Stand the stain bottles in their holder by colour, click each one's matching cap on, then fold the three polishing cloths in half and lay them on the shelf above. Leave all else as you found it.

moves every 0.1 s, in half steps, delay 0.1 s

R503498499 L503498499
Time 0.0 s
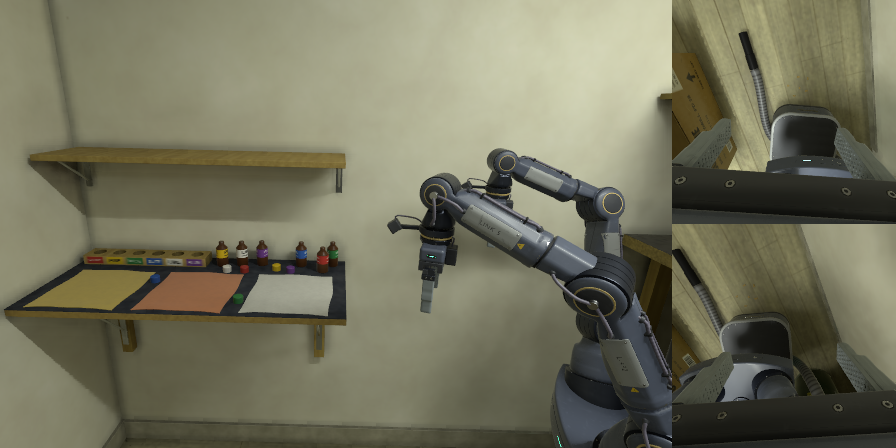C518 R617599519500600500534500594110e690568515 L553603434500600500534500594110e616576398

L503498499500472500500
L501500498500428500500
L501500498500398500500
L503498499500390500500
L503498499500390500500
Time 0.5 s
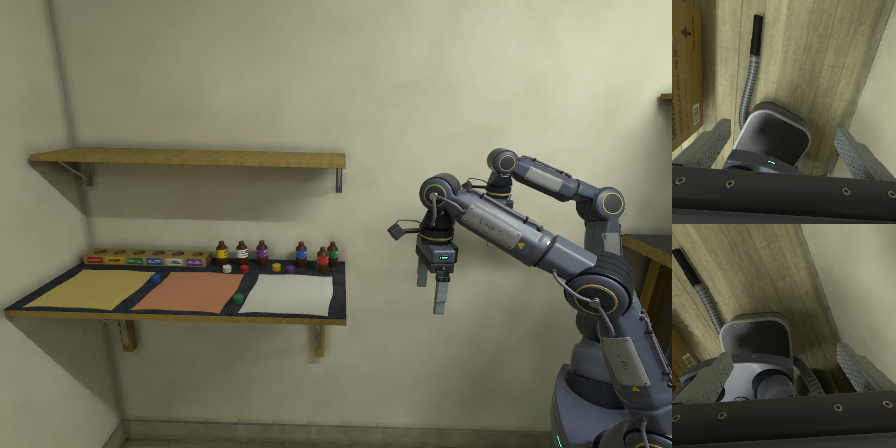C518 R617598519500600500534500594110e690568515 L553603434500600500482500598110e616575399

L503498499500388500500
L503500499500388500500
L501500498500386500500
L503498499500390500500
L501498498499390502500
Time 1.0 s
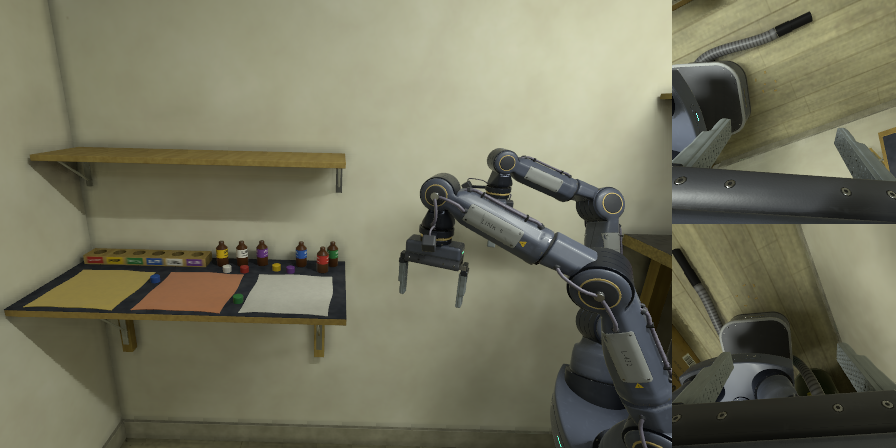C518 R617598519500600500534500594110e690568515 L553603434500600500407500537110e618575401

L502498501499418502500
L502500501500460500500
hold
R501500498
hold
hold
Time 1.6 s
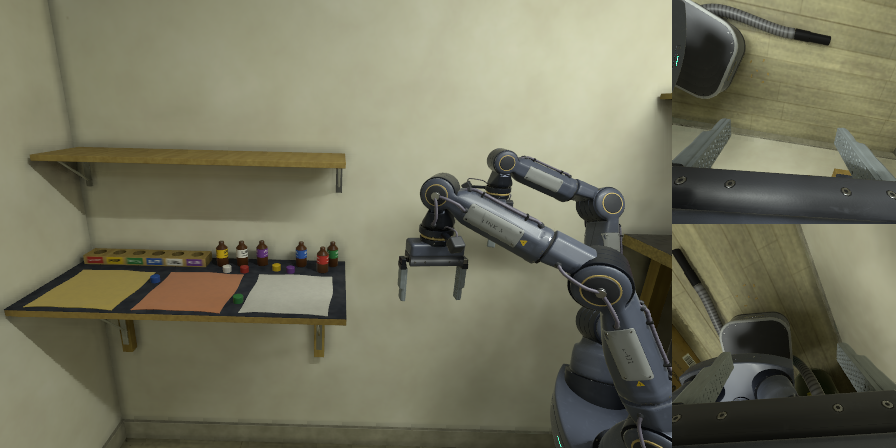C518 R617599519500600500534500594110e690568515 L553603434500600500400500491110e619574403

hold
L504496497
hold
L504498497
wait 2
L504506497498508504500
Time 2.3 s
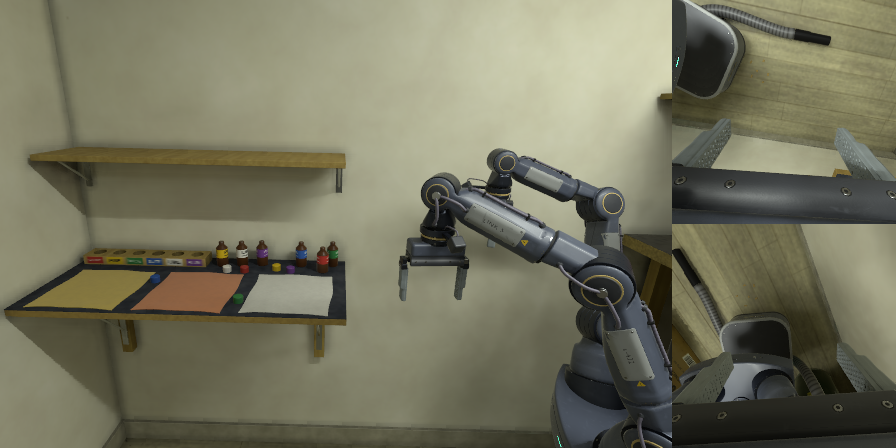C518 R617599519500600500534500594110e690568515 L554603434500600500400500491110e619574403

L504512495497516505494
R503498499 L507518494494526508500
L508524493493532510491
L511528492493534510500
L509528491493534510496
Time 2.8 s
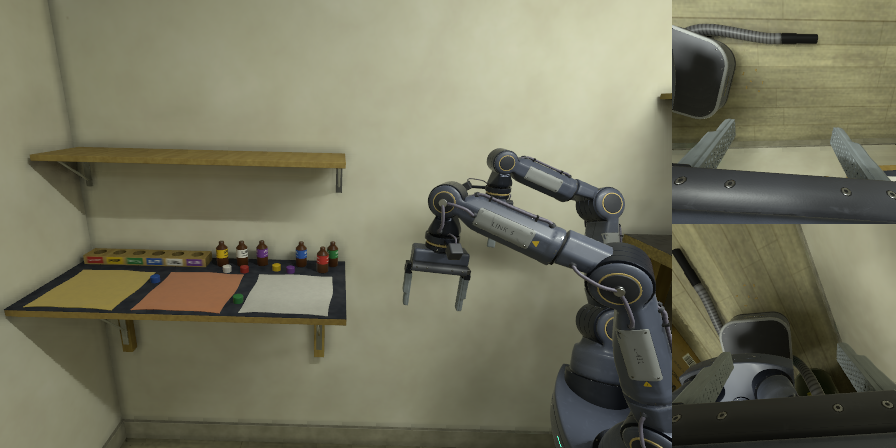C518 R617599519500600500534500594110e690568515 L555608433494600496401494511101e624571399

L508528493492536512500
L508526493490536511497
L508526493490534511500
L508526493493534510497
L508526493493534510500
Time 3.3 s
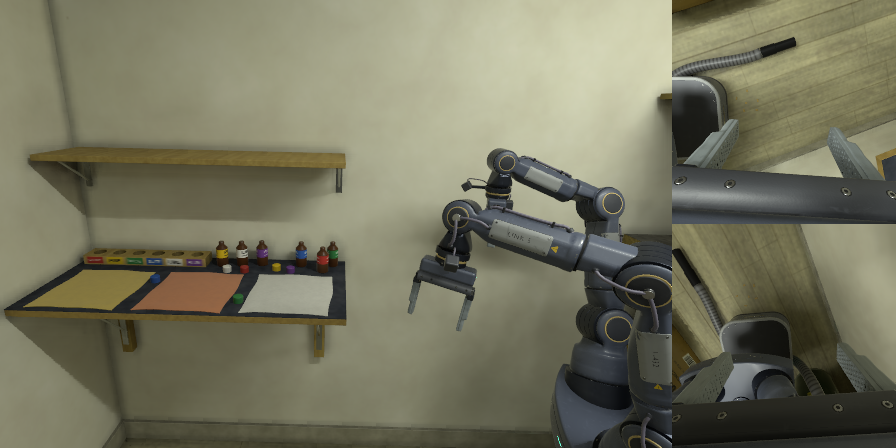C518 R617599519500600500534500594110e690568515 L557616431482598492411487543091e631568392

L508526493493534510496
L509528495492536512500
L509526495492536512497
L510528494490536511500
L510528494491534509496
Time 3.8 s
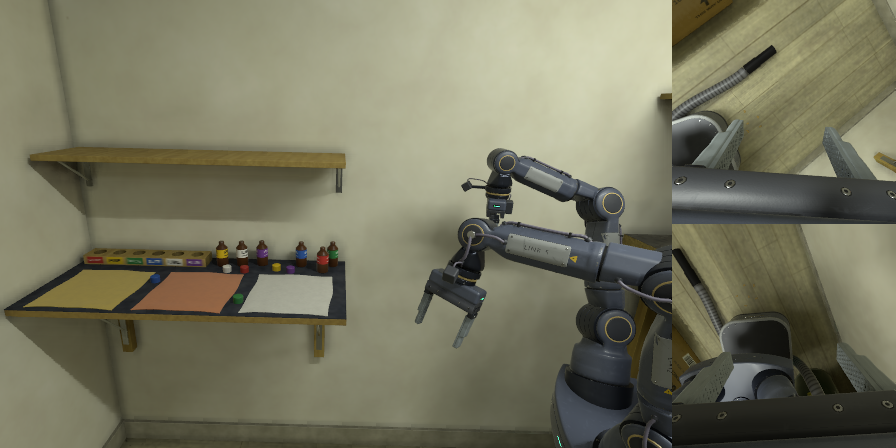C518 R617599519500600500534500594110e690568515 L558623429470595493430483570084e636567385

L509526495493534510500
L509526495493536510497
L507526494493534510500
L509528495490534511496
L509526495492534512500
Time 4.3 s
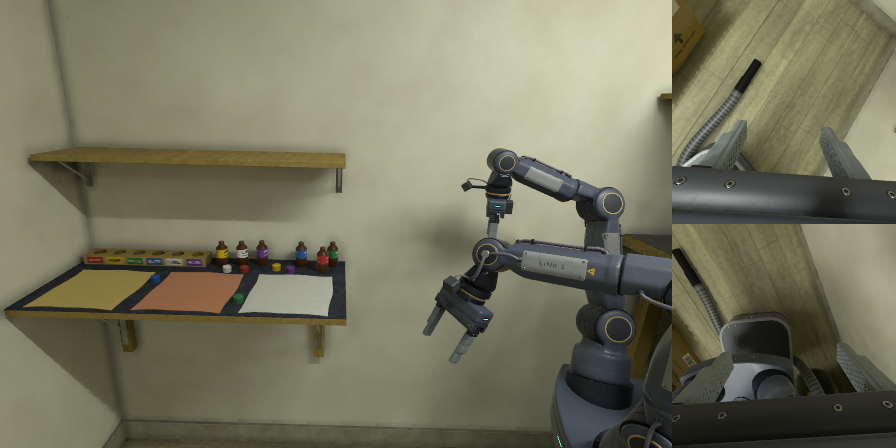C518 R617599519500600500534500594110e690568515 L560631428460592497457484589073e640567378

L511526496493536510497
L509528495493536510500
L509526495491534509496
L509526495490534511500
L511528496492536512497
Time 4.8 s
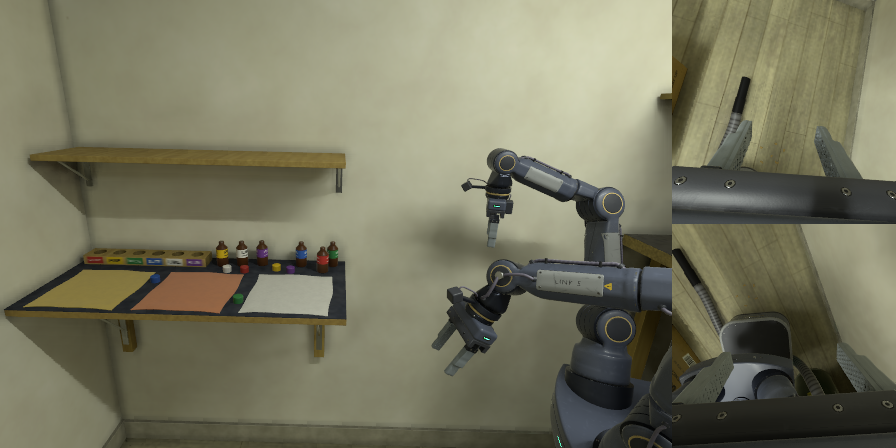C518 R617599519500600500534500594110e690568515 L562638427452587505489489599066e644567372

L511526496493536510500
L511526496493536510497
L510526498492534512500
L510526498493532510500
L510522498494528508500
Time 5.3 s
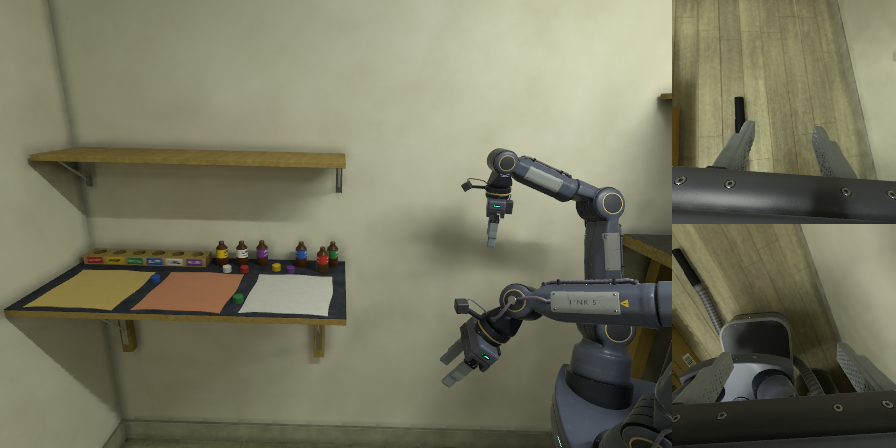C518 R617599519500600500534500594110e690568515 L564645427446583515522496598060e648568367

L508514497496520505500
hold
L503502499499502502503
hold
hold
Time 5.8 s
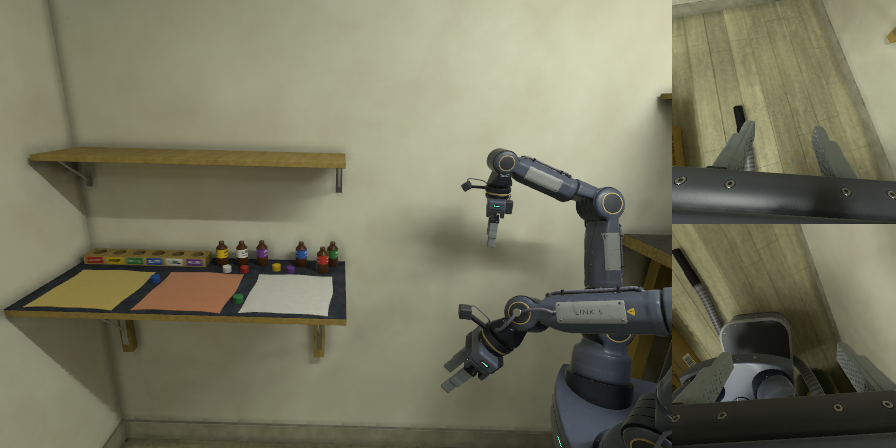C518 R617599519500600500534500594110e690568515 L565648426445582519533500594060e649568366

hold
L501498498500500500503
L501498498500500500495
hold
hold
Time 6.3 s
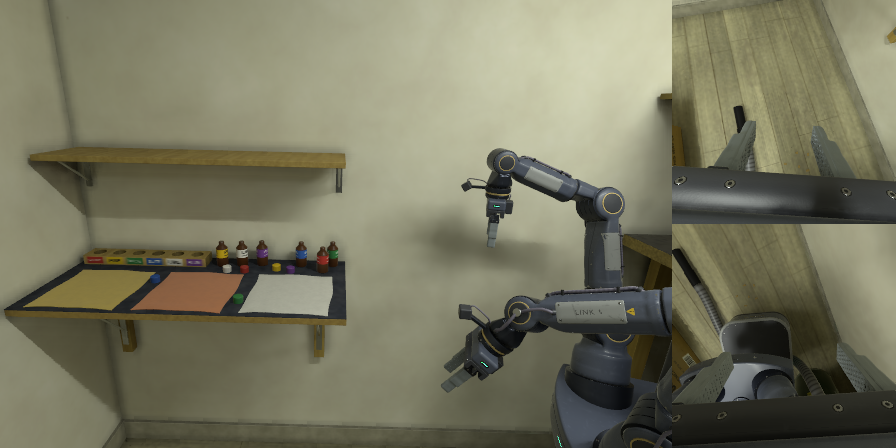C518 R617599519500600500534500594110e690568515 L565648426445582519533500594058e649568366

hold
R503492499 L503492499
R503482499e500484500 L503482499e500484500
R501472498e502470501 L502470501e499470502
R500462500e502458501 L502460501e498458504
R502454501e498458499 L503454499e500458500
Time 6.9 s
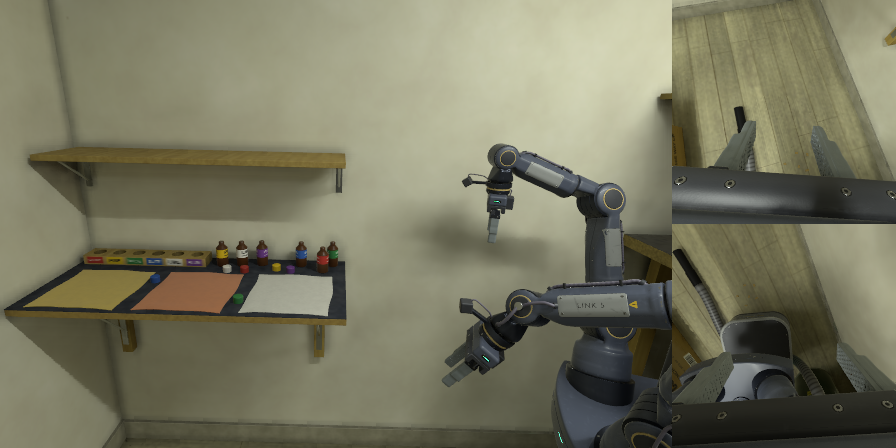C518 R617594519500600500534500594110e690565515 L565644426445582519533500594058e649566365

R503442499e496456500 L501444498e504458495
R504446497e497458501 L501448498e502458496
R503456499e500458500 L502454501e500458500
R502460501e500458500 L502458501e499458502
R503456499e500458500 L503456499e500458500
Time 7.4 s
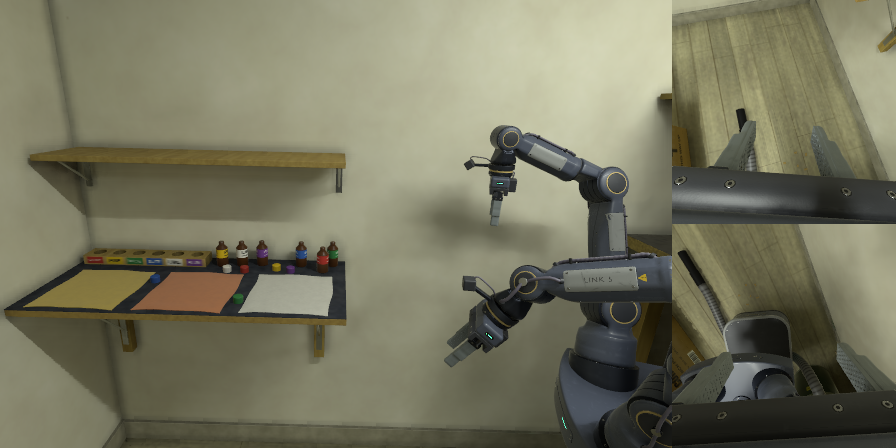C518 R617582519500600500534500594110e689554515 L565631426445582519533500594058e649555365

R503458499e500456500 L503458499e500456500
R503456499e500456500 L503456499e499456502
R503456499e500456500 L503456499e499456502
R503454499e498456499 L503454499e500456500
R503454499e500456500 L503454499e500456500
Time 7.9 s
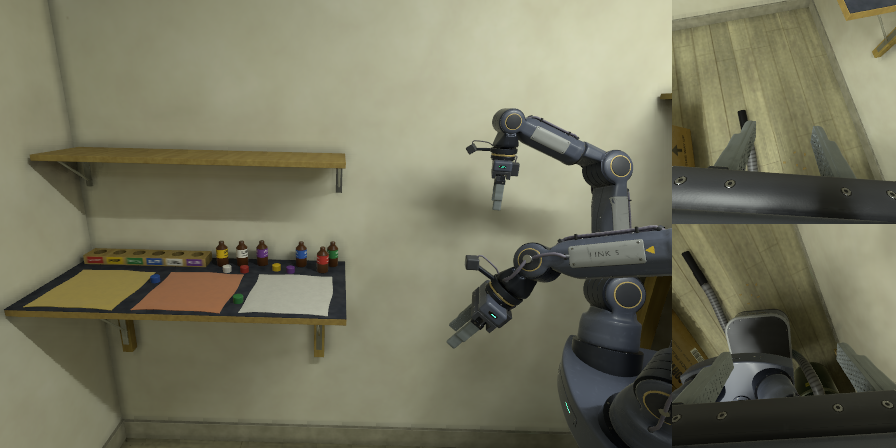C518 R617570519500600500534500594110e689543516 L565620426446582519533500594058e649543365

R503454499e500456500 L501456498e499456502
R503456499e500456500 L500456500e499456502
R501458498e500458500 L502456501e499458502
R503456499e500456500 L502454501e500458500
R503458499e500458500 L503458499e500458500
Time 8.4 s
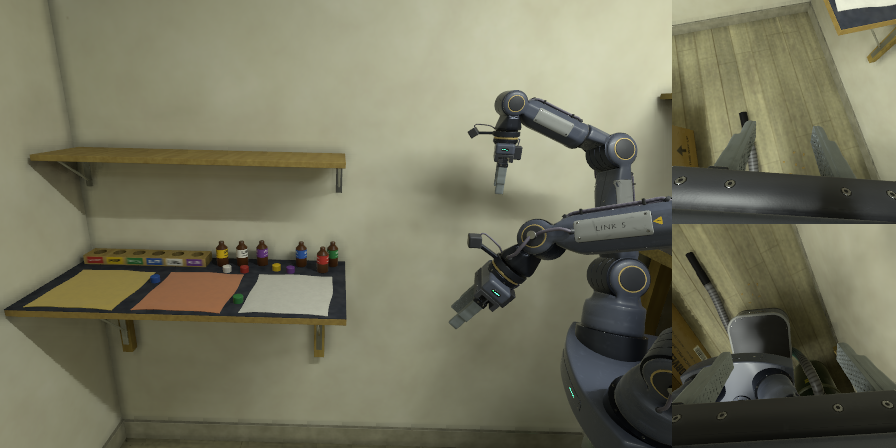C518 R617559519500600500534500594110e689532515 L565608426446582519533500594058e649532365

R503458499e502458501 L503460499e500458500
R503460499e502458501 L503460499e499458502
R503466499e504458500 L503466499e496456503
R503476499e504466500 L503476499e496466505
Re503482499 Le498482504
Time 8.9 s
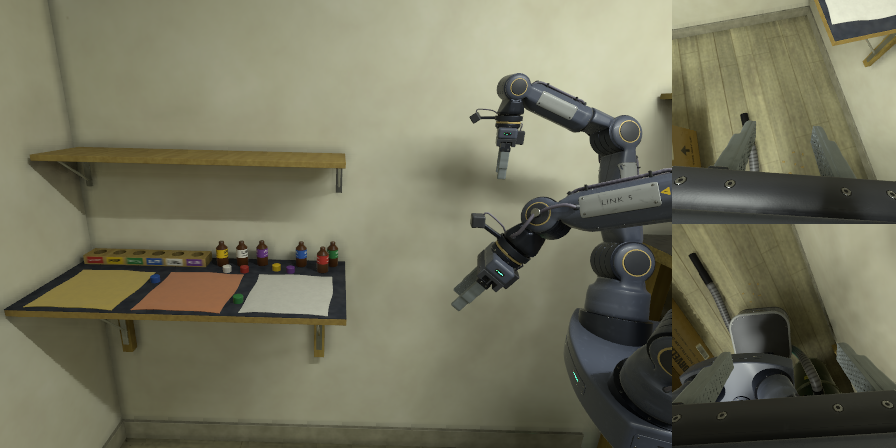C518 R617549519500600500534500594110e689521516 L565599426446582519533500594058e649521365

L501496498
hold
hold
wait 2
B500501497
B500502490
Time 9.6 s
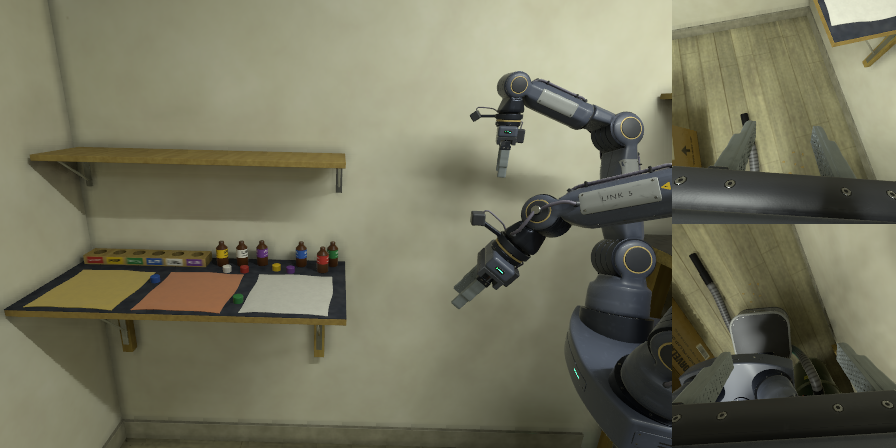C518 R617549519500600500534500594110e690518515 L565598426445582519533500594058e649518366

B499504481
B499506473
B499508465
B499510457
B498511449
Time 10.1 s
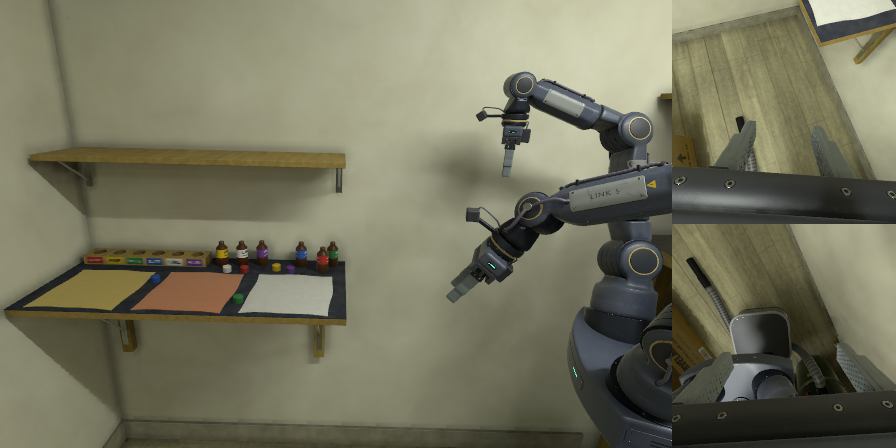C518 R623549522500600500541500591110e695518513 L564598433447582523540500592058e643518366

B498512443
B498514437
B498516429
B498516427
B498517422
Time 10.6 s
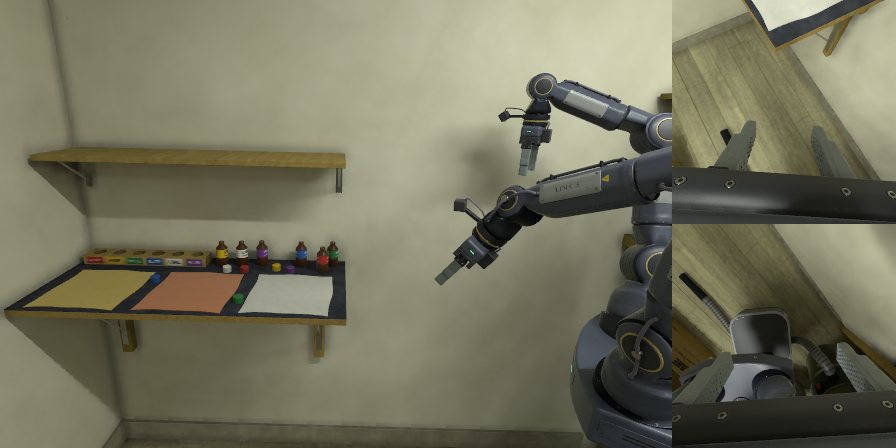C518 R641549527500600500559500580110e710518503 L565598454453582534559500581058e628518372

L503498499 B498518419
B498519416
B498519416
B498519413
B498519412
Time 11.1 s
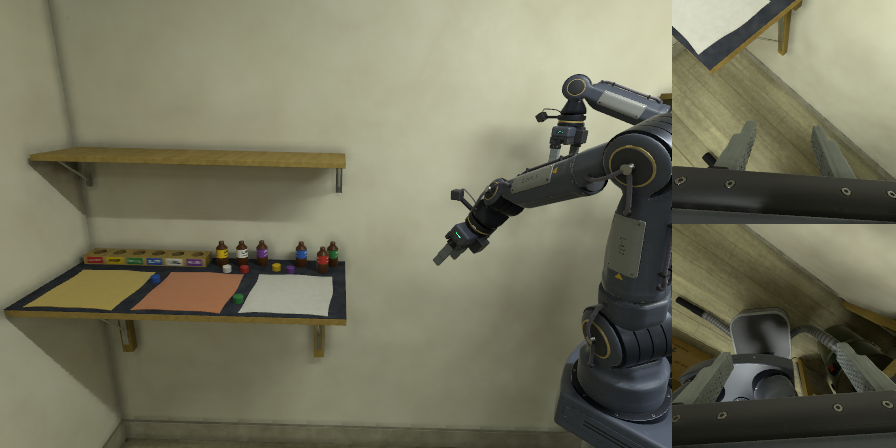C518 R667549528500600500580500560110e726518486 L573598480465582546580500560058e609518383

B498519414
B498519416
B498518419
B498516424
B498516428
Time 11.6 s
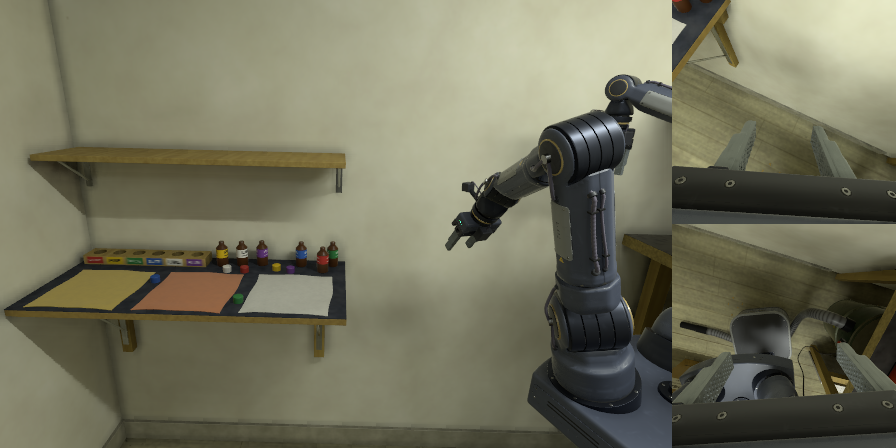C518 R694549522500600500595500533110e737518463 L590598504481582554594500533058e595518401

B498515433
B498513440
B498512446
B498510453
B499509461
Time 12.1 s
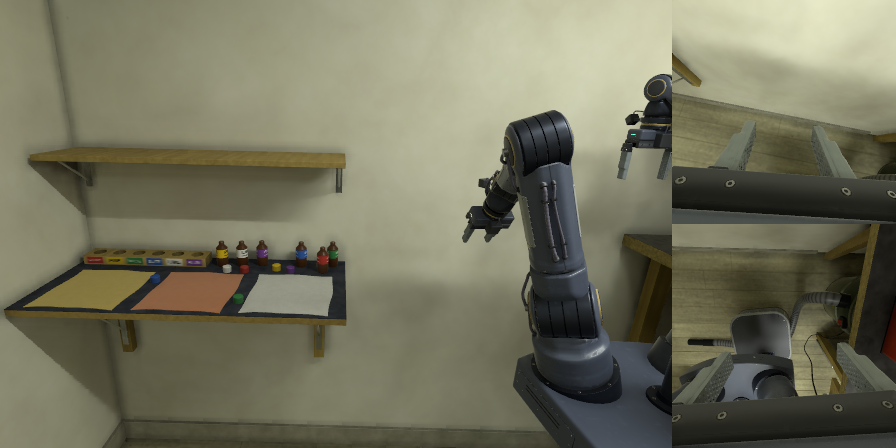C518 R712549511500600500600500509110e740518444 L607598519494582557600500510058e587518417

B499507469
B499505477
B499503486
B500501494
hold
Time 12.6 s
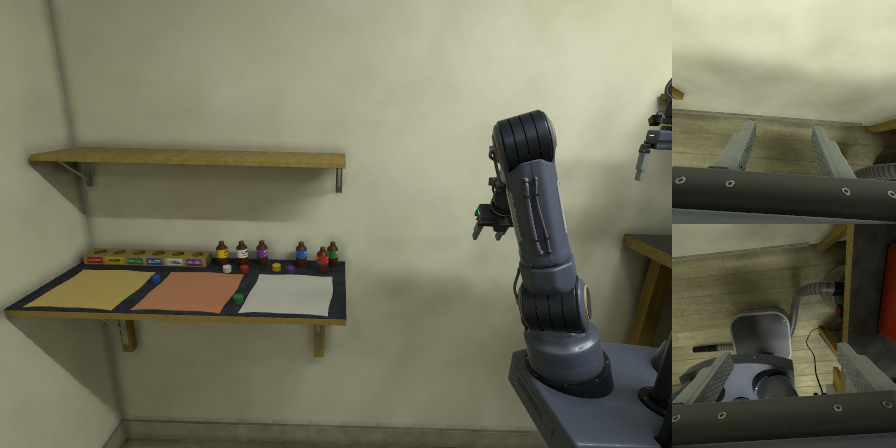C518 R720549505500600500600500499110e740518435 L615598524500582558600500499058e585518425

hold
hold
hold
B500505500
B499517500
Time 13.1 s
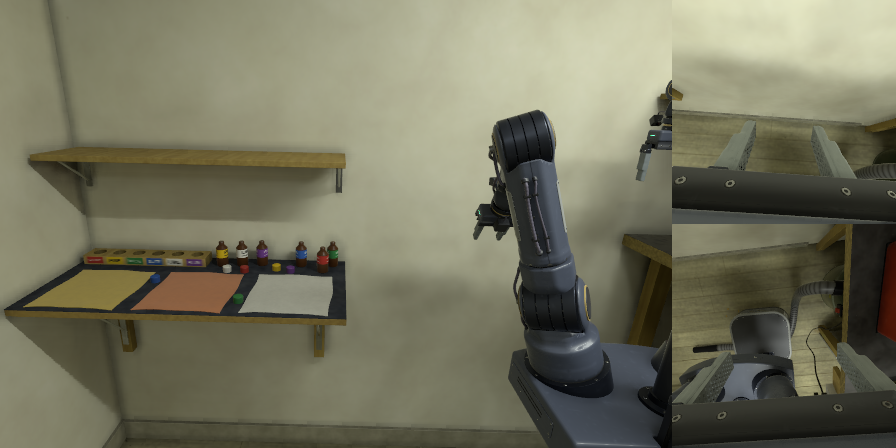C518 R720549505500600500600500499110e740518435 L616598524500582558600500499058e585518425

B498533501
B497543501
B498543501
B497533503
B498518502
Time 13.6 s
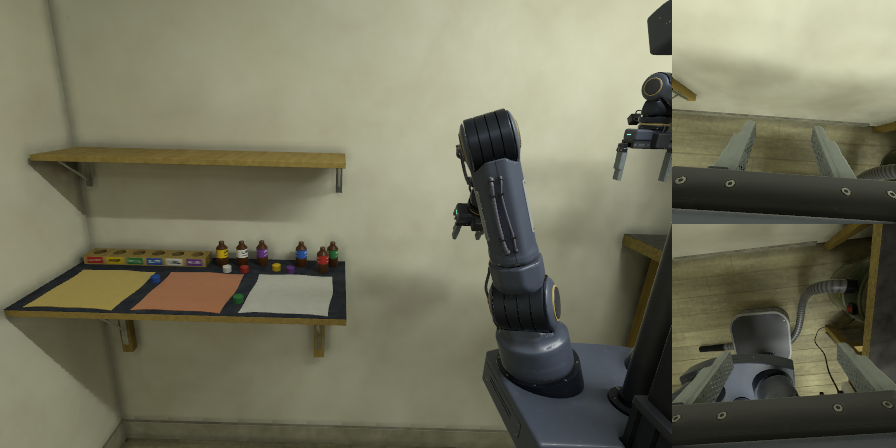C518 R701548504500600500600500499110e724518435 L597598523500582558600500500058e569518424

hold
B502502499
B503503498
B502504499
B502504499
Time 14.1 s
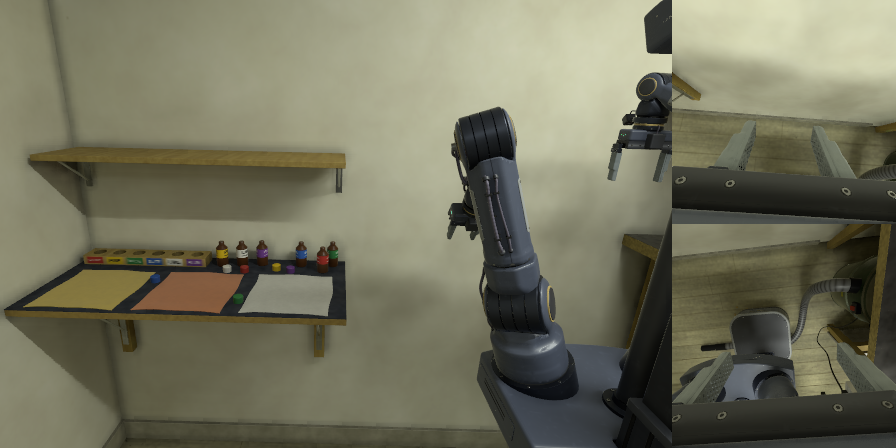C518 R699548503500600500600500499110e719518435 L595598522500581558600500500058e565518424

B501504499
B501505499
B500506500
B500507500
B499507499
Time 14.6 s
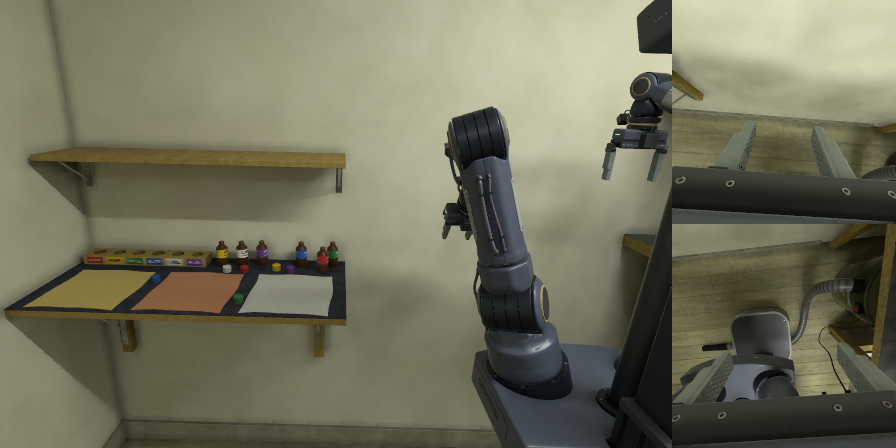C518 R695548504500600500600500499110e716518436 L591598522500581558600500500058e562518424

B499507499
B500508499
B500509500
B500510500
B499510500
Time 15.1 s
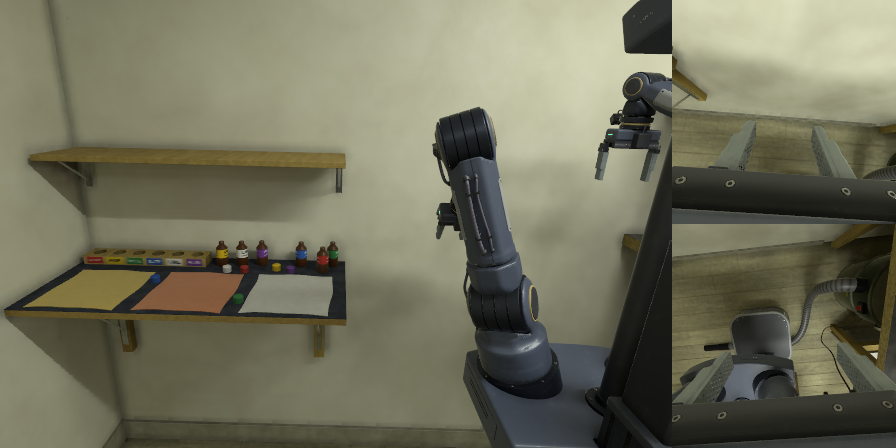C518 R691549504500600500600500499110e712518435 L587598522500582558600500500058e557518424

B499511500
B499511501
B498512502
B497512502
B497512501
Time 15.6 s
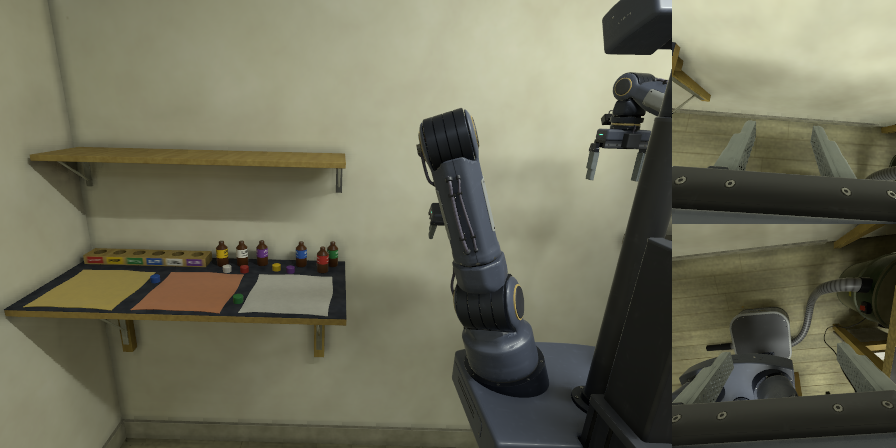C518 R685549504500600500600500499110e707518434 L581598523500582558600500500058e552518423

B498511501
B499511501
B499511501
B499511501
B500510501
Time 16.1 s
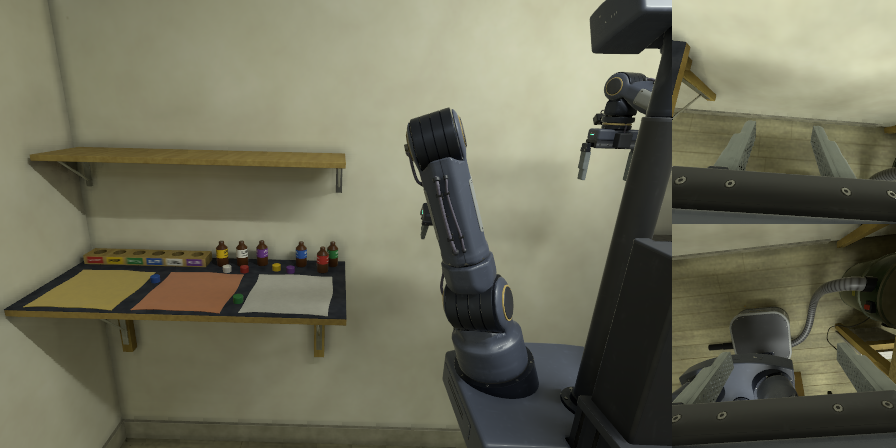C518 R679549503500600500600500499110e701518434 L575598521500582558600500500058e546518422

B500509500
B500508500
B501508500
B501507500
B500506499
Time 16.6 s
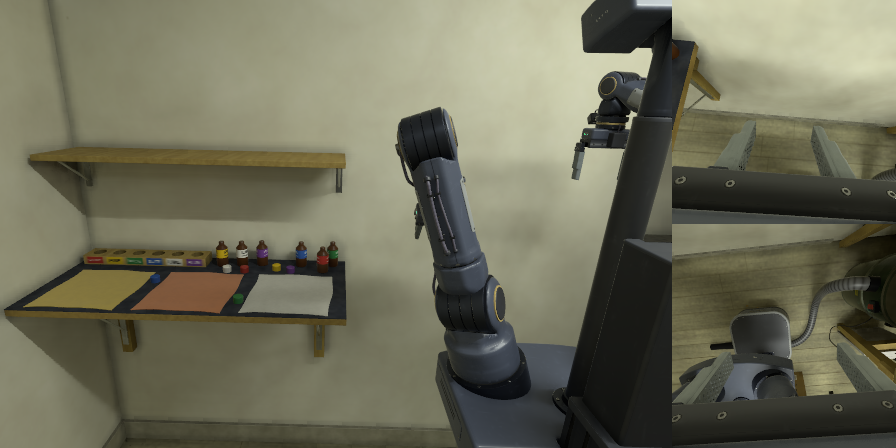C518 R675548503500600500600500500110e696518433 L570598521500582558600500500058e541518422

B500505499
B500504500
B500503500
B500502500
hold
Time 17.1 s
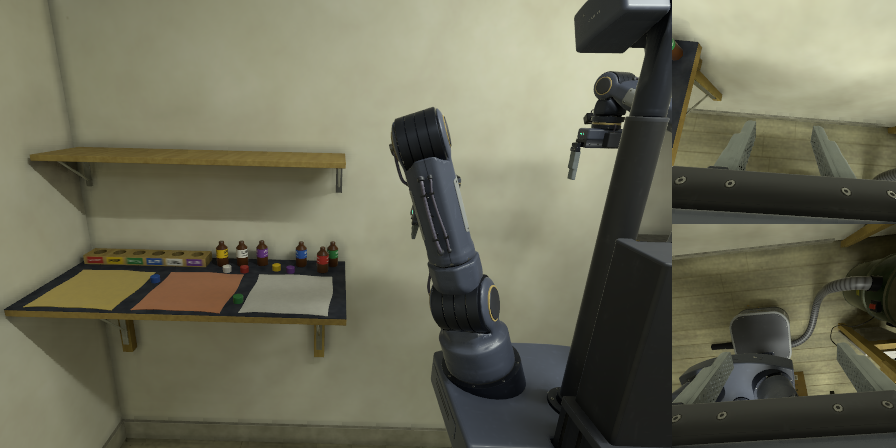C518 R673549503500600500600500500110e694518433 L568598521500582558600500500058e539518422

hold
hold
hold
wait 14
L494502504493500501500
L490502506485500499500
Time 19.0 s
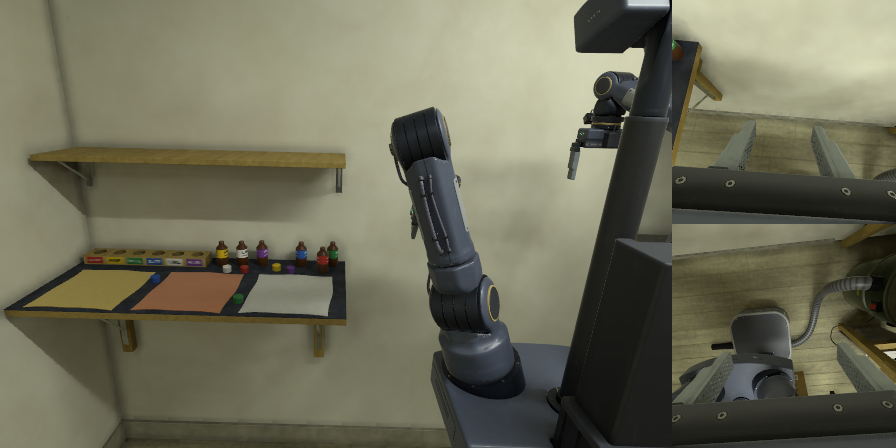C518 R672549503500600500600500500110e693518433 L568598521500582558600500500058e538518422

L487504509474500499500
L487504509470500499500
L486506511467500500500
L486506511465500499500
L483504512465500499500
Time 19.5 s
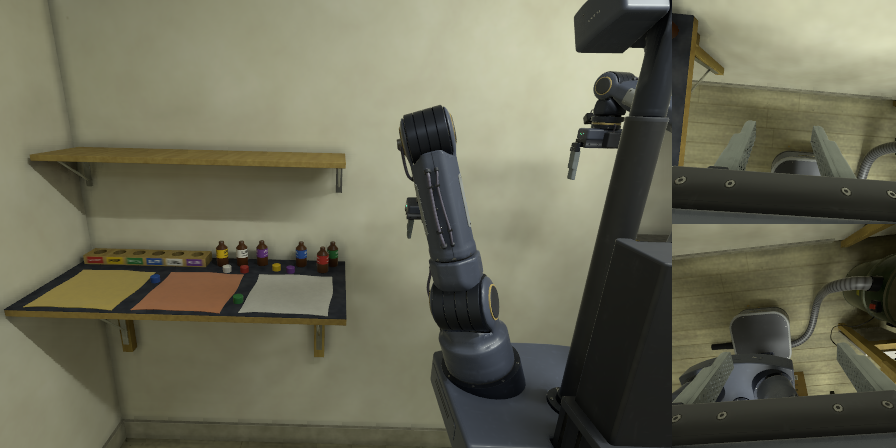C518 R672549503500600500600500500110e693518433 L565599523500593536600500500058e543517430

L484502510465500499500
L484502510467500500500
L487502509467500500500
L488502507473500501500
L490502506482500500500
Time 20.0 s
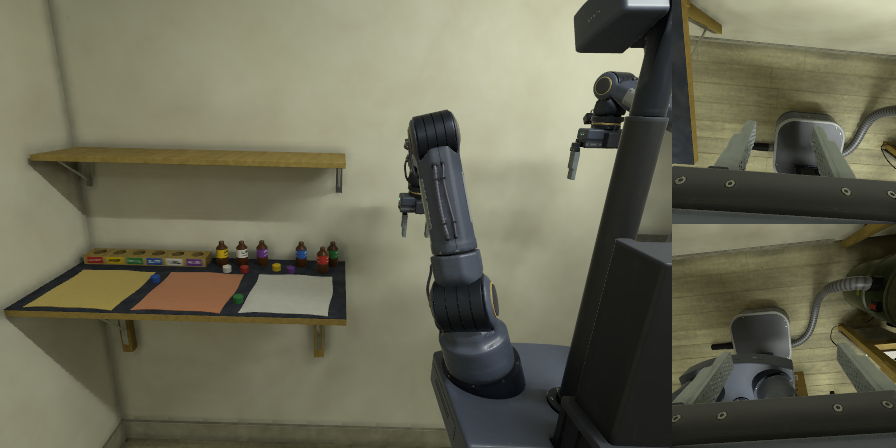C518 R672549503500600500600500500110e693518433 L562599526500600506600500500058e550519446

L492500503491500500500
L496500500
hold
hold
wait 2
L496500500
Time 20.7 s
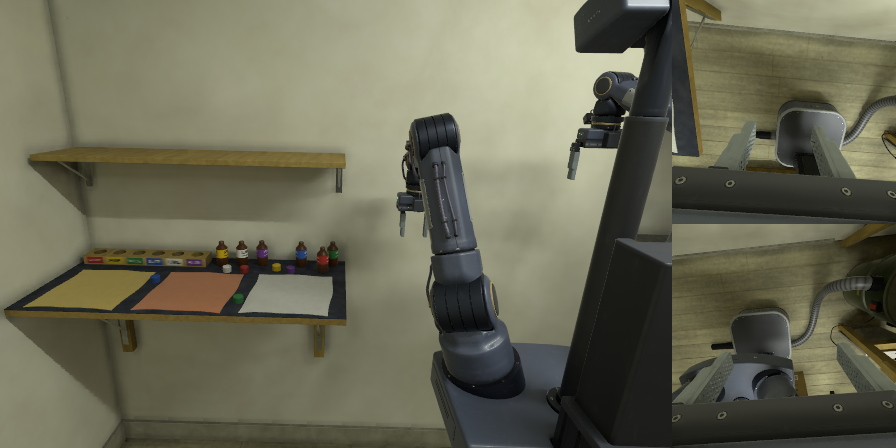C518 R672549503500600500600500500110e693518433 L561599527500600500600500500058e551521452

L495502502
hold
hold
hold
L498500499500544500500
L498500499500590500500
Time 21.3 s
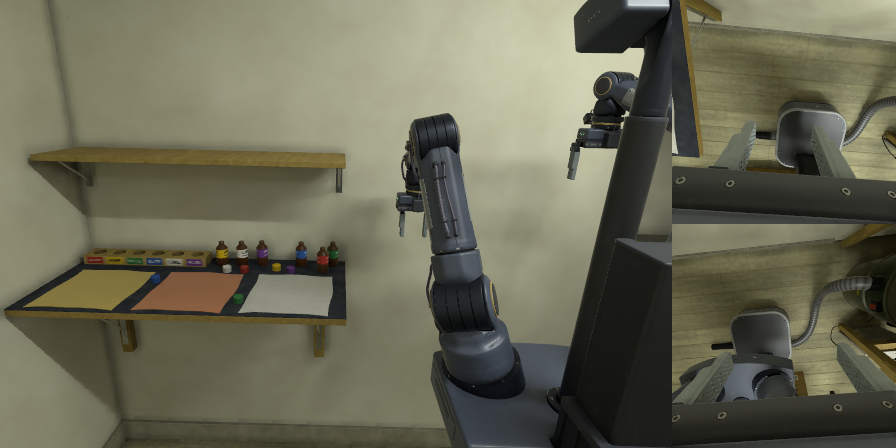C518 R672549503500600500600500500110e693518433 L561600527500600500600500500058e551521452

L498500499500610500500
L498500499500616500500
L498500499500616500500
L498500499500614500500
L496500500500614500500
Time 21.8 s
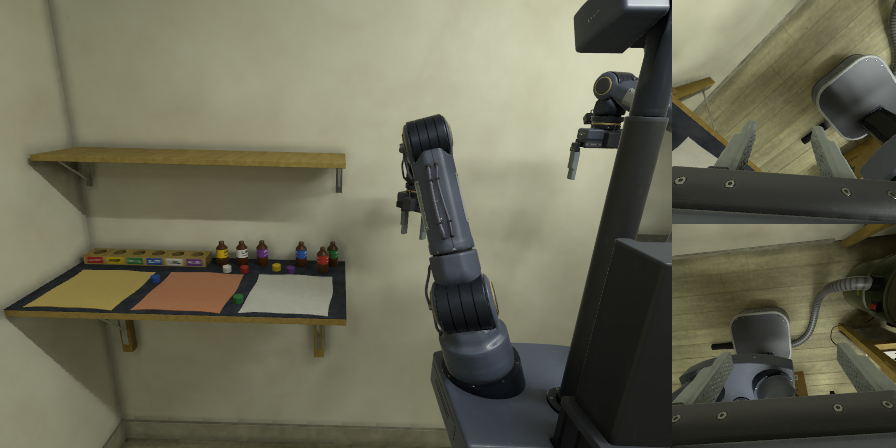C518 R672549503500600500600500500110e693518433 L561600527500600500561500421058e548522452

L496500500500614500500
L497500501500614500500
L498500499500616500500
L498500499500614500500
L498500499500616500500
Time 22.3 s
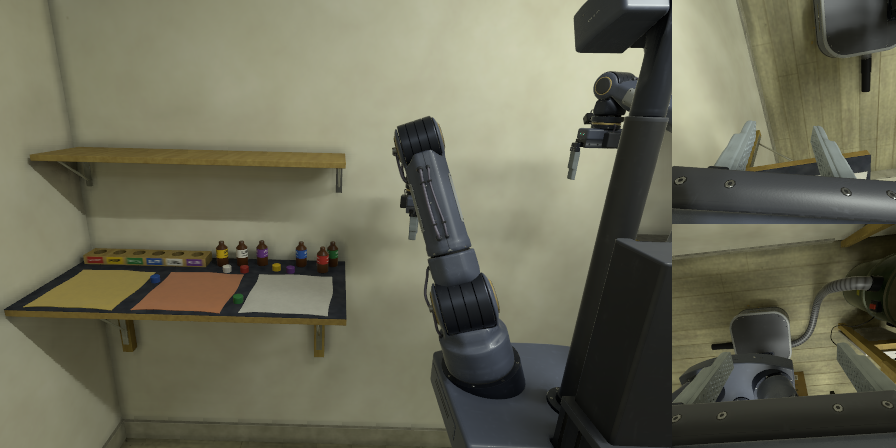C518 R672549503500600500600500500110e693518433 L561600527500600500464500407058e544523453

L498500499501612498500
L496500498501606498500
L496500498500566500500
L498500499500526500500
hold
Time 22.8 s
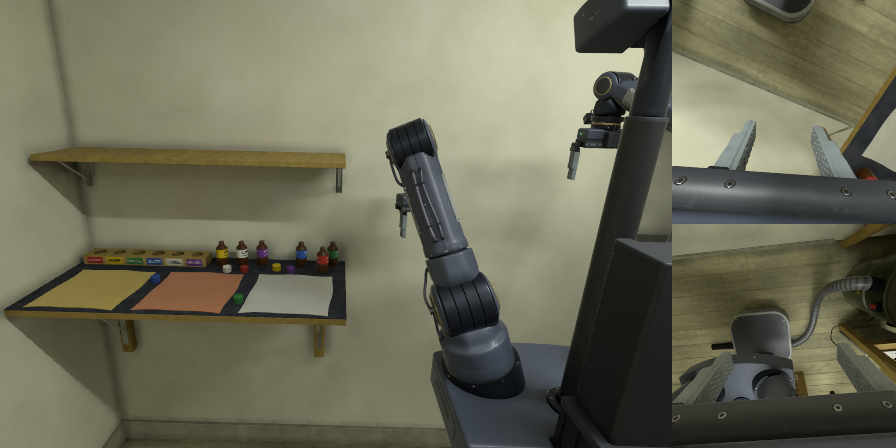C518 R672549503500600500600500500110e693518433 L561600527500600500404500471058e540524453

hold
L502496487492500498500
L507492472486500496500
L511490459478500494500
L511486448473500492500
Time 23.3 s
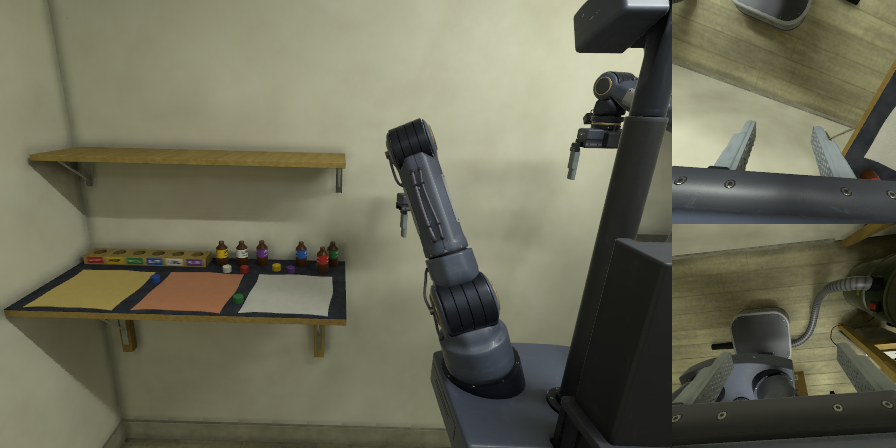C518 R672549503500600500600500500110e693518433 L562599524501600495404500473058e540524453

L514484442469500490500
L514484442470500493500
L513484440470500493500
L512482442469500492500
L512482442469500492500
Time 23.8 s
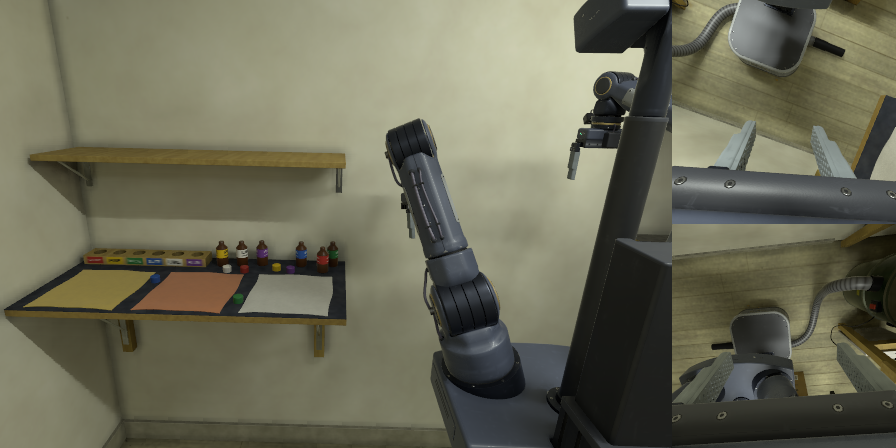C518 R672549503500600500600500500110e693518433 L566595510508595471404500473058e540524453

L514484447471500491500e506498501
L511486454477500493500
L507488468483500494500
hold
L498498495
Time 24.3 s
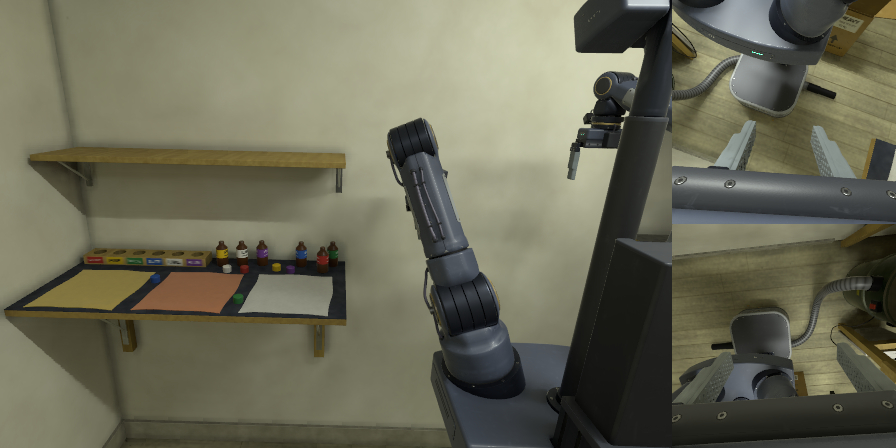C518 R672549503500600500600500500110e693518433 L569591497514586450404500473058e541524453

L498500499
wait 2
L497500501499498502500
L497500501500496504500
L497500501503492508500
L496498503505486509500
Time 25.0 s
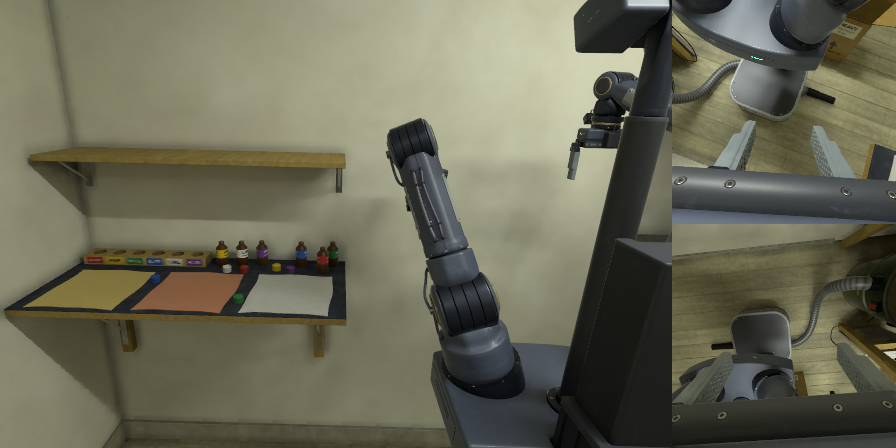C518 R672549503500600500600500500110e693518433 L569590497514585449404499472058e541524453

L496496503507480514500
L496496505509476518500
L497494505510470520500
L497492507512464521500
L496490509514460522500
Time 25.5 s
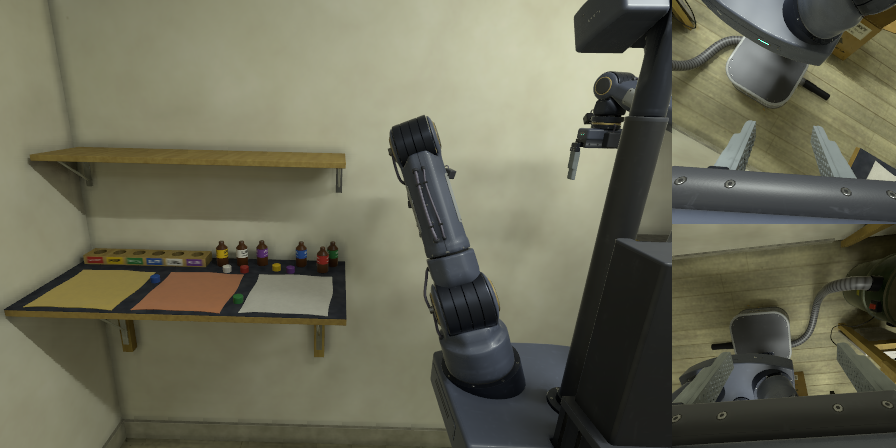C518 R672549503500600500600500500110e693518433 L569590498511590457412489454058e541522449

L493490510517456524500
L495488511519450525500
L494484513520446523500e493494468
L494482513521442521500
L493480514525438518500
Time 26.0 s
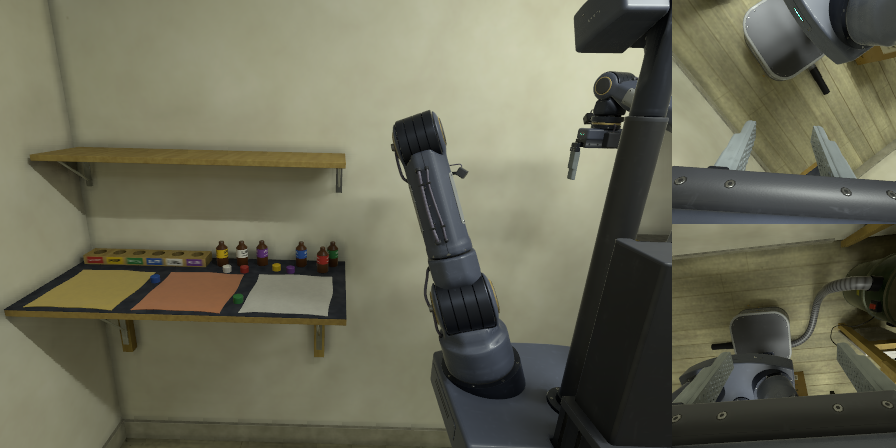C518 R673549503500600500600500500110e693518433 L568586501505597475442483421058e541520442

L495478515528436516500
L492476516530434512500
L492472516529432509500
L495470515530432503500
L495468515531430499500
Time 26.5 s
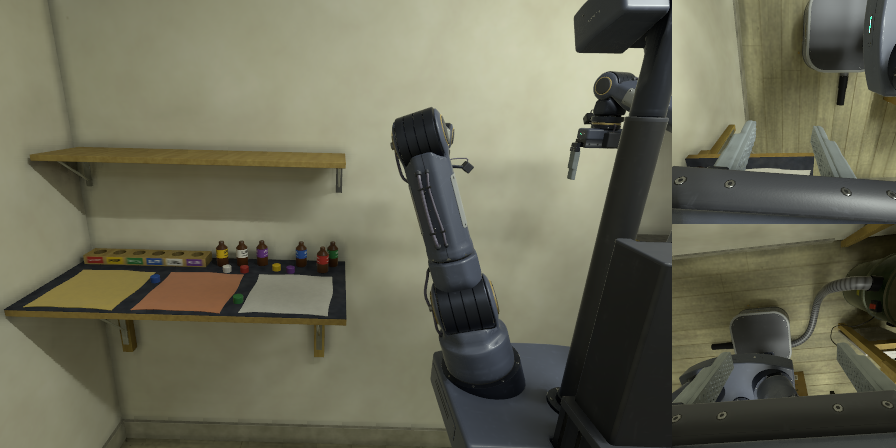C518 R672549503500600500600500500110e693518433 L567580505500600500497500400058e540519431

L496466514531432495500
L496466514531434490500
L496466514531436486500
L497464512531440481500
L496462509530444479500
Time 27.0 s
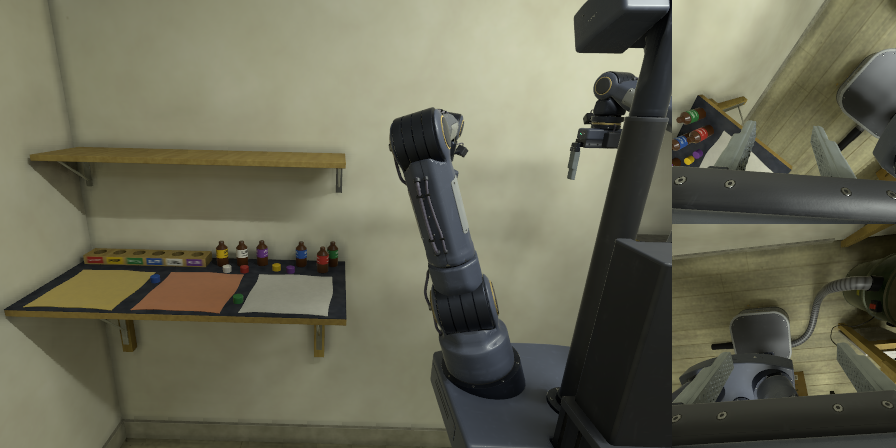C518 R672549503500600500600500500110e693518433 L566572509497596528556525421058e538519420

L497462507528446478500
L498464508527450475500
L499466506525454474500e485510471
L498468504524458474500e484510473
L498470504521464475500e485508475
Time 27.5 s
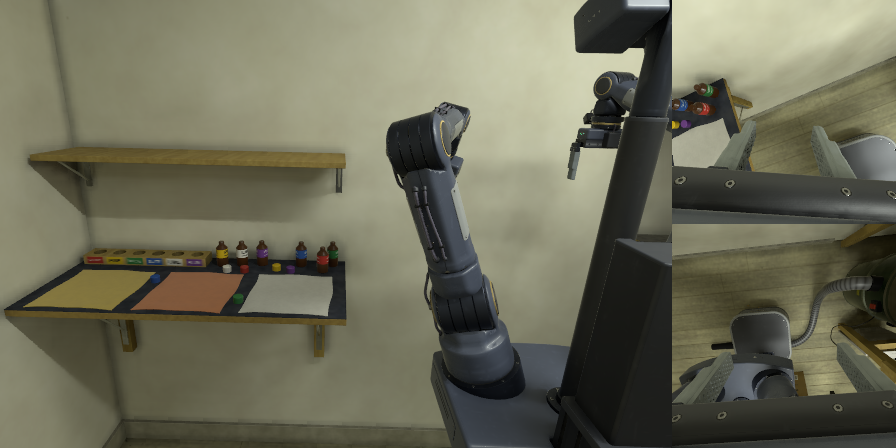C518 R672549503500600500600500500110e693518433 L566562511497587550590524463058e535520411

L496474503518468475500e489508477
L499476502517472477500e490508480
L499478502514478480500e493508483
L499482502512482484500e493506486
L497486501509486486500
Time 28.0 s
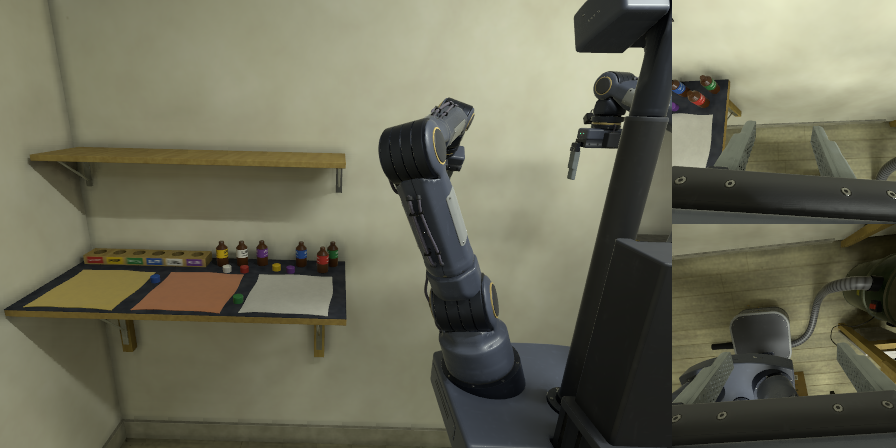C518 R672549503500600500600500500110e693518433 L567555511499578563599508492058e532523406

L498490499507490490500
L497494501503494493500
hold
hold
hold
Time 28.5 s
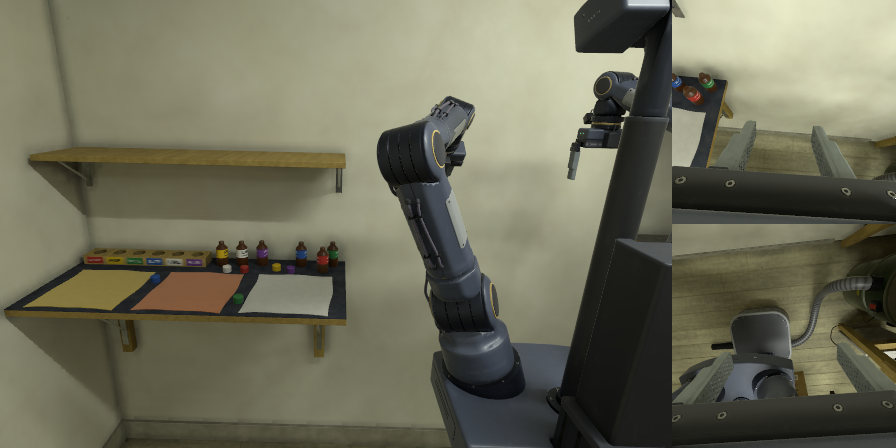C518 R672549503500600500600500500110e693518433 L567552511500574567600500500058e532523404

hold
R497494501e500494500 L497494501e498494499
R497480501e500480500 L497480501e498482499
R497464501e500466500 L497464501e498466499
R497450501e499458502 L497452501e500458500
R497444501e498456504 L498446499e499456502
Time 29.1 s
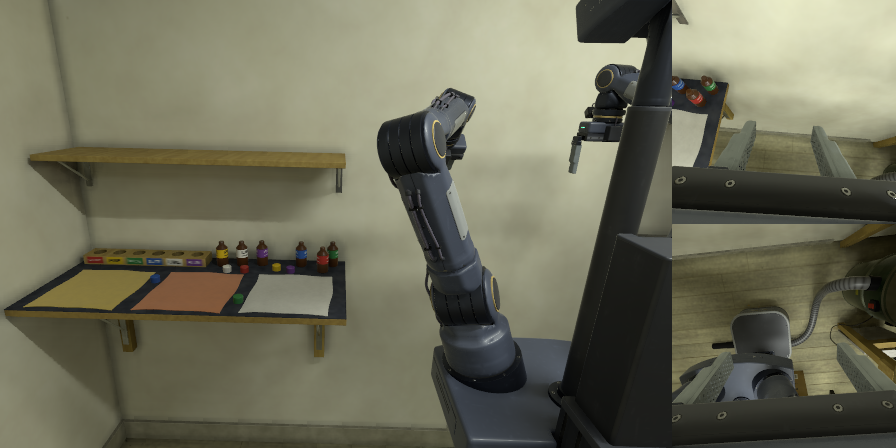C518 R672543503500600500600500500110e693515433 L566547511500574567600500500058e531520404

R497452501e499456502 L498454499e500458500
R497456501e500458500 L497456501e500458500
R497460501e500458500 L497460501e500458500
R497460501e500458500 L497460501e498458499
R497460501e501458498 L497460501e500458500
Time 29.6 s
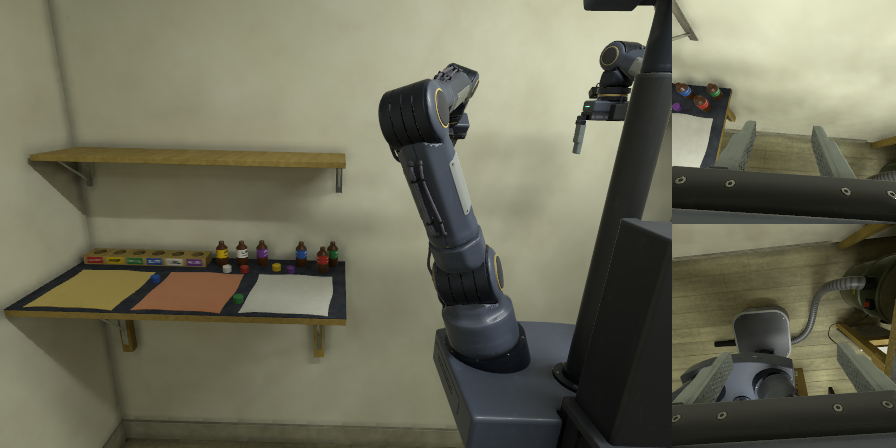C518 R672532503500600500600500500110e693503434 L567536511500575567600500500058e531508404

R497460501e501456498 L497460501e501458498
R497468501e503456495 L497470501e499458497
Re503474495 Le499474497
hold
hold
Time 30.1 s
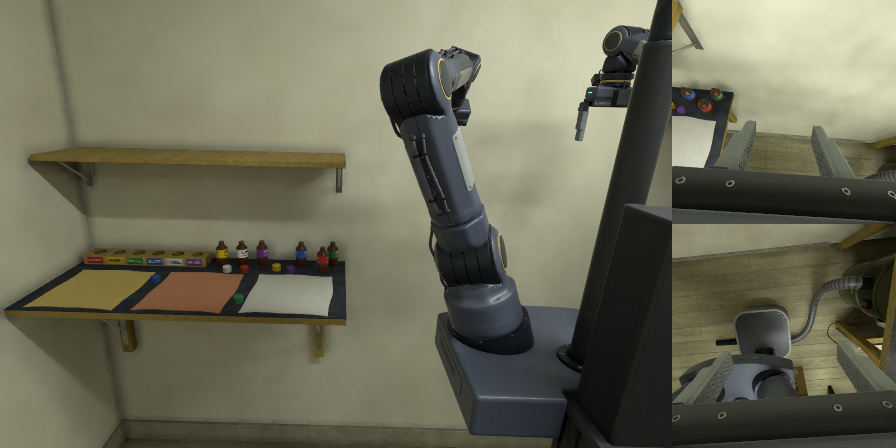C518 R672524503500600500600500500110e693493433 L566528511500575567600500500058e531498404

hold
hold
hold
B506500500
B518501500
B532503500
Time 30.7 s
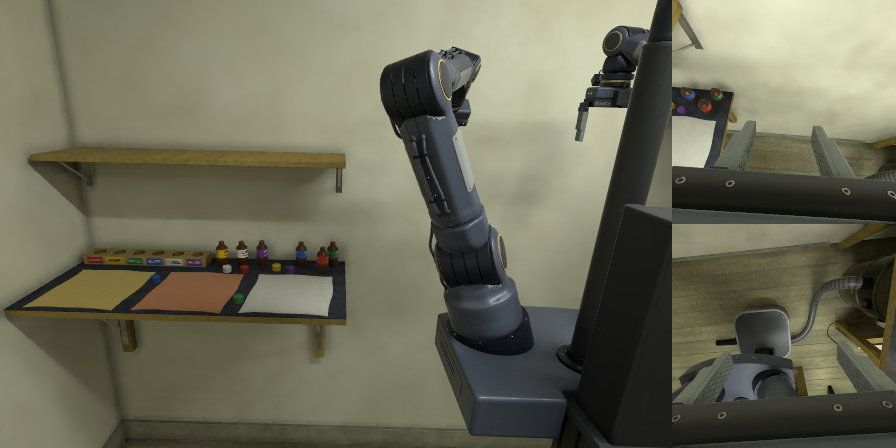C518 R672523503500600500600500500110e693493434 L567527511500574567600500500058e531498404

L491506518 B545503500
B555503500
B562504502
B564506503
B562506503
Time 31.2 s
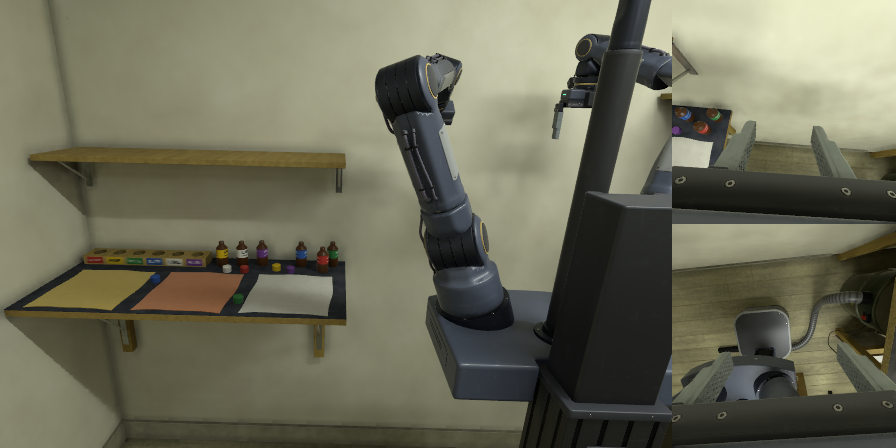C518 R668524530501600499600499500110e691494461 L562529539500575566600500501058e530498430

B558504502
B552504501
B544504501
B533503501
B521502501
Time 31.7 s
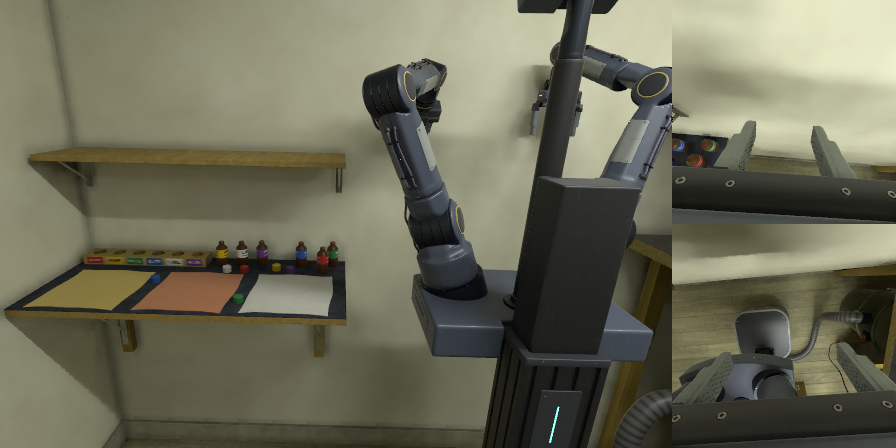C518 R667524558500600500600500500110e689493487 L562528566499575566600500501058e527498457

hold
hold
hold
hold
hold
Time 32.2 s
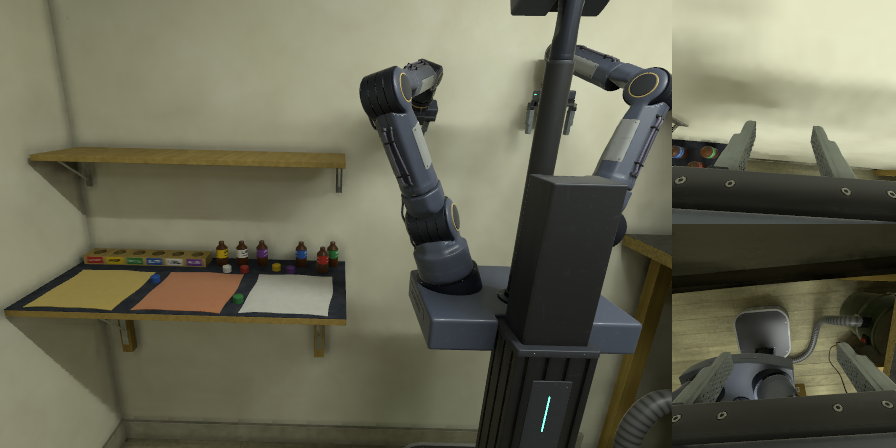C518 R667523562500600500600500501110e689493492 L561527569499574567600500501058e527499462

hold
hold
hold
hold
hold
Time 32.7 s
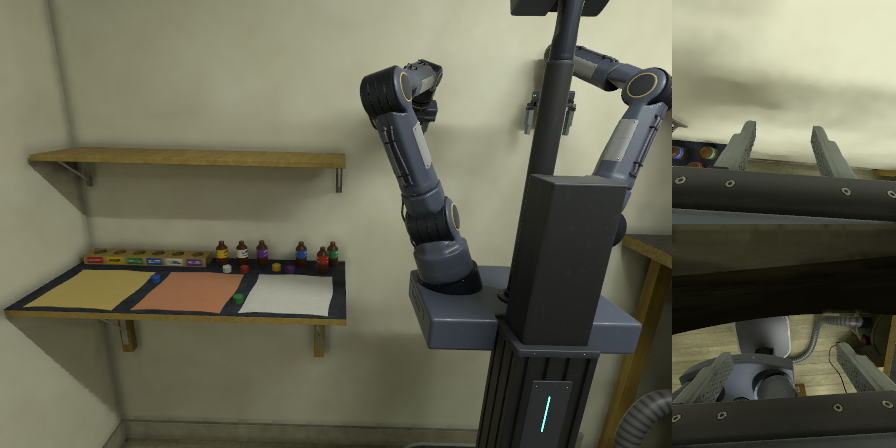C518 R667524563500600500600500500110e688493493 L561528570499575567600500501058e527498462

B500502500
B500510500
B500522500
B500536500
B499547500
B499556500
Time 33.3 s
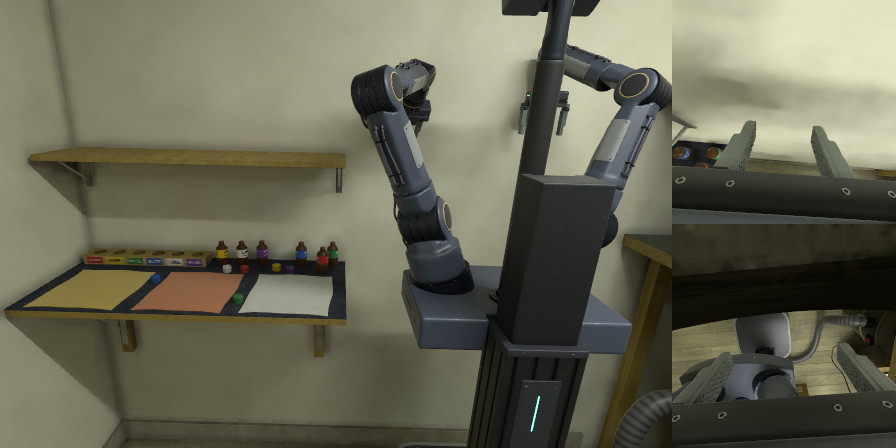C518 R659524562500600500600500500110e680493493 L553528570499575567600500501058e519498462

B499562500
B500566500
B500565500
B499561500
B499557499
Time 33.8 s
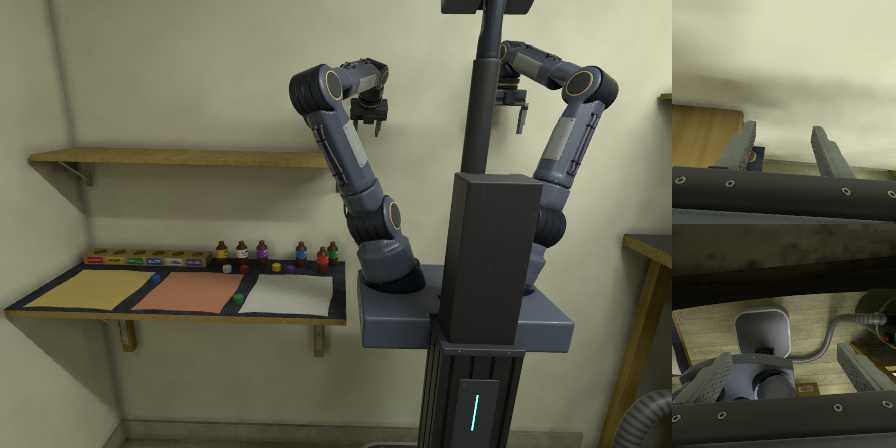C518 R626524562500600500600500501110e649493493 L520528569499575567600500501058e487498462

B500547500
B500537500
B502525500
hold
hold
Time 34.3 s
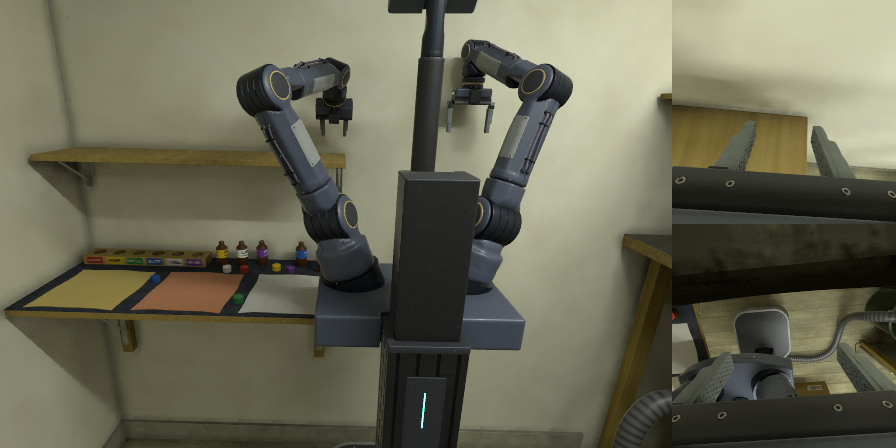C518 R603523561500600500600500500110e627493490 L497528569500575567600500501058e464499461

hold
hold
hold
hold
hold
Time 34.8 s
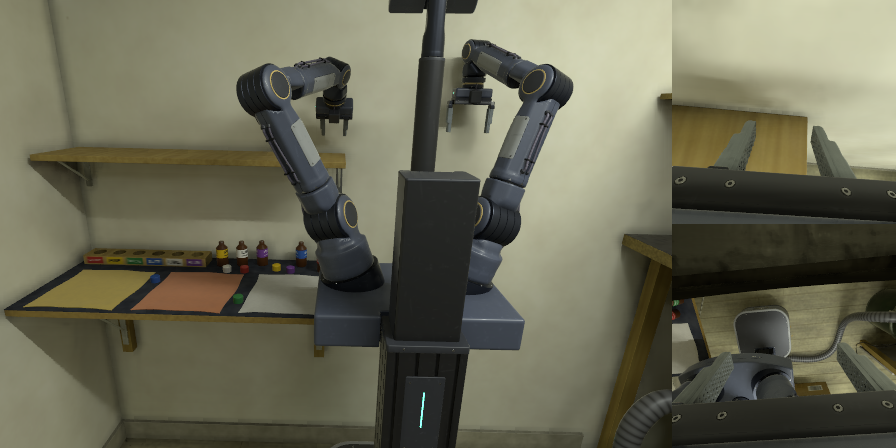C518 R604523562500600500600500500110e626493490 L498528569499575567600500501058e464499461

hold
B500502500
B500509500
B500519500
B500529501
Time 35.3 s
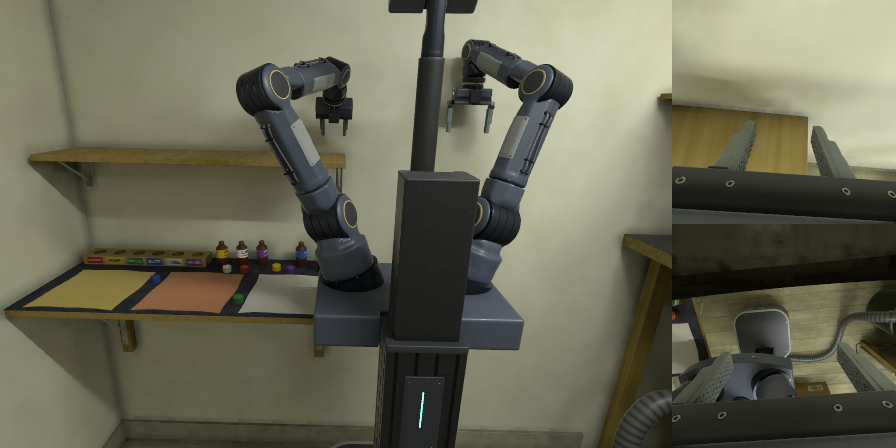C518 R603524562500600500600500500110e625493490 L497527569499575567600500501058e462499461

B499538500
B498547499
B498555499
R495498497 B498562500
B498567500
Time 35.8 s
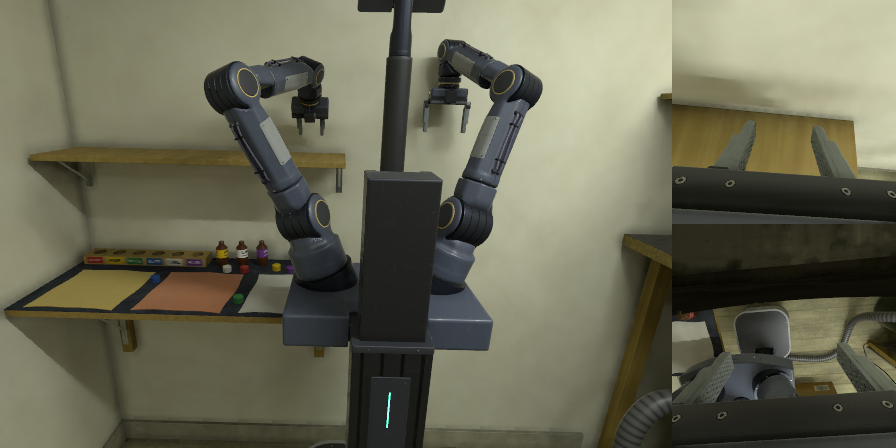C518 R582524562500600500600500501110e604493492 L476528569499575566600500501058e442498461

B499570500
B499570500
B500573501
B500572501
B500570501
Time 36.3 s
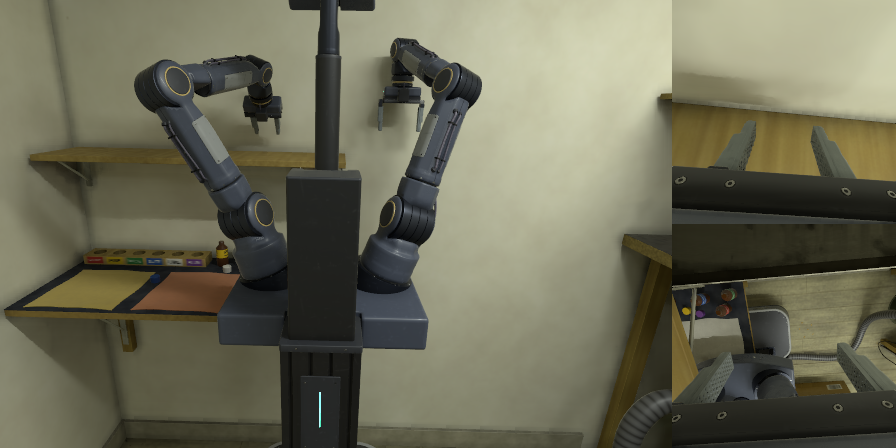C518 R546524561500600500600500501110e568493492 L440528568499575567600500502058e406498460

B499565500
B500560501
B500552501
B500545501
B500536500
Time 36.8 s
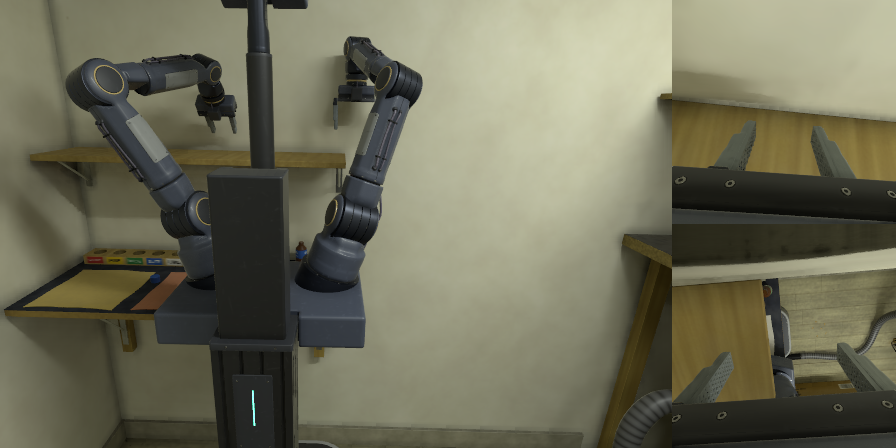C518 R512524561500600500600500501110e535493492 L406528568499575567600500502058e373498460

B500526500
B500517500
hold
hold
hold
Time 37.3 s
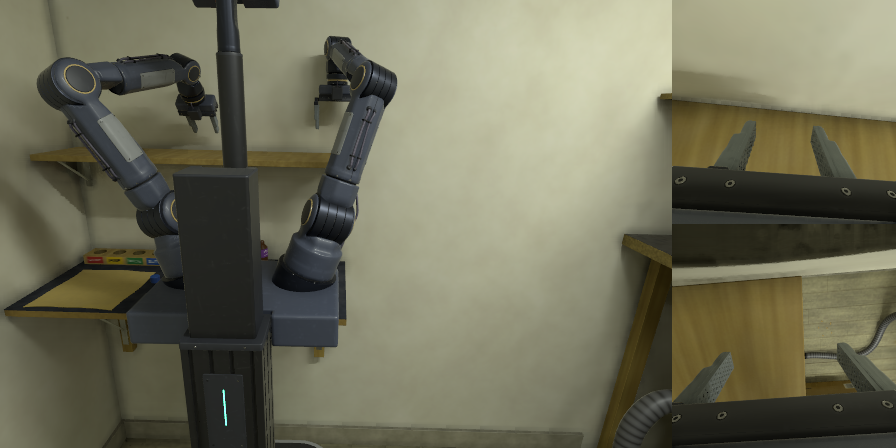C518 R500524561500600500600500501110e523493491 L394528568499575567600500502058e361498460

hold
hold
B500501500
B497510500
B491524499
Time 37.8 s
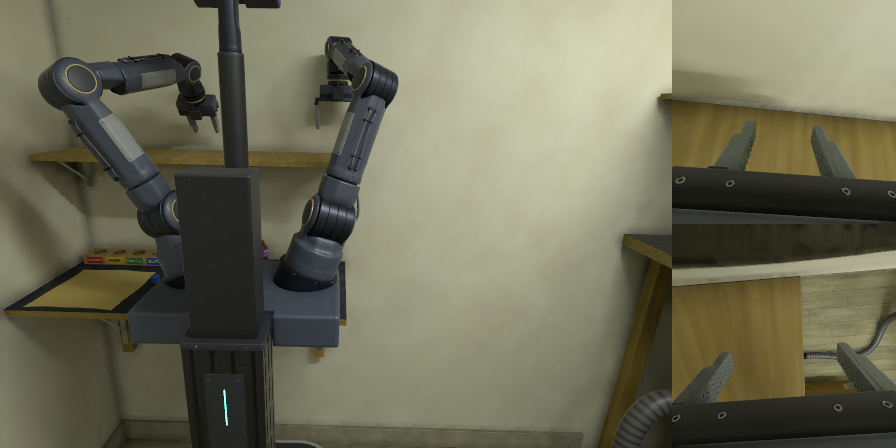C518 R500524561500600500600500501110e523493492 L394528568499575567600500502058e361498460

B486538498
B483547498
B482551499
B483546499
B486538499
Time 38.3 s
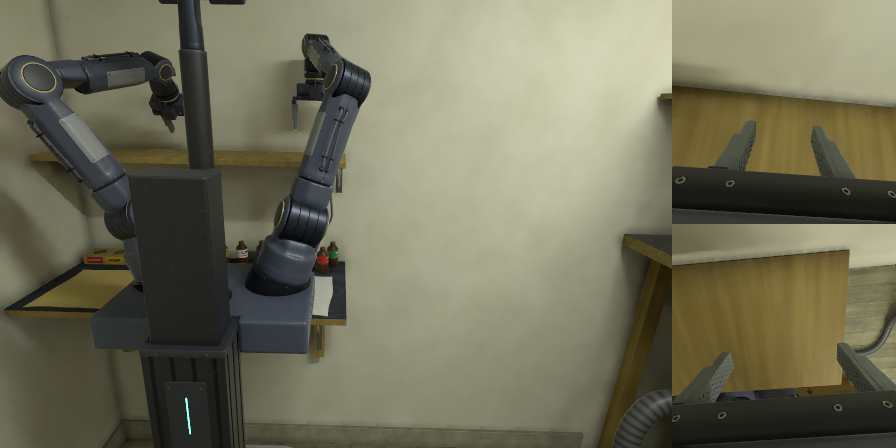C518 R481523553500600500600500501110e504493484 L375528560499575567600500502058e342499453

B491524499
B494510500
B487503500
B472502499
B457505499
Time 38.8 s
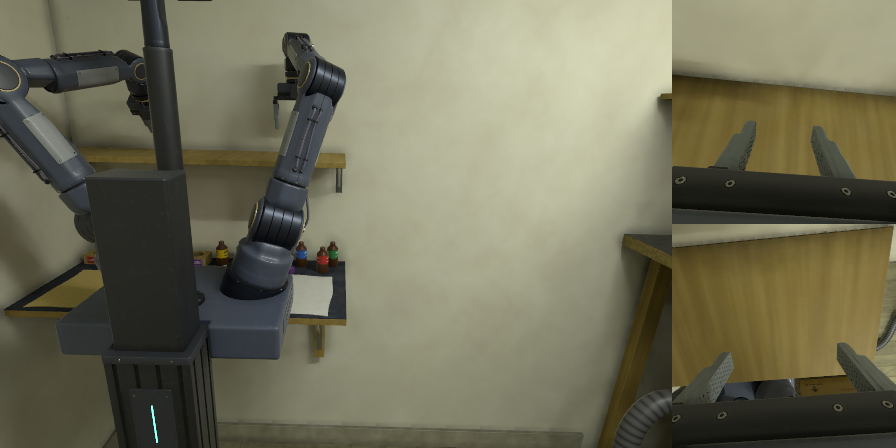C518 R471524549500600500600500500110e493493478 L365528556499575566600500501058e331498447

B450506499
B448506499
B453505499
B467504499
B483502499
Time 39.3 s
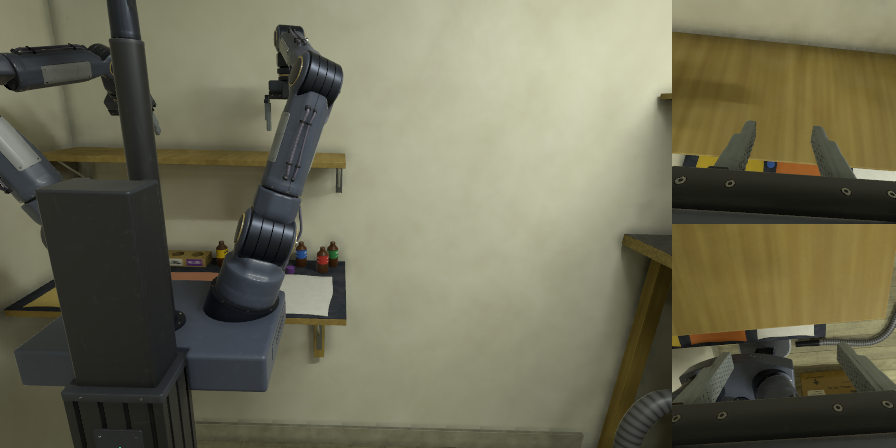C518 R468523522500600500600500500110e490493454 L362527530499574567600500501058e328498423

hold
hold
hold
hold
hold
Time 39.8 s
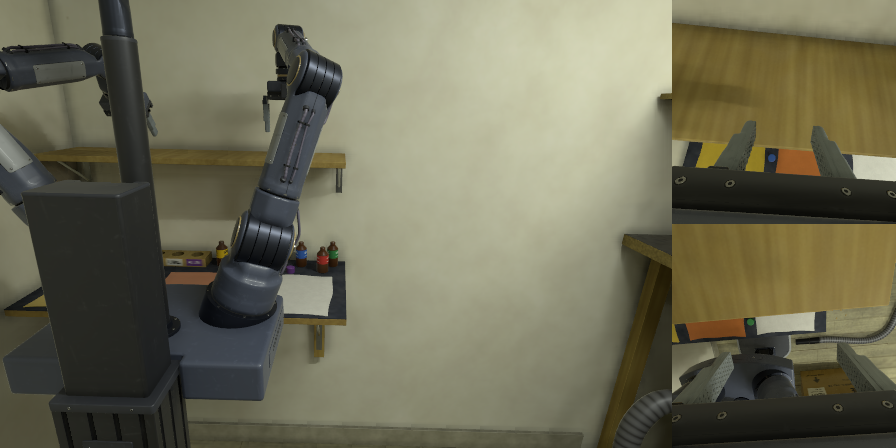C518 R468524519500600500600500500110e490493449 L362528527499575566600500501058e328498419

hold
hold
R520500492506496501500 L503500495
R542500487515492501500 L502500490
R568500479525488503500 L505500485
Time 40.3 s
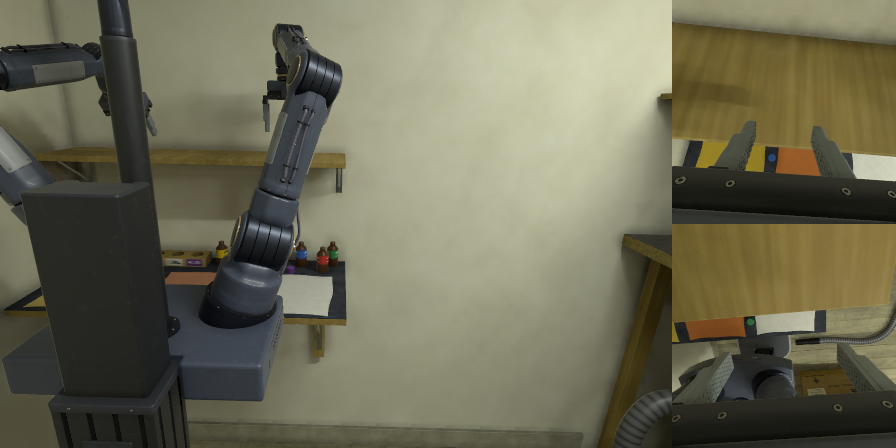C518 R469524519500600501600500501110e490493448 L362528527500575566600500501058e328498419

R581500474530486503500 L506500483
R585502474531484504500 L506500483
R578506480531484504500 L504502482
R572510483532484507500 L504502482
R567514485531482508500 L506502483
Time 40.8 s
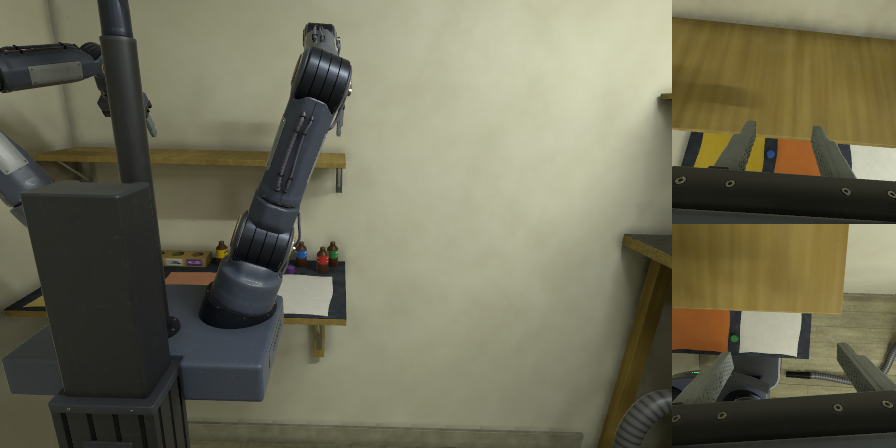C518 R489525513495596526599501514110e494495425 L364528523500575567600500501058e327499417

R561520487530482512500 L507502486
R555524491528482511500 L507504486500502500500
R550526493528482511500 L508506488500504500500
R547528494527480513500 L510508489500506500500
R547530494527480513500 L511510492500506500500
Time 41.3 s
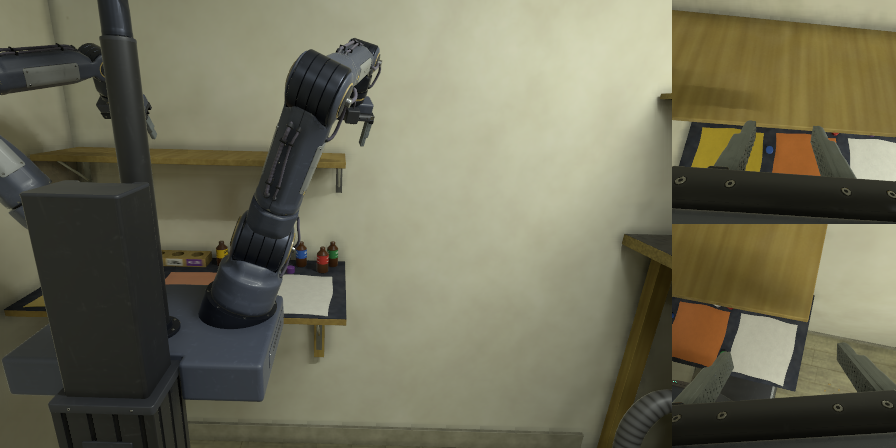C518 R504530511480585548595505531110e494499410 L365529519500574567600500499058e326501415

R545530495527480513500 L510510494500506500500
R543528494527482513500 L509508495500506500500
R545530495526480515500 L509508495500506500500
R545528495526480515500e535514506 L509508495500506500500
R545528493527480513500 L509508495500506500500
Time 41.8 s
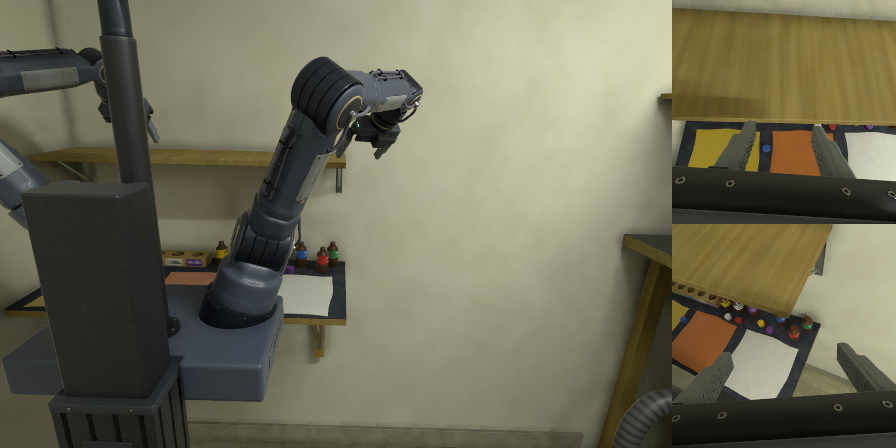C518 R516538509460568562587507549110e498502407 L368532518504574567600500494058e325501414

R546528491527482513500 L510508494500506500500
R545528490527482513500 L510508494
R546528491527482513500 L509508495500504500500
R545528490524482514500 L509508495500506500500
R535524492521486512500 L504506495500506500500
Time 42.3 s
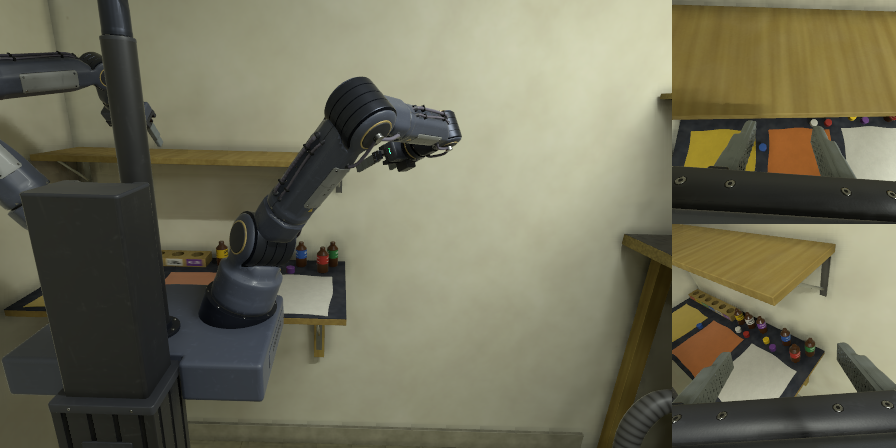C518 R528546507441545567576503565110e513510408 L371534517507574566599500489058e324502413

R522516495514490507500 L502504496
R511508496507494503500
R503502499502498501500
hold
L498500499
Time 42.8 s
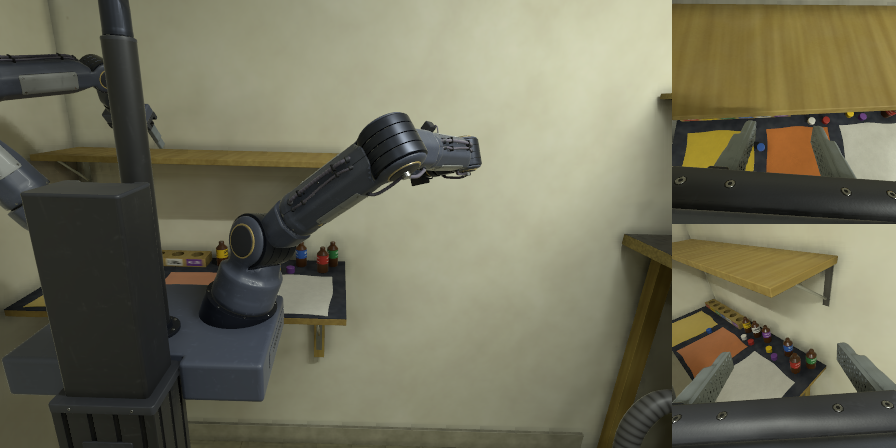C518 R534550506433534566570500571110e524521407 L372535516509574566599500487058e324502413

hold
hold
R496498498
R495496497
hold
hold
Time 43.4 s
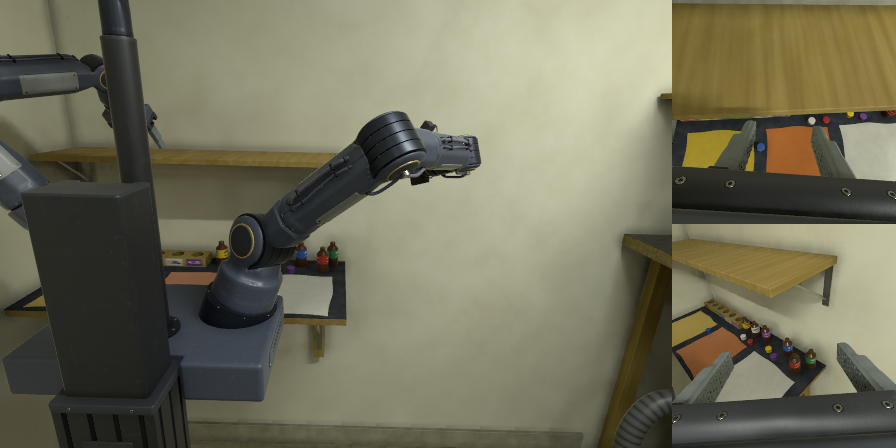C518 R534549506433534566570500571110e524521407 L372535516509574566599500487058e324502413

hold
R498502499 L498504499
R498512499e499512502 L498512499e497514501
R498524499e499526502 L498524499e497528501
R497538501e500538500 L498538499e500540500
R497546501e501544498 L498548499e501542498
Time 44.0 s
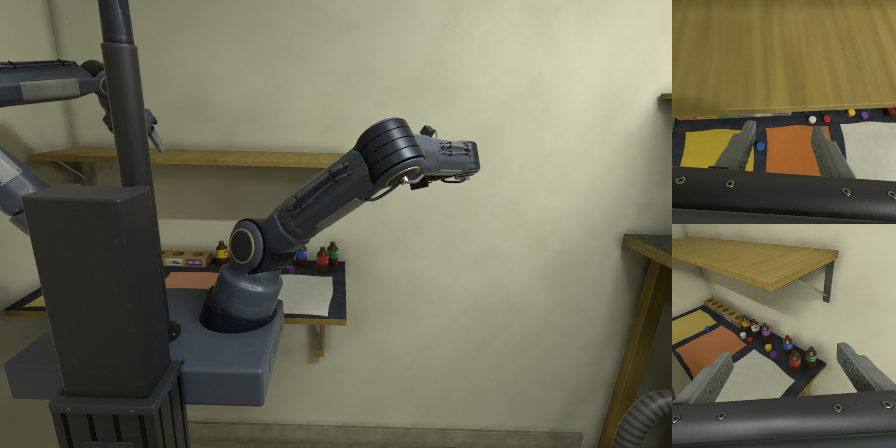C518 R534553506433534566570500571110e524523407 L372539516509574566599500487058e324505413

R498554499e504548497 L498556499e499544497
R498546499e501544498 L497546501e500544500
R498542499e500542500 L497540501e500542500
R498542499e500542500 L498542499e500544500
R498542499e500544500 L498544499e501544498
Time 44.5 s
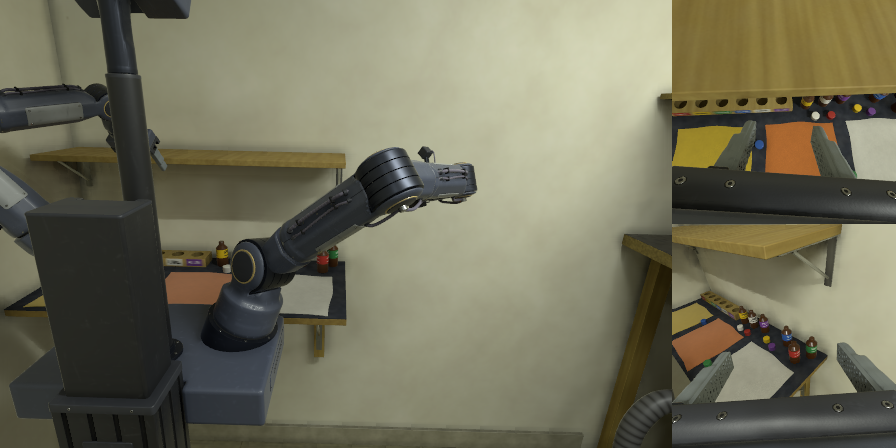C518 R534566506433534566570500571110e524535407 L372552516509574566599500487058e324516413

R498540499e500542500 L498542499e500544500
R498540499e500542500 L498542499e500544500
R498540499e500542500 L498540499e500544500
R498540499e500542500 L498540499e500544500
R498540499e500542500 L498542499e500544500
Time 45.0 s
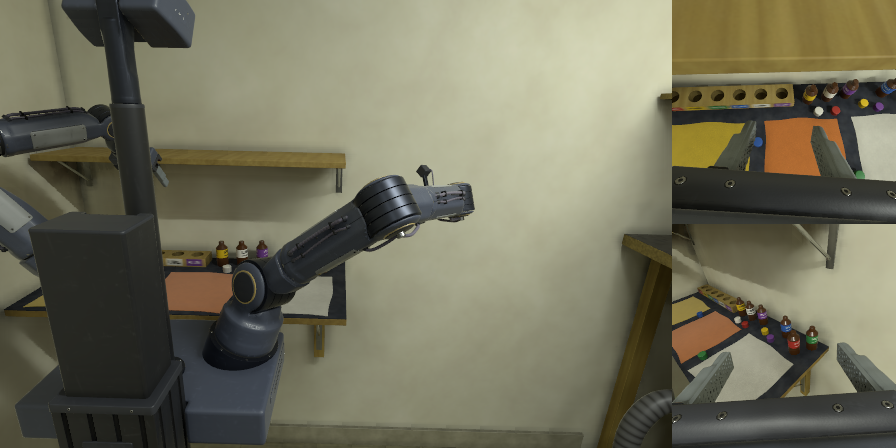C518 R534577506433534566570500571110e524546407 L372563516509574566599500487058e324527413

R498542499e500544500 L498544499e500544500
R497540501e500542500 L498540499e500544500
R497528501e496538503 L497530501e499542502
R498514499 L497516501e499526502
hold
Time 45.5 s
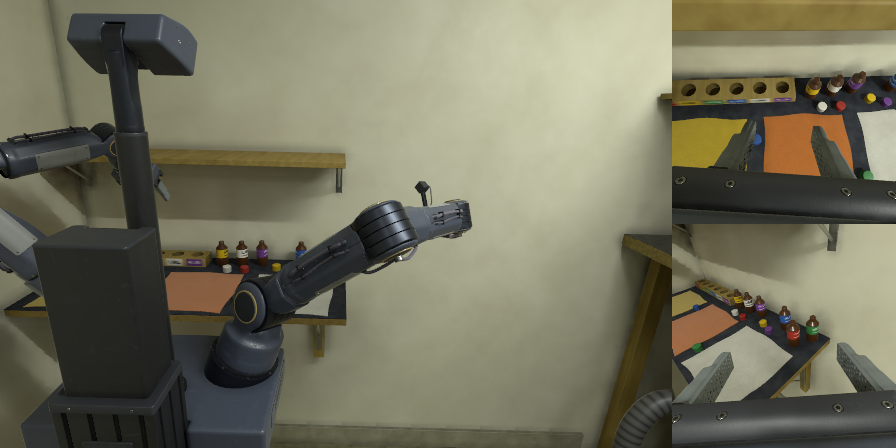C518 R533587506433534566570500571110e524557407 L372572516509574566599500487058e324539413

hold
hold
hold
L500502500
L514514504
L529530509
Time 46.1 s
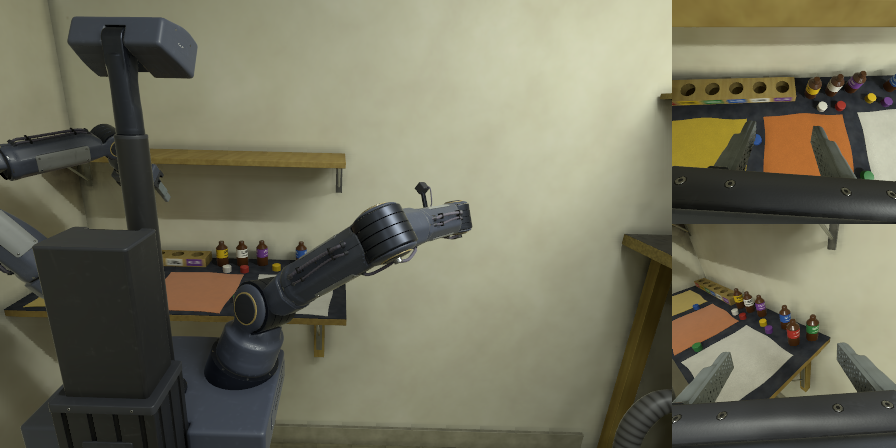C518 R533587506433534566570500571110e523558407 L372573516509574566599500487058e324540413

L544546514
L555558519501498498500
L561564520
L563564521500498500500
L561564520500498500500
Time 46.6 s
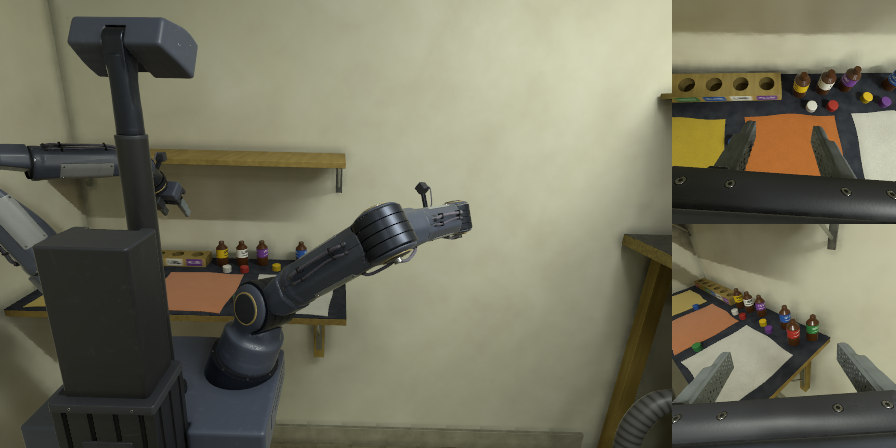C518 R534587506433534566570500571110e523558407 L386586521508574566599500488058e328535422

L561564520
L559562519501498498500
L561562520
L563562521501498498500
L559560519500498500500
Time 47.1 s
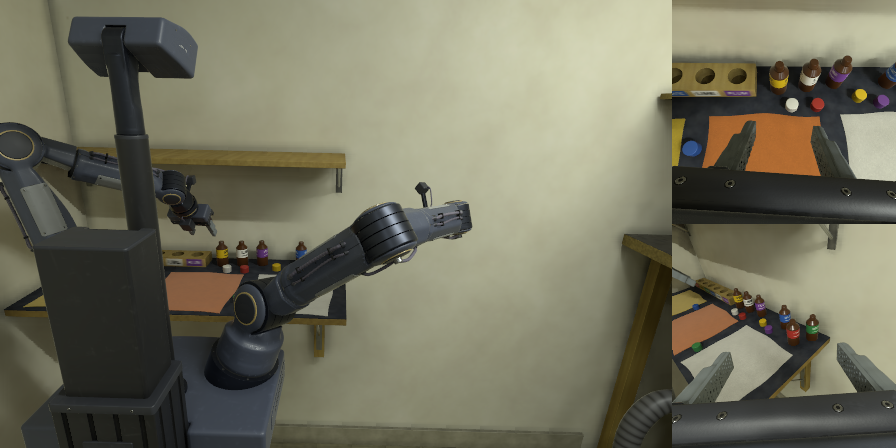C518 R534587506433534566570500571110e523558407 L402603526507574567600500490058e338530443

L549550514
R498498499 L531534510
L514516504
L502504501
hold
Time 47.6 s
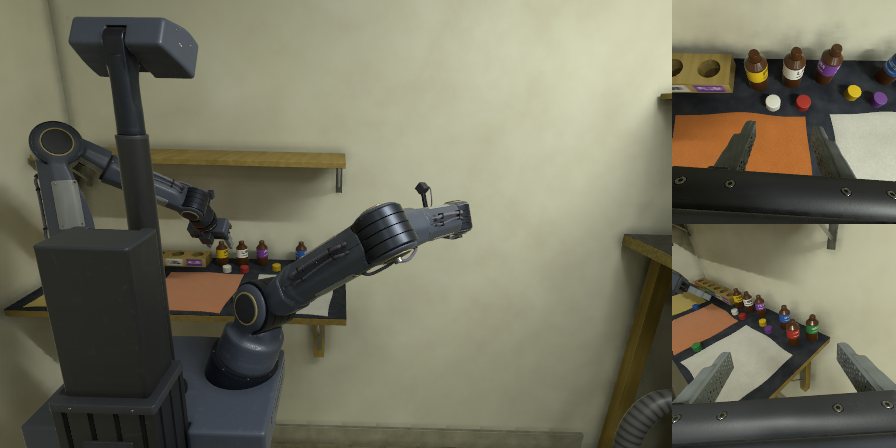C518 R534587506433534566570500571110e523558407 L412612530506574567600500491058e348530458

hold
hold
hold
L499498497
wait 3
L521504501500502500500
L547508503500506500500
L576512507500512500500
L591514510501516498500
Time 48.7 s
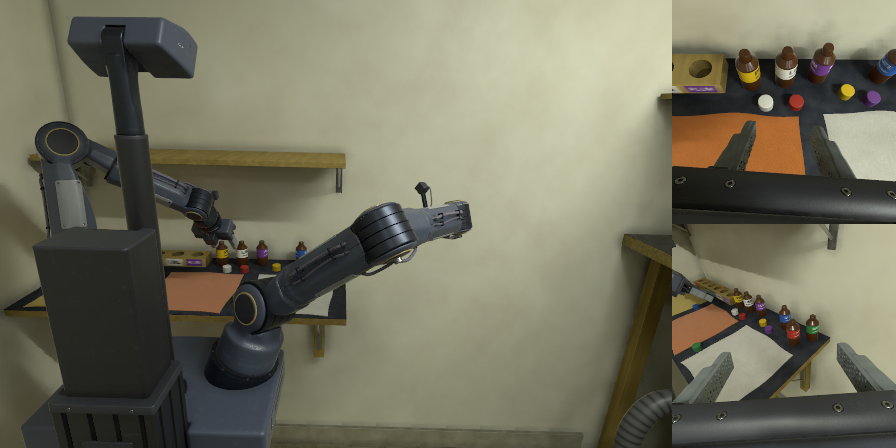C518 R534587506433534566570500571110e523558407 L417613530507574566599500489058e351531461

L599516510501518498500
L602516509500518500500
L605516508500518500500
L602516509501516498500
L603516511501516498500
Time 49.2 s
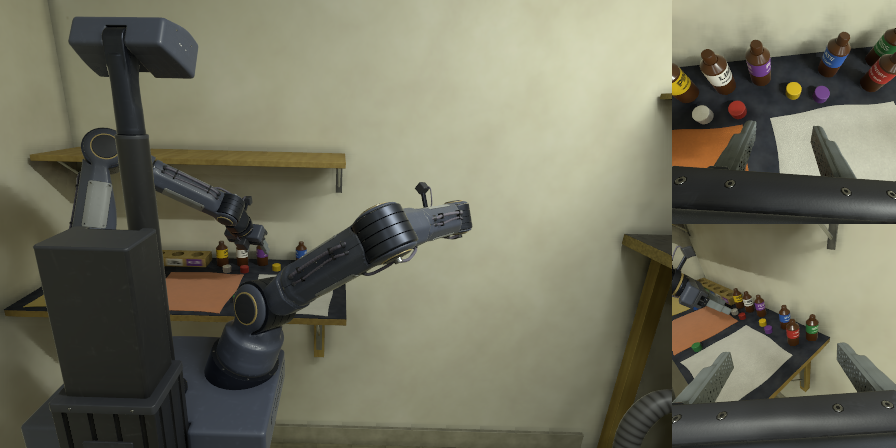C518 R534587506433534566570500571110e523558407 L442618533517575564597500474058e368535474

L601516515501516498500
L597514520501514498500
L597512524501512498500
L598512527502510501500
L595512529
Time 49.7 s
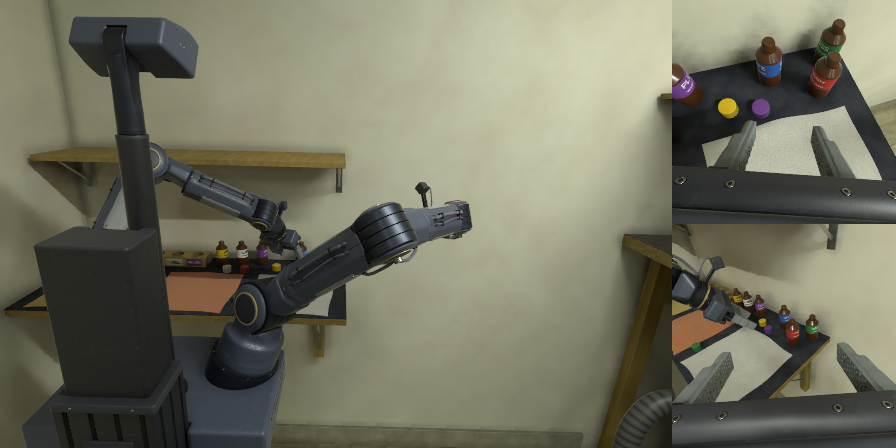C518 R534587506433534566570500571110e523558407 L469622537525574562593500463058e386544484

L572508525501504498500
L550504517501504498500
L524498509
hold
hold
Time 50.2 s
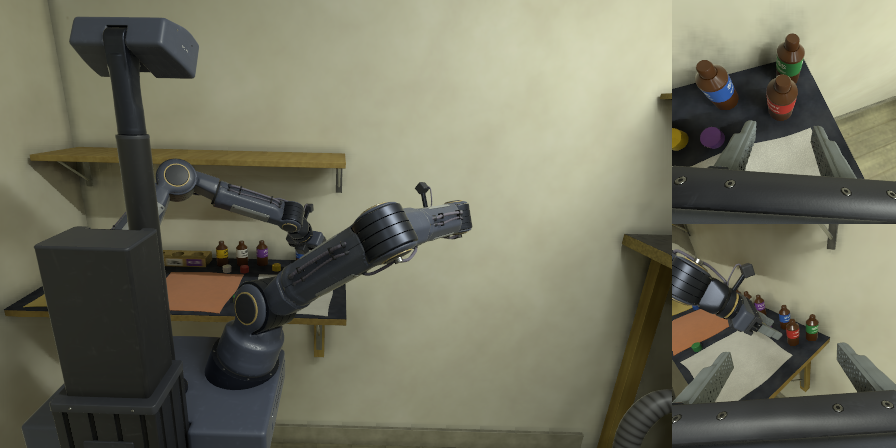C518 R534587506433534566570500571110e523558407 L486624543527574561591500459058e399553488

hold
hold
hold
L500506509
L504512520
L507520532500502500500
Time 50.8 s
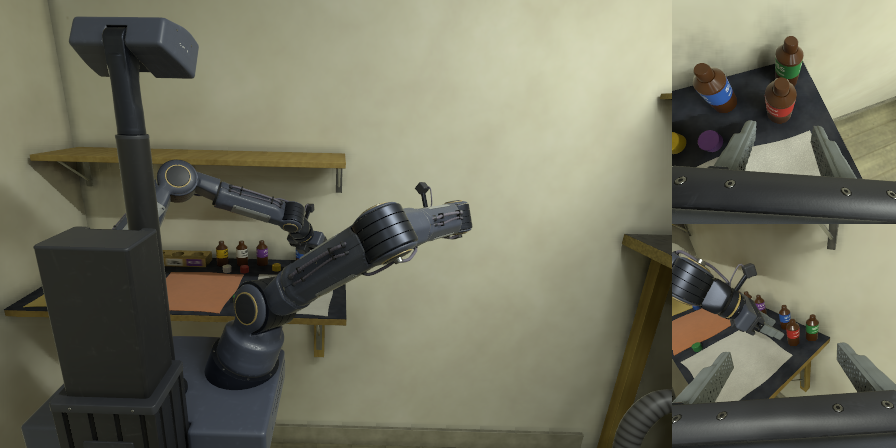C518 R534587506433534566570500571110e523558407 L487625544528574561591500459058e400554488

L508522539e509534527
L509522542
L511518536
L510512529
L509508524
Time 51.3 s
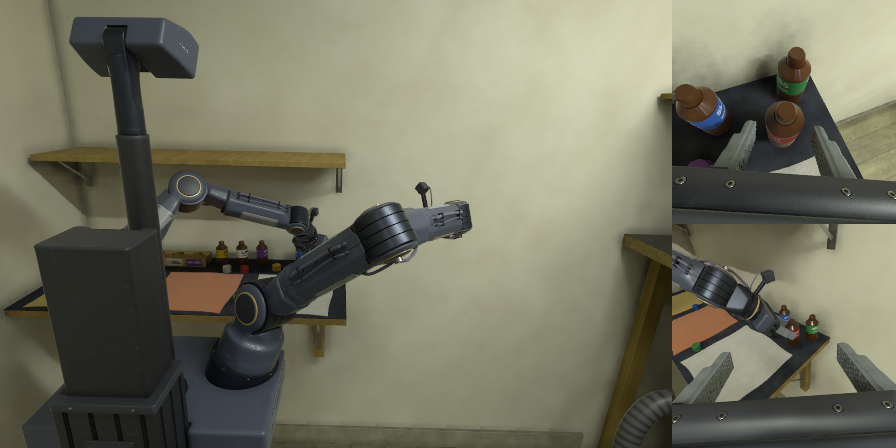C518 R534587506433534566570500571110e523558407 L490631555528574561591500458058e403562494

L506506516
L504504511
hold
hold
hold
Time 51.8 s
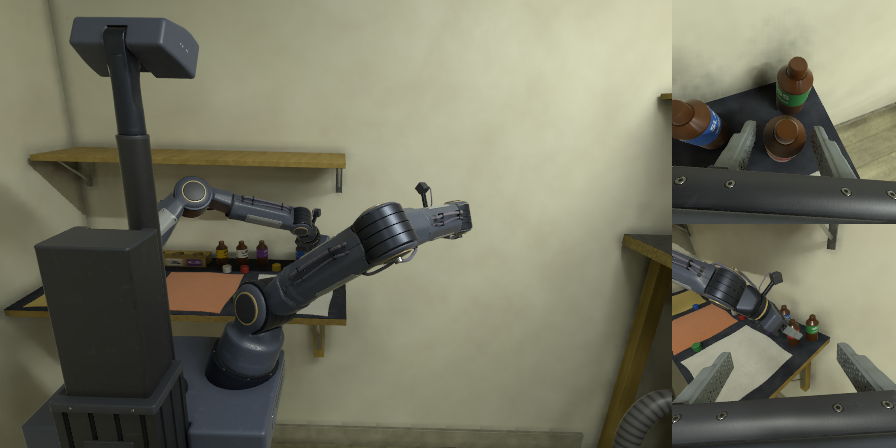C518 R534587506433534566570500571110e523558407 L491632558528574561591500458058e405566495

hold
hold
L499496497
hold
hold
hold
L498498499500500500495
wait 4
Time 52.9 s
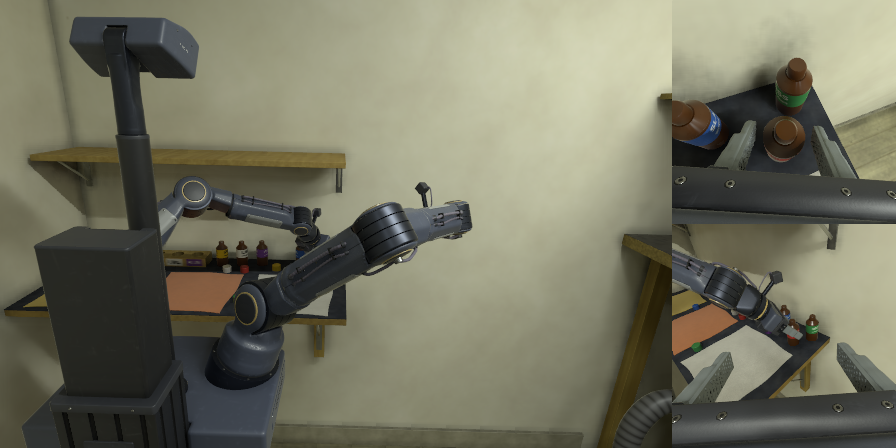C518 R534587506433534566570500571110e523558407 L492632558528574561591500458055e405566495

L499498497500500500495
hold
L499498497500500500495
hold
L496498498501500498495
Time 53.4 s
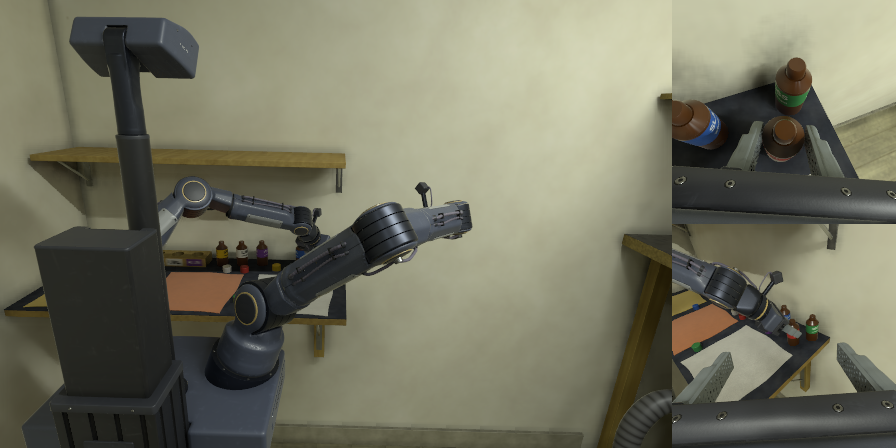C518 R534587506433534566570500571110e523558407 L492632558528574561591500458043e405566495

hold
L496498498500500500495
hold
hold
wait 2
L497486496
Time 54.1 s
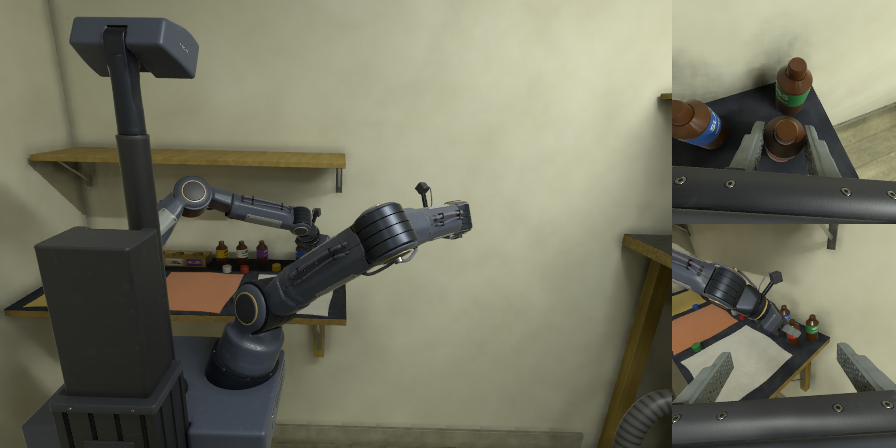C518 R534587506433534566570500571110e523558407 L492632558528574561591500458039e405566495

L494470493
L480454482500498500500
L458450471500494500500
L431456463500490500500
L411468458500486500500
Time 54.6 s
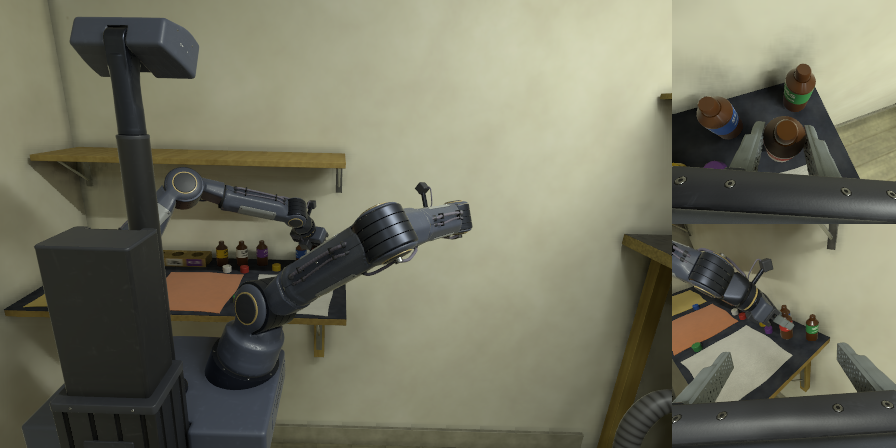C518 R534587506433534566570500571110e523558407 L486623554527574561592500460039e401559493

L398480467500484500500e434444475
L393488478500484500500e432454479
L392494491499484502500e433462482
L389496496499486502500
L387498500500486500500
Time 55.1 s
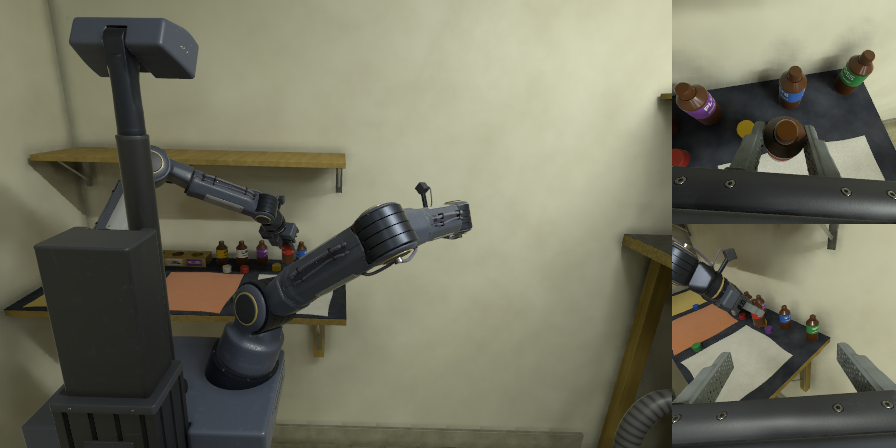C518 R534587506433534566570500571110e523558407 L460620548518574565596500473039e383545486

L388500498500484500500
L388498498500484500500
L388498498499484502500
L390498499500486500500
L390498499500486500500
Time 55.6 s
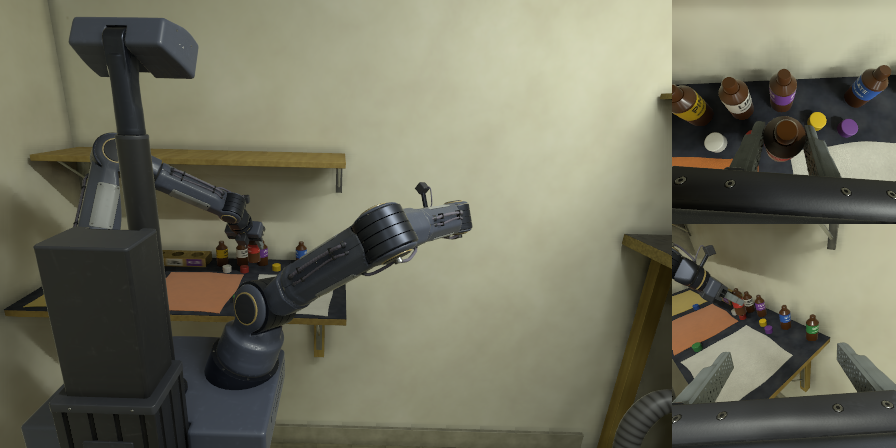C518 R534587506433534566570500571110e523558407 L431620548509574566599500486039e367537479

L390498499500486500500
L388496498500484500500
L393496498500484500500
L393498498499486502500
L390498499499486502500
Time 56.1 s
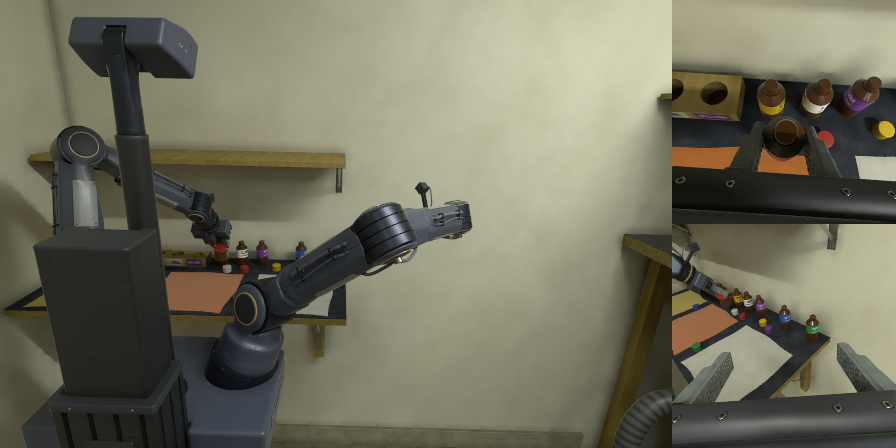C518 R534587506433534566570500571110e523558407 L403619548501574567600500499039e352533469

L389498500500484500500
L390498503500482500500
L391498506500482500500
L389498509500482500500
L387498510500480500500
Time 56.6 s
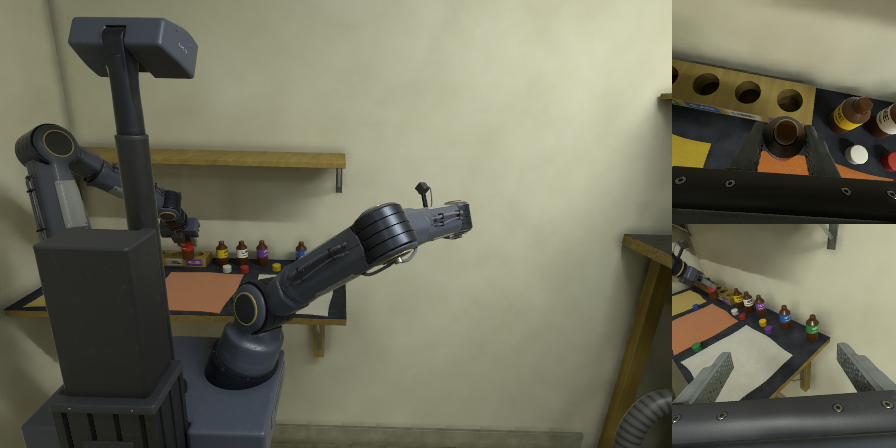C518 R534587506433534566570500571110e524558407 L375619550491574566599500513039e342532459

L388498511502478501500
L390498512502478501500
L394498514500480500500
L388498516500478500500
L389496514500478500500
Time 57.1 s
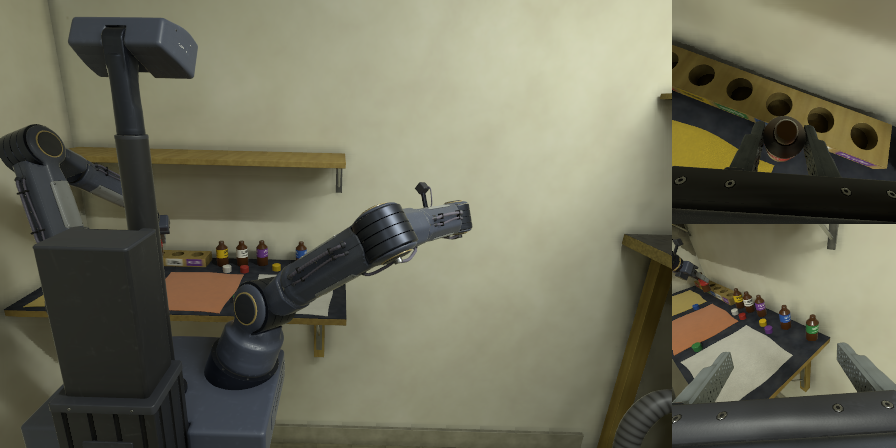C518 R534587506433534566570500571110e524558407 L346619553479574563595500531039e338532455

L389498514500478500500
L392498513500480500500
L391498515502480501500
L395498516502480501500
L402500520500482500500
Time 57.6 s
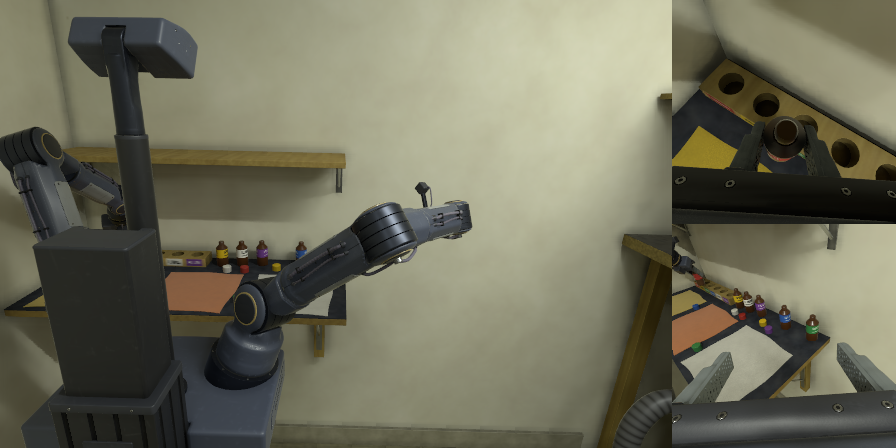C518 R534587506433534566570500571110e523558407 L318619558467574559587500549039e335533457

L410500526500486500500
L417500531502488501500
L423498532502488501500e477522535
L427498532500490500500e476524533
L440498524500492500500
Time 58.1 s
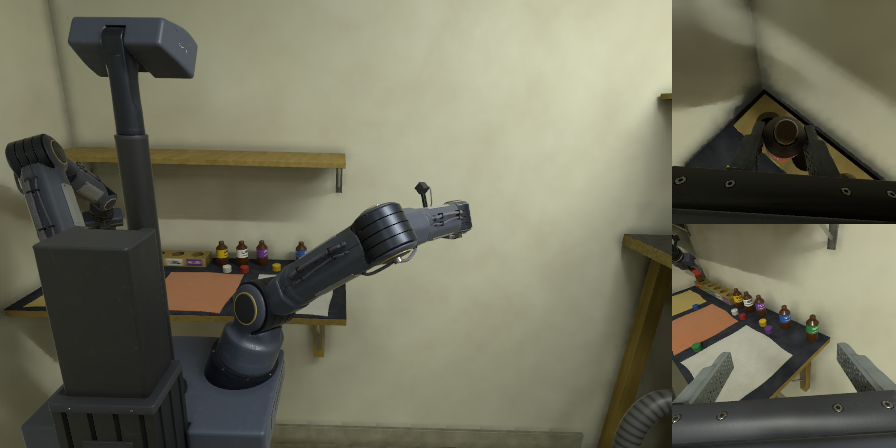C518 R534587506433534566570500571110e523558407 L296620566460574554580500559039e331538465

L459500516
L479498508502498501500
hold
hold
hold
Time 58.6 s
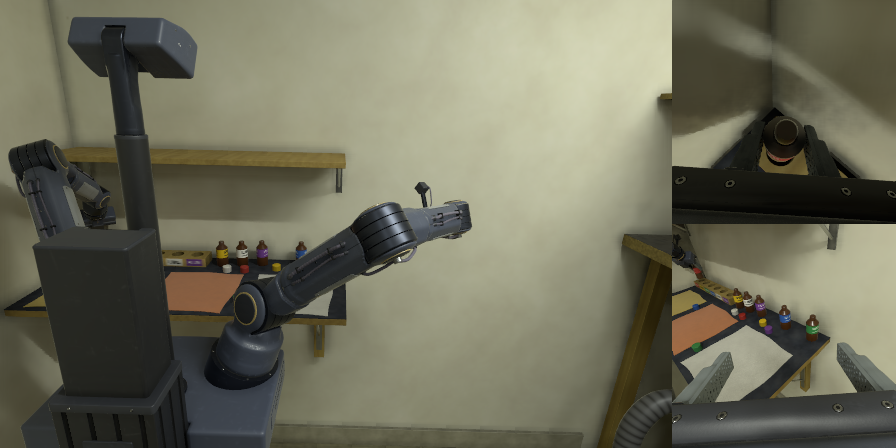C518 R533587506433534566570500571110e523558407 L288620569459574553579500562039e328541470

hold
hold
hold
L501498498
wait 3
L500502496
L501504494
L501508494
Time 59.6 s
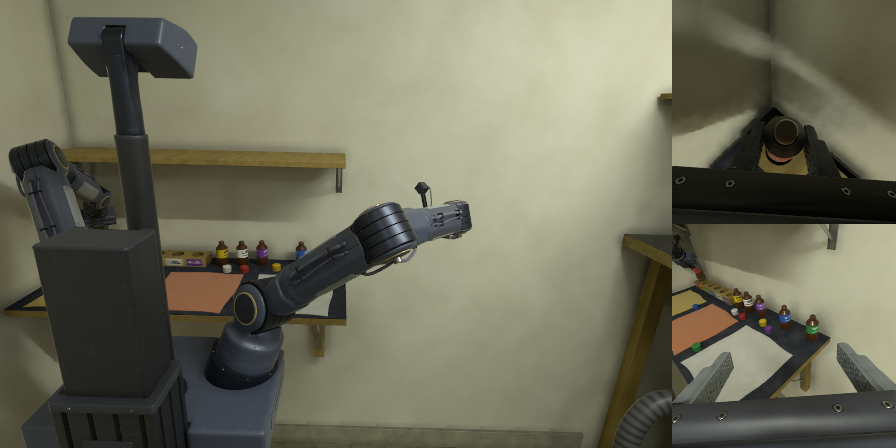C518 R533587506433534566570500571110e523558407 L289620569459574553579500562039e328541470

L501508494
L501510494
L502508496
L501508498
L499508497
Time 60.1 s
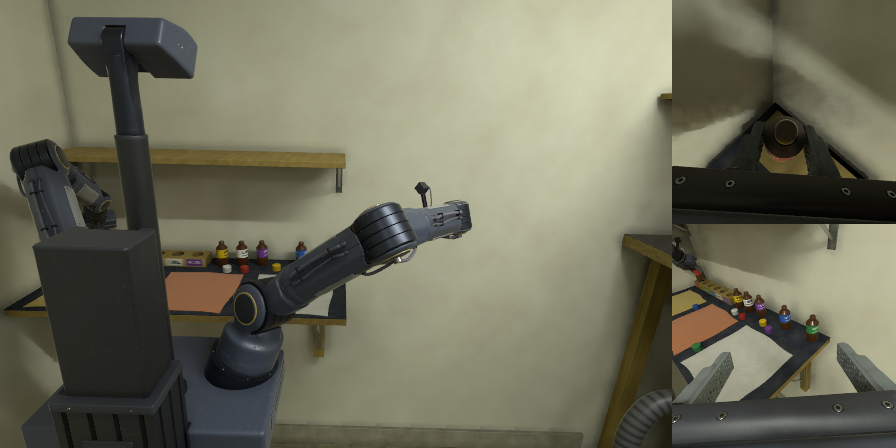C518 R533587506433534566570500571110e523558407 L289623568459574553579500562039e328541470

L499506497
L499504497
hold
hold
L499504497
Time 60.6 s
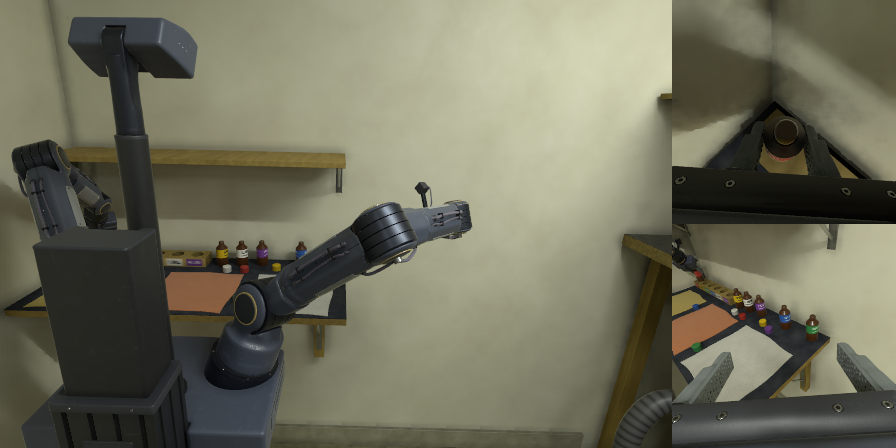C518 R534587506433534566570500571110e523558407 L289624568459574553579500562039e329541471

L499510497
L499514497
L499514497
L500516496
L500516496
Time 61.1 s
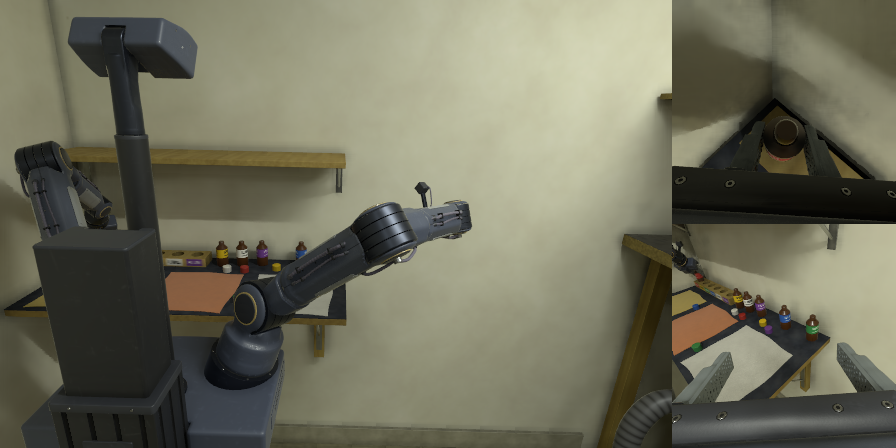C518 R533587506433534566570500571110e523558407 L289628568459574553579500562039e329542472

L499514497
L499510497
L499504497
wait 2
L499500497500500500514
L499500497500500500513
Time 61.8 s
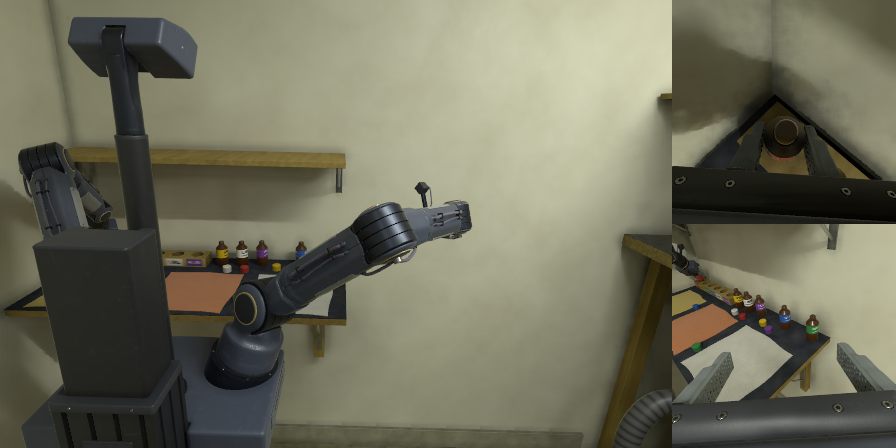C518 R533587506433534566570500571110e523558407 L289631568459574553579500562039e329543474

hold
hold
hold
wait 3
L504494491
L512490484
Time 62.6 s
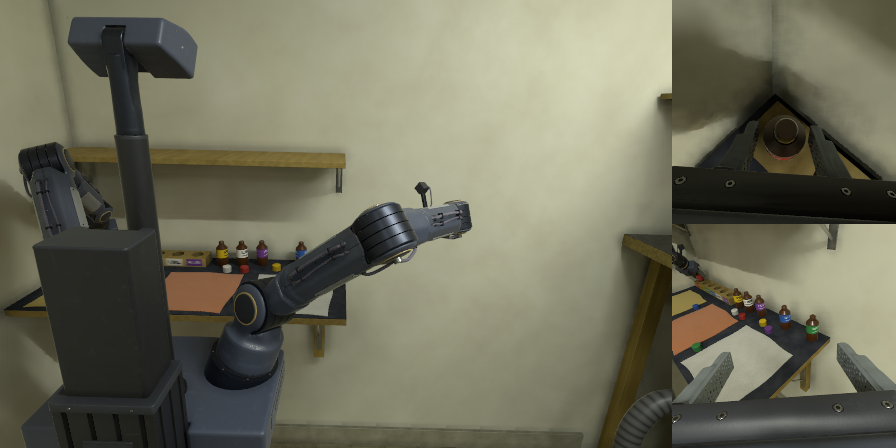C518 R533587506433534566570500571110e523558407 L289631568459574553579500562052e329543474

L518486475
L524486469500502500504
L527482466500510500500
L529480467498518499506
L522482473498518499500
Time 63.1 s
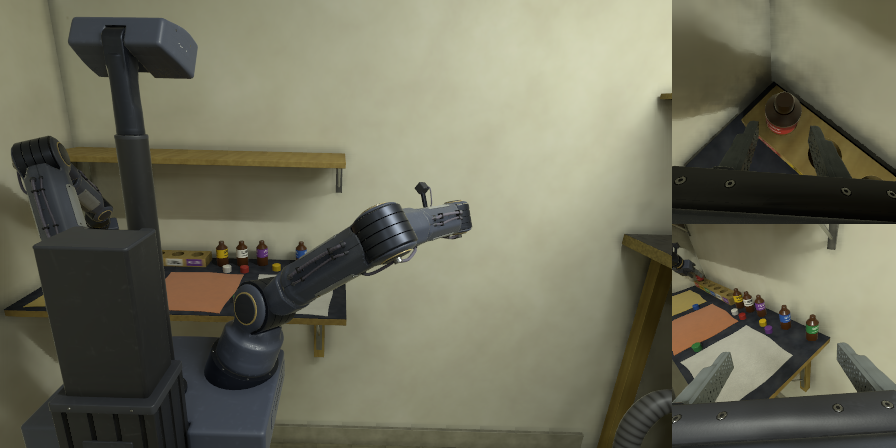C518 R534587506433534566570500571110e523558407 L295627561461574555582500558052e331539468

L515486483500514500500
hold
L502498496
hold
hold
hold
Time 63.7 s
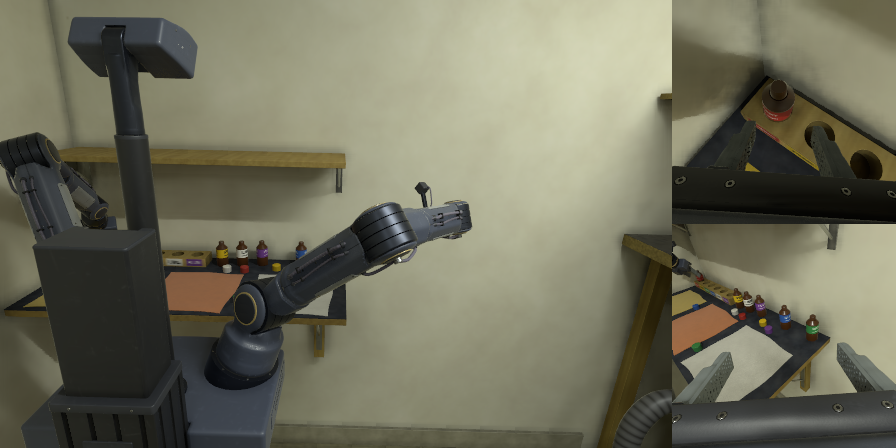C518 R534587506433534566570500571110e523558407 L298625558466574558586500551058e330537461

hold
L498500499
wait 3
L520494490501508498500
L545490479501514498500
L572482470500520500500
L590478465500526500500
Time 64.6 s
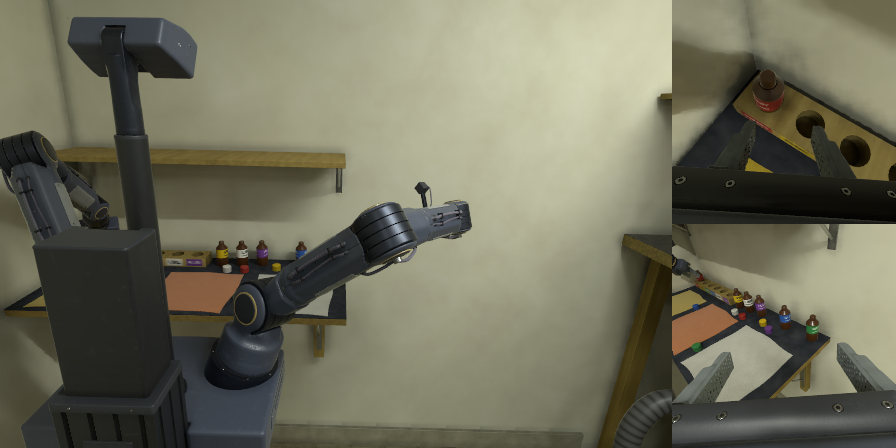C518 R533587506433534566570500571110e523558407 L304624556470574560589500545058e331536458

L599478465500528500500
L601482468500526500500
L602488476500522500500
L605492484501520498500
L604498490499518497500
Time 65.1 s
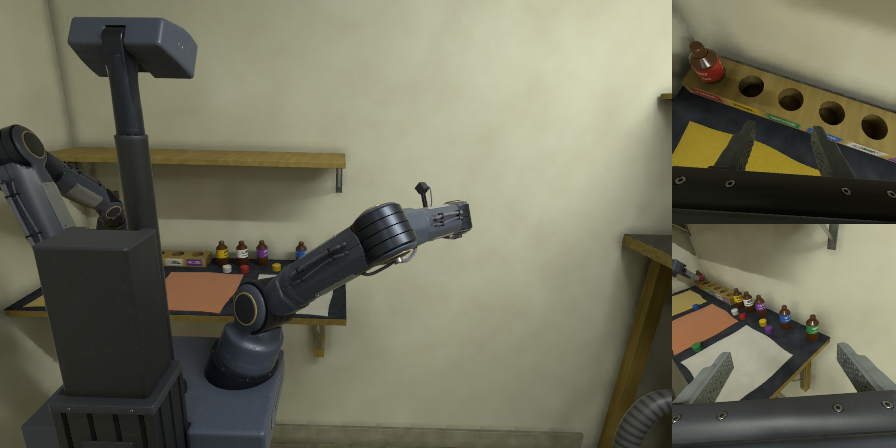C518 R534587506433534566570500571110e523558407 L330619548484574565597500524058e334532446

L605500494498516499500
L607502498500516500500
L607502498500516500500
L606504497500516500500
L604502496500514500500
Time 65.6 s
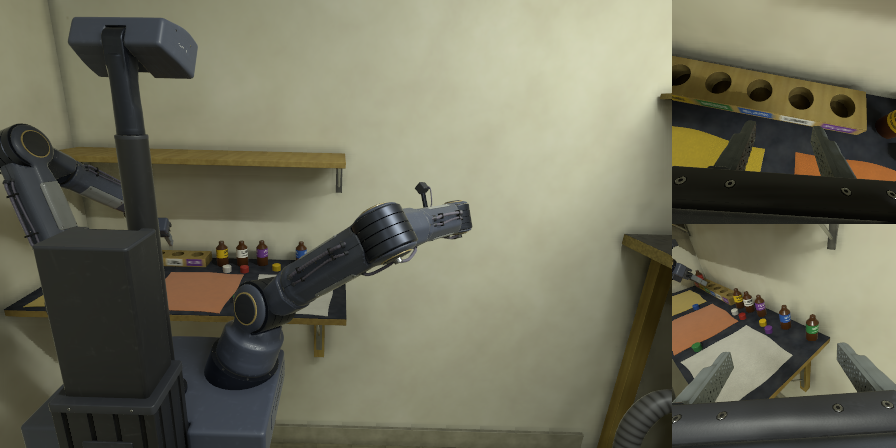C518 R534587506433534566570500571110e523558407 L355619547493574566599500511058e336532448

L604502496501514498500
L604500496501516498500
L606500497500516500500
L606500497500516500500e523506549
L604502496501516498500
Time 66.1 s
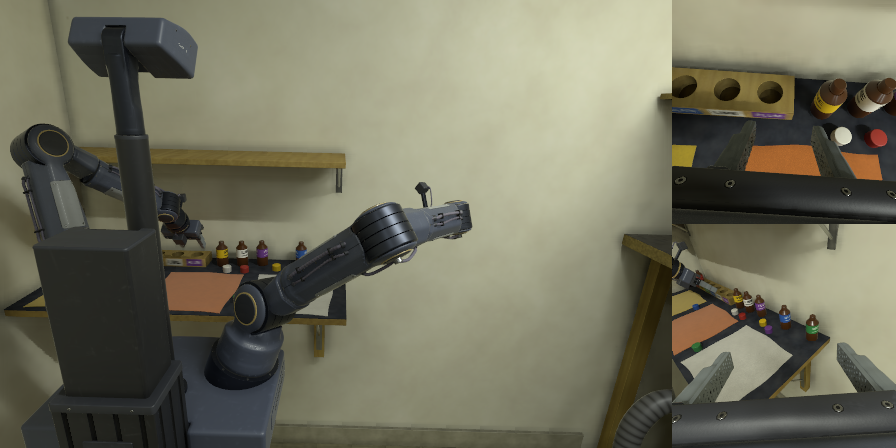C518 R534587506433534566570500571110e523558407 L386620546502574567600500496058e341532458

L601500497501514498500
L606500497500514500500
L606500497500516500500
L605500494500516500500
L604500496501516498500
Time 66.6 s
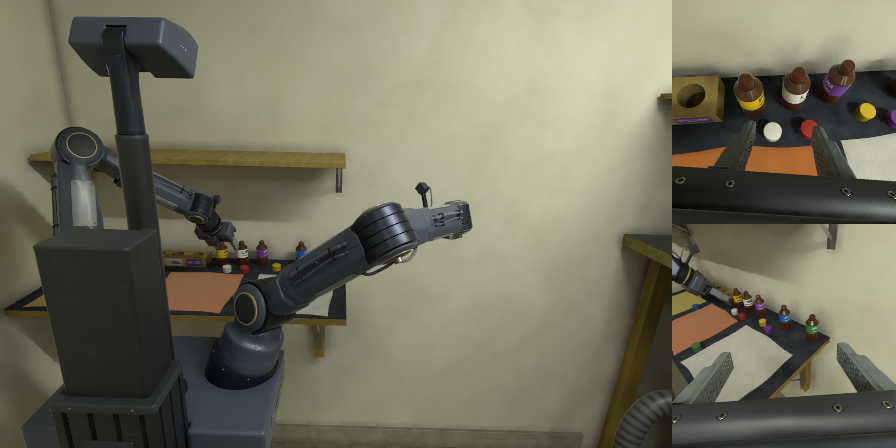C518 R534587506433534566570500571110e523558407 L414620546511574566599500483058e351534470

L606500497501516498500
L605500499500514500500
L604502501500514500500
L605504503501514498500
L604504510501514498500
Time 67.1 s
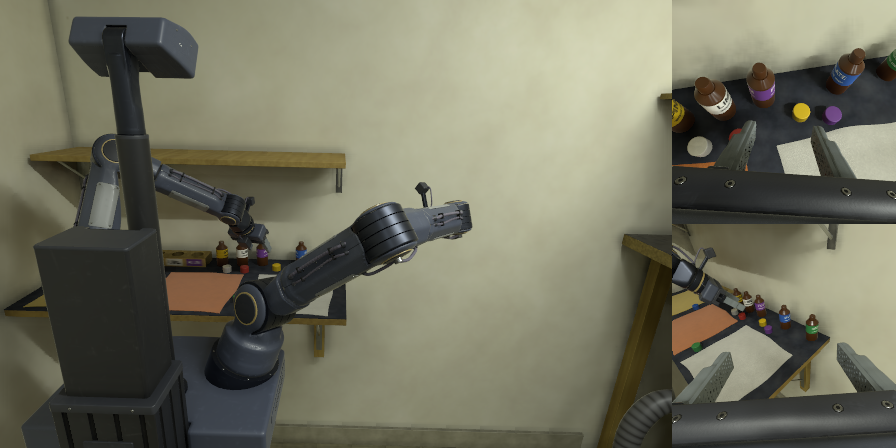C518 R534587506433534566570500571110e523558407 L442621546520574564595500470058e365538481

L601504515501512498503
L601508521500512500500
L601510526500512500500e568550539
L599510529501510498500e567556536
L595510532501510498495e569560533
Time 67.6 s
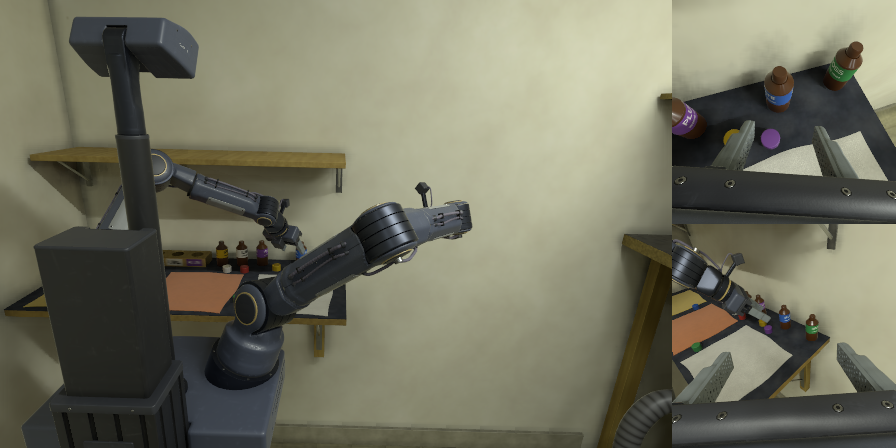C518 R534587506433534566570500571110e523558407 L469623551526575561592500460061e383548490

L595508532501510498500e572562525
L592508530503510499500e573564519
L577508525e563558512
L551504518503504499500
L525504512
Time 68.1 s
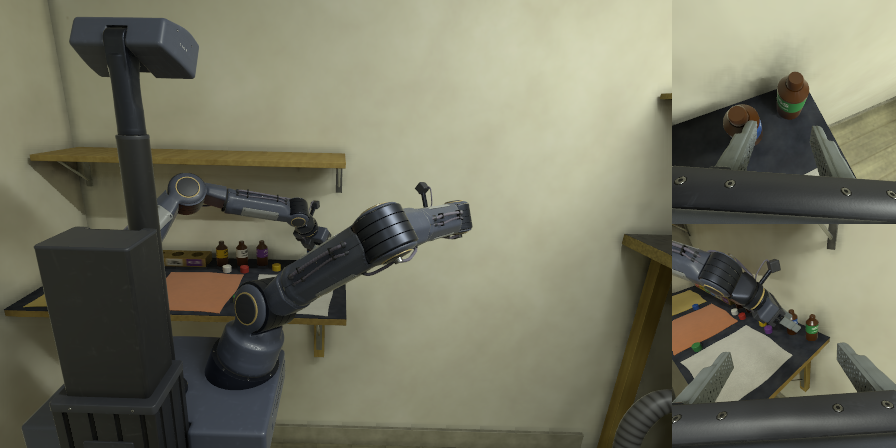C518 R534587506433534566570500571110e523558407 L492626559531574559589500454056e401564496

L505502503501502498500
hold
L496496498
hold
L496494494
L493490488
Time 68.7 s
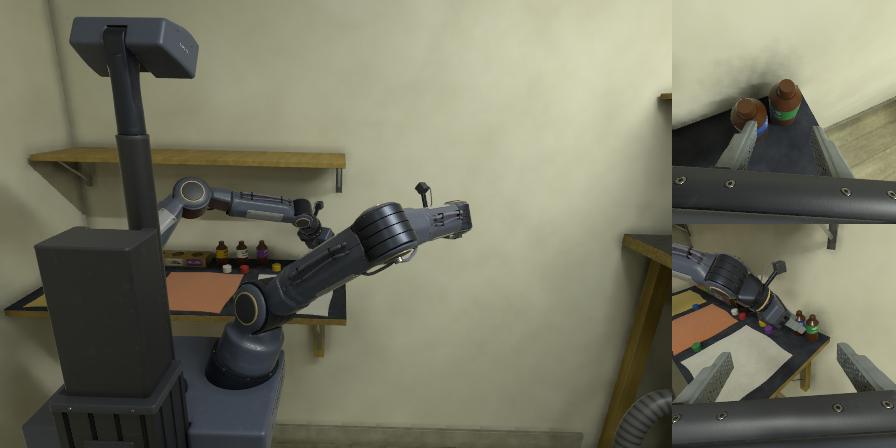C518 R534587506433534566570500571110e523558407 L494626560532574559588500453056e404567497

L491482482
L488478479
L484478477500502500500
L481480480500506500500
L473482487498516499500
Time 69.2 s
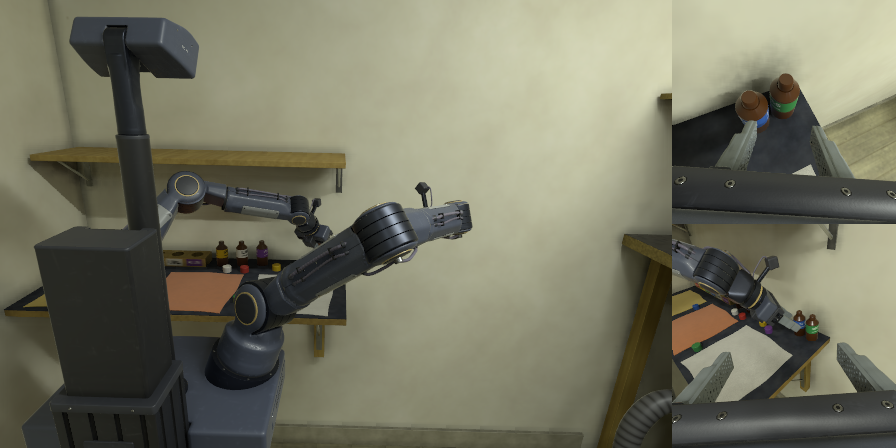C518 R534587506433534566570500571110e523558407 L492623556532574559588500453056e401562495

L465484494498526499500
L459488503500532500500
L462492506500534500503
L465502512500532500500
L469512519500530500500
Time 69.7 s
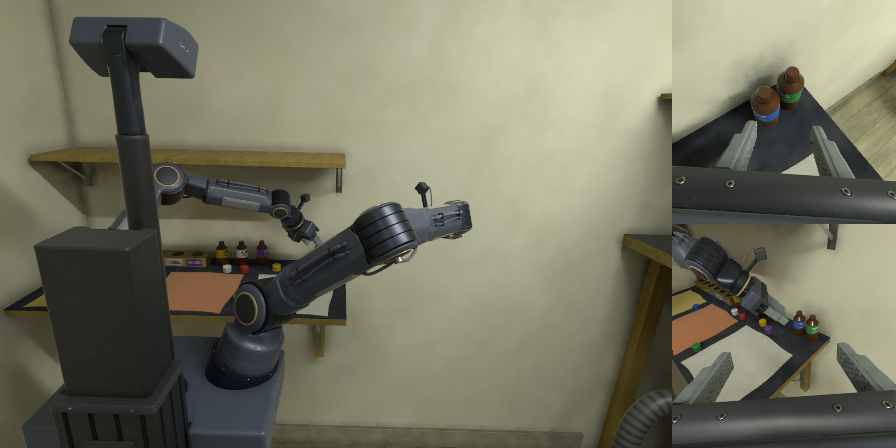C518 R534587506433534566570500571110e523558407 L484620555544574550575500434056e386558499

L474522521500526500500
L479526525500522500495
L486522520500516500500
L490514513500510500500
L496506505500506500505
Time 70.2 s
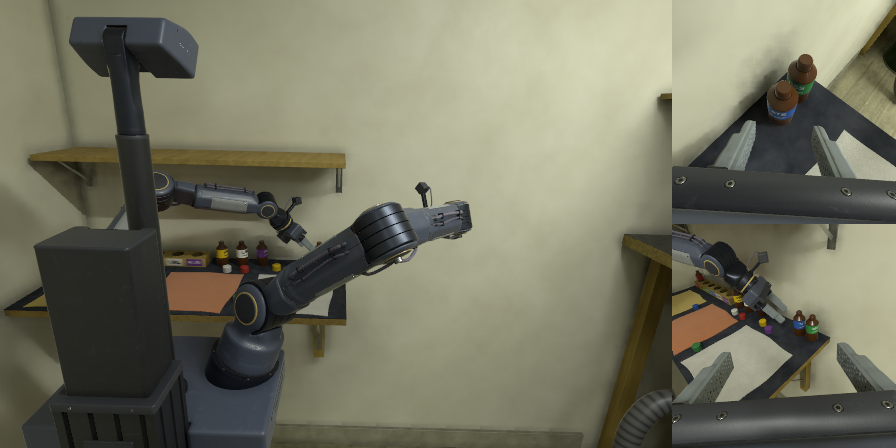C518 R534587506433534566570500571110e523558407 L478625561554574540559500420059e375566507

hold
L498498499
hold
hold
hold
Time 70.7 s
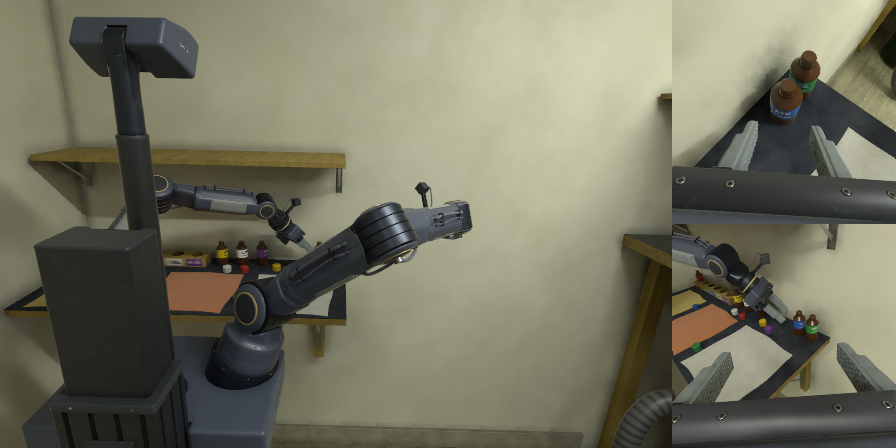C518 R534587506433534566570500571110e523558407 L477626562555574538557500418054e374567508

hold
L505504503
L514510507
L524516514
L528514520
L528516520
L527514517
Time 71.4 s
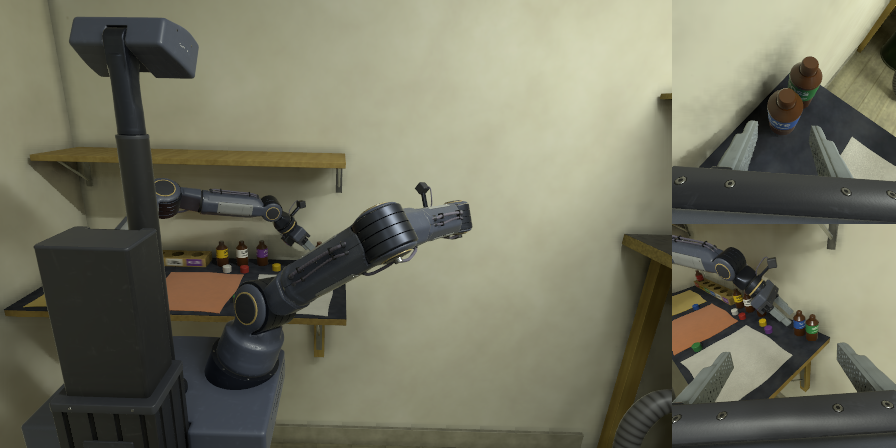C518 R534587506433534566570500571110e523558407 L482629565555575538557500418054e380571510

L524510516
L518506513
L514504509
L508502506
L504500502
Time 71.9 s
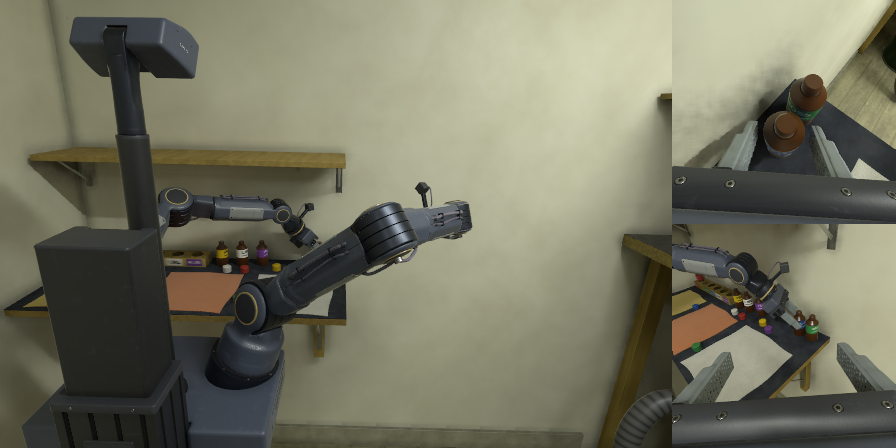C518 R534587506433534566570500571110e523558407 L488632569555575538557500418054e387577511

L500498500
hold
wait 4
L497496496
hold
hold
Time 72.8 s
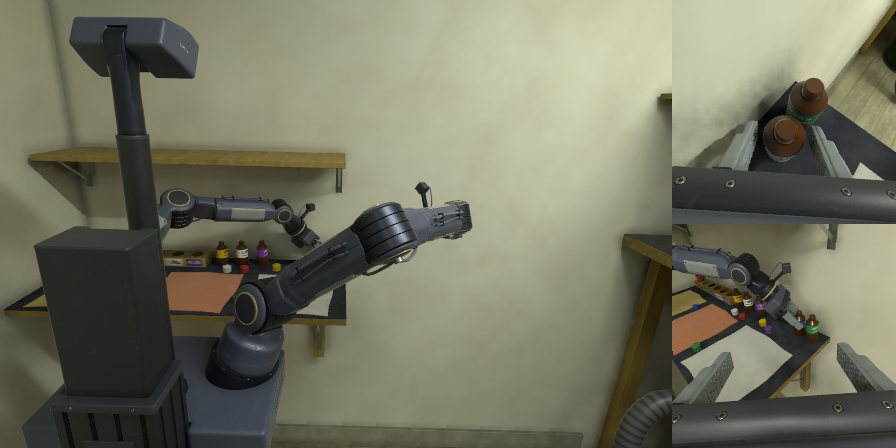C518 R534587506433534566570500571110e523558407 L489632570555574538557500418054e387578511

hold
L498498499500500500495
hold
hold
hold
L499498497501498498495
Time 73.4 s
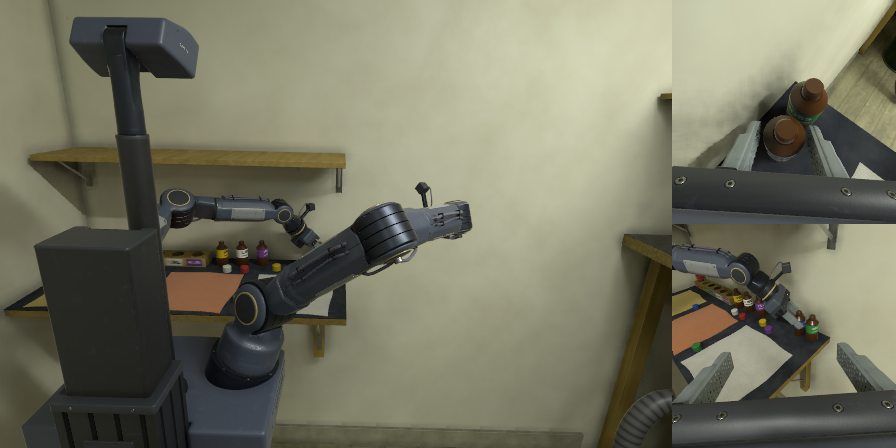C518 R534587506433534566570500571110e523558407 L489632570555574538557500418049e387578511

hold
L499498497502500501495
hold
L498498499500500500495
hold
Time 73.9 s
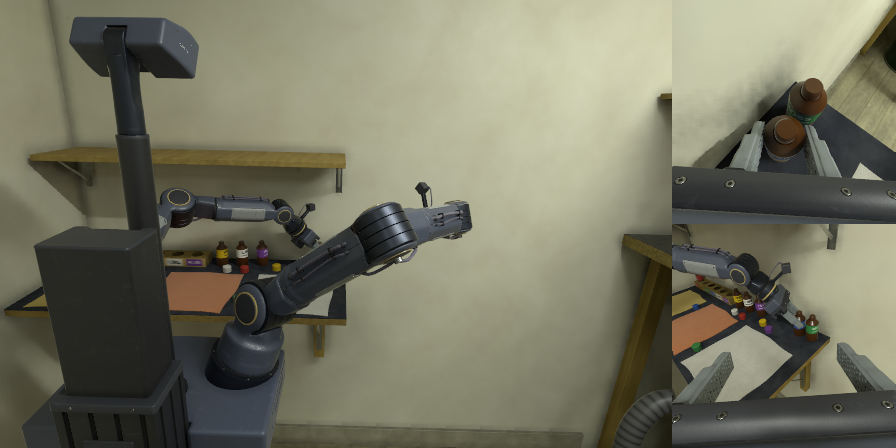C518 R534587506433534566570500571110e523558407 L489632570555574539558500418039e388577511

hold
hold
L497498496500500500505
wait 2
L494492495e492504503
L488488492e488496501
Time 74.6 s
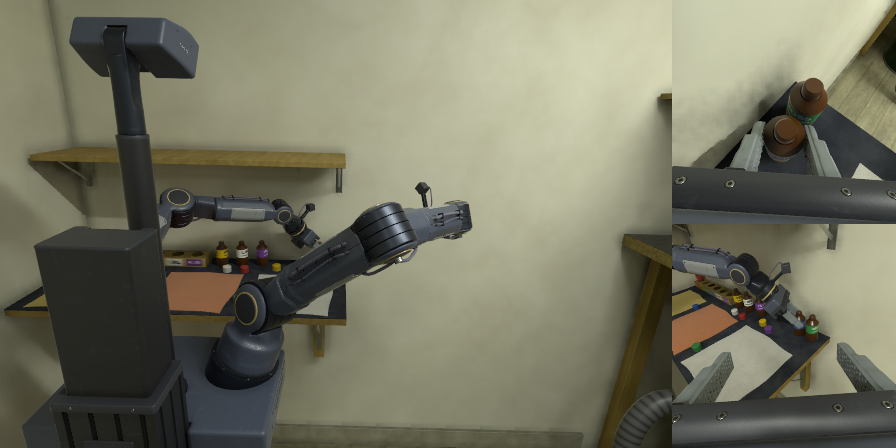C518 R534587506433534566570500571110e523558407 L489632570555574539558500418039e387578511

L481482489e481484498
L477476483e476474495
L471474477500494500500e474464490
L467474471500488500500e475454482
L463478467502482501500
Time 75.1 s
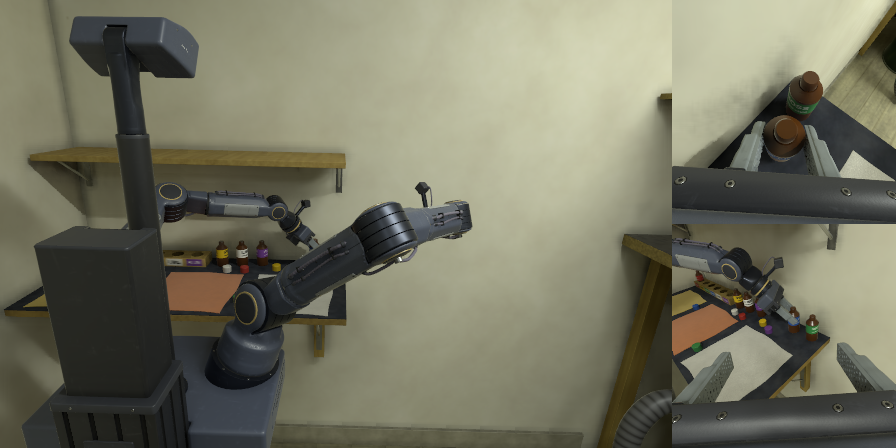C518 R534587506433534566570500571110e523558407 L484628566554574539559500419039e382572510

L459478461500478500500
L457480460500476500500
L454480462500476500500
L449480463500474500500
L444482464500472500500
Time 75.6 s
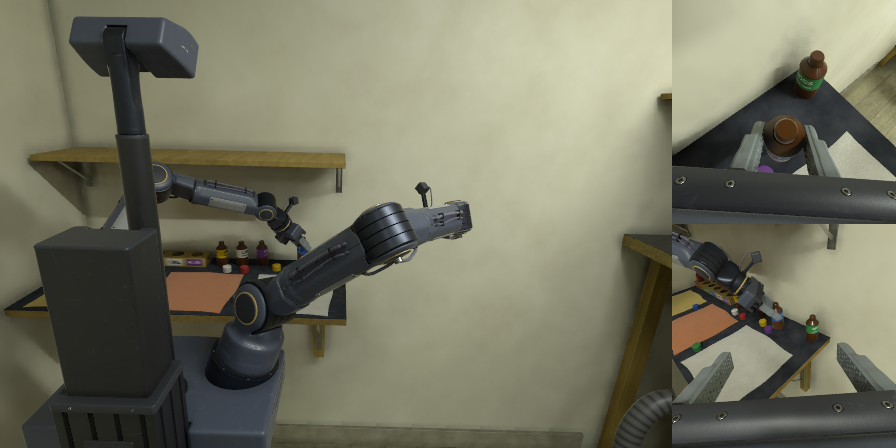C518 R534587506433534566570500571110e523558407 L474623557546574550574500432039e377556500

L434484466500472500500
L425488471500472500500
L416492476500472500500e467466462
L415496479499474502500
L411496482499474502500
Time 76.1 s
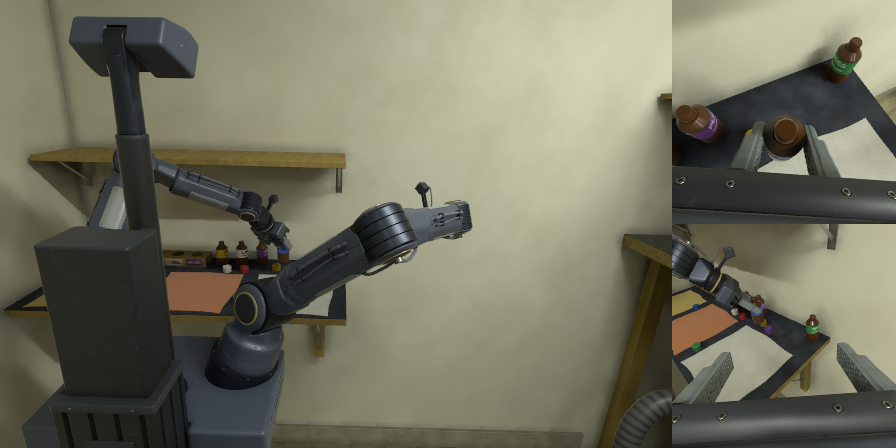C518 R534587506433534566570500571110e523558407 L457620550532574559588500452039e371544488

L412496485500474500500
L411498487500474500500
L410498488500478500500
L408498489500480500500
L409498492500482500500
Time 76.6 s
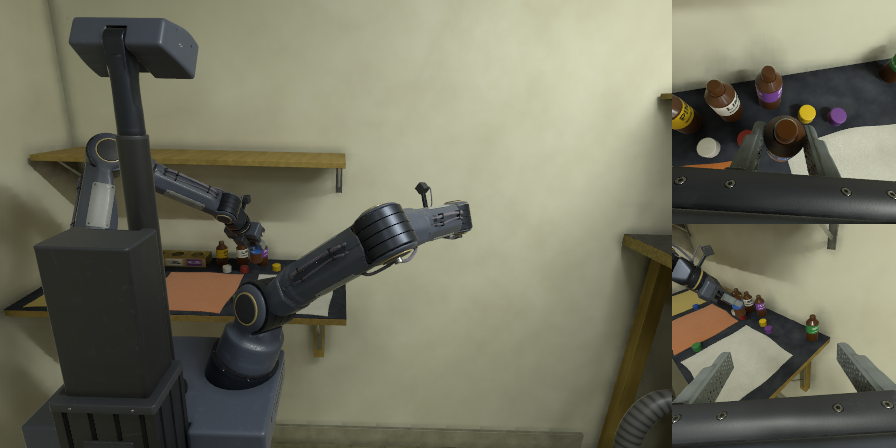C518 R534587506433534566570500571110e523558407 L434619546518574565596500473039e361537479

L410498495500486500500
L409498496500490500500
L410498499500490500500
L410498499499490502500
L407498500499492502500
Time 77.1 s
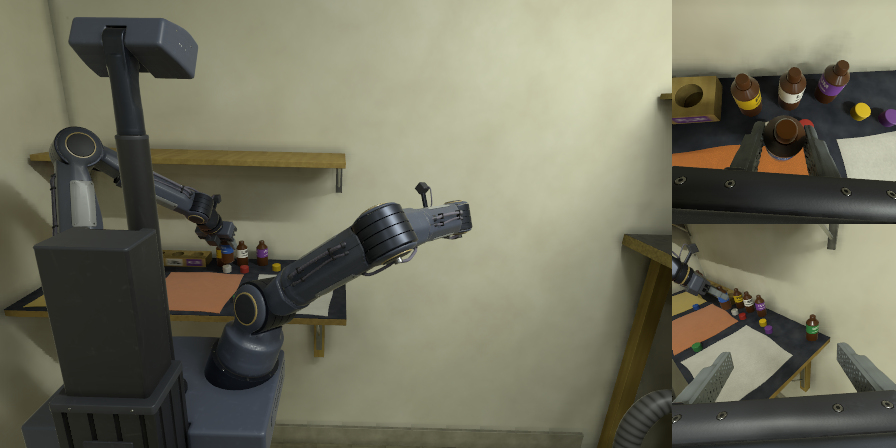C518 R534587506433534566570500571110e523558407 L410619545510574567599500485039e350534469

L407498500500492500500
L407498500500492500500
L410498499500492500500
L410498499500492500500
L409498501500492500500
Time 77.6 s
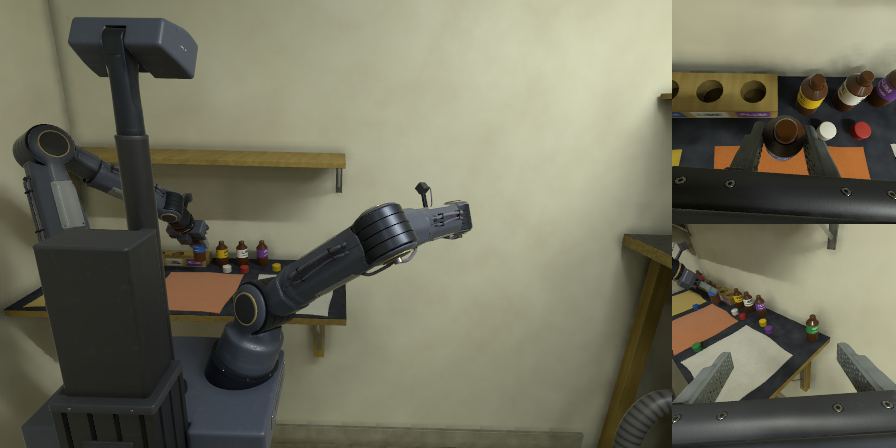C518 R534587506433534566570500571110e524558407 L387619546505574567600500492039e340532458

L412498504500492500500
L418500510500492500500
L423500519500492500500
L431498525500494500500
L439498531502494501500
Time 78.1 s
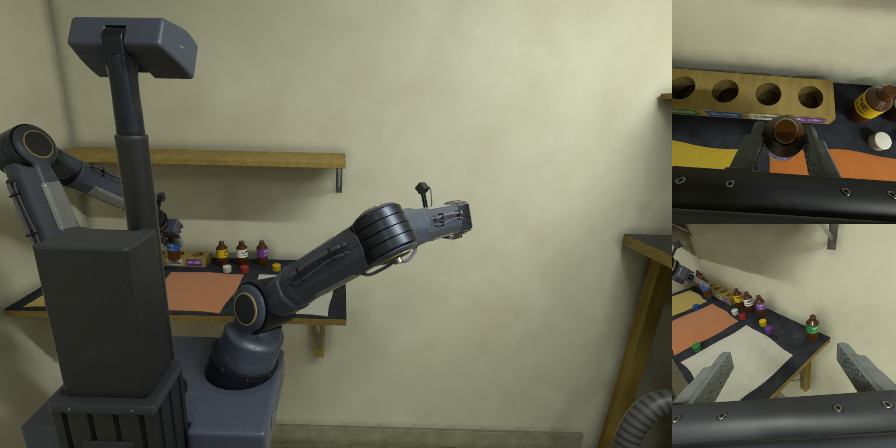C518 R534587506433534566570500571110e523558407 L365619548501574567600500499039e336532451

L449500533
L456500537500496500500
L460498538
L464498538500496500500
L464500538
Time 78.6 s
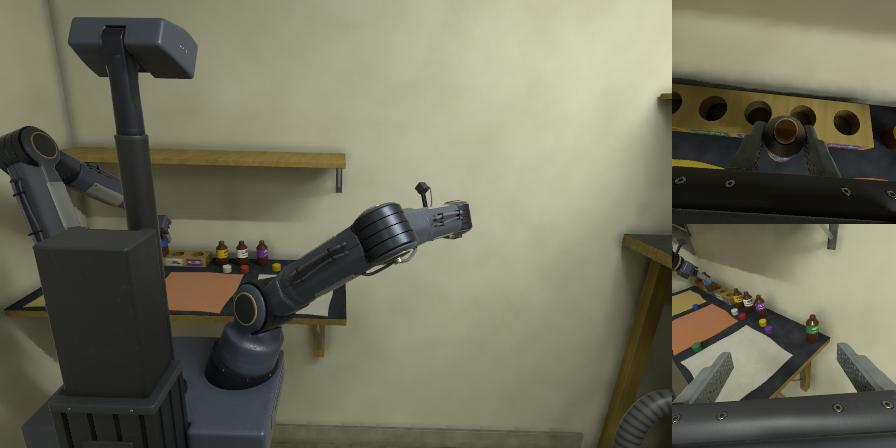C518 R534587506433534566570500571110e523558407 L352620557498574567600500503039e334533455

L467500537501496498500
L467498537
L473498529
L480498519502498501500
L489498508
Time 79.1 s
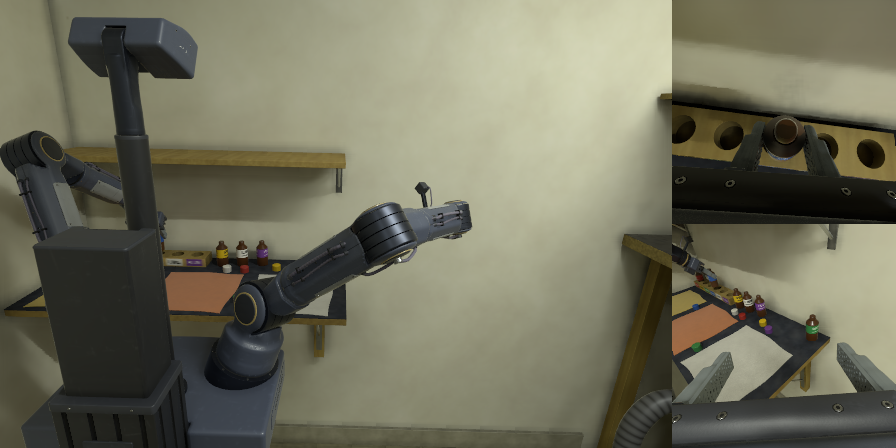C518 R534587506433534566570500571110e523558407 L344620567497574567600499505039e332536462

hold
hold
hold
L499502497
L499508497
L501512498
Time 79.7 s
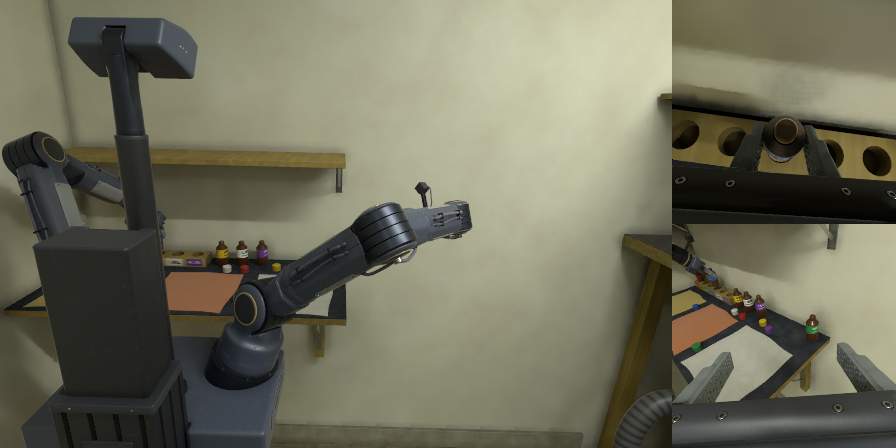C518 R534587506433534566570500571110e523558407 L342620569496574567600500506039e332537463

L501514498
L499514497
L499512497
L499508497
L499506497
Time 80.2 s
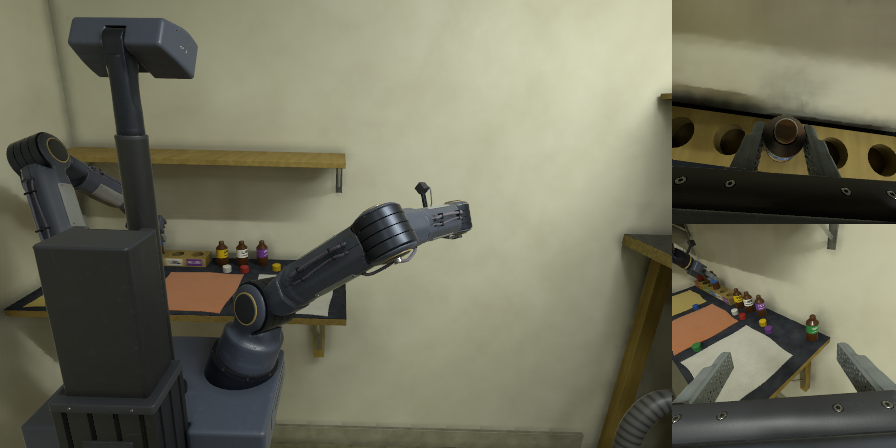C518 R534587506433534566570500571110e523558407 L343624569496574567600500506039e333537465

hold
hold
hold
L498502499
L498506499
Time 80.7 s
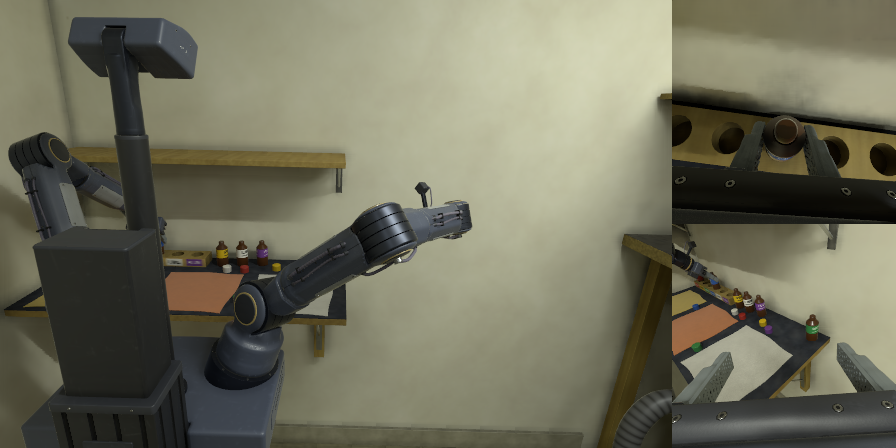C518 R534587506433534566570500571110e523558407 L343625569496574567600500506039e333537465

L499512497
L499514497
L499516497
L501516498
L499512497e494504508
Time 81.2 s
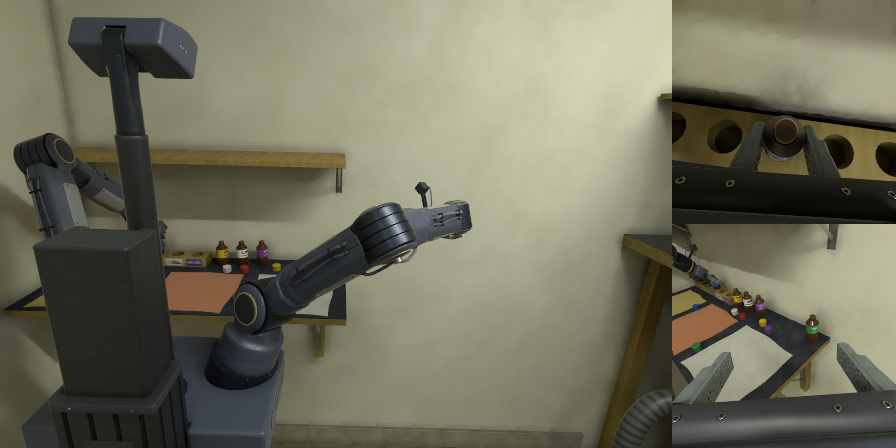C518 R534587506433534566570500571110e523558407 L343629569496574567600500506039e334538467

L499508497e491504505
Le496502503
hold
hold
hold
L498498499500502500514
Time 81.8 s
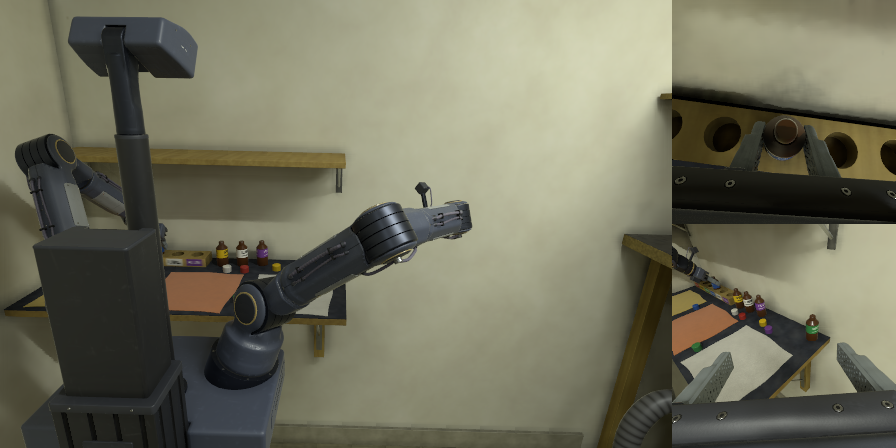C518 R534587506433534566570500571110e524558407 L343630569496574567600500506039e333538469

L498498499500502500513
L499498497500500500500
L499498497
hold
hold
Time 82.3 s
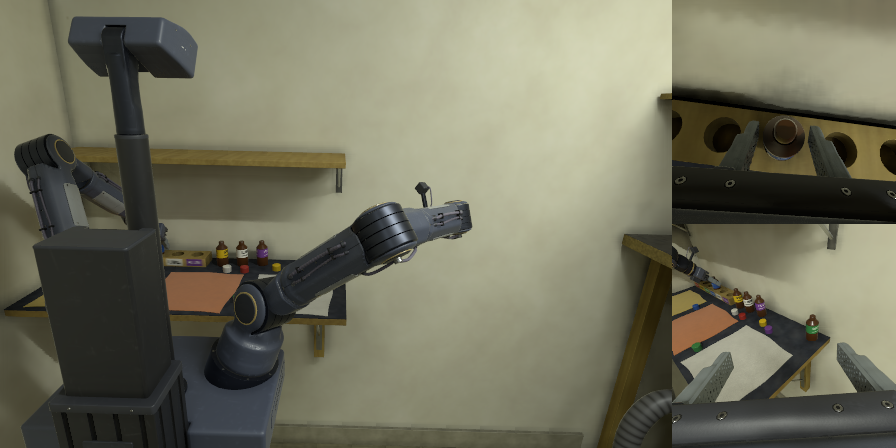C518 R534587506433534566570500571110e524558407 L343630569496574567600500506052e333538469

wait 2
L500496487
L500490476
L500484462
L504482453
L511476448500502500500
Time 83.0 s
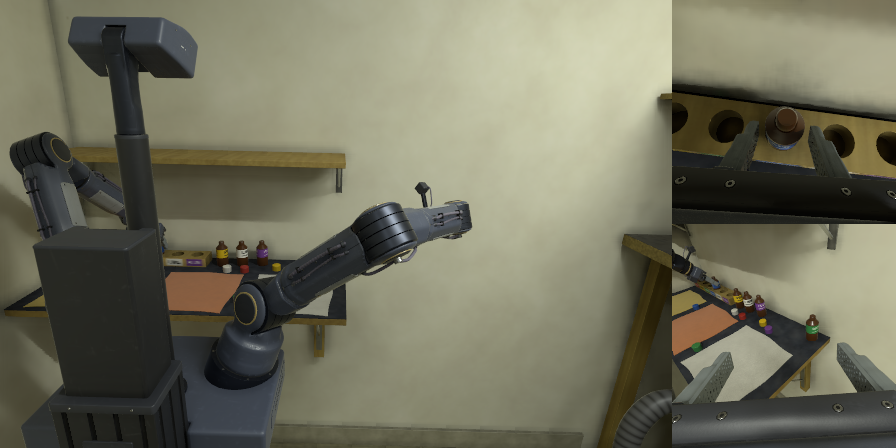C518 R534587506433534566570500571110e524558407 L343629564496574567600500506052e333537465

L519472445
L533468445500504500500
L549468448500508500500
L561466451498510499500
L566468454498510499500
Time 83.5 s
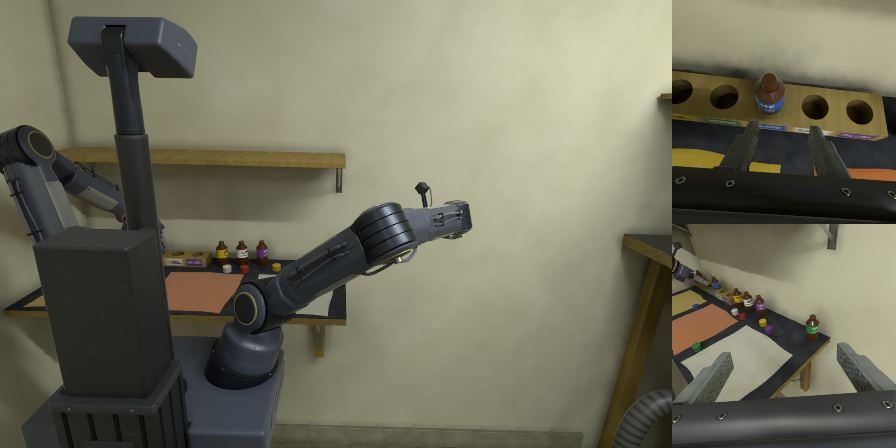C518 R534587506433534566570500571110e524558407 L350621551499574567600500502052e334532450

L576472461500510500500
L583480469500510500500
L591488481500510500500
L596494488498510499500
L598500494498510499500
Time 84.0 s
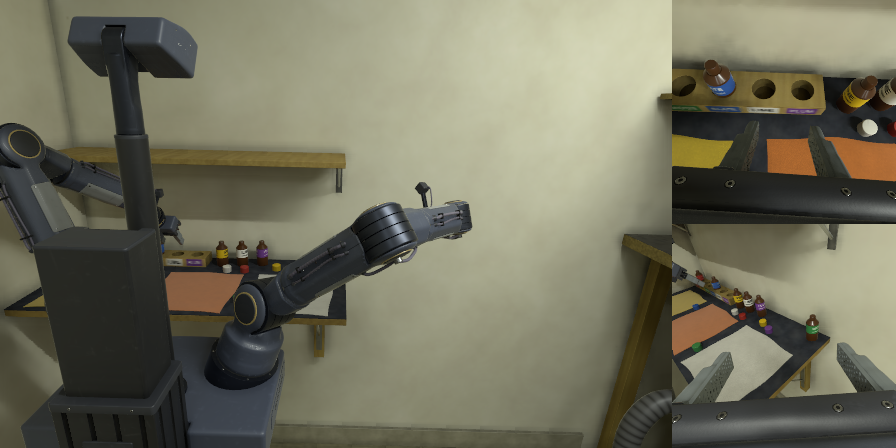C518 R534587506433534566570500571110e524558407 L371615542504574567600500493052e335531444

L599500496500510500500
L599498496500510500500
L597498495501512498500
L597498497501512498500
L597500497500510500500
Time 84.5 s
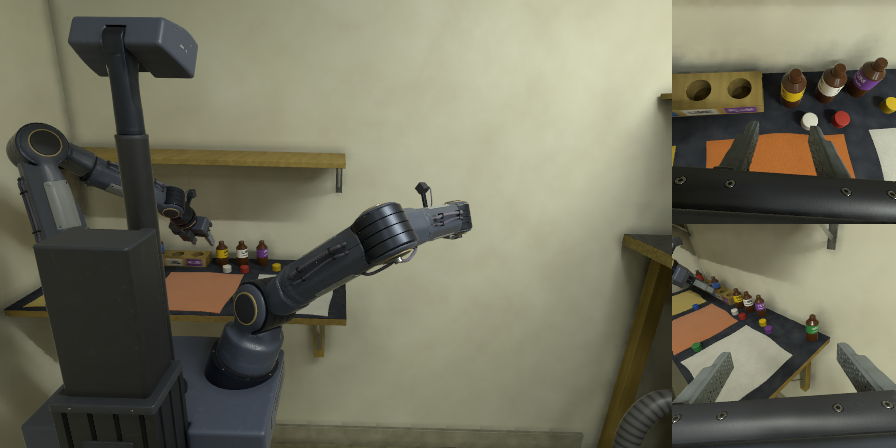C518 R534587506433534566570500571110e523558407 L397615541511574566599500484052e341531456

L597500497500510500500
L599498496500512500500
L596498494501512498500
L597498495501510498500
L597498497501510498500
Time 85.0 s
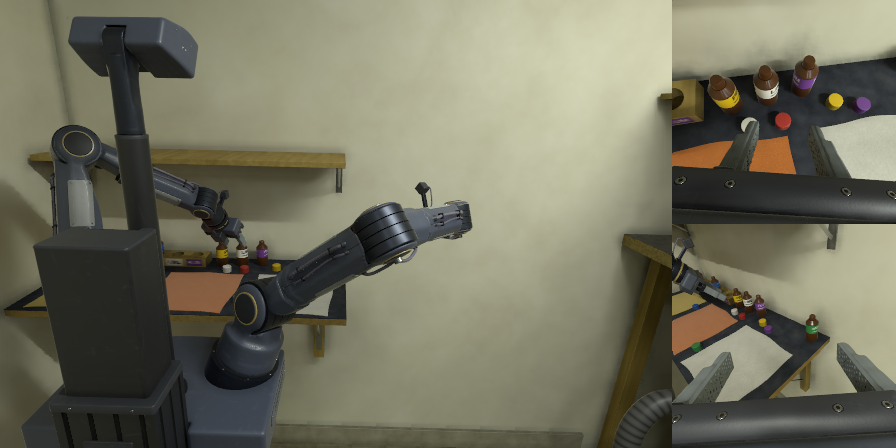C518 R534587506433534566570500571110e523558407 L423615540517575565597500475052e353533469

L593500500500510500500
L588502502500510500500
L586502505500510500500
L584502509501510498500
L579502511501510498500e553528534
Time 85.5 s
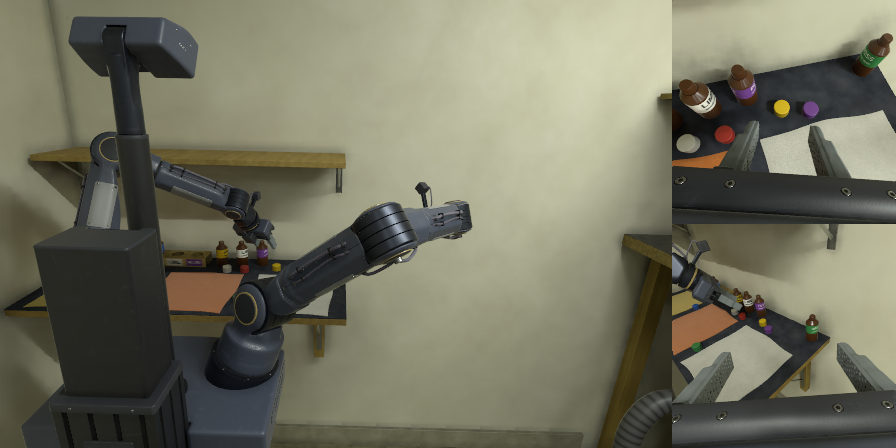C518 R534587506433534566570500571110e523558407 L448616541522575563594500466052e368537479

L578502513503510499500e553530534
L575504515501508498500
L572506516500508500500
L571506518500508500500
L569504517501508498500
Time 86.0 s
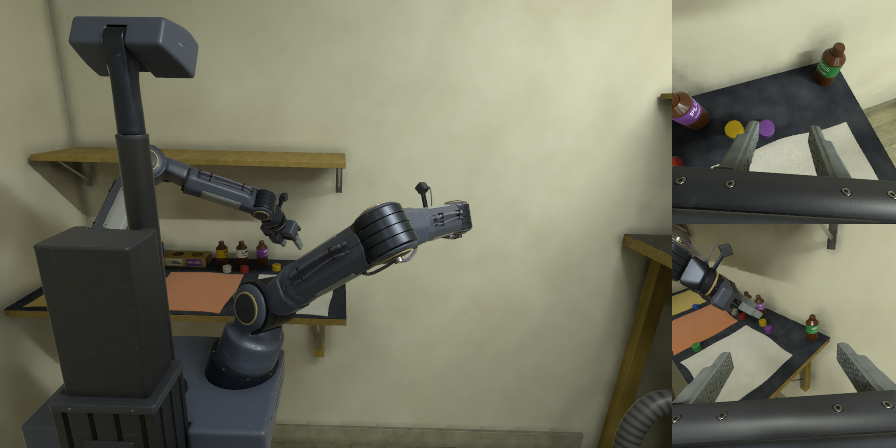C518 R534587506433534566570500571110e523558407 L468617545527575561591500459052e382545487

L567506518501508498504
L560510522503506499500
L552516527503504499500
L544520530
L534522532500502500500
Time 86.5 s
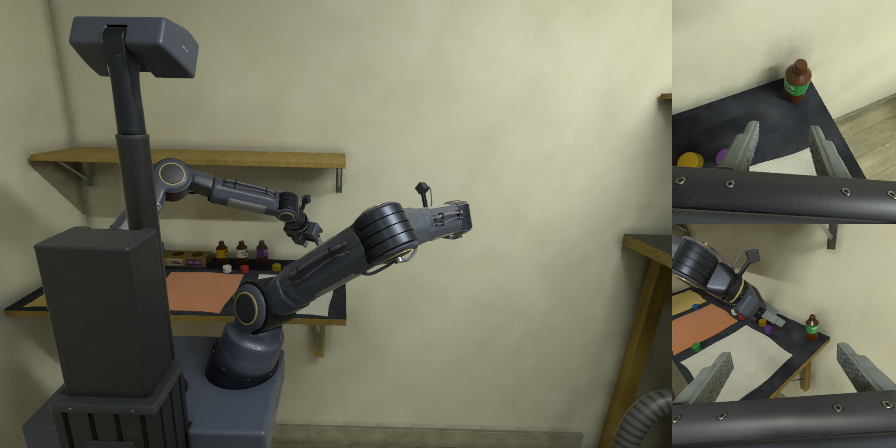C518 R534587506433534566570500571110e523558407 L485620551531574560589500454052e395555492

L528522533
L524522534
L517518524
L512512517
hold
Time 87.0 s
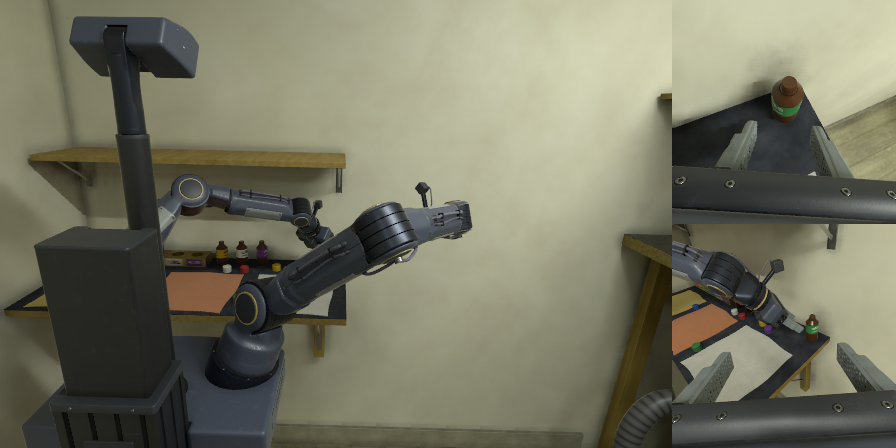C518 R534587506433534566570500571110e523558407 L493626559531575559588500453056e404565496

hold
hold
L498498499
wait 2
L502502505
L507506514
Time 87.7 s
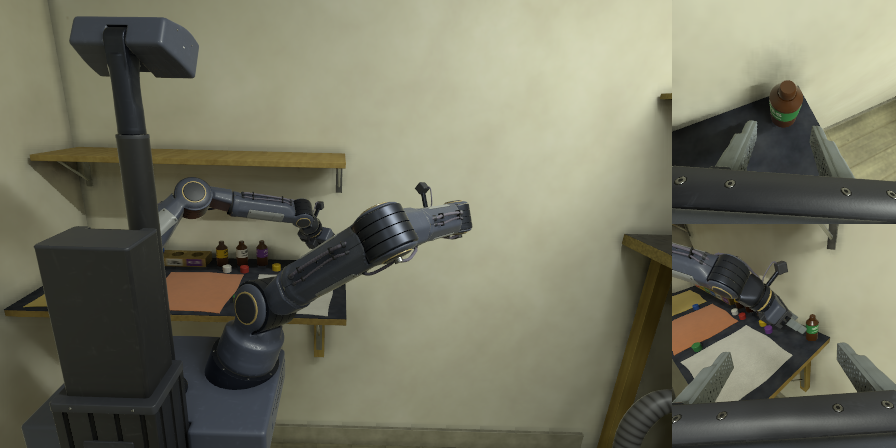C518 R534587506433534566570500571110e523558407 L494627561531574559588500453056e405567496

L513512524
L515512529
L515512529
L514510527501500498500
L511508523
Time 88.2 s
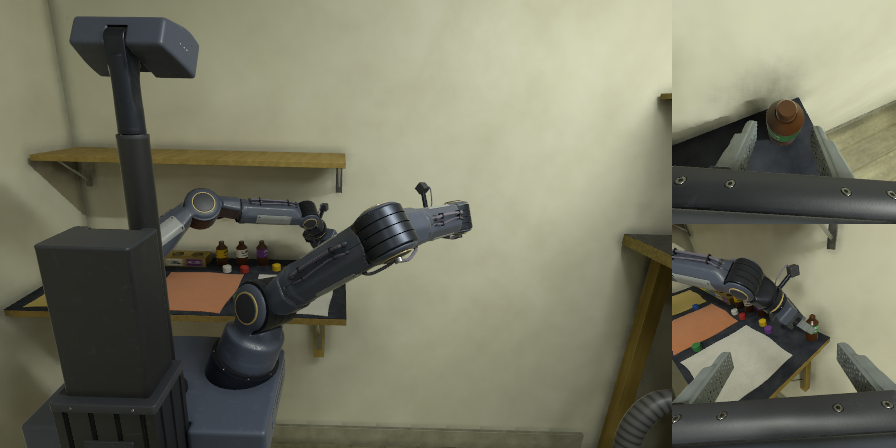C518 R534587506433534566570500571110e523558407 L498630568531575559588500453056e409574498

L509506518
L507502512
L505502509
hold
hold
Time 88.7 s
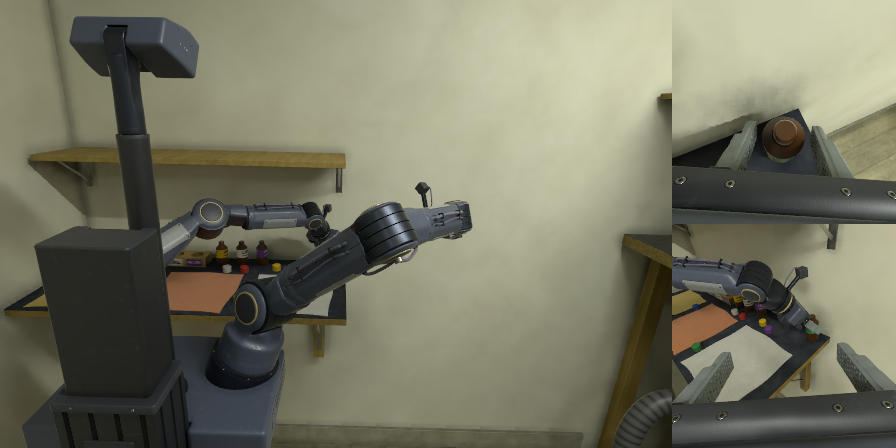C518 R534587506433534566570500571110e523558407 L500632572531574559588500453056e414581498

hold
L496498498500500500495
hold
hold
L499496497500500500495
hold
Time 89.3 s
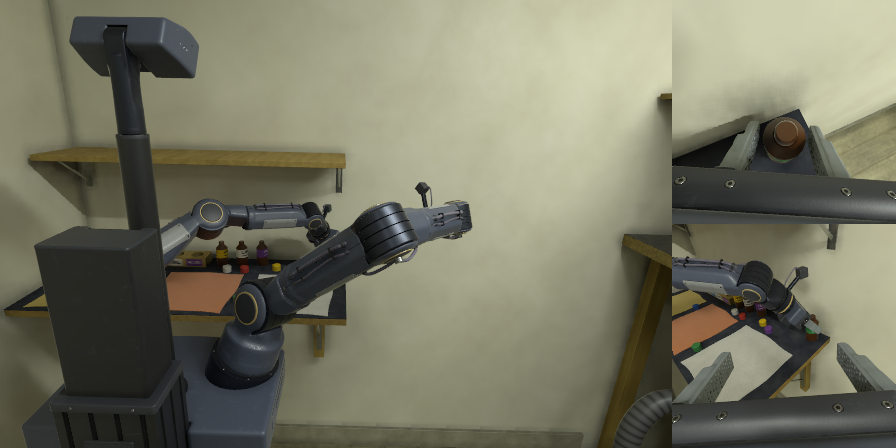C518 R534587506433534566570500571110e523558407 L500632572531574559588500453047e414582498

L499498497500500500495
hold
L496498498501500498495
hold
L497498496500500500495
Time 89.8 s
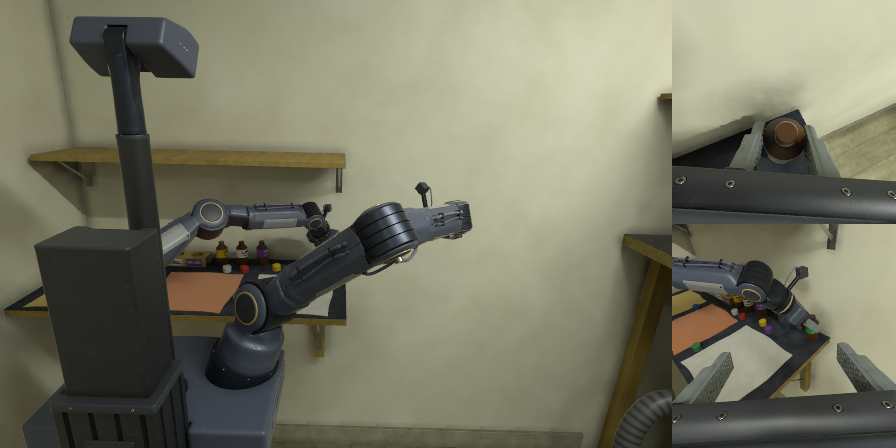C518 R534587506433534566570500571110e523558407 L500632572532574559588499453039e414582498

hold
hold
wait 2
L494492493
L491486487
L487476481
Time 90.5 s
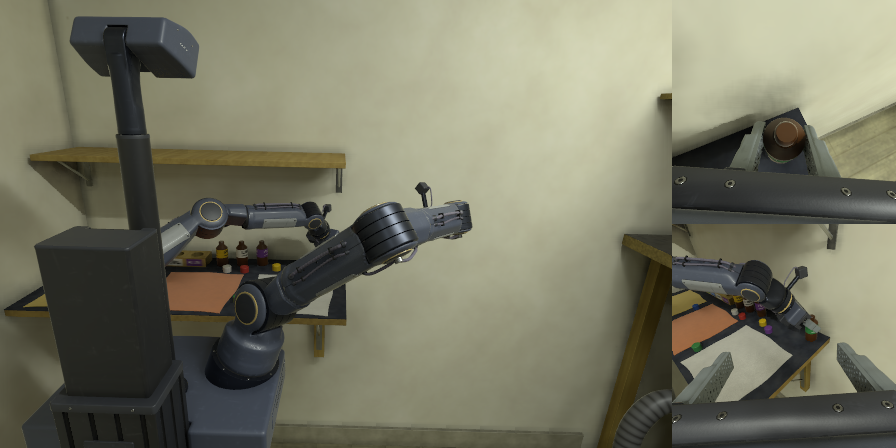C518 R534587506433534566570500571110e523558407 L500632571531574559588500453039e413581498

L483470474e478468500
L476468466500498500500
L466472460500496500500
L456476457500496500500
L453480455500496500500
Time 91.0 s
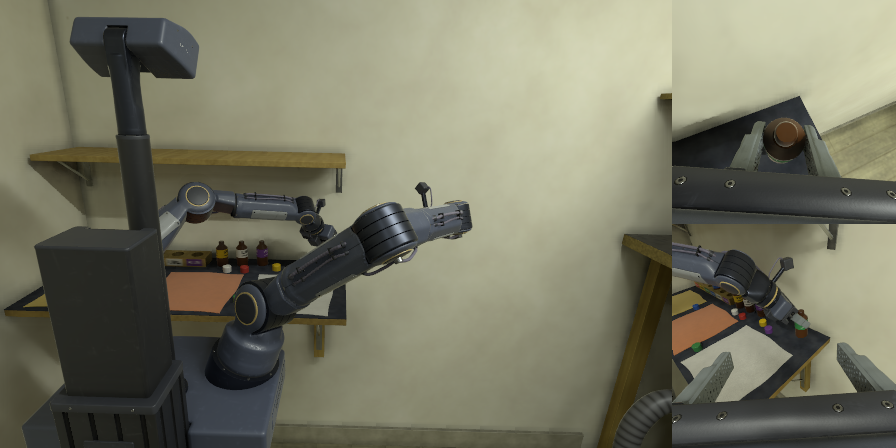C518 R534587506433534566570500571110e523558407 L494625564531574560589500455039e406570497

L449480454500494500500
L449480454499494502500
L441480456499492502500
L432484461500490500500
L422488469500490500500e447456481
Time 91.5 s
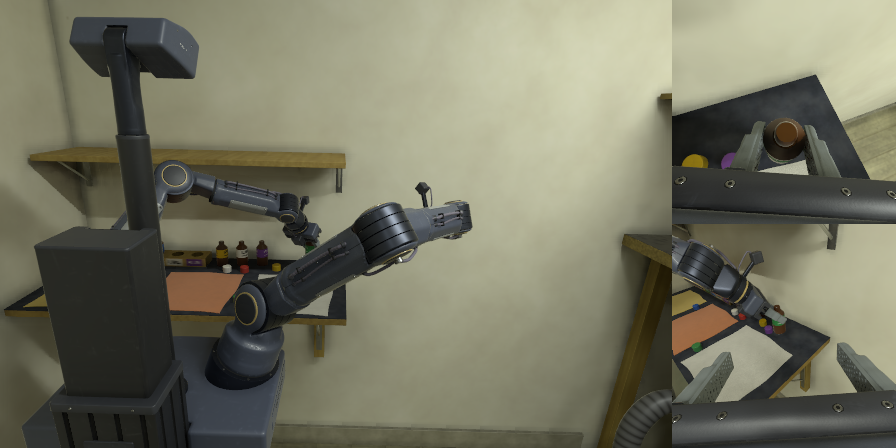C518 R534587506433534566570500571110e523558407 L480621553527574561592500460039e395555492

L414492477499488502500e444462482
L408494483500488500500e443464480
L408496485500488500500e447466477
L407496487500488500500e445468476
L407498487499486502500
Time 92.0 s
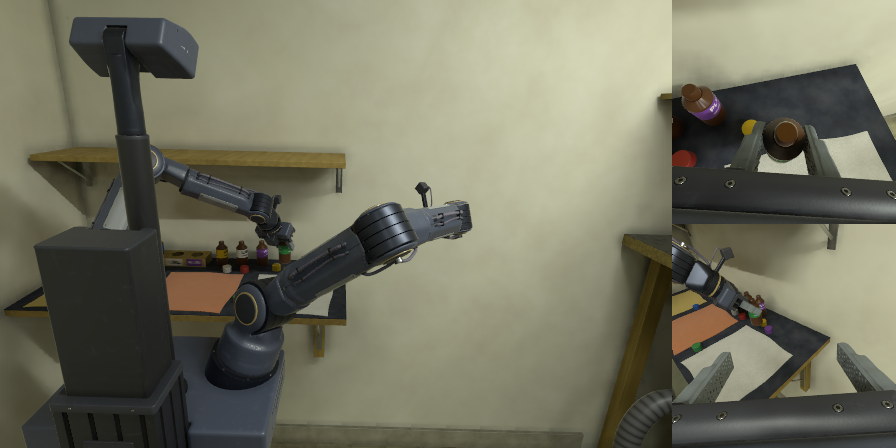C518 R534587506433534566570500571110e523558407 L458619547521574564595500469039e380544486

L405498486499486502500
L405496486500486500500
L406496488500488500500
L405498490500488500500
L404498492500490500500
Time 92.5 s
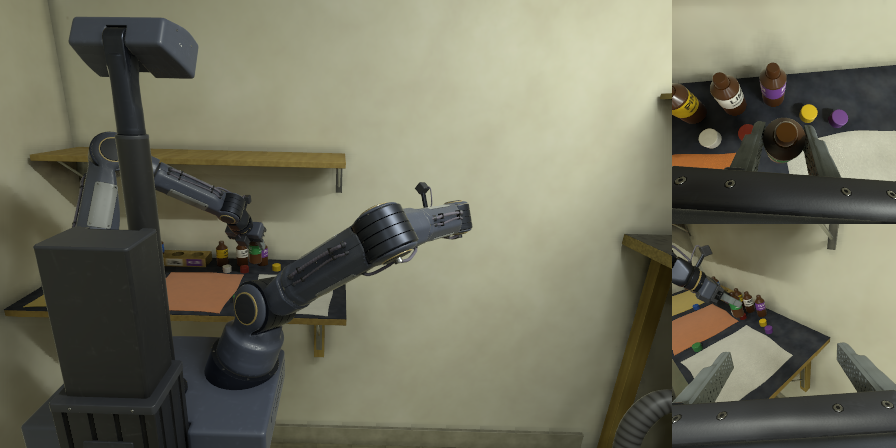C518 R534587506433534566570500571110e523558407 L434619545513574566598500480039e366537478

L405498495500490500500
L403498498500490500500
L403498498500490500500
L402498500500490500500
L401498499499492502500
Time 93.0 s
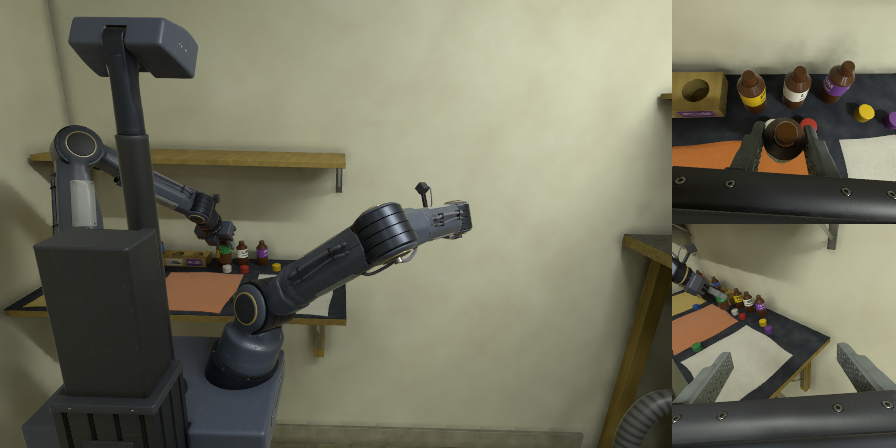C518 R534587506433534566570500571110e523558407 L409619544507574567599500489039e352533468

L401498499499492502500
L401498499500490500500
L402498502500490500500
L400498501500492500500
L400500501500492500500
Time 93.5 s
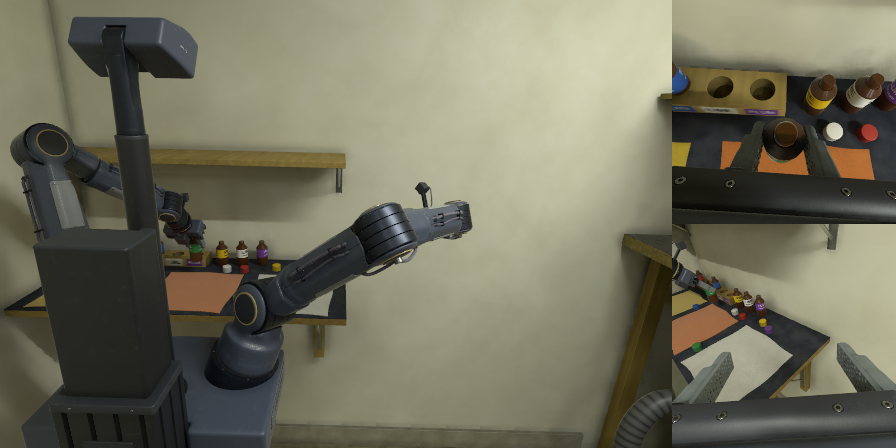C518 R534587506433534566570500571110e524558407 L384619545502574567600500497039e341531457

L401498499500490500500
L402498500500490500500
L401498499500492500500
L402500500500492500500
L402498502502490501500
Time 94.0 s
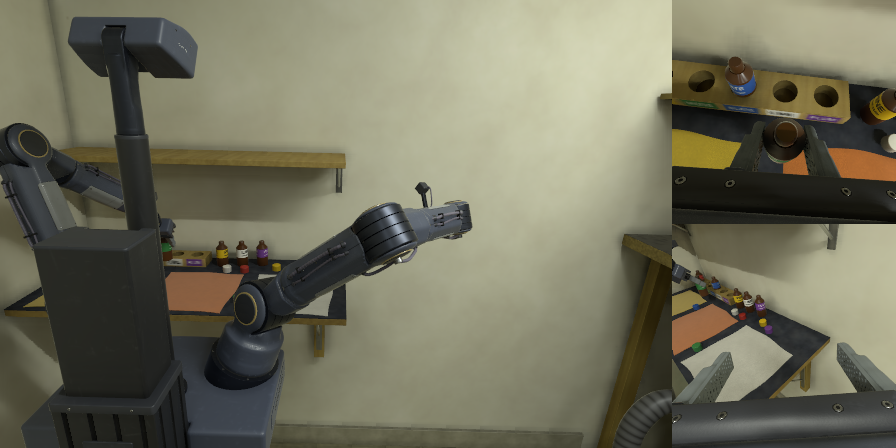C518 R534587506433534566570500571110e524558407 L358619545497574567600500504039e336531447

L406498506502490501500
L411498511500492500500
L423500521500494500500
L434500533500494500500
L448500540
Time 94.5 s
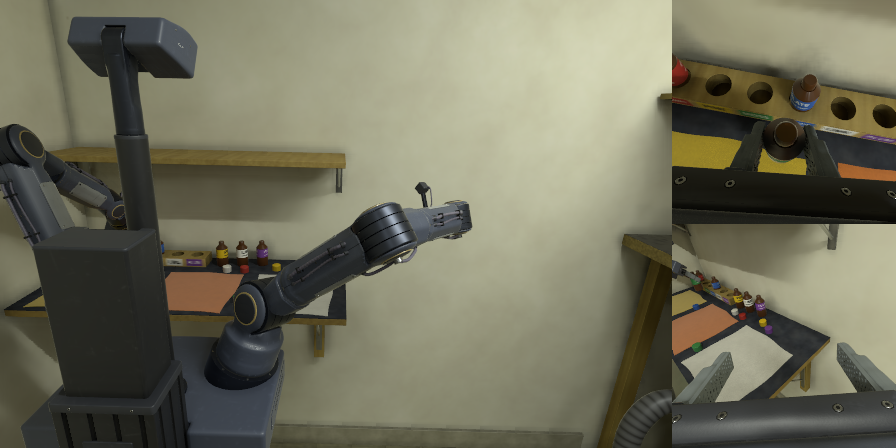C518 R534587506433534566570500571110e524558407 L336619549492574567599500512039e334532445

L456500541500496500500
L462500544
L469500547
L478500547500498500500
L487500547
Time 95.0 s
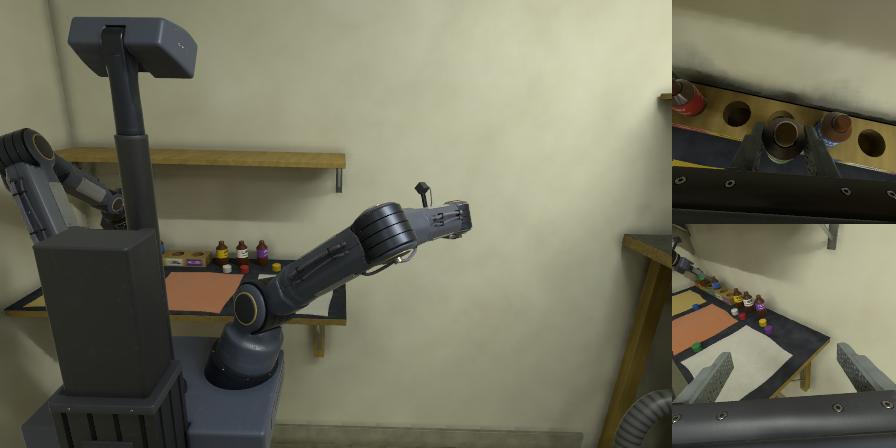C518 R534587506433534566570500571110e523558407 L326620561491574566599500514039e332534455

L495498529
hold
hold
hold
L498498508
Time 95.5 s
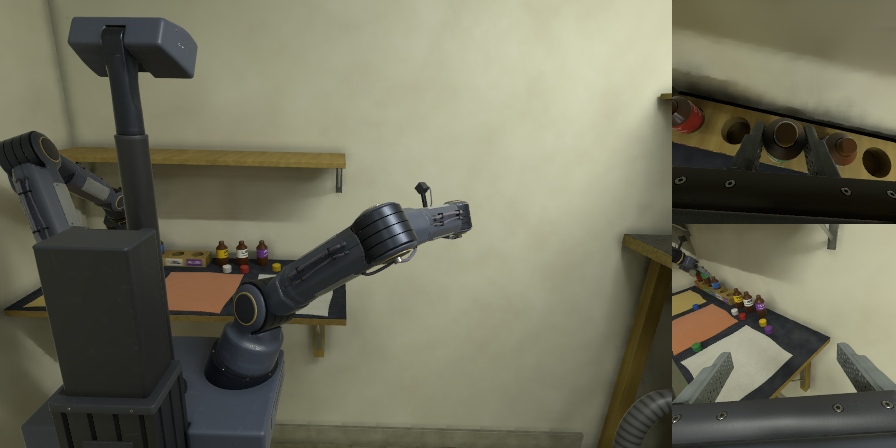C518 R534587506433534566570500571110e523558407 L325620566490574566599500515039e331536460

L497498516
L497500512
L498500504
hold
hold
L499502497
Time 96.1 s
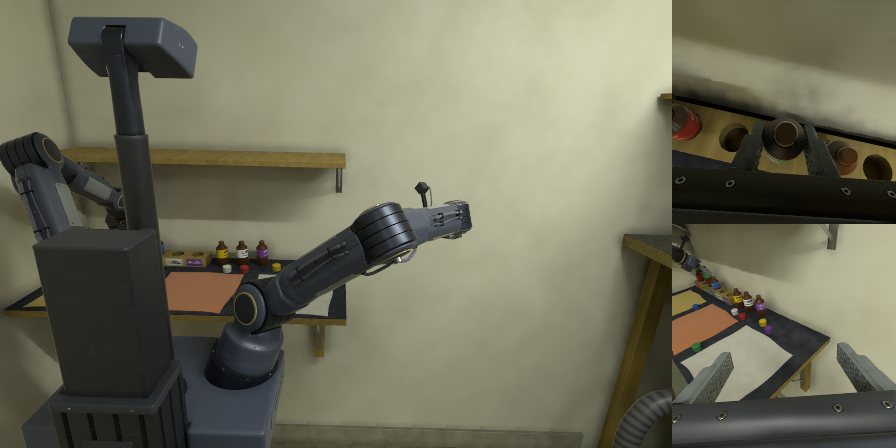C518 R534587506433534566570500571110e523558407 L325620569490574566599500515039e330537462

L499506497
L501512498
L500514500
L498514499
L499512497
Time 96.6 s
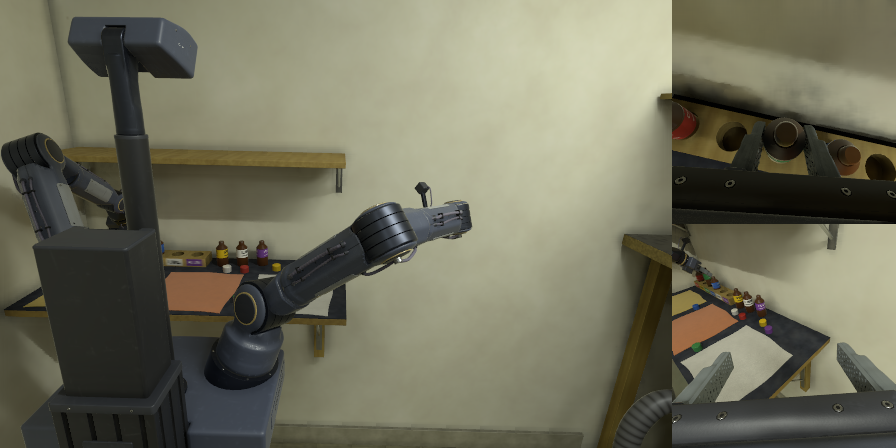C518 R534587506433534566570500571110e523558407 L325622569490574566599500515039e331537464

L499510497
L499506497
hold
hold
hold
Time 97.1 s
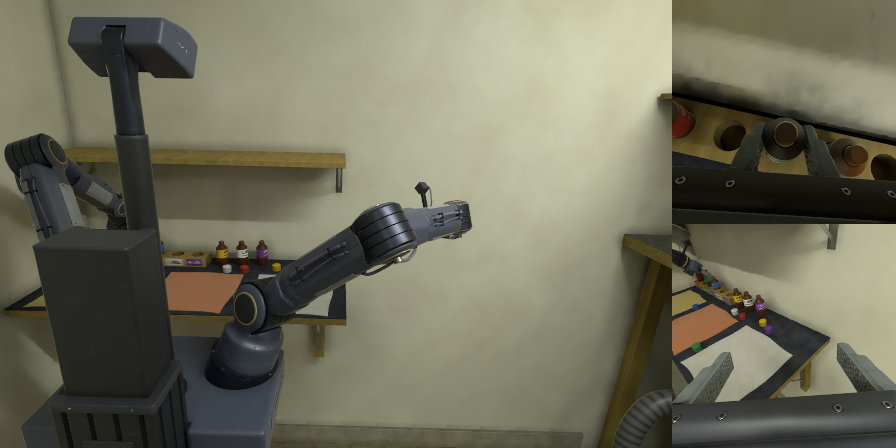C518 R534587506433534566570500571110e523558407 L325625569490574566599500515039e331538465

L499502497
L499506497
L499512497
L499514497
L499516497
L499516497
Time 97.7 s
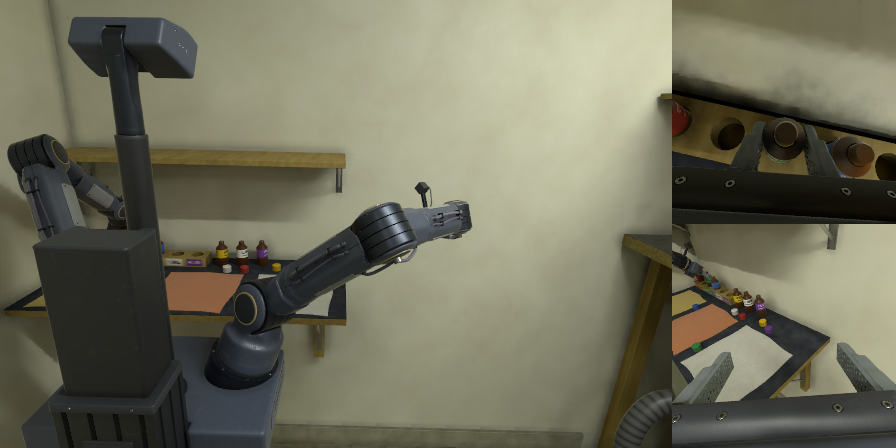C518 R534587506433534566570500571110e523558407 L325628569490574566599500515039e331538466

L499512497
L499508497
hold
hold
hold
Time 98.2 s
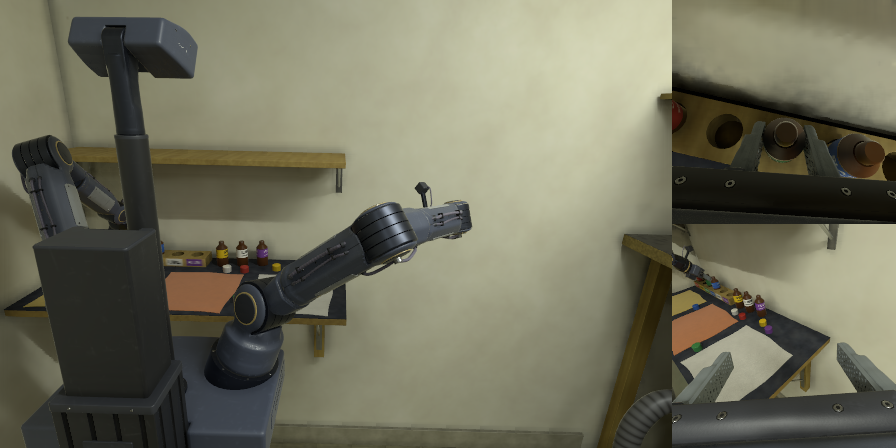C518 R534587506433534566570500571110e523558407 L325630569490574566599500515039e332539468

L499498497500500500514
hold
hold
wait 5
L502496487
L503490475
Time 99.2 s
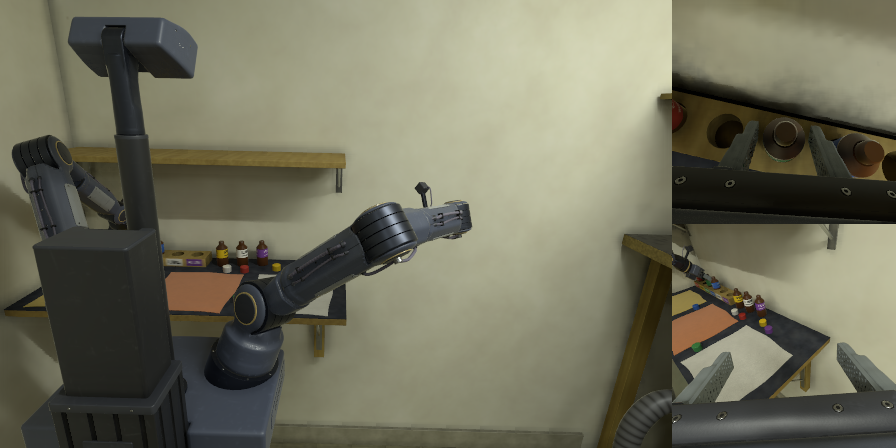C518 R534587506433534566570500571110e524558407 L325630569490574566599500515053e332539468

L505484462
L505482456
L511478450500502500500
L518474444500504500500
L527472440500506500500
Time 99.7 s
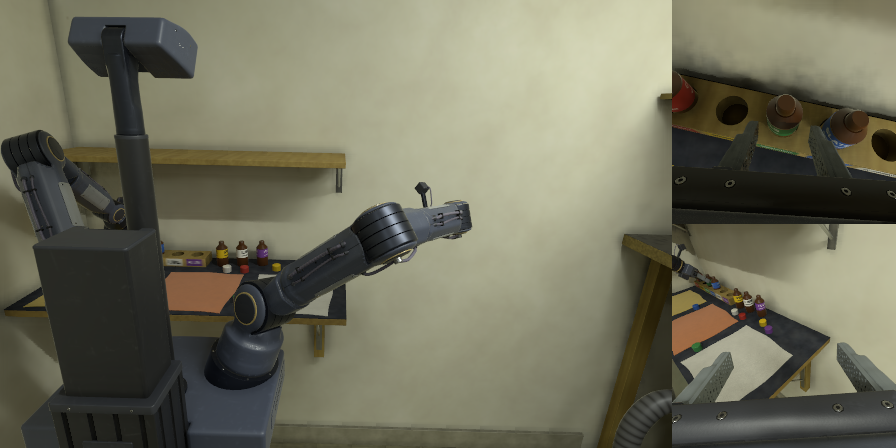C518 R534587506433534566570500571110e524558407 L326627560491574566599500514053e333535459

L535472439500508500500
L545474442500508500500
L555476444500510500500
L569480457500508500500
L579488469500508500500
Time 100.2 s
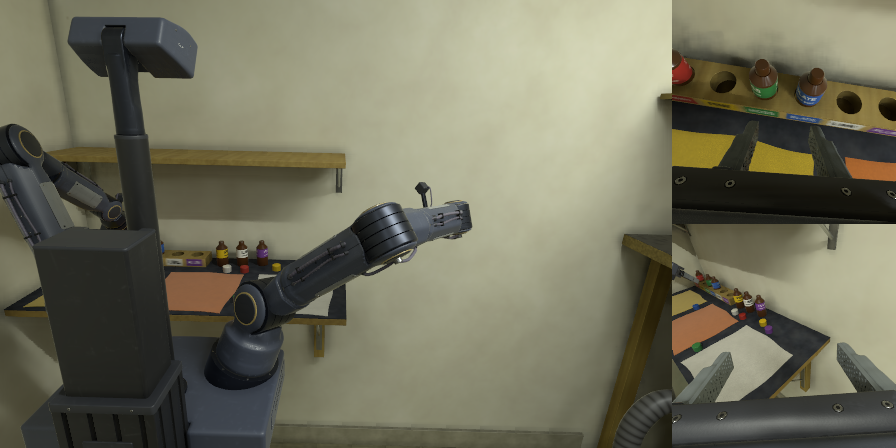C518 R534587506433534566570500571110e524558407 L337620545495574567600500507053e334531442

L591496481
L593502491499504497500
L598504498499504497500
L598504498500504500500
L595504496500504500500
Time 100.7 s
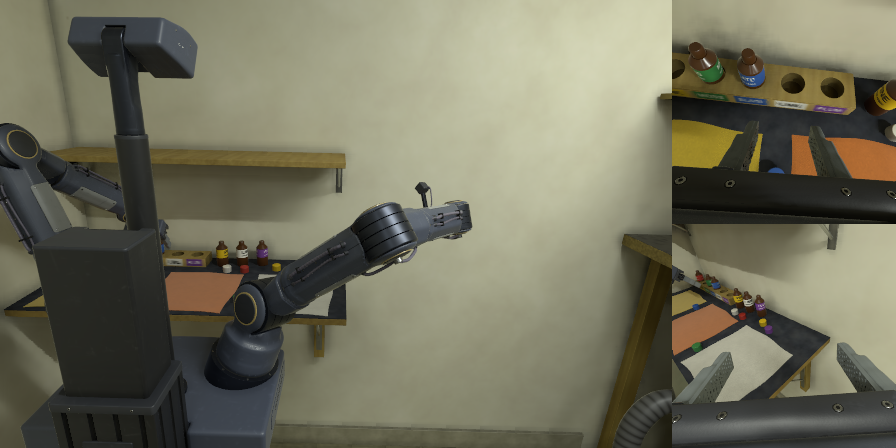C518 R534587506433534566570500571110e523558407 L360618540498574567600500503053e335531442

L595504496
L597504495501504498500e518502555
L597502495500504500500e522504557
L592502497500504500500
L597502497500506500500
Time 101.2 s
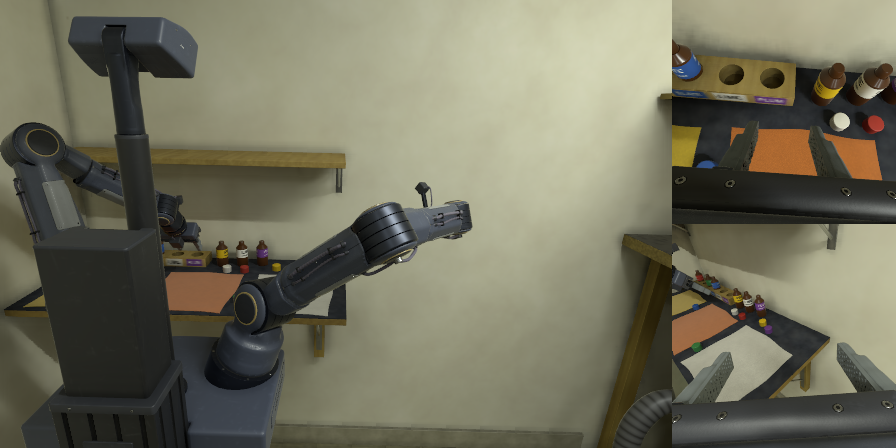C518 R534587506433534566570500571110e523558407 L386619539500574567600500500053e340531455

L595504496
L596504494501504498500
L596502494501504498500
L595502496500504500500
L590504501500504500500
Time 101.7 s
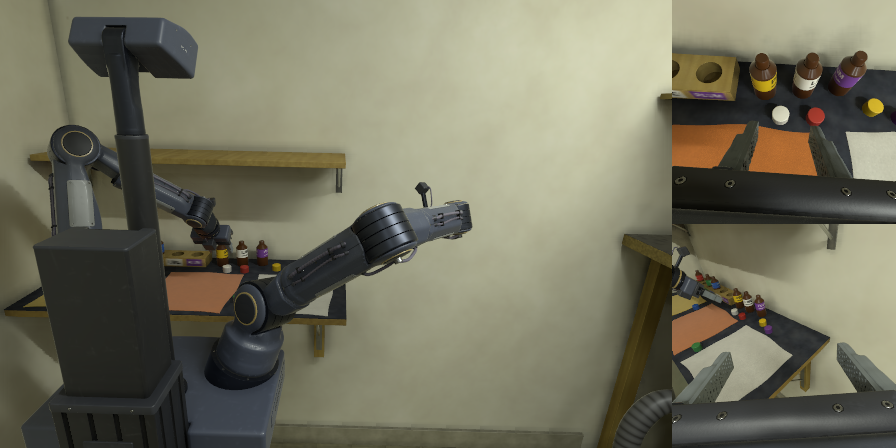C518 R534587506433534566570500571110e523558407 L412620539503574567600500496053e353533469

L587506508
L571510523501504498500
L551512537
L530514545
L515514547
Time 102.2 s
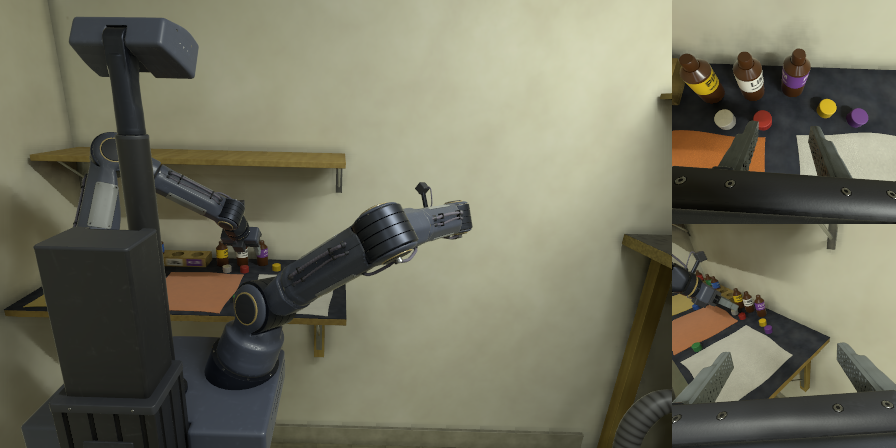C518 R534587506433534566570500571110e523558407 L432623543504574567600500493053e367538480

L508514548
L505512545
L503510535
L502506523
L501502512
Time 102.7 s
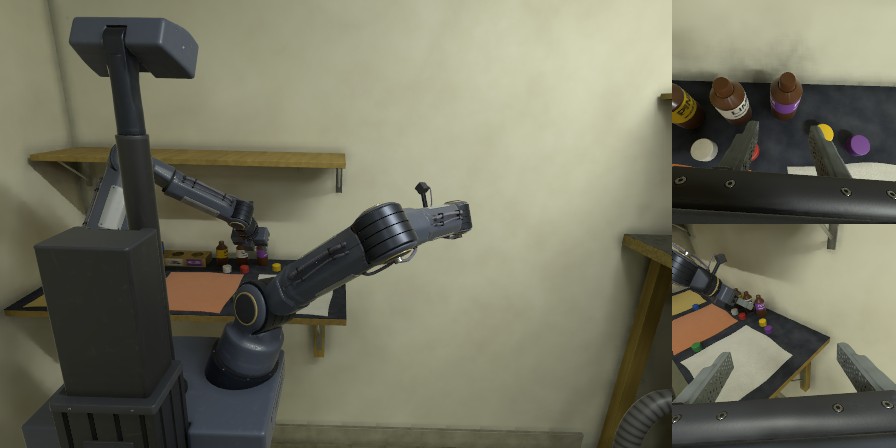C518 R534587506433534566570500571110e523558407 L435627555505574567600500493053e371543487

hold
hold
hold
L497500507
L498504519
L499510530
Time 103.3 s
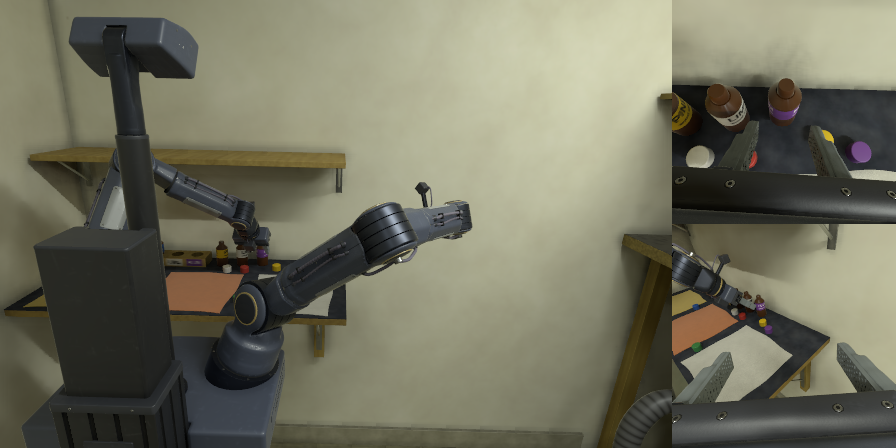C518 R534587506433534566570500571110e523558407 L435627557505574567600500493053e372544488

L499512535
L500514533499500502500
L499510530
L499508526
L499506521
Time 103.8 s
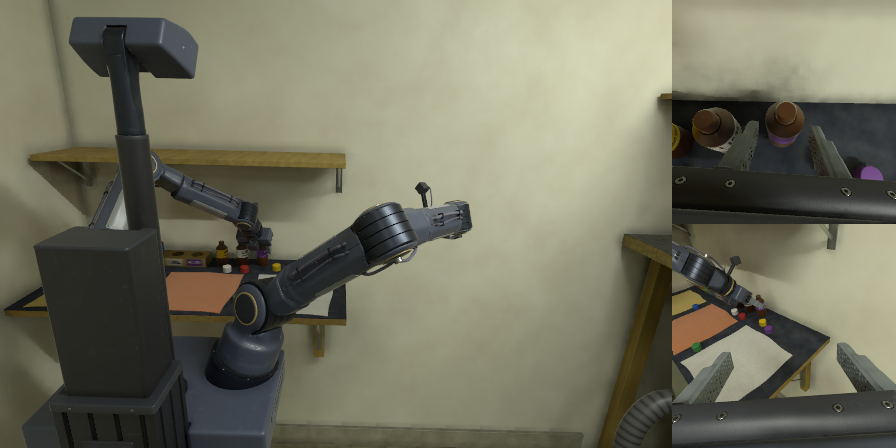C518 R534587506433534566570500571110e523558407 L436631566504574567600501493053e374548493

L499506515
L499502511
L500500504
hold
hold
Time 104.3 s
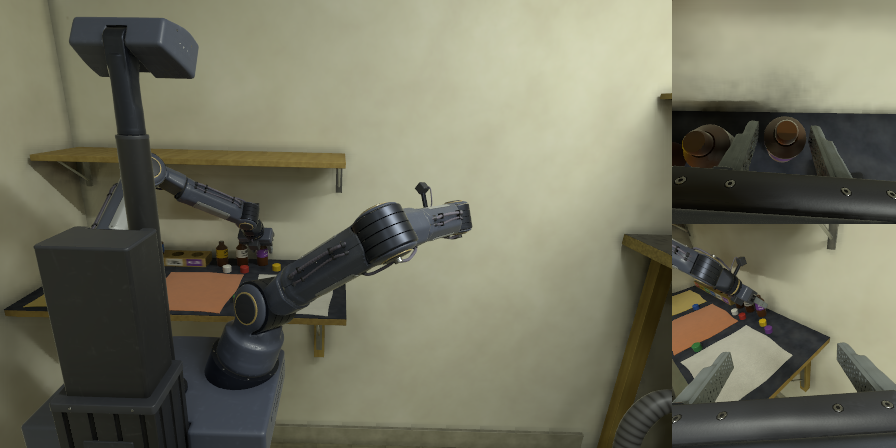C518 R534587506433534566570500571110e523558407 L436632570504574567600501493053e375550495

hold
L498498499501500498495
hold
L496498498
L497498496500500500495
hold
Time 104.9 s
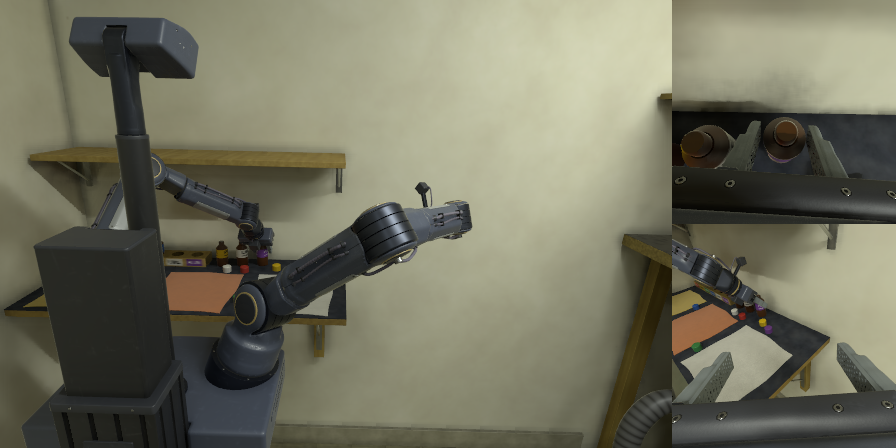C518 R534587506433534566570500571110e523558407 L436632570505574567600500493043e375550495

L498498499500500500495
L498498499
L498498499500500500495
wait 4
L498490495
L497482492
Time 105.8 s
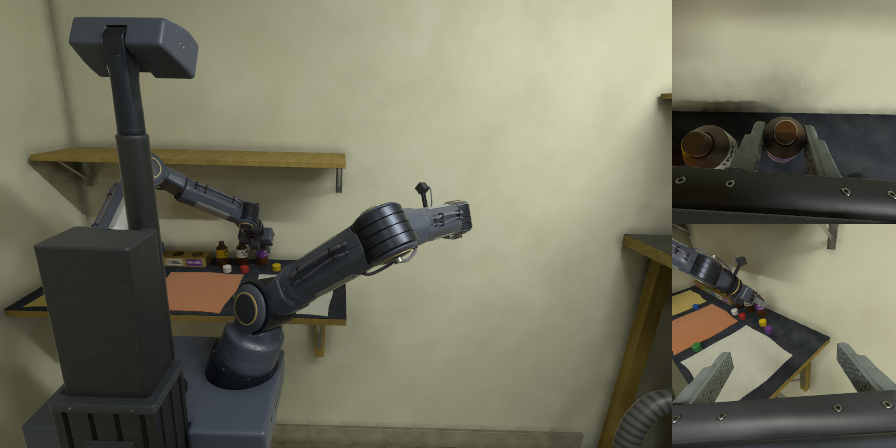C518 R534587506433534566570500571110e523558407 L436632570505574567600500493039e375550495

L499472488
L498466486
L498462477e485486486
L494464466500498500500
L491472454
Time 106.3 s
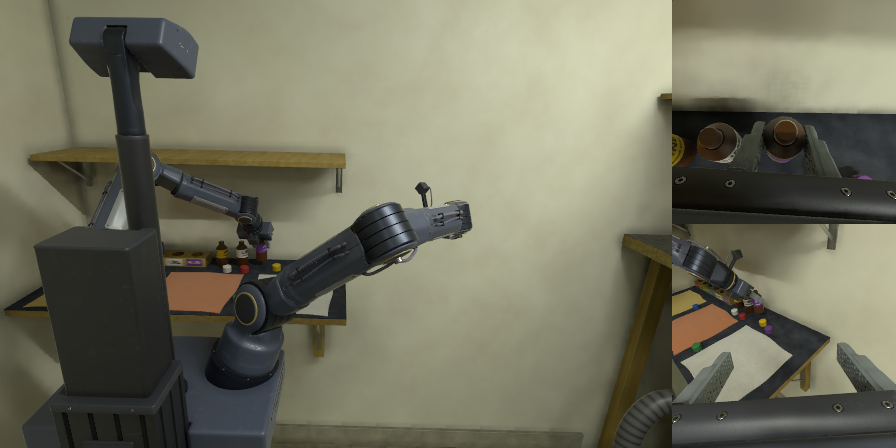C518 R534587506433534566570500571110e523558407 L436625567505574567600500493039e372547492

L492480443
L491486436500498500500
L487488439
L473488441500498500500
L453490449500498500500
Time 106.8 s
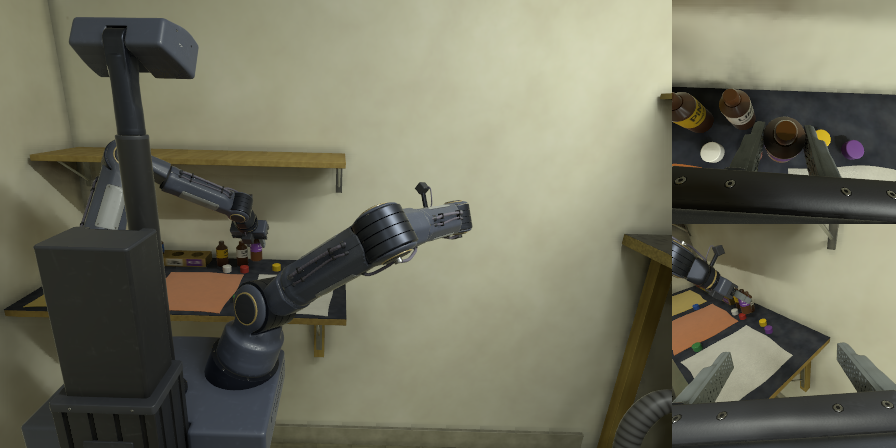C518 R534587506433534566570500571110e523558407 L434621553504574567600500494039e369541484

L436492467500496500500
L424496488
L415498497
L413498496500498500500
L416498495500496500500
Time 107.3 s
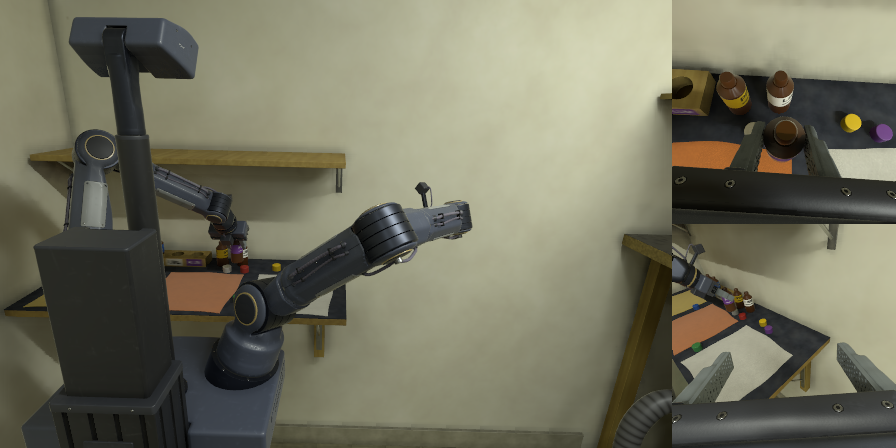C518 R534587506433534566570500571110e523558407 L417619546502574567600500496039e357535474

L415498497
L417498498500498500500
L414498499500496500500
L417498498
L417498503
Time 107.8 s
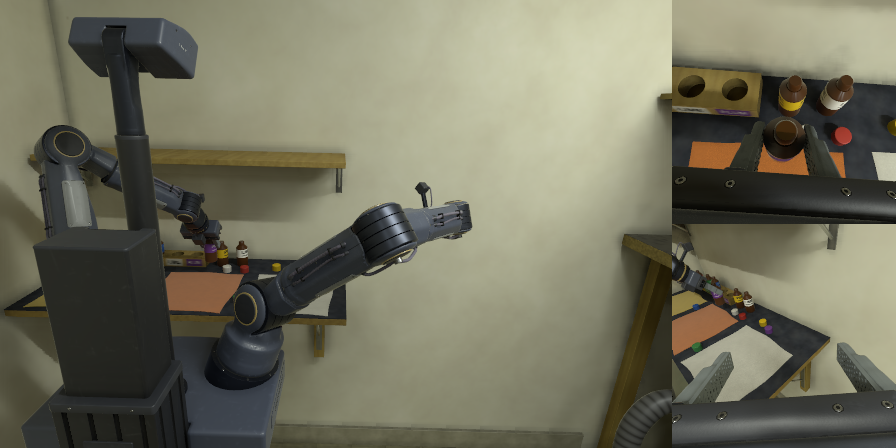C518 R534587506433534566570500571110e523558407 L396619546501574567600500499039e345533464

L429498515500498500500
L443500531
L462500542
L478500547
L489500550
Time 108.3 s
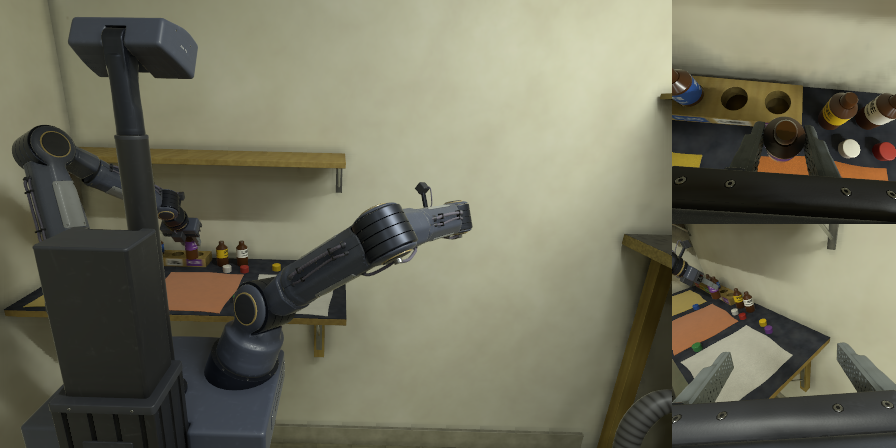C518 R534587506433534566570500571110e523558407 L380619552500574567600500500039e340533460

L493500548
L492500549
L494498546
L494498537
L495498524
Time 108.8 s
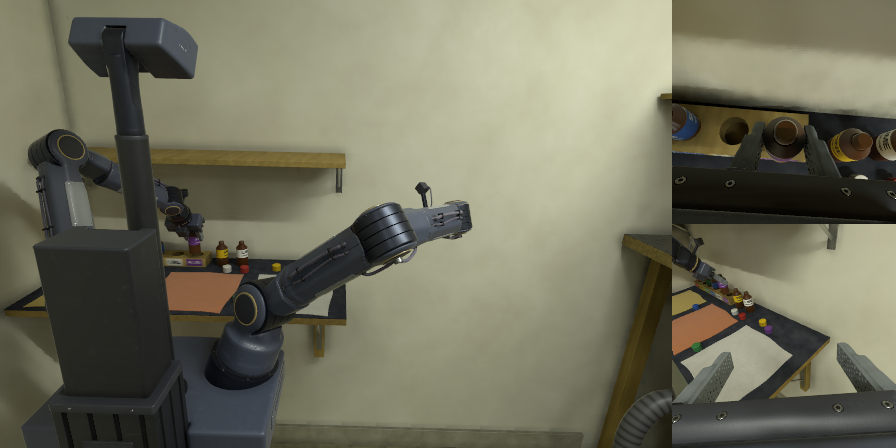C518 R534587506433534566570500571110e523558407 L378620564500574567600500500039e341536469

L497498512
Le495504506
hold
hold
L500502496
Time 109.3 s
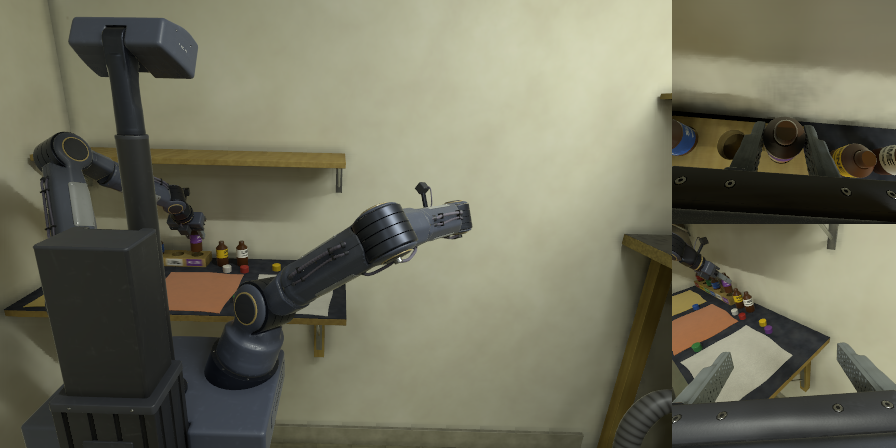C518 R534587506433534566570500571110e523558407 L377620569500574567600500500039e341537472

L500506496
L499512497
L499514497
L499514497
L499512497
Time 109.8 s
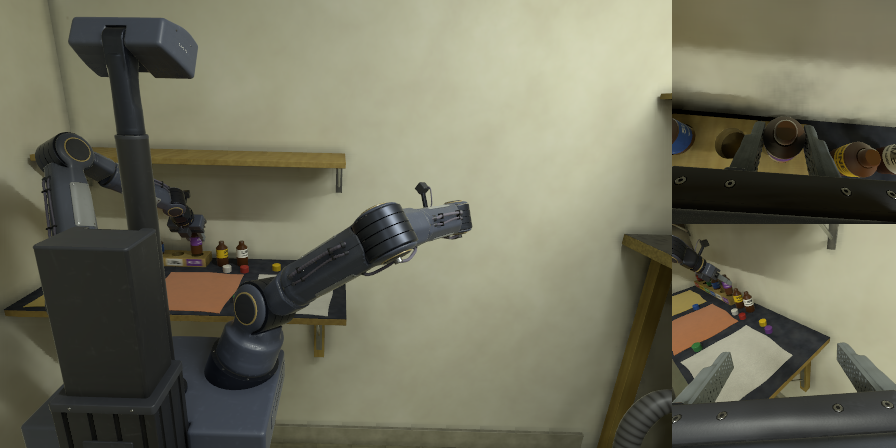C518 R534587506433534566570500571110e523558407 L378622569500574567600500500039e341538473

L499508497
L499504497
hold
L497502496
hold
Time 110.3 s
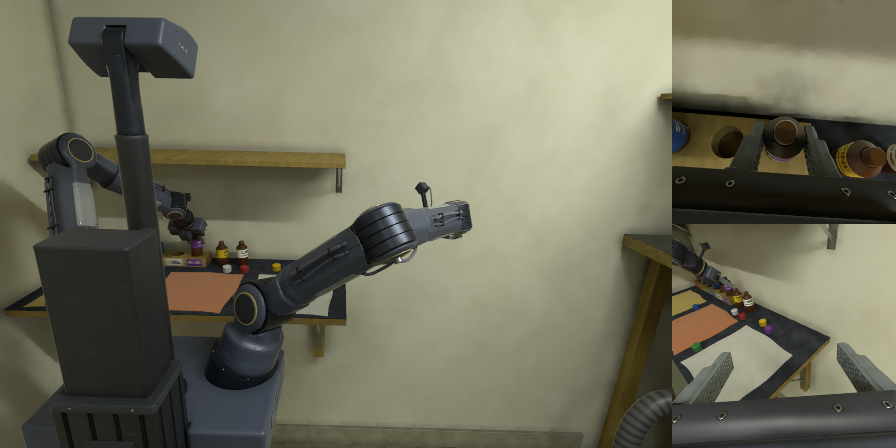C518 R534587506433534566570500571110e523558407 L378625569500574567600500500039e342538474

hold
L497502496
L497508496
L499512497
L499514497
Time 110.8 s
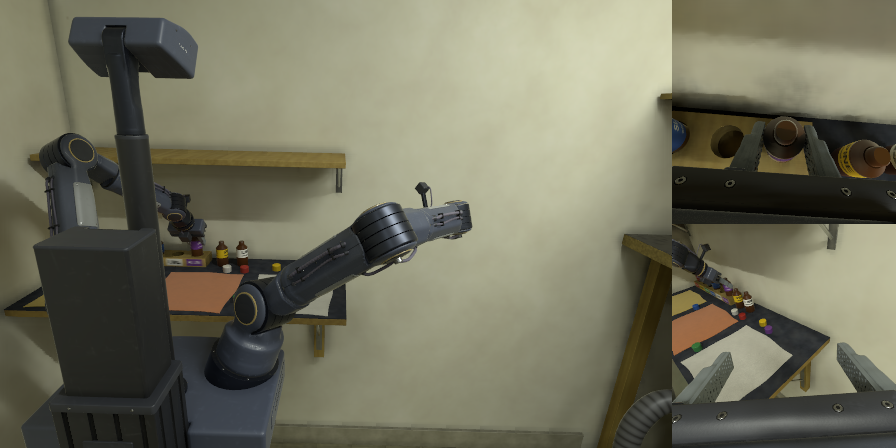C518 R534587506433534566570500571110e523558407 L378626569500574567600500500039e342538475

L500514496
L498516495
L497514496
L497510496
hold
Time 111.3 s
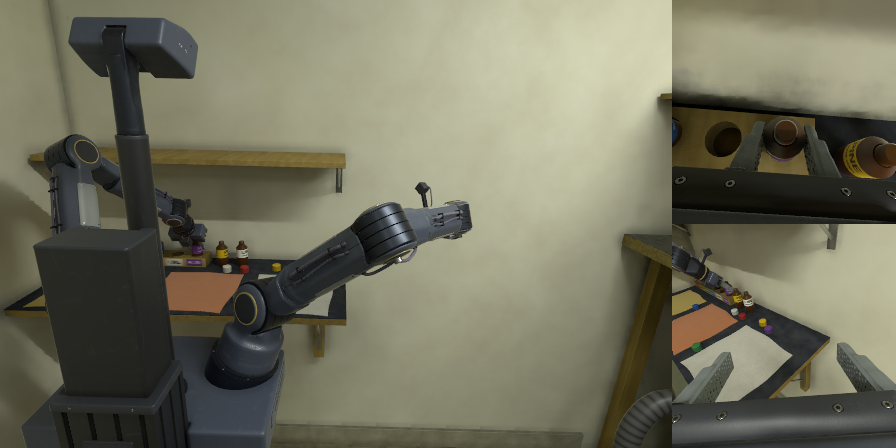C518 R534587506433534566570500571110e523558407 L378630569500574567600500500039e343539477

hold
hold
L499498497498500499514
L499498497498500499513
L499498497500500500500
L497498496
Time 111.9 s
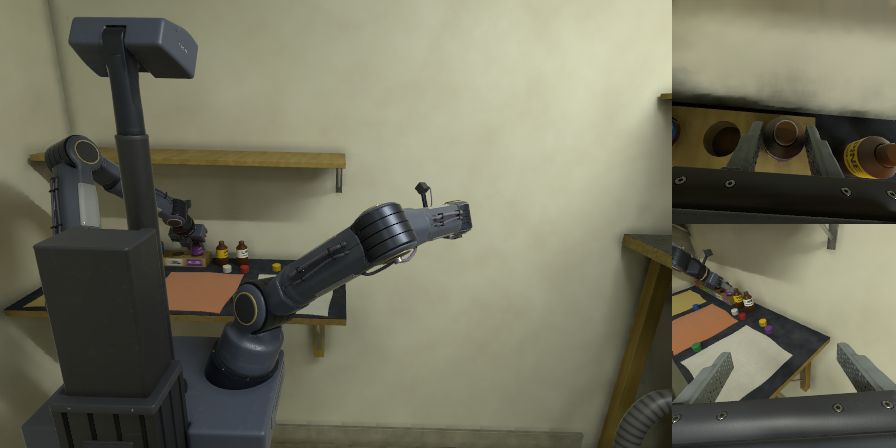C518 R534587506433534566570500571110e523558407 L378630569500574567600500500050e343539477

hold
hold
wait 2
L499494488
L499490475
L497484463
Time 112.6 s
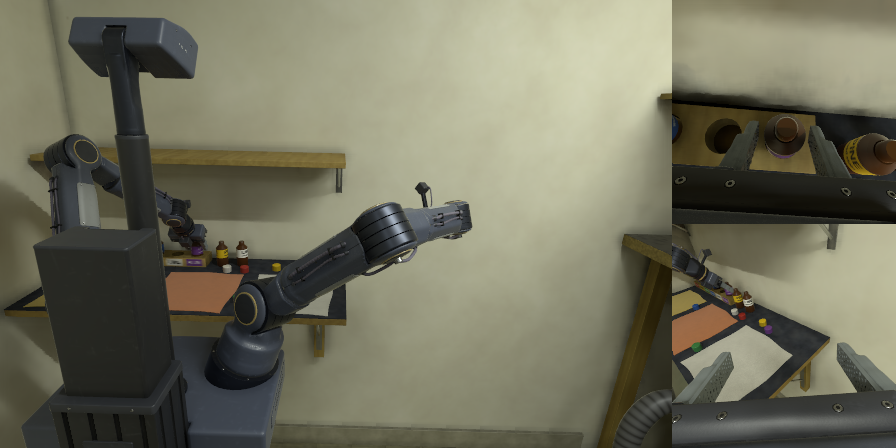C518 R534587506433534566570500571110e523558407 L378630567500574567600500500052e343539477

L499482455
L502480450
L506480445
L510482443
L516484439
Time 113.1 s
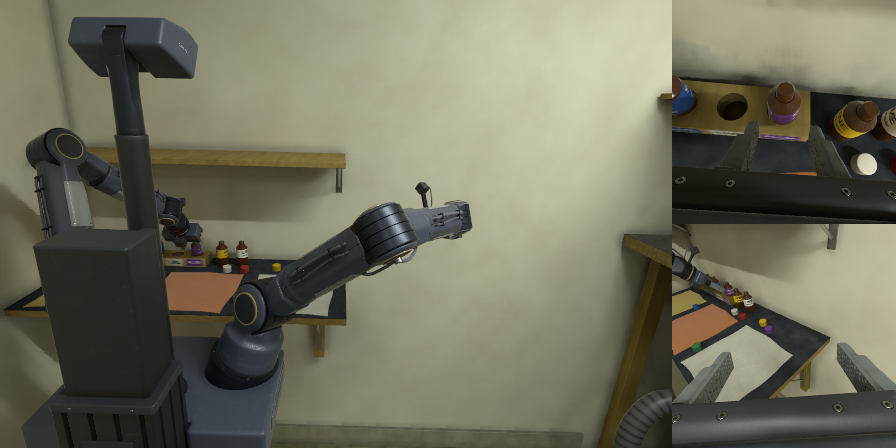C518 R534587506433534566570500571110e524558407 L379625555500574567600500500052e342535467

L527486440
L536488442
L552494456
L565498471
L576502485
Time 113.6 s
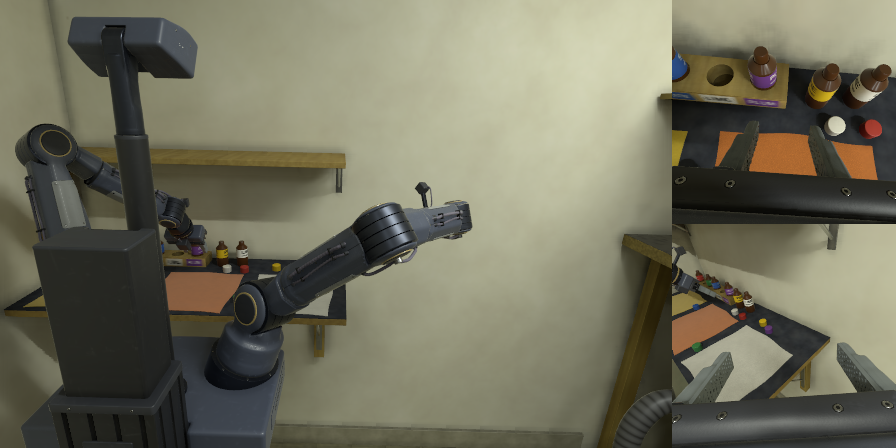C518 R534587506433534566570500571110e524558407 L389622542500574567600500500052e342532459

L579502493
L580504496
L580504496
L573504504
L564506515
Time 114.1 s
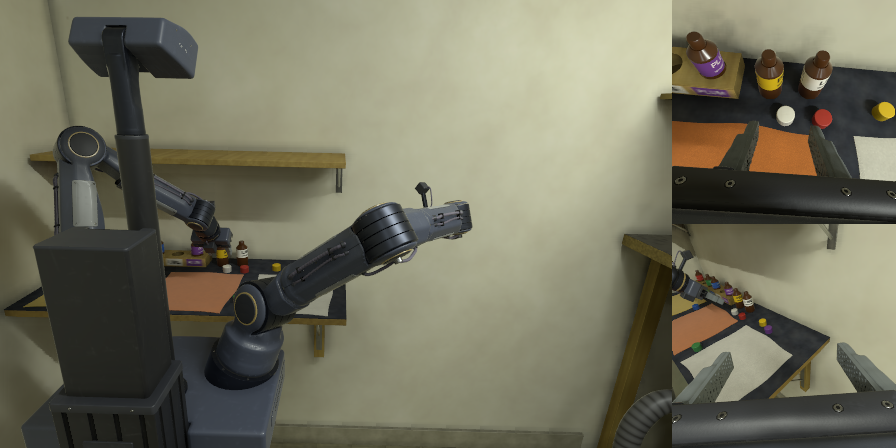C518 R534587506433534566570500571110e523558407 L410623540499574567600500501052e353533470

L545508530
L524510542500500500504
L506510547
L501510545
L498506537
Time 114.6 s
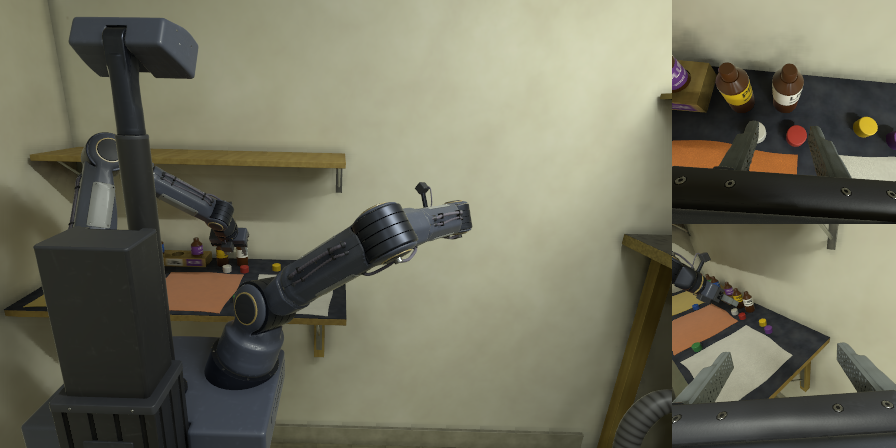C518 R534587506433534566570500571110e523558407 L418626550499575567600501501056e362537479

L499504526501500498497
L498500513
hold
L499498497500500500507
hold
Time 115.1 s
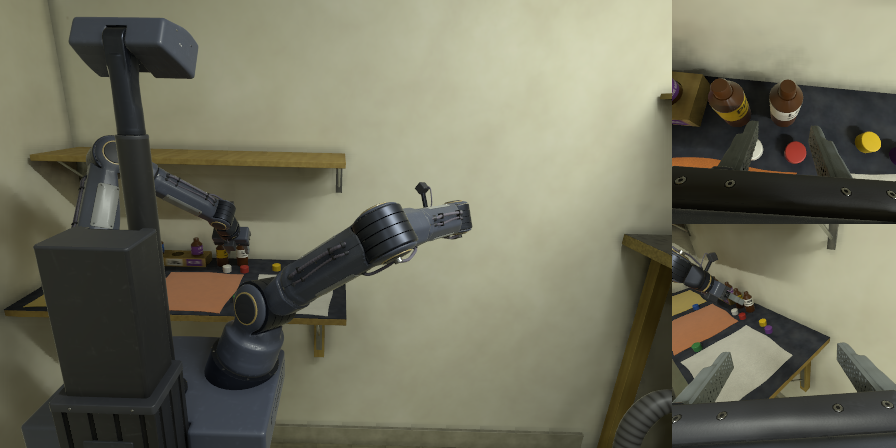C518 R534587506433534566570500571110e523558407 L418627555500574567600500501053e363539482

hold
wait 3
L497502507
L498506519
L497512530502502501500e500516522
L498512532
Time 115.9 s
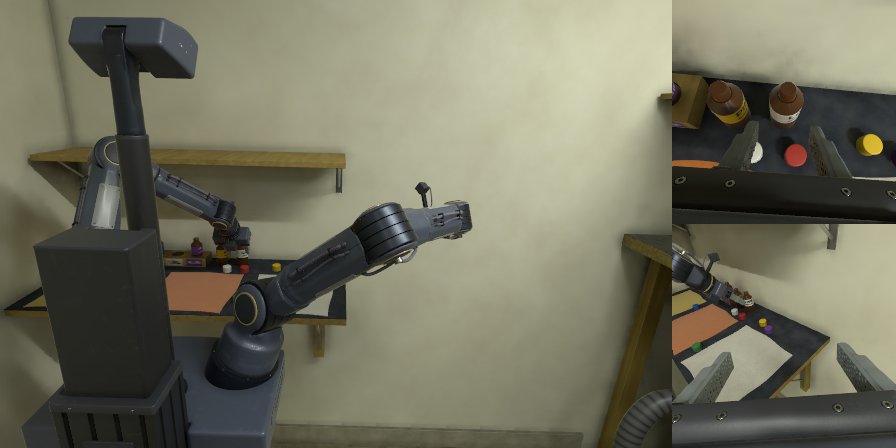C518 R534587506433534566570500571110e523558407 L418628557499575567600500501053e363540484

L498512532
L499510530501500498500
L499508526
L499506521
L498504514
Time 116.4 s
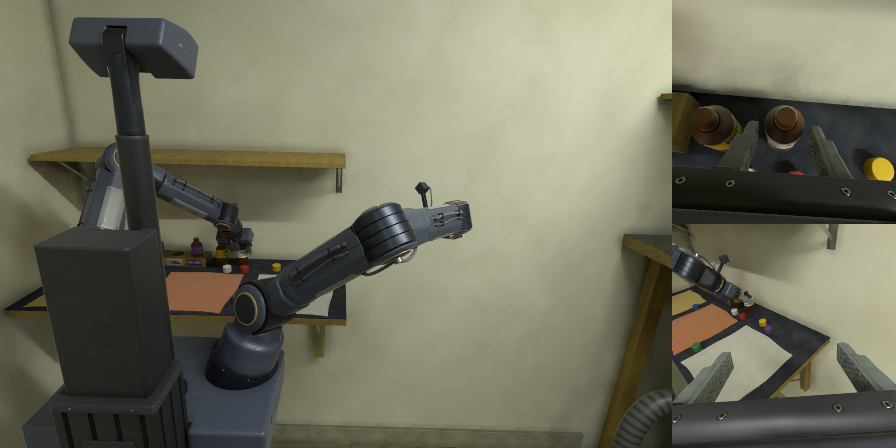C518 R534587506433534566570500571110e523558407 L418631565500574567600500500053e364544489

L498504510
L497500505
hold
hold
hold
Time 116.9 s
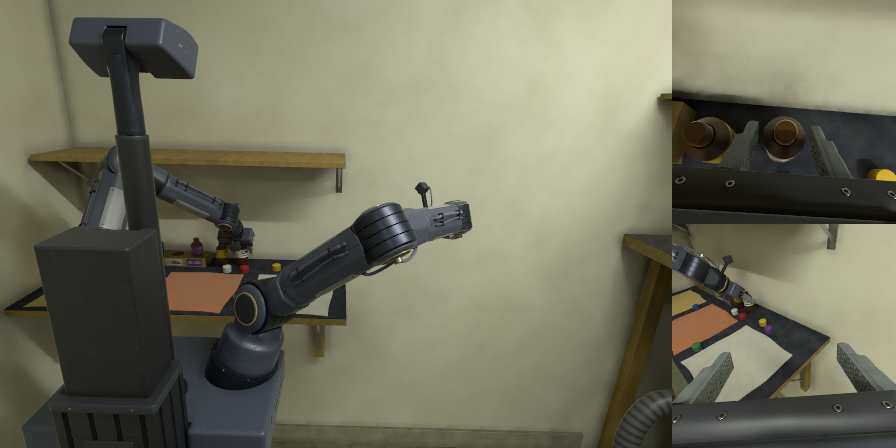C518 R534587506433534566570500571110e523558407 L418632568500574567600500500053e365546491

L499498497500500500495
hold
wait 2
L498498499500500500495
hold
L496500498500500500495
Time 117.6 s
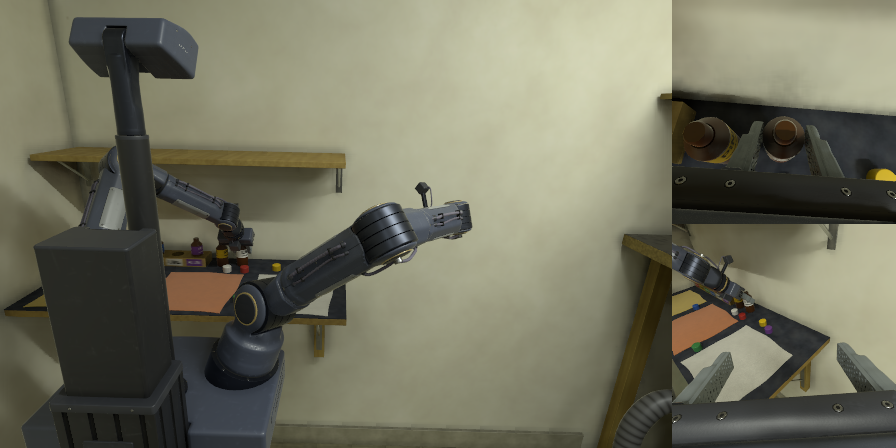C518 R534587506433534566570500571110e523558407 L418632568500574567600500500043e365546491

L497500496
L499500497500500500495
hold
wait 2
L498492495
L497482492
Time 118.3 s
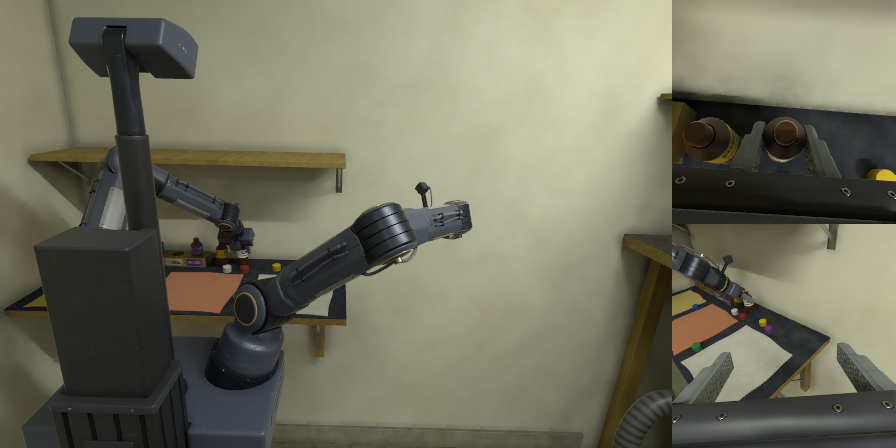C518 R534587506433534566570500571110e523558407 L418632568500574567600500500039e365546491

L498470490
L498462486
L499462475
L497464465
L495472451
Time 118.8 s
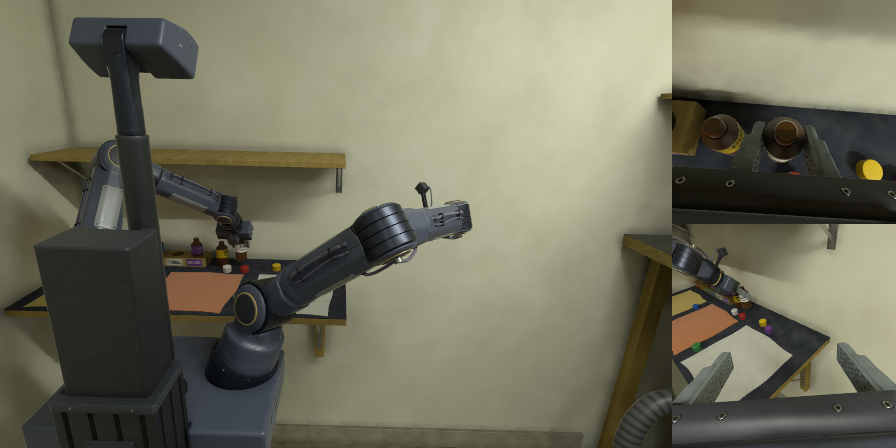C518 R534587506433534566570500571110e523558407 L418625564500574567600500500039e362542487

L493480439
L492484434
L484486437
L462490449
L438492462
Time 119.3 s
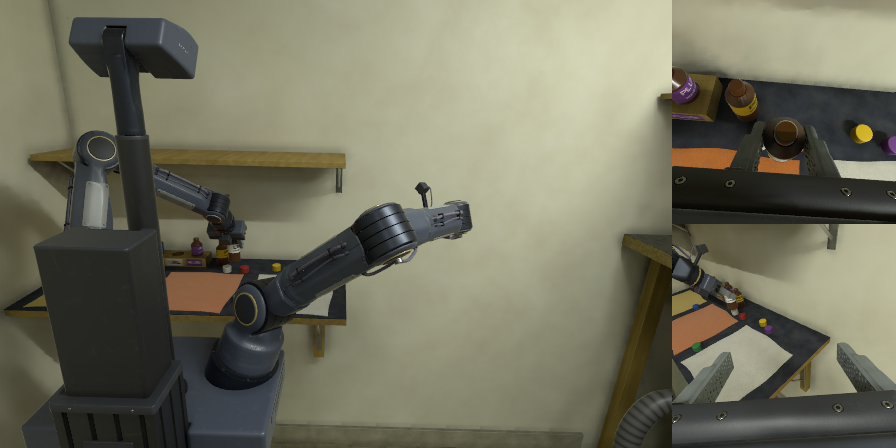C518 R534587506433534566570500571110e523558407 L416620549500574567600500500039e358536477

L421496480
L415498493
L414498499
L414498499
L412498498
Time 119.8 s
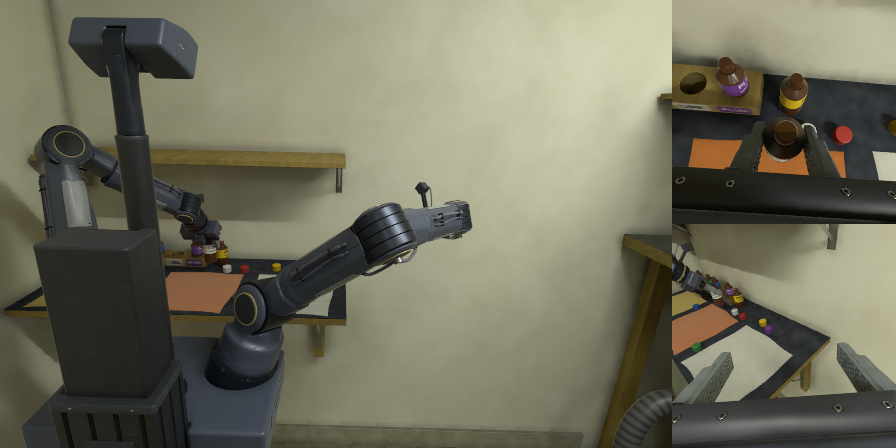C518 R534587506433534566570500571110e523558407 L395619545500574567600500500039e346533465

L414498499
L412498498
L412498498
L414496499500498500500
L417498503
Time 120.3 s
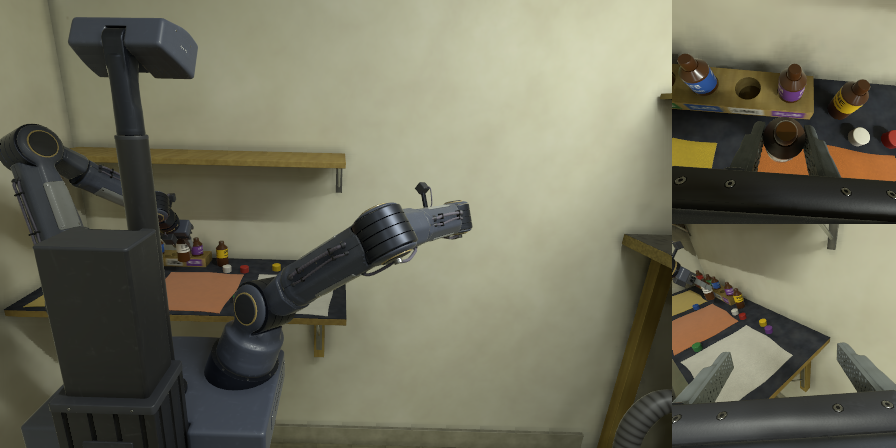C518 R534587506433534566570500571110e524558407 L373619545500574567600500500039e338532453

L430500518
L449500533
L472500544
L490500549
L498500550
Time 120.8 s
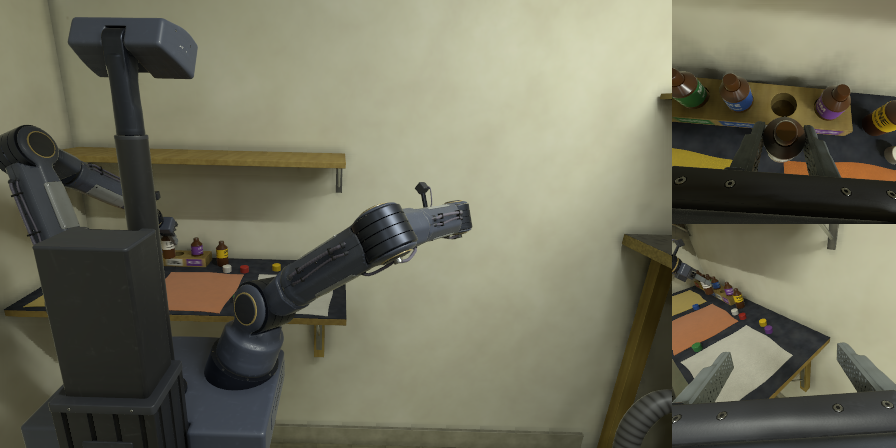C518 R534587506433534566570500571110e523558407 L360620553500574567600500501039e335532452

L498500550
L497498549
L497498547
L497498539
L499498526
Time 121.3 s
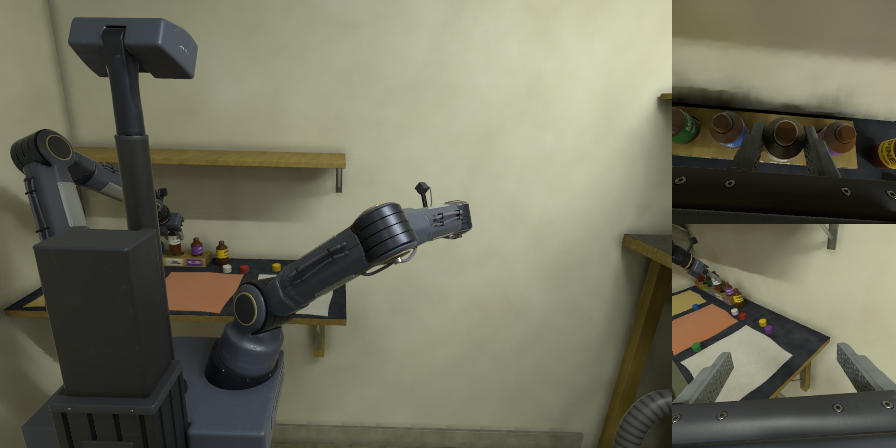C518 R534587506433534566570500571110e523558407 L360620566500575567600500501039e336535464

L498498513
hold
hold
hold
L499502497
L499508497
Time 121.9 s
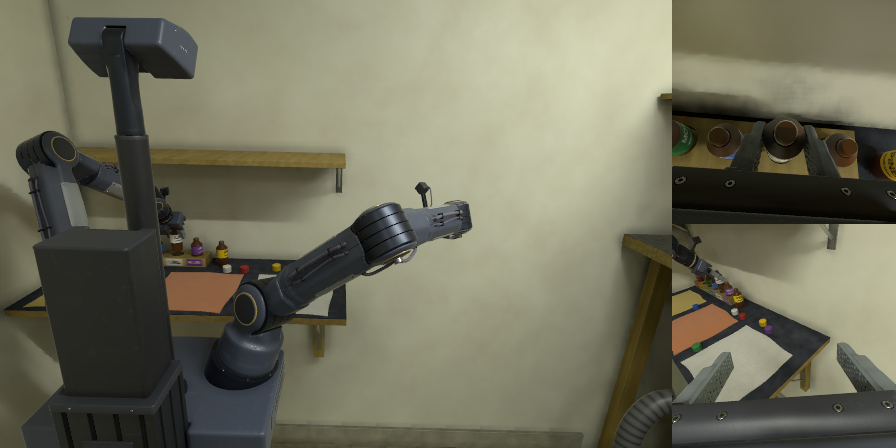C518 R534587506433534566570500571110e523558407 L360620569500574567600500501039e336536467

L499512497
L499512497
L499512497
L497512496
L496508498
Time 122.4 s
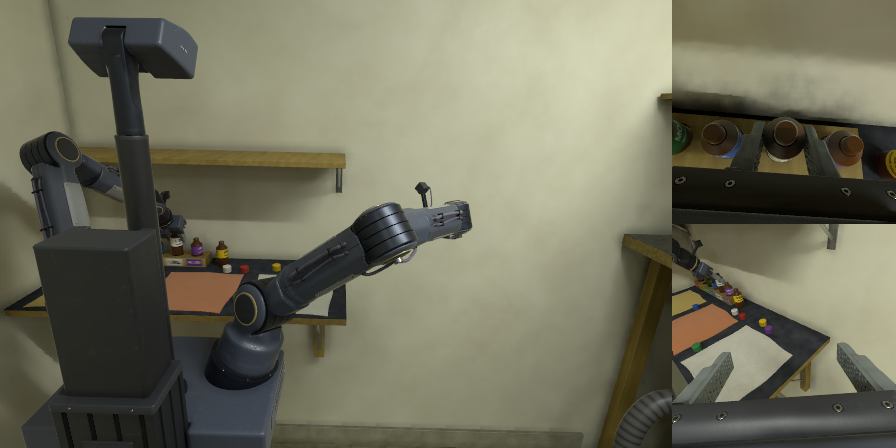C518 R534587506433534566570500571110e523558407 L360624569500574567600500501039e337537468

L498504499
L499502497
hold
hold
hold
L498502499e494502504
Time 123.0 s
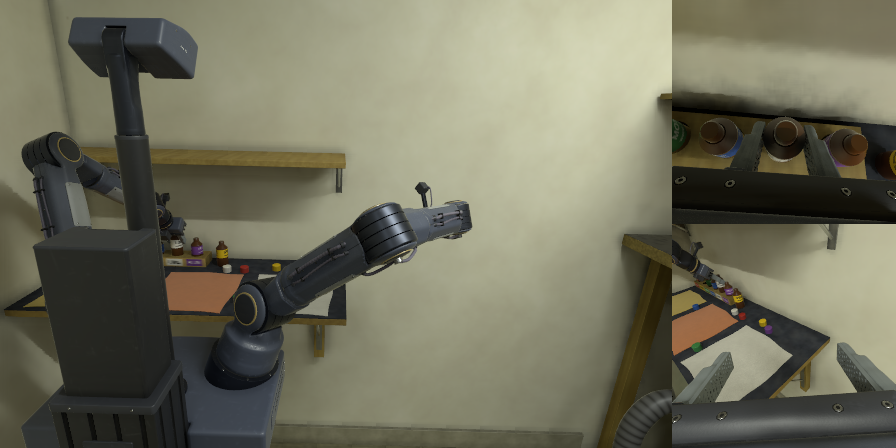C518 R534587506433534566570500571110e523558407 L360625569500574567600500501039e337537469

L498506499
L499512497
L499514497
L499516497
L497514496
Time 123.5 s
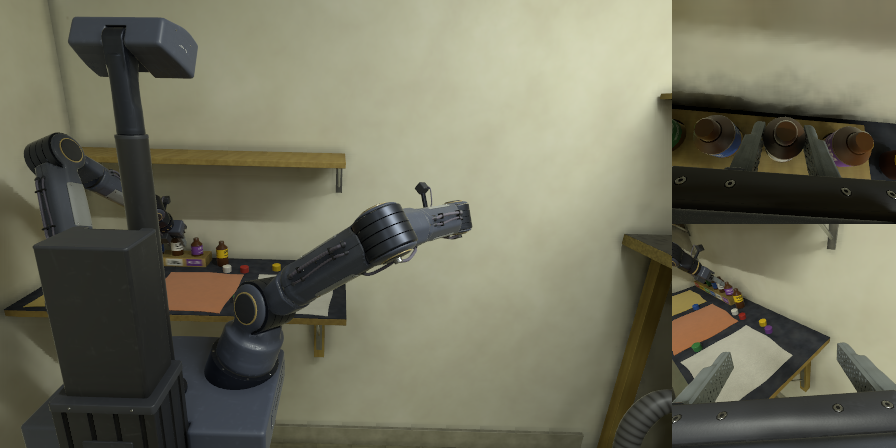C518 R534587506433534566570500571110e524558407 L360628569500574567600500501039e337538471

L499512497
L499508497
hold
hold
hold
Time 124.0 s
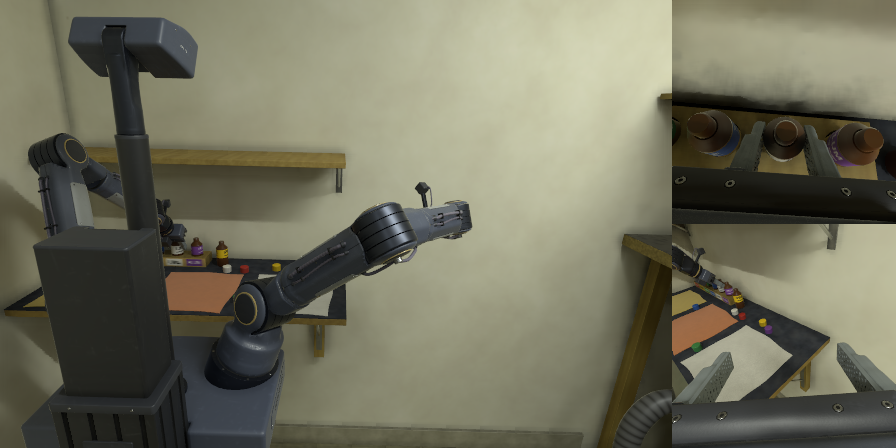C518 R534587506433534566570500571110e524558407 L360630569500574567600500501039e338538472

L498498499500500500515
L498498499500500500513
hold
hold
hold
L499500497
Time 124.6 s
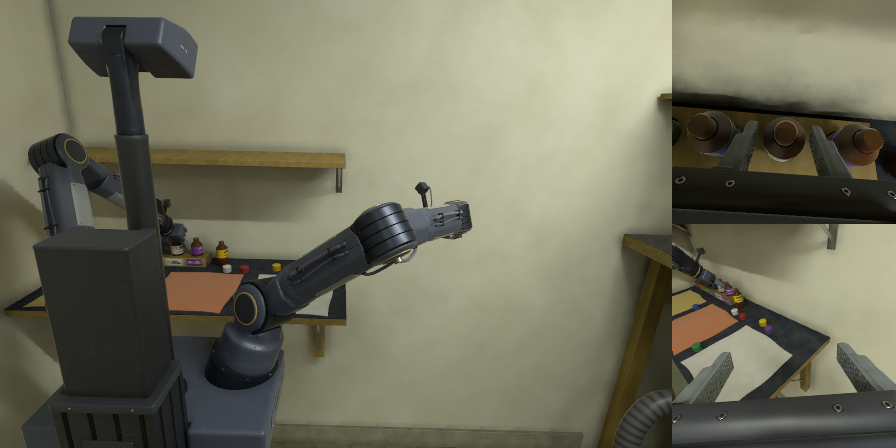C518 R534587506433534566570500571110e524558407 L360630569500574567600500501052e338538472

hold
hold
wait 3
L497494488
L498490477
L497484463
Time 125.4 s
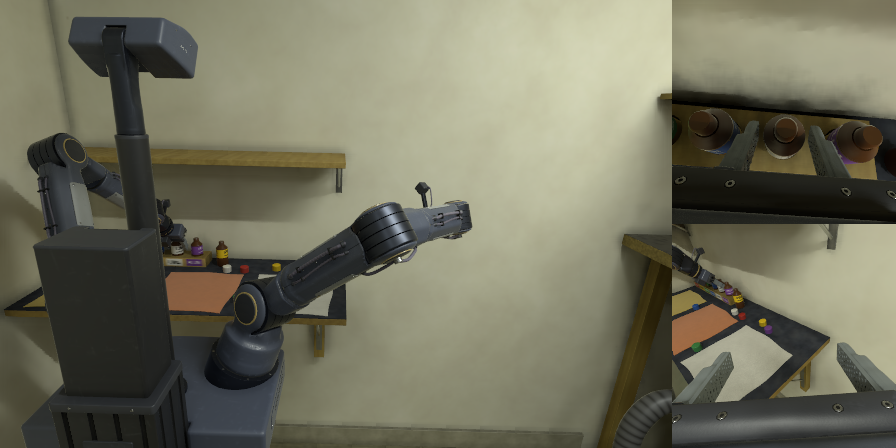C518 R534587506433534566570500571110e524558407 L360630568500574567600500501052e338538472

L499480455
L501480447
L505480443
L509482440
L512484437
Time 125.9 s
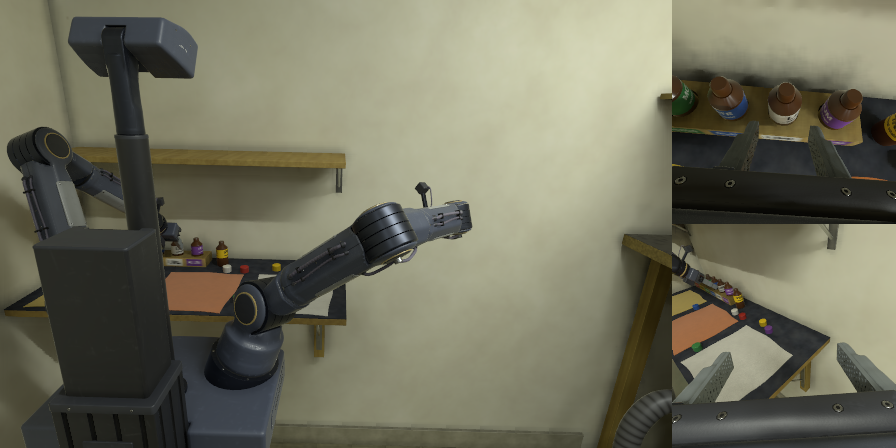C518 R534587506433534566570500571110e524558407 L361625555500574567600500501052e337534461

L519488436
L531488439
L549492452500502500500
L566498469
L577504483
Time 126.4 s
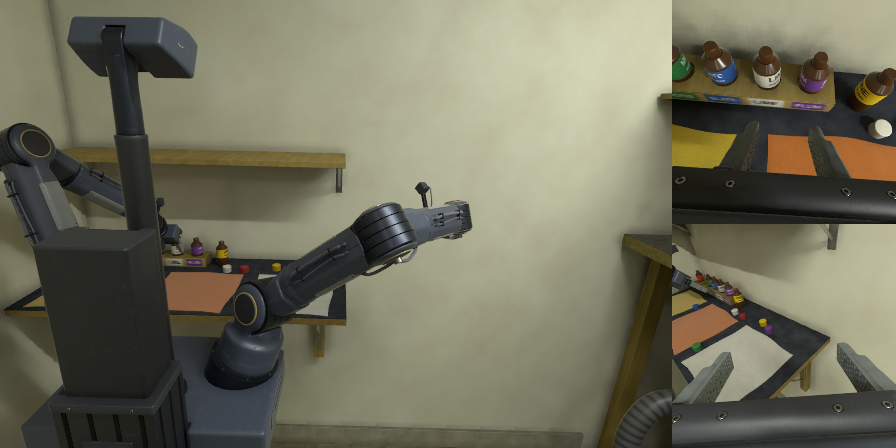C518 R534587506433534566570500571110e524558407 L370622541500574567600500500052e337531449

L579502491
L580502494
L581504497
L577506501
L574506508500500500505
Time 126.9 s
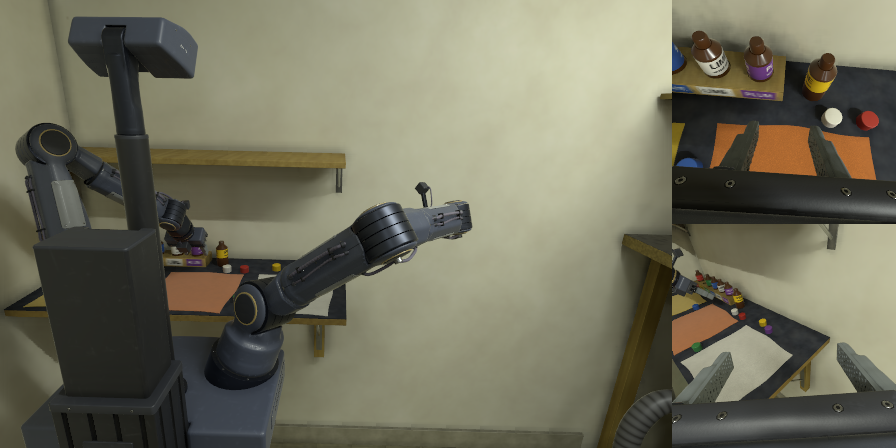C518 R534587506433534566570500571110e523558407 L391623539500574567600500500052e343531458

L553508523
L530510539
L511510547501500498500
L502510547
L498508537501500498497
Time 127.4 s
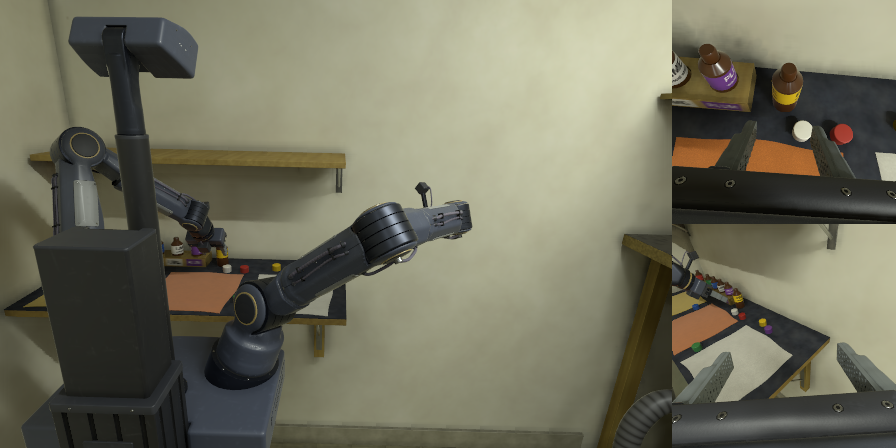C518 R534587506433534566570500571110e523558407 L401626548500574567600500500057e351534471

L500504524
L498500513
hold
hold
hold
hold
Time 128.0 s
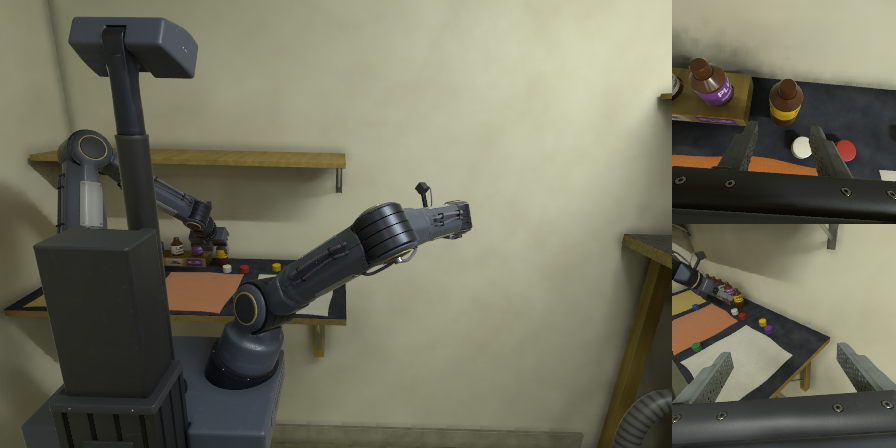C518 R534587506433534566570500571110e523558407 L401627553500574567600500500054e352536475

hold
L499502506
L499508517
L498512528499500502500
L499514535
L499512535
L498512532
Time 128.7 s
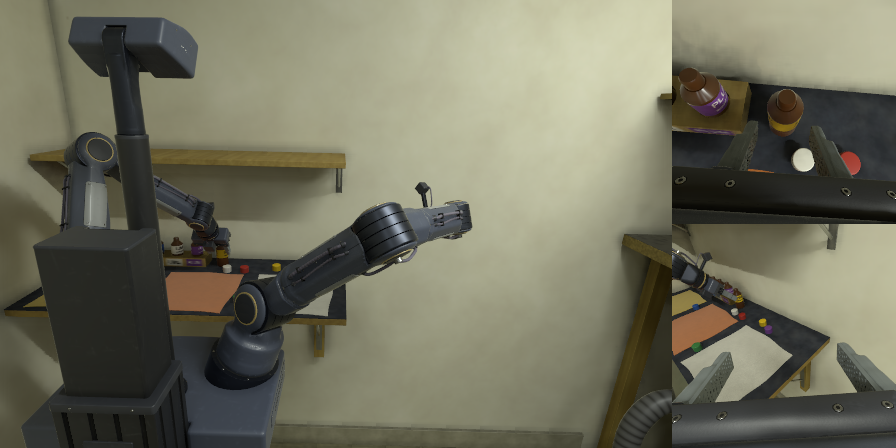C518 R534587506433534566570500571110e523558407 L401629558500574567600500500054e354538479

L498508528
L499506521
L498504514
L498502510
L497500505
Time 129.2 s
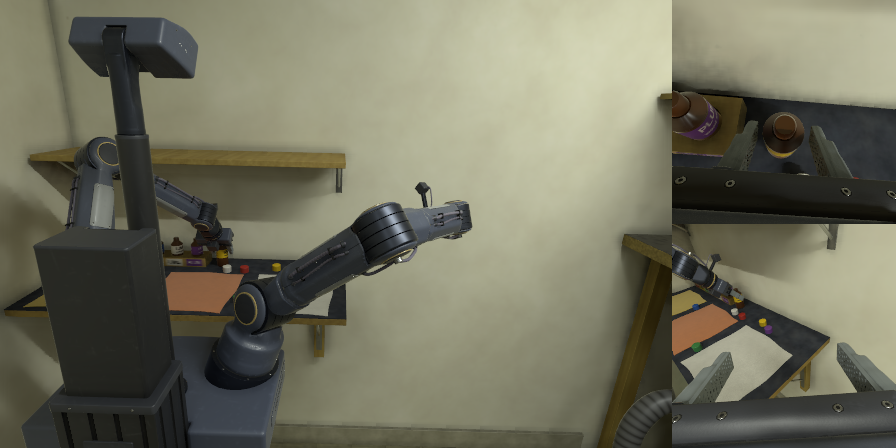C518 R534587506433534566570500571110e523558407 L401632565499575567600500500054e356541484

hold
hold
L499498497
L499498497500500500495
hold
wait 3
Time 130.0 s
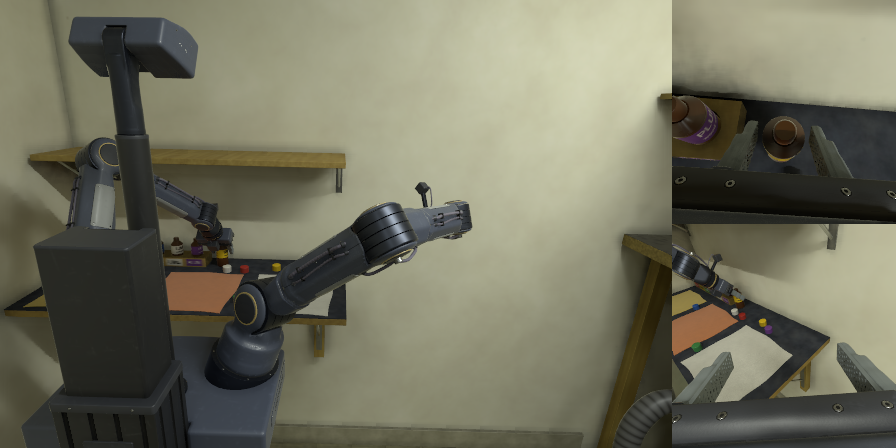C518 R534587506433534566570500571110e523558407 L401632566499575567600501500054e356541484

L499498497501500498495
hold
L498500499502500501495
hold
L499500497500500500495
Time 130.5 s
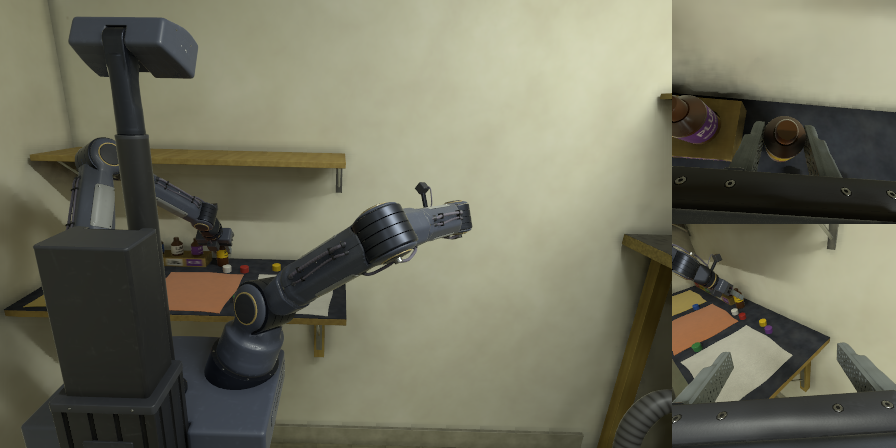C518 R534587506433534566570500571110e523558407 L401632566500574567600500500039e356541484

hold
L499500497500500500495
hold
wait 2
L497492496
L498482495
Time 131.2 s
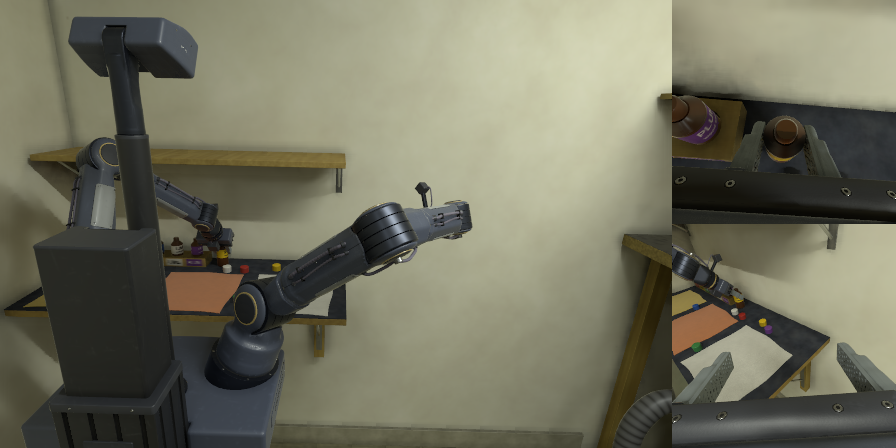C518 R534587506433534566570500571110e524558407 L401632566499574567600501501039e356541484

L496470494
L497462492
L496460485
L496462476
L493470459
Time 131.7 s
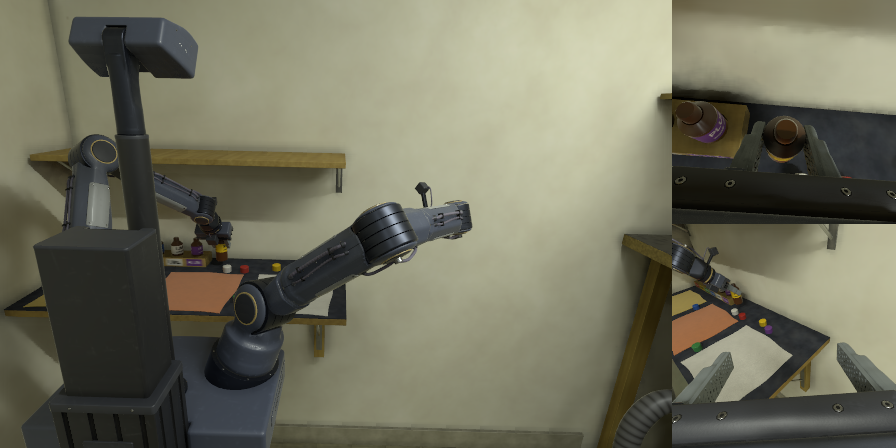C518 R534587506433534566570500571110e523558407 L401625564499574567600501500039e354538480

L491480445499500497500
L487486439
L479488437
L460490445
L439492456498498499500
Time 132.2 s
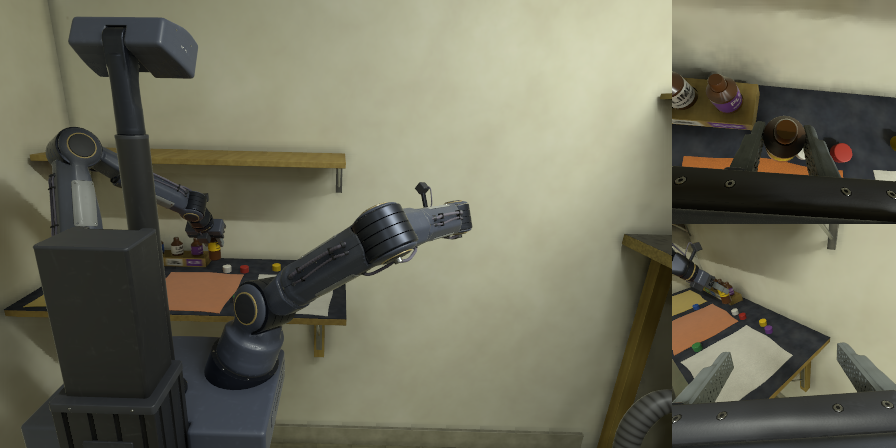C518 R534587506433534566570500571110e523558407 L398620551500574567600500500039e349534469

L421496476498496499500
L409498490
L403500498500496500500
L408498498500494500500
L405500499
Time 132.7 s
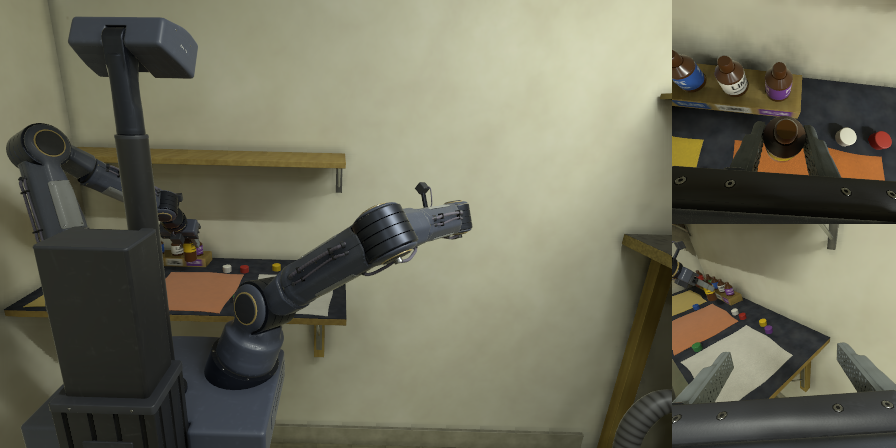C518 R534587506433534566570500571110e524558407 L379619545499575567600499503039e339532455

L405500499500496500500
L408500498500496500500
L408498498500494500500
L407498500
L407498500502496501500
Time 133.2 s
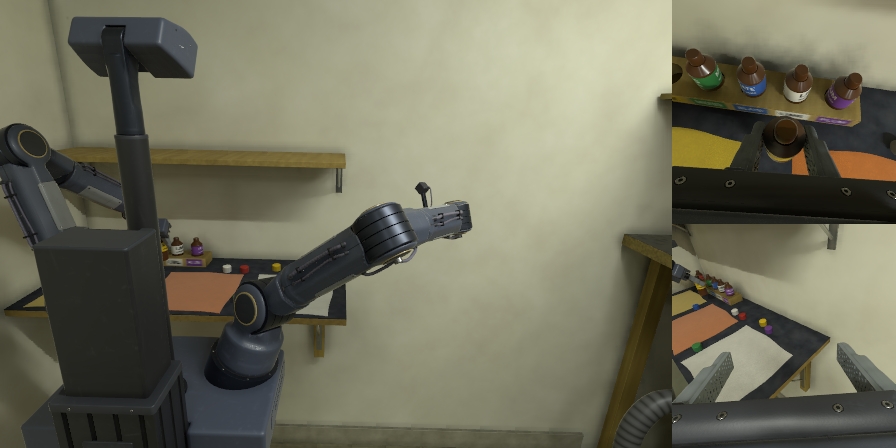C518 R534587506433534566570500571110e524558407 L354619546496575566600499507039e335531446

L403498498502494501500
L406498497
L408498498499496502500
L404496501499496502500
L409498501500496500500
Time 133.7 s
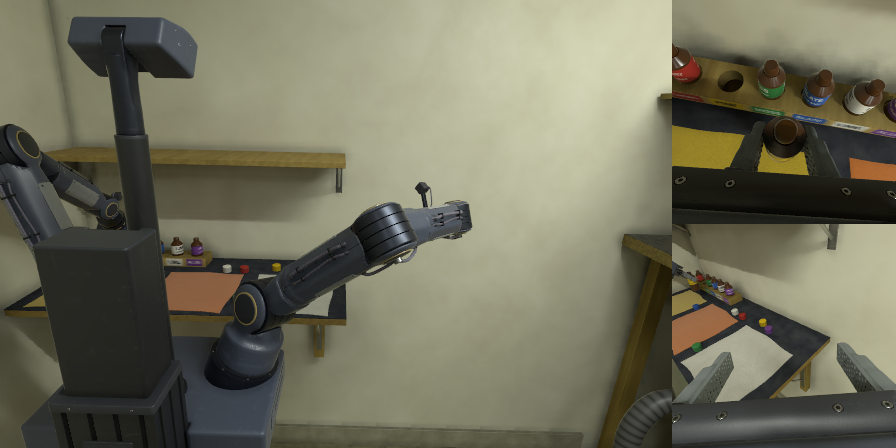C518 R534587506433534566570500571110e524558407 L330619546493575566599499511039e333532442

L410500504500496500500
L430500518
L450502536
L471502546
L487502547502498501500
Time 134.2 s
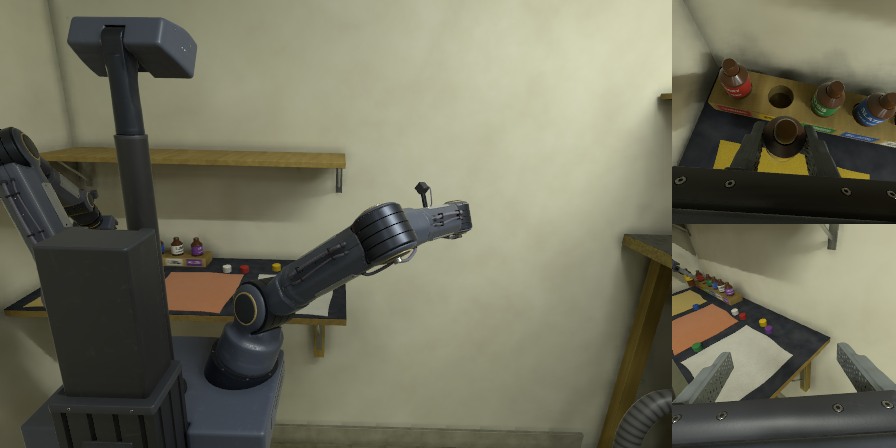C518 R533587506433534566570500571110e524558407 L311620550492575566599499513039e330534447

L493500548
L495500548
L492500549
L492500545501500503500
L494500537
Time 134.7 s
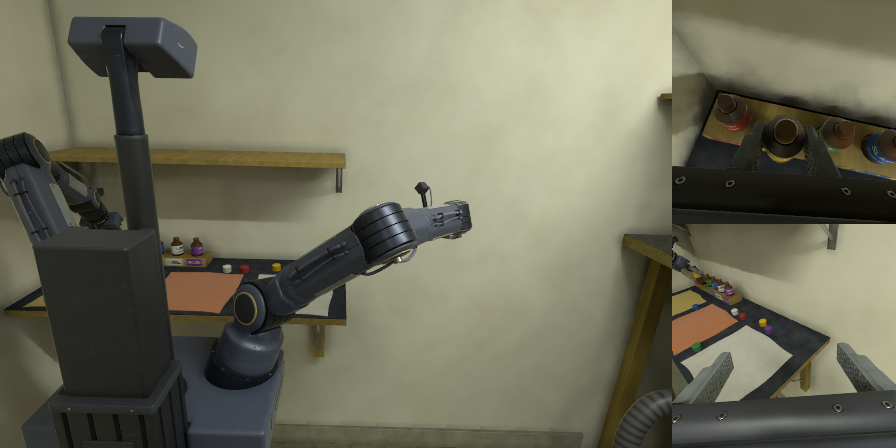C518 R533587506433534566570500571110e523558407 L308620563491575566599500514039e327537458

L495500524
L497498512
hold
hold
hold
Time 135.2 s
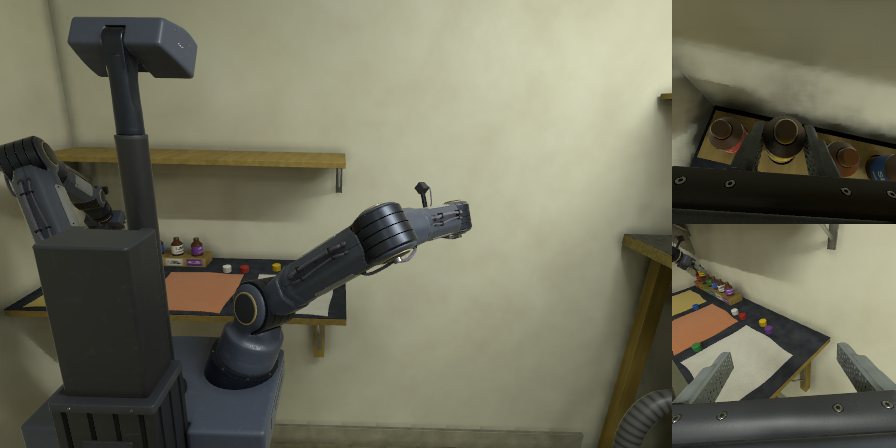C518 R533587506433534566570500571110e523558407 L307621569490574566599501514039e327539463

L499502497
L499506497
L499506497
L499506497499500497500
hold
hold
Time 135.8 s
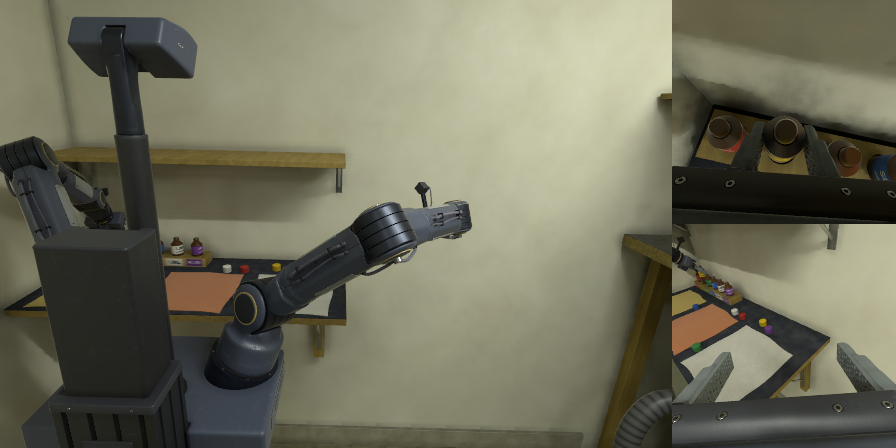C518 R534587506433534566570500571110e524558407 L307622569490575566599500514039e326539464

hold
hold
L499500497502500501500
L500502496
L500504496502500501500
L500506496
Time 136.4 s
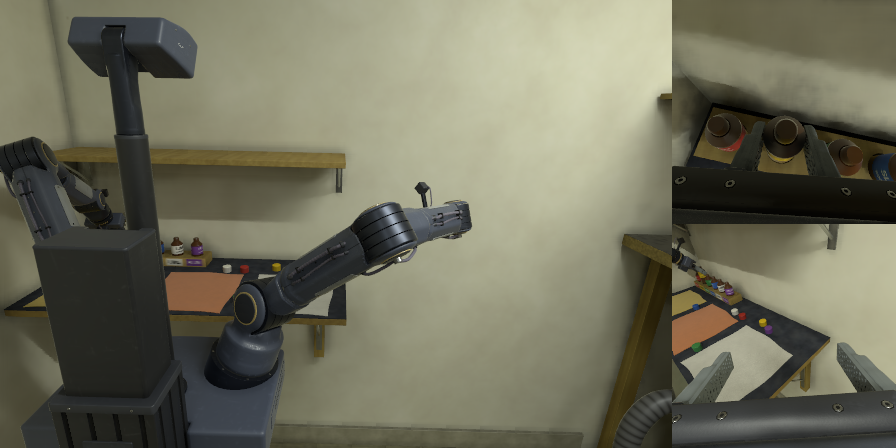C518 R533587506433534566570500571110e524558407 L307623569491574566599500514039e326540464

L501508498
L499508497
hold
L499502497
hold
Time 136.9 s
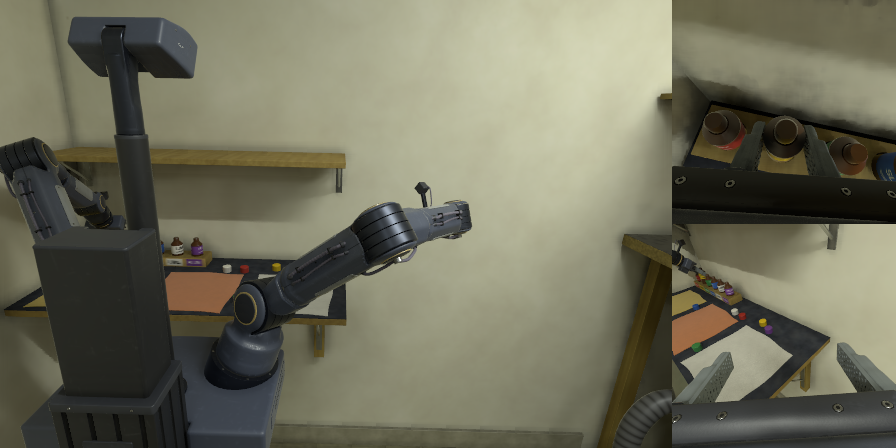C518 R533587506433534566570500571110e524558407 L307625569490574567599500514039e326540464

hold
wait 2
L499502497
L499506497
L501512498
L501514498
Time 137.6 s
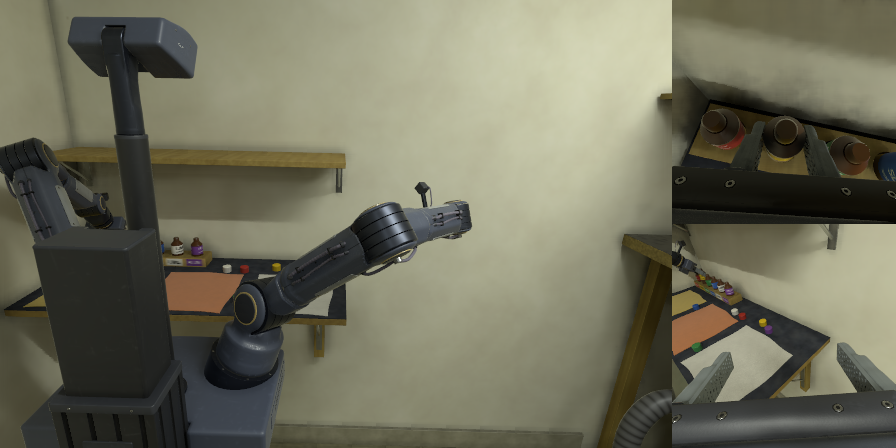C518 R533587506433534566570500571110e524558407 L307626569490574567599500514039e326540465

L499516497
L499514497
L499512497
L498508499
hold
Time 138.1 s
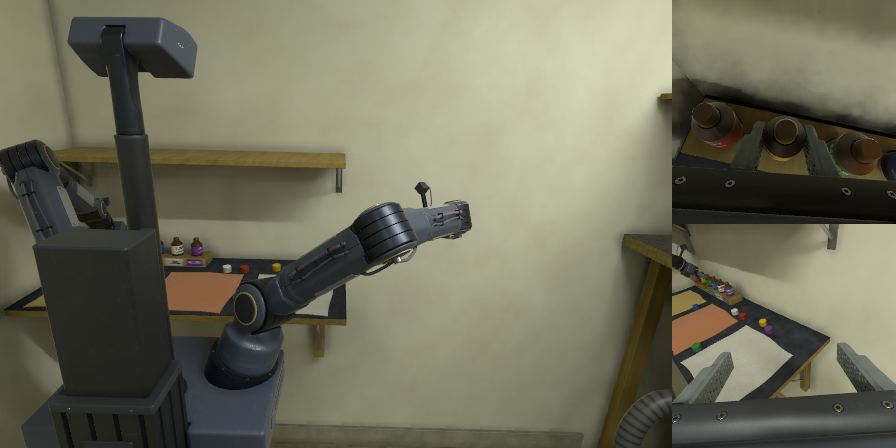C518 R533587506433534566570500571110e524558407 L307630569490574567599500514039e325541467

hold
L499498497
hold
L499498497502500501515
L499498497502500501513
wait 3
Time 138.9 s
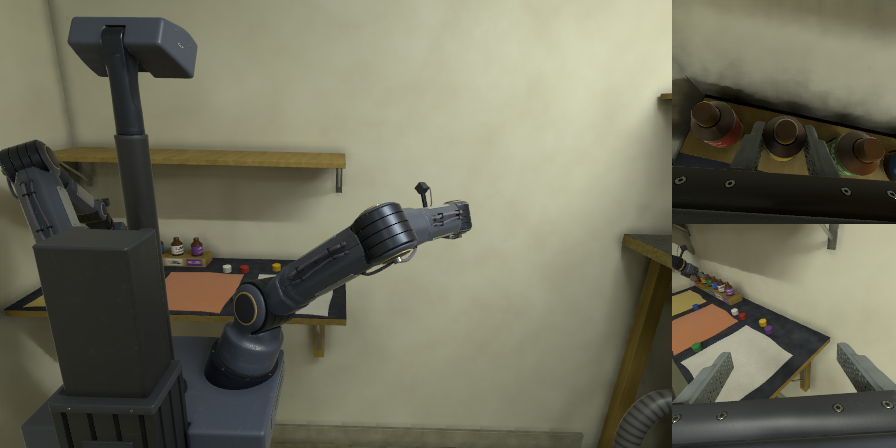C518 R533587506433534566570500571110e524558407 L307630569490573567599500514041e325541467

hold
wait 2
L502496487
L503490475
L505484462
L506478454
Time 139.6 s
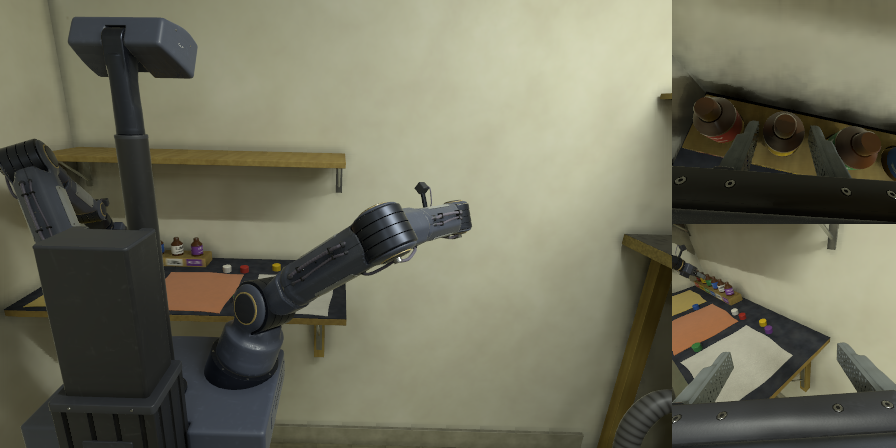C518 R533587506433534566570500571110e524558407 L308630566490574567599500514052e325540465

L511478448498502499500
L517478442
L525478439500502500500
L534478434500504500500
L539478432498504499500
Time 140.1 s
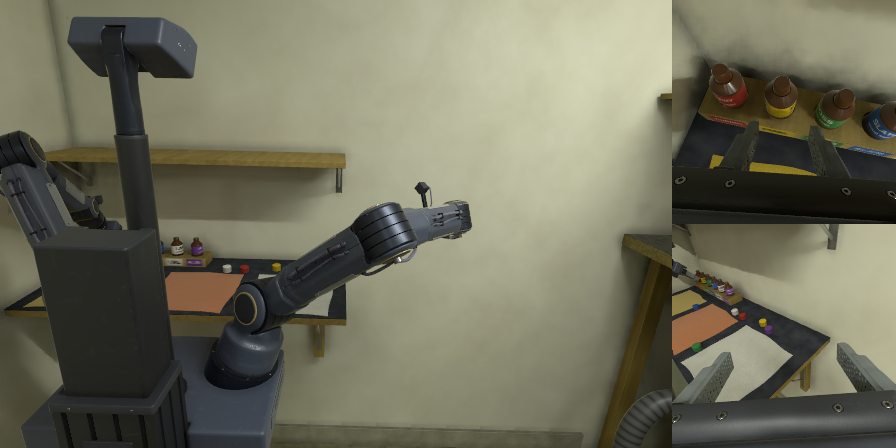C518 R533587506433534566570500571110e524558407 L311625555491574567599500513052e329535452

L539478432498504499500
L543476436498504499500
L549474439498504499503
L556472447498506499500
L562470454500506500497
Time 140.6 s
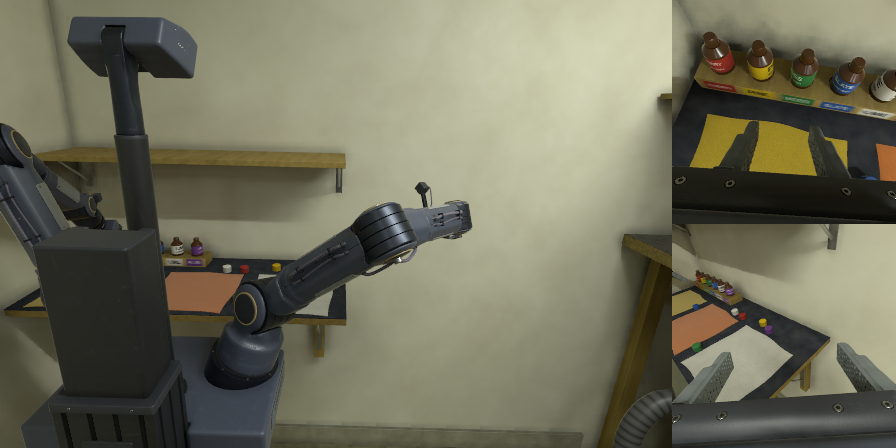C518 R534587506433534566570500571110e524558407 L323618536493574567600500510052e336531433

L568468464500506500500e536498444
L571468472498506499495
L573466477499506497495
L577464479501506498500
L577466479500506500500
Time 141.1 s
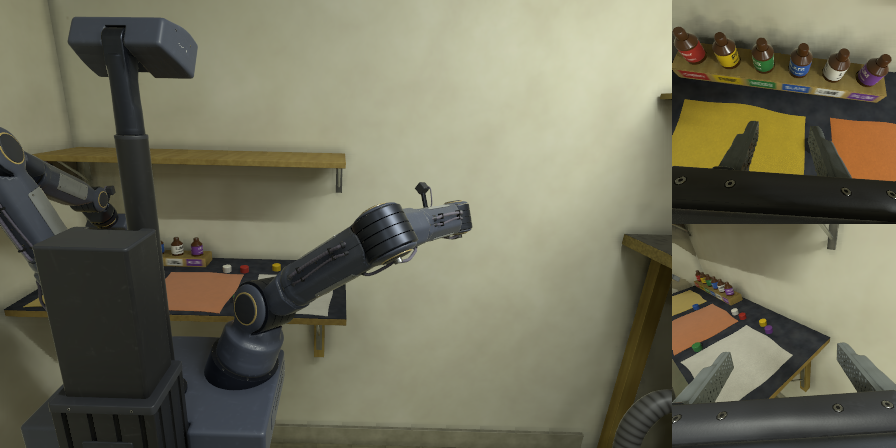C518 R534587506433534566570500571110e523558407 L341610527497575567600500505047e344530418

L571468481500506500500
L556472485500506500495
L538480489
L520490496
L507498499499500497505
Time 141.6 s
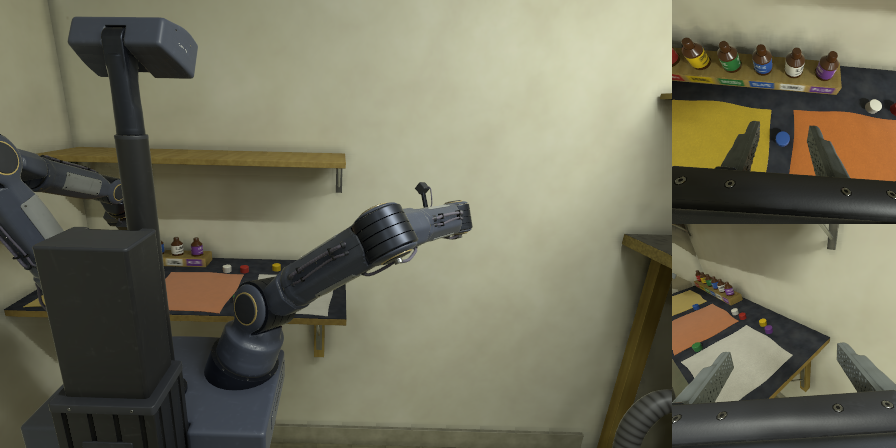C518 R534587506433534566570500571110e523558407 L357602522499574567600501500050e349532410

hold
hold
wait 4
L497500501
hold
L497500501
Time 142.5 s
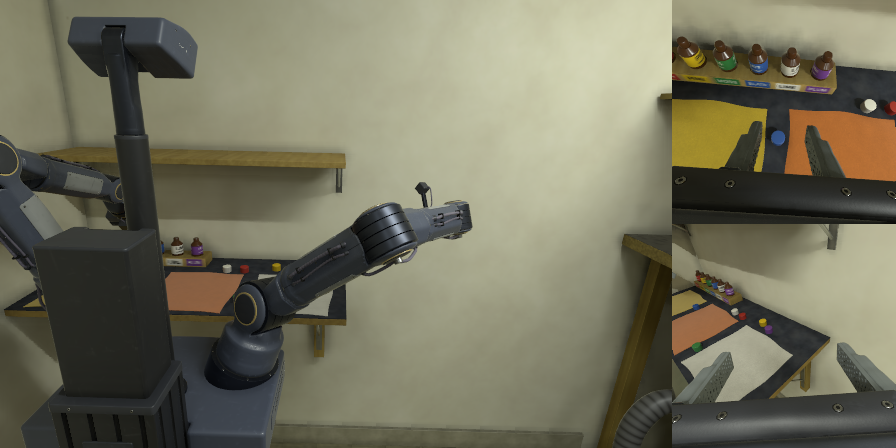C518 R534587506433534566570500571110e523558407 L358602522500575567600500500045e349532410

hold
hold
R498502499 L498504499
R498512499e498512499 L498514499e503512499
R498526499e498528499 L498528499e503528499
R497540501e500540500 L498540499e500540500
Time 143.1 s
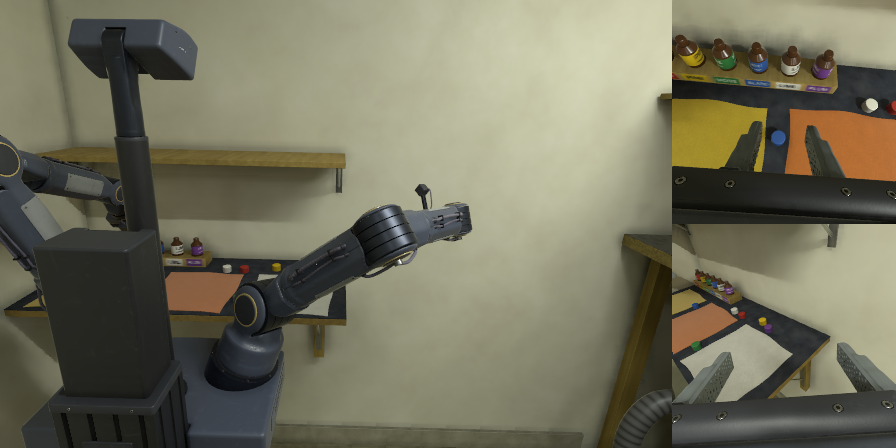C518 R534589506433534566570500571110e524559407 L358604522500575566600500500045e349532411

R497548501e503546499 L498550499e500540504
R498552499e503546499 L498554499e500542504
R498546499e501544498 L497548501e499544502
R498538499e498542499 L498540499e501544498
R498542499e498544499 L498542499e500544500
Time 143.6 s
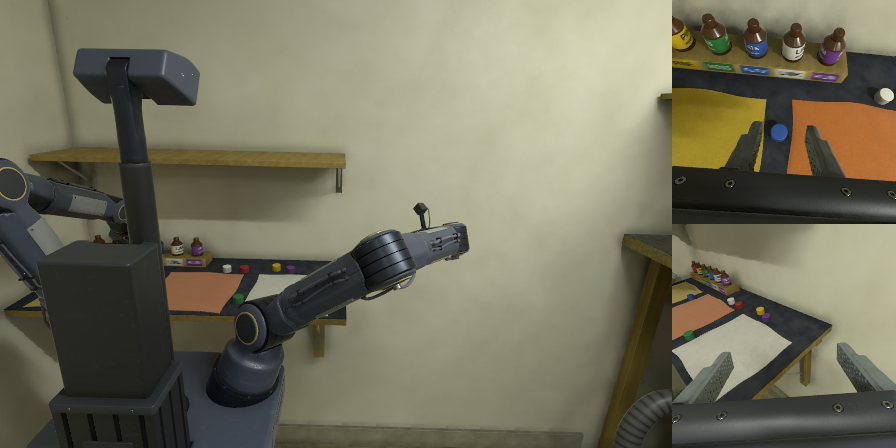C518 R534601506433534566570500571110e524570407 L358617522500575567600500500045e349543411

R498544499e500544500 L498544499e500544500
R498542499e498542499 L498542499e500544500
R498538499e498540499 L498540499e501542498
R498540499e500544500 L498542499e500544500
R498540499e500544500 L498544499e500544500
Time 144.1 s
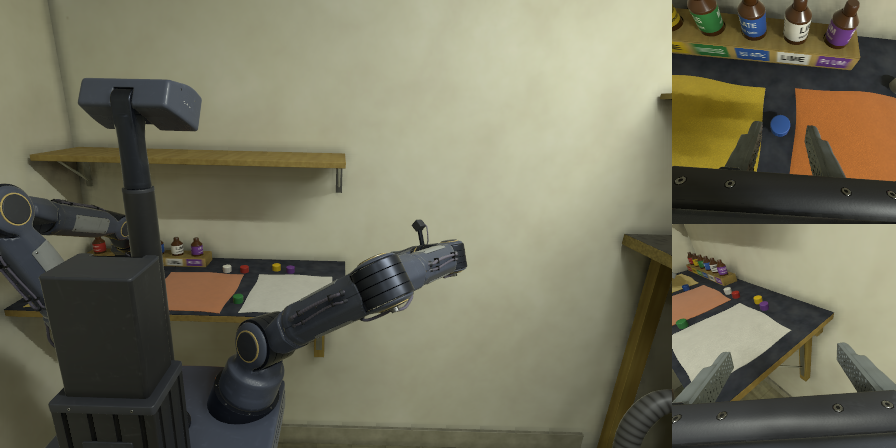C518 R534613506433534566570500571110e524581407 L358628522500575567600500500045e349554411

R497536501e497540501 L498538499e499544497
R498526499e495534502 L498526499e501542494
R498510499e497518501
hold
hold
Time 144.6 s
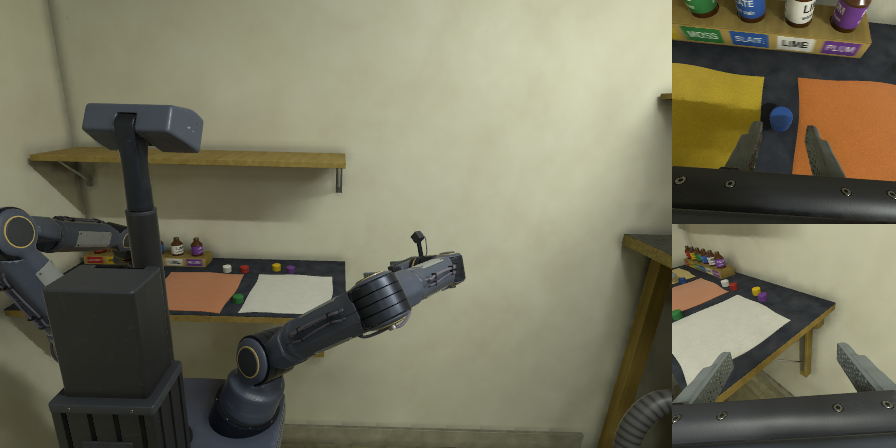C518 R534619506433534566570500571110e523591407 L358634522500575567600500500045e349564410

hold
hold
L497506505
L498510513
L497516521
L495518524502500501500
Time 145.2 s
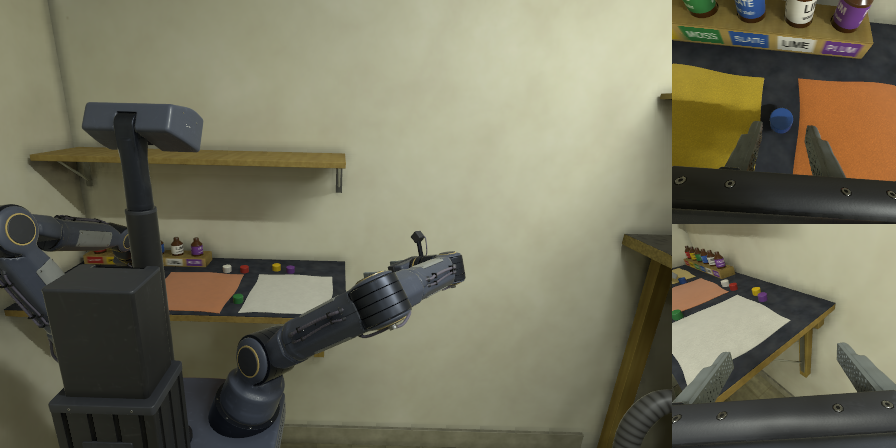C518 R534619506433534566570500571110e523590407 L358635523500575566600500500045e348563412

L493520523
L495518520
L498516514
L499514511
L499510506
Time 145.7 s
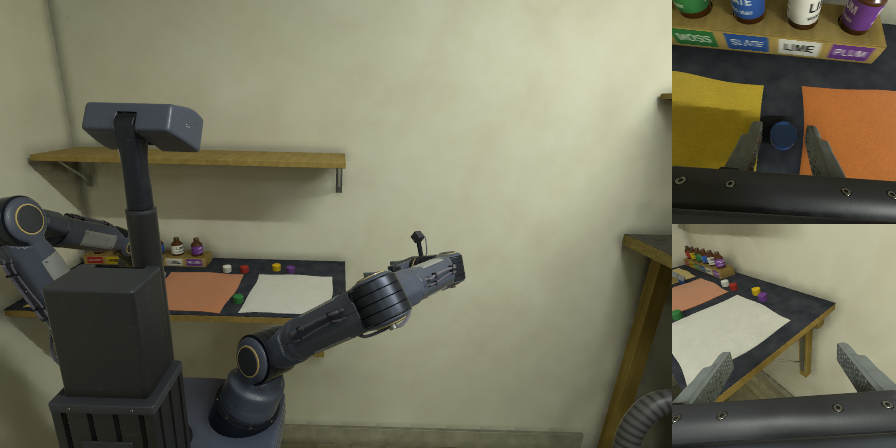C518 R534619506433534566570500571110e523590407 L357640529500574567600500500045e346562421

L498506504
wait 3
L498500499500500500460
L498500499500500500460
L498500499500500500460
hold
hold
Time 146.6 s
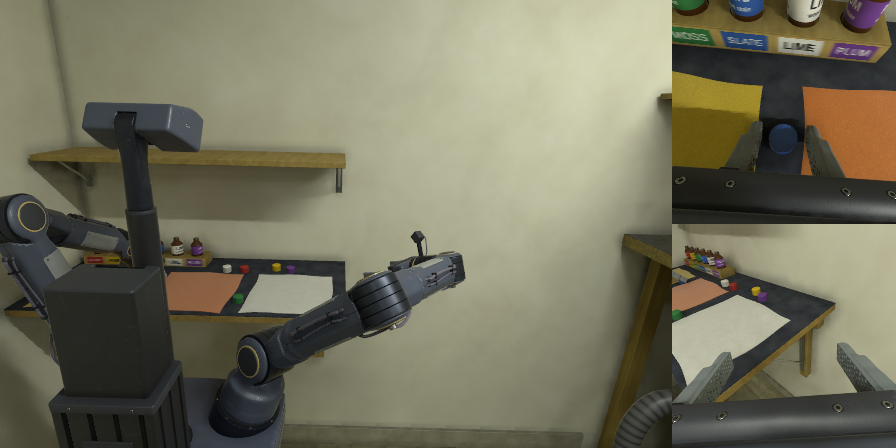C518 R534619506433534566570500571110e523590407 L357642530500574567600500500045e346562423

hold
L498500499500500500469
hold
hold
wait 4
L498488499
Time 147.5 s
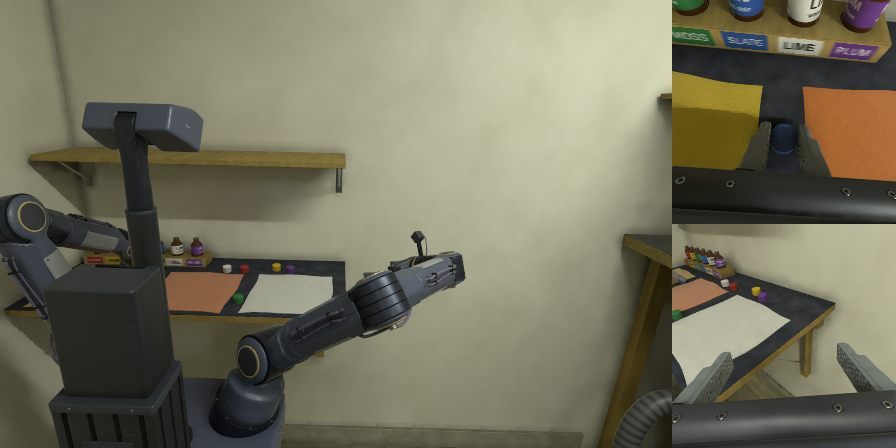C518 R534619506433534566570500571110e523590407 L357642530499574567600500500027e346562423

L498476499
L500462500
L496454503
L493444510
L486442520
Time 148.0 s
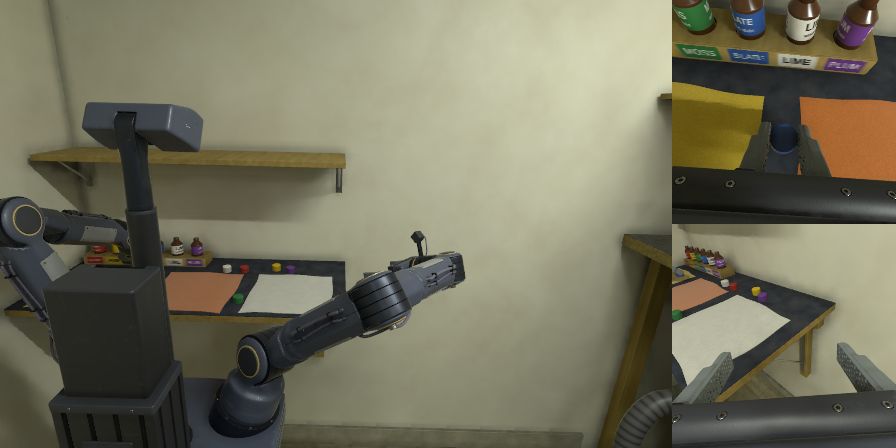C518 R534619506433534566570500571110e523590407 L357633530499574567600500500027e346562419

L477444534500498500500
L470450545501496498500
L467452551500494500500
L466454553500494500500
L468460558
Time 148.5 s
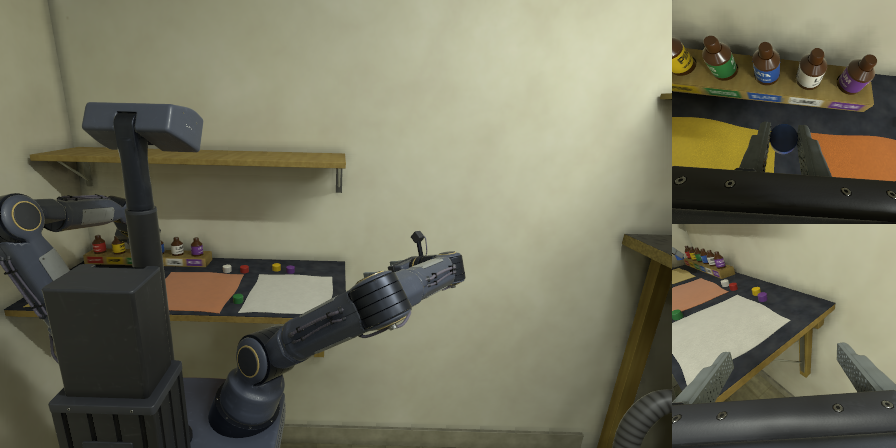C518 R534619506433534566570500571110e523590407 L351620541498575566600500503027e342562424

L468470562503498499500
L474482565
L477492567502498501500
L483500563
L487502556
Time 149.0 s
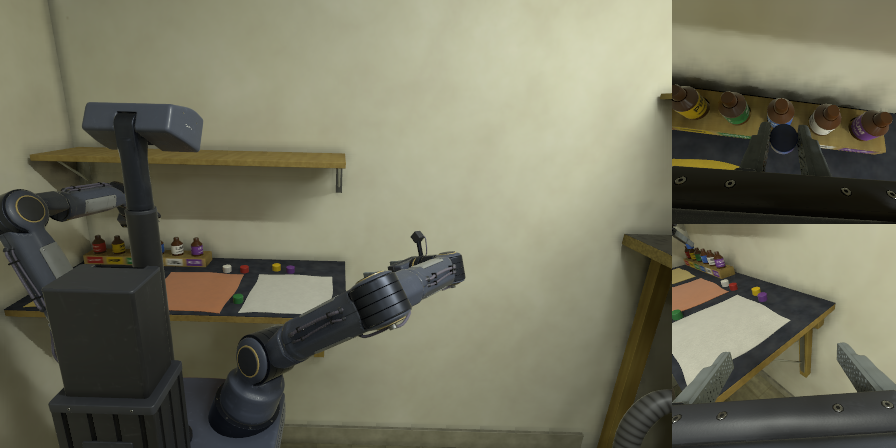C518 R534619506433534566570500571110e523590407 L344614558497574567600500505027e333564440

L491504547
L495506538
L497504525
L499502517
L498500508
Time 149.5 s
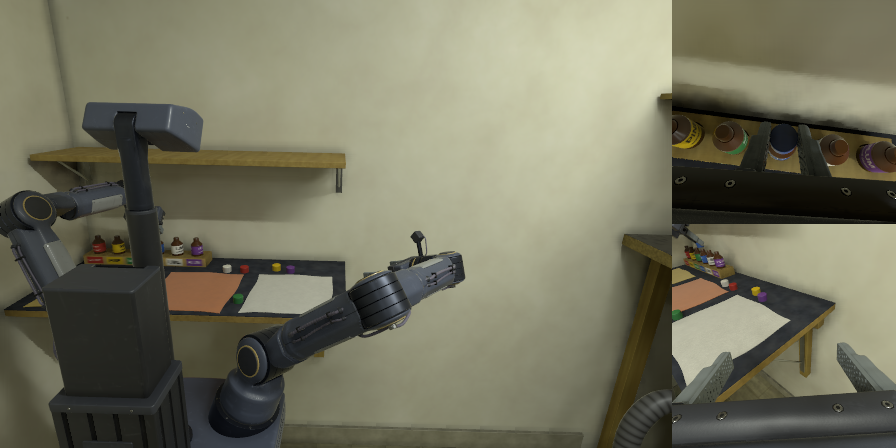C518 R534619506433534566570500571110e523590407 L343616568496574567600500505027e327568452

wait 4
L499498497
hold
L499498497
hold
hold
L499502497
L499504497
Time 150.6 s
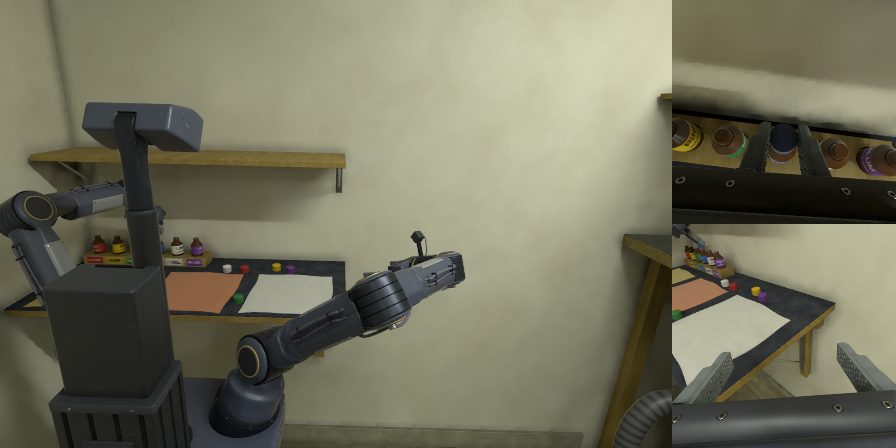C518 R534619506433534566570500571110e523590407 L343616569496574567600500505027e327568453

L499506497
L499508497
L499508497
L498508499
L498508499
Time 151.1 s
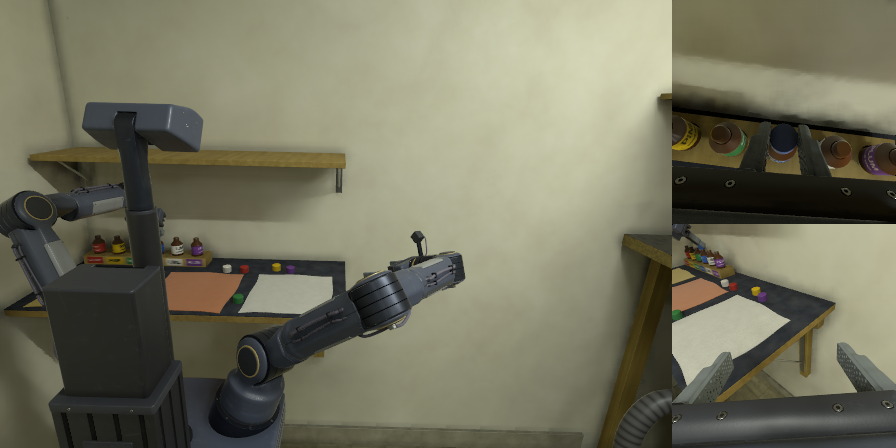C518 R534619506433534566570500571110e523590407 L343618569496574567600500505027e327568453

L499510497
L499510497
L498508499
L498506499
L498504499
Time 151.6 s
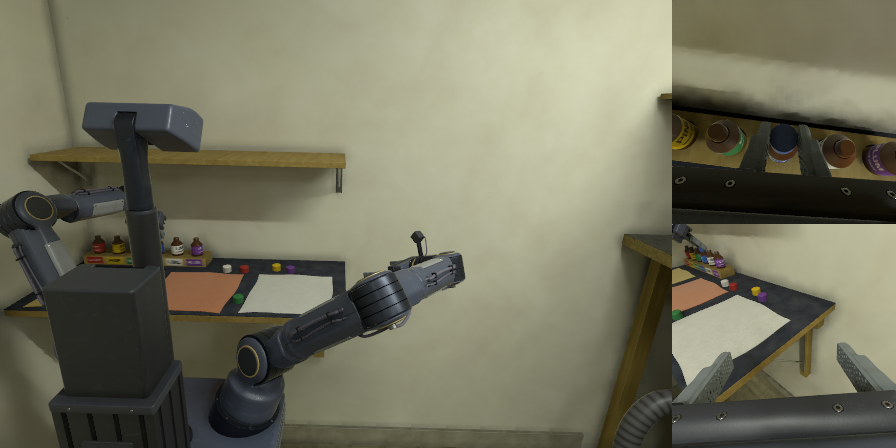C518 R534619506433534566570500571110e523590407 L343620569496574567600500505027e327569453

L499502497
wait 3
L498502499
L498504499
hold
L498506499
L498508499
L497510501
hold
L497512501
hold
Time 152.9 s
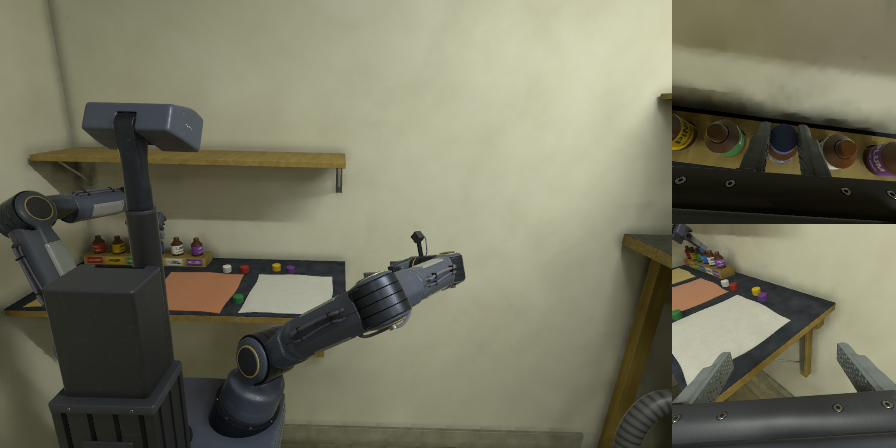C518 R534619506433534566570500571110e523590407 L343620569496573568600500505027e327569453

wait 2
L497512501
hold
L497514501
L499516502
hold
L497518501
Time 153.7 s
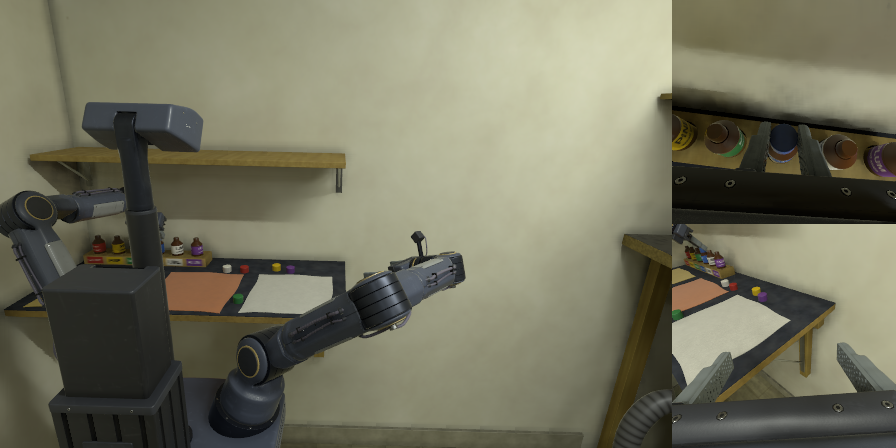C518 R534619506433534566570500571110e523590407 L343621569496573568600500505027e327569454

hold
L497520501
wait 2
L497516501
L497514501
L498508499
L498504499
L499498497
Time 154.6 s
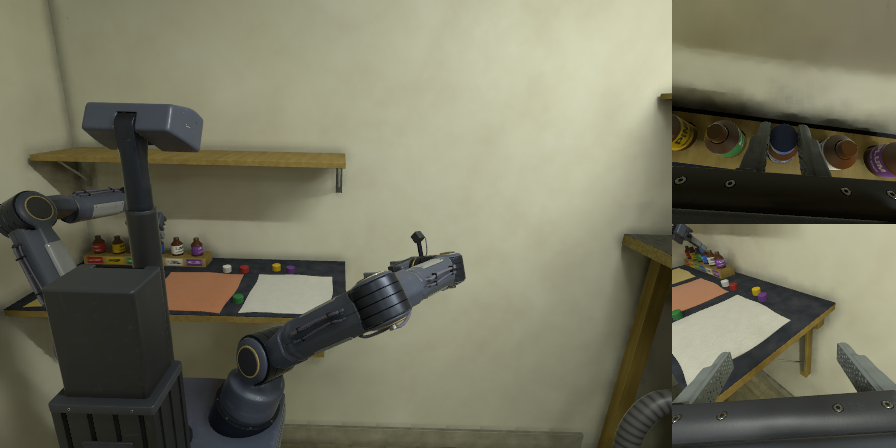C518 R534619506433534566570500571110e523591407 L343621569496573568600500505027e327569454

L499492497
L499490497
L499490497
hold
L499496497
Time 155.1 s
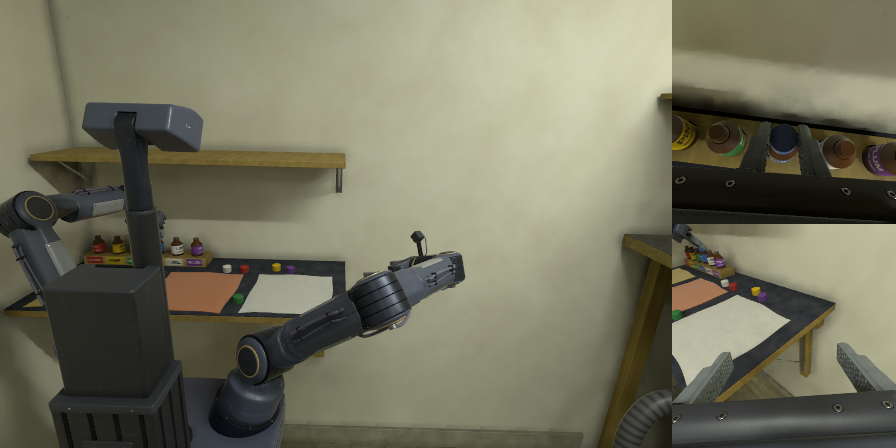C518 R534619506433534566570500571110e523590407 L343620569496574567600500505027e327569453

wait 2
L499500497
L499504497
L499506497
L499506497
hold
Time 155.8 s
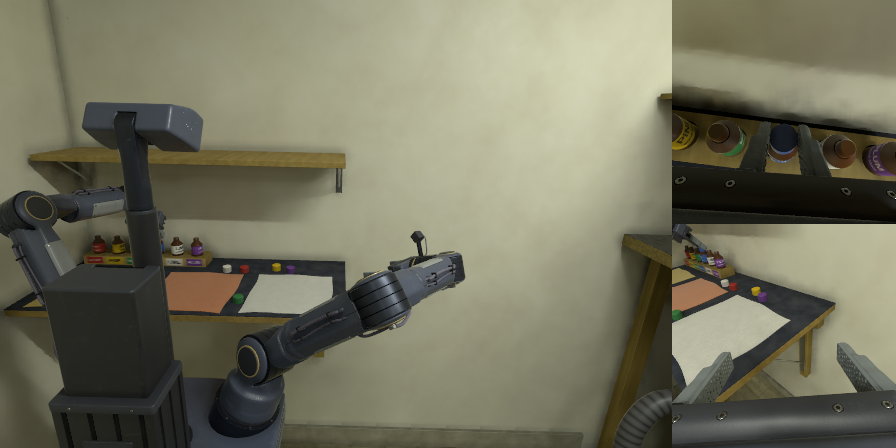C518 R534619506433534566570500571110e523590407 L343620569496574567600500505027e327568453

hold
hold
L499498497500500500518
hold
hold
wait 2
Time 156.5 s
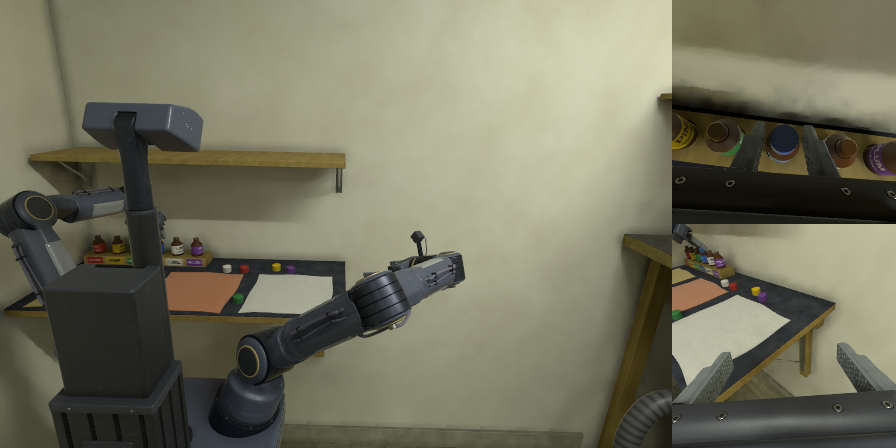C518 R534619506433534566570500571110e523590407 L343620568496574567600500505045e327568453

L498500499
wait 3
L500498487
L501496474
L501494461
L503494453
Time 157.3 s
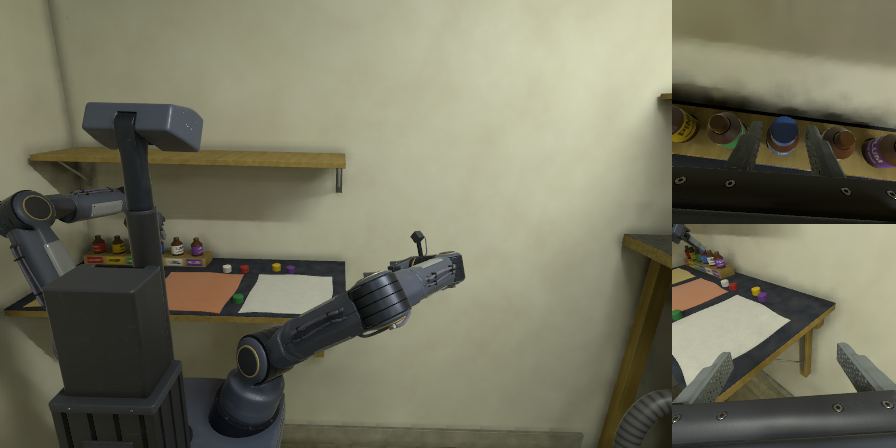C518 R534619506433534566570500571110e523590407 L343620565496574567600500505045e328568451

L506494445
L512494442
L522496440498502499500
L534496438
L550500446498504499500
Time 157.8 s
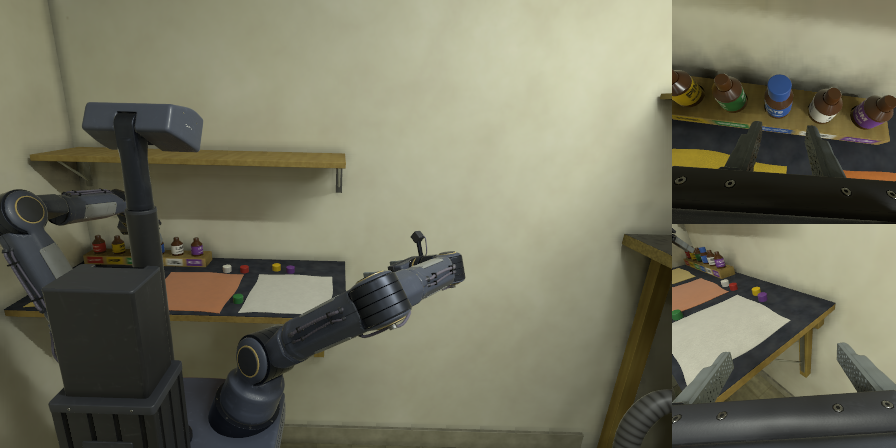C518 R534619506433534566570500571110e523590407 L347619551497574567600500504045e334564437

L565504456
L576510474498504499500
L586512488500506500500
L590514496500508500500
L592512497500508500500
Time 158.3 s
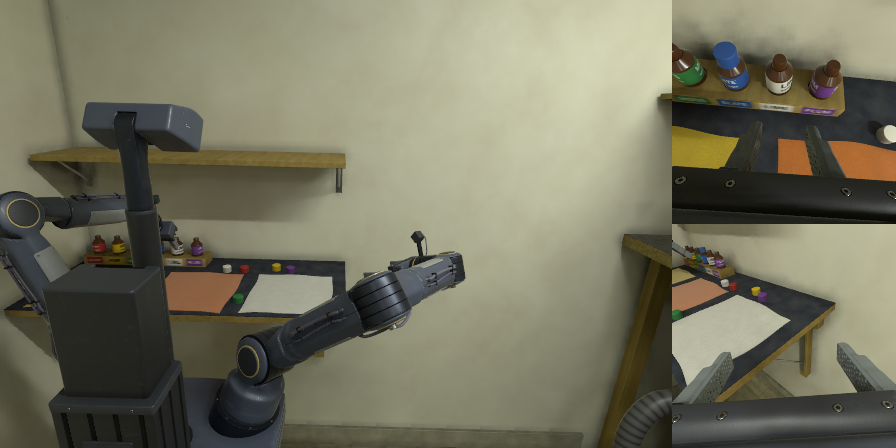C518 R534619506433534566570500571110e523590407 L366621543499574567600500501045e337563432

L590512496498506499500
L590512496500506500500e474516578
L589512498500506500500e479518587
L588512497501506498500e493520590
L589514498501506498500
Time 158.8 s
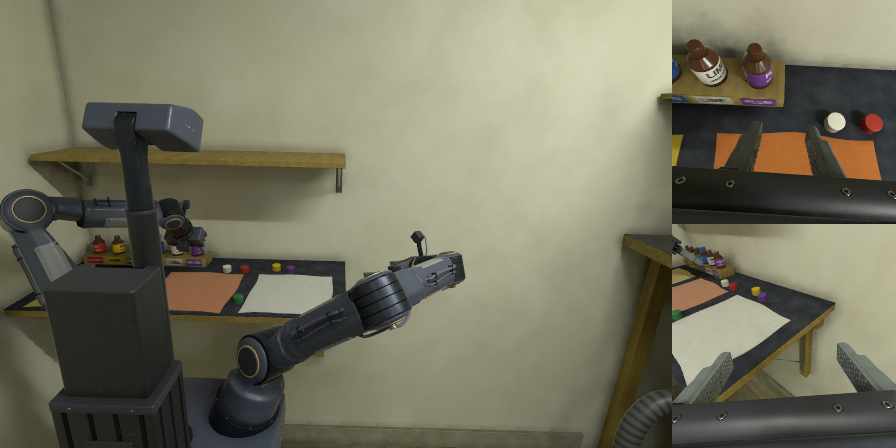C518 R534619506433534566570500571110e523590407 L390624542503575566600500495045e331566450

L581520503500506500503
L563530512
L542538520
L525534518501502498495
L514524513
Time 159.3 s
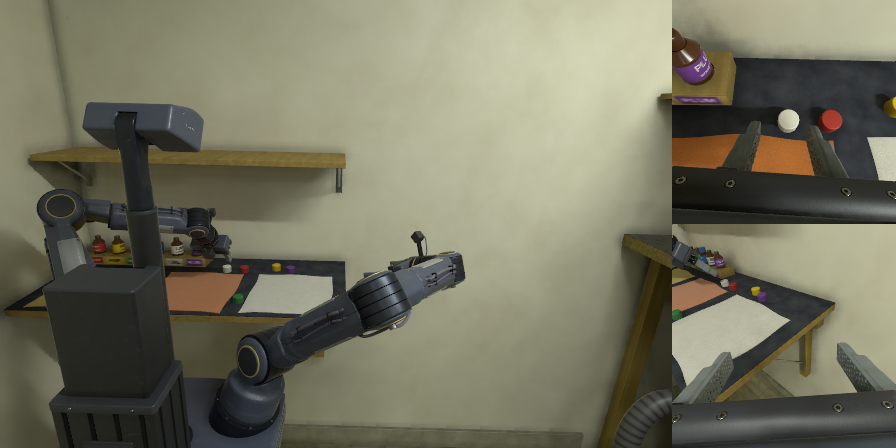C518 R534620506433534566570500571110e523590407 L407632545505575566600501492048e335571471

hold
L500502500500500500505
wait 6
L496500498
hold
hold
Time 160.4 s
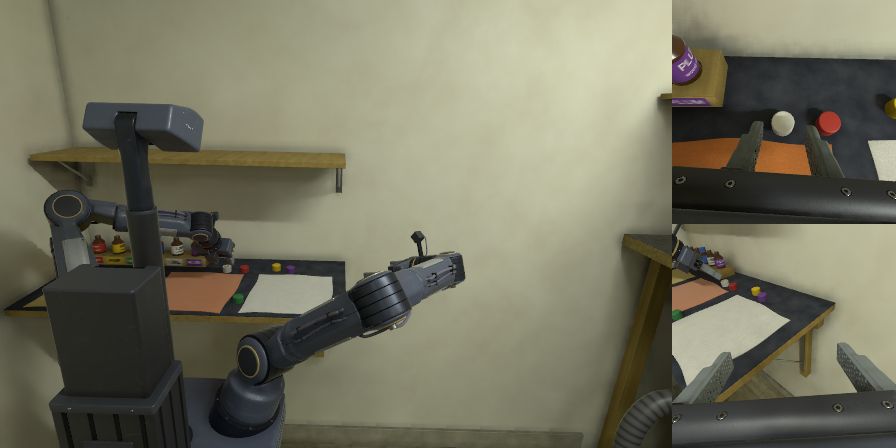C518 R534620506433534566570500571110e523591407 L408634547506575566600500491043e336572474

L498498499
hold
L498500499
L497506505
L498512513
L500520520
L500524522
L500524520
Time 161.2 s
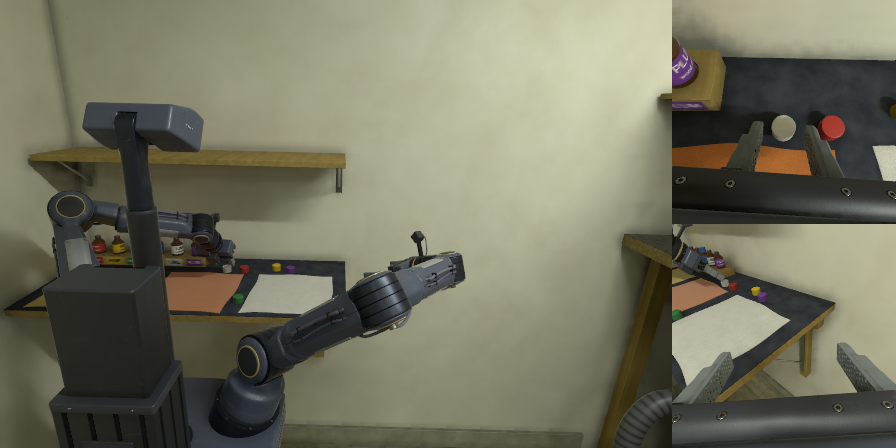C518 R534619506433534566570500571110e523590407 L408636549506575566600500491043e337573477

L499518515
L500512509
L498508504
hold
L498500499
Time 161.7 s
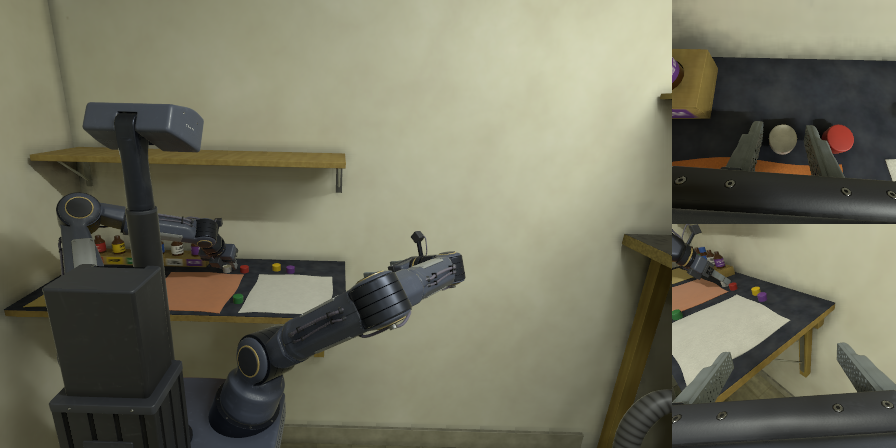C518 R534620506433534566570500571110e523590407 L409641553506575566600500491043e338576481

L498498499
hold
L496498498501500498460
L498498499501500498460
L498498499500500500460
L499500497500500500465
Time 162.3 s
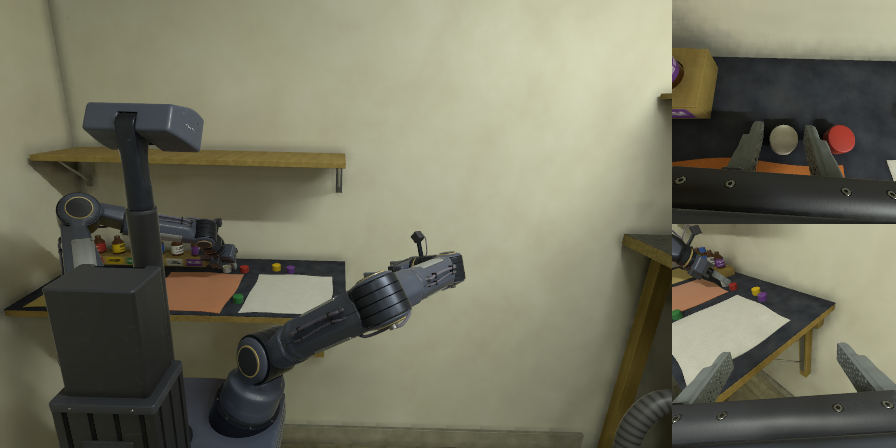C518 R534620506433534566570500571110e523591407 L409641553506574567600500491035e338576481

hold
hold
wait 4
L497488496
L497474496
L498458495e494494488
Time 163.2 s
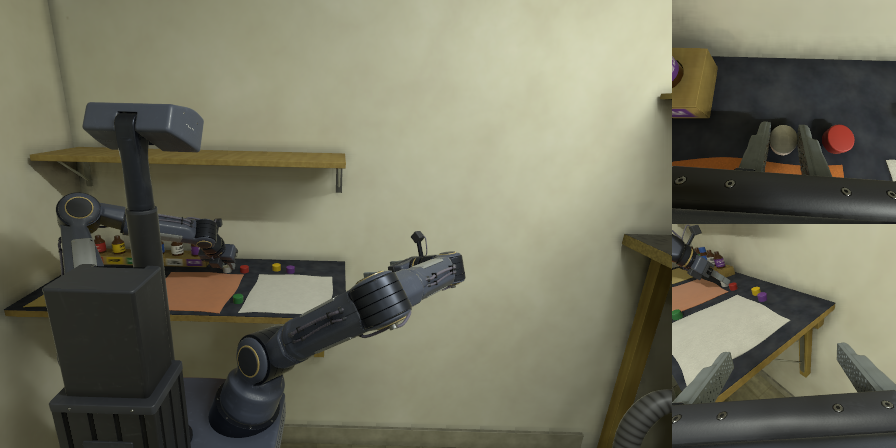C518 R534620506433534566570500571110e523591407 L409641553506574566600500491027e338575481

L494450493e493494486
L482446491500498500500
L467448491
L446456492502496501500
L431466492
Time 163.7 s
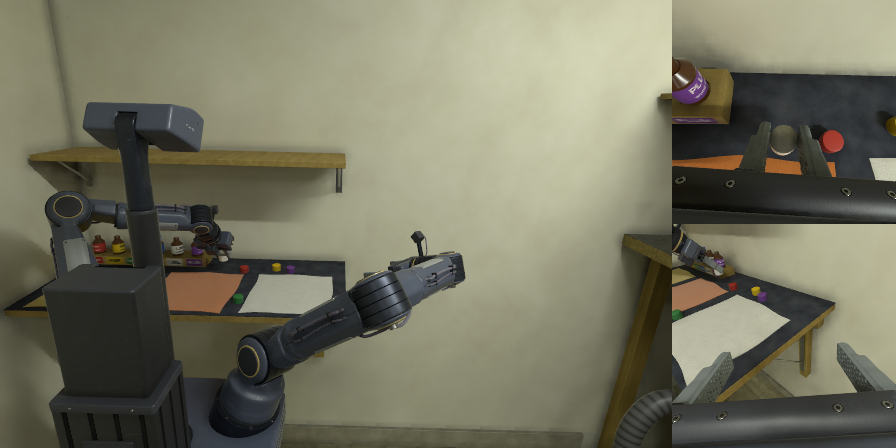C518 R534620506433534566570500571110e523591407 L405629552505575566600500492027e335573474

L423470490500494500500
L421470489
L423472490500494500500
L425474491
L425472491500494500500
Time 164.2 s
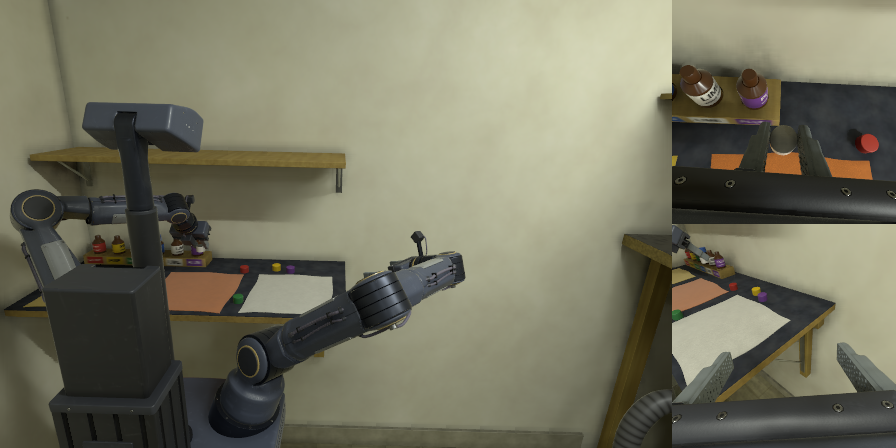C518 R534619506433534566570500571110e524591407 L387621550503574567600500496027e330568456

L422472492
L425476504500496500500
L429480519499496502500
L441486541
L453492553500498500500e472518544
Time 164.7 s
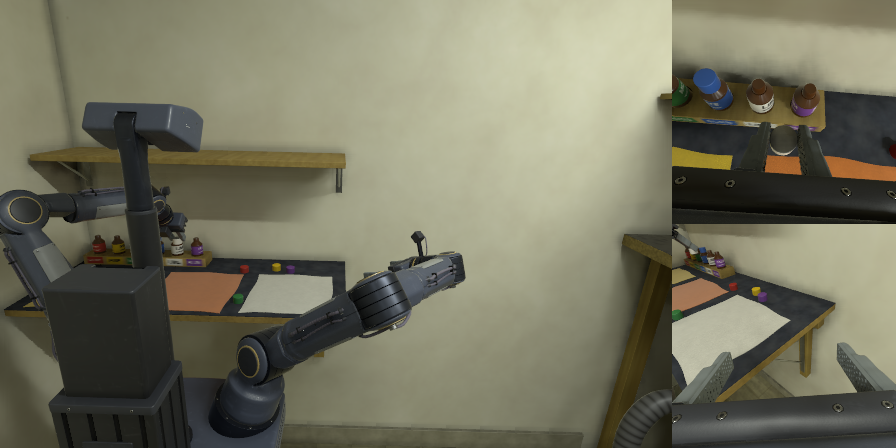C518 R534619506433534566570500571110e523591407 L368615550500574567600500500027e332565442

L466500557
L476502555
L488504548
L495504539
L498504528
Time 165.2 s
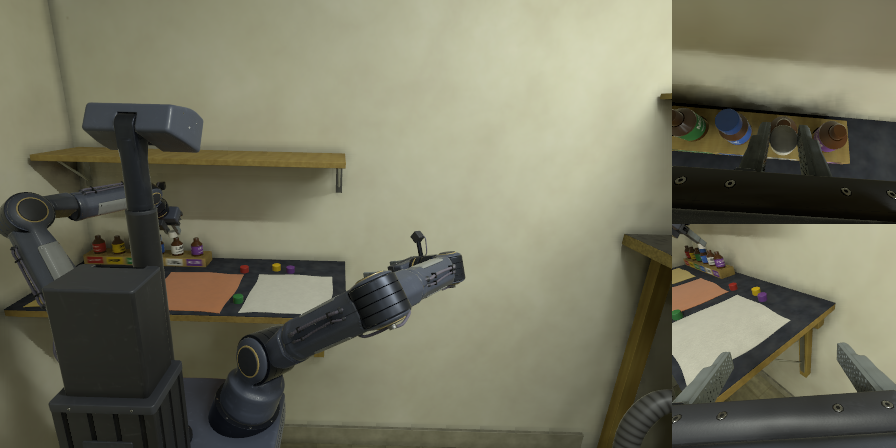C518 R534619506433534566570500571110e523591407 L360614564499575567600500501027e325570455

L499502517
L498500508
hold
hold
hold
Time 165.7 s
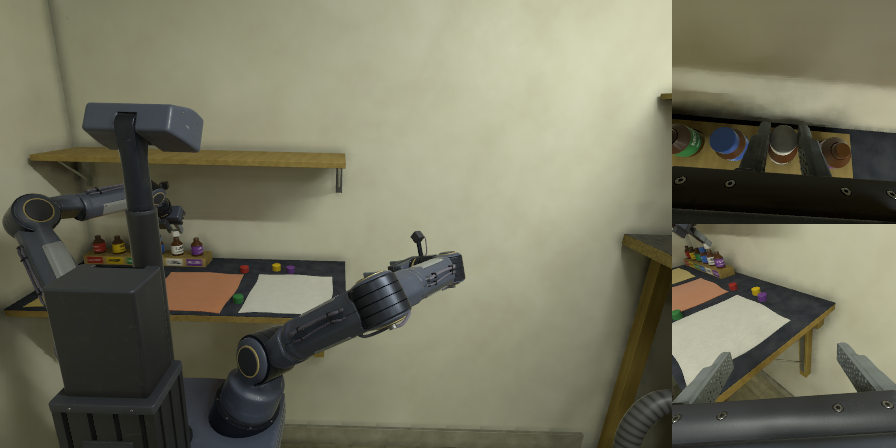C518 R534619506433534566570500571110e523591407 L360615569499574567600500501027e324572460

hold
L502502496
L502506496
L500508496
L499510497
L499512497
L498512499
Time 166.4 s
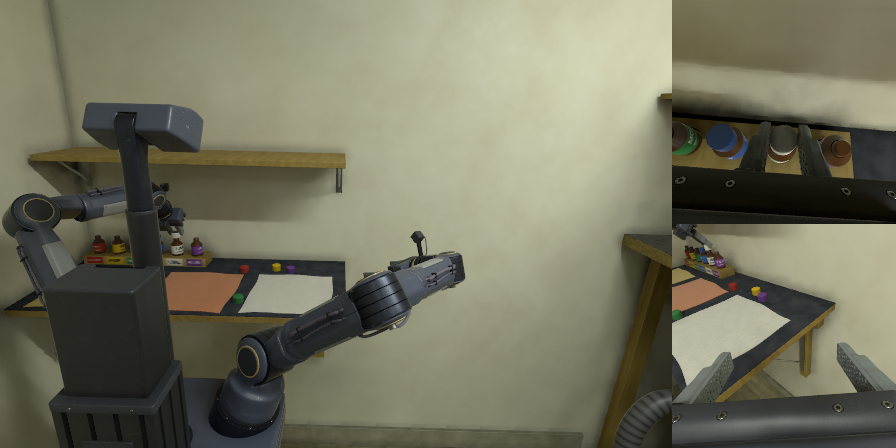C518 R534619506433534566570500571110e523591407 L360617569499574567600500501027e324572460

L498512499
L498512499
L499510497
L498508499
L498508499
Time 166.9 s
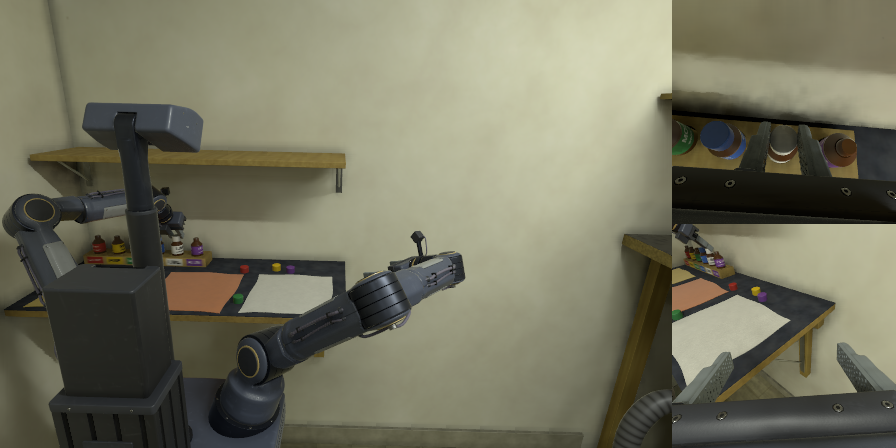C518 R534619506433534566570500571110e523591407 L360620569499574567600500501027e324572460

L500512500
L500514500
L499516502
L499518502
hold
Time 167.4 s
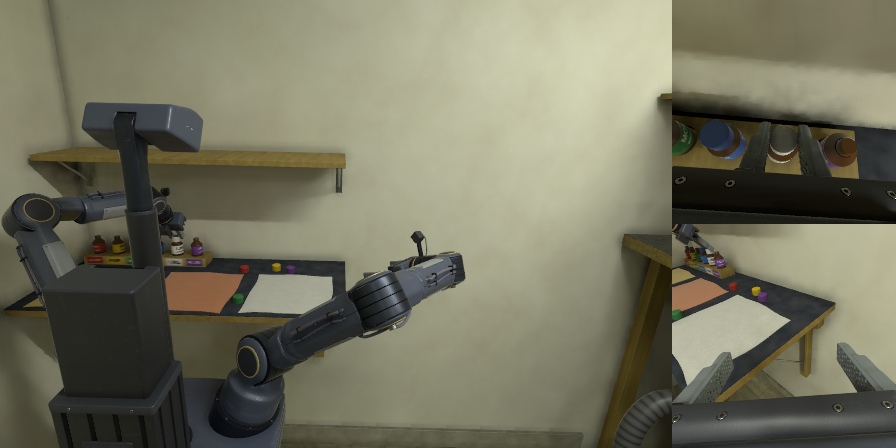C518 R534619506433534566570500571110e523591407 L360620569499574568600501501027e324572460

hold
L497516501
L497514501
L497508501
L498504499
L498498499
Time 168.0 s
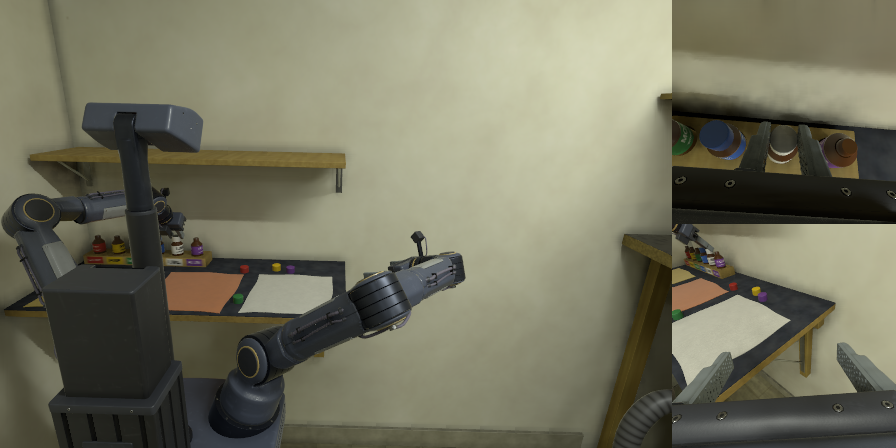C518 R534620506433534566570500571110e523591407 L360620569499574568600500501027e324572460

L499494497
L499492497
L500490496
hold
L499496497
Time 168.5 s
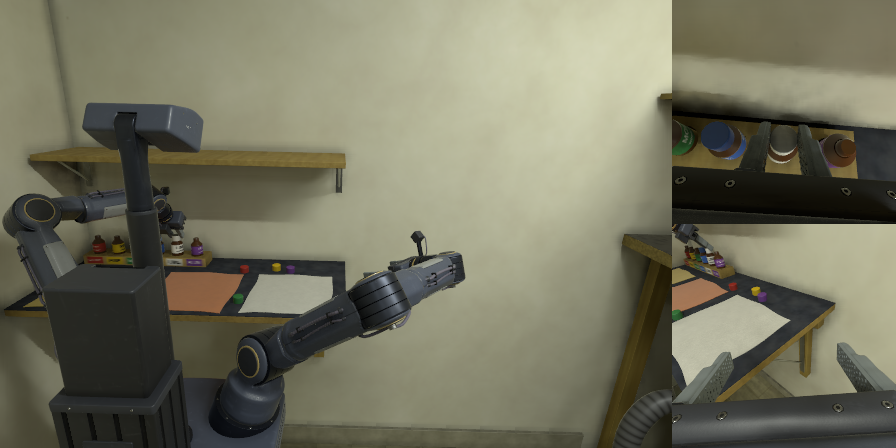C518 R534619506433534566570500571110e523591407 L360619569499574567600500501027e325572460

hold
hold
L499500497
L499504497
L499506497
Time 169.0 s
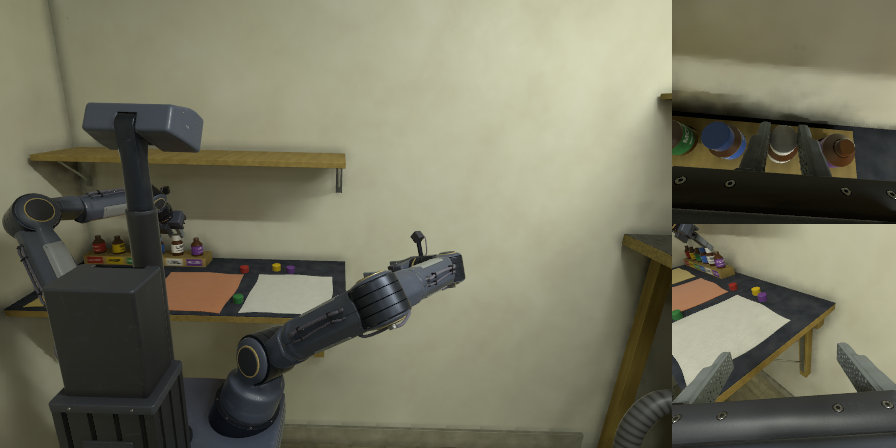C518 R534619506433534566570500571110e523591407 L360619569499574567600500501027e325572460

L497506496
hold
hold
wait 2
L498500499498500499517
hold
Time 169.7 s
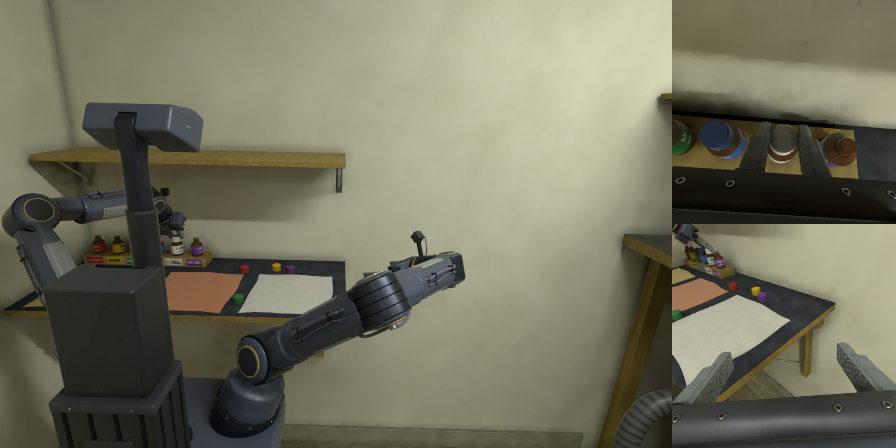C518 R534619506433534566570500571110e523591407 L360620569499574567600500501027e324572460

L499500497500500500500
L499500497
hold
hold
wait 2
L499498488
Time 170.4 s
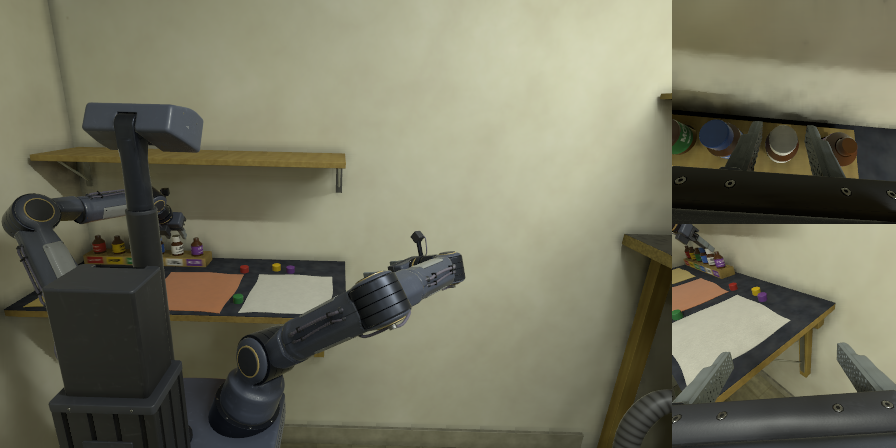C518 R534619506433534566570500571110e523591407 L360620569499574567600500501044e324572460

L499496475
L499492460
L501492452
L505492447
L509496444
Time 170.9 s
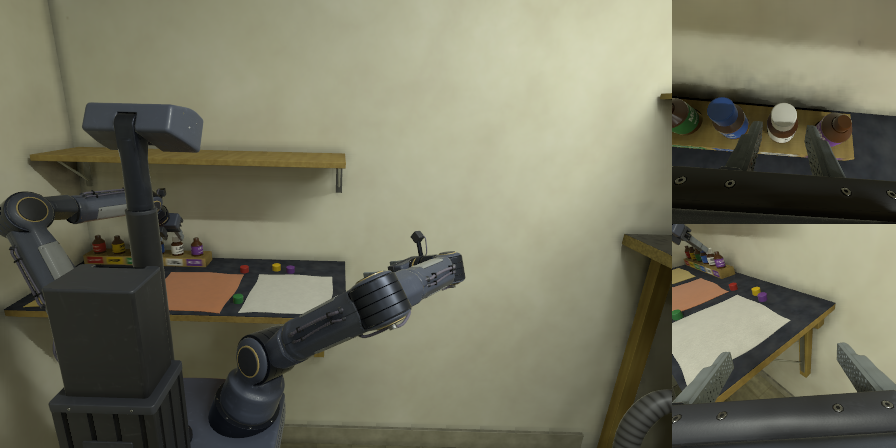C518 R534619506433534566570500571110e523591407 L361619560499574567600500501044e326569452

L519496441
L529498439
L544500444498502499500
L558504452498506499500
L572510470500508500500
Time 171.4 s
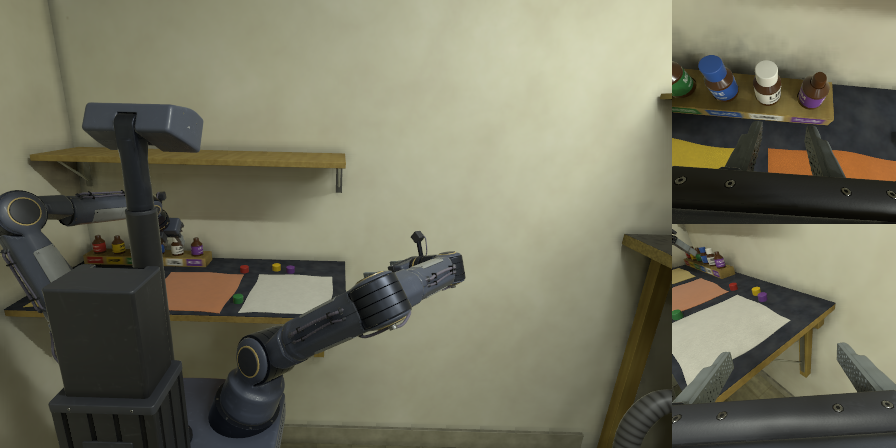C518 R534619506433534566570500571110e523591407 L369619546500574567600500500044e334564438

L580512485500508500500
L588514493500508500500e468518578
L588512496500508500500
L588512497500508500500
L589512498500510500500
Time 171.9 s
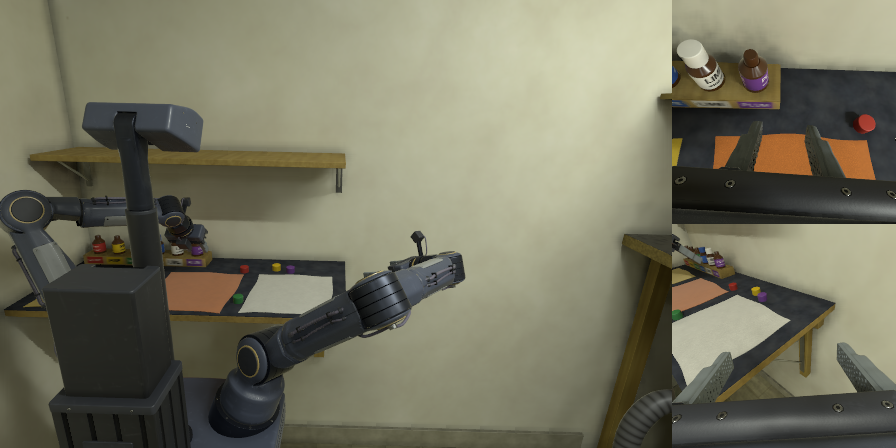C518 R534619506433534566570500571110e523590407 L391622542505574567600500493044e329567450

L588514497501510498500
L586514496501510498500
L584516500500510500500
L578520504500508500503e540522574
L561530511
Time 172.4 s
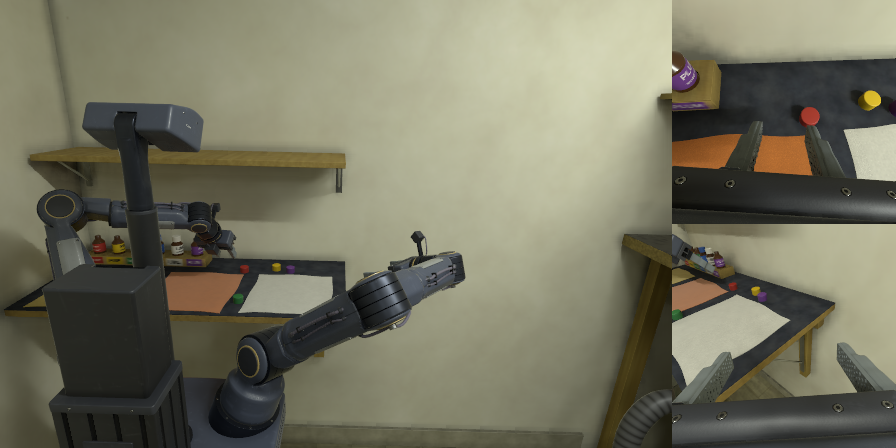C518 R534619506433534566570500571110e523590407 L414626543510574566599500484044e335571472

L540536519
L525532518
L514522513501502498496
L505510504
hold
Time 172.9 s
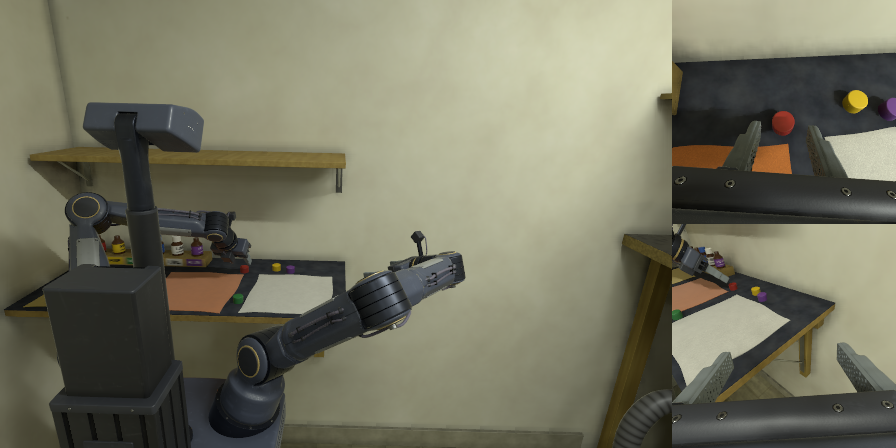C518 R534619506433534566570500571110e523590407 L423634547512574566599500483047e343576484

L498498499500500500500
hold
hold
hold
L498506504
L499512511
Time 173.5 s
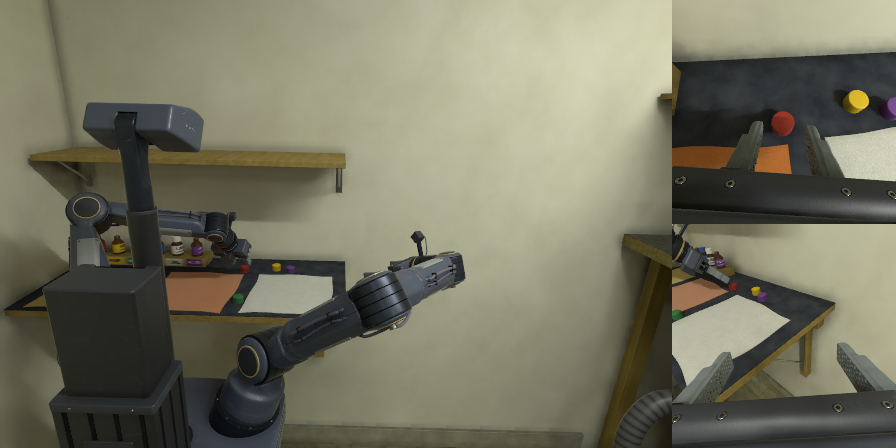C518 R534619506433534566570500571110e523590407 L423634547512574566598500483043e343576484

L501520521
L502526523
L501526521
L502520514
L500512509
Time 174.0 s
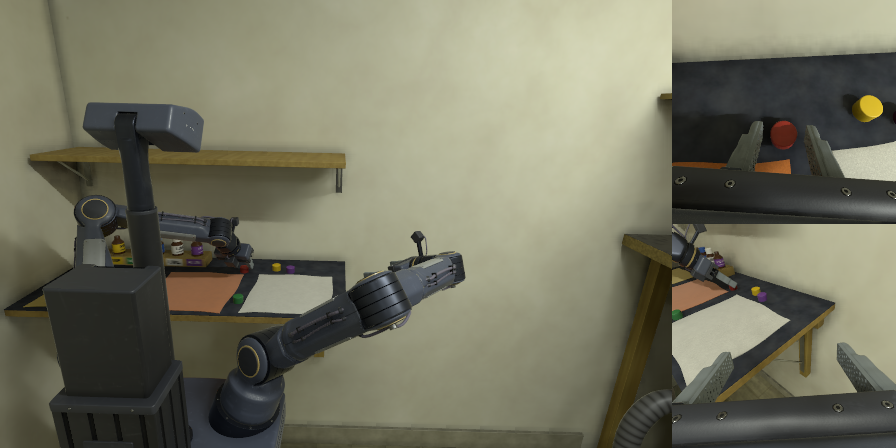C518 R534620506433534566570500571110e523590407 L423640552512574566599500483043e344579488

L500506504
L497502501
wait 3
L498498499500500500460
L498498499500500500460
L499498497500500500460
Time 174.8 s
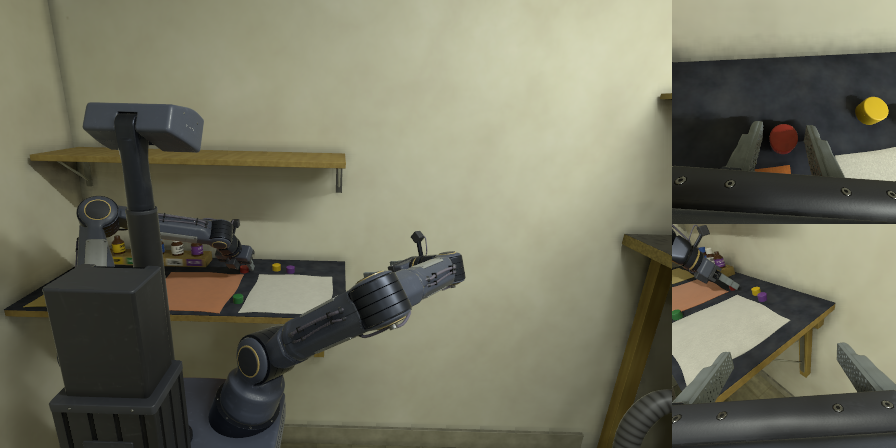C518 R534619506433534566570500571110e523590407 L424641553512574566598500483043e345580489

L499498497500500500462
hold
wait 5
L498488495
L497476492
L498460490e495492491
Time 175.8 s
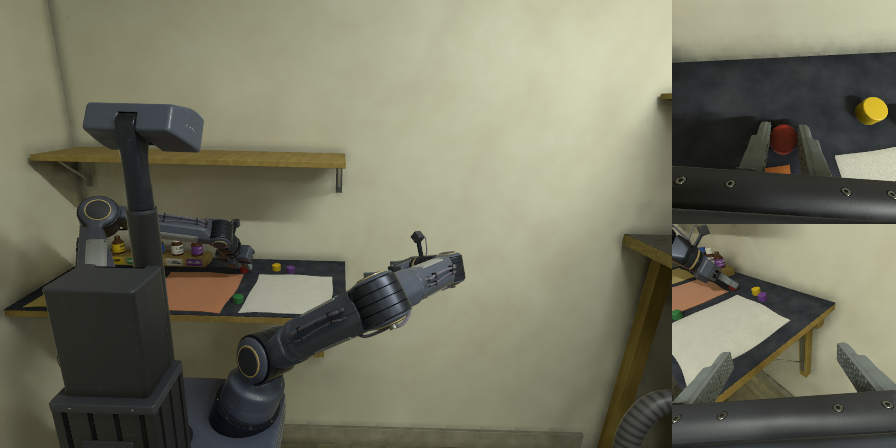C518 R534620506433534566570500571110e523590407 L424641553511574566598500483027e345579489

L496452489e493492488
L485446486500498500500
L469446485500496500500
L444454487500492500500
L422464487500488500500
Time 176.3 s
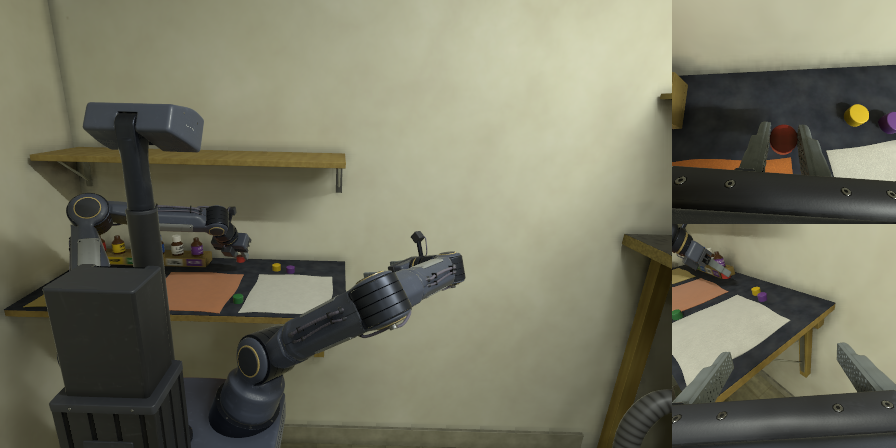C518 R534620506433534566570500571110e523590407 L421629550511574566599500484027e342576484

L408474488500488500500
L404476488500488500500e457482428
L405476486500488500500e463482425
L407478487500486500500
L406478488500486500500
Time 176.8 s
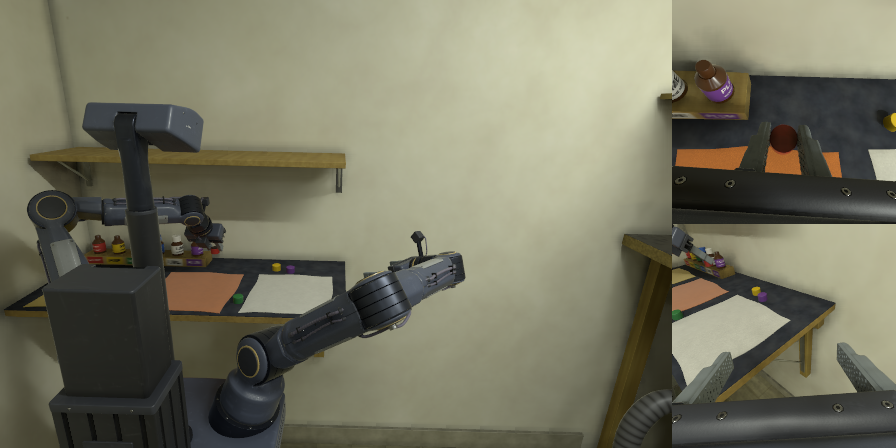C518 R534619506433534566570500571110e523591407 L399622547504574567600500494027e331571466

L406478488500486500500
L405480490500488500500
L405482490500486500500
L408486494500486500500
R498498499 L407488496499486502500
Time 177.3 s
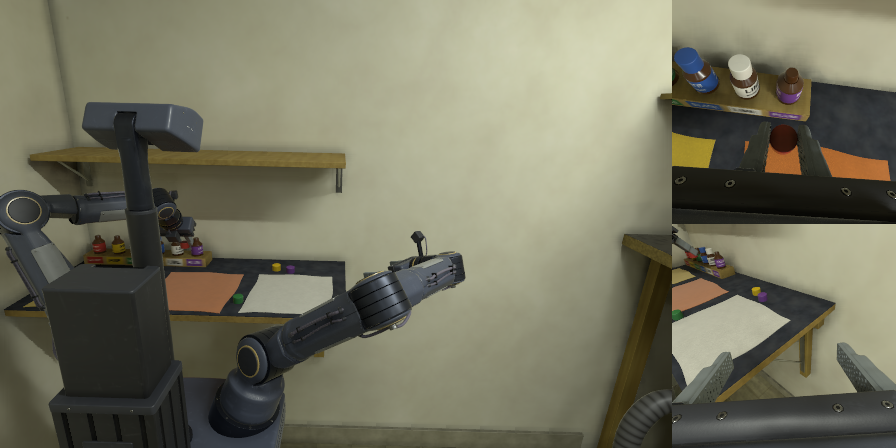C518 R534619506433534566570500571110e524591407 L375617545496574567600500506027e332565443

L406492497499486502500
L408494498500484500500
L409496501500484500500
L406498502500484500500
L406498502500486500500
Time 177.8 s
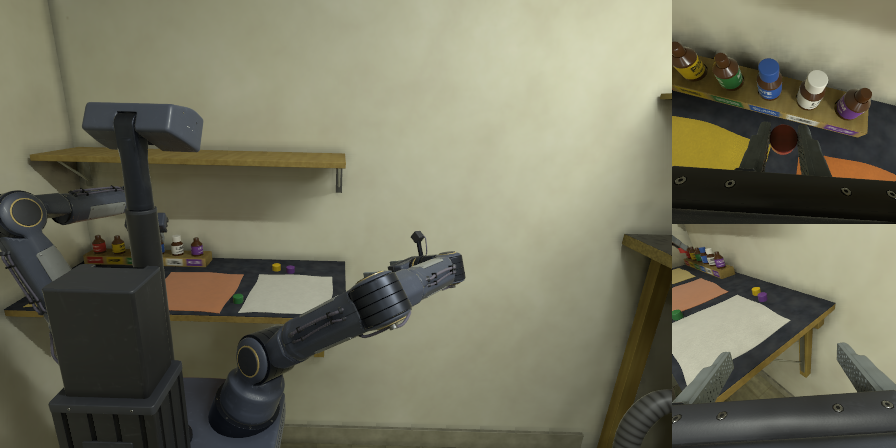C518 R534619506433534566570500571110e523590407 L351615545487575565598500519027e338562431

L407498500502486501500
L409498501502484501500
L406498502500484500500
L408498503500484500500
L408498503500484500500
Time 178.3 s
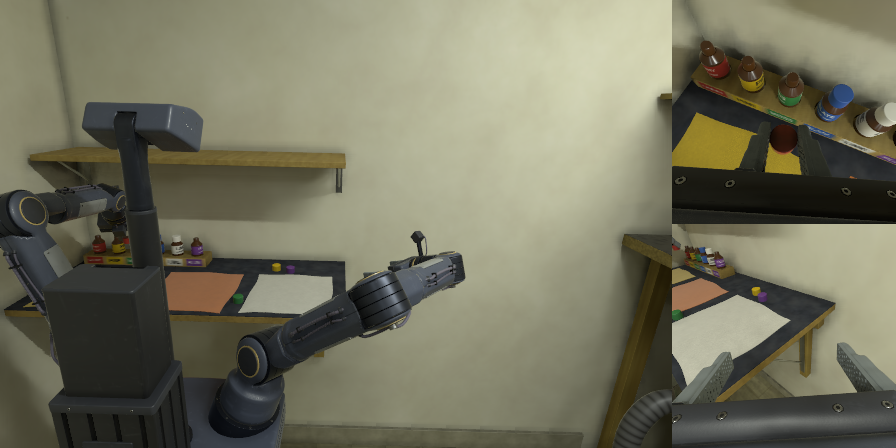C518 R534619506433534566570500571110e523590407 L327614546479574563595500532027e340562431

L410498504500484500500
L415500511500486500500
L421500522499488502500
L427500536500490500500
L442498548502494501500
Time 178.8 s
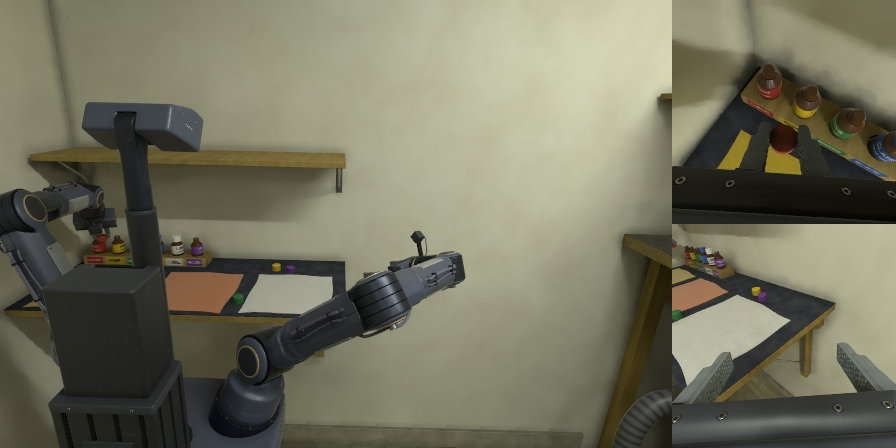C518 R533619506433534566570500571110e523590407 L305614549471575560590500544027e335564437

L450498554502496501500
L462500553502496501500e454528551
L469502547
L472504540500498500500
L480504533
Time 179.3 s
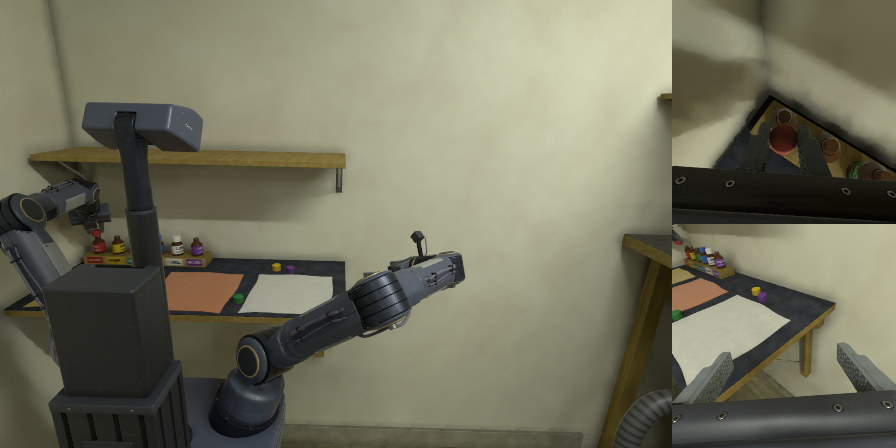C518 R533619506433534566570500571110e523590407 L292614562468574559588500548027e323570450

L486504524
L490504515
L495500506
hold
hold
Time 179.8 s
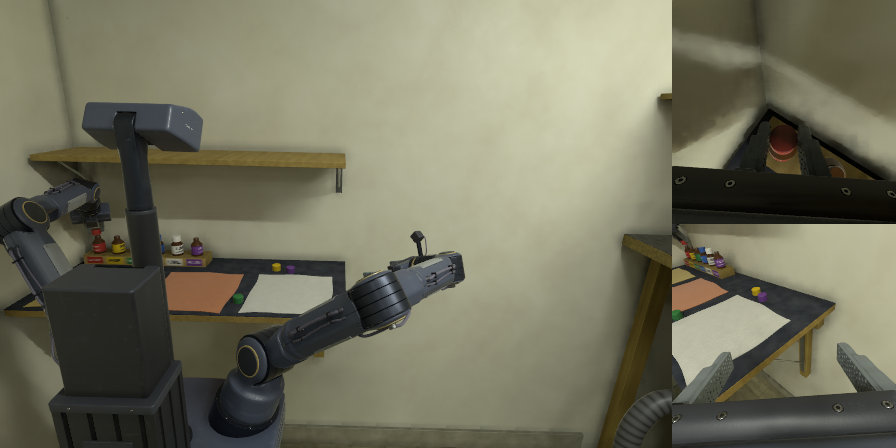C518 R533619506433534566570500571110e523590407 L289616568468575558588500548027e320573456

hold
hold
hold
L501500498
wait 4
L500502500
L499506502
L499510502
L500510500
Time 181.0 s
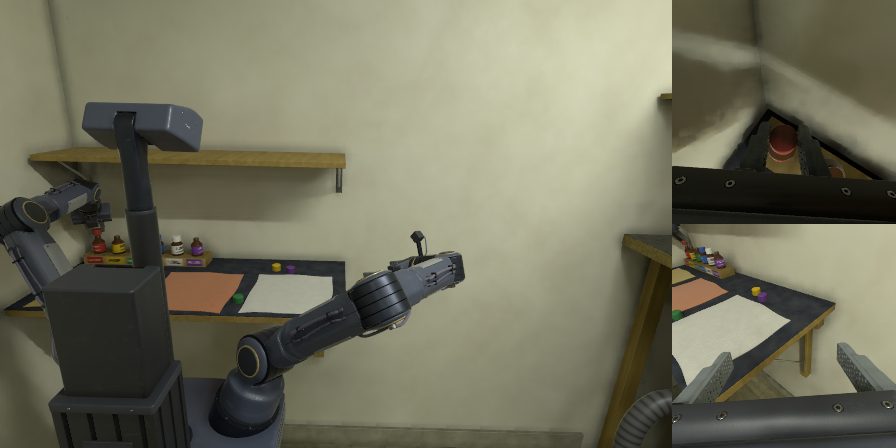C518 R533619506433534566570500571110e523590407 L289616568468575559588500548027e319573456

L499510497
L499512497
L499512497
L498510499
L498508499
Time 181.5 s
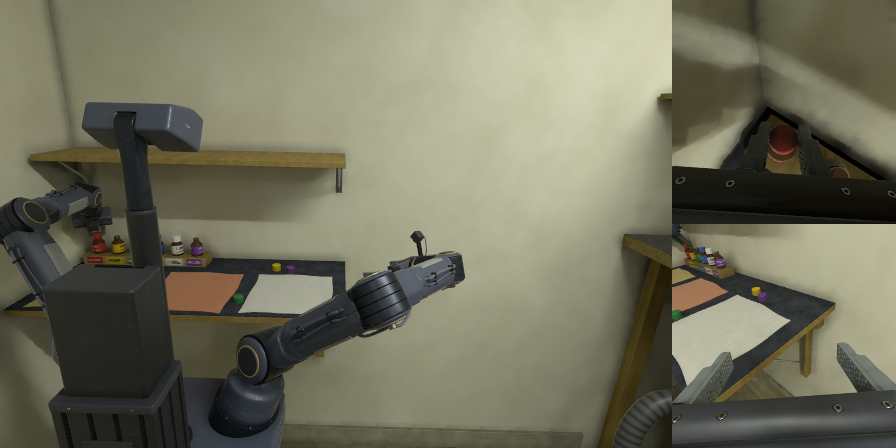C518 R533619506433534566570500571110e523590407 L289620568468574559588500548027e319574456

L500508500
L498510499
L497514501
L497516501
L497518501
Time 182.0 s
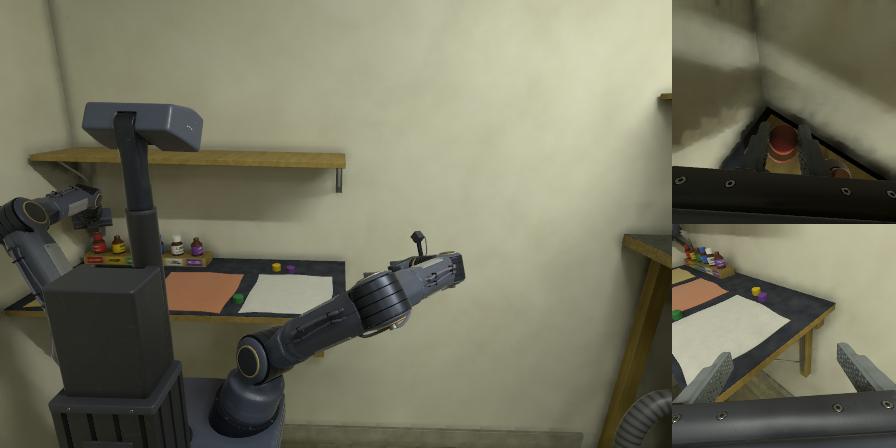C518 R534619506433534566570500571110e523590407 L289620568468574559588500548027e319574456

L497518501
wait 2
L497516501
L497512501
L498508499
L498502499
L499498497
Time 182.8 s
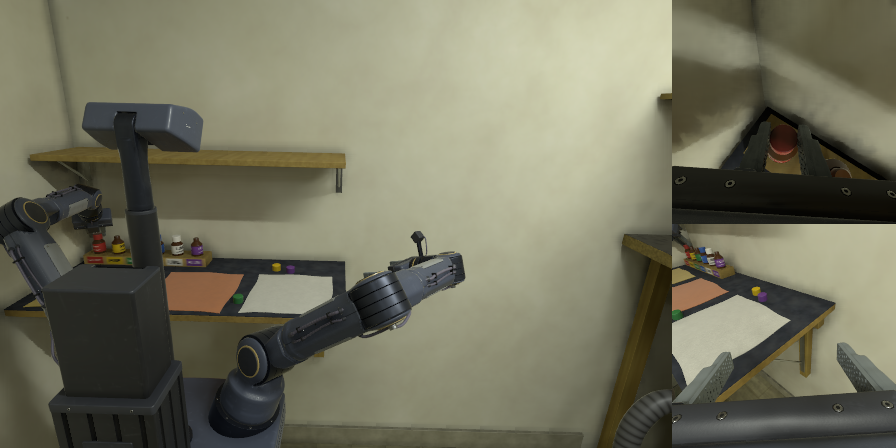C518 R534619506433534566570500571110e523590407 L289620568468574559588500548027e319574456

L501494498
L501490498
L501490498
hold
L499496497
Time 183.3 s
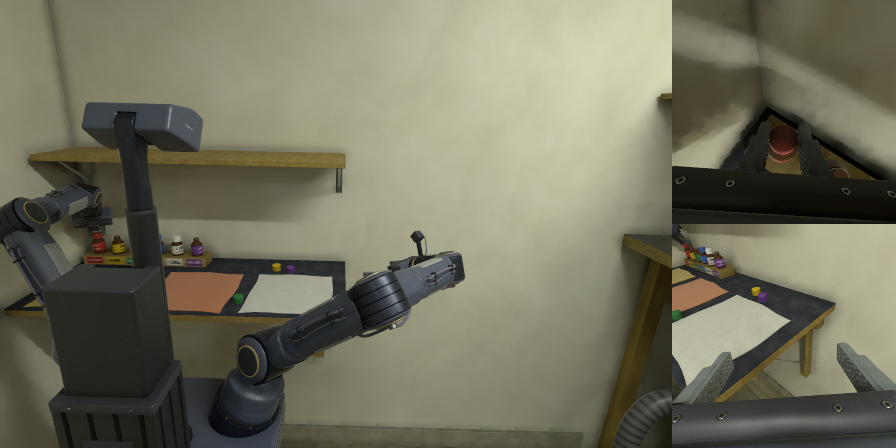C518 R533619506433534566570500571110e523590407 L289619568468575559588500548027e319574457

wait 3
L499500497
L499504497
L499506497
L499504497
L499502497
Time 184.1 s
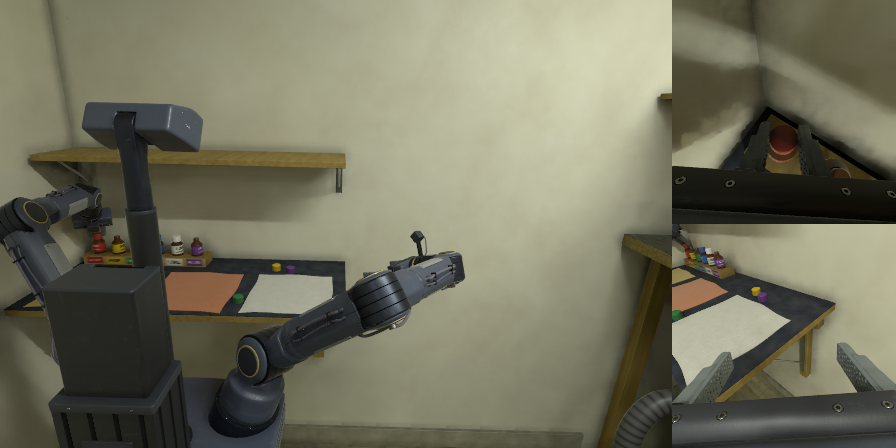C518 R533619506433534566570500571110e523590407 L289620568468574559588500548027e319574457

hold
hold
L501500498500500500517
hold
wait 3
L499498497
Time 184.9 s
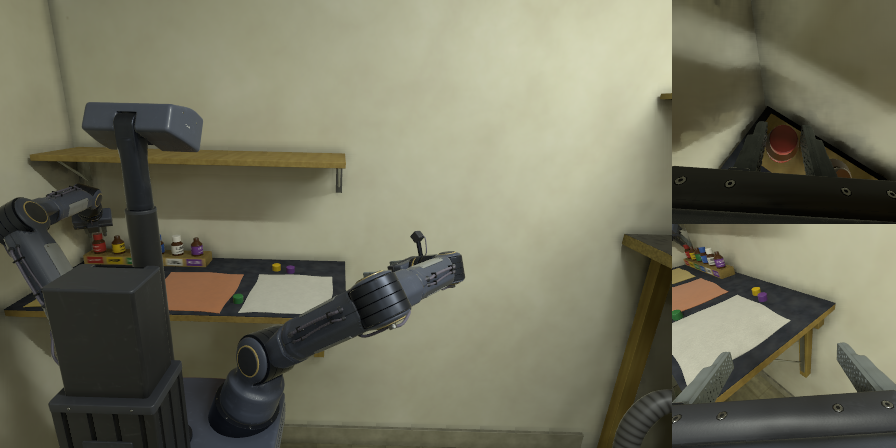C518 R533619506433534566570500571110e523590407 L289620568468574559588500548041e319574456

L499498497
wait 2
L505498489
L511496477
L517494464
L521494457
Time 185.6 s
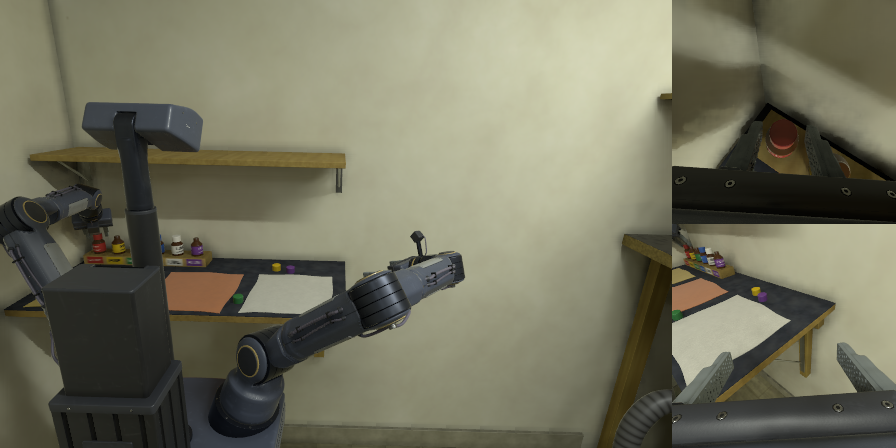C518 R533619506433534566570500571110e523590407 L291620566468574559588500548044e321572454

L529494454500502500500
L536492453500504500500
L545494453500508500500
L551496453498510499500
L556496456498510499500
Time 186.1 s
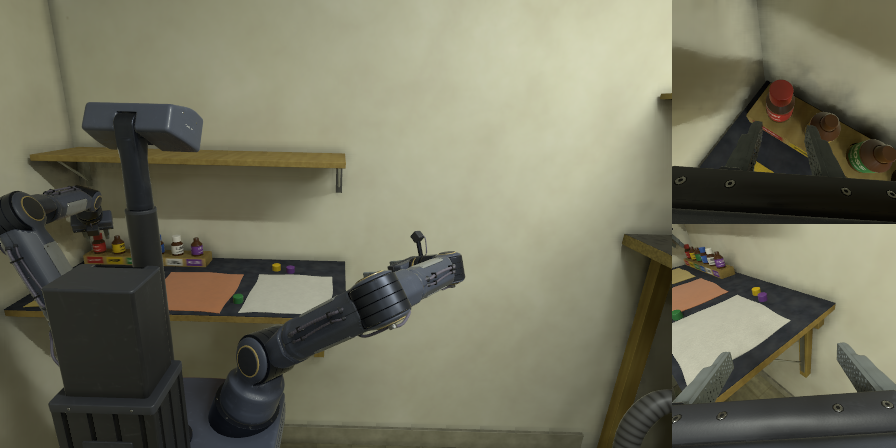C518 R533619506433534566570500571110e523590407 L298619556469574560589500546044e329566443

L558496457500510500500
L562496458501512498500
L569496462501514498500
L577498472500514500500
L586500481498516499500
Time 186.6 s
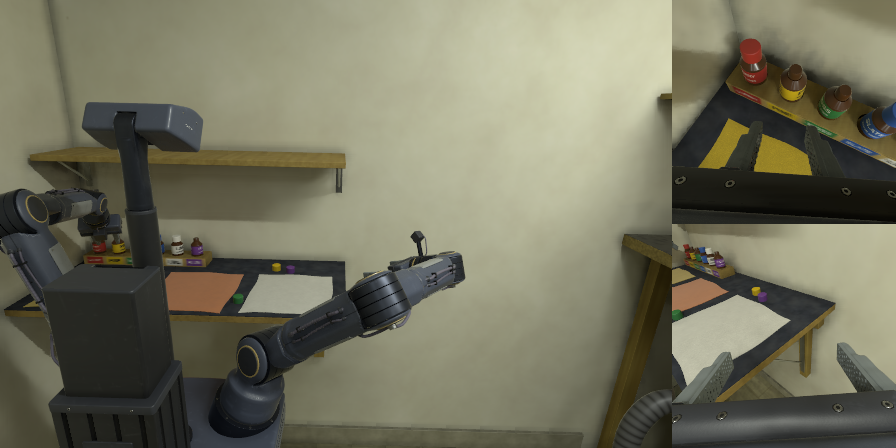C518 R533619506433534566570500571110e523590407 L315618544476574563593500536044e341562431

L593500491498516499500e519498483
L597500497500516500500
L598502500500514500500
L599502501501516498500
L598502500499516497500
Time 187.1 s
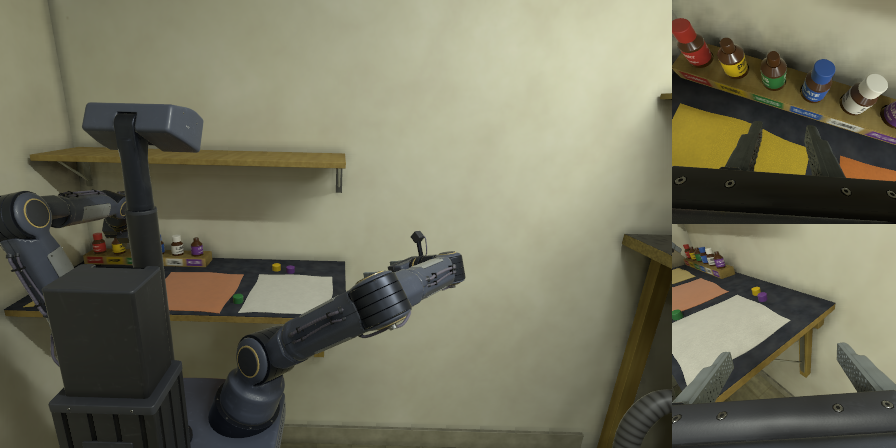C518 R534619506433534566570500571110e523591407 L340618541484574565597500523044e345561426

L595502501498516499500
L597502502500516500500
L599502501500516500500
L598502500500516500500
L595504501501516498500
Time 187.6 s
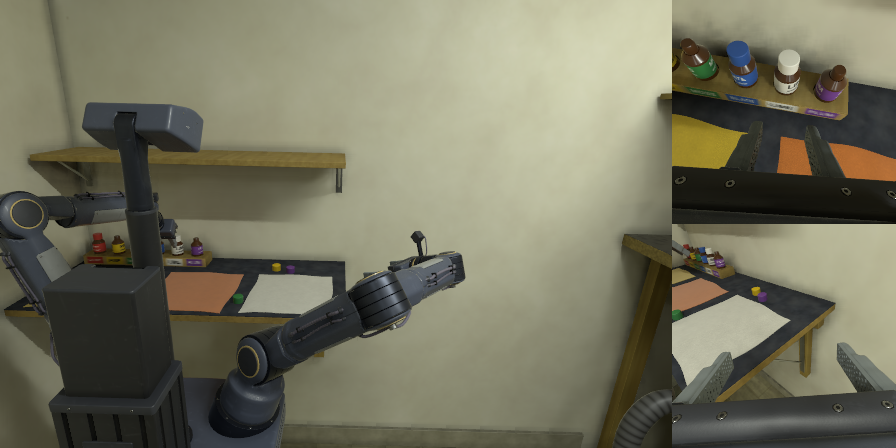C518 R534619506433534566570500571110e523590407 L366618542494574567600500509044e339562431

L594506503501516498500
L594508503500516500500
L593510504500514500500
L591510504501514498500e496526602
L591512504500514500500e512524596
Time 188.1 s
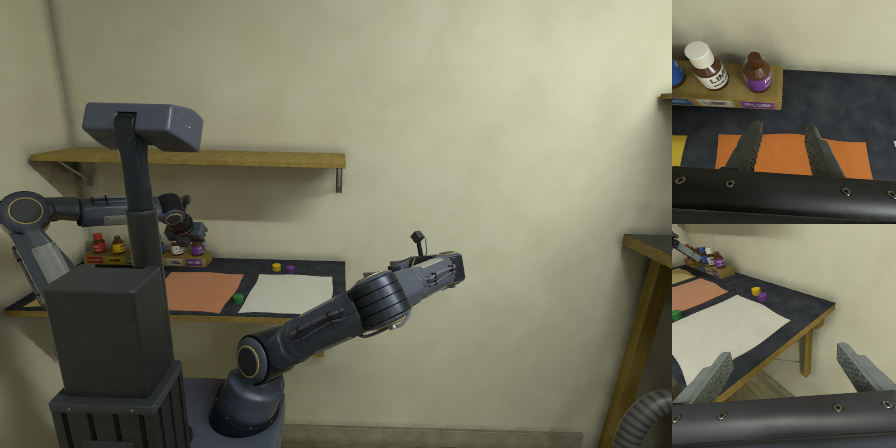C518 R533619506433534566570500571110e523590407 L391620542503574567600500495044e328569455

L591512504500514500500e527522588
L589512504500514500500e536520577
L590512503501514498500e543520572
L590512503501514498500e549520565
L590512503500514500500e553520561
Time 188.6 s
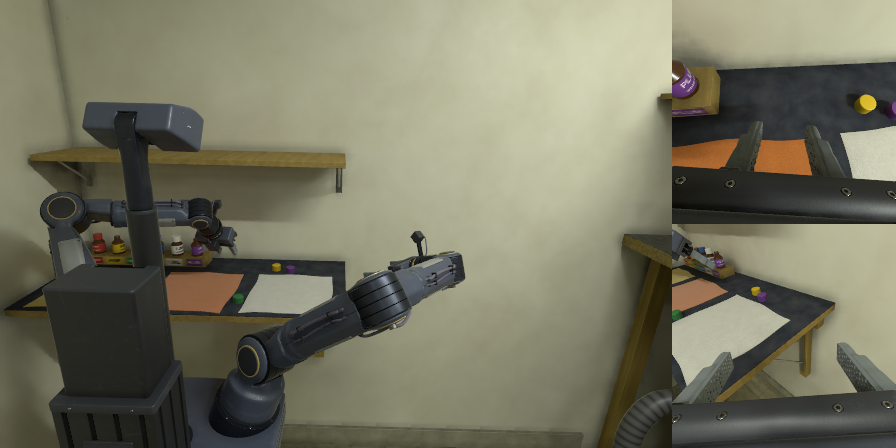C518 R534619506433534566570500571110e523590407 L412623544510575566599500484044e335574477

L591512504500514500500e559520557
L589512504501514498500e560522551
L581516512501512498500
L568522519501508498503
L556526527500506500500
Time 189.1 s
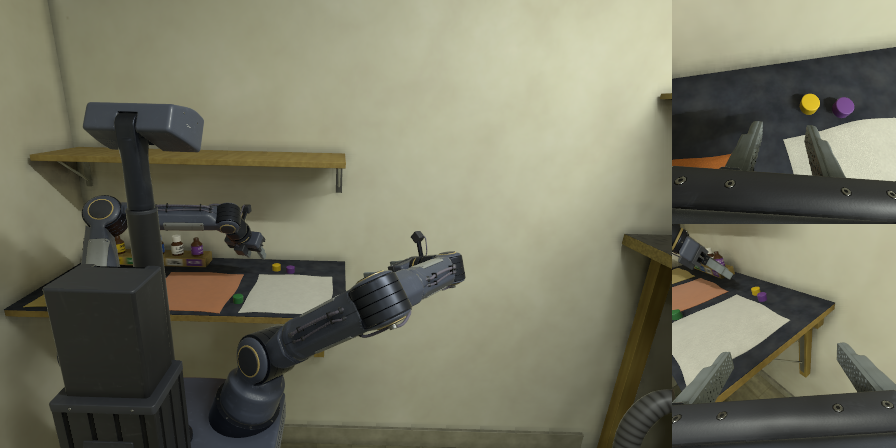C518 R534620506433534566570500571110e523590407 L438627546519575564596500472044e350580491

L542526529500504500497
L526520524
L516514517503500499500
L507506508
hold
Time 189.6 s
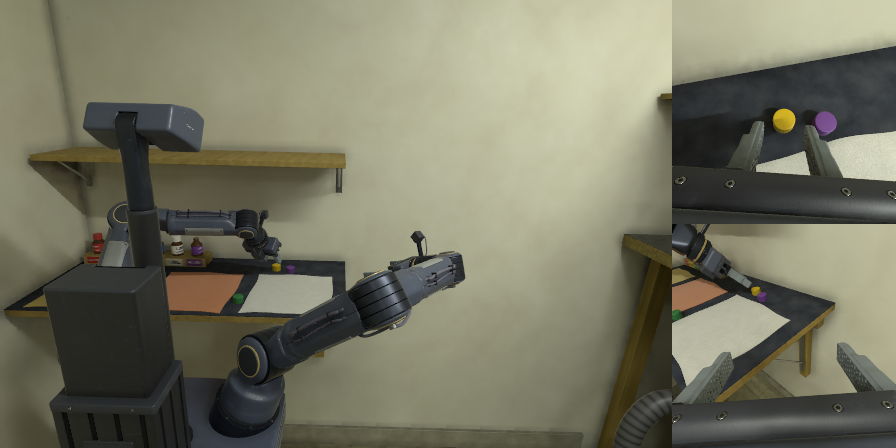C518 R534619506433534566570500571110e523590407 L449634552520575563595500469041e360585498

hold
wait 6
L496498498
hold
L498498499
hold
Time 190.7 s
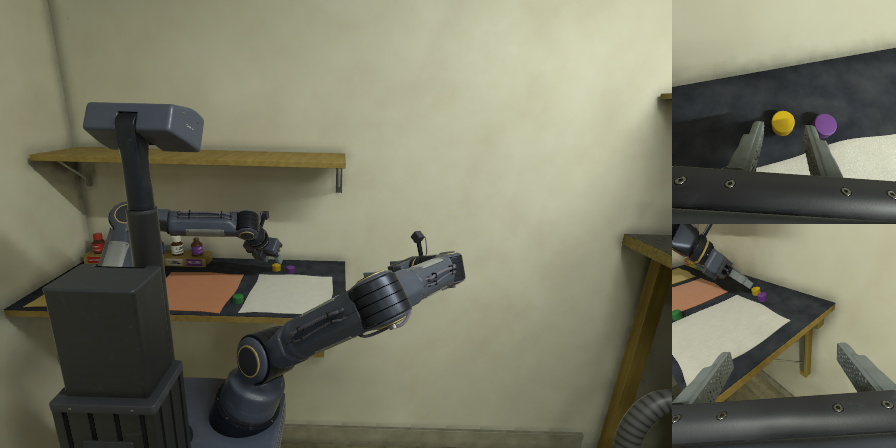C518 R534619506433534566570500571110e523590407 L449634553521574564595500469041e360585498

hold
L500504504
L501512512
L504520520
L505524522e510522520
L507524519
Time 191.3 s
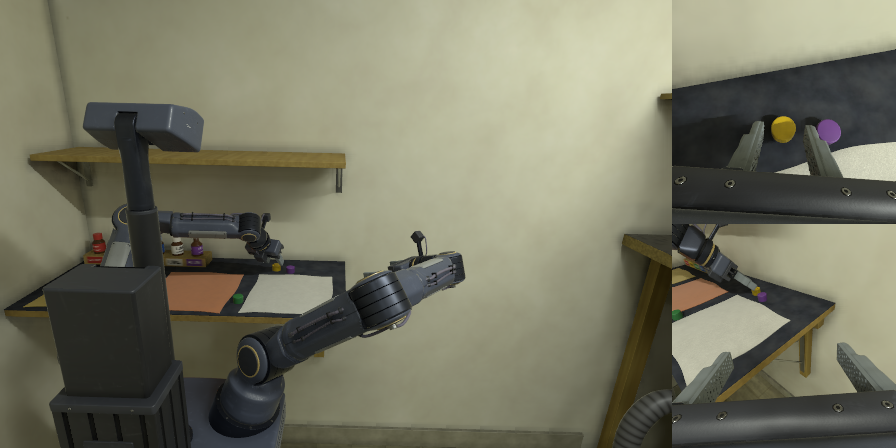C518 R534619506433534566570500571110e523590407 L450637556520574564595500469041e361587500

L504520515
L501512507
L500508504
hold
hold
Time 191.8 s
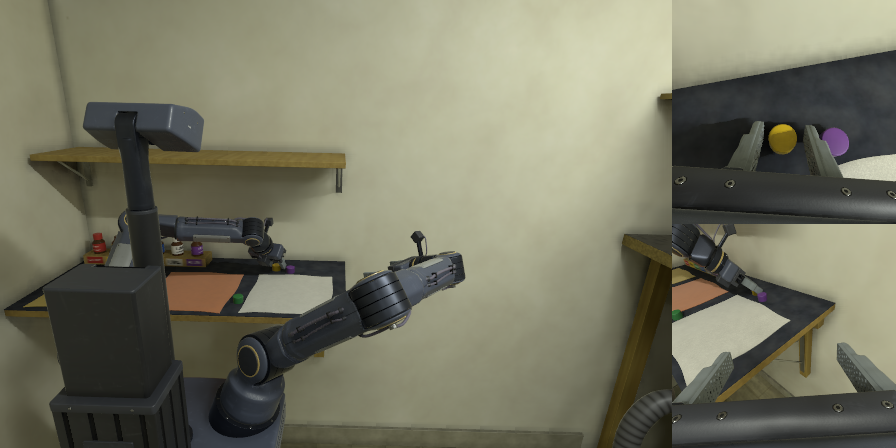C518 R534619506433534566570500571110e523590407 L451641559521574564595500469041e363590503

hold
L496498498498498499460
L496498498498498499460
L498498499500500500460
hold
L499498497500500500463
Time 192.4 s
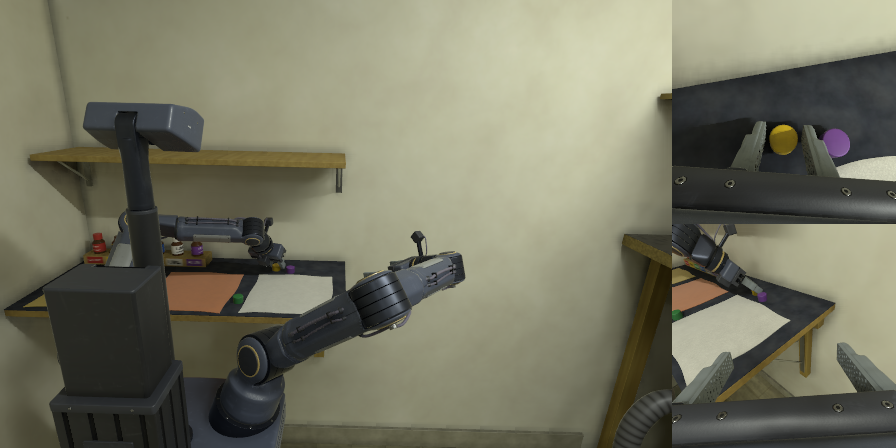C518 R534619506433534566570500571110e523590407 L451641559520575563595500470030e363590503

hold
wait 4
L498486495
L497474492
L499460488
L496454485
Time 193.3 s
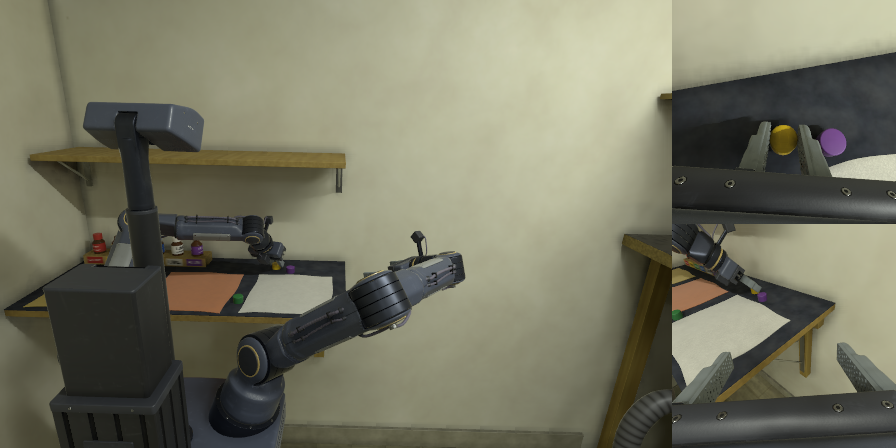C518 R534619506433534566570500571110e523590407 L451639558520575563595500470027e363589502

L484446482
L469446481500496500500
L443454480500492500500e457476473
L422466478500490500500e442476468
L407476482500488500500e432476461
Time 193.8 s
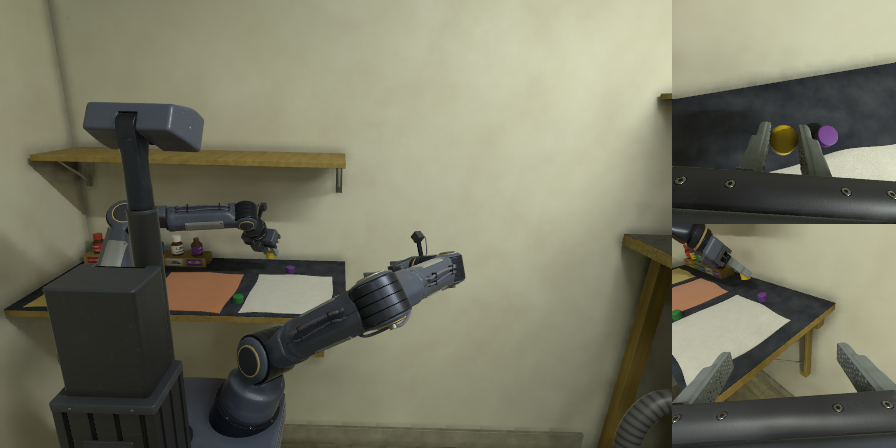C518 R534620506433534566570500571110e523590407 L445627554519575564596500472027e358583497

L407480482500488500500e435474456
L407482482500486500500e437476450
L407480482500486500500e440476445
L407480482500488500500e444478440
L405478481500488500500e446476432
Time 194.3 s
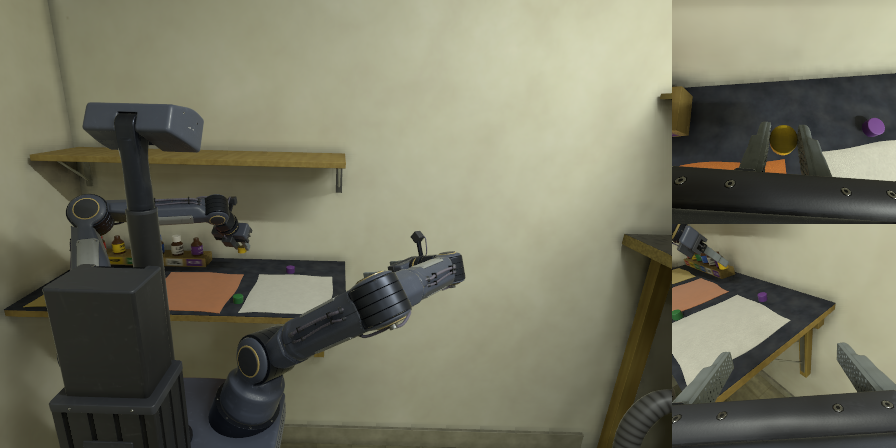C518 R534619506433534566570500571110e523591407 L421621550512574566599499483027e341577484

L407480482500488500500e455478428
L406480484500486500500e460478421
L405484486500488500500e468480414
L404486488499490502500e477480409
L403490489499490502500e490478404
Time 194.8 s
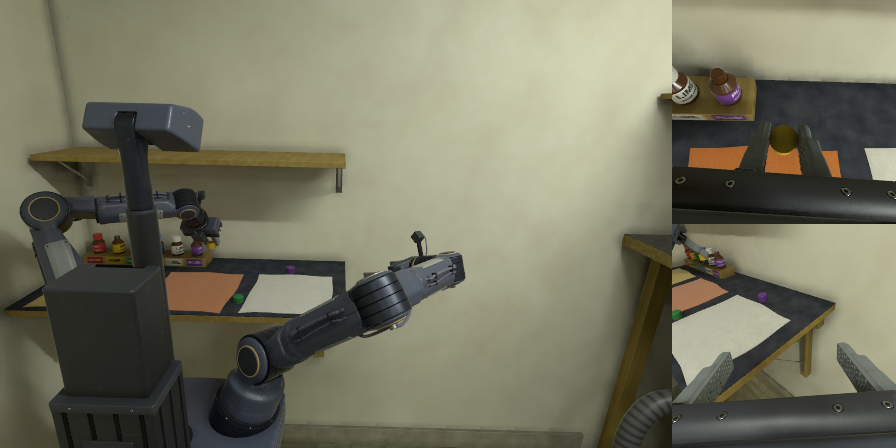C518 R534619506433534566570500571110e524591407 L397617546505574567600499494027e328571464

L406492493500492500500e507474401
L402494496500492500500
L405496499500492500500
L404498501500492500500
L402498502500494500500
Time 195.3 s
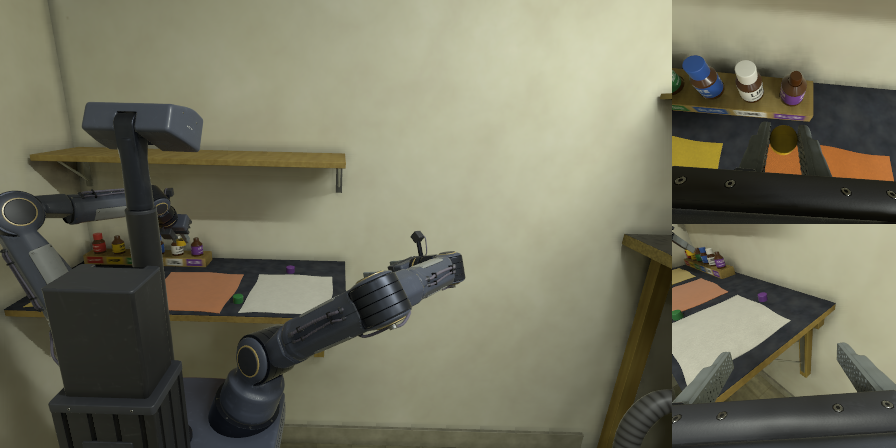C518 R533619506433534566570500571110e524590407 L372615545499574567600500501027e333564439

L402498500500494500500
L401498499500494500500
L402498500500494500500
L404498501500494500500
L402498500500492500500
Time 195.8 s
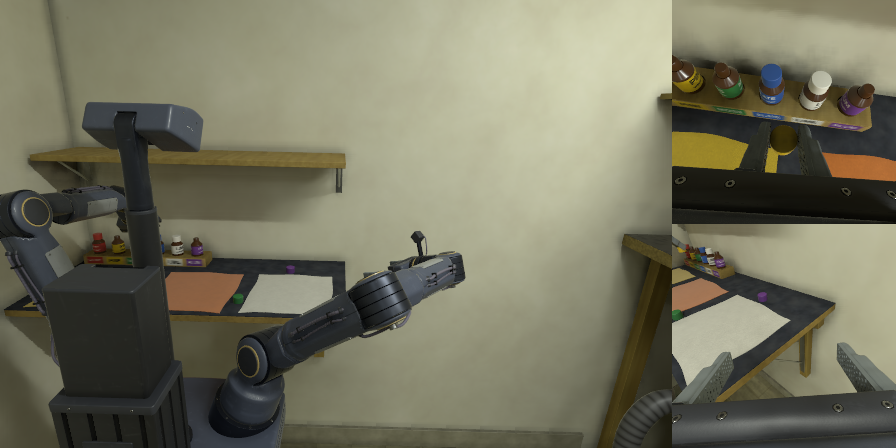C518 R534619506433534566570500571110e523590407 L347614546496574567600499506027e343561429

L403498498500492500500
L405498499499494502500
L405500504499494502500
L412500518500494500500
L425500533
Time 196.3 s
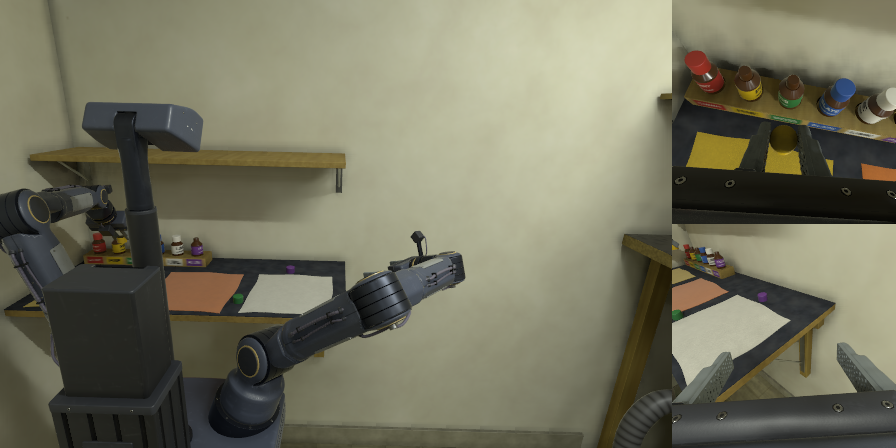C518 R534619506433534566570500571110e523590407 L323614546492574566599500512027e341562431

L443500550
L460500561502498501500
L476500564
L484502557
L489504546500500500500
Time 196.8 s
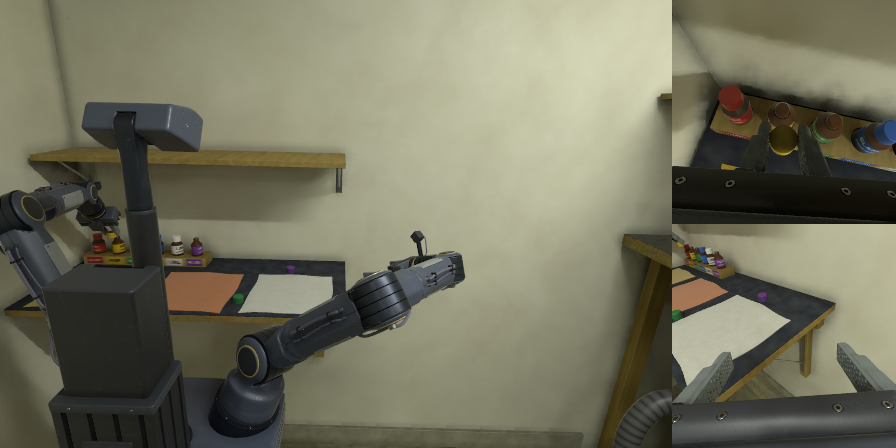C518 R533619506433534566570500571110e523590407 L309614559491574566599500514027e328566443

L491504538
L493502528
L496502518
hold
hold
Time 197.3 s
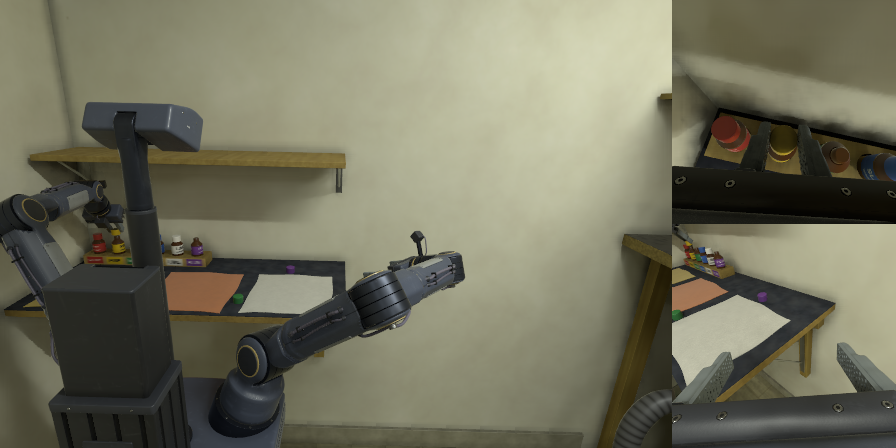C518 R533619506433534566570500571110e523590407 L307615569491574566599500514027e322571452

L501498498
hold
hold
L499502497
L499504497
L500506496
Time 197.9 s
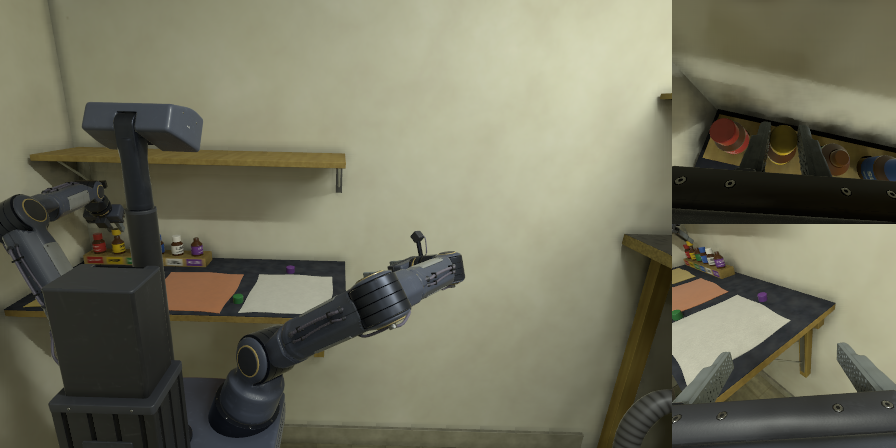C518 R533619506433534566570500571110e523590407 L307616569491574566599500514027e322571452

L500508496
L499510497
L500512500
L500512500
L499510497
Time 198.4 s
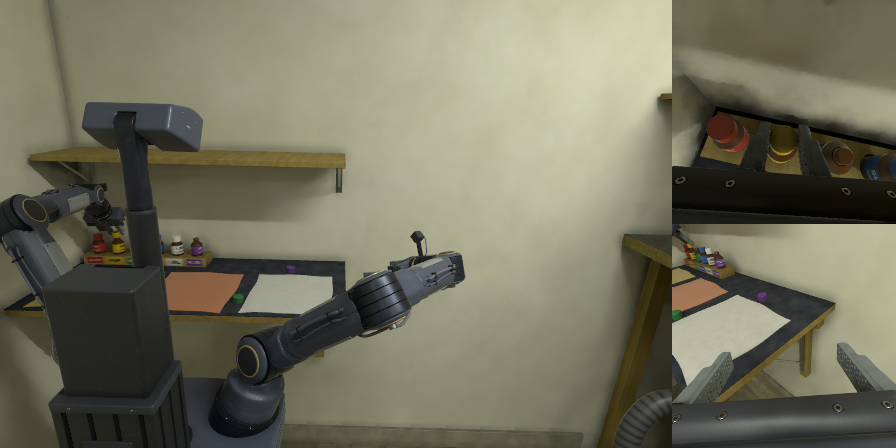C518 R533619506433534566570500571110e523590407 L307618569491574566599500514027e322571452

L499510497
L500508500
L500508500
L500510500
L498514499e489508504
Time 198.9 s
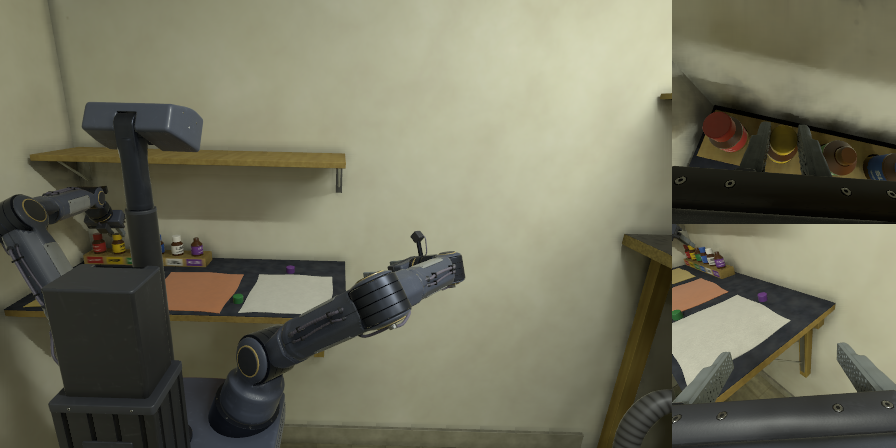C518 R533619506433534566570500571110e523590407 L307620569490574567599500514027e322571452

L497516501e489508504
L497518501
L499518502
hold
hold
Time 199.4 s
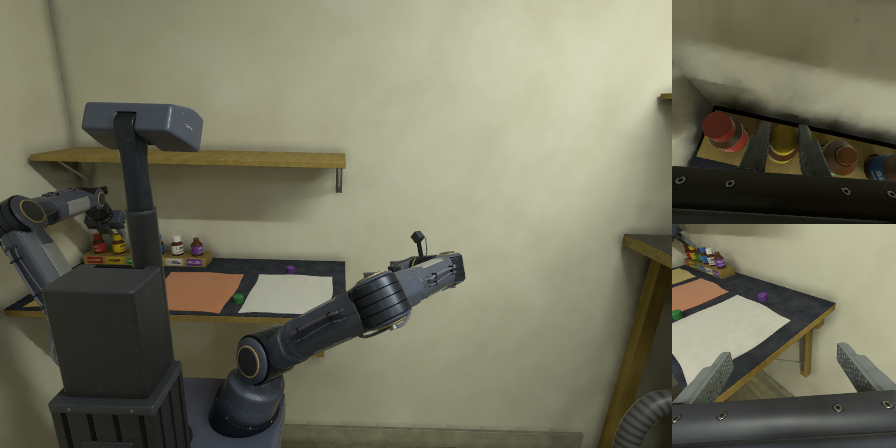C518 R534619506433534566570500571110e523590407 L307620569490573567599500514027e321571452

L497516501
L497512501
L498508499
L498504499
L499498497
L499494497
L499490497
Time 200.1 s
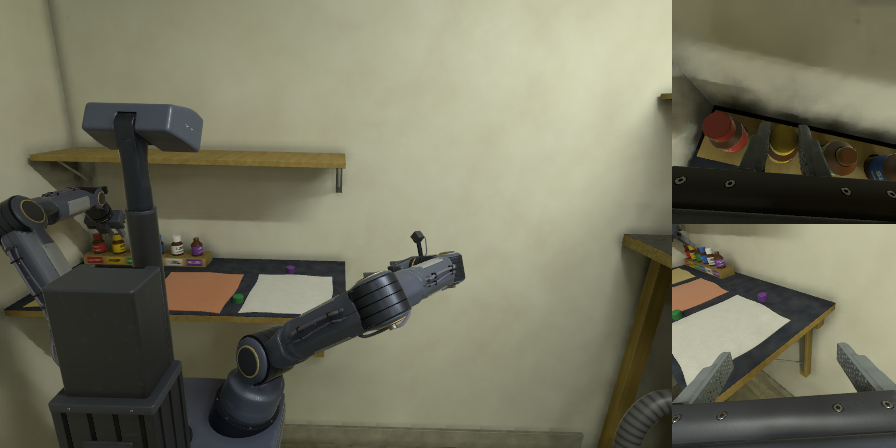C518 R533619506433534566570500571110e523591407 L307620569491574567599500514027e321571452

L501490498
hold
L499496497
hold
hold
L499502497
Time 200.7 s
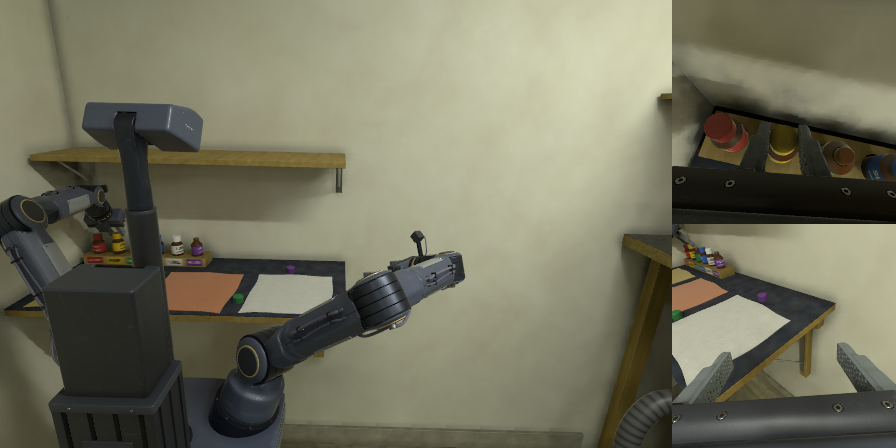C518 R533619506433534566570500571110e523590407 L307619569491574566599500514027e322571452

L499504497
L499506497
L499504497
L499502497
hold
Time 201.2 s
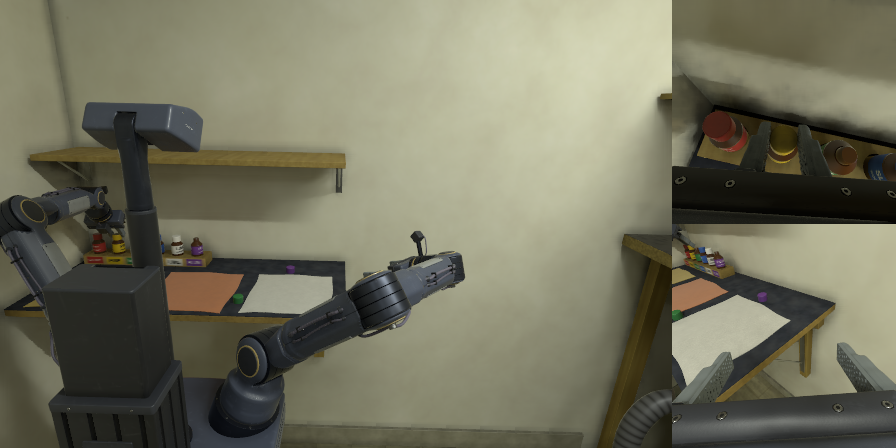C518 R533619506433534566570500571110e523590407 L307620569491574566599500514027e321571452

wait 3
L501500498498500499500
hold
hold
L500500496500500500517
hold
L499500497
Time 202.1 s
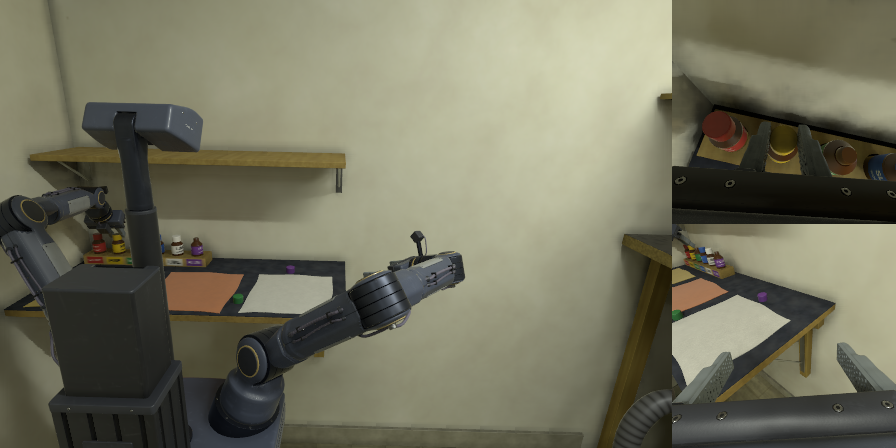C518 R533619506433534566570500571110e523590407 L307620569490574566599500514027e322571452

hold
hold
hold
hold
hold
L502498487
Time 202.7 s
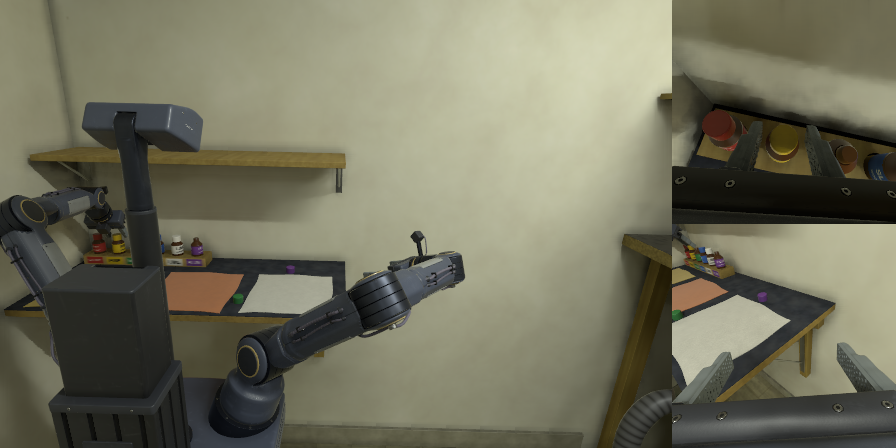C518 R533619506433534566570500571110e523590407 L307620569491574566599500514044e322571452

L504496473
L506492459
L508492451
L515492445
L523492442500502500500
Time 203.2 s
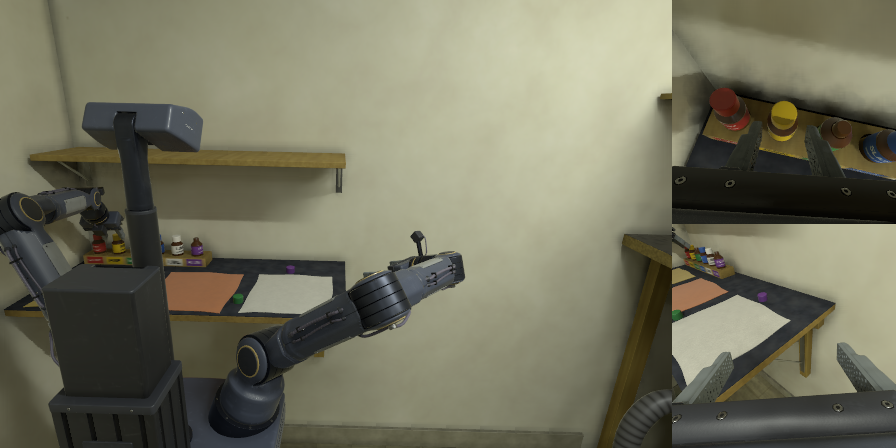C518 R533619506433534566570500571110e523590407 L309619560490574566599500514044e326568445

L535494439500504500500
L544494439
L555494444500504500500
L564496449498506499500
L575498463498506499500
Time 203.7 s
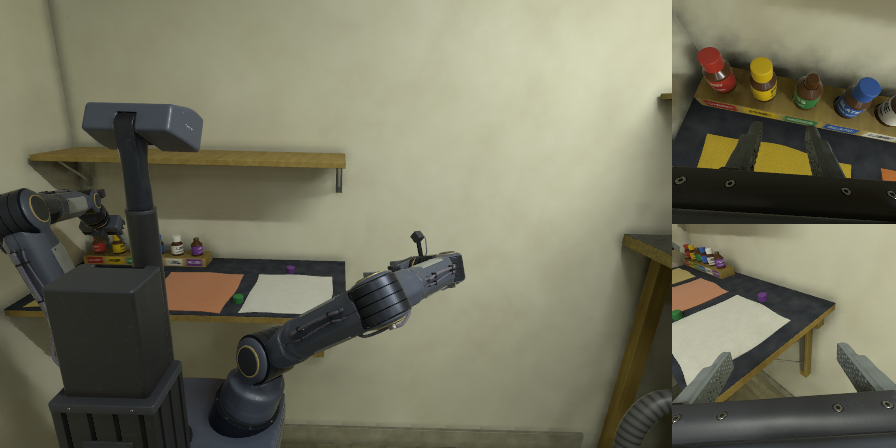C518 R533619506433534566570500571110e523590407 L321618545492574567599500511044e340562432

L589498476500508500500
L597500486500508500500e530496479
L601500493501508498500e524498487
L597502497499508497500e516498494
L598502498498510499500
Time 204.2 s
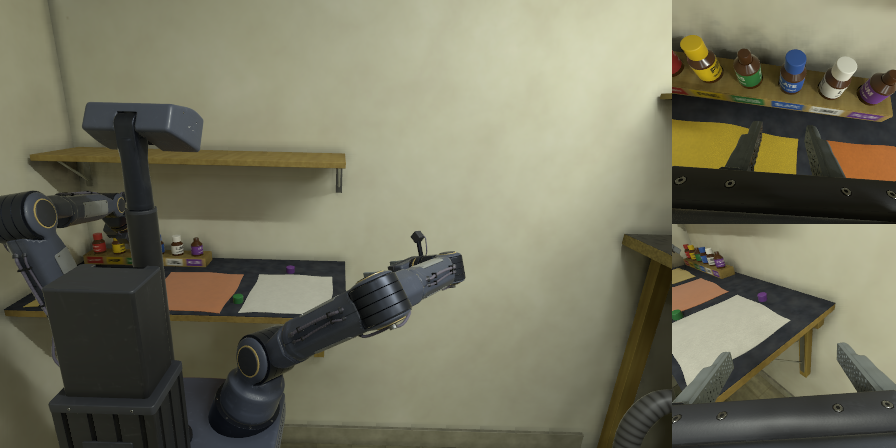C518 R534619506433534566570500571110e523590407 L345618540497574567600500505044e350560424

L598502498500508500500
L603500498500508500500
L598500498500508500500
L598502498501510498500e515496514
L601502497501510498500
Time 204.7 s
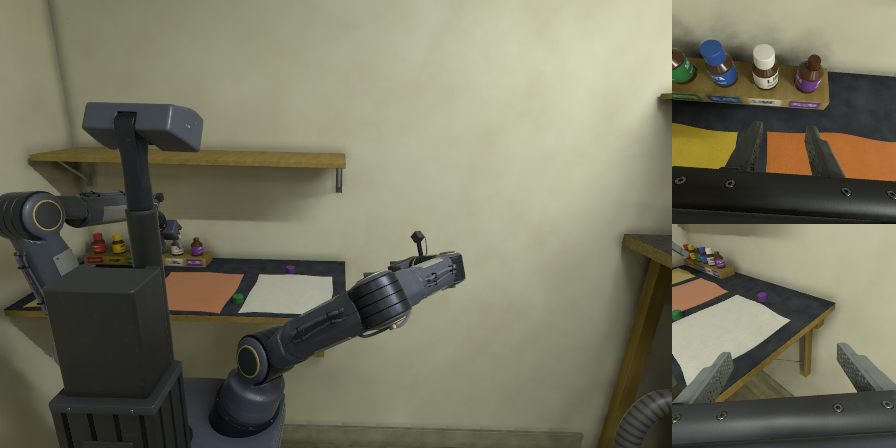C518 R534619506433534566570500571110e523590407 L371618540501574567600500498044e352560426

L601502497500510500500
L597504497500510500500
L598506500501512498500
L598508500501514498500
L597510502501514498500
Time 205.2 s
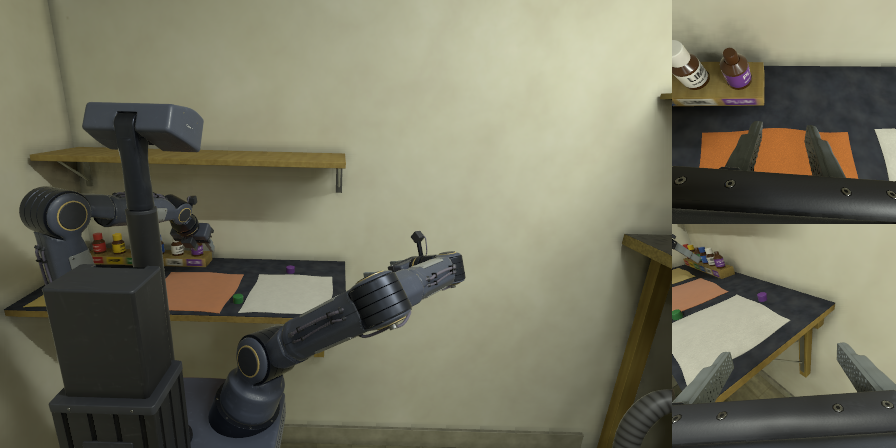C518 R534619506433534566570500571110e523590407 L397620540507574567599500489044e363559429

L597510502500514500500
L597510502500514500500
L595512501498514499500
L595512501499514497500
L592512502501514498500
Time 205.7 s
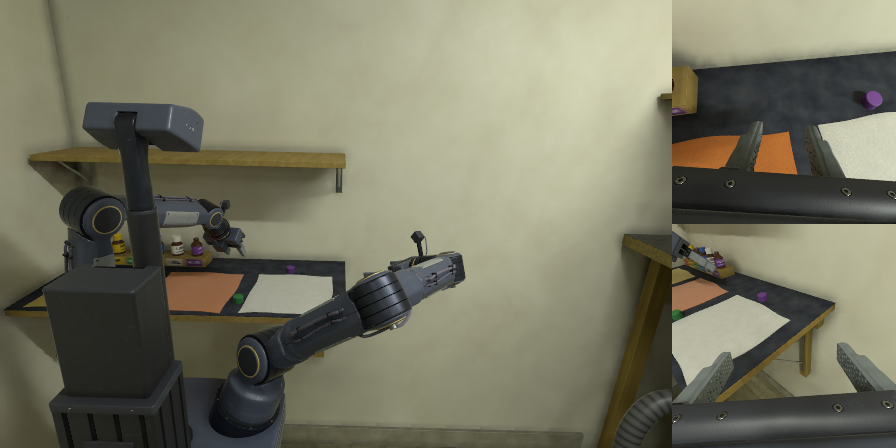C518 R534619506433534566570500571110e523590407 L423623540515575565597500477044e379560434

L595512501501514498500e546512524
L592512502501514498500
L591512504500514500500
L582516510500512500500
L573520519501508498500
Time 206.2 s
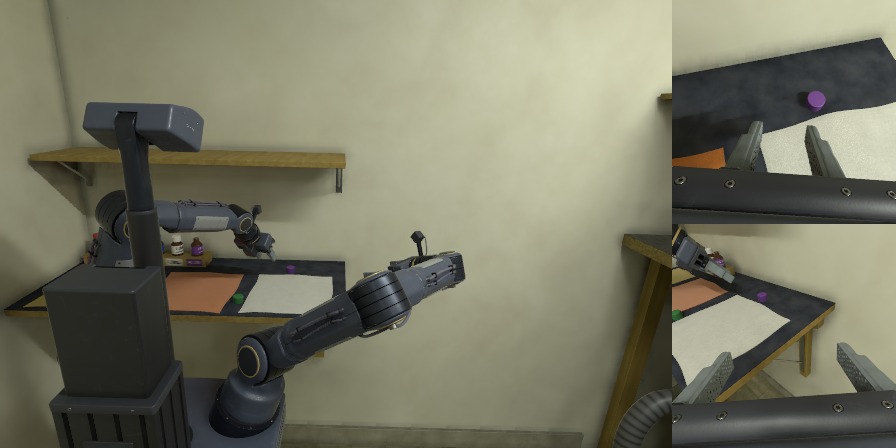C518 R534619506433534566570500571110e523590407 L448627541523575563594500465044e392563440

L558524527501504498500e555528528
L545526530e555530524
L530522525e543526521
L520514518e526516515
L508506511e513508510
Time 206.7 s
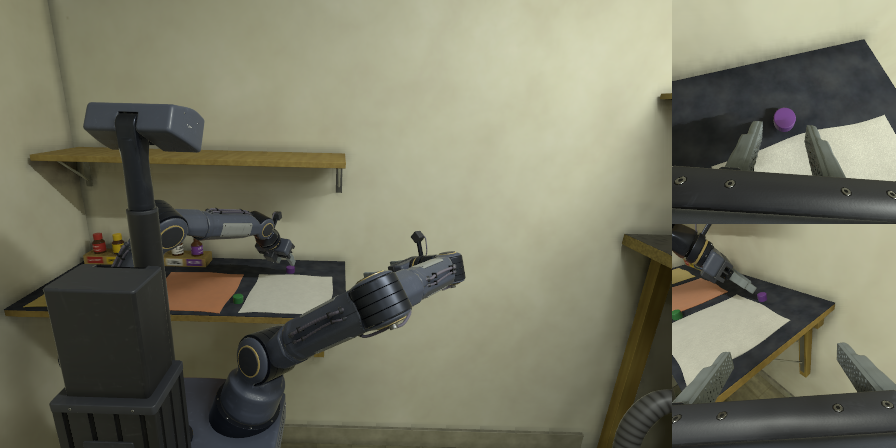C518 R534619506433534566570500571110e523590407 L461633548525574562593500463044e405570446

Le505502504
hold
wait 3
L498496499
hold
hold
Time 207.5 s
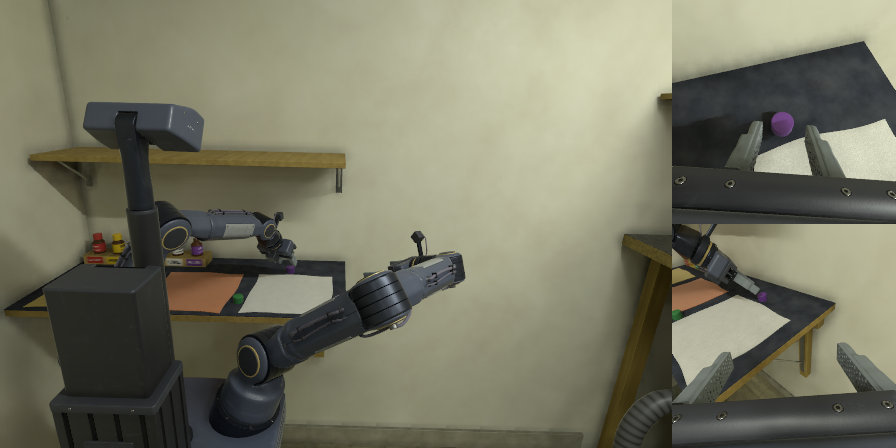C518 R534619506433534566570500571110e523590407 L462633549525574562593500463044e407571448

hold
L498504504
L500510509
L502518514e517514510
L503522517e524518509
L503522517e521518512
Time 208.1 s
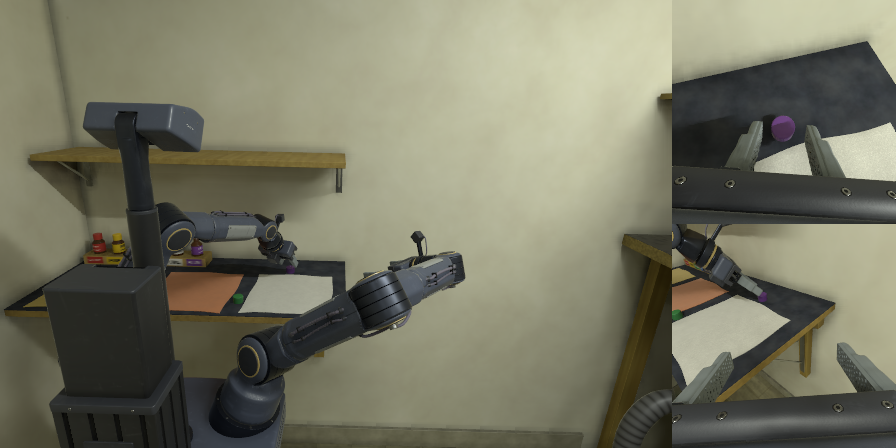C518 R534620506433534566570500571110e523590407 L462636551525574562593500463044e408572449

L504520515502502501500e515514514
L503516512
L503512508500500500500
L502508505
L501504503
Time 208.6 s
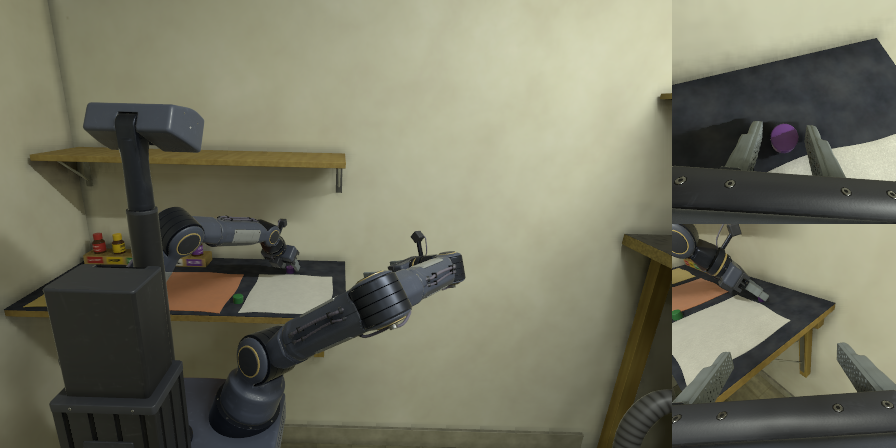C518 R534619506433534566570500571110e523590407 L464641555525574562593500463044e412576452

hold
L498500499
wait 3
L499498497500500500460
L499498497500500500460
L498498499500500500460
L496498498500500500460
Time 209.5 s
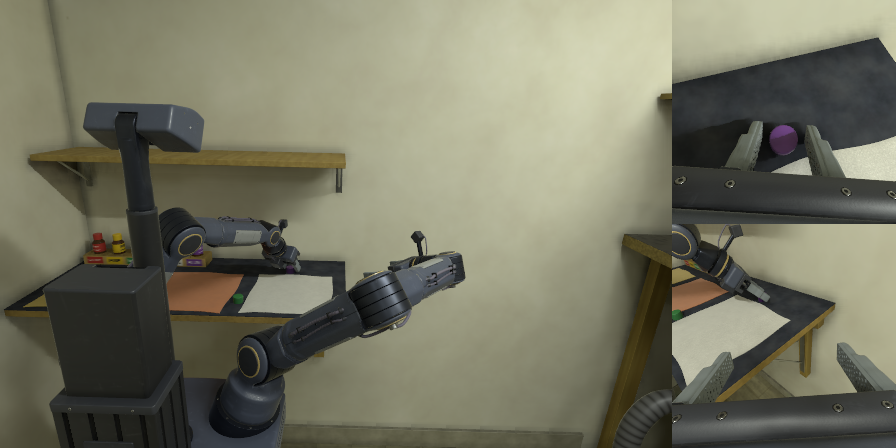C518 R534619506433534566570500571110e523590407 L464642555525574562593500463042e413576453

L496498498500500500471
hold
hold
hold
L499488497
L498474495
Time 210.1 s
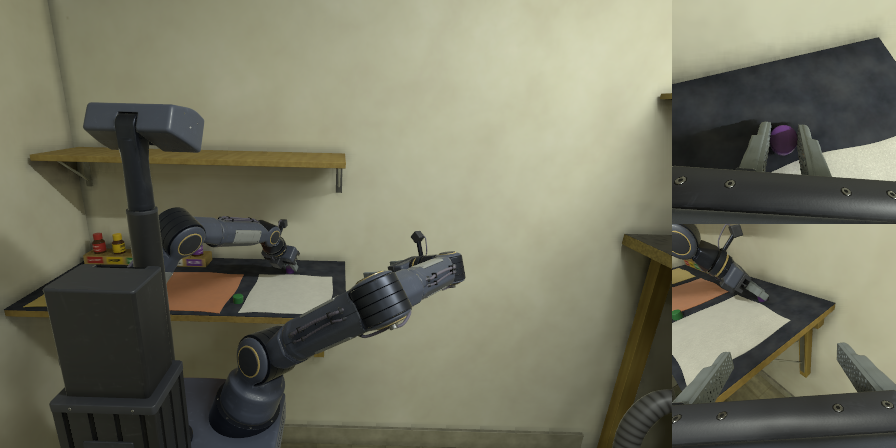C518 R534619506433534566570500571110e523590407 L464641555525575562593500463027e412576453

L499458493
L495450491
L483446490
L465448490500496500500
L441458490500492500500
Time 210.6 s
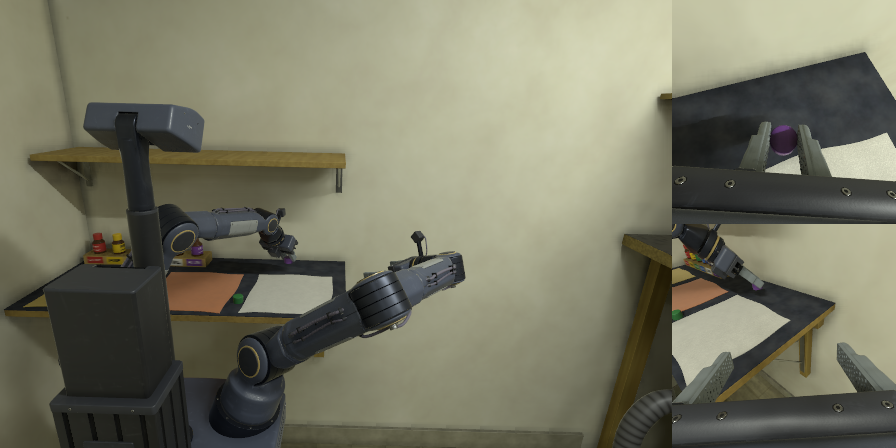C518 R534619506433534566570500571110e523590407 L462630553525574562593500463027e409573450

L420472491500490500500
L409480492500490500500
L409482492500490500500
L409482492500490500500e452476479
L410482493500490500500e451478481
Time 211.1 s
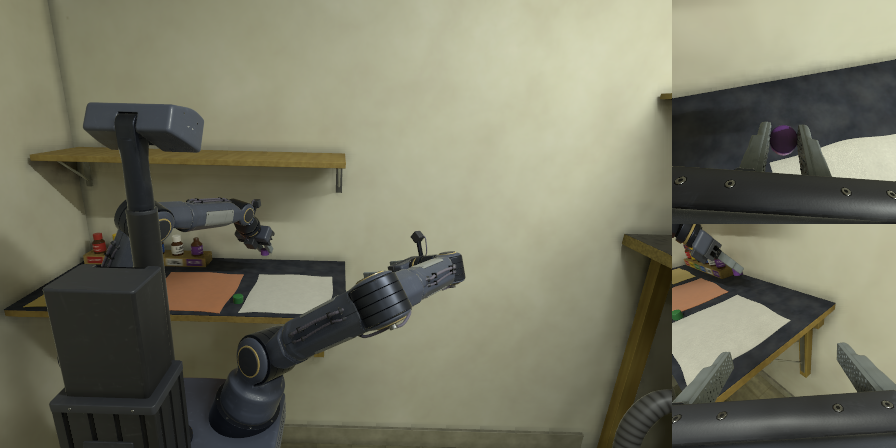C518 R534619506433534566570500571110e523590407 L441624551520574564596500471027e399567444

L408484494500488500500e454480480
L406484493500488500500
L409484492500490500500
L410482493500490500500
L407482491500488500500
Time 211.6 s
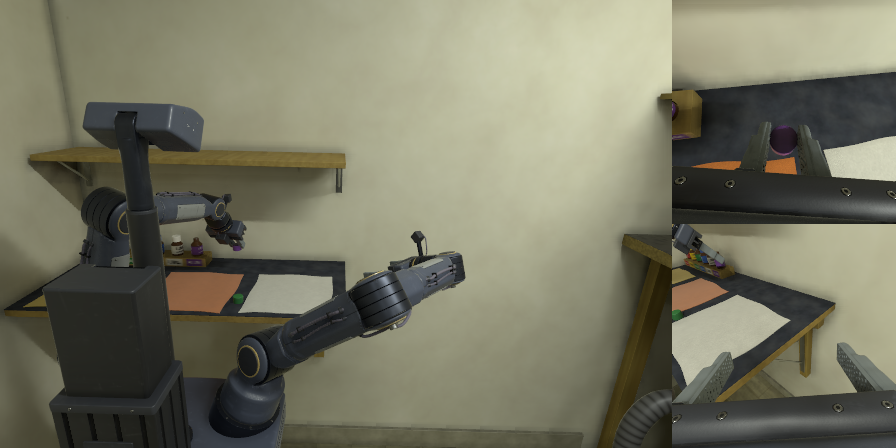C518 R534619506433534566570500571110e523590407 L417619550514574566598499480027e386561439

L409482492499488502500
L410484493500490500500
L409484496500490500500
L411486511502490501500
L422490525500490500500e470498517
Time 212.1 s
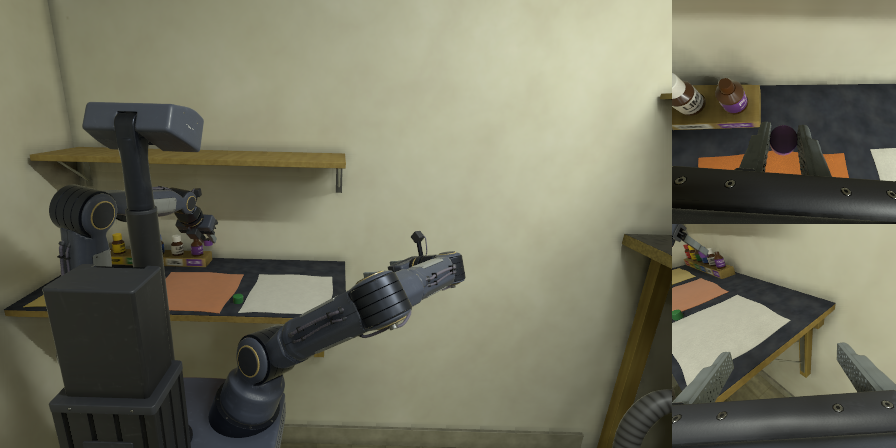C518 R534619506433534566570500571110e523590407 L394615549508574567599499489027e374559434

L432494541500492500500
L440496551500494500500
L457500553
L469502552500498500500
L483504545
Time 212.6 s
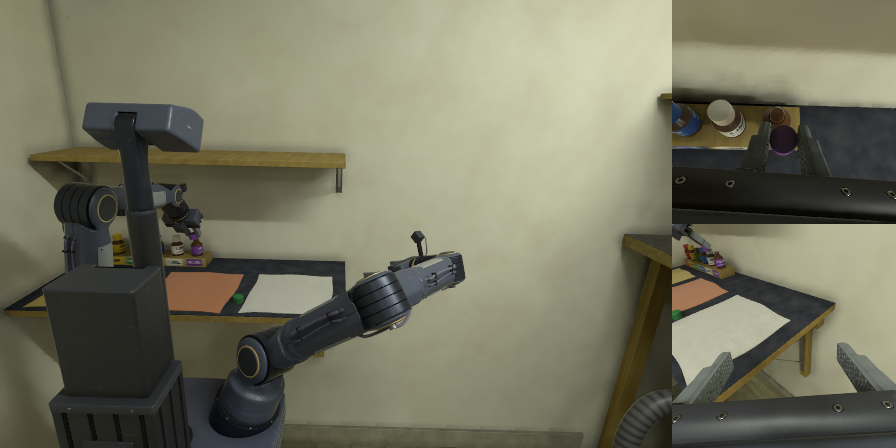C518 R534619506433534566570500571110e523590407 L379615561504574567600500494027e370559443

L493504539
L497504530
L500502520
hold
hold
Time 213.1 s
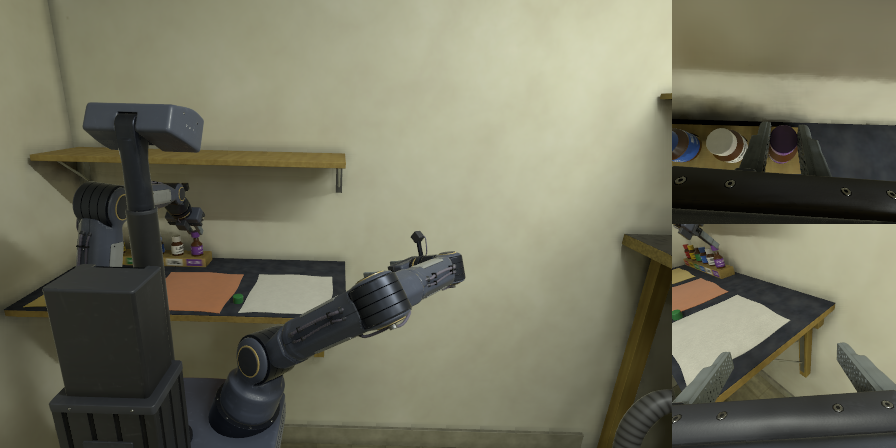C518 R534619506433534566570500571110e523590407 L378616569504574567600500495027e373560452

hold
L497502496
L499504497
L499506497
L499508497
L496510498
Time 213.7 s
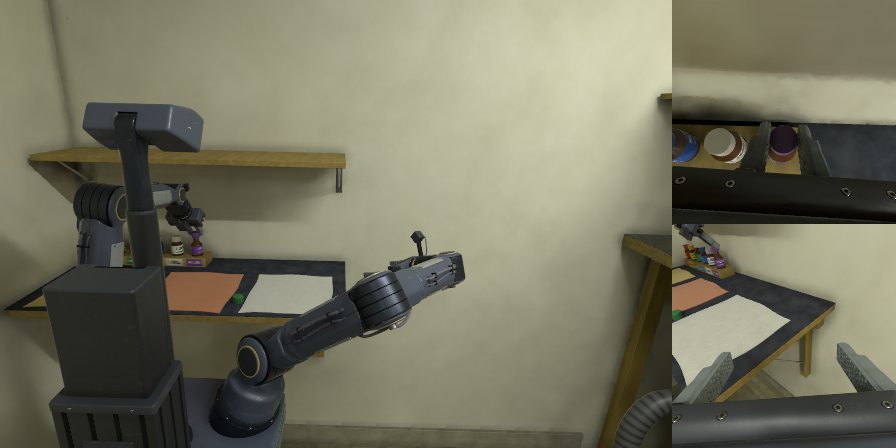C518 R534619506433534566570500571110e523590407 L378617569504574567600500495027e373561452

L498512499
L498512499
L499512497
L498508499
L498508499
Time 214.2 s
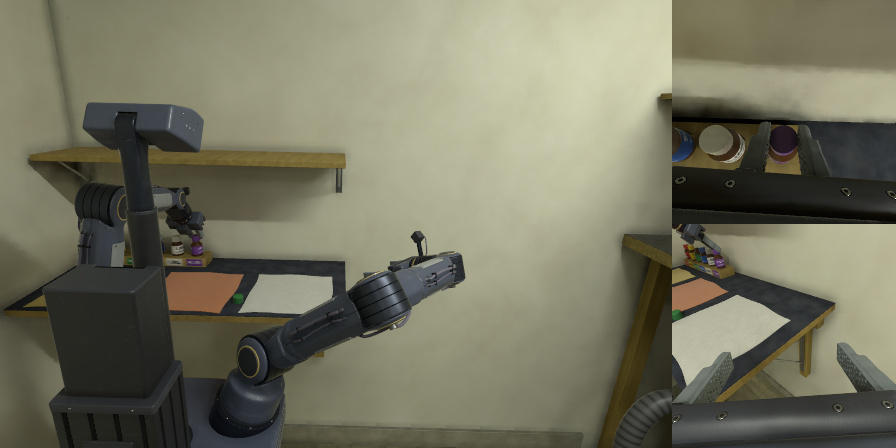C518 R534619506433534566570500571110e523590407 L378620569504574567600500495027e373561453

L498508499
L498510499
L497514501
L497516501
L497516501
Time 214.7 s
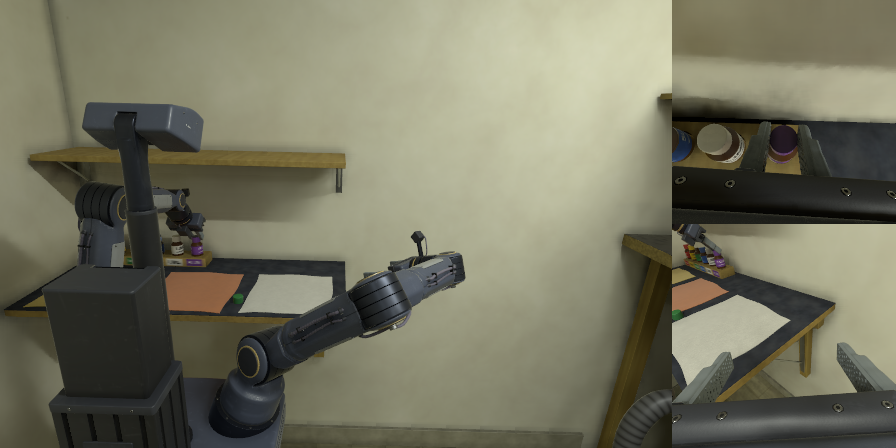C518 R534619506433534566570500571110e523590407 L378620569504574567600500495027e373561453

L497518501
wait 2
L497516501
L497512501
L498508499
L498504499
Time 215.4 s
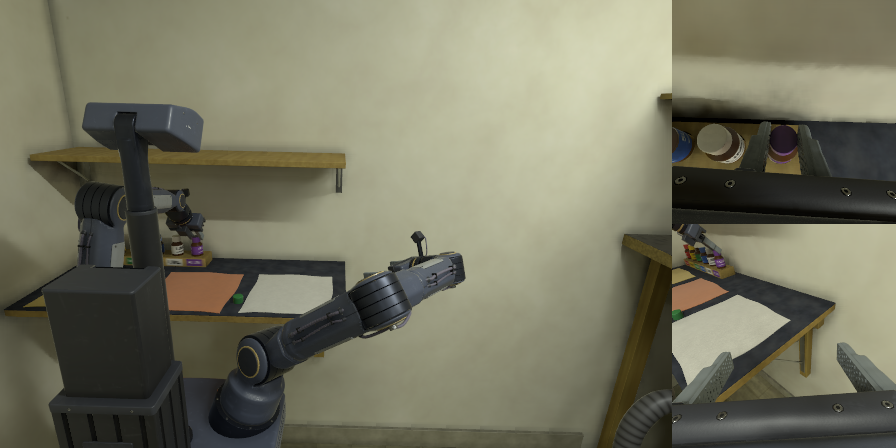C518 R534619506433534566570500571110e523590407 L378620569504574568600500495027e373561453

L498498499
L499494497
L499492497
L497490496
hold
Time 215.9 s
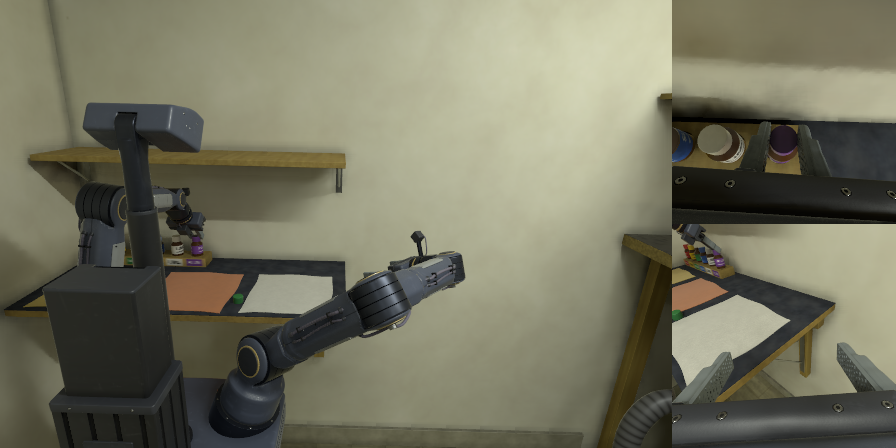C518 R534619506433534566570500571110e523591407 L378620569504574567600500495027e373561453

hold
hold
L499500497
L499504497
L499506497
L496506498
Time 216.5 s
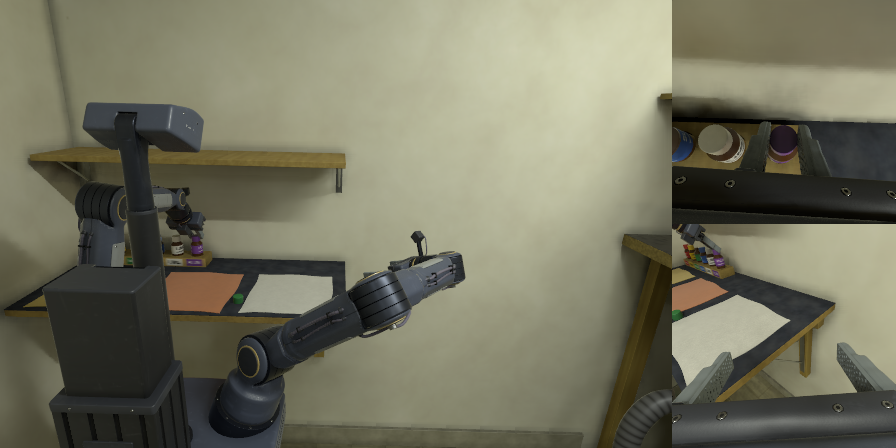C518 R534619506433534566570500571110e523590407 L378620569504574567600500495027e373561453

hold
hold
L499500497
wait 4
L499502497
hold
hold
L499502497498500499518
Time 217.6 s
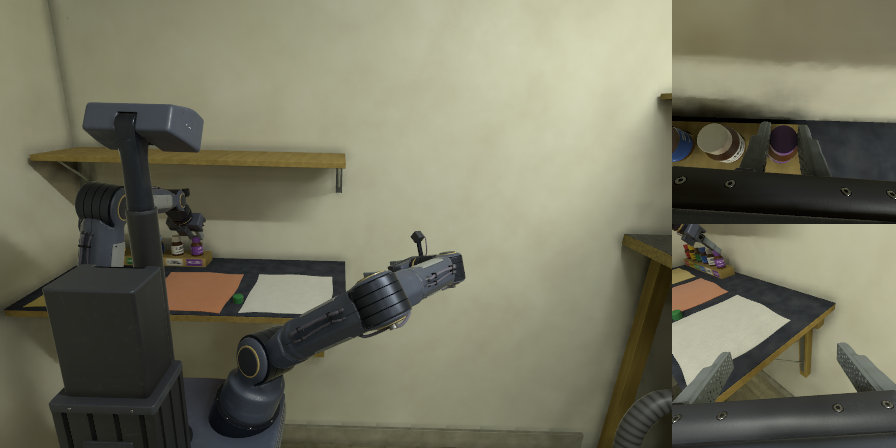C518 R534619506433534566570500571110e523590407 L378620569504574567600500495027e373561453

hold
hold
hold
hold
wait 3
L497496488
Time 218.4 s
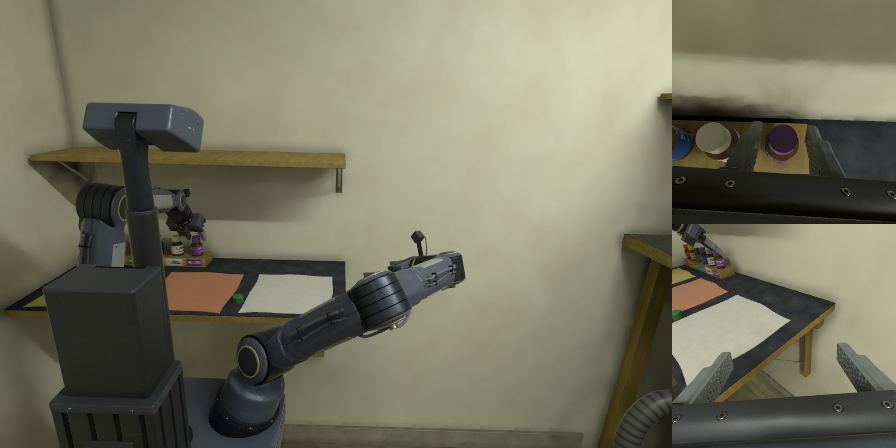C518 R534619506433534566570500571110e523590407 L378621569504574567600500495045e374561453

L497494474
L497492461
L498492453
L503494446500506500500e466492451
L512494442500514500500e451492450
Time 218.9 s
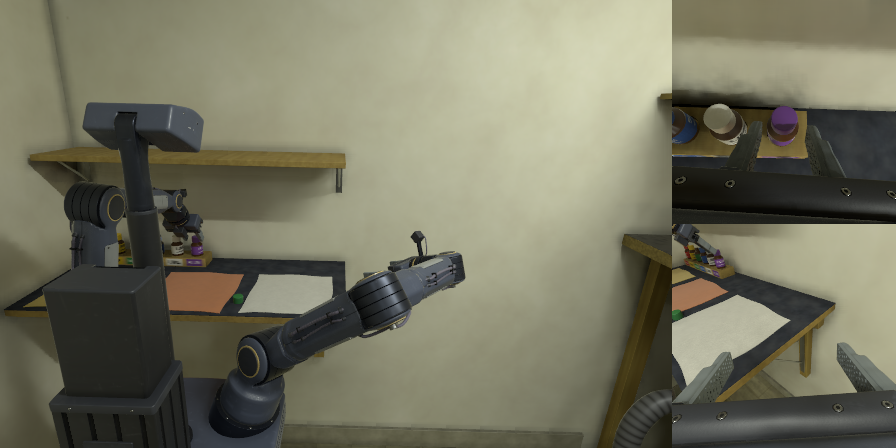C518 R534619506433534566570500571110e523590407 L378620562504574567600500495045e371559446

L526496441500524500500e437496455
L536498442500532500500
L543500443500536500500
L543498443500536500500
L540500448500532500500
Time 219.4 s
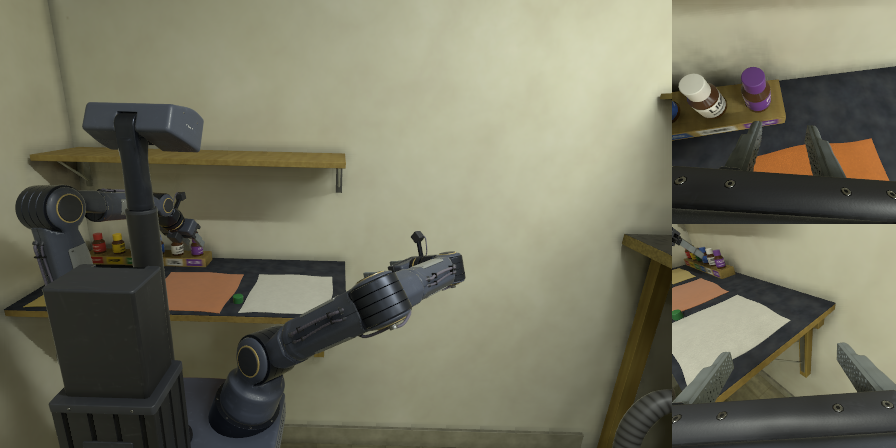C518 R534619506433534566570500571110e523590407 L385619547519574565596500472045e354559435

L534502456500528500500
L534504456499528502500e456510495
L542504449499532502500e486504482
L547504443500534500500
L548506441501534498500
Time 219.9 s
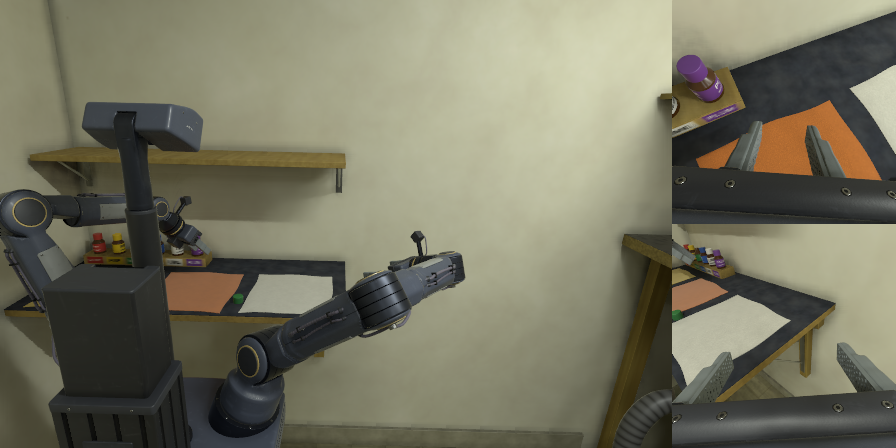C518 R533619506433534566570500571110e524590407 L396620534535574557585501447045e341562432

L545508442498534499500
L545510442498534499500
L547510443500532500500
L548512441500532500500
L546510444500532500500
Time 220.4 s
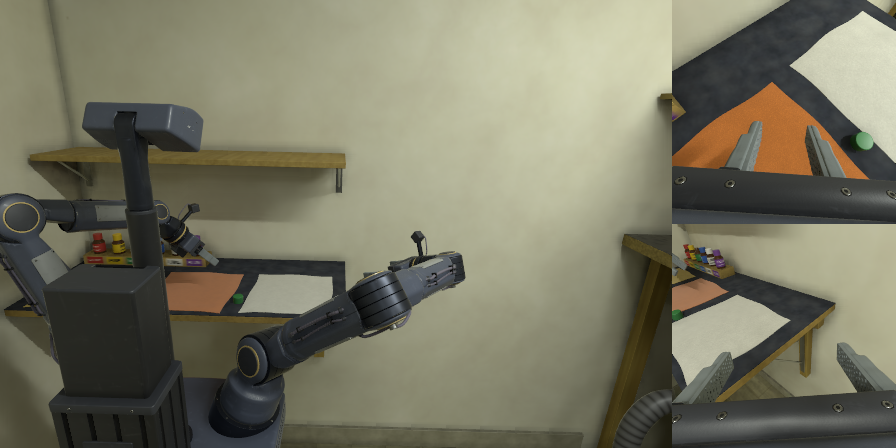C518 R534619506433534566570500571110e523590407 L409622519551574544565500424045e341562427

L545510442500532500500
L544512444500530500500
L542520445498526499500
L538526452498520499500
L532534460
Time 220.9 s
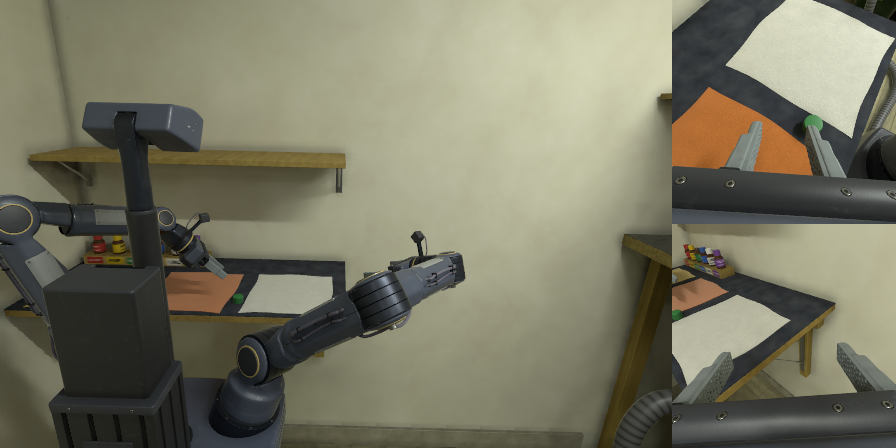C518 R534619506433534566570500571110e523590407 L421626504560575529542501409045e339563428

L527538466501504498500
L517532477
L511520485
hold
L501502498
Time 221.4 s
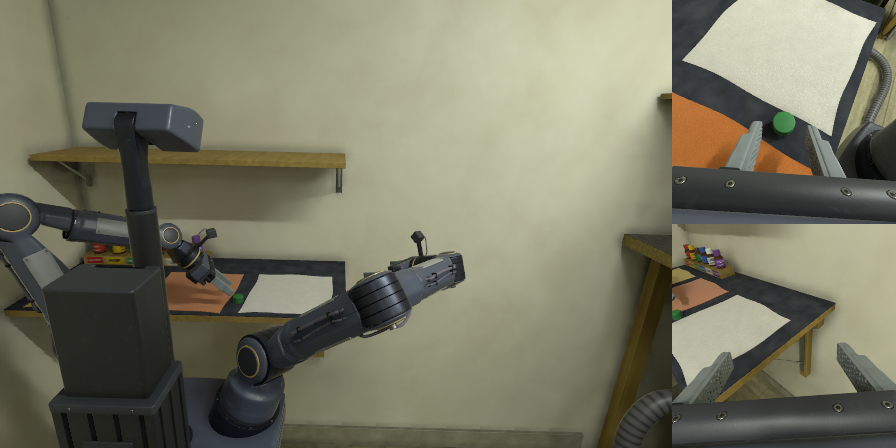C518 R534619506433534566570500571110e523590407 L427634497562574526538500408045e336563433

L498500499
hold
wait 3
L497498501
hold
hold
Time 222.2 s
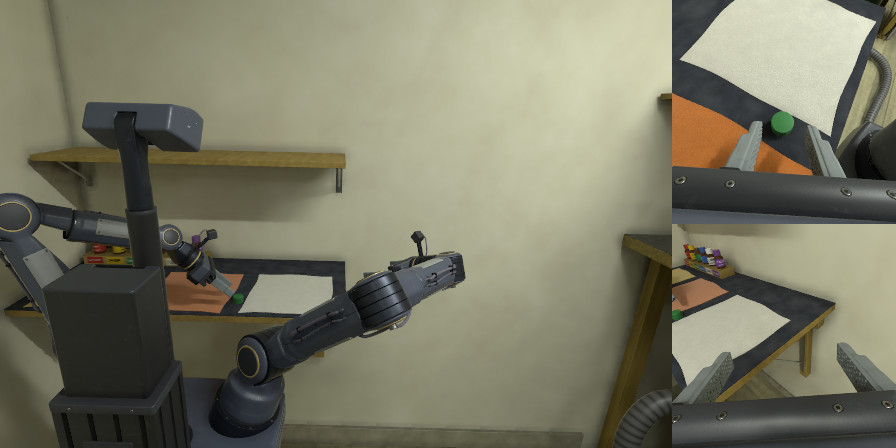C518 R534619506433534566570500571110e523590407 L427634497562574526538500408045e336563433

L501506503499500502500
L506510505
L514516509
L518518509
L518520509
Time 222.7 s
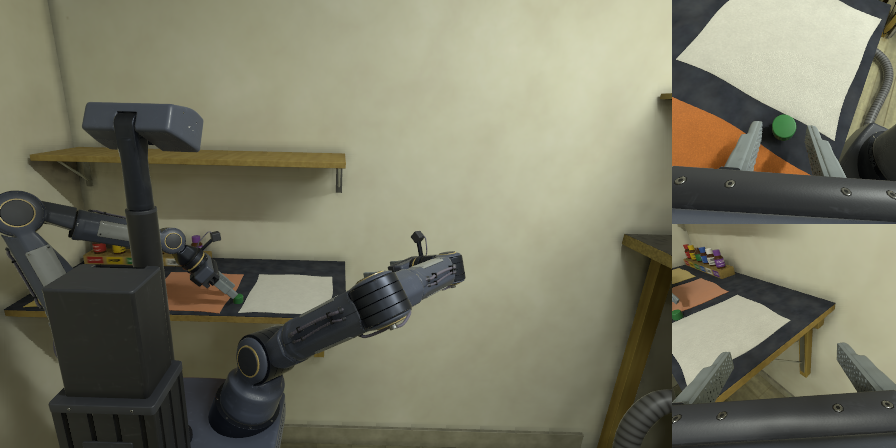C518 R534619506433534566570500571110e523590407 L430637498561575525538500408045e332564442

L516520508
L514518504
L510514502500502500500
L504508502
L502506501
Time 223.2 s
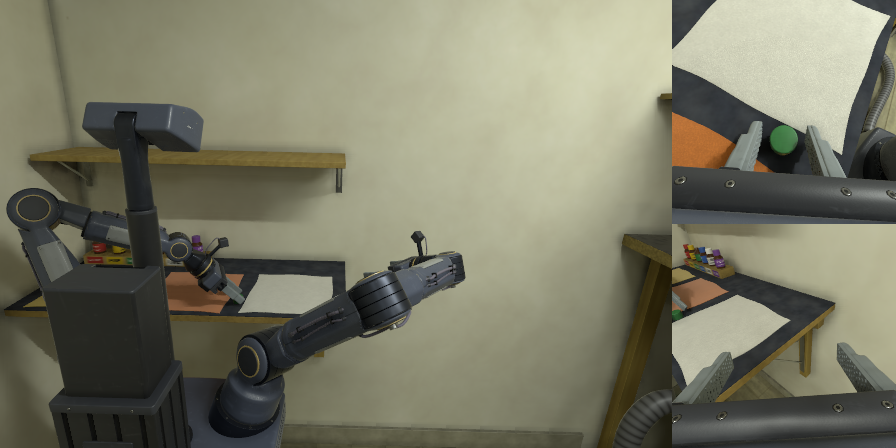C518 R534619506433534566570500571110e523590407 L434641500561575525537500407045e332566454

hold
hold
hold
L498498499501500498460
L498498499501500498460
L498498499500500500460
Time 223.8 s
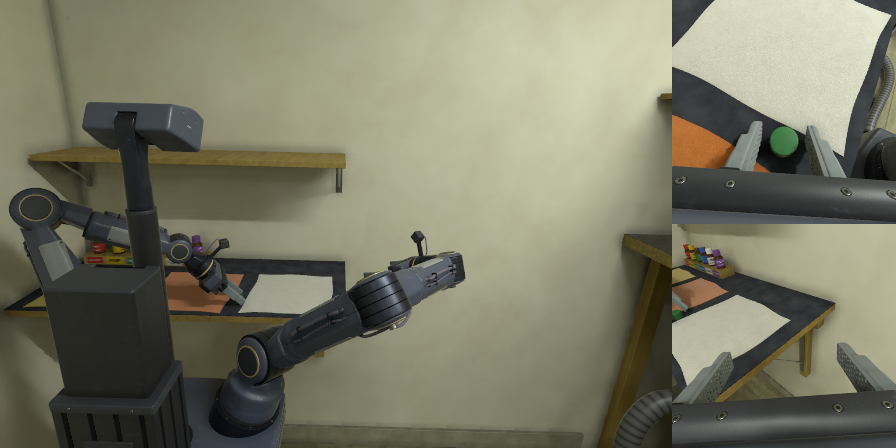C518 R534619506433534566570500571110e523590407 L434642500562574525537500407045e333566456

hold
hold
hold
hold
L498500499500500500462
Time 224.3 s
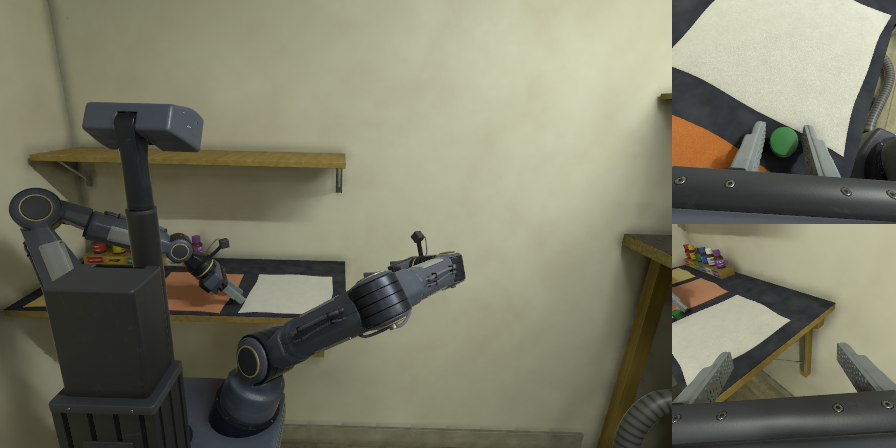C518 R534619506433534566570500571110e523590407 L434642500562575525537500407038e333566456

hold
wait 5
L497488501
L498474504
L497460505
L497454507
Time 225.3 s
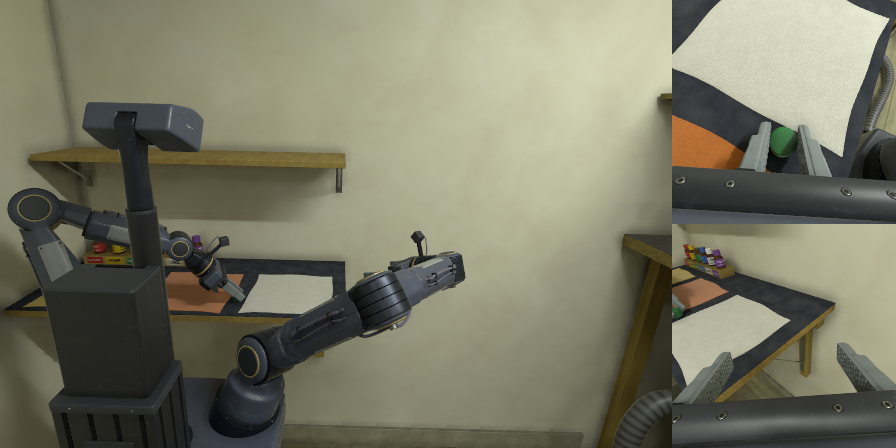C518 R534619506433534566570500571110e523590407 L434640501561575525537500407027e332566455

L490448513501496498500
L481448517501492498500
L466454526500486500500
L448466535500480500500
L434476542500474500500
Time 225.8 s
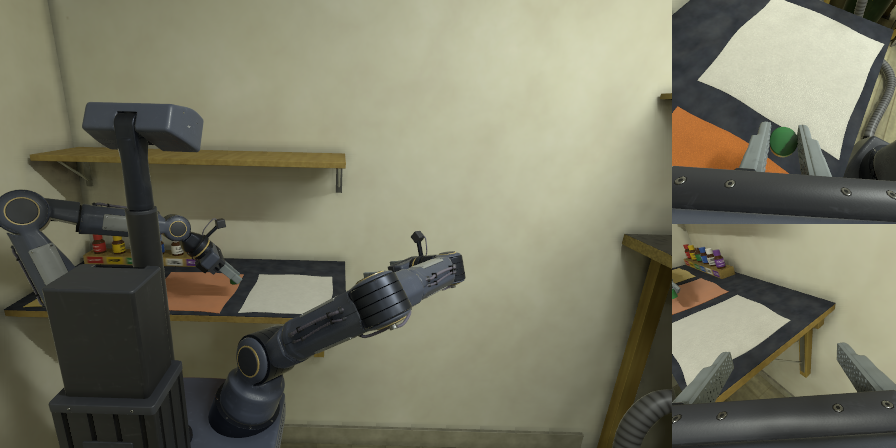C518 R534619506433534566570500571110e523590407 L430627505560575528542500409027e332565445

L429482542500472500500
L429484542500472500500e538490434
L429484542500472500500
L427484543500472500500
L427484541500472500500
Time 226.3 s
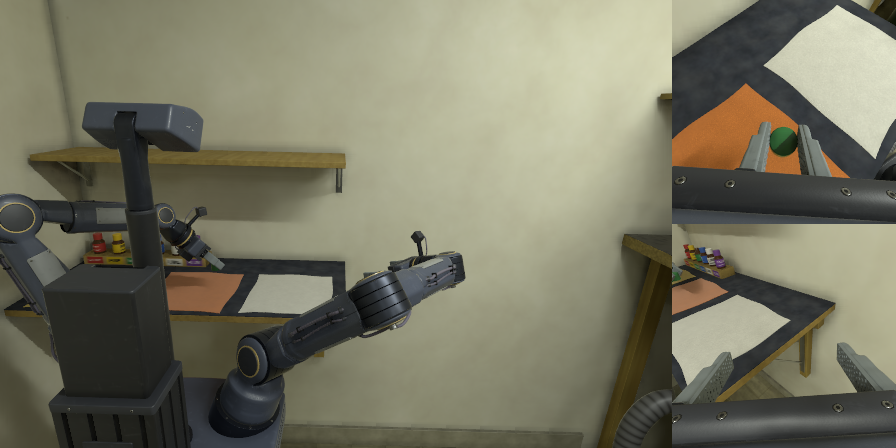C518 R534619506433534566570500571110e523590407 L413622516552575542563500422027e340562428

L425486542500472500500
L427484543500472500500
L425484542500470500500
L424486539500470500500
L421488536500472500500
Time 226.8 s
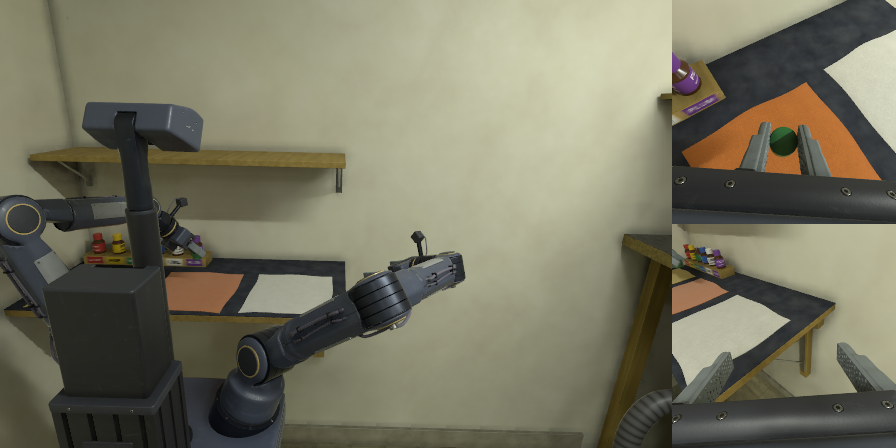C518 R534619506433534566570500571110e523590407 L394618527540575553580499440027e344562423

L419490535500472500500e519498498
L417490531502472501500
L416492527502472501500
L414494523500472500500
L413496521500474500500
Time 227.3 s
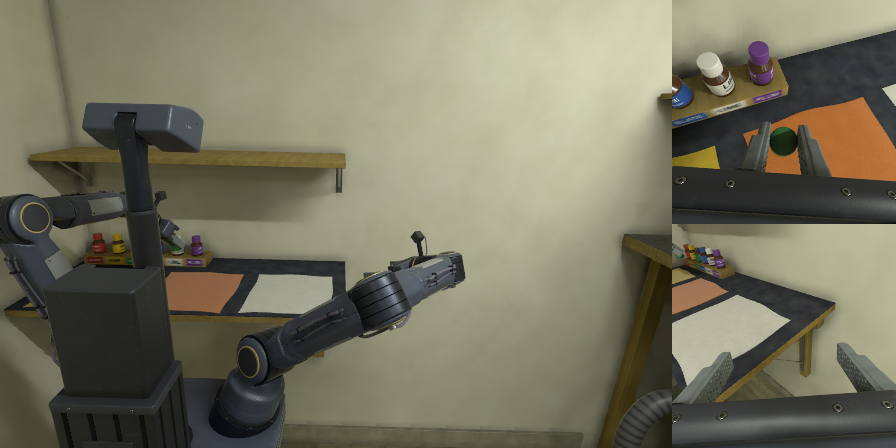C518 R534619506433534566570500571110e523591407 L374616536525574562593500462027e348561423

L411498520500474500500
L411498520500472500500
L411498520500472500500
L414498519500474500500
L412498518500474500500
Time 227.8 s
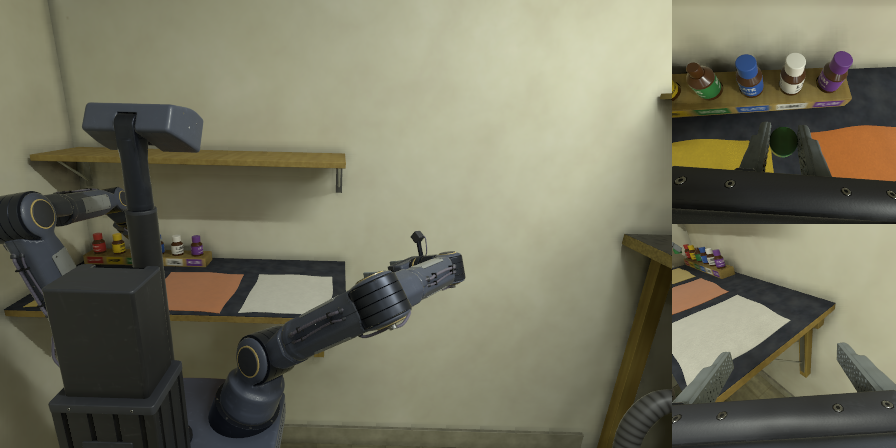C518 R534619506433534566570500571110e523591407 L351615541510575566599499486027e348561425

L411498520500474500500e492498523
L424498530502478501500
L433498543501482503500
L451500556500488500500
L465500565500492500500
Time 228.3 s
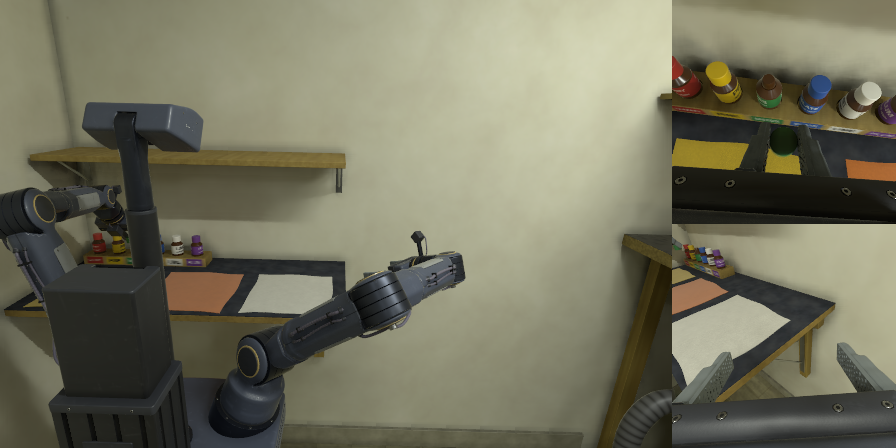C518 R534619506433534566570500571110e523590407 L331615549496575567600500506027e342561433

L476502564
L486502558
L491504547
L495506539
L496504527500500500500
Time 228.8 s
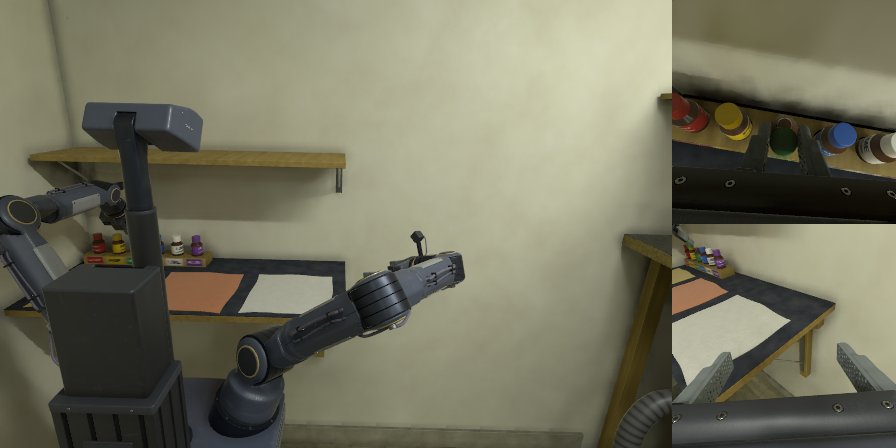C518 R533619506433534566570500571110e523590407 L325615564494575566600500510027e321570447

L498504519
hold
hold
hold
hold
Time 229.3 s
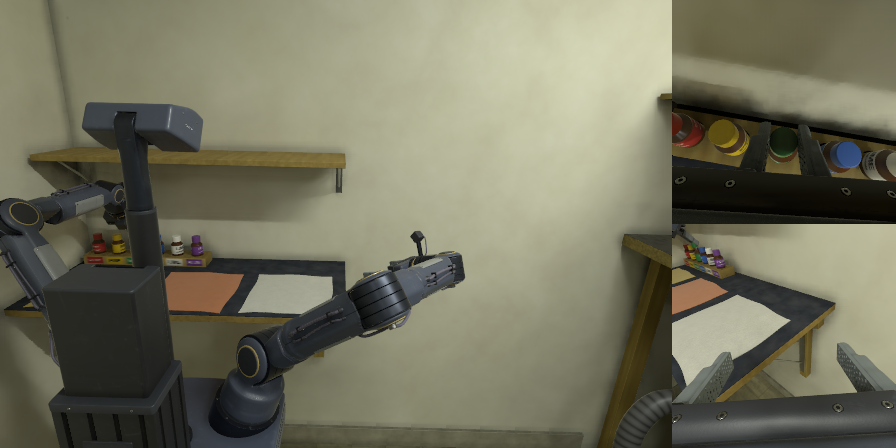C518 R533619506433534566570500571110e523590407 L324616569494575566600500510027e319573452

hold
hold
L499498497
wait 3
L500498500
L502500501
L502506501
L500510500
L499510497
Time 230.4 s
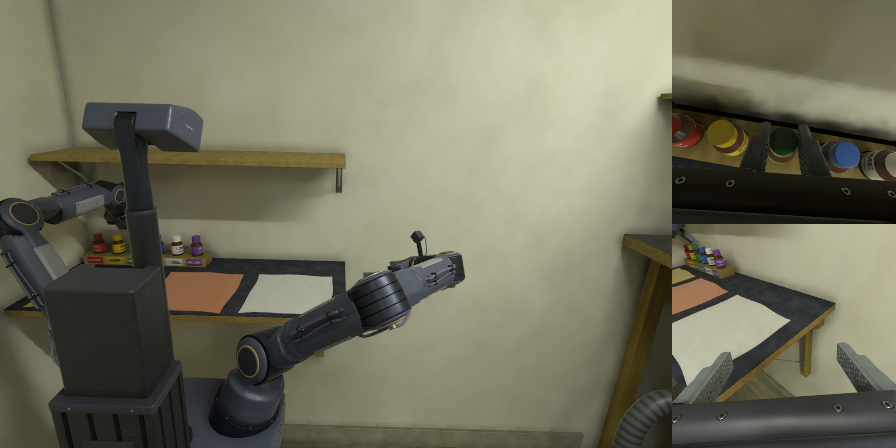C518 R533619506433534566570500571110e523590407 L325617569494575566600500510027e319573453

L499510497
L499512497
L498512499
L498510499
L500508500
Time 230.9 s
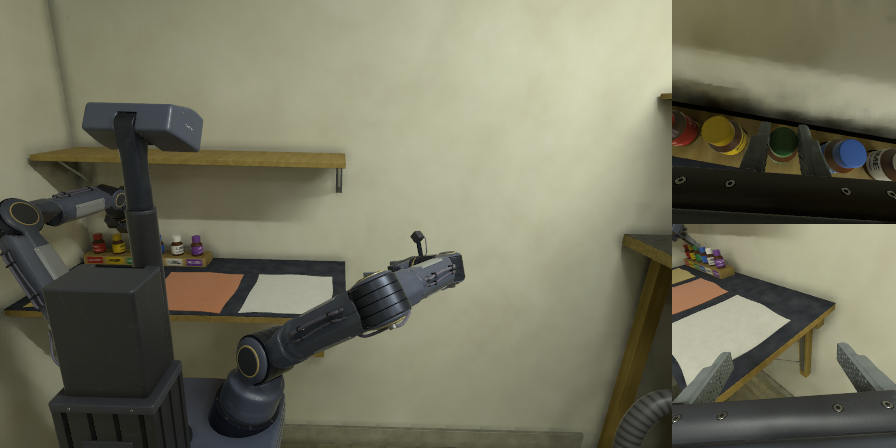C518 R533619506433534566570500571110e523590407 L325620569494575566600500510027e318573453

L500506500
L500510500
L500512500
L498516499
hold
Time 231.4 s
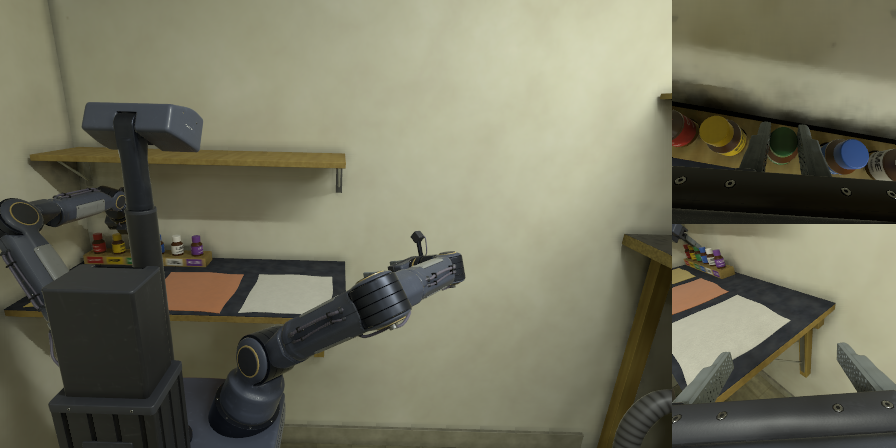C518 R533619506433534566570500571110e523590407 L325621569494574567600500510027e318573453

L499516502
hold
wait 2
L498514499
L498512499
L498506499
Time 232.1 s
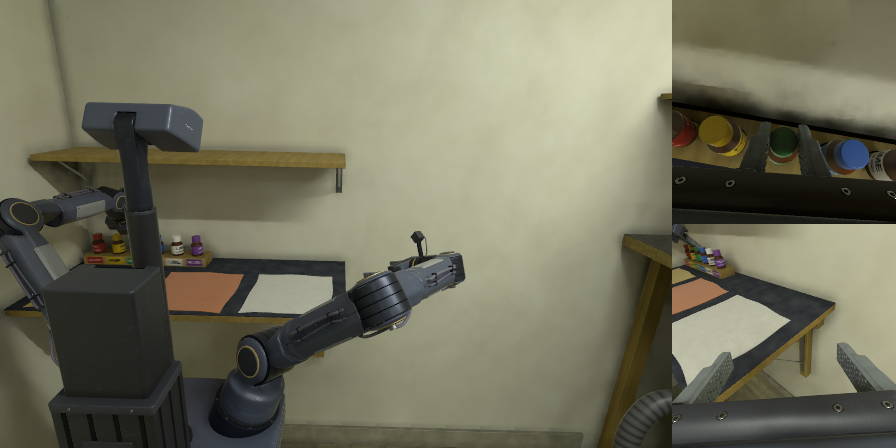C518 R534619506433534566570500571110e523591407 L325621569493574567600500510027e319573453

L498502499
L499496497
L499492497
L500490496
L500490496
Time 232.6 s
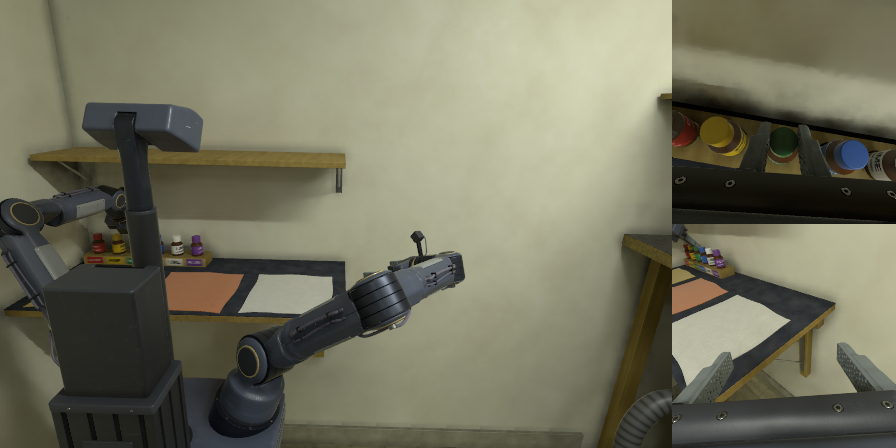C518 R533619506433534566570500571110e523591407 L325620569494575566600500509027e319573453

hold
hold
hold
L499500497
L499502497
L499506497
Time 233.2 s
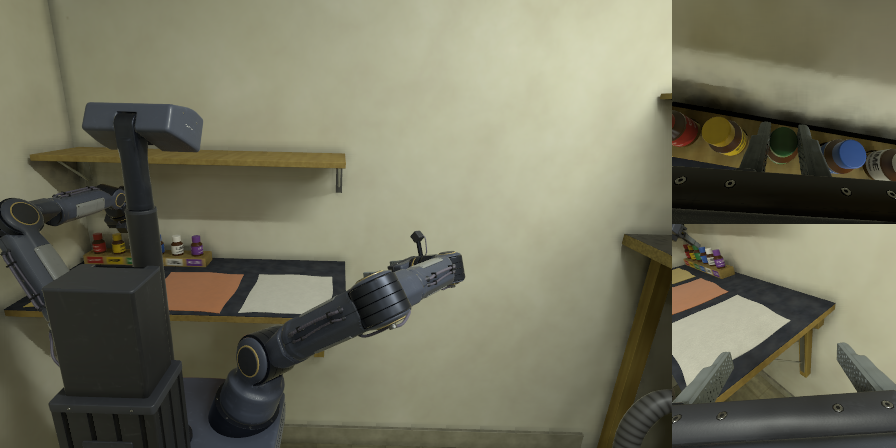C518 R533619506433534566570500571110e523590407 L325620569494575566600500509027e319573453

L499506497
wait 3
L499500497500500500518
hold
L499498497
hold
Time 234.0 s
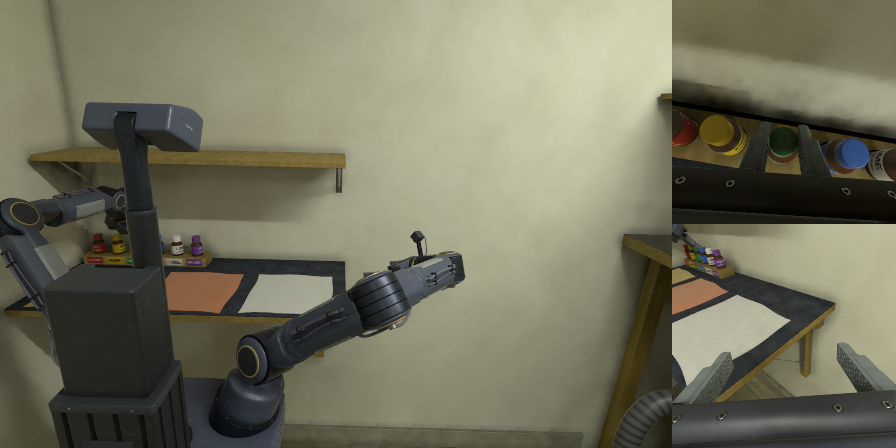C518 R533619506433534566570500571110e523590407 L325621569494575566600500509027e319573453

hold
hold
hold
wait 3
R480498500496496494500 L502498487
R458496500493492488500 L501496474
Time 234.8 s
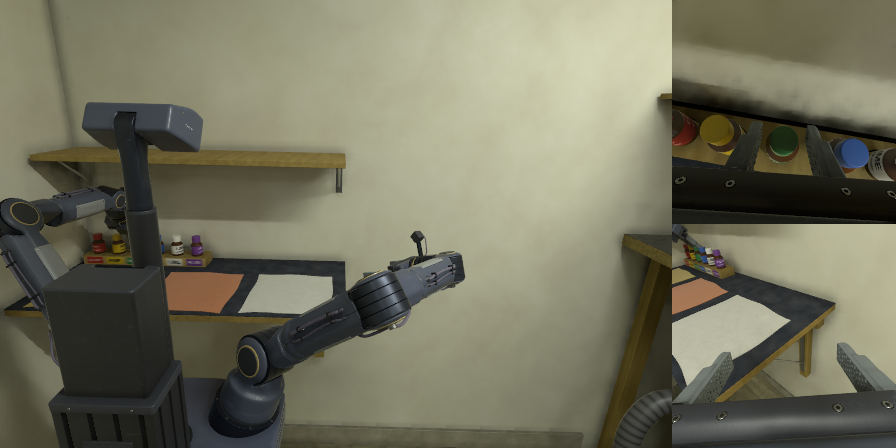C518 R533619506433534566570500571110e523590407 L325621569494575566600500510045e319573453

R434492500487486481500 L502494459
R421490498484482477500 L504494449498498499500
R416490500483480476500 L511494443495494497500
R414492499482480474500 L518496440492488498500
R414492499483480474500 L527498440486480496500
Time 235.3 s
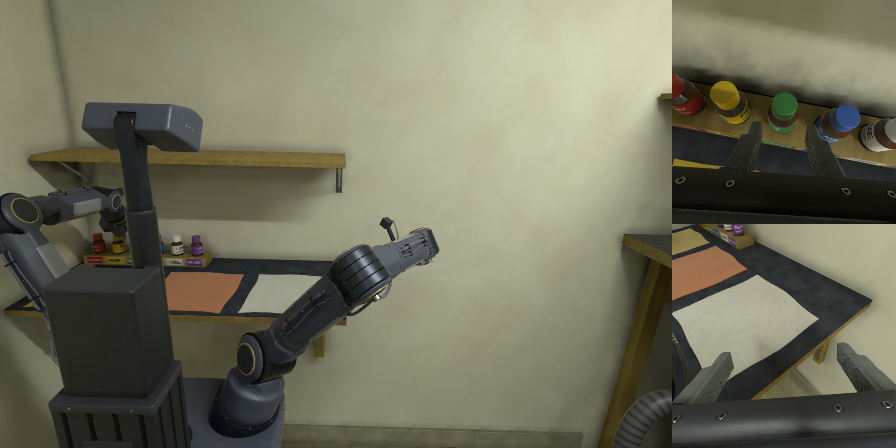C518 R515618507433554551559498580110e514580411 L327619557493576564599499512045e326567443

R414492499483480474500 L532500438483472494500
R413494501483480474500 L537500440481470493500
R412496503485480475500 L537502440479468492500
R412498503487482476500 L539502441479468492500
R412500503489482477500 L538502443480468491500
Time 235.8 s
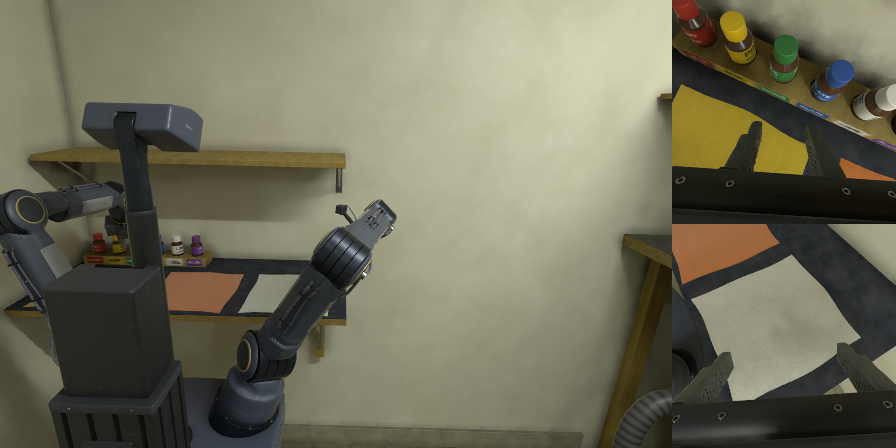C518 R493617507441575530544498590110e505573414 L336620542483586548593498537045e335563436

R415502502491482476500 L537504449483468490500
R412506503491484476500 L538508454483466490500
R416508504493486477500 L534512461485466489500
R415510506495486478500 L532512464488466488500
R416510504497484479500 L533512467490466489500e475510524
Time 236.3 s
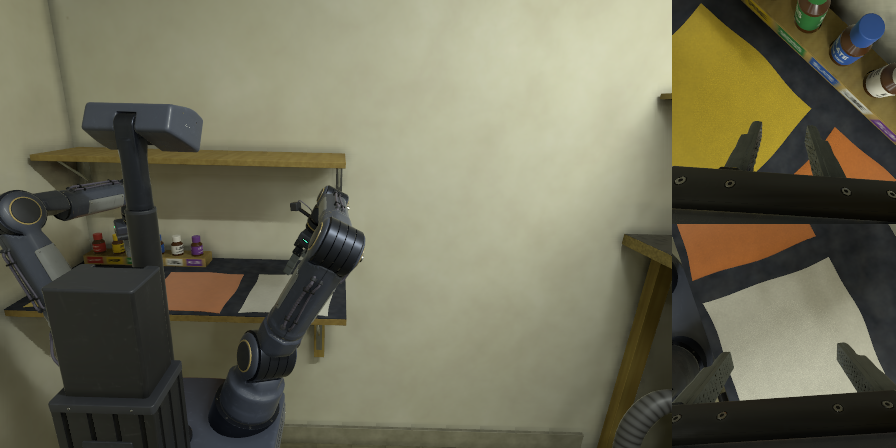C518 R470618509456588516530497595110e503570420 L345622530479593530577497564045e333564438

R414510504494484480500 L534514470490466489500
R413510505495484478500 L531516473491466487500
R415510506495486478500 L534516476492466485500
R416510504495486478500 L533516478492464485500
R418508505494486480500 L530518479493466488500
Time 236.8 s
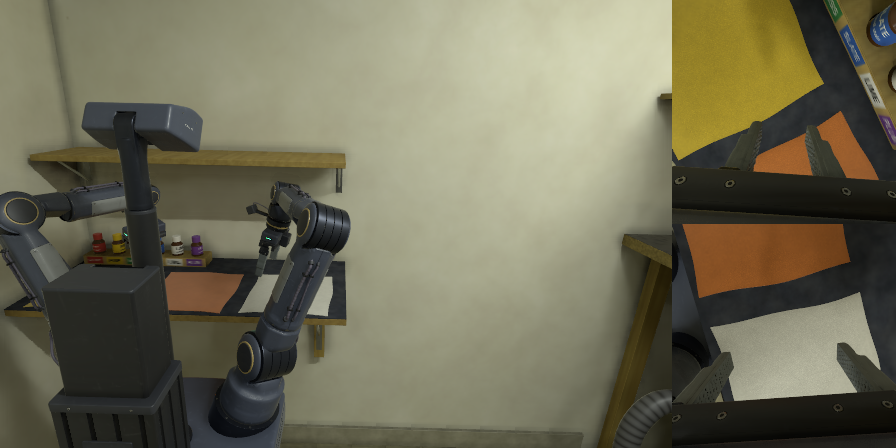C518 R448621510473596507516497599110e496565433 L354626523483597516554496584045e328566444

R416510504495484478500 L532518480493464486500
R418512505495486478478 L533518478493464486503
R429520506498488481500 L532516480493466486500
R436530505499490484460 L534516481493466488500
R446540506500492487460 L534516481493464488500
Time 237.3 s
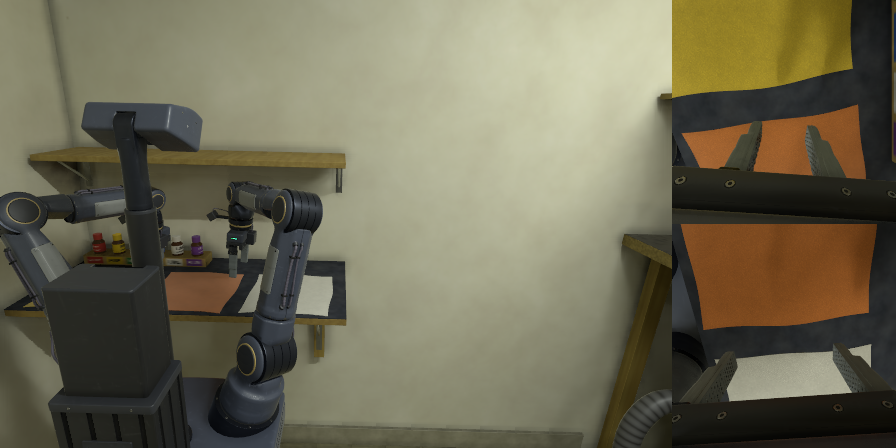C518 R428625512492600501503500600094e481561448 L362631518492599505523497597045e327568448

R454542505499494488460 L531516481494466488503
R467536504500496491471e457500521 L526510483496474489496
R477524502 L519506487497482492500
R488512501501500498500 L510504494498490495500
L504502497499496497506
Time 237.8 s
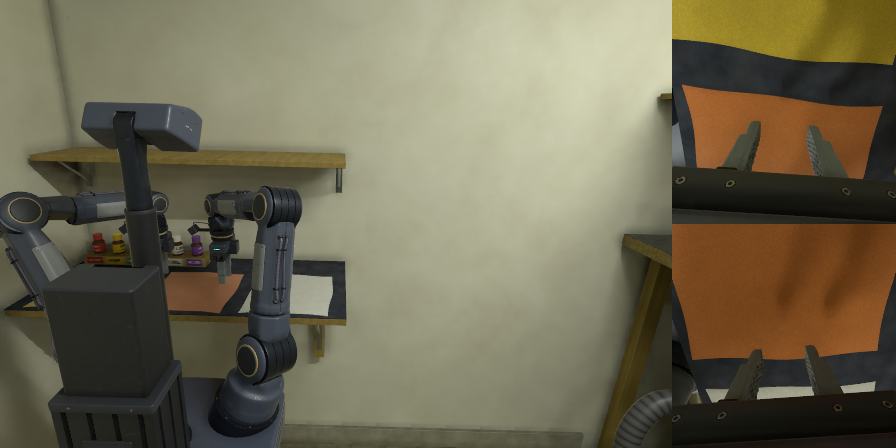C518 R418634514500600500500500600044e469561456 L369634514500600500500500600045e327568449

L501498498500500500500
hold
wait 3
L501500498
R504500497 L503500499
hold
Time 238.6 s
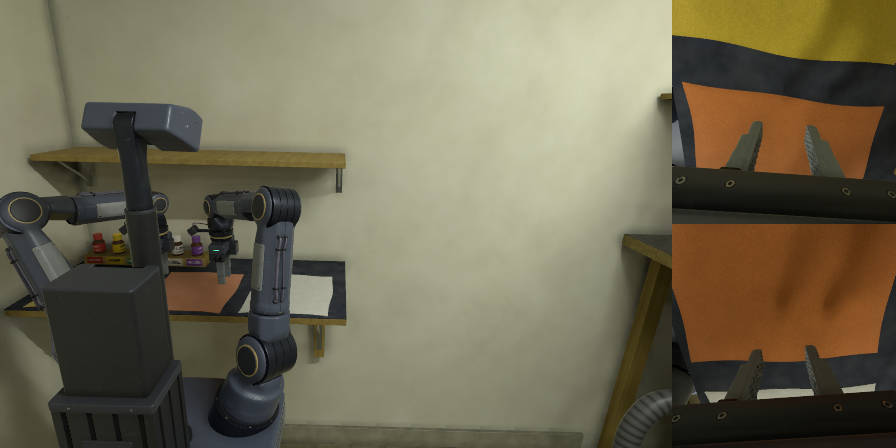C518 R418635514501600500500500600044e468561456 L369634515500600499499501600044e327568449

R504500497
hold
hold
R501504498 L501506498e494504504
R501512498 L501514498e493506506
R501520498 L499520497e494504504
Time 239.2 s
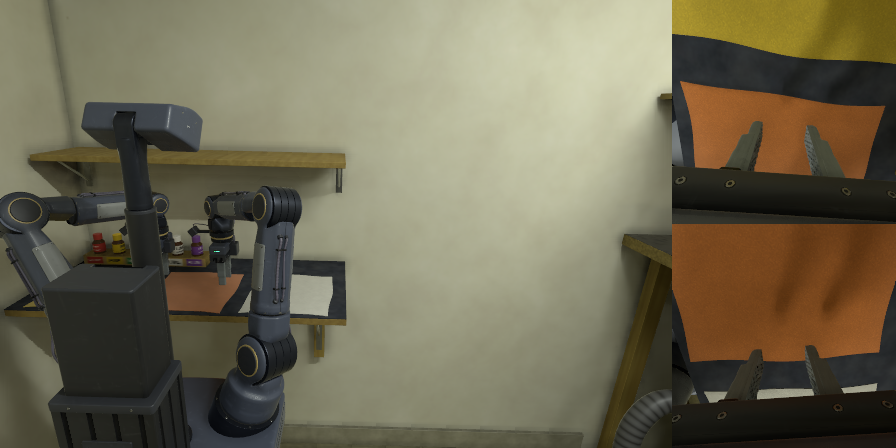C518 R418635514501600500500500600044e469561456 L369635515500600499499501600044e326568450

R501526498 L499524497e496502503
R501526498 L501528498e496502505
R500526500501500503500 L502528496e495504506
R501520498 L501520498e494504504
R501514498 L501514498503500499500e496502503
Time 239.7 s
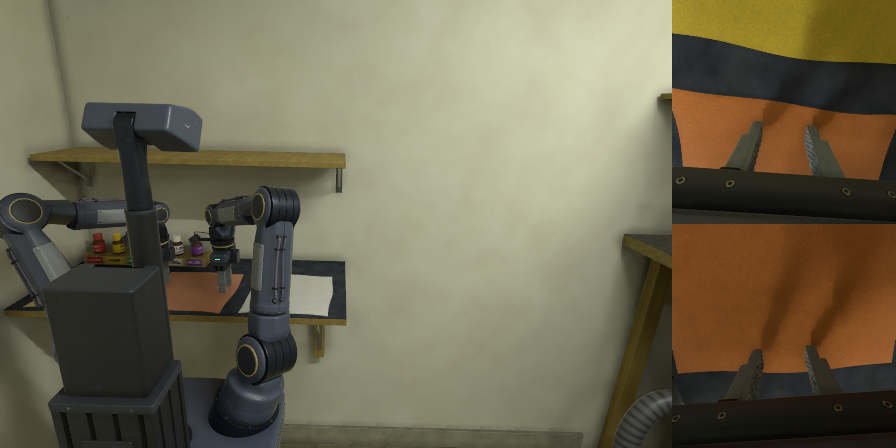C518 R418642514500600500500500600044e468561457 L369642514500600499499501600044e325569451

R501508498 L500510500
R501508498 L501508498500500500500
R501506498 L501506498
R501504498 L501506498
hold
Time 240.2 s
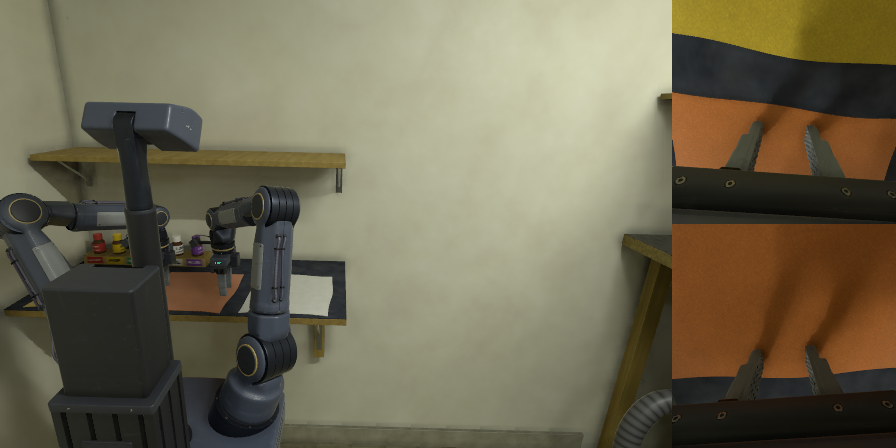C518 R418644514500600500500500600044e468561458 L369644514500600500499500600044e324570452

hold
R501504498500500500494 L501504498500500500493
R501502498500500500490 L501504498500500500490
R501502498500500500490
R501502498500500500490
hold
R501502498500500500495 L501504498500500500494
hold
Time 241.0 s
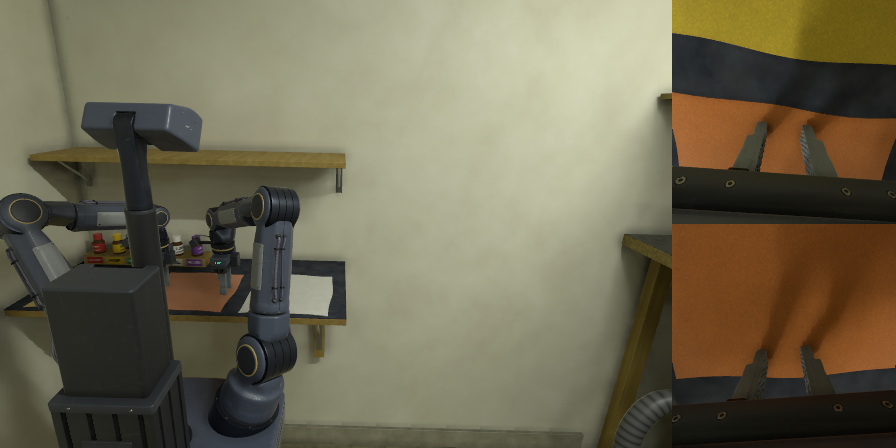C518 R418644514500600500500500600034e468561458 L369644514500600500499500600035e324570452

hold
R501502498500500500495 L501504498501502498495
hold
R501502498500500500495 L501504498500500500495
hold
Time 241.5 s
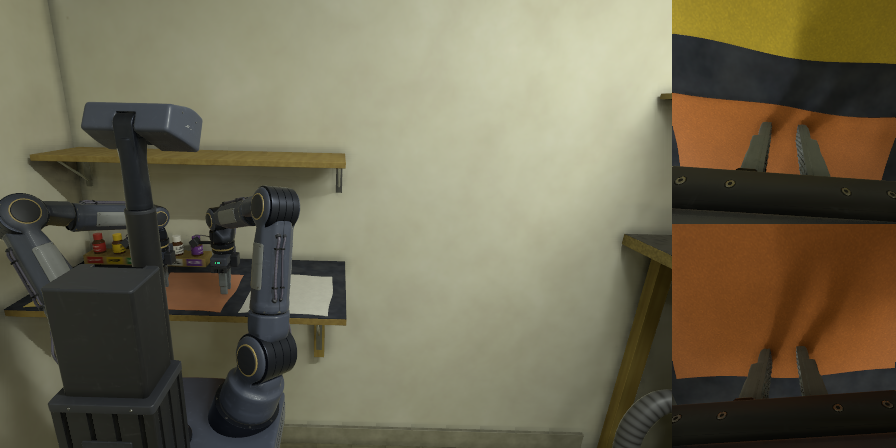C518 R418644514500600500500500600025e468561458 L369644514500600500500500600025e324570452

R503502499500500500496 L500504500500500500495
hold
R501502498500500500494 L501504498500500500495
hold
hold
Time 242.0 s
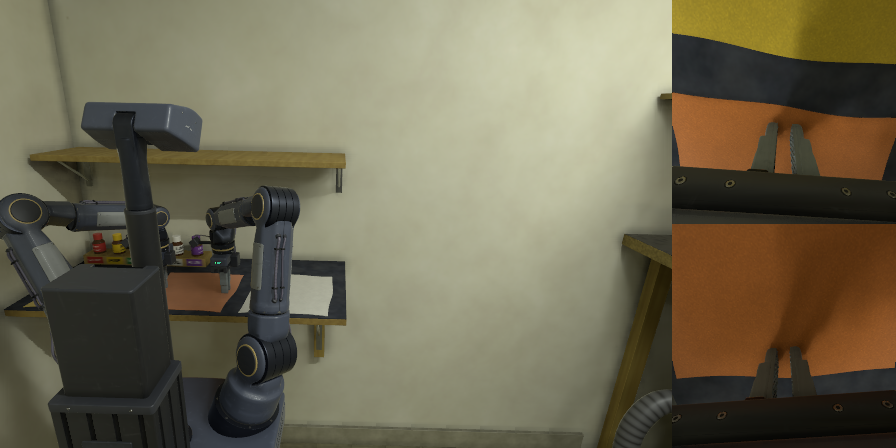C518 R418644514500600500500500600012e468561458 L369644514500600500499500600013e324570452

R501502498500500500497 L501504498501500498496
R501502498500500500497
R501502498500500500497 L501504498500500500497
hold
L500504500500500500505
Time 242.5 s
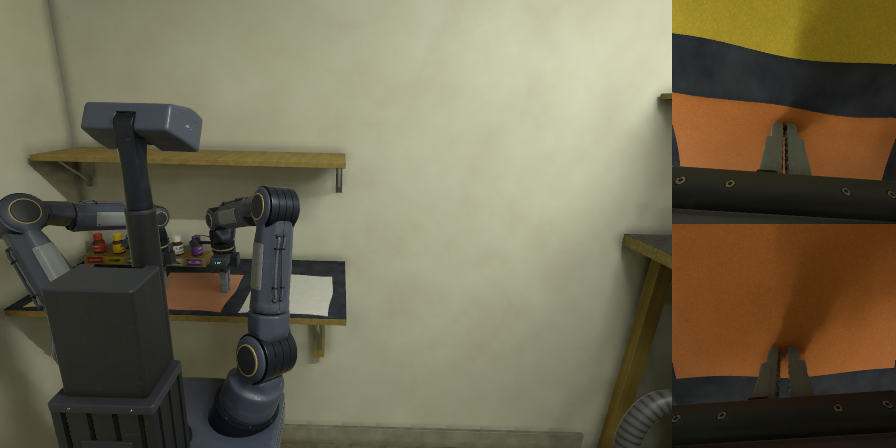C518 R418644514500600500500500600008e468561458 L369644514500600500499500600002e324570452

hold
R501502498500500500506
hold
L501504498500500500495
R501502498500500500495
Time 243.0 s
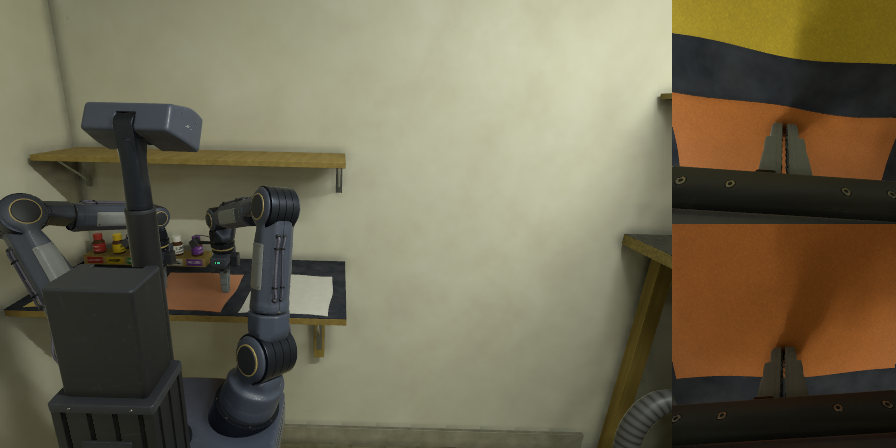C518 R418644514500600500500500600005e468561458 L369644514500600500499500600003e324570452

hold
hold
hold
hold
hold
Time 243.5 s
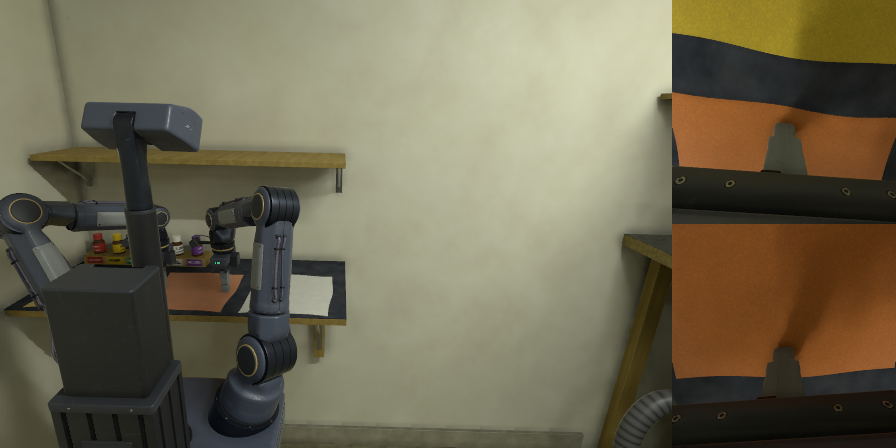C518 R418644514500600500500500600000e467561458 L369644514500600500499500600000e324570452

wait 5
R501498498 L501498498
R501492498 L501494498
R501486498 L501488498
R501484498 L502484496
R501488498 L501488498
L501494498
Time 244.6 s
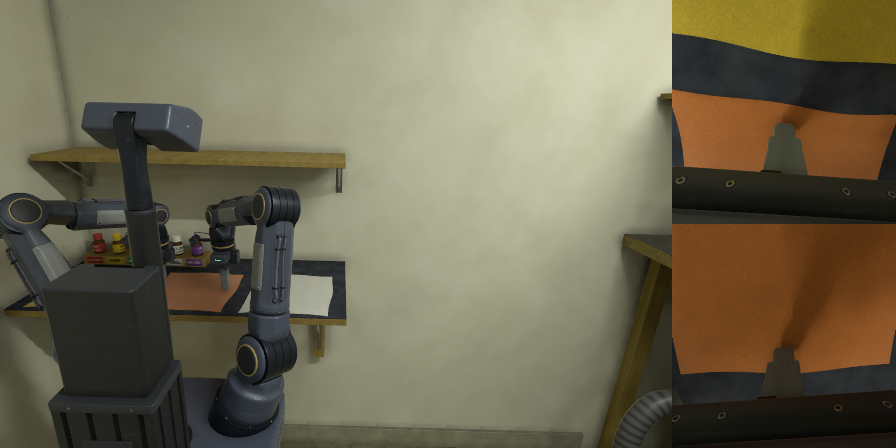C518 R418642514500600500500500600000e468561457 L369642514500600500499500600000e325569451

hold
R501500498
R501500498500500500540 L501500498500500500540
R501500498500500500540 L501500498500500500540
R501500498500500500540 L500498500500500500540
R501500498500500500540 L501498498500500500540
R501500498500500500540 L501498498500500500540
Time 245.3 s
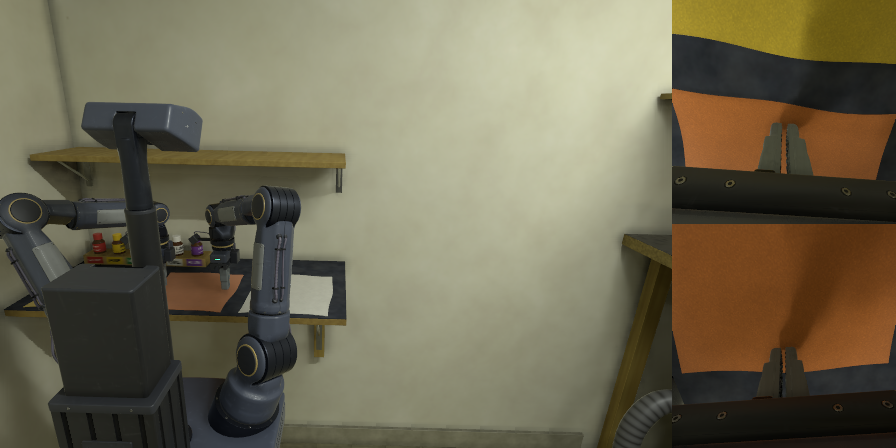C518 R418641514500600500499500600010e468561457 L369641515500600500499500600012e325569451

R501498498500500500540 L501500498500500500540
R501498498500500500540 L501500498500500500540
R501498498500500500540 L501500498500500500540
R501500498500500500539 L501498498500500500538
hold
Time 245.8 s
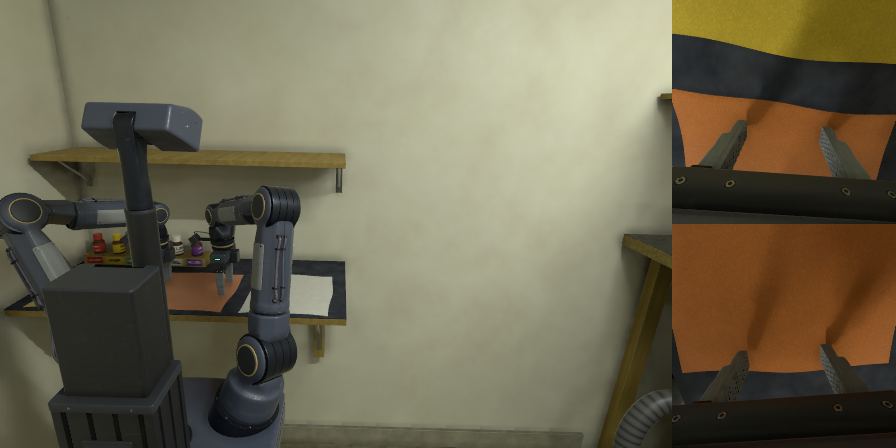C518 R418641514500600500499500600082e468561457 L369642514500600500499500600084e325569451

hold
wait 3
L501500498
R503502499 L501502498
R503504499 L499504497
R504506497 L498504499
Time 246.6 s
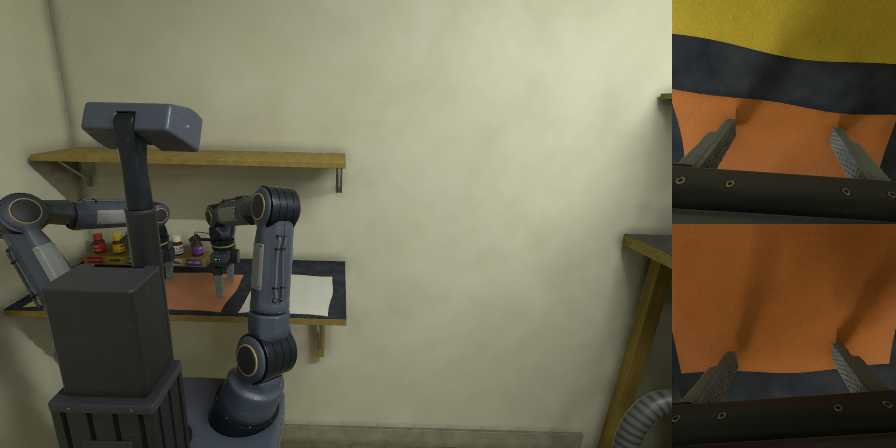C518 R418642514500600500499500600100e468561458 L369642514500600500499500600100e325569452

R502506496 L498506499502500501500
R502506496 L501506498
R501506498 L501506498
R503506499 L501504498
L499504497
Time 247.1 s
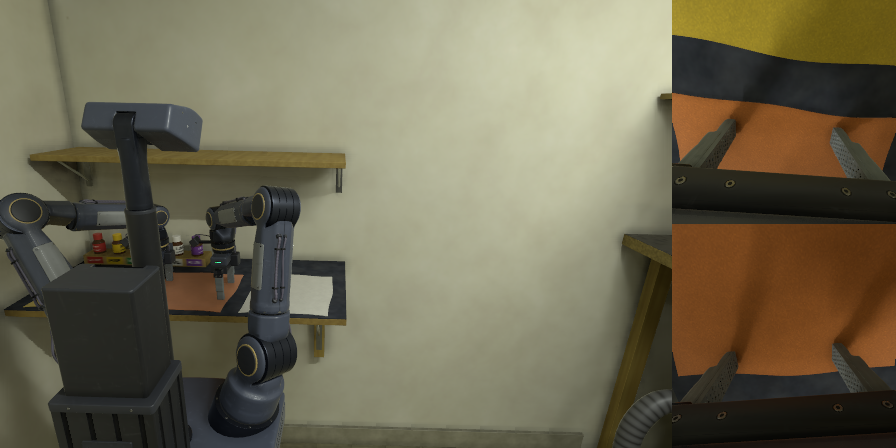C518 R418644514500600500499500600100e468561458 L369644515500600500499500600100e325569452

R502502496
L501502498
hold
hold
R501500498500500500496 L501502498500500500496
hold
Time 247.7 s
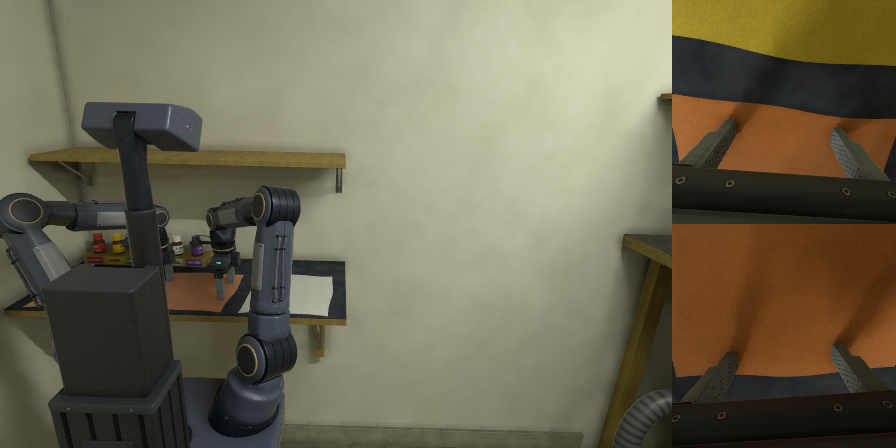C518 R419644514500600500499500600100e468561458 L369644515500600500499500600100e325569452

L501502498500500500496
hold
hold
hold
R501502498500500500497 L501502498501500498496
hold
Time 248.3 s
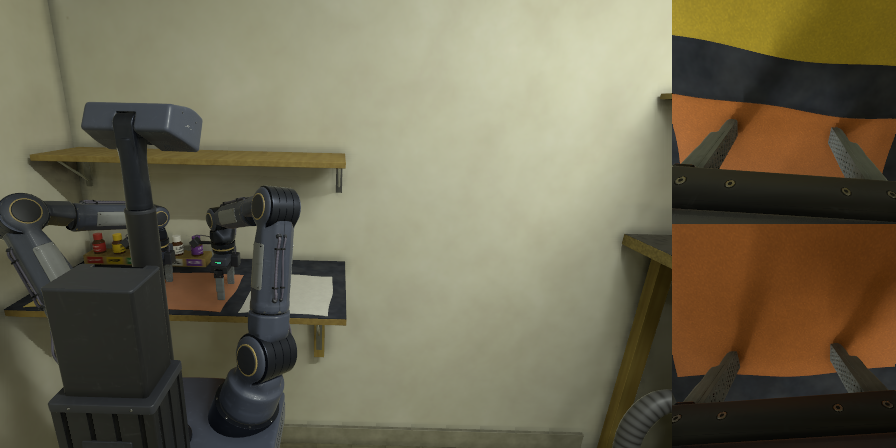C518 R419644514500600500499500600093e468561458 L369644515500600500499500600093e324569452

hold
hold
R501500498500500500496 L501502498502500501497
hold
hold
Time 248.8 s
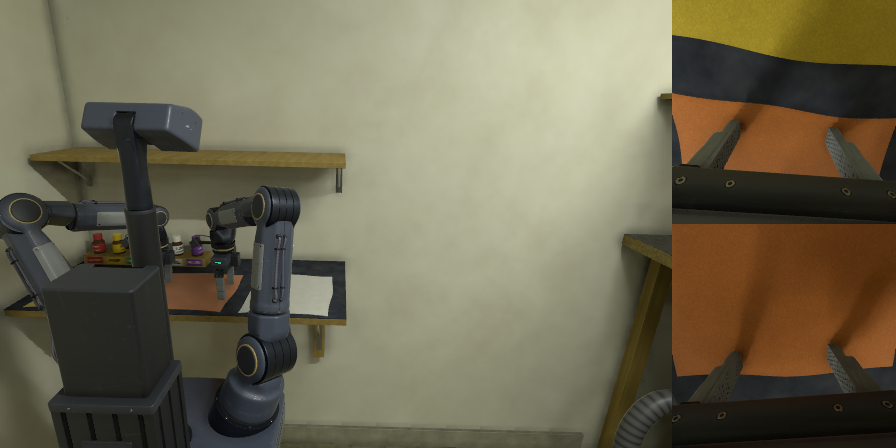C518 R419644514500600500499500600090e468561458 L369644514500600500499500600090e325569452

L501502498500500500500
R501500498500500500497 L501502498500500500496
hold
hold
hold
R502502496500500500497 L501502498500500500497
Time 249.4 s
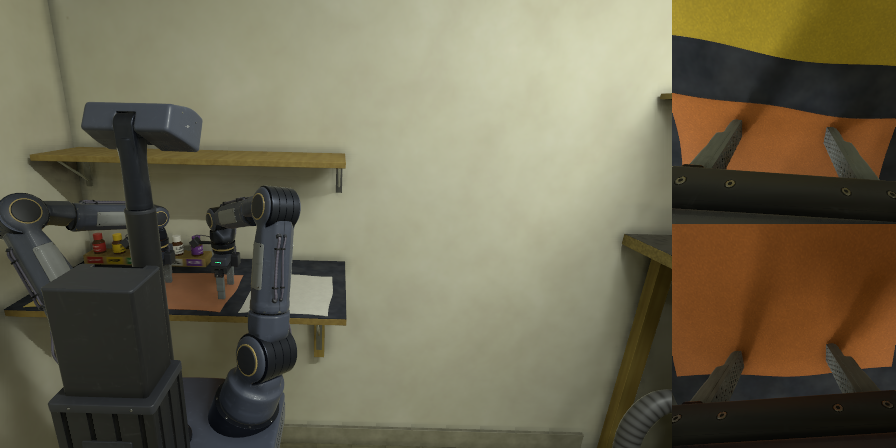C518 R419644514500600500499500600087e468561458 L369644514500600500499500600086e325569452

hold
hold
hold
R501500498500500500496 L501502498500500500496
hold
hold
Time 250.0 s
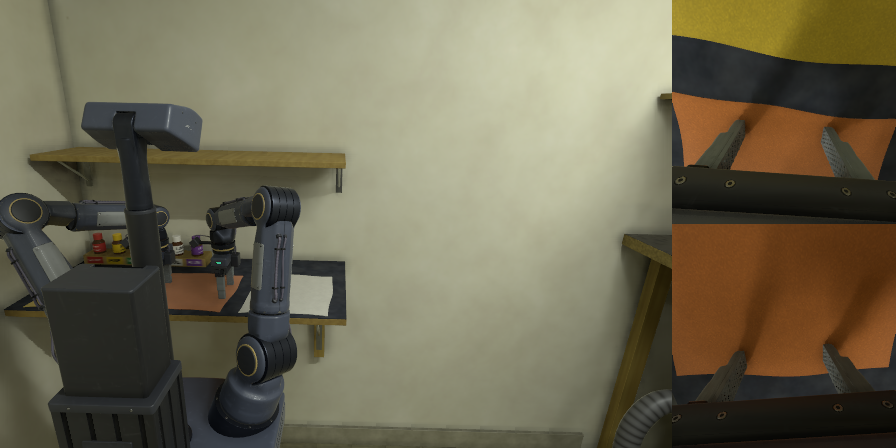C518 R419644514500600500499500600080e468561458 L369644514500600500499500600080e325569452

hold
R501500498500500500497 L501502498500500500497
hold
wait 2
R501502498500500500496 L501502498500500500496
hold
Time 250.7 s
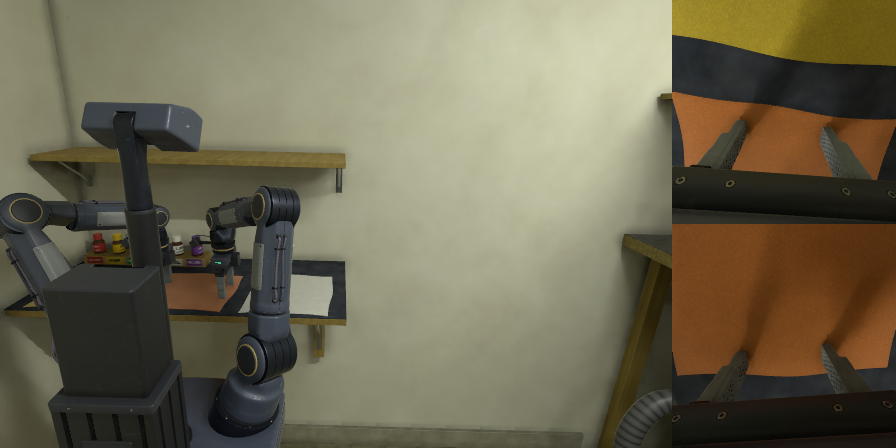C518 R419644514500600500499500600078e468561458 L369644515500600500499500600078e325569452

hold
hold
R501500498500500500497 L499502497500500500497
hold
hold
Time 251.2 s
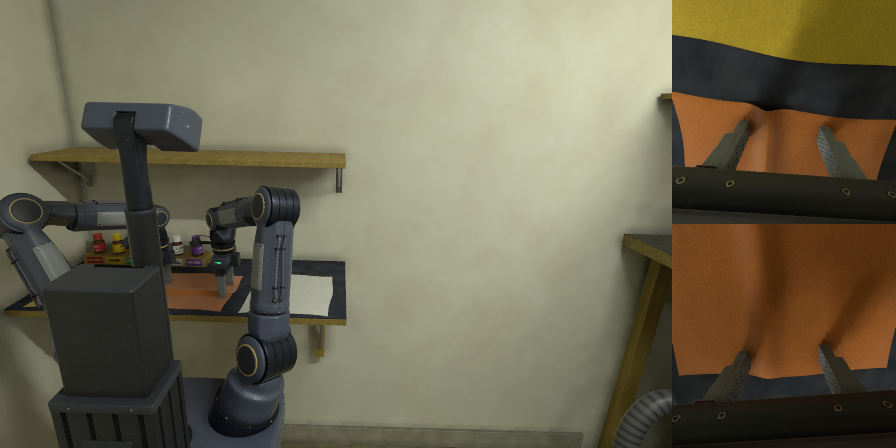C518 R419644514500600500499500600071e468561458 L369644515500600500499500600072e325569452

hold
hold
hold
R501500498502500501497 L501502498500500500496
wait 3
R501502498500500500496 L499502497500500500496
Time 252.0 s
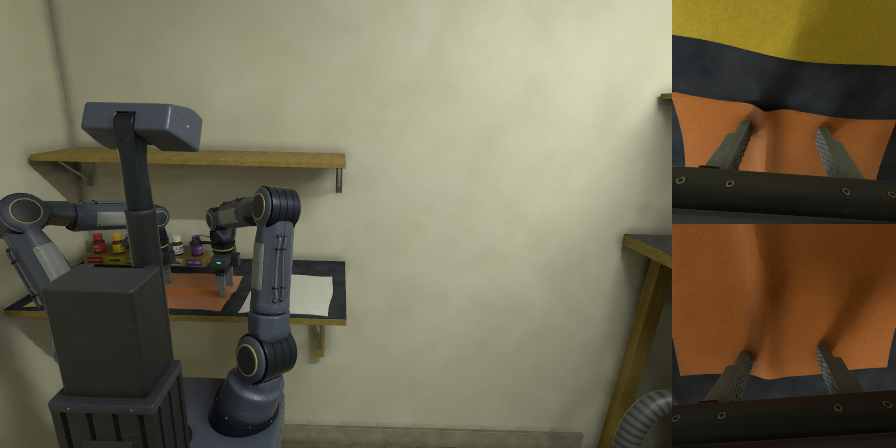C518 R419644514500600500499500600069e468561458 L369644515500600500499500600068e325569452

hold
hold
hold
R501500498500500500497 L501502498500500500497
hold
hold
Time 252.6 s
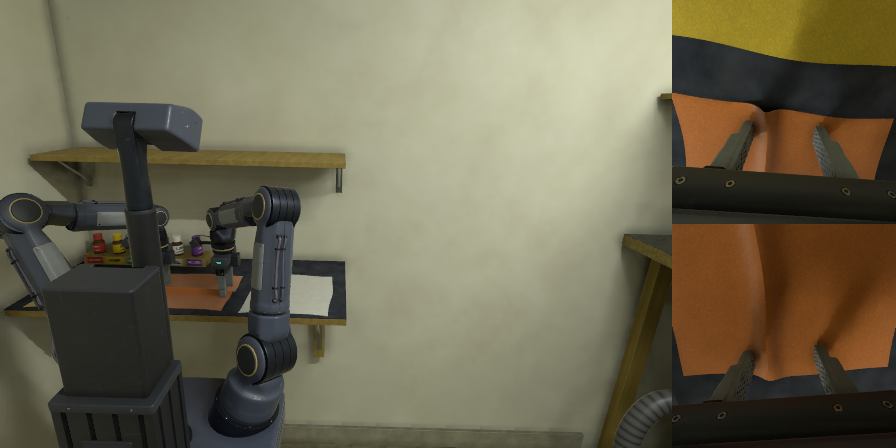C518 R419644514500600500499500600062e468561458 L369644515500600500499500600062e325569452

hold
R501502498502500501496 L501502498502500501496
hold
hold
hold
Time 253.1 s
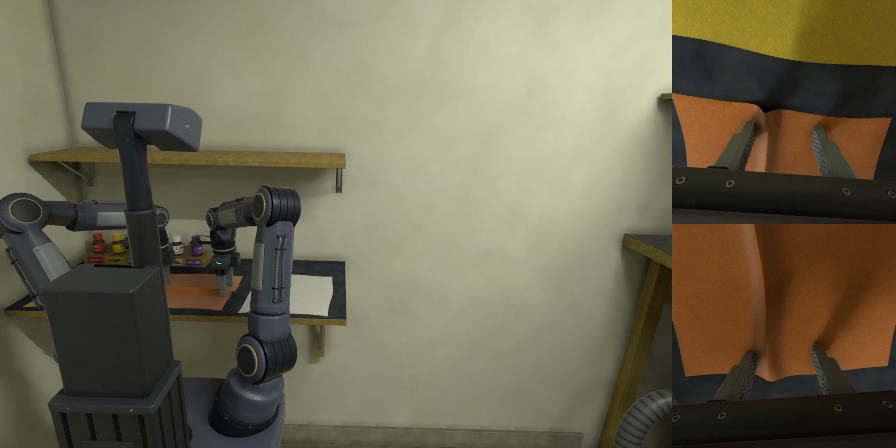C518 R419644514500600500499500600058e468561458 L369644514500600501499499600058e325569452

R502502501500500500497 L501502498500500500497
hold
hold
hold
R500502500500500500497 L501502498500502500496
hold
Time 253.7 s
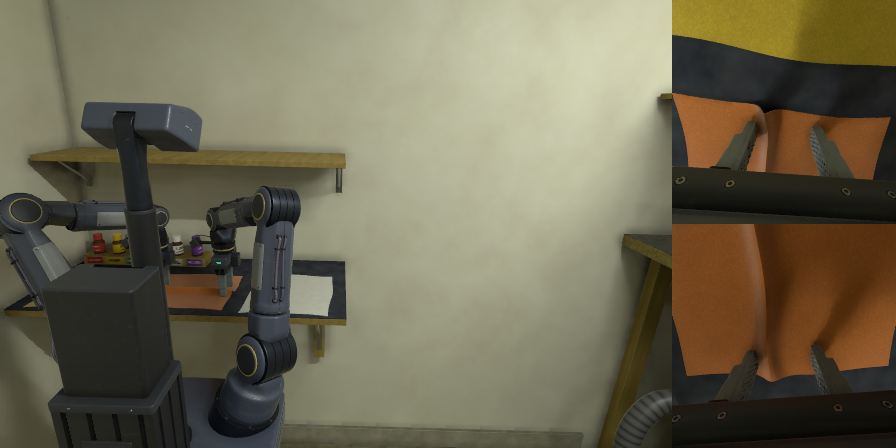C518 R419644514500600500499500600055e468561458 L369644514500600500499500600056e325569452

hold
R501502498
R501502498502500501496 L500502500501500498496
hold
hold
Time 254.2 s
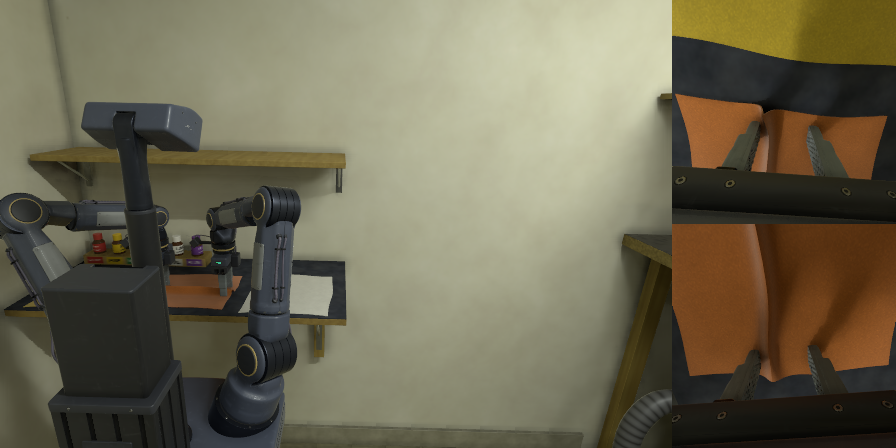C518 R419644514500600500500500600049e468561458 L369644514500600500500500600048e325569452

hold
R501502498500500500497 L501502498502500501497
hold
hold
L500502500500500500500
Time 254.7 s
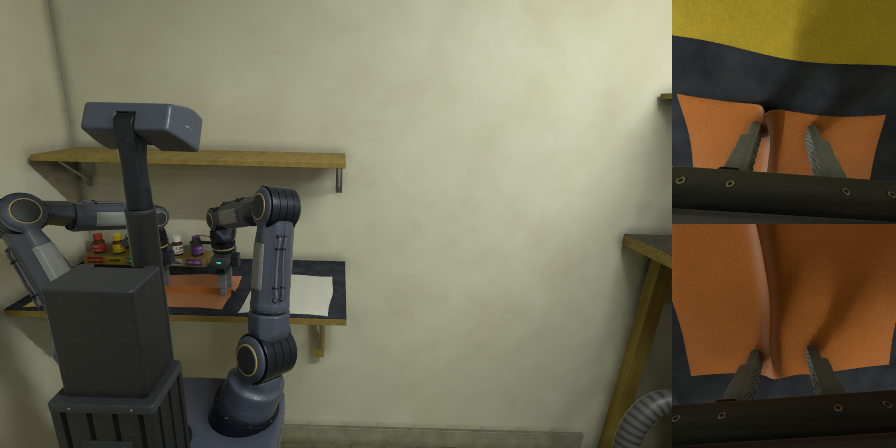C518 R419644513500600500500500600046e468561458 L369644514500600501500499600046e325569451

R502502501500500500495 L500502500500500500496
hold
hold
hold
R501502498502500501497 L501502498500500500497
hold
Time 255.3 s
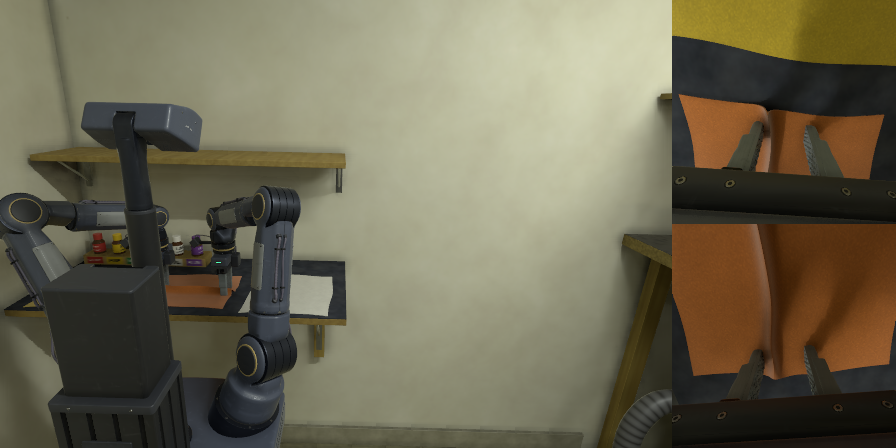C518 R419644514500600499500501600042e468561458 L369644514500600500500500600042e325569451

hold
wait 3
R500502500500500500497 L500502500500500500495
hold
hold
hold
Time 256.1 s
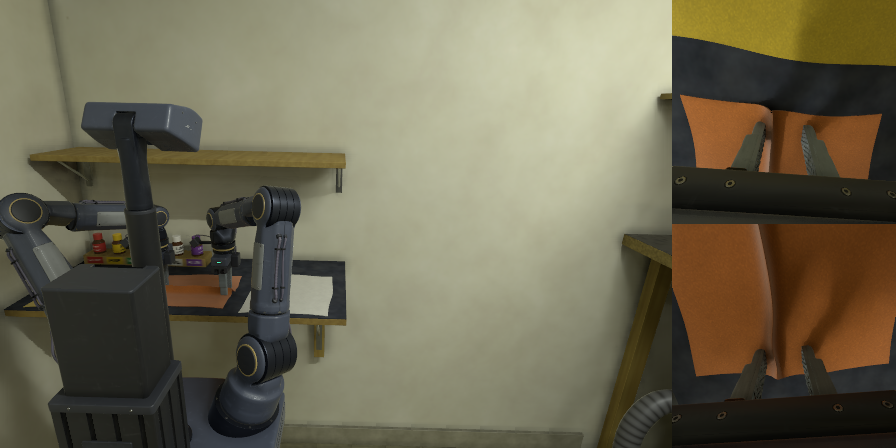C518 R419644514500600500500500600036e468561458 L368644515500600500500500600035e325569452

hold
hold
R503502499502500501495 L501502498500500500497
hold
hold
R500502500501500498500
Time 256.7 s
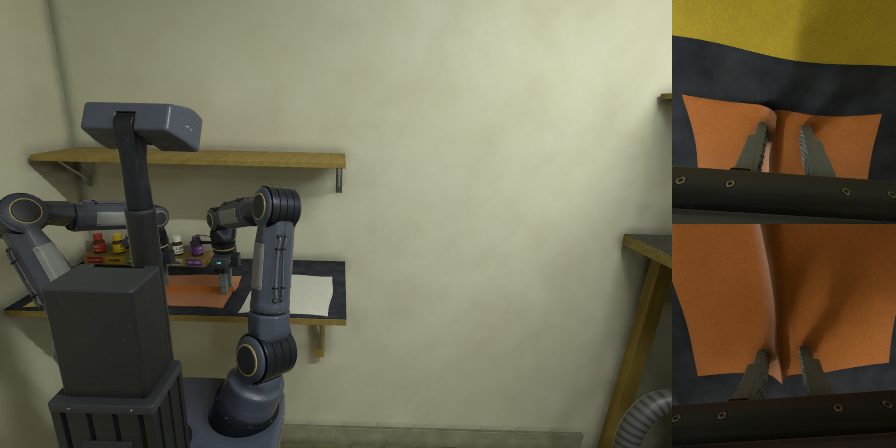C518 R419644514499600500500500600032e468561458 L368644514500600500499500600033e325569452

R500502500501500498497 L501502498502500501495
hold
hold
hold
R502502501502500501497 L500502500500500500497
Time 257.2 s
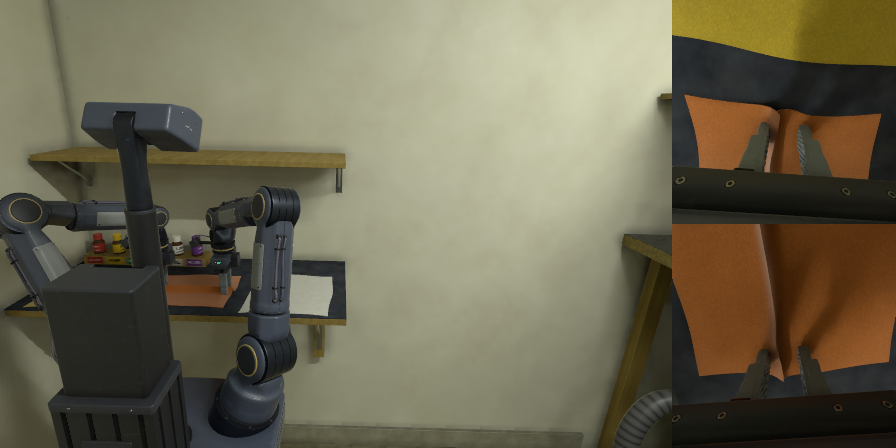C518 R419644513500600500500500600029e468561458 L369644514500600501499499600028e325569451

hold
hold
hold
R502502501500500500496 L500502500500500500496
hold
hold
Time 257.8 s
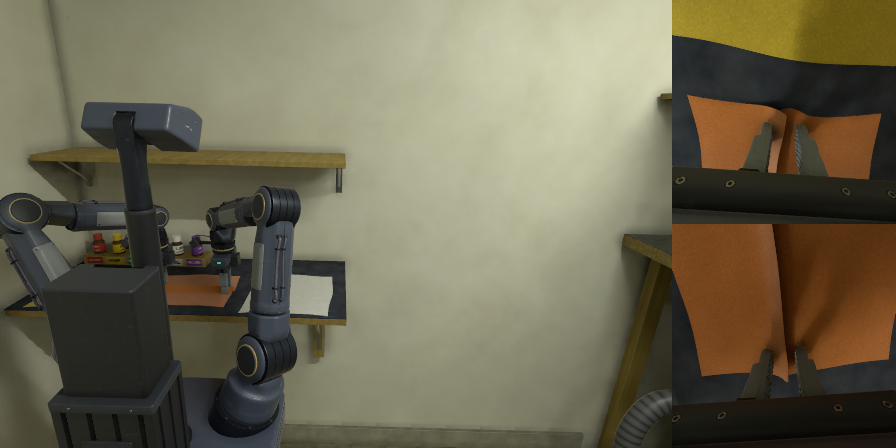C518 R419644514500600500500500600023e468561458 L368644514500600500499500600023e325569452

hold
R500502500502500501496 L500502500502500501496
hold
hold
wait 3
R502502501500500500496 L501502503500500500495
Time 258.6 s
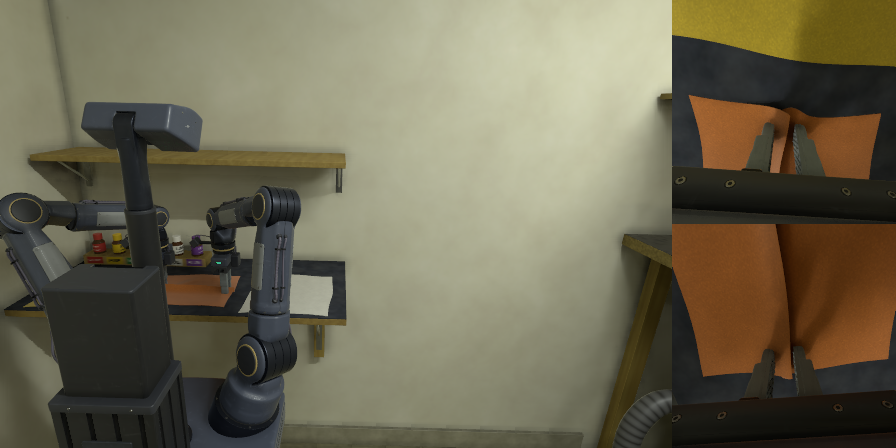C518 R419644514500600500500500600019e468561458 L369644514500600500499500600019e325569451

R501502503500500500492
hold
R500502504 L501502503501502498493
R502502505 L500502504
R502502505500500500496 L500502504502500501497
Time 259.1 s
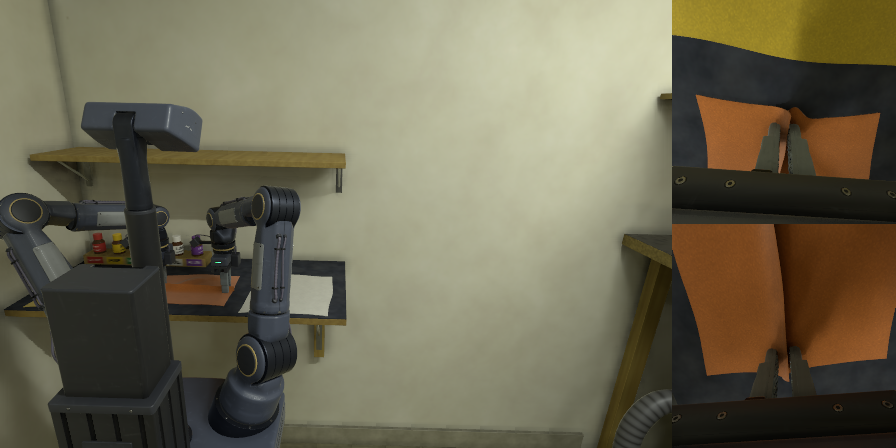C518 R418644514500600500500500600012e468561458 L369644515500600500500500600008e325569452

R502502505 L500502504
R502502505502500501497 L500502504500500500504
hold
R502502505 L500502504500500500495
L501502503502500501500
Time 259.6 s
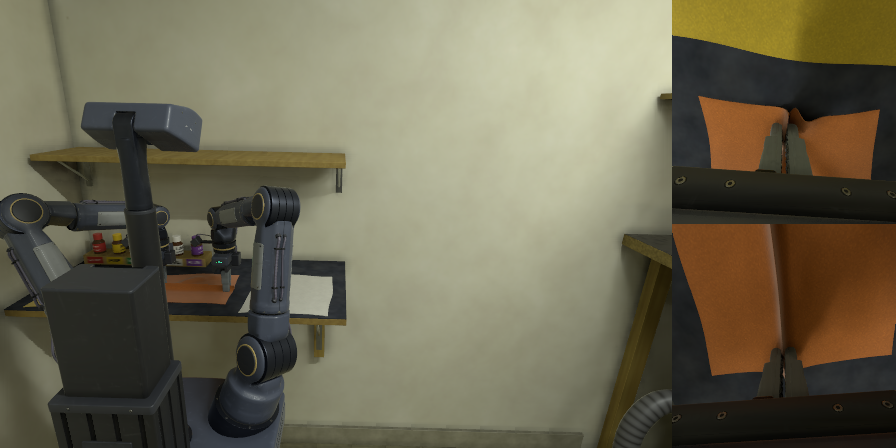C518 R419644515499600500500500600003e468561459 L369644515500600500500500600003e324570453

R500502504 L500502504
hold
R501502503
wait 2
R501502503501498498514 L499502502500500500514
R502502501501498498505 L499502502500500500506
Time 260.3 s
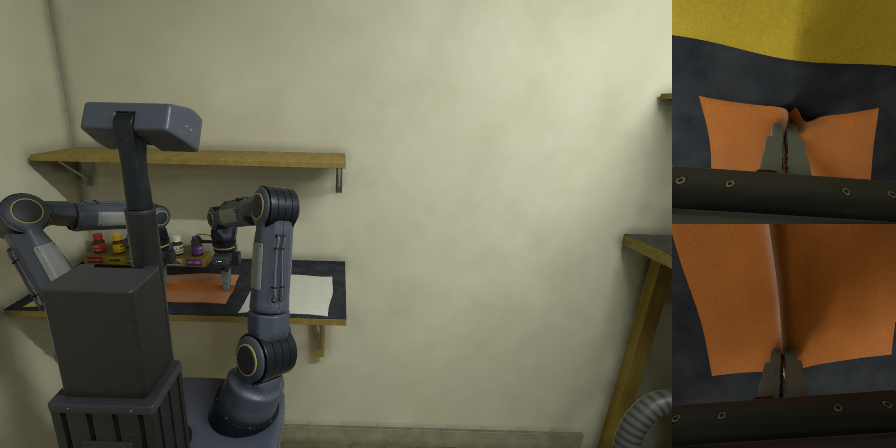C518 R419644516500600500500500600003e467561459 L369644516500600500499500600002e324570454

R502502501502500501509 L499502502502500501509
hold
hold
hold
hold
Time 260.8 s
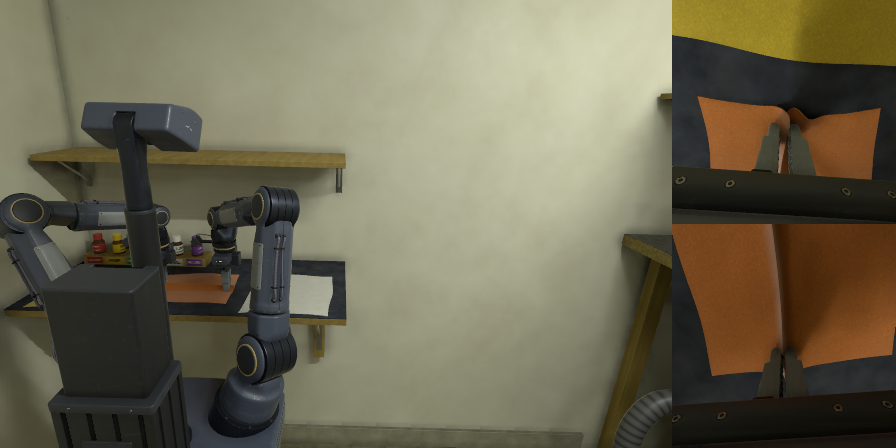C518 R419644516500600500500500600003e467561459 L368644516500600500499500600011e324570453

hold
hold
hold
R501500498500500500506 L501502498500500500506
hold
hold
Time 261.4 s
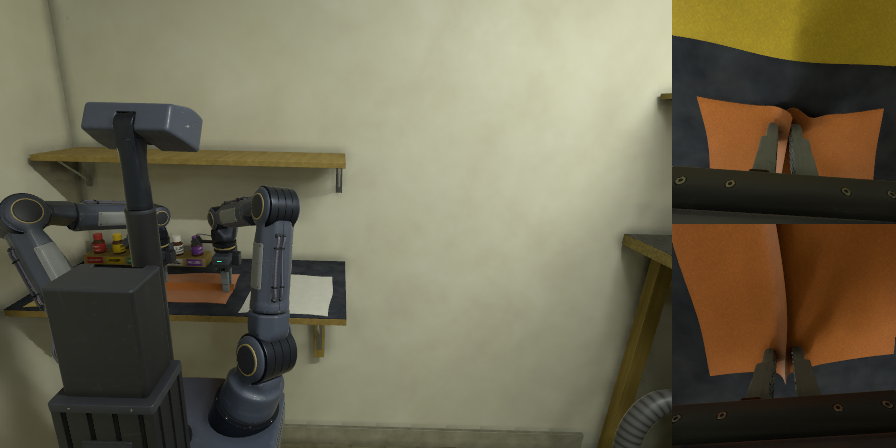C518 R419644516500600500500500600017e467561459 L368644516500600500499500600011e324570454

hold
R501500498500500500506 L501502498501502498506
hold
L501502498500500500500
hold
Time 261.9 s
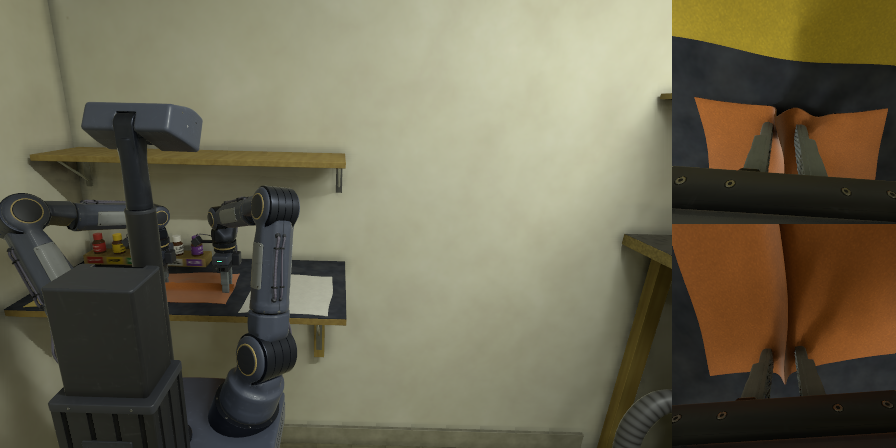C518 R419644516500600500500500600023e467561459 L369644516500600501500499600022e324570453

R501502498500500500507 L501502498500500500507
hold
hold
hold
R501500498500500500506 L499502497500500500506
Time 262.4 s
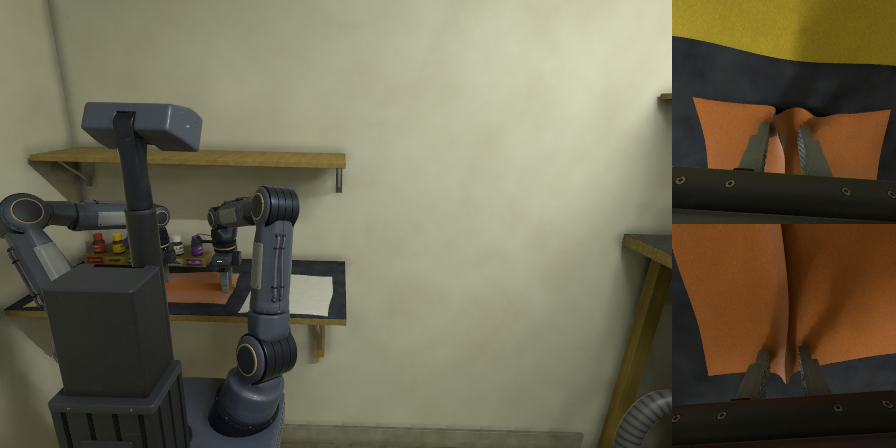C518 R419644516500600500500500600029e467561459 L369644516500600501500499600029e324570453

hold
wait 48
R501502498500500500506 L501502498500500500506
hold
hold
hold
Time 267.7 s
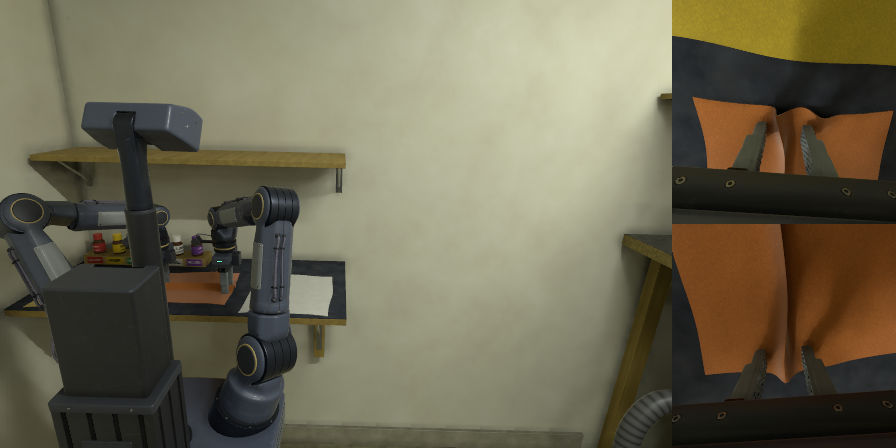C518 R419644516500600500500500600036e467561459 L369644516500600501500499600036e324570453

R500500500500500500506 L500502496500500500506
hold
hold
L501502498
R501502498502500501506 L501502498500500500507
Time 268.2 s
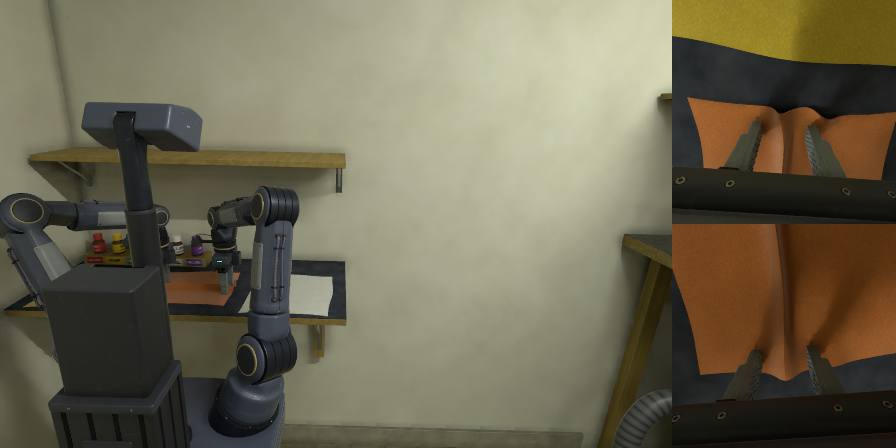C518 R419644516500600500500500600046e467562459 L368644516500600501500499600046e324570453

hold
hold
hold
R501500498500500500506 L500502496500500500506
hold
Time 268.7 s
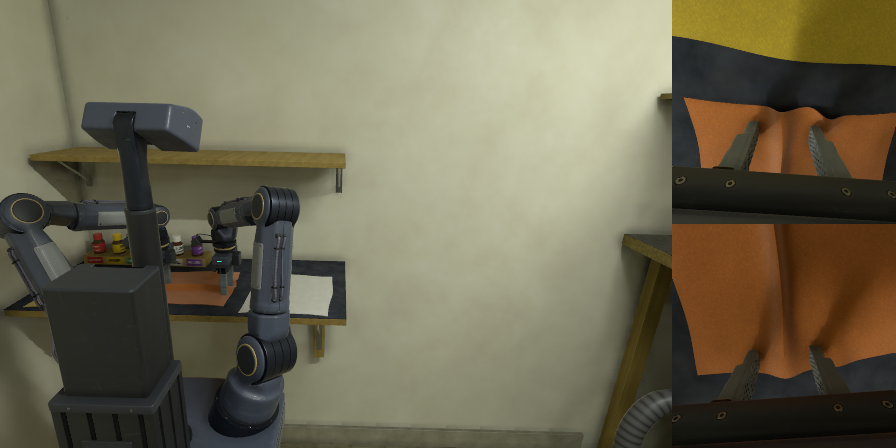C518 R419644516499600500500500600058e467561459 L368644516500600501500499600057e324570453

hold
hold
R501502498500500500506 L502502496500500500506
hold
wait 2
R501500498500500500506 L501502498500500500506
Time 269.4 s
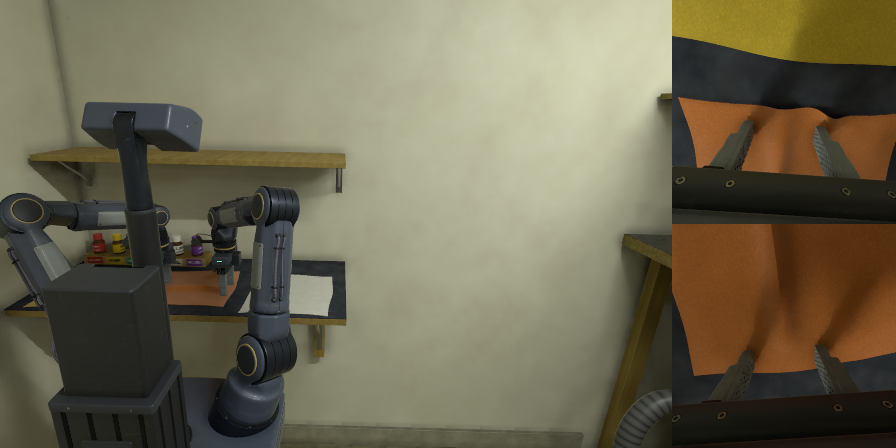C518 R419644516499600500500500600064e467561459 L368644516500600501500499600063e324570453

hold
hold
hold
R501502498500500500507 L502502496500500500507
hold
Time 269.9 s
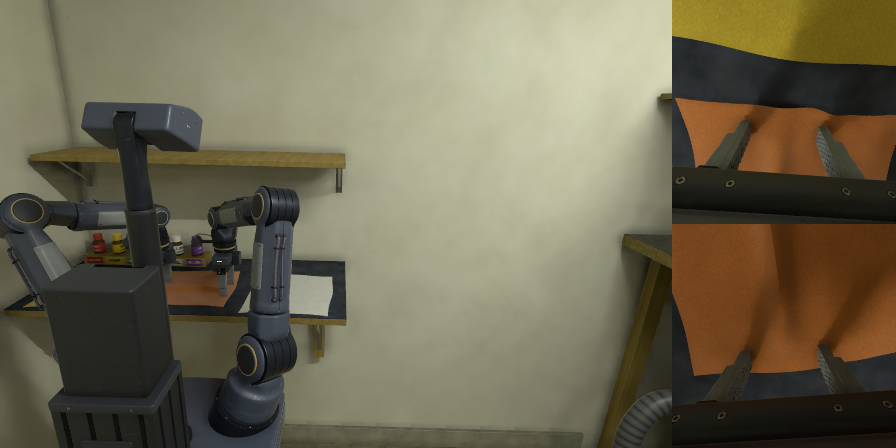C518 R419644516500600500500500600075e467561459 L368644516500600501500499600075e324570453

hold
hold
hold
hold
R501500498500500500506 L502502496500500500506
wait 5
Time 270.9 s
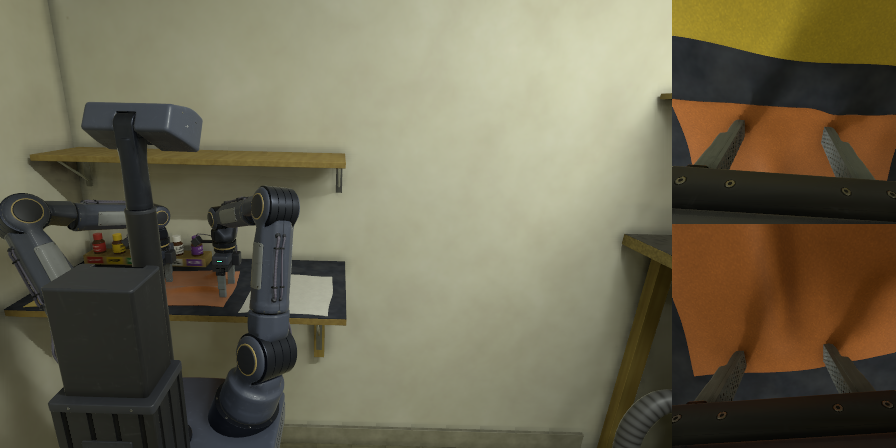C518 R419644516500600500500500600082e467561459 L369644516500600500500500600081e324570453

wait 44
R501502498500500500505 L501502498500500500506
hold
hold
hold
hold
hold
R501500498500500500506 L500502496500500500506
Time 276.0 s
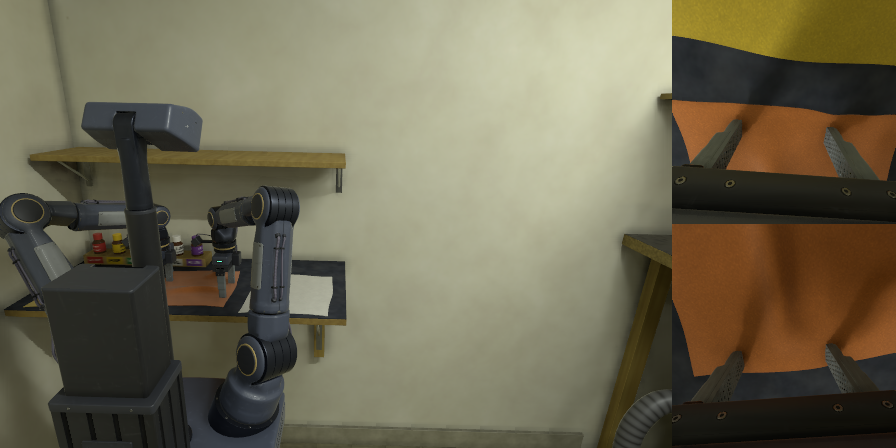C518 R419644516500600500500500600086e467561459 L369644516500600500500500600087e324570454

hold
hold
hold
R501500498500500500506 L501502498500500500506
hold
hold
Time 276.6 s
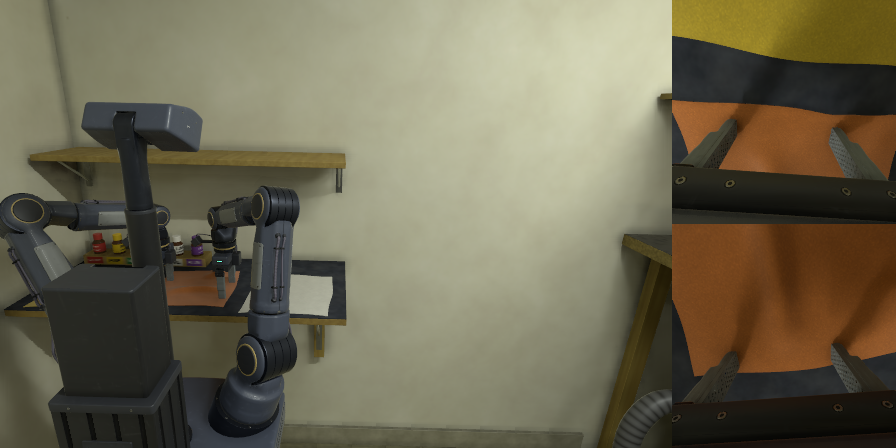C518 R419644516500600500500500600098e467561459 L369644516500600500500500600098e324570454

hold
R501502498500500500506 L501502498500500500506
hold
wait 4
R501496498 L499496497
R500490500500500500490 L501490498500500500490
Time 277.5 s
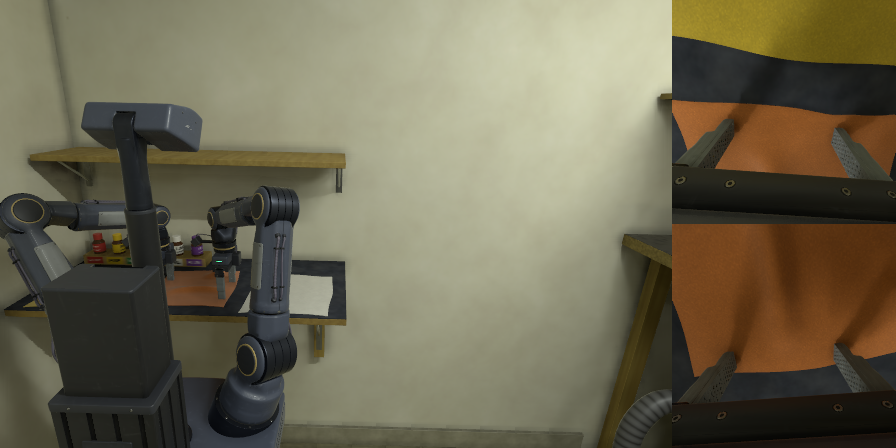C518 R419644516500600500500500600103e467561459 L369644516500600500500500600103e324570454

R498490508500500500490 L502490501502500501490
R497494516502500501464 L505494504502500501464
R495500520 L503498508e490510515
R495500520500500500500 L503500508
R497500512
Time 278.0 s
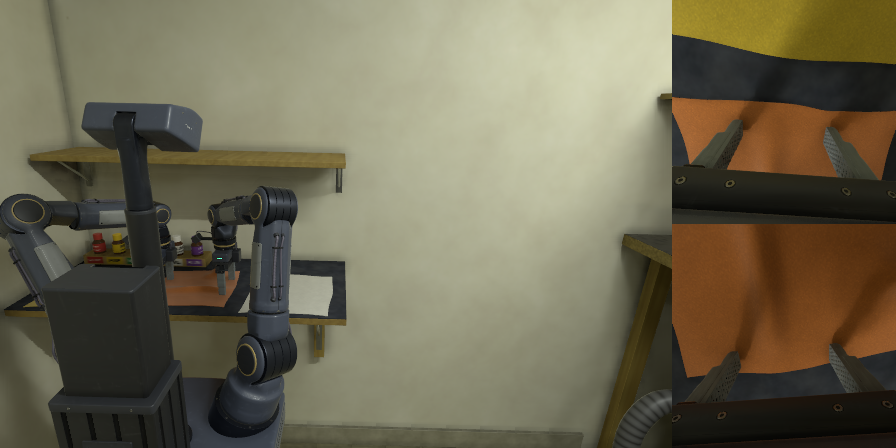C518 R418643520500600500500500600094e466562461 L369643518500600501500499600078e324571455

R500500504 L502500501
R501504498 L501502498
R501506498 L501506498
R501506498 L501506498
L501504498
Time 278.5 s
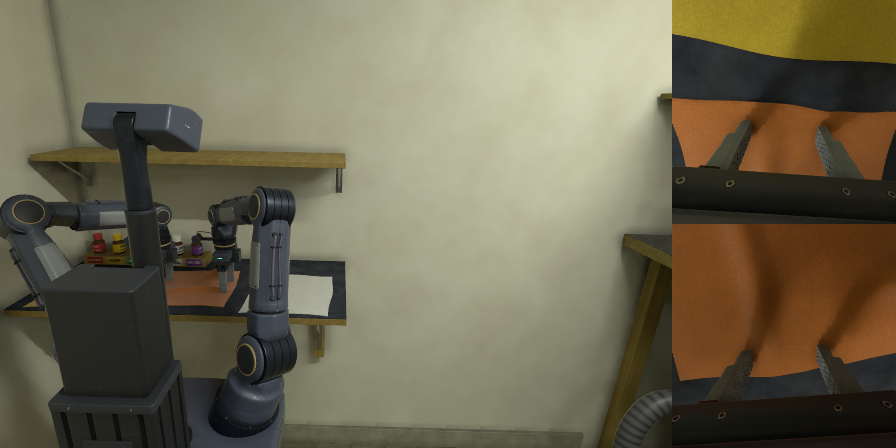C518 R417644521500600500500500600068e465563462 L369644518500600500500499600068e323571456

R501502498
hold
hold
R501500498500500500496 L501502498500500500495
hold
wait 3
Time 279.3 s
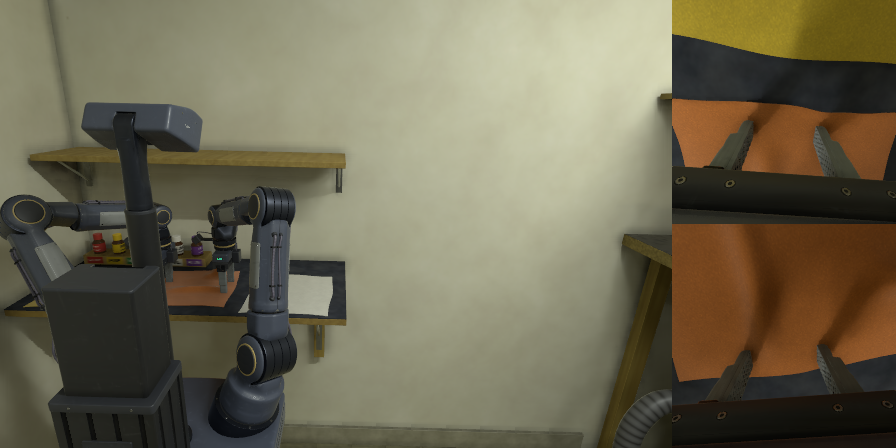C518 R417644521500600500500500600068e465563462 L369644518500600500500500600063e323572456

hold
R501500498500500500496 L501502498501500498497
hold
hold
hold
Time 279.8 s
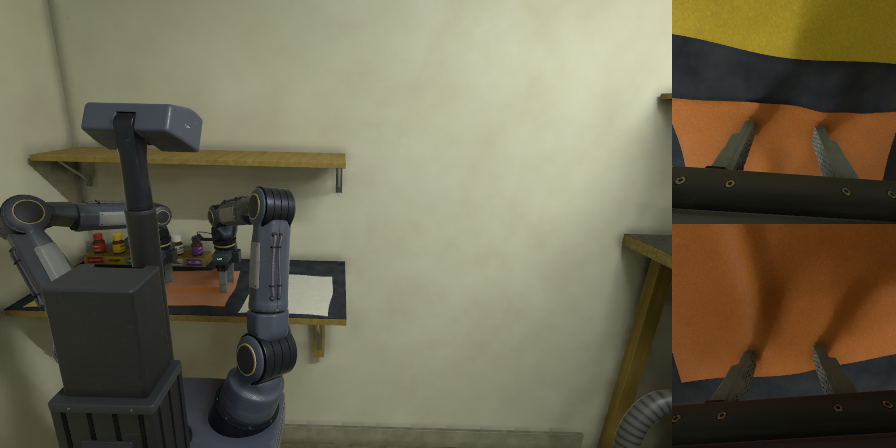C518 R417644521500600500500500600060e465563462 L369644518500600500500500600061e323571456

R501500498500500500497 L500502500500500500496
hold
hold
hold
R501502498500500500496 L501502498502500501497
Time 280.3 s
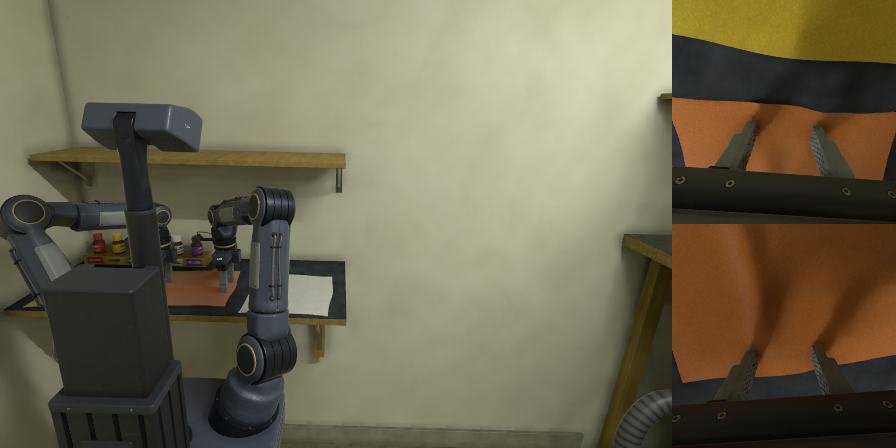C518 R417644521500600500500500600057e465563462 L369644518500600500500500600057e323572456

hold
hold
hold
R501500498500500500496 L501502498500500500496
hold
hold
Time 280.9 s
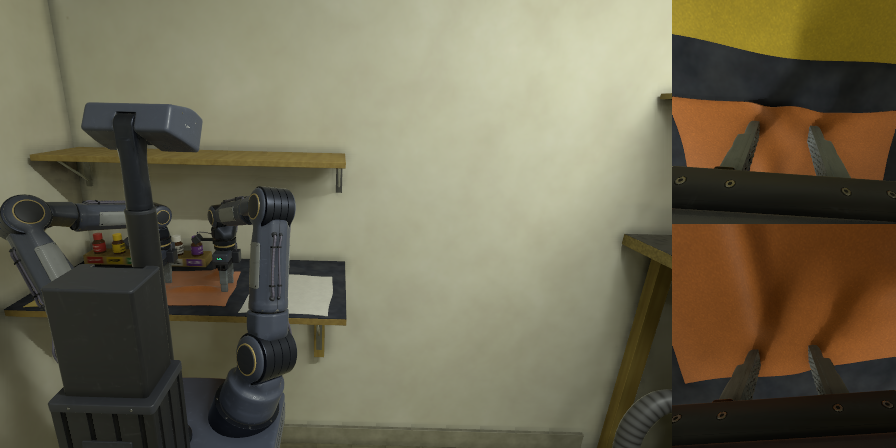C518 R417644521500600500500500600050e465563463 L369644518500600500500500600050e323571456

hold
R501500498500500500497 L500502500500500500496
hold
hold
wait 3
R501502498500500500496 L501502498503500499497
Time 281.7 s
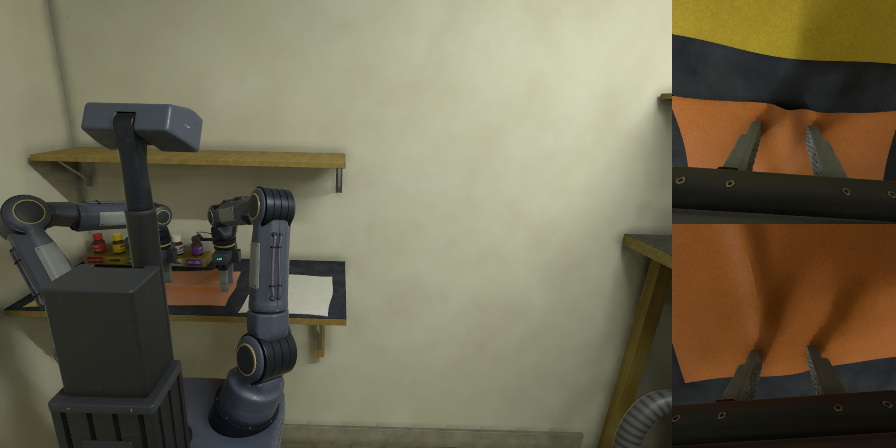C518 R417644521500600500500500600047e465563463 L369644518500600500500500600047e323572457

hold
L501502498500500500500
hold
hold
hold
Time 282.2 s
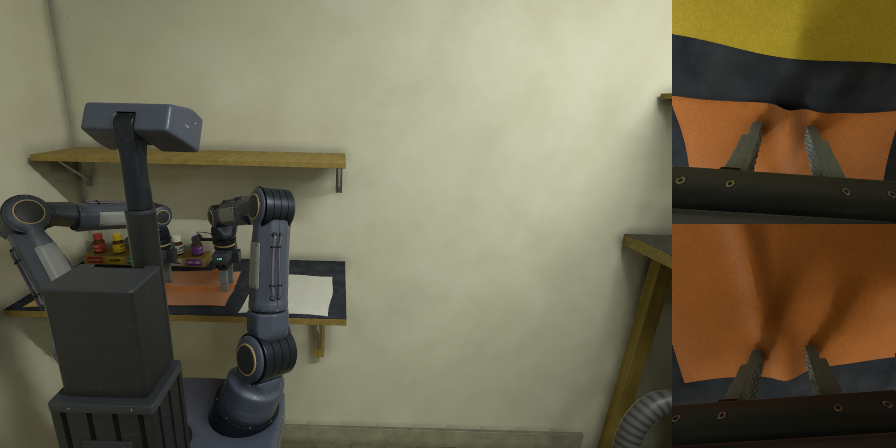C518 R417644521500600500500500600044e464563463 L369644518500600500500500600044e323572456

R501500498500500500497 L500502500502500501496
hold
hold
hold
R501500498500500500497 L501502498501500498497
hold
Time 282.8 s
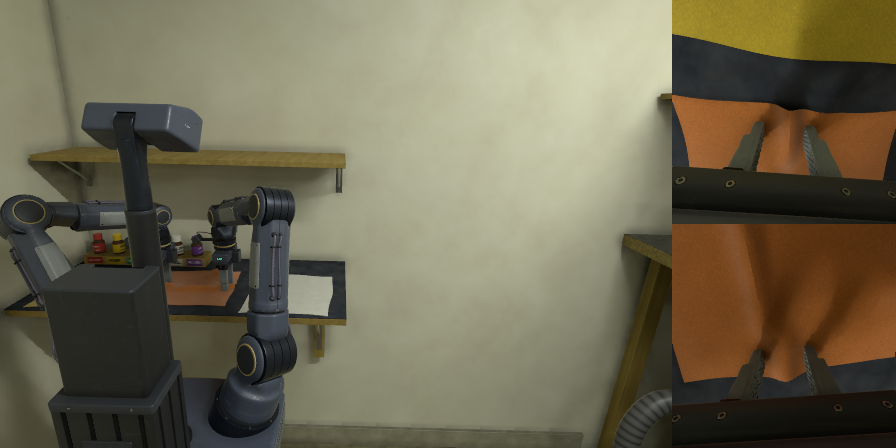C518 R417644521500600500500500600041e464563463 L369644518500600500500500600041e323572456

hold
hold
R501500498502500501496 L501502498500500500497
L500502500500500500497
hold
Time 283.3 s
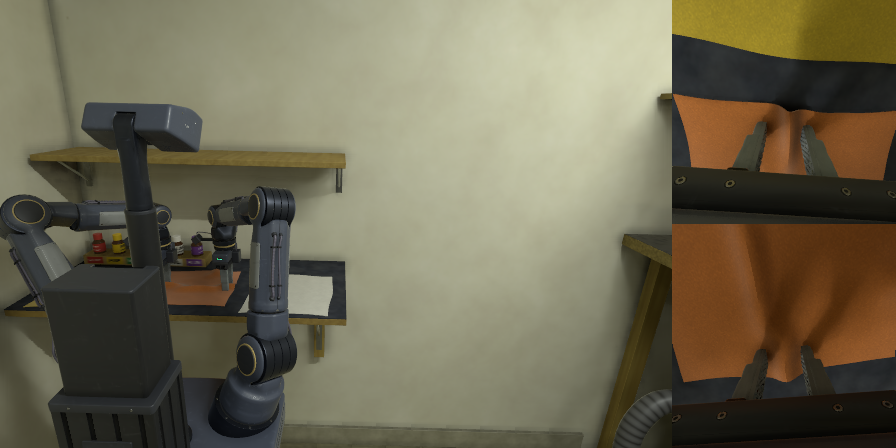C518 R417644521500600500500500600034e465563462 L369644518500600500499500600035e323571456

hold
hold
hold
R501500498500500500496 L501502498502500501495
hold
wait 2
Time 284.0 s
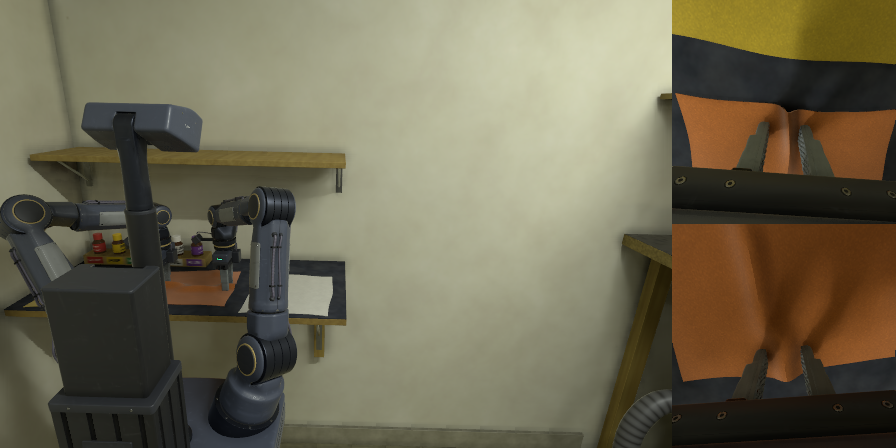C518 R417644521500600500500500600034e465563462 L369644518500600500499500600030e323571456

hold
hold
R501500498500500500496 L501502498500500500496
hold
hold
hold
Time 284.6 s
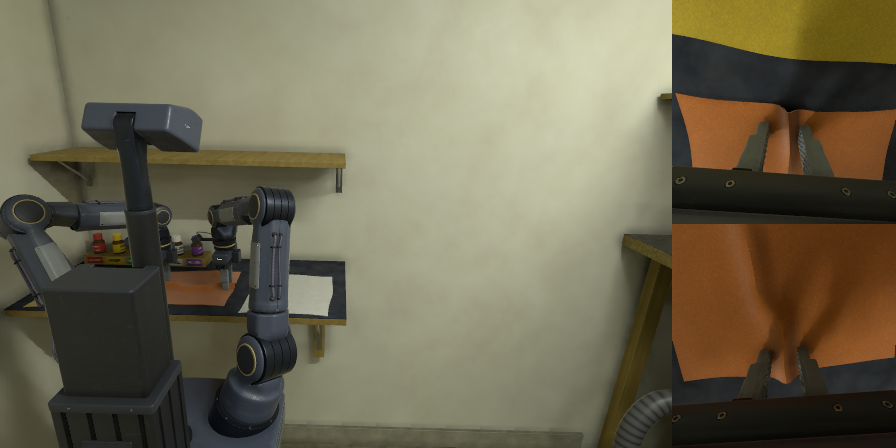C518 R417644521500600500500500600027e465563462 L369644518500600500499500600030e323571456

hold
hold
R501500498500500500496 L503502499500500500495
hold
R500502500500500500496
hold
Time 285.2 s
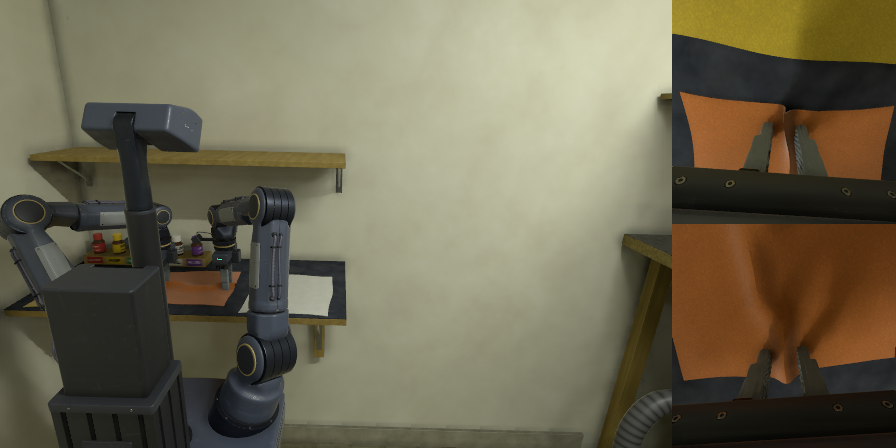C518 R417644521500600500500500600027e465563462 L369644518500600500499500600022e323572456

R501500498
hold
R501500498500500500495 L501500498501500498496
hold
hold
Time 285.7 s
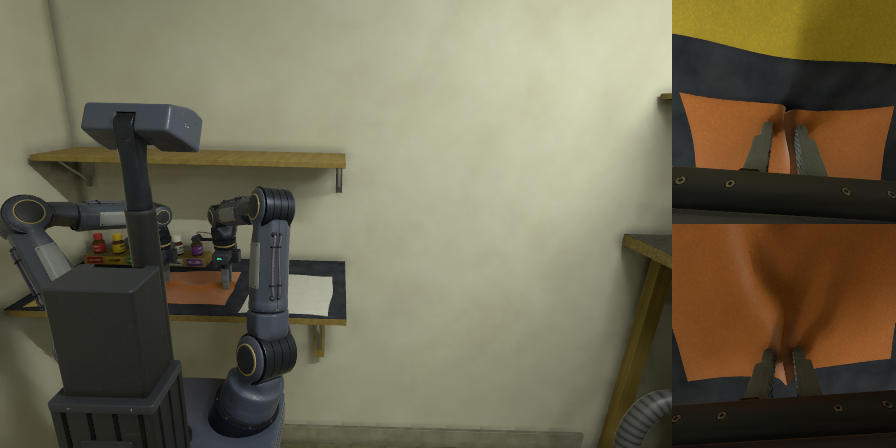C518 R417644521500600500500500600018e464563463 L369644518500600500499500600022e323571456

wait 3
R501502498500500500504
hold
hold
L500502500500500500504
R501500498500500500503
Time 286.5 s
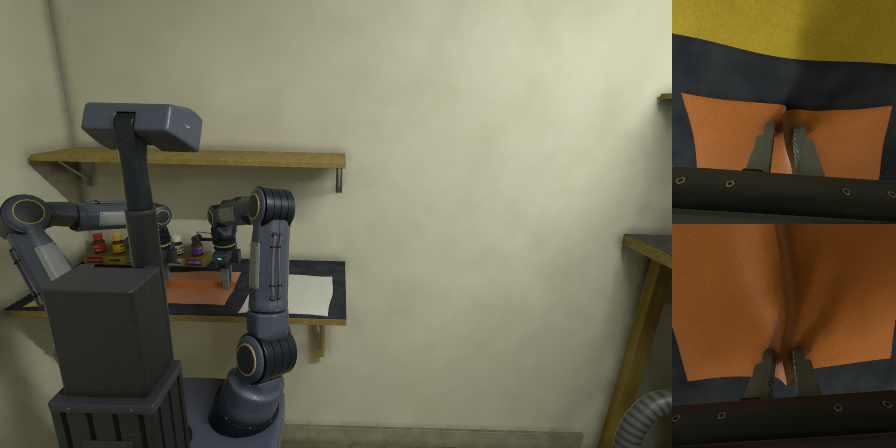C518 R417644521500600500500500600019e464563463 L369644518500600500499500600019e323571456

R501500498500500500497
hold
L501502498502502501496
hold
L501502498500500500500
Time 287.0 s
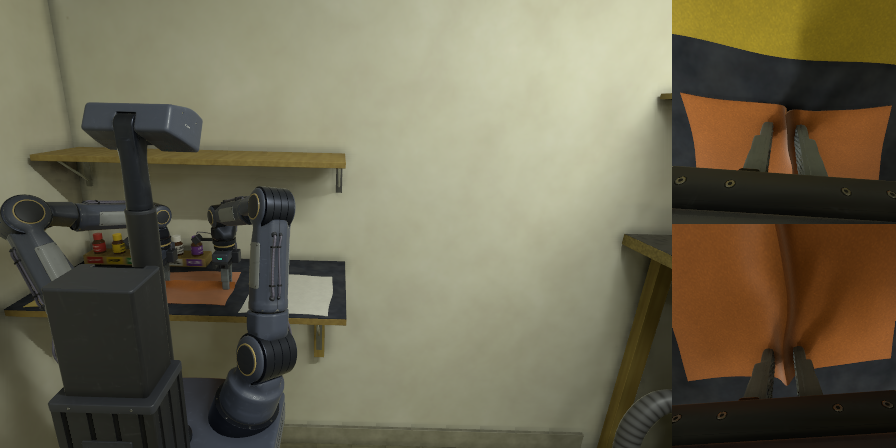C518 R417644521500600500500500600019e464563463 L369644518500600500500500600022e323571456

hold
hold
R501500498500500500494 L501502498500500500494
hold
hold
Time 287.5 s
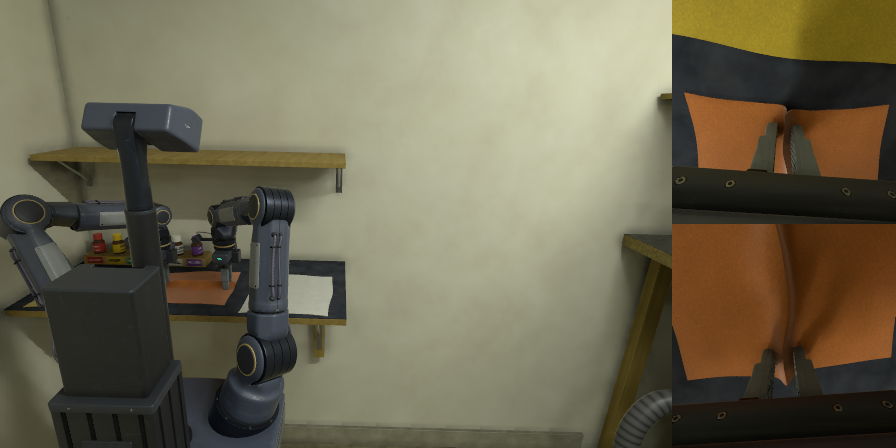C518 R417644521500600500500500600019e464563463 L369644518500600500500500600013e323571456

hold
hold
hold
R501500498499498502496 L501502498502500501496
hold
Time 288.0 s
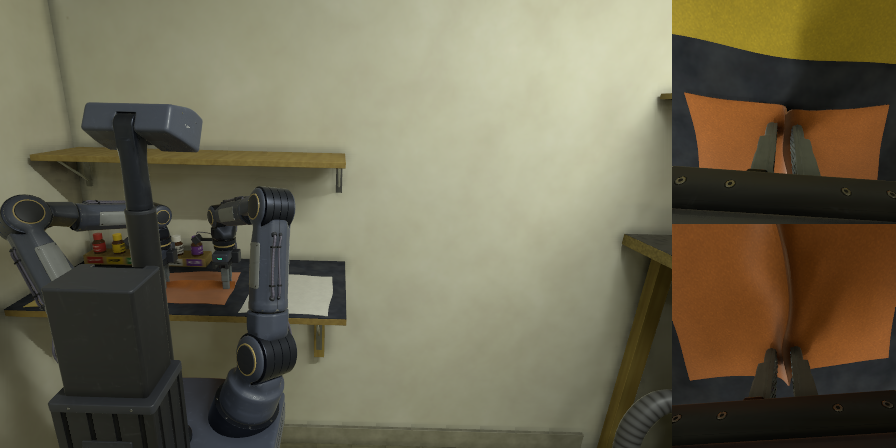C518 R417644521500600500500500600013e464563463 L369644518500600500499500600013e323571456

R501500498502500501500 L501502498500500500496
L501502498500500500505
L501502498500500500490
hold
R501500498500500500497 L501500498500500500505
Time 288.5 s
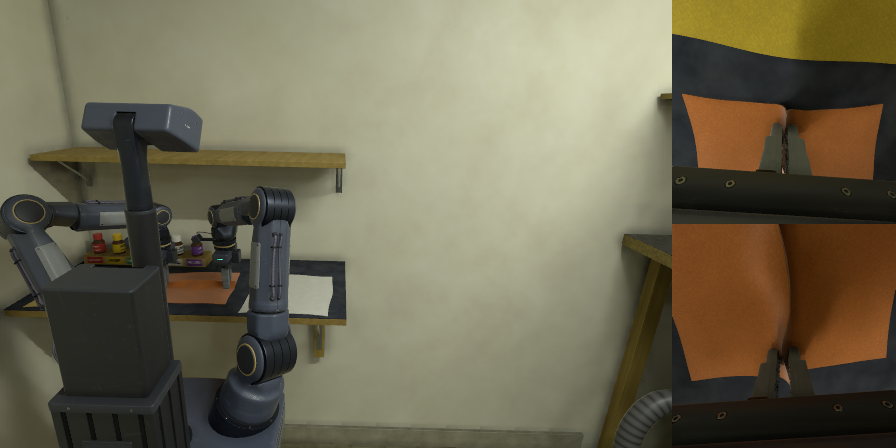C518 R417644521500600500500500600009e465563462 L369644518500600501499499600002e323571456

hold
hold
R501500498500500500504
R501500498500500500495 L502502496500500500495
hold
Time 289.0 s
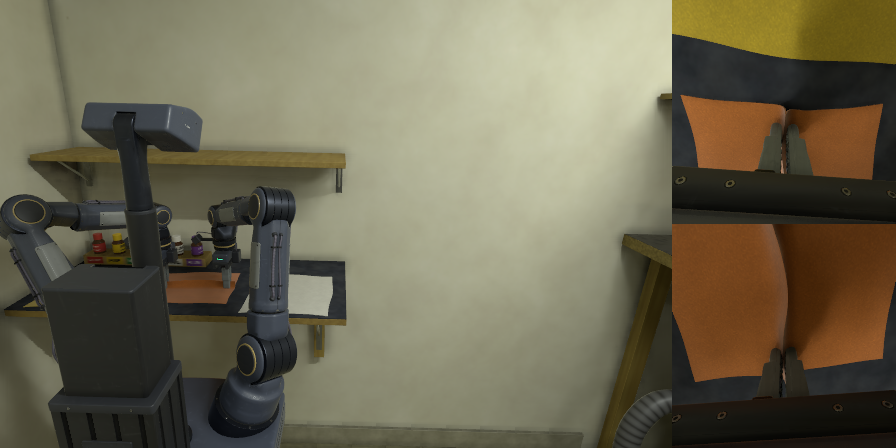C518 R417644521500600500500500600003e465563462 L369644518500600501499499600004e323571456

hold
hold
hold
hold
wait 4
R501494498 L501494498
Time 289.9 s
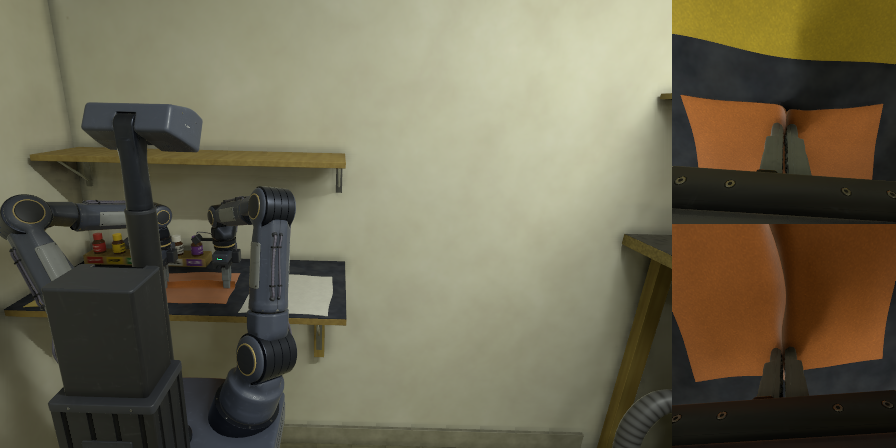C518 R417644521500600500500500600002e465563462 L369644518500600501499499600002e323571456

R501486498 L501486498
R501476498 L501478498
R501470498 L502472496
R501468498 L502468496
R502466496 L502466496
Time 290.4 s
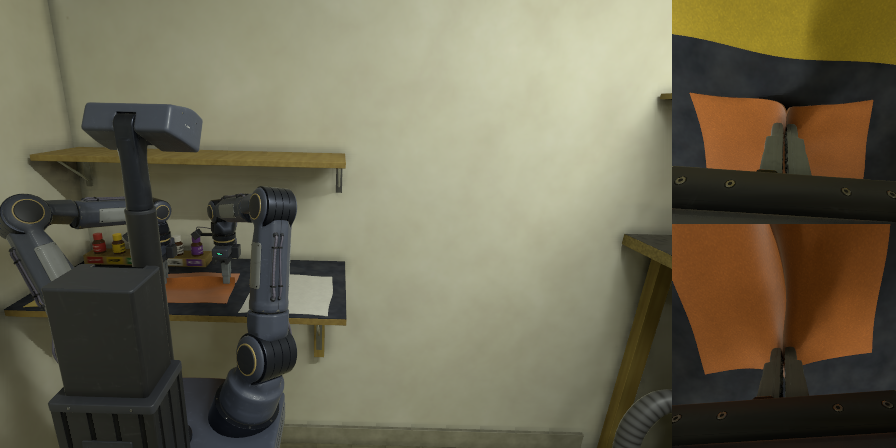C518 R417640521500600500500500600002e465562461 L369640518500600500499500600002e324571455

R501466494503500499500 L500464496503500499500
R500464491506500501500 L501464494504500500500
R502460486509500500500 L501460489509500500500
R502458481511500501500 L502458486511500501500
R502460477513500500500 L500458482513500500500
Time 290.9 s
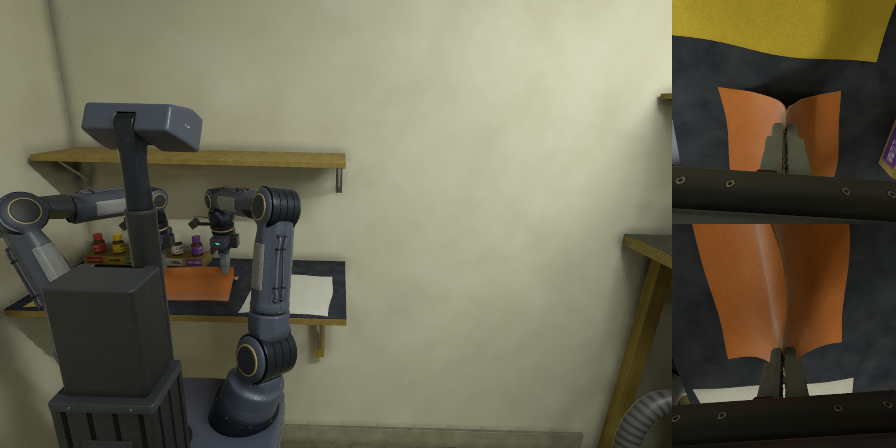C518 R417630519500600505499495600002e468561458 L369630517500600505499495600002e327568449

R502460477513500500500 L500458480515500501500
R500460476515500501500 L501458479517500501500
R500458476515500501500 L502456481517500501500e572480419
R500456476518500500500 L500456482518500500500
R501454479518500500500 L500454482518500500500
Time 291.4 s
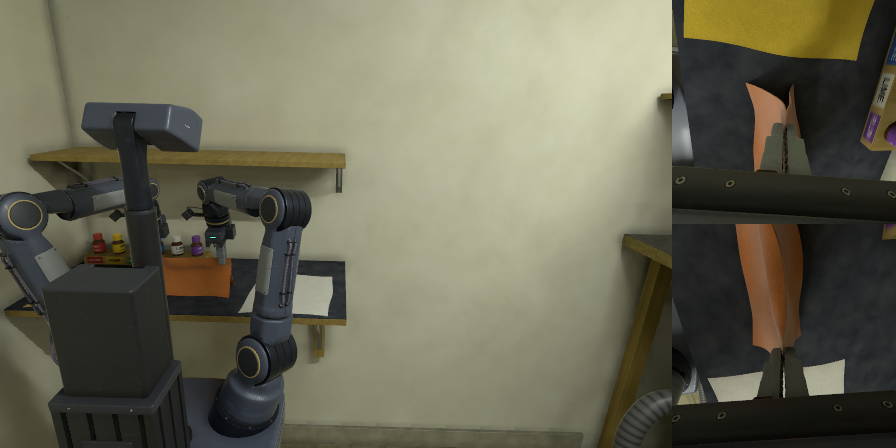C518 R417619513500598518500482598002e474560450 L369619512500598519499481598002e341562429

R500454480520500500500 L501452483521500499500
R501448483524500500500 L501448485524500500500
R501444485527500499500 L500444487526500501500
R501444489529500500500 L501444489526500501500
R499456493524500500500 L502456492522500500500
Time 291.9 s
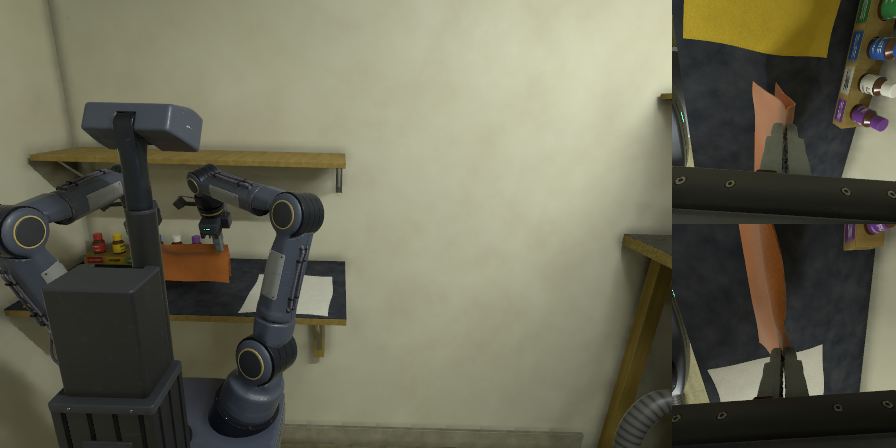C518 R418606509500593538499462593002e481560443 L369606508500592538499462592002e354563411

R501468494518500500500 L500468496517500501500
R499484497 L499484497509500500500
R500494500
hold
hold
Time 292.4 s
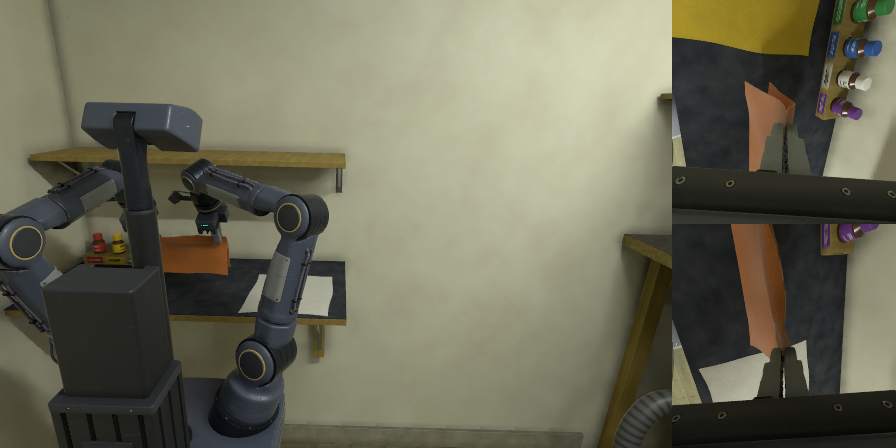C518 R417600508500588547500453588002e484561441 L369600508500588547499453588002e357565404

hold
hold
hold
hold
hold
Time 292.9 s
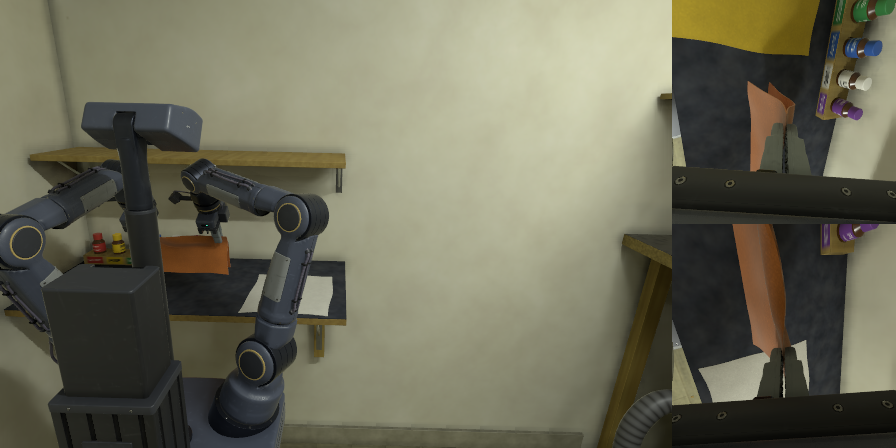C518 R418600508500588547500453588002e484561441 L369600508500588547499453588002e357565404

hold
hold
hold
R501498498 L501498498
R501492498 L501492498
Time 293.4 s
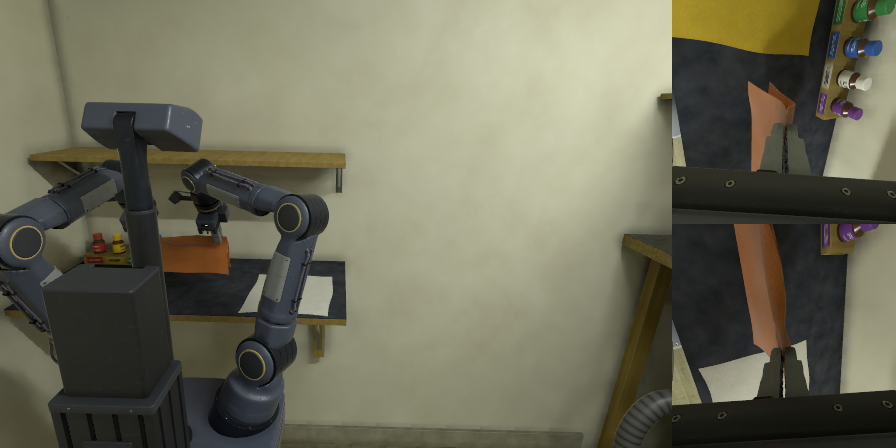C518 R418600508500588547500453588002e484561441 L369600508500588547499453588002e357565404

R501484498e500484496 L501484498e501486498
R498474499e500472496 L500474500e501472498
R498466499e501462498 L500466500e501464498
R500460500e500460500 L500460500e500460500
R501452498e500458500 L501452498e500458500
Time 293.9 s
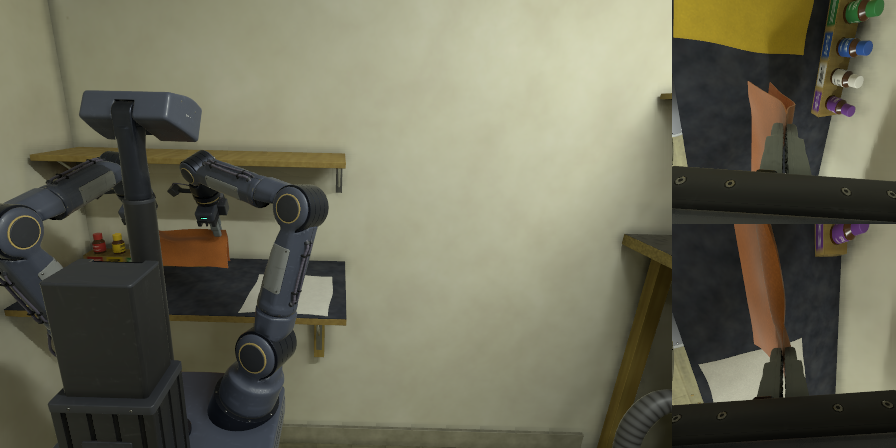C518 R417594508500588547500453588002e484556441 L369594508500588547499453588002e357560404

R501446498e500458500 L501446498e500456500
R501448498e500456500 L501448498e500456500
R500452500e500456500 L500452500e500456500
R500454500e500456500 L500454500e500456500
R500460500e501458498 L501460498e501458498
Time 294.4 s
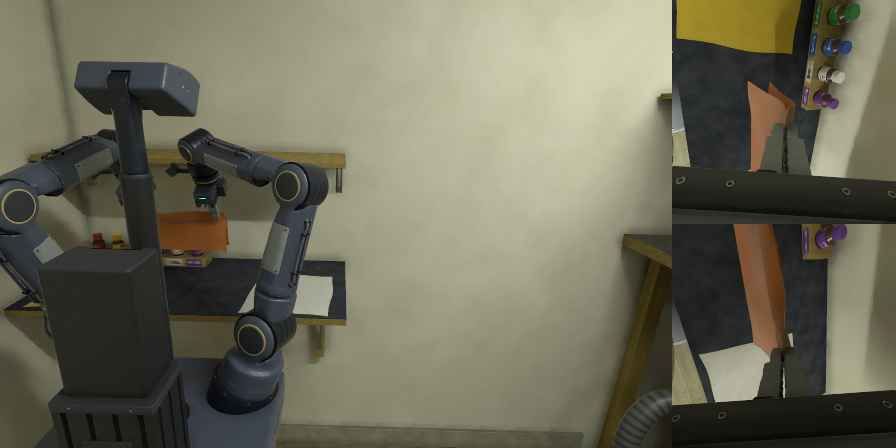C518 R417581508500588547500453588002e484545441 L369581508500588547499453588002e357549405

R501458498e501458498 L499458497e501458498
R501458498e503458499 L499458497e501458498
R501454498e502456501 L500456500e500456500
R500454500e500456500 L500454500e500456500
R500456500e500458500 L500456500e500458500
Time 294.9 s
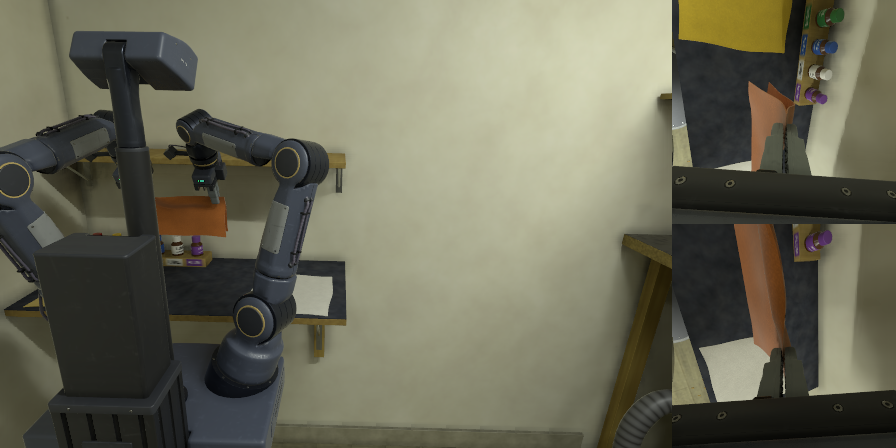C518 R418570508500588547500453588002e484533441 L369570508500588547499453588002e357538405

R500458500e500458500 L501458498e500458500
R501460498e501458498 L501460498e501458498
R501458498e501458498 L501456498e500458500
R499456497e500458500 L501456498e500458500
R500458500e502458501 L500458500e500458500
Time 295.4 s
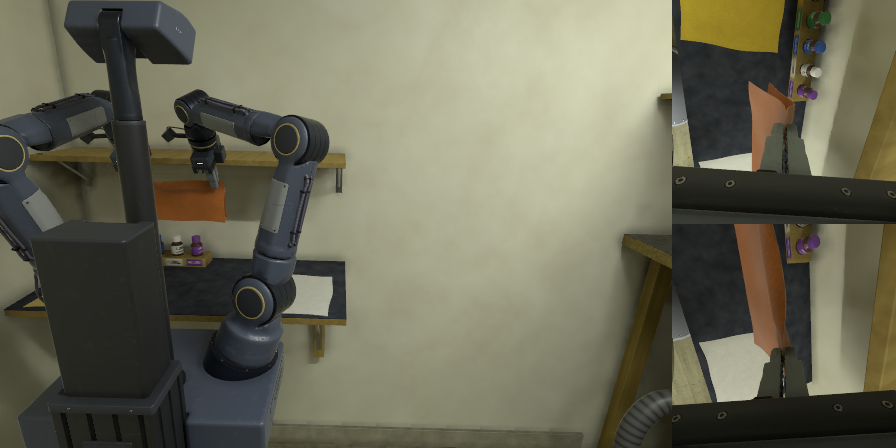C518 R418559508500588547500453588002e484523441 L369559507500588547499453588002e357527405

R500458500e500458500 L500458500e500458500
R501456498e501458498 L501456498e500458500
R501454498e501456498 L501454498e501458498
R501458498e502458501 L501458498e501458498
R500458500e502458501 L500458500e500458500
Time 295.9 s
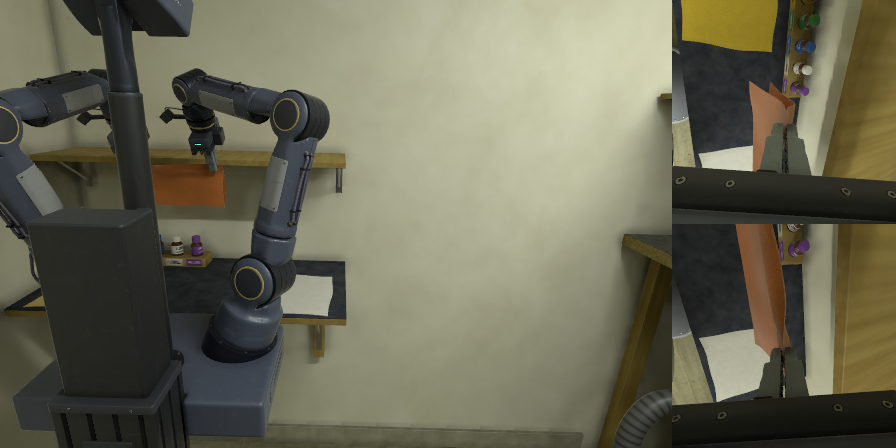C518 R418548508500588547500453588002e484511441 L369548507500588547499453588002e357516405

R500460500e500458500 L500460500e500458500
R501458498e501458498 L501458498e500458500
R499456497e501458498 L501456498e501458498
R499454497e500458500 L501454498e500458500
R500460500e500458500 L501460498e501460498
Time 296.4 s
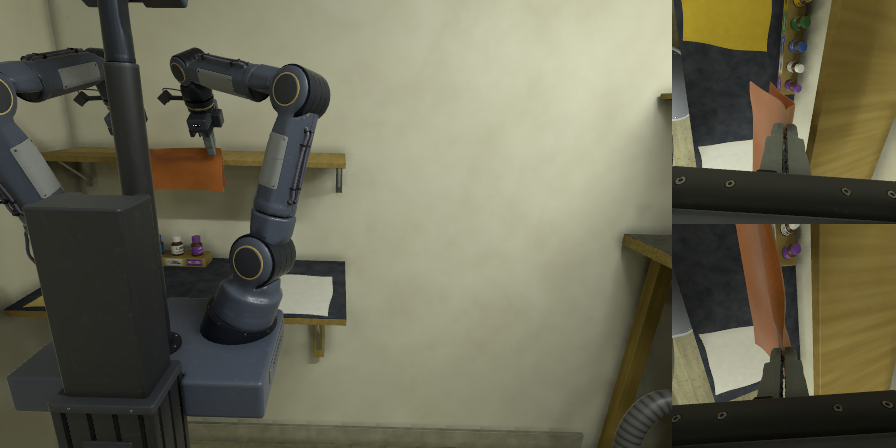C518 R417537508500588547500453588002e484500441 L369537507500588547499453588002e357504405

R500466500e503458499 L500466500e499458497
R501476498e503464499 L498476499e500464496
R501484498e503478499 L499484497e501478498
hold
hold
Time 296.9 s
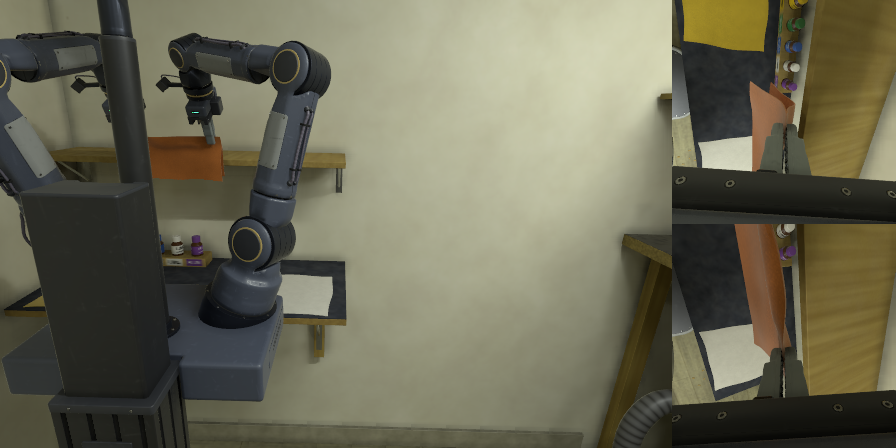C518 R417530508500588547500453588002e484491441 L369530507500588547499453588002e357495404

hold
R501486503504500500500 L500486504504500500500
R500474509509500500500 L502474510508500502500
R500460513513500500500 L501460516513500502500
R500454518515500501500 L501454521515500501500
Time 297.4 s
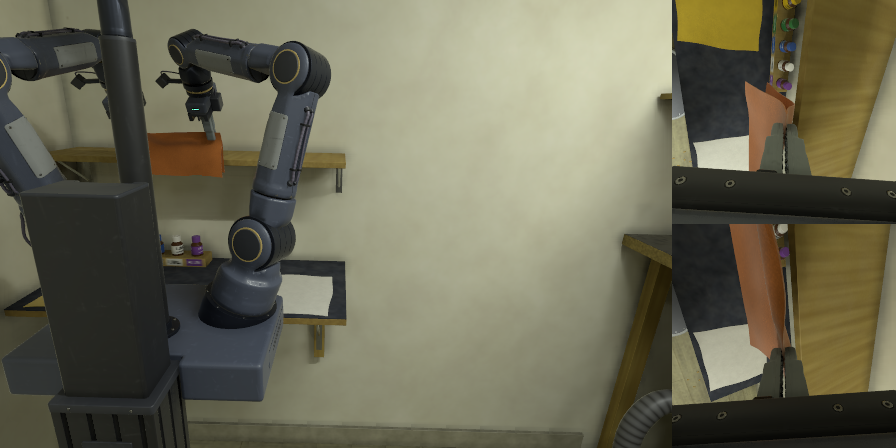C518 R418527509500586550500450586002e484491441 L369527509500586550500450586002e358495404

R501448525517500501500 L501450525518500500500
R501452531518500500500 L501452531517500501500
R501462540516500499500 L501460540515500501500
R499470548513500500500 L501470549513500500500
R501482554511502501500 L501482554512500499500
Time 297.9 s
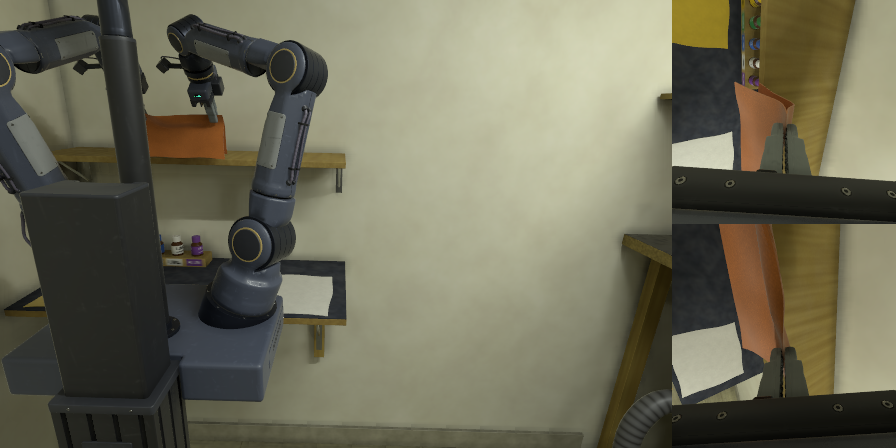C518 R418516518500579562499438579002e482491441 L369516517500579562500438579002e357494407

R500492555511500501500 L500490555509500500500
R500496555509500500500 L500494555509500500500
R501496558509500500500 L499496557509500500500
R501496558508500502500 L499496557509500500500
R500496555508500502500 L500498555508500502500
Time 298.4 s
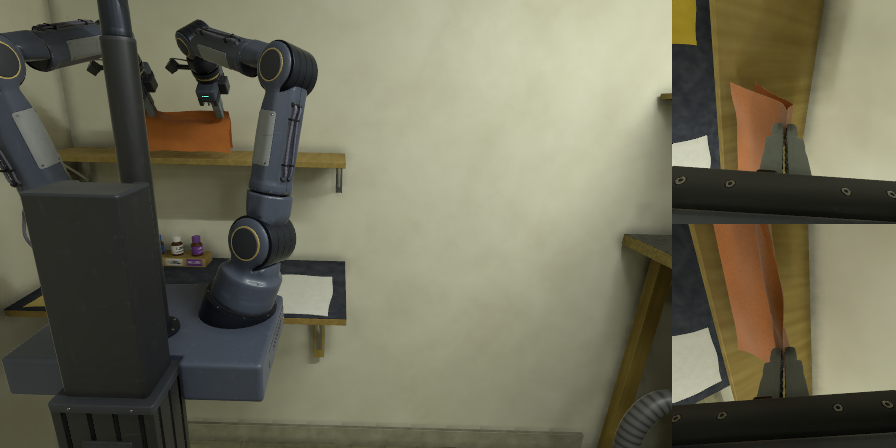C518 R418514533500574568500432574002e477490445 L369514532499574567500433574002e353491418

R500494555507500499500 L502496556508502502500
R498496555507500499500 L502496556507500499500
R499496553509500500500 L500494555509500500500
R500496551508500502500 L499494553509500500500e522494533
R503496550508500502500 L503494550509502500500
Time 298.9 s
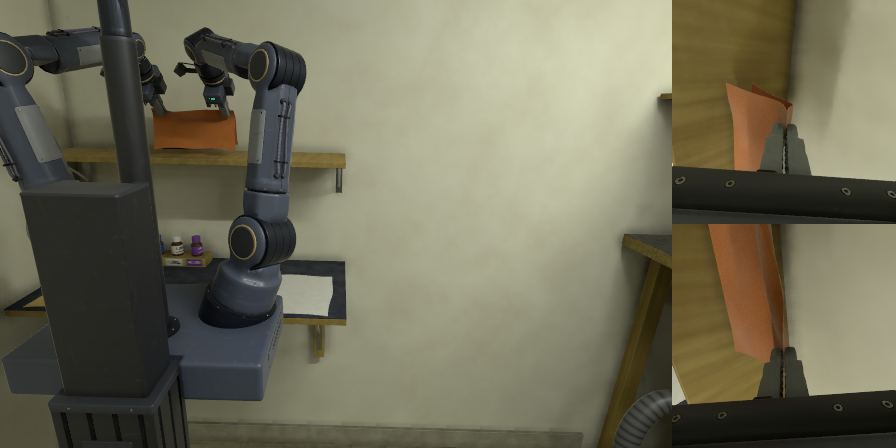C518 R417513548500569572500428569002e472490450 L369514548499570572500428570002e347490432

R504494553508500502500 L504494553507500499500
R501496554507500499500 L503496555507500499500
R500496555507500499500 L500496555508500502500
R499496544507500499500 L499496544508500502500
R501496529506500501500 L501496531
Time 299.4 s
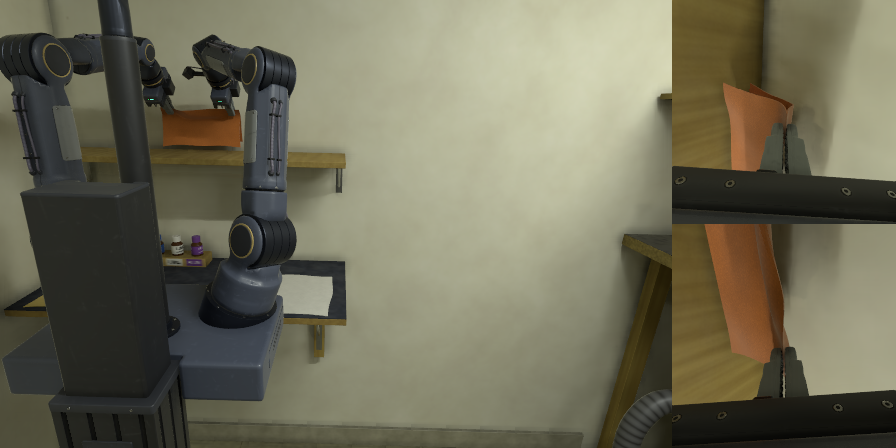C518 R418513562500565576500424565002e466491457 L369513562499565576500424565002e359489440

R500496513 L502496514
hold
hold
hold
L499498497
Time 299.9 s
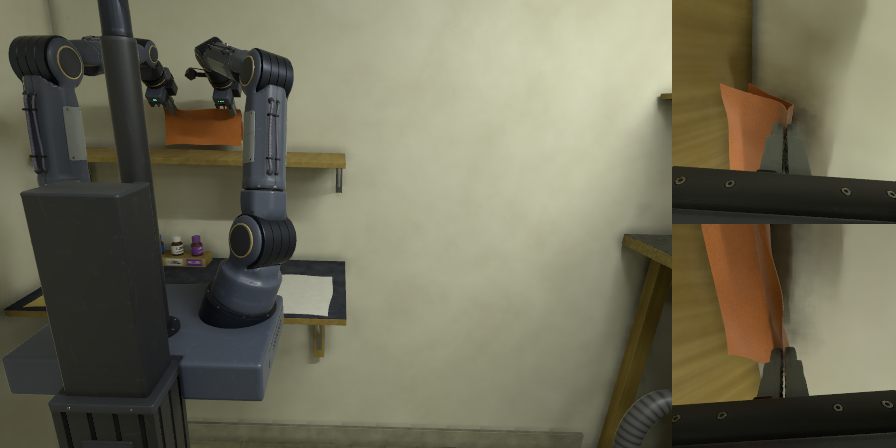C518 R418513565500564577500423564002e464492459 L369513565499564577500423564002e363489444

hold
hold
hold
hold
hold
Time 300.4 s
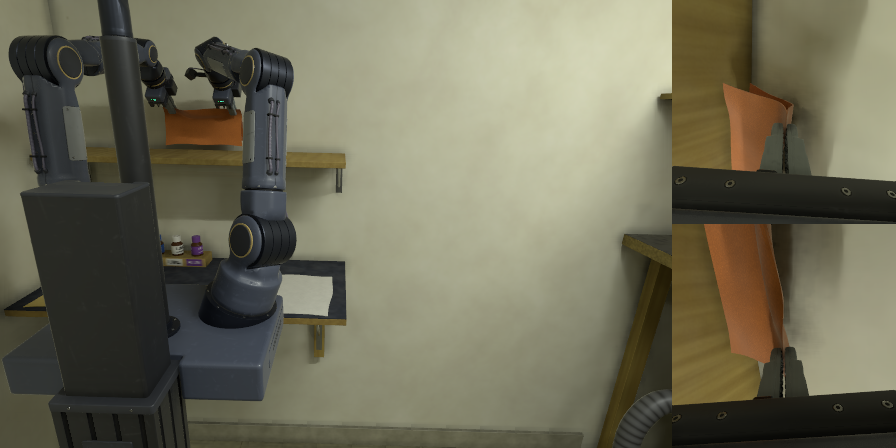C518 R418513565500564577500423564002e464492459 L369513566499564576500424564002e363489444

hold
hold
hold
R502504492 L500504491501500498500
R500510487 L501512485
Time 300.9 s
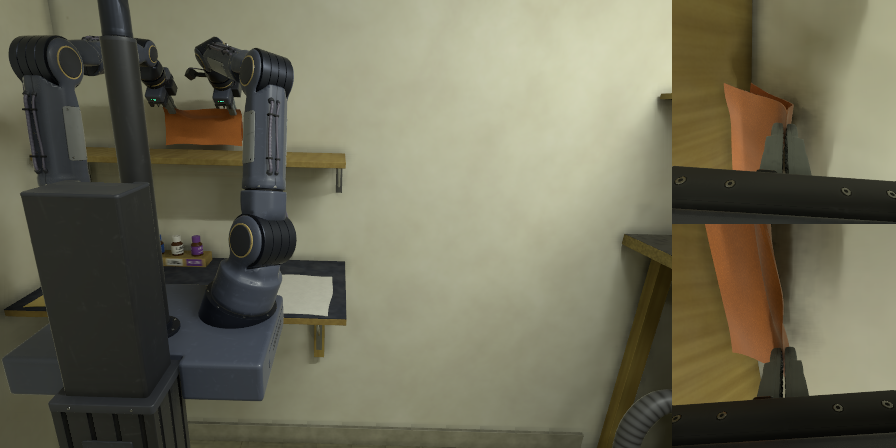C518 R418513565500564577500423564002e464492459 L369513566499564577500423564002e363489444

R500516478 L500516478
R499520473 L499518473e471500477
R501520470 L499520469503500499500e465502472
R499518469 L500518467
R500518467503500499500 L500516467
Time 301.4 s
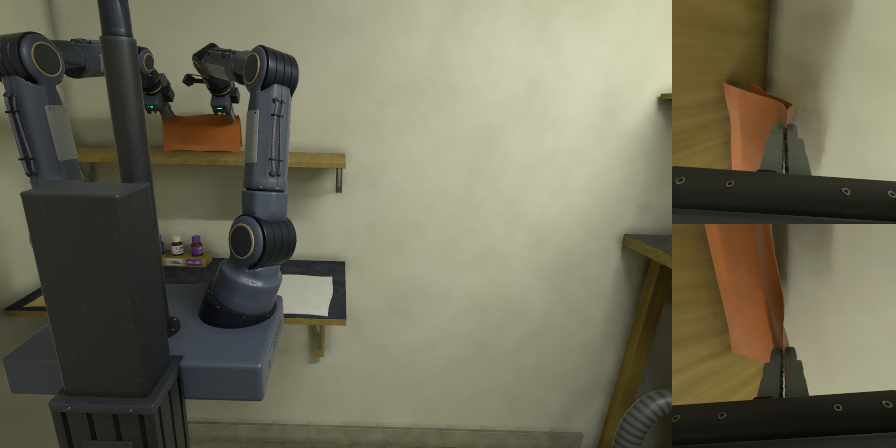C518 R417518560500564577500423564002e467491456 L369518560500563577499423563002e357489438

R502516468 L500516467502500501500
R502518468 L502518468
R500516467502500501500 L502518468503500499500
R499518469 L501520470503500499500
R501518470504500500500 L501520470504500502500
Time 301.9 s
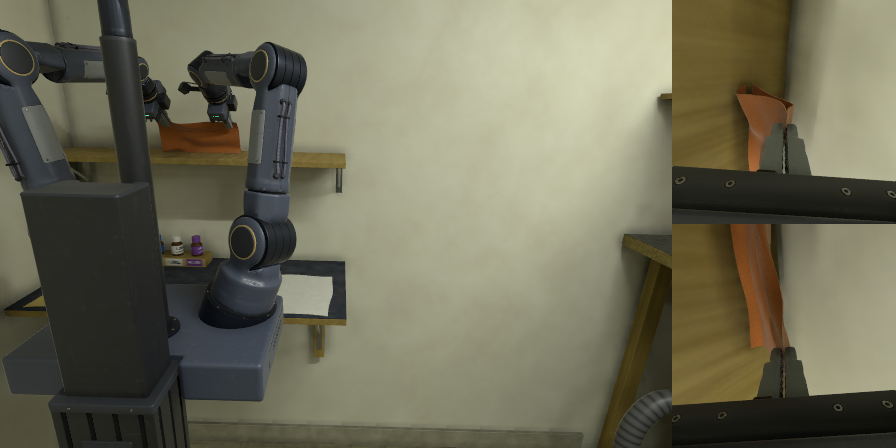C518 R417522552500562578500422562002e472490450 L369523552501562578499422562002e350490431

R501522470 L501522470504500502500
R502522472504500500500 L500520471
R501524474 L499522473504500500500
R501524474504500500500 L499524473504500500500
R501526474 L501526474504500500500
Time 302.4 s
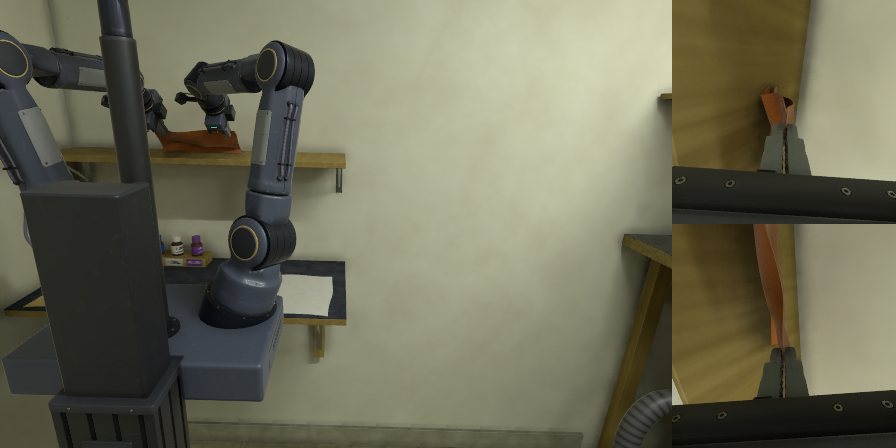C518 R418529545500560580500420560002e476490447 L369529545500560580500420560002e353490422

R500526476504500500500 L502526477
R500526478 L501528479503500499500
R500528478 L500528478
R500526476502498501500 L500524476502500501500
R501522474 L501522474502500501500
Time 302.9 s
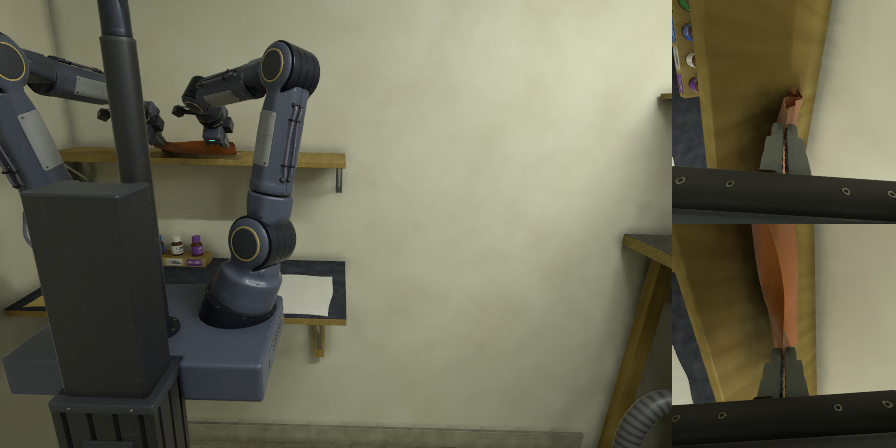C518 R417536540500558581500419558002e478490444 L369536540501558582499418558002e356492415

R501516479 L500518476
R501510485 L501512483
R500506491 L500506491
R500502496
hold
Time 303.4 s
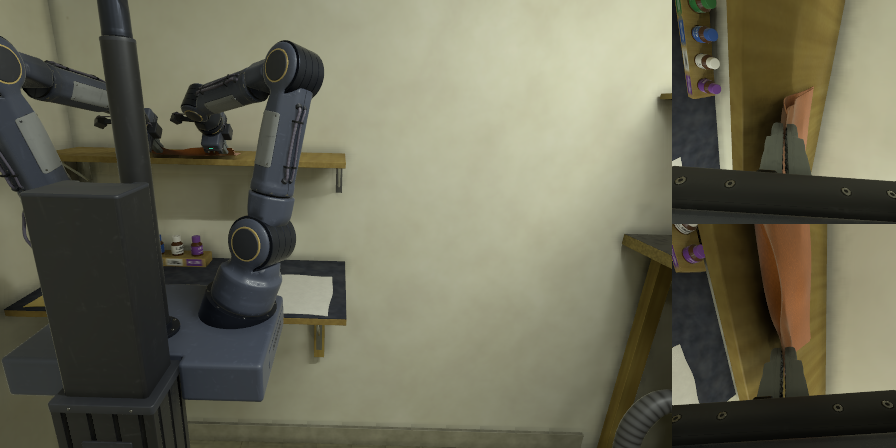C518 R418539536499558582500418558002e480490443 L369540535500557582500418557002e358493411

hold
R501496498500500500514 L501496498500500500515
R501496498500502500513 L501496498500500500513
R501496498 L501496498
R499496497 L501496498
hold
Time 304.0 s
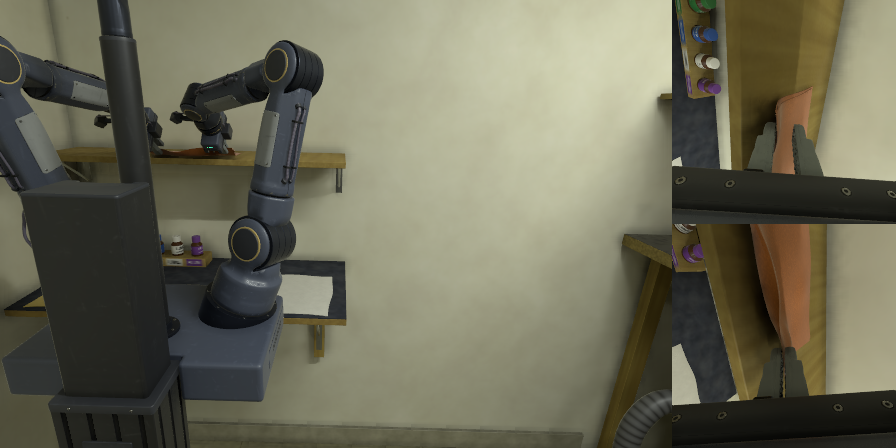C518 R418539536500558582500418558009e480490443 L369539536500557582500418557017e358493411

hold
R501498494 L499498493
R502496487 L500496487
R501494479 L501496479
R501494474500500500504 L501494474500500500504
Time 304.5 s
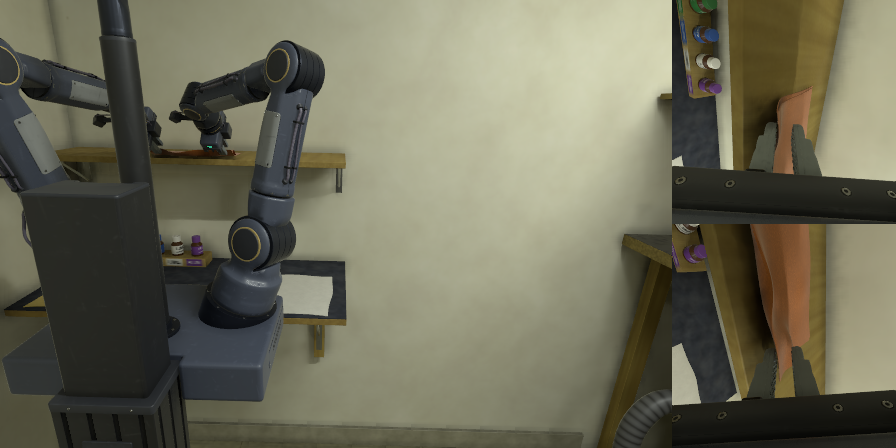C518 R418538534500558582500418558015e481490443 L369539534500557582499418557015e358493410

R499492469498500499500 L499492469
R500490462496500500515 L500488462496500500515
R500486458491498500500 L501484456491500500500
R502482454487500500518 L502482454487500500526
R501478452482500500500 L500480453482500500500
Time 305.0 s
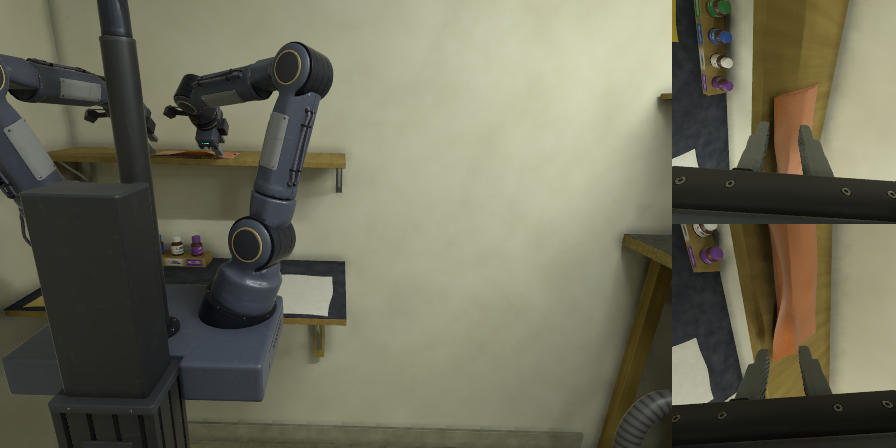C518 R418536525499561579500421561037e485491440 L369536525500561579500421561037e358496402

R500478449479500499516 L499480451478500500517e486508487
R500480449474500499500 L500478449473500501500
R500482449470500499509 L500480449469500501510
R501484461473500501500 L501484461473500501500
R501488474482500500500 L502490472482500500500
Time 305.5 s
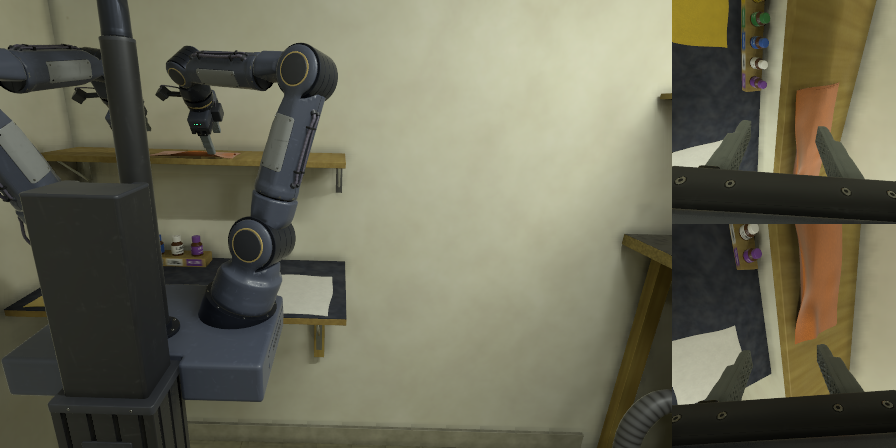C518 R418531512499577564499436577068e487492439 L369531512500577564500436577068e356498398

R501494485491500500500 L501494485489500499500
hold
hold
hold
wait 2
R500500500 L500500500
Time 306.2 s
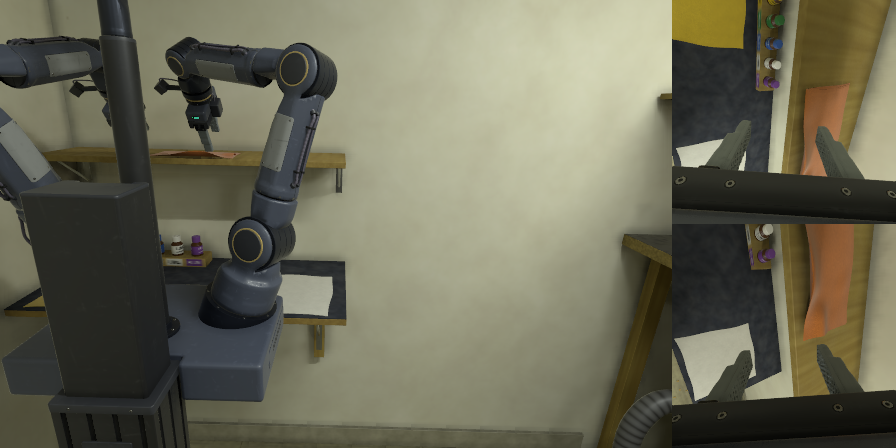C518 R418530510499581559500441581068e487492439 L369530509501581559500441581068e355498400

R499500502
L500502500
L500500500
R501500498
hold
R501502498 L501502498
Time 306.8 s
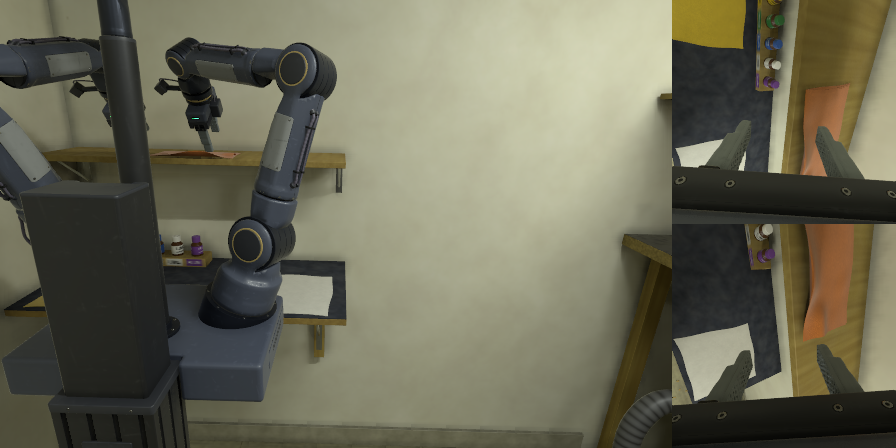C518 R417530510499581559500441581068e487492439 L369530510501581559500441581068e355498400

R501506498e495506497 L501508498e500508500
R501516498e495516497 L500516500e500518500
R498524499e496526500 L500524500e500528500
R500534500e497534501 L500532500e500536500
R500542500e499542502 L501542498e500542500
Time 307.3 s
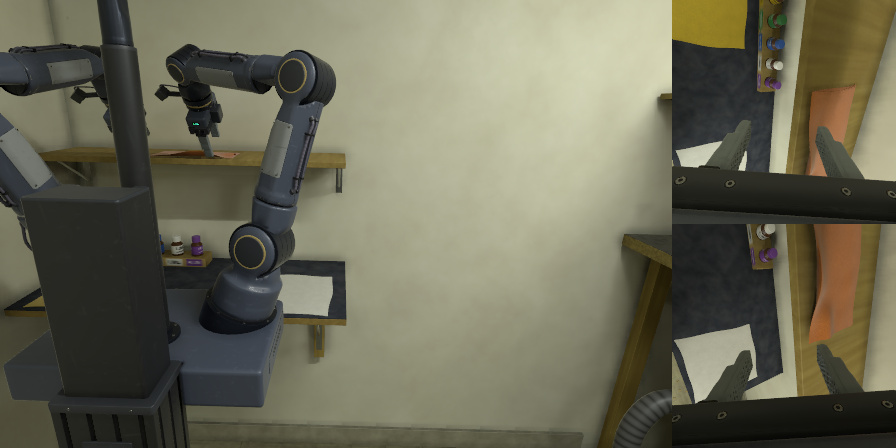C518 R417534510499581559500441581068e486495439 L369534510501581559500441581068e355501400

R501550498e500544500 L501550498e501546498
R503552499e500544500 L501552498e501544498
R501550498e500544500 L500552500e501544498
R501546498e499544502 L501546498e500544500
R501542498e497544501 L501542498e500544500
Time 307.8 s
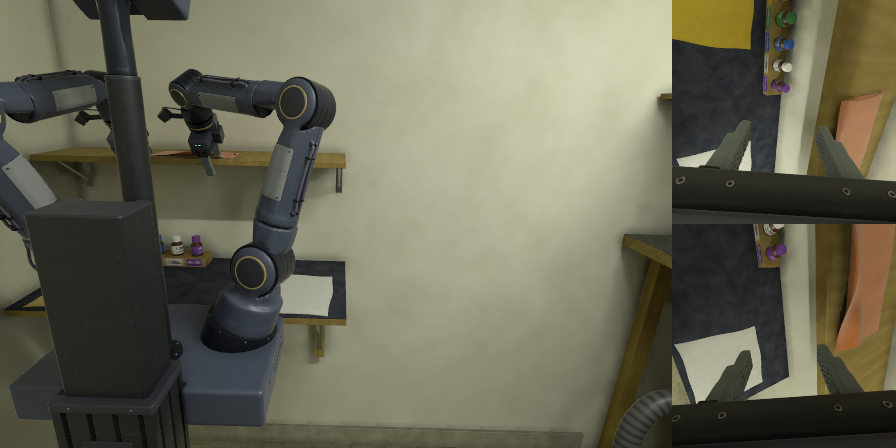C518 R417547510499581559500441581068e487506439 L369547510501581559500441581068e355512399

R500542500e497542501 L501540498e500544500
R500542500e497542501 L500542500e500542500
R501542498e497542501 L500542500e500542500
R501540498e499542502 L500540500e500542500
R501542498e499542502 L501542498e498542499
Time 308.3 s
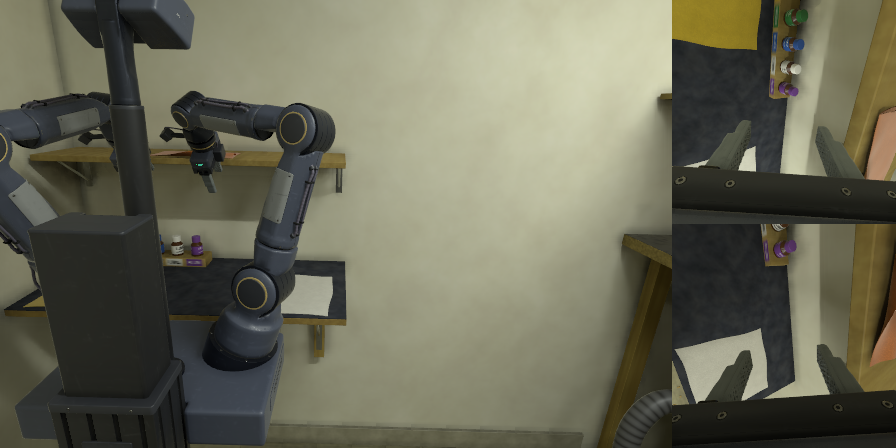C518 R418558510499581559500441581068e487517439 L369558510501581559500441581068e355523399

R500542500e497542501 L501542498e498544499
R500538500e497542501 L500540500e500542500
R501540498e497542501 L500540500e500542500
R501542498e497542501 L501540498e500542500
R501544498e497542501 L499544497e501544498
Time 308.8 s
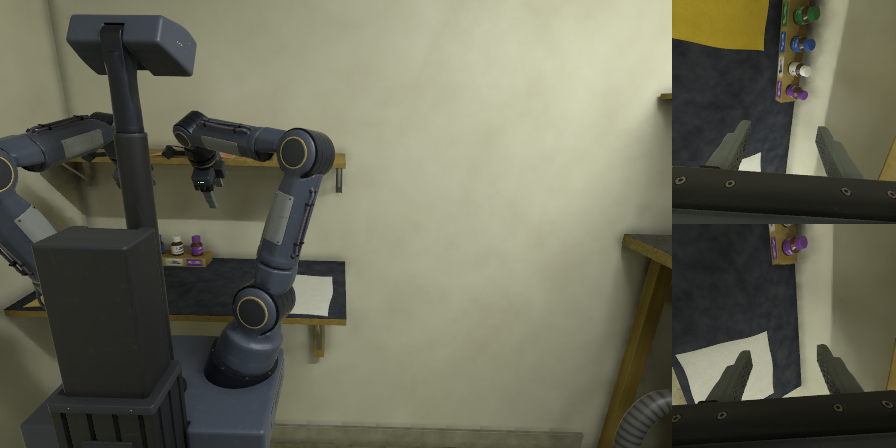C518 R418569510499581559500441581068e487528439 L369569510501581559500441581068e355534400

R500542500e497542501 L501542498e501544498
R500542500e497542501 L500542500e500544500
R501540498e499542502 L500540500e500542500
R501542498e499542502 L500542500e500542500
R501542498e497544501 L501542498e500544500
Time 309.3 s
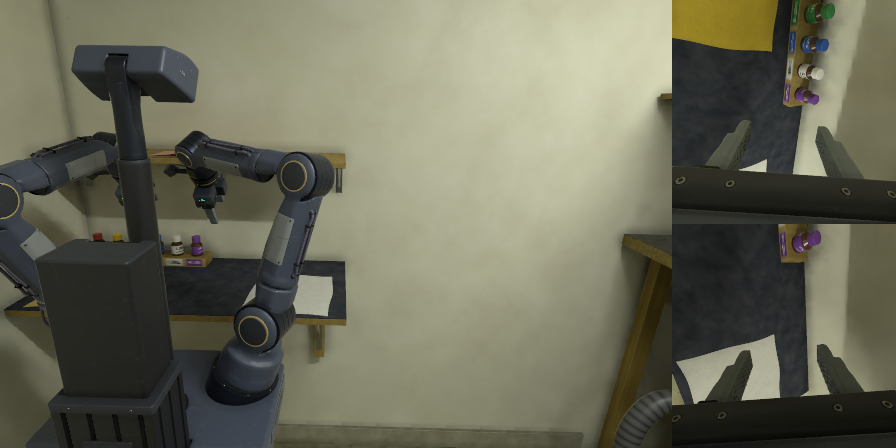C518 R418580510499581559500441581068e487539439 L369581510501581559500441581068e355545399

R500542500e497544501 L501542498e500544500
R500540500e497542501 L500540500e500542500
R501544498e497542501 L500544500e500544500
R501542498e497542501 L500542500e500544500
R501540498e499542502 L501542498e498544499
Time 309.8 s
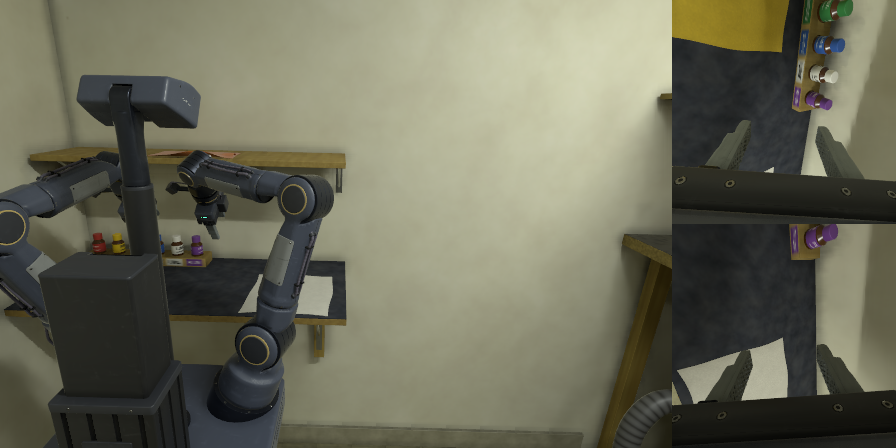C518 R418592510499581559500441581068e487551439 L369592510501581559500441581068e355557399

R500538500e497542501 L501538498e500544500
R500530500e496542503 L501530498e499542502
R501520498e496530503 L500518500e499530502
R501510498e497514501 L500510500e499516502
R500502500500500500500
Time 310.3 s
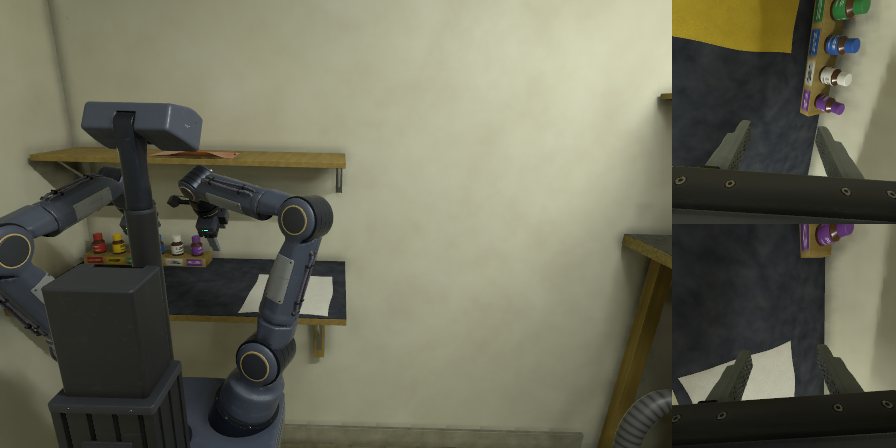C518 R418599510499581559500441581068e486561439 L369600510501581559500441581068e355567400

R500502500
hold
hold
hold
R518506500496500500500 L516508499497500501500
R538514500491500500505 L538516500491500500505
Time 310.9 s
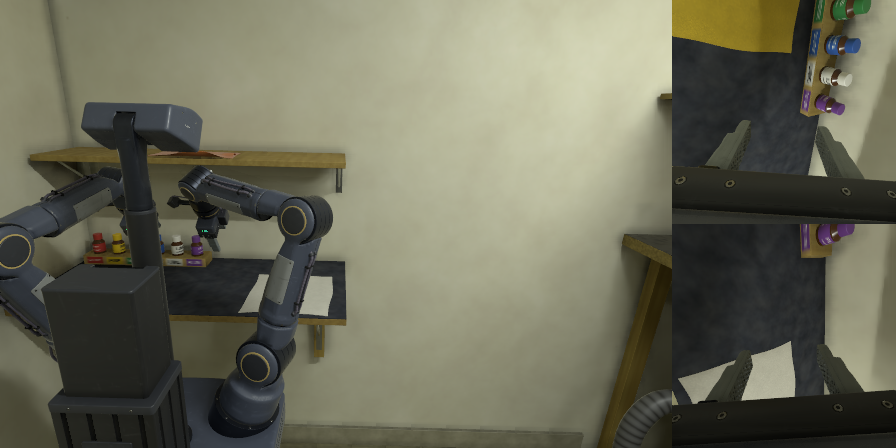C518 R418600510499581559500441581068e486561439 L369600510501581559500441581068e355567400

R560524500485500499500 L559524501487500500500
R571530500482500500503 L571528500482500500503
R578532499480502500500 L577532501480500500500
R580532500480502500500 L577532501480500500500
R580532500480500500500 L579532502482500500500
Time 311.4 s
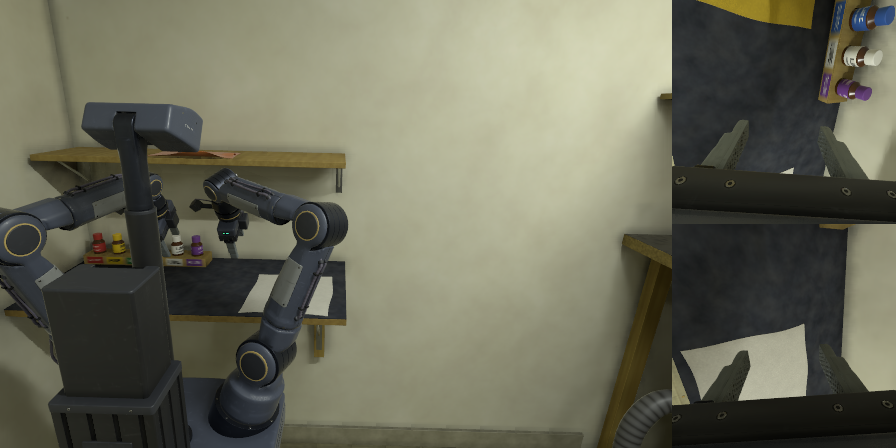C518 R432606510500588548500452588071e495564436 L384606510500588548500452588072e355563410

R578532499480500500500 L580530500482500500500
R580532500480500500500 L580530500480500500500
R577532501480500500503 L577530501481500498503
R576532503483500499500 L579532502483500499500
R576532503483500499500 L578534504483500499500
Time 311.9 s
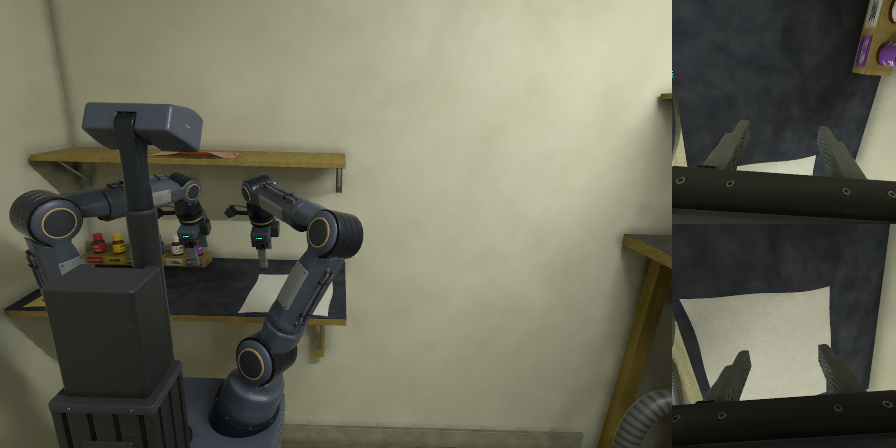C518 R453614510499595532500468595071e502568431 L404614511499595532499468595071e366560424

R574534502483500499500 L575536505483502499500
R573534504480502500500 L574536507481502498500e577512543
R573534506480502500500 L574536508483502499500e573516548
R574534507483500499500 L573538510482500500500e572520550
R574536507483500499500 L574538508483500499500
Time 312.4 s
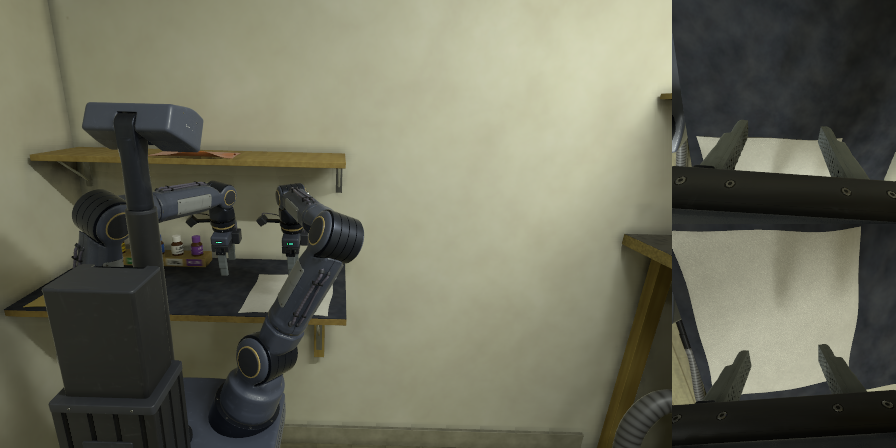C518 R473623512500599516500484599073e502568430 L424624512499599517499483599074e388562433

R570534507483500499500 L572534507483500499500
R564536506485500499500 L565536509485500499500
R556540504487500498500 L555542506487500498500
R535542501492500498500 L532542502492500498500
R512540499 L512540499e511508514
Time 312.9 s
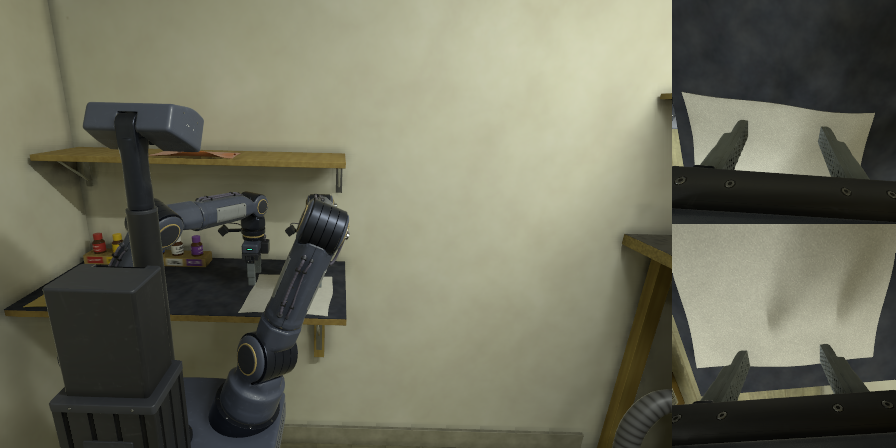C518 R491634514500600501500499600074e494564435 L442634515499600502499498600074e405570445

R502530496 L501532498e501502507
R499520497 L498520499e501502503
R498510499 L498510499e503502499
Le503500499
hold
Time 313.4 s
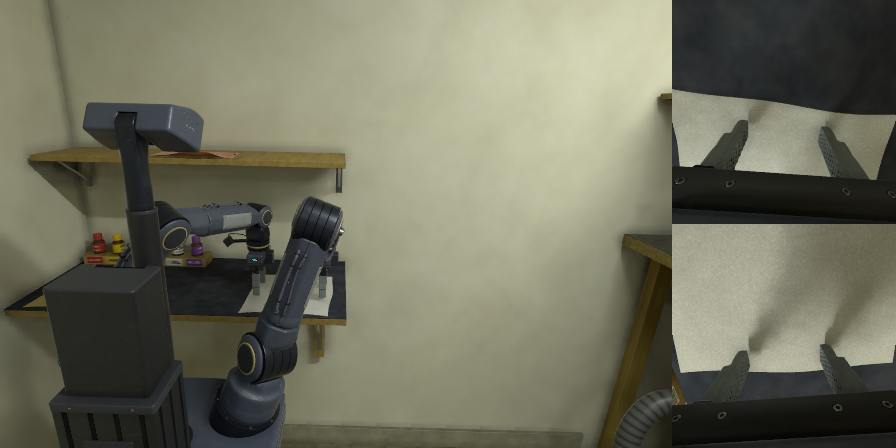C518 R493641514500600500500500600074e492563438 L444642515499600500499500600074e407571447

hold
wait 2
R497498496 L497498496
R495496496 L495496496
hold
hold
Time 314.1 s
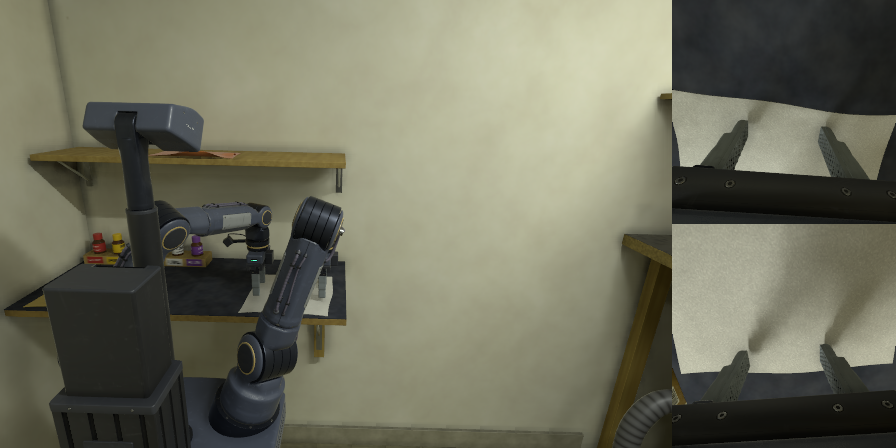C518 R493641513500600500500500600074e492563437 L444641515499600501499499600074e406571447

hold
R500502500 L498502499
R500506500 L498504499498500499500
R501508498 L498508499
R501508498 L500510500499502497500
R503510499 L501510498
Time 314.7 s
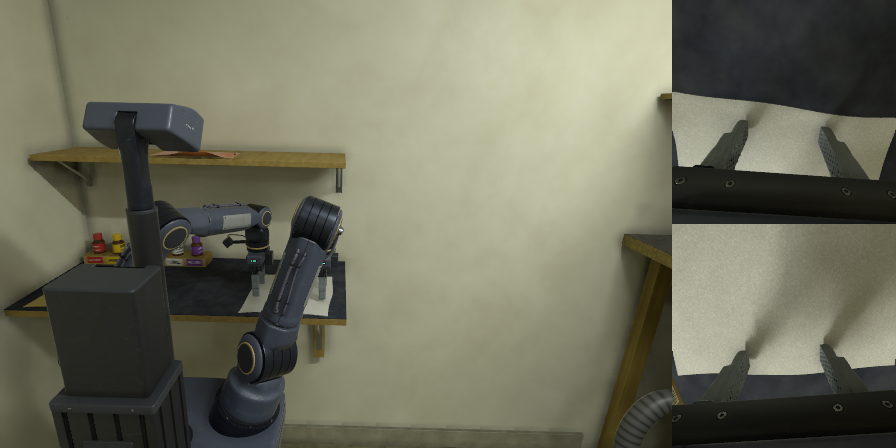C518 R493642514500600500500500600074e492563438 L444643515500600500499500600074e407571447

R500508500 L499506497
R498504499 L499504497
R499502497
hold
hold
R498502499500500500495 L499502497500500500495
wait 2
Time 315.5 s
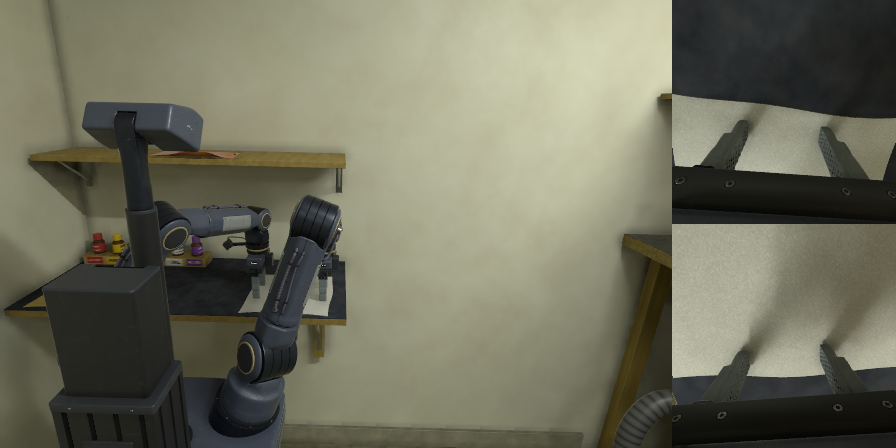C518 R493644514500600500500500600074e491563439 L444644515500600500500500600074e407571447

hold
L498502499
hold
R499502497500500500497 L498502499500500500497
hold
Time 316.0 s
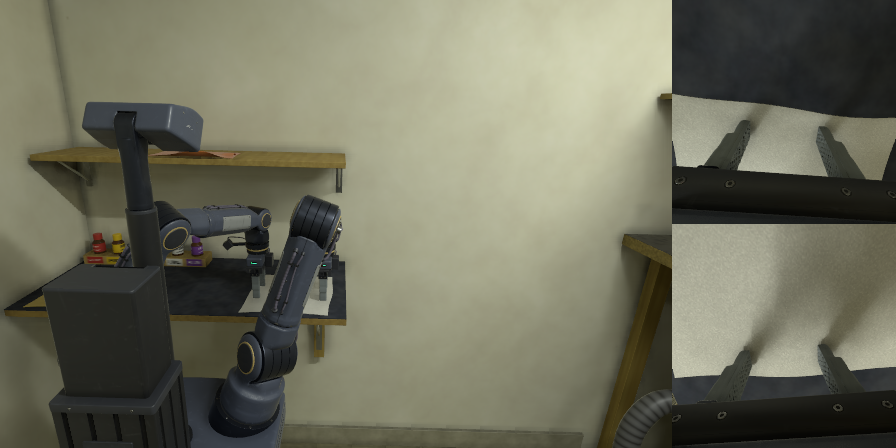C518 R493644514500600500500500600067e491563439 L444644515500600500500500600067e407571447

hold
hold
R499502497500500500495 L499502497500500500495
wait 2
L498502499
R498502499500500500497 L498502499500500500497
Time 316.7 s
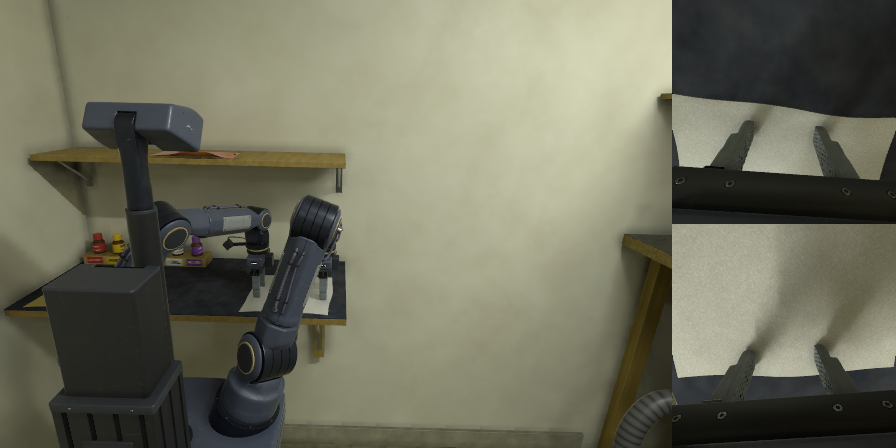C518 R493644514500600500500500600063e491563439 L444644515500600500500500600062e407571447

hold
hold
hold
R499502497500500500496 L498502499500500500496
hold
hold
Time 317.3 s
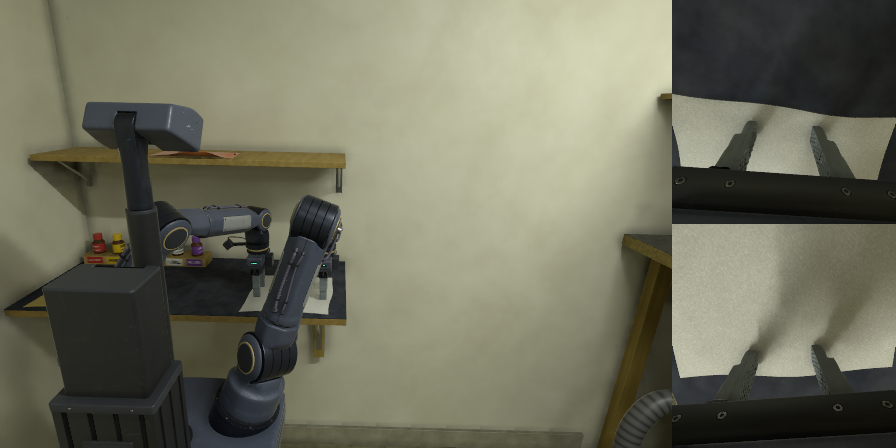C518 R493644514500600500500500600057e491563439 L444644515500600500500500600056e407571447

hold
R499502497500500500496 L499502497500500500496
hold
hold
hold
R498502499500500500496 L498502499500498500497
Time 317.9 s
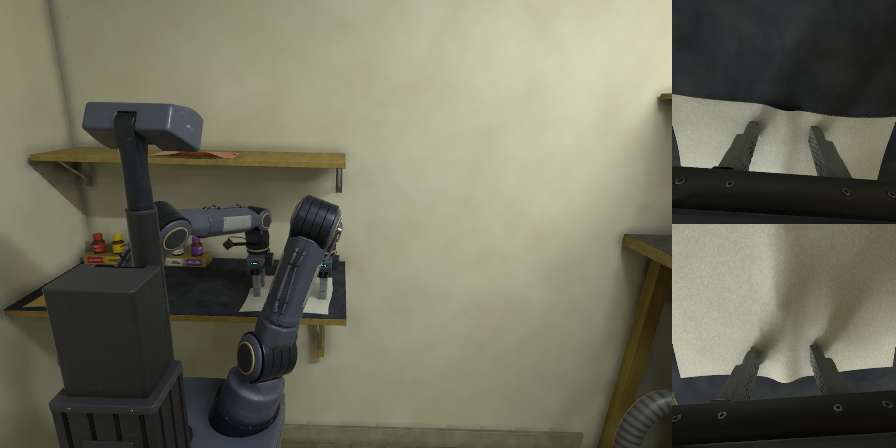C518 R493644514500600500500500600053e491563439 L444644515500600500500500600052e407571447

hold
hold
hold
R499502497500500500496 L498502499498500499496
hold
hold
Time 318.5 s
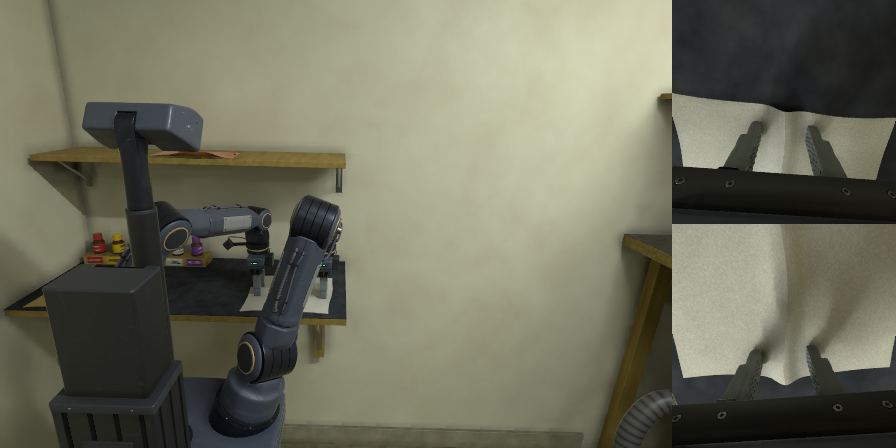C518 R493644514500600500500500600046e491563439 L444644515500600500500500600046e407571447

hold
R497502496500500500496 L499502497500500500496
hold
L497502496
R498502499
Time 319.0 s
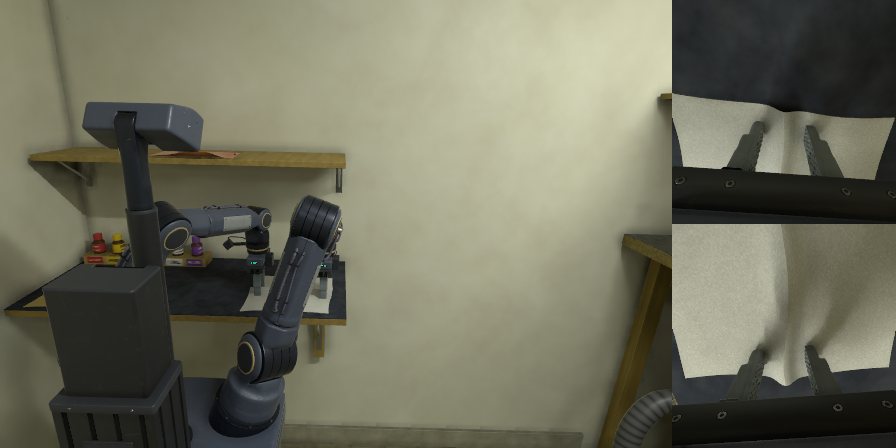C518 R493644514499600500500500600043e491563439 L444644515500600500500500600042e407571448

R498502499500500500496 L497502496500500500497
hold
hold
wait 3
R497502496501500498495 L499502497500500500495
hold
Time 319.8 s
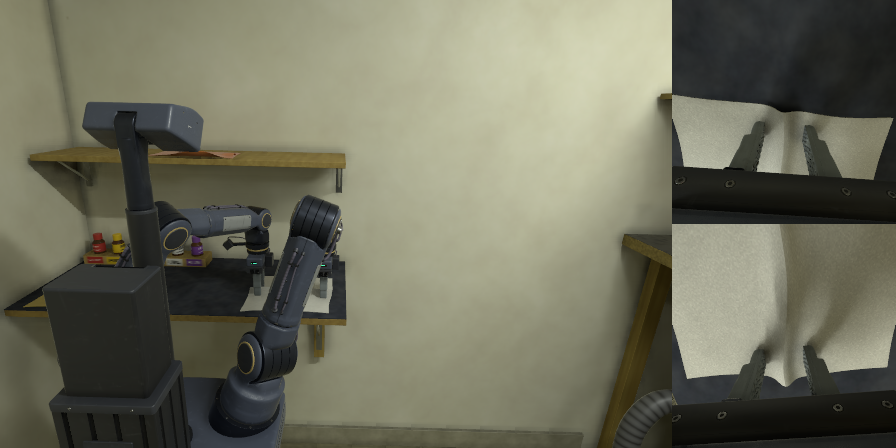C518 R493644514499600500500500600039e491563439 L444644515500600500500500600040e407571447

hold
R498502499
hold
hold
R498502499500500500495 L498502499500500500495
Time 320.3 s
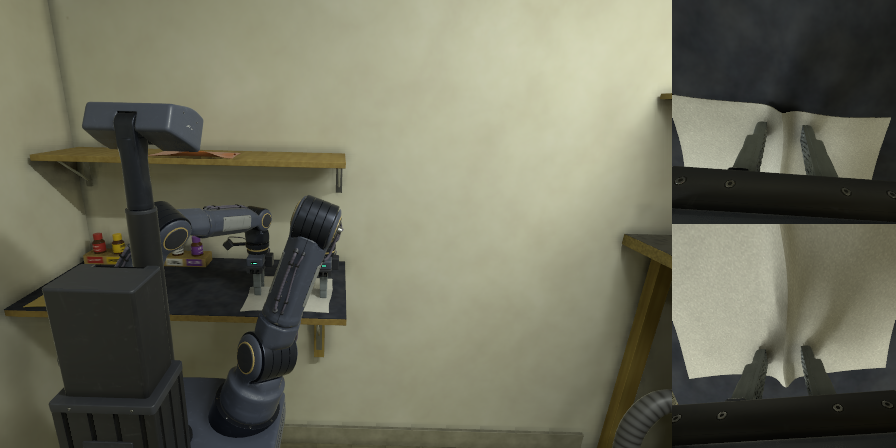C518 R493644514500600500500500600035e491563439 L444644515500600500500500600035e407571447

hold
hold
R498502499500500500496 L498502499498500499496
hold
L497502496500500500500
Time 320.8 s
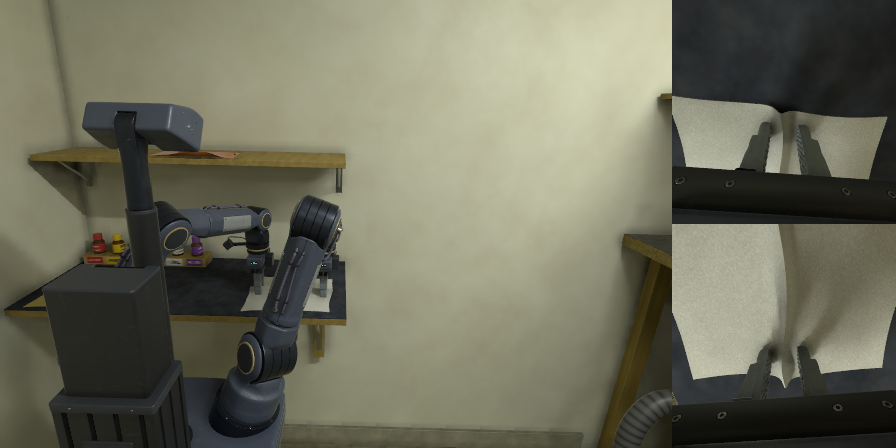C518 R493644514500600500500500600027e491563439 L444644515500600499500501600027e407571447

hold
R499502497500500500496 L499502497500500500496
hold
L498502499
hold
R498502499500500500495 L498502499500500500496
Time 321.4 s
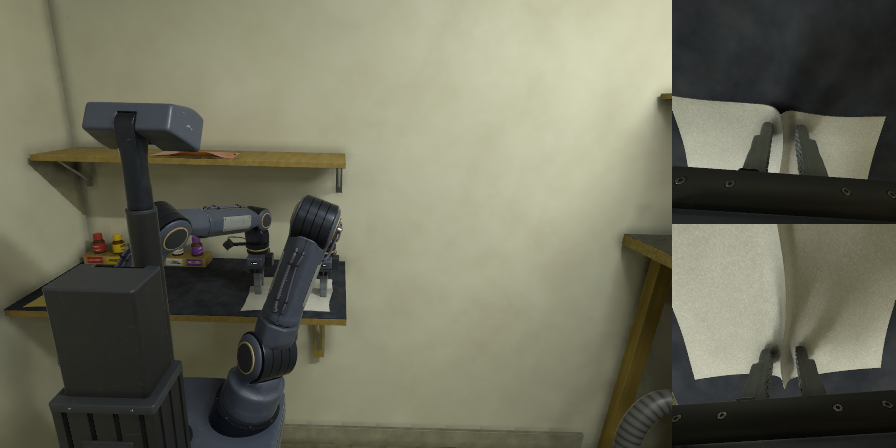C518 R493644514500600500500500600024e491563439 L444644515500600500500500600023e407571447

hold
hold
hold
R499502497500500500495 L497502496500500500495
hold
hold
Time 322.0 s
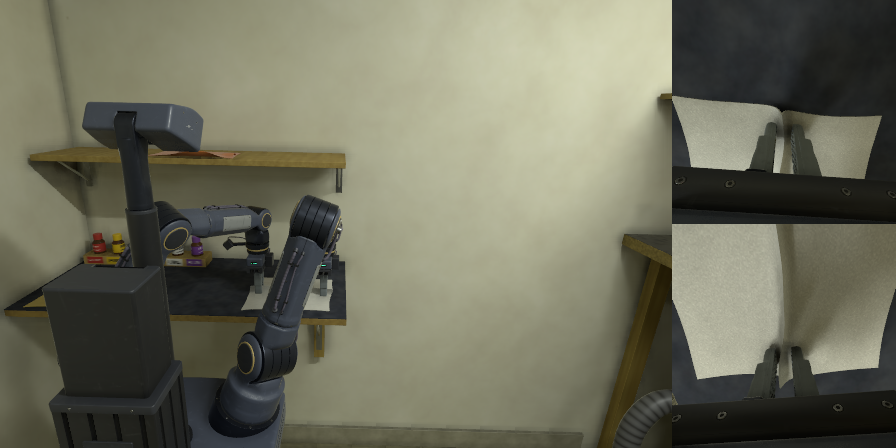C518 R493644514500600500500500600015e491563439 L444644515500600500500500600015e407571447

hold
R497502496500498500496 L498502499500500500496
hold
hold
hold
R499502497500500500497 L498502499500500500497
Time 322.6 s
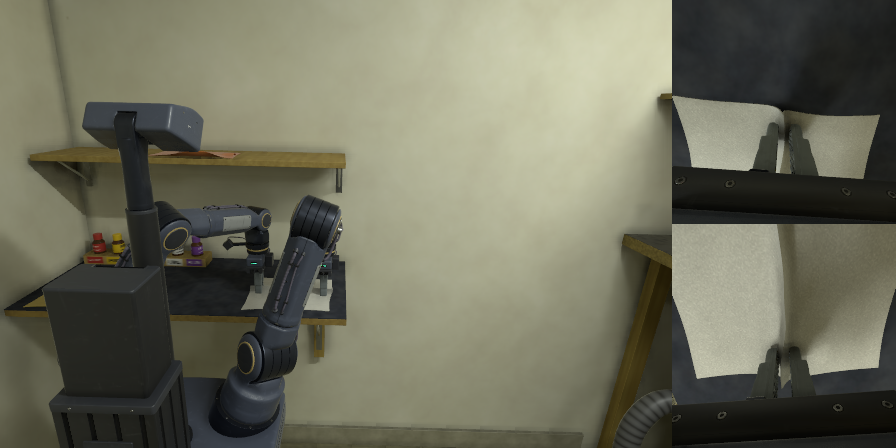C518 R493644514500600500500500600011e491563439 L444644515500600500500500600011e407571447

hold
hold
R498502499
R498502499500500500497 L498502499500500500497
hold
R499502497500500500504 L498502499500500500504
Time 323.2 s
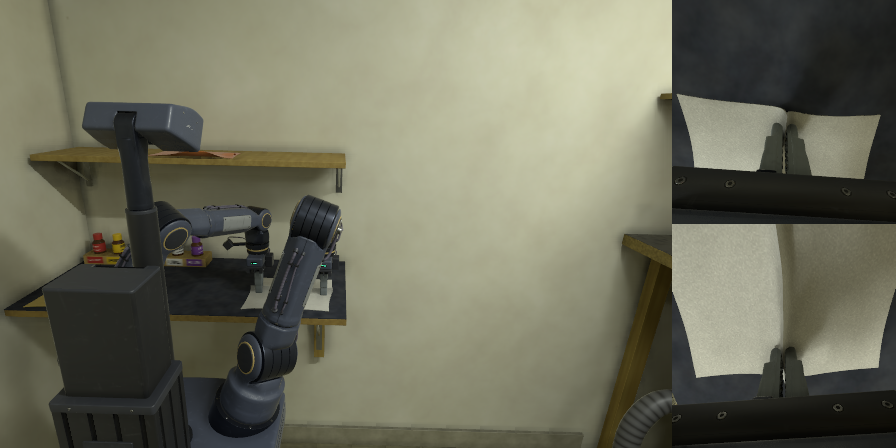C518 R493644514500600500500500600003e491563439 L444644515500600500500500600002e407571447

hold
R498502499500500500495 L498502499500500500495
hold
hold
hold
hold
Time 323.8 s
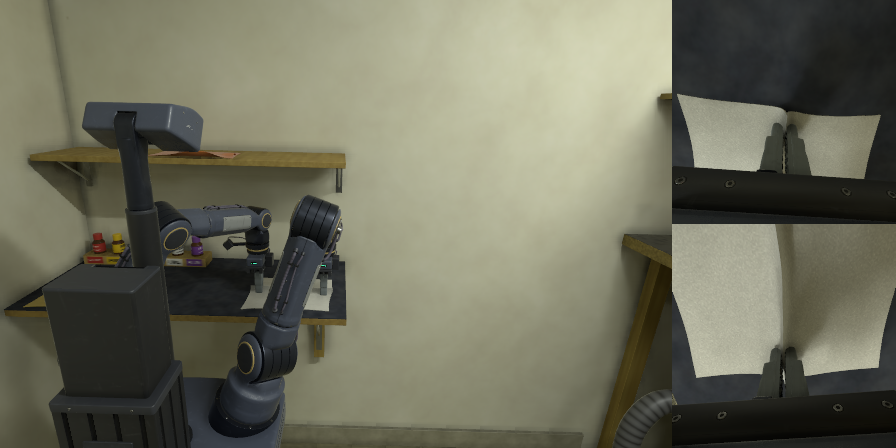C518 R493644514499600500500500600002e491563439 L444644515500600500500500600002e407571447

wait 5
R499494497 L498494499
R499486497 L498486499
R498476499 L498476499
R496470498 L496470498
R497466496 L496466498
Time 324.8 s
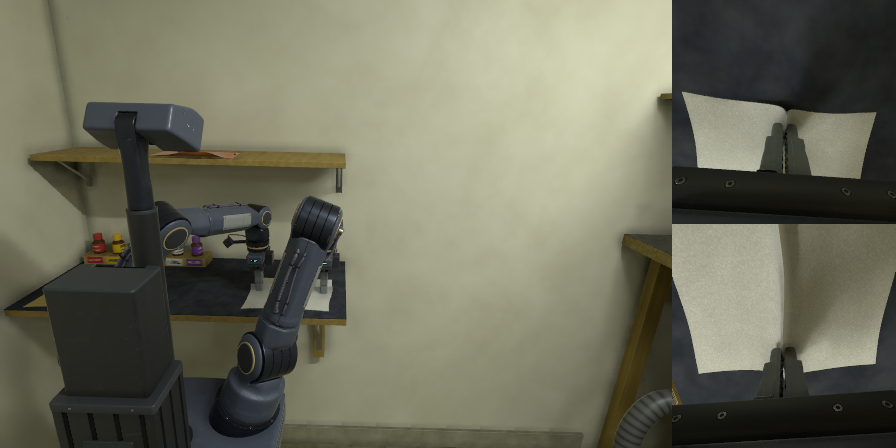C518 R494642514499600500500500600002e492563438 L444641515500600500500500600002e407571447

R499462497501500498500 L497462496
R499460497503500499500 L498460495504500500500e486492493
R497460496507500499500 L498460495507500499500
R499456493512500499500 L497456492511500501500
R499452493515500501500e542520462 L498452490515500501500
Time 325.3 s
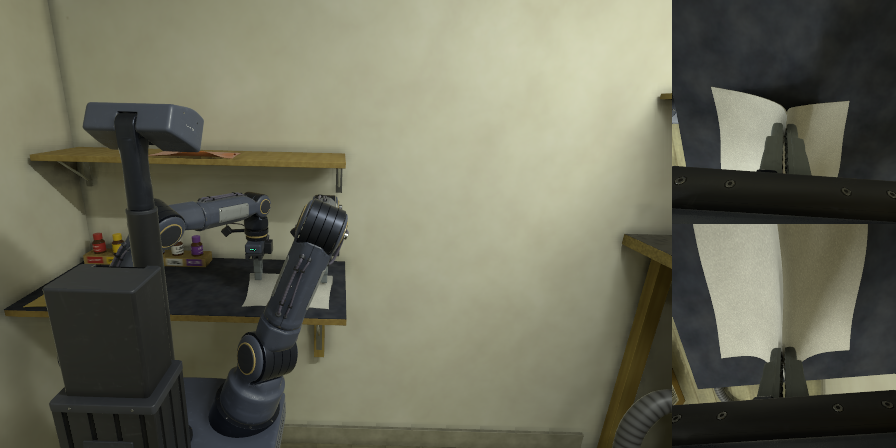C518 R493632513500600502499498600002e495564434 L444632515501600502500498600002e404569446

R498450490517500501500 L498452486517500501500
R498450490518500500500 L498452486518500500500
R499448488519502498500 L497450488520500500500
R498448490521500499500 L497448488520500500500e481492465
R498446490522500500500 L499446488522500500500e480492464
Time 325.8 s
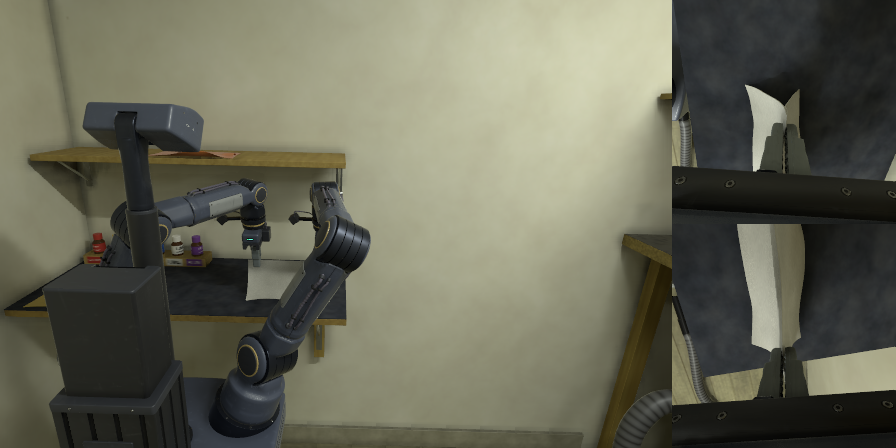C518 R493619511500598518500482598002e506571424 L444620512500599517500483599002e400567436

R498444490524500500500 L499442488527500499500e477492460
R498442490527500499500 L499442488529500500500e474492461
R498442490529500500500 L498442490529500500500e476494462
R499452493524500500500 L497454492524498500500
R498466495518500500500 L497466492518500500500
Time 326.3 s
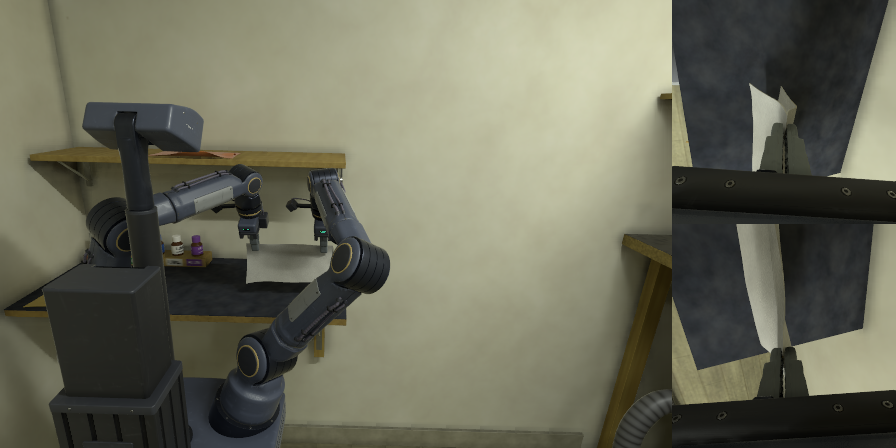C518 R493605509500592539500461592002e514578416 L444605509501592539500461592002e394565427

R499482497509500500500 L497482496509500500500
hold
hold
R498500499
hold
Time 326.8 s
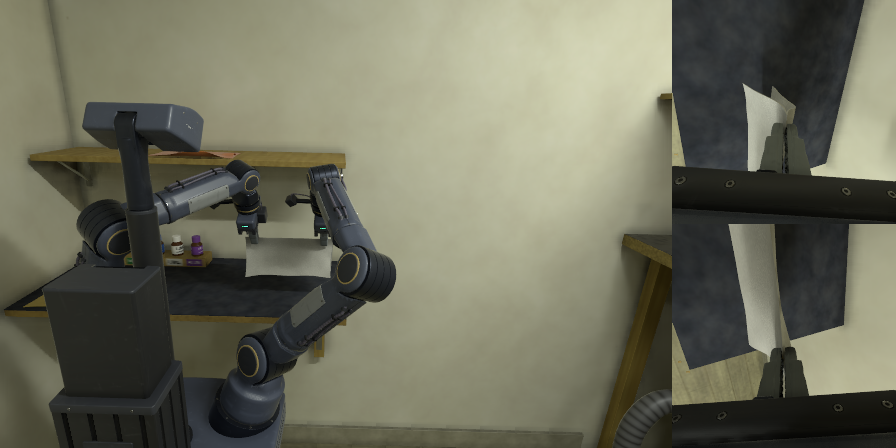C518 R494600508500588547500453588002e516581414 L444600508501589546500454589002e393565423

hold
R498500499 L497500501
R497500501
hold
L498500499502500501500
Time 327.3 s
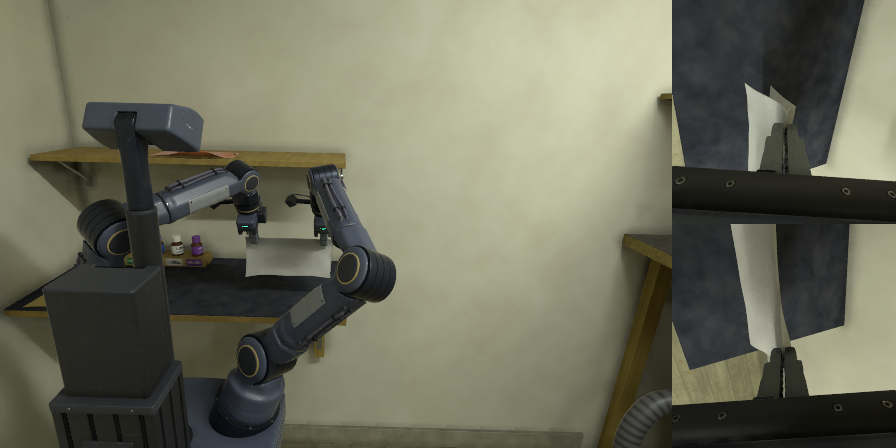C518 R493601509500588547500453588002e516580414 L444601509500589546500454589002e393565424

hold
hold
hold
hold
hold
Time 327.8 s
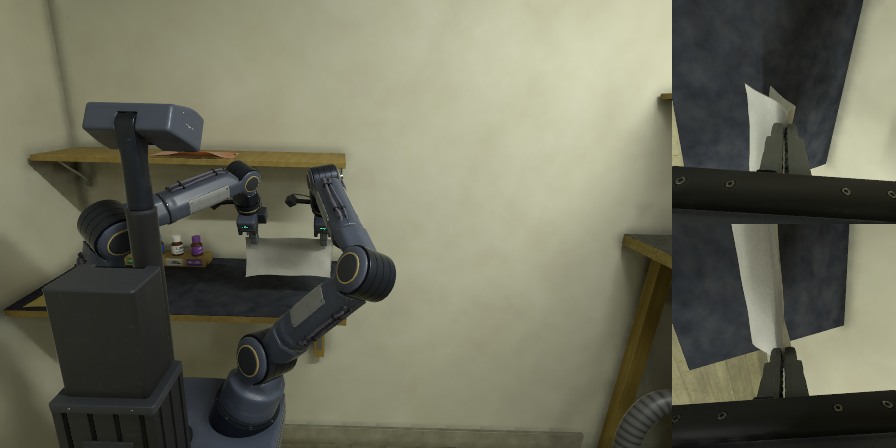C518 R493601509500588547500453588002e516580414 L444601509500588547500453588002e393565423

hold
hold
hold
L496498498
R498492499e504496500 L496492498e497492501
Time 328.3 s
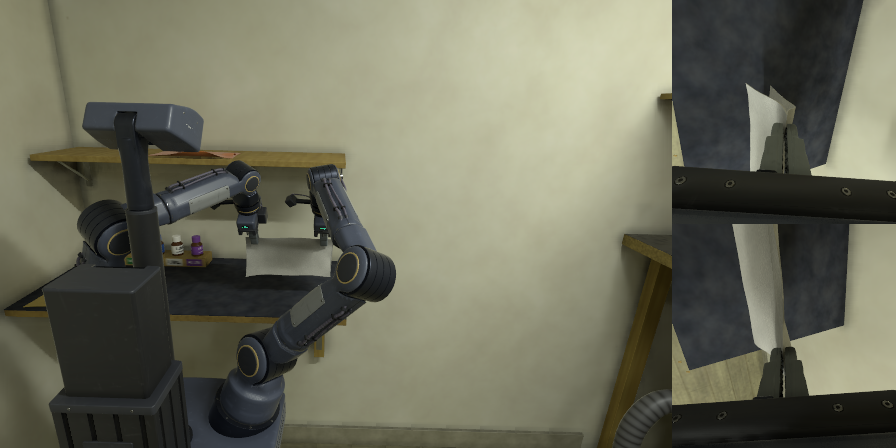C518 R493601509500588547500453588002e516580414 L444601509500588547500453588002e393565423

R498482499e504488500 L498484499e499484502
R498474499e503476499 L498474499e501474503
R498466499e501468498 L498466499e502466501
R498458499e501460498 L498458499e502460501
R498448499e500456500 L498450499e502456501
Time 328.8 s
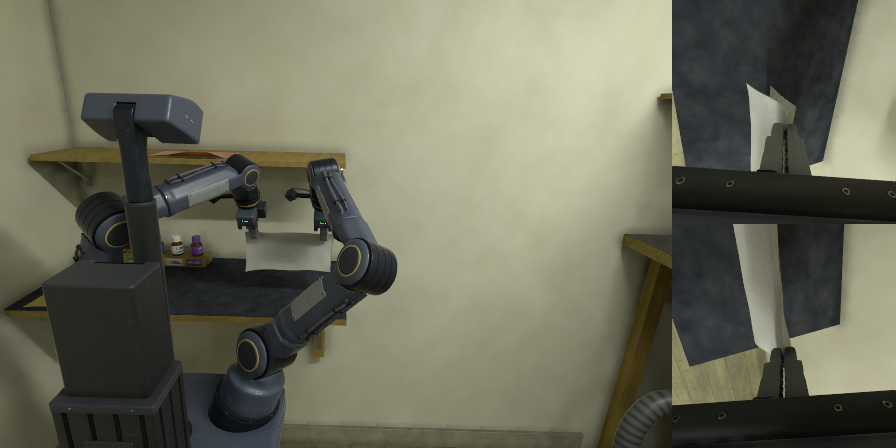C518 R493596509500588547500453588002e517576414 L444596509500588547500453588002e393560424

R498444499e497454501 L498446499e502456501
R498448499e497456501 L496448498e502458501
R498456499e500460500 L498454499e502460501
R498458499e501460498 L498458499e500458500
R498458499e501460498 L497460501e500458500
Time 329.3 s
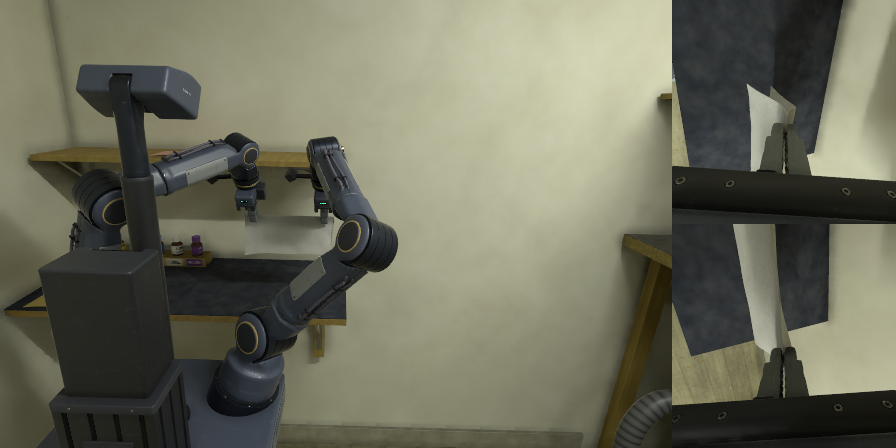C518 R493583509500589547500453589002e516564415 L444583508500588547500453588002e393549424

R498456499e501458498 L496456498e500458500
R498458499e501460498 L496458498e501458498
R498456499e501458498 L498456499e503458499
R498458499e501458498 L498458499e502458501
R498456499e501458498 L498458499e500456500
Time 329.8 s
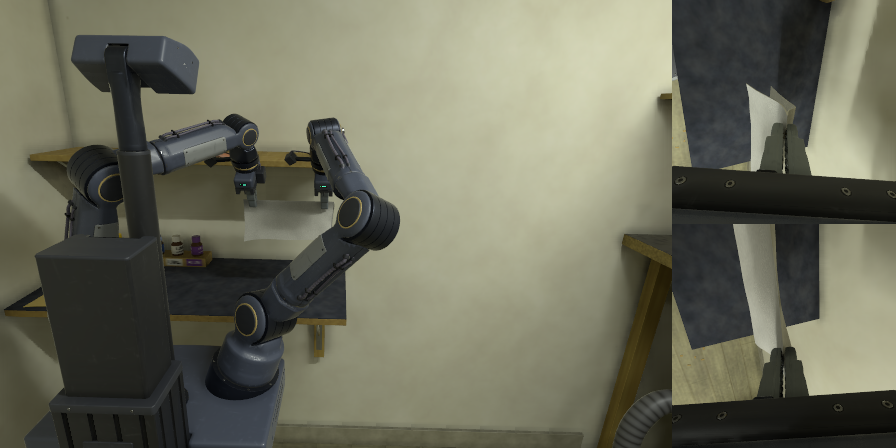C518 R493572509500588547500453588002e516553414 L444572508500588547500453588002e393538424

R496456498e501458498 L496456498e500456500
R498456499e501458498 L496456498e502458501
R498458499e501460498 L498458499e502460501
R498456499e500458500 L498456499e502458501
R498456499e501458498 L497458501e502458501
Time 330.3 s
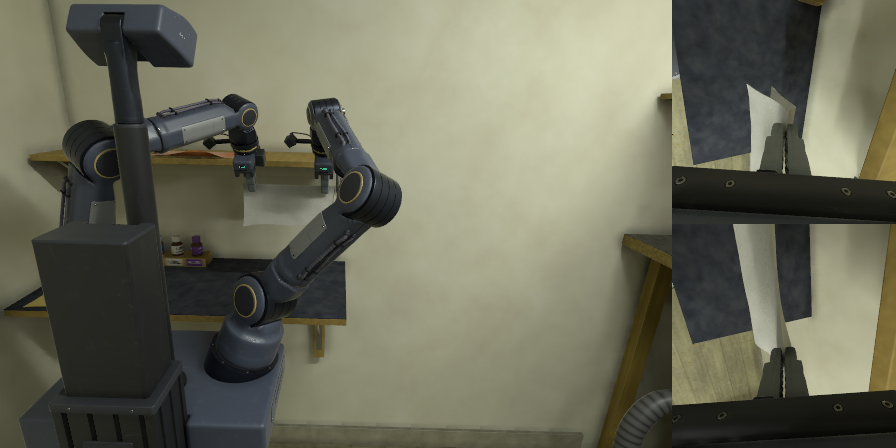C518 R494561509500588547500453588002e516542414 L444561508500588547500453588002e393527424

R498454499e501458498 L496456500e500456500
R498454499e501458498 L496456498e500456500
R496456498e501458498 L496454498e500458500
R498456499e501458498 L498456499e503458499
R498456499e501458498 L498456499e503458499
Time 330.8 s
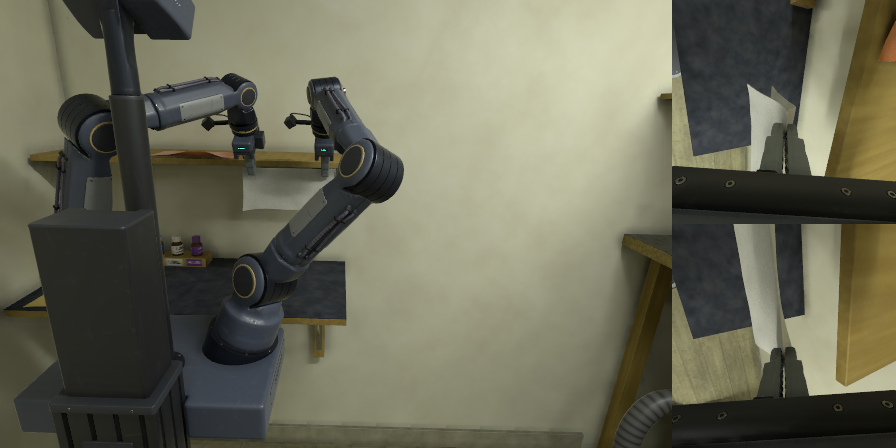C518 R493549509500588547500453588002e516531414 L444549509500588547500453588002e393515424

R498456499e501458498 L498456499e502456501
R496458498e501458498 L496458498e500456500
R496456498e501458498 L496458498e500458500
R498456499e501460498 L496458498e500458500
R498460499e503460499 L498460499e500460500
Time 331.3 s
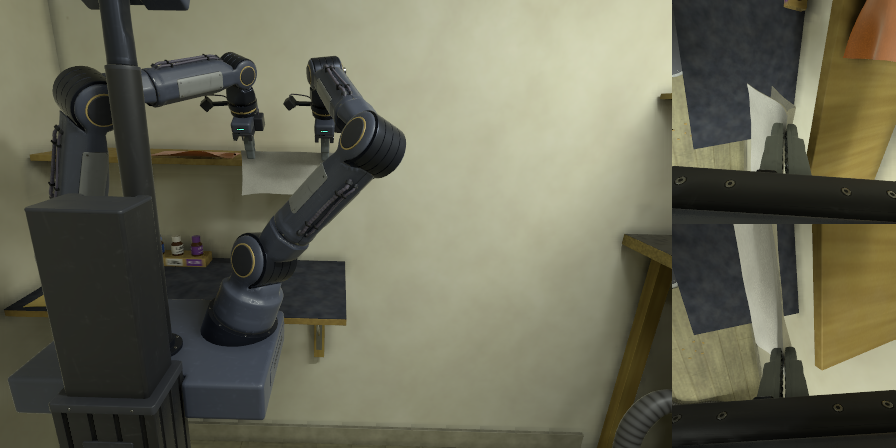C518 R493538509500588547500453588002e516520414 L444538509500588547500453588002e393504424

R498466499e504462497 L498466499e501458498
R498474499e504468495 L498474499e501464498
R498484499e502482496 L496484498e501478498
hold
hold
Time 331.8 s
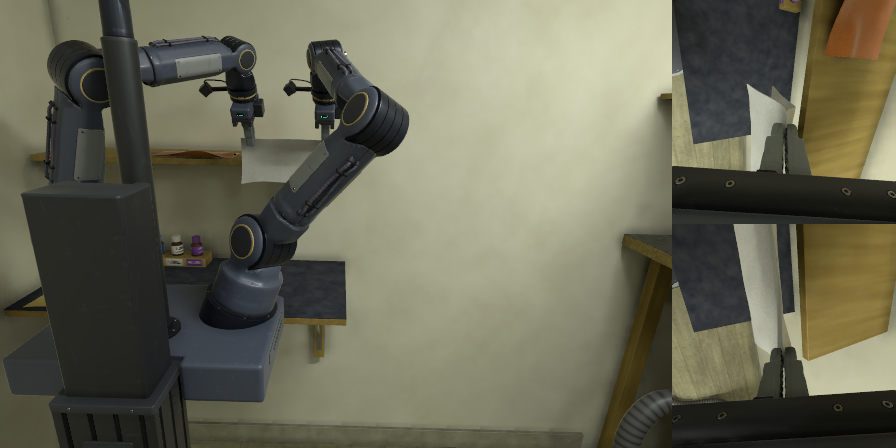C518 R494531509500588547500453588002e517511414 L444531509500588547500453588002e393495424

hold
hold
hold
R495488502504500500500 L496488503503500499500
R495476506509500500500 L495476506507500499500
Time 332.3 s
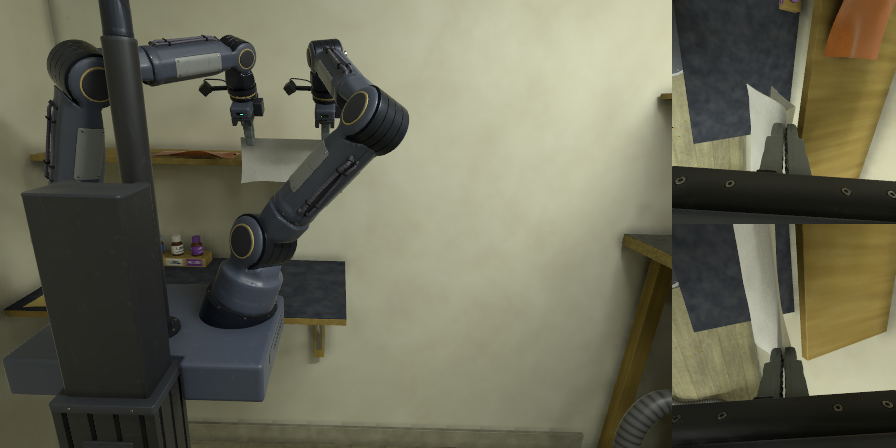C518 R494531509500588547500453588002e517511414 L444531509500588547500453588002e393495424

R492462512512500499500 L492462512511500501500
R490454515513500500500 L493454514515500501500
R491450520516500499500 L493452519515500501500
R491454524516500499500 L493454523515500501500e496496509
R492460531515500501500 L493460532515498501500e499496517
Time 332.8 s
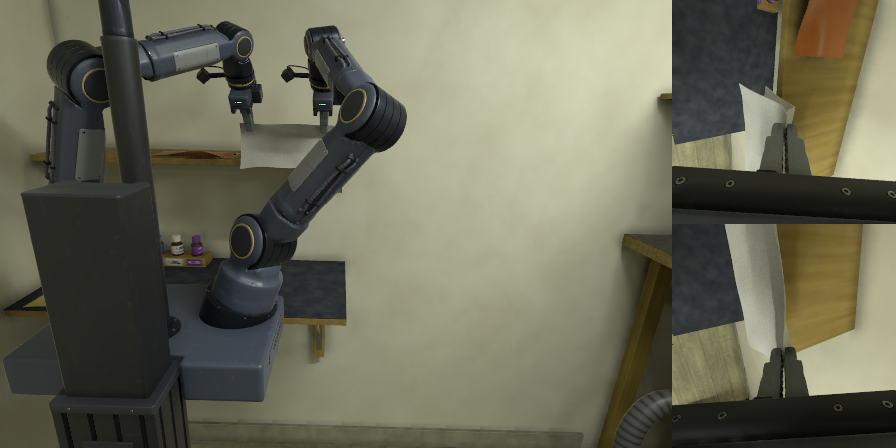C518 R492520513500582557500443582002e516510415 L443521513500583556500444583002e393495423

R492466540515500501500 L493466543515498501500
R495476548512500499500 L495478548512500499500
R496486551509500500500 L496488551509500500500
R495492553509500500500 L497494554509500500500
R497494552509500500500 L497496552509500500500
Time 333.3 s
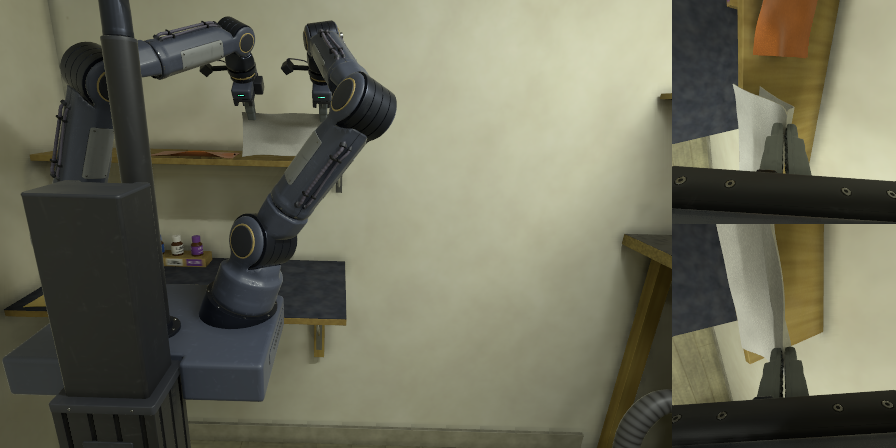C518 R491514525500577564500436577002e512505420 L442515525499577564499436577002e395495429

R497496552507500499500 L497496552507500499500
R497496552507500499500 L496496551507502499500
R497496552509500500500 L496496551507502499500
R497496552 L497496552507500499500e511506536
R497496552506500501500 L497496552506500501500e512506541
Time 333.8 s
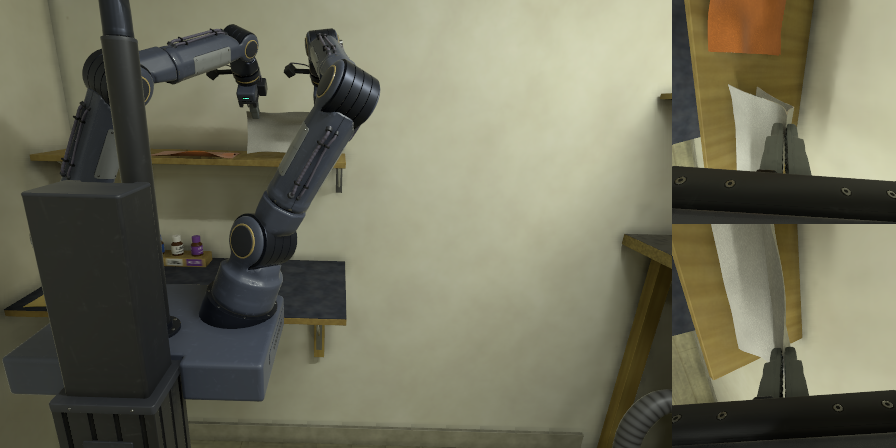C518 R491514539500572569500431572002e506500426 L442514539500573569500431573002e400497436

R496496551509500500500 L496498551506500501500
R498496550509500500500 L496496551507500499500
R498494550507500499500 L498496550507500499500
R497494552507500499500 L497496552509500500500
R496496551507500499500 L497498552507500499500
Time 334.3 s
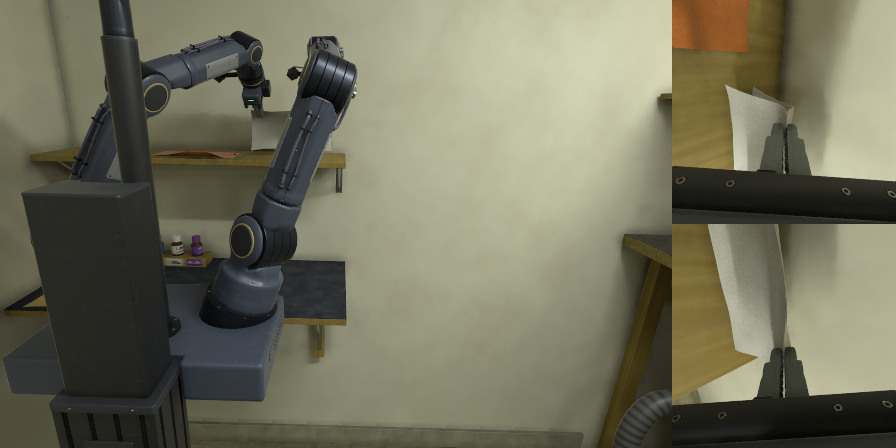C518 R491513553500568573499427568002e496495434 L442514553500569572500428569002e403499446

R498496550508500502500 L498496550507500499500
R497494549508500502500 L497496549506500501500
R497496539 L497496539506500501500
R496496527504500500500 L497496525
R497496512 L498496510
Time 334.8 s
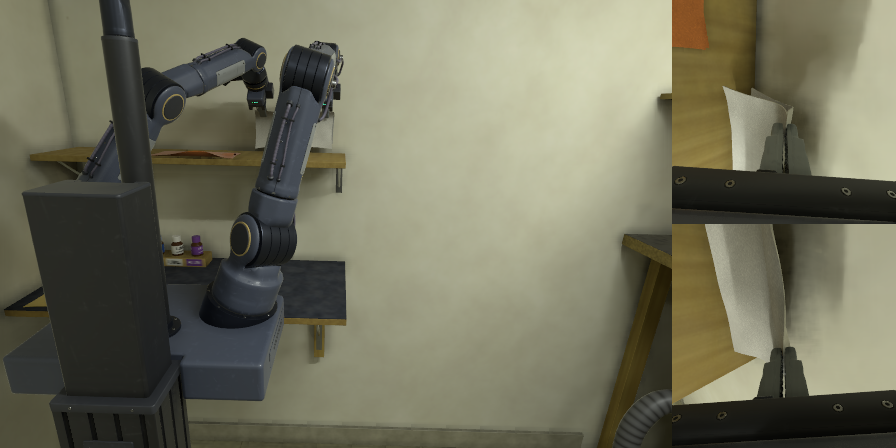C518 R491513566500565576500424565002e486492444 L442513566499565576500424565002e406503456

R497496501503500499500 L496496503503500499500
hold
hold
hold
hold
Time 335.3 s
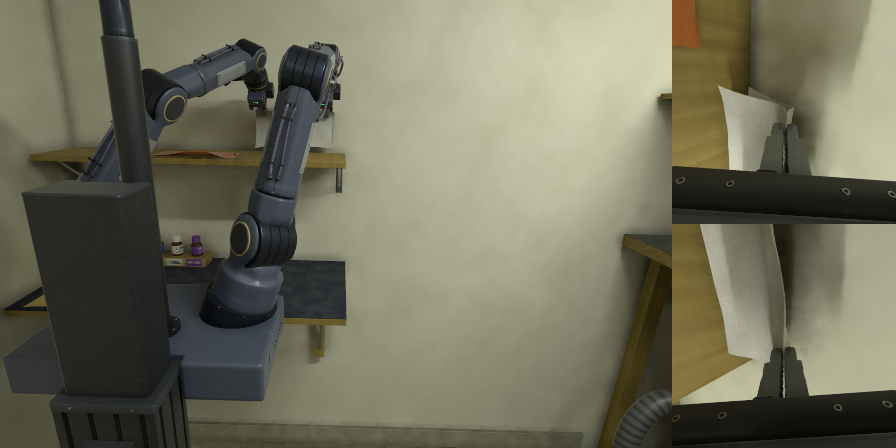C518 R491513567500564577500423564002e485492445 L442513567500564576499423564002e407503458

hold
R495496496 L497498496
R496494494 L496496494
hold
hold
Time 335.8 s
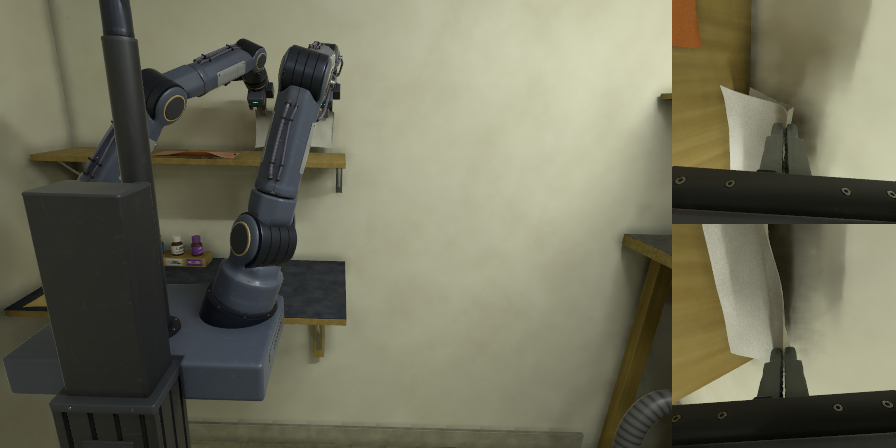C518 R491512567500564577500423564002e485492445 L442513566500564577499423564002e407503457

hold
hold
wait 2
R497504492 L497504492
R497512488 L498512486e493492486
R499518479500500500500 L499516479
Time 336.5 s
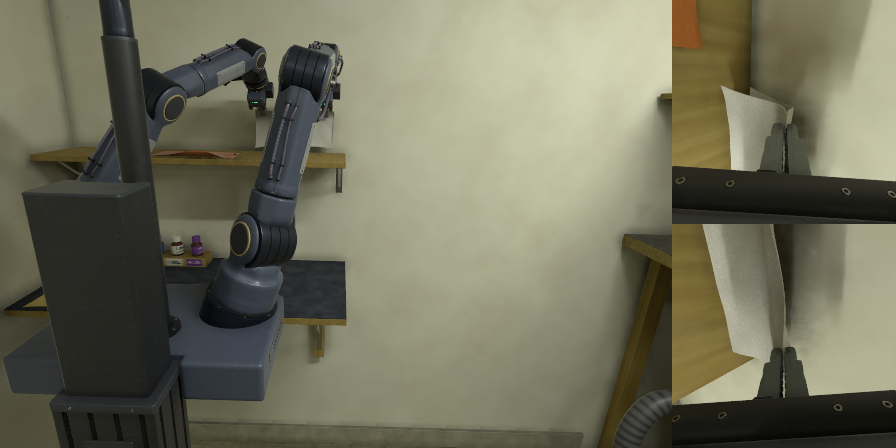C518 R491513566500564577500423564002e486492444 L442513566500564576499424564002e407503457

R497520474 L499518473
R497520470 L499520471502502501500
R498518468 L498518468
R498516468503500499500 L498516468503500499500
R498516468 L498516468
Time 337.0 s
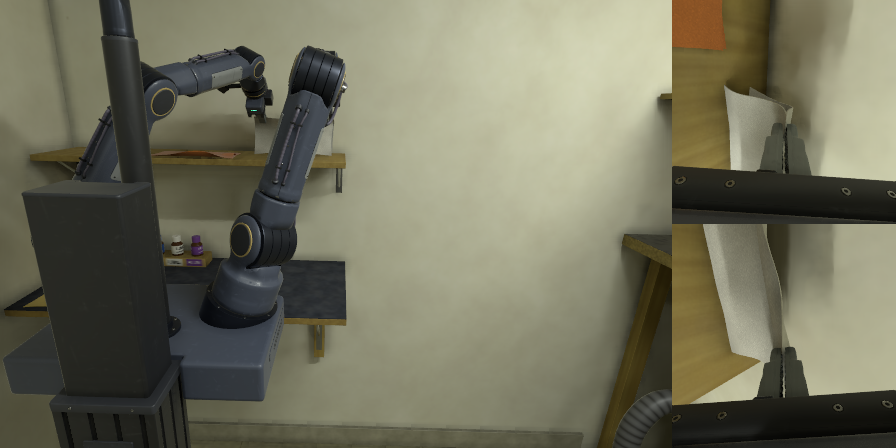C518 R491518560500564577500423564002e492493438 L442518560500564577500423564002e405500448

R498516468503500499500 L498518468502500501500
R498516468502500501500e538518472 L497516470502500501500
R497518470502500501500 L497518470503500499500
R497520470502500501500 L497518470504498500500e488492470
R499520471504500500500 L497520470e482490474
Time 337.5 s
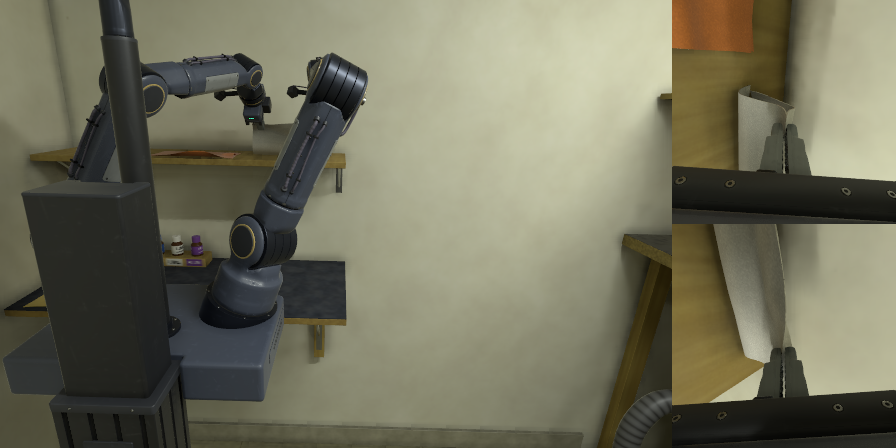C518 R491523553500562578500422562002e501497430 L442523553500562578500422562002e404499439

R498520472 L499522471504500500500e480490477
R498522472504500500500 L498524472e481492480
R497524474 L499524475504500500500e482492482
R498524477504500500500 L498524477e483492485
R498526477 L498526477504500500500e485494484
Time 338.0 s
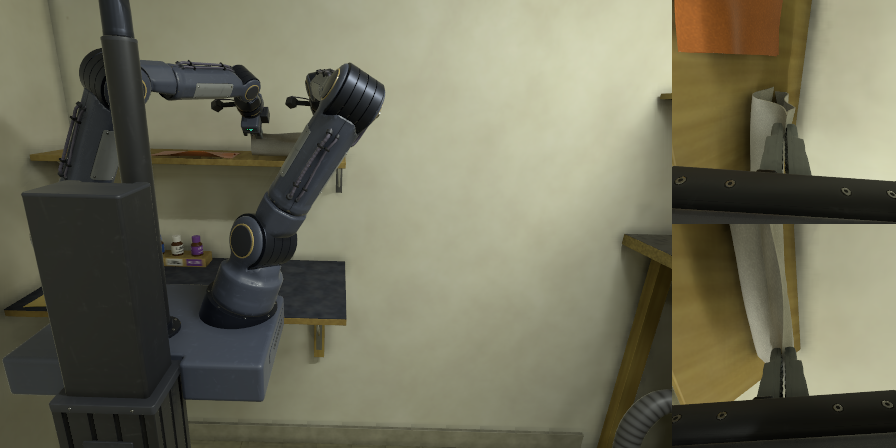C518 R491529546500560580500420560002e508502423 L442529546500560580500420560002e399497433

R498526477503500499500 L498526477e493498483
R498526477503500499500 L498526477e492498485
R498524477 L498524477502500501500e488496488
R499524475 L499522475e489498486
R497516479 L497518479e493498488
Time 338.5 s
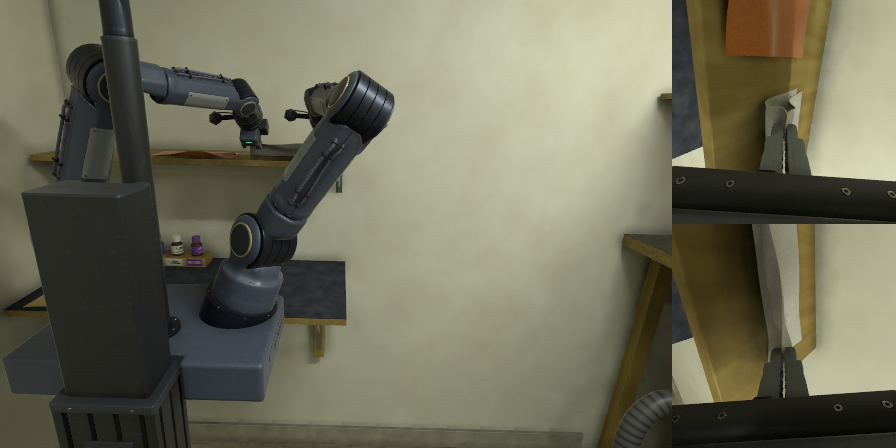C518 R491537540500558582500418558002e511506417 L442537540500558582500418558002e396495429

R497510483 L497512483e493498492
R498504490 L497504492
L497502496
hold
hold
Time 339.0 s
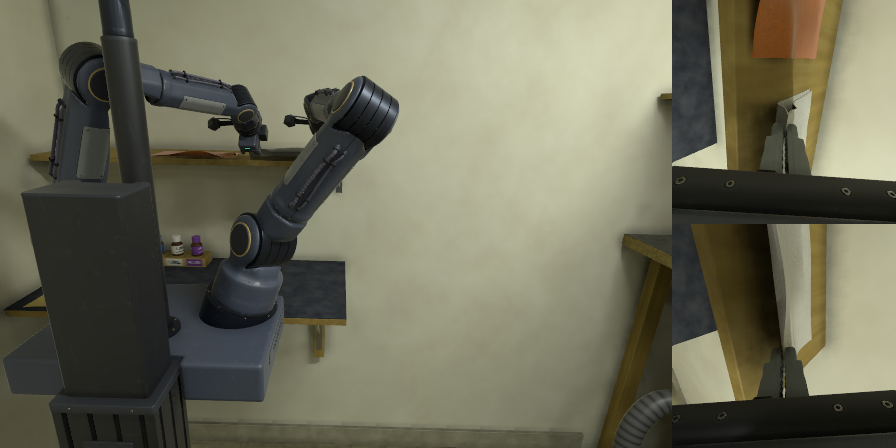C518 R491539537500558582500418558002e512508414 L442540537499558582500418558002e395495428

hold
hold
R498500499
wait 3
R498498499500500500515 L496496498501500498515
R498496499500500500513 L496496498501500498513
R496494498 L496496498
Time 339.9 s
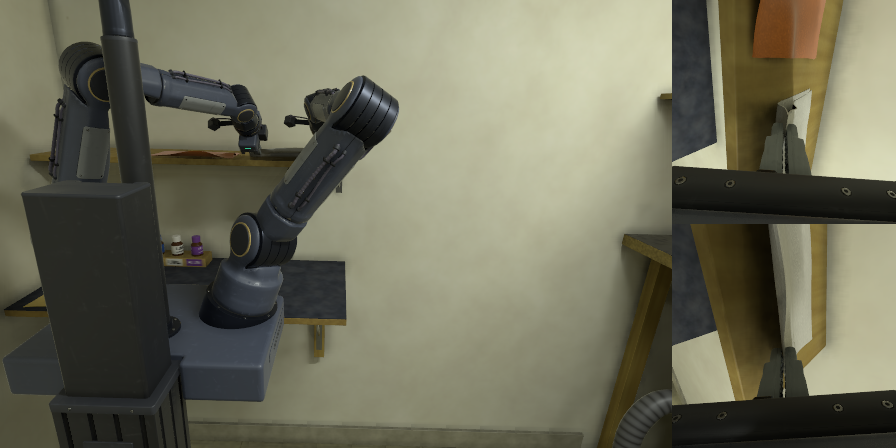C518 R491540537500558581500419558002e512507414 L442539537500558582500418558002e395495427

R496494498 L498496499
hold
L497498496
R497496492 L497498492
R498496486 L498496486
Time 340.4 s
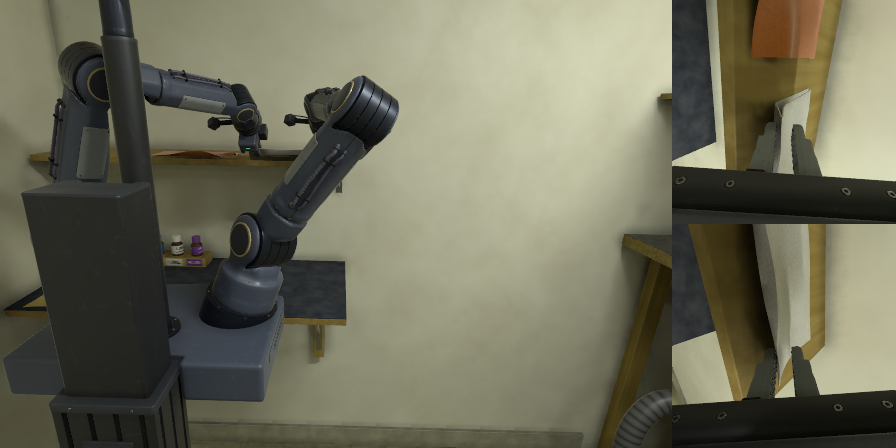C518 R491539537500558582500418558015e512507414 L442539537500557582500418557015e394495427

R498494477 L498494477
R498492472500500500506 L499492471500500500506
R497490463498500499500 L497490463496500500500
R498488457494500499517 L497488459493500501517e489500477
R496484452489500499500 L496484452488500501500e483498479
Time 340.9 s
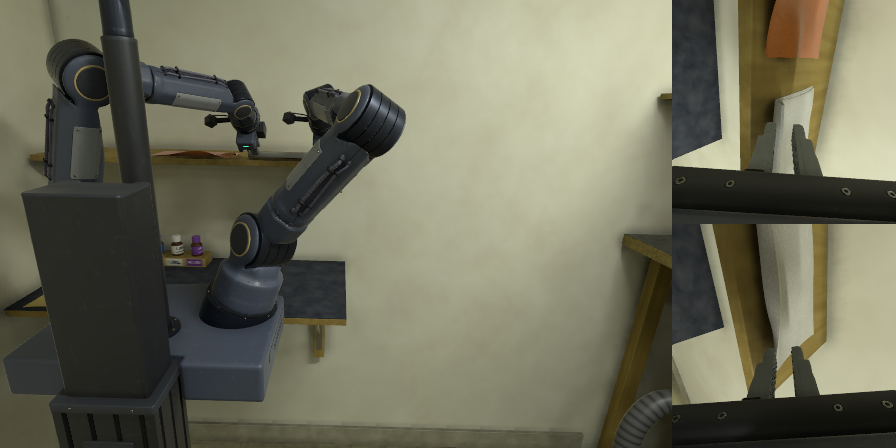C518 R491537530500559581500419559017e515511410 L442537530500559581500419559024e392494424

R495480449485500499524 L495480449487500500517
R489478448480500500500 L489478448482500500500
R480478449478500500519 L480480449478500500519
R469480450473500501500 L469482448474500499500
R462482453471500500512 L463482452471500500512
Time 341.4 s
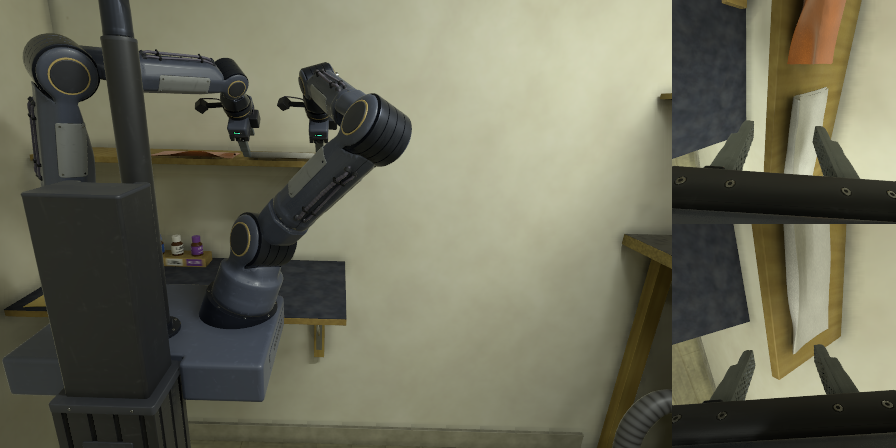C518 R489532517500571571500429571066e517514406 L439532517500571571500429571065e385493420

R464486463476500500500 L466486464476500500500e461490517
R474490475482500500500 L475490477482500500500e471492515
R486494487 L486494487
hold
hold
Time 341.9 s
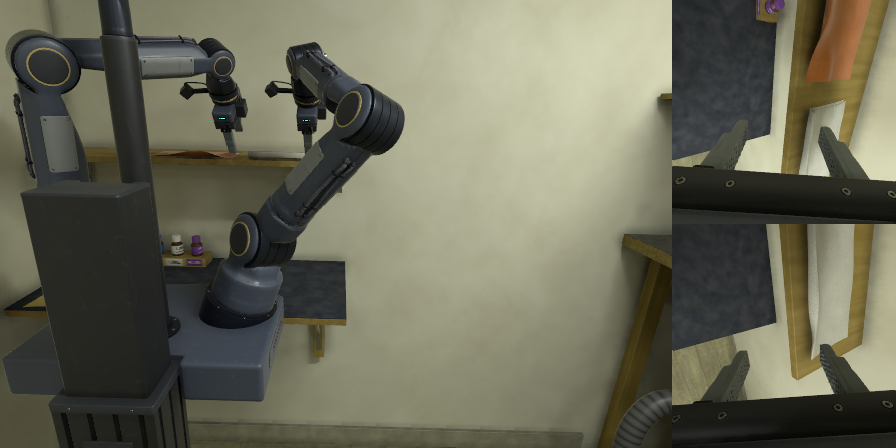C518 R483530510500581559500441581074e514511410 L433530510500581559500441581074e375490423

hold
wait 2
R497500501 L497500501
R496500503 L496500503
hold
hold
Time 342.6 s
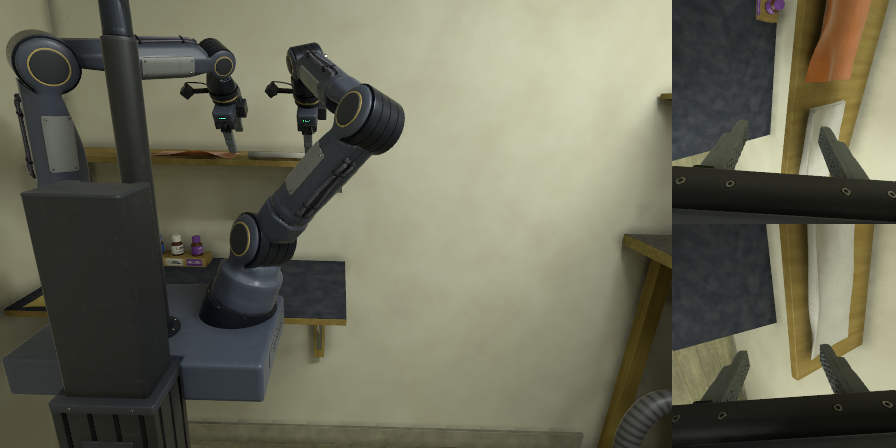C518 R483530510500581559500441581074e514510410 L434530510500581559500441581074e376490423

hold
L498500499
R498502499e505506504 L498504499
R498510499e505514504 L498512499e500512500
R496520498e501522503 L496522498e499522502
R496530498e499530502 L496530498e499532502
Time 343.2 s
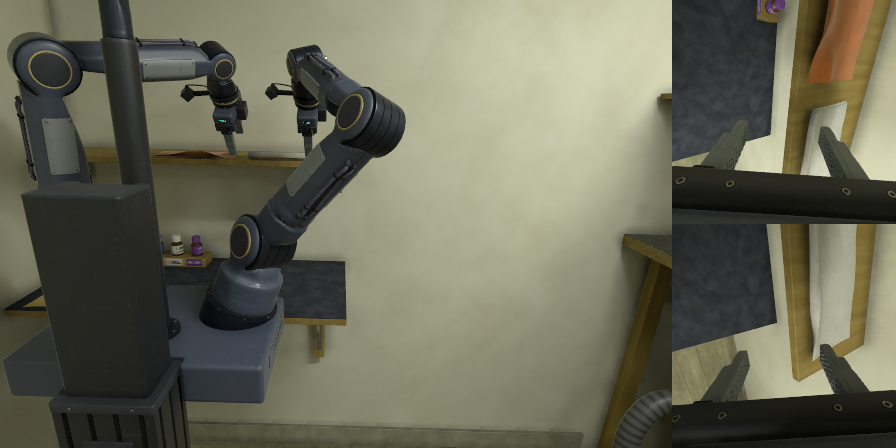C518 R483531510500581559500441581074e515512410 L434532510500581559500441581074e376491423

R496538498e499538502 L496538498e500540500
R498544499e500542500 L498544499e503542499
R498550499e501544498 L498550499e501542498
R496550498e501544498 L498550499e501542498
R496544498e500542500 L496544498e500542500
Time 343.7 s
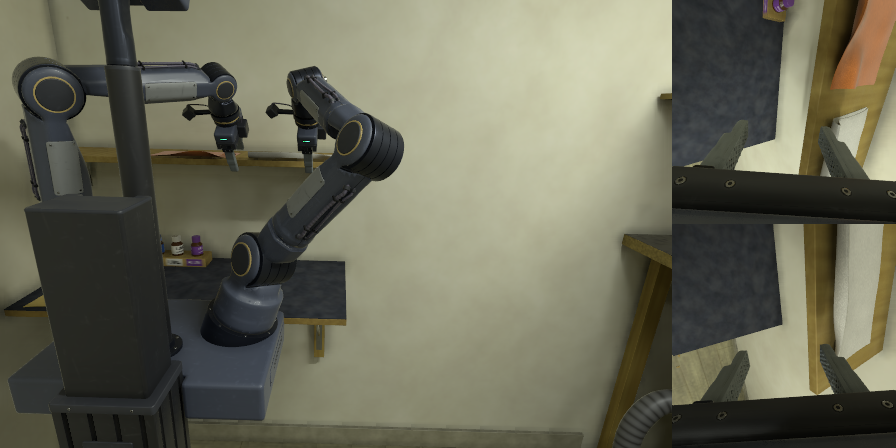C518 R483543510500581559500441581074e515522410 L434543510500581559500441581074e376501423

R496540498e499540502 L496540498e500542500
R498540499e499542502 L496542498e500542500
R498538499e499540502 L498540499e502542501
R498540499e499542502 L498540499e502542501
R496540498e499542502 L498540499e501542503
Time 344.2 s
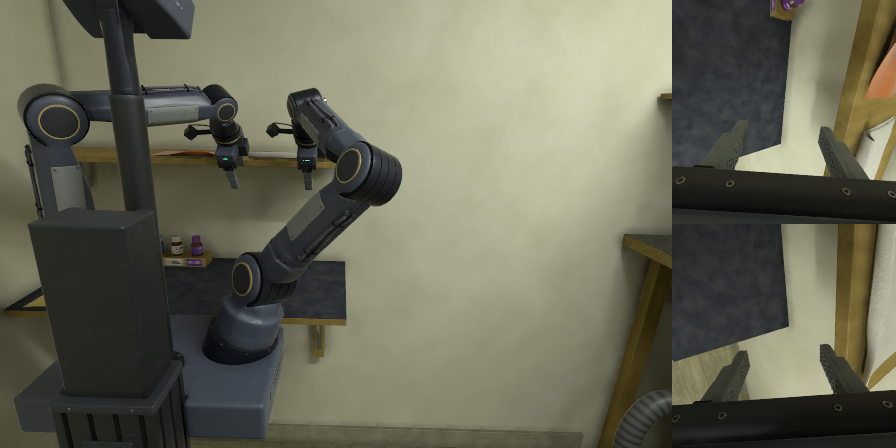C518 R483554510500581559500441581074e515533410 L434554510500581559500441581074e376512423

R496542498e499542502 L498542499e500542500
R498542499e499542502 L496542500e500544500
R498540499e499542502 L496540498e500542500
R498538499e499540502 L498538499e499542502
R496542498e499542502 L498542499e502542501
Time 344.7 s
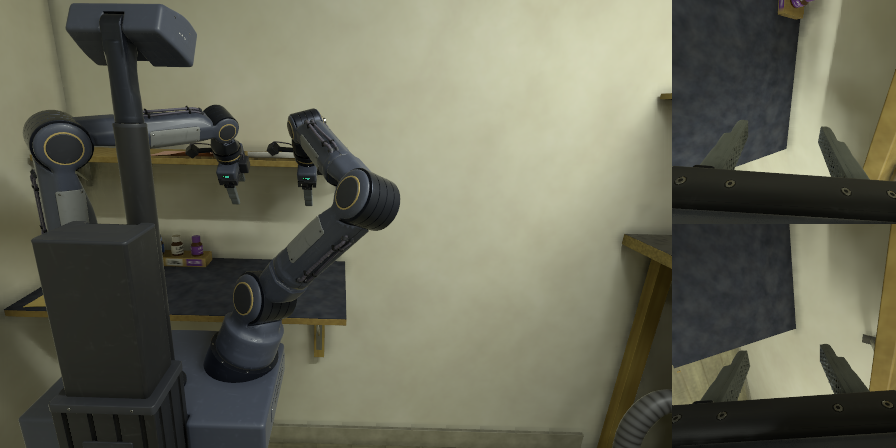C518 R483565510500581559500441581074e515544410 L433565510500581559500441581074e376523423

R498542499e499542502 L497542501e502544501
R498542499e499542502 L496542498e500544500
R498542499e499542502 L496544498e500544500
R496540498e499542502 L498542499e500542500
R496540498e499542502 L498542499e502542501
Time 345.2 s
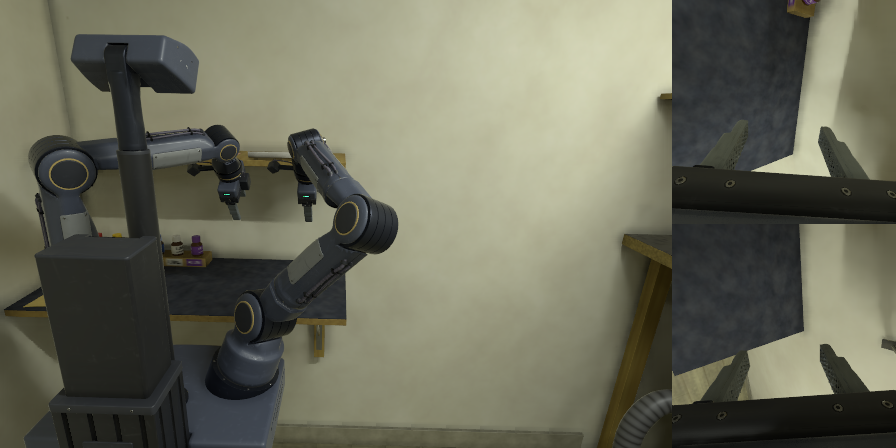C518 R483577510500581559500441581074e515555410 L433577510500581559500441581074e376534423

R498540499e499542502 L498540499e500542500
R498540499e499540502 L498540499e499542502
R497540501e499540502 L498540499e499542502
R497540501e499540502 L496540498e500542500
R498542499e499542502 L496540498e500542500
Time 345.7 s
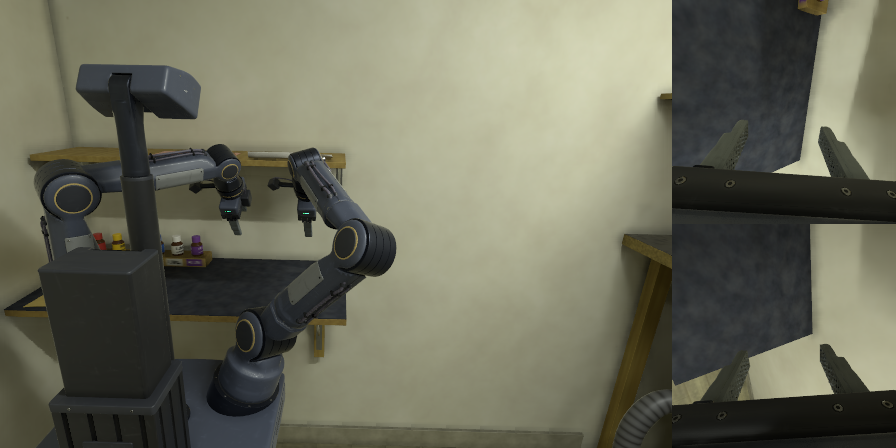C518 R483587510500581559500441581074e515566410 L433588510500581559500441581074e376545423

R496542498e500544500 L498542499e502544501
R496542498e499544502 L498542499e502544501
R498534499e499540502 L498536499e501542503
R498528499e498538504 L498528499e501540503
R498518499e498526504 L497518501e501530503
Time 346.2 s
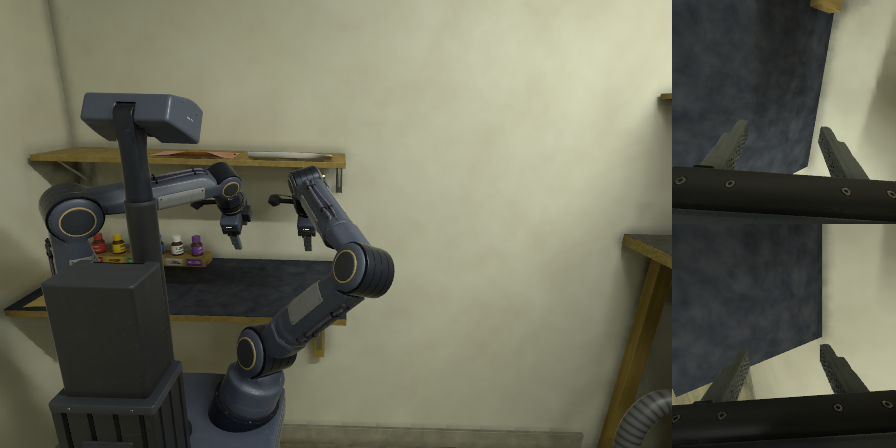C518 R483598510500581559500441581074e515577410 L433598510500581559500441581074e376557423

R498510499e499512502 L497510501e500514500
R498502499
hold
hold
hold
B500505500
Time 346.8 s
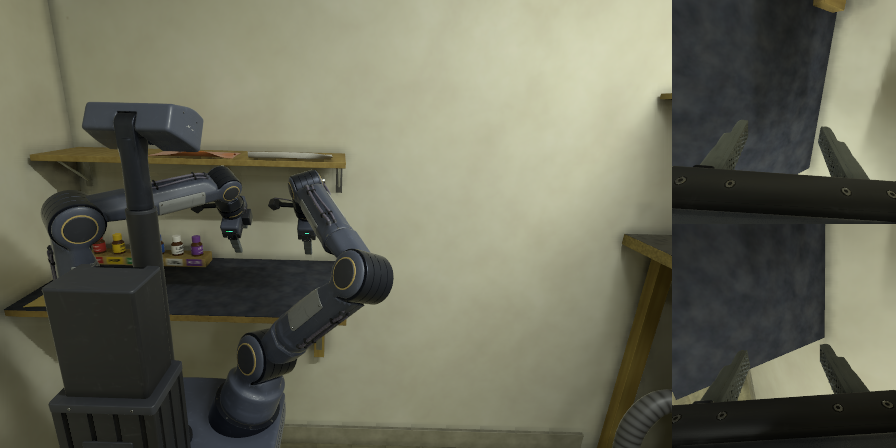C518 R483600510500581559500441581074e515580410 L433600510500581559500441581074e376560423

B500517500
B500533501
B500547502
B500554502
L499500497 B500555501
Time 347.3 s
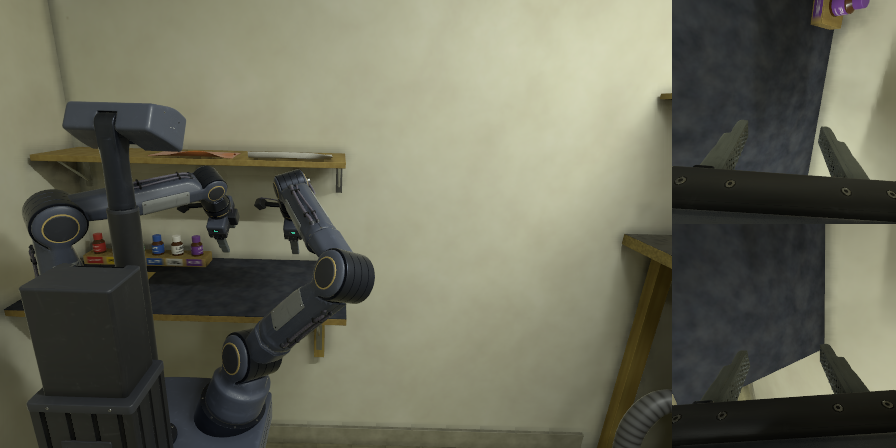C518 R471600511499581559500441581074e503580411 L421600510500581559500441581074e363560423

B499548501
B499539501
B500523501
hold
hold
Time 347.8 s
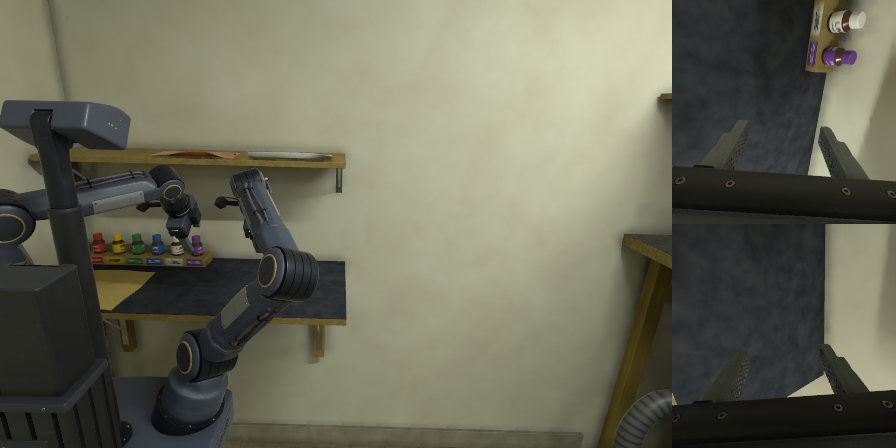C518 R447599510500581559499441581074e481580411 L398600510500581559500441581074e341560423

hold
hold
hold
L496500500
L488502506499500502500
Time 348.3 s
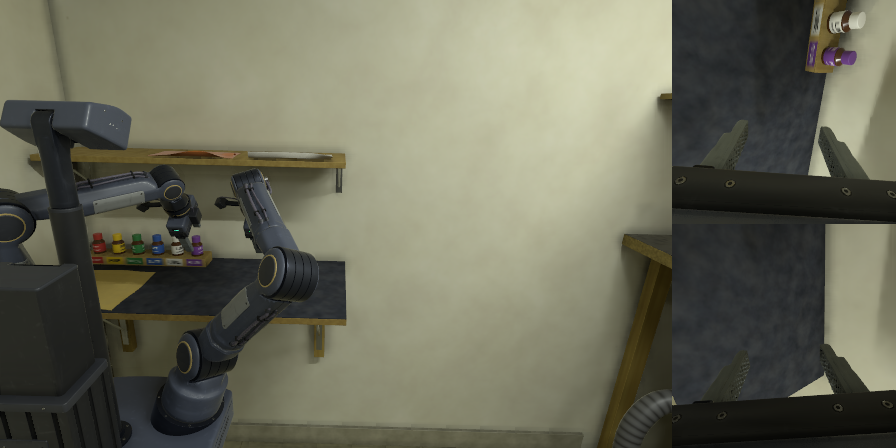C518 R448600511499581559499441581074e480580411 L398600510499581559500441581074e341560423

L471506515496498505500e501500503
L448512526492498507500e503500504
L428516535489496510500e503500504
L406522539486496511500e504500506
L388526540483496512500e504500506
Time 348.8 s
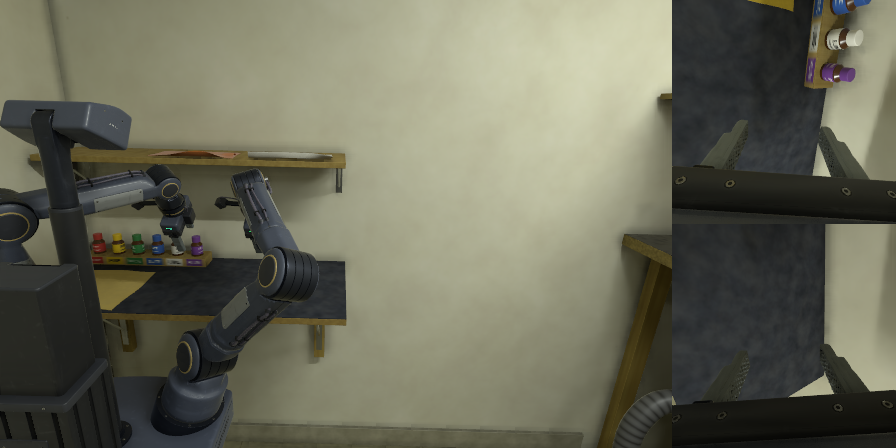C518 R448600511499581559499441581074e480580411 L389602515495583555501445584074e342560424

L372530537481496511500e504500506
L360532529478496509500e505500509
L349536519477498507500e506500510
L346536507477498502500e506500510
L347536491479498499500e507498512
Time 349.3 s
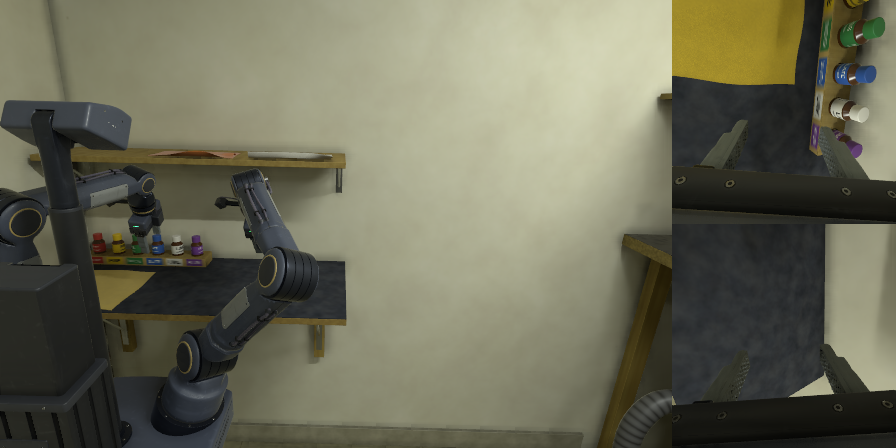C518 R448600511499581559499441581074e480581411 L356610524486591539503461592074e342560426

L357534479480498495500e507500512
L364532469483500494500e507500512
L378530460486500491500e507500512
L394526457490500489500e506500512
L409524454494500490500e506500512
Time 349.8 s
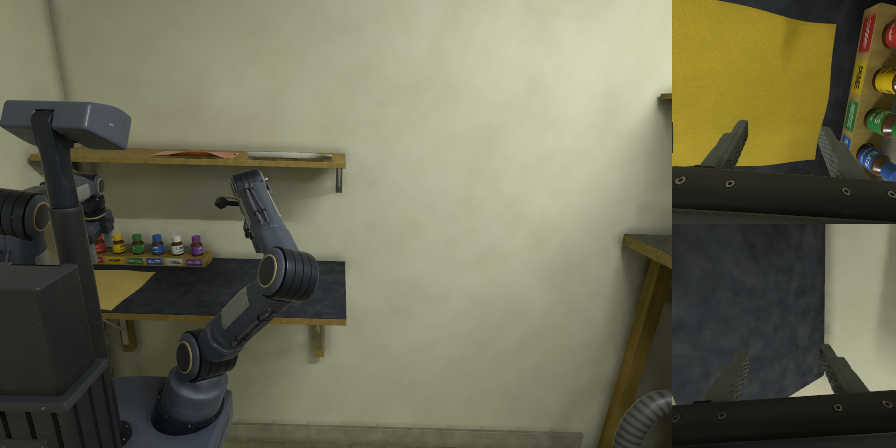C518 R448600511499581559499441581074e480580411 L320619518490597523501477597074e344560429

L425520458497502492500e505500509
L440516463499502493500e506500507
L455512470501500494500e503500508
L467508476500500496500e504500506
L483504485
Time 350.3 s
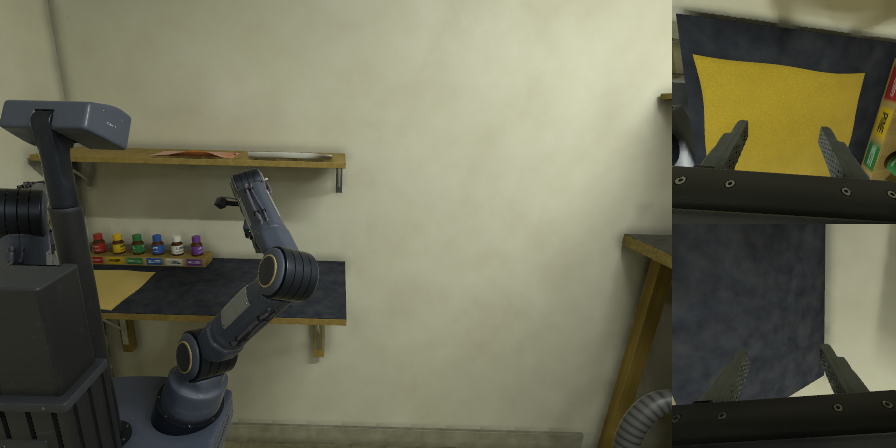C518 R448600511499581559499441581074e480580411 L302624509498598521500479598074e344560431

L494502495500500500500
L498500499
hold
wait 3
L501500498
hold
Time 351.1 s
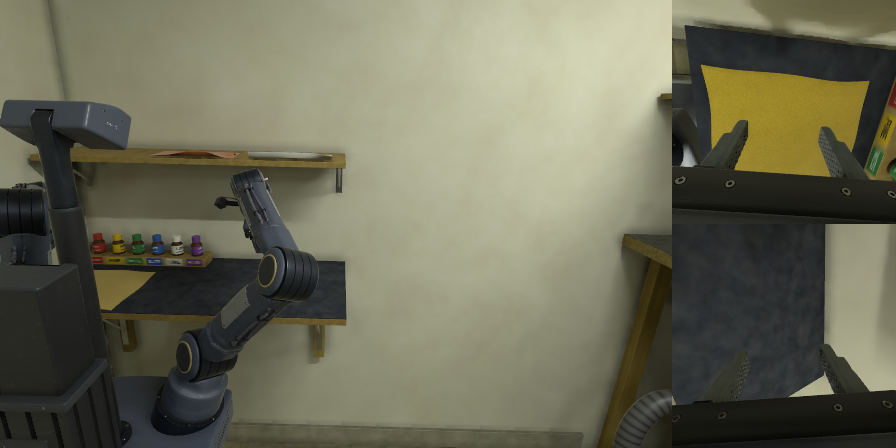C518 R448600511499581559499441581074e480580411 L299625507500598521500479598074e344560431

hold
hold
R479504499497500501500 L499502502498500499500
R454510498494500499500 L496504503
R429518500489500499500 L493508506496500500500
R414522499487500500500 L493510506494500499500
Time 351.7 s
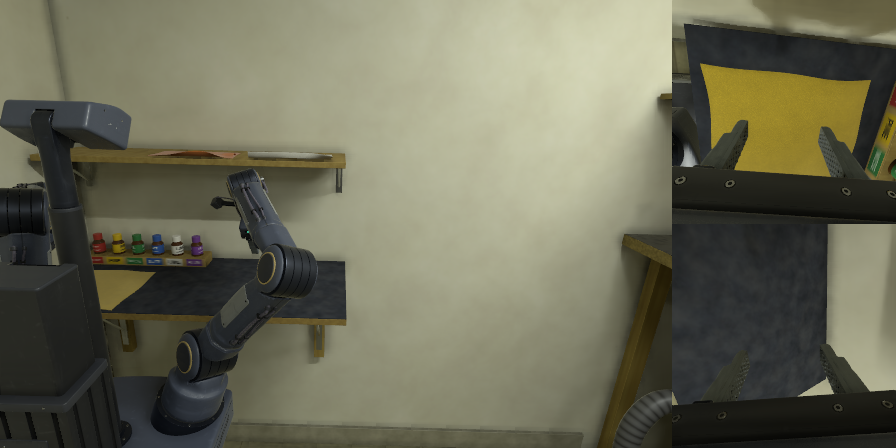C518 R444601511499582557499443582074e479579413 L299625507500598520500480598074e344560432

R405524499485500499500 L494510508494500499500
R406522497485500499500 L494510508494500499500
R404522497485500499500 L494510508493500501500
R405524499487500500500 L494510508494500499500
R405524499487500500500 L494510508494500499500
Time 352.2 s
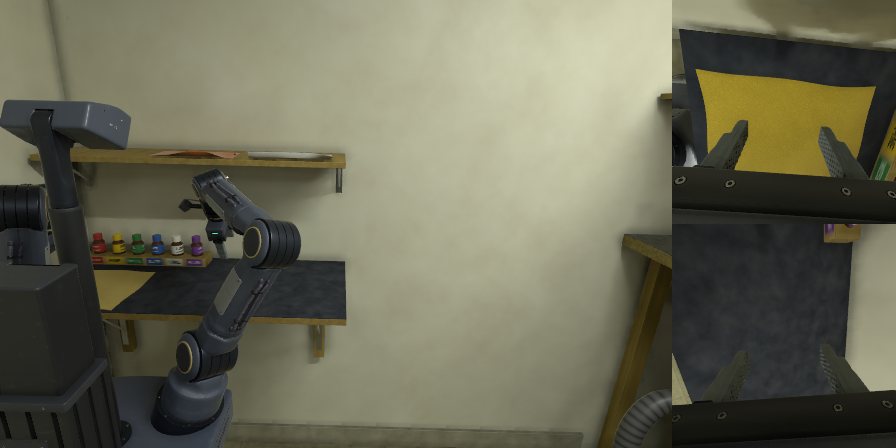C518 R420607511500589546500454589074e470569425 L298628509500599514500486599074e340559436

R406522497486500502500 L493510506494498499500
R406522497484500501500 L495510506494498499500
R406524497485500499500 L495510506494500499500
R410524499487498500500 L495510506493500501500
R411526500486498502500 L495510506493500501500
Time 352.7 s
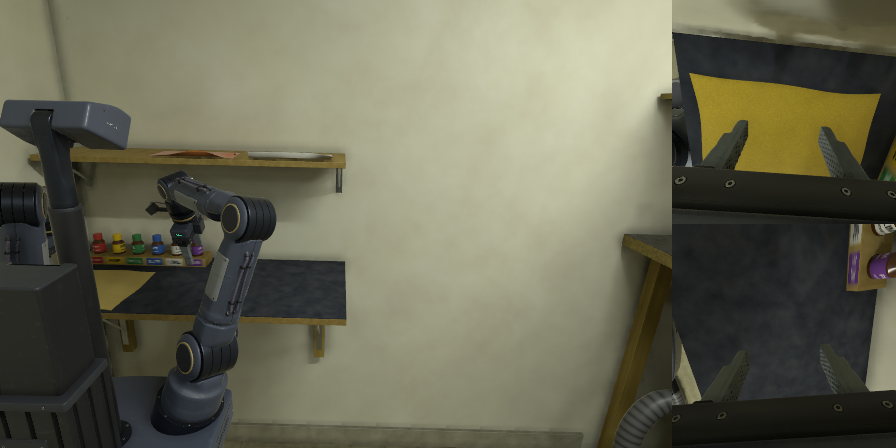C518 R398612511500594535500465594074e455562441 L297631511501600509499491600074e335559440

R415528502484500501500 L495510506
R417530503485500499500 L496512505496500500500
R420530502487500500500e428500543 L496512503
R421532502486500502500 L498510504496500498500
R419532503484500501500 L498510504
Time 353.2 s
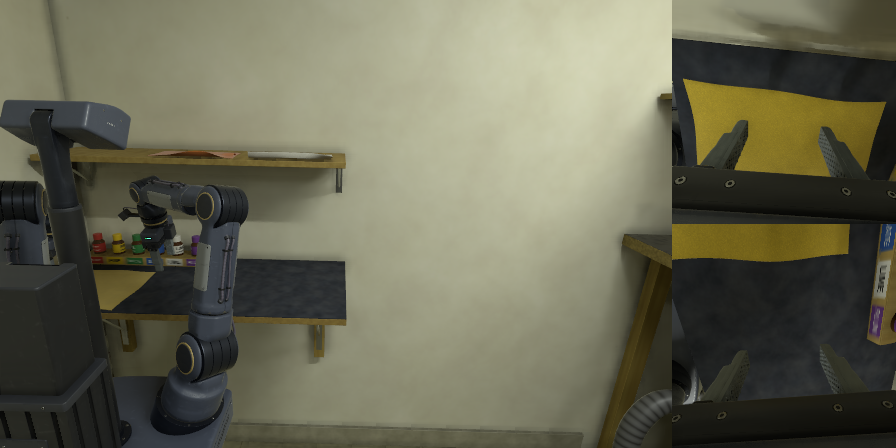C518 R373621512501598521500479598074e437560454 L295634513500600503499497600074e332559445

R420532504484500501500 L498512504497500501500
R421532502484500501500 L498512499
R424532502484500501500 L500510500
R430536502487500500500 L500510500
R439540502488500501500 L500512500498500499500
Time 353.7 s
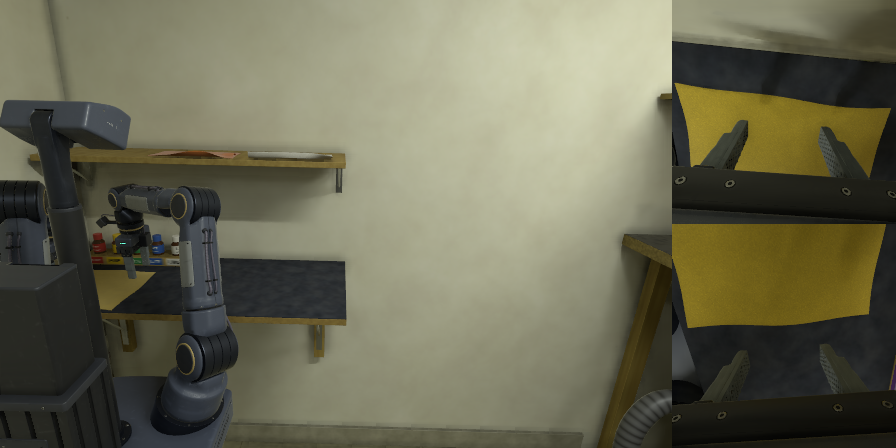C518 R352630513500600506500494600074e417565467 L294638514500600501499499600074e331559447

R462540500 L500512500
R485540499497500501500 L500512500
R498532499 L501508498
R501522498 L503504499
R503510499 L503502499
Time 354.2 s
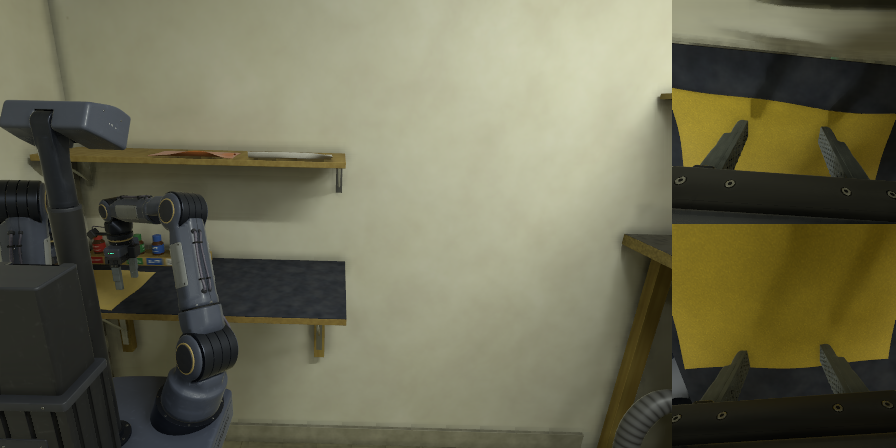C518 R343640513501600500500500600074e409569473 L294641515501600500499500600074e330559449

hold
L501498498
hold
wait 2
R504498497
R506498496 L504498497
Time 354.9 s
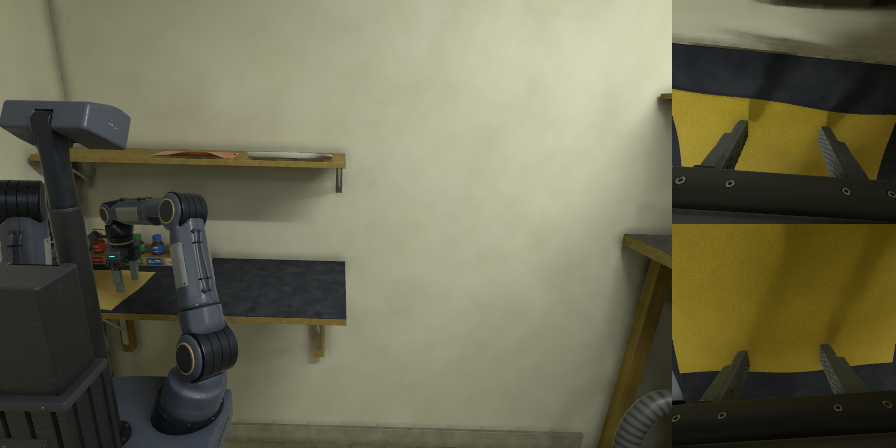C518 R343641513500600500500500600074e409569473 L294641515501600500499500600074e330559449

hold
hold
hold
R501502498 L501500498
R501504498 L501502498
R501508498 L503506499499500502500
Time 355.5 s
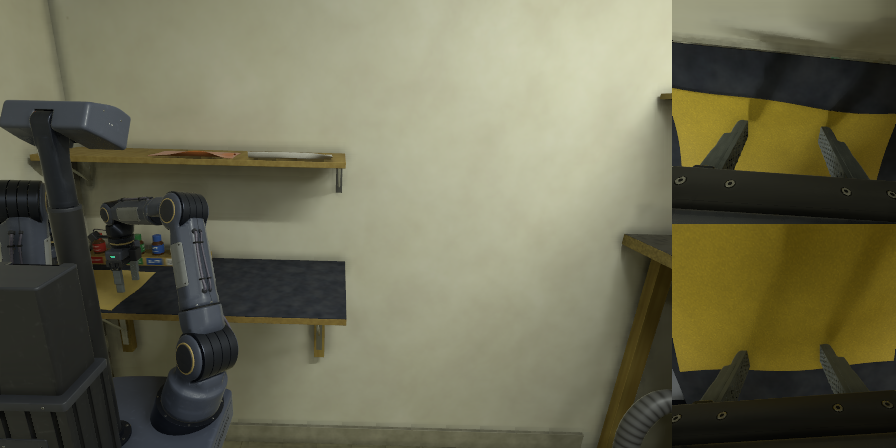C518 R344642513500600500500500600074e409569473 L294641515501600500499500600074e331559449

R500510500 L503510499
R502510501 L501510498
R503508499 L501506498
R501504498 L501504498
R501502498
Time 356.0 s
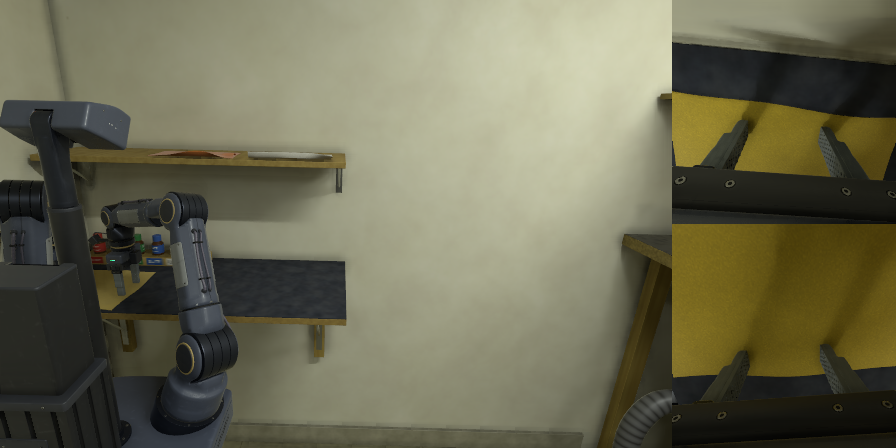C518 R344644513500600500500500600074e409569473 L294644515500600500499500600074e331560450

hold
L501500498500502500500
hold
hold
R501502498499498502495 L503500499500500500495
hold
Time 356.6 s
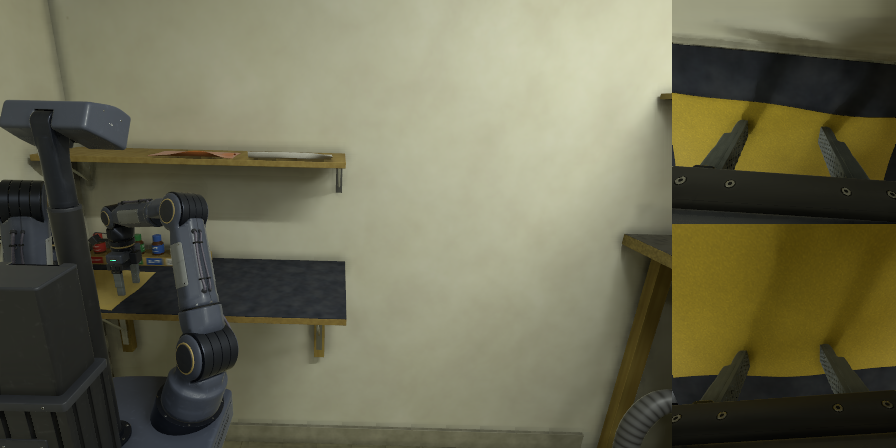C518 R343644514500600500500500600074e409569473 L294644515500600500500500600074e331560450

hold
R501502498500500500500 L501500498
hold
hold
R502502496500500500497 L501500498500500500497
hold
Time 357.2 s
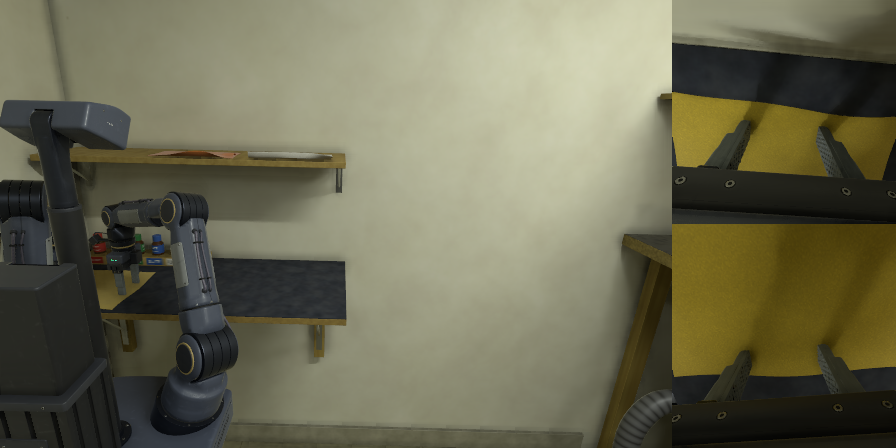C518 R344644514500600500499500600067e409569473 L294644515500600500500500600067e331560451

hold
R501502498500500500496 L501500498500500500496
hold
R501502498500500500496 L502500496500500500496
hold
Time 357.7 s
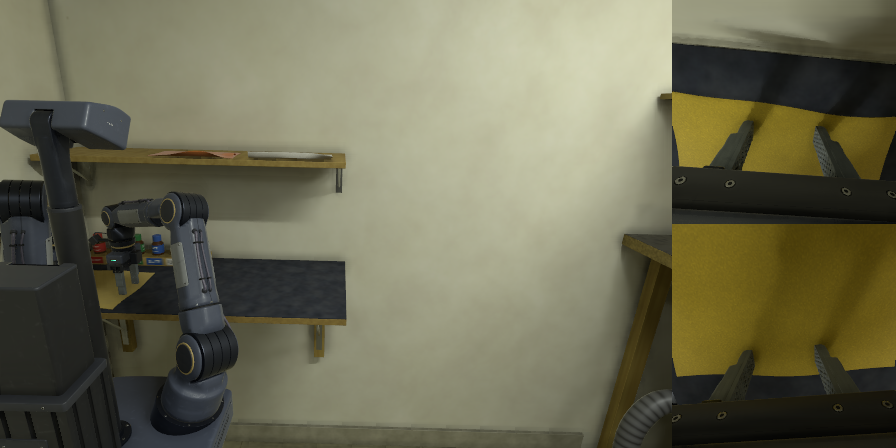C518 R344644514500600500500500600060e409569473 L294644515500600500500500600059e331560451

hold
hold
R501502498500500500497 L501500498500500500497
hold
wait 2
R501502498500500500495 L501500498500500500496
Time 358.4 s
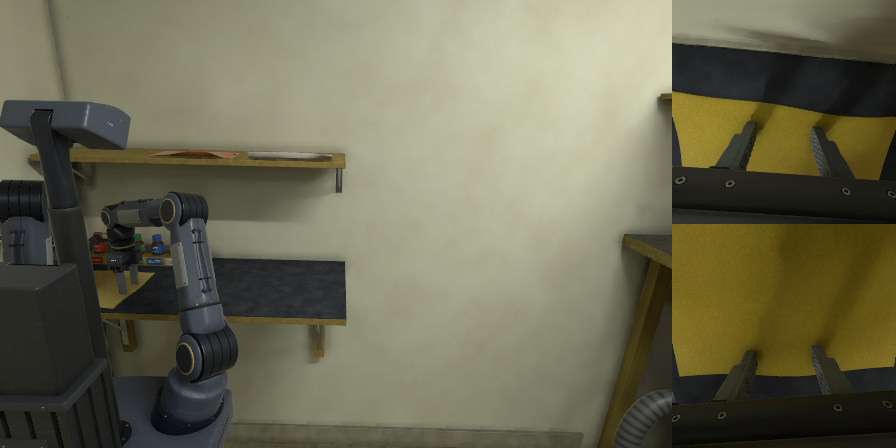C518 R344644514500600500500500600057e409569473 L294644515500600500500500600056e331560451

hold
hold
hold
R502502496500500500497 L501500498500500500497
hold
hold
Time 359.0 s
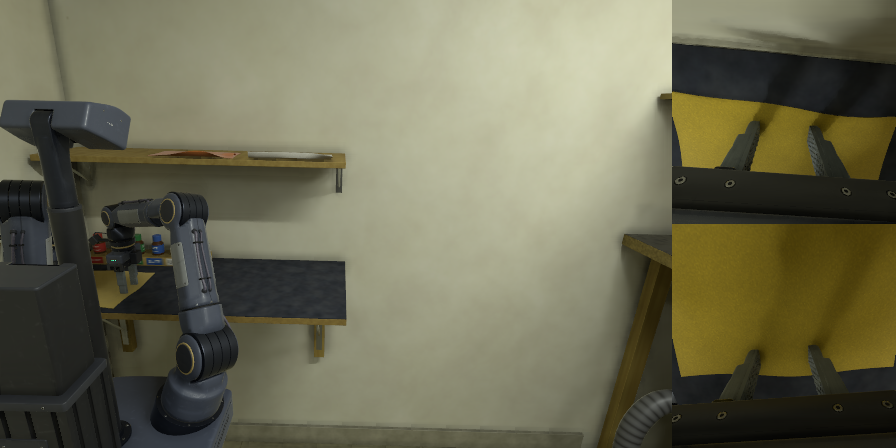C518 R344644514500600500500500600050e409569473 L294644515500600500500500600050e331560451

R501502498
R501502498500500500496 L502500496500500500495
hold
hold
hold
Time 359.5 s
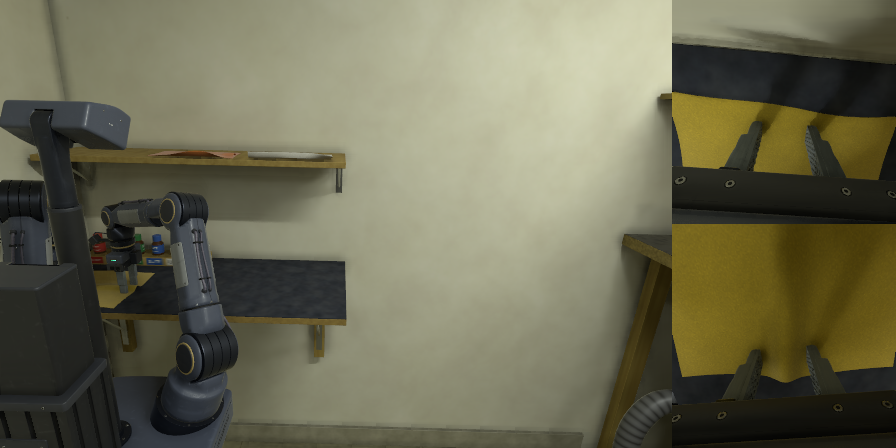C518 R343644514500600500500500600046e409569473 L294644515500600500500500600045e331560450

R501502498500500500496 L501500498500500500497
hold
hold
hold
R501502498500500500496 L501500498500500500497
hold
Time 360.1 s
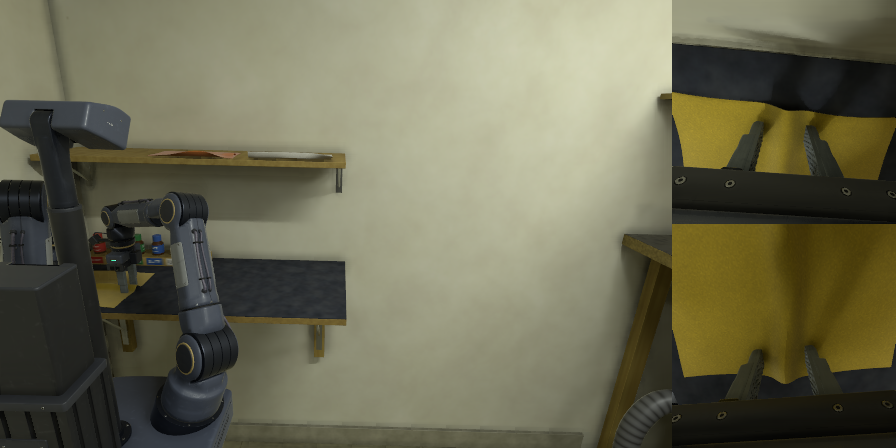C518 R343644514500600500500500600039e409569473 L294644515500600500500500600040e331560451

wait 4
R501502498500500500495 L501500498499500502495
hold
L501500498500500500500
hold
hold
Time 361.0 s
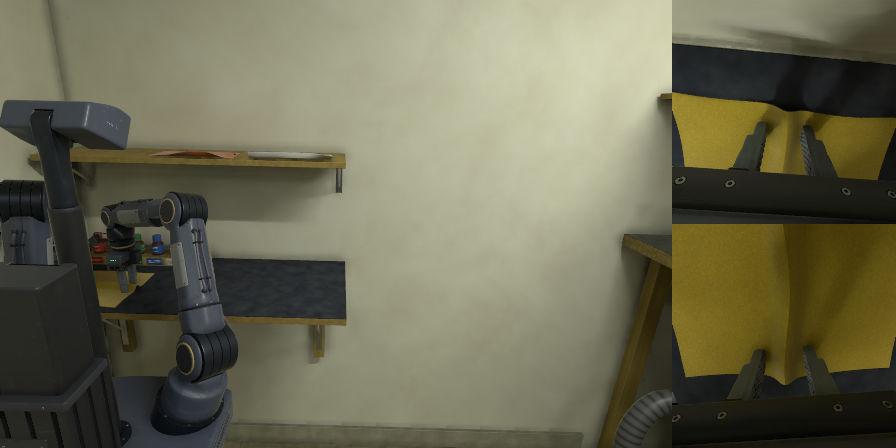C518 R343644514500600500500500600039e409570473 L294644515500600500500500600035e331560451

hold
hold
L502500496500500500504
R502502496500500500496 L502500496500500500495
hold
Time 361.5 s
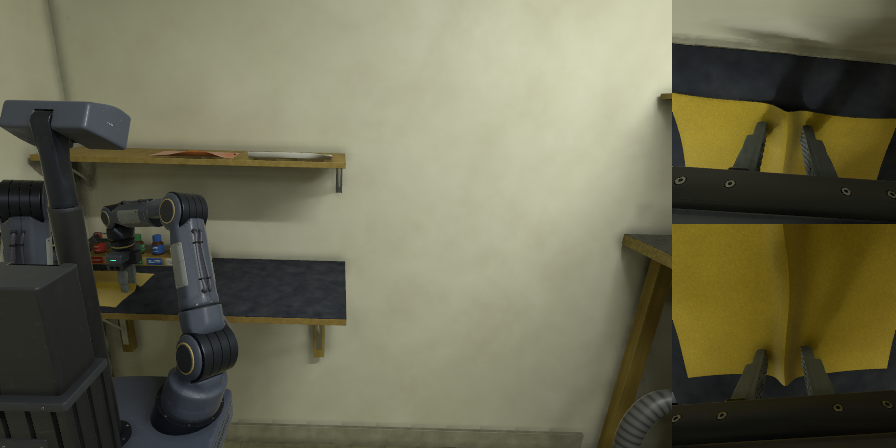C518 R343644514500600500500500600035e409570473 L294644515500600500500500600035e331560451

hold
L501500498500500500490
hold
hold
R501502498500500500496 L501500498500500500497
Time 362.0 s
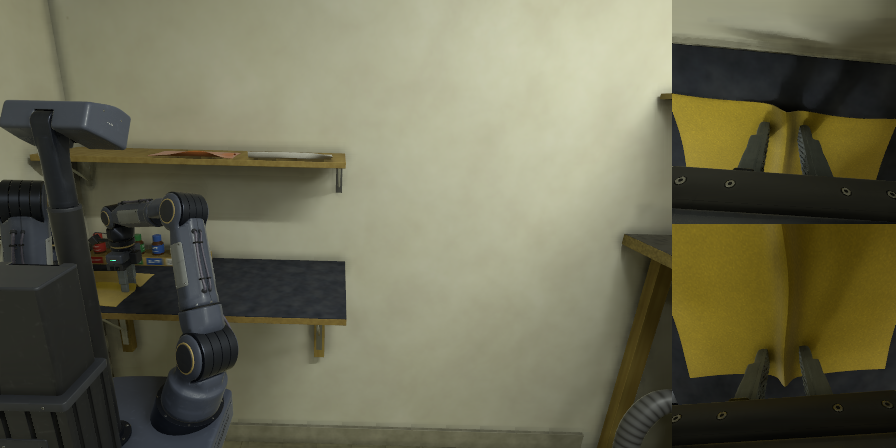C518 R343644514500600500500500600031e409569473 L294644515500600500500500600029e331560451

hold
R501502498500500500496
hold
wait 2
R501502498499500502495 L501500498500500500497
hold
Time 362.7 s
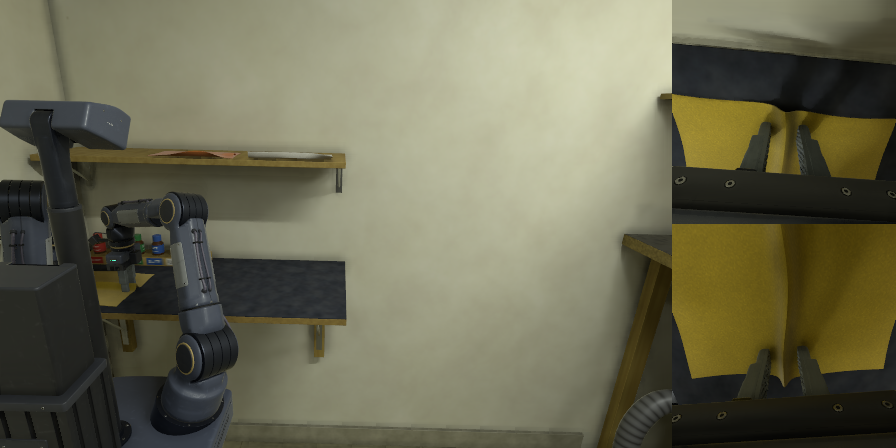C518 R343644514500600500500500600028e409570473 L294644515500600500500500600026e331560451

hold
hold
hold
hold
R502502496500498500496 L501500498500500500495
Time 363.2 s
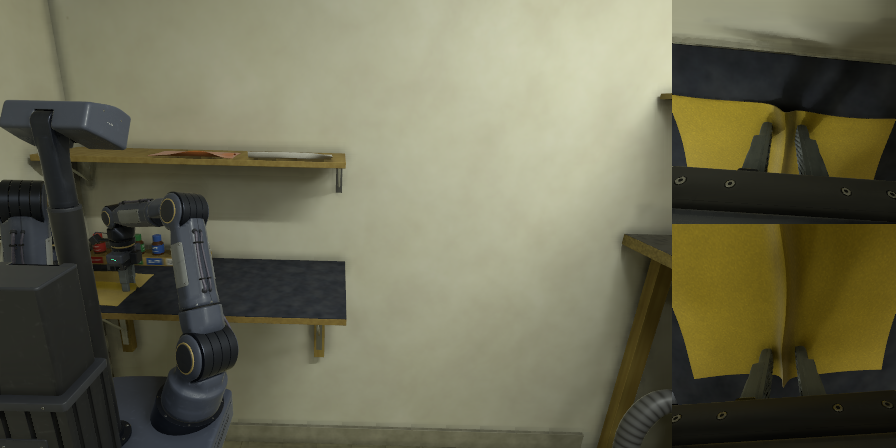C518 R343644514499600500500500600023e409569473 L294644515500600500500500600024e331560451

hold
R502502496500500500500
R501502498500500500495 L501500498499500502495
hold
hold
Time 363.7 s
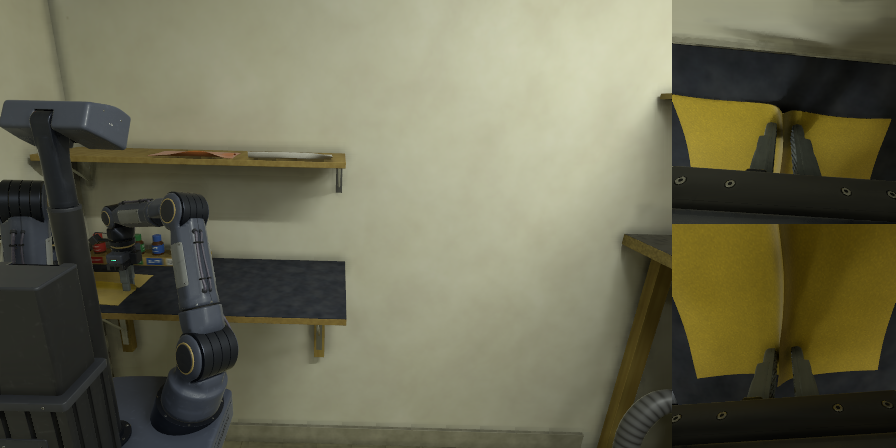C518 R343644513499600500499500600015e409569473 L294644515500600500500500600014e331560451

hold
R501502498500500500496 L501500498500500500497
L501500498500500500497
hold
hold
R501502498500500500497 L501500498500500500497
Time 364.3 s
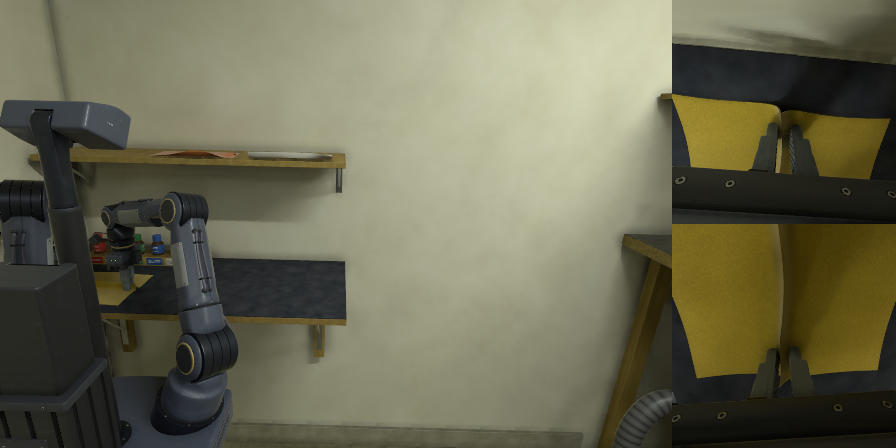C518 R343644514500600500499500600011e409569473 L294644515500600499500501600012e331560451

L501500498500500500497
hold
hold
R502502496500500500497 L502500496500500500497
hold
R501502498500500500504 L501500498500500500504
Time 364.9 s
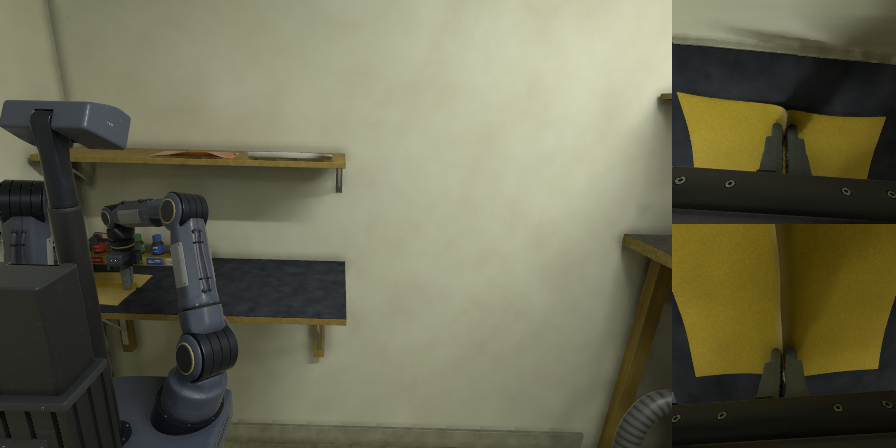C518 R343644514500600500499500600003e409569473 L294644515500600499500501600002e331560451

hold
R501502498500500500495 L501500498500500500495
hold
hold
hold
hold
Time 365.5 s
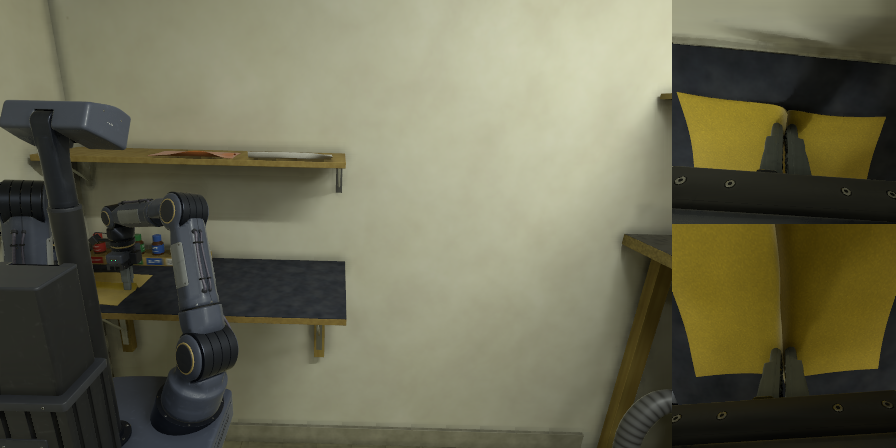C518 R343644514500600500500500600002e409570473 L294644515500600499500501600002e331560451

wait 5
R502494496 L501494498
R502486496 L501484498
R501476498 L501474498
R503470499 L504468497
R503466499 L504464497502500501500
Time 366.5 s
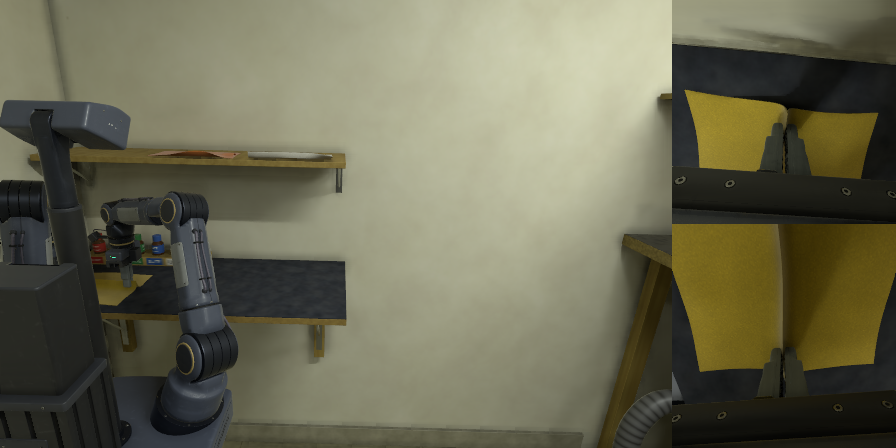C518 R343641514500600500500500600002e409569473 L294641515500600499500501600002e331559450

R502464496502500501500 L502462496
R502460496504500500500 L502462496504500500500
R503458495507500499500 L503460495507500499500
R503454493512500499500 L502454490512500499500
R504452491515500501500 L504452486515500501500
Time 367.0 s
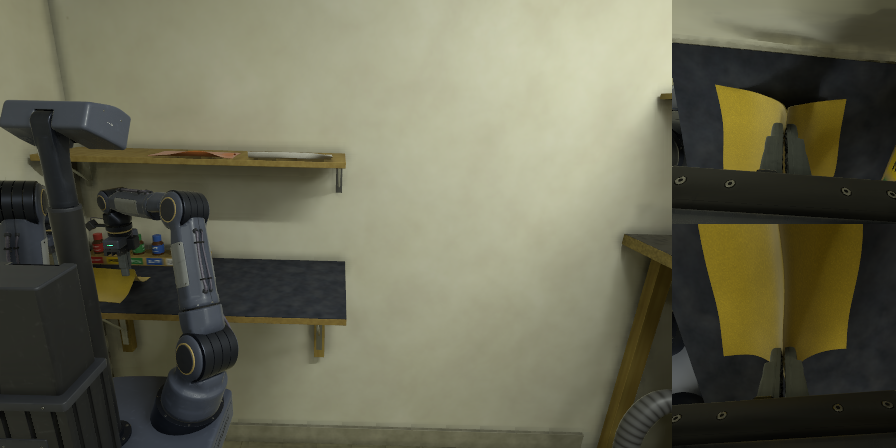C518 R344631513500600503499497600002e410568471 L294631514500600503500497600002e331559445

R505450489517500501500 L505450485517500501500
R505450489518500500500 L507450486517500501500
R506450492520500500500 L504450486518500500500
R505446489522500500500 L505448485520500500500
R505446489524500500500 L507446486522500500500
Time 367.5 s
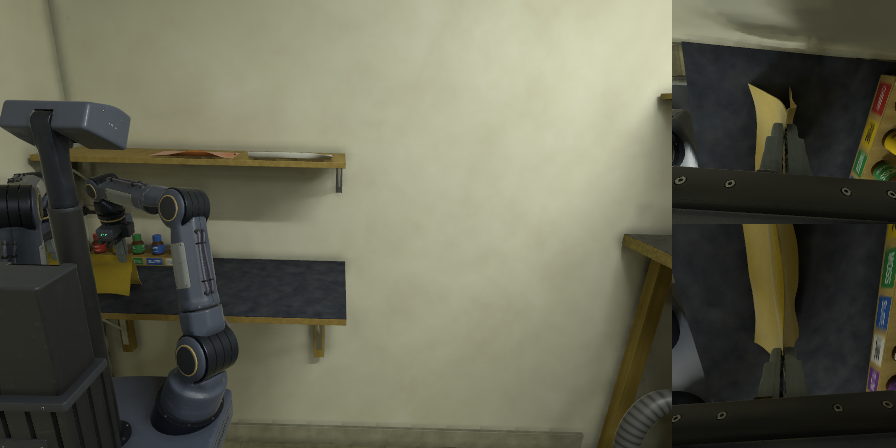C518 R345618511499598519500481598002e413564464 L295618511500598519500481598002e337559435

R505444489526500501500 L506444487524500500500
R507442490529500500500 L505442489529500500500
R508442488529500499500 L507442490530500501500e535510464
R506452492524500500500 L506454492524500500500e528510473
R503464493518500500500 L505464494518500500500
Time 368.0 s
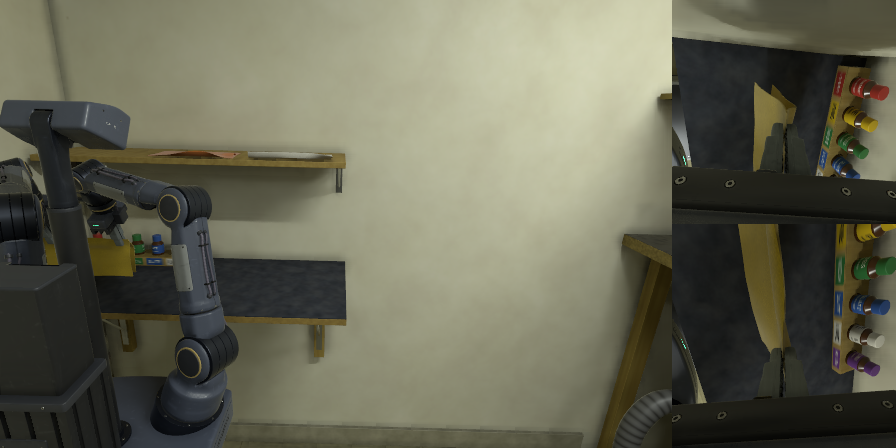C518 R346604508500591542499458591002e417561455 L296604508500591542500458591002e345561425

R502482496509500500500
L501492498
hold
hold
hold
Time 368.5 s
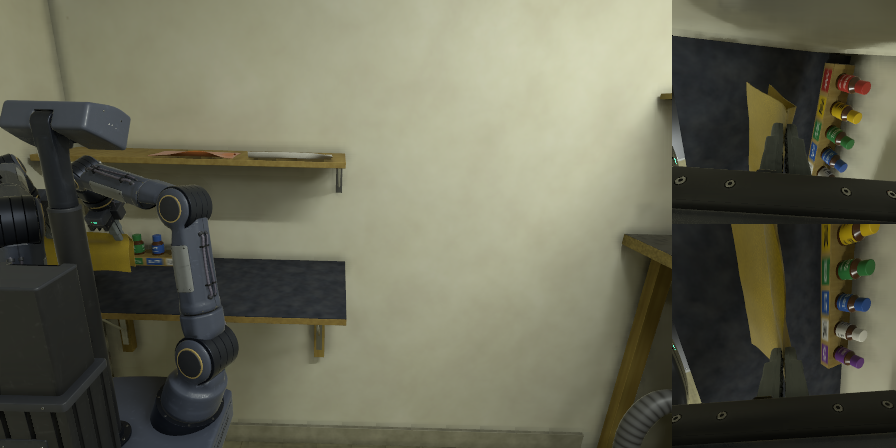C518 R346600508500588547499453588002e418561453 L297600508500588547500453588002e347562422

hold
hold
R501500498
hold
hold
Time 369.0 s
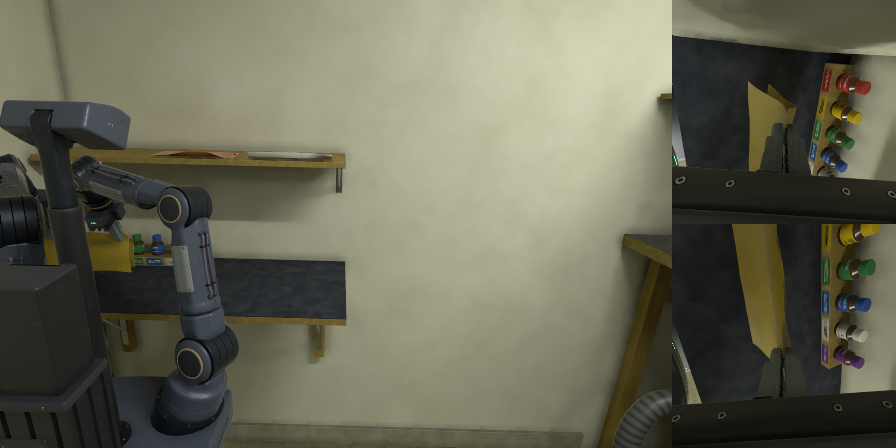C518 R346601508500588547499453588002e418561453 L297600508500589546500454589002e347562422

hold
hold
hold
hold
hold
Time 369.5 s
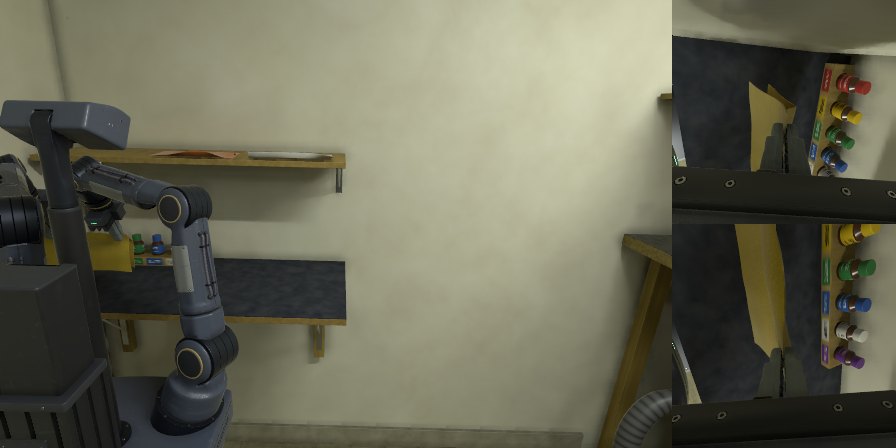C518 R346601508500588547499453588002e418561453 L297600508500589546500454589002e347562422

hold
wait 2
R503492499e499492493 L501492498e503494499
R503484499e499482493 L501484498e503484499
R501474498e499474497 L501474498e501474498
R501468498e500466500 L501466498e501466498
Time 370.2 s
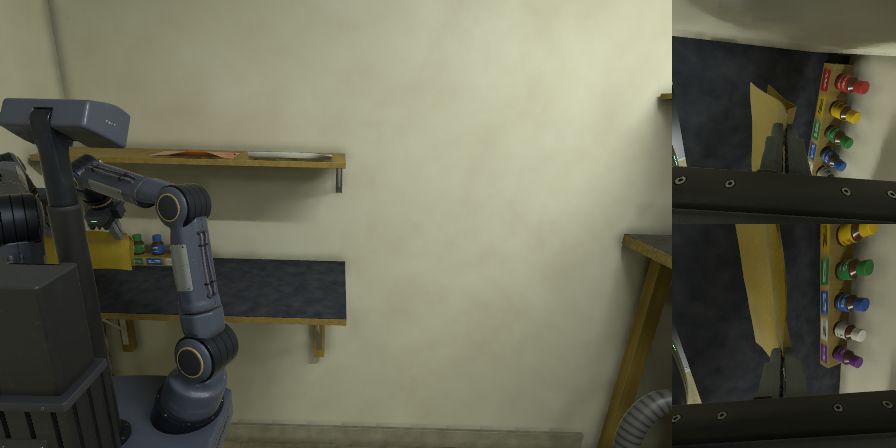C518 R346599508500588547499453588002e418559452 L297599508500589547500453589002e347560422

R501458498e500460500 L501458498e501460498
R501450498e500458500 L503452499e501458498
R501444498e497458501 L503444499e500458500
R503450499e500458500 L501448498e500458500
R503456499e500458500 L501454498e501458498
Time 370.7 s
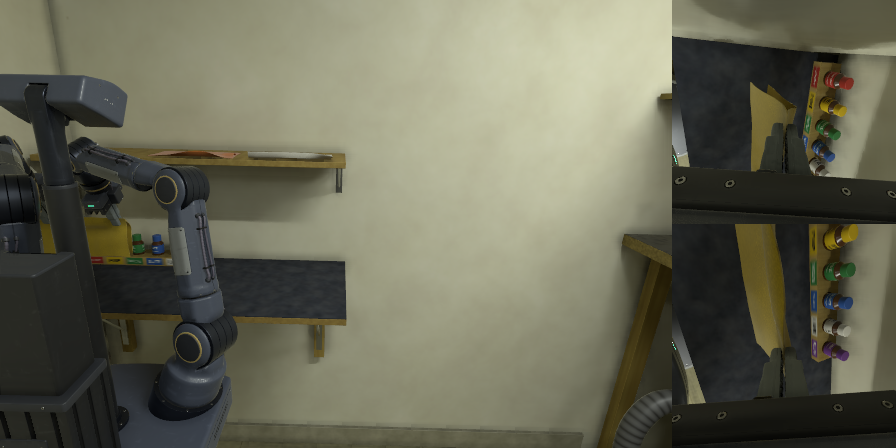C518 R346588508500588547499453588002e418549452 L297587508500589547500453589002e347550422

R501458498e500458500 L501458498e501458498
R501456498e500456500 L501456498e501458498
R501456498e500456500 L501456498e501456498
R503458499e500456500 L503458499e501456498
R501454498e500456500 L503454499e501456498
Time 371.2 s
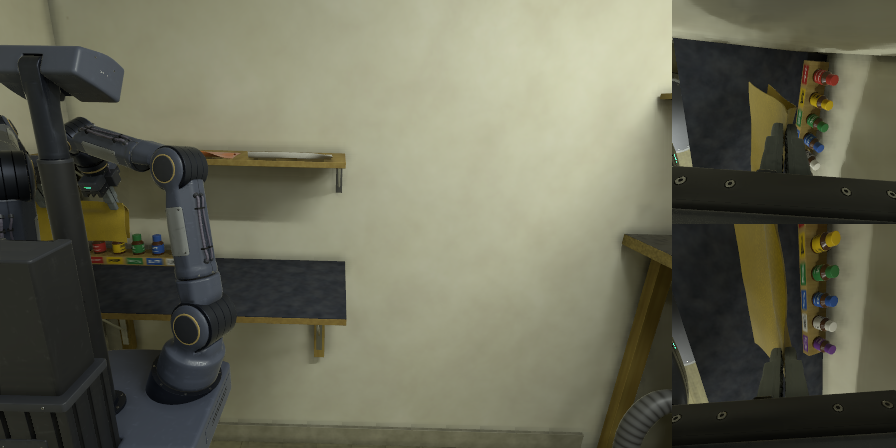C518 R346577508500588547499453588002e418538452 L297576508500589547500453589002e347539422

R501456498e500458500 L501456498e501458498
R501456498e500458500 L501456498e500458500
R503458499e500456500 L501456498e501458498
R503458499e501456498 L503458499e503458499
R503454499e500456500 L501456498e503458499
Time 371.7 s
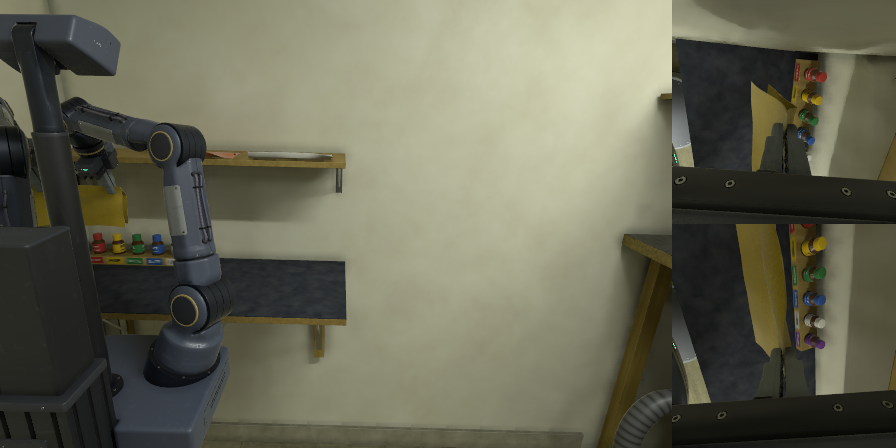C518 R346566508500588547499453588002e418527452 L297566508500589546500454589002e347528422

R501456498e500458500 L501456498e501458498
R501456498e500458500 L501454498e501458498
R501458498e500456500 L503458499e501458498
R501458498e500456500 L503458499e503458499
R501454498e500456500 L501452498e501456498
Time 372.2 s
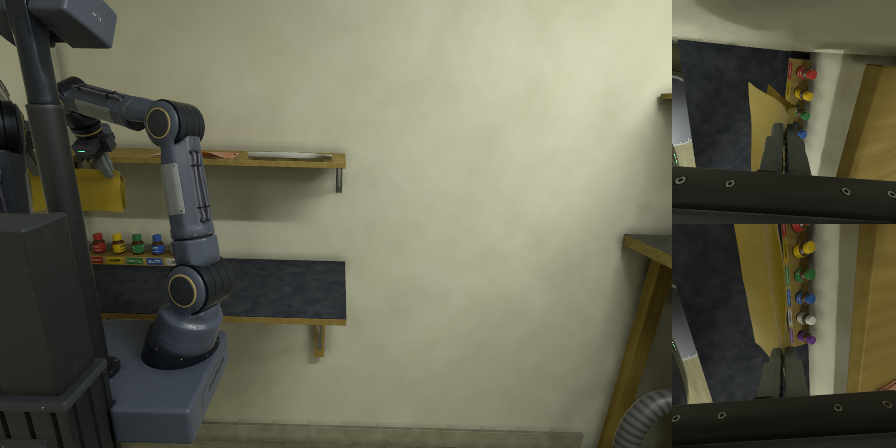C518 R346554508500588547499453588002e418516452 L297554508500589547500453589002e347517422

R501454498e500456500 L501454498e500456500
R503454499e501456498 L501454498e501456498
R503456499e501456498 L503456499e501458498
R502456496e503456499 L501456498e501458498
R502456496e502458501 L501458498e501458498
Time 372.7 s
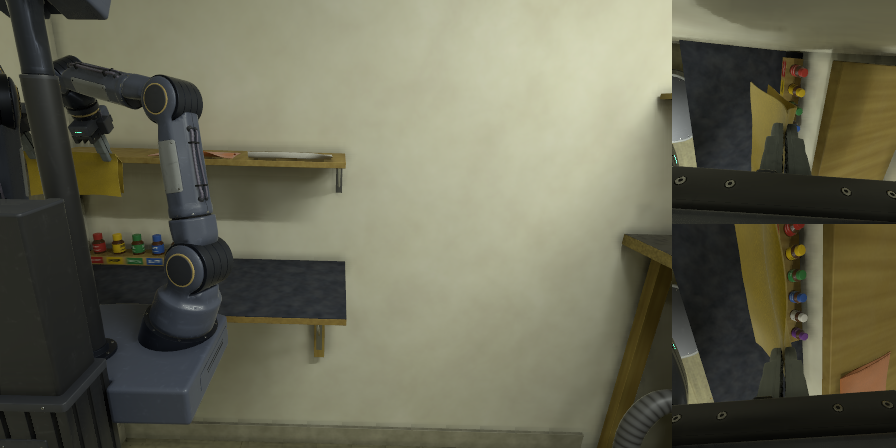C518 R346543508500588547499453588002e418504452 L297542508500589547500453589002e347505422

R503458499e500458500 L501456498e501458498
R503462499e500458500 L503460499e503458499
R501468498e503456499 L503466499e504458497
R501476498e503466499 L502476496e504466497
R501484498e500482500 L502486496e503482499
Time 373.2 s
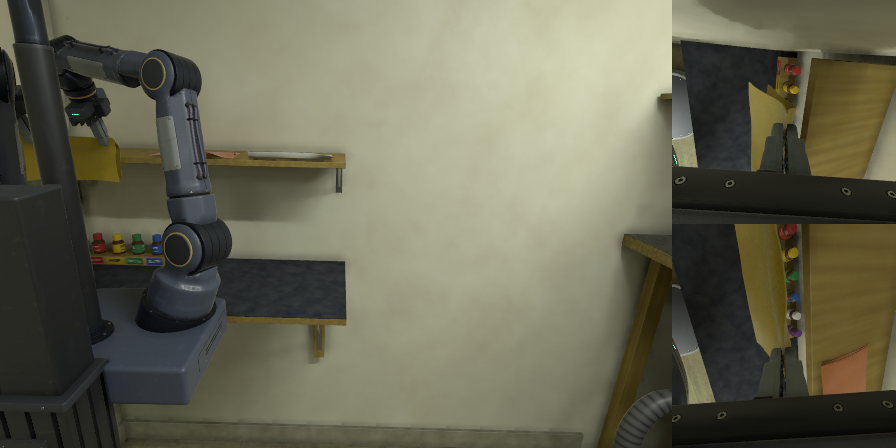C518 R346533508500588547499453588002e418493452 L297532508500589547500453589002e347494422

hold
hold
R503498499
hold
hold
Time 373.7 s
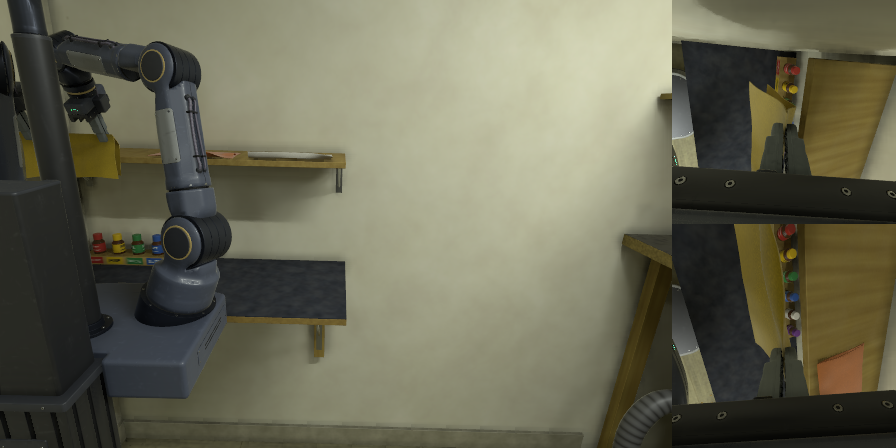C518 R346531508500588547499453588002e418491452 L297531508500589546500454589002e347492422

hold
L503496499502500501500
R502488501504500500500 L501486503504500500500
R502476505509500500500 L501474507509500500500
R502462510513500502500 L501462512513500502500
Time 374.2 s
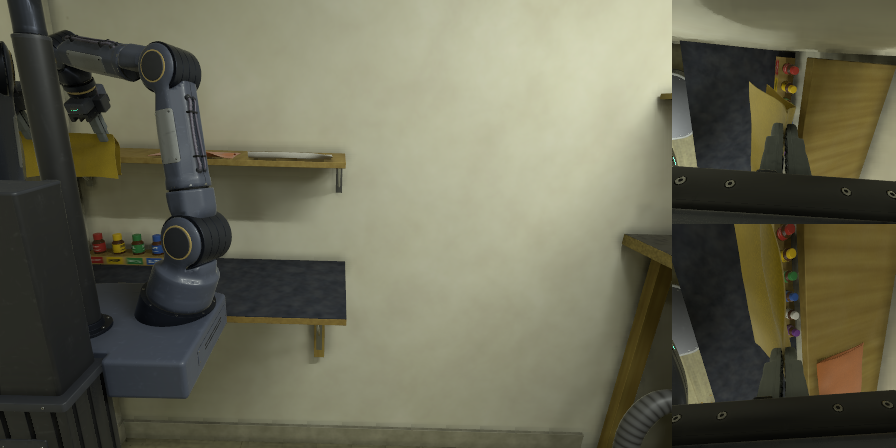C518 R346530508500588547499453588002e418491452 L297530508500588547500452588002e347492422

R502454514515502501500 L502454514515500501500
R502450519516502499500 L502452519515500501500
R501452525516500499500 L501454525516500499500
R502460532515500501500 L502460534515500501500
R503468541515500501500 L501468540515500501500
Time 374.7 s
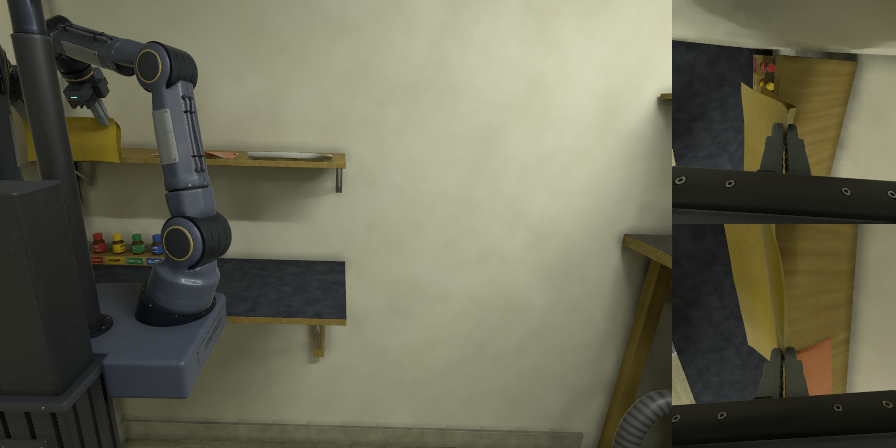C518 R346519513500582558500442582002e416491451 L297519513500582558500442582002e346491421

R502478547511500501500 L502478547513500502500
R502486552509500500500 L500486551509500500500
R502494552509500500500 L501492554507500499500e481494526
R502496552509500500500 L502496552509500500500
R502496552508500502500 L502496552509500500500
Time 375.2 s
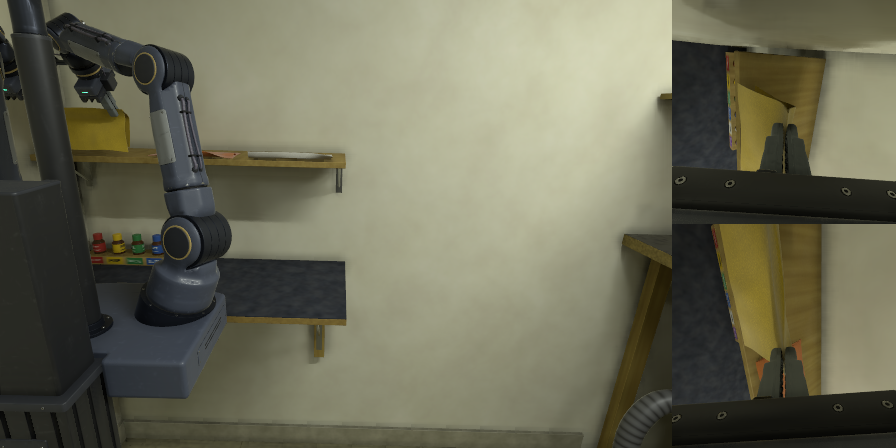C518 R346515525500576565500435576002e414492454 L296514526500576565500435576002e340490426

R502496552506500501500 L503494550508500502500
R502496552506500501500 L500494551506500501500
R502496552507500499500 L502496552506500501500
R502494552509500500500 L500496551509500500500
R502496552508500502500 L501496549509500500500
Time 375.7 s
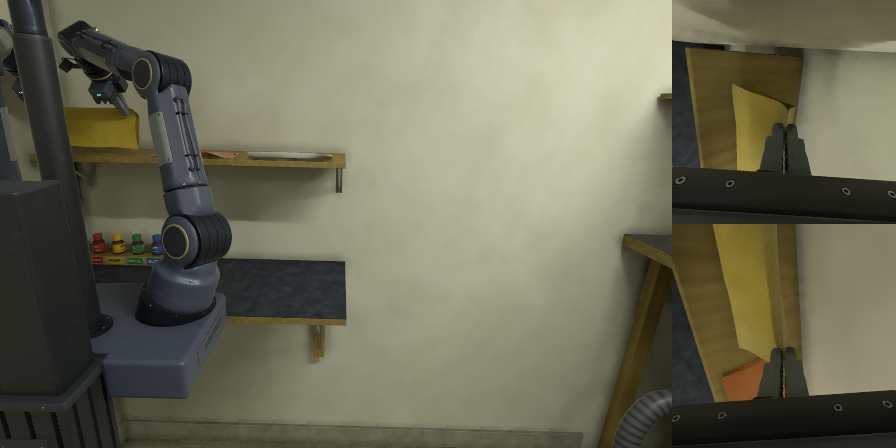C518 R346514540500572569500431572002e410494460 L296514540500572569500431572002e334489432

R501496549506500501500 L501494549507500499500e481498531
R503496550506500501500 L502494552506500501500e485500537
R502496552506500501500 L502496552508500502500e486502535
R504496553509500500500 L502496552509500500500e486504535
R503496550509500500500 L503494550509500500500e490502540
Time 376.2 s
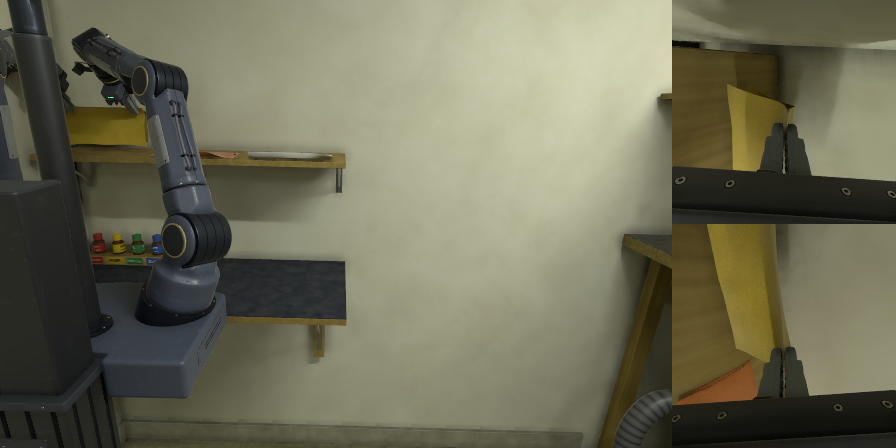C518 R346513554500568573500427568002e406497466 L296513554500568573500427568002e328489441

R503496550 L503494550e497504543
R503496539506500501500 L503494539506500501500
R502496528 L502496528
R502496510
L503498499502500501500
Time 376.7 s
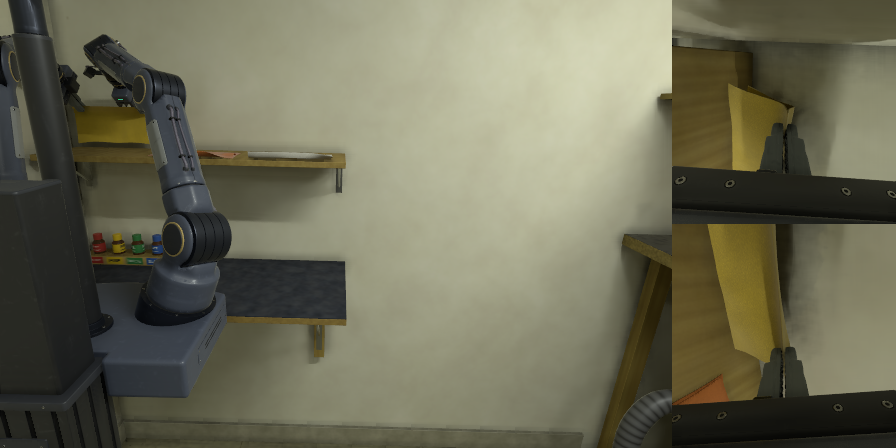C518 R346513565500565576500424565002e402501472 L296513565500565576500424565002e327490450

L504498497
hold
hold
hold
hold
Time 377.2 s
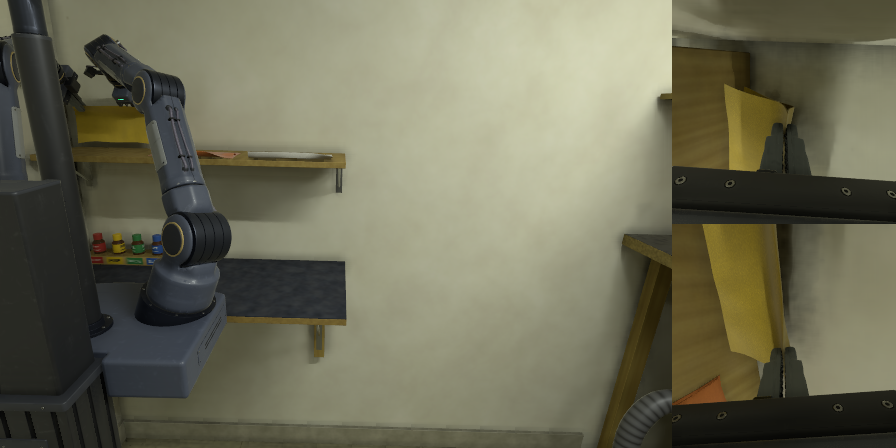C518 R346513566500564577500423564002e402502472 L296513566500564577500423564002e328490450

hold
R504496497
R504496495 L504498495
hold
hold
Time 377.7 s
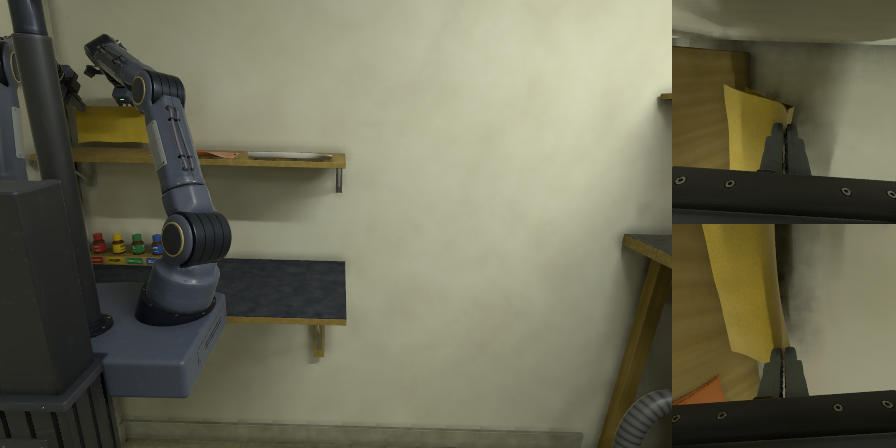C518 R346513566500564577500423564002e402501472 L296513566500564577500423564002e328490450

hold
hold
L502496496
hold
hold
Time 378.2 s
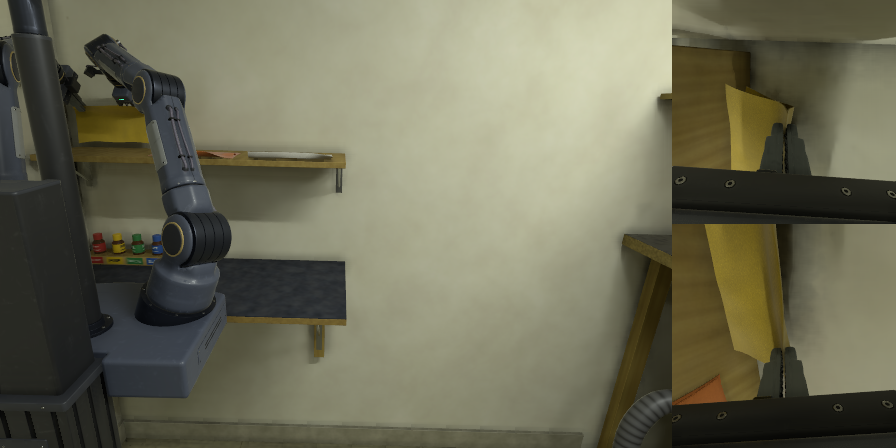C518 R346513566500564577500423564002e402501472 L296513566500564577500423564002e328490450

R502504492 L502504492
R502510486 L502512486
R501516479 L502516477
R501518474 L502518472
R501520470 L501518470
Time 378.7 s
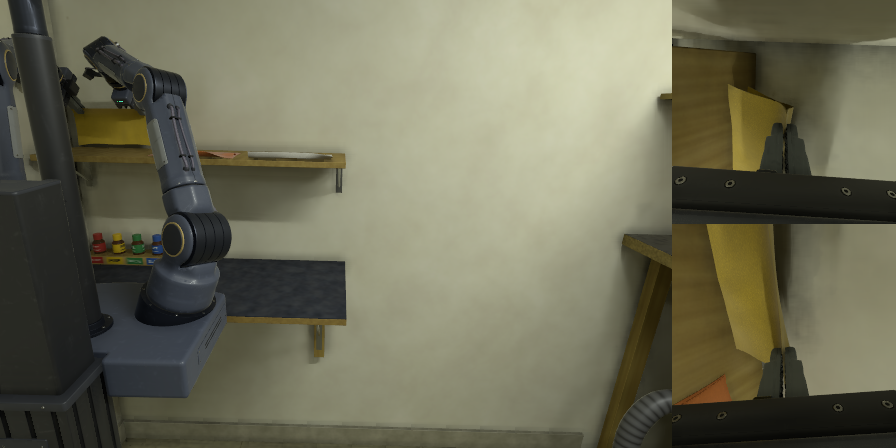C518 R346515564500564577500423564002e403500470 L296515564500564577500423564002e327489447

R502518468502498501500 L502518468
R503516466 L502516468502498501500
R503516466503500499500 L505516467
R504518469 L505516467502500501500
R501518470502500501500 L502518468503500499500
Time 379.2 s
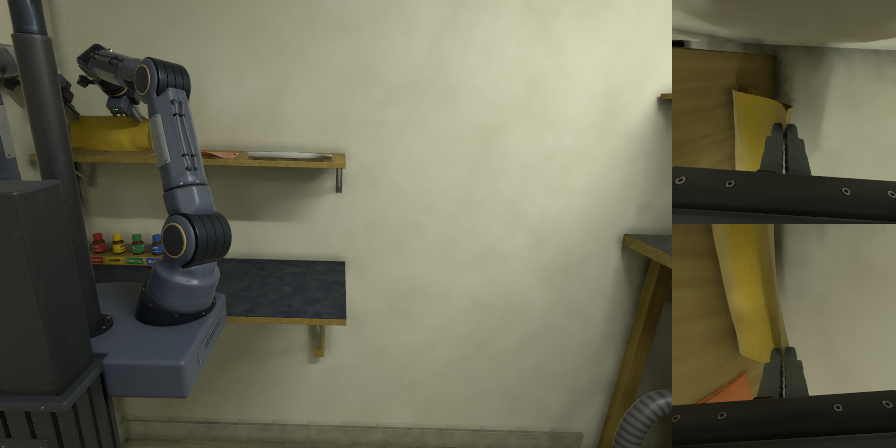C518 R346520556500563578500422563002e408496464 L296520556499563578500422563002e327488438

R503518470504500502500 L502520468503500499500
R504520469 L502520468
R503520470503500499500 L503518470504500502500
R502522472503500499500 L502520472
R502522472504500500500 L501524474504500500500
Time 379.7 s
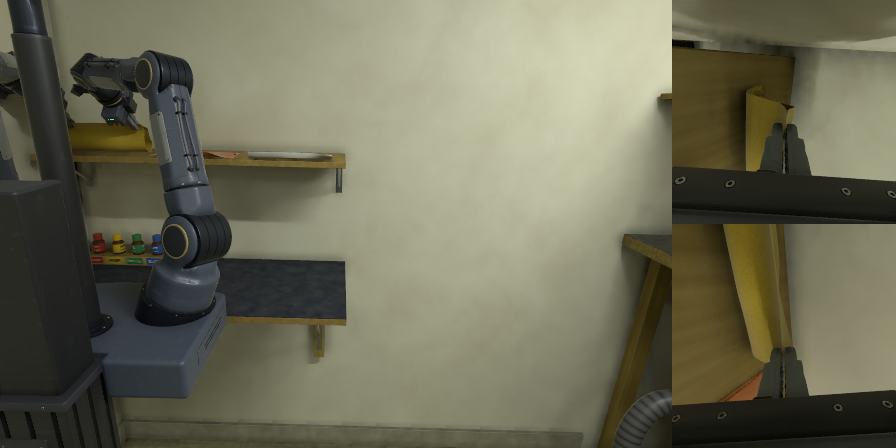C518 R346525549499561579500421561002e411493459 L296525548499561579500421561002e329489431

R503524475504500500500 L503524475504500500500
R503524475504500500500 L503524475504500500500
R502526477 L502526477
R502526477502500501500 L502528477502500501500
R502528477503500499500 L502526477504500502500
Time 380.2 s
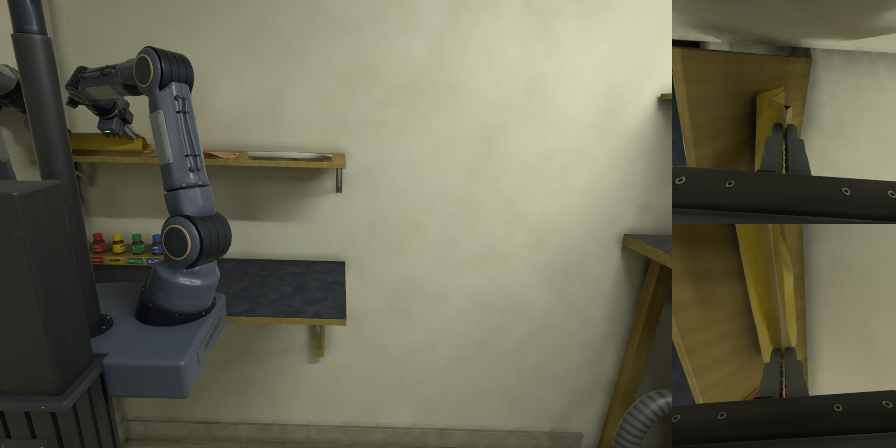C518 R346532543499559581500419559002e413492455 L296532543500559581500419559002e331489425

R503524475 L503524475
R502522472502500501500 L504522473
R502516477 L502518477
R503512484 L503512484
R502506492
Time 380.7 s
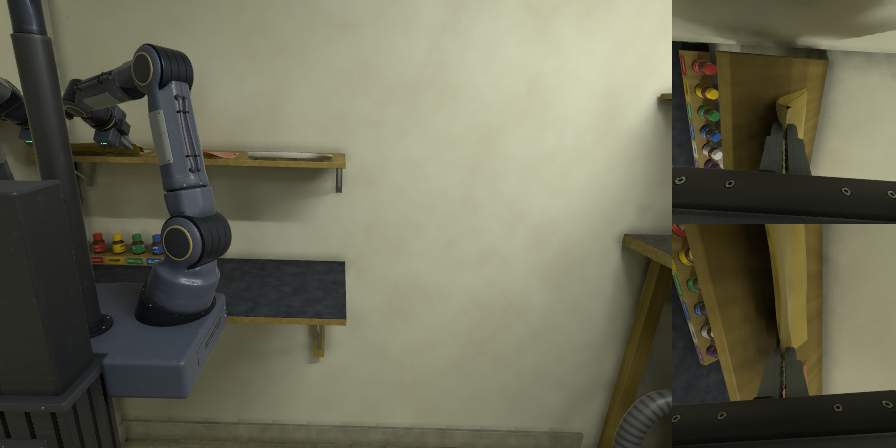C518 R346539537499557582500418557002e414491452 L296539537499558582500418558002e332490420

L502500496
hold
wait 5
R502496496500500500514 L501498498501500498514
R502496496500500500513 L501496498501500498513
R502494496
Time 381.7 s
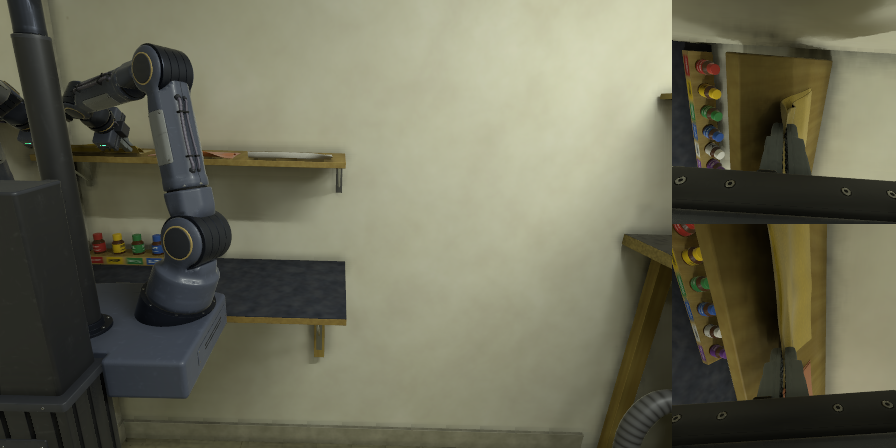C518 R346539536499558582500418558002e414491452 L296539536499558582500418558002e332490420

L504494497
R503496499
hold
R502498492 L502498492
R501496485 L501496485
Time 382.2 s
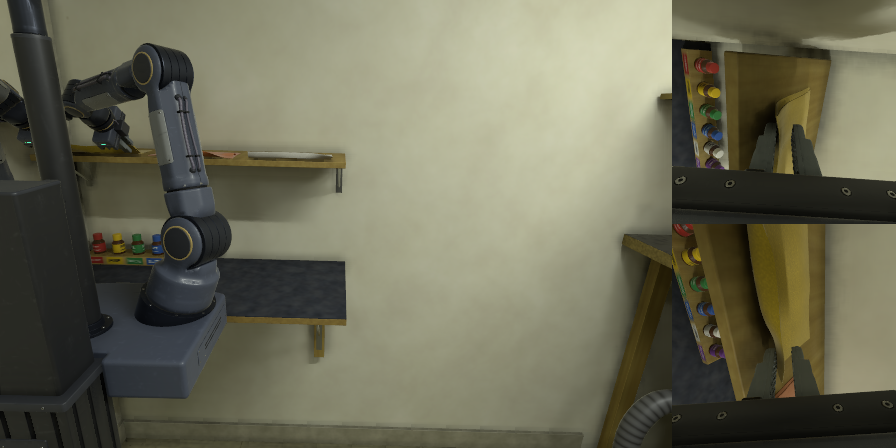C518 R346539536499558582500418558015e414491452 L296539536500558582499418558015e332490420

R502494477 L502494477
R503494470500500500506 L504492473500500500506
R505490462497500501500 L504490464497500501500
R505486456494500499519 L505486458493500501518
R505482452489500499500 L505482452488500501500
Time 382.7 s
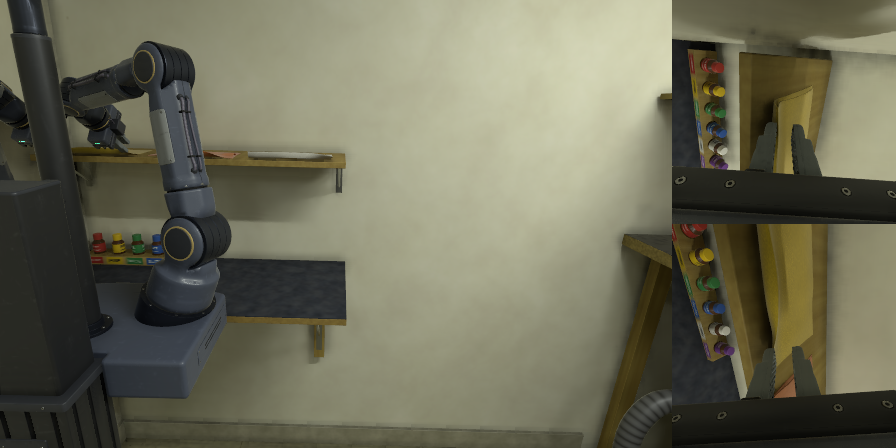C518 R346538530499558581500419558021e416490449 L296537530499558581499419558015e336491416

R507480448485500499517 L506478450485500499526
R510476447482500500500 L510476447482500500500e546510497
R514472447482500500527 L512474446482500500527e543510498
R519470447480500500500 L514470447482500500500e537510497
R523468447480500500534 L516468448480500500534
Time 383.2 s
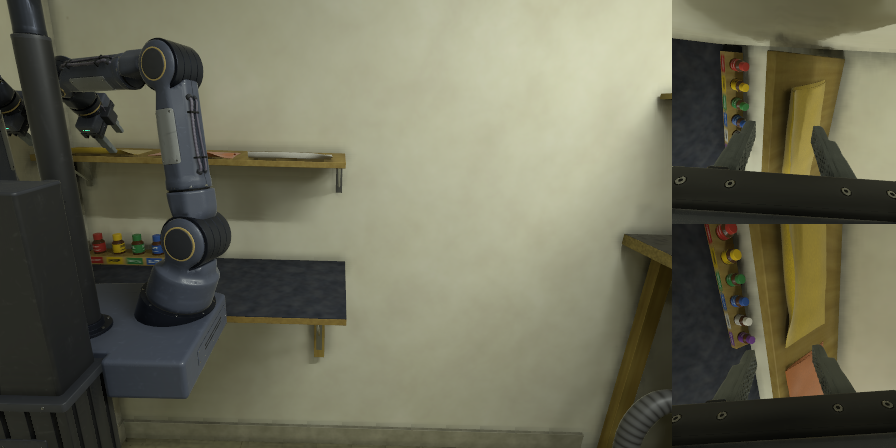C518 R348532517499568573500427568066e421489447 L298532517499568573500427568065e348494413

R524466449480500500500 L516466448479500499500
R521466450482500500520 L517466450480500500521
R518474458485502499500 L513472458484500501500
R514482471489502499500 L510480469488500501500
R507490486494500499500 L505490485494500499500
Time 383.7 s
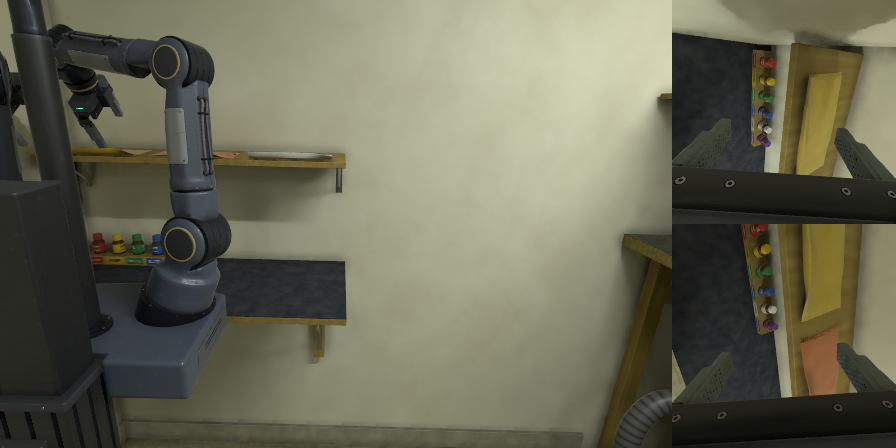C518 R353525506499578562500438578110e427489445 L302524505499578562500438578110e353496412

hold
hold
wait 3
R500500500 L500500500
R499500502 L499500502
hold
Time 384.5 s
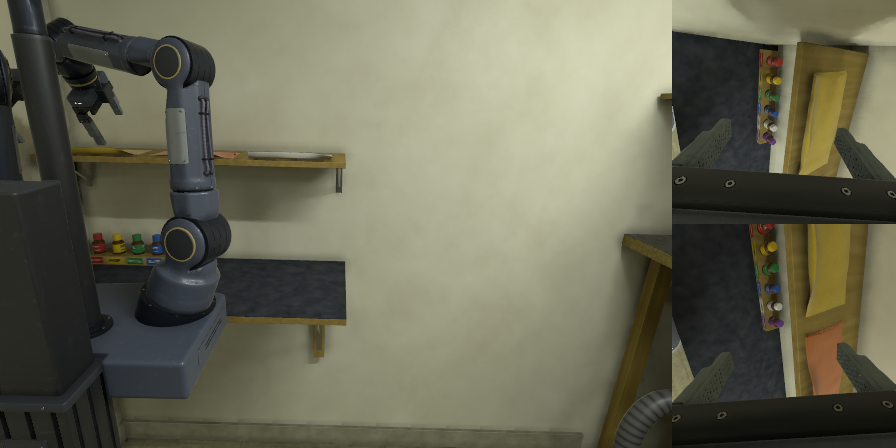C518 R354523503500581559500441581110e427489445 L302523503499581559499441581110e354496412

hold
hold
hold
hold
hold
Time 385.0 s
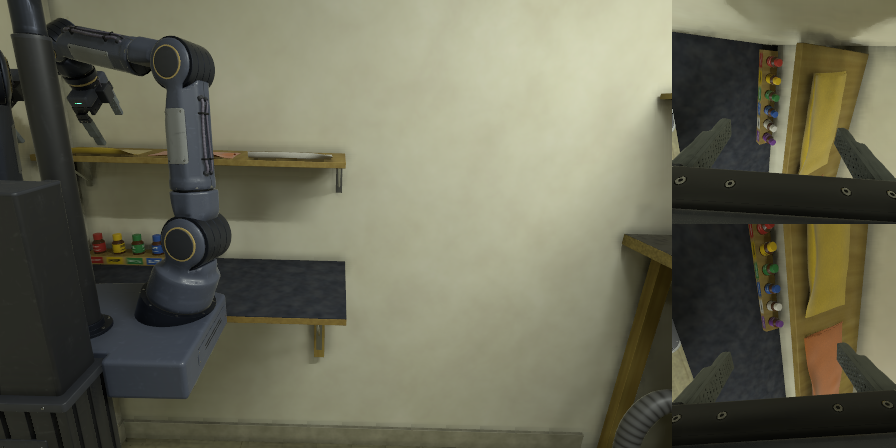C518 R354523503500581559500441581110e427489445 L302523503499581559499441581110e353496413

hold
hold
hold
hold
hold
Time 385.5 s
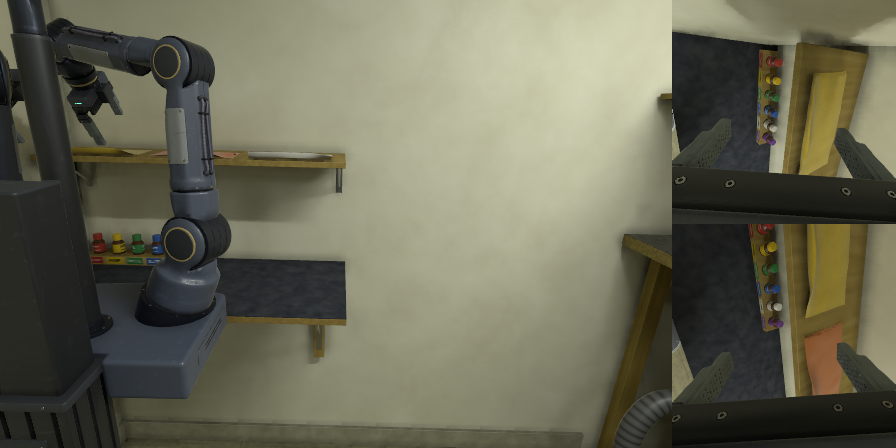C518 R354523503500581559500441581110e427489445 L302523503499581559499441581110e353496413

done
